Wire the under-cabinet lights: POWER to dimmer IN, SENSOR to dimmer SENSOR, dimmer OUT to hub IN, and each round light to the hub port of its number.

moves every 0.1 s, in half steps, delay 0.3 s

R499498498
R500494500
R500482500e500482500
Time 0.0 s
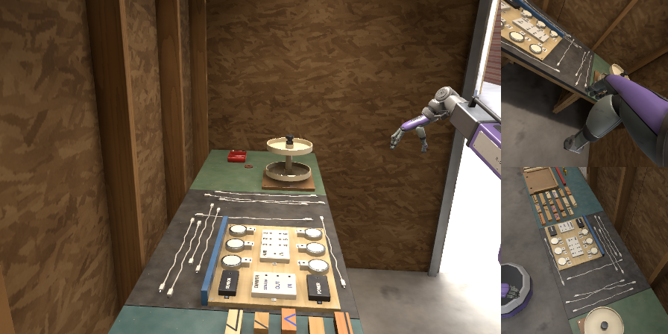C519 R654612631500600500403500525093t515490622i521603619m504605623r487605619l472601598e686571604

R500464500e501466502
R499448498e500450500
R499440498e500442500
R501442497e500444500
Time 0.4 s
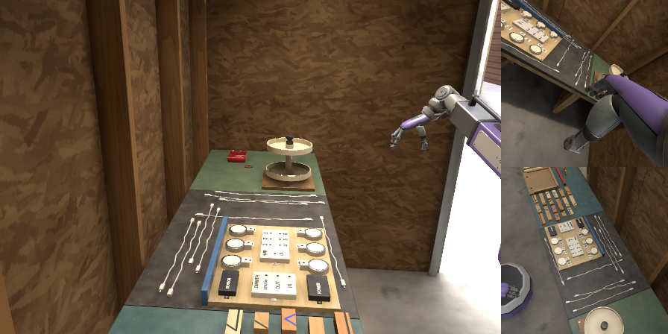C519 R654608631500600500403500525093t515490622i521603619m504605623r487605619l472601598e686567604

R501446497e500448500
R499448498e500450500
R500454500e501454502
R500468500e501468502
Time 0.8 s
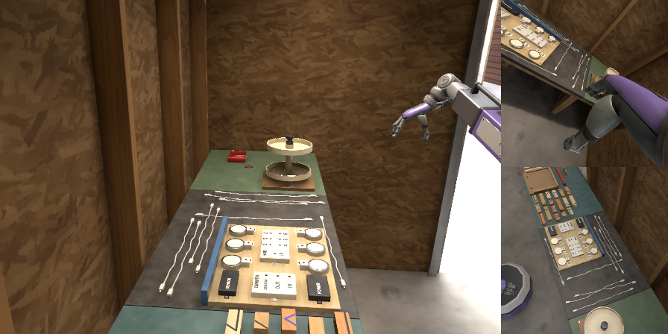C519 R654597631500600500403500525093t515490622i521603619m504605623r487605619l472601598e686557604

hold
hold
R499500498
hold
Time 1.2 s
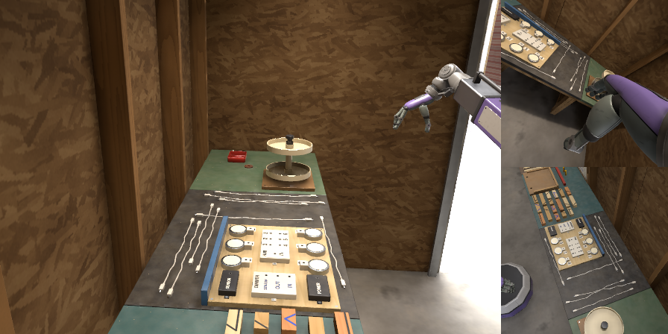C519 R654592631500600500403500525093t515490622i521603619m504605623r487605619l472601598e686550604

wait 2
Ri498500500m500490501r500496501
Ri496500500m500468497r500473503l501488505
Ri495500500m501443480r501445490l504462505
Rm502447469r503438468l508441489
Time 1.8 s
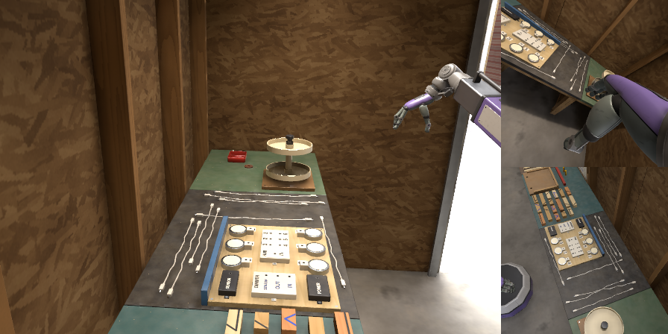C519 R654592631500600500403500525093t515490622i520603619m504600624r487603620l472601599e686550604

Rm501466472r504453457l509446470
Rr503479471l507469472
Rm501494492r501493484l504489483
Rm501496493r500499495l502498495
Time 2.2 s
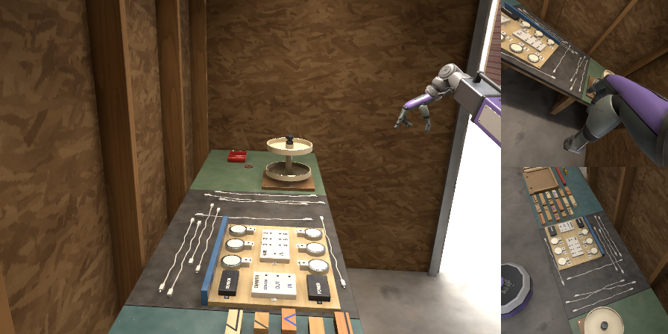C519 R654592631500600500403500525068t515490622i516603619m505543597r490538595l478544593e686550604

Rr500499496l502499498 B502499501
Rm500499497l502499497 B508495504
B518489509
Rl501499497 B529482514
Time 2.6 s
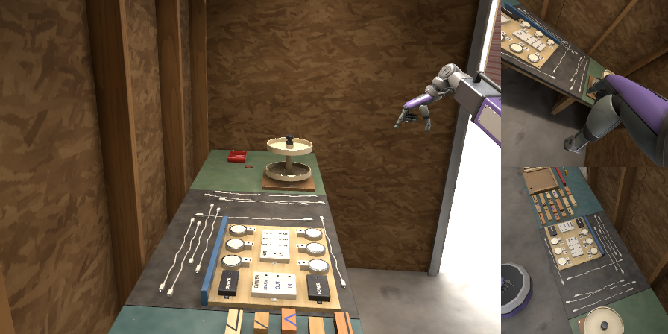C519 R654592631500600500403500525065t515490622i516603619m506537587r491532580l481534576e685550604

B540476518
B548472522
Rl501500498 B553469525
B556467527
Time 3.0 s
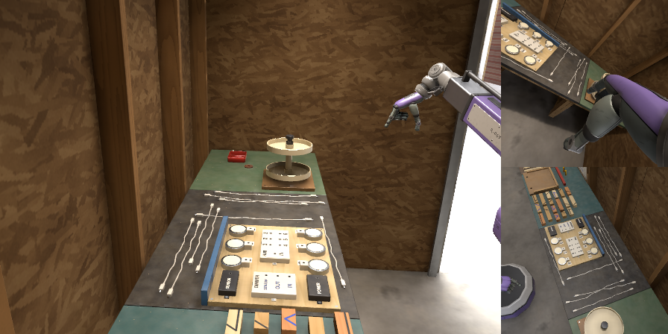C519 R640592637500600500402500521065t515490622i516603619m506536587r491531578l481532573e672550612

B558465527
B556467527
B554468526
B547472522
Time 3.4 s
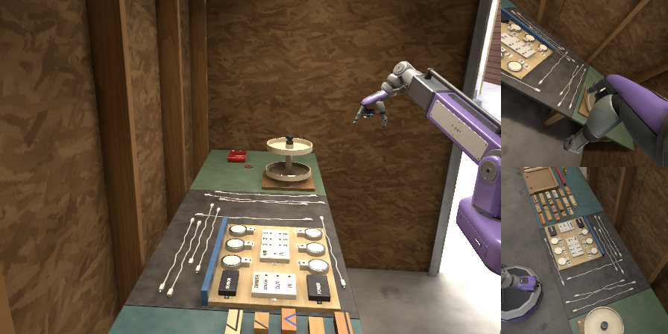C519 R606592651500600500401500513065t515490622i516603619m506536587r491531578l481532571e644550627

B539477518
B529483514
B519489509
hold
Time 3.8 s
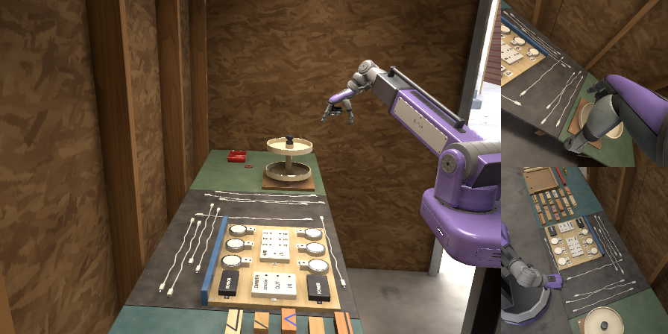C519 R580592659500600500400500507065t515490622i516603619m506536587r491531578l481532571e619550638

hold
hold
hold
hold
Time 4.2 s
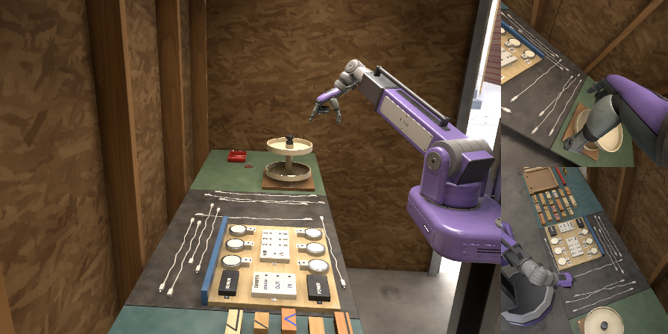C519 R576592660500600500400500506065t515490622i516603619m506536587r491531578l481532571e613550640

hold
hold
R475514487505500502500t500502500i499498501
R445532474510498502500t500506500i499495501
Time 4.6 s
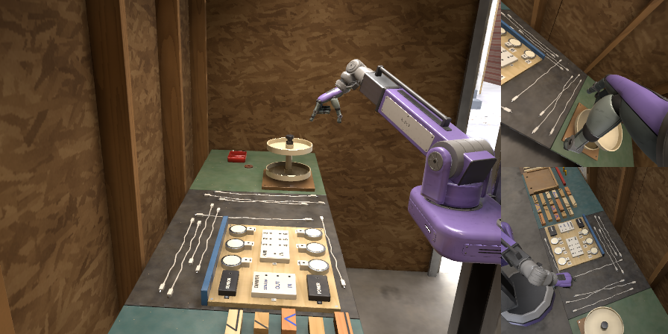C519 R576592660500600500400500506065t515490622i516603619m506536587r491531578l481532571e613550640

R410550457506490495500t500509500i499492502
R389560449499484487500t500511500i500491502
R378568448496484482500t500510499i500493502
R375570447498486481500t500511492i500493498
R376570444506492484500t500511487i500491492
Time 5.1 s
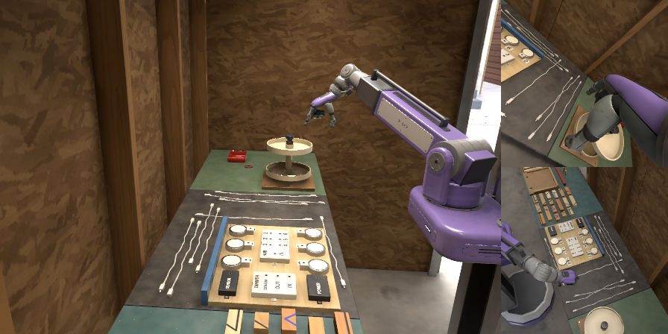C519 R562600654503600503400503500052t515499622i515596621m506536587r491531578l481532571e599557634

R377570441513496490500t500509487i500490486
R379570440519500494500t501509491i501489486
R380568442520502495500t502509494i502490491
R378570443521504497500t502510496i502490496
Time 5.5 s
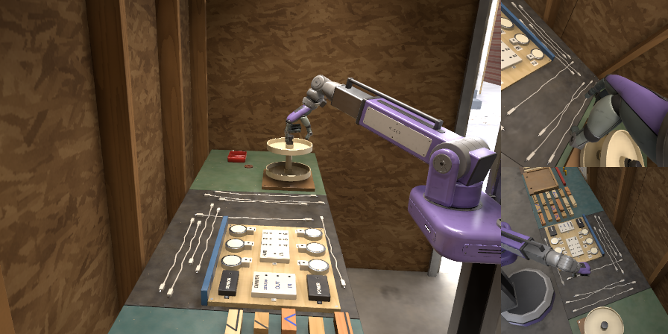C519 R541613645513599505401514494035t515512613i515586617m506536587r491531578l481532571e574566627

R379568445522504499500t501510497i501491498
R381570444524504500500t500504498i501494499
R381570444525504502500t500503499i501495499
R381570444525504506500i500496500
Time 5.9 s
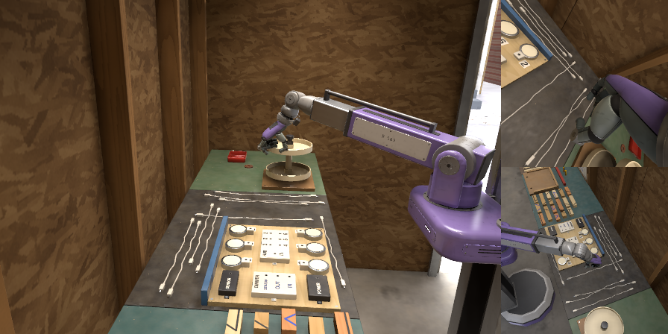C519 R518626634518597517402518498018t517522605i517573606m506536587r491531578l481532571e553576612

R379572445524504509500t500502500
R381574446522504510500t500500501i499500500
R383576445521502512500t500504499i501495498m500499499r500500498l501500499
R386578446519500513500t501500500i500499500m500500501r500500499l501500500
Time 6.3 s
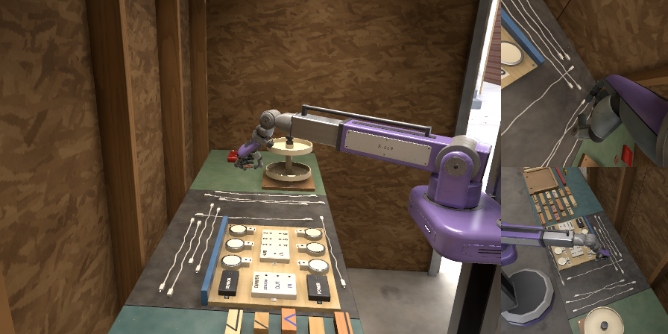C519 R492642623517593533401517504010t517527604i518567605m506536587r491531578l481532571e533590597

R388582447517500514500t500502499i500498499m500499500
R393588452515500513500t500500501i499502501m500501501r500500501
R401590455513500514500
R423584466509500511500i500501501
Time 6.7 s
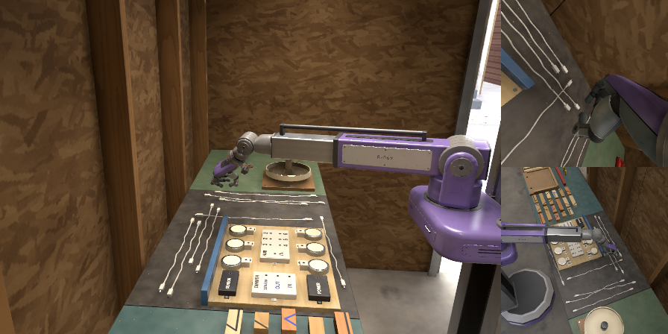C519 R472655614512589544401510506007t518529604i518565604m506536587r491531577l482532570e515606583

R445574474507498510500
R471558489503500507500
R489544494
R498528501501500502500
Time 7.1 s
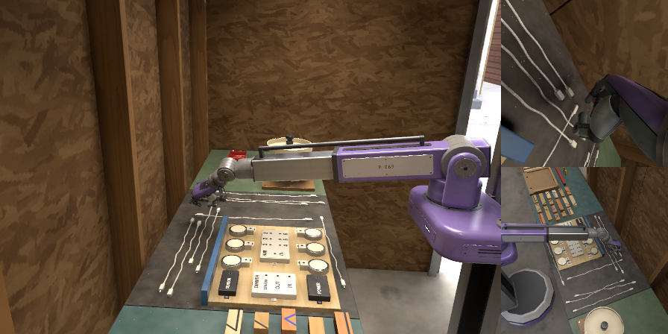C519 R454672606506586551400503507007t517529604i518566605m506537587r491531578l482532571e502623575

R501514502
hold
hold
R503498501
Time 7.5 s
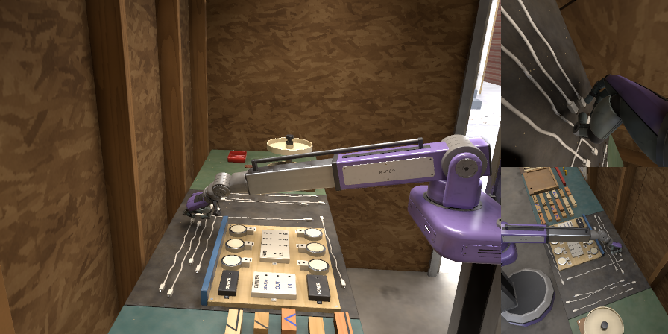C519 R451680604504585552400501507007t517529604i518566605m506537587r491531578l482532571e501629574

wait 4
R503496501
R503494501
hold
hold
hold
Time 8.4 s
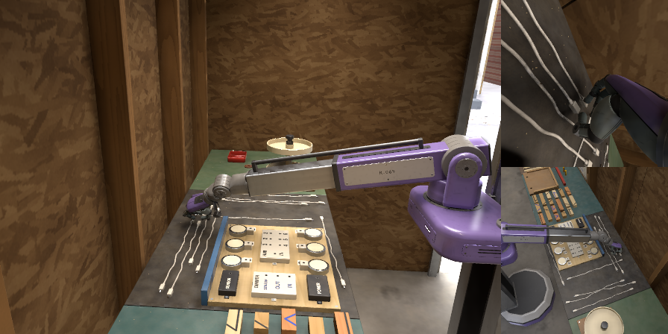C519 R452680605504586552400500506007t517529604i518566605m506537587r491531578l482532571e501629574

R500510489
R496520482499502503500
R497524484
R499518494
R502514499
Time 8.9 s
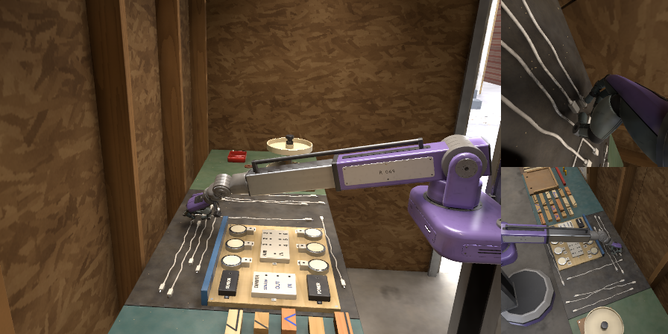C519 R451681604504586552400500507007t517529604i518566605m506537587r491531578l482532571e501631572

R501508502
hold
Rt500500499
Ri499501500
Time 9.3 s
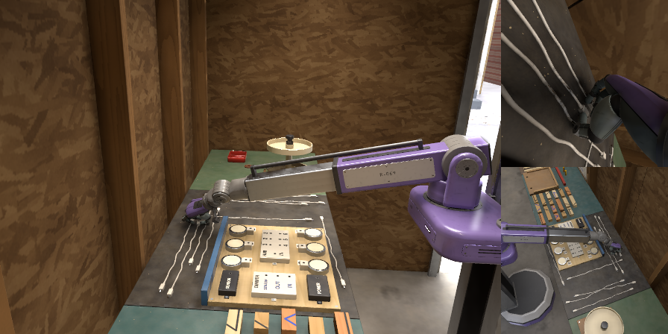C519 R451685602503586551400499507007t517529604i518566605m506537587r491531578l482532571e501633572

hold
Ri500502501
hold
Rt500503501i500497501
Rt500505500i500496500
R502502499
Ri501495500
hold
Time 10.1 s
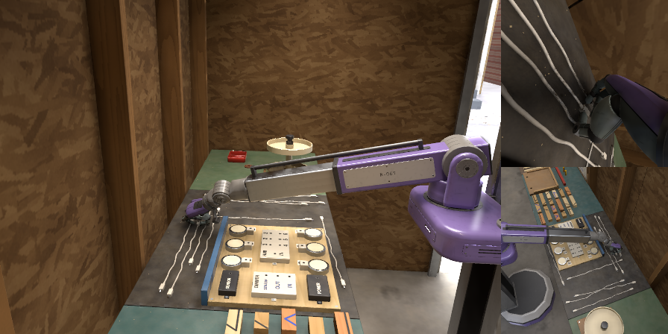C519 R451685602503586551400499507004t517532604i518564605m506537587r491531578l482532571e501633572

R503502501t501502500i501496499
Ri501495499
Rt500502500
R503500501t500503500i500500501
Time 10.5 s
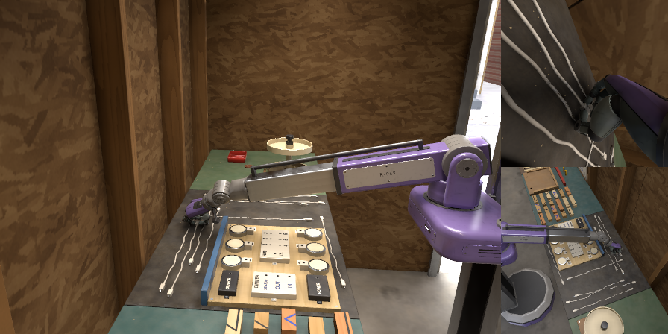C519 R451685602503586551400499507000t517534604i519561604m506537587r491531578l482532571e501633572

Rt500502499i500498499m500499499r500500499
Rt501505497i501495497m500498496r500499496l501500497
R503498501t501507496i501491496l502499496
R503492501m500498496r500499496
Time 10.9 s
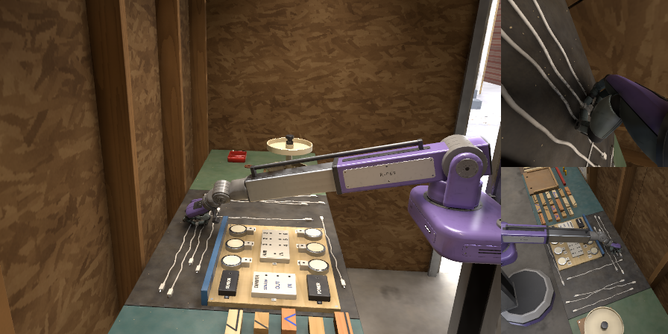C519 R451685602503586551400499507000t517536604i519560604m506537587r491531578l482532571e501633572

R503484501t501507496m500498496r500499496l502500496
R500476500t501505497i501495497m500498496r500499496l502499496
R502468499t501503498i501497498m500499496r500499496l501499496
R502464499t500503498m500499496r500499496l501499496
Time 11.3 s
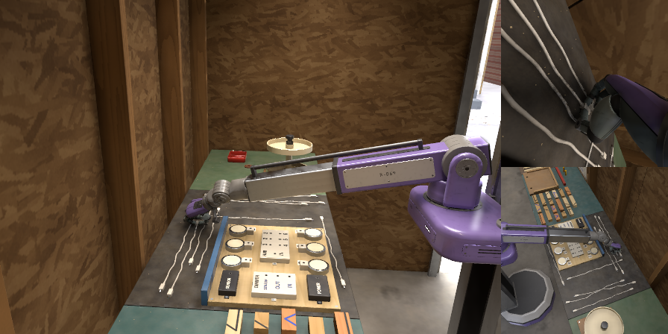C519 R451684602503586551400499507000t518536604i519558604m506534582r492530574l483531566e501632572

R503466501m500499496r500499496
R501472502m500499496r500499496l500501499
R503484501
R503492501
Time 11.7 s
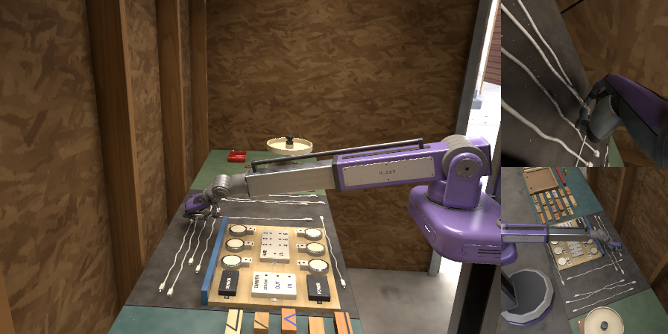C519 R451678602503586551400499507000t518536604i519559604m507533577r492529570l484530561e501627572

hold
hold
R504492498
R509470491497498499500i500495497m500501499r500501498l501500500
R521444479494498496500m500501498l501500499
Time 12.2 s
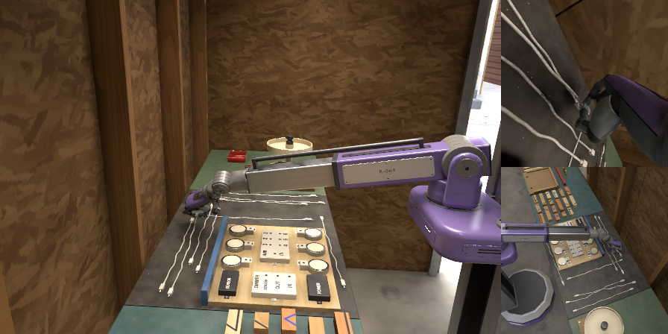C519 R451676602503586551400499507000t518537604i519559604m507532575r492528568l483531560e501626572

R551436453486496493500i501495497r500500497
R581444426480494489500m500500498r500500497
R610462418475494487500t500504498i501494497l500500499
R624476425469494485500m500500498r500500497
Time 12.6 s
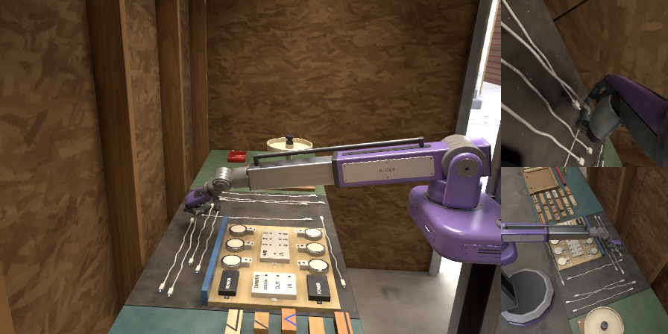C519 R455668598505588548400502506000t518536604i519559604m507533573r492529567l483531559e505618570

R631486430464494483500t500506497i501493496l500500499
R630492433461492482500t501507496i502492495r499500497
R625496426457490482500t501508496i502491495m500500499
R620498420455486483500t501509495i502490494
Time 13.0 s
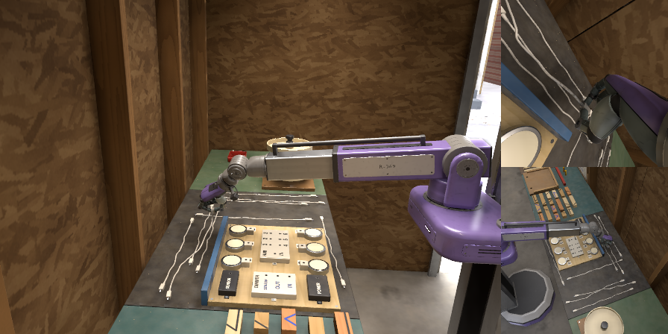C519 R477663583511594532401511500000t517536604i519559604m507533571r492529565l483531558e524608565

R612500412453480484500
R606502404451476485500
R594502396450474487500
R585500392449472490500
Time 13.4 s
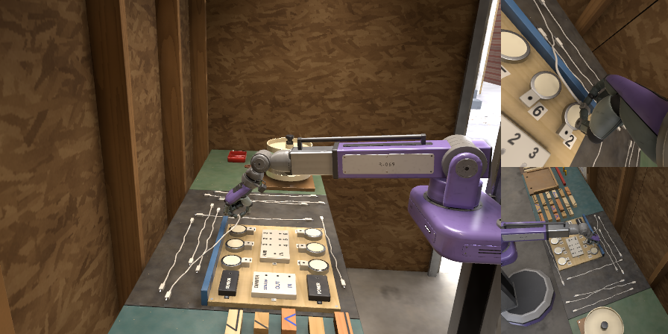C519 R500663567519598507403520487000t517537604i519558603m507533570r492528564l483531557e541605564

R575500385450468492500
R568500377450464492500
R557502373453464493500
R548502369454464495500
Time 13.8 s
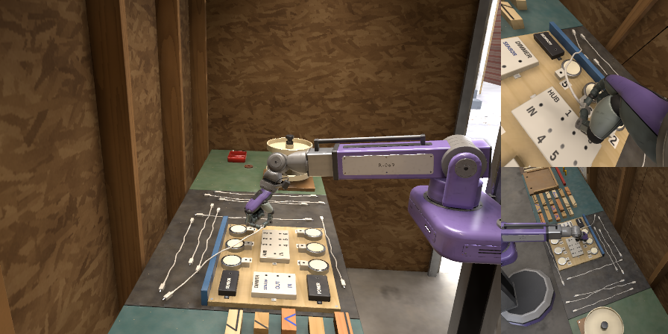C519 R515663548526595484408519466000t517537604i519558603m507533570r492528564l483531557e552608562

R544502368458464495500
R539502373463464497500
R536510396474472496500
R530518425483480497500
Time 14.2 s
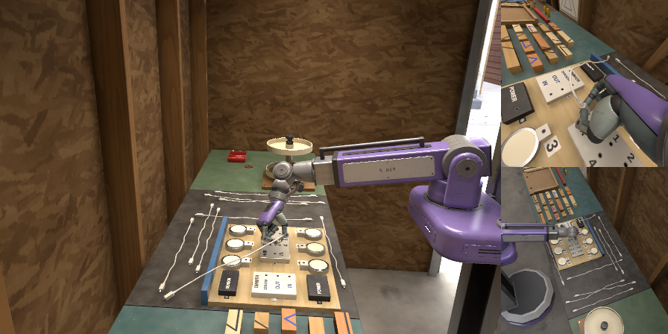C519 R527663520537585463421507439000t517537604i519558603m507533570r492528564l483531557e553615553

R520528461
R509532485495496498500
R503528497t501507496i502492496l501500500
R500516500t501504497i501495497m500500499
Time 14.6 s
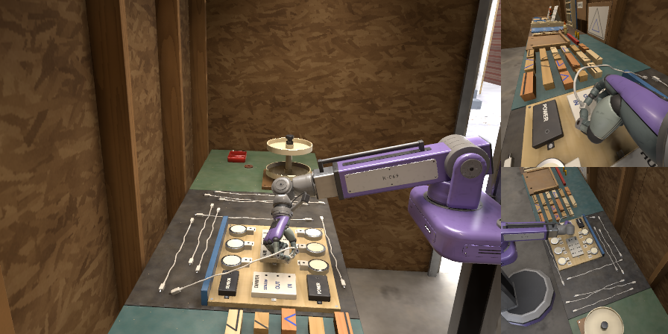C519 R534666504545579459432501427000t517537604i519558603m507533570r492528564l483531557e552621544

Rt500503498i500496498
R501500502t500503498m500500501r500501499l501500501
hold
Ri501495497l501500502
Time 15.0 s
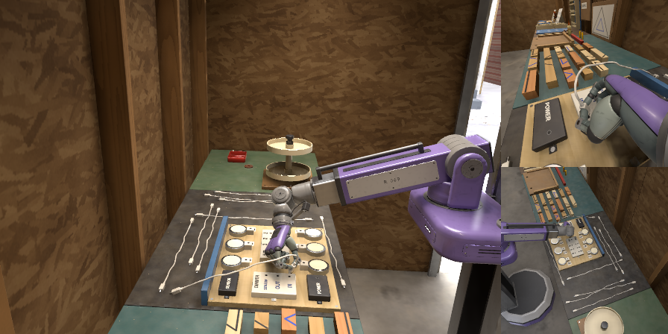C519 R534670503545579458432500427000t518537604i519558604m507533570r492528564l483531556e552625544

hold
hold
hold
R501500502
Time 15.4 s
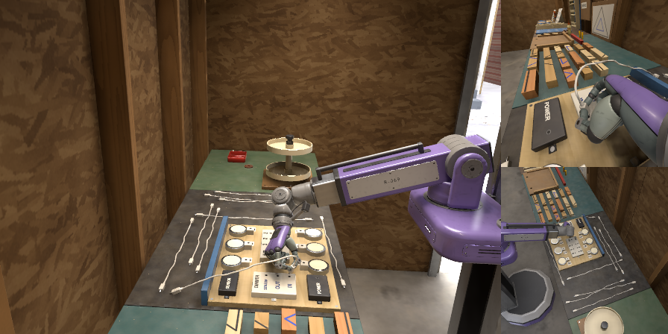C519 R534670503545579458432500427000t518536604i519559604m507533571r492529564l483531557e552625544

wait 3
R502504499
R503508497
R501510497
R502508499
R501506502
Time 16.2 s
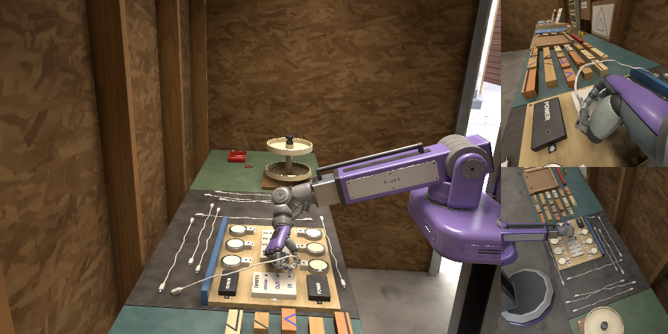C519 R534671503545579458432500427000t518536604i519559604m507533571r492529565l483531557e552626544

R501506502
R499506503t500504498
R499506503t499505498i501494497l501500500
R497504503t499506497i501493497m500500499
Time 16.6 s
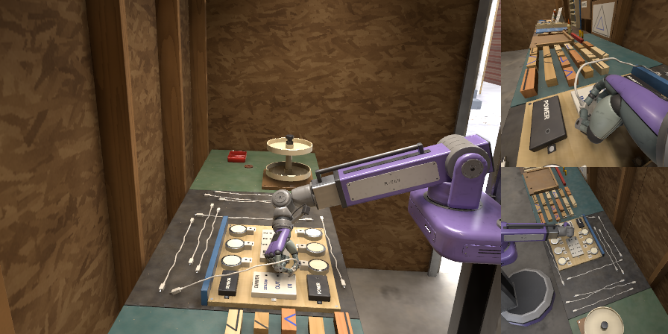C519 R534672503545579458432500427000t518536604i519559604m507533571r492529565l483531557e552627544

R495504504t499507496i501492496
R494504507t500508496i502492496
R493504508t500509495i502491495
R492504506t499509495
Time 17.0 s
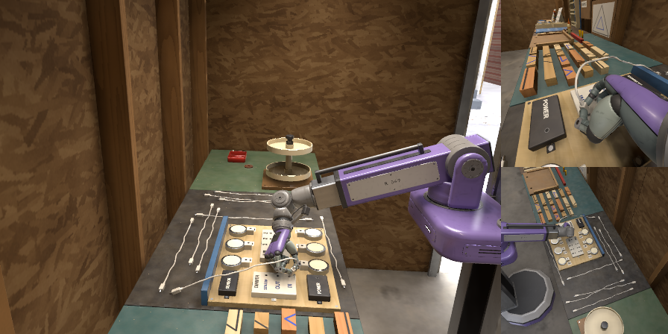C519 R533673503545579458432500427000t519536604i519558603m507533570r492529564l483531557e551627544

R494504505
hold
hold
R498502501
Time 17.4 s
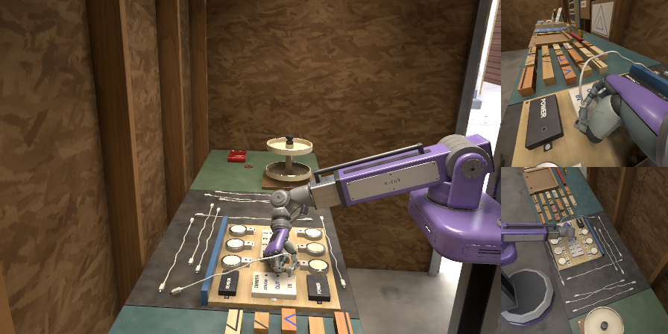C519 R532673504545579458432500427000t519536604i520558603m507533570r492529564l483531557e550627545

hold
hold
R498502501503500492500t500515490i502487492m500500501l501500501
R498502501506500484500t501522484i504481486
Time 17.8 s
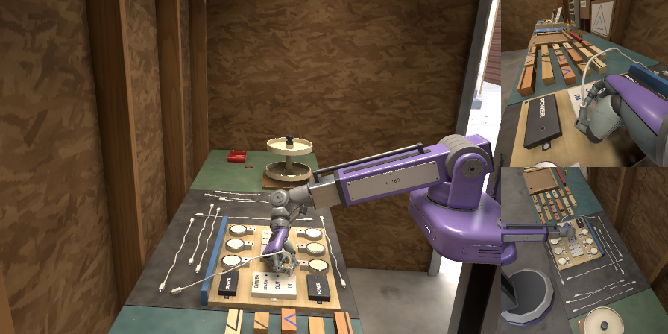C519 R532673505545579458432500427000t519536604i520558603m507533570r492529564l483531557e550628545

R497506499506500484500t501522483i504481485
R497510499t502524482i505481485
R500516500m500500499
R500518500
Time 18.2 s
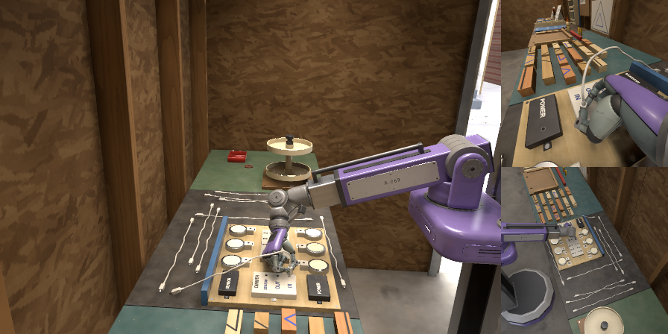C519 R532673505550577460432506427000t519536604i519557602m507533571r492529564l483531557e547627544

R499518498
R501520497t500524482i504482487
R503520497
R504518500
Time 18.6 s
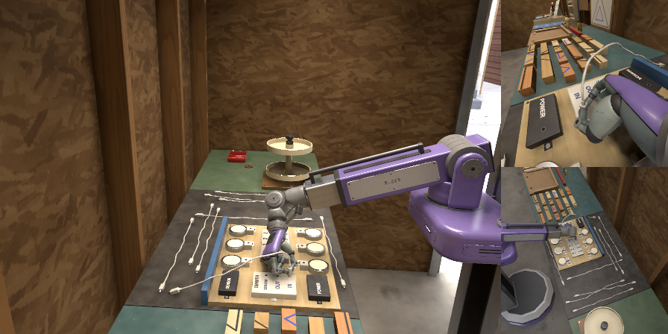C519 R532674505552576460432508427000t520536604i519556601m507533570r492529564l483531557e546628544

R502518499500500500500
hold
R501518497
hold
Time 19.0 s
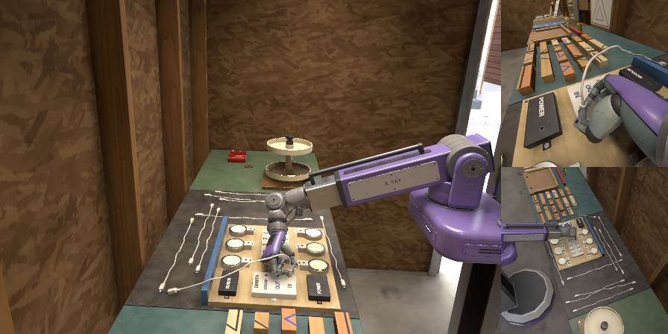C519 R532675505551576460432507427000t520536604i520556601m507533570r492529564l483531557e547629544

hold
R500506500
R501496502
R501494502
Rt501523482i504481486
hold
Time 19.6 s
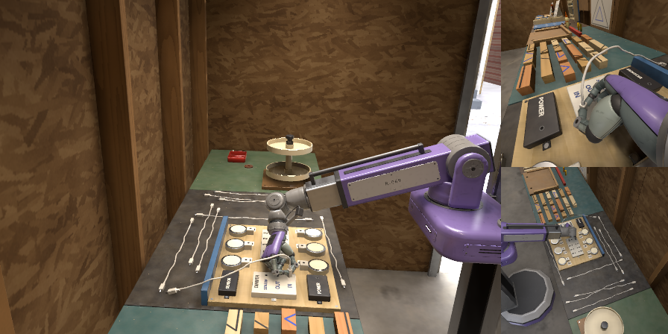C519 R532675505551576460432507427000t520536605i520556602m507533570r492529564l483531557e547629544

Rt502522483i504482486l501500500
Rt501518488i503485490m500499499r500500498l500500499
Rt500513491i502489493r500499497l500500498
Rt500511492i502490494l500500499
Rr500500499l501500501
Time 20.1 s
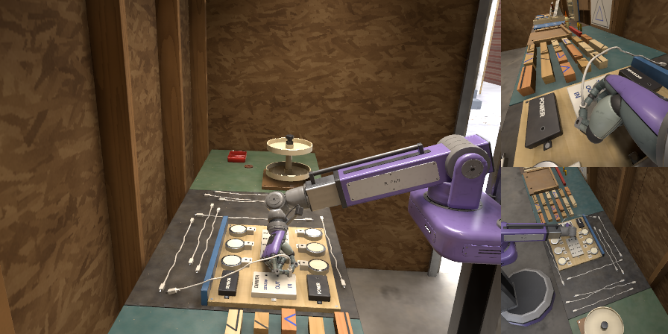C519 R532674505551576460432508427000t519536605i520557603m507532569r492529563l483531555e547628544

R500498500m500501500
Rt500506496i501495497l500500501
R500500500t500501500i501500500m500500501l500500499
Rt500499500i500501500m500499500
hold
R499498503t500499499i500501500
R498494505t500499499i500501500
R493486510t500495500i500505501m500500501r500500501l500500501
R491478513t499492500i499508501m500502509r499500507l501499505
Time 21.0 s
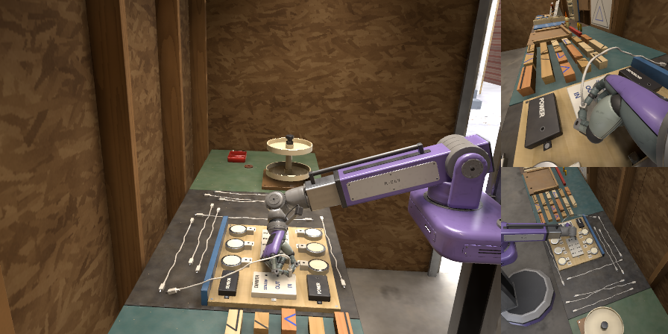C519 R532674505551576460432508427000t519534606i519559603m507531569r493529563l483531555e547628544

R488462512501502497500t499494500i499506502m500503511r499500506l500500507
R493444508506504493500t499499499i499503501m500503511r499502511l500501511
R491422504513512485500m499503509l500501507
R481406502523522474500t499502499m499502507r500502506
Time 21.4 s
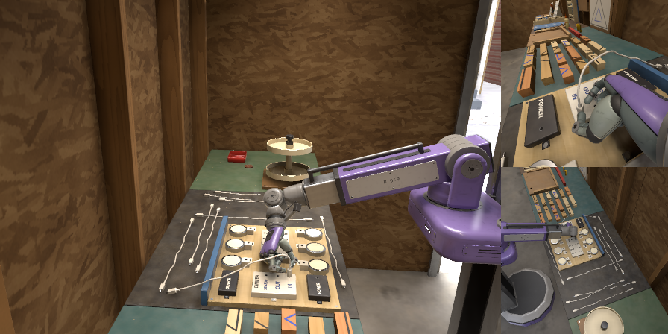C519 R530671507551576460432508427007t519527605i519566604m507533576r492529568l483530559e545625546

R464404503532532468500m500501503r500501503l500501502
R445416505537540466500m500501502r500501503l500502505
R433432506540546467500
R424448508539550469500
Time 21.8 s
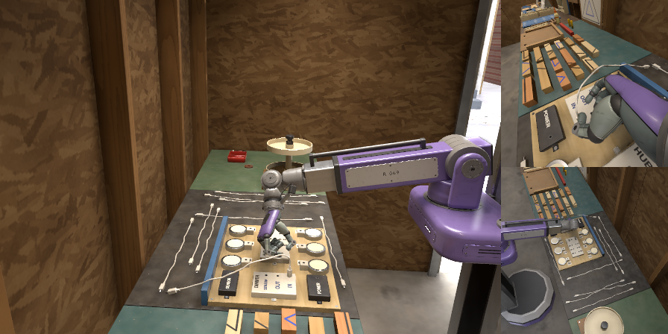C519 R525652507558573464425532443007t517529604i518566605m506535585r492531576l482531566e542608543

R422462507539554474500
R422474507539556480500m500500501l500500501
R426482507539556485500
R434488505534552489500
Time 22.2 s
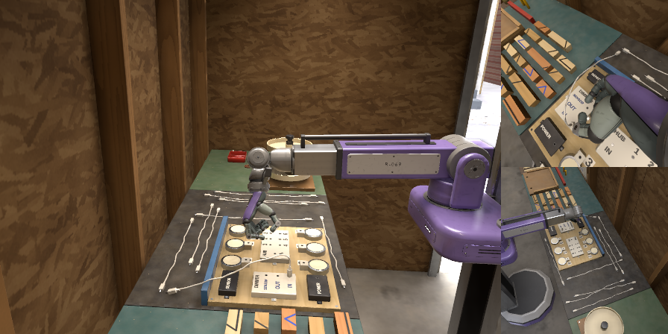C519 R511643508560571463421558481007t517529604i518566605m506536586r491532579l482533570e530594536

R450492505527542492500
R469496503516526497500
R486498502508514499500
hold
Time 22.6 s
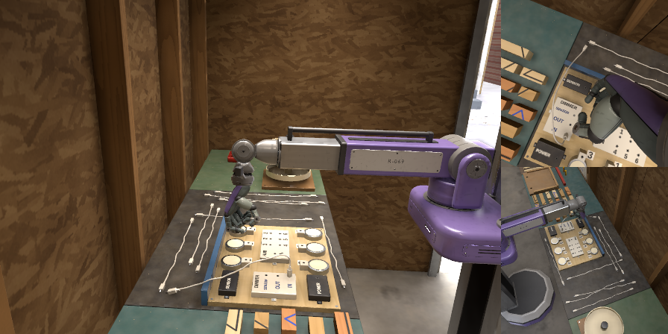C519 R499641509554574460424563516007t517529604i518566605m506536587r491532579l482532570e520587529

hold
hold
hold
hold
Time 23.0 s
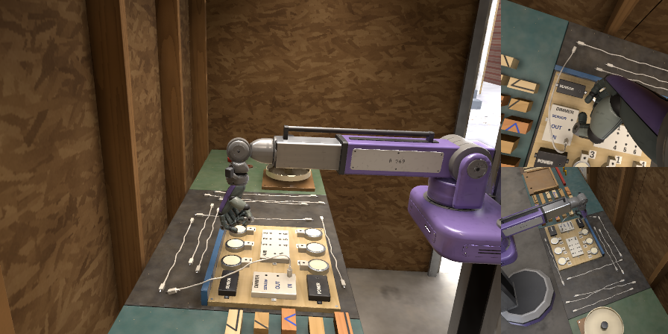C519 R497641509552575460426563523007t517529604i518566605m506536587r491532579l482532570e518587527

B500504500
B500517500
B500532500
B500543500
B500542500
B500533500
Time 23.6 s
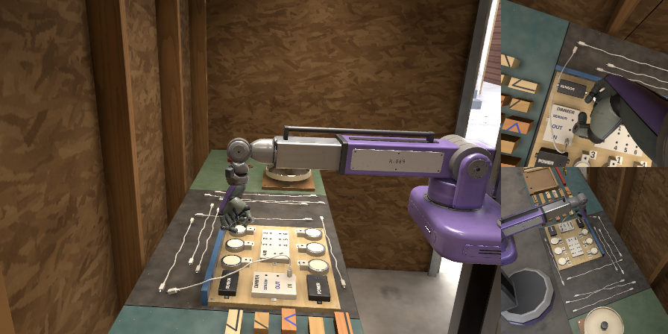C519 R497641504552575460426563523007t517529604i518566605m506536587r491532579l482532570e518587521

B500515500
hold
hold
hold
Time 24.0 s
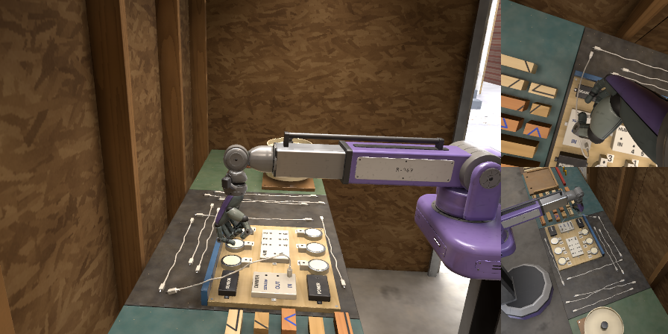C519 R496641489552576460426563523007t517529604i518566605m506536587r491532579l482532570e517587508

hold
hold
hold
hold
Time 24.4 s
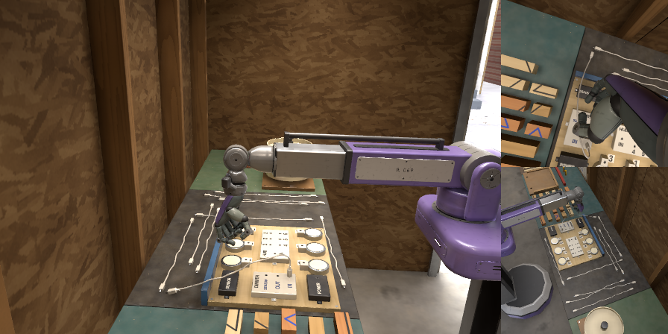C519 R496641490552575460426563523007t517529604i518566605m506536587r491532579l482532570e517587508

R471502504504508500500
R440506507513520499500
R412510509524540500500
R403512509532556503500
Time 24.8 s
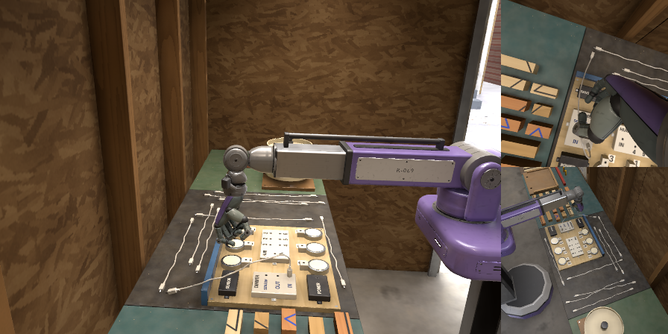C519 R493641490551576460427563526007t517529604i518566605m506536587r491532579l482532570e516587508

R405514508536566508500
R410518505539570513500
R417528506539572520500
R425538505540570526500
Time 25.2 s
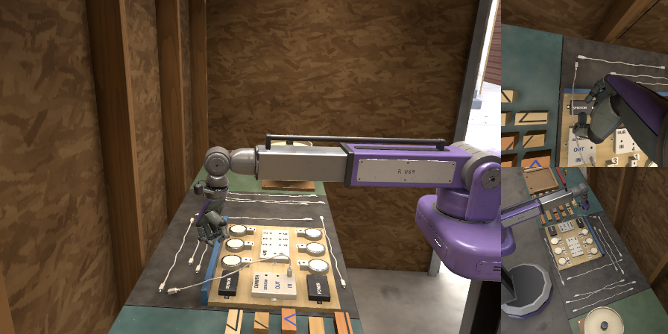C519 R476644491538583460439555557007t517529604i518566605m506536587r491532579l482532570e502587500

R437554506538570531500
R449568503536566536500
R461580502534562542500
R472588502533556544500
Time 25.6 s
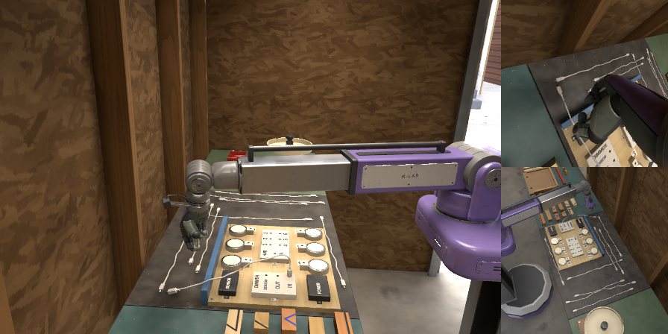C519 R460652492509596472468529590007t517529604i518566605m506536587r491532579l482532570e493595487

R483588501527544540500
R492578501519532533500
R498562501512520521500
R501544502506512513500
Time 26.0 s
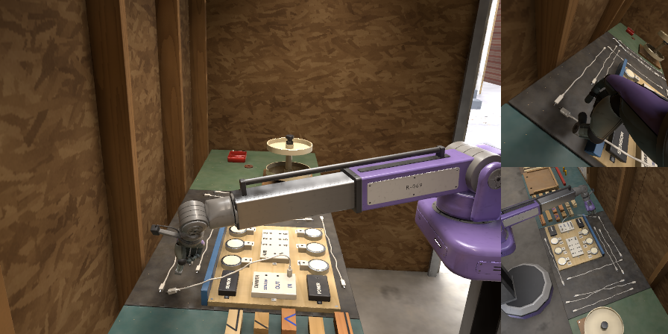C519 R452668493476597495499505600007t517529604i518566605m506536587r491532579l482532570e493615474

R503528501
R503512501
R503504501
hold
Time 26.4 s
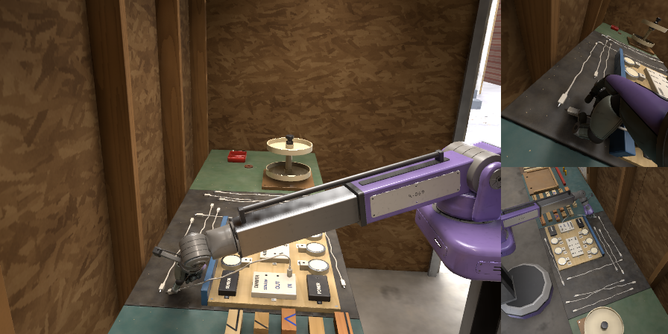C519 R451678494466594503509500600007t517529604i518566605m506536587r491532579l482532570e493627471

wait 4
R502496504
hold
R503496503
hold
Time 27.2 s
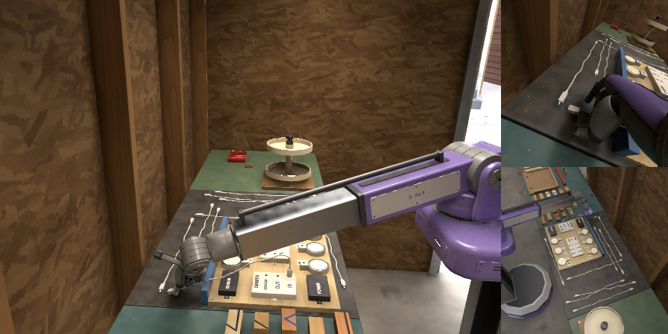C519 R451679494466594503509500600007t517529604i518566605m506536587r491532579l482532570e493627471

hold
hold
R492510501501506502500
R484520498503510501500
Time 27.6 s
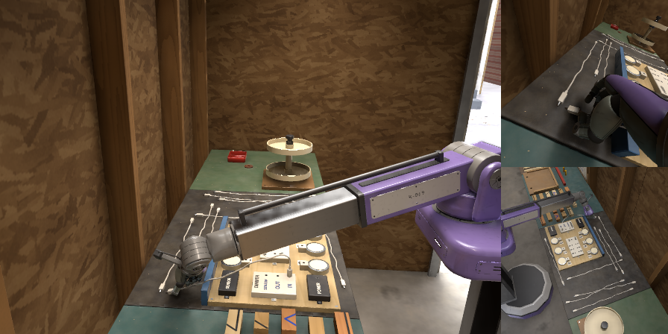C519 R452679494466594503509500600007t517529604i518566605m506536587r491532579l482532570e494627471

R486524498502510499500
R496518500
R503510503
R503506503
hold
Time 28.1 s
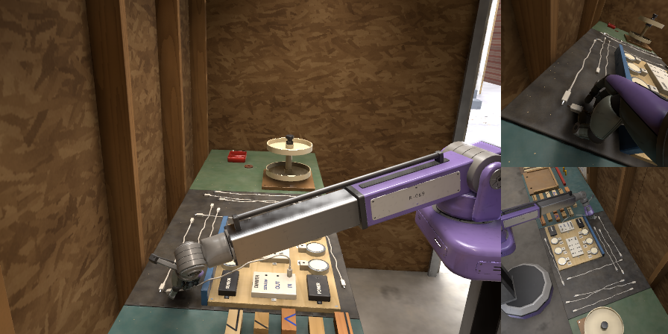C519 R449683493467594506514499599007t517529604i518566605m506536587r491532579l482532570e489631469

hold
hold
R499496503
R495494502
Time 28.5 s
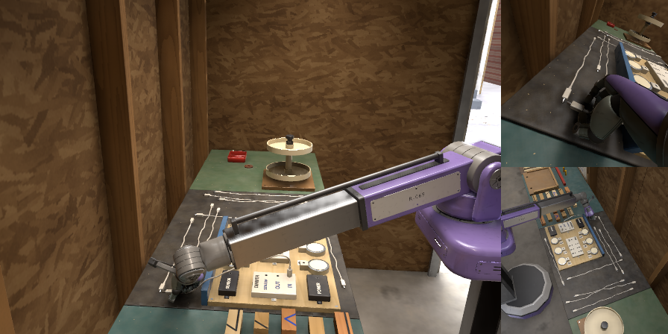C519 R449684493466594506514499599007t517529604i518566605m506536587r491532579l482532570e490632469

R491496504
R491498504
hold
hold
hold
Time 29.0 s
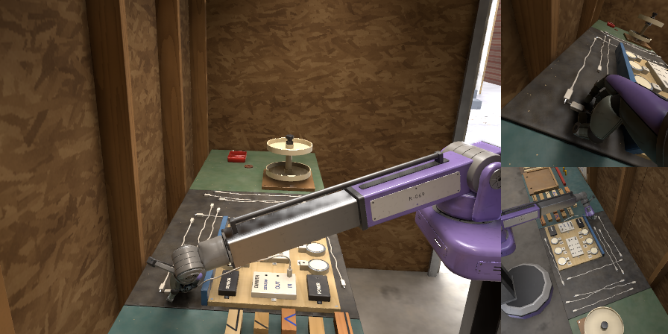C519 R448684494467594506514499599007t517529604i518566605m506536587r491532579l482532570e488632469

R498496501
R496496502
R495496502
R495498502
hold
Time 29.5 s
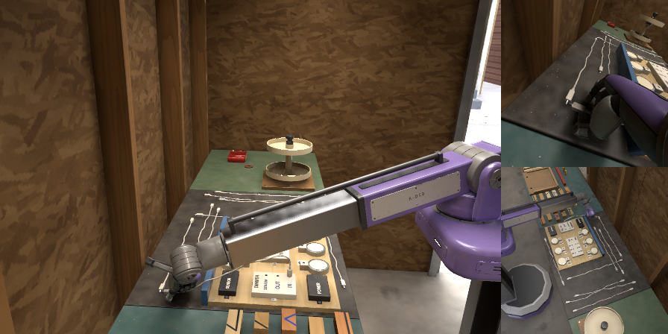C519 R447684494466594506514499599007t517529604i518566605m506536587r491532579l482532570e487632469

R499498503
hold
hold
hold
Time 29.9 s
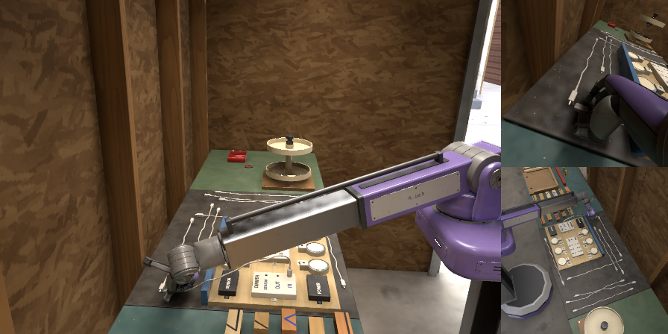C519 R446684494466594506514499599007t517529604i518566605m506536587r491532579l482532570e486632469

Rt500503500i500497500
Rt500505500i500495500
Ri500495499
Ri500495499
Rt500502500i501495499
Rt500499500i501495499
Rt500497500i500498500
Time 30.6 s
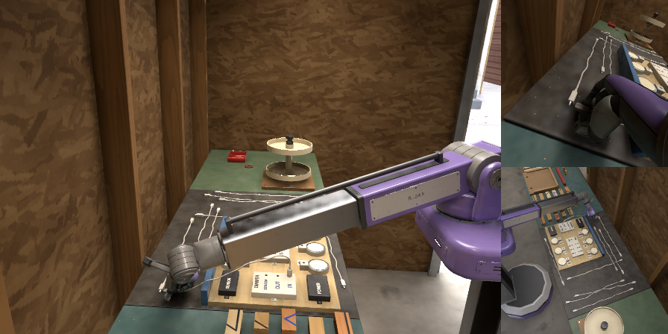C519 R446684494466594506514499599000t517533604i518561604m506536587r491532579l482532570e486632470

Rt500502498i500497498m500500499r500499498
Rt501507497i501494497m500499496r500499496l501499497
Rt501510496i502492495m500498496l501499496
Rt501509496m500498496r500499496l502499496
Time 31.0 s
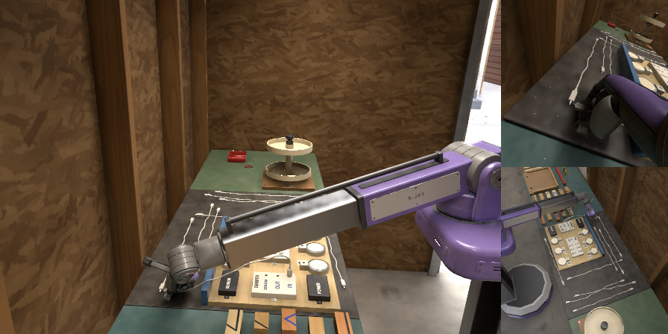C519 R446684494466594506514499599000t517532604i519558604m506536587r491532579l482532570e486632470

Rm500498496r500499496l502499496
Ri501492495m500498496r500499496l501499496
Rt501508496m500499496r500499496l501499496
Rm500499496r500499496l501499496
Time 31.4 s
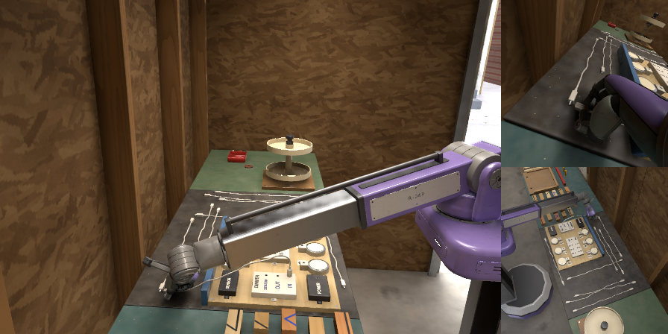C519 R446684494466594506514499599000t517535604i520557604m506534582r492530574l483531565e486632470

Ri501491495m500499496r500499496
Rt501508495m501499496r500499496l500500498
Rm501499496r500499496
hold
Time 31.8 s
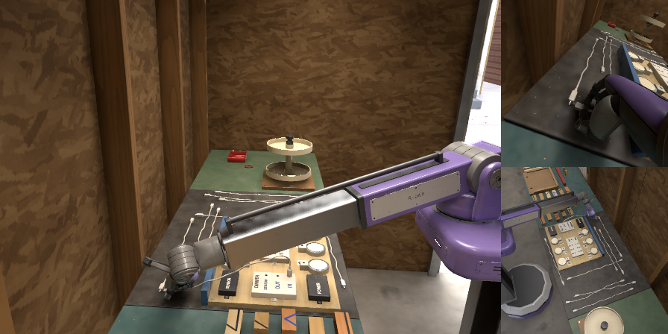C519 R446684494466594506514499599000t517536604i520557604m506532577r492529570l484530560e486632470

Rm500500497r500500496l500501499
R503492501
R503486501
R501476502m500501498r500500497l500501499
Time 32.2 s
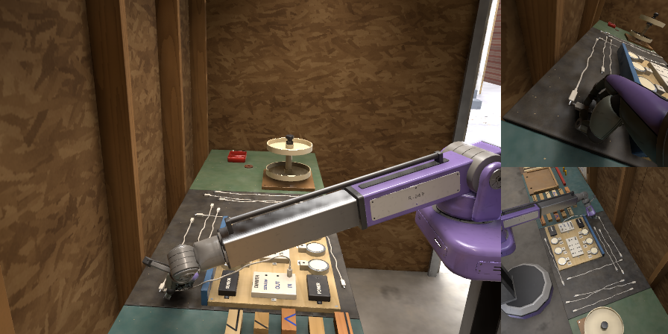C519 R446684494466594506514499599000t517536604i519557604m507532572r492528567l483530558e486632470

R501468502
R501464502
R503466501
R503472501
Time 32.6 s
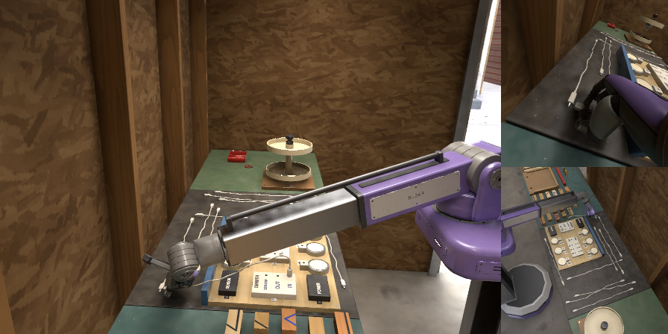C519 R446680494466594505514499599000t517536604i519557604m507532570r492528564l483531556e486629470

R503482501
R503490503
hold
hold
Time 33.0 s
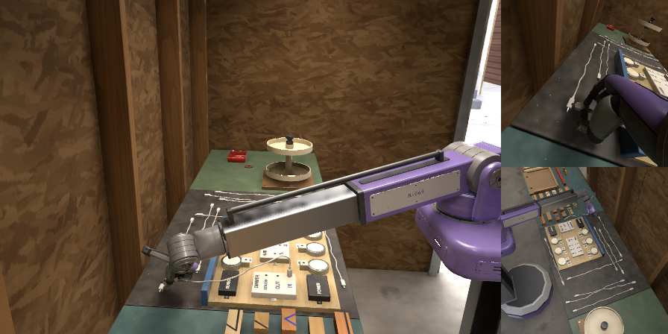C519 R446676494466594505514499599000t517536604i519557604m507533570r492528564l483531556e486625469

R501498502
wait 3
R505462502501498497500
R514426502502496495500
R542392505505490487500
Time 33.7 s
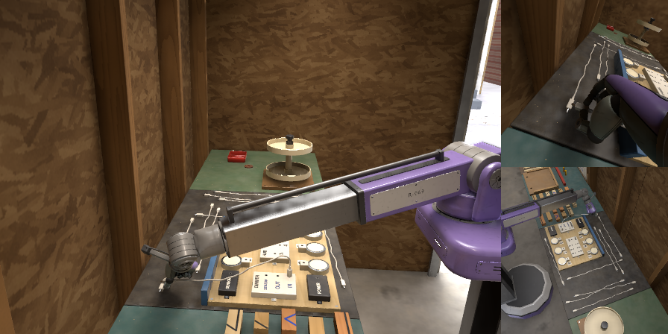C519 R446675494466594506514499599000t517536604i519557604m507533570r492528564l483531556e486625470

R572386509509484476500
R606396512512480468500
R627418513514478463500
R640442514515474460500
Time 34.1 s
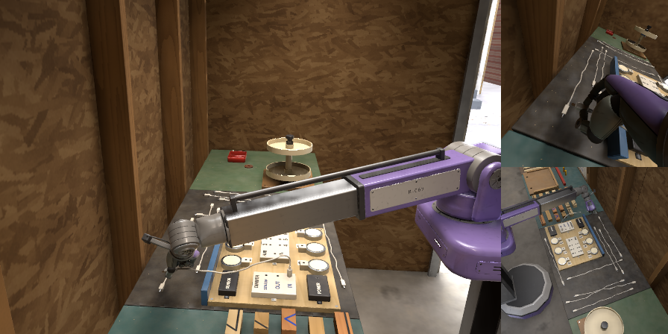C519 R453659495474596507508495600000t517536604i519557604m507533570r492528564l483531556e492610470

R645458516514472459500
R650472516513472455500
R652478515514472452500
R652486515513472450500
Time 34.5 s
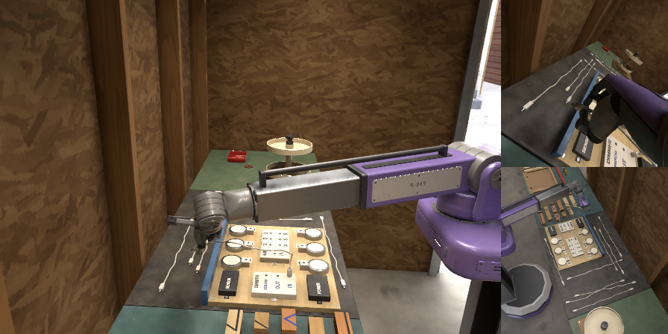C519 R478646497496599514489486598000t517536604i519557604m507533570r492528564l483531556e511599471

R650492516513472450500
R652498515513472450500
R652504515511474451500
R652516515510476449500
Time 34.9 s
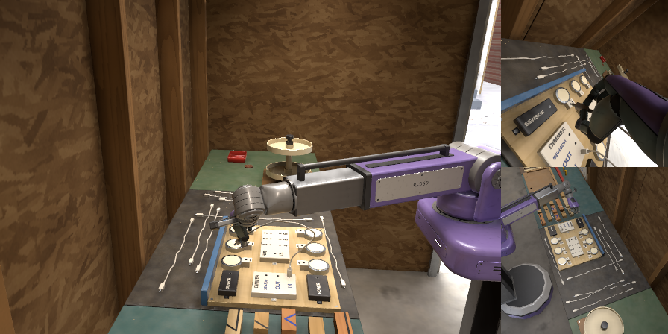C519 R508643500523594524466485593000t517536604i519557604m507533570r492528564l483531556e533597472

R647528515511478451500
R633552513510482454500
R615574512508486459500
R577588509505492472500
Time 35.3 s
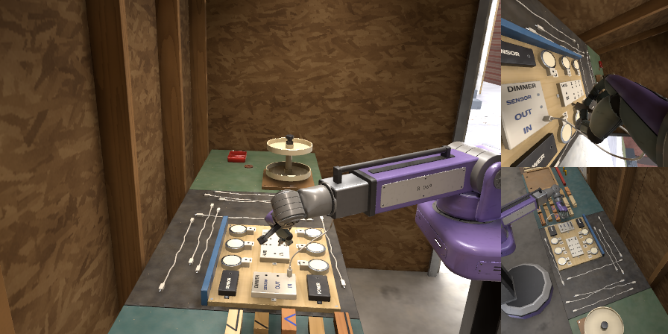C519 R534644503543583535449491586000t517536604i519557604m507533570r492528564l483531556e555602473

R537588505503496483500
R510572502
R501554502
R501530502
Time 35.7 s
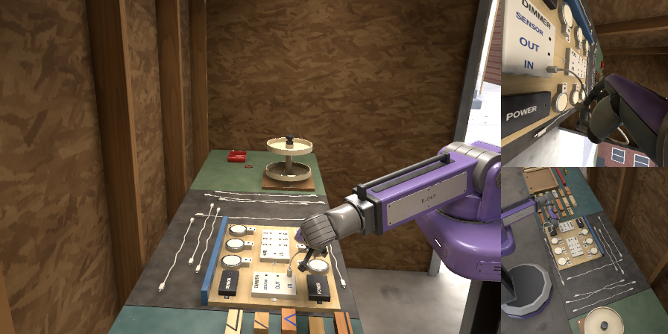C519 R553658505557570543441499580000t517536604i519557604m507533570r492528564l483531556e566616473

R501516502
hold
hold
hold
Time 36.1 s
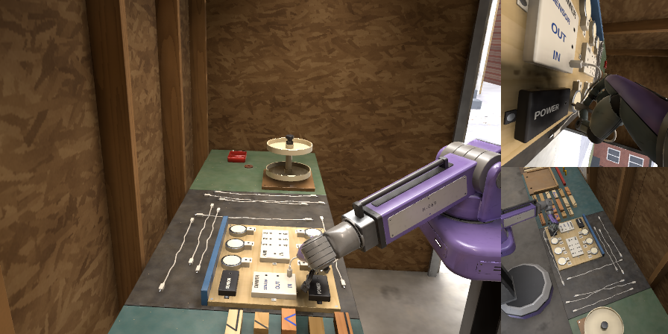C519 R554667505558568544440499580000t517536604i519557604m507533570r492528564l483531556e565623473

hold
hold
R501500502
hold
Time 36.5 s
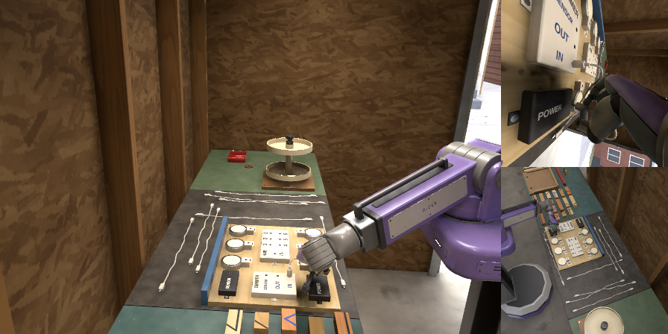C519 R554668505558569544440499580000t517536604i519557604m507533570r492528564l483531556e565623473

R499500503
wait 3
R503502503
R506504504
R504506505
R502508504
R501508502
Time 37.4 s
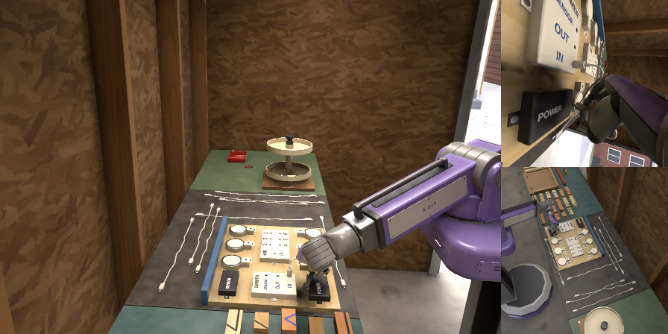C519 R554668505558569544440499580000t517536604i519557604m507533570r492528564l483531556e565623473

R501506502
R501504502
R501504502
R498504501
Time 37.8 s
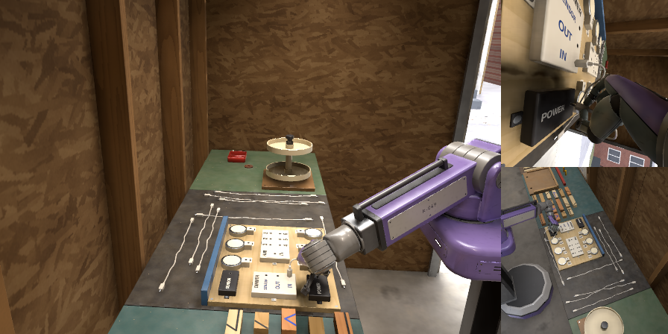C519 R554670506558568544440499580000t517536604i519557604m507533570r492528564l483531556e565625473

R496504500
R493504499
R493504499
hold
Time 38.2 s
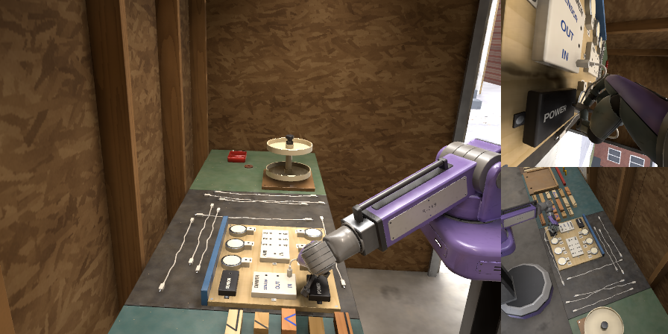C519 R554670505558569544440499580000t517536604i519557604m507533570r492528564l483531556e565625473

hold
hold
hold
R501502502499500498500t503514491i503486490m500500502r500501499l501500502
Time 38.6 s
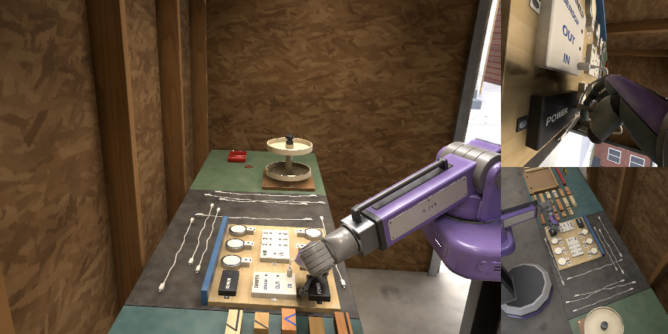C519 R553671505558569544440499580000t516536604i519557604m507533570r492528564l483531556e564625472

Rt504521486i505480484
R501506502t504522484i505479482m500500501
R501510502m500500499
R501514502
R502516504t505522484
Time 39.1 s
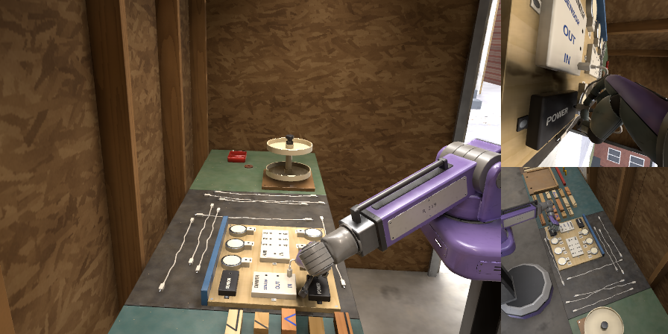C519 R553671505559568544440500580000t516537604i519557604m507532571r492529565l483531557e564626472

R502518504
R502518505
R503514503
R503516503
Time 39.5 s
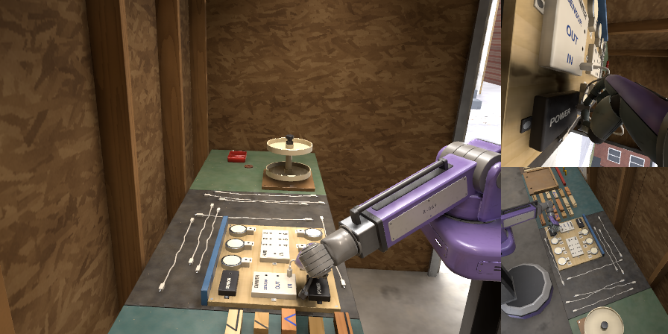C519 R553673505558568544441500580000t515537604i519557603m507533570r492529565l483531557e564627472

R503518503
hold
R502516505
hold
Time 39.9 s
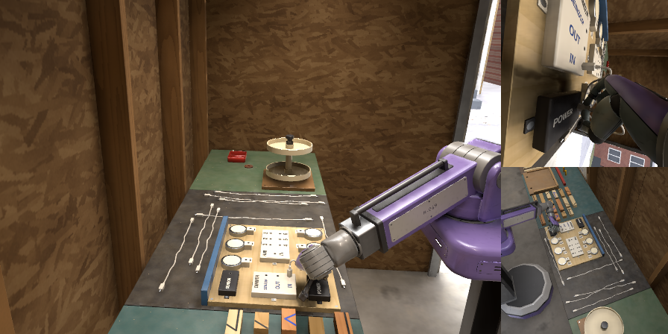C519 R553673505558569544441499580000t514537603i519557603m507533570r492529565l483531557e564627472

hold
R502506504
R501498502
R501496502
hold
R501498502
hold
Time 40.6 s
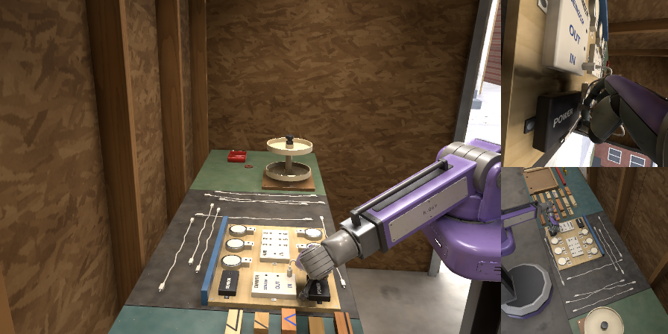C519 R553673505558569543441500580000t515537604i519557603m507533570r492529565l483531557e564627472

hold
R501500502t504520485i504481485m500500501r499500500
Rt503510493i502491494m499501507r499500504l501499504
Rt501497498i499504500m499502512r499501507l500500508
Rt501492501i498509502m499502510l500500508
R495500498t501491502i496509502m500503509r500500507l499501506
R489494494t501493502i497508502m500502506r500501507
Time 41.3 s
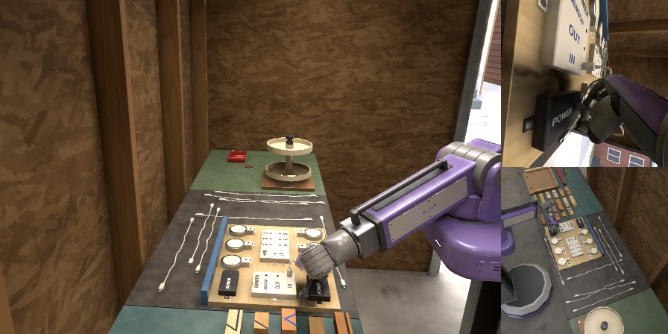C519 R553672505559568544440500580000t516537604i521558603m507533574r492529567l483531559e564627472

R482488489t501498500i498505501m500501503r500502506
R478478486497498499500m500501502r499502505l500501505
R482454489493498499500t500501499r500501501
R491426495488496497500
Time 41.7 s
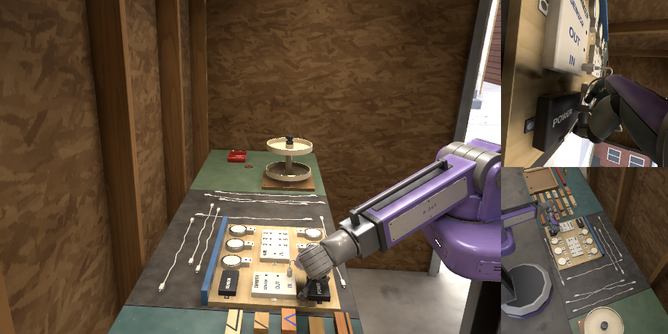C519 R551672503559568543441500580009t518528605i517568605m507536586r492530577l482532566e562626471

R498392501477490497500i499500500
R497370503469484499500i500499500r500500499
R477364497465478505500i500498499
R451368494466472511500i501497499
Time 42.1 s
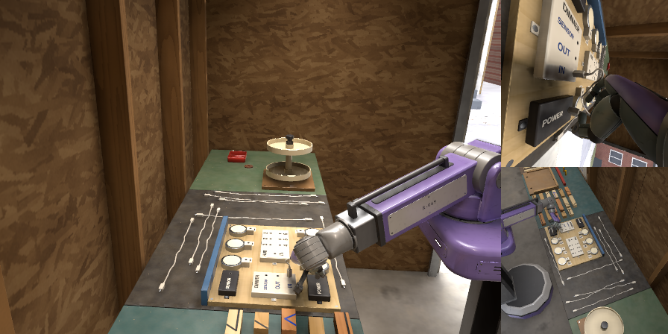C519 R549662501559570541439505579009t518529604i517569606m507536586r492532579l482532570e561613472

R433376497464470516500
R423384510462470517500i500499500
R403414517459474516500
R379450519458478514500
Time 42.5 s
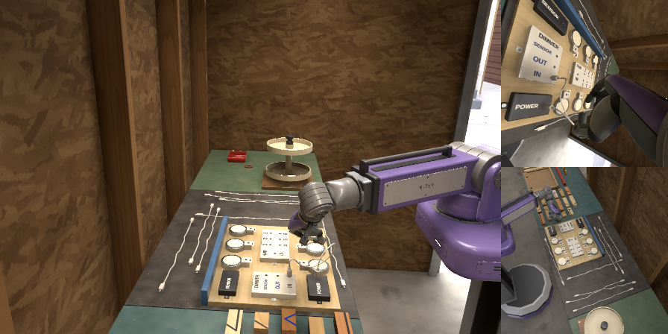C519 R542637500550581532427519566008t518529604i518567605m507536586r492532579l482532570e563587479

R362484516459482512500
R354500513459484512500
R349510511460484514500
R348516509461484515500
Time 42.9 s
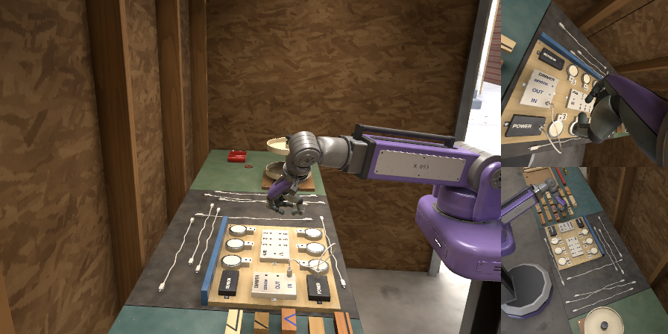C519 R519623502537592513415528545008t518529604i518567605m507536586r492532579l482532570e550572491

R350524508462484517500
R355532508463486519500
R357544509463486521500
R362554510464488523500
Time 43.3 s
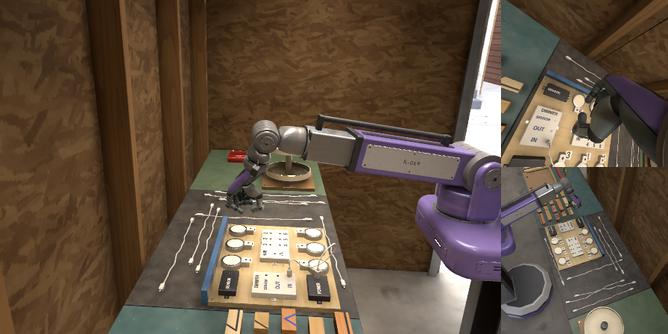C519 R494625502531595495410531530008t518529604i518567605m507536586r492532579l482532570e527573504

R368570509465490525500
R376584507467492524500
R391602507471494524500
R406616505474494525500
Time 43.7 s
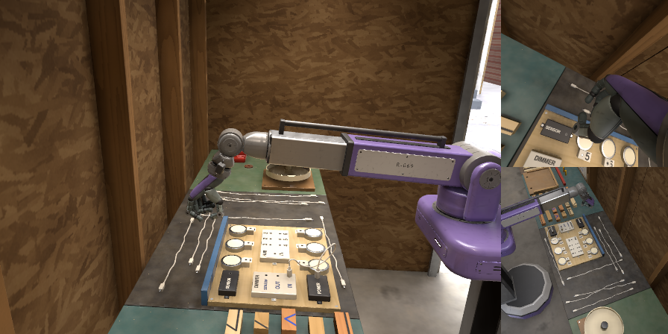C519 R463636502519594473404524513008t518529604i518567605m507536586r492532579l482532570e506584516

R428630506481496526500
R447632504485498524500
R471622504489502518500
R486602504493502514500
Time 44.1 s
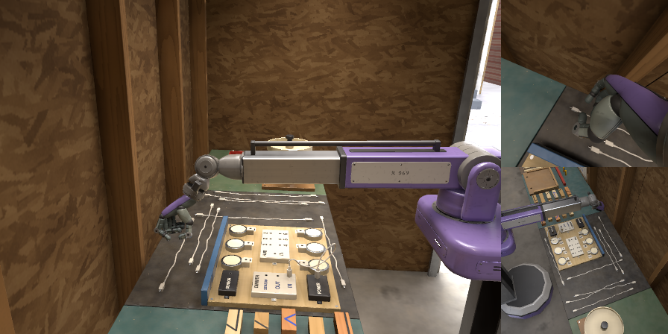C519 R446653503509591459401513505008t518529604i518567605m507536586r492532579l482532570e493607524

R496576502
R500554500498500505500
R502530499
R501516502
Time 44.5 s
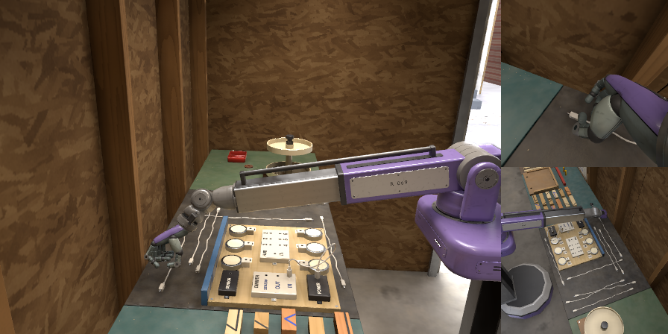C519 R439676503499588453400501505008t518529604i518567605m507536586r492532579l482532570e492627526

hold
hold
R503498501
hold
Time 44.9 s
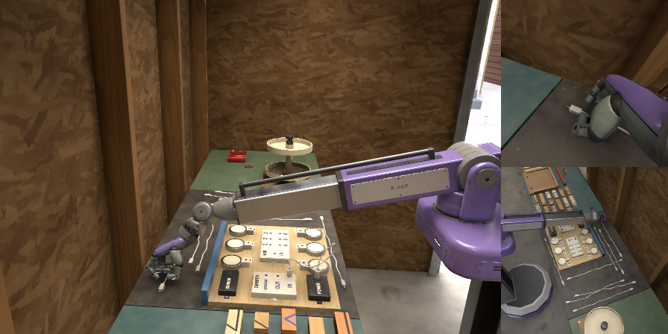C519 R439681503498588453400500505008t518529604i518567605m507536586r492532579l482532570e492632527

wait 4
R502496499
hold
hold
R503498501
hold
R503504497500502500500
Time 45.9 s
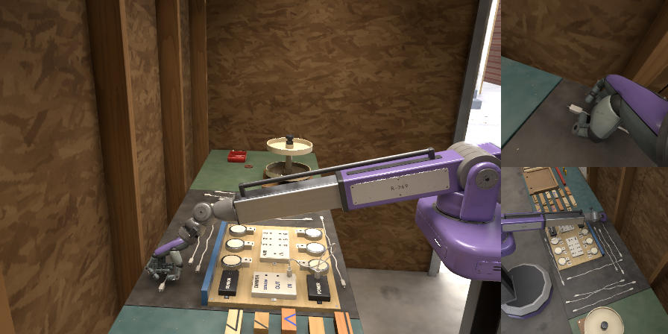C519 R439681503498588453400501505008t518529604i518567605m507536586r492532579l482532570e492632526

R501516487501504502500
R501522482501506502500
R501522488
R502514499
R502508504
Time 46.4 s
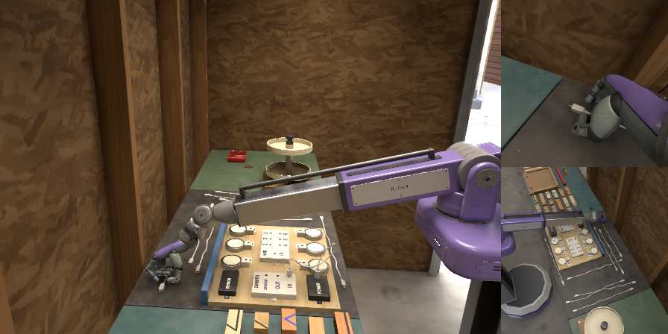C519 R439684500497588453400500507008t518529604i518567605m507536586r492532579l482532570e493634524

hold
R503502503
hold
hold
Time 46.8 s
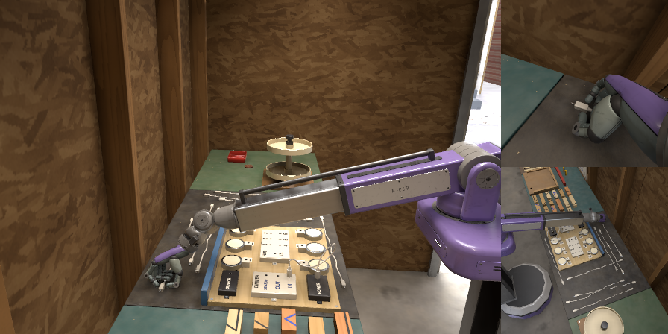C519 R439685500496588453400500508007t518529604i518566605m507536586r492532579l482532570e493636523

R503502501t500503500i500497500
R502502499t500504500i501496500
hold
R502500499t499503500i500496500
Ri500496499
Rt499502500i500496499
Rt500503500i501496499
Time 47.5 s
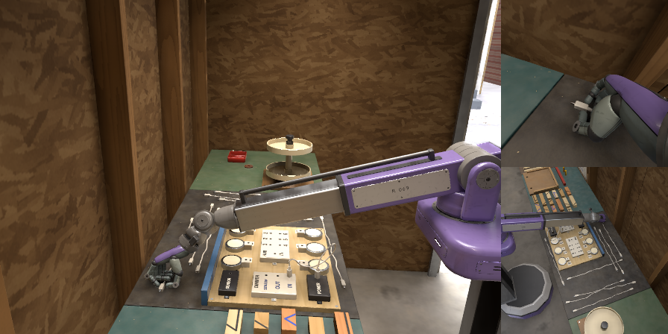C519 R439686500496588453400500508002t518532604i519562604m507536586r492532579l482532570e493636523

Rt500504500i501496499
Rt500501499i500499499
Rt500503498i501496498m500499497r500499496l501500498
R502498499t500506497i501493496m500498496l501499496
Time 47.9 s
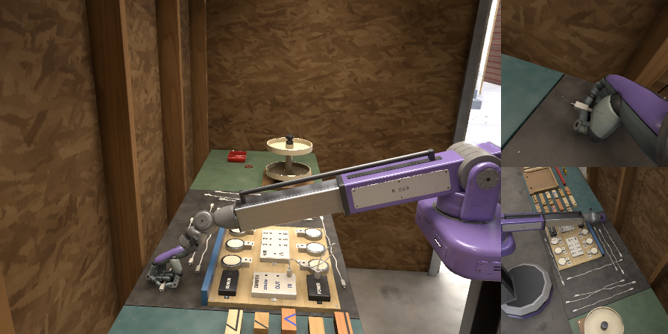C519 R439686500496588453400500508000t518534604i519559604m507536586r492532579l482532570e493636523

R503494501t500505498i501494497m500498496r500499496
R503488501t499502499i500496498m500498496r500499496l501499496
R501480502t500502499m500498496r500499496l501499496
R501472502m500499496r500499496
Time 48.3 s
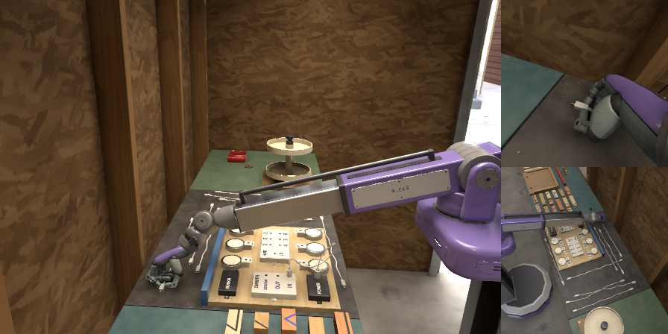C519 R439686500496588453400500508000t518536603i519558603m507535584r492531576l483532567e493636523

R501466502m500499496r500499496l501500497
R503464501m500499496r500499496
R503468501
R502476499m500500497r500500496l500500499
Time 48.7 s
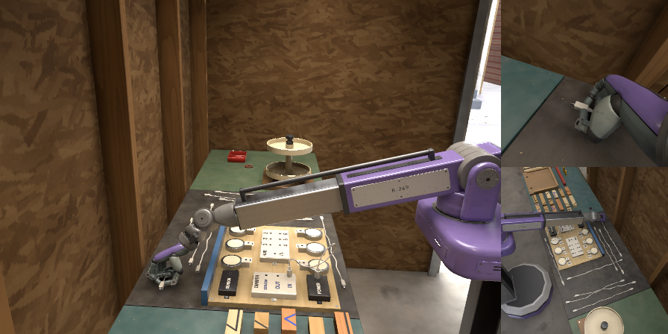C519 R439681500496588453400500508000t518536604i519558604m507533579r492530571l483530562e493632523

hold
R502492499
R503496501
hold
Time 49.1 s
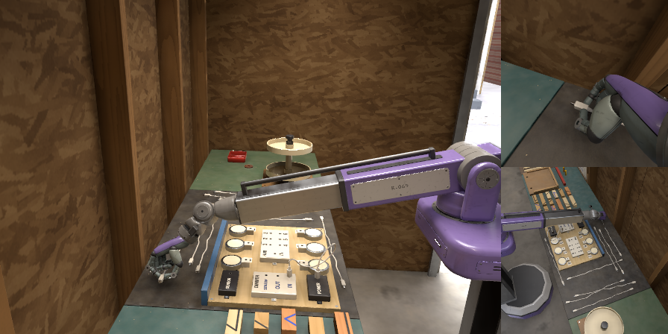C519 R439677500496588453400500508000t518536604i519558604m507533575r492529569l483531560e493629523

hold
R503466501506498499500
R505432502515498500500
R514396502531496501500t500503498m500500499r500500498
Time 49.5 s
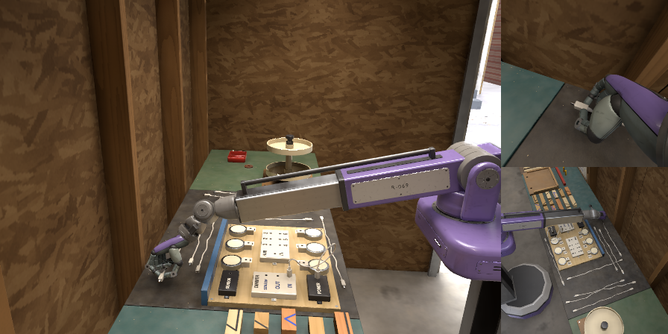C519 R439677500496588453400500508000t518536604i519558604m507533574r492529568l483531560e494628523

R526382504545494502500t500502498
R545382506556492503500t500503498r500500497l501500500
R561396510563490503500t500504497i501494497m500500498l501500499
R583420513565490504500m500499497r500500496l501501498
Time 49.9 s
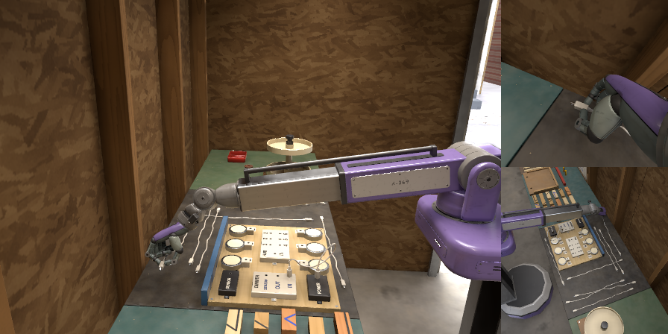C519 R441661501497595469400498505000t518536604i519558604m507533574r492529567l483531560e496611518

R599442515568490505500t500505497i501493496
R610468516570488504500t500506496i502492495
R617488516570488504500m500500499
R617510517569488502500
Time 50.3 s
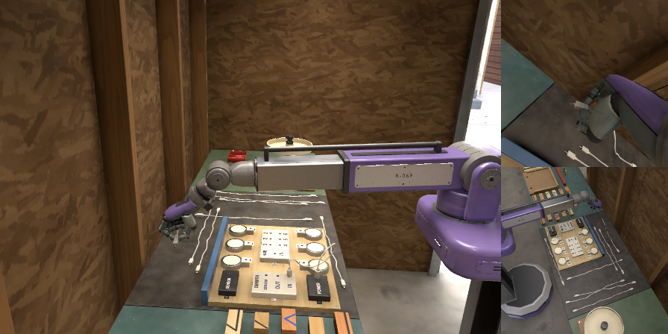C519 R455645505495599510400495497000t518536604i519558604m507532571r492529565l483531557e511595506

R616530518566488501500
R601558516561486499500m500500499
R580582512552488499500
R549592506537490499500
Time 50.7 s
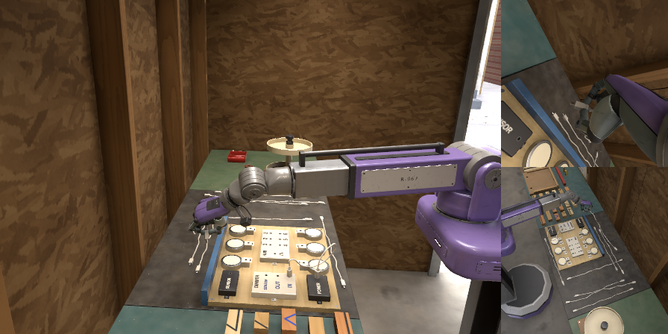C519 R479646510489583555401496486000t518537604i520558604m507532570r492529565l483531557e534600494

R523586503522494499500
R507566501
R503548501t500505497i500493496
R503528501500500500500t500504498i500494497r499500498
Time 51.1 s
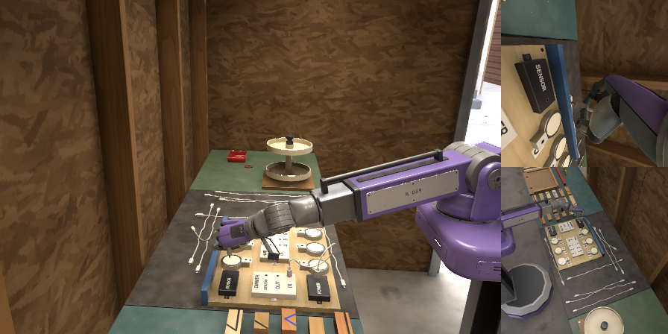C519 R487662511485568572402500480000t518537604i520558604m507532570r492529565l483531557e545617489

R501514502t500501498i500496498
Rm500500502r499500499l500500502
Rt500502498m500500503
Rt500502499r500501500l501500503
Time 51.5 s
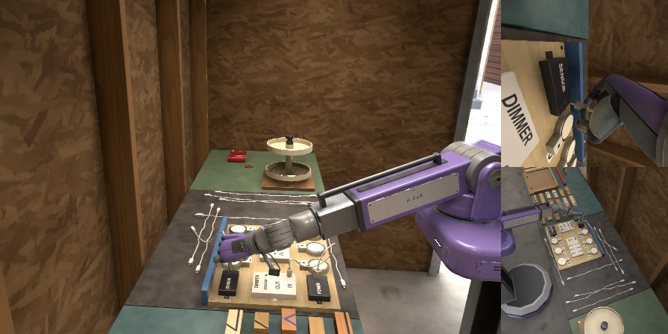C519 R487667511485568572402500480000t518536604i519558604m507532570r492529564l483531557e545623489

hold
hold
R502504504
R502508504m500501502r499500500
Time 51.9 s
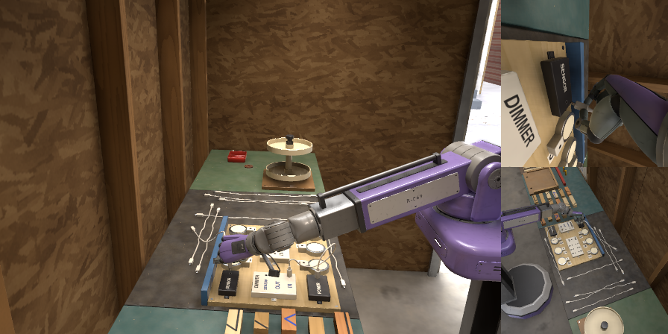C519 R487667511485568572402500480000t518536604i519559604m507532572r492530566l483531558e545623489

R501510502
R501508502
R501506502
R501506502
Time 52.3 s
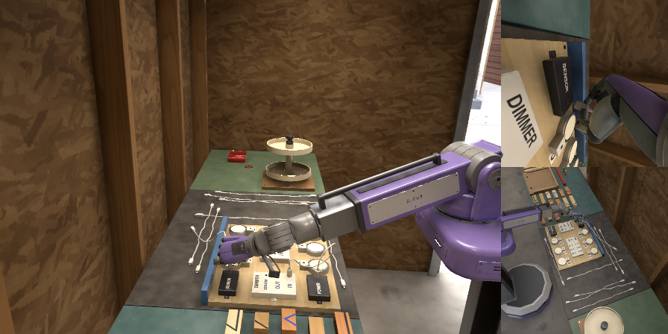C519 R487669512485568572402500480000t518536604i519559604m507533574r492530567l483531559e545625489

hold
R502504499
R503504497t501503498i501495497m500500499r500500498
R504504494i501494497m500500498r500500497l501500500
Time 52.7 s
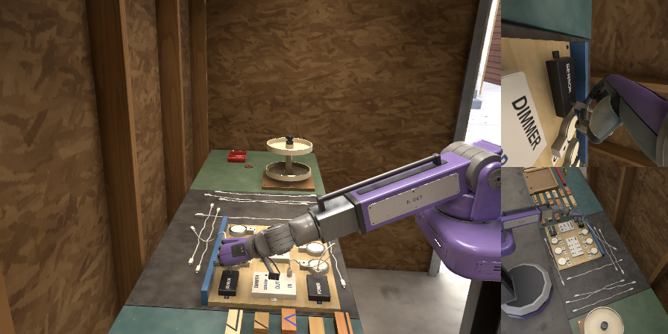C519 R487670512485568572402500479000t517536604i519559604m507533574r492530567l483531559e545626489

R505504491t501504497m500499497l501500499
R505504491t501505497i501493496r500499497
Rt501506497i501492496m500500498
Rt501507496i502491495r500500498
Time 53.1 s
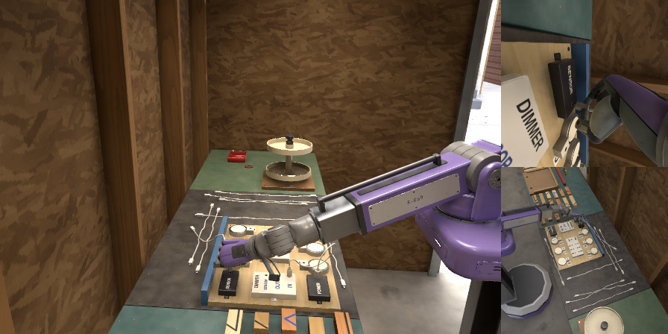C519 R488671510485568572402500480000t517537603i519559604m507533572r492530566l483531558e545626488

Rm500500499
Rl501500500
hold
Rt502513493i502486491m500500501l500500501
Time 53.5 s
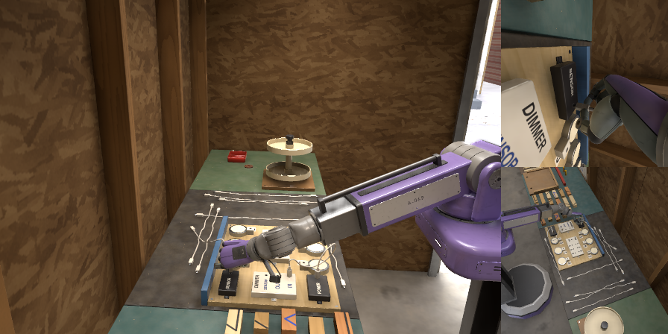C519 R488671510485568572402500480000t517537603i519558604m507533570r492529565l483531557e545626487

Rt503520487i504480485m500500502
R503504501502500499500t504521485i505479483m500500501
R503508501t504522484i504479483l501500500
R502512504m500500499
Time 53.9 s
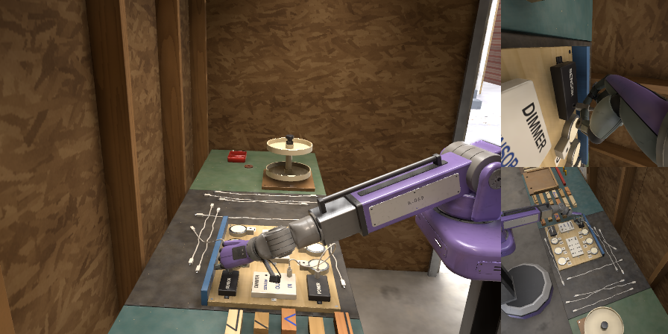C519 R488671509485568572402500480000t517537603i520558603m507533571r492529564l483531557e545626487

R500514504
R500516504m500500499
R500518504
R500520504
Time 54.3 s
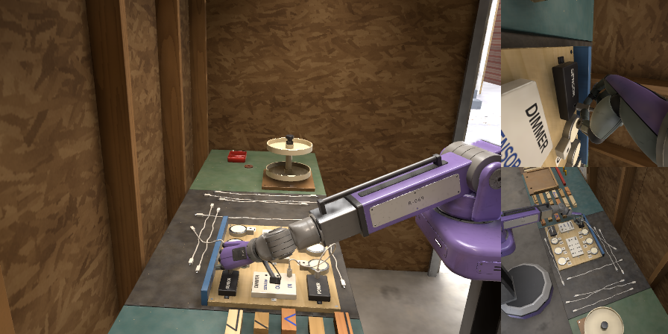C519 R488672509485567572402500479000t516537604i519558603m507532571r492529564l483531557e545627487

R502516505
R502518505
hold
hold
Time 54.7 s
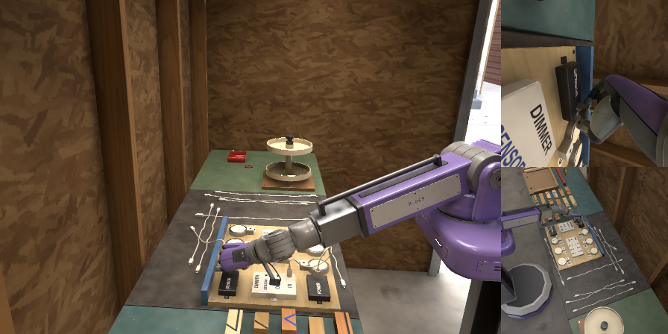C519 R488673510485568572402500479000t516537603i519558603m507533570r492529564l483531557e545628487

hold
R500506504
R501496502
R501494502
hold
Rt504520485i504480484m500500499r499500498
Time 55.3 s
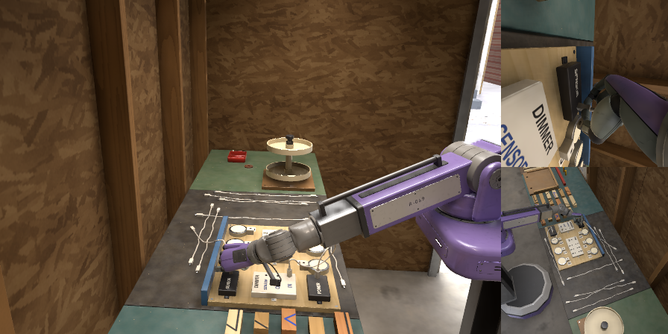C519 R488673509485568572402500480000t516537604i519558603m507533570r492529564l483531557e545628487

Rt503516489i503483488l501500499
Rt502512492i502487492m500499498r500499497l500500498
Rt502510494i502489494m500500499r500499498l501500499
Rr500500499l501500500
Ri502488493m500500501l501500501
hold
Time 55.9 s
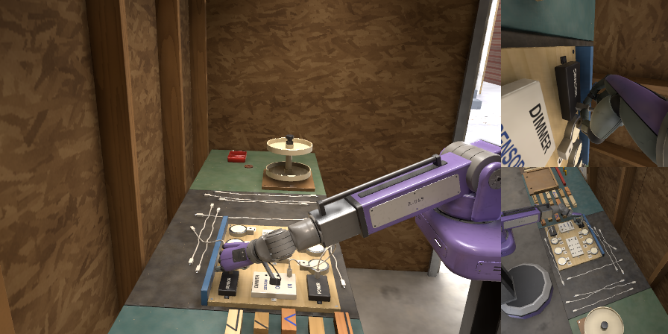C519 R488672509485567572402501480000t517537604i519558604m507532569r492528562l483531555e545628487

Rl500500502
Rt502508495i502491494m500501503r499500502
R503500501t501501499i500499498m500499506r499501505l500501509
Rt500494500i499506501m499502510r499502512l501500510
Rt500492500i499508501m499504514l500501508
R501496502t501491501i499508502r500502507
R502492499t501496500i499504501r500501505l500501502
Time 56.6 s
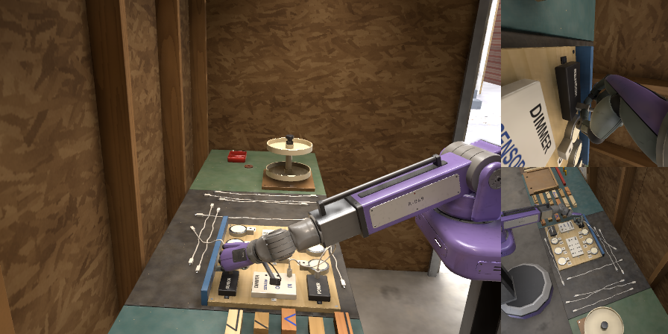C519 R488672509485567572402501480000t517534604i518561604m507533577r492530572l482531564e545628487

R502486495t501499500m500501503r500502505l500501502
R502478490m500501502r499501505l500501505
R501458497t500501500r500500502
R496436511498500501500r500499499
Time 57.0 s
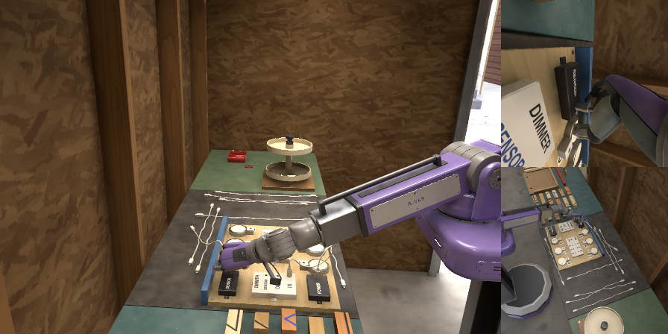C519 R488671508485567572402501480008t518528604i518567606m506536586r491532578l482532567e545627487

R486410533491502500500
R474394554483506497500
R463396578481508493500r500500499
R453414600485508491500
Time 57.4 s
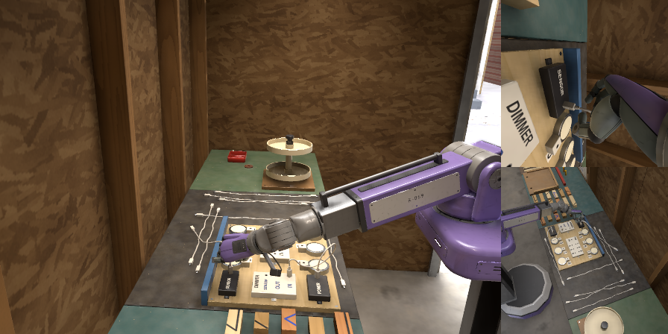C519 R487661510486569571402500480008t518529604i518567606m506536587r491531579l482532571e545617488

R445442617489506490500
R441466627491502489500
R439484633491498491500
R440492635490494492500
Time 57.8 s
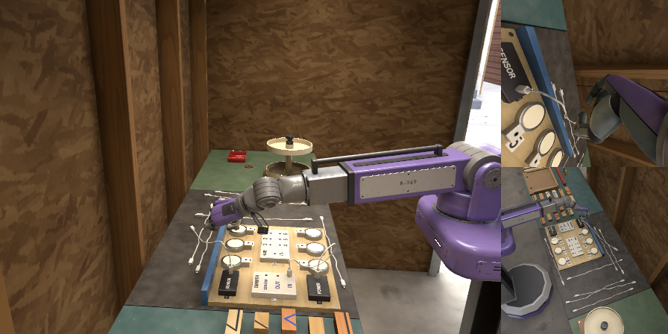C519 R479644527493577564401504484008t518529604i518567606m506536587r491531579l482532571e534600504

R440498635489490494500
R440502635488486497500
R442514634489484500500
R442526629490484502500
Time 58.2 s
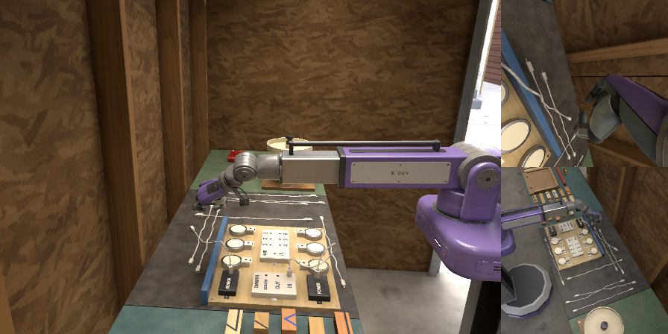C519 R465643555496582557403510480008t518529604i518567606m506536587r491531579l482532571e520596528

R446548623491482504500
R447566616494482507500
R458588596495482509500
R468606571495484509500
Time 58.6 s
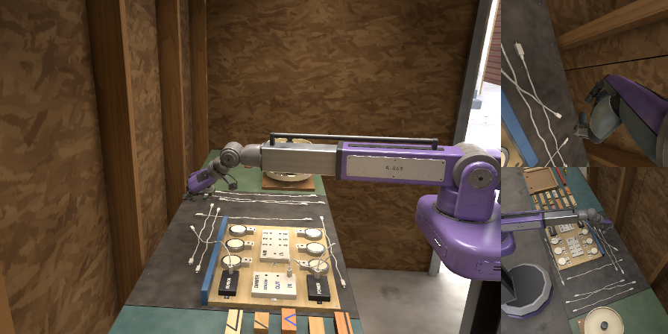C519 R455648576491586551405508470008t518529604i518567606m506536587r491531579l482532571e509599555

R481610546497486508500
R492598526499488507500
R498574510500492504500
R501552502
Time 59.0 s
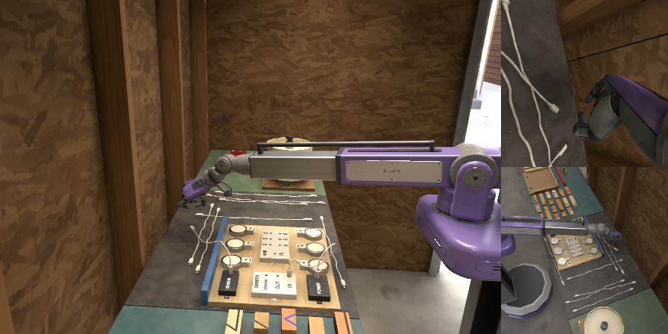C519 R447669592480586546409502459008t518529604i518567606m506537587r491531579l482532571e503617573

R502530499501498502500
R502518499
hold
R502500499
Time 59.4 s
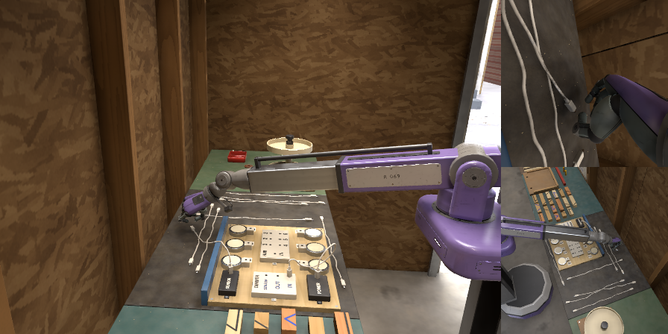C519 R446679593478586546410500456008t518529604i518567606m506537587r491531579l482532571e504628576

hold
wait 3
R505508491500498500500
R509518485500496500500
R507522486
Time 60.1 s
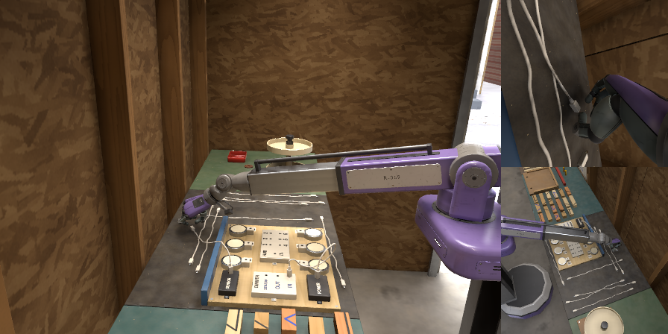C519 R446680593477586546410500456008t518529604i518567606m506537587r491531579l482532571e504629576

R504518494
R502512499
R503508501
hold
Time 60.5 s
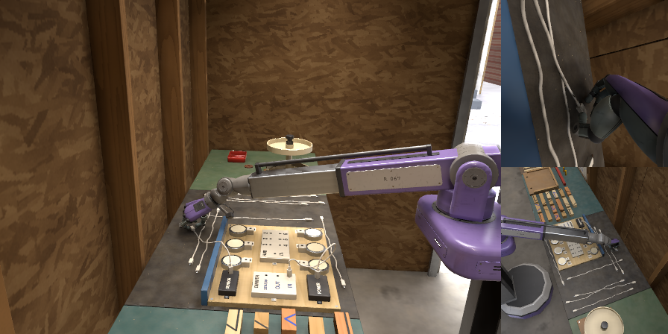C519 R447684591477586546411500454008t518529604i518567606m506537587r491531579l482532571e505632574

Ri500499500
R501500502
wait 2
R503500501t500503500i501497500
R504500500t500505500i501495499
hold
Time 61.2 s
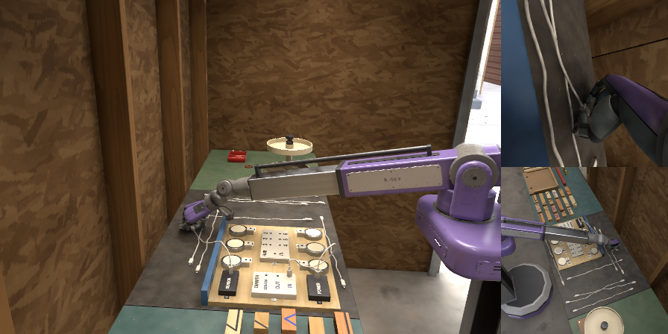C519 R447684591477586545411500454008t518529604i518567605m506537587r491531579l482532571e504633574

Ri501495499
Ri500495500
Rt500501500i500496500
Rt500502500i500496499
Rt500499499i500499499
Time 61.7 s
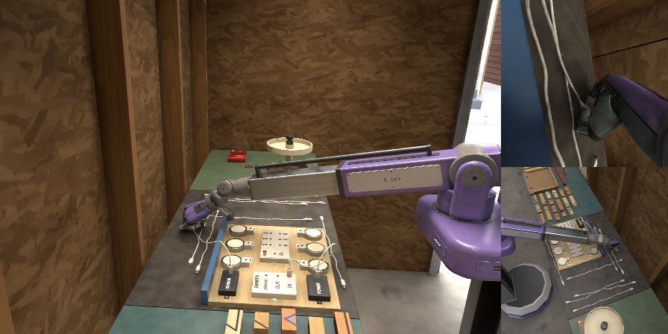C519 R447685591477586546411500454000t518534604i519562604m506537587r491531579l482532571e505633574

Rt501502498i501496498m500499498r500499497l501500499
R502498499t501506496i501494496m500498496r500499496l501499496
R502496499i501494497m500498496r500499496l502499496
R502494499t500502499i501497499m500498496r500499496l502499496
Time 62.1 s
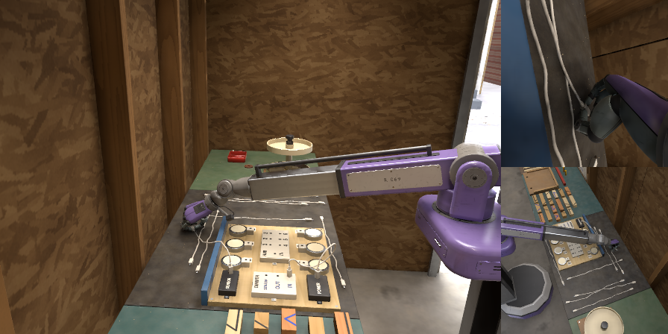C519 R447685591477586546411500454000t517534604i519559604m506537587r491531579l482532571e505633574

R500488500i500498499m500498496r500499496l501499496
R500480500t500501499m500498496r500499496l501499496
R503472501m500499496r500499496
R503466501m500499496r500499496l500500498
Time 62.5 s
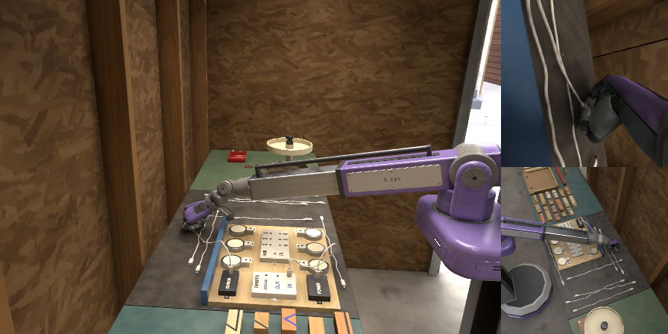C519 R447684591477586546411500454000t518536604i519558604m506534582r492530574l483531565e505633574

R503464501
R500466500m500500497r500500496l500501499
R502476499
R502486499
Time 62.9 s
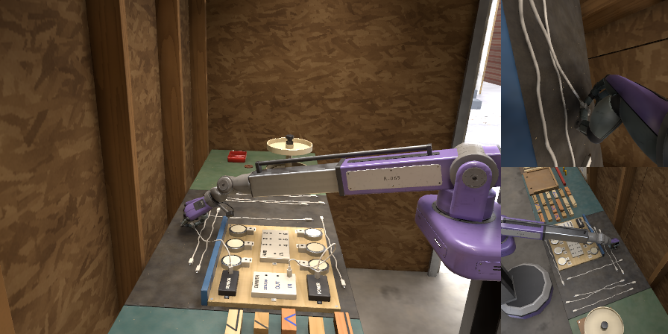C519 R447680591477586546411500454000t518536603i519559604m507533577r492529571l483530561e505628574

hold
Rm500500499r500500497
hold
hold
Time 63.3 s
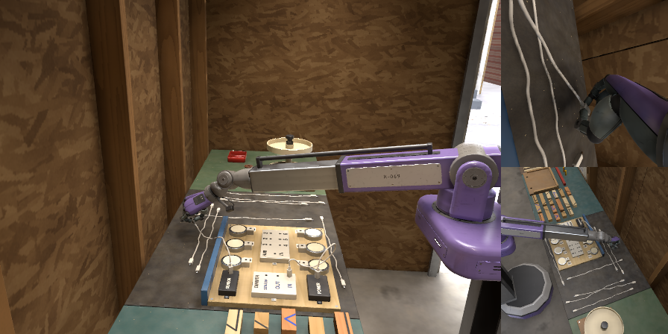C519 R447676591477586546411500454000t518536603i519559604m507533575r492529569l483531560e505625574

R502466499498500501500m500500499r500500497l501500500
R505430498496502500500t500503499i501495498m500500498
R512390488488504499500r500500497l501500499
R522374477483504497500m500500498
R533370461477504497500
R545374445473504494500t500504497i501494497m500500498r500500497
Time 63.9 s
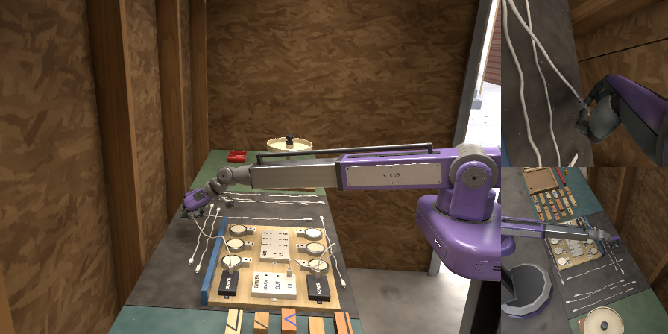C519 R447668590477587544411499455000t518536604i519558604m507533573r492529567l483531559e506616574

R559390427469504494500t500506496i501493496l500500499
R569404414468502492500
R576424406465500491500t500507496i502492495
R582436400465500490500t501508495i502491494
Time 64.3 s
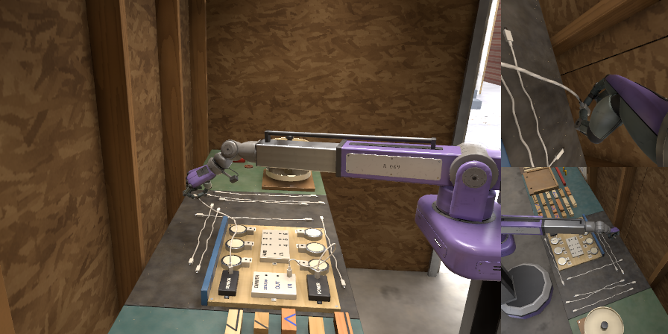C519 R454644582481593531409495458000t518536604i519558604m507533571r492529566l483531558e512594571

R586450393463500490500m500500499
R589460390462500489500t501508495
R590472387463498486500
R590480389462496484500
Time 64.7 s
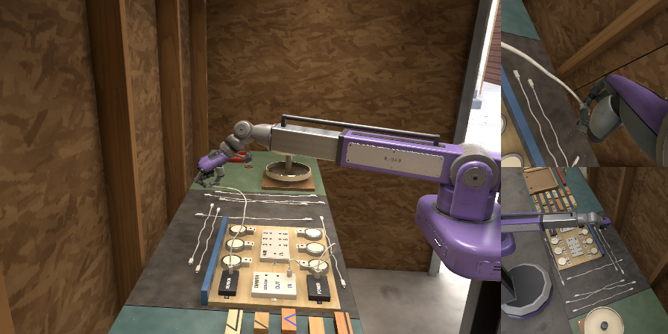C519 R469630563486598510409491460000t518536604i519558603m507533571r492529564l483531557e525583562

R590486387463494481500
R591490386463492481500
R591498385465492481500
R590508387467490480500
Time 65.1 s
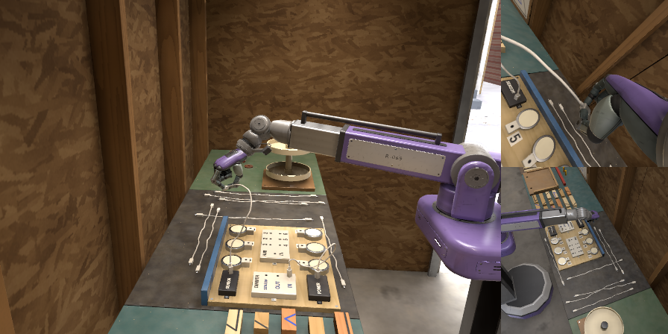C519 R488624538496599484408490461000t518536604i519558603m507533570r492529564l483531557e538580553

R587530391469488479500
R580554400470488478500
R563590421472492477500
R544618443475494478500
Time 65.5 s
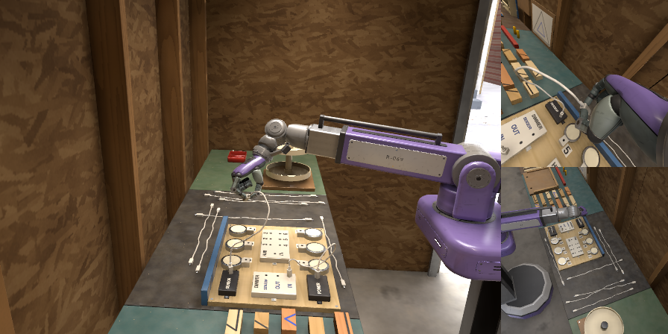C519 R504625519508594466409492458000t518536604i519558603m507533570r492529564l483531557e549584542

R524636470478498481500
R510636489482500484500
R504618498487502491500
R503596501493500494500
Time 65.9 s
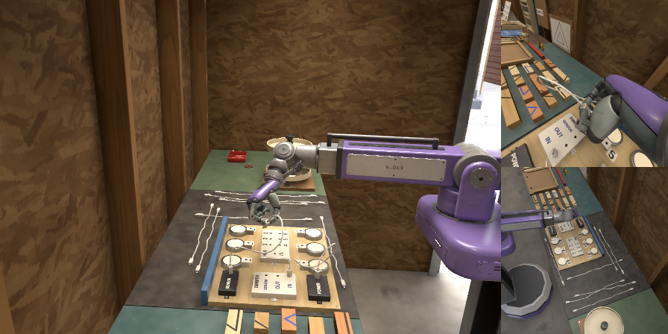C519 R516646504523583450411498455000t518536604i519558603m507533570r492529564l483531557e551603538

R501568502
R501548502
R501528502
R502514499t500505496i501494497r499500498
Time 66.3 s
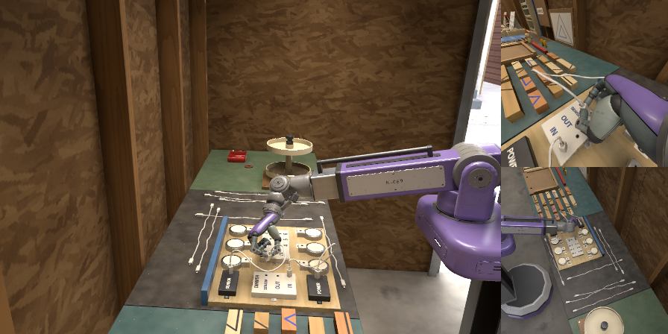C519 R516665503528579445411500455000t518536604i519558603m507533570r492529564l483531557e549621540

Rt500503498i500496499
hold
R501498502m500500501r500500499l501500501
Ri501495497
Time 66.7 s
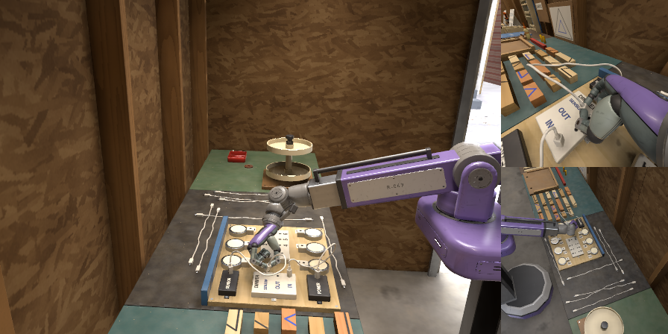C519 R516669503527579445411500455000t518536604i519558604m507533570r492529564l483531557e549625540

hold
hold
hold
R503504501
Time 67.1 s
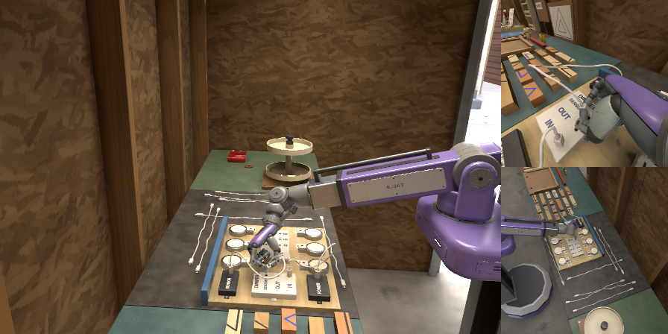C519 R516669503527579445411500455000t518536604i519559604m507533571r492529564l483531557e549625540

R503508501
R503510501
R501508502
R501508502
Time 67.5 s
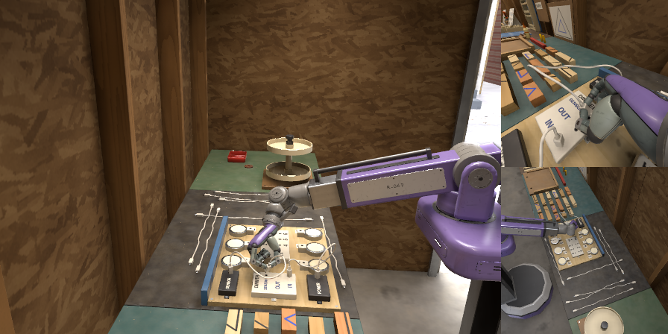C519 R516670503527579445411500455000t518536604i519559604m507533571r492529564l483531557e549625540

R501506502
R501506502
hold
R498502505t500504497i501494497
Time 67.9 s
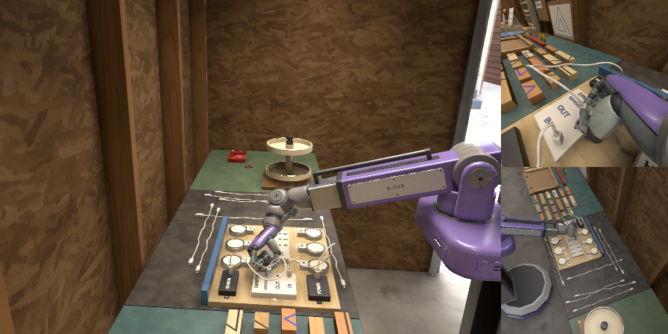C519 R516672503527579445411500455000t518536604i519559604m507533571r492529564l483531557e549627540

R497502508t500505497m500500499
R495502509t500506496i501493496
R495502509t500507496i502492496
R495502509t500508495i502491495
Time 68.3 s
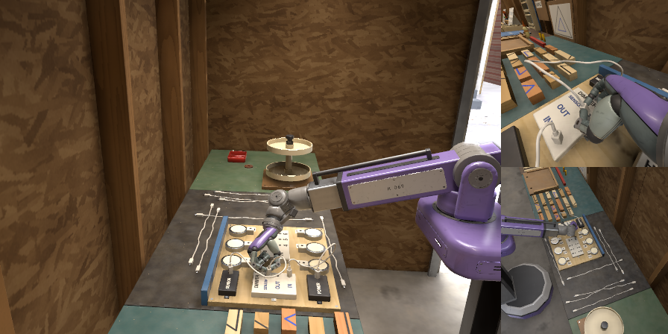C519 R516672504527579445411500455000t519536604i519558604m507533571r492529564l483531557e549627541

R495502509
R497502508t499509494
hold
R499502503
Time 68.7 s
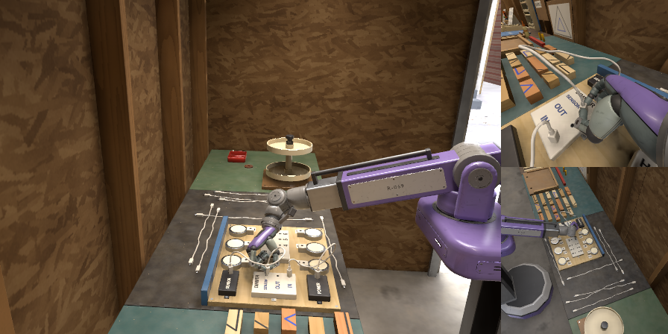C519 R515672505527579445411500455000t519536604i520558603m507533570r492529564l483531557e548627542

hold
hold
hold
R498502501503500492500t500515490i502486491m500500501
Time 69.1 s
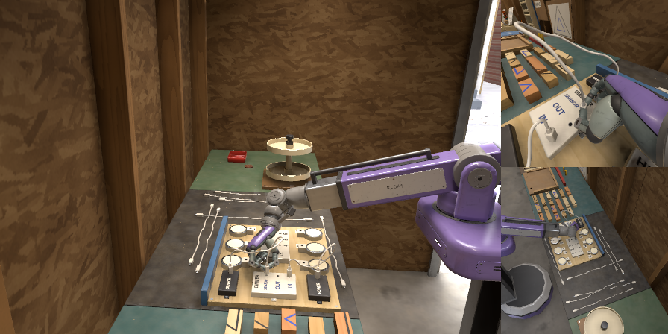C519 R515672506527579445411500455000t519536604i520558603m507533570r492529564l483531557e547627542

R497502499505500487500t501521485i504480485
R497506499506500489500t501522484
R498510501t501523483i504480485m500500499
R500514500
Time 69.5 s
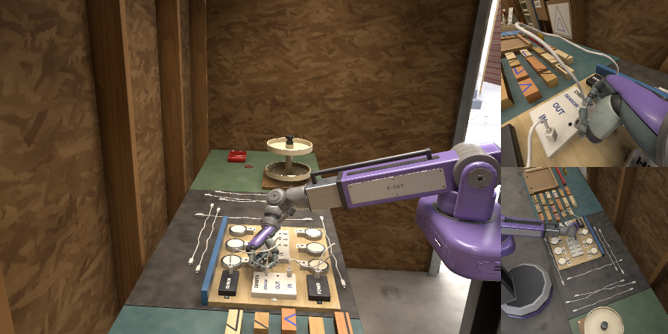C519 R515672506531579446411504455000t519536604i520557603m507533571r492529564l483531557e546627542

R499516498
R498518496
R498516496
R499516498
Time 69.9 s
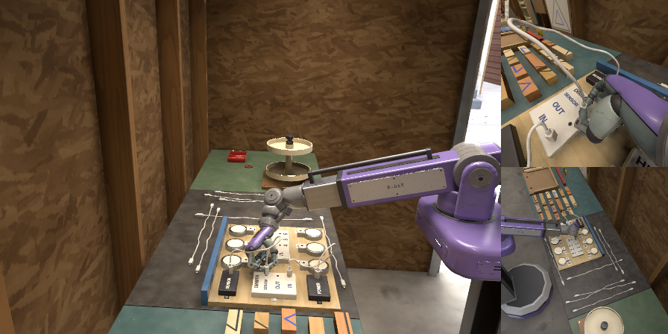C519 R515673506532579447411507455000t519536604i520556603m507533570r492529564l483531557e545627541

R502518499
Rt502523483i505480484
R499518498
hold
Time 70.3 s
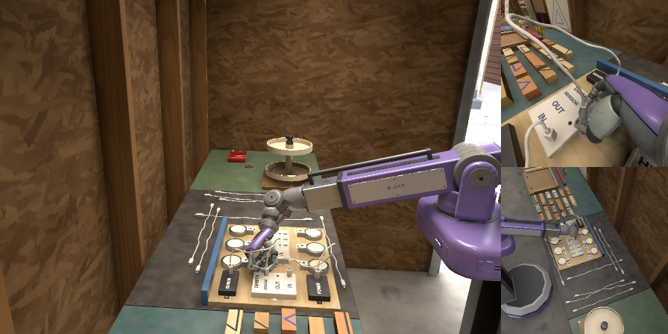C519 R515674506532579447411506455000t520536604i520557603m507533570r492529564l483531557e545628541

hold
R501516497
hold
hold
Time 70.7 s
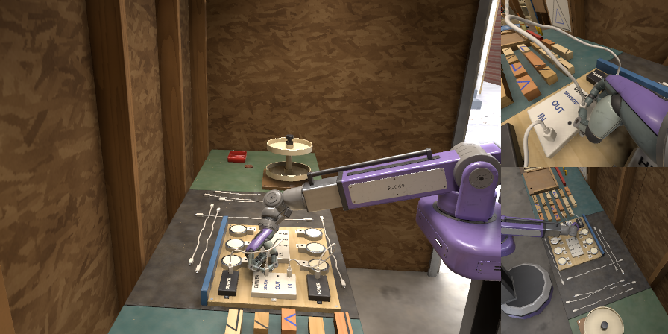C519 R515675506532579448411506455000t520536604i519556602m507533570r492529564l483531557e545628541

R500506500
R501496502
R501494502
hold
Rt501521484i504481486l501500500
Rt500517487i503485489m500499499r500500498l500500499
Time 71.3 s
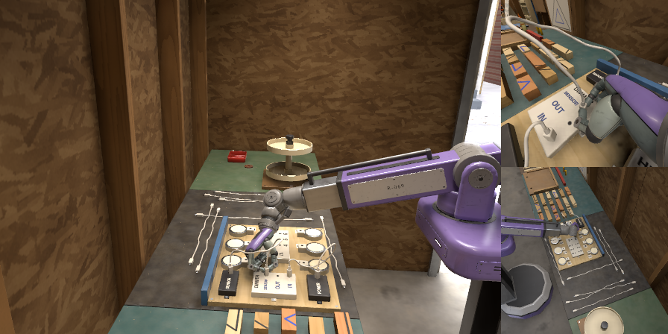C519 R515674506533579448411507455000t520536605i519556603m507533570r492529564l483531557e545627541

Rt500513491i503489493r500500497l500500498
Rt500511493i502490494r500500498l500500499
Rl501500501
hold
Rm500501500r499500500
Rt500506497i501494497
R501500502t500501500i499500500m500499500r500500499l500500499
Rt500499500i500501500m500499500r500500499
hold
R499498503t500499499i500501500
R498494505t500499499i500501500m500501501r500500501l500500501
R496486511t499495499i499505501m500501502r500500502l500500502
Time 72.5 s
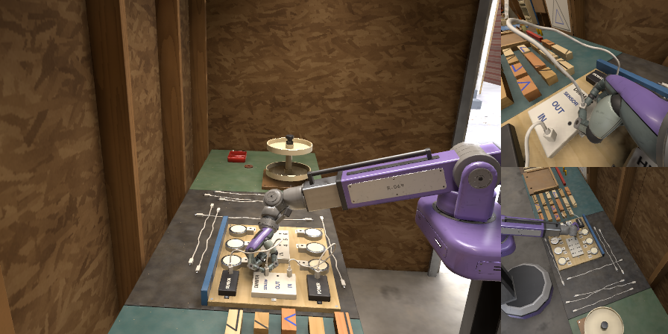C519 R515674506532579448411507455000t520535605i519559604m507531569r492528562l483531555e545627541

R496478515t498492499i499507501m500501507r500499505l500500505
R499462507499500503500t498494500m499502512r499501508l500500510
R508444490496500506500t499499500m499502508l500501511
R515414476497500512500r499503507l500501506
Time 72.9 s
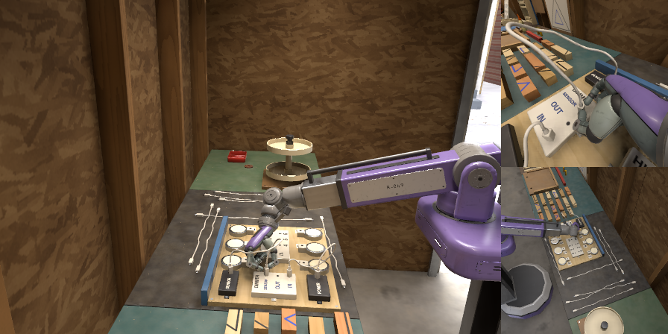C519 R514671508532579448411507455005t518528604i518565605m507532574r492528566l482531558e544626543

R515384476502500514500m500501503r500502506
R504364494509500516500m500501503r500501503l500501502
R490358516514500518500m500501503r500501503l500501505
R475370546518504516500m500501503r500501502
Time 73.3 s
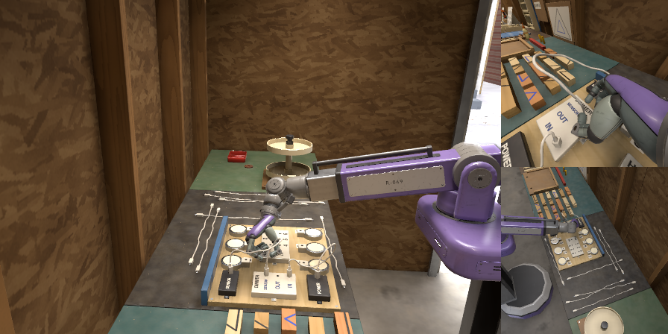C519 R516654504526581448411500455007t518529604i518567605m506534581r492531575l482531566e549614540

R465386577520512515500m500501503l500501502
R458412607520520511500m500501503l500500502
R456440627521524508500m500501503
R455468639522526505500m500501502
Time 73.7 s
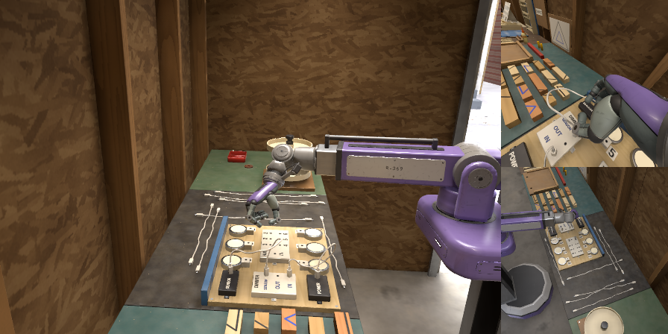C519 R510630514515589458409496459007t518529604i518567605m506535584r492532578l482532569e551591542

R452482642525528506500
R451490645527528506500
R453494644530526504500
R453496644532524503500
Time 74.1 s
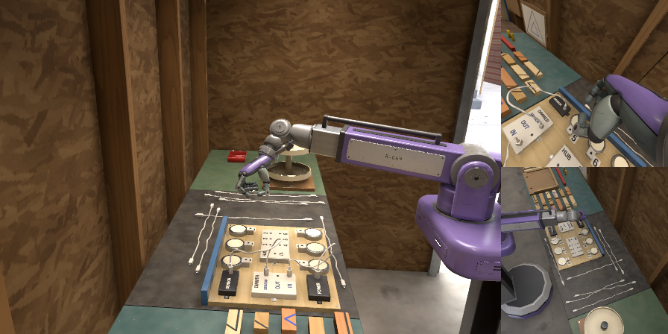C519 R502625537506594467404497473007t518529604i518567605m506536587r492532578l482532571e548581555

R451498645535522504500
R451500645535520504500
R451504645536520501500
R453510644536518501500
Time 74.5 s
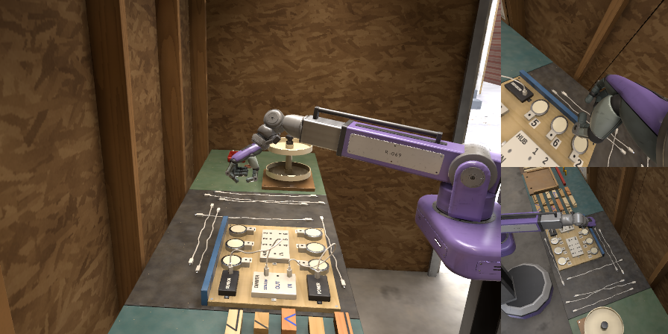C519 R491624568500599488401498489008t518529604i518567605m506536587r492532578l482532571e542578568

R452518642535516500500
R454530641535514500500
R454544637537514499500
R457562629537512499500
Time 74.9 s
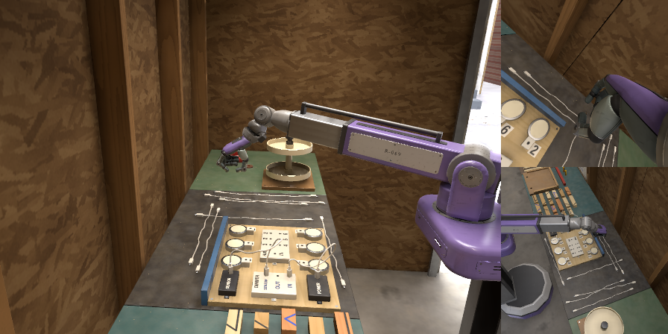C519 R482626595499600510400499500008t518529604i518567605m506536587r492532578l482532571e533578580

R459578619534510498500
R465596608531506497500
R469612593530504498500
R477626572528502498500
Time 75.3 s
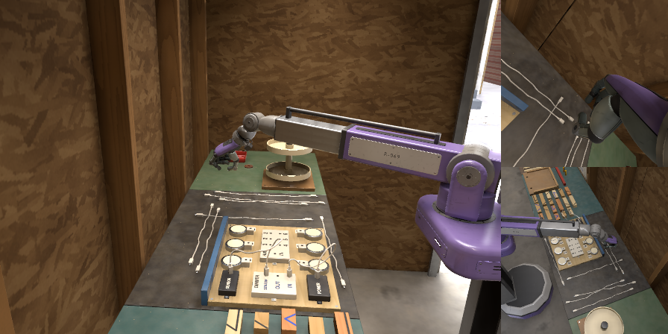C519 R474638620502595531400500507008t518529604i518567605m506536587r492532578l482532571e523587592

R484634551524502500500
R491630533520500500500
R495612518515498500500
R499588507511498500500
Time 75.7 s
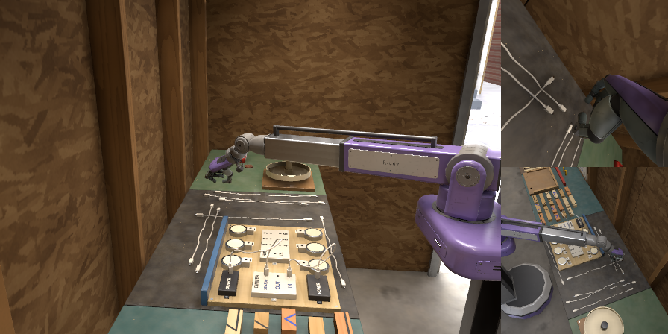C519 R469659632504590544400500508008t518529604i518567605m506536587r492532578l482532571e517609598

R499562503506498499500
R501540502
R502520499
R502508499
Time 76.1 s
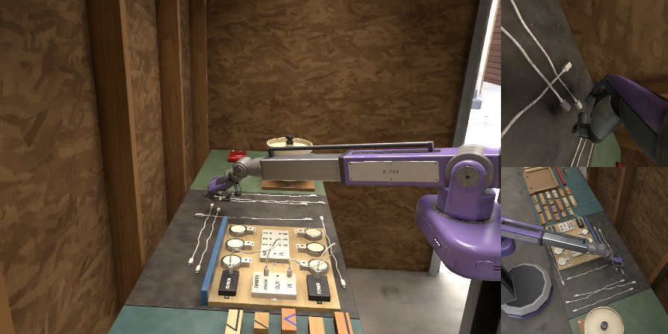C519 R468678635504586551400500507008t518529604i518567605m506536587r492532578l482532571e516626598

R502500499
hold
hold
R502510486500498500500
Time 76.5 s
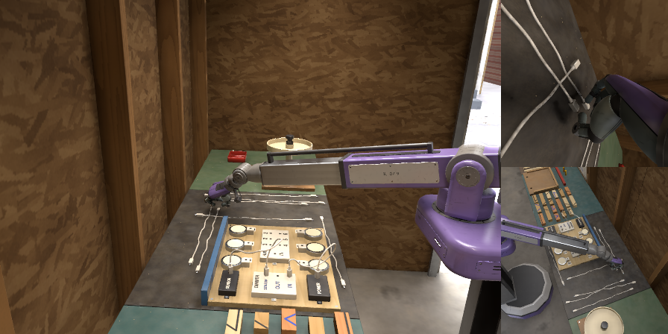C519 R468680635504586551400500507008t518529604i518567605m506536587r492532578l482532571e515629598

R502520475501496502500
R501524478
R502518490
R502512499
R503506501
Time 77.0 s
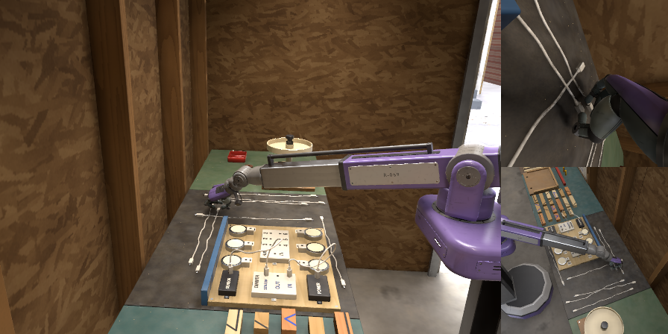C519 R468683632502586551400499505008t518529604i518567605m506536587r492532578l482532571e516632595

hold
R503500501
hold
hold
Rt500503500i500497500
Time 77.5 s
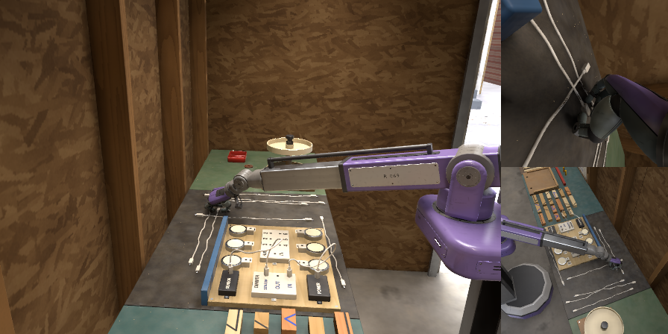C519 R468685632502586551400499505007t518529604i518567605m506536587r492532578l482532571e516633595

R502500499t500505500i501495500
hold
Ri501495499
Ri501495499
Rt500501500i501495499
Rt500502499i501495499
Ri499500500
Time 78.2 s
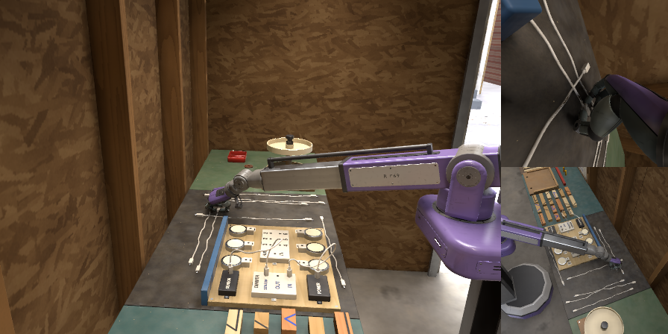C519 R468685632502586551400499506000t518534604i519562604m506536587r492532578l482532571e516633595

Rt500502498i500498499m500500499r500499499l501500499
Rt501505497i501495497m500498496r500499496l501499497
R502496499i501494497l502499496
R502494499i501495497m500498496r500499496l502499496
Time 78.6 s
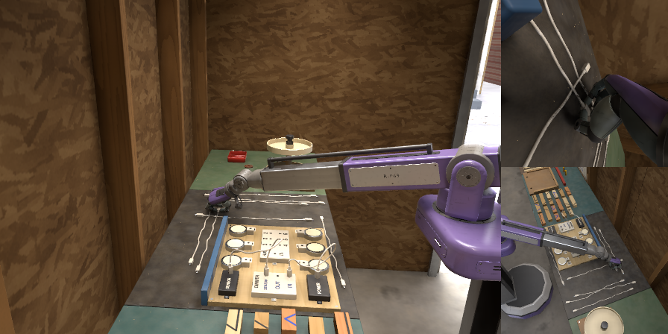C519 R468685632502586551400499506000t518535604i519559604m506536587r492532578l482532571e516633595

R502488499t500501499i500498499m500498496r500499496l502500496
R500482500m500498496r500499496l502500496
R502472499m500499496r500499496l501500496
R502466499m500499496r500499496
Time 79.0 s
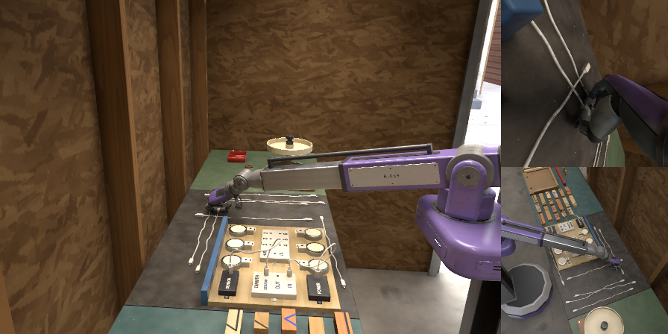C519 R469684632502586551400499505000t518536604i519558603m506534582r492530574l483531566e516633595

R502464499
R501468502m500500497r500499496l500500499
R503478501
R503486501
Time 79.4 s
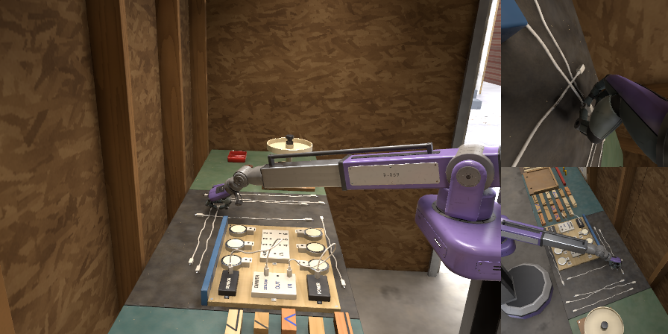C519 R469679632502586551400499505000t518536604i519559604m507533578r492529570l483531561e516628595

hold
hold
hold
R501466497497500499500t499501499i501497498m500500498r500501498
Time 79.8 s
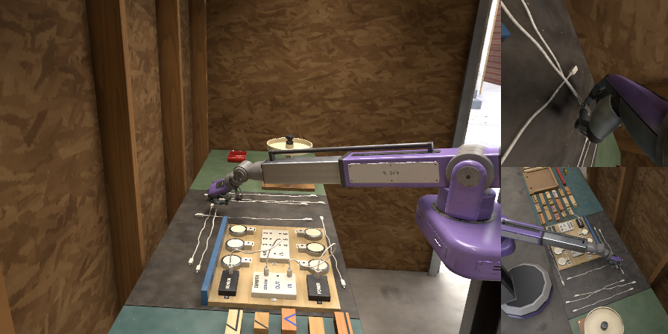C519 R469676632502586551400499505000t518536604i519559604m507533575r492529568l483531560e517625595

R504430494496502500500i501496498l501500499
R512392483488502499500t499504498i501494497m500500497r500500497
R524376470482502499500t500503499i501495498r499500497
R539372450474502501500t500504498m500500498r499500497l501500499
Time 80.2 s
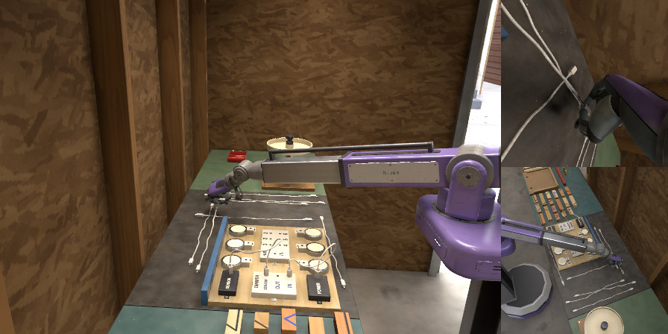C519 R468672632503586551400500506000t518536604i519559603m507533574r492529568l483531560e516620595

R555384432470502502500i501494497m500500498
R576406420466502502500t501506497i501493496r500500497l500501499
R594424416463502501500t501506496i501492495
R608446414461502502500t501507496i502491495
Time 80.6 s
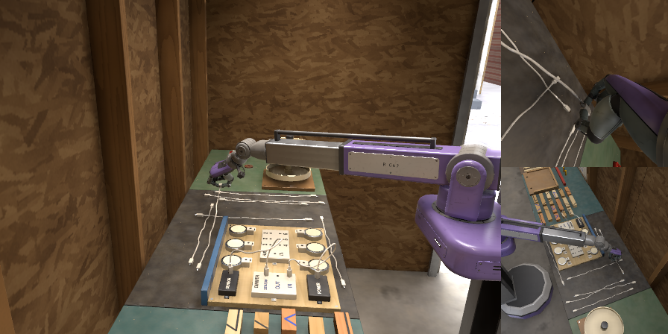C519 R473650625503592539400500507000t517536604i520558604m507533572r492529566l483530558e523598592

R615462413459502501500t501508495i502490494m500500499l501500500
R614476407459500501500
R608486399456498500500
R597494388456494500500
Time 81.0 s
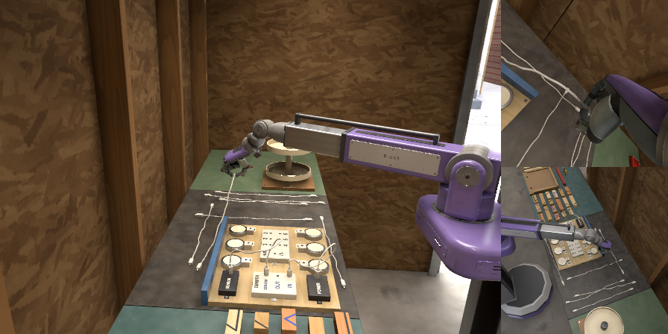C519 R491637608502598517400500508000t518536604i520558604m507533571r492529564l483531557e542587586

R586500384456490500500
R575506374456486500500
R564512368457482497500
R549522364457478497500
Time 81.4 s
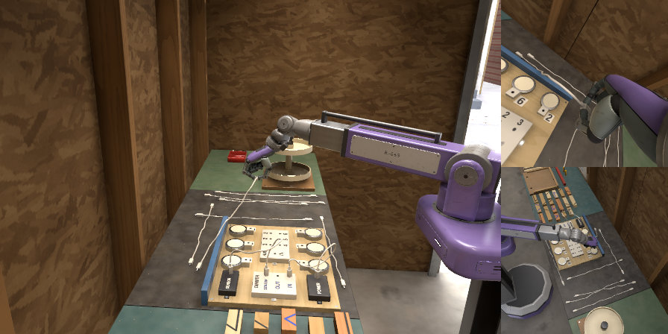C519 R513635585501599487400502505000t518536604i521558603m507533570r492529564l483531557e560586579

R534532362459474497500
R519546362461472496500
R507560370464472494500
R497584392467476495500
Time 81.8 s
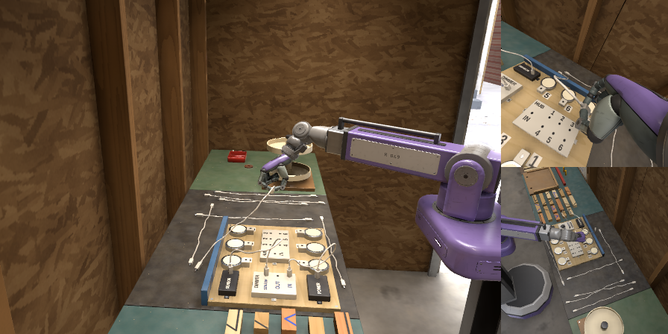C519 R523638559505592462400502491000t518536604i520558603m507533570r492529564l483531557e568592570

R493602416472480497500
R495606450479486498500
R498596477487494499500
R499572494
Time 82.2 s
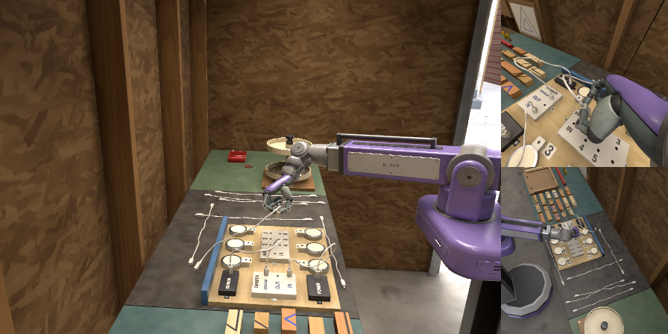C519 R524652536516582445403502474000t518536604i520558603m507533570r492529564l483531557e563608562

R499552498
R500530500
R503516501t501505497i500494497
Rt501503498i499496498
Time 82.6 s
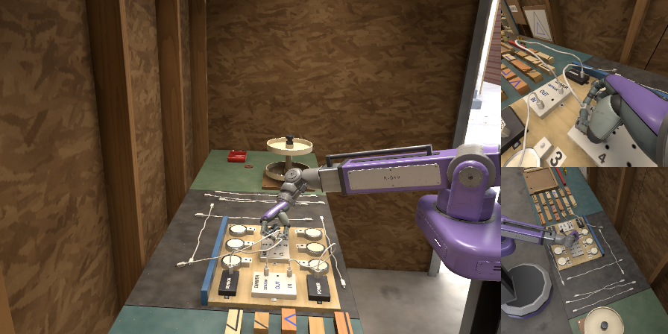C519 R523666533518579441404500472000t518536604i520558603m507533570r492529564l483531557e561623562

Rl501500501
R500498500m500500501
hold
hold
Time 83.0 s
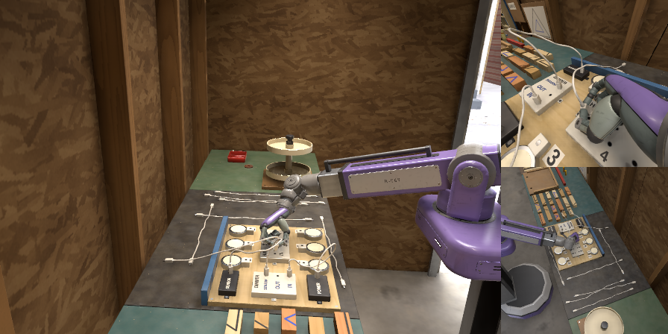C519 R523669533517579441404500472000t519536604i519558604m507533570r492529564l483531557e561624562

hold
R500506500
R500510500
R500512500
R500510500
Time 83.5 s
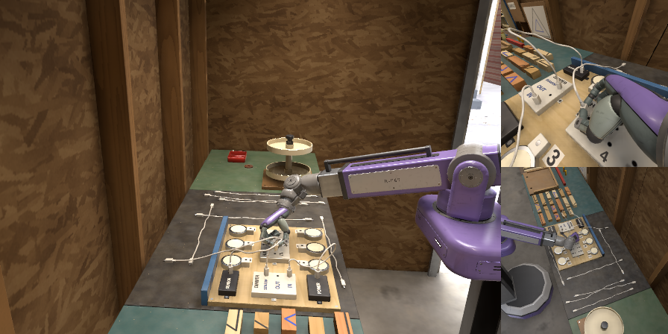C519 R523670533518579441404500472000t519536604i519558604m507533571r492529564l483531557e561624562

R500508500
R500506500
R501504502
R501504502t499503498
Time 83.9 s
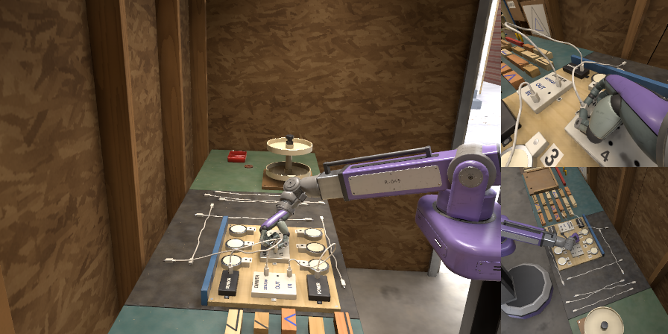C519 R523672533517579441404500472000t519536604i519558604m507533571r492529564l483531557e561626562

R500504504t498505497i501494496
R499504507i502493496
R498502510t499507496i502492496m500500499
R498502510
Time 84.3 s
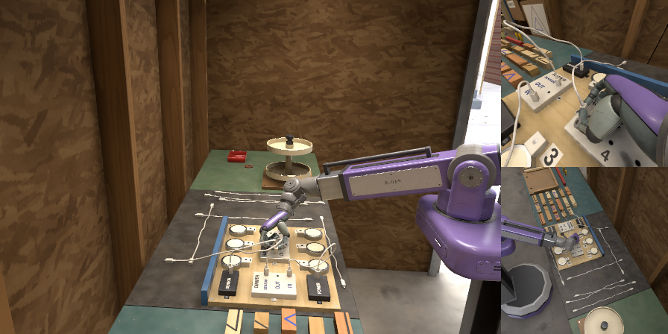C519 R523672533517579441404500472000t519536604i519558603m507533571r492529564l483531557e561627562

R498504510t499509495i501491495
R497504508
R496504506
R497502503
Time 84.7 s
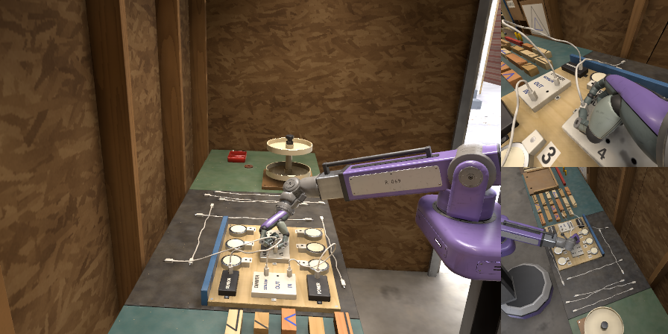C519 R523672535517579441404500472000t520536604i520557603m507533570r492529564l483531557e561627564

hold
hold
R499502503496500495500t500515490i502486491m500500501
R499502503490498493500t501522484i504481485
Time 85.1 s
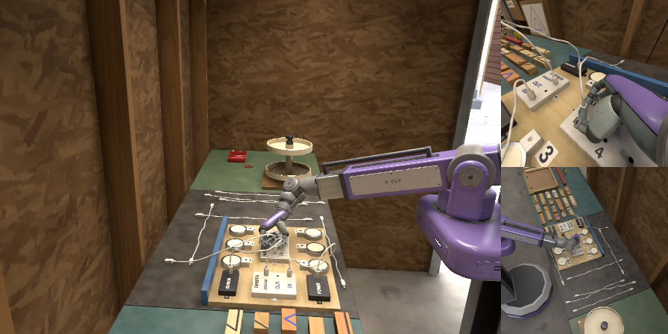C519 R522673535518579441404500472000t520536604i520557603m507533570r492529564l483531557e560627564

R499506503490500493500i504481485
R498510501t501524482i504480485
R500514500499500498500m500500499
R499516498i504481486
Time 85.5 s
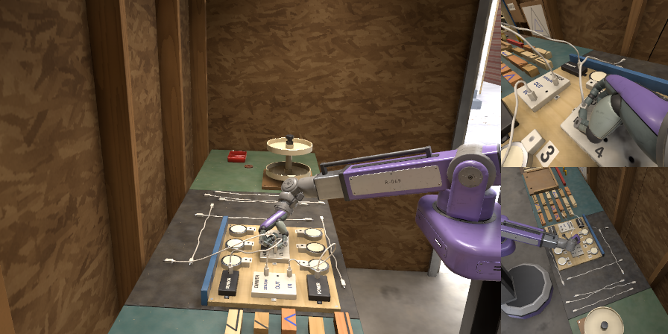C519 R522673536520575438404502471000t520536605i519556602m507533571r492529564l483531557e559628566

R497516499
R497514497
R499516498
R501518497
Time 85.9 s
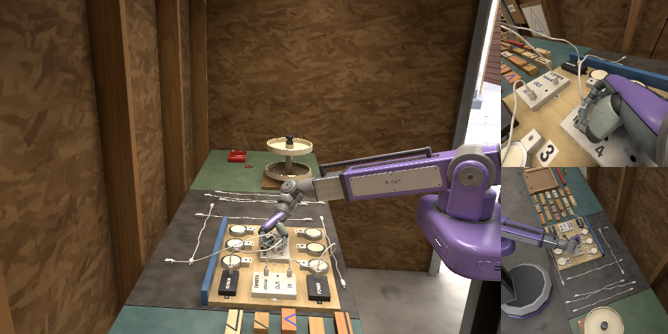C519 R522674536521575438404503471000t520536605i520556602m507533570r492529564l483531557e558630566

hold
hold
R498516496
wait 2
R499506498
R500498500
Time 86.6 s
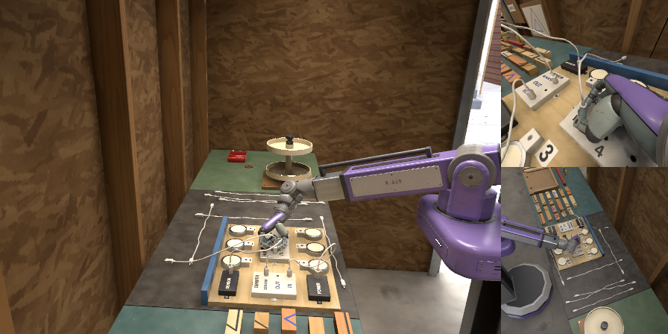C519 R522674536521575438404503471000t521536605i520556602m507533570r492529564l483531557e558630566

R500496500
hold
R500498500i504481484
hold
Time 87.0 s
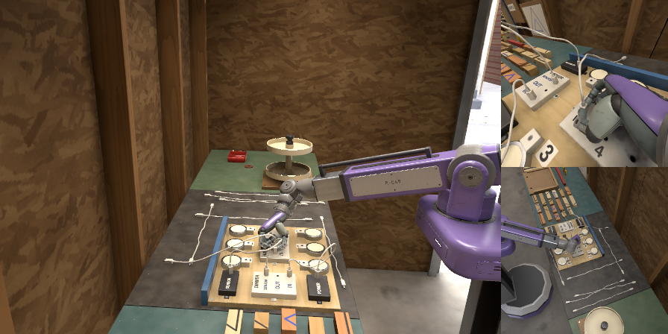C519 R522674536521575438404503471000t520536605i520556603m507533570r492529564l483531557e558629566

hold
R501500502t500513492i502489493
Rt501500500i500500501r500499500l501500500
R500502500t500499500i500501500r500500501l500500501
R500500500r500500499l499500500
R501496502t499499499i500500499r500500499l500501500
R499490507t500499500i500501500r500500499l501500500
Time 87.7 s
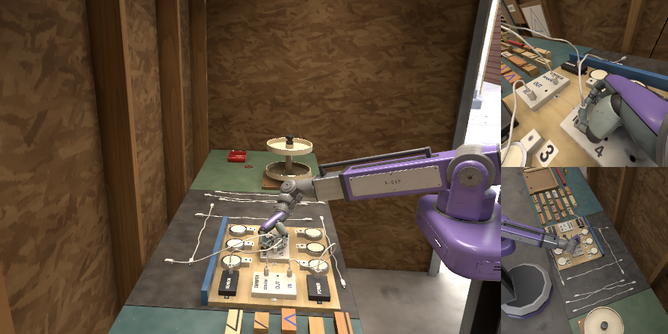C519 R522674536521575438404503471000t520535606i519558604m507533570r492528565l483531557e558629566

R498482514t499495499i499504500m500500501r500500501l501500501
R497472517501500502500t498492499i498509501m500501508r500500503l500499505
R503452501504500505500i499507502m500502509r499501509l500499507
R505432482507500506500t498498499m500501507r499501507l500500506
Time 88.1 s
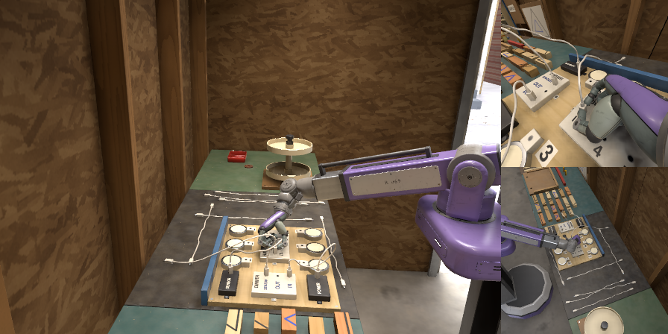C519 R522672537521575438404503471000t520533606i519560603m507533570r493528564l483531557e558628567

R502400486514502507500t499502499m500500507r499501505l500501504
R490378502519508503500m499502507r500501503l500501503
R468372517518518487500m499503507r500501503
R443388519515528469500r500501503l500501502
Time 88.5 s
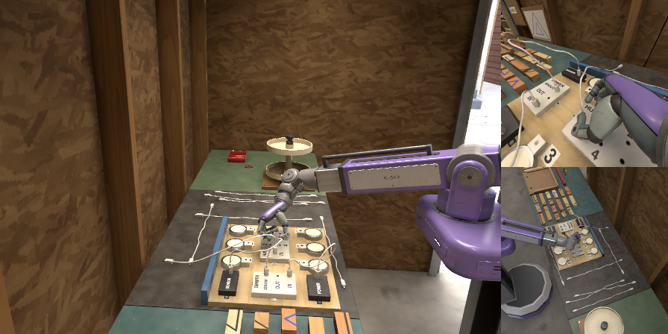C519 R522657536518580443404501472007t517528604i518567605m507533581r492529573l482531564e560617564

R417426520513538457500r499501504l500501506
R400458521514548454500m500500501
R395482521518556457500l500501502
R398490522520562461500l500501502
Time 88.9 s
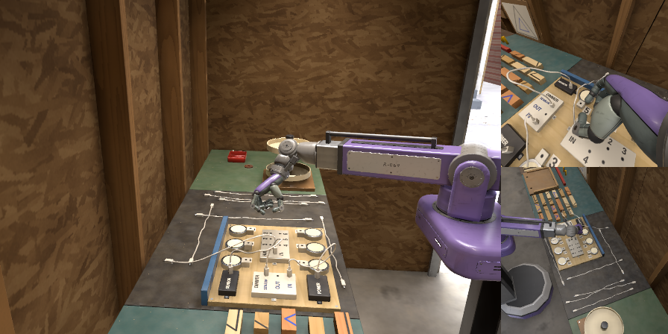C519 R513639539523582448403519488008t517529604i518567605m506536586r492531576l482532567e551594561

R405496519523566468500
R409498517523568474500
R419502515525566482500l500500501
R431502513521558488500
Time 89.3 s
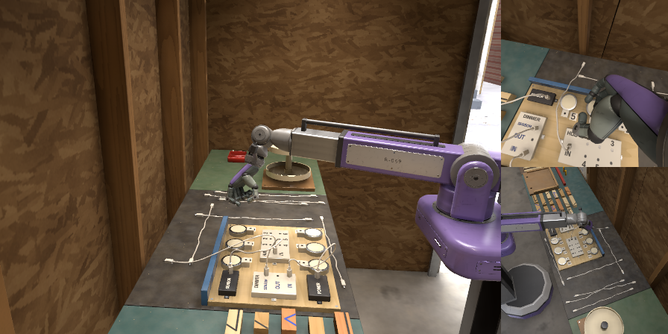C519 R491637544523583449418545535007t517529604i518567605m506536586r491531579l482532570e530586556

R454504510517540494500
R474504505510524498500
R492502501
hold
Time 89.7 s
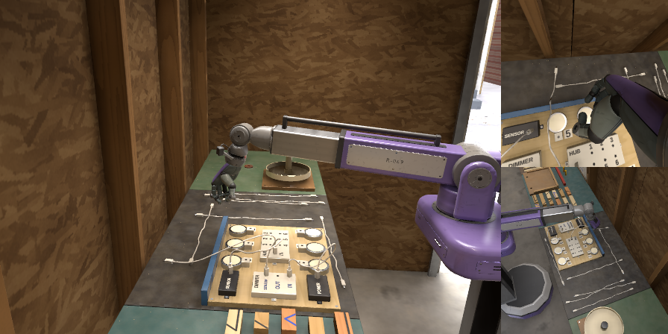C519 R479637546514587453437545563007t517529604i518567605m506536586r491531579l482532570e517583548

hold
hold
B502504500
B506516500
B511530500
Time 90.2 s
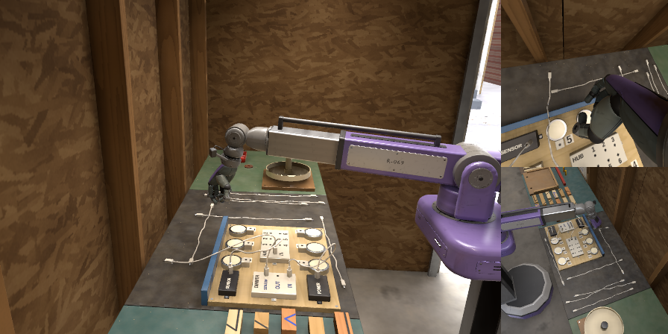C519 R478638546512588454440544567007t517529604i518567605m506536586r491531579l482532570e516584547

B515541500
B516542501
B513534501
B507519500
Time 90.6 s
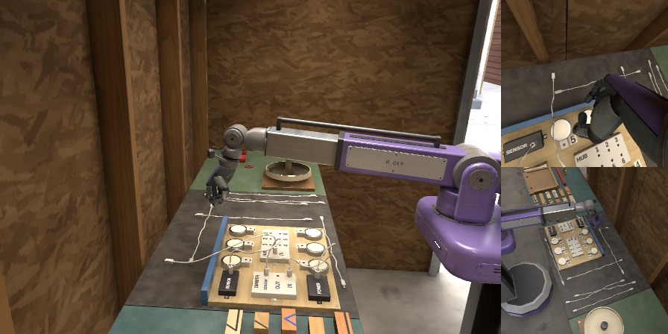C519 R474638539512588453440544567007t517529604i518567605m506536586r491531579l482532570e511584536

hold
hold
R502498504
hold
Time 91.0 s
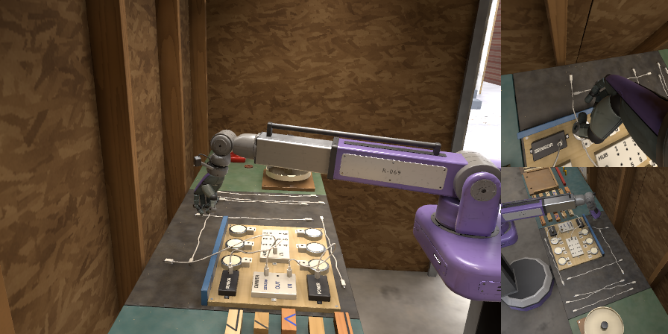C519 R469638526512588454440543567007t517529604i518567605m506536586r491531579l482532570e507584528

hold
hold
hold
R480488505502508499500
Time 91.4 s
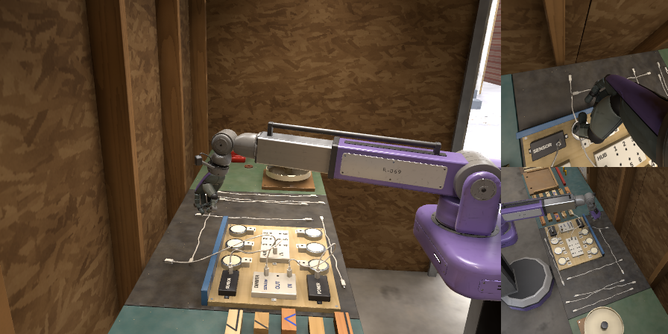C519 R469638527512588454440544567007t517529604i518567605m506536586r491531579l482532570e507584528

R454480510506518499500
R419488515515536500500
R401506518521552504500
R406542516526564510500
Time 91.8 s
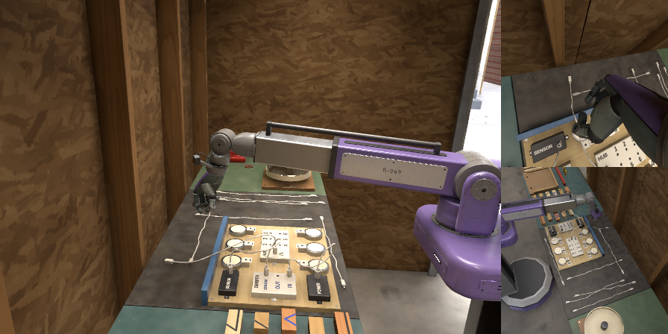C519 R463636528509589455445542572008t517529604i518567605m506536586r491531579l482532570e503582527

R429572512529568516500
R457596506531566521500
R473604503532564527500
R486612502532560532500
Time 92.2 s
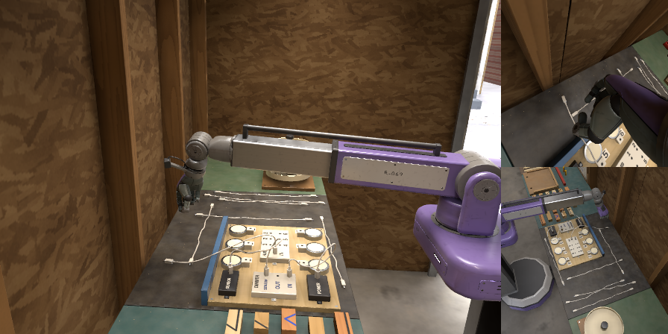C519 R447643531491594468473528592008t517529604i518567605m506536586r491531579l482532570e488589518

R491612500531554534500
R497604499525542531500
R500588500518530525500
R502568499512518517500
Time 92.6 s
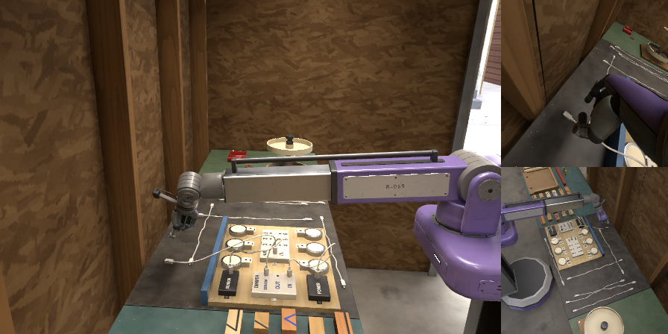C519 R442664532466594496509507599008t517529604i518567605m506536586r491531579l482532570e485612505

R503548501507510510500
R503528501
R503514501
hold
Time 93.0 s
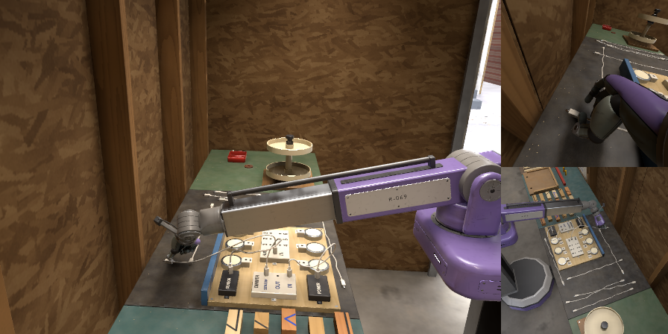C519 R441679533454588511523500597008t517529604i518567605m506536586r491531579l482532570e485629499

hold
hold
R496504500499500492500
R490510498495500485500
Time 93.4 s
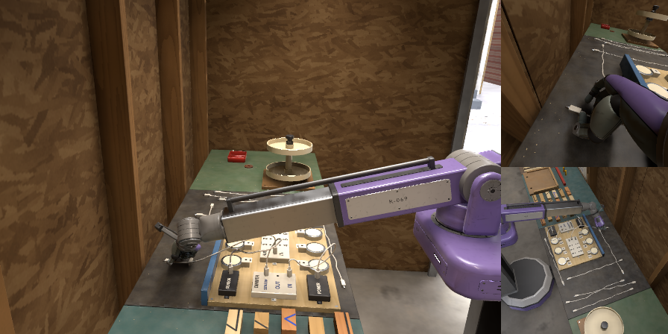C519 R441680533454588511523500597008t517529604i518567605m506536586r491531579l482532570e485631499

R487512495495500480500
R487512495495500480500
R492512497
R497510499498500495500
R501506497
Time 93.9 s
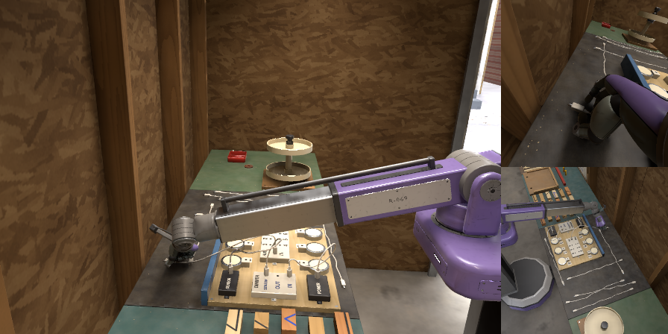C519 R439683532463592509523500597008t517529604i518567605m506536586r491531579l482532570e478632499

R501504493
R500504491
R501504493
R503502497
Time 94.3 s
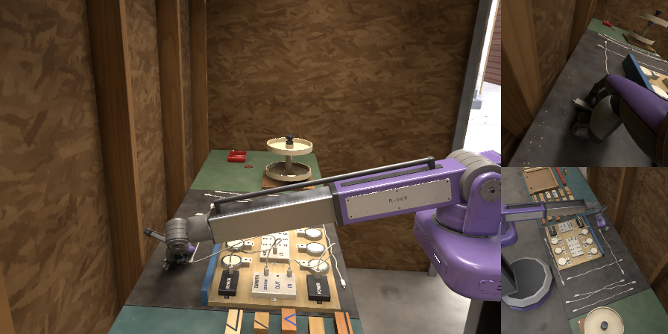C519 R438685531467594508523500597008t517529604i518567605m506536586r491531579l482532570e476633499

Ri499500500
hold
Ri499500500
hold
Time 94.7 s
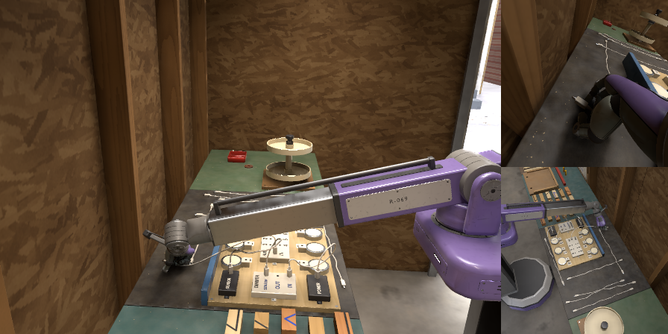C519 R438685530467594508523500597007t517529604i518567605m506536586r491531579l482532570e477633498

Rt500503500i500497500
R501498502t500505500i500496500
hold
Ri501495499
R500498500i501495499
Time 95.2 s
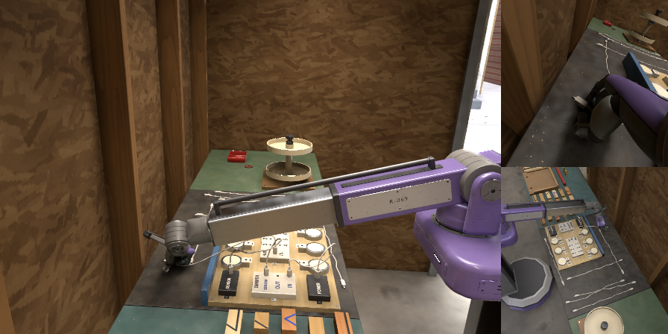C519 R438685530467594508523500597003t517532604i518564605m506536586r491531579l482532570e477633498

Rt500501500i501495499
Rt500502500i500495499
Rt500500499i500499499
Rt501503498i501497498m500499498r501499497l501500498
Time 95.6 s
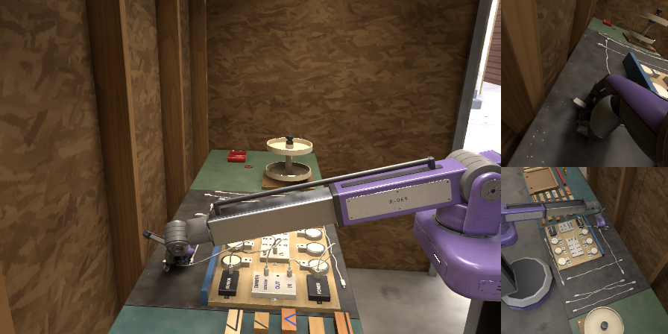C519 R438686530467594508523500597000t517534604i519559604m506536586r491531579l482532570e476633498

Rt501506496i501494496m500498496r501499496l502499496
hold
R503496501t500507497i501492496m501498496r500499496l502499496
R503492501m501498496r500499496l501499496
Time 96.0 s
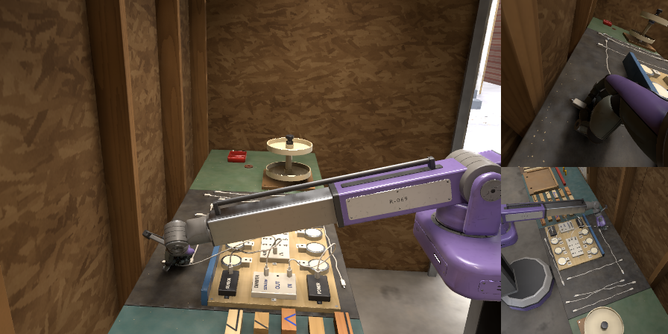C519 R438686530467594508523500597000t518536603i519558603m506535584r492530576l483532568e476633498

R503486501m500499496r500499496l501499496
R501476502i501493497m500499496r500499496l501499496
R501468502t501503498i501496498m500499496r500499496l501500496
R501464502m500499496r500499496l500500498
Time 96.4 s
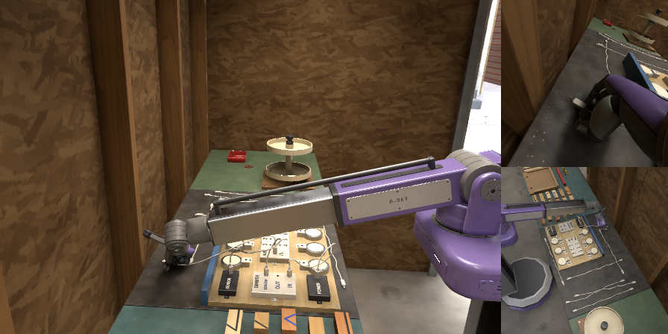C519 R438685530467594508523500597000t517536604i519558604m507533580r492529573l484530563e476632498

R503466501t500502498m500500496r500499496l500501499
R503474501r500500497
R503482501
R501490502
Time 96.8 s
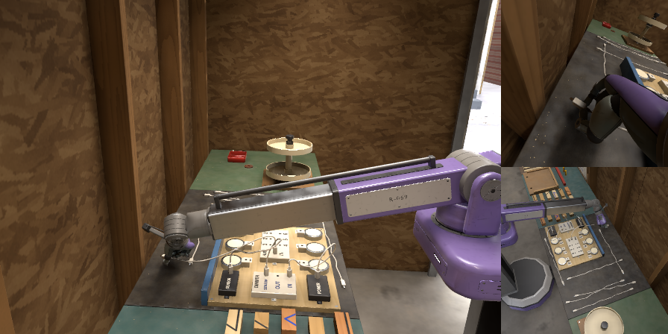C519 R438678530467594508523500597000t518536604i519558604m507532574r492528569l484530559e477627498

hold
hold
hold
R502524499
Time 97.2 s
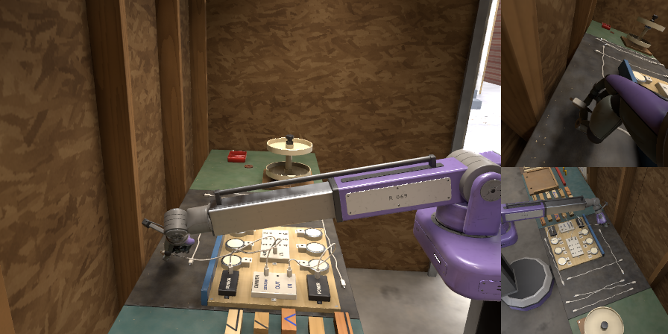C519 R438677530467594508523500597000t518536604i519558604m507533574r492528568l484531559e477626498

R502548499
R502550499
R503530501
hold
hold
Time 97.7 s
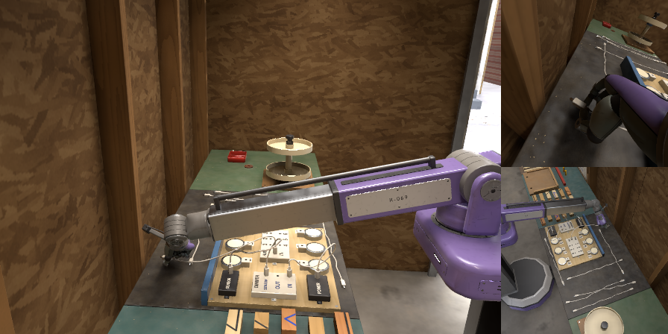C519 R438684530467594508523500597000t518536604i519558604m507533574r492528568l484531559e476632498

R501498502
hold
hold
Rt500501499i500498499l500500501
Rt500500501i500499500r500500499l499500500
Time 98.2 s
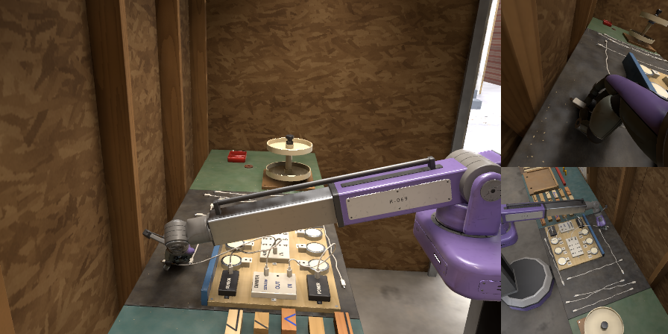C519 R438685530467594508523500597000t518536604i519558604m507533574r492528568l484531559e476633498

Rt500499500i500501500r501500500l501500500
Rr500500501l501500500
Rt500499499i500501500r499500500l501500500
Rt500498500i500501500r499500500
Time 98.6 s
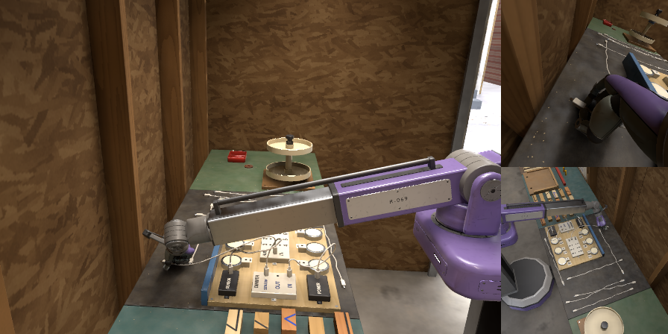C519 R438685530467594508523500597000t518535605i519560605m507533574r493529568l484531559e476633498

Rt500494500i500505501m500500501l500500501
Rt500493501i499507500m500501507r500501503l499500502
Rt500496500i499505500m500502509r500502505l499501508
Rm499503509r500502506l499500506
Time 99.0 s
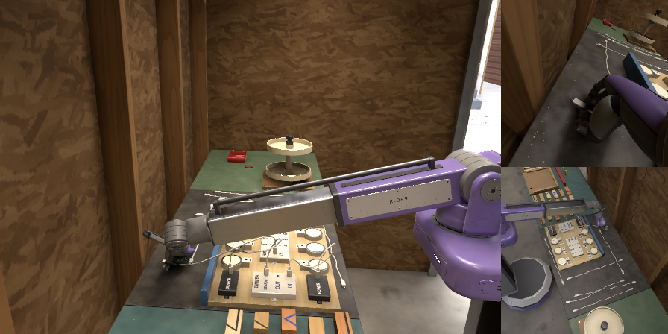C519 R438685530467594508523500597000t518533604i519562605m507533574r492528568l484531559e476633498

Rm499503507r499502506
Rm500501503r499501503l500500502
Rm500501503r500501503l500502505
Rl500502505
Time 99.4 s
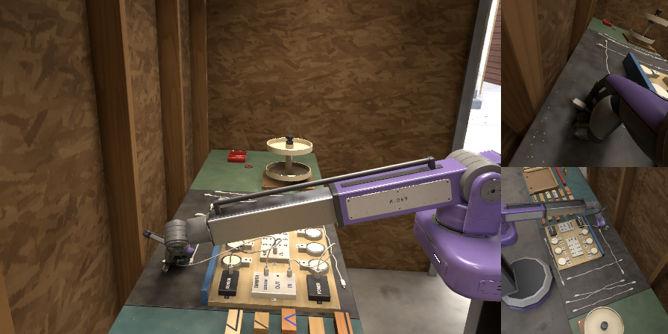C519 R438685530467594508523500597008t518529604i518567605m506535584r492531575l482531565e476633498

Rr500500501l500501502
Rl500500502
hold
hold
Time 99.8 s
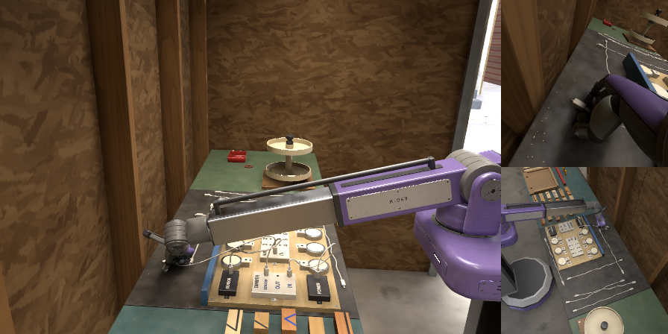C519 R438685530467594508523500597008t518529604i518567605m506536587r491531578l482532570e476633498

R498498501504508509500
R496498502506516517500
R495500502507518521500
R495500504506516517500
R497502503503510512500
hold
R503500501
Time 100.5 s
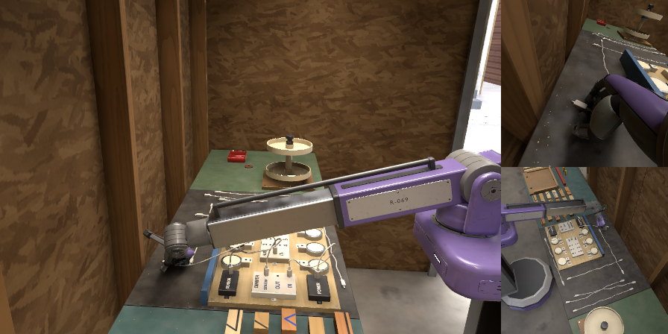C519 R437685531458589515533499594008t518529604i518567605m506536587r491531578l482532570e476636495

hold
hold
hold
Rt500504500i500497500
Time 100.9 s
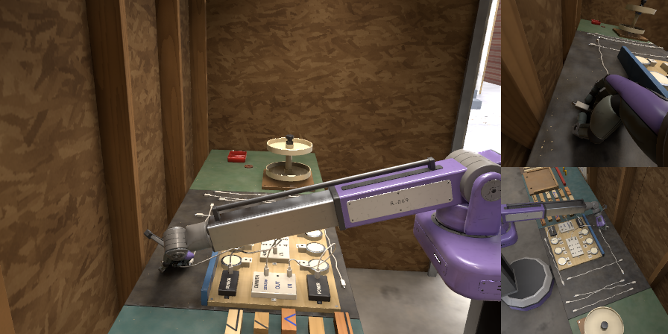C519 R436685531456588516535500594008t518529604i518566605m506536587r491531578l482532570e476636495

Rt499505500i500496500
Ri500496500
Ri501496500
Rt500502500i501495499
Ri501495499
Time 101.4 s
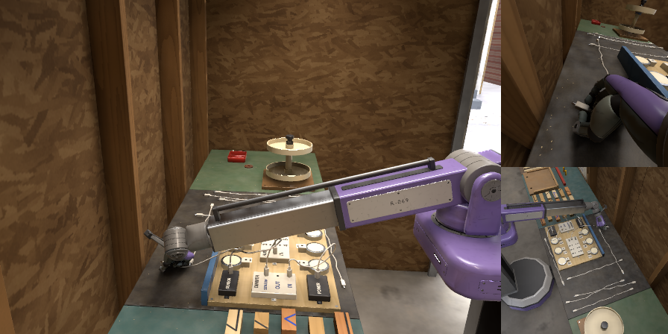C519 R436685531456588516535500594002t518533604i518563605m506536587r491531578l482532570e476636495

Rt500502500i500495499
Rt500499499i500499499
Rt500504498i501496497m500500498r500499498l500500499
Rt500507497i501493496m500498496r500499496l501499497
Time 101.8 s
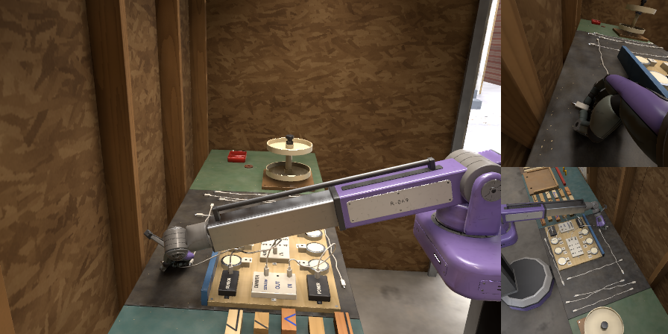C519 R436685531456588516535500594000t518534604i519558604m506536587r491531578l482532570e476636495

Rt500506498i501494497m500498496l502499496
Rt500503499i501496499m500498496r500499496l502499496
Rm500498496r500499496l501499496
Rm500499496r500499496l501499497
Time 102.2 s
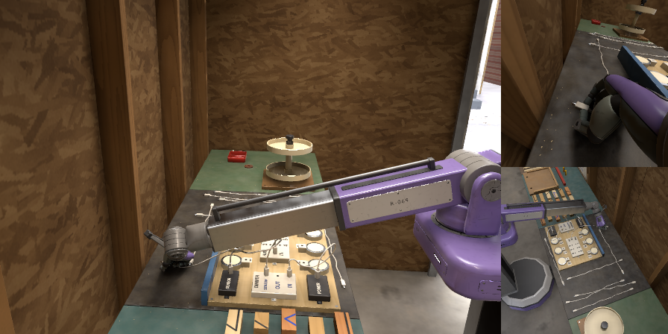C519 R436686531456588516535500594000t518535604i519557603m506535583r491531576l483531567e476636495

Rm500499496r500499496l501500497
Ri500495497m500499496r500499496
hold
Rm500500497r500500496l500501499
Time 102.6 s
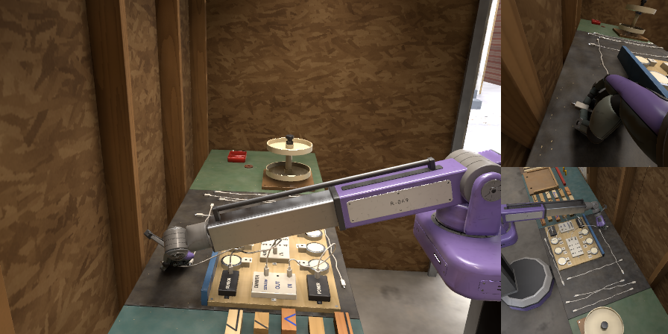C519 R436685531456588516535500594000t518536604i520558604m506533578r492529572l484530562e476636495

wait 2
R500498500
R500496500m500500499r500500497
R501492502
R503484501
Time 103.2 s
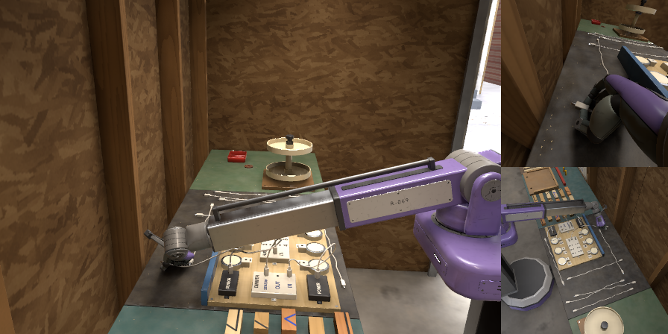C519 R436685531456588516535500594000t518536604i519558604m506533575r492529569l483531560e476636495

R503476501
R503468501
R503466501
R503466501
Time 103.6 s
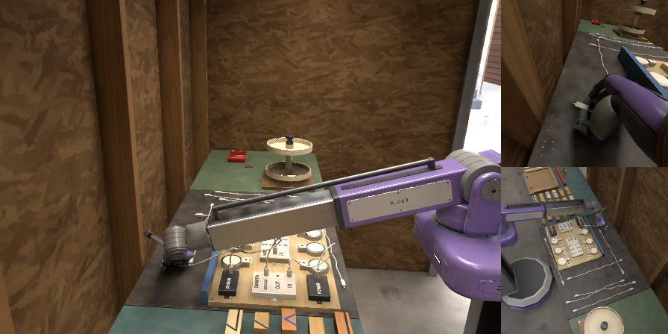C519 R436684531456588516535500594000t518536604i519558604m506533574r492529568l483531560e476634495

R501472502
R501482502
R501492502
hold
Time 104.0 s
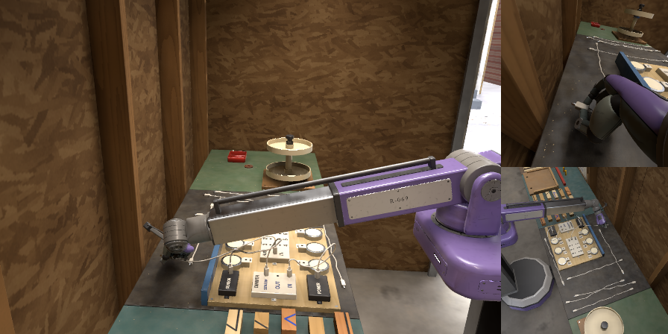C519 R436678531456588516535500594000t518536604i519558604m506533574r492529568l483531560e477629495

hold
R503492501
R503466501501498497500
R506432499501496493500
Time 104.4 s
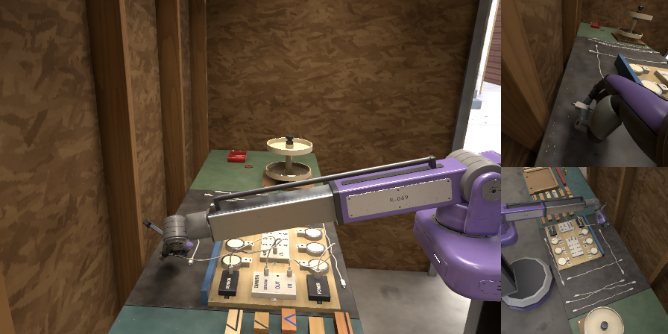C519 R436677531456588516535500594000t518536604i519558604m506533574r492529568l483531560e476628495

R514394498502494486500
R526370495505490478500
R543364489507486471500t499503498
R562370483508482468500t499504497i501494496m500500499r500500497l501500500
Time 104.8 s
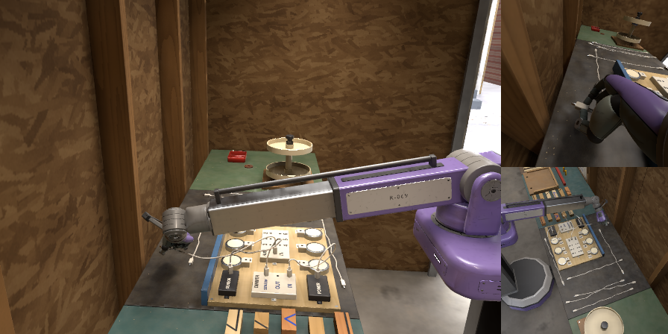C519 R438663530461591516532497595000t518536604i519558604m506533574r492529568l483531560e477619495

R584384477506480464500t500505497m500500497r500500496l501500499
R600398473507478462500t500506496i501493495l500500498
R613416469508476459500i502492495r500500496
R621432467507474457500t501507495m500500498
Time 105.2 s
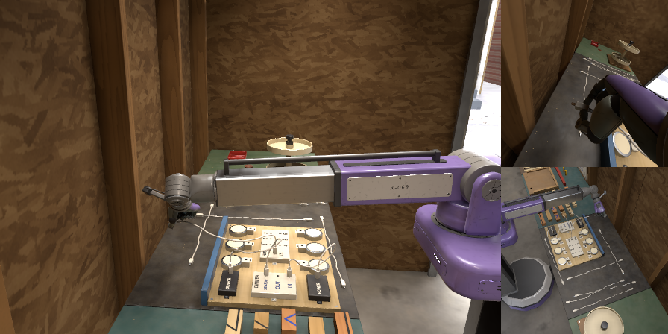C519 R449642527477596517521488597000t517536604i519558604m507533573r492529567l483531559e484597492

R627450465506474455500
R633460464506472455500t501507496l501500500
R635472463506472455500
R637480463504472454500
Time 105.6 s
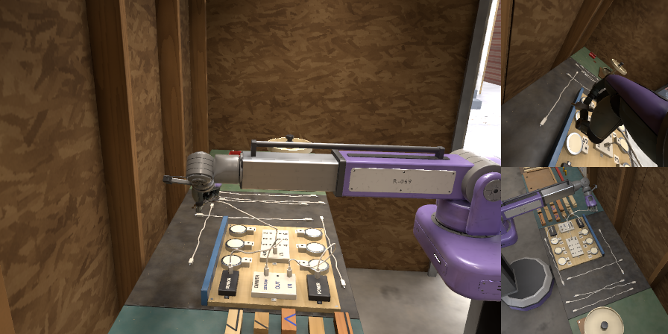C519 R472628521500598519500481598000t517536604i520558604m507533570r492529564l483531557e501585486

R639490462503474453500
R637500463504474454500
R630524463503476453500
R619552466503480453500
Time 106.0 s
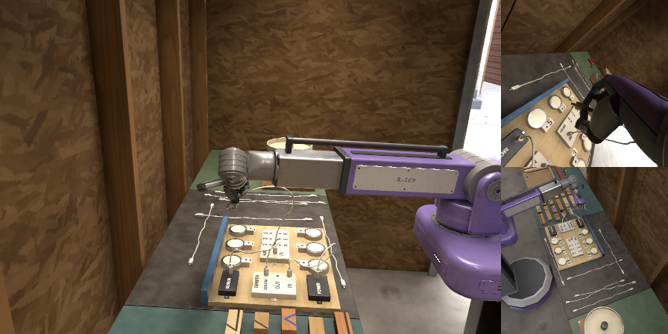C519 R501623513527593526473482595000t517536604i520558604m507533570r492529564l483531556e521582479

R591588474502488451500
R564616482500496452500
R533634492499498459500
R514636496499498468500
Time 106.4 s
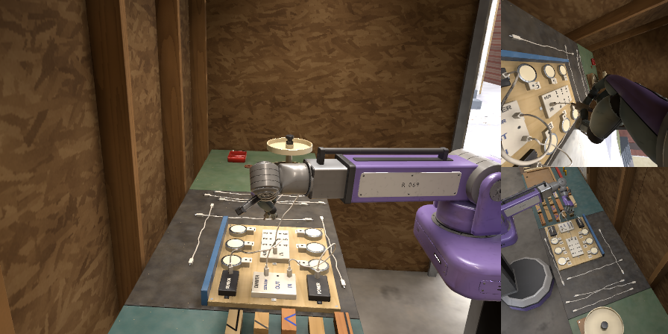C519 R521631508547582532458488590000t517536604i520558604m507533570r492529564l483531556e537591473

R504618500499498478500i501491495
R501596502499498487500
R501570502
R501548502
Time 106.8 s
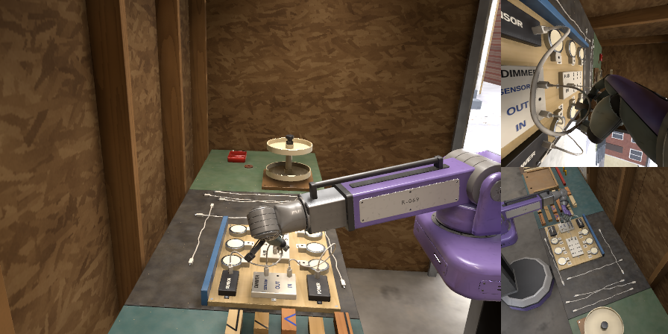C519 R526658507565568533456499590000t517536604i520558604m507533570r492529564l483531556e533614471

R501528502
R501514502
hold
R502502499
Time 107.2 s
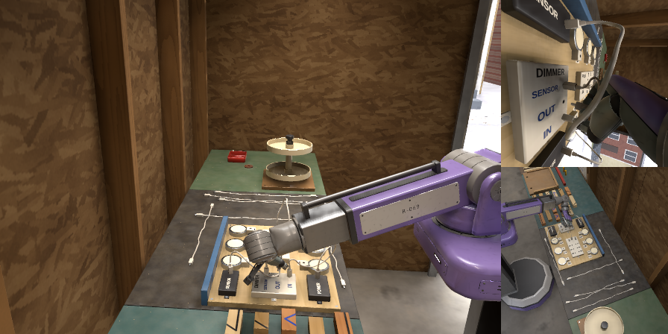C519 R526667507565568533455499589000t517536604i520558604m507533570r492529564l483531556e532623471

hold
hold
R501498502
hold
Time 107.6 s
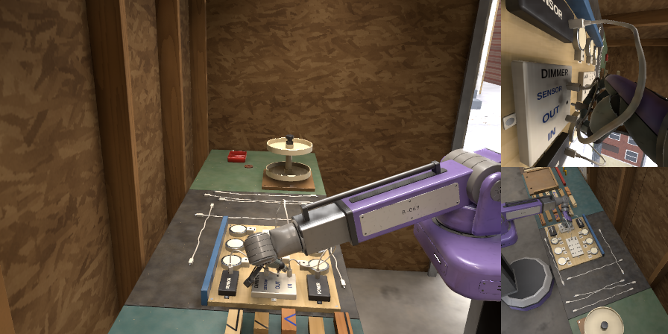C519 R526668507565568533455499589000t517536604i520558604m507533570r492529564l483531556e532624471

R502502504
R502508505i501492495
R503512507t501504498i500494497
R502510505t501505497
R501508502i500492496
R500506500t500506496
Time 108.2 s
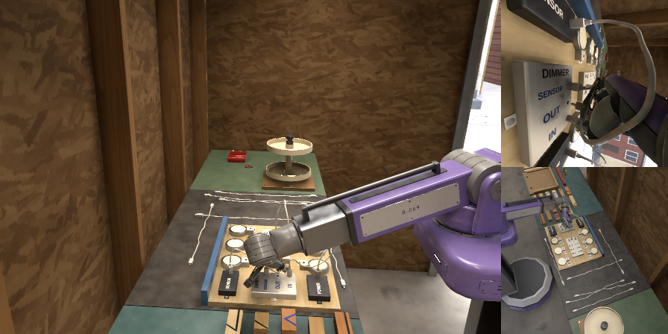C519 R526669508565568533455500589000t517536604i520558604m507533570r492529564l483531556e532625472

R500506500
R500506500t501506496
R500504500t501505497
R497504497t502506496
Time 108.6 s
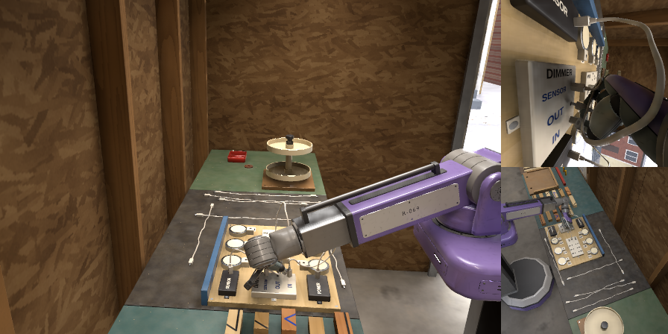C519 R526670508565568533455500589000t517536604i519558604m507533570r492529564l483531556e532626472

R494504496t502507496i502491495
R493504494i502490494
R494504496
hold
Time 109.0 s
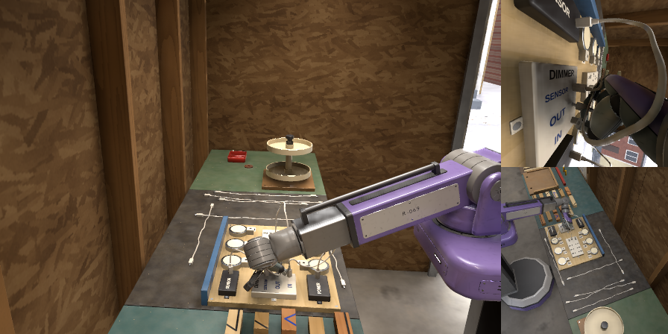C519 R526671507565568533455499589000t517537604i519558604m507533570r492529564l483531556e531627472

hold
hold
R500502500501500502500t502510494i502488493m500500501l501500501
R503502501503500503500t503517489i504483487m500500502r499501500l501500502
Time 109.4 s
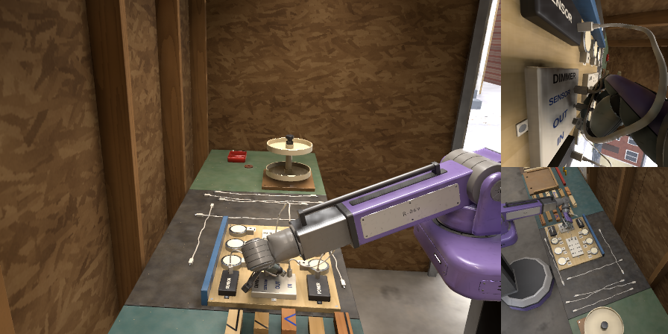C519 R525671507565568533455499589000t517537604i519558604m507533570r492529564l483531556e531627471

R503506501t504522485i504478482m500500501
R503510501t504522484r500500499l500500501
R501512502m500500499
R501516502
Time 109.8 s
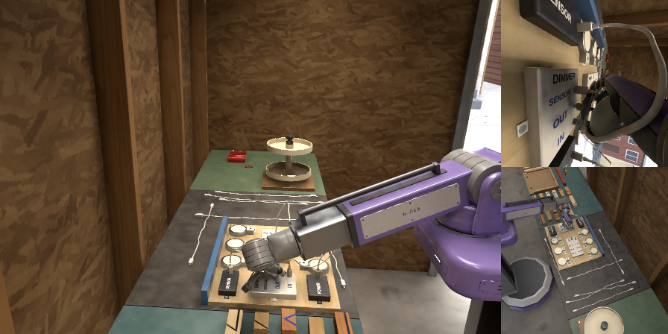C519 R525671507564569534455497589000t516537604i520557603m507533571r492529565l483531557e531627471

R502516504l501500500
R502516505
R504516505
R505518502
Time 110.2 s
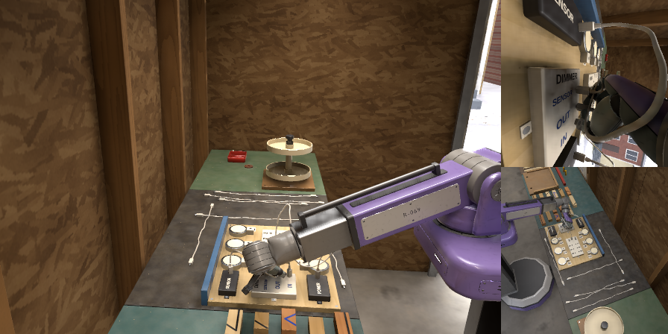C519 R525673506564569534455497589000t515537604i520557603m507533571r492529564l483531557e531629470

R505518502
R506518504
hold
hold
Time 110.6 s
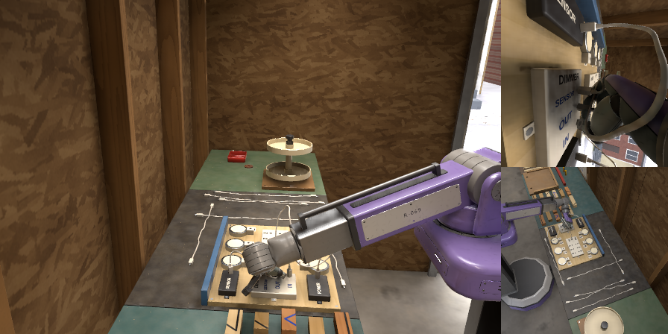C519 R525673506564569534455497589000t514537603i519558603m507533571r492529564l483531557e531629470

R503506503
R502498504
R502496504
R501496502
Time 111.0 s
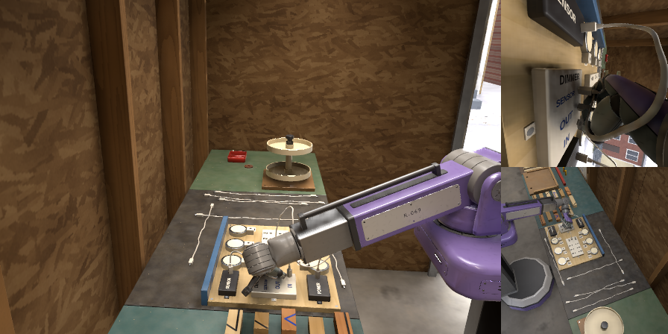C519 R525673506564569534455497589000t514537604i520557603m507533571r492529564l483531557e531629470

hold
Rt505521485i504480484m500500499r499500499
Rt504517489i503483488r499500498l500500499
Rt503512492i502487491m501499498l500500498
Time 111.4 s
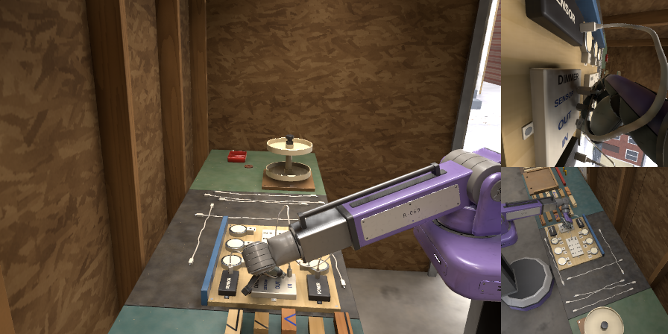C519 R525673506564569534455497589000t516537604i520557604m507533571r492529564l483531557e531629470

Rt503511493i502488493l501500499
Rm500500499l501500501
R501498502
hold
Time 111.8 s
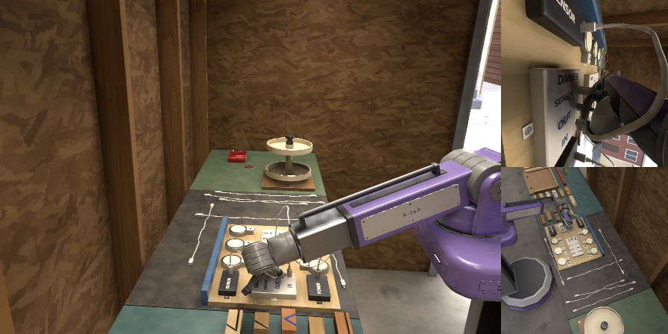C519 R525673506564568534455497589000t516537604i519558604m507532569r492529563l483531555e531628470

Rm500500501
Rt503509495i502490494m500500502r500500501l500500502
R501500502t502502497i501498497m500501506r500501507l501499505
Rt501495500i499506501m500503510r500500509l500501510
Rt501492501i499509501m500502510r499502511l500502512
R501498502t501491502i498509501r499502509l500502510
R498494501t501495500i499507501m499501504r499503507l500501506
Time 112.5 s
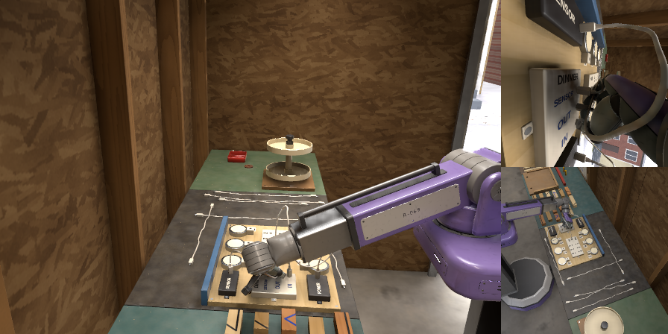C519 R525673506564568534455497589000t516536604i519559604m507533575r492529569l483530560e531628470

R495486498t501499499i499504500m499501503r499502506
R492478497t500501499m500501503
R497462499t500502499i500500499m500501505r500500501
R509442505497500497500t500506498i501494498m500500501r501499496l501500499
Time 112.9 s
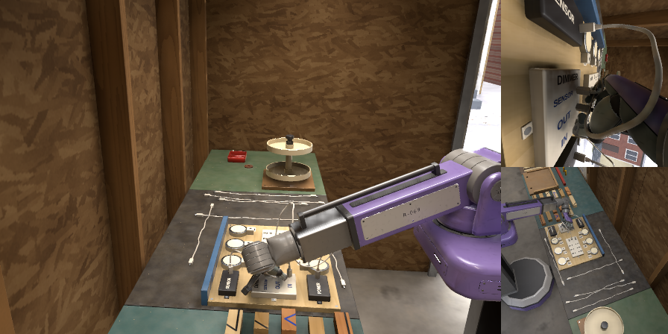C519 R524672506564568534455497589009t518528605i517569605m506535582r491532579l482532570e530628470

R516416510496500502500t501511495i502488495m500499496l501499496
R516388510497502508500t501515493i503484492m500498496r500499496
R508370507497502519500t501512495i502488494m500498496r500499496l501499496
R498366505499502527500t500505499i500496499m500499496r500499496l501499496
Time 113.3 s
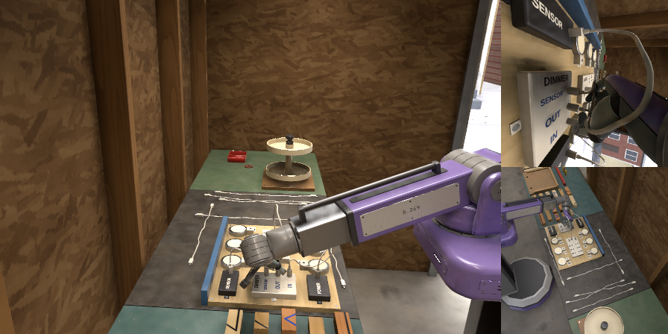C519 R525664506565568533455499589005t518531603i518567604m506535585r491532579l483532569e531619471

R491374500497500528500t499487506i498512507m500503505r500501502l499500503
R488386492496498521500m500503505r500501503
R491416489494494511500l499501504
R496450491494492501500m500501502l500501502
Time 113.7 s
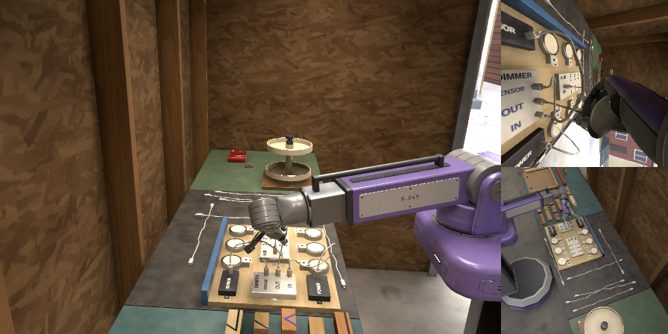C519 R524637507554578531457494590000t518541600i519557601m507534580r491530575l483530564e537596473

R500478496m500500502l500501502
Rl500501502
hold
hold
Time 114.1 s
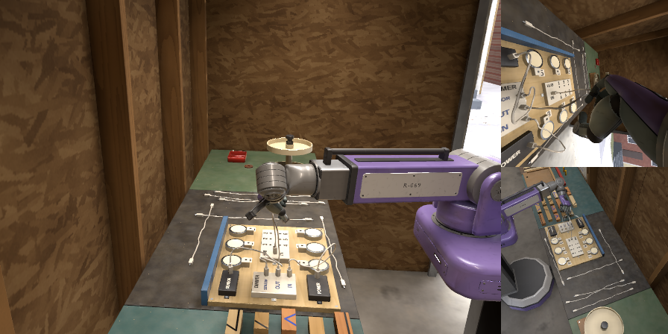C519 R523626505550582530453496588007t518530604i518566605m507536586r491531578l482531569e539585472

hold
hold
R501500502
hold
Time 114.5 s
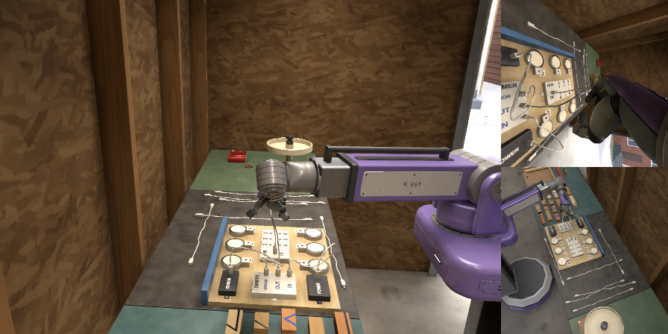C519 R523626505550581530453496588007t518530604i518567605m507536587r491532578l482532570e538585472

hold
R502500504
hold
B500498500
B499493500
B499487500
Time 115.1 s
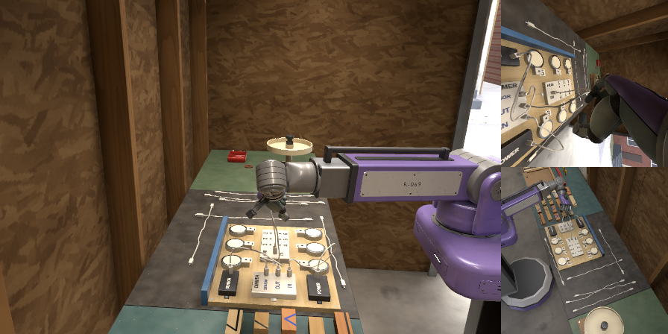C519 R523626505550581530453496588007t518530604i518567605m507536587r491532578l482532570e538585472

B498480500
B498473500
B497466500
B496459500
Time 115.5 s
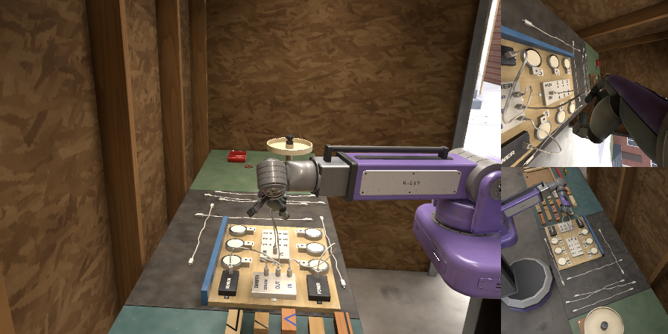C519 R524626510550581530453496588007t518530604i518567605m507536587r491532578l482532570e539585477

B496454500
B495449499
B495444499
B494439500
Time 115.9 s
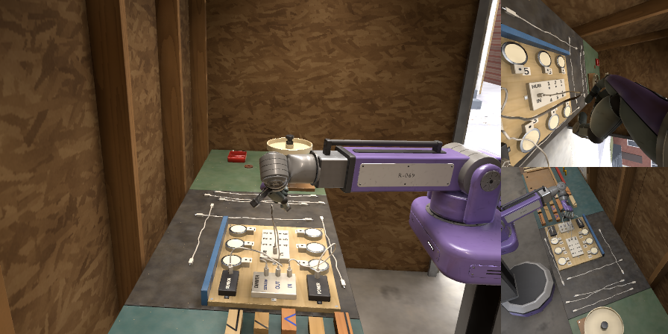C519 R526626529550581530453496588007t518530604i518567605m507536587r491532578l482532570e542585493

B494434500
B494431500
B494429499
B494427500
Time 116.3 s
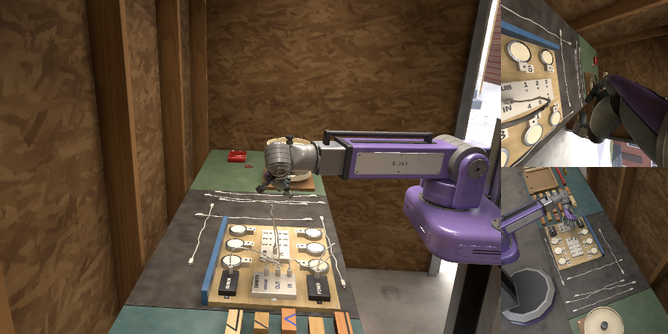C519 R530626551550581530453496588007t518530604i518567605m507536587r491532578l482532570e545585518

B493424500
B493424500
B493423499
B493424499
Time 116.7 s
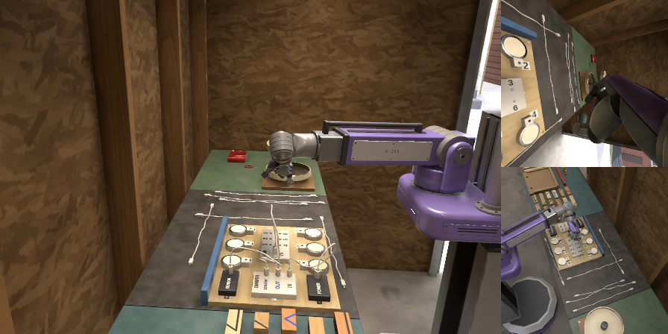C519 R535626585550581530454496588007t518530604i518567605m507536587r491532578l482532570e549585547

B493425499
B493426500
B494428500
B494430500
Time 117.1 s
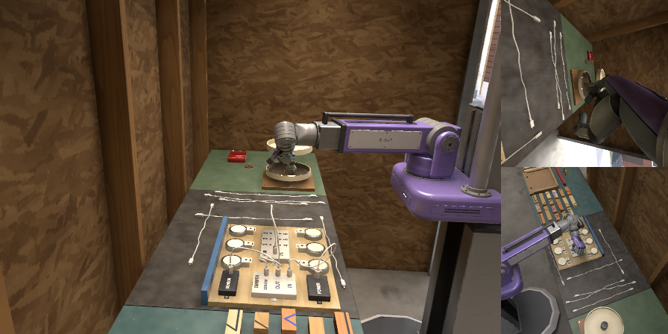C519 R539626616550581530454496589007t518530604i518567605m507536587r491532578l482532570e554585579

B494434499
B494439500
B495443500
B495448500
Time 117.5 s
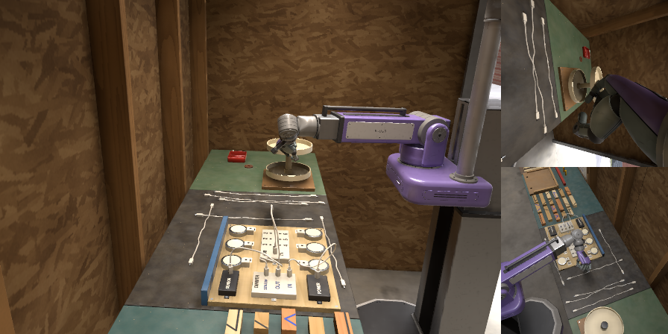C519 R543626641550581530454496589007t518530604i518567605m507536587r491532578l482532570e558585608

B496453499
B496459500
B497466500
B498472500
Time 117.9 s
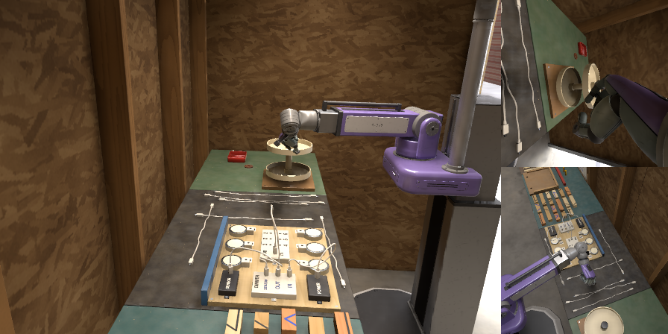C519 R547626663550581530454496589007t518530604i518567605m507536587r491532578l482532570e562585630

B498478500
B499485500
R502498499 B499492500
hold
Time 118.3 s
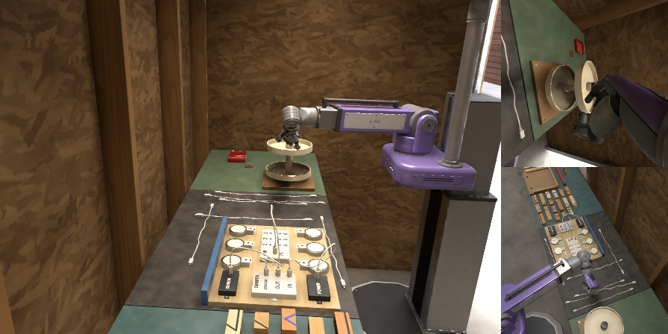C519 R548626676550581530454496589007t518530604i518567605m507536587r491532578l482532570e564585642

hold
hold
hold
R502502499499498498500
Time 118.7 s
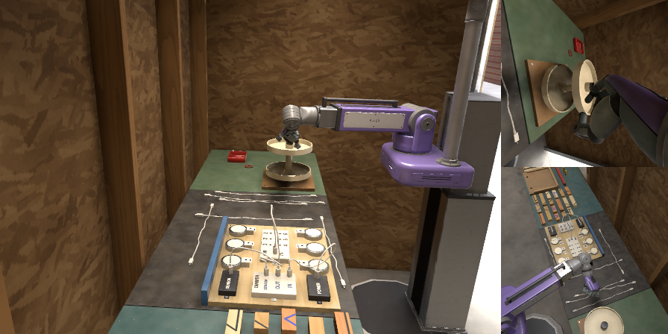C519 R549626677550581530454496589007t518530604i518567605m507536587r491532578l482532570e564585644

R504514480493490494500
R505528458484480490500
R508542439471466480500
R508548431458456471500
R508550431451448465500
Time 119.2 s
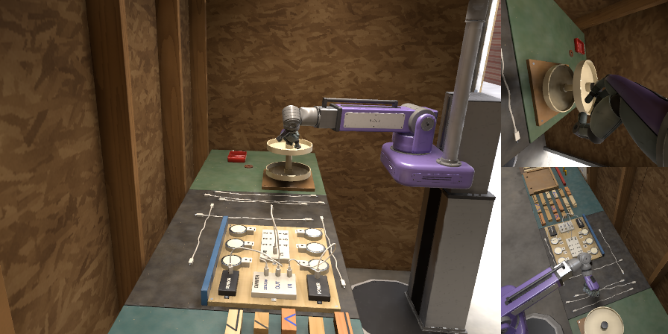C519 R549629673551581530449501586007t518530604i518567605m507536587r491532578l482532570e565587642

R508548435447444465500
R506544440448442467500
R507542442447440469500
R506540445447438471500
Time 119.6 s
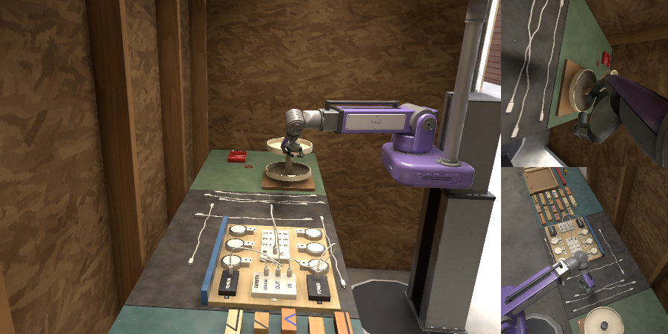C519 R551638660559576525429536560007t518529604i518567605m507536587r491532578l482532570e567588640

R505538447447436475500
R505538447447434480500
R507538447446434483500
R506538445445434490500
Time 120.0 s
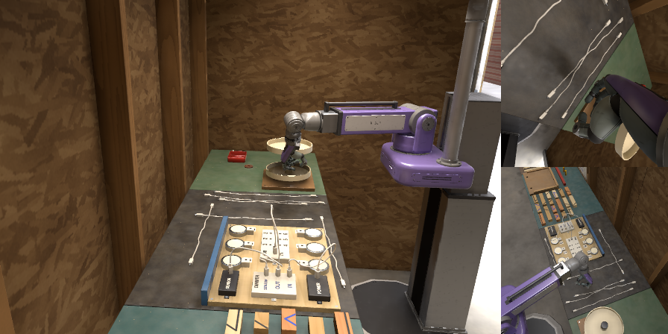C519 R552646649564572526424564512007t518529604i518567605m507536587r491532578l482532570e565591642

R505538447445434494500
R507540447444434501500
R506540445444434508500
R508544444444436512500
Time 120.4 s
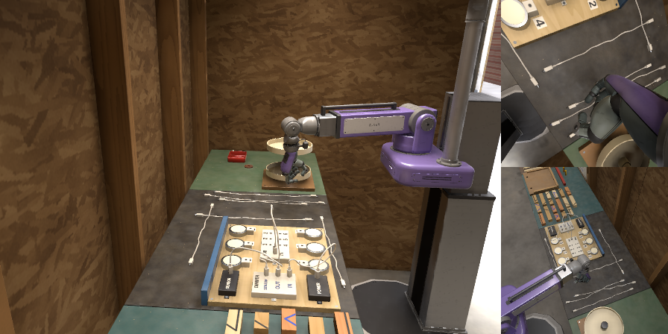C519 R553654638559576528437565458007t518529604i518567605m507536587r491532578l482532570e564596644

R507546442444438517500
R509552441444442521500
R509556441446446526500
R507560448454456525500
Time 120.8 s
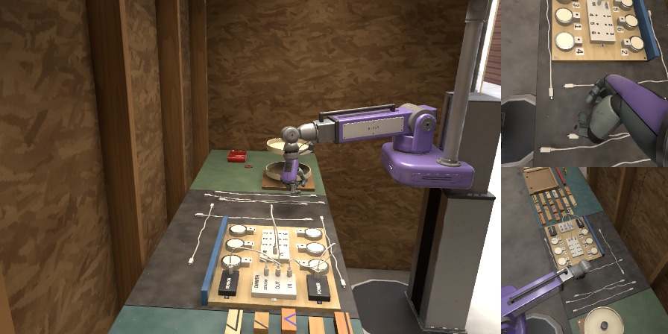C519 R554661628545586523458543420007t518529604i518567605m507536587r491532578l482532570e564605646

R506558460464466523500
R503550477476480515500
R502540490485488511500
R501526497
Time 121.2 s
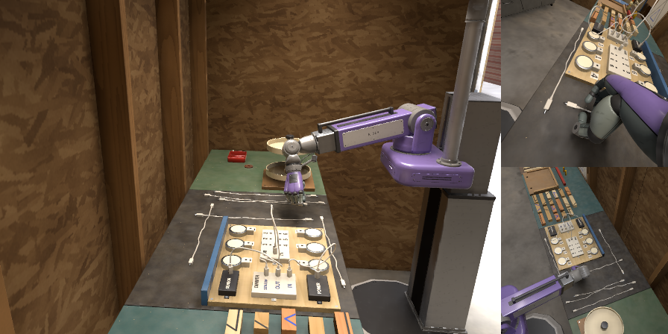C519 R554673616527596505485510402007t518529604i518567605m507536587r491532578l482532570e566618646

R501514502
R501504502
hold
hold
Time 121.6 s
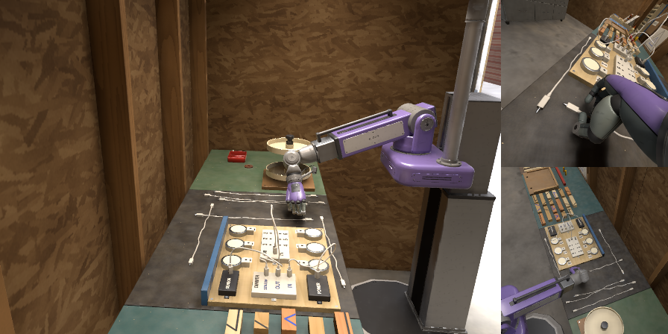C519 R554680614520598499492500400007t518529604i518567605m507536587r491532578l482532570e566624647

hold
R507504501499498492500
R511512500497496484500
R513516501497496479500
R513516501499496478500
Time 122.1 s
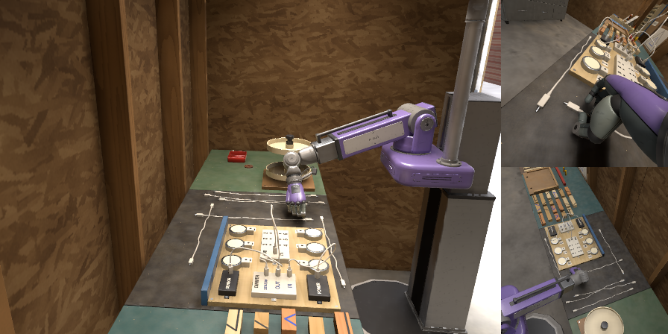C519 R554680614521598499492500400007t518529604i518567605m507536587r491532578l482532570e566625647

R511514500
R504514500499498494500
R501512502
R499508503
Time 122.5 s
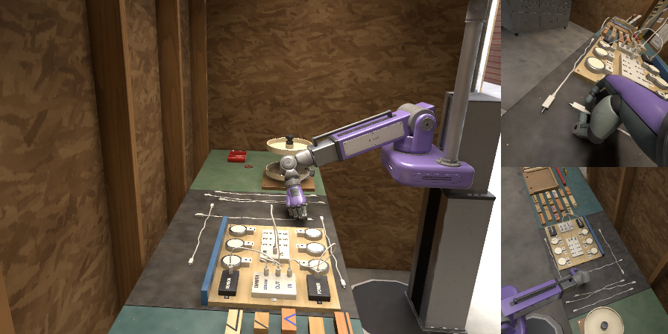C519 R557683614533594498495500400007t518529604i518567605m507536587r491532578l482532570e562629646

hold
hold
Rt500502500i500498500
R503500501t500505500i500495500
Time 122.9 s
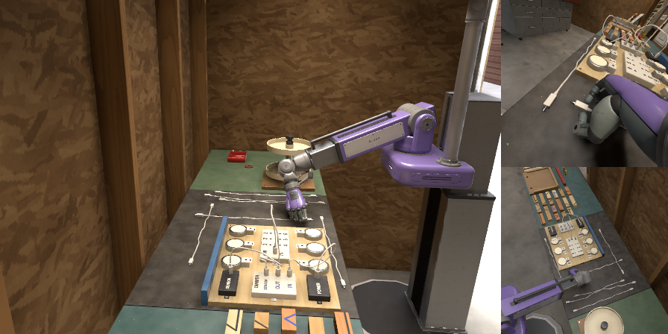C519 R557685613534594498495500400007t518529604i518566605m507536587r491532578l482532570e561631646

hold
Ri500495499
Ri501495499
Rt500501500i501495499
Rt500502500i501498499
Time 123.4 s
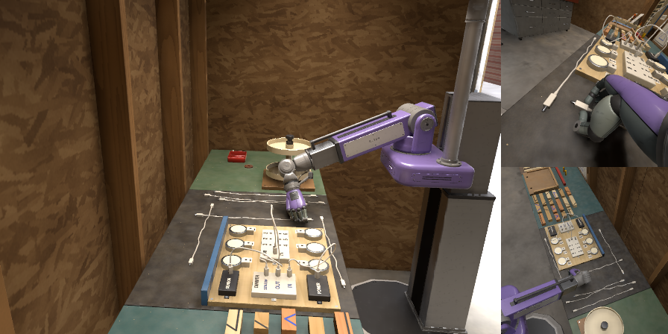C519 R557686613534594498495500400000t518534604i518561605m507536587r491532578l482532570e561631646

Rt500500499i500498499
Rt500503497i500496497m500499496r500499496l501500497
R501498502t500505497i501494496m500498496l502499496
Rt500502499i501497498m500498496r500499496
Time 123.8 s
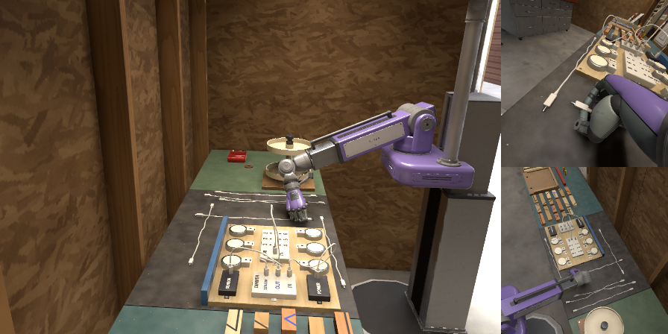C519 R557686613534594498495500400000t518535604i519559604m507536587r491532578l482532570e561631646

R501494502t500502499i501496498m500498496r500499496l501499496
R501490502m500498496r500499496l501499496
R501482502m500499496r500499496
R501474502m500499496r500499496l501500497
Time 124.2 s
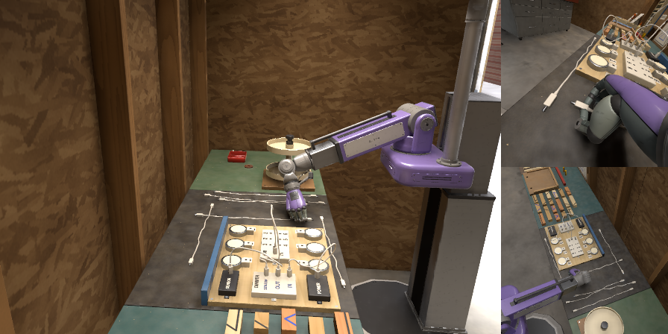C519 R557686613534594498495500400000t518536603i519558603m507534583r492531575l483531566e561631646

R501466502m500499496r500499496
R503464501
R503468501m500500497r500500496
R501480502
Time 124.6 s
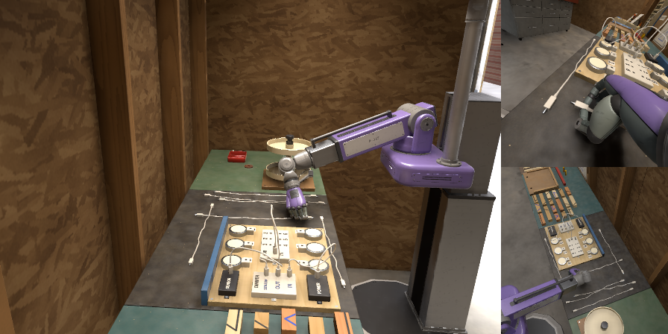C519 R557681613534594498495500400000t518536603i519558604m507533577r492529570l483530561e561627646

R501488502
hold
hold
R501498502
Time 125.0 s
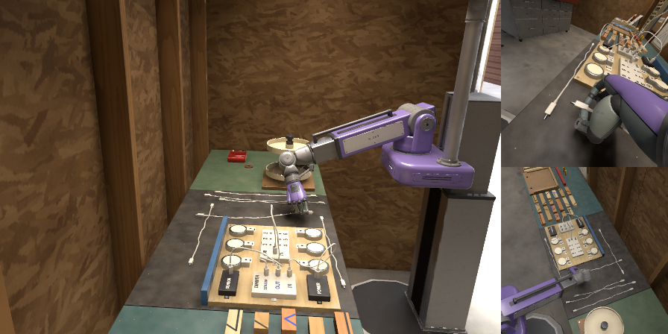C519 R557677613534594498495500400000t518536603i519558604m507533574r492529568l483530560e562624646

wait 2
R501466502499502507500t500502499r500500497l500501500
R500430500498504514500m500500499
R497390493498508529500m500500498r500500497l500500499
R489372485497512543500t501504497i501494497r500500497
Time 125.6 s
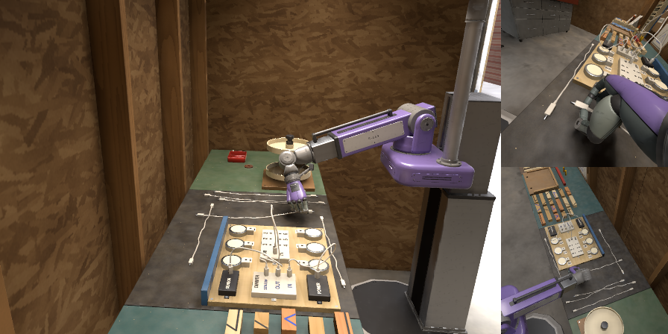C519 R557675613533594498495500400000t518536604i519558604m507533574r492529568l483531560e562622647

R473368470497510552500t501505497i501493497m500500498l501500499
R457376453496506554500i501492496m500500498r500500497l501500499
R446392428497500556500t500506496
R443408412498494558500t501508495i502491494
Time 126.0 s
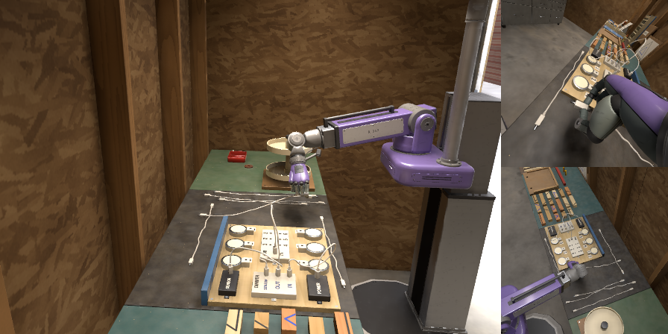C519 R553650609505600495489496401000t518536604i519558604m507533572r492529565l483531558e573602646

R434438396499488557500m500500499
R423464388500484555500
R414492383501484552500i501491495
R414512381502484549500
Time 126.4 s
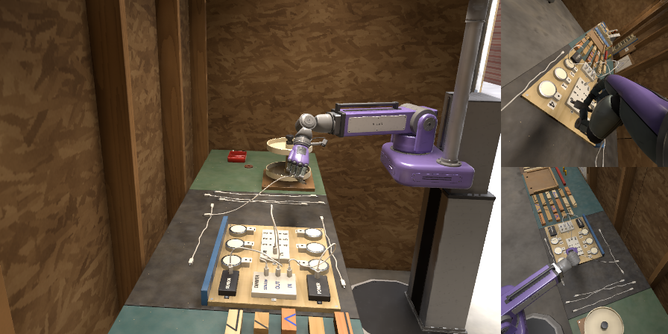C519 R540635592469595494496492400000t519536604i520558604m507533570r492529564l483531557e577589634

R419540387503486547500
R425564398504488542500
R442594419504492538500
R459614444502494534500
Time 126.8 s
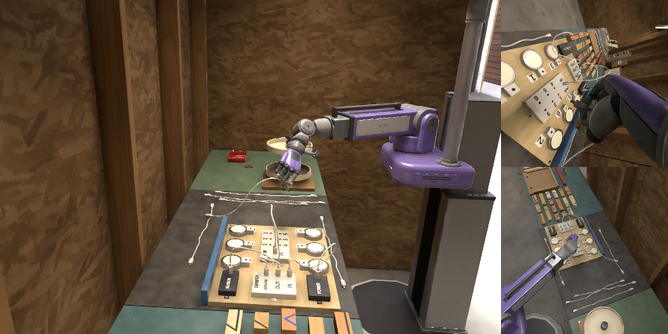C519 R523638570443581492508496400000t519536604i519558604m507533570r493529564l483531557e569593615

R480614470502498523500
R492600488500500515500
R501574497
R503552501
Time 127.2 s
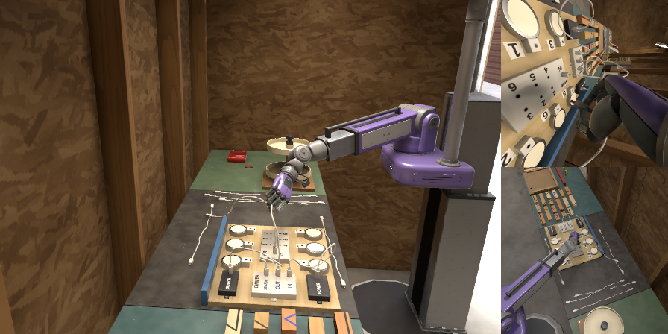C519 R515658560429569491511500401000t519536604i519558604m507533570r492529564l483531557e566613604

R501530502t500507495i502492495
R501516502t499504497i501494497
Rt499502498i500496498
hold
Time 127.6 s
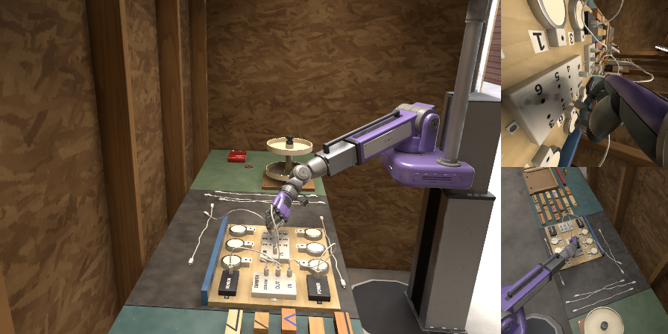C519 R515667559427568491511500401000t519536604i519558604m507533570r493529564l483531557e566623604

Rm500500501
Rt500502498r499500499l501500501
hold
hold
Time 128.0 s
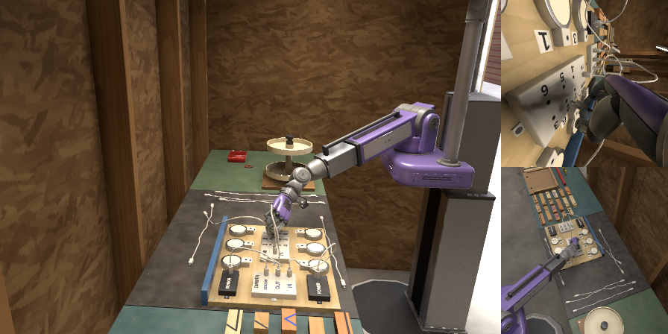C519 R515668559427568491511500401000t518536604i519559604m507533571r492529564l483531557e566624604

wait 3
R499502503
R499506503
R499508503
R501508502
R501508502
R501506502
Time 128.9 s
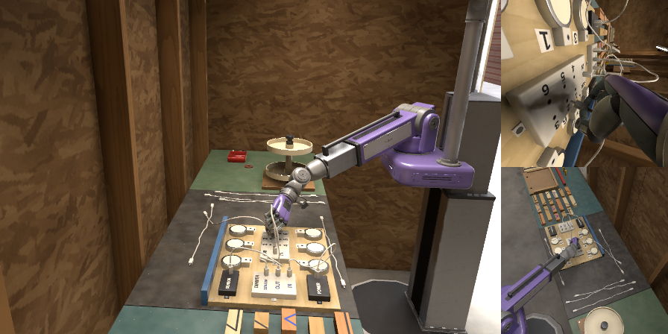C519 R514669559427568491511500401000t518536604i519559604m507533571r492529564l483531557e566625604

R501504502
R503504503
R507502501
R510500502t500503498i501494497
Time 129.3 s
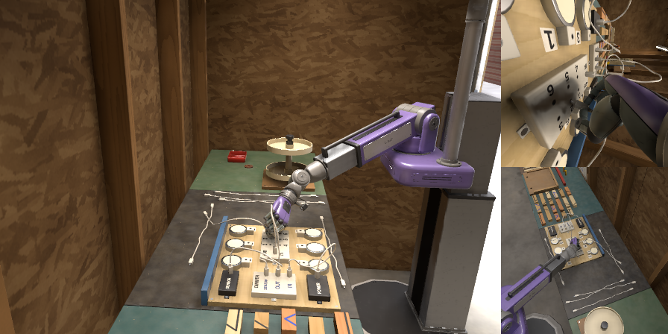C519 R514670560427568491511500401000t518536604i519559604m507533571r492529564l483531557e566626604

R512500501i501493496
R512500503t501505497i502492496
R514500502i502491495m500500499
R512500503t502507496
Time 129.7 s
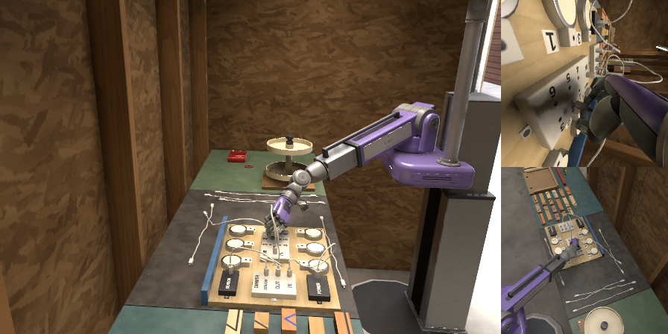C519 R516670560427568491511500401000t517537603i519559604m507533571r492529564l483531557e567626604

R508500503i501490494
Rt501508495
Rt501506496i502492495
Ri502493496l501500500
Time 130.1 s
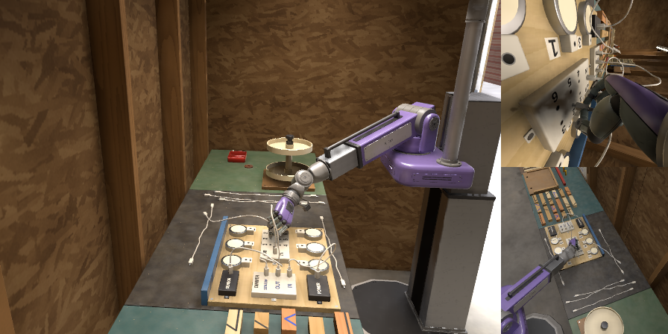C519 R517671560427568491511500401000t518536604i519558604m507533570r492529564l483531557e569626604

Rt501502498i501496498
Rt500502498
Rt500503498i500494497m500500501l500500501
Rt500505497i501492496m500500502l501500502
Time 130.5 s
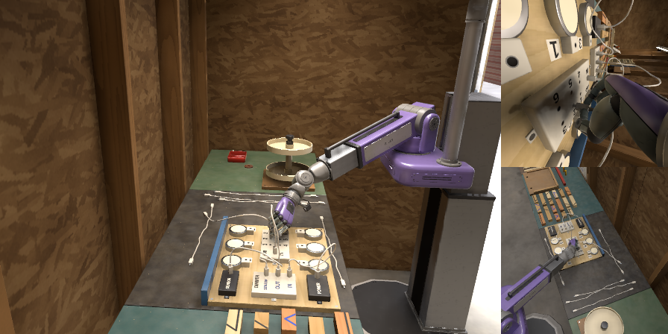C519 R518671560427568491511500401000t518536604i520558604m507533570r492529564l483531557e569626604

R501500502504500500500t500509495i502489493
R500500500t501510494i503488492
R500504500504500498500m500500499l501500500
R501508502i502489493
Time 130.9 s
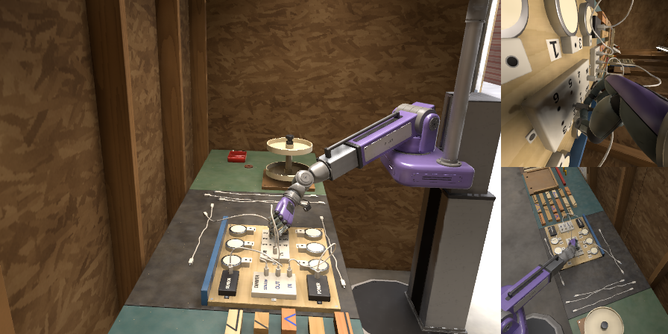C519 R518671560427568492511500401000t518536604i519558604m507532571r492529564l483531557e569626604

R501510502t502511494
R501512502t502513492i502486491
R498512501t503515491i498486491
R498512501t504517489i498485490
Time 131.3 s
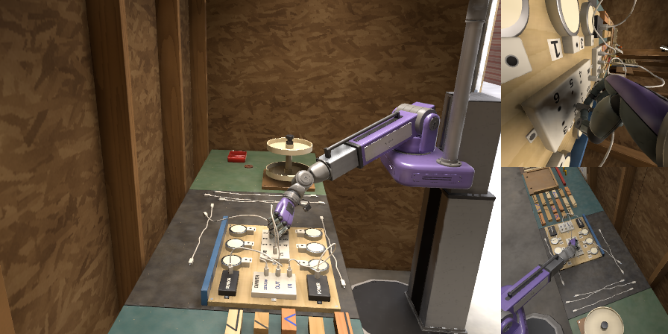C519 R518672560428569493512502401000t517537604i522557603m507532571r492529564l483530557e569627603

R496512502t505520486i502481486
R497512503t505522485i504479484
R496512502t505522484i504479483
Rm500500499
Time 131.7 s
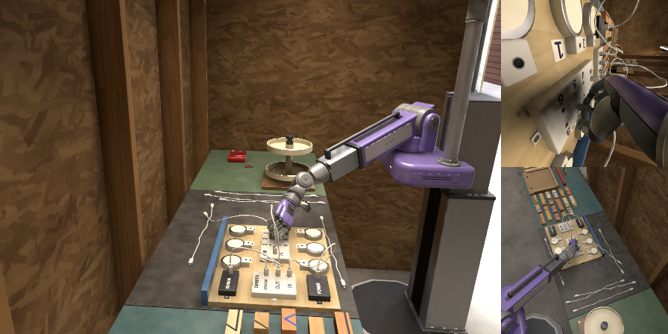C519 R518673560428569493511502401000t515537604i520557603m507532570r492529564l483530557e568628603

hold
hold
R498502501
R500496500
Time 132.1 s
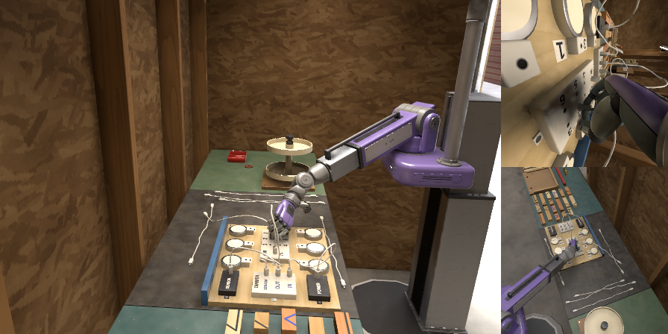C519 R518673560428569493511502401000t515537604i519557603m507532570r492529564l483530557e568628603

R500494500
hold
R499494503
hold
hold
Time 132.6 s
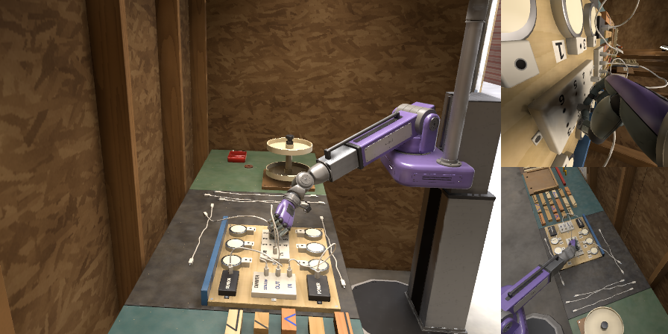C519 R518673560428569493512502401000t515537604i520557603m507532570r492529564l483530557e569628603

hold
R501498502t505520485i504481485m500500502r499500500l500500501
Rt503510493i501491494m500501508r500500503l501499504
Rt501497498i499504500m499503511r500502510l500501507
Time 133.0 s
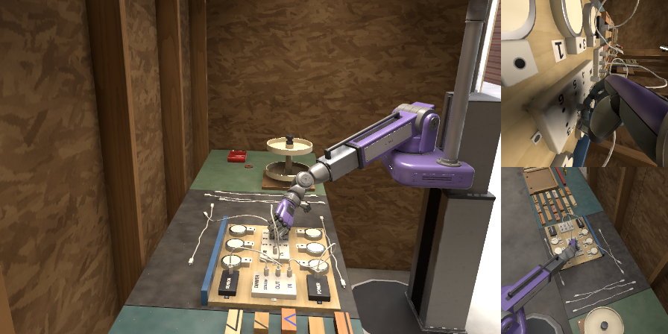C519 R518673560428569493512502401000t516537604i520557603m507532570r492529564l483530557e569627603

Rt502492501i499509502m499503514r500501508l500501509
R503494501t501491502i499510502r499501506
R507488501t501493502r499501505
R510482502t500498499i499502500m500501503r499502505l500501502
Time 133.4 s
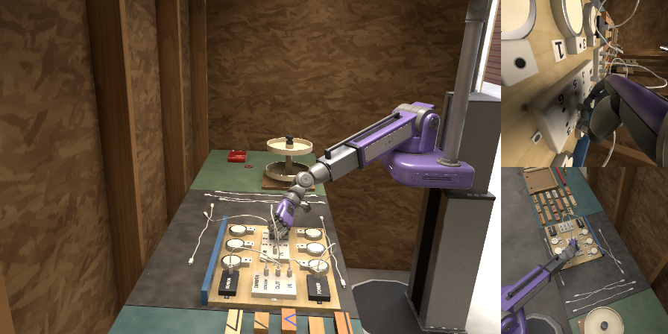C519 R518673560428569493511502401000t516535603i519559603m507534578r492529570l482530562e569627603

R510474502r500501504l500501502
R496454502498500501500t500501499i500499500r500501502l500501504
R480432500
R479402507496500495500
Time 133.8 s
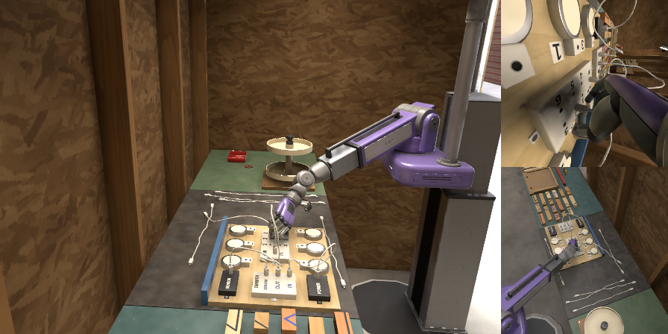C519 R519670560428569493511502401009t517528604i518567605m506536587r491531578l482532567e570625604

R485384520496500486500
R485380549495508478500
R469396573497520475500
R442430590501532478500
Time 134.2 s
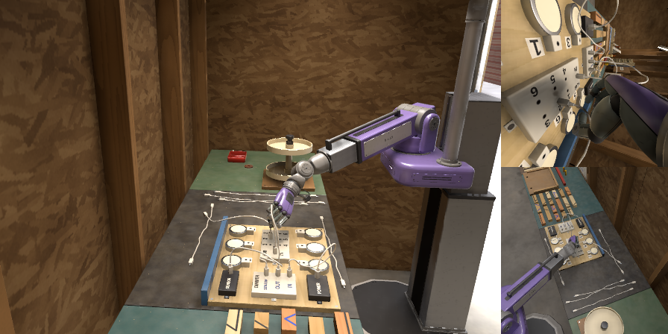C519 R516657560429570492511500401008t518529604i518567605m506536587r491532579l482532570e567611605

R417460594503542483500
R401484593504548485500
R395492593505552487500
R396498591503552488500
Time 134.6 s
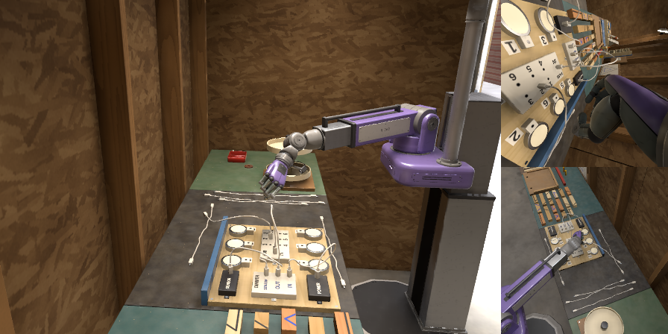C519 R509640574440580500497498400008t518529604i518567605m506536587r491532579l482532570e558596614

R398500590504554489500
R400506589503556492500
R398514590504558494500
R402530588501556497500
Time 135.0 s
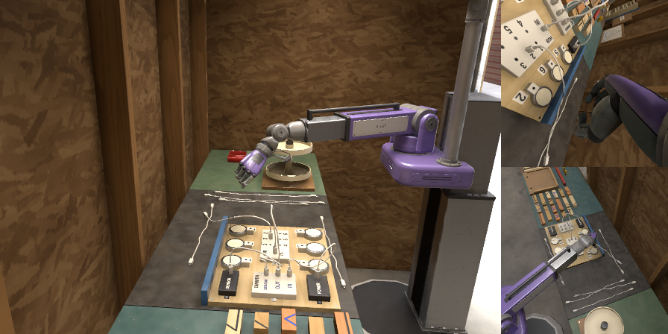C519 R487639594453586523461503408008t518529604i518567605m506536587r491532579l482532570e542592619

R404546585502556499500
R414568578501554502500
R425588567500550504500
R442608550499544507500
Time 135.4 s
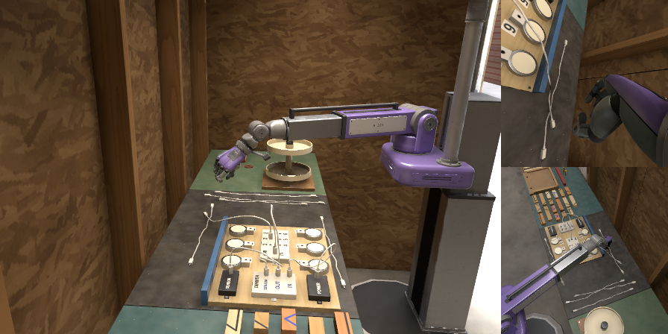C519 R471642609467587536434506426008t518529604i518567605m506536587r491532579l482532570e526595622

R458618539500536509500
R475612522501528508500
R490596511501518508500
R499572503501510506500
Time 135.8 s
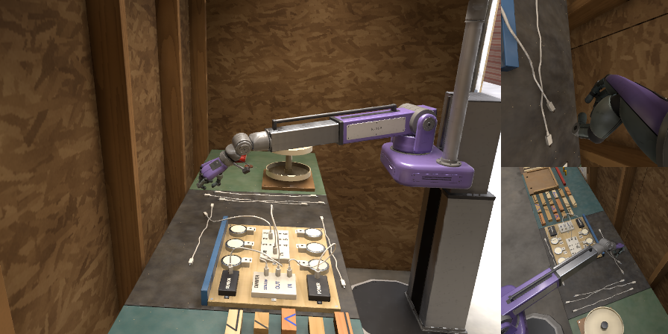C519 R456662622479587545412503453008t518529604i518567605m506536587r491532579l482532570e514612622

R503550501
R503528501
R503516501500500500500
hold
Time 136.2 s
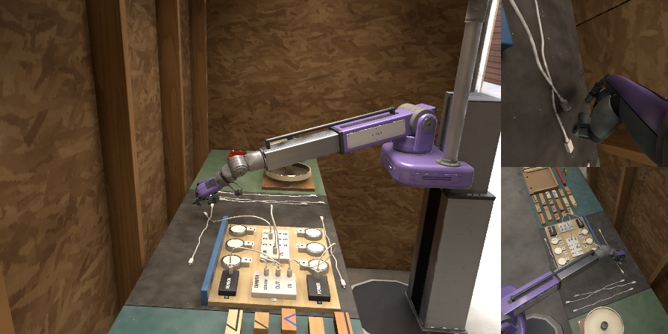C519 R455676624480586548408500461008t518529604i518567605m506536587r491532579l482532570e513627621

hold
hold
R507508490500498500500
R511518480498494501500
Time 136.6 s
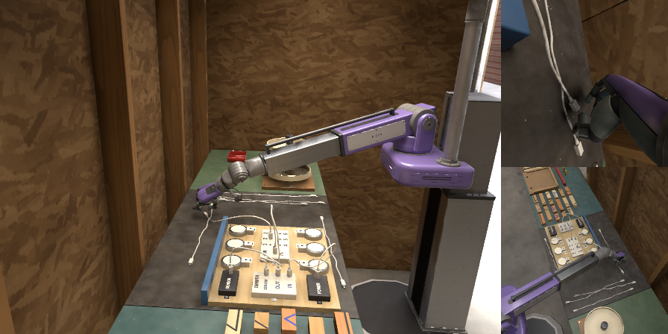C519 R455680624480586548408500461008t518529604i518567605m506536587r491532579l482532570e513629621

R511522482
R507518492
R503512501
R502506504
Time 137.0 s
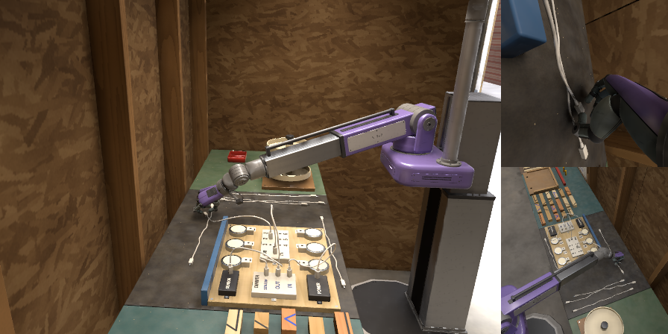C519 R456683621479586547409500459008t518529604i518567605m506536587r491532579l482532570e514631619

R502502504
hold
hold
R501500502t500503501i500496500
Rt500504501i500495499
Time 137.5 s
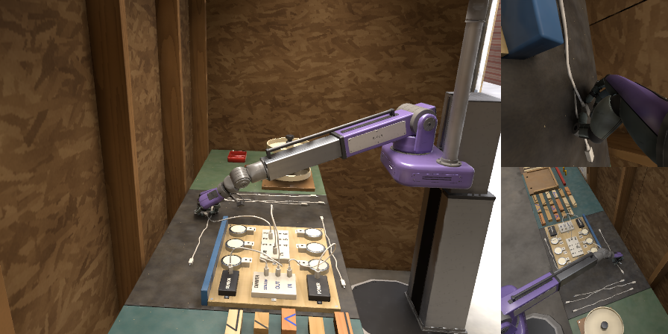C519 R456684621479586547409500459008t517529603i518567605m506536587r491532579l482532570e515633619

Ri501495499
R501500502t501503500i501495499
Rt501503500i501495499
Rt501503500i500495499
Rt501503500i500495499
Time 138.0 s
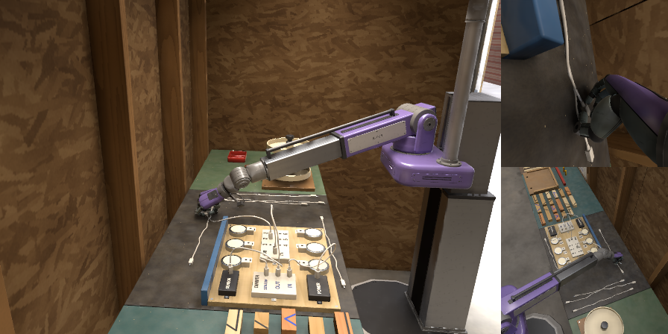C519 R457684621479586547409500459002t516532604i519561604m506536587r491532579l482532570e515633619

R501498502i500499500
Rt502503499i501497498m500500499r500499498
Rt502506497i502493496m500499496r500499496l501500497
R501498502t502508496i502491494m500498496l502499496
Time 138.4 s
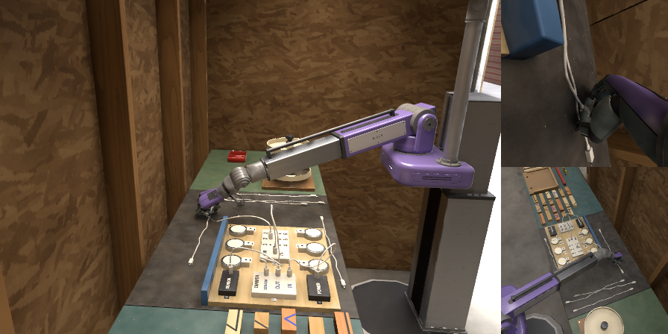C519 R457684621479586547409500459000t516534604i519558604m506536587r491532579l482532570e515633619

R501496502i501491494m500498496r500499496
R501488502t501508496i501491494m500498496r500499496l502499496
R501480502m500498496r500499496l501499496
R501470502m500499496r500499496l501499496
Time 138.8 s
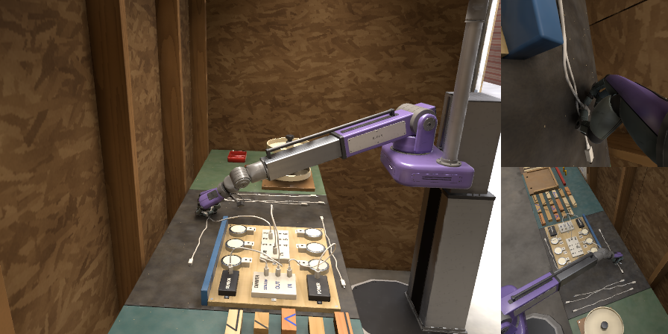C519 R456684621479586547409500459000t517536604i519557604m506534583r491531575l483531566e515633619

R503466501m500499496r500499496l501499496
R503464501m501499496r500499496
R503468501m501499496r500499496l500500498
R502476504m500499496r500499496
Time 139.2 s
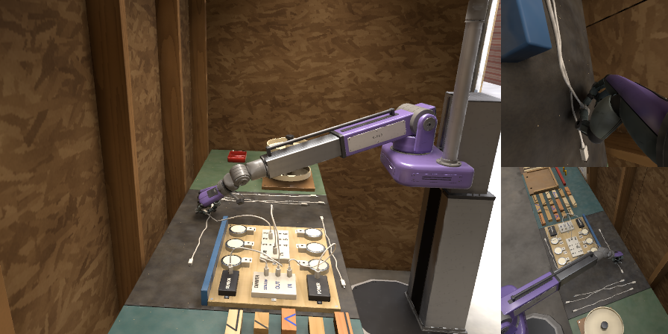C519 R456680621479586547409500459000t517536604i520557604m506533578r491529571l484530561e515629619

R501486502
R501492502m500500497r500500496l500501499
hold
hold
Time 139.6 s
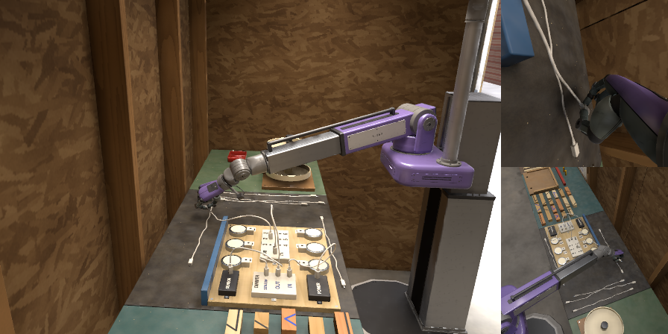C519 R456676621479586547409500459000t517536604i520557604m507531573r492528568l483530559e515625619

Rm500501498r500500497l501501500
hold
R503480501497500499500
R504450500495502498500t501506496i500492495r500500497
R511412495484504494500t501505497
R520384487469504490500i501492496
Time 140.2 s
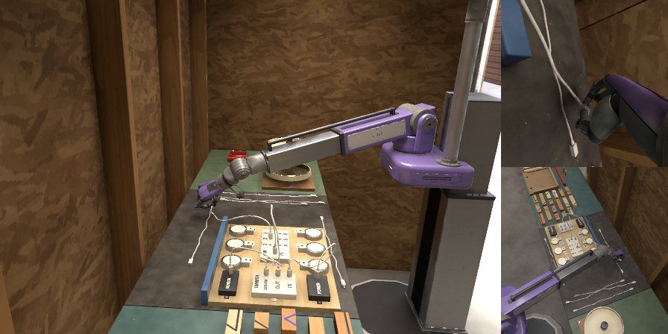C519 R456674621479586546409500459000t517536604i520557604m507533570r492528565l483531557e515624619

R538376472456504485500
R558390454450502481500
R577414437444500479500t501504497
R591440424442496478500
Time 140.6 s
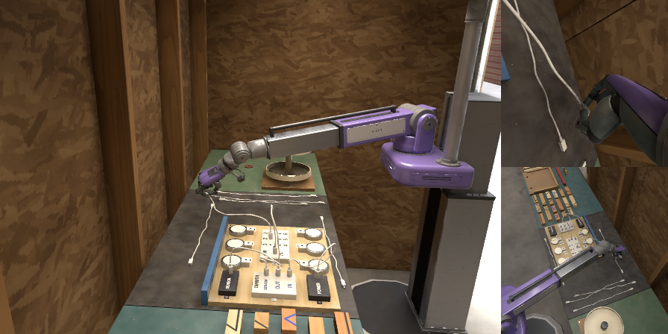C519 R461654616487595528408498462000t517536604i519558604m507533570r492528564l483531556e516606623

R597468419439494477500t500504497
R600488415439494472500i501492495
R600504415441494472500
R601520413442492469500
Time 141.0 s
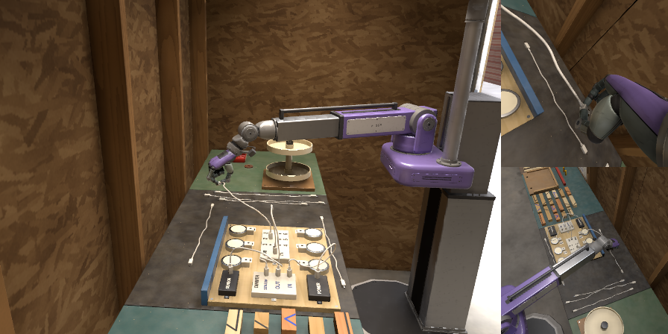C519 R476644602499600495408497460000t518536604i519558604m507533570r492528564l483531556e525594626

R597544419446490472500
R584570429451492474500
R563586450462494480500
R535592471476498485500
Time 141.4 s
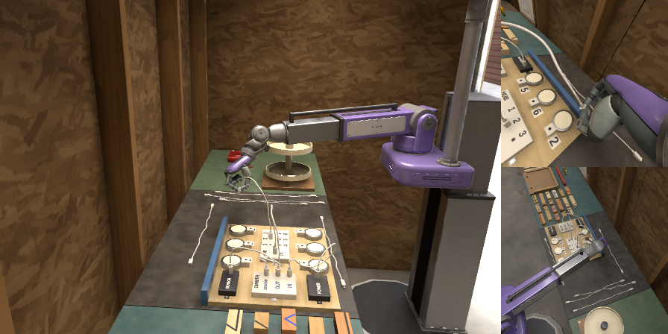C519 R498648583520588458410499456000t517536604i519558604m507533570r492528564l483531556e535602627

R516580491488500492500
R504562500
R503540501
R501522502
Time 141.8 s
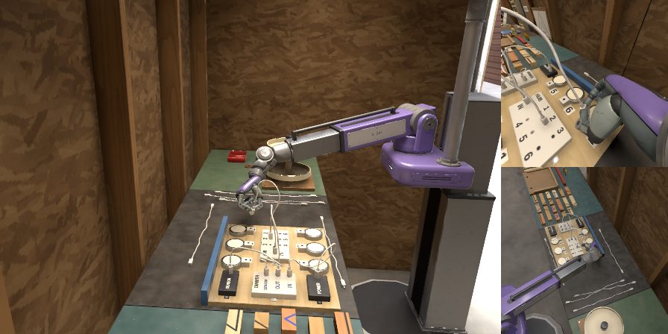C519 R504663577527579446411500455000t517536604i519558604m507533570r492528564l483531556e538620627

R501508502
hold
hold
R503498501
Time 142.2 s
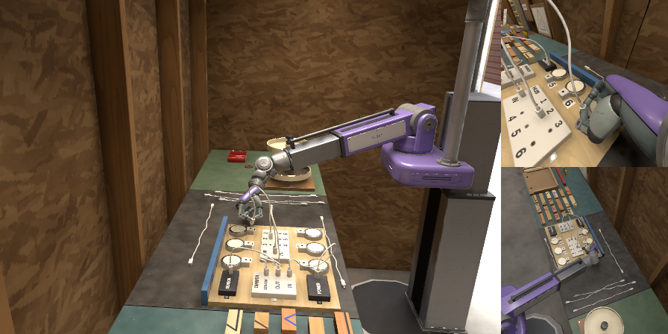C519 R504669577528579445411500455000t517536604i519558604m507533570r492528564l483531556e537625627

hold
hold
hold
hold
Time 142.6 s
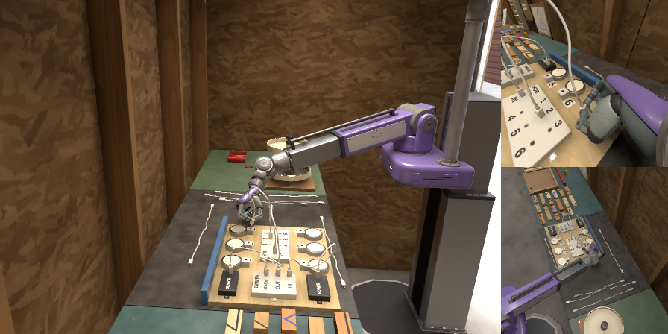C519 R504669577528579445411500455000t517536604i519558604m507533570r492528564l483531556e537625627

R500502500
R498506496
R498508496
R502508499
R503506501
R502506504
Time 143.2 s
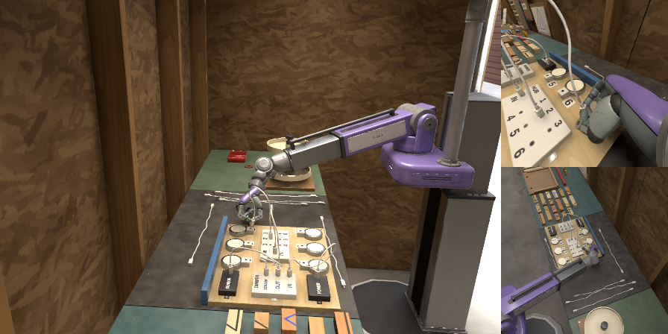C519 R504670576528579445411500455000t517536604i519558604m507533570r492528564l483531556e537626626

Rt499504497i502492495
R500504504
R500502504
R496502506
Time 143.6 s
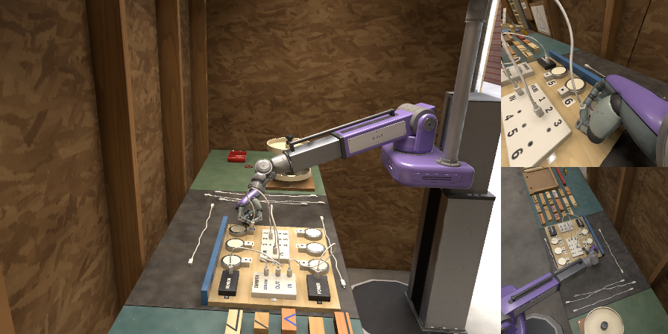C519 R504671576528579445411500455000t517536604i519558604m507533570r492528564l483531556e537627626

R495502509
R495502509
R495502509
R495502509
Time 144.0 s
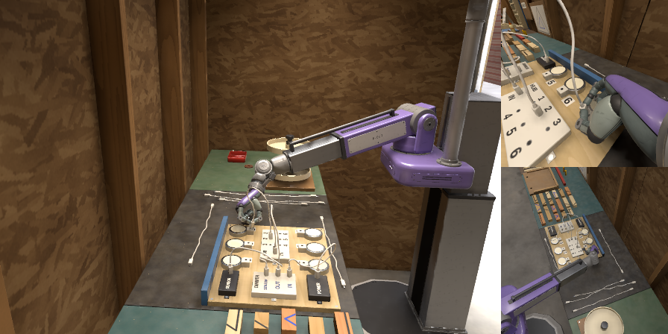C519 R503672577528579445411500455000t517536604i520557604m507533570r492528564l483531556e536628627

hold
R497502503
hold
R499502503
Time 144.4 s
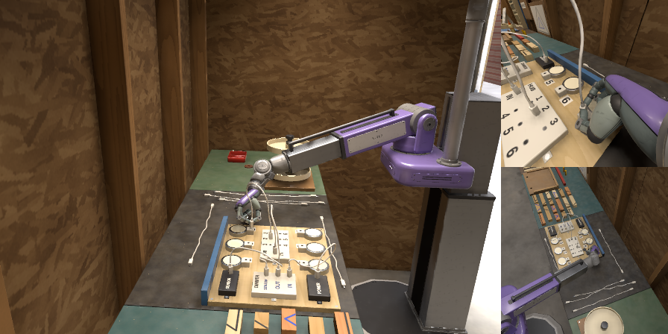C519 R503672578528579445411500455000t517536604i520557604m507533570r492528564l483531556e536628628

hold
R499502503498500496500t499510494i502488492m500500502r500501500l500500503
R499500503498500490500t500518488i503482486m500500503
R497502503498500490500t502522484i505478482m500500502r500501499l500500502
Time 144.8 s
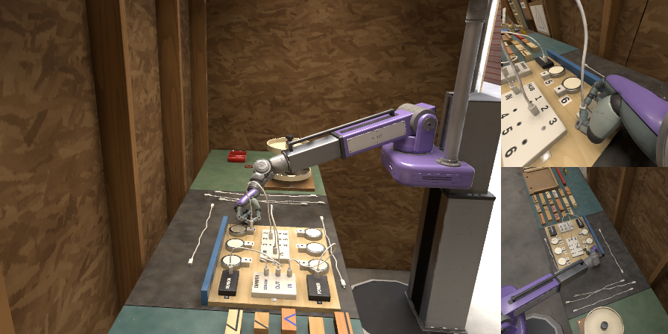C519 R503672578528579445411500455000t517536604i520557604m507533570r492528564l483531556e536628628

R498506501i505479482m500500499
R498510501499500498500l501500500
R498514501i505480483r500500498
R497516499t502522483l501500499
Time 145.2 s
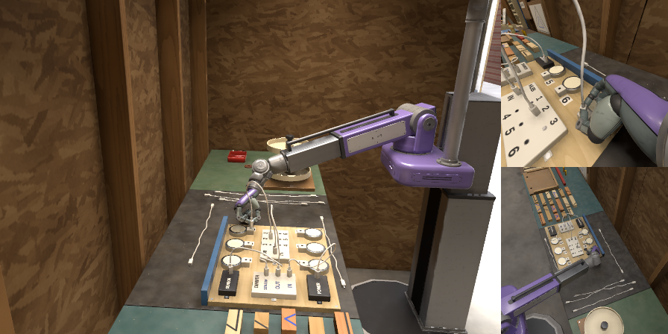C519 R503672578532577444411504455000t517536605i519556603m507532572r492529565l483531558e534628628

R497518497
R498518496
R502518499
Rt503523482i505480484m500500499
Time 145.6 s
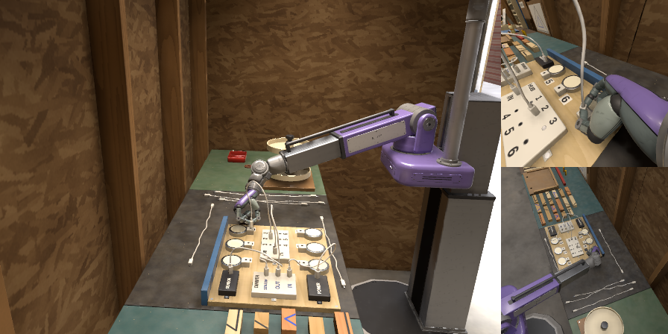C519 R502673578532577444411505455000t518536605i520556602m507533571r493529564l483531557e533629628

hold
R499514498
hold
hold
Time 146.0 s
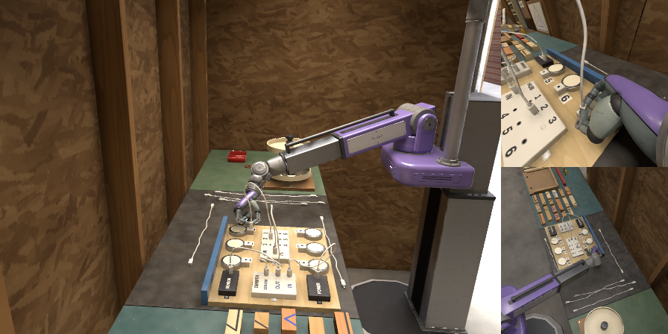C519 R502674578532577444411505455000t518536605i519556602m507533570r493529564l483531556e533630628

R500504500
R501496502
R501494502
R501494502
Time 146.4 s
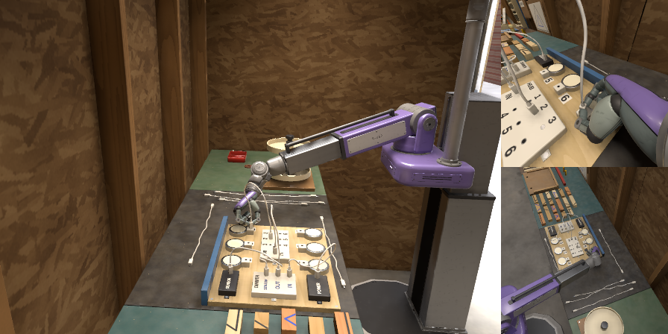C519 R502674578532577445411505455000t519536605i519556602m507533570r493529564l483531556e533630628

hold
hold
hold
Rt501513492i502489493
R501498502t500500499i500500499r500500501
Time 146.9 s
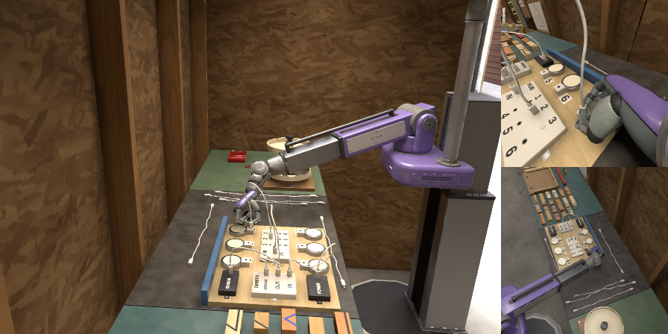C519 R502673578532577444411505455000t518536605i519556603m507533570r493529564l483531556e533629628

Rt500499500i500501500r500501500
R501498502t500499500r500500499
R500494504t500499500r500500499
R500488509t500499500i499500500
R496480515t500495500i499504500m500500501r500500501l500500501
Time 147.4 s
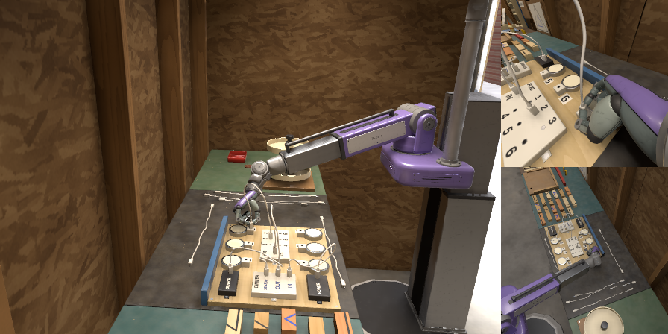C519 R502673578532577444411505455000t518535606i519558604m507533570r493529565l483531557e533629628

R495468518t499492498i498509501m500500503r499500503l499500502
R498448514502502495500t500494498m499502511r499499506l499500508
R501422506506506489500t499499499i499505501m500501507r499501509l500499508
R501388506511514482500i500501501m499503511l500501507
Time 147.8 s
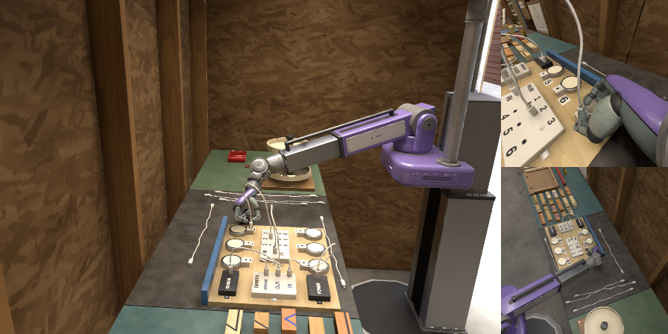C519 R501669581532577444411505455005t518528605i518564604m507532572r492529566l483531558e533627630

R500364509516522477500t500502500i500499500r500502506l500501503
R495352524522530475500m500502507r500501503l500501502
R491360539524538476500m500501503r500501503l500501505
R483378565525546478500m500501503
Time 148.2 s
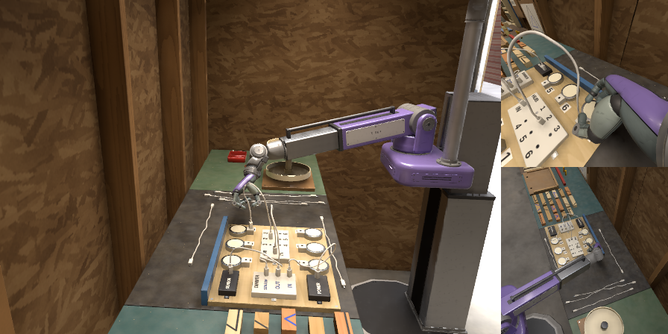C519 R501648582536577447408519466007t517529604i518567605m506535583r492530575l482531566e532607628

R475402586523554479500
R468436604524562480500
R466466614525566482500
R466490619524568485500
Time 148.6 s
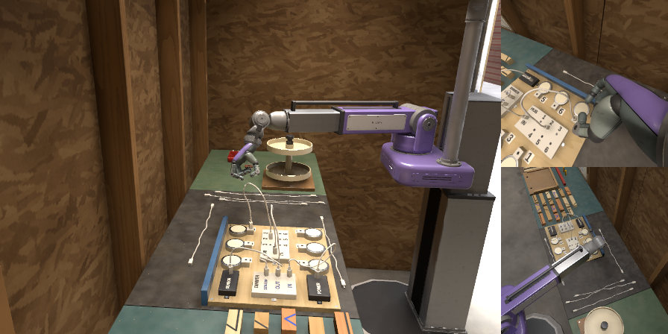C519 R497626595531580449407536500007t518529604i518567605m506536587r492531578l482532570e533582629

R465504621525570487500
R464516619524570489500
R465528617525572493500
R467542611525570497500
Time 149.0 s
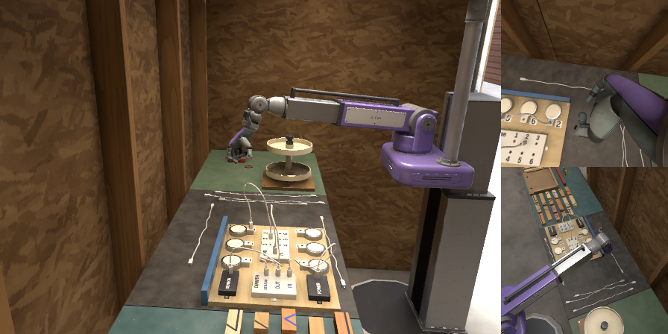C519 R489624617516586451422541546007t518529604i518567605m506536587r492531578l482532570e531574636

R469554606526570499500
R468570600526570504500
R471586592527568506500
R476604579528562509500
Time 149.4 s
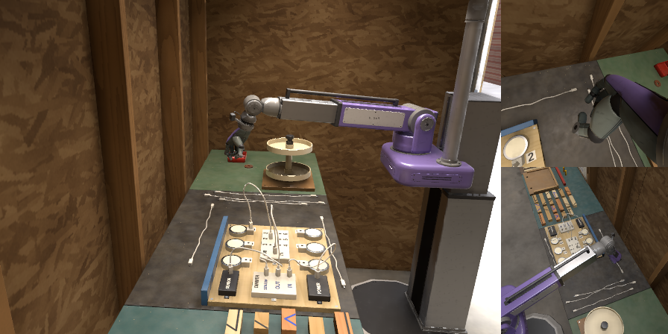C519 R483631636500591460448534578007t518529604i518567605m506536587r492531578l482532570e525578640

R481618565527558512500
R487630550527552516500
R490634537526544519500
R496624521523532516500
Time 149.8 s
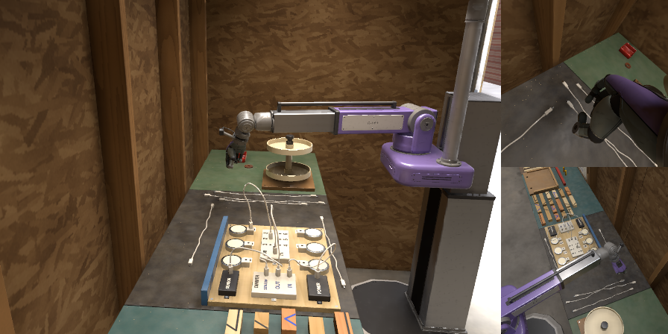C519 R477649652481596480485518597007t518529604i518567605m506536587r492531578l482532570e519596640

R499604512517522514500
R502574504510514508500
R502552504505508506500
R503528501
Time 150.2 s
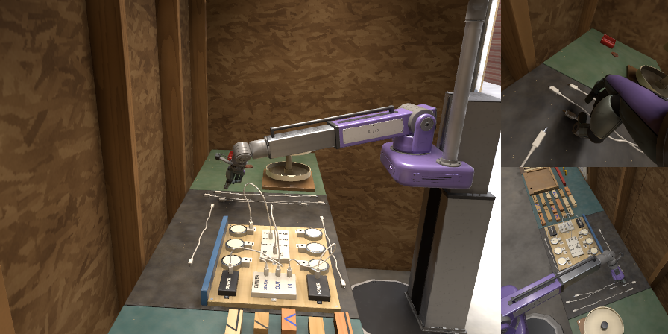C519 R475673657468595500507503600007t518529604i518567605m506536587r492531578l482532570e517621635

R503516503
hold
hold
hold
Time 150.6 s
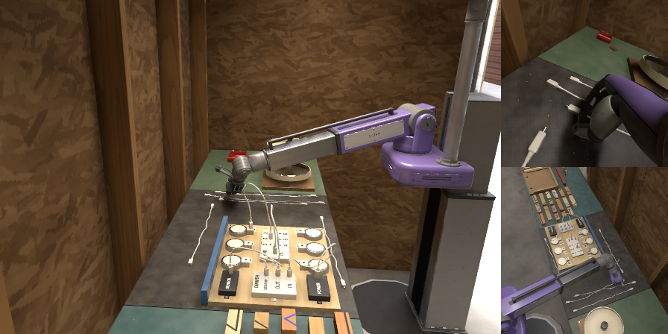C519 R475680658466594503510501599007t518529604i518567605m506536587r492531578l482532570e517628633

R491508500502498499500
R484520498
R485524500
R495518502
R503512501
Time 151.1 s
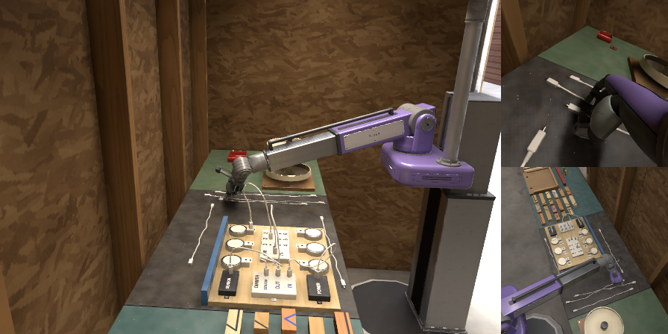C519 R473682657466594504510500600007t518529604i518567605m506536587r492531578l482532570e515630633

R504506500
R504502500
hold
hold
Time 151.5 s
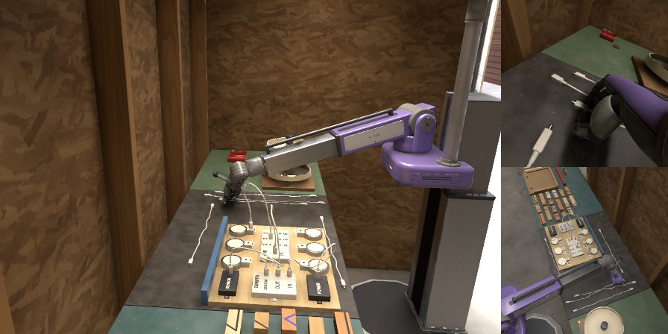C519 R472685657466594504510500600007t518529604i518567605m506536587r492531578l482532570e514633633

hold
R501498502t500503500i501497500
R499498503t500505500i501496500
Ri501496500
Ri500495499
Ri500495499
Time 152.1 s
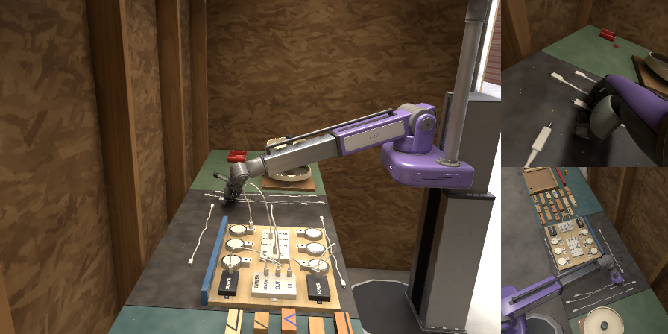C519 R472686657466594504510500600002t518532604i519563605m506536587r492531578l482532570e514633633

Rt499501500i500495499
Ri500498500
Rt500501499i500498499m500500499
Rt501504497i501495497m500498496r500499496l501499497
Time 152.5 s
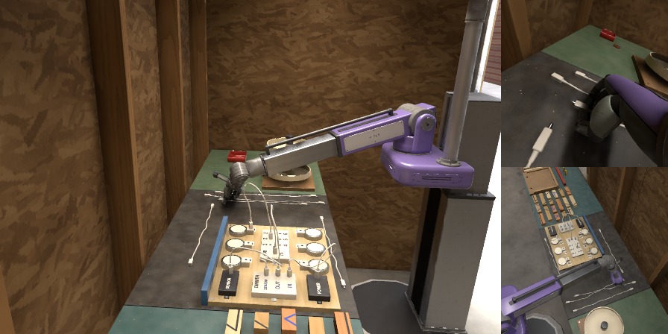C519 R472686657466594504510500600000t518534604i519559604m506536587r492531578l482532570e514633633

Rt501507496i501493495
Rt501506497m500498496r500499496l502499496
R503494501t501508497i502492496m500498496r500499496l502500496
R503488501m500498496r500499496l502500496
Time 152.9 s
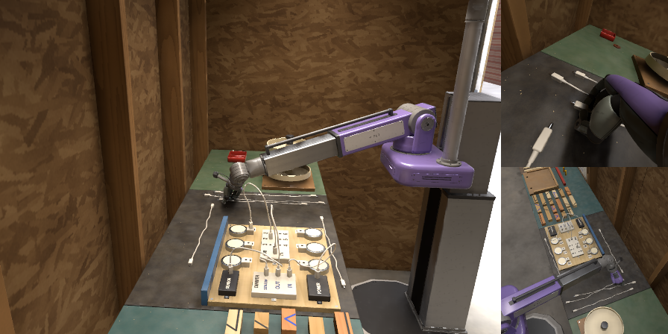C519 R472686657466594504510500600000t518535603i519558604m506535584r492531576l482531568e514633633

R503480501t500507496m500499496r500499496l501499496
R501472502m500499496r500499496l500499496
R501466502i500492495m500499496r500499496l500499496
R501466502t501507496m500499496r500499496
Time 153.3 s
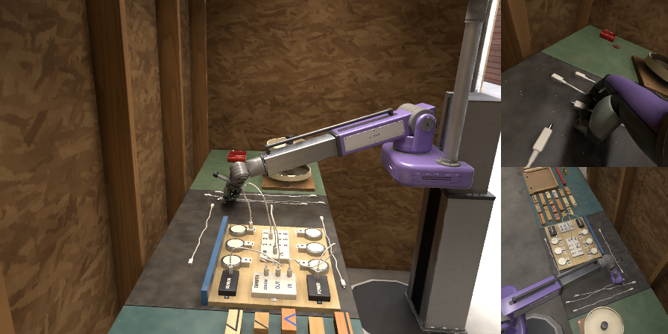C519 R472684657466594504510500600000t518536604i520558604m506533579r492529572l484531563e514632633

R503468501m501499496r500499496l500501498
R503476501
Rm500500497r500500497l500501499
R502494504
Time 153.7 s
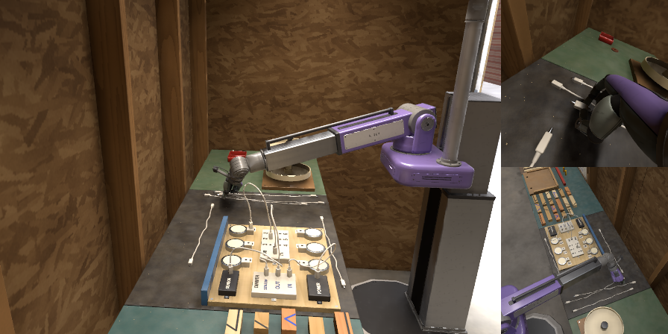C519 R472678657466594504510500600000t518536604i519558604m507532574r492528567l483530558e514627633

hold
Rm500501498r500501498
hold
hold
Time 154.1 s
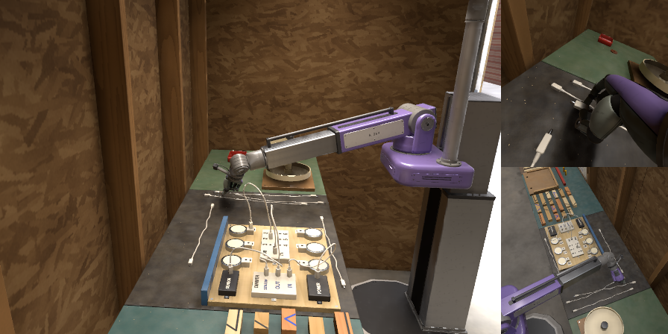C519 R472677658466594504510500600000t518536604i519558604m507532571r492528565l483531557e514625633

R502466499501496497500
R503430497502492495500
R509390487505486491500
R515372476508480488500
R522366455512470483500
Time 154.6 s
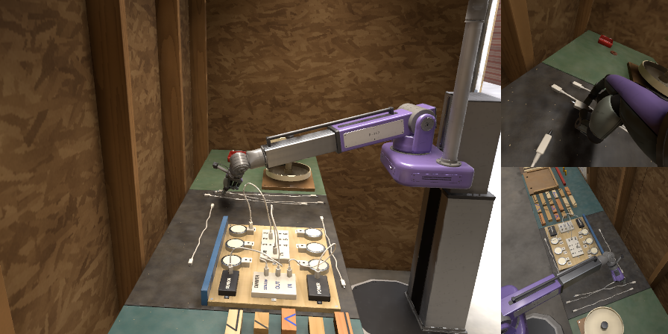C519 R472671657467594503507499600000t518536604i519558604m507533570r492529565l483531557e514621633

R529374437513464481500
R536390420515460480500
R544404408517456479500
R546422398519452478500
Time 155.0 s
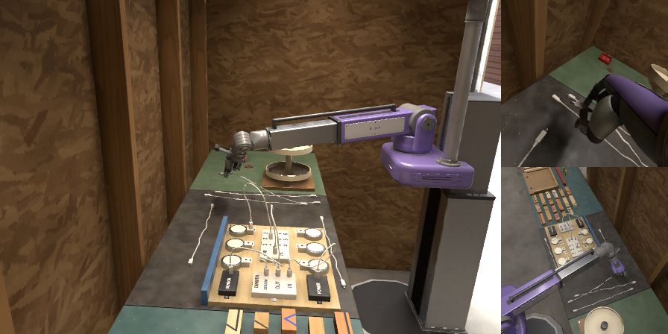C519 R477645648478597505486491599000t518536604i519558604m507533570r492529565l483531557e519600626

R549436390521450478500
R550450387521450478500
R551458385522448477500
R553468384522448477500
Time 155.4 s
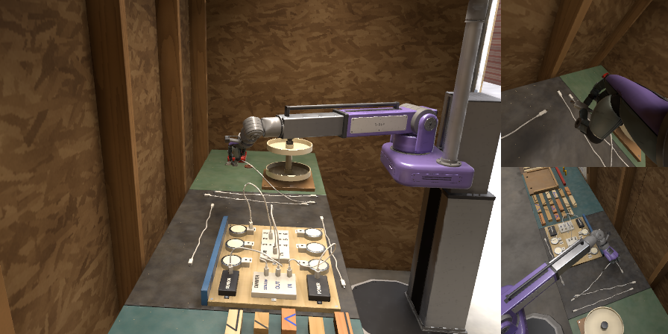C519 R486631628489599513454483587000t518536604i519558604m507533570r492529565l483531557e529587611

R552474382524448476500
R554480381525448478500
R553486380528448479500
R553490380528448479500
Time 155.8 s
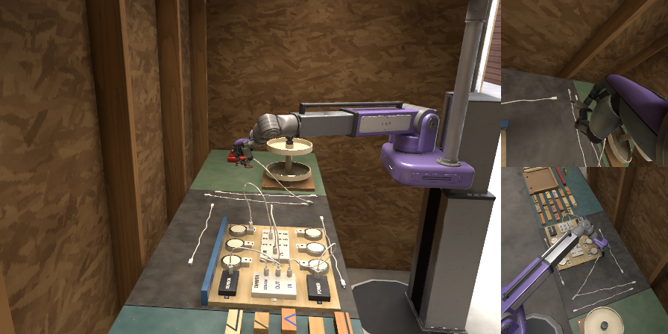C519 R495625609497597525428480567000t518536604i519558604m507533570r492529565l483531557e541583593

R553494380528450479500
R555498379529450481500
R555506379529452482500
R551526380530454484500
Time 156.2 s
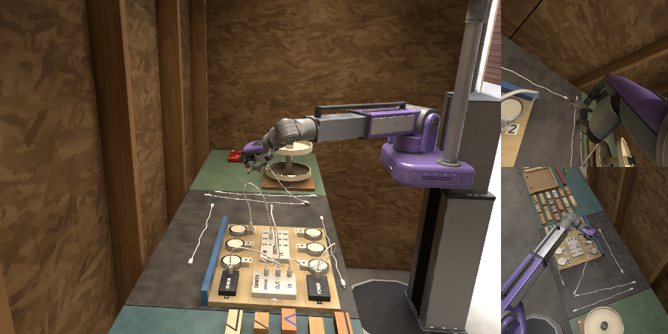C519 R505623586499591542408482535000t518536604i519558604m507533570r492529565l483531557e553582574

R547550391528456485500
R539586410527462486500
R529612439525468487500
R516630467524476489500
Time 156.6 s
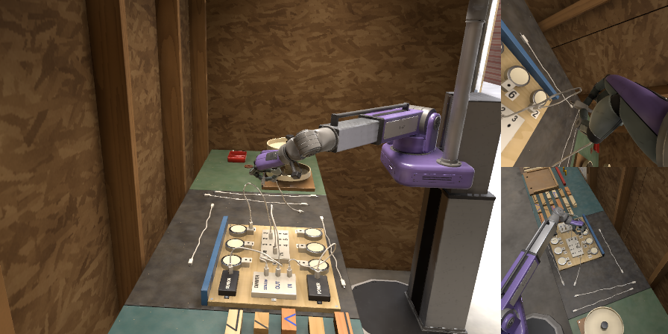C519 R516629561491579560401490498000t518536604i519558604m507533570r492529565l483531557e564588555

R507632486520480491500
R501618497513488494500
R501596502506492495500
R502568504
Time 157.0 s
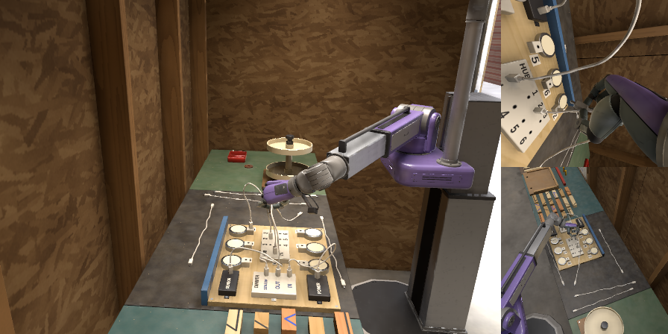C519 R518653555486569571402499481000t518536604i519558604m507533570r493529565l483531557e568610547

R501548502
R501528502
R501512502
hold
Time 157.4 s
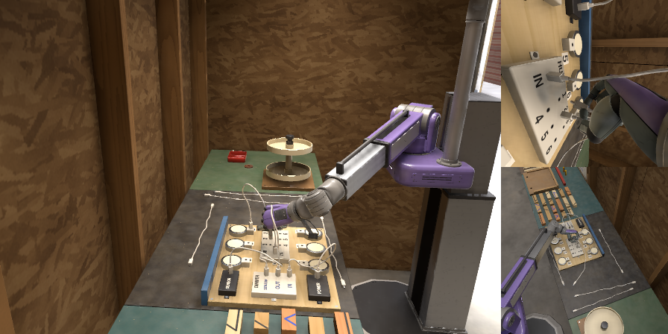C519 R518666555485568572402501479000t518536604i519558604m507533570r492529565l483531557e568623547

hold
R501498502
hold
hold
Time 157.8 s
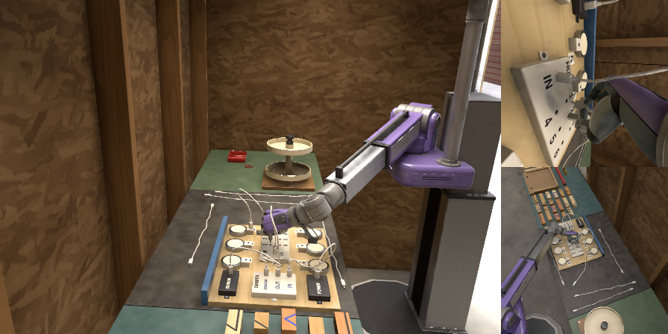C519 R518668555485569571402501479000t518536604i519558604m507533570r492529565l483531557e568625547

hold
R500504504
R498508505
R498510505
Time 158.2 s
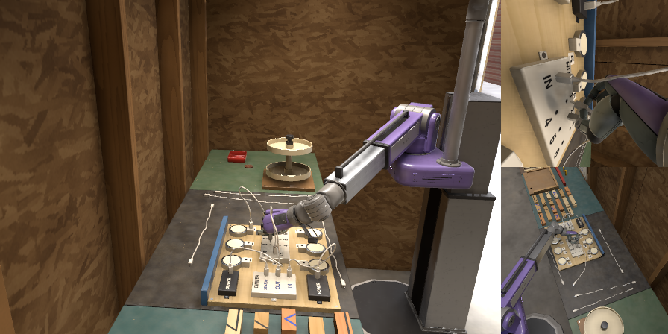C519 R518668555485569571402501479000t518536604i519558604m507533570r492529565l483531557e568625547

R499508503
R501508502
R502506499
R502504499
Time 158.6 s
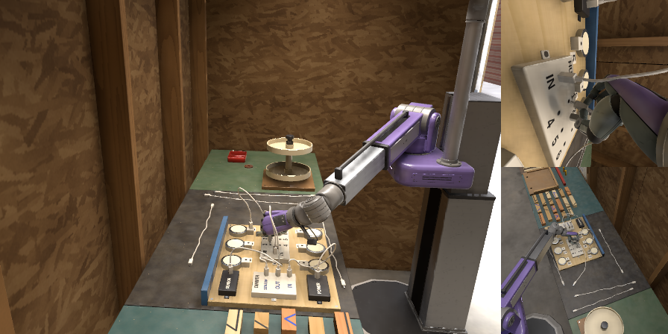C519 R518670555485569571402501479000t518536604i519558604m507533570r492529565l483531557e568626547

R500504500
R501502497
R502500495
R503500492
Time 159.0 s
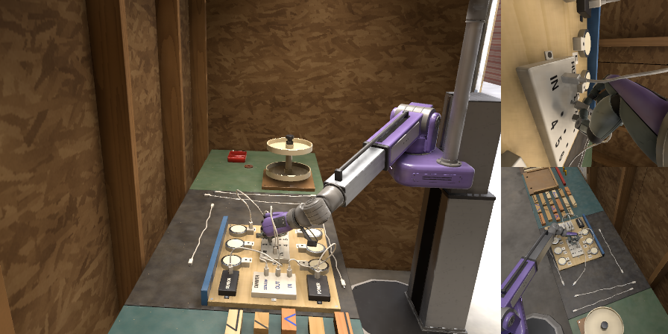C519 R518671555485569571402500479000t518536604i519558604m507533570r492529565l483531557e568627547

R504500489
R504500489
R502500490
R502500495
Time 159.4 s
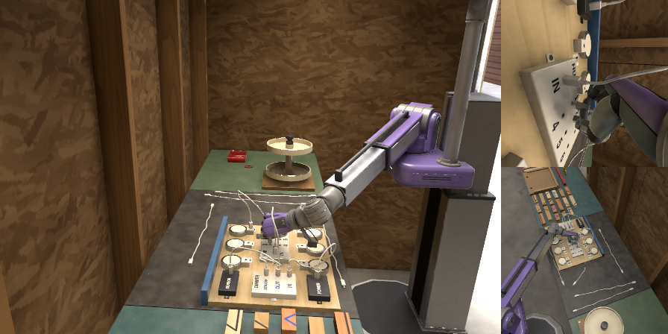C519 R518671554485569571402500479000t518536604i519558604m507533570r492529565l483531557e568628545

hold
hold
hold
hold
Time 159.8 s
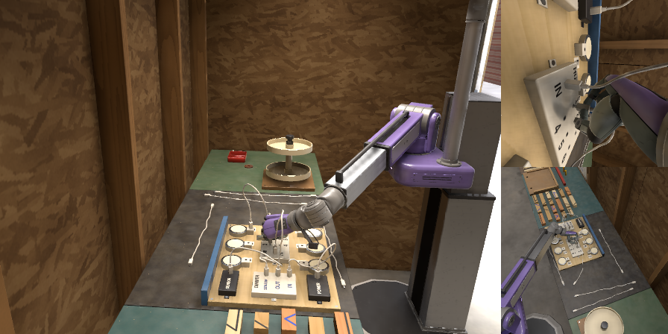C519 R518671552485569571402500479000t518536604i519558604m507533570r493529565l483531557e568628544

hold
hold
R503500501502500504500
R503502501505500506500t502514492i503486491m500500501l501500501
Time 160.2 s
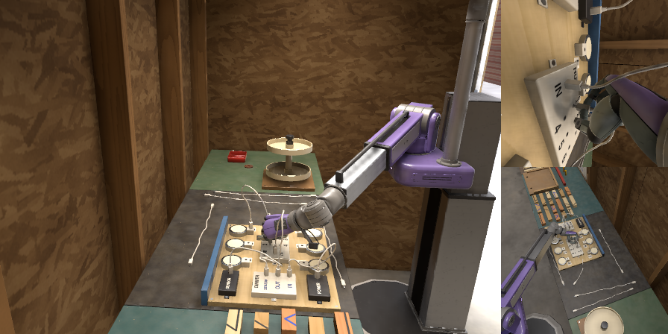C519 R518671552485569571402500479000t518536604i519558604m507533570r493529565l483531557e568628544

R503506501t503521485i505480484m500500502l501500502
R500510500t503522484i505479483m500500501r499500499l501500501
R501514502t504523483r499500498
R499518503m500500499
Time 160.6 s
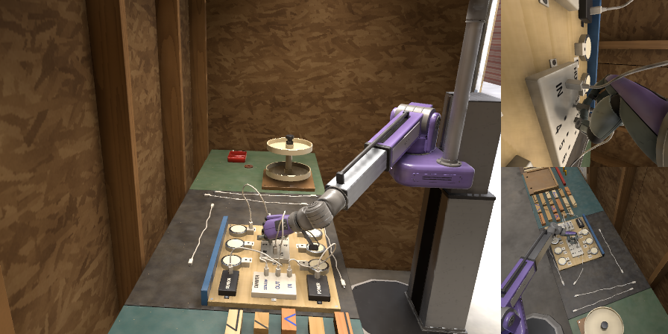C519 R519671552483567573402498479000t517536604i519557603m507532571r493529565l483531557e569629543

R499518503
R498520505m500500499l501500500
R499522507
R501524506
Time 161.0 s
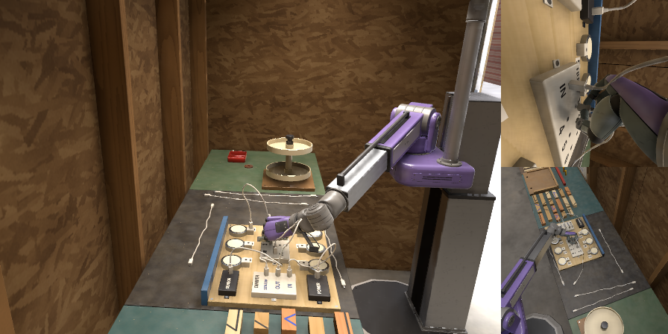C519 R519672552483567572402498479000t516537604i519557603m507532571r492529564l483531557e569630543

R501518506
hold
hold
R498514505
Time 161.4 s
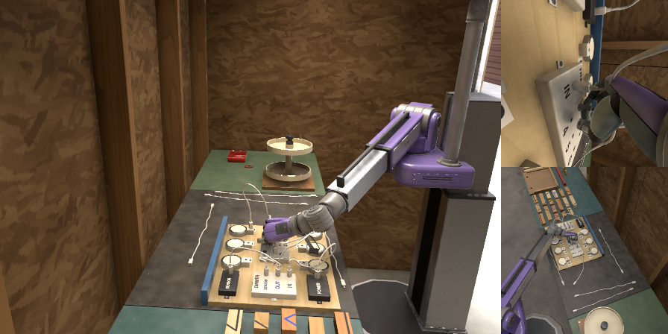C519 R519673552483567572402498479000t515537604i519557603m507533570r492529564l483531557e569631543

R500506504
R499496503
R499494503
hold
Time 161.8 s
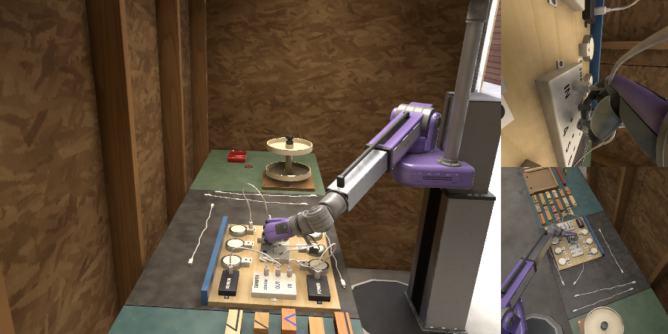C519 R519673552483567572402498479000t515537604i519557603m507533570r492529564l483531557e569631543

hold
hold
hold
R501498502t504521484i504481485m500500501r499500500l500500502
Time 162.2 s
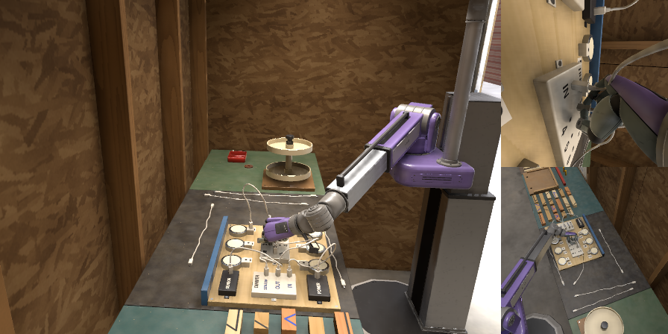C519 R519673552483567572402498479000t516537605i519557603m507533570r492529564l483531557e569631543

Rt503510492i502491494m500502505r500501504
Rt501498498i499504500m499502512r500501506l500500508
Rt500492501i498509502m499502510r499502512l500501512
R501498497t500491502i496510502m499503509r499502511
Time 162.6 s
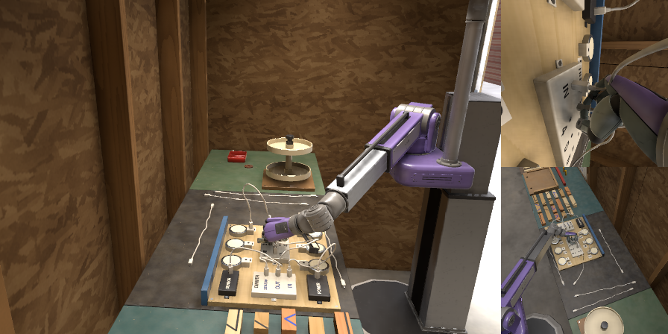C519 R519673552483567573402498479000t517537604i522557604m507533573r492529566l483531558e569631543

R500492496t500492501i497507501m500502507r499502509
R501484493t500498499i498502500m500501505r500502506
R502472495i499500500m500500502l500501502
R499454507499502498500t500502499i500499500m500500501r500501501
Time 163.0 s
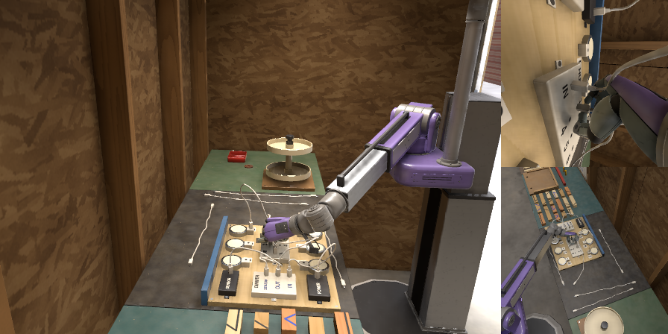C519 R519672551483567573402498479009t517527605i518567605m506536585r491531578l482532569e569630543

R495430524497502497500r500500498
R493400529491504500500r500499497
R496374526486508504500
R502360528481516506500
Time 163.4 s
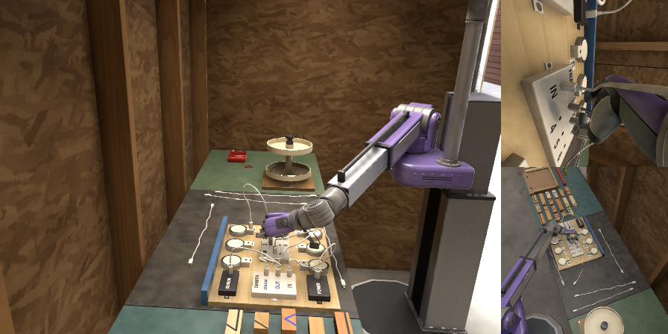C519 R518665552485567572402499480008t517529604i518567605m506536587r491532580l482532570e569623544

R507358541479522507500
R519368562481524506500
R533384579486524504500
R549422603490528502500
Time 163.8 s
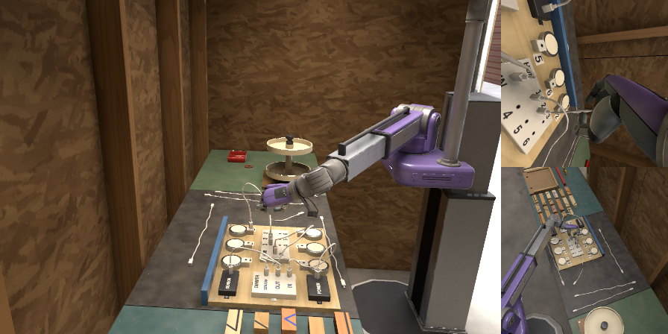C519 R519637559489576564401493491007t517529604i518567605m506536587r491531579l482532570e568600550

R560456620489530500500
R568480632489534500500
R569490634489538500500
R568502632489540500500
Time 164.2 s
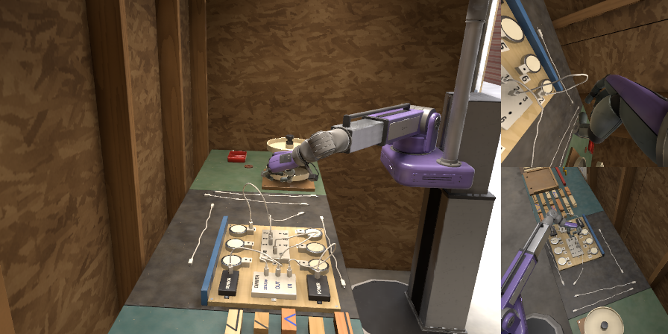C519 R527624575498581559401492507007t517529604i518567605m506536587r491531579l482532570e573584565

R568514632488544499500
R566532626490546498500
R561554617492550497500
R554578605496550495500
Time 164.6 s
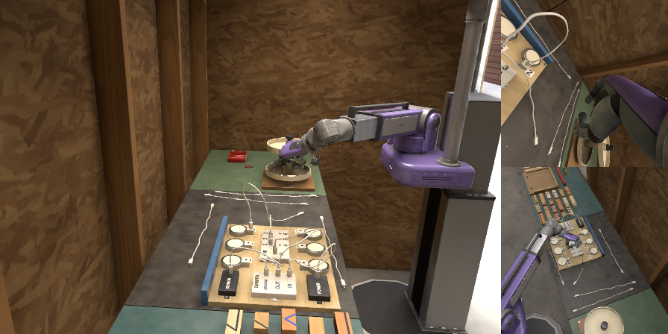C519 R540624600511585551405493532007t517529604i518567605m506536587r491531579l482532570e580583586

R546598589499552494500
R536618571501550493500
R527630556501546493500
R520636539500538496500
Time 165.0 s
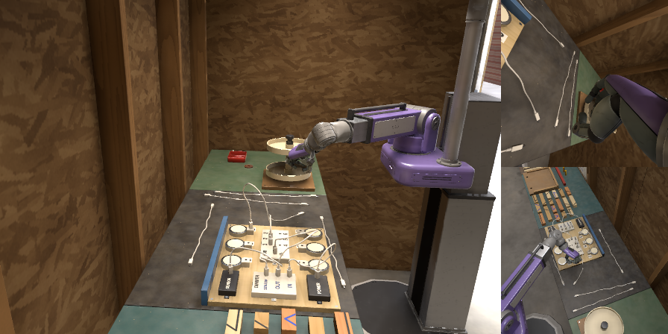C519 R552640621530587540423498564007t517529604i518567605m506536587r491531579l482532570e581592600

R514632527499530498500
R509616516499522498500
R504598509500516500500
R502570504498510501500
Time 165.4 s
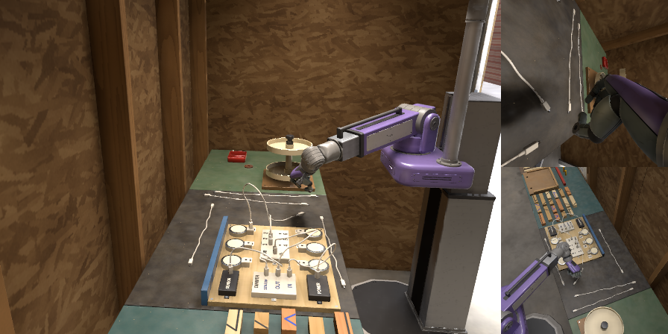C519 R555662627540586532439499579007t517529604i518567605m506536587r491531579l482532570e576613605

R501548502498506501500
R501526502
R501512502
R501504502
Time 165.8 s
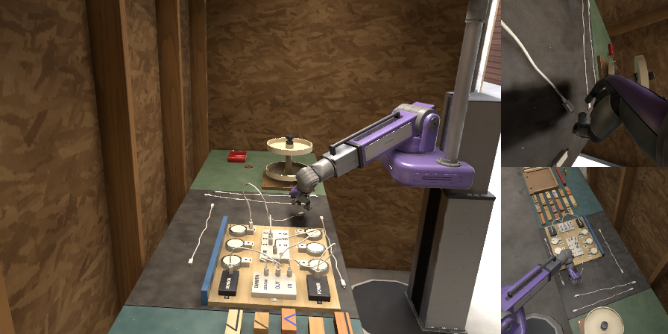C519 R556678628543586528446500584007t517529604i518567605m506536587r491531579l482532570e573626605

hold
hold
hold
R491508495
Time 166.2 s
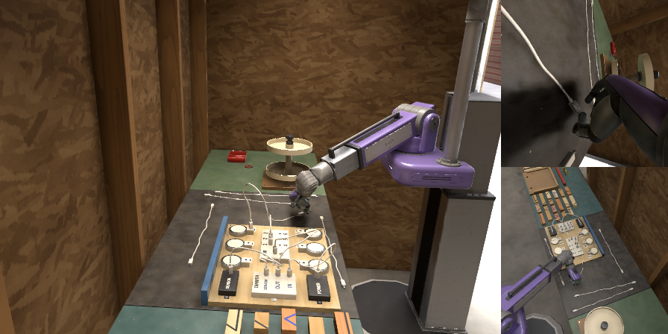C519 R556680628543586528446500584007t517529604i518567605m506536587r491531579l482532570e573627605

R483520488500498500500
R486524489
R494520496
R501512502
R503506503
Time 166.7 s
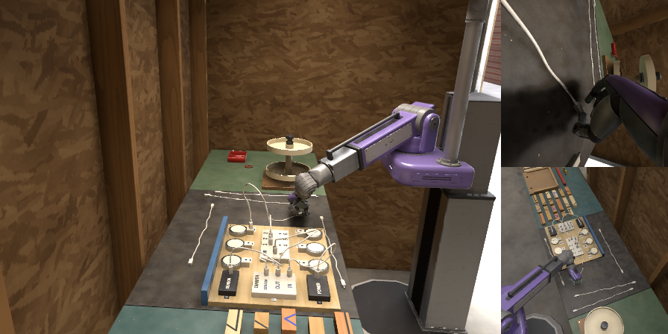C519 R554683626543586529445500584007t517529604i518567605m506536587r491531579l482532570e570630603

hold
hold
R501500502
hold
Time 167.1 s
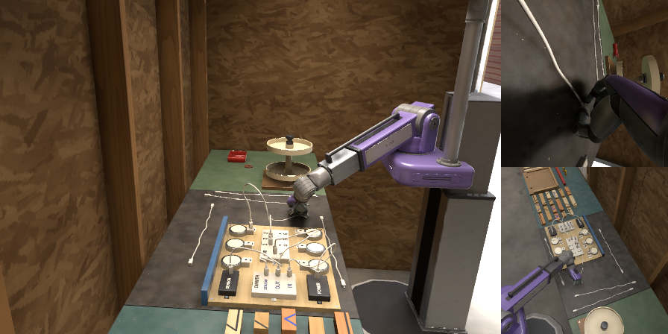C519 R554685627543586529445500584007t517529604i518566605m506536587r491531579l482532570e571631603

hold
Rt500503500i500497500
R500500500t500504500i501495500
Rt500504500
R500500500t500503500i501495499
Rt500502500i501495499
Rt500502500i500495499
Rt500502500i500495499
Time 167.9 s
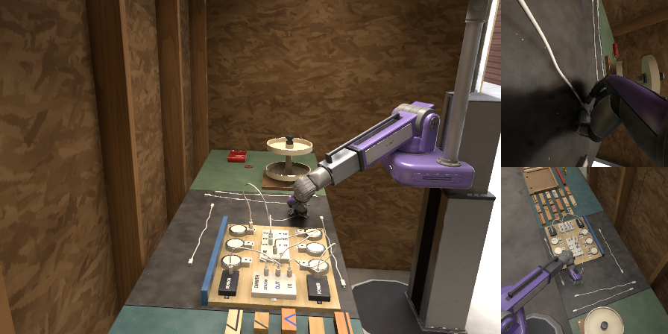C519 R554685626543586529445499584001t517533604i519562605m506536587r491531579l482532570e570631603

Rt500499499i500499499
Rt501502498i501497498m500500498r500499497l501500499
R501498502t501506496i501494496m500498496r500499496l501499496
Rt501505498i501496498m500498496r500499496
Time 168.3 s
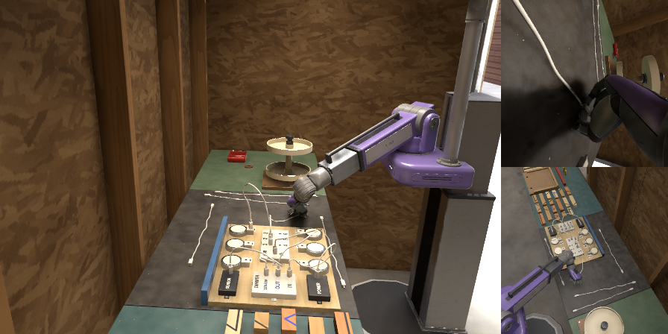C519 R554685626543586528445500584000t517534604i519559604m506536587r491531579l482532570e570631603

R501494502t500503499m500498496r500499496l501499496
R501490502m500498496r500499496l501499496
R501482502m500498496r500499496
R501474502m500499496r500499496l501500497
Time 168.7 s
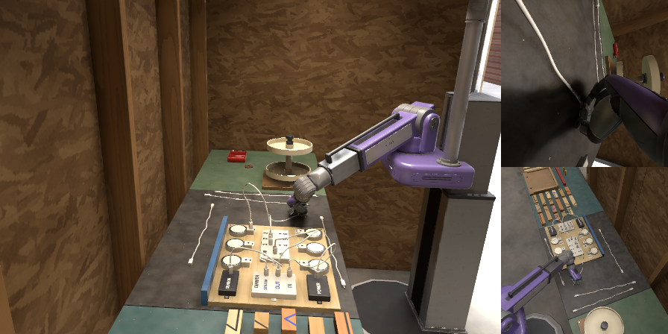C519 R554685626543586528445500584000t518536603i519558603m506534583r491530575l483531567e570631603

R501466502m500499496r500499496l501500497
R501466502
R501470502m500500497r500500496
R501478502
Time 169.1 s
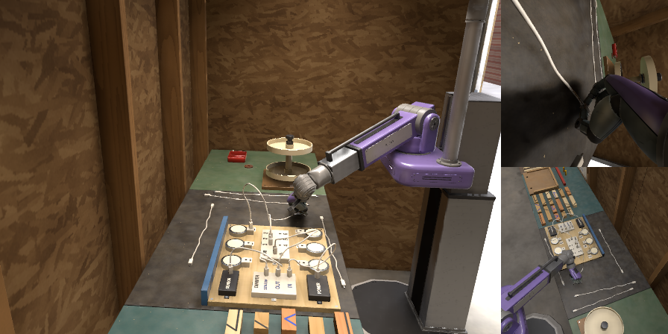C519 R554680626543586528445500584000t518536604i519559604m506533578r492529571l483531562e571628604

R501488502
R501494502
hold
hold
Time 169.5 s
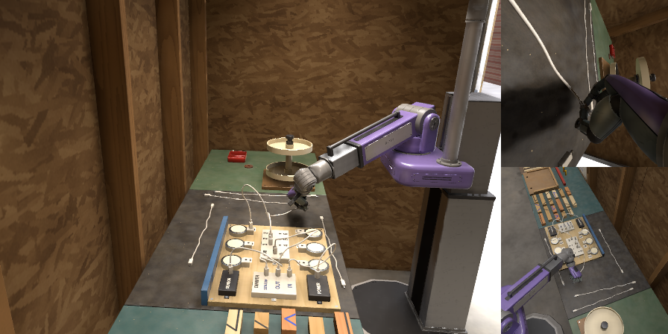C519 R554676626543586528445500584000t518536604i519559604m506532575r492529568l483531560e571624604

hold
R500468500499500503500m500500498r500500497
R501432497499502507500i501495497l500501500
R500392491499504518500m500500498l500500499
R501372482499506527500t500503498m500500498r500500497
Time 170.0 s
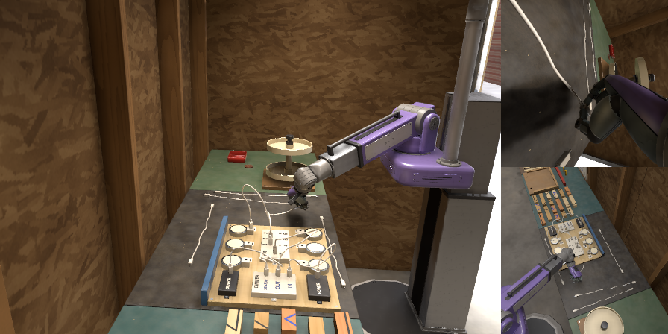C519 R554676626543586528445500584000t518536604i519559604m506533575r492529568l483531560e571623604

R500362465496504535500t500504498i501494497m500500498r500500497l501500499
R499368450494502540500t500505497i501493496m500500498r500500497
R497380429489498544500t500506496i501492495r500500497
R493394411486496548500t500507496i501491495m500500499
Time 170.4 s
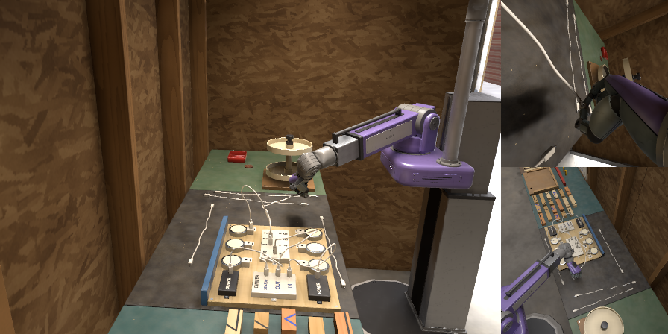C519 R553652623529592526448493585000t518536604i520559604m507533572r492529566l483531558e576604602

R491412392482496548500i501490494
R491432381481498546500t501508496
R487450370478500545500t501508495i502491495
R487466363477502541500m500500499
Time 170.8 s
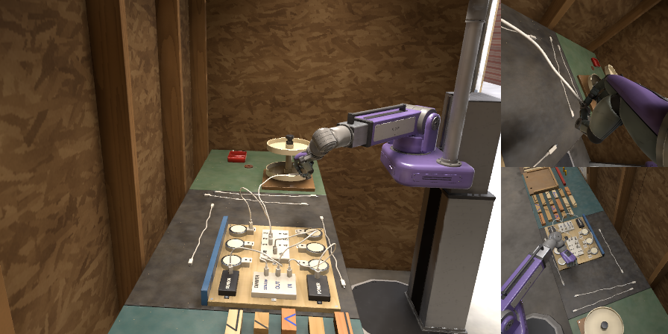C519 R551634609504598520450485585000t517536604i519558603m507533571r492529565l483531557e586587592

R487482359476504539500
R487496359474506536500
R487524363472508535500
R487554374472508530500
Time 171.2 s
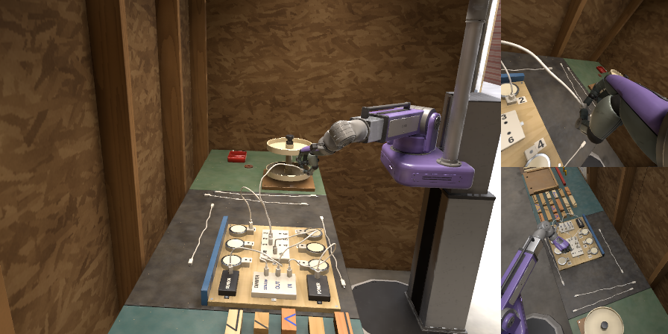C519 R548625584477597506455483588000t518537604i519558604m507533570r492529565l483531557e592583574

R490592399474510529500
R493618426475510527500
R496634456475510522500
R500632476477508517500
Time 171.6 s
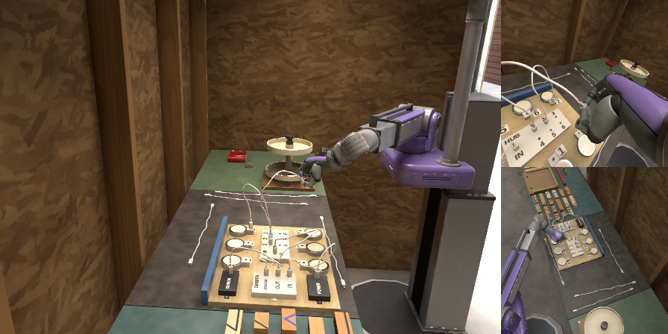C519 R544630558456590493463489592000t518537604i520558604m507533570r492529565l483531557e595593556

R500618491483506512500
R502596499490504507500
R501570502
R501546502
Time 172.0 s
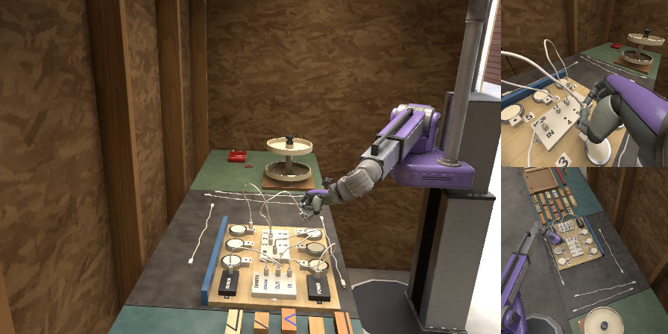C519 R543658549442580483471499596000t518537604i520558604m507533570r492529565l483531557e597615553

R501526502
R501512502t501505497i501493497l500500499
R501504502t500502498i500496498
Rm500500501l500500501
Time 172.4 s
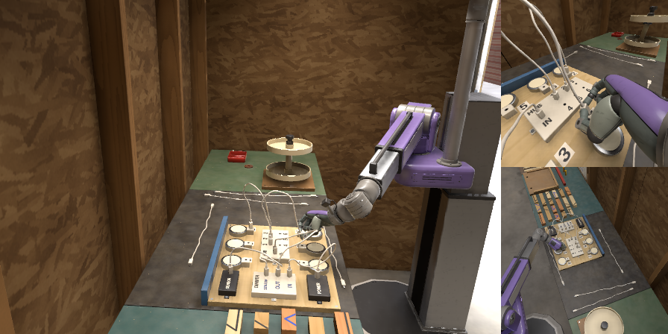C519 R543668549441579482471500596000t518537604i520558604m507533570r492529565l483531557e597625553

Rt500502498
Rl501500502
hold
hold
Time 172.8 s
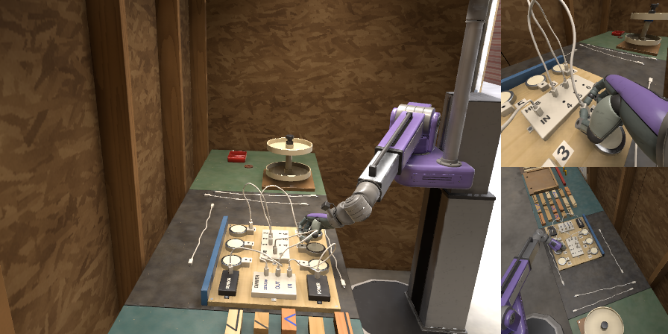C519 R543669549441579482471501596000t518536604i519559604m507533570r492529564l483531556e597625553

R499502503
R499508503
R499510503
R501508502
R501506502
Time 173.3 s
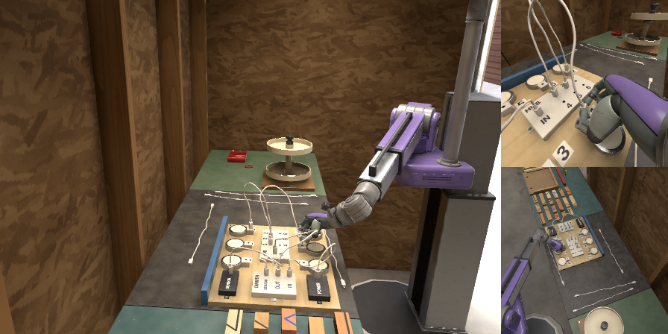C519 R543670549441579482471501596000t518536604i519559604m507533570r492529564l483531557e596626553

R501506502
R501506502
Ri501495497m500500501
R503504503t499503498i501494497
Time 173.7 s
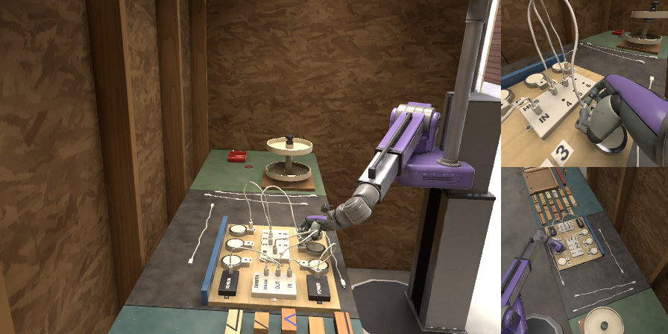C519 R543672549441579482471501596000t518536604i519559604m507533570r492529564l483531557e596627553

R506502504t499504497i501493496m501500500
R509502505t499505497i501492496m500500499
R509502505t500507496
R510504507i502491495l501500500
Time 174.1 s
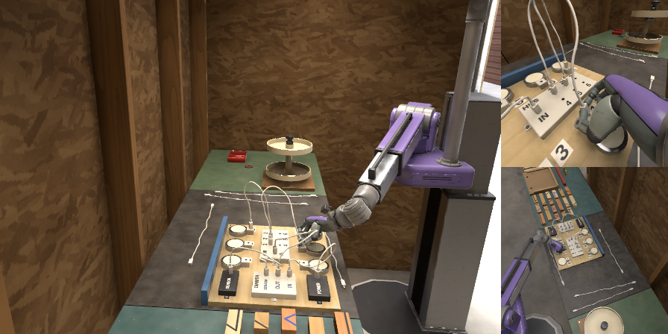C519 R543672549441579482471501596000t519536604i519558603m507532571r492529564l483531557e597628553

R510504507t499508495
hold
hold
hold
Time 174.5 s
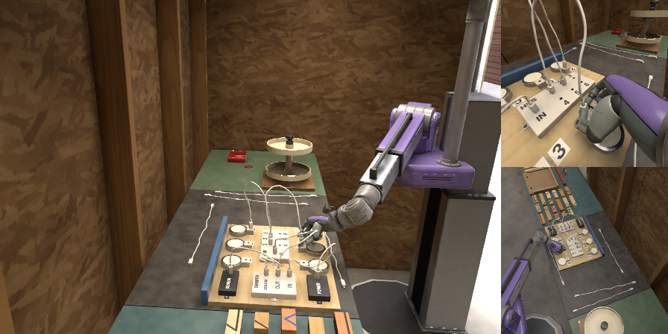C519 R545672550441579482471501596000t520536604i519558603m507532570r492529564l483531557e598628554

hold
hold
hold
hold
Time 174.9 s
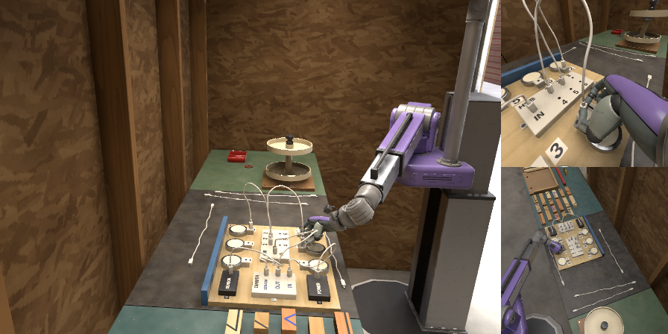C519 R545672550441579482471501596000t519536604i520558603m507532570r492529564l483531557e599628554

R501502502499500503500t498511493i501489494l500500501
R502502504496500506500t500518488i503483488m500500501l500500502
R502506504t500521485i502480485l500500501
R500510504499500503500t502522484
R497514503t502523483i503480485m500500499
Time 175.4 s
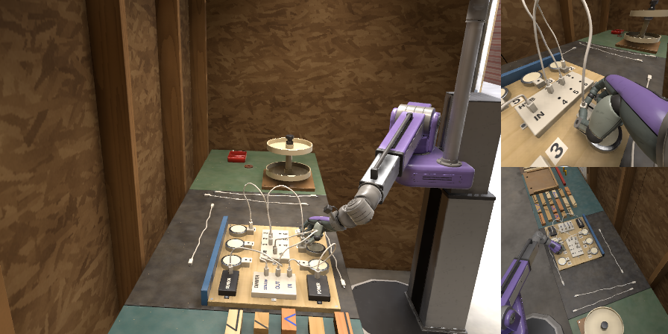C519 R545672549440578481471501596000t519536604i524557603m507532570r492529564l483531557e599629554

R497516503
R498518505
R496520506
R497516503
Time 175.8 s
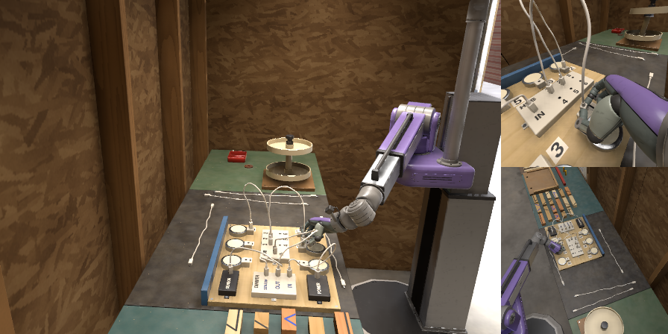C519 R545673550439577480471501596000t519536604i520556602m507532570r492529564l483531557e600630554

R496518502
R496518502
hold
hold
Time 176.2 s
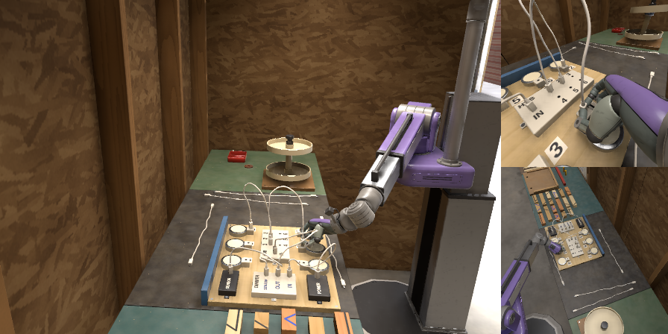C519 R545674550439577480471501596000t520536604i520556602m507532570r492529564l483531557e599631554

hold
R497506503
R499496503
R499494503
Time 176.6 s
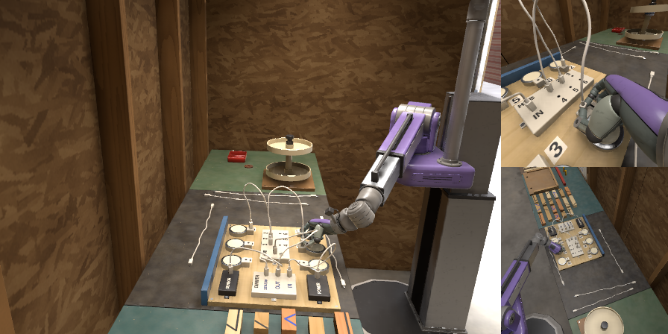C519 R545674550439577480471501596000t520536604i520556602m507532570r492529564l483531557e599631554

hold
R501496502t502523482i505480484l501500500
hold
hold
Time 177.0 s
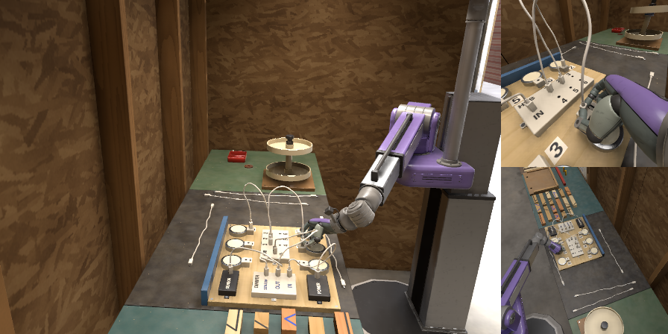C519 R545674550439577480471501596000t519536605i519556603m507532570r492529564l483531557e599630554

R501498502t501513492i502489493
R501500502t501500500i500500501r500500501l500500501
Rt500499500i500501500r500500501
Rr499500500
R503496503t499499499i499500499r500500499
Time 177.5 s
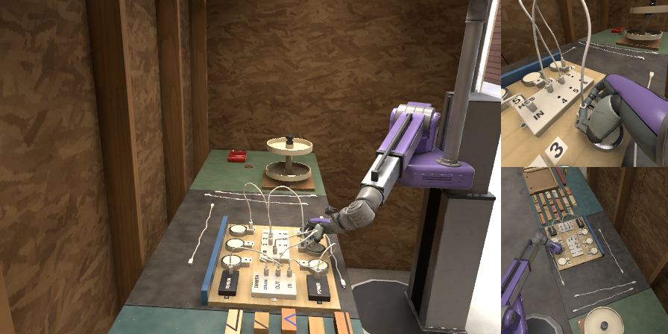C519 R545674550439577481471501596000t519536605i520557604m507532570r492529564l483531557e600630554

R506490504t499499500
R513480505t499495500i499504500m500500501r501500500
R516470506t499491500i499509501m500500503r500500503l500500506
R500452500502500499500t499493498m500502511r499502509l500500505
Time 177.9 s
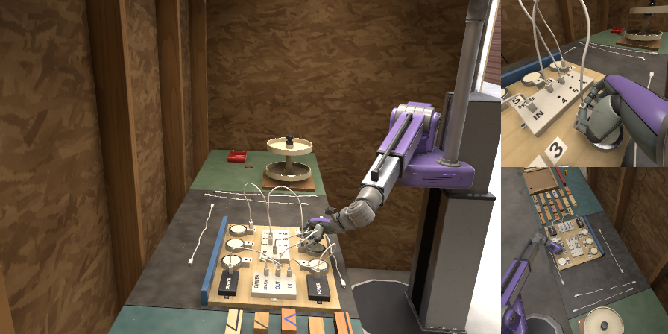C519 R546673550439577481471501596000t519534605i519559604m507532570r492529565l482531557e600629555

R478430495505500496500t499498499i499504501m500501508l500501509
R469396494508498490500t500502499m500502511r499501506
R477370504513494485500i500499500m500501506r499501505l500502507
R494356527519490483500m500501505
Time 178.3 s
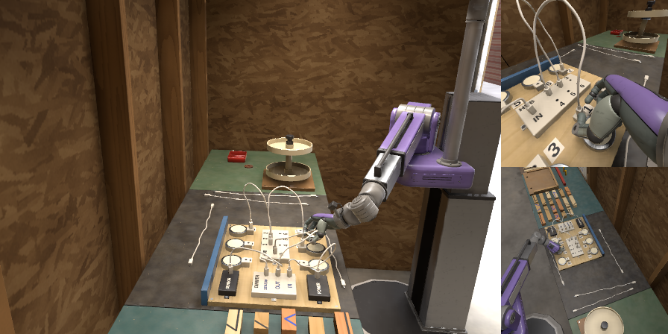C519 R546665550440578482471500596009t518527604i518567605m507533578r492530572l482531563e600622554

R507360554522490481500m500501503r500501503
R517376587520494480500
R525398609515498484500m499501502l500500502
R530432631513502485500m499501501
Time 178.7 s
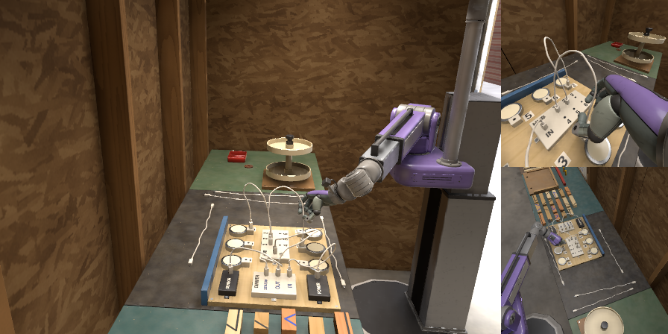C519 R544640554450586488466493594007t518529604i518567605m507534584r491531577l482532569e596599556

R534460645513504485500m500502501l500500501
R536482653511504482500m500501501
R536488653511504480500
R530492653513506476500
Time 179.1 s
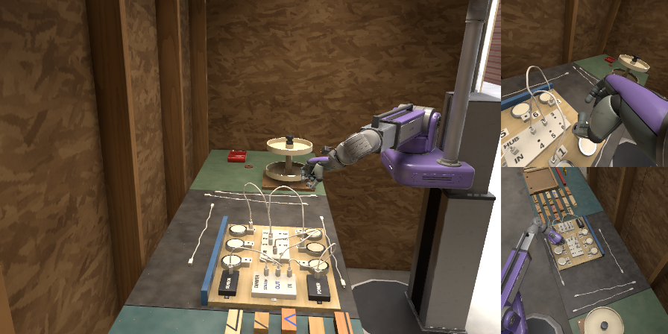C519 R549625577460591496465489593007t518529604i518567605m506535586r492531578l482532571e598585575

R517492655515508474500
R498498652514512467500
R483504652512514464500
R480520651510518463500
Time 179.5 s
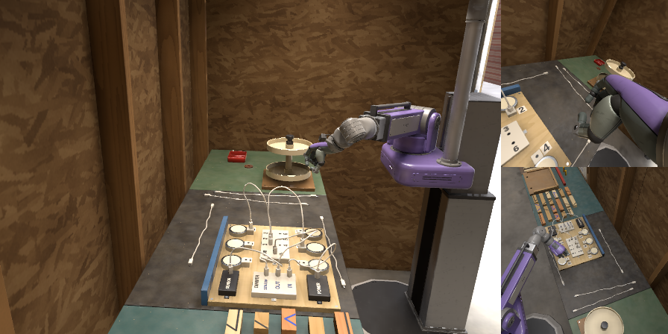C519 R555624606474596504466487593008t518529604i518567605m506536587r492531578l482532571e599582597

R488536650506520464500
R501556644504522465500
R515570636502524466500
R529584623502526466500
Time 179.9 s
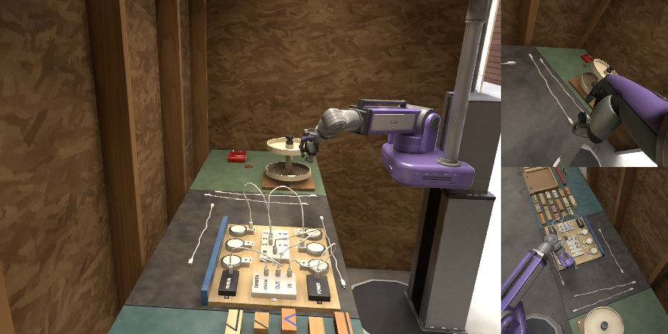C519 R553627634498599510472490596008t518529604i518567605m506536587r492531578l482532571e587582616

R541594611501524464500
R555602598499524463500
R567608586499524463500
R575612569497520464500
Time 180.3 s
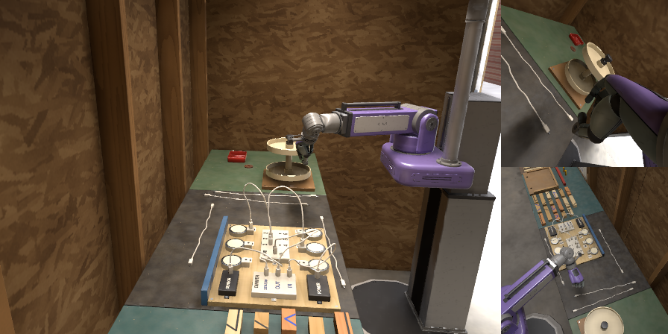C519 R558642657522597509486494599008t518529604i518567605m506536587r492531578l482532571e579593634

R572612553499516468500
R552604533496510476500
R526594519495506485500
R508572507496502491500
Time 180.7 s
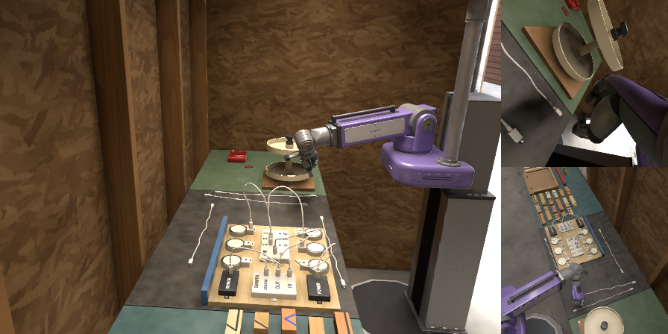C519 R570660670542591504497497600008t518529604i518567605m506536587r492531578l482532571e578611646

R502550505
R502530504
R501516502
hold
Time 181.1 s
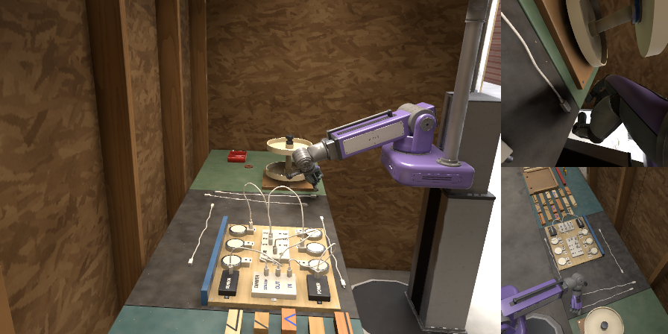C519 R575677673552586500500500600008t518529604i518567605m506536587r492531578l482532571e576624649

hold
hold
R490510498498504501500
R480522496498508501500
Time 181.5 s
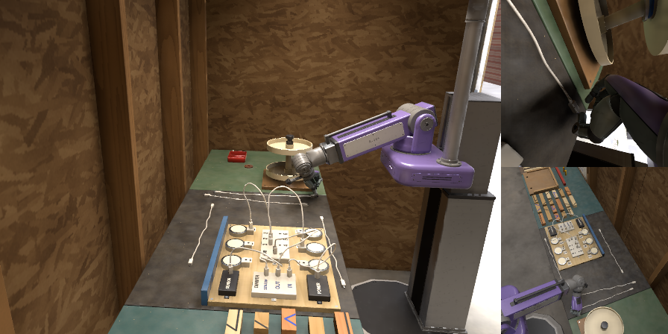C519 R575679673552586500500500600008t518529604i518567605m506536587r492531578l482532571e576626649

R480526496
R490520498
R500512500
R503508501
hold
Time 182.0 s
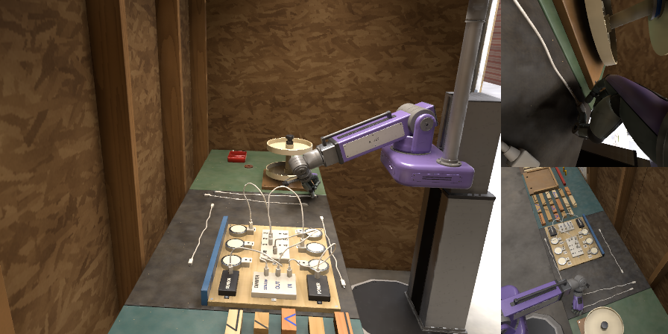C519 R572683672551586498504500600008t518529604i518567605m506536587r492531578l482532571e572629649

hold
Rt499502500i500499500
R499500503t500505500i501496500
hold
Ri501495500
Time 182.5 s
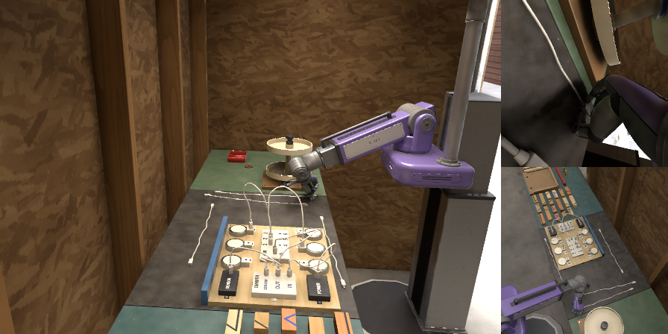C519 R572685672551586498504500600007t518529604i518567605m506536587r492531578l482532571e572630649

Rt500502500i501495499
Ri500495499
Rt499502500i500495499
Rt500502500i501495499
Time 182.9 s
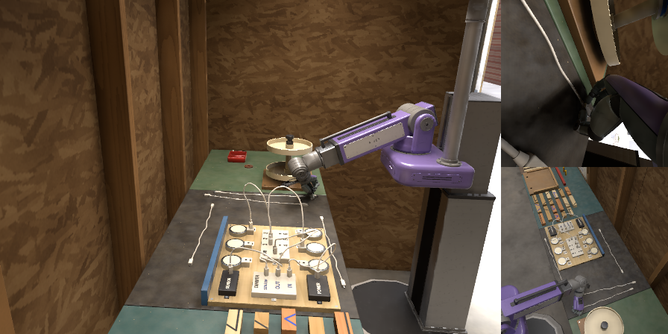C519 R572685672551586498504500600000t518534604i519561604m506536587r492531578l482532571e572630649

Rt500500499i500499499r500500499
Rt501503497i501496497m500499497r500499497l501500498
Rt501506496i501494496m500498496r500499496l502499496
R500496500i501495497m500498496r500499496
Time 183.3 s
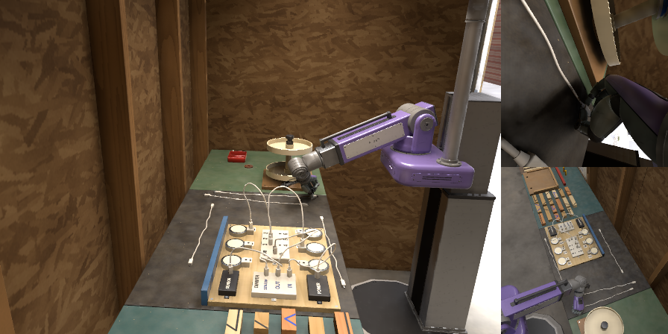C519 R572685672551586498504500600000t518534604i519559604m506536587r492531578l482532570e572630649

R501490502t500504499i501496499m500498496r500499496l502499496
R503482501t500502499m500498496r500499496l501499496
R503474501m500499496r500499496l501499496
R500466500i500496498m500499496r500499496l501500497
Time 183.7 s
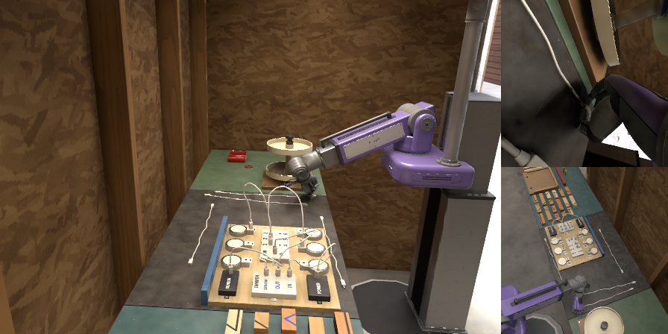C519 R572684672551586498504500600000t518536604i519559604m506534582r492530574l483531565e572630649

R501466502m501499496r500499496
R501470502
R501478502m500500497r500500496l500501499
R501486502
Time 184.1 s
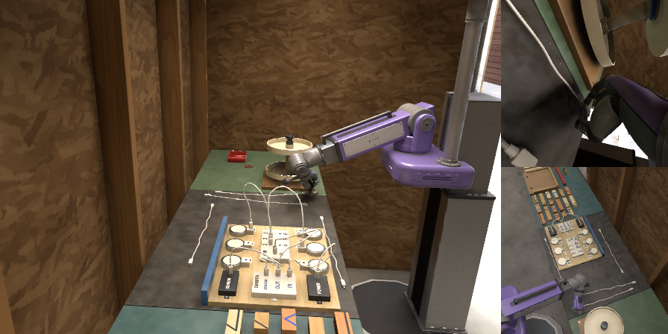C519 R572678672551586498504500600000t518536604i519559604m507532577r492529570l484530561e572625649

hold
hold
hold
hold
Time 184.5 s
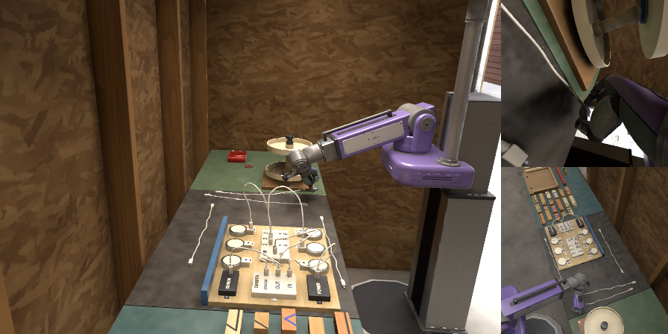C519 R572676672551586498504500600000t518536604i519559604m507532575r492529568l483531560e572623649

hold
R500500500
R500502500
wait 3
R500464500501500502500
R498428496503498507500
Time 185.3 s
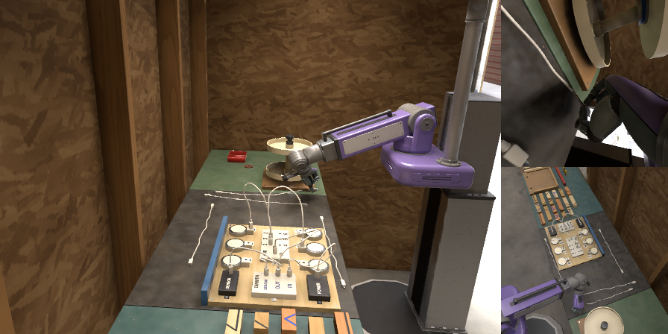C519 R572676672551586498504500600000t518536604i519559604m507532575r492529568l483531560e572623649

R484396485504492518500
R466384469502484528500t500503498i501495497m500500499r500500497l501500500
R445382450500478535500t500504498i501494497m500500497l501500499
R435388433501474537500t500505497i501493496r500500496l501500498
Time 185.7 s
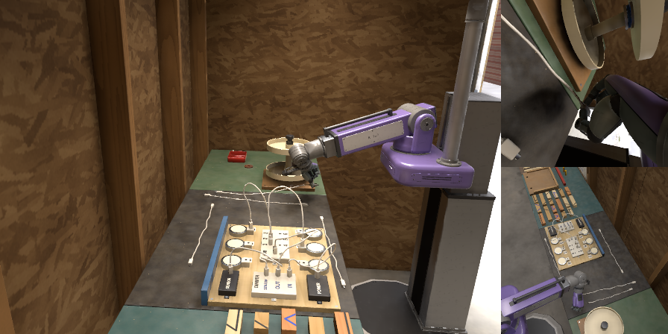C519 R570663670545589501501499600000t518536604i519559604m507532575r492529568l483531560e574614648

R437396414501472537500m500500497
R446404399501472537500t501506496i502492495r499500497
R457412385499470538500t501507496m500500498
R467424377499470536500
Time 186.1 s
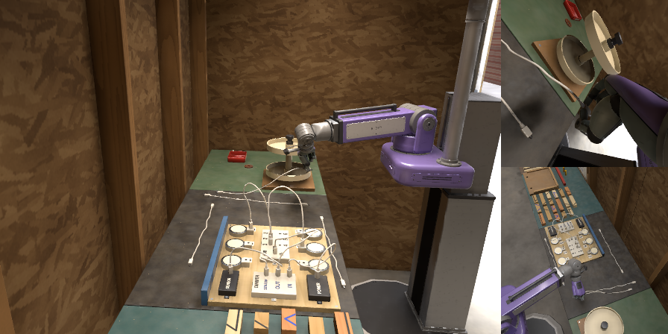C519 R559644659525597506487497599000t518536604i519558604m507533572r492529565l483531558e578595637

R478438367497472537500
R484450362495474537500r500500498
R486464357490476537500
R483474354488478536500
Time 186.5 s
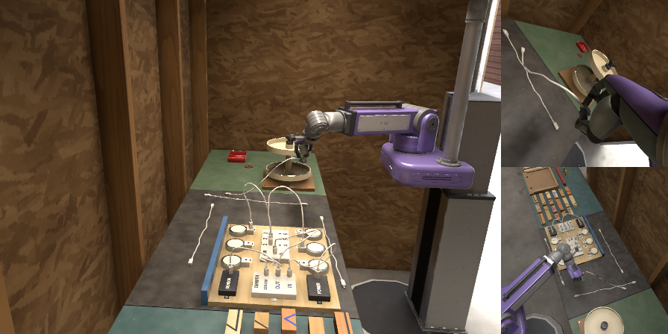C519 R551629633497600509468491594000t518536604i520558604m507533570r492529565l483531557e585584619

R470486356486482533500
R457490355484486529500
R448496355484490527500
R448498355483492525500
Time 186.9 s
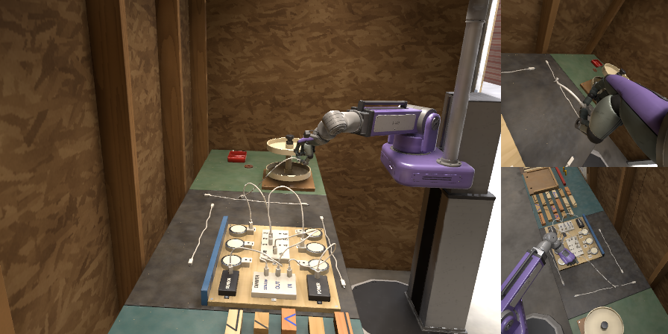C519 R547624609477597502459489590000t518536604i520558604m507533570r492529564l483531557e592582601

R448500355482492523500
R449502356481492522500
R448520361482494519500
R452544368481496517500
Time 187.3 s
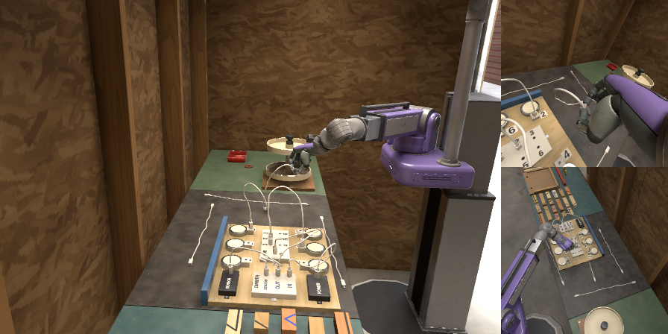C519 R535624577460591489455491589000t518536604i520558604m507533570r492529564l483531557e589583580

R460580391481498517500
R472612418482500514500
R484634455484502514500
R493638479487502510500
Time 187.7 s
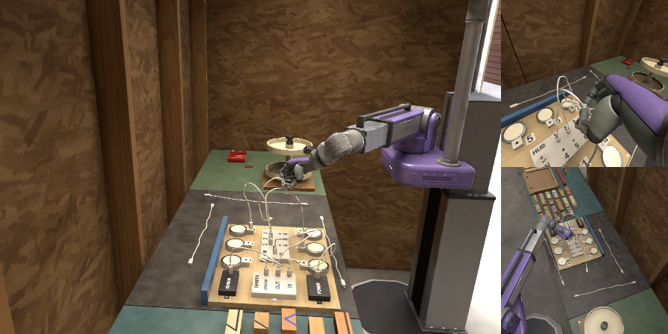C519 R526634553451584479454496589000t518536604i520558604m507533570r492529564l483531557e583592562

R500624496491500509500
R503602501
R502574504496500502500
R501550502
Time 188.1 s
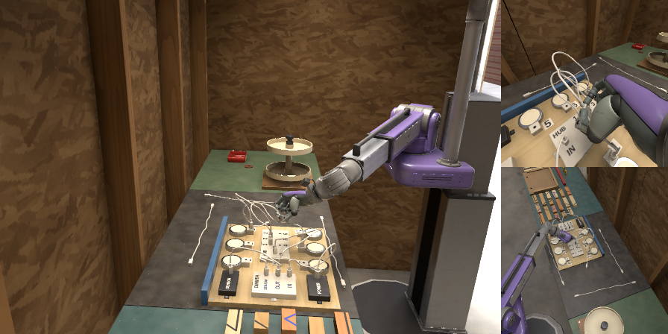C519 R525659548445579474455499590000t518536604i520558604m507533570r492529564l483531557e583615557

R501528502t501506497
R501514502t500504498i500494497l501500500
Rt500503498i500495498m500500501l500500501
Rm500500502r499501499l500500502
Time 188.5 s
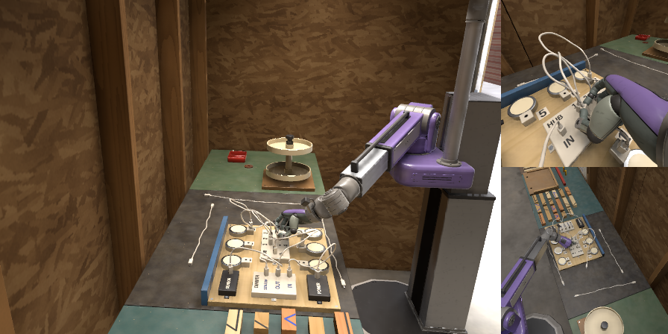C519 R525668548444579473456500590000t518536604i520558604m507533570r492529564l483531557e583625558

Rm500500503r499501500
Rl501500503
hold
hold
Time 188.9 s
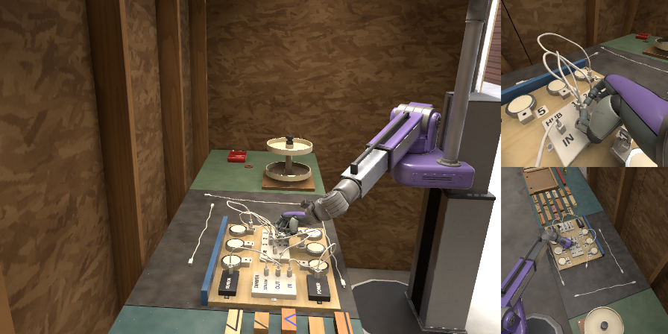C519 R525669548445579473455500590000t518536604i519559604m507532572r492529565l482531558e583625558

hold
Rm500500501r500500499
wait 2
R498502501
R497508499
R497512499
R500510500
R503508501
R503506501
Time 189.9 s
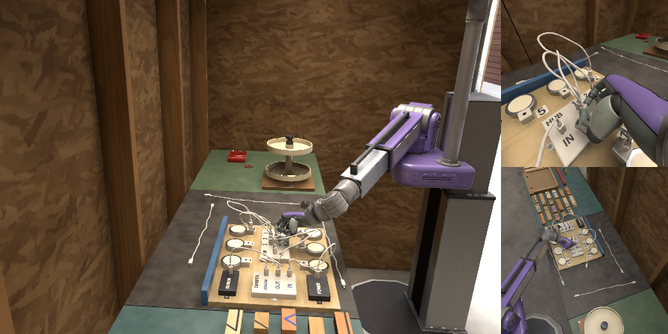C519 R524670548445579473455500590000t518536604i519559604m507532573r492530566l483531559e582627557

R501506502
R501504502t500504498
R504502505t500505498i501494497m500500499l501500500
R507502506t500506497i501493496m500500498r500500498
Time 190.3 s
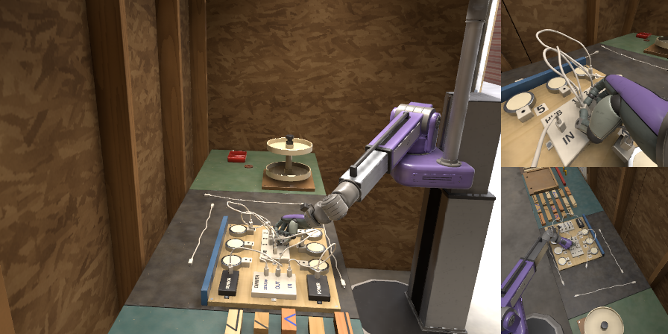C519 R524672548445579473455500590000t518536604i519558604m507532573r492530566l483531559e582628557

R508502507i501492496l501500499
R508502507t500507496m500500498r500500497
R510502507t500508495i502491495
R510504507l501500499
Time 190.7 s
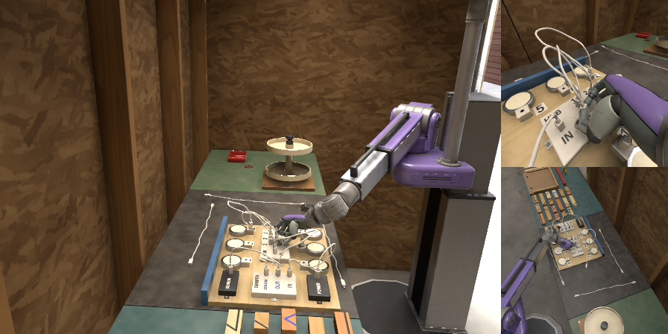C519 R525672549445579473455500590000t519536604i519558604m507532572r492529565l483531558e583628558

Rm500500499
hold
R502500504
hold
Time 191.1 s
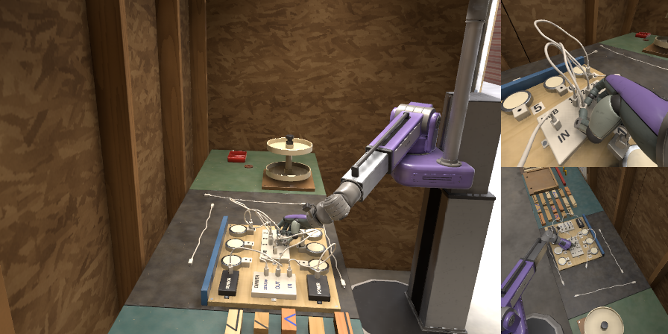C519 R527672549445579473455500590000t519536604i520558603m507532571r493529564l483531557e584628559

hold
hold
hold
hold
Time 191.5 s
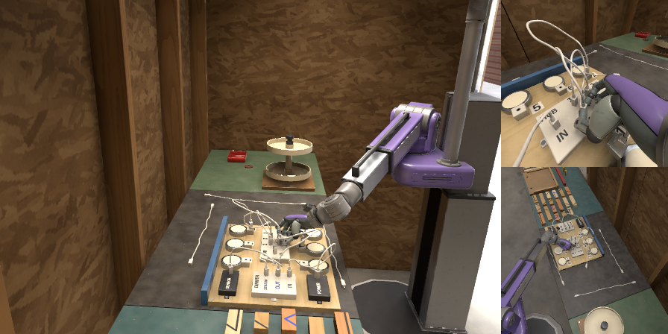C519 R527672549445579473455500590000t519536604i520558603m507532570r493529564l483530557e585628559

R502500504495500502500
R502500504492500506500t500514491i502487491m500500502r499500500l500500502
R502504504t501521485i504481485
R501508502496500502500t501523483i504479483m500500501l501500501
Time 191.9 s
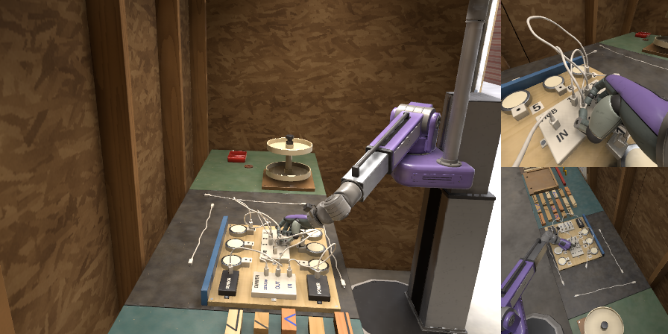C519 R527672549445579472455500590000t519536604i520558603m507532570r493529564l483530557e585628559

R499512503t502523483m500500499r499500499
R497516503i505480485
R497516503
R495518504m500500499l501501500
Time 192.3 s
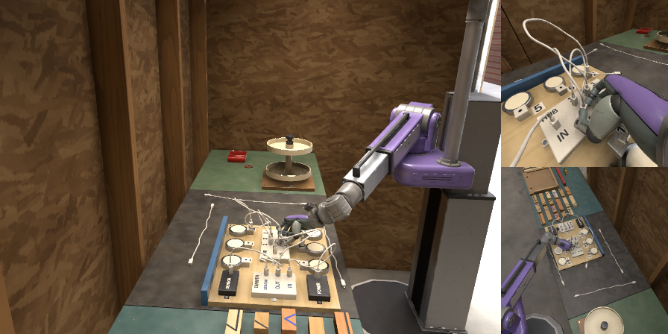C519 R527673549443576469455502589000t519536604i520556602m507532572r492529564l483530558e585629560

R496520502
R497520499
R497520497500500500500
R496518500
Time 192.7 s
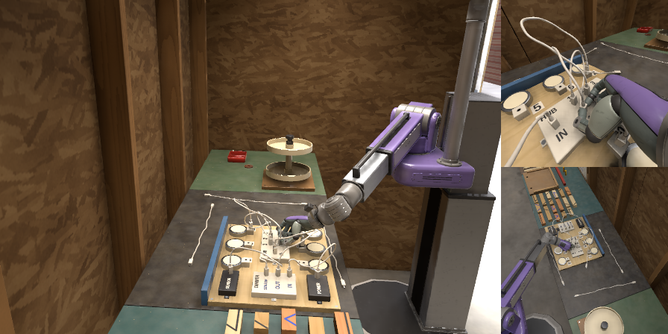C519 R527673550443576469455503589000t521536604i519556602m507532570r492529564l483531557e585630560

R494518501
hold
hold
hold
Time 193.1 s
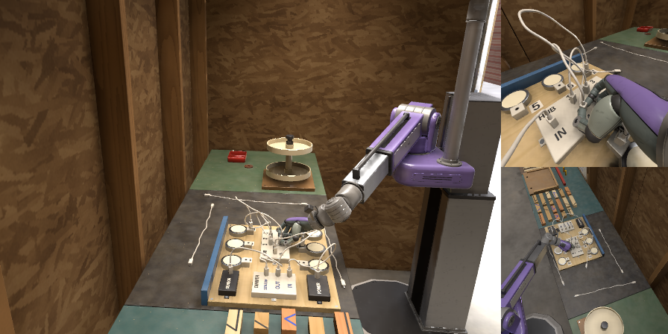C519 R527675550443576469455503589000t522536605i519556602m507532570r492529564l483531557e585631560

R498500501
R500496500
R500496500
R500496500t500524481
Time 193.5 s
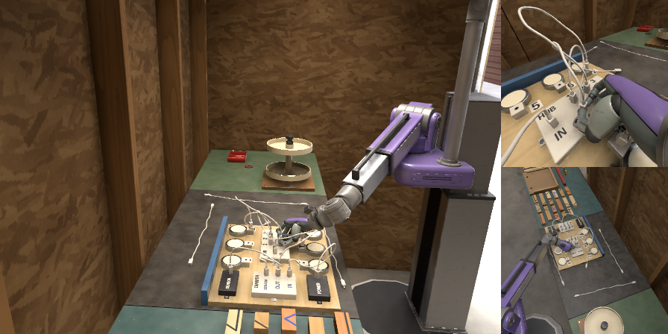C519 R527675550443576469455503589000t522536605i519556602m507532570r492529564l483531557e585631560

hold
hold
hold
Rt500522483i504482487m500500501r500499500l500500501
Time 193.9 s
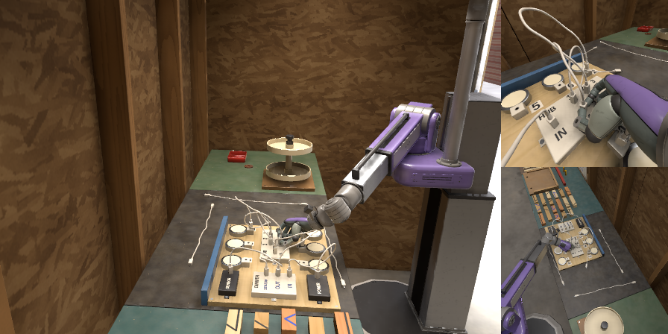C519 R527675550443576469455503589000t521536605i519556602m507532570r492529564l483531557e585631560

R501500502t499512491i502492495m500500503r500499505l500500502
Rt497499498i499505501m500502510r500500506l501499509
Rt497493499i498510503m499503514r499502512l500501512
R498492501502500499500t496491500i496510502m499504513
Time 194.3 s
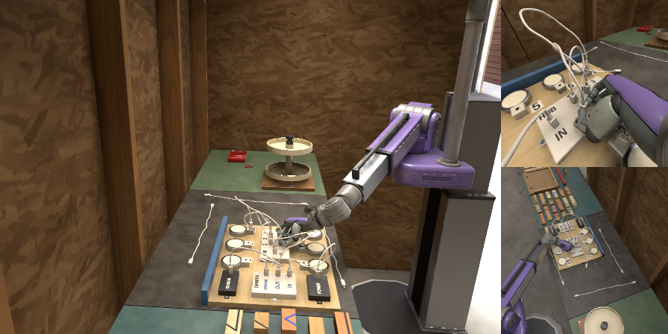C519 R527675550443576469455503589000t520536605i519556602m507532570r492529564l482531557e586631560

R497484499504500498500t498492501i497508502r499502506
R496476500507500497500t500498500i499502500
R496476500506500495500l500501502
R497482499
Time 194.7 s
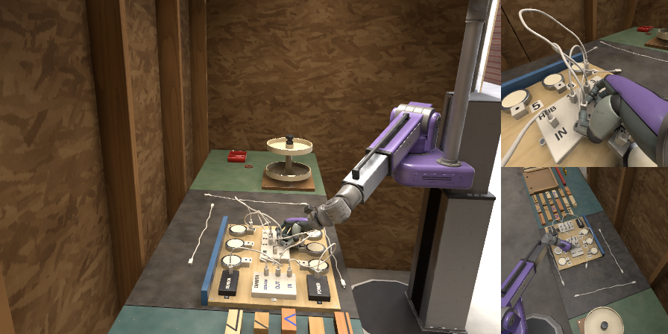C519 R527674549443576470455502589007t517529604i518566605m506536585r491531577l482531568e585630560

Ri500499500
hold
hold
R500500504t500502500i500498500
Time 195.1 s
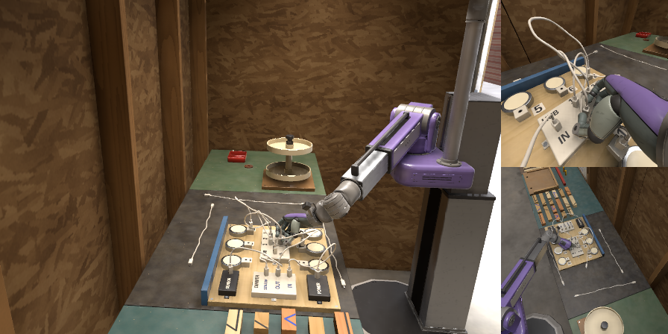C519 R526671549445579472455500589008t517529604i518567605m506536586r491531578l482532570e584627559

R500502504503498501500t500505500i501495499
hold
Ri501495499
Rt500502500i500495499
hold
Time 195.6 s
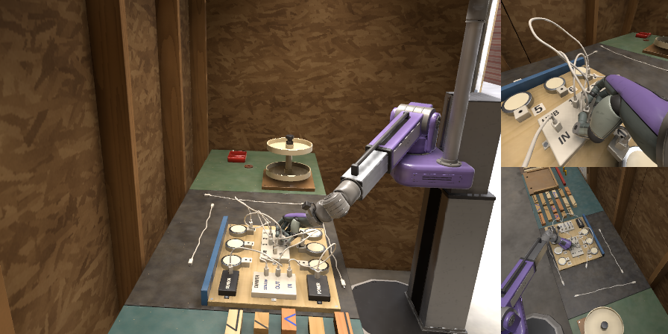C519 R526671549445579473455499589004t517531604i518564605m506536586r491531578l481532570e584627559

Rt500502500i500496499
Rt500503500i500501500
Rt500501499i500498499
Rt501505496i501494496m500499497r500499497l501500498
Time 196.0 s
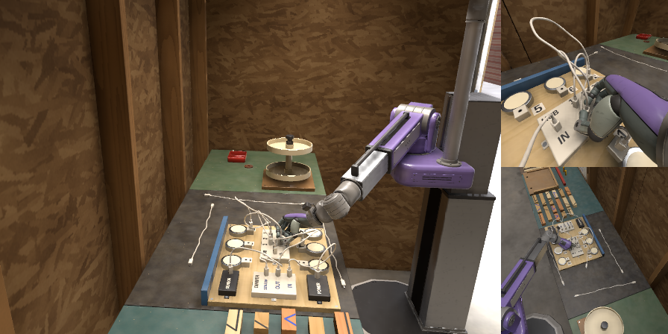C519 R526671549445579473455499589000t517535604i519559604m506536586r491531578l481532570e584627559

Rt501509494i502489493m500498496r500499496l502499496
Rt501510494i502489493m500498496
Rt501512494i502489494m500498496r500499496l502500496
Rm501498496r500499496l502500496
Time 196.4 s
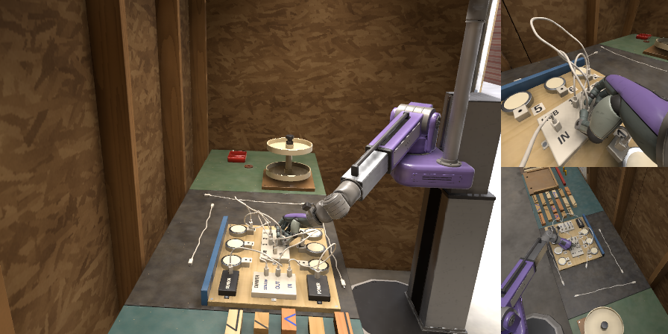C519 R526671549445579473455499589000t518536604i519557602m506535583r491531576l482532567e584627559

Rm501499496r500499496
Rt501512492i500489493m500499496r500499496l501499496
Ri500488493m500499496r500499496l500499496
R498500501501500497500t502518488i501484488m500499496r500499496
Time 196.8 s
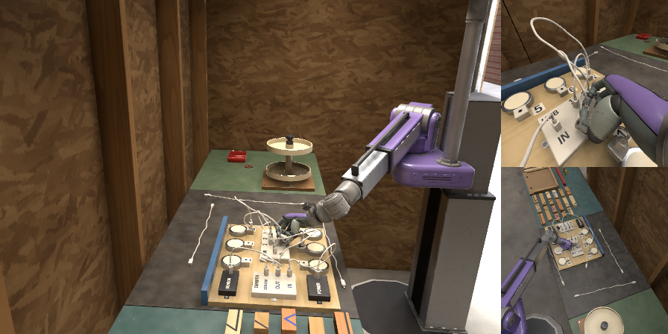C519 R526671549445579473455499589000t518537604i522556603m507533579r491530572l484531562e584627559

R498502501505500496500t504525480i503477479m500499496r500499496l500500498
R498506501508500494500t505527477i505475476m500500496r500500496
R498510501r500500496l500501499
R496516502t505528476m500500497
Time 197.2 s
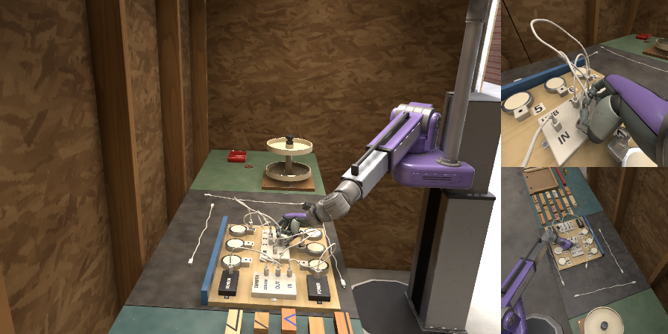C519 R526671549446580474454498589000t517537605i520557604m507532574r492528568l483531558e583627558

R496520502r500500497
R496522502
R495524502
R495526502
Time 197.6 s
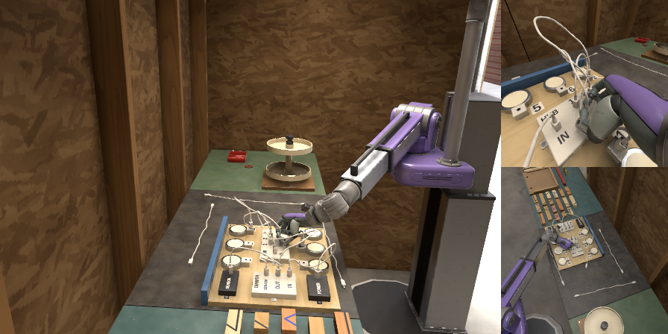C519 R526671549447581476454497589000t518537605i520557603m507532571r492528566l483531557e583627557

R494530501
R496532500
R495530502
Ri505476480r500500497l501500500
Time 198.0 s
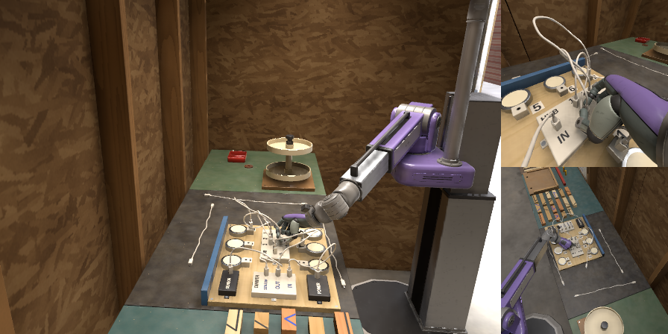C519 R526672549447581476454497589000t519537605i520557601m507532570r492528565l483531557e582628557

hold
Ri505477483
hold
hold
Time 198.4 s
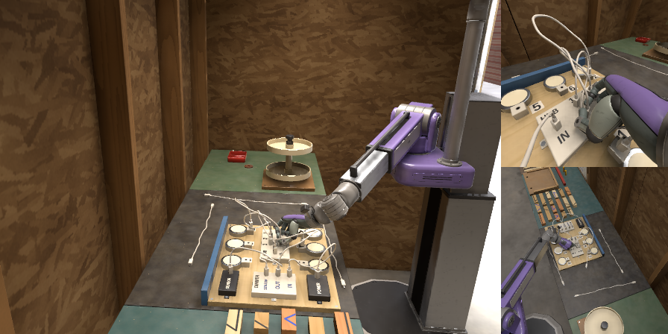C519 R525672549447581476454496589000t520537604i520556599m507532570r492528564l483531556e582628557

R499510503
R501496502
R501494502
hold
Ri506476479
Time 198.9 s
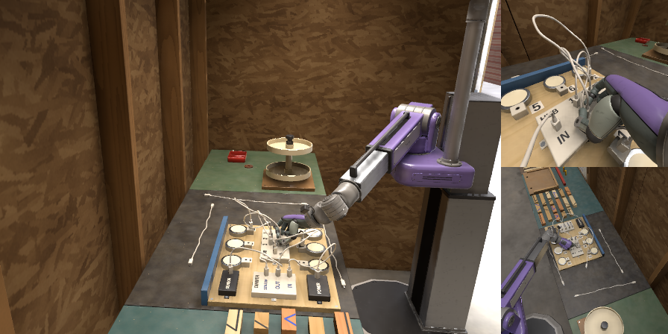C519 R525672549447582476454497589000t520537605i520556601m507532570r492528564l483531556e582628557

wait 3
Rt502525480i505479483m500501501r500501500l500500502
Rt500514490i502490493m500500505r500501505l500500507
Rt498498498i499505501m500502510r500501506l500500512
Rt497491499i498510503m499504514r499502511l500500509
R503496503499500498500t497490500i498511504
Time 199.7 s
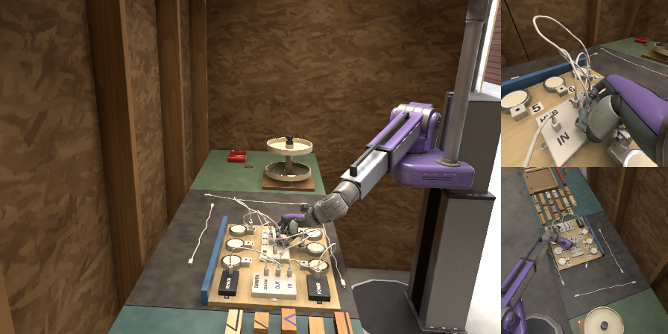C519 R525672550447581476455497589000t520538605i520556602m507532572r492529566l483531558e582627557

R507490506i498511504m500502507r499502504l500500503
R513480509t500498500i499503501r500501502l500501502
R515470509l500501502
R503452501497500503500i500498499r500500501l500501503
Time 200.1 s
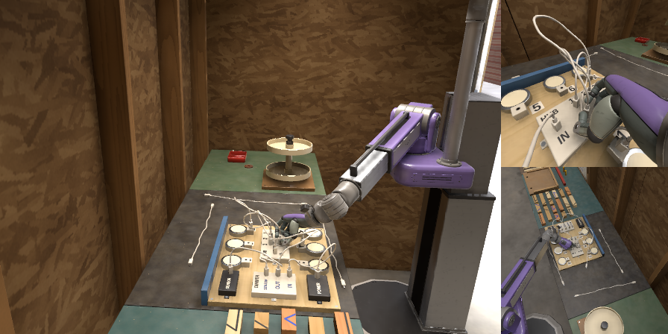C519 R526671549448582476454497589008t517528605i518567606m506536585r491531577l483531566e583626558

R488428492494500505500
R481396491496500502500
R487370499501500497500i500499500l500501502
R499360522507498492500
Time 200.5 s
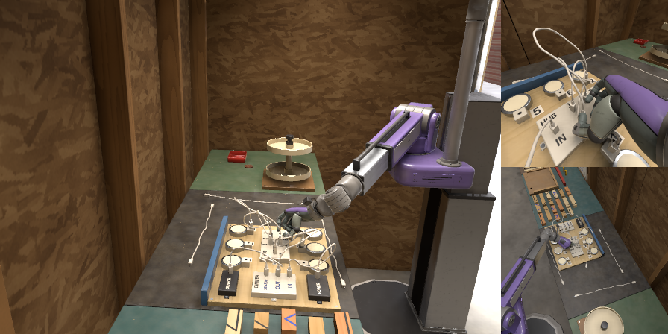C519 R526663549447581474454498589008t517529604i518567605m507536587r491531578l483532569e584620559

R507364550513498490500
R506382583518498486500l500500501
R497404606522496481500
R486436629525494478500
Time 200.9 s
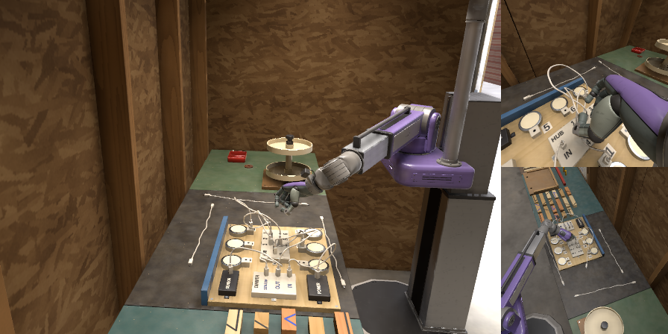C519 R526635555451585478454496588007t517529604i518567605m507536587r491532579l482532570e582597561

R477466640530492473500
R475506639532490468500
R475536630533486466500
R479574610531480462500
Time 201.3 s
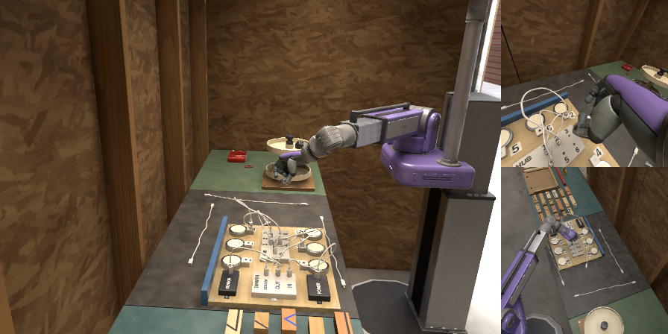C519 R523624579466594491448489585007t517529604i518567605m507536587r491532579l482532570e577584577

R484600586530474460500
R489622558528470459500
R490630542527466462500
R495632528521468464500
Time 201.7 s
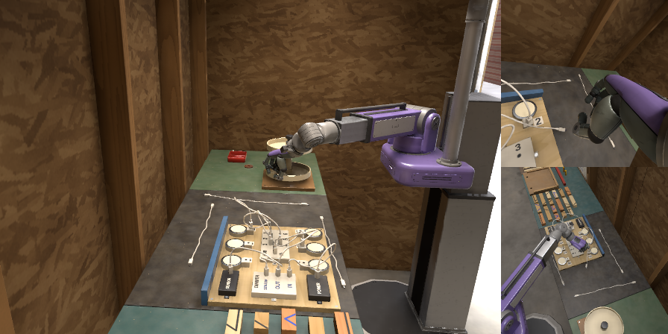C519 R520640599491599508434488574007t517529604i518567605m507536587r491532579l482532570e567591591

R497630519518470468500
R499614512513476475500
R499594507510482482500
R502568504504488489500
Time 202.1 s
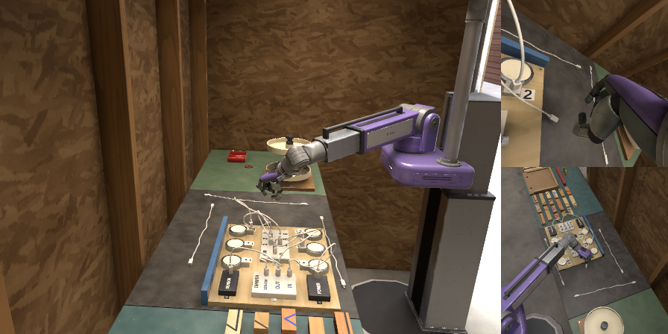C519 R519665604511597523418496557007t517529604i518567605m507536587r491532579l482532570e560610594

R501548502
R501526502
R501512502500500500500
R503504501
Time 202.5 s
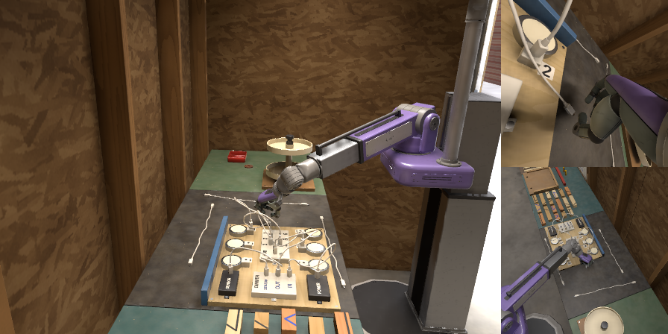C519 R519678605516595527414500551007t517529604i518567605m507536587r491532579l482532570e558623594

hold
hold
hold
R498502496494498505500
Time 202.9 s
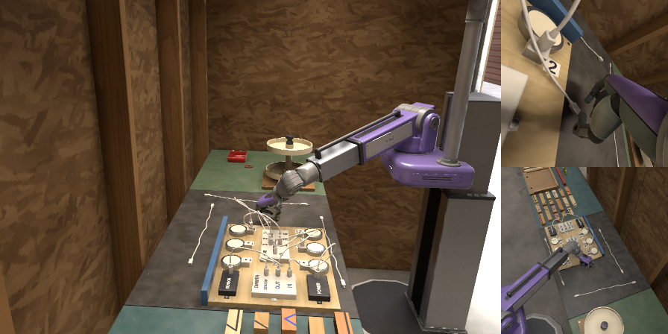C519 R519679605516595527414500551007t517529604i518567605m507536587r491532579l482532570e558624594

R494506492486498508500
R493510490481498511500
R493512490481498511500
R495512494486500508500
R497512499493500503500
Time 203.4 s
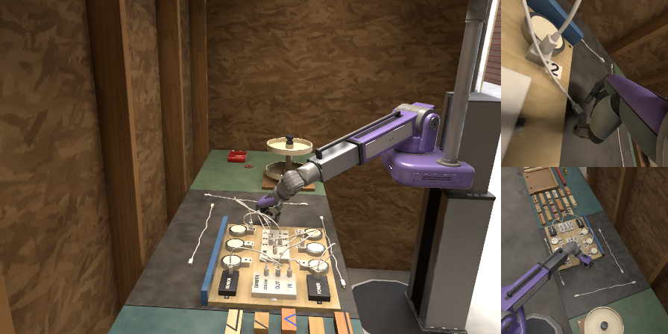C519 R518681603512597521413500550007t517529604i518567605m507536587r491532579l482532570e559625596

R501510502
R502508504
hold
hold
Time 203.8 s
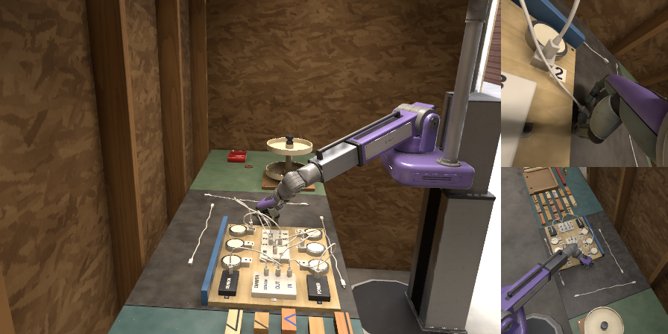C519 R518684602509599515413500550007t517529604i518567605m507536587r491532579l482532570e560627597

hold
Rt500502500i500498500
R500498500t501505500i501495499
Rt500505500i501495499
Ri501495499
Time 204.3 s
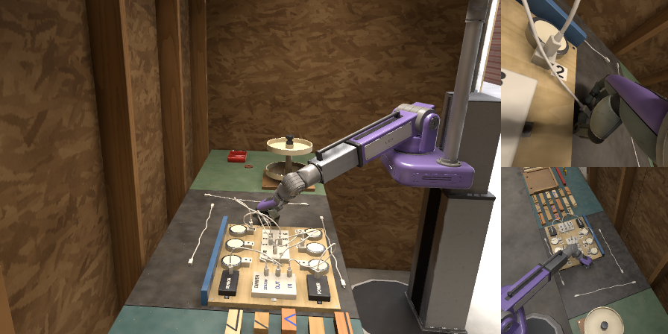C519 R518684602509599515413500550006t517530604i518566605m507536587r491532579l482532570e560627597

Ri501495499
Rt500501500i500495499
Rt500502500i500495499
Rt500500499i500499499
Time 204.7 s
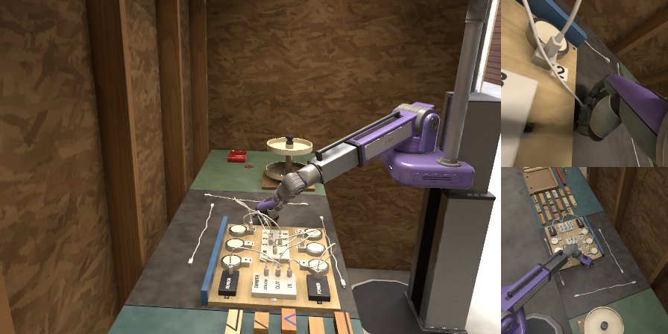C519 R517684602509599515413500550000t517534604i519560604m507536587r491532579l482532570e560627597

Rt501503497i501497497m500499497r500499496l501500498
Rt501507496i501494496m500498496l501499496
Rt501507496m500498496r500499496
R501496502t500507497i501492496m500498496r500499496l501499496
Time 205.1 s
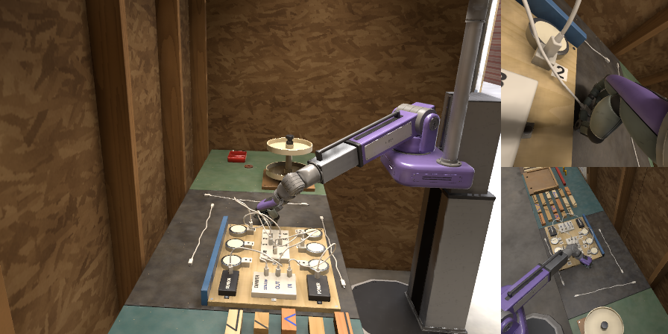C519 R517684602509599515413500550000t518535603i519558603m507535585r491531578l482532569e560627597

R501488502m500498496r500499496l502500496
R503482501i502492496m500499496r500499496
R503472501t501507496m500499496r500499496l501500496
R501466502m500499496r500499496l500499496
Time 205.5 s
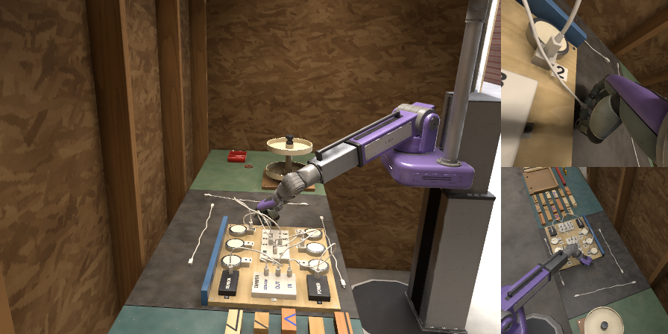C519 R517683602509599515413500550000t518536604i519558603m507533580r491530573l484531564e560627597

R501464502m500499496r500499496l500499496
R501470502m500499496r500499496l500500497
R501478502m500500496r500499496
R501486502r500500496l500501499
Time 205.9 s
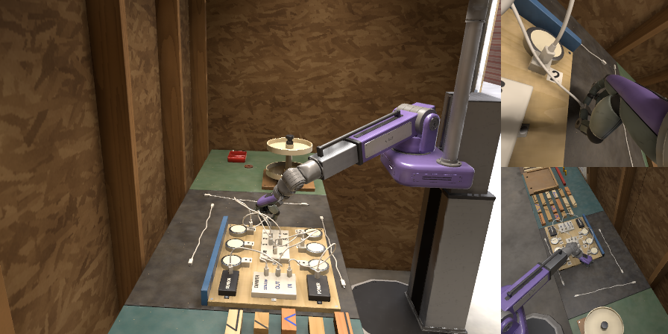C519 R517678602509599515413500550000t518536604i520558604m507532576r492529570l484530559e560622597

hold
Rm500501498r500500497
hold
hold
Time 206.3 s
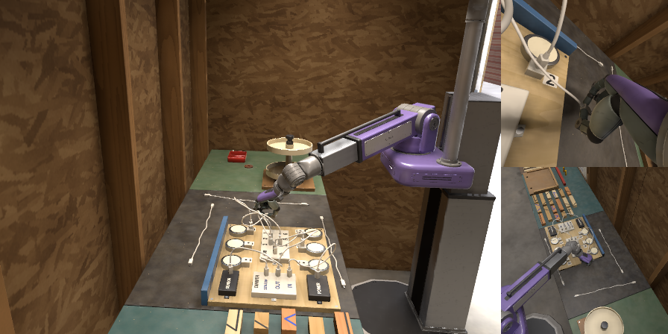C519 R517675602509599515413500550000t518536604i520558604m507532571r492528565l483531557e560619597

R501468502499504503500
R503432501496508506500
R506394499492516512500
R509374496489522518500
R514364492487526524500
R519362485484530527500
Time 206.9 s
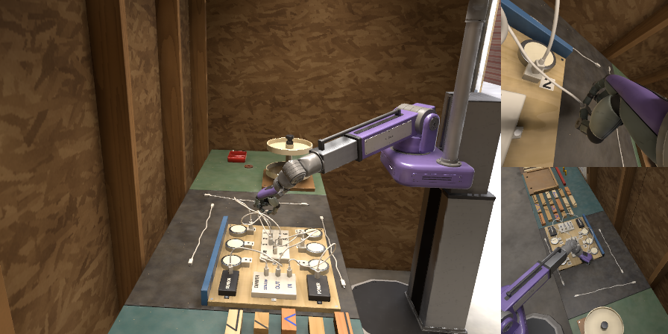C519 R518665602506599512416498554000t518536604i520558604m507533571r492528565l483531557e561611598

R532366474481530531500
R545378462477528532500
R564406443475522533500
R581440426474518534500
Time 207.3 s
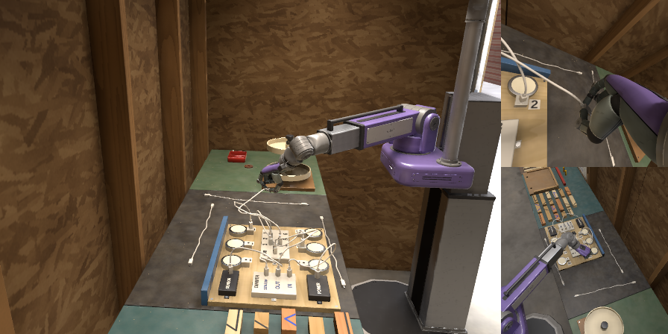C519 R520639599490599502428491569000t518536604i520558604m507533571r492528565l483531557e569591596

R589494416471514533500
R587546419470512531500
R568592437470514527500
R548616456473516523500
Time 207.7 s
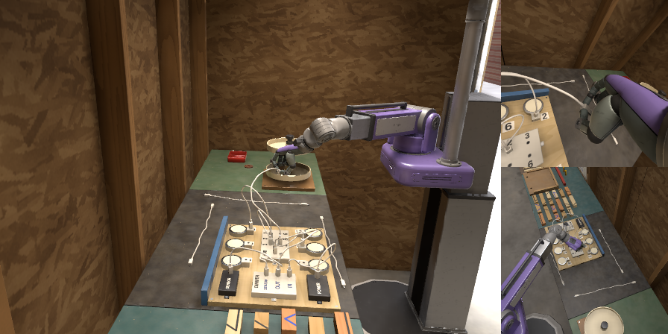C519 R531626587470595490439489579000t518536604i520558604m507533571r492528565l483531557e588585589

R530630473474516520500
R518630486477516517500
R509614496483512510500
R504594500491508504500
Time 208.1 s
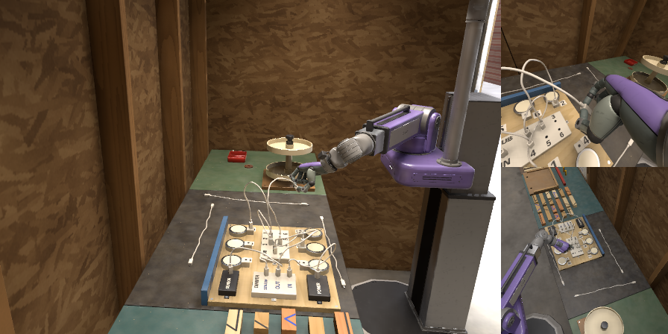C519 R543643575452585477449494586000t518536604i520558604m507533571r492528565l483531557e601605584

R503568501
R501548502
R501526502
R502512504
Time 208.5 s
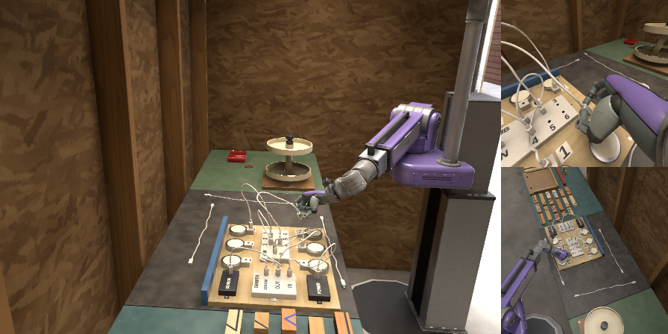C519 R544664574445579473455499589000t518536604i520558604m507533571r492528565l483531557e602622583

R501502502
hold
hold
hold
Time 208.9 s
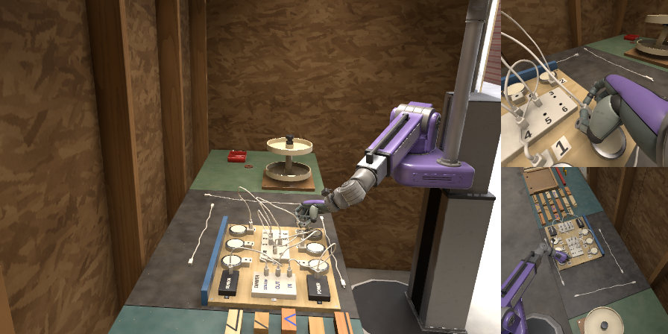C519 R544670574445579473455499589000t518536604i520558604m507533571r492528565l483531557e602625583

hold
R501498502498500501500
hold
hold
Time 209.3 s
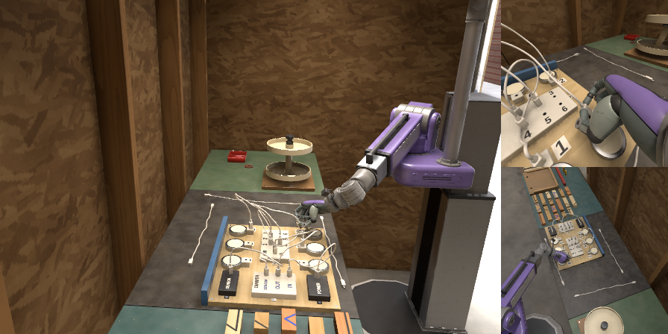C519 R544669574445579473455500589000t518536604i520558604m507533571r492528565l483531557e602625583

hold
hold
R498504501
R497510499
R498512501
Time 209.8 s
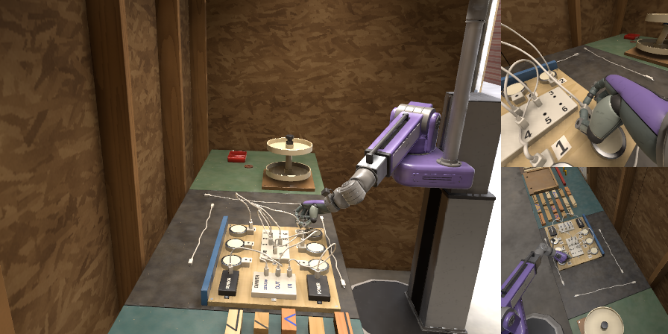C519 R544669574445579472455500589000t518536604i520558604m507533571r492528565l483531557e602625583

R501510502
R501506502
R501506502
hold
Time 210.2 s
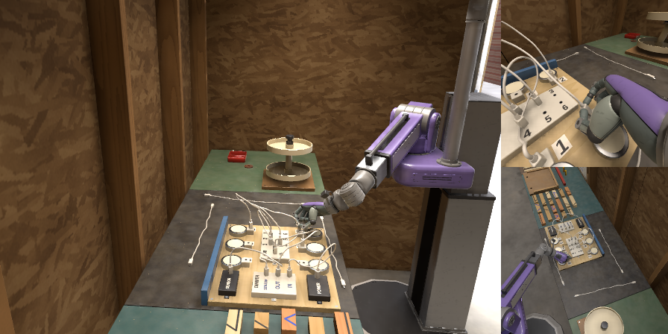C519 R544672574445579472455500589000t518536604i520558604m507533571r492528565l483531557e602626583

R502504504
R504504505
R507502506
R508502507
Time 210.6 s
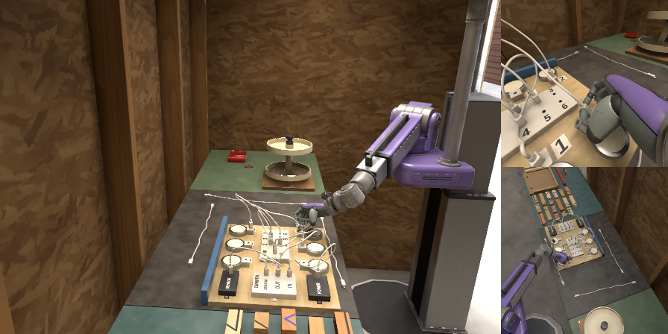C519 R544672574445579472455500589000t519536604i521558604m507533571r492528565l483531557e602627583

R508502507
R509502509
R509502509
R509504509
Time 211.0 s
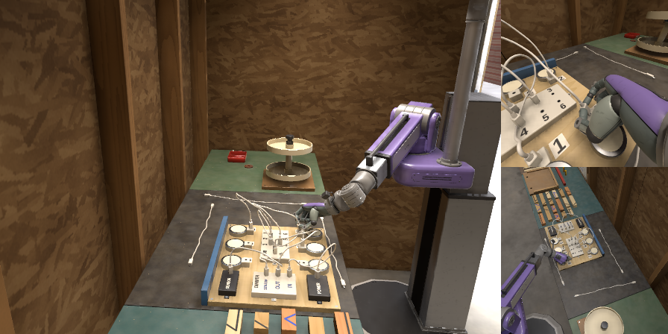C519 R545672574445579472455500589000t519536604i521558603m507533571r492528565l483531557e603627583

R508504507
hold
hold
hold
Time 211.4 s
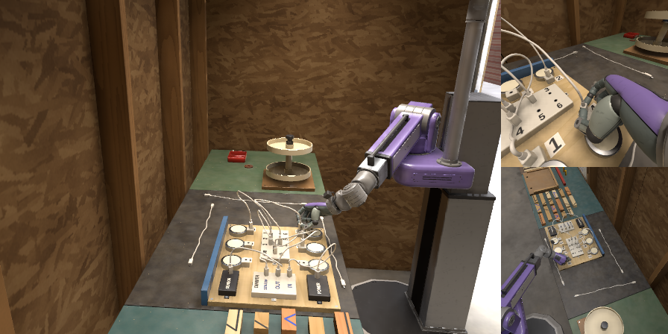C519 R547673576445579472455500589000t519536604i521558604m507533571r492528565l483531557e604627585

hold
hold
hold
R500500504494500501500t501509494i501490494r500501498
R500502504487500501500t502516489i502484489m500500501r500501499l501500502
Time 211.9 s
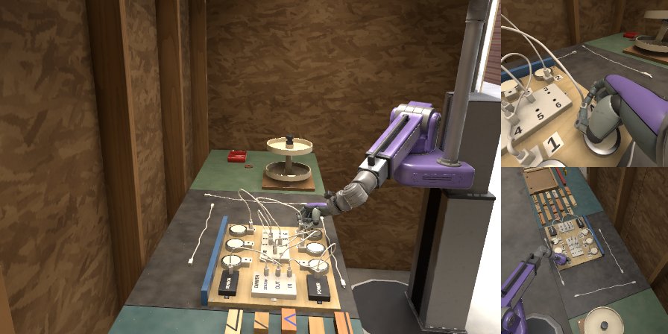C519 R547673576445579472455500589000t519536604i521558604m507533571r492528565l483531557e604627585

R500504504t502521484i502479483r500501498
R501508502t502522484l501500501
R499512503t502523483m500500499
R499514503i504481485
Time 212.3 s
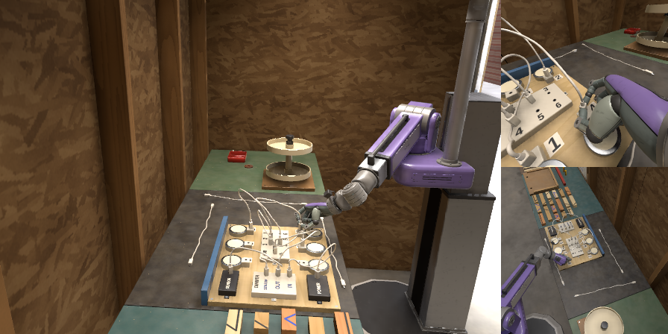C519 R547673576444577468455505589000t520536604i520556603m507533571r492529565l484531557e605627587

R497512503t502523482
R496512502
R497514499
R497516497i504482487
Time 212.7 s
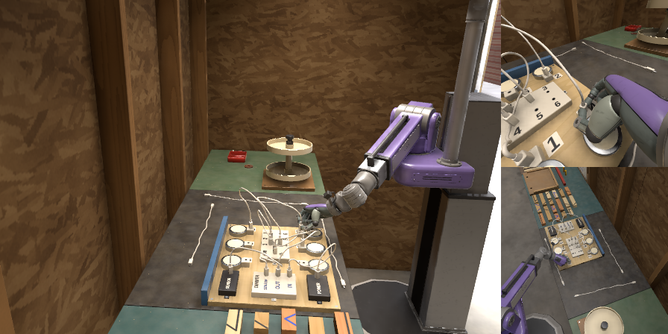C519 R547675576444577468455505589000t521536605i520556602m507533570r492529565l484531557e605629587

Rt500523483i505481485
R496514500
hold
hold
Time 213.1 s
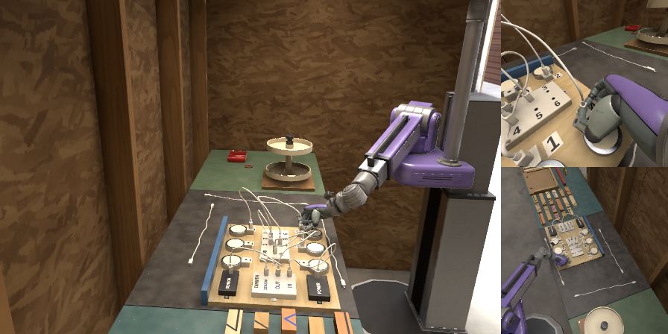C519 R547675576444577468455505589000t522536604i519556602m507533570r492529565l484531557e605629587

R498504501
R500496500
R500494500
hold
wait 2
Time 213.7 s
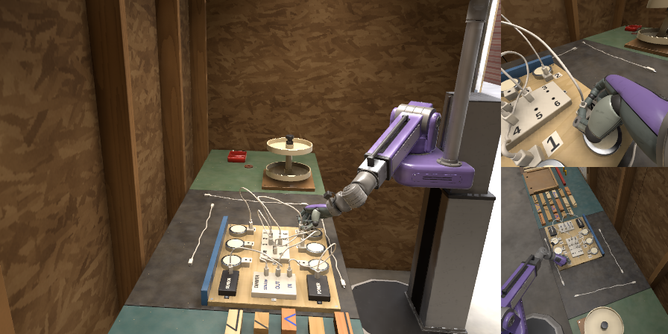C519 R547674576445577468455505589000t521536605i519556602m507533570r492529565l484531557e605628587

hold
Rt500513492i502489493r500500499l500499500
R501500502t501500500i500500499r500500501l501500500
Rt500499500i500501500r499500500l500500501
Rr499500500l500501500
R502496504t500499499r500500499
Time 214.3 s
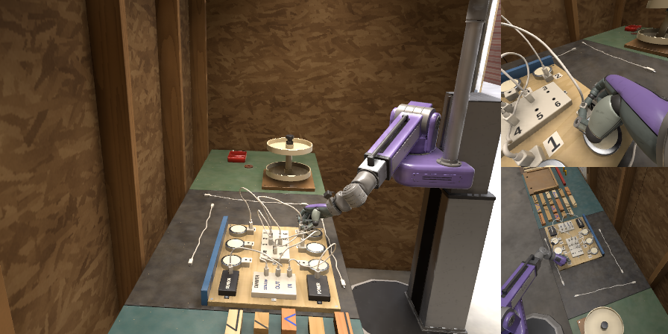C519 R547674576444577468455505589000t521536605i520558603m507533570r492529565l484531556e605628587

R506490504t500499499i499500500
R512480508t499495500i499504501m500500501r501500500l501500501
R514470507t497492500i498509501m500502505r500501504l500500507
R499454498504500498500i498509502m500502510r499501506l499500506
R479434488508498499500t498498499i499504501m500500509l499500507
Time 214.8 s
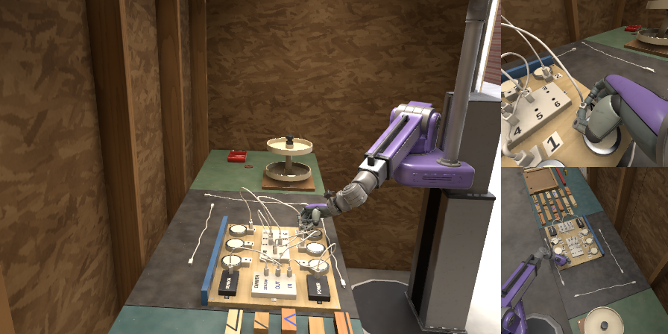C519 R548673576444577468455505589000t521533605i519560603m507533570r492529565l483532556e606627587

R468400483514494496500t499502499m499502509r499501503l500499507
R473374493518490492500i500499500m499502504r500501503l500500506
R478360514522486486500m500502504r500501503l500500505
R481360537526480480500m500501503r500501503
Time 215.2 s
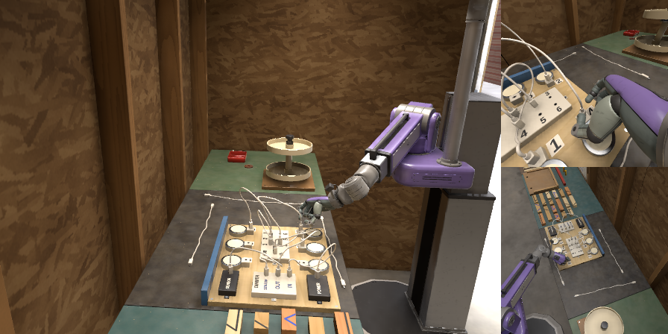C519 R546664575445578470454502589009t518527605i518567605m507534580r491530571l482531563e604617585

R490374566525474469500l500501502
R500392588522468462500m500501502r500500502l501501502
R507424609519460454500m500501502
R511454618516454453500r500500501l500501502
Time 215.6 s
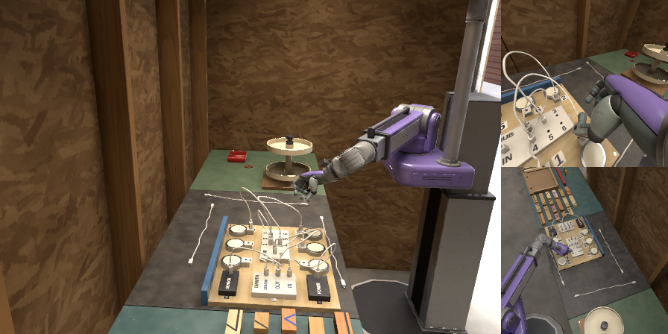C519 R543638579458588478445495583007t518529604i518567605m506536585r491531576l482531568e598593589

R502478616514446452500
R493486611510440454500l500501501
R487492609505434458500
R491500607501430464500
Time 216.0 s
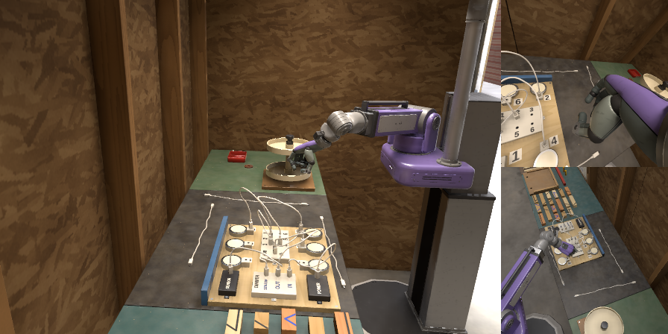C519 R545625601496598483422507562007t518529604i518567605m506537587r491532578l482532570e592578610

R497512606498428470500
R503526604495426474500
R509544599493424479500
R514556590488424483500
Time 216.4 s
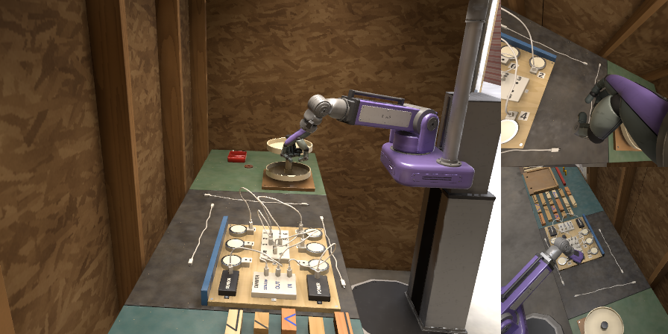C519 R544625619524596489408526528007t518529604i518567605m506537587r491532578l482532570e581574633

R522568578485424487500
R527574565483424492500
R532580551479424496500
R537584543476424500500
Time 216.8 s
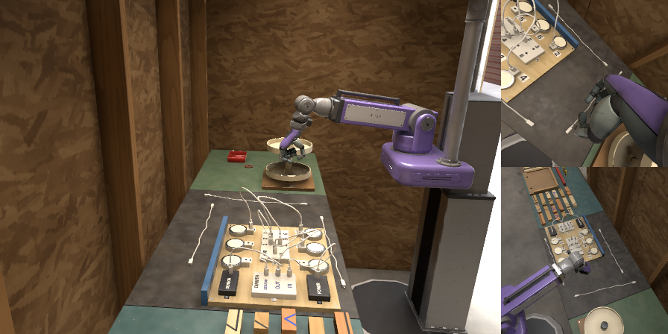C519 R547635639541591500412540473007t518529604i518567605m506537587r491532578l482532570e575581653

R533588534472426506500
R527592525469428509500
R515594519467432515500
R507594515466438517500
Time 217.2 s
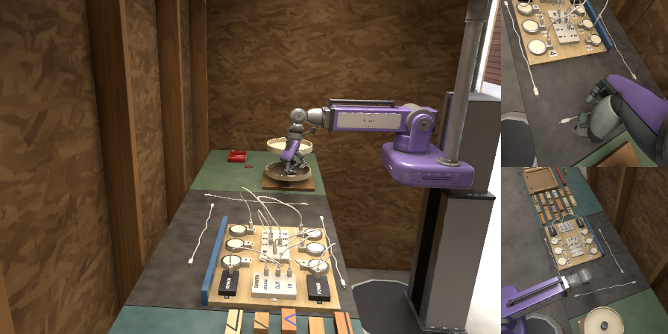C519 R552649647541591507433535434007t518529604i518567605m506537587r491532578l482532570e573596667

R502588510470450520500
R501578506477464521500
R502562504484478518500
R501544502492488510500
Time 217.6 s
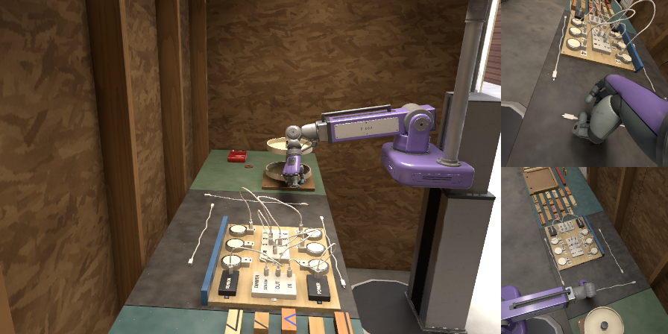C519 R555668651530595501467512406007t518529604i518567605m506537587r491532578l482532570e570614676

R503526501
R500512500
R501504502
R501500502
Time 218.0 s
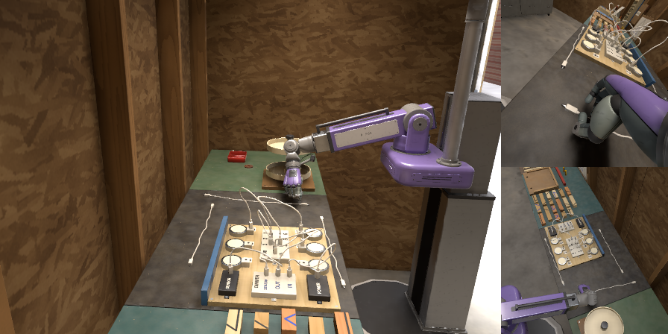C519 R554680651521598495480500402007t518529604i518567605m506537587r491532578l482532570e570624678

hold
hold
R514510496498498501500
R524522494499496503500
R523526496
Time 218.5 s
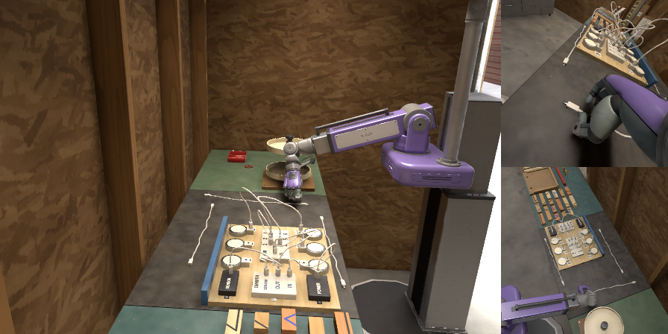C519 R554681651521598496480500402007t518529604i518567605m506537587r491532578l482532570e570624678

R511518500
R501512502
R496506502
R498504501
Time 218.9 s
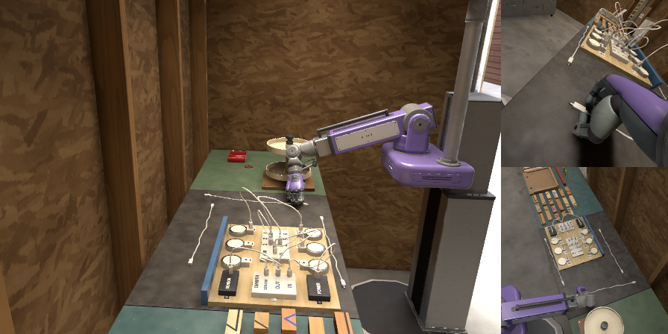C519 R557684650520598496482499402007t518529604i518567605m506537587r491532578l482532570e573628677

hold
hold
R503500501t500503500i501497500
Rt500505500i501496500
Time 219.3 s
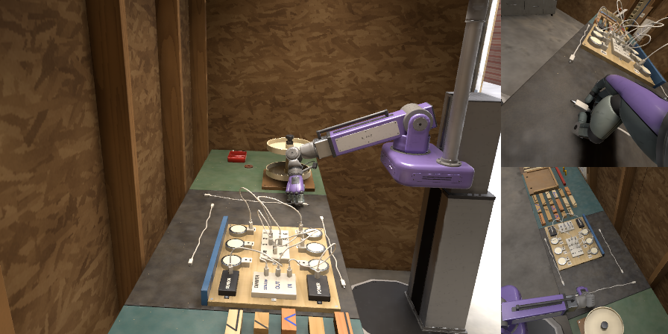C519 R557686650520598496481499402007t518530604i518566605m506537587r491532578l482532570e572629677

Ri501496500
Ri500495499
Ri500495499
Rt500501500
Rt500502500i501495499
Rt500500499i500498499
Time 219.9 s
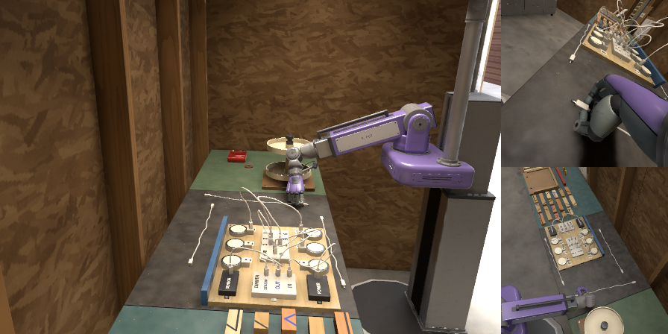C519 R557686650520598496482499402000t518534604i519560604m506537587r491532578l482532570e572629677

Rt500503498i501496498m500498497r500499497l501499498
Rt500506496i501494496m500498496r500499496l502499496
R503498501m500498496r500499496
R503496501t501508496i502492495m500498496r500499496l502500496
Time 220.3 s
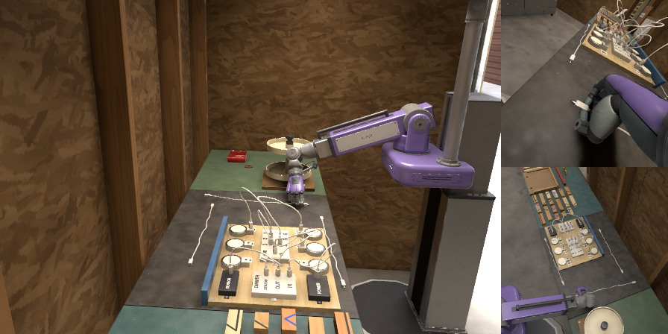C519 R557686650520598496482499402000t518534603i519558604m506536586r491532578l482532570e572629677

R501490502t501507497m500498496r500499496l501499496
R501482502m500498496r500499496l501499496
R500474500m500499496r500499496l501499496
R500468500m500499496r500499496l501500496
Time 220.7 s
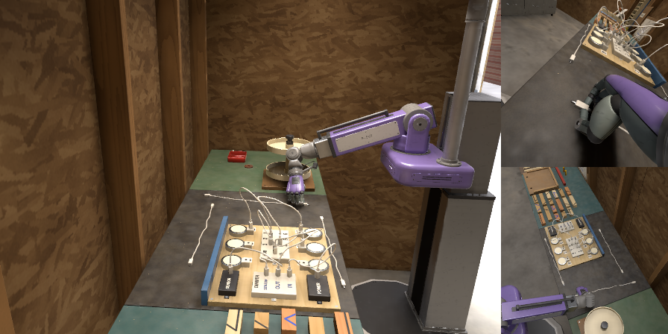C519 R557685650520598496482499402000t518536603i520558604m507534582r492530574l483531565e572628677

R500466500m500499496r500499496
R503468501m500499496r500499496l500500498
R503478501m500499496r500500496l500500498
R501488502
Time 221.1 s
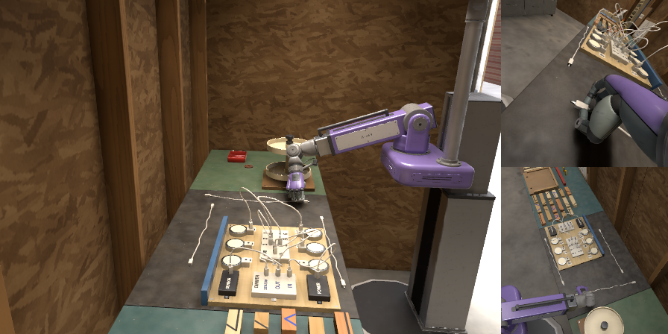C519 R557680650520598496482499402000t518536604i520558604m507532576r492529569l484530560e573624677

Rt501507496m500500497r500500496l500501499
hold
hold
R502466499501500502500m500501498
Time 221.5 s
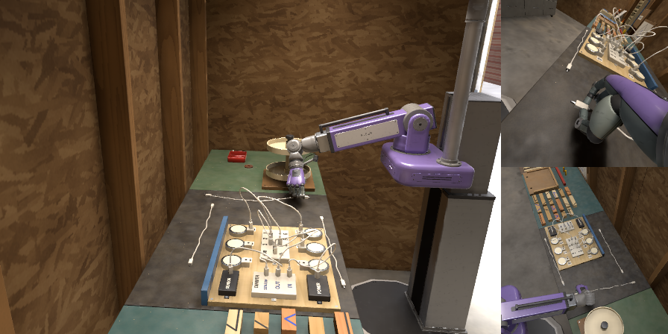C519 R557677650520598496482499402000t518536604i520558604m507531573r492529566l483530557e573621677

R497430497501500506500
R478394490499502518500
R454382481501502530500
R437376463501500537500
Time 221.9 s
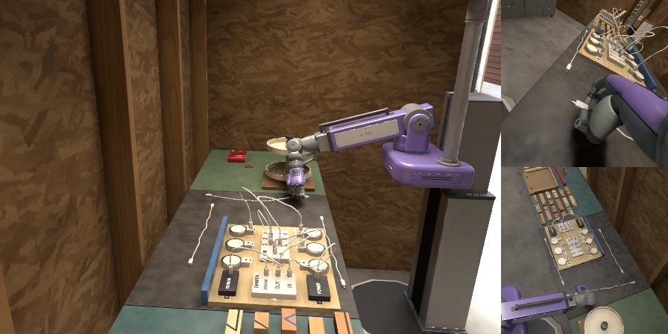C519 R557671650518598496482500402000t518536604i520558604m507532570r492529564l483531557e574616677

R433378444502498539500
R440386420499492538500
R452398403498486538500
R467412383496480539500
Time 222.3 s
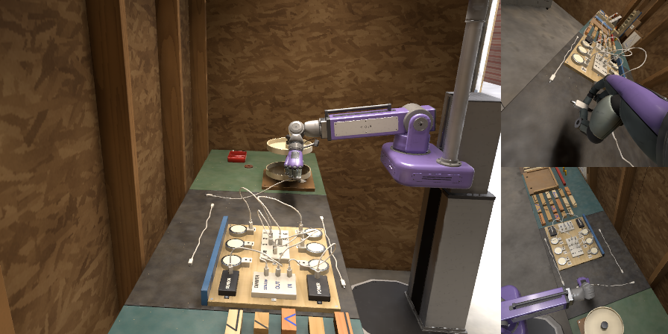C519 R546648643497600497482497402000t518536604i520558604m507532569r492529564l483531557e574597671

R481426370495476537500
R494442360495472537500
R501456357496470535500
R492468356496468535500
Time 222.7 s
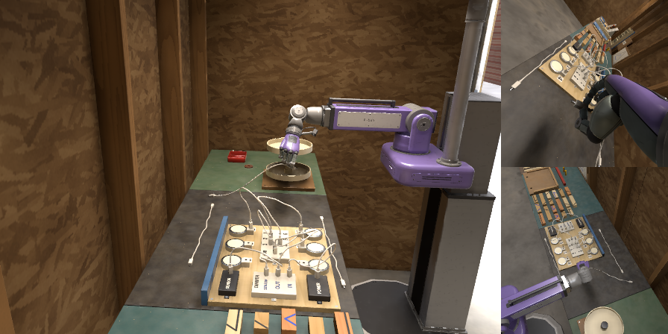C519 R538633626476597495493493401000t518536604i520558604m507532569r492529564l483531557e574585656

R478478354497468532500
R462488357496472530500
R455496356495474528500
R452516359494476527500
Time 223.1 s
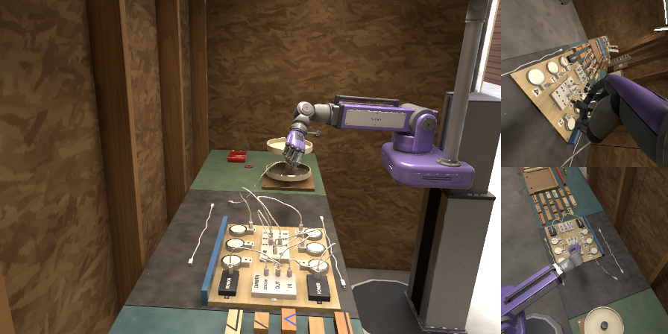C519 R536624598457589487514492401000t518536604i520558604m507532569r492529564l483531557e574582636

R454542367496478526500
R462582392498484525500
R474614424497490523500
R486636458496496521500
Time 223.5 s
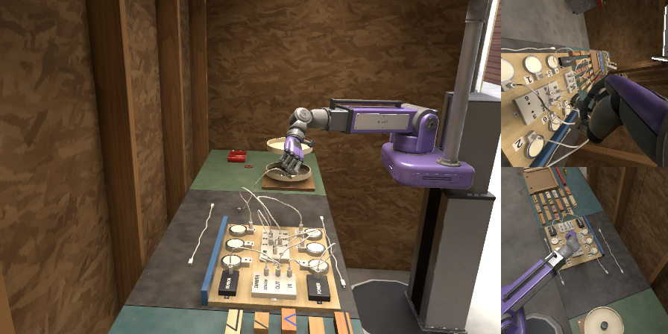C519 R526627567444580476533495406000t518536604i520558604m507532569r492529564l483531557e565587615

R494640483497498517500t502507495i500492496
R501626497497500512500
R503604501499502507500
R503574503500502504500
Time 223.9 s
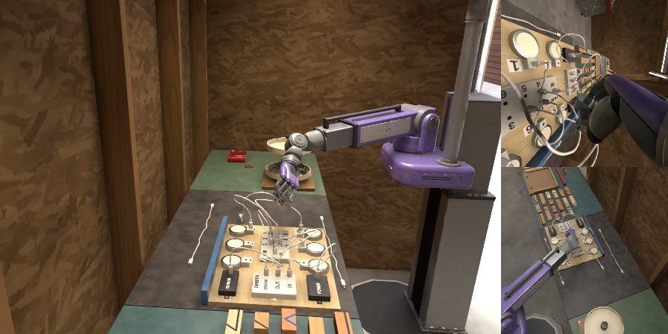C519 R522650556435571473538499407000t518536604i520558604m507532569r492529564l483531557e564608607

R501550502
R501528502
R501514502
Rt499508496i502491495
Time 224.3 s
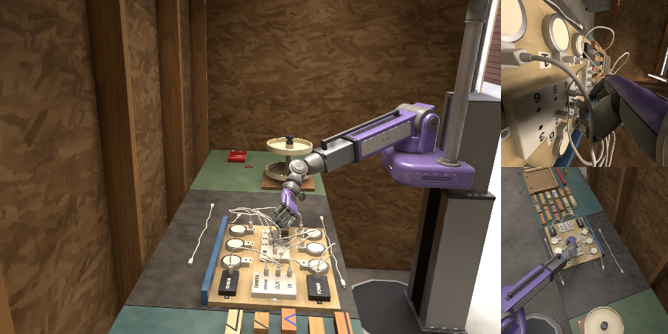C519 R522665556432568473537500407000t520536604i519558604m507532569r492529564l483531557e565623607

hold
R501500502
hold
hold
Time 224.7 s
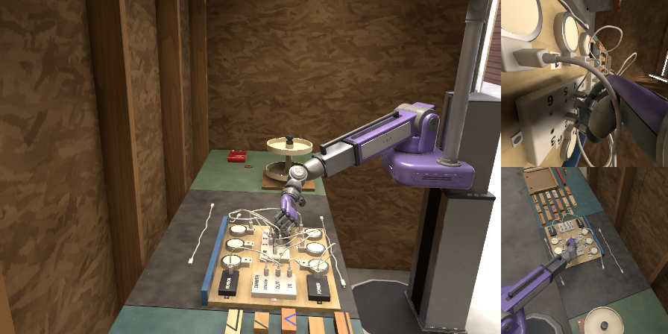C519 R522668556432568473537500407000t519536604i519558604m507532569r492529564l483531557e565624607

hold
hold
hold
R500502504
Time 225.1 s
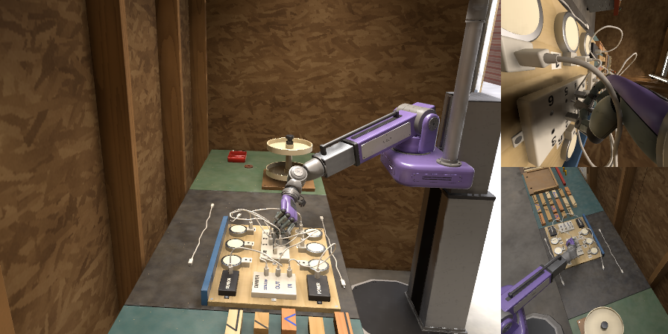C519 R522668556432568473537500407000t518536604i520558604m507532569r492529564l483531557e565625607

R501508506
R501510506
R502508504
R501506502
R501506502
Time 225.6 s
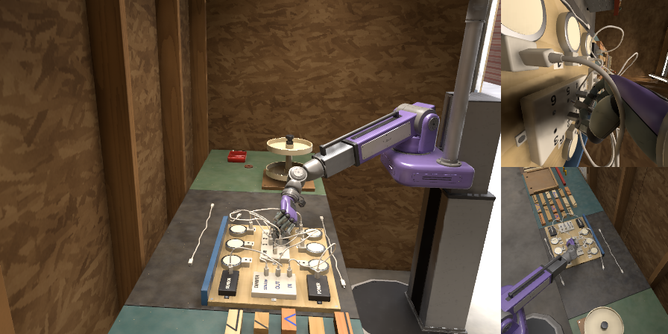C519 R522670557432568473537500407000t518536604i520558604m507532569r492529564l483531557e565626607

R501506502
R503506503
R506504504
R509502505
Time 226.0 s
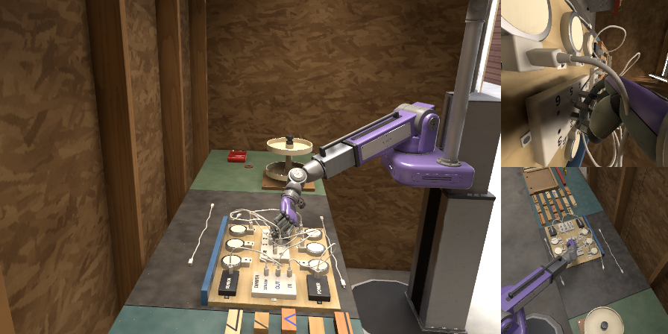C519 R522671557432568473537500407000t517537604i520558604m507532569r492529564l483531557e564627607

R511500506
R511500506
R511500506
R511500506
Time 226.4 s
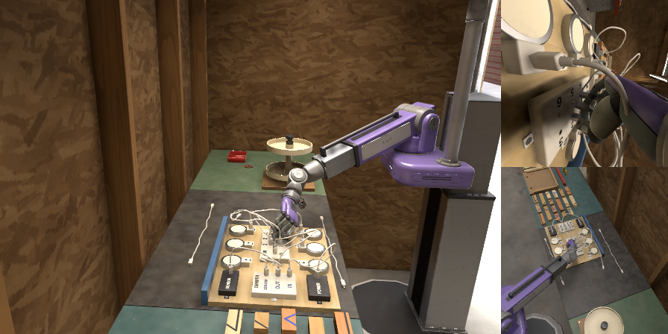C519 R523671558432569473537500407000t516537604i520558604m507532569r492529564l483531557e565627608

R511502506
R511502506
hold
hold
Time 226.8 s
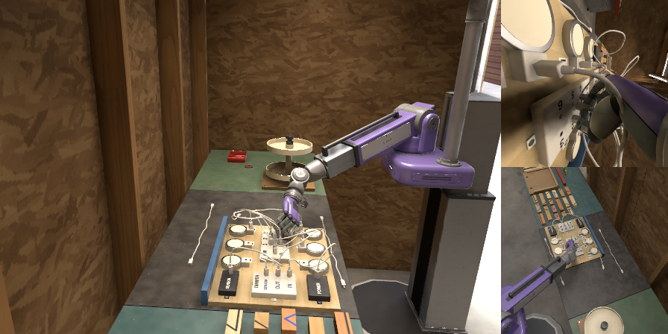C519 R525671558432569473537500407000t517537604i520558604m507532569r492529564l483531557e567626609

hold
R502500504
hold
Rt502511494i502488493m500500502l501500501
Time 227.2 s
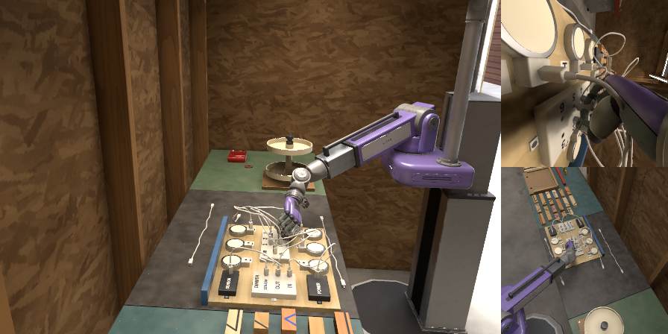C519 R526671559432569473537500407000t517537604i520558604m507532569r492528564l483531557e568627609

R501500502498500501500t503518488i503482486r499501500l501500502
R501502502496500500500t504522484i505479482
R501506502r500501499l501500501
R501512502i505479483m500500499r500500498
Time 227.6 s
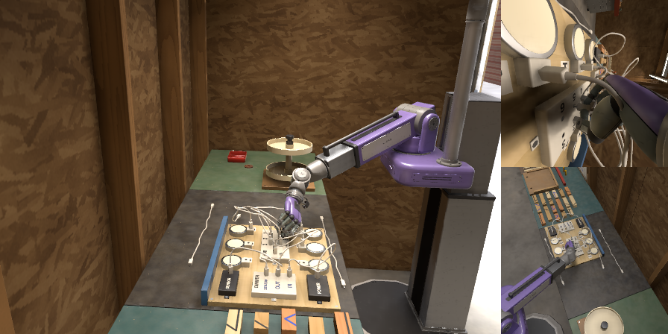C519 R526671559432568472537499407000t516537604i519557604m507532571r492529564l483531557e568627609

R500516500l501500500
R498518501t505522484
R499518498
R497520499
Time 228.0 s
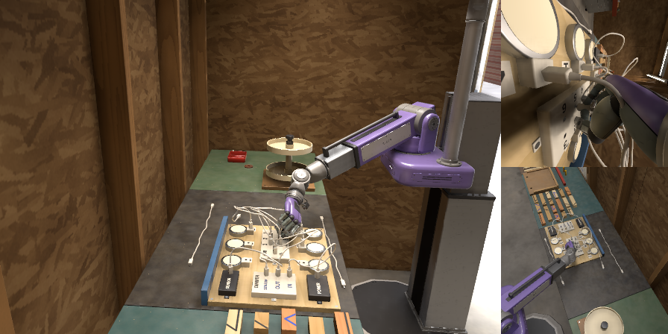C519 R526672559432568472537498407000t515537604i519557603m507532570r492529564l483531557e568628610

R496522500
R495520502
R496518500
hold
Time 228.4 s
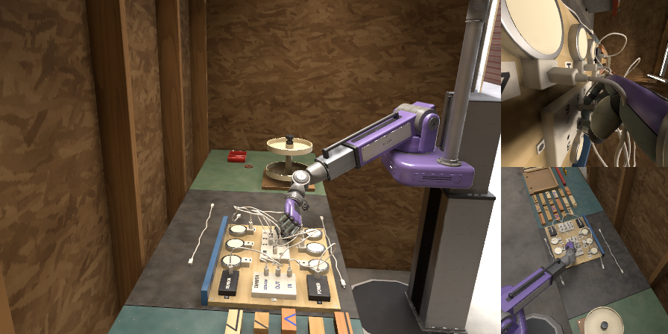C519 R526673559433568472537498407000t515537604i519557603m507532570r492529564l483531557e568629609

R497516497
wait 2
R497506499
R500498500
R500496500
R500496500
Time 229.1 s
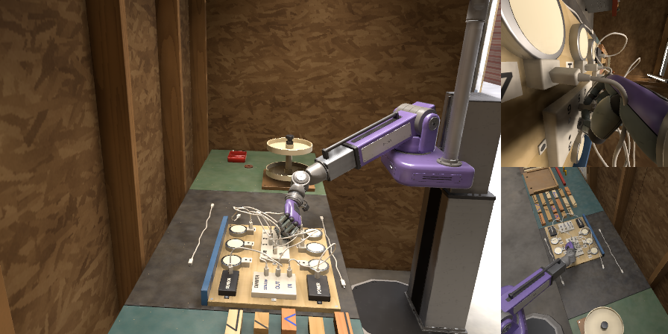C519 R526674559433568472537498407000t515537604i519557603m507532570r492529564l483531557e568630610

hold
hold
R501498502
hold
hold
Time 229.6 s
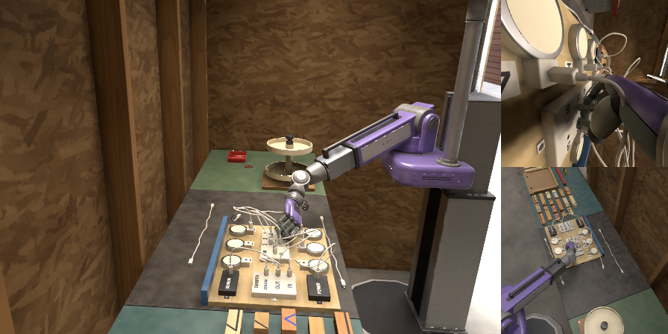C519 R526673559432568472537498407000t516537604i519557603m507532570r492529564l483531557e568629610

Rt504521485i504481485m500500501r499500500l500500502
R501500502t503511493i502491493m500500505r499501506l500500506
Rt502497498i499504500m500502509l500501511
Rt501492501i498509502m500502509r499502511l500500507
R503496501t501491502i498510502m500503509r500502509
R505490502t501493501m500501504r500502509l500501502
R511482504t501498499i500502500m500501503l500502506
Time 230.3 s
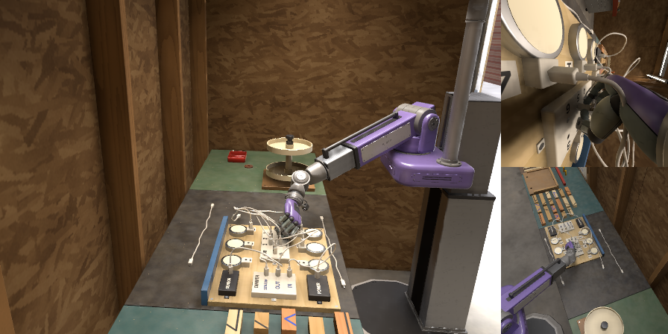C519 R526673559433568472537498407001t517532604i518563604m507534579r491530573l482531565e568629610

R511474504m500501503r499502505
R497458497503500501500r499501502
R480440489m499501503r500500498l500500501
R472412486504498498500m499501502
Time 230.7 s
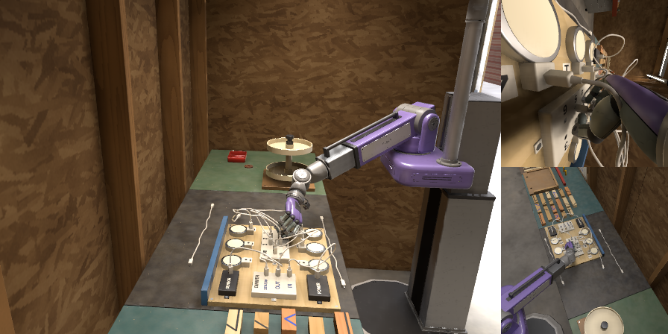C519 R527670559432568472537498407008t518528604i518567605m507535584r491532581l482533570e570627610

R475390489502498495500
R486376502502498490500
R496374515501500488500m500500501
R502378539502504486500
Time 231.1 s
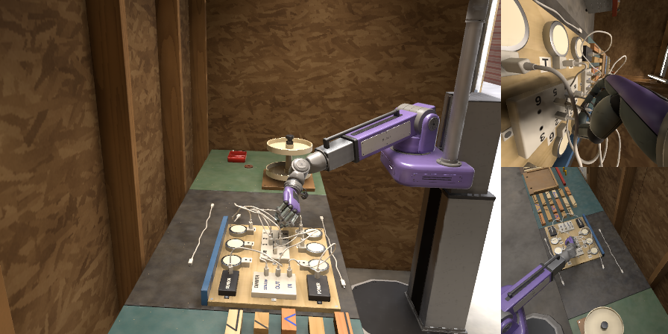C519 R523653557434570473538499407008t518528604i518567605m506536586r491532579l482532570e565613608

R501386556502508486500
R495410572504518485500
R491434572507526486500
R492462556507524490500
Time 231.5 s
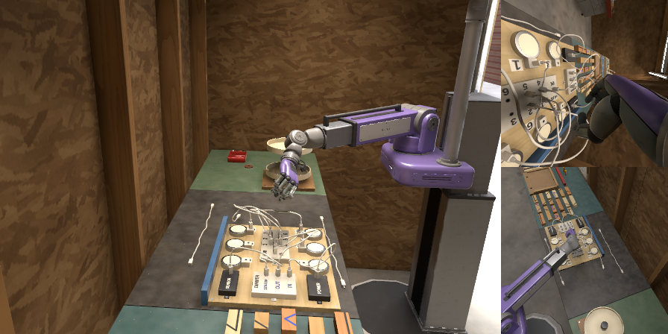C519 R523630564440576476535498406008t518528604i518567605m506536587r491532579l482532570e563593612

R496484535504516494500
R498496516
hold
hold
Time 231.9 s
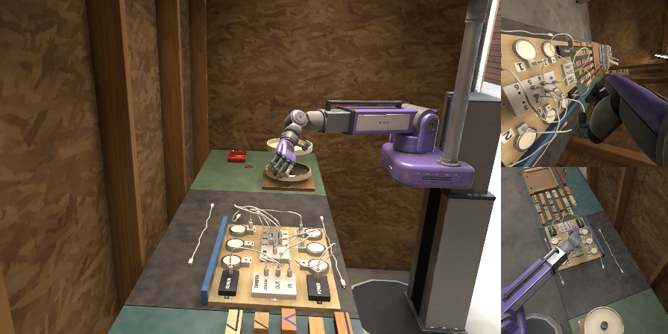C519 R521624574443581486522499403008t518528604i518567605m506536587r491532579l482532570e564583618

hold
R499498531498508496500
R498496564499520492500
R496496598498534481500
R494496614497546473500
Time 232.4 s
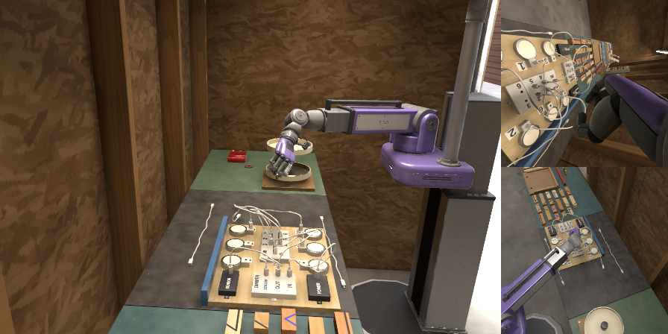C519 R521624576443581487520499402008t518528604i518567605m506536587r491532579l482532570e564583619

R493498621493554466500
R493498617493556464500
R494498604493554464500
R495500590494550468500
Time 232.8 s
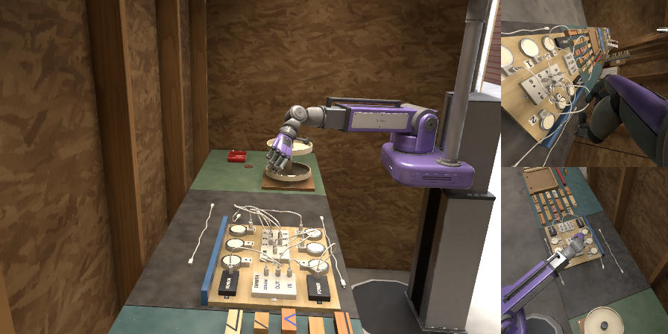C519 R520624593452588498497496400008t518528604i518567605m506536587r491532579l482532570e565581632

R497500561496536477500
R499498536499520487500
R500496515500508496500
hold
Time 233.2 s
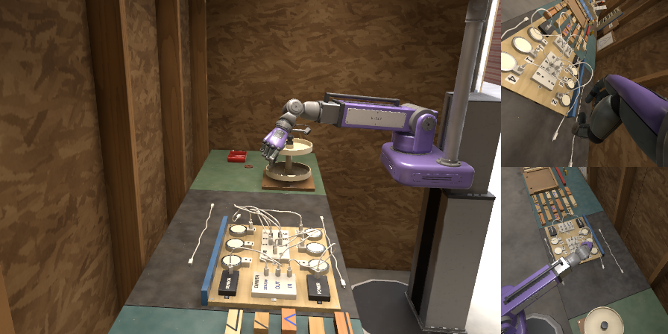C519 R520625614476597506460496408008t518528604i518567605m506536587r491532579l482532570e564579643

hold
hold
hold
B500504500
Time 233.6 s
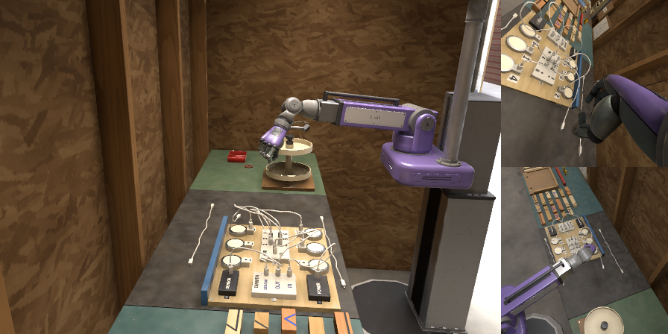C519 R519624615478597507457496410008t518528604i518567605m506536587r491532579l482532570e564579644

B501511500
R502500499 B503521500
B504529500
B505537500
B505544500
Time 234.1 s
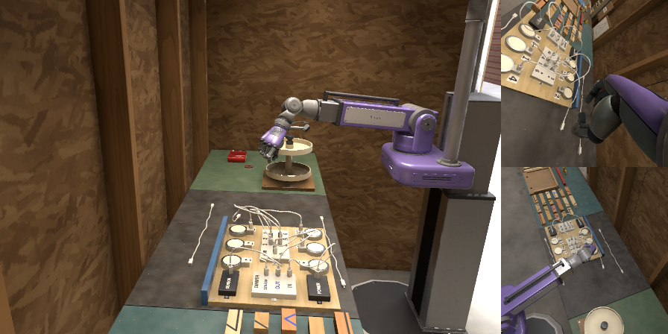C519 R519624612478597506457496410008t518528604i518567605m506536587r491532579l482532570e563579640

B506552500
B507558500
B507562500
B508567500
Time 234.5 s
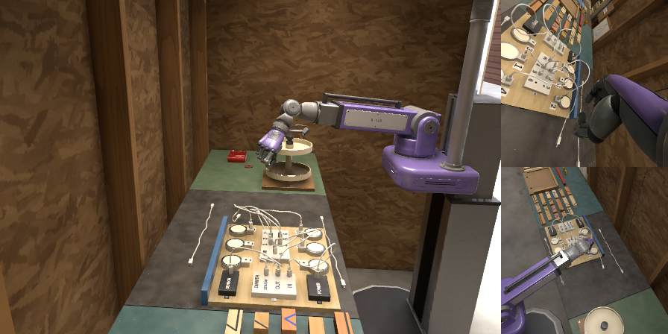C519 R516625597478597507457496410008t518528604i518567605m506536587r491532579l482532570e560579622

B508571500
B509573500
B509574500
B509575500
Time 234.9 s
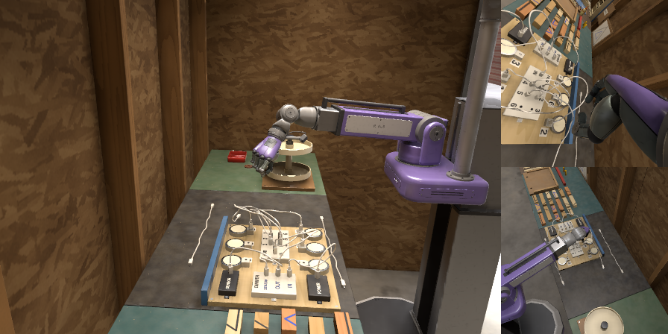C519 R511625567478597507457496410008t518528604i518567605m506536587r491532579l482532570e555579595

B509574499
B509571499
B508568500
B508565500
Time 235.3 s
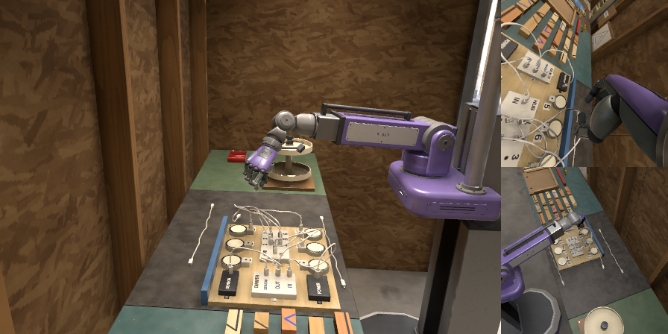C519 R505625536478597507457497410008t518528604i518567605m506536587r491532579l482532570e549579565

B507560500
B507554500
B505547500
B505540500
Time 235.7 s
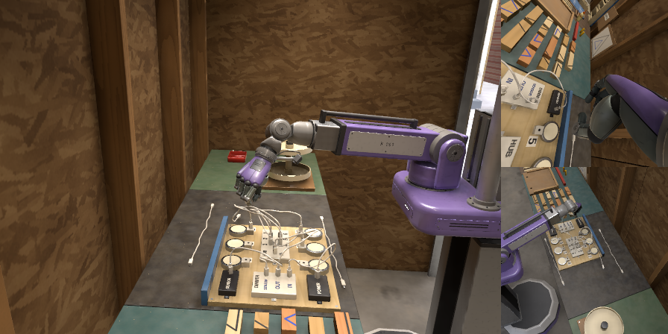C519 R501625513478597507457497410008t518528604i518567605m506536587r491532579l482532570e544579538

B504533500
B503524500
B502516500
B501507500
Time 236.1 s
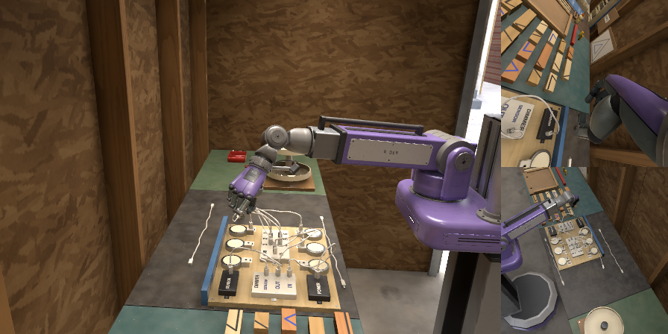C519 R497625494478597507457497410008t518528604i518567605m506536587r491532579l482532570e541579521

hold
hold
hold
hold
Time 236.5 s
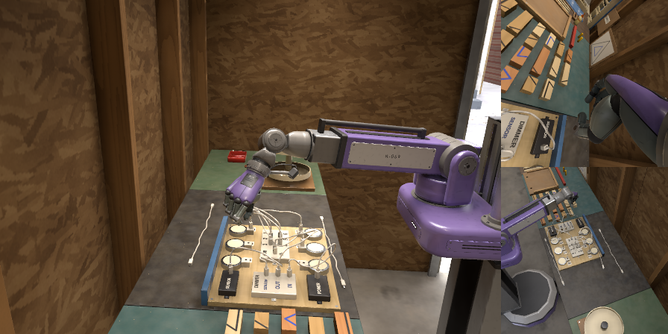C519 R496625489478597507457497410008t518528604i518567605m506536587r491532579l482532570e540579517

R501494530498512496500
R498492564497526488500
R497492600493544479500
R493496615490558474500
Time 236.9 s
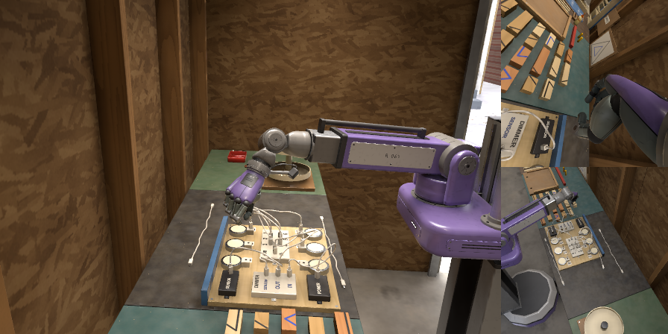C519 R496625490479597507455497411008t518528604i518567605m506536587r491532579l482532570e541579518

R493498621489568470500
R494498619490572467500
R497500615489576466500
R496500609488576468500
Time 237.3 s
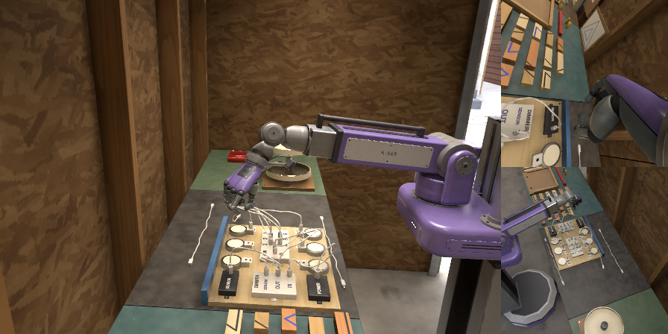C519 R495624507494600506432500427008t518528604i518567605m506536587r491532579l482532570e540577531

R497498605489578470500
R498498602489580470500
R499498599490582472500
R497500596490582474500
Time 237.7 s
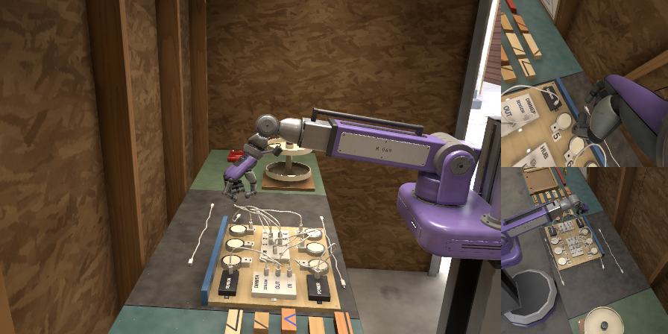C519 R495624530518598493405515473008t518528604i518567605m506536587r491532579l482532570e537575544

R498498593491582475500
R497498591492582477500
R498498589495582480500
R497500587498584481500
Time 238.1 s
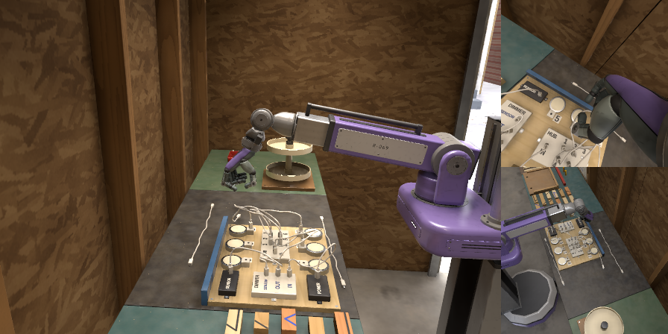C519 R495624548526593473408533523008t518528604i518567605m506536587r491532579l482532570e533573555

R497500587499584483500
R497502587500584485500
R497504587502584486500
R498510584503586488500
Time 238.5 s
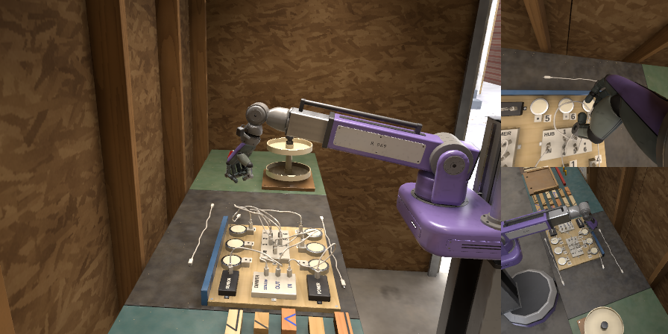C519 R494624564518588457439544565008t518528604i518567605m506536587r491532579l482532570e529572565

R498516582505586487500
R498524582508586488500
R495530581509584487500
R496538579512584488500
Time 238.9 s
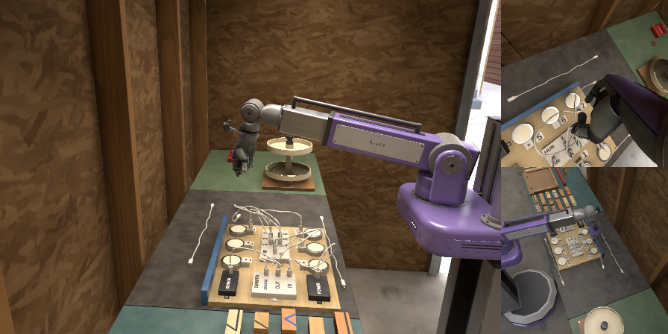C519 R493625578502588452480547586008t518528604i518567605m506536587r491532579l482532570e524572573

R496550574514582487500
R495560568518582486500
R497572561521580484500
R496582554524580485500
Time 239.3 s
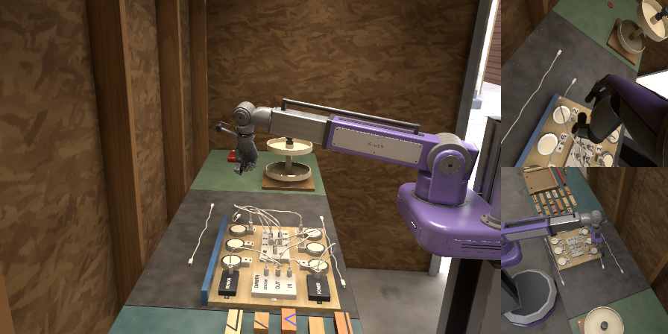C519 R491633596483592464539540583008t518528604i518567605m506536587r491532579l482532570e516578581

R498592545528578483500
R497600537529576482500
R498608525533570481500
R497608517535562480500
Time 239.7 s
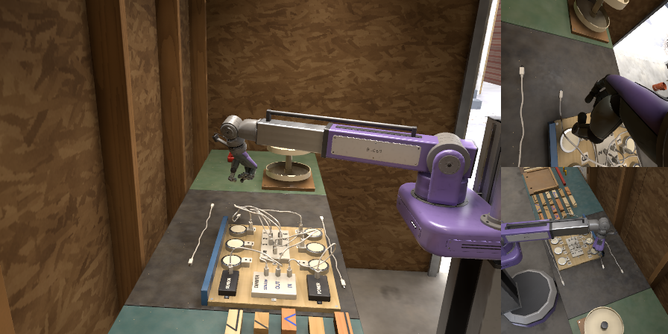C519 R490646606479596484576526560008t518528604i518567605m506536587r491532579l482532570e504593587

R500600509532552483500
R500584504526538489500
R503566501519524494500
R500548500512512497500
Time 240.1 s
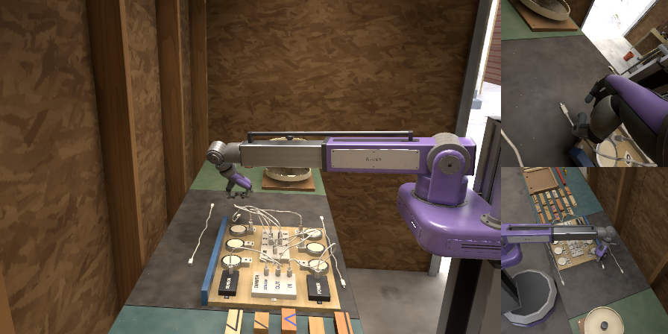C519 R489669612493598516598504520008t518528604i518567605m506536587r491532579l482532570e490616587

R502528499
R503512501
hold
hold
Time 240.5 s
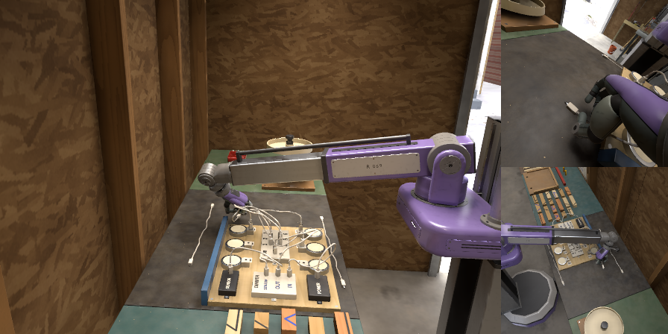C519 R489680613498597526600500509008t518528604i518567605m506536587r491532579l482532570e487627587

R500498500
hold
hold
hold
hold
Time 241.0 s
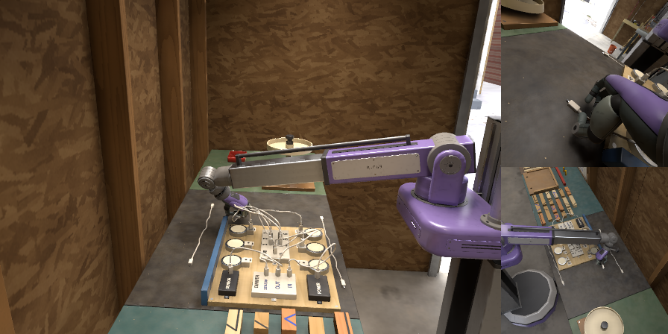C519 R489681613498597526600500509008t518528604i518567605m506536587r491532579l482532570e487628587

R504498498
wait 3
R502510514501506502500
R503520525501510502500
R504524523
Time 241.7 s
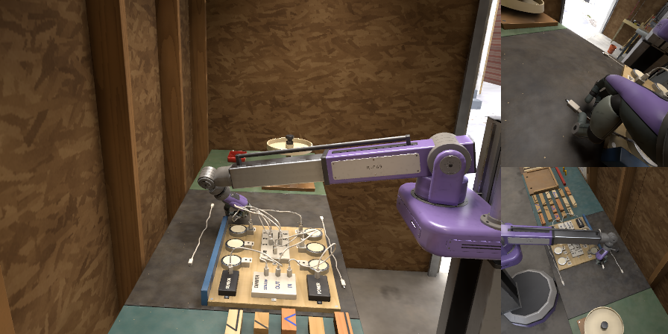C519 R490681612498597526600500509008t518528604i518567605m506536587r491532579l482532570e487628586

R502518510500504500500
R502510499
R501506497
hold
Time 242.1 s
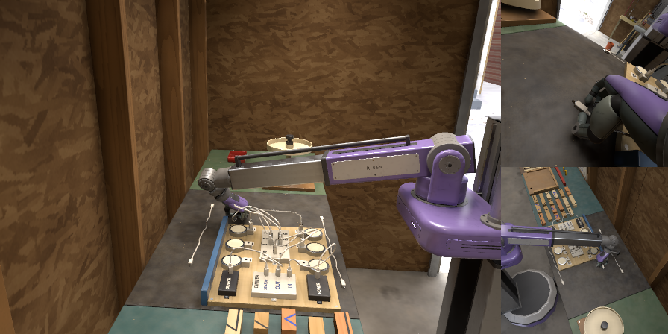C519 R490685616499597526600500504008t518528604i518567605m506536587r491532579l482532570e486631590

Rt499501500
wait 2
Rt500503500i500497500
R501500502t500505500i500496500
Ri500496500
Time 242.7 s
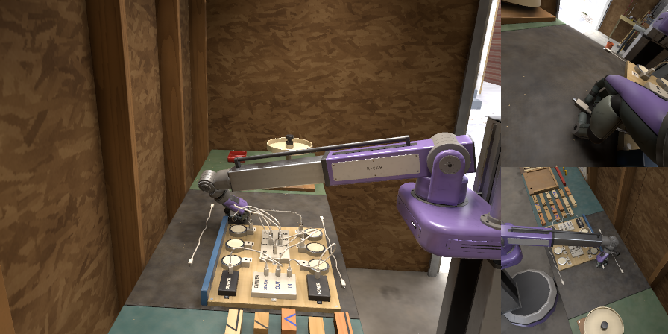C519 R490686616499597526600500504007t517529604i518567605m506536587r491532579l482532570e486632590

Ri500496500
R503498501i500496499
Rt500501500i501496499
Rt500502500i501495499
Rt500499500i500499500r500499499
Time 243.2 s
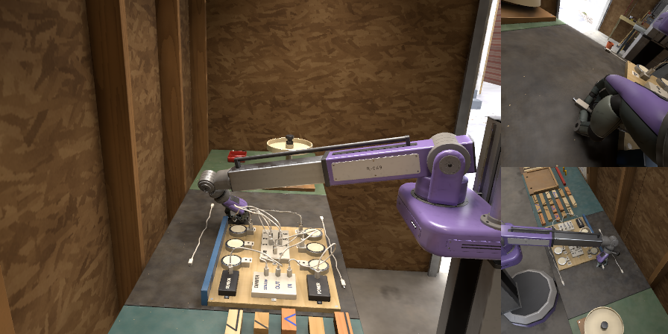C519 R490686616499597526600500504000t517534604i518562604m506536587r491532579l482532570e486632590

Rt500502499i500498499m500500498r500499497l500500499
Rt501505497i501495497m500498496r500499496l501499496
Rt501508496i501493496r500499496
R500496500t501506497m501498496r500499496l502499496
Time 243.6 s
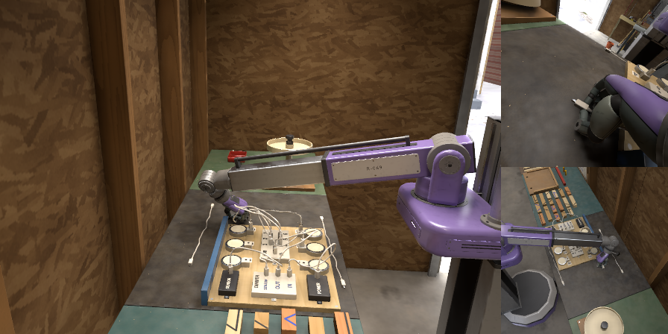C519 R490686616499597526600500504000t517534604i519559604m506536587r491532579l482532570e486632590

R500488500t501508497i502492496m501498496r500499496l502500496
R503480501m500498496r500499496l501500496
R503472501m500499496r500499496l501499496
R503468501m500499496r500499496l500499496
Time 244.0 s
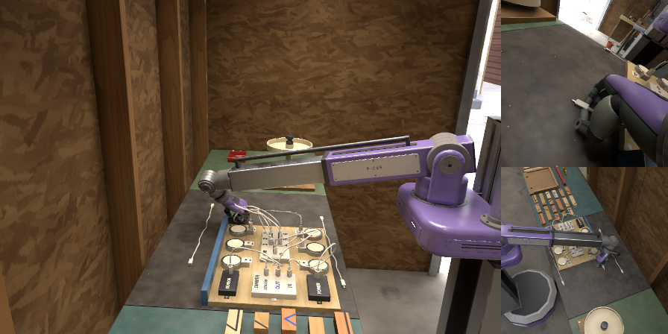C519 R490685616499597526600500504000t518536603i519558604m507534582r492530574l483531565e486632590

R502466499i500492495m500499496r500499496l500500496
R502468499m500499496r500499496
R502476499m500499496r500499496l500500498
Rr500500496
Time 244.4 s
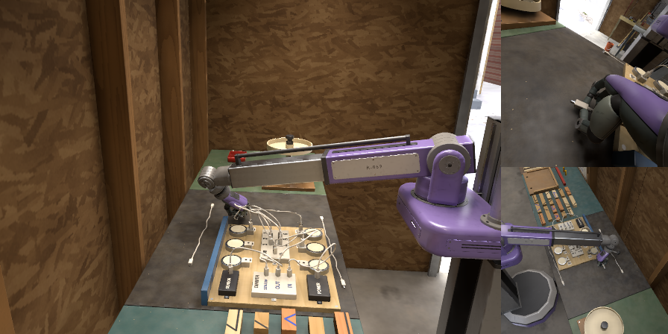C519 R490680616499597526600500504000t517537604i520558604m507532577r492529570l484530560e486627590

R503494501m500500497r500500496
hold
hold
Rm500501498r500501497
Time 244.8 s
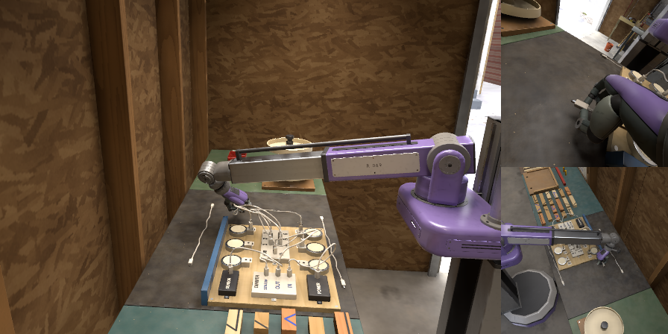C519 R490677616499597526600500504000t517537604i519558604m507531573r492528566l483531557e486624590

hold
R502482499498496501500t501506496i501493496
R502450499498490501500t501506497
R504410494497480503500t501505497i501494497
R505378487495466504500
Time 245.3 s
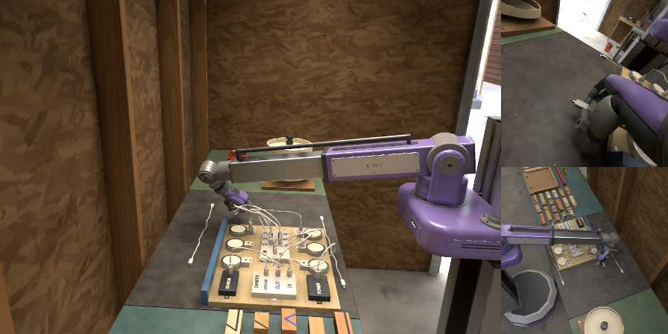C519 R490676616498597526600500505000t517537604i519558604m507532570r492529564l483531557e487624590

R507364473493452503500
R510366458493442499500
R511378442492438493500
R513390426492434488500i501494497
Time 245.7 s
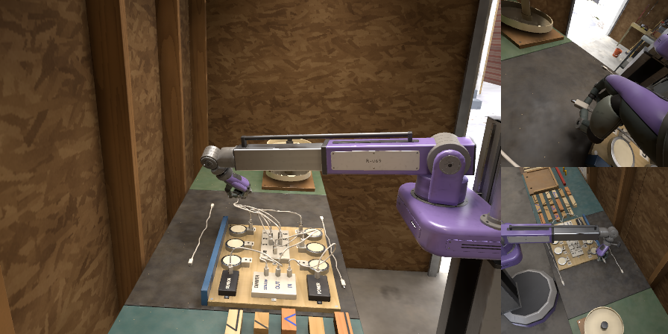C519 R490653612490597520596503529000t518536604i519559604m507532570r492529564l483530557e492605585

R513408413494432483500
R515424401495430478500t501504498
R516442394494428472500
R516456390495430469500
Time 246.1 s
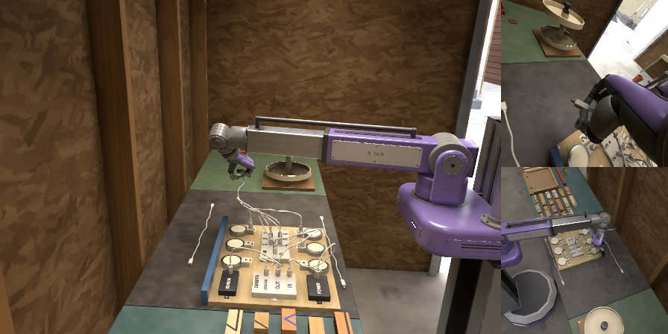C519 R492633597492599512574498567000t518536604i519559604m507532570r492529564l483530557e502586568

R515472388496430467500
R515482386497432464500
R515490388498432461500
R517494387498434461500
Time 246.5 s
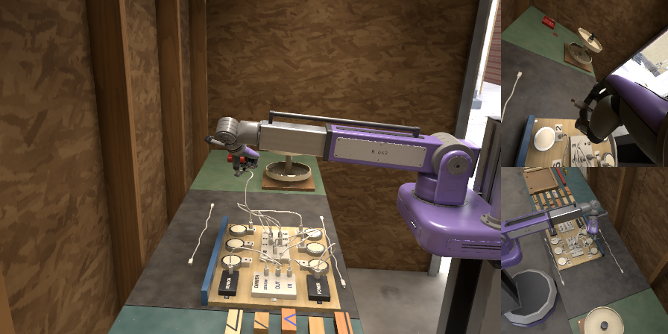C519 R496625576508599509535489593000t518536604i519559604m507532570r492529564l483530557e510580546

R516498385500436461500
R516502385502436460500
R515516386505438458500
R515534388505440458500
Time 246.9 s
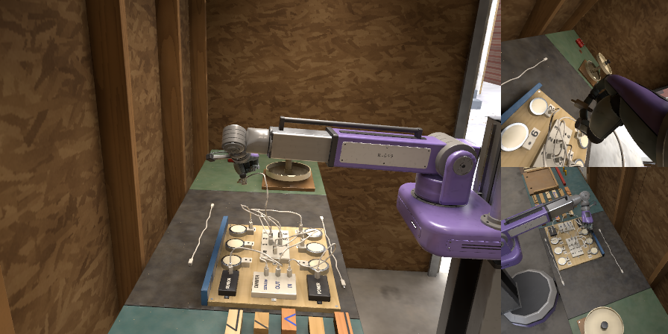C519 R499624557526595515494486599000t518536604i519559604m507532570r492529564l483530557e516581525

R512564400508444459500
R510592419508448459500
R507618447509456461500
R504630474509464465500
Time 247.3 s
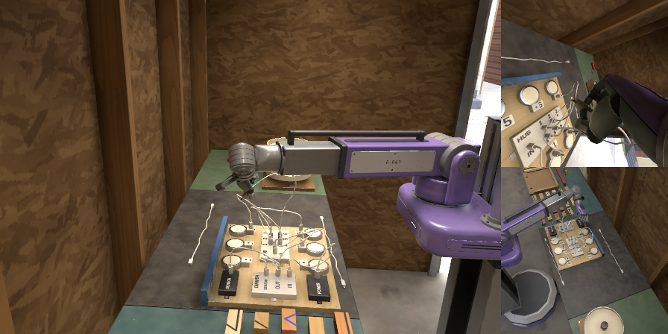C519 R502632534543583536448490585000t518536604i519559604m507532570r492529564l483530557e522589503

R503628492506472473500
R502610499503482483500
R500584500500492491500
R501560502
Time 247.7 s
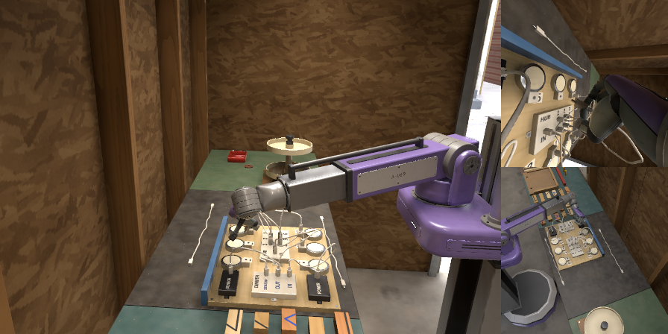C519 R503653530549570551430498571000t518536604i519559604m507532570r492529564l483530557e523612495

R501538502
R503520503
R501508502
hold
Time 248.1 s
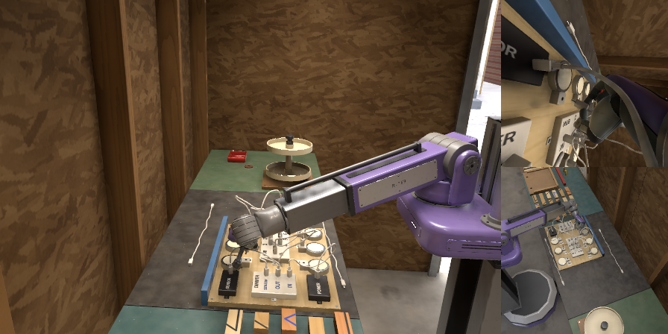C519 R503667529551568553427500569000t518536604i519559604m507532570r492529564l483530557e523624494

hold
hold
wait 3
R502498504
hold
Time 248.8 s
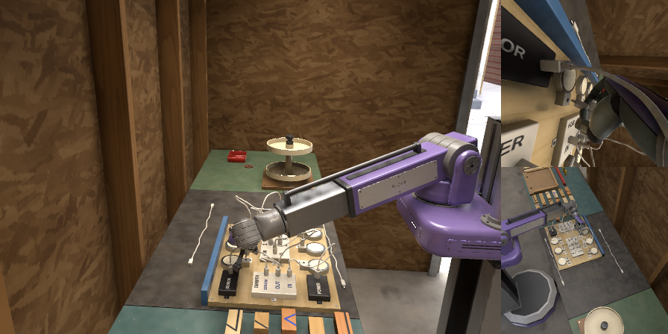C519 R503668529550568553427500569000t518536604i519559604m507532570r492529564l483530557e523624494

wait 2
R503502503
R503506503
R503508503
R501508502
R501508502
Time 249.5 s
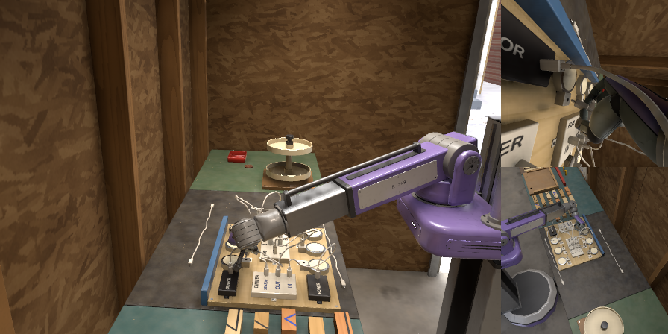C519 R503669530550568553427500569000t518536604i519559604m507532570r492529564l483530557e523625494

R501506502
R501504502
R500504500
R497502499
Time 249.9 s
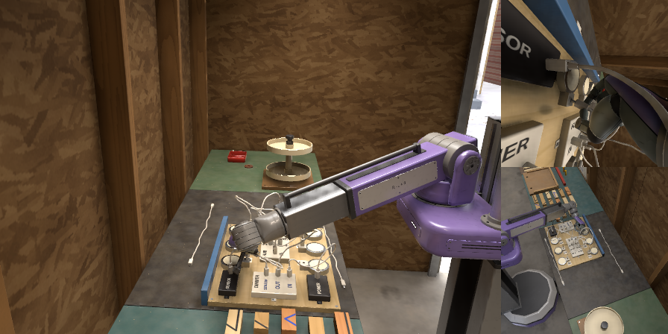C519 R503670530550568553427500569000t518536604i519559604m507532570r492529564l483530557e523626494

R495500498
R492500497
R492502497
R494502496
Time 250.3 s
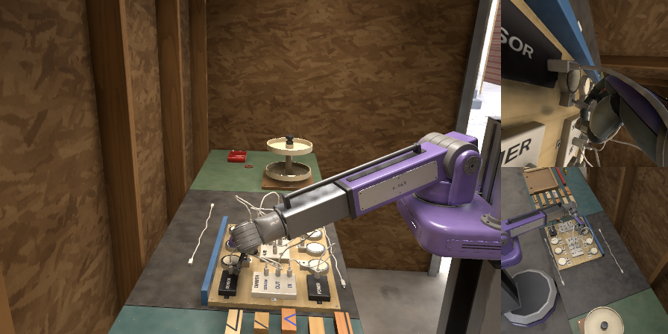C519 R503670529550568553427500569000t517536604i519559604m507532570r492529564l483530557e522627494

R494502496
hold
hold
hold
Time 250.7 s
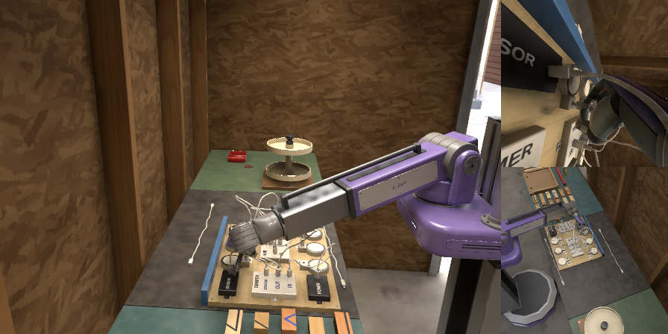C519 R501671529550568553428500569000t517536604i519559604m507532570r492529564l483530557e521627493

hold
hold
hold
R500502500504498498500t501507496i502491495m500500501r499500500
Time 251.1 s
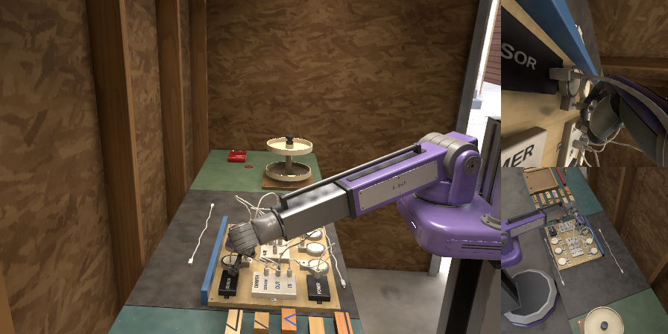C519 R501671528550568553427500569000t517536604i519559604m507532570r492529564l483530557e521627493

R500502500507498497500t502514492i503485490m500500503r499500501l501501503
R500506500t503522485i505479483
R501510502t504523484i505479482m500500501r500500499l501500501
R503514503m500500499
R503516503m500500498
R502516504i505480484r500500498l501500500
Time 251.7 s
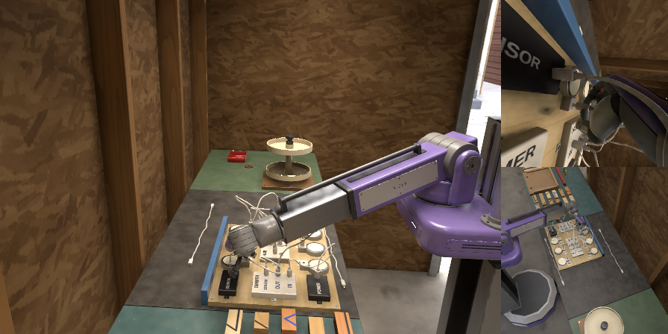C519 R501671528551566555427499568000t516537604i519557603m507532572r492529566l483531558e520629492

R502518504
R503518503
R505516502
hold
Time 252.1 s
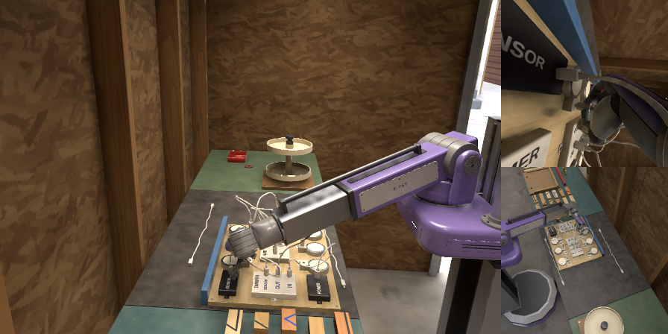C519 R501672529551566555427499568000t515537604i519557603m507532571r492529564l483531557e520630492

R503516503
hold
hold
R502506504
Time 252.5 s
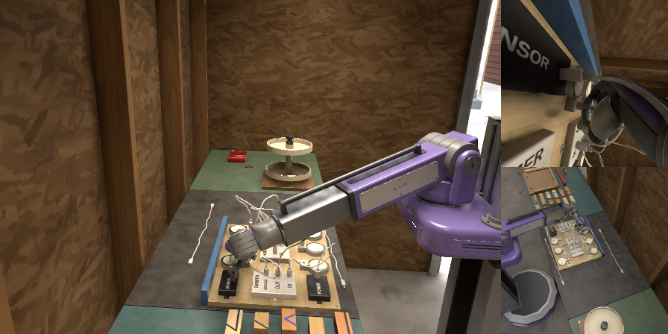C519 R501673528550566555427498568000t515538603i519558603m507532570r492529564l483531557e520630492

R501498502
R501496502
R501496502
hold
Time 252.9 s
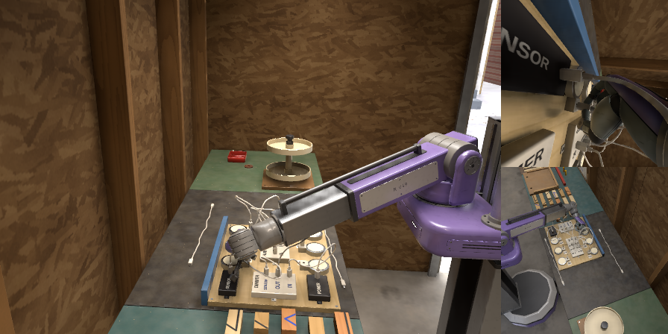C519 R501673528550566555427499568000t515537604i519557603m507532570r492529564l483531557e520630492

hold
hold
Rt504520486i504481486m500500501r499500500l500500501
R501500502t503510493i502491494m500501507r500500504l500500502
Rt501498499i499504500m499503514r499501511l500501508
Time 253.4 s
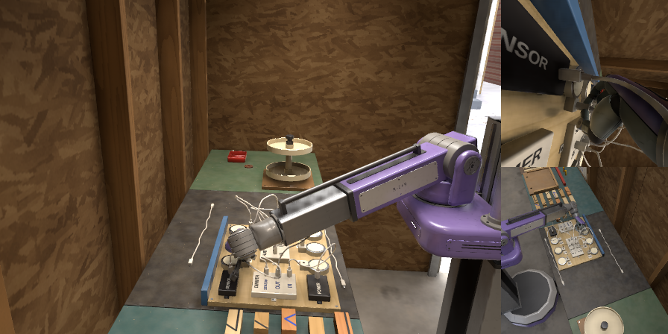C519 R501672528551566555427499568000t516537604i519557603m507532570r492529564l483531557e520630492

Rt501492500i498509501m500502509r500501508l500502512
R500496500t501491501i498509502m500502506r499501507
R497492499t502492501i499507502m500503505r500502505
R496484495t501497500i500502501m499502505r499502506l500501504
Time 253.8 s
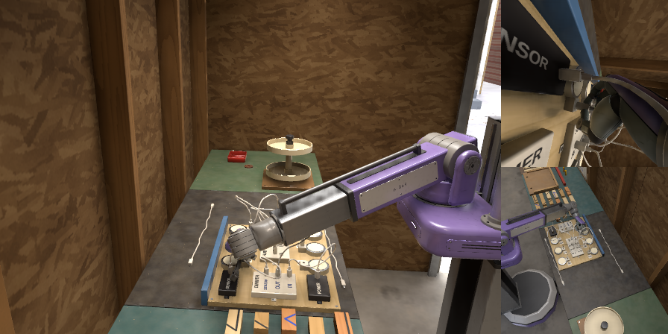C519 R501672528551566556427499568000t516535604i519561604m506534580r492529572l483531564e520630492

R496474495t501500500r499503506l500500502
R506452504498500501500m500500502l500500502
R518426516495502504500t500501500r500501501
R522392521492508512500r501499498
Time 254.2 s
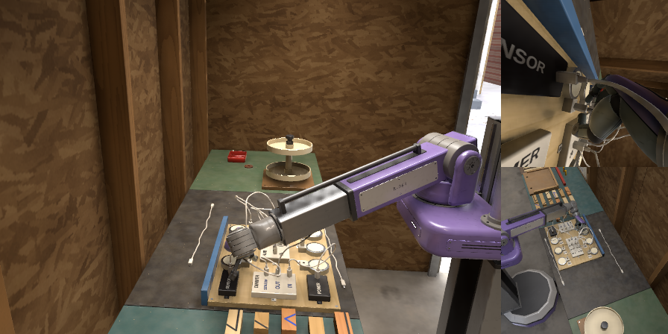C519 R500669527551566555427499568009t518528604i518567605m506536586r491532580l482532570e519628491

R513366518489518520500
R493356519486526528500r500499498
R471364524482528528500
R442382528468512517500
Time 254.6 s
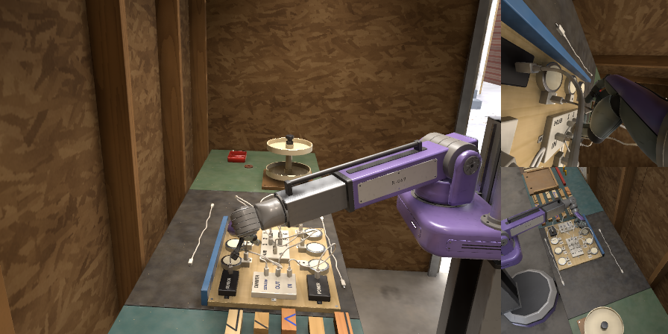C519 R503648530548574548432497573008t518529604i518567605m506536586r492532579l482532571e523610495

R416406529452490502500
R392440529442470498500
R383476527436464500500
R383512527433460508500
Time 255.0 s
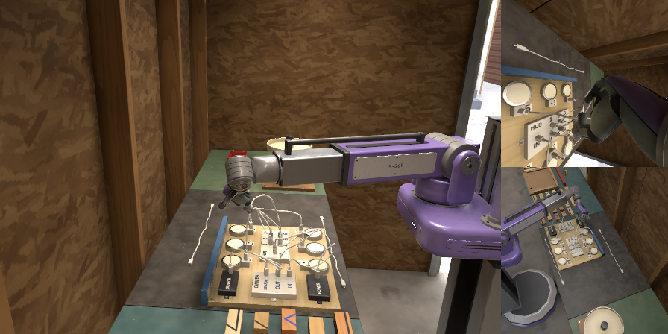C519 R493630533544585529437506577008t518529604i518567605m506536586r491532579l482532571e515584506

R392542524434458514500
R411570521436458524500
R430592516437460531500
R450612511440466538500
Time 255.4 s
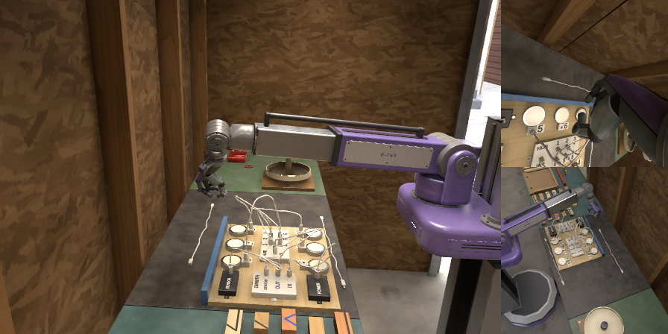C519 R471630537538592502420532551008t518529604i518567605m506536586r491532579l482532571e501576527

R463624510445470542500
R475632507452476546500
R484634507460482547500
R494622505472490539500
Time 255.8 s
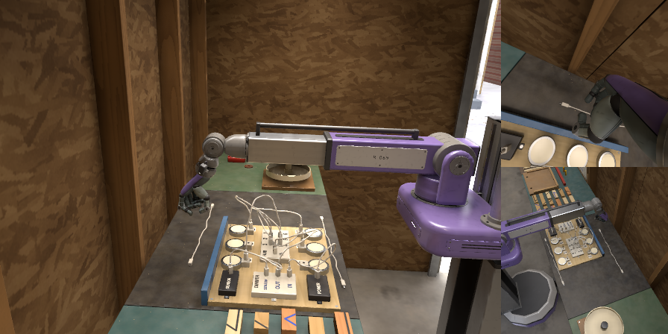C519 R458653538519593470404524514008t518529604i518567605m506536586r491532579l482532571e500595548

R500604504483496530500
R501578502490498518500
R503556501496500511500
R502532499
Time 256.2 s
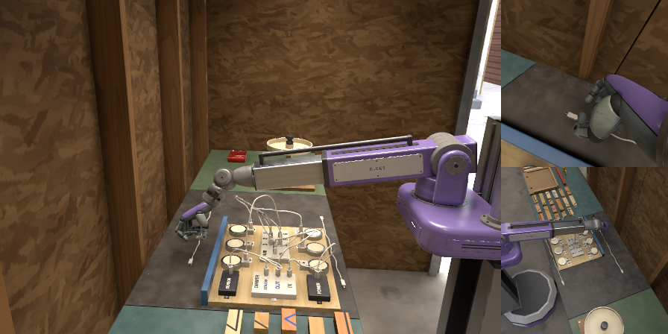C519 R455674538500589455400503505008t518529604i518567605m506536587r491532579l482532571e507622559

R504516498
hold
hold
hold
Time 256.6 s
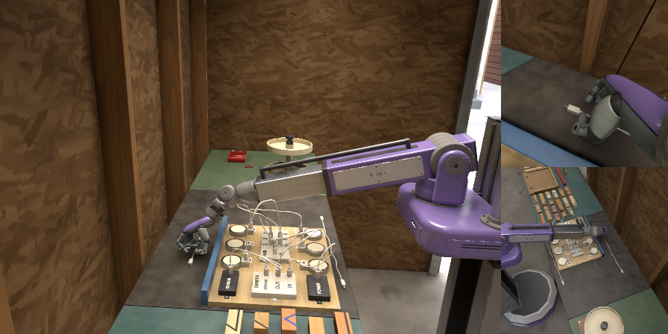C519 R455680538497589454400500505008t518529604i518567605m506536587r491532579l482532571e508631559

hold
hold
R502498499
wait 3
R501510487497500499500
R500520476
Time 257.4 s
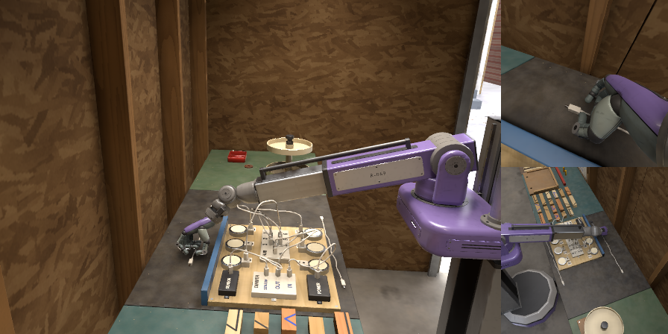C519 R455680537497589454400500505008t518529604i518567605m506536587r491532579l482532571e508631559

R501524478
R500518491
R500512500
R502506504
R503502503
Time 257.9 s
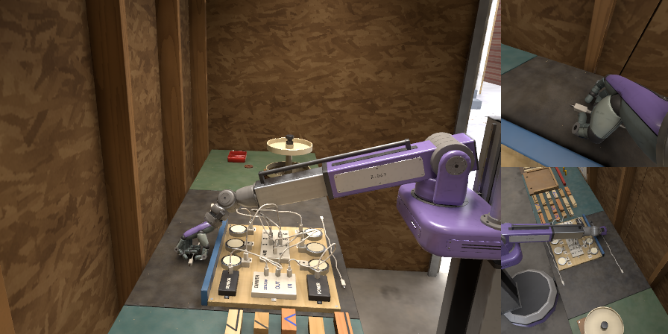C519 R455685534498588453400500505008t518529604i518567605m506536587r491532579l482532571e508635556

hold
Ri499500500
hold
hold
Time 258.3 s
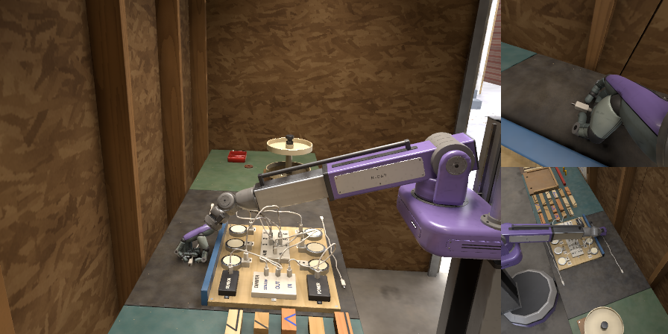C519 R455685534498588453400500505008t518529604i518566605m507536586r491532579l482532571e508635557

Rt500503500i500497500
R502500499t500505500i501496500
hold
Ri500496500
Ri500496500
Rt499502500i500495499
Ri501495499
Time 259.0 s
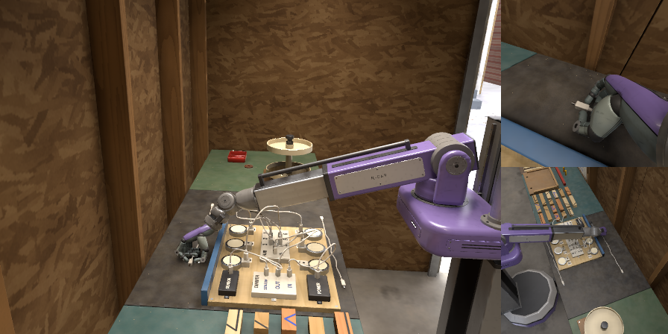C519 R455685534498588453400500505002t518533604i519563604m507536586r491532579l482532571e508635556

Rt499502500i500499500
Rt500502498i501497498m500500499r500499498l501500499
Rt500505497i501494496m500498496r500499496l501499497
R501498502t500506497i501493496l502499496
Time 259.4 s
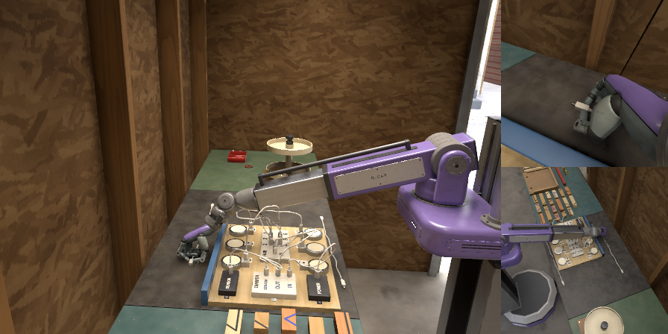C519 R455685534498588453400500505000t518534604i519558604m507536586r491532579l482532571e508635556

R501494502t500504498i501495497m500498496r500499496l502499496
R503488501t500503499i501496498m500498496r500499496l502499496
R503482501m500498496r500499496l501499496
R502472499m500499496r500499496
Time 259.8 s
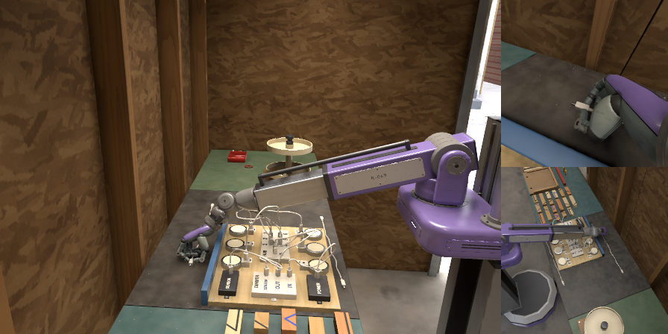C519 R455685534498588453400500505000t518536604i519558604m507534583r491531576l483531567e508635556

R500466500m500499496r500499496l500500498
R500464500r500499496l500501498
R503468501m500500497r500499496
R503476501
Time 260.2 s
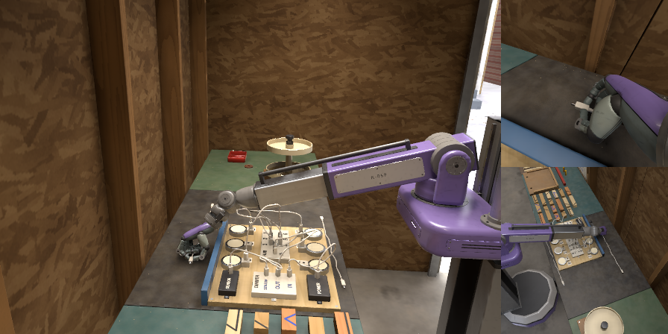C519 R455681534498588453400500505000t518536604i519558604m507533578r491529572l483530562e508632556

Rm500500498r500500497
R501494502
hold
hold
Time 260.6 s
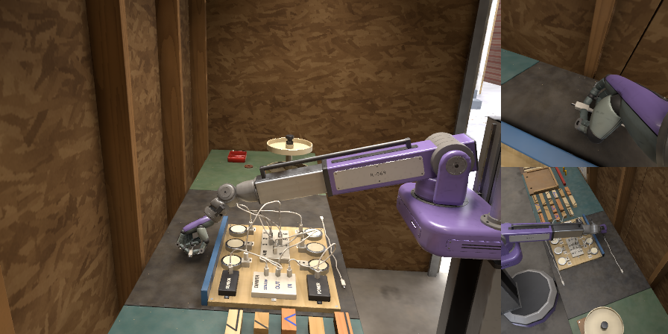C519 R455677534498588453400500505000t518536604i519558604m507533575r492529569l483531560e508628556

R503466501501500497500
R503430501505498491500
R507390501512498483500
R512370503521500473500t500503498r500500497l501500500
R521360508529506467500t500504497i501494497m500500498l501500499
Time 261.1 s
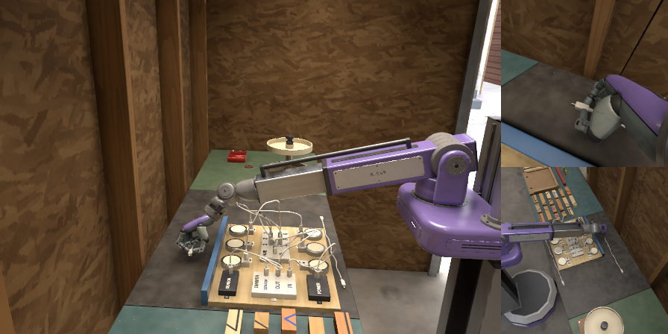C519 R455671534500589454400502505000t518536604i519558604m507532574r492529568l483531560e507622556

R530362513536510464500t500505497m500500497r500500496l501500498
R545370517543516463500i501493496m500500497
R558382522549522463500t500506496i501492495r500500497
R579406530552528465500t501507496i502491495m500500498r500500497
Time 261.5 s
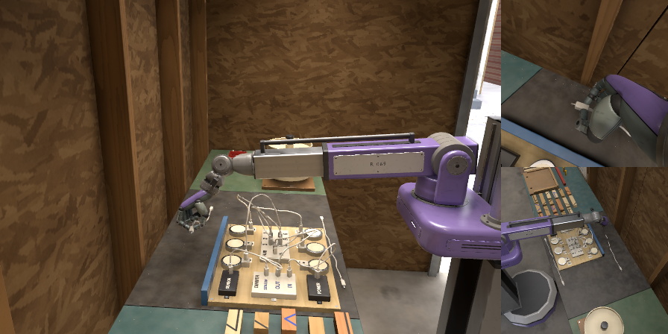C519 R459647536516594469403520509000t518536604i519558604m507532573r492529567l483531558e504595550

R595430536554532469500
R608462541555534471500
R611490542553536472500
R608524541553540472500
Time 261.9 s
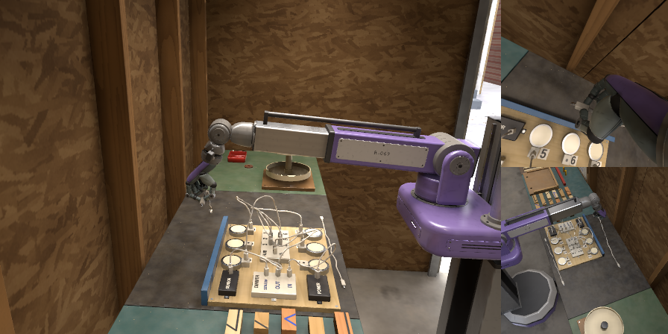C519 R470630541532594492411533531000t518536604i520558604m507532571r492529565l483531557e507574538

R600550536554542474500
R582580531555540475500
R563600524555538480500
R542618516551534486500
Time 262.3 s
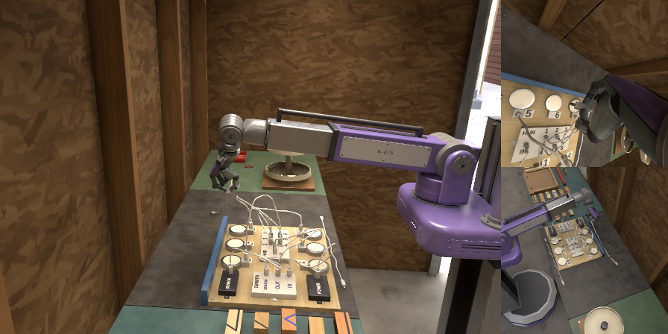C519 R494630550551585515431529566000t518536604i521558604m507532570r492529565l483531557e514580529

R528624509549528491500
R515614504535518495500
R507596501522510499500
R503570503509504500500
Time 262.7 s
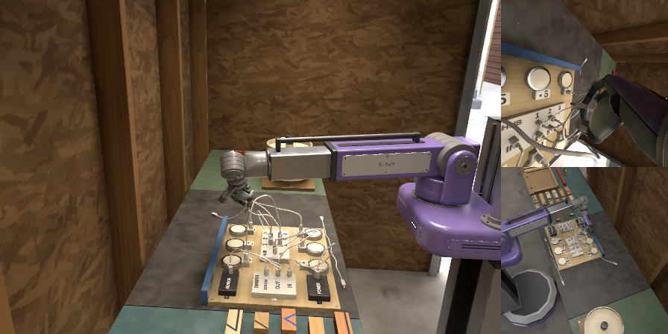C519 R503647554562573527449512585000t518536604i521558604m507532570r492529565l483531557e512606521

R503550503
R503528501
R503514501t500505497i499493496l501500500
Rt500503498i499495497l500500501
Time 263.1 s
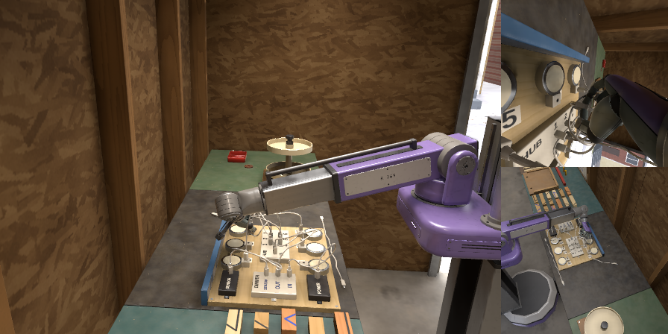C519 R504666554565568533455500589000t518536604i521558604m507532570r492529565l483531557e510623518

R501500502m500500502r500501499l500500502
Rm500500503
Rr499501500l501500503
hold
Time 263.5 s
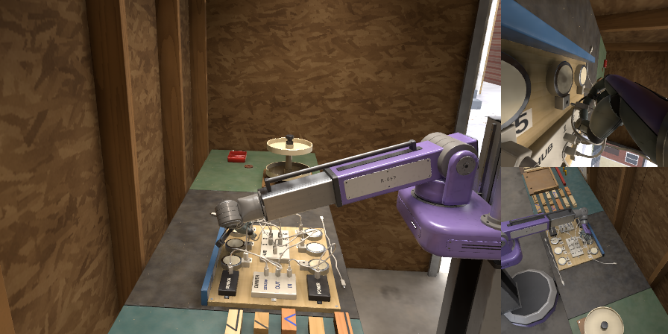C519 R504668554565568533455500589000t518536604i519558604m507532571r492529565l483531557e511625518

R503500503
R502506505
R502510505
R502510504
R503508501
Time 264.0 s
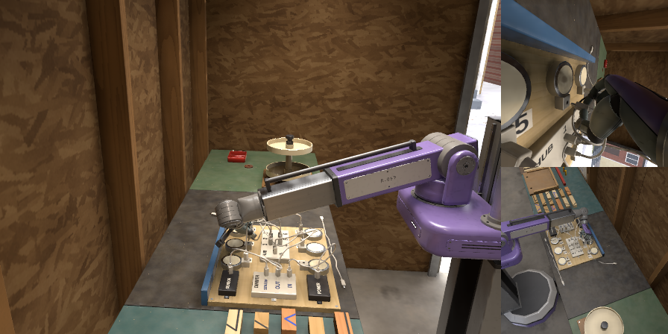C519 R504669555565568533455500589000t518536604i520558604m507532573r492530566l483531559e511625518

R503506501
R501506502
R501504502
R500504500
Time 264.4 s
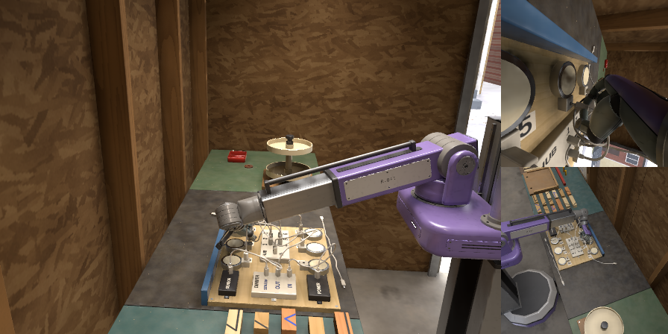C519 R504670555565568533455500589000t518536604i519558604m507532573r492530566l483531559e511627518

R497502497t501504498i501494497r500500499
R496502495t501505497i501493496m500500499r500500498l501500500
R493502494t501506497i501492496m500500498r500500497l501500499
R496502495
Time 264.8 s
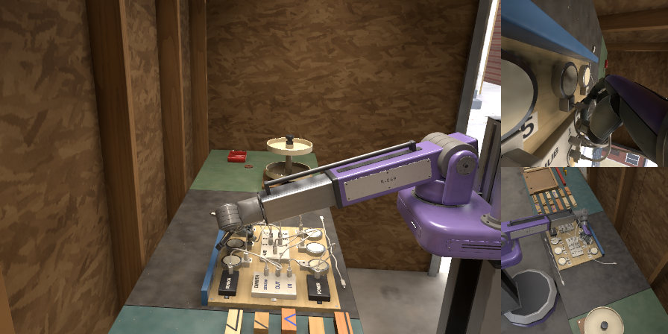C519 R504671555565568533455500589000t517536604i520558604m507532573r492530566l483531559e510627518

R497502497t501507496i501491495m500500498
Rt502508496
hold
Rl501500500
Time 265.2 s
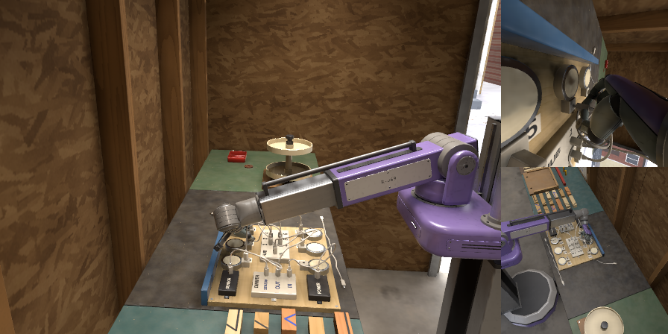C519 R503671554565568533455500589000t516537604i519558604m507532571r492529564l483531557e509627518

Rt502510494i502489493m500500501
R502500499504500500500t503517489i504483488m500500502r499500500l501500502
R502502499507500501500t504522484i504478482m500500501r500500499l501500501
R502504499
R503508501m500500499
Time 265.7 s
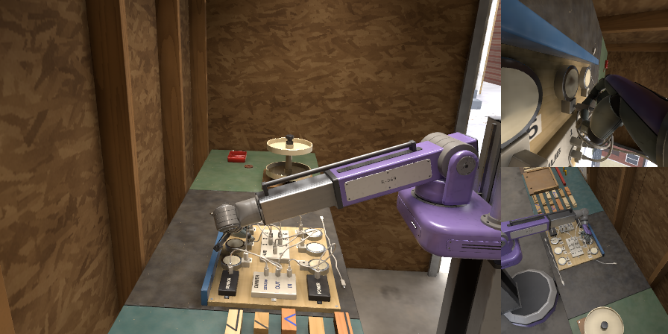C519 R503671554565568533455499589000t516537604i522557603m507532571r492529564l483530557e509628517

R501512502
R501514502t505522484m500500499l500501500
R502516504
R502516505
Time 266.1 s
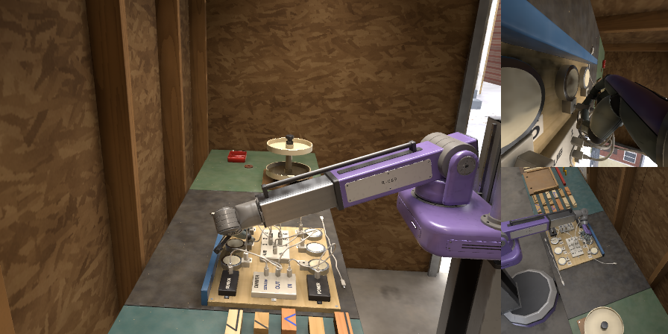C519 R503672554565568535455497589000t516537604i520557603m507532571r492529564l483530557e509629516

R503514503
R504516500
R505516502
hold
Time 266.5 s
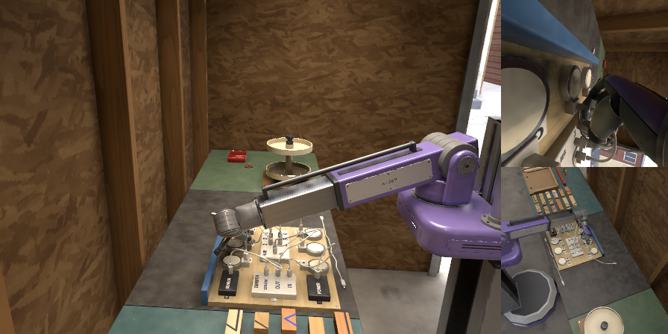C519 R503673554564568535455497589000t515537604i520557603m507532571r492529564l482531557e509630516

R504516505
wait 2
R503504503
R503496501
R501494502
hold
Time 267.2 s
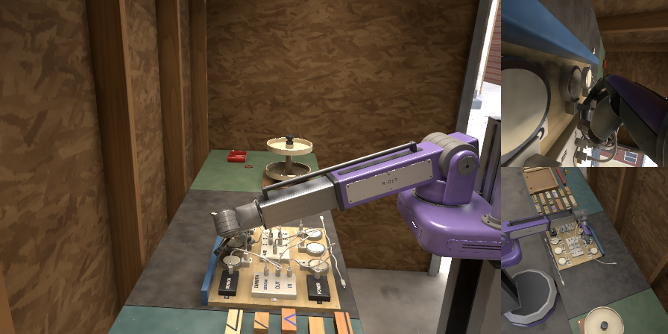C519 R503673553564568535455497589000t515537604i520557603m507532571r492529564l482531557e509630516

Rt504521484i504480484m500500499l501500500
R503496501t504518488i504483488r499499499
Rt503517488i503483488
Rt503513492i503487492m500500499r500499498l501500499
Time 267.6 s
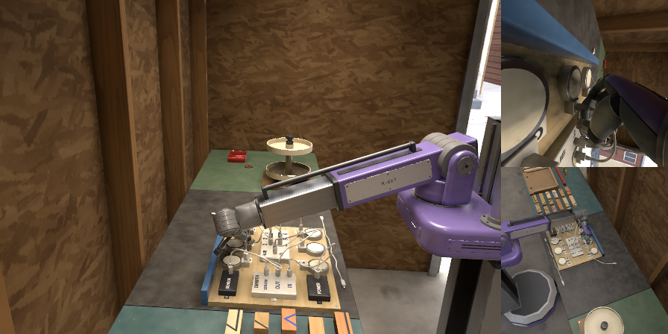C519 R503673554565568535455497589000t516537604i520557603m507532570r492529564l482531557e509630516

Rt503513491i503486491l501500500
Rt503516490i504484489r500500499
Rt503518488i504482487
Rt504520486i505481485
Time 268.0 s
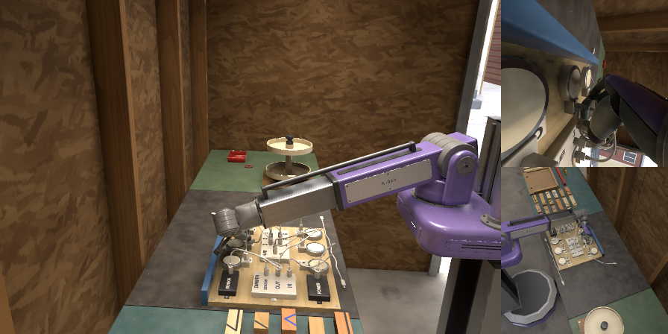C519 R503672554565568535455497589000t516537604i519557604m507532569r492528563l483531556e509630516

Rt504522484i505479483l501500501
Rt504523483i505479482m500500501l500500501
R501498502t503519486i504482485m500500503r499500502l500500502
R501500502t502508494i501493495m500501507r499501506l500501505
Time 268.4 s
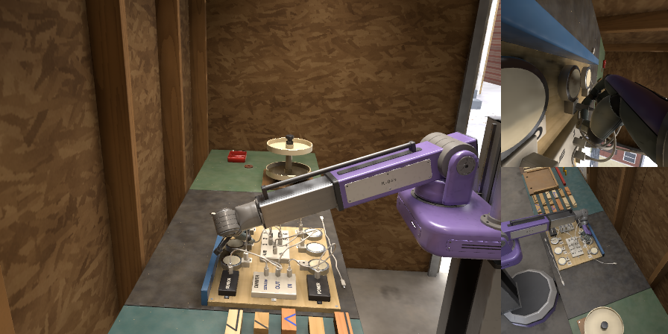C519 R503672554565568535455497589000t517537604i519557604m507532570r492528563l482531556e509630516

Rt501496499i499506500m500503510r499502512l501500510
Rt501492501i499509501m500502508r500502511l500501512
R500496500t501491502i499510501r500502508
R497492499t501494501i499506502m499501503r500502505
R495484498t500498499i499502500m499501503r499502505
R492476497t500501499i500499500l500501502
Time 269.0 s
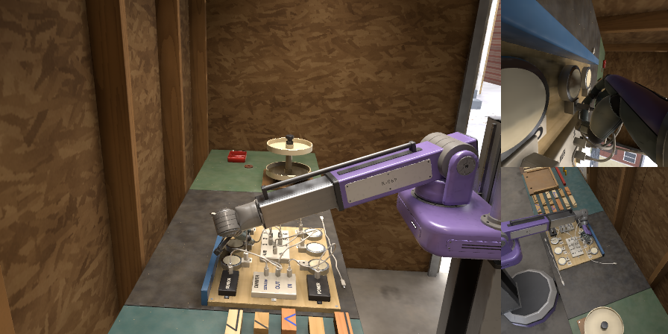C519 R503673554565568535455497589002t517532604i518564604m507534579r492530575l482531567e509630516

R501460502m500501503r500500501
R512440508496500500500m500501503r500499498
R518412511486496498500
R513386509473490499500m500501502
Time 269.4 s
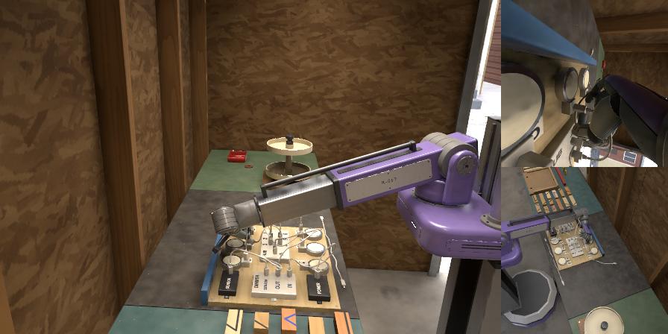C519 R501668553565568535455497589008t517529604i518567605m506535583r491532580l482532570e508626516

R496376500461482502500m500500502
R475378489454474505500m500500502
R458390475458466504500
R449398464464462499500
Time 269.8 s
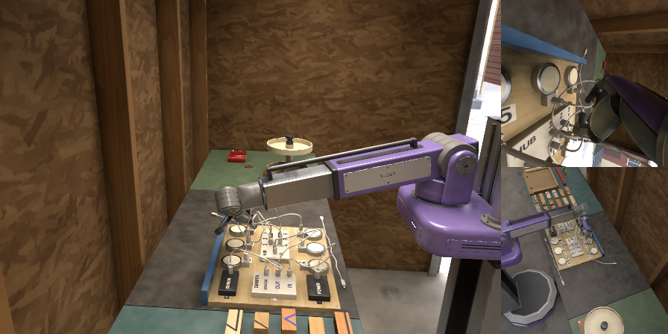C519 R503649554563572528450511586007t517529604i518567605m506536586r491531579l482532571e512605521

R445424455472456495500
R444452453476454495500
R457478462481462497500
R474490477488476499500
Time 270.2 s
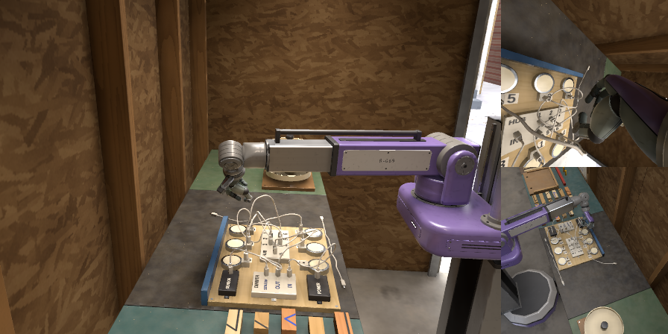C519 R493630547557579524431530566007t517529604i518567605m506536587r491531579l482532571e511582523

R491500489493488499500
hold
hold
hold
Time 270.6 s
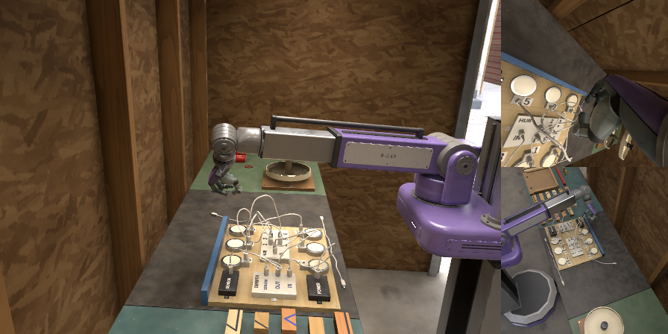C519 R487627542554580527421537549007t517529604i518567605m506536587r491531579l482532571e508578521

hold
hold
hold
R502498504
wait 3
B500499500
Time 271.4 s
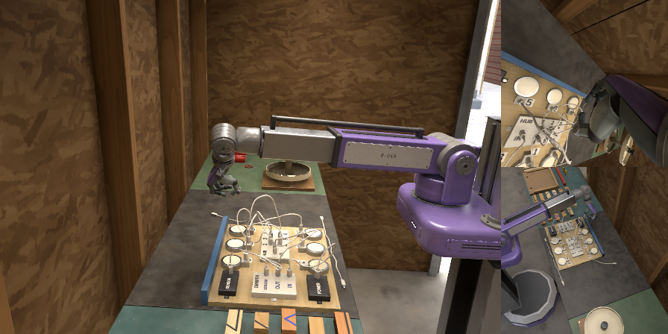C519 R487628541554580527421537548007t517529604i518567605m506536587r491531579l482532571e508578521

B500494500
B499486500
B498476500
B498466500
B497458500
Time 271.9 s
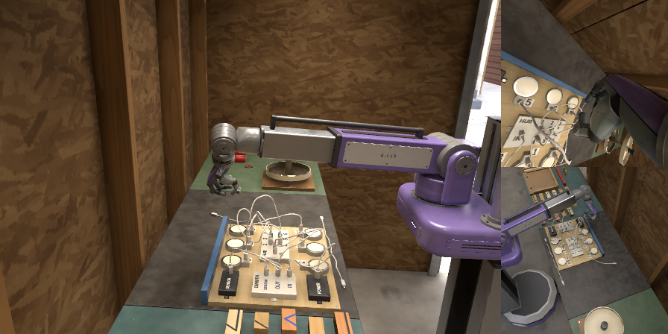C519 R487628543554580527421537548007t517529604i518567605m506536587r491531579l482532571e508578524

B497450500
B496443499
B496437499
B495433500
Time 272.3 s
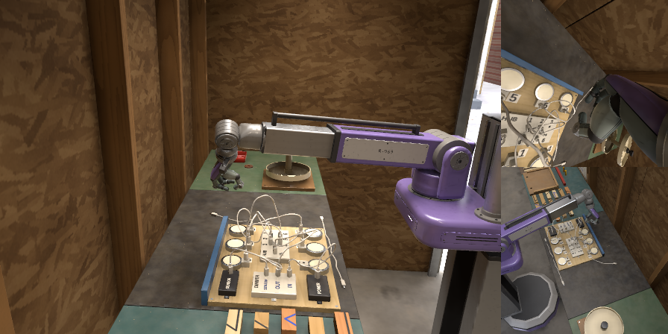C519 R489628560554580527421537548007t517529604i518567605m506536587r491531579l482532571e510578540

B496430500
B495427500
B495427499
B495427499
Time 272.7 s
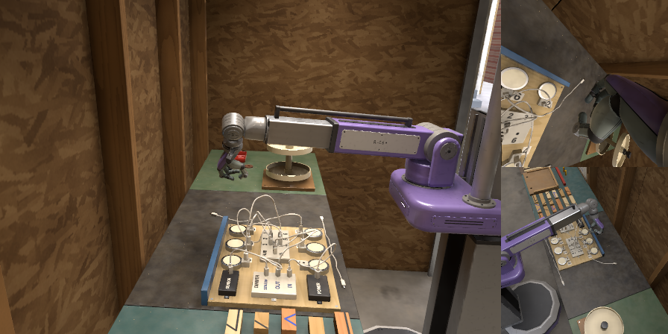C519 R492628584554580527421537548007t517529604i518567605m506536587r491531579l482532571e514578567

B496430499
B496432500
B496436500
B496441500
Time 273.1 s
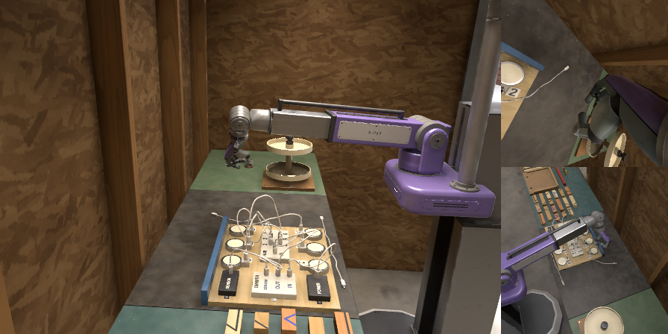C519 R497628618554580527421537548007t517529604i518567605m506536587r491531579l482532571e518578597

B496448500
B497456500
B498465500
B498473500
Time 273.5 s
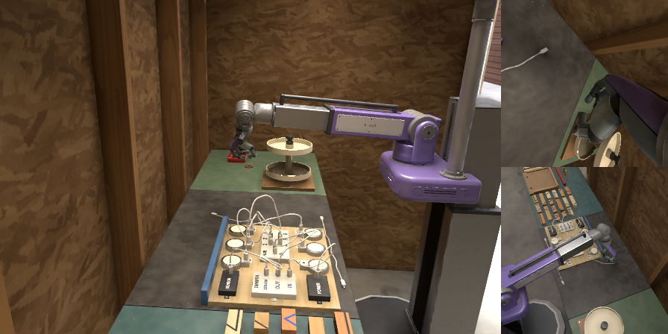C519 R500628642554580526421537548007t517529604i518567605m506536587r491531579l482532571e521578622

B499483500
B499492500
hold
hold
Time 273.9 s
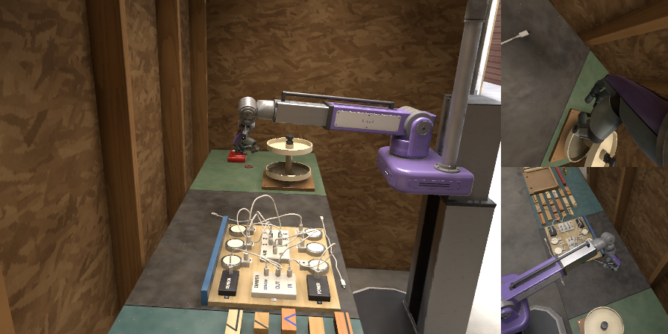C519 R501628654554580526421537548007t517529604i518567605m506536587r491531579l482532571e523578633

hold
hold
R486518489496490500500
R471538474491478500500
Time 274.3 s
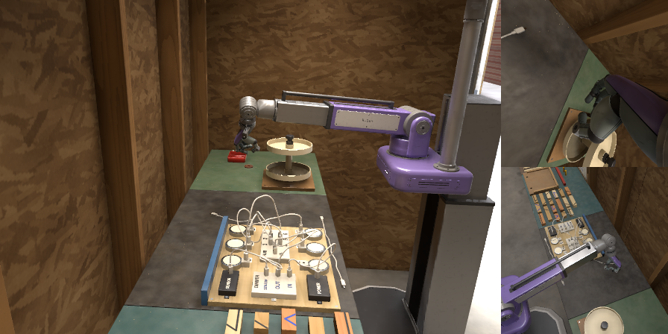C519 R502628654554580527421537548007t517529604i518567605m506536587r491531579l482532571e523578634

R457556462482458499500
R451560459476442500500
R451562459472432502500
R451558460472428506500
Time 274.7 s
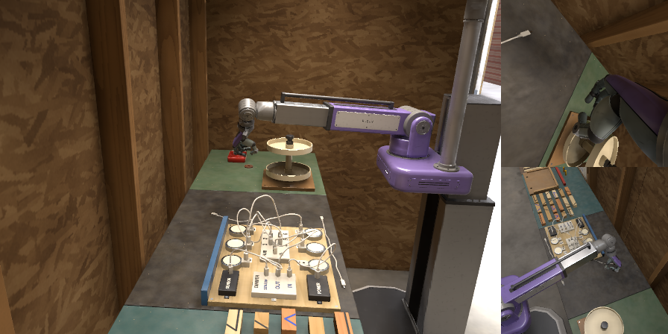C519 R497634650551581529415540535007t517529604i518567605m506536587r491531579l482532571e520582632

R456554461474426511500
R457554462475426518500
R457554462478426525500
R455556463483428530500
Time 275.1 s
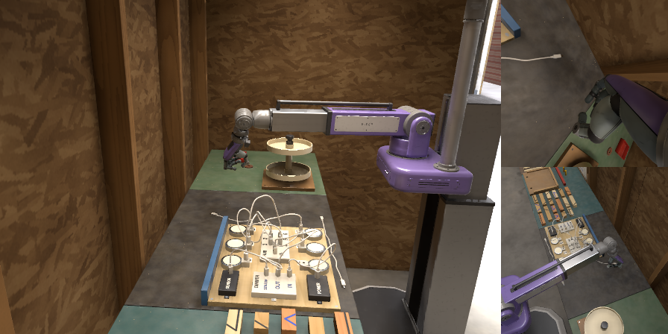C519 R487645643537586534409542493007t517529604i518567605m506536587r491531579l482532571e519590634

R454558461487430534500
R452560458491432539500
R452566458496438544500
R452570458498444545500
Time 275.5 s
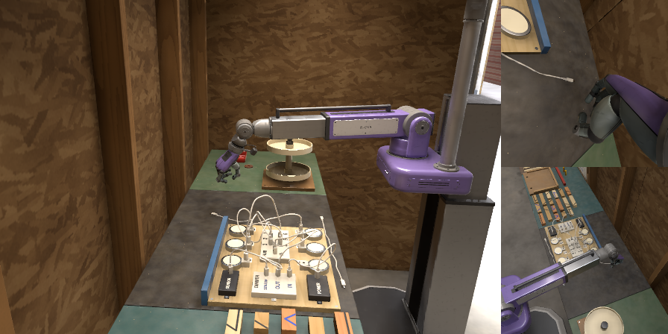C519 R476657634502594534422522442007t517529604i518567605m506536587r491531579l482532571e520601638

R459570463502458539500
R467564471503468531500
R479552483503482521500
R490538493501490513500
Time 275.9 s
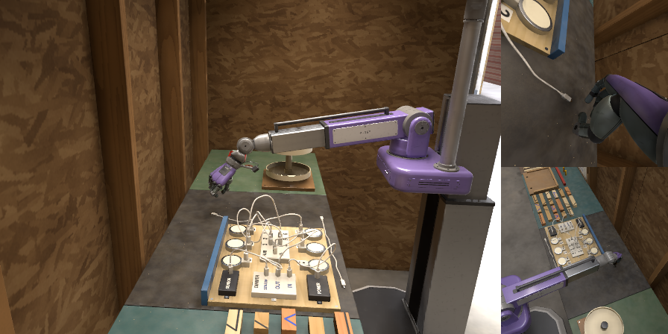C519 R466670625466590527445504417007t517529604i518567605m506536587r491531579l482532571e520618639

R499524498
R502512499
R503504501
hold
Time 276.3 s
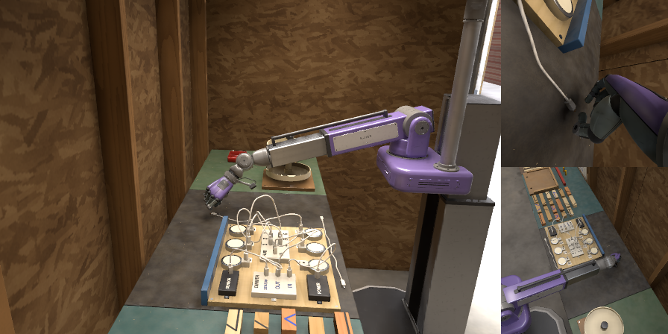C519 R462679623455586525452500412007t517529604i518567605m506536587r491531579l482532571e520627638

hold
hold
hold
hold
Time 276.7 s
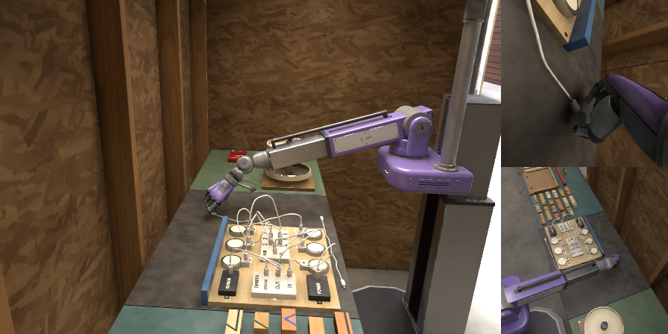C519 R462680623455586525452500412007t517529604i518567605m506536587r491531579l482532571e520628638

R501496502
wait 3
R511510495
R517520490499498503500
R517524490
R509518496
R502512499
R499506503
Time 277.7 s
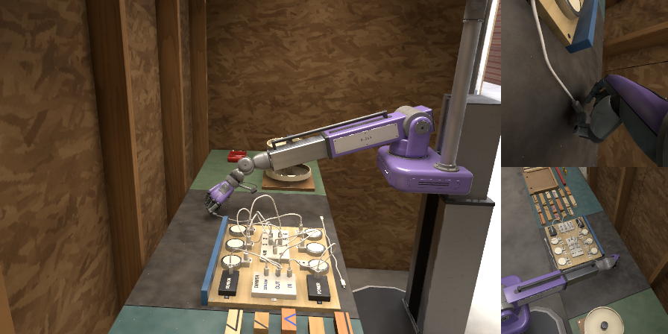C519 R464683621454585524453499412007t517529604i518567605m506536587r491531579l482532571e522631638

hold
R501500502
R501500502
hold
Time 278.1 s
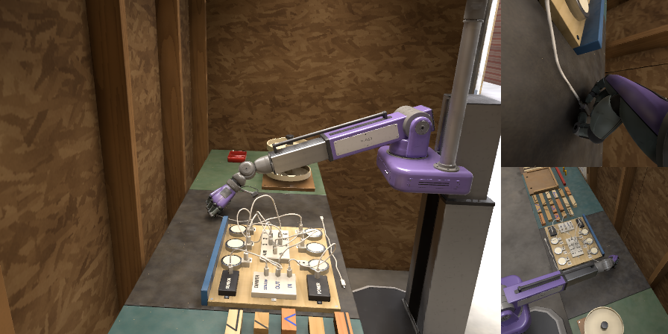C519 R464685621454585524453499412007t517529604i518566605m506536587r491531579l482532571e522633637

hold
R503500501t500503500i500497500
Rt500505500i500496500
R503498501
Ri501496500
Ri501495500
Rt500501499i501495499
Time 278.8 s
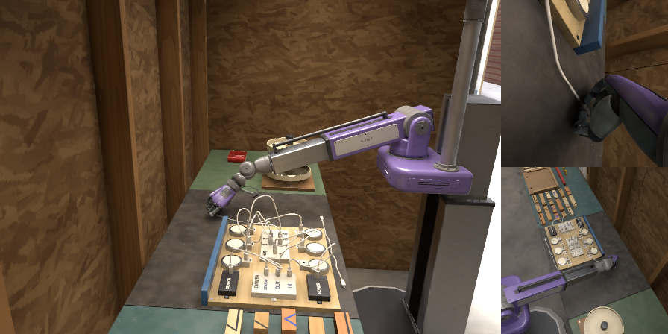C519 R464685621454585524453499412001t517533604i518563605m506536587r491531579l482532571e522633637

Rt500502500i500495499
Ri500498499
Rt500501499i500498499m500500499r500500498l501500499
Rt501504497i501495497m500499496r500499496l501499496
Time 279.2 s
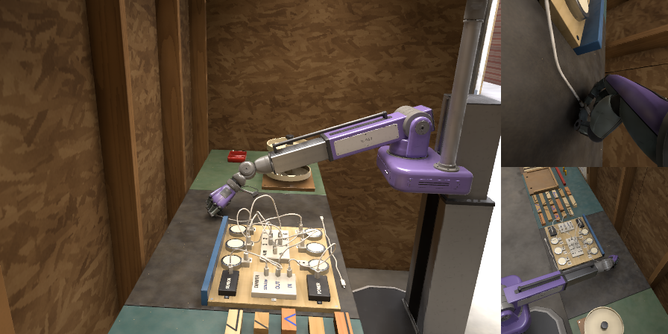C519 R464685621454585524453499412000t517535604i519559604m506536587r491531579l482532571e522633637

Rm500498496l502499496
R503496501t501503498i501496498m500498496r500499496l502499496
R503488501t500503499m500498496r500499496l501499496
R503480501m500498496r500499496l501499496
R501472502m500499496r500499496
R501466502m500499496r500499496l501500497
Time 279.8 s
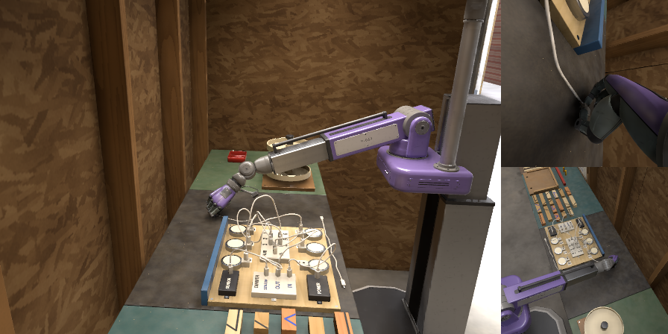C519 R465685621454585524453499412000t518536603i519558604m506534582r491530575l483531566e522632637

R501464502
R503468501m500500497r500499496
R503478501
R501486502
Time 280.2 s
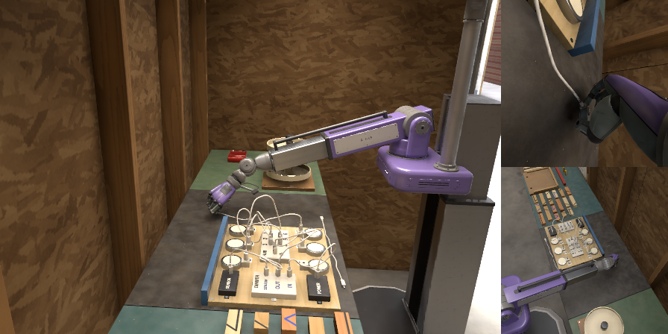C519 R464680621454585524453499412000t518536604i519559604m506533578r491529571l484530561e522628637

R501492502
hold
hold
R503464501497502499500t500503498m500500498r500500497
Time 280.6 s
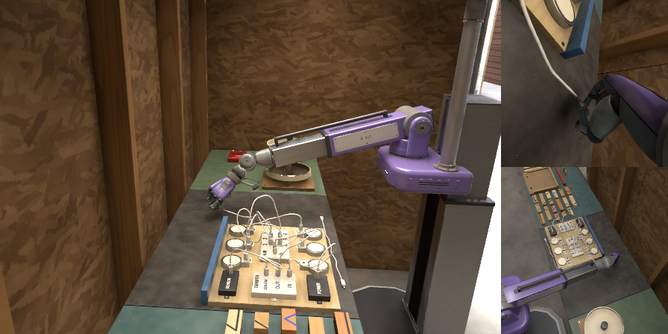C519 R464676621454585524453499412000t518536604i519559604m507533575r492528569l484531560e522625637

R504428500494504496500i501495498
R511388495485510491500m500500497l500500499
R518370487479512488500r500500497
R533360476473514484500t500504498i500495497r500500497
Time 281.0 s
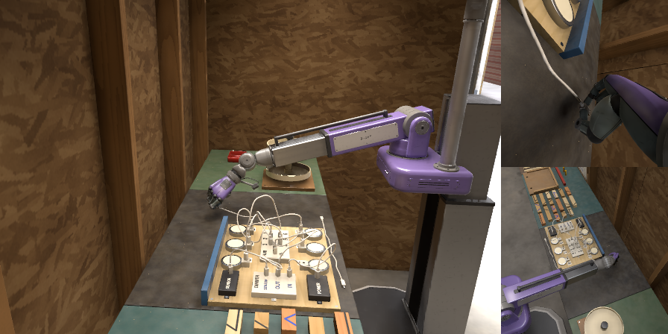C519 R464672621454586524452499412000t518536604i519559604m507533574r492528569l484531560e522620638

R548366465471514480500t500505497i500494496m500500498r500500497l500500499
R566380451468514477500i501493496r500500497
R580394438464514474500t501507496i502492496
R592416428464512473500t501508495i502491495r500500497
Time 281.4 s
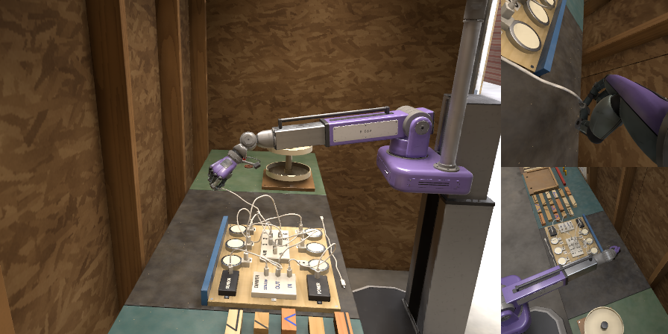C519 R470646616466593513444490418000t517536604i519558604m507533572r492528567l483531558e525599637

R601434422465510470500t501509495
R607454417466508467500i501491494m500500499r500501498
R610468413465506465500
R615484409466506463500
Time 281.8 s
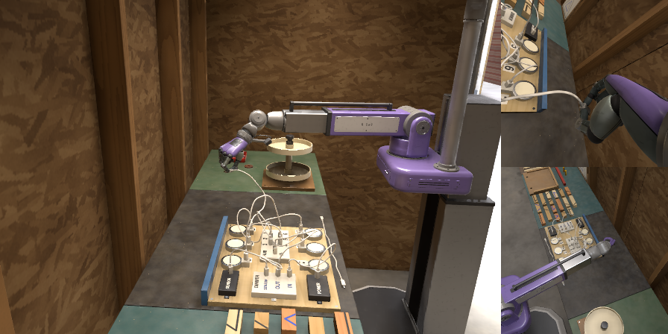C519 R485630604480598496436484425000t518536604i520558604m507533571r492528565l483530557e536585632

R615498409468504462500
R612522412471502460500
R604550418474502461500
R582588434478504462500
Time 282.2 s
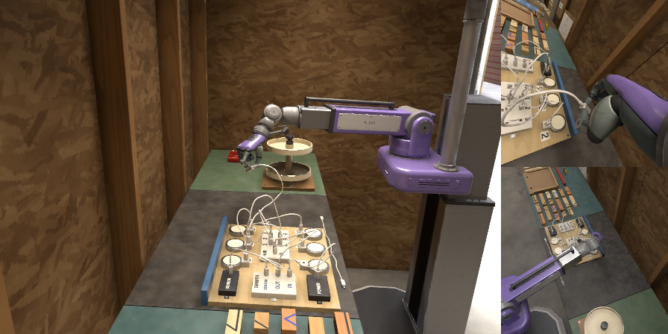C519 R507624587502597475429484432000t517536604i519558604m507533570r492529564l483530557e549583625

R564616452479506463500
R541634470483508466500
R526636484485508472500
R513620494491506480500
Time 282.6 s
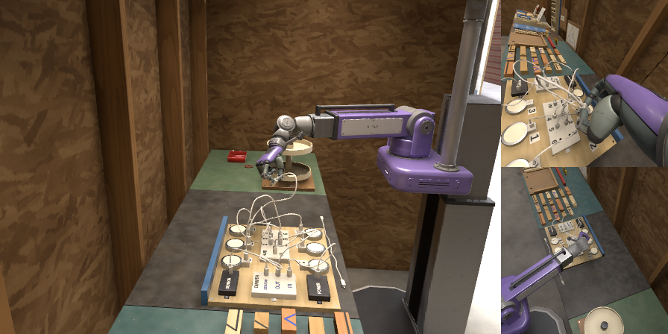C519 R526636571524588460424492436000t517536604i519558604m507533570r492529564l483530557e557597619

R504600500495506489500
R501570502
R501550502t501510495i502490494
R501528502
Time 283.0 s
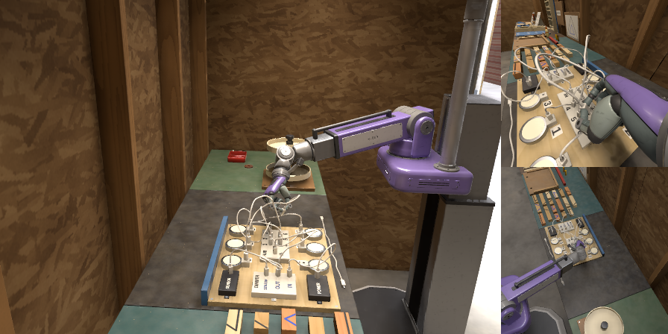C519 R530660568537579451420500439000t517536604i519558604m507533570r492529564l483530557e556619619

R501514502t501507496i502492496l501501500
Rt501504497i501495497
Rl501500501
Rm500500501
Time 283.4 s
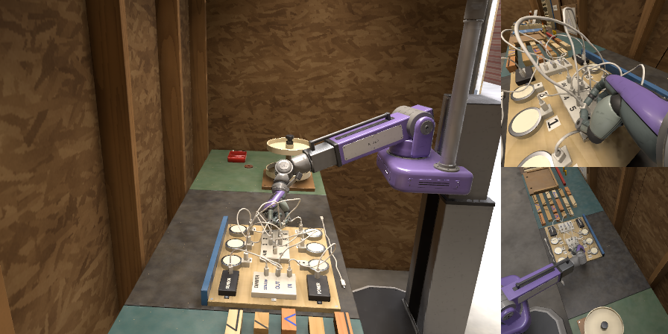C519 R530669568537579450420500441000t517536604i519558604m507533570r492529564l483531557e556625619

hold
hold
hold
R501504502
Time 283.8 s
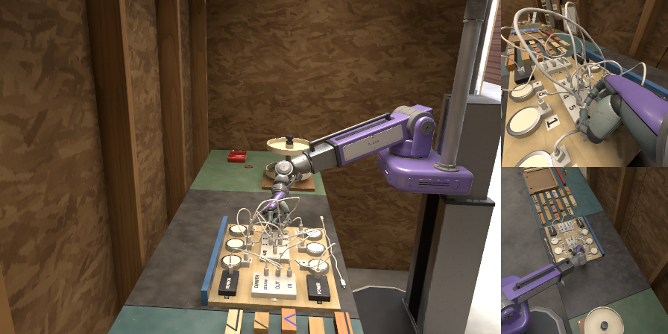C519 R530669568537579450420500441000t518536604i519558604m507533570r492529564l483531557e556625618

R503510501
R503512501
R503508501
R501506502
R499506503
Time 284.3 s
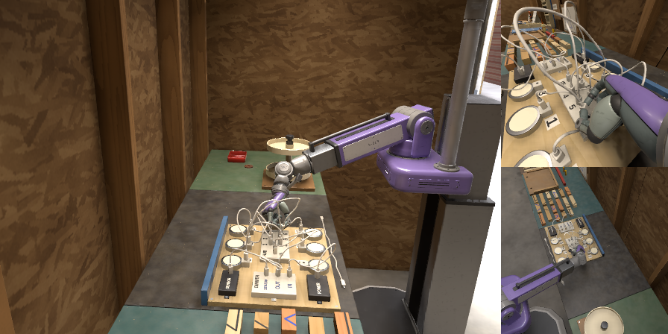C519 R531671568537579450420500441000t518536604i519558604m507533571r492529564l483531557e556626618

R499506503
R500504504
R498502505t499505498i501493497
R497502508t500506497i502492496
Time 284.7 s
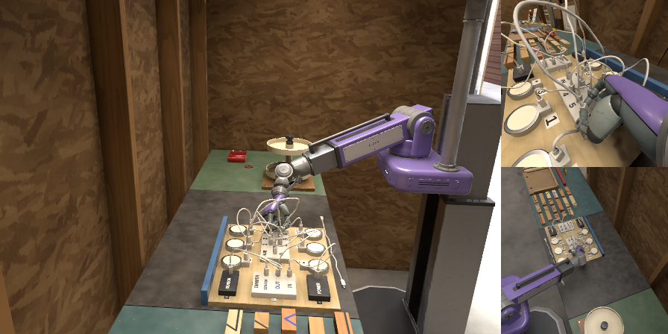C519 R530672568537579450420500441000t518536604i519558604m507533571r492529564l483531557e555627618

R495502509t500507496m500500499
R495502509t500509495i502491495
R493504508i501490494
R494504507t500510495
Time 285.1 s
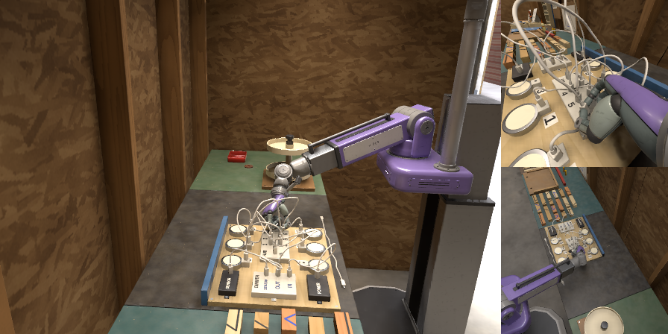C519 R530672568537579450420500441000t519536604i520558604m507533571r492529564l483531557e555627619

R496502506
Rl501500500
hold
hold
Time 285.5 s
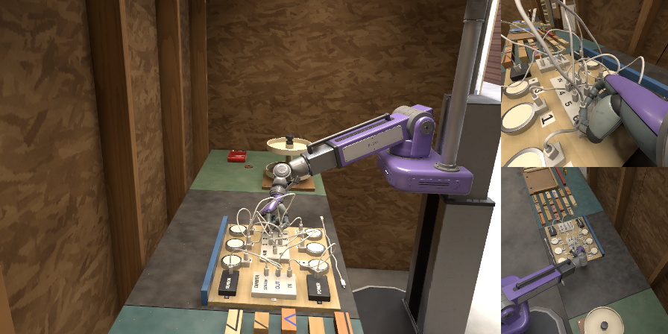C519 R529673569537579450420500441000t519536604i519557603m507533570r492529564l483531557e554628620

hold
hold
hold
hold
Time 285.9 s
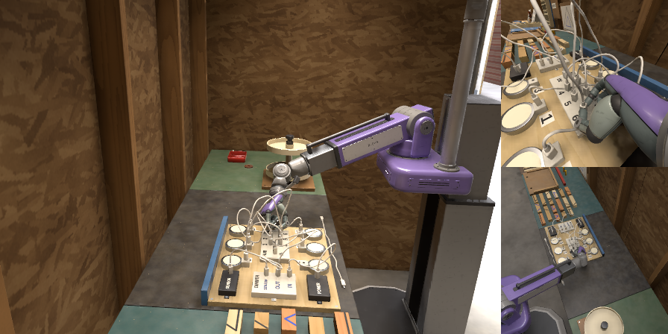C519 R529673570537579450420500441000t519536604i519557603m507533570r492529564l483531556e554628620

R498502501503500492500t500516490i503485490m500500501l500500502
R498502501507500486500t502523484i505480484
R498506501508500488500t502523483i505480483l501500501
R500510500t502524483
R500512500i505480484m500500499
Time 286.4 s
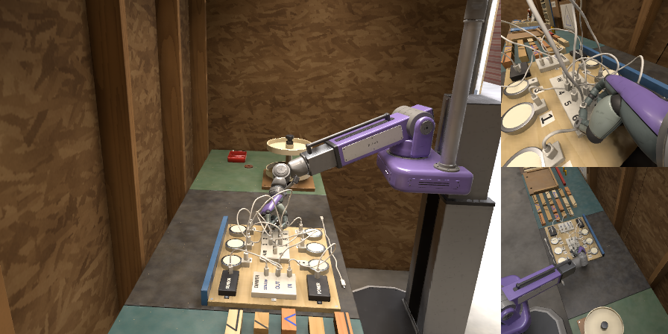C519 R529673570541578452420506441000t519536604i519556603m507533571r492529564l483531557e552627619

R500514500
R499516498
R501518497
R502516499
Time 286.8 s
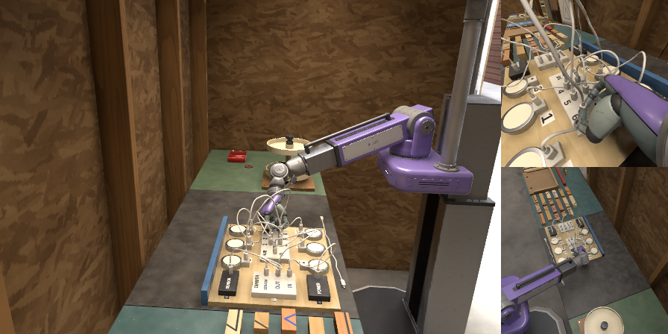C519 R528674570542578453420508441000t520536605i519556602m507533570r492529564l483531557e551627619

R504516500
R504516498
R502516499
hold
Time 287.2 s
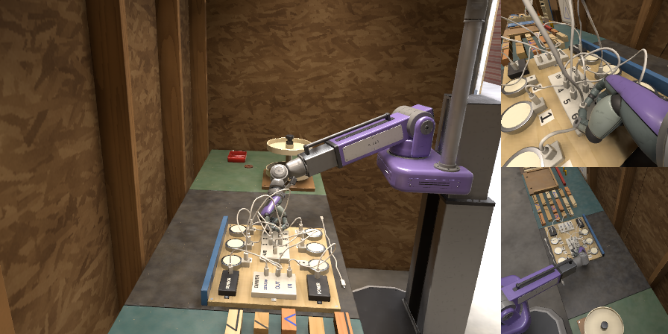C519 R528675569542578453420508441000t521536604i520556602m507533570r492529564l483531557e551628618

hold
R502506499
R501496502
R501494502
hold
Rt501523483i505482486
Rt500519487i503485489m500500499r500499498l500500499
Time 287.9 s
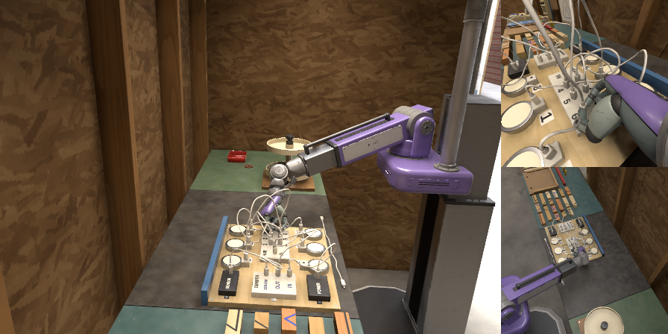C519 R528674569542578453420508441000t520536605i519556603m507533570r492529564l483531557e551628618

Rt499514491i502489493m500499499r500499497l500500498
Rt499512492i502490494r500500498l500500499
R501498502t500514491i502489493
Rt500516490i502486491m500500501l501501501
R501498502t500515490i502487491r499500500
Rt499512492i502489493
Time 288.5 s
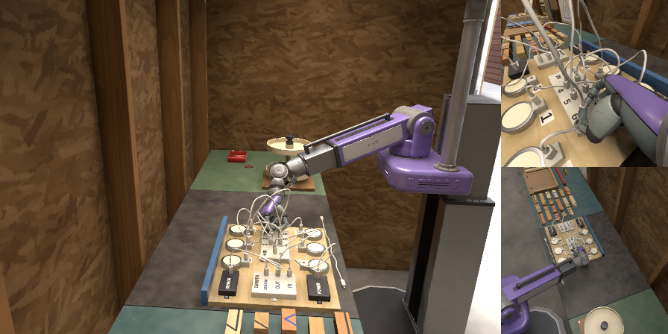C519 R528674570542578453420508441000t519536605i520557603m507532569r493529562l482530555e551628619

Rt500512492l500500501
Rt500510494i501491495m500501502r500500501l500500502
R501500502t499503498i499498498m500502508r500501507l500500505
Rt498496499i498506501m500502512r499502513l500500509
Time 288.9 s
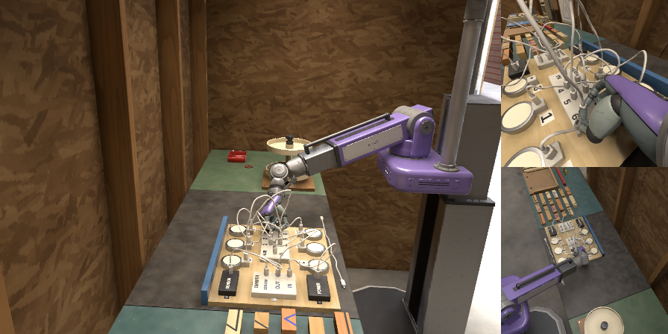C519 R528674569542578453420508441000t519536605i520557603m507532570r492529563l483531556e551628619

Rt498493500i498509501m500502510r499502511l500501512
R500498504t498492501i498509502r499502508
R499492507t499494500m500501503r500501504l500501506
R496484511t500496499i500502500m500501503
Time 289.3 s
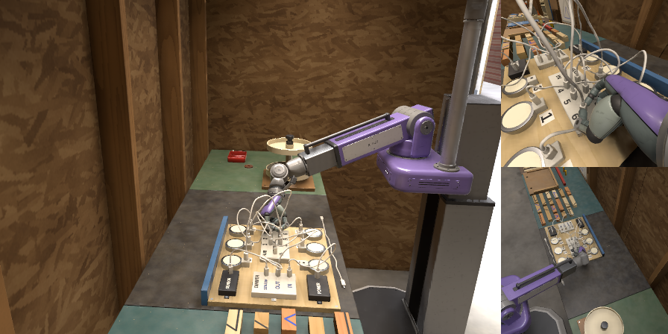C519 R529674570542578453420508441000t518534604i519560604m507534579r492530572l482531562e551628619

R491476515l500501502
R499458507497498503500t500500499m499501503
R512440492495498509500t500502500i500499500m499501503
R520410482496498515500
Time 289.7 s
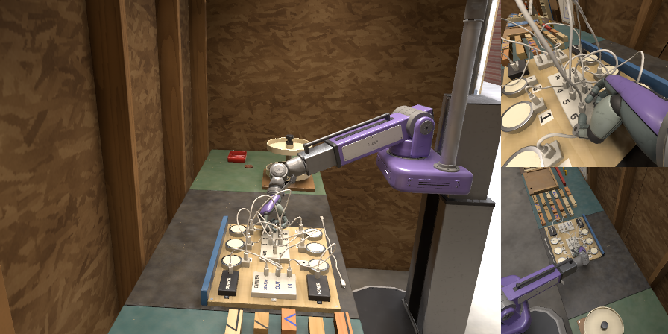C519 R528673571542578454420508441009t517527604i518567605m507535584r491531578l482532570e550626620

R517380484500494520500
R503358497505490526500
R488352508510490533500t500501500
R498362495515492524500
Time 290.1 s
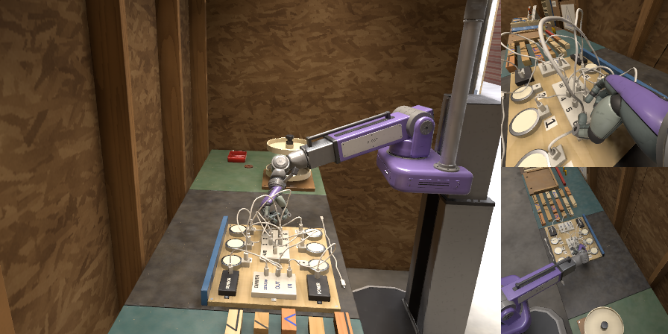C519 R529660569537580453420502440008t517528604i518567605m506536587r491531578l482532570e555613619

R525378463520494506500
R555412427526500490500
R577448404529508481500
R591476391530516478500
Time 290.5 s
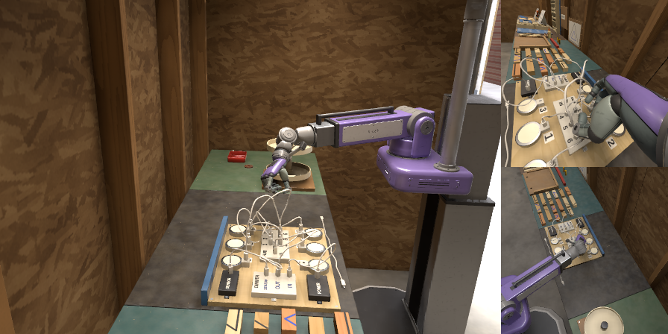C519 R530631567526589464425495434007t517529604i518567605m506536587r491531578l482532570e559589614

R596488387532524479500
R596494387533532485500
R595500389532540492500
R591516395530544499500
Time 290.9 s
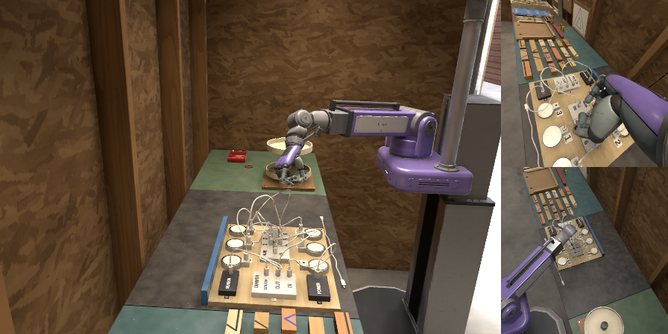C519 R546624548536591479420518443007t517529604i518567605m506536587r491531578l482532570e570578591

R585538401527548506500
R573568414523552512500
R560592429517556519500
R545610449511558526500
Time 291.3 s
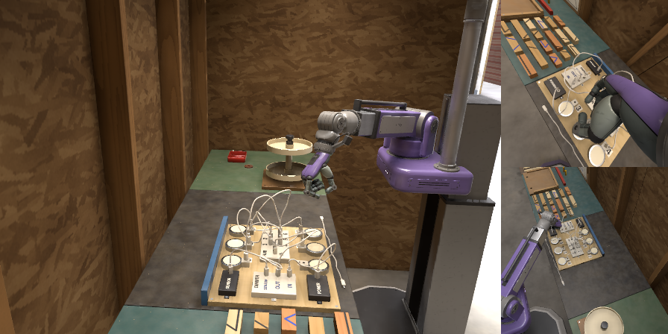C519 R561626530534593488410529468007t517529604i518566605m506536587r491531578l482532570e588576563

R534622463507558530500
R524630476501554532500
R515632484497548537500
R509620491493540534500
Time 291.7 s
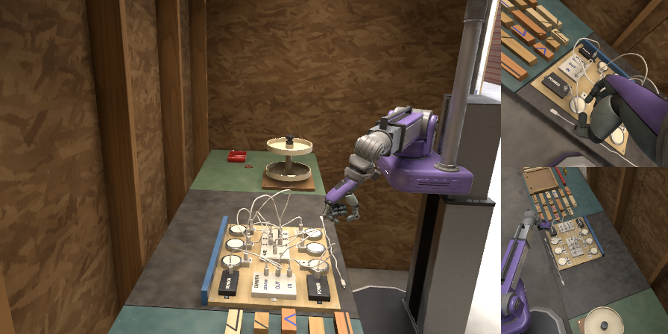C519 R572645516517598489402518506007t517529604i518566605m506536587r491531578l482532570e605594545

R505602498493530527500
R503578501495518518500
R501556502496510511500
R499534503
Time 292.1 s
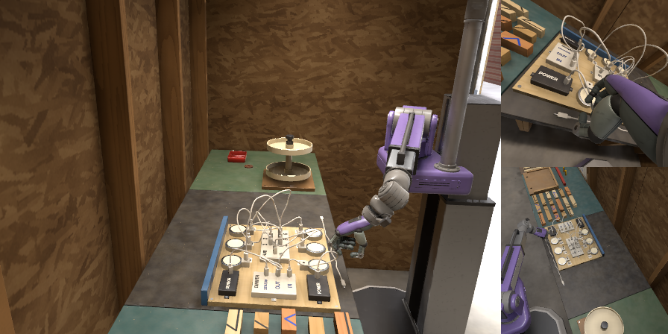C519 R574669513491599486406497535007t517529604i518566605m506536587r491531578l482532570e615618537

R499520503
hold
hold
hold
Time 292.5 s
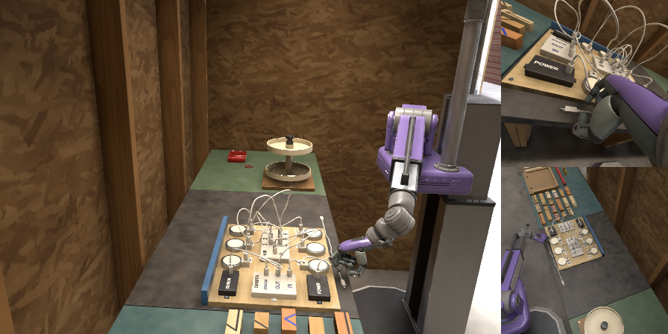C519 R574680513484597484409491541007t517529604i518566605m506536587r491531578l482532570e617627536

hold
hold
R498500501
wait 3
R498510490501500502500
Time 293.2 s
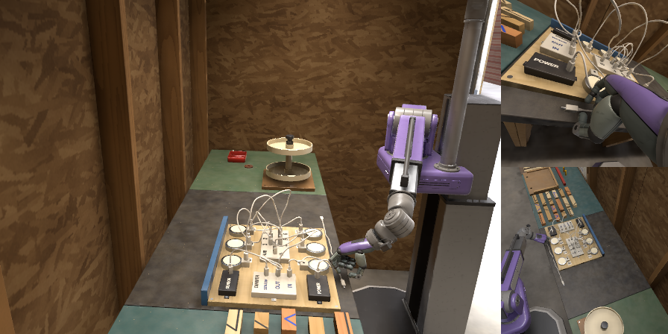C519 R573680513484597484409492541007t517529604i518566605m506536587r491531578l482532570e617627536

R495520480501498502500
R496524482
R499518492
R501512502
R502508504
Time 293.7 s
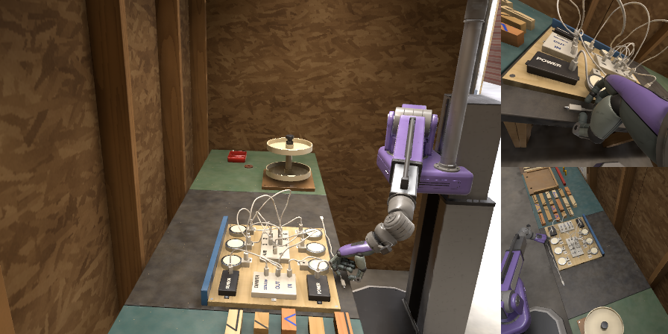C519 R573684510483597485409491540007t517529604i518566605m506536587r491531578l482532570e616630533

hold
hold
hold
hold
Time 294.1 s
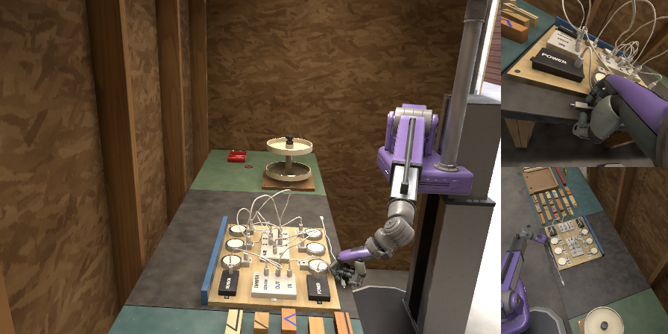C519 R573685510483597485409490540007t517529604i518566605m506536587r491531578l482532570e617632533

hold
R500502500t500504500i500496500
hold
Rt500504500i500496500
R499500503i501495499
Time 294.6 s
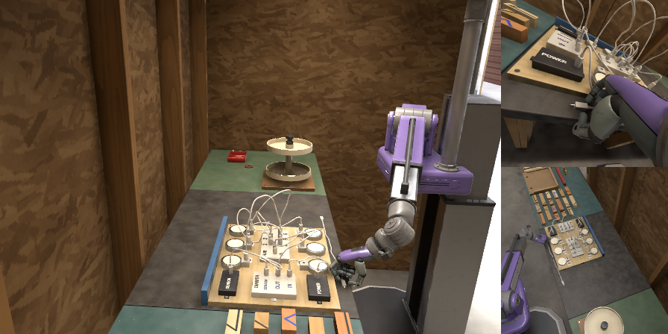C519 R573685510483597485409490540007t517529604i518566605m506536587r491531578l482532570e617632533

Rt500502500i501495499
Rt500502500i501495499
Rt500499500i500499500
Rt500503499i500496498m500500498r500500498l501500499
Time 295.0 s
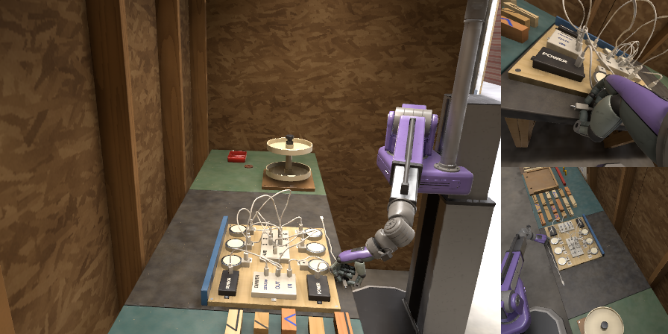C519 R573685510483597485409491540000t517533604i519561604m506536587r491531578l482532570e617632533

Rt501506497i501493496m501498496r500499496l501499496
R500498500t501508496i502491495m501498496l502499496
R500494500t501508496m500498496r500499496l502499496
R501488502t500508496m500498496r500499496l502499496
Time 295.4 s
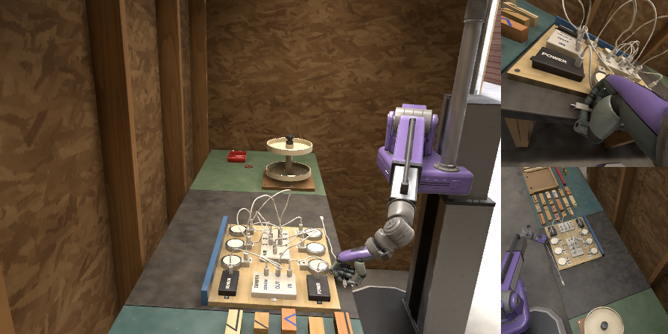C519 R573685510483597485409491540000t517534604i519559604m506536586r491531578l482532570e617632533

R499482503i501492496m500498496r500499496l501499496
R499474503t500508496m500499496r500499496l501499496
R498466501i501491495m500499496r500499496l500499496
R501464502m500499496r500499496
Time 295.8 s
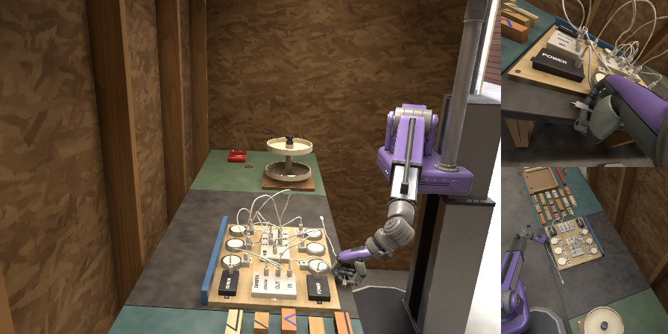C519 R573684510483597485409491540000t518536604i520558604m507533580r492530573l484531563e617631533

R501468502t500509495m500499496r500499496l500500498
R501478502m500499496r500499496
R498486501
Rm500500497r500500496l500501499
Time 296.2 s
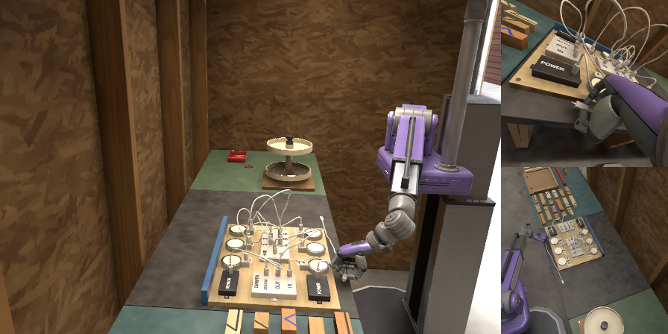C519 R573678510483597485409491540000t518536604i519558604m507532576r492529569l484530559e617625533

hold
hold
R501468502504496500500m500501498r500501497
R499434503513490501500
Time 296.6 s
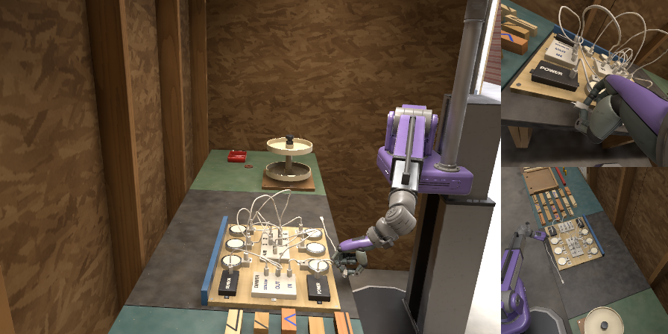C519 R573676510483597485409491540000t518536604i519558604m507531572r492528566l483530557e617624533

R492400506528482498500
R483384510541474499500
R468384517551472497500
R452394526559472495500
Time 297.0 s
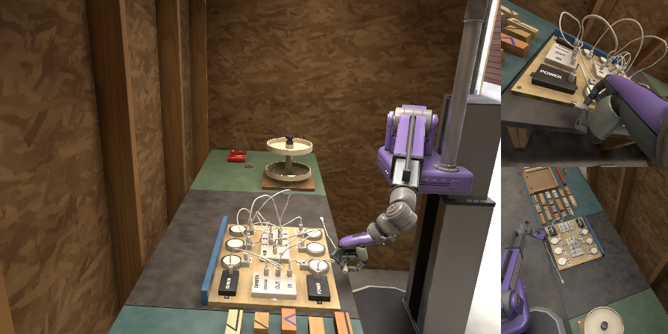C519 R573669510484598489407488536000t518536604i519558604m507532570r492529564l483531557e616616532

R431420537563476494500
R414450548566478490500
R403488552564482487500
R403520552562486483500
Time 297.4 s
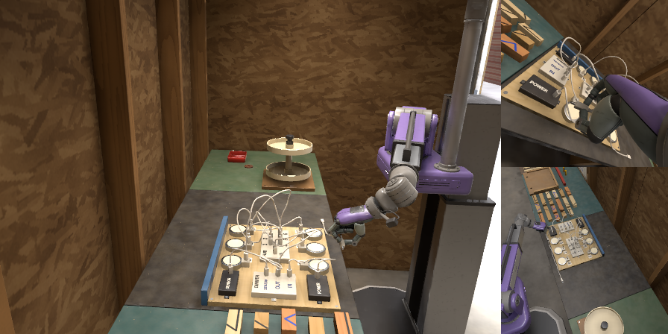C519 R564646516486596525402482511000t518536604i519558604m507532570r492529564l483531557e609600528

R419560543558486483500
R440588533551486481500
R467598519535488486500
R486586508519492494500
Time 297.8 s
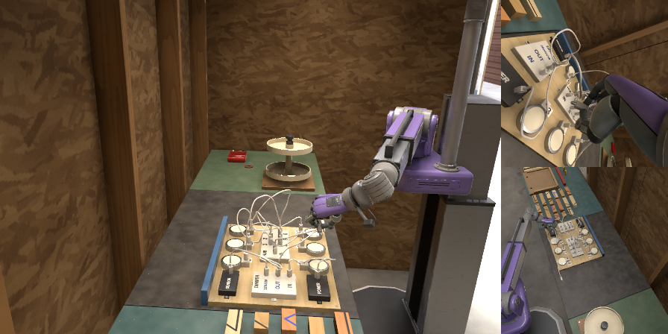C519 R548646526490582557401490496000t518536604i519558604m507532570r492529564l483531557e591605523

R499566503
R501548502
R501526502
R501512502499500498500
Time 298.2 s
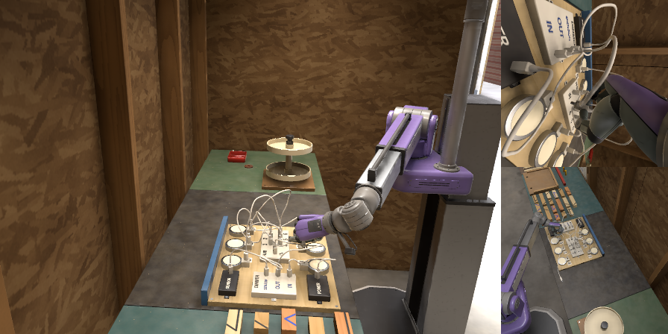C519 R542664529491568573401500488000t518536604i519558604m507532570r492529564l483531557e586622520

R501504502
hold
hold
hold
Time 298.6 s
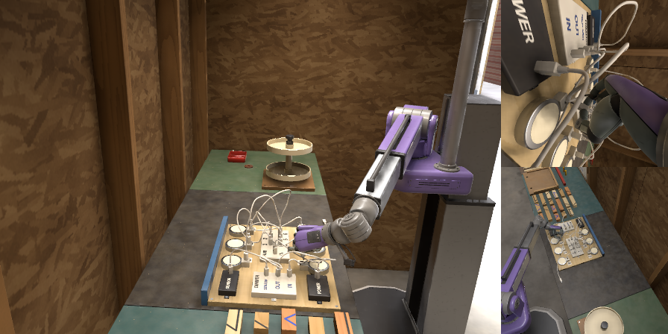C519 R542668529491568573401500488000t518536604i519558604m507532570r492529564l483531557e586625520

hold
R499500503
R499504503
R499506503
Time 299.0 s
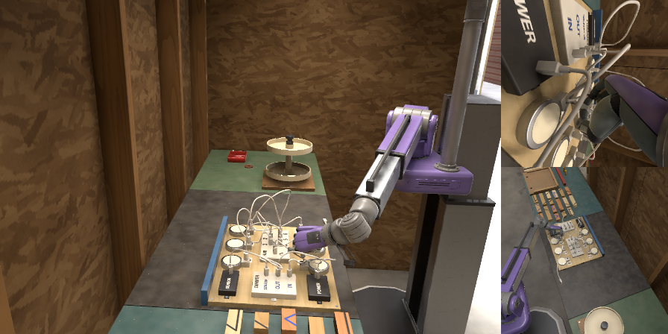C519 R542668529491568573401500488000t518536604i519558604m507532570r492529564l483531557e586625520

R501506502
R504502500
R508500499
R514498496
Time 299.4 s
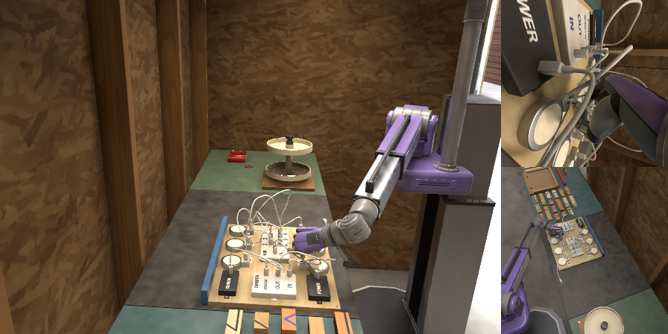C519 R542670529491568573401500488000t518536604i519558604m507532570r492529564l483531557e586626521

R515498493
R516498493
R516498493
R515498495
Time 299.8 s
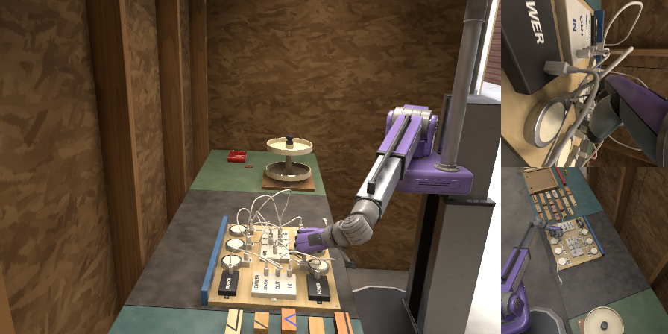C519 R544670528491568572401500488000t518536604i519558604m507532570r492529564l483531557e588627520

R512498497
R503498501
R494496505
R484494509
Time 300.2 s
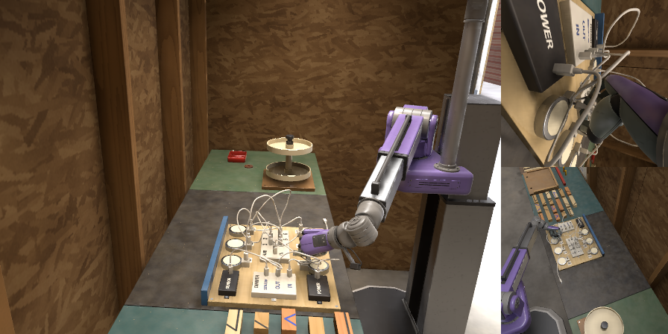C519 R547670527491568572401500488000t518536604i519558604m507532570r492529564l483531557e590627519

R481492511
R483492510
R486492508
R492494506
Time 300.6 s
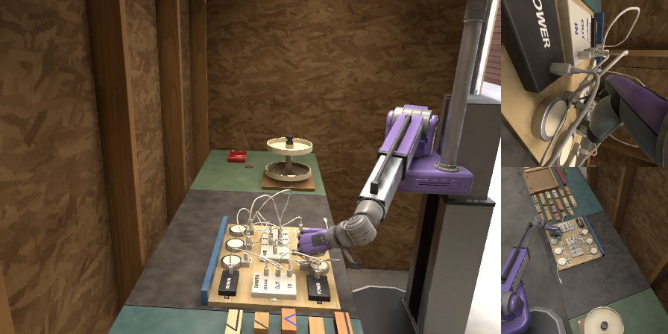C519 R544669528492568573401500488000t518536604i519558604m507532570r492529564l483531557e588626520

R495496504
R497498503
hold
hold
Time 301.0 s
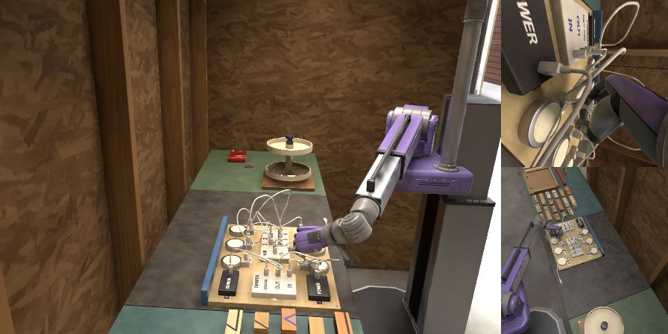C519 R543668529491568572401500488000t518536604i519558604m507532570r492529564l483531557e586625520

hold
R500504504
R501510506
R501512506
R501508502
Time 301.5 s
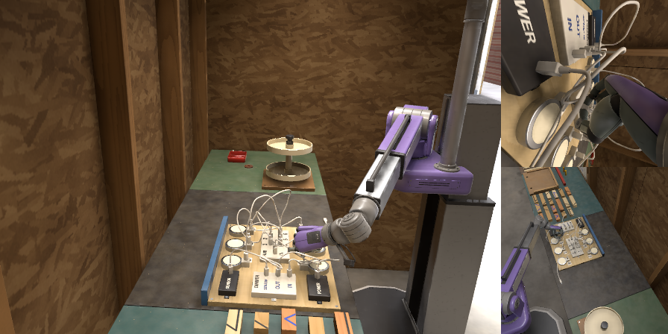C519 R542669529491568572401500488000t518536604i519558604m507532570r492529564l483531557e586626521

R500506500
R500506500
hold
R502504499
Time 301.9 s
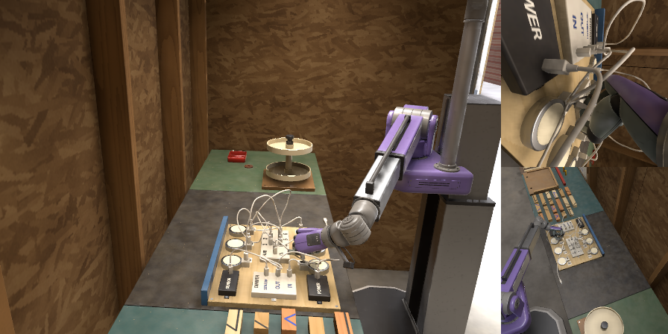C519 R542671530491568573401500488000t518536604i519558604m507532570r492529564l483531557e586627521

R503504497
R504502494
R505500491
R506500489
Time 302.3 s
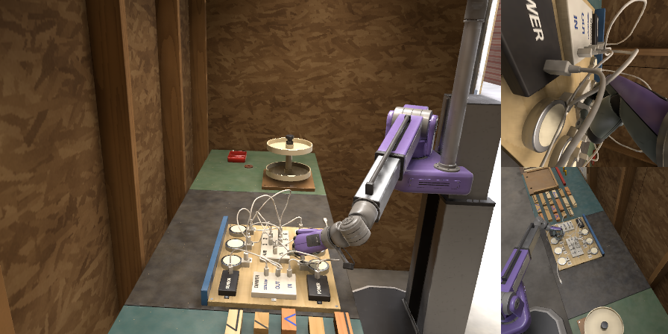C519 R542671529491568572401500488000t516536604i519558604m507532570r492529564l483531557e586628520

R506500489
R506500489
R506502489
R504502489
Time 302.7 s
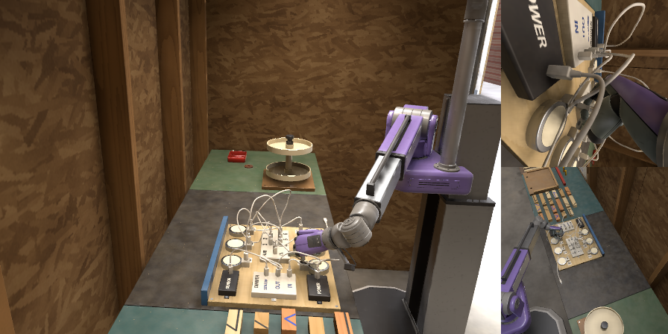C519 R543671527491568572401500488000t516536604i519558604m507532570r492529564l483531557e587628519

R504500494
hold
hold
hold
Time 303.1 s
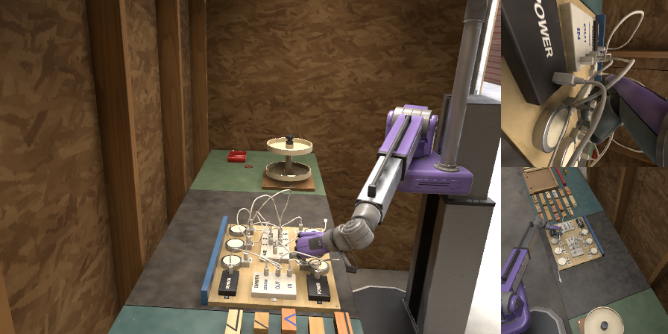C519 R544671525491568572401500488000t516536604i519558604m507532570r492529564l483531557e587628517

hold
hold
hold
hold
hold
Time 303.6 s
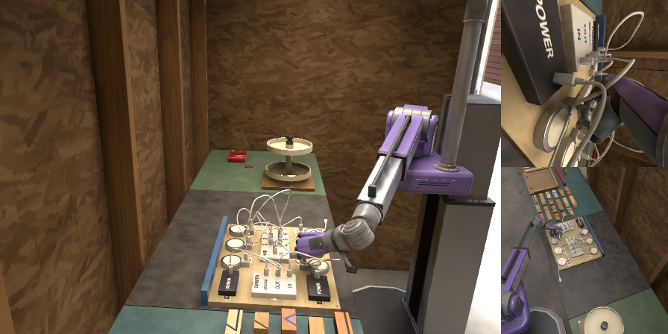C519 R544671526491568573401500488000t517536604i519558604m507532570r492529564l483531557e587628517

hold
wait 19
R501500502501500502500t502514491i503486490m500500502r500500499l501500502
R501502502502500504500t504521485i505480484
R501504502t504523483i505479482m500500501l501500501
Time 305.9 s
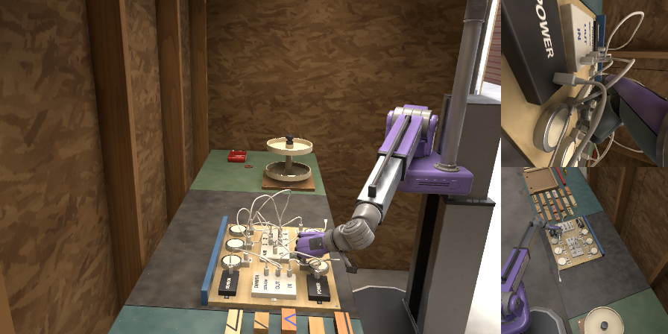C519 R544671526491568573401500488000t517536604i519558604m507532570r492529564l483531557e587628517

R501508502
R502510504m500500499
R502514504
R500516504
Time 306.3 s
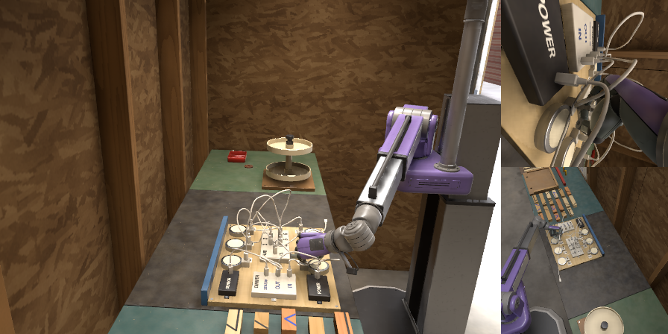C519 R544672526490568573401499488000t517536604i519557603m507532571r492529564l483531557e588629517

R497516503
R500514504
R502516505
hold
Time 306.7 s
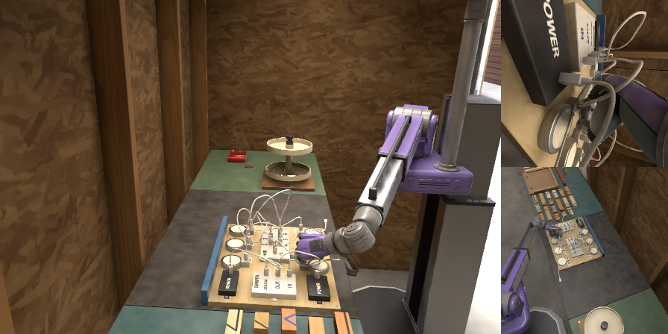C519 R544673526490568573401499488000t516537604i519557603m507532570r492529564l483531557e588631517

R500516504
hold
hold
R500504504
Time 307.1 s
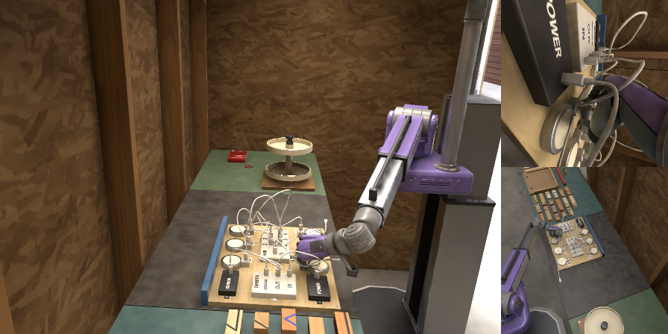C519 R544674526490568573401498488000t515537604i519557603m507532570r492529564l483531557e588631517

R499496503
R499494503
R501494502
hold
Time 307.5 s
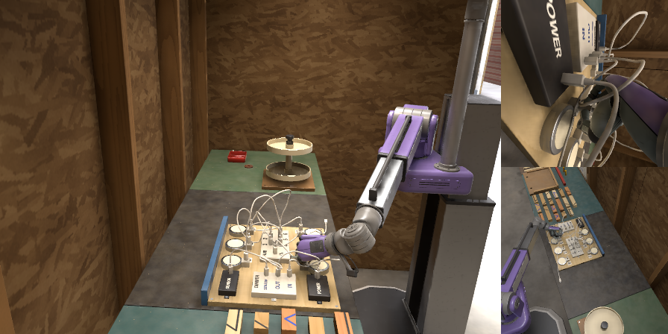C519 R544673526490568573401499488000t516537604i519557603m507532570r492529564l483531557e588631517

R501496502
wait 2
R501498502t504520485i504481485m500500501r499500500l500500501
Rt502510493i502491494m500500505r499500503l500500502
Rt501498498i499504500m500502511r499502510l500500508
Rt500492501i498509502m500502509r500501508l499501512
R501496497t500491502i496510502m500503509r500501507
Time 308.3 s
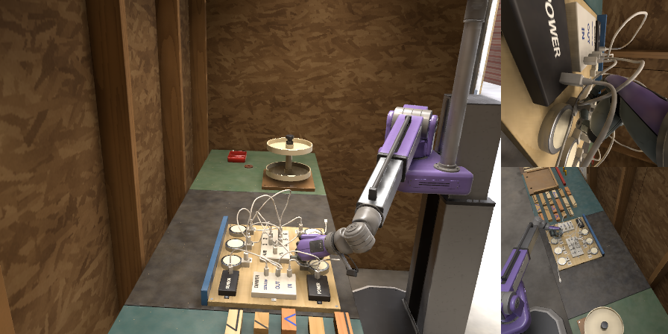C519 R544673526490567573401499488000t517537604i520557603m507532571r492529565l483531557e588630517

R500490496t500492502i497508502m499503508r500501505
R501482493t500498499i499503500r499502506
R501472493i500499500m500501503r499502506l501501502
R500452504r500501502l501501502
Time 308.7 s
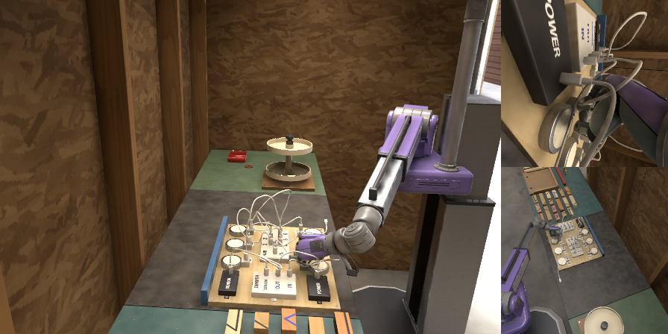C519 R544673525490568573401499488006t517529605i518566605m507535582r492530574l481531568e588630516

R496426520497502499500i500499500r500500499
R499394531492502497500t500501500
R501372532489502494500
R507366530500492476500
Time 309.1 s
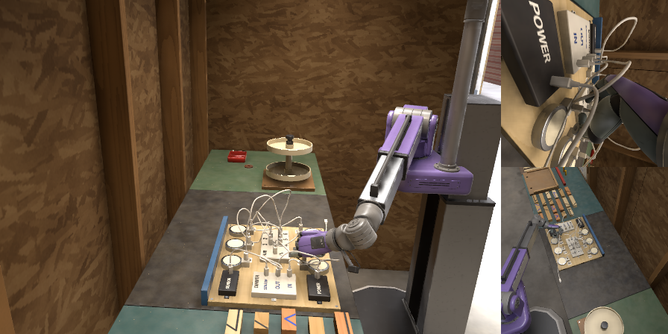C519 R544664525491568573401499488008t517528604i518566605m507536587r491532580l482532570e588622517

R508374532517478455500
R513392543527466442500
R519410557527460438500
R526434572524456437500
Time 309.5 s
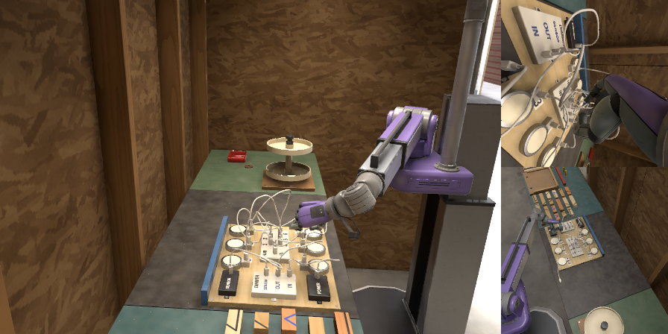C519 R545643530496570571401509486007t517529604i518567605m507536587r491532579l482532570e586598524

R530452576520452436500
R532468582515446436500
R532480582511444438500
R531488583509442441500
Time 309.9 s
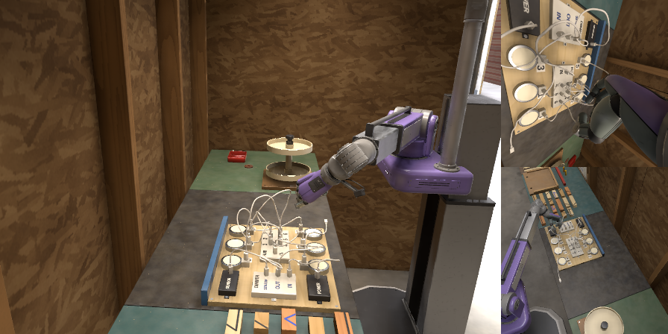C519 R549627542501558582421550465007t517529604i518567605m507536587r491532579l482532570e582581535

R532496580503440448500
R531498574487436471500
R530500567473432493500
R530504567470430501500
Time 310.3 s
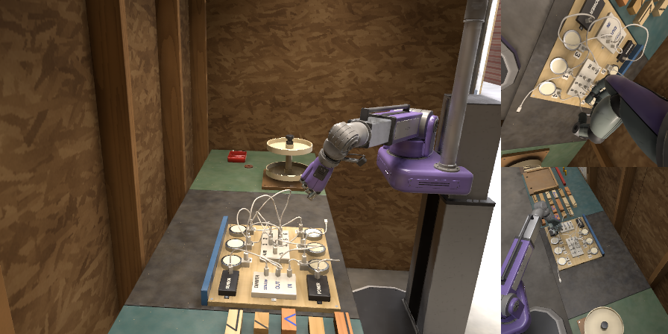C519 R554623557491553584463577448007t517529604i518567605m507536587r491532579l482532570e581576552

R525508570478428495500
R505514559488424483500
R484520547495422478500
R479530547500424471500
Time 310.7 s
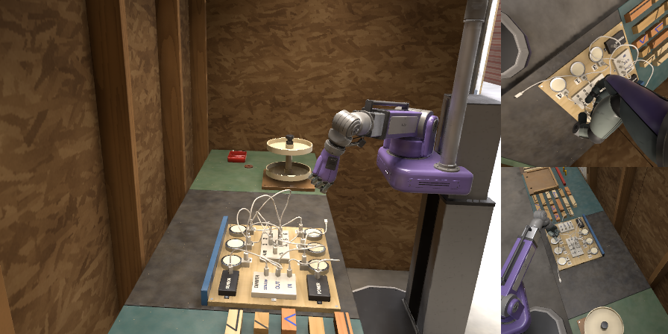C519 R559625571458567561503568427007t517529604i518567605m507536587r491532579l482532570e593575578

R492540556506432464500
R523546571512444453500
R551548580517454444500
R566552582515458441500
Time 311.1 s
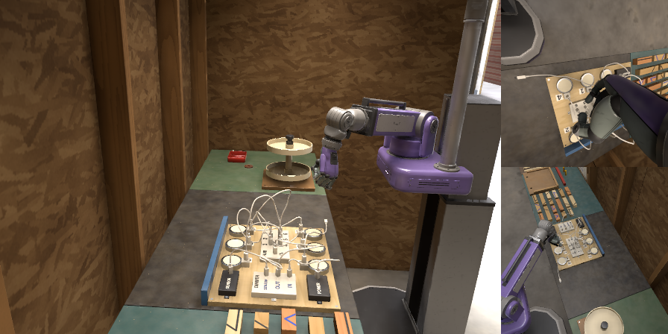C519 R557629578446575538544564436007t517529604i518567605m507536587r491532579l482532570e587577591

R561560578508456439500
R546578569494452443500
R536596561482454451500
R527616549487468456500
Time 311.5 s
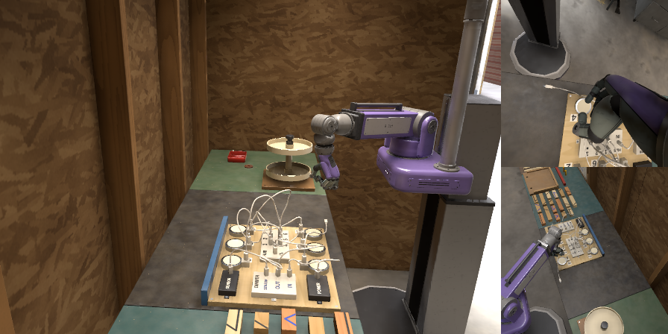C519 R568641594467590529584542465007t517529604i518567605m507536587r491532579l482532570e580586600

R520628539498482461500
R511620524508492468500
R507598515507494477500
R503572507506498484500
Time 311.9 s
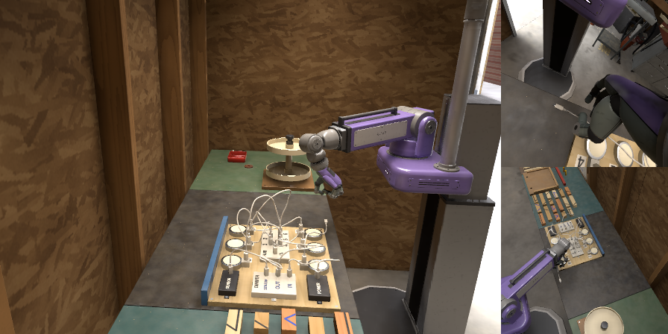C519 R573659602488598516597515483007t517529604i518567605m507536587r491532579l482532570e573607607

R502548504503498492500
R501528502
R501514502
hold
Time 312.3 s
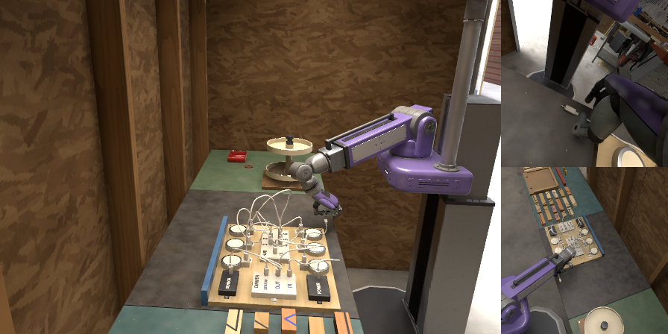C519 R575679605503598520599500486007t517529604i518567605m507536587r491532579l482532570e567623605

hold
hold
R501510513500498500500
R503520521500496500500
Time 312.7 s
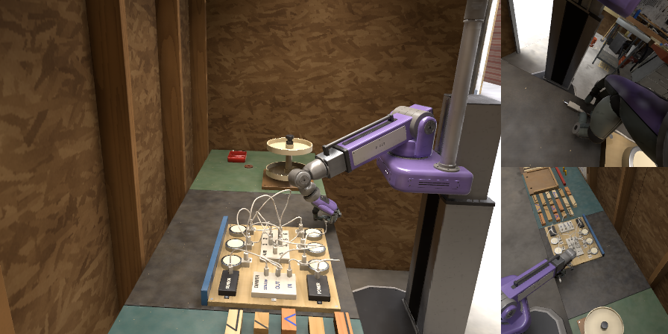C519 R575681605502598521599500487007t517529604i518567605m507536587r491532579l482532570e567625605

R502522519500496500500
R501518508
R501512502
R502508499
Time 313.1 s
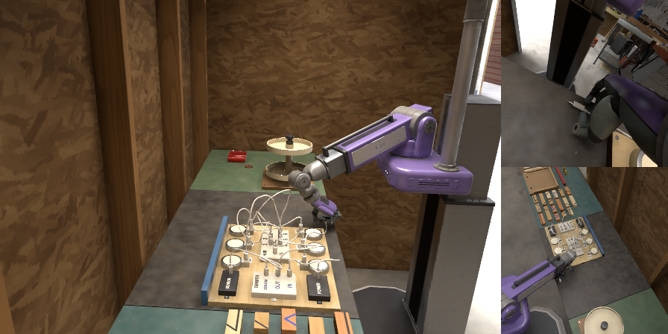C519 R575684608502598521599500489007t517529604i518567605m507536587r491532579l482532570e568627607

hold
hold
hold
Rt500503500i500497500
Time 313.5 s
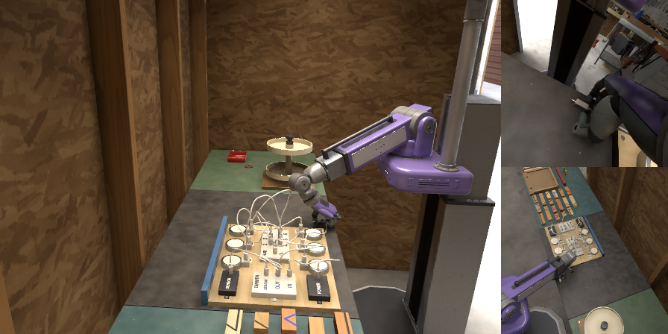C519 R575686607502598521599500489007t517529604i518566605m507536587r491532579l482532570e568629607

R500500504t500504500i500496500
Rt500504500
Rt500503500i501495499
Ri501495499
Rt500502500i501495499
Rt500502500i500495499
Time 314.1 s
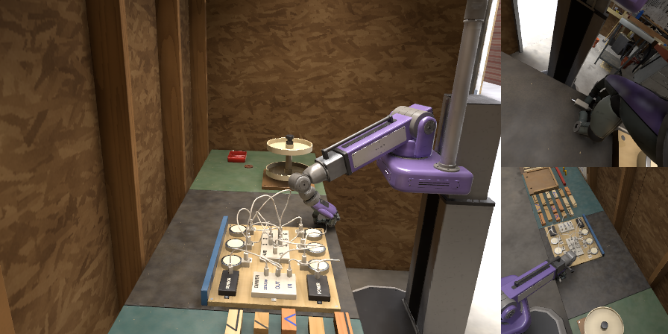C519 R575686608502598521599500489001t517533604i518562605m507536587r491532579l482532570e567629607

R501498502t500500499i500499499
Rt501503498i501497498m500499497r500499496l500500498
Rt501507496i501494496m500498496l501499496
R501498502m500498496r500499496
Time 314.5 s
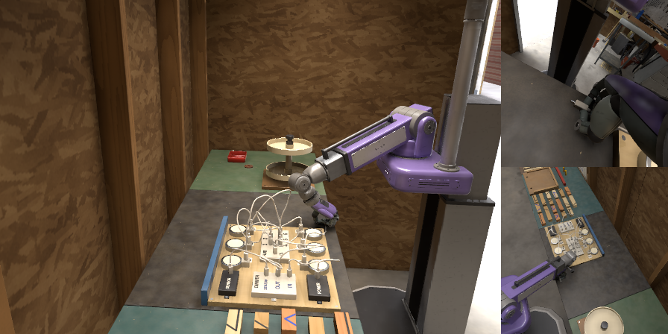C519 R575686608502598521599500489000t517534604i519558604m507536587r491532579l482532570e568629607

R501496502t500506497i501493496m500498496r500499496l502499496
R501490502t500503499i501495498m500498496r500499496l502500496
R501482502t500502499i501496498m500498496r500499496l501499496
R501474502m500499496r500499496l501499496
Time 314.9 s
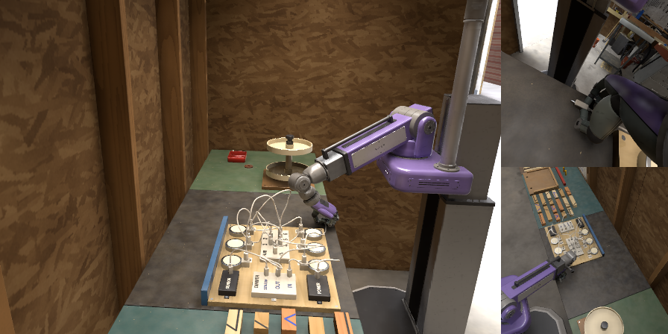C519 R575685608502598521599500489000t518536603i519558604m507534582r491531575l483531566e568628607

R501468502m500499496r500499496l500500497
R501466502r500499496
R501468502
R503478501m500501498r500500497
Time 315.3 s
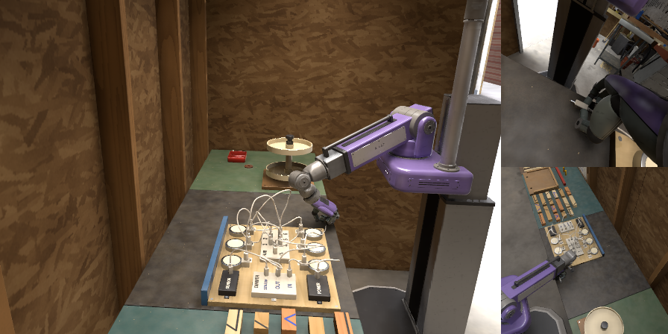C519 R575682608502598521599500489000t518536604i519558604m507532578r491529571l484530561e568625607

R500488500
hold
hold
hold
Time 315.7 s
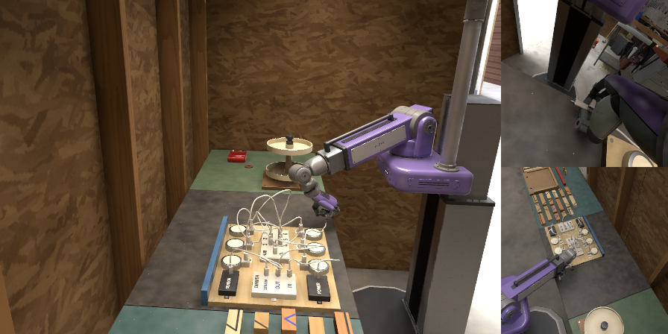C519 R575677608502598521599500489000t518536604i519558604m507533575r492529568l483531559e568621607

hold
hold
hold
R503498503
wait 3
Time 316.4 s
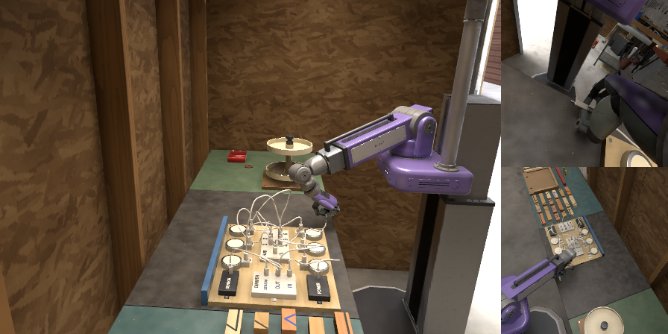C519 R575677608502598521599500489000t518536604i519558604m507533574r492529568l483531559e568621607

R500466500495504509500
R495432498487508519500
R474402490476512529500
R446390478469516534500t500503498i501494497m500500499r500500497
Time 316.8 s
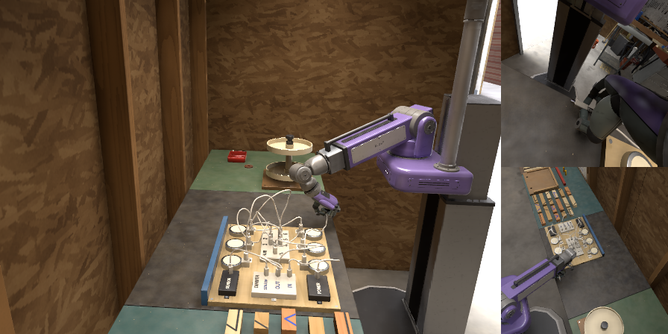C519 R575675608501598520599502488000t518536604i519558604m507533574r492529568l483531559e569620608

R425384470466520537500t500504497m500500498r500500496l500500499
R416382465466522537500t500505497i501493496m500500497
R417380463464524536500i501492496m500500497r500500496l501500499
R419378457461524535500t500506496i501491495
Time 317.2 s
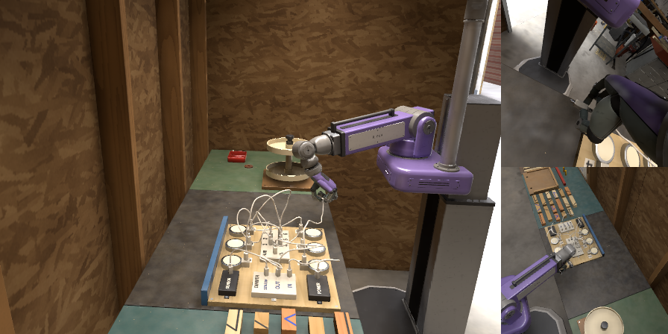C519 R564653602479598501594521474000t518536604i519558604m507533573r492529567l483531558e571599614

R427386450454526534500t501507496i502491495r500500497l501500500
R428400438450528529500
R418430425448528521500
R401462417452526511500m500500499
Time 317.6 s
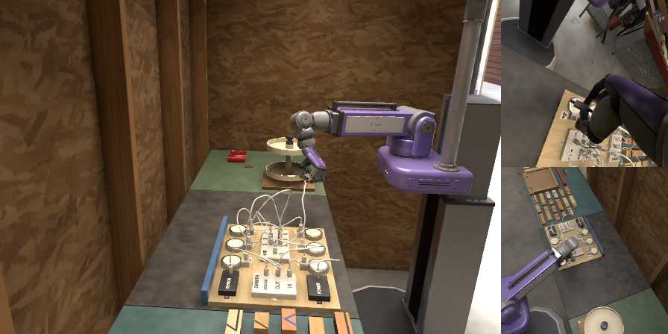C519 R549630592457588481583530452000t517536604i519558604m507533571r492529565l483531557e569581619

R387500415458522504500
R386534422463518501500
R403578436468516501500
R429614453470516501500
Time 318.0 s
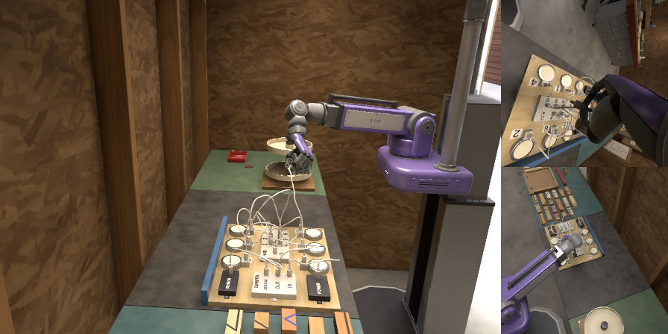C519 R530625576448578465572518433000t518536604i520558604m507533570r492529565l483531557e560579618

R457636473472516502500
R476640487477516502500
R489628496486514502500
R498606501492510501500
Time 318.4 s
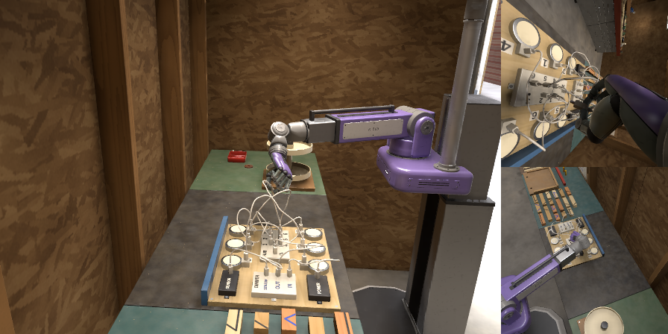C519 R517646567444571457564504424000t518536604i520558604m507533570r492529565l483531557e549600615

R502578504
R502552504
R501530502
R501514502t501505497i501493496
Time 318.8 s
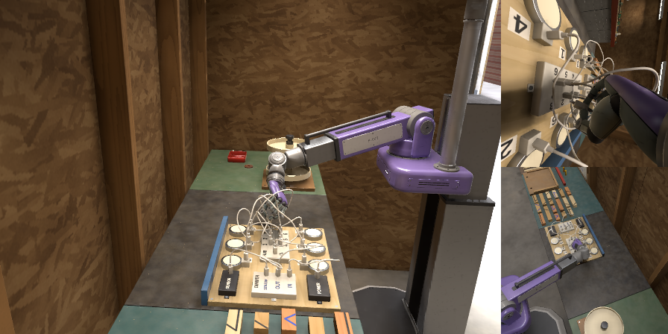C519 R516665566441568456560500420000t518536604i520558604m507533570r492529565l483531557e550620616

R501504502t500503498i500495497
Rm500500502r500501499l500500502
hold
Rm500500503r500501500l500500503
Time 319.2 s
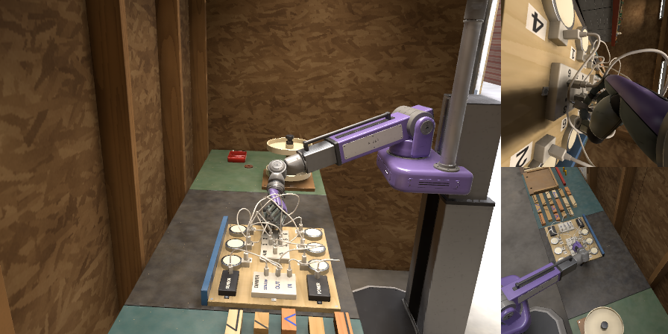C519 R516668566441568456560500420000t518536604i519558604m507533570r492529565l483531557e549624616

hold
R501500502
R502504499
R502508499
R502510499
R501510502i501494497
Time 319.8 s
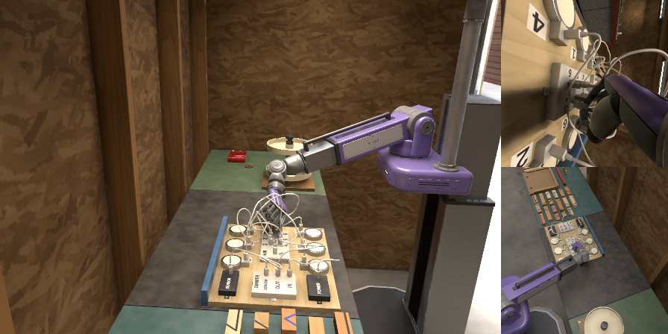C519 R516668566441568456560500420000t517536604i519558604m507533573r492530566l483531559e549624616

R501508502t500504497i501493496l501500500
R501506502t501505497m500500498r499499498
R501506502t501506496i502492495l501500499
Rt501507496i502491495m500500498r499499497
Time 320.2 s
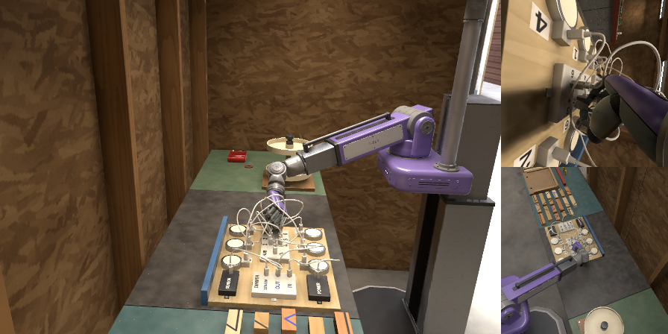C519 R516670566442568456560500420000t517536604i519558604m507533573r492530566l483531559e549626616

R504502505t501508496i502490495r500500498
R508500507m500500499l501500500
R509500509
R509500509
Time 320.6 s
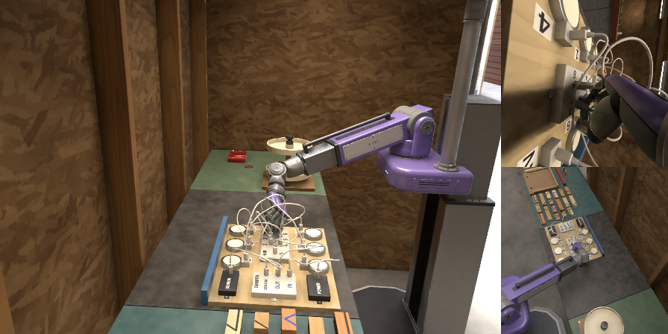C519 R516671566442569456560500420000t517536604i519558604m507533571r492529564l483531557e550626616

R509502509
R509502509
R509502509
R508500507
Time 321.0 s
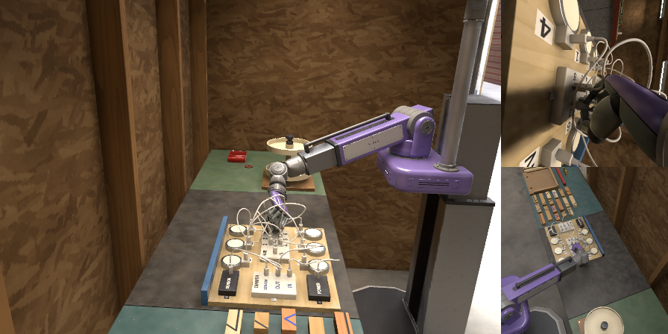C519 R518670568442568457560500420000t516537604i519558604m507533570r492529564l483531557e551626617

hold
R502500504
hold
hold
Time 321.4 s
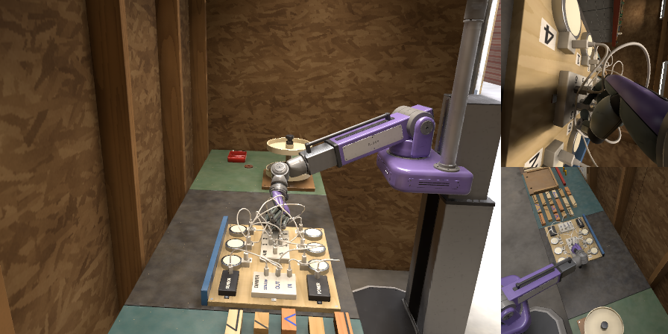C519 R519671569441568457560500420000t516536604i519558604m507533570r492529564l483531557e552626618

hold
hold
R501500502499500498500t502510494i502488493
R501502502498500496500t504517489i504482487m500500502l501500502
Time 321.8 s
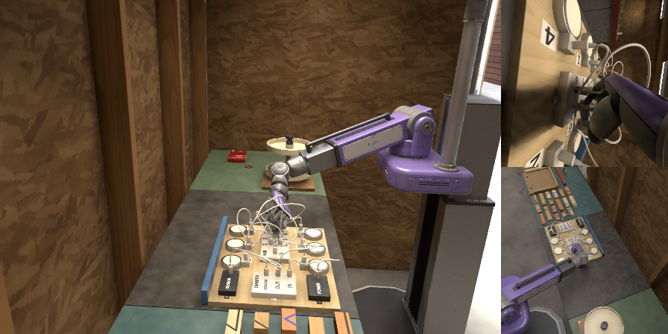C519 R519671569441568457560500420000t516536604i519558604m507533570r492529564l483531557e552626618

R501506502t505522484i505478482m500500501l501500501
R501510502t504523483i504479481
R500512500i505479482m500500499
R499516498t505523483l501501500
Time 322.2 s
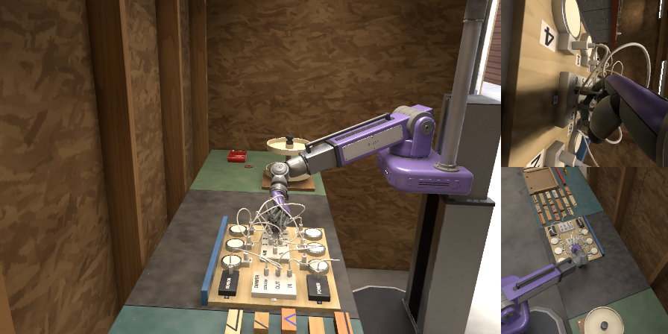C519 R519671569443569456560499420000t516536604i519557604m507533572r492529564l483530557e552627618

R499518498
R499518498
R497520499
R496516500
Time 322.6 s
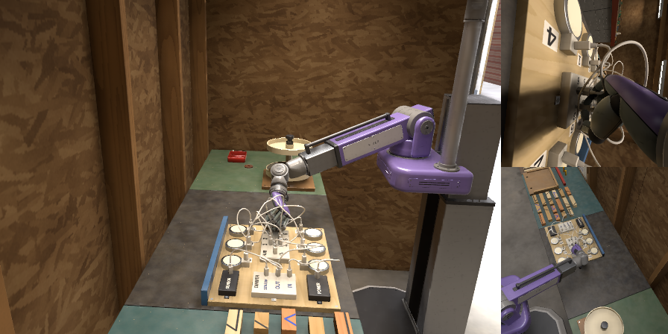C519 R519673569443569456560499420000t515537604i519557604m507533571r492529564l483531557e552628618

R497518499
hold
hold
R499506498
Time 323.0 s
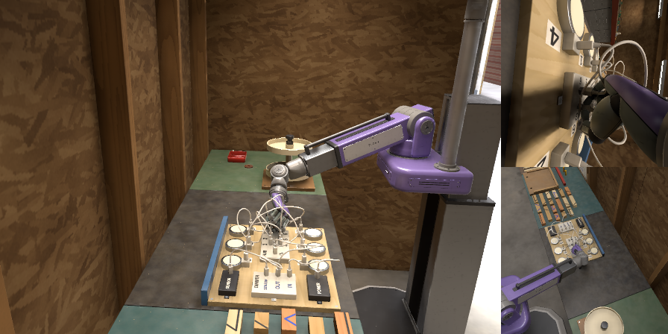C519 R519673569443569456560499420000t515537604i519557603m507533571r492529564l483531557e551629618

R500496500
R500494500
hold
Rt505522484i505480484m500500499
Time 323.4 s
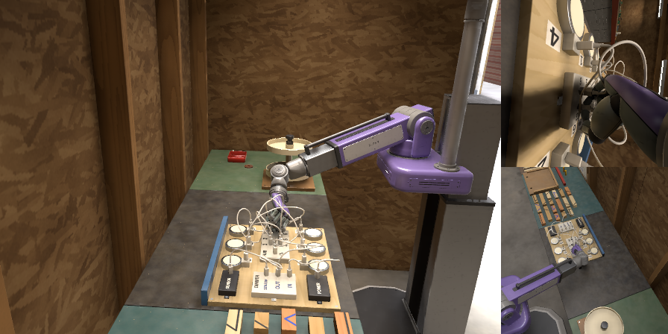C519 R519673569443570456560499420000t516537604i519557603m507533571r492529564l483531557e552628618

R503496501t504518488i504484488m500499498r500499498l500500499
Rt503513492i503487492l500500498
Rt502511493i502489493l501500499
Rt503514491i503487491l501500501
Rt503516489i503484489m500500501
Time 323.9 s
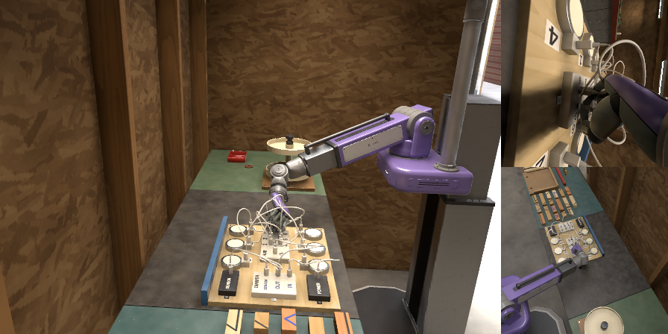C519 R519673569443569456560499420000t517536605i519557604m507532569r492529563l482531556e552628618

Rt503518488i503482487r499501500
Rt503516489i503485488m500501502r499501501l500500502
R501500502t502508495i501494495m500502508r499500504l500501505
Rt501497498i499505500m499503513r499501508l500500509
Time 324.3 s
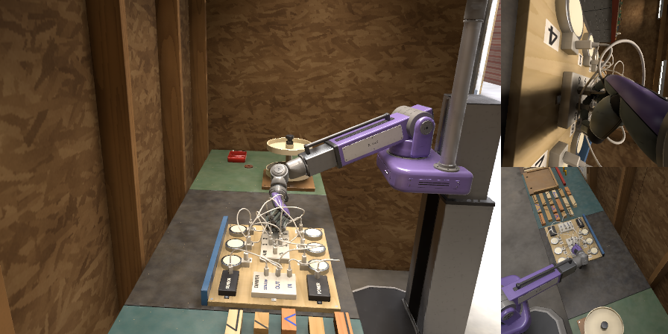C519 R519673569443569456560499420000t517536605i519557604m507532570r492529563l483531556e552628618

Rt500493501i498509502m499503514r499502513l500501513
R503496503t500491502i498510502r500503511
R506492504t501494501m500501505r500503509
R507486506t501498499i500502500m500501503r500502505
R510480507r499501504
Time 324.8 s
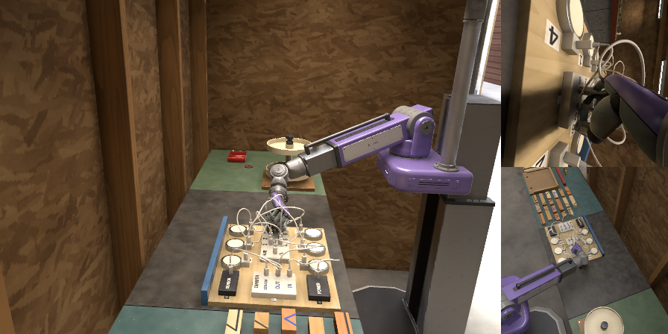C519 R519673569443569456560499420005t517530605i518565605m506535584r491530576l482531568e552628618

R502464504t500501499
R488442492499500503500r500500499
R478414486502498504500r500499497
R481384487505494502500
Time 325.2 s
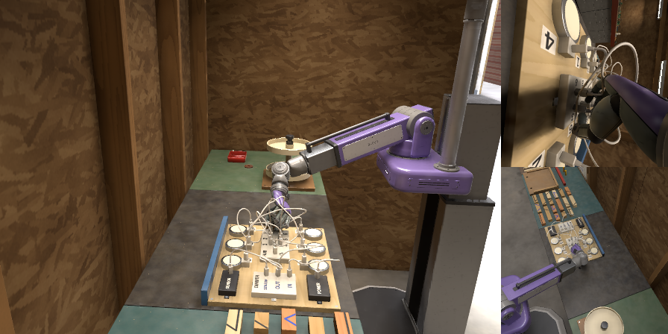C519 R520668569442569456560499420008t518528604i518567605m506536587r491532581l482532570e553625619

R497364497512490501500r500499498
R518354511518484501500
R539358524521484497500
R554364533518486492500
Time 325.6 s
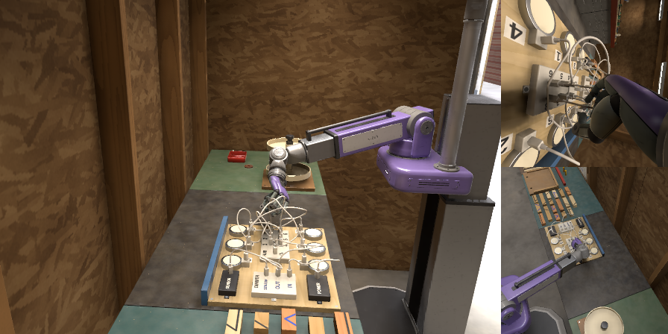C519 R517649567443570457563503422008t518529604i518567605m506536587r491532579l482532570e550607616

R571382540516488482500
R593408550516490473500
R608440559517490468500
R619466565517490468500
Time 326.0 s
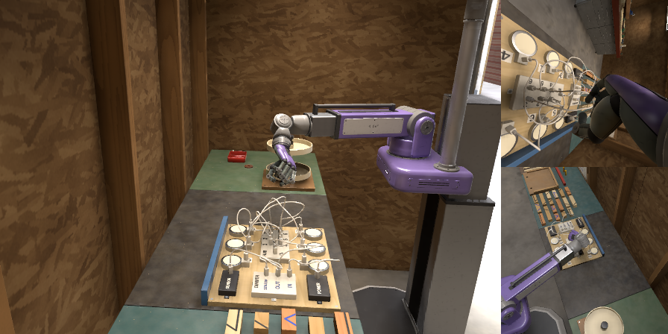C519 R528622574453579462571508430008t518529604i518567605m506536587r491531579l482532570e554582617

R609482561514492472500
R589490548511496480500
R559494533506498489500
R535498519
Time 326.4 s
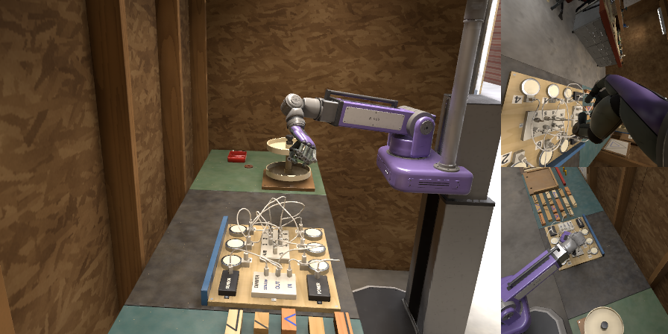C519 R548616584469589467575502434008t518529604i518567605m506536587r491531579l482532570e564573623

R516498510500500496500
R507498506
hold
hold
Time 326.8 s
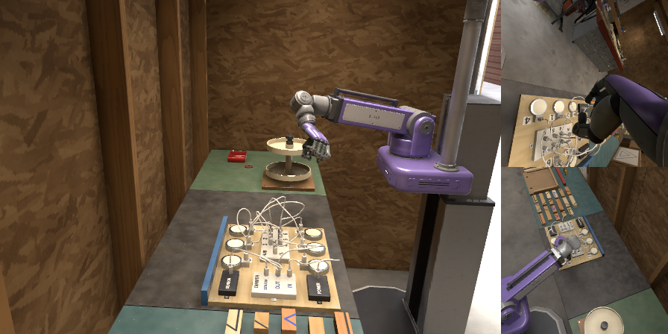C519 R556615588474592470575500434008t518529604i518567605m506536587r491531579l482532570e570572626

R501500502
R499500507t500498500i500502500
R485500531500506500500t499494500i499505500
R471498561500516500500t499492502i499508500
R452498598500524500500t499490503i499510500
R440498619500530500500t498489505i498511505
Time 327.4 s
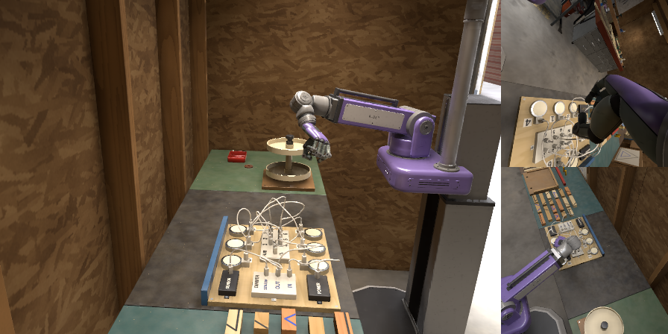C519 R555615590474592470575500434011t517527604i518569605m506536587r491531579l482532570e569572627

R436500630501532502500t498489508i498511509
R438500625503532501500t499488512i499511513
R448498604503528501500t500489512i500510511
R460498577502520499500t501489508i500510506
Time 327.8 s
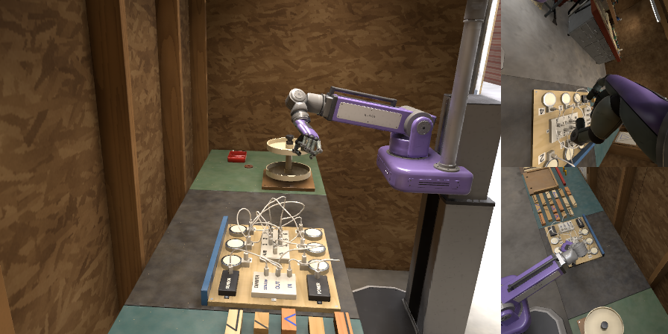C519 R544615611469592474562499421030t515514609i516582610m506536587r491531579l482532570e565572645

R477500547501512502500t500489504i500510501
R489500525501506502500t500489502i500510499
R498498510t500490500i500508498
R500498504
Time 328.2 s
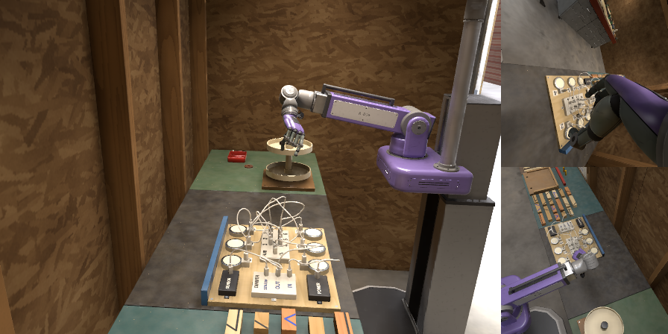C519 R536615627466592479550499413051t516500621i515595620m506536587r491531579l482532570e561572658

hold
Rt499499500
hold
hold
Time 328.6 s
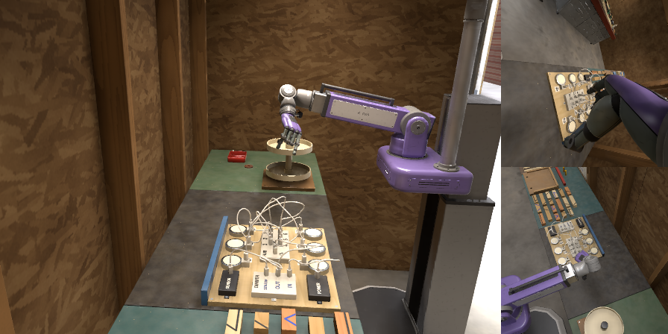C519 R535615628465592480549500413064t516491622i515603619m506536587r491531579l482532570e561572659

hold
hold
hold
hold
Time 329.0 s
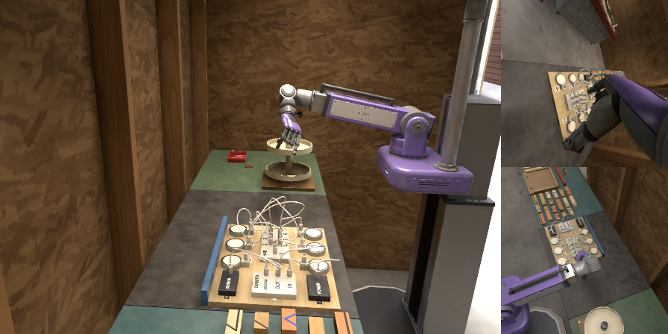C519 R535615628465592480549500413064t515490622i515603619m506536587r491531579l482532570e561572658

hold
hold
hold
hold
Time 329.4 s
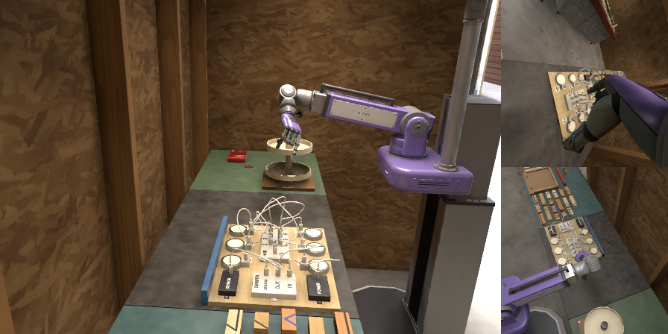C519 R535615628465592480549500413064t515490622i515603619m506536587r491531579l482532570e561572658

done
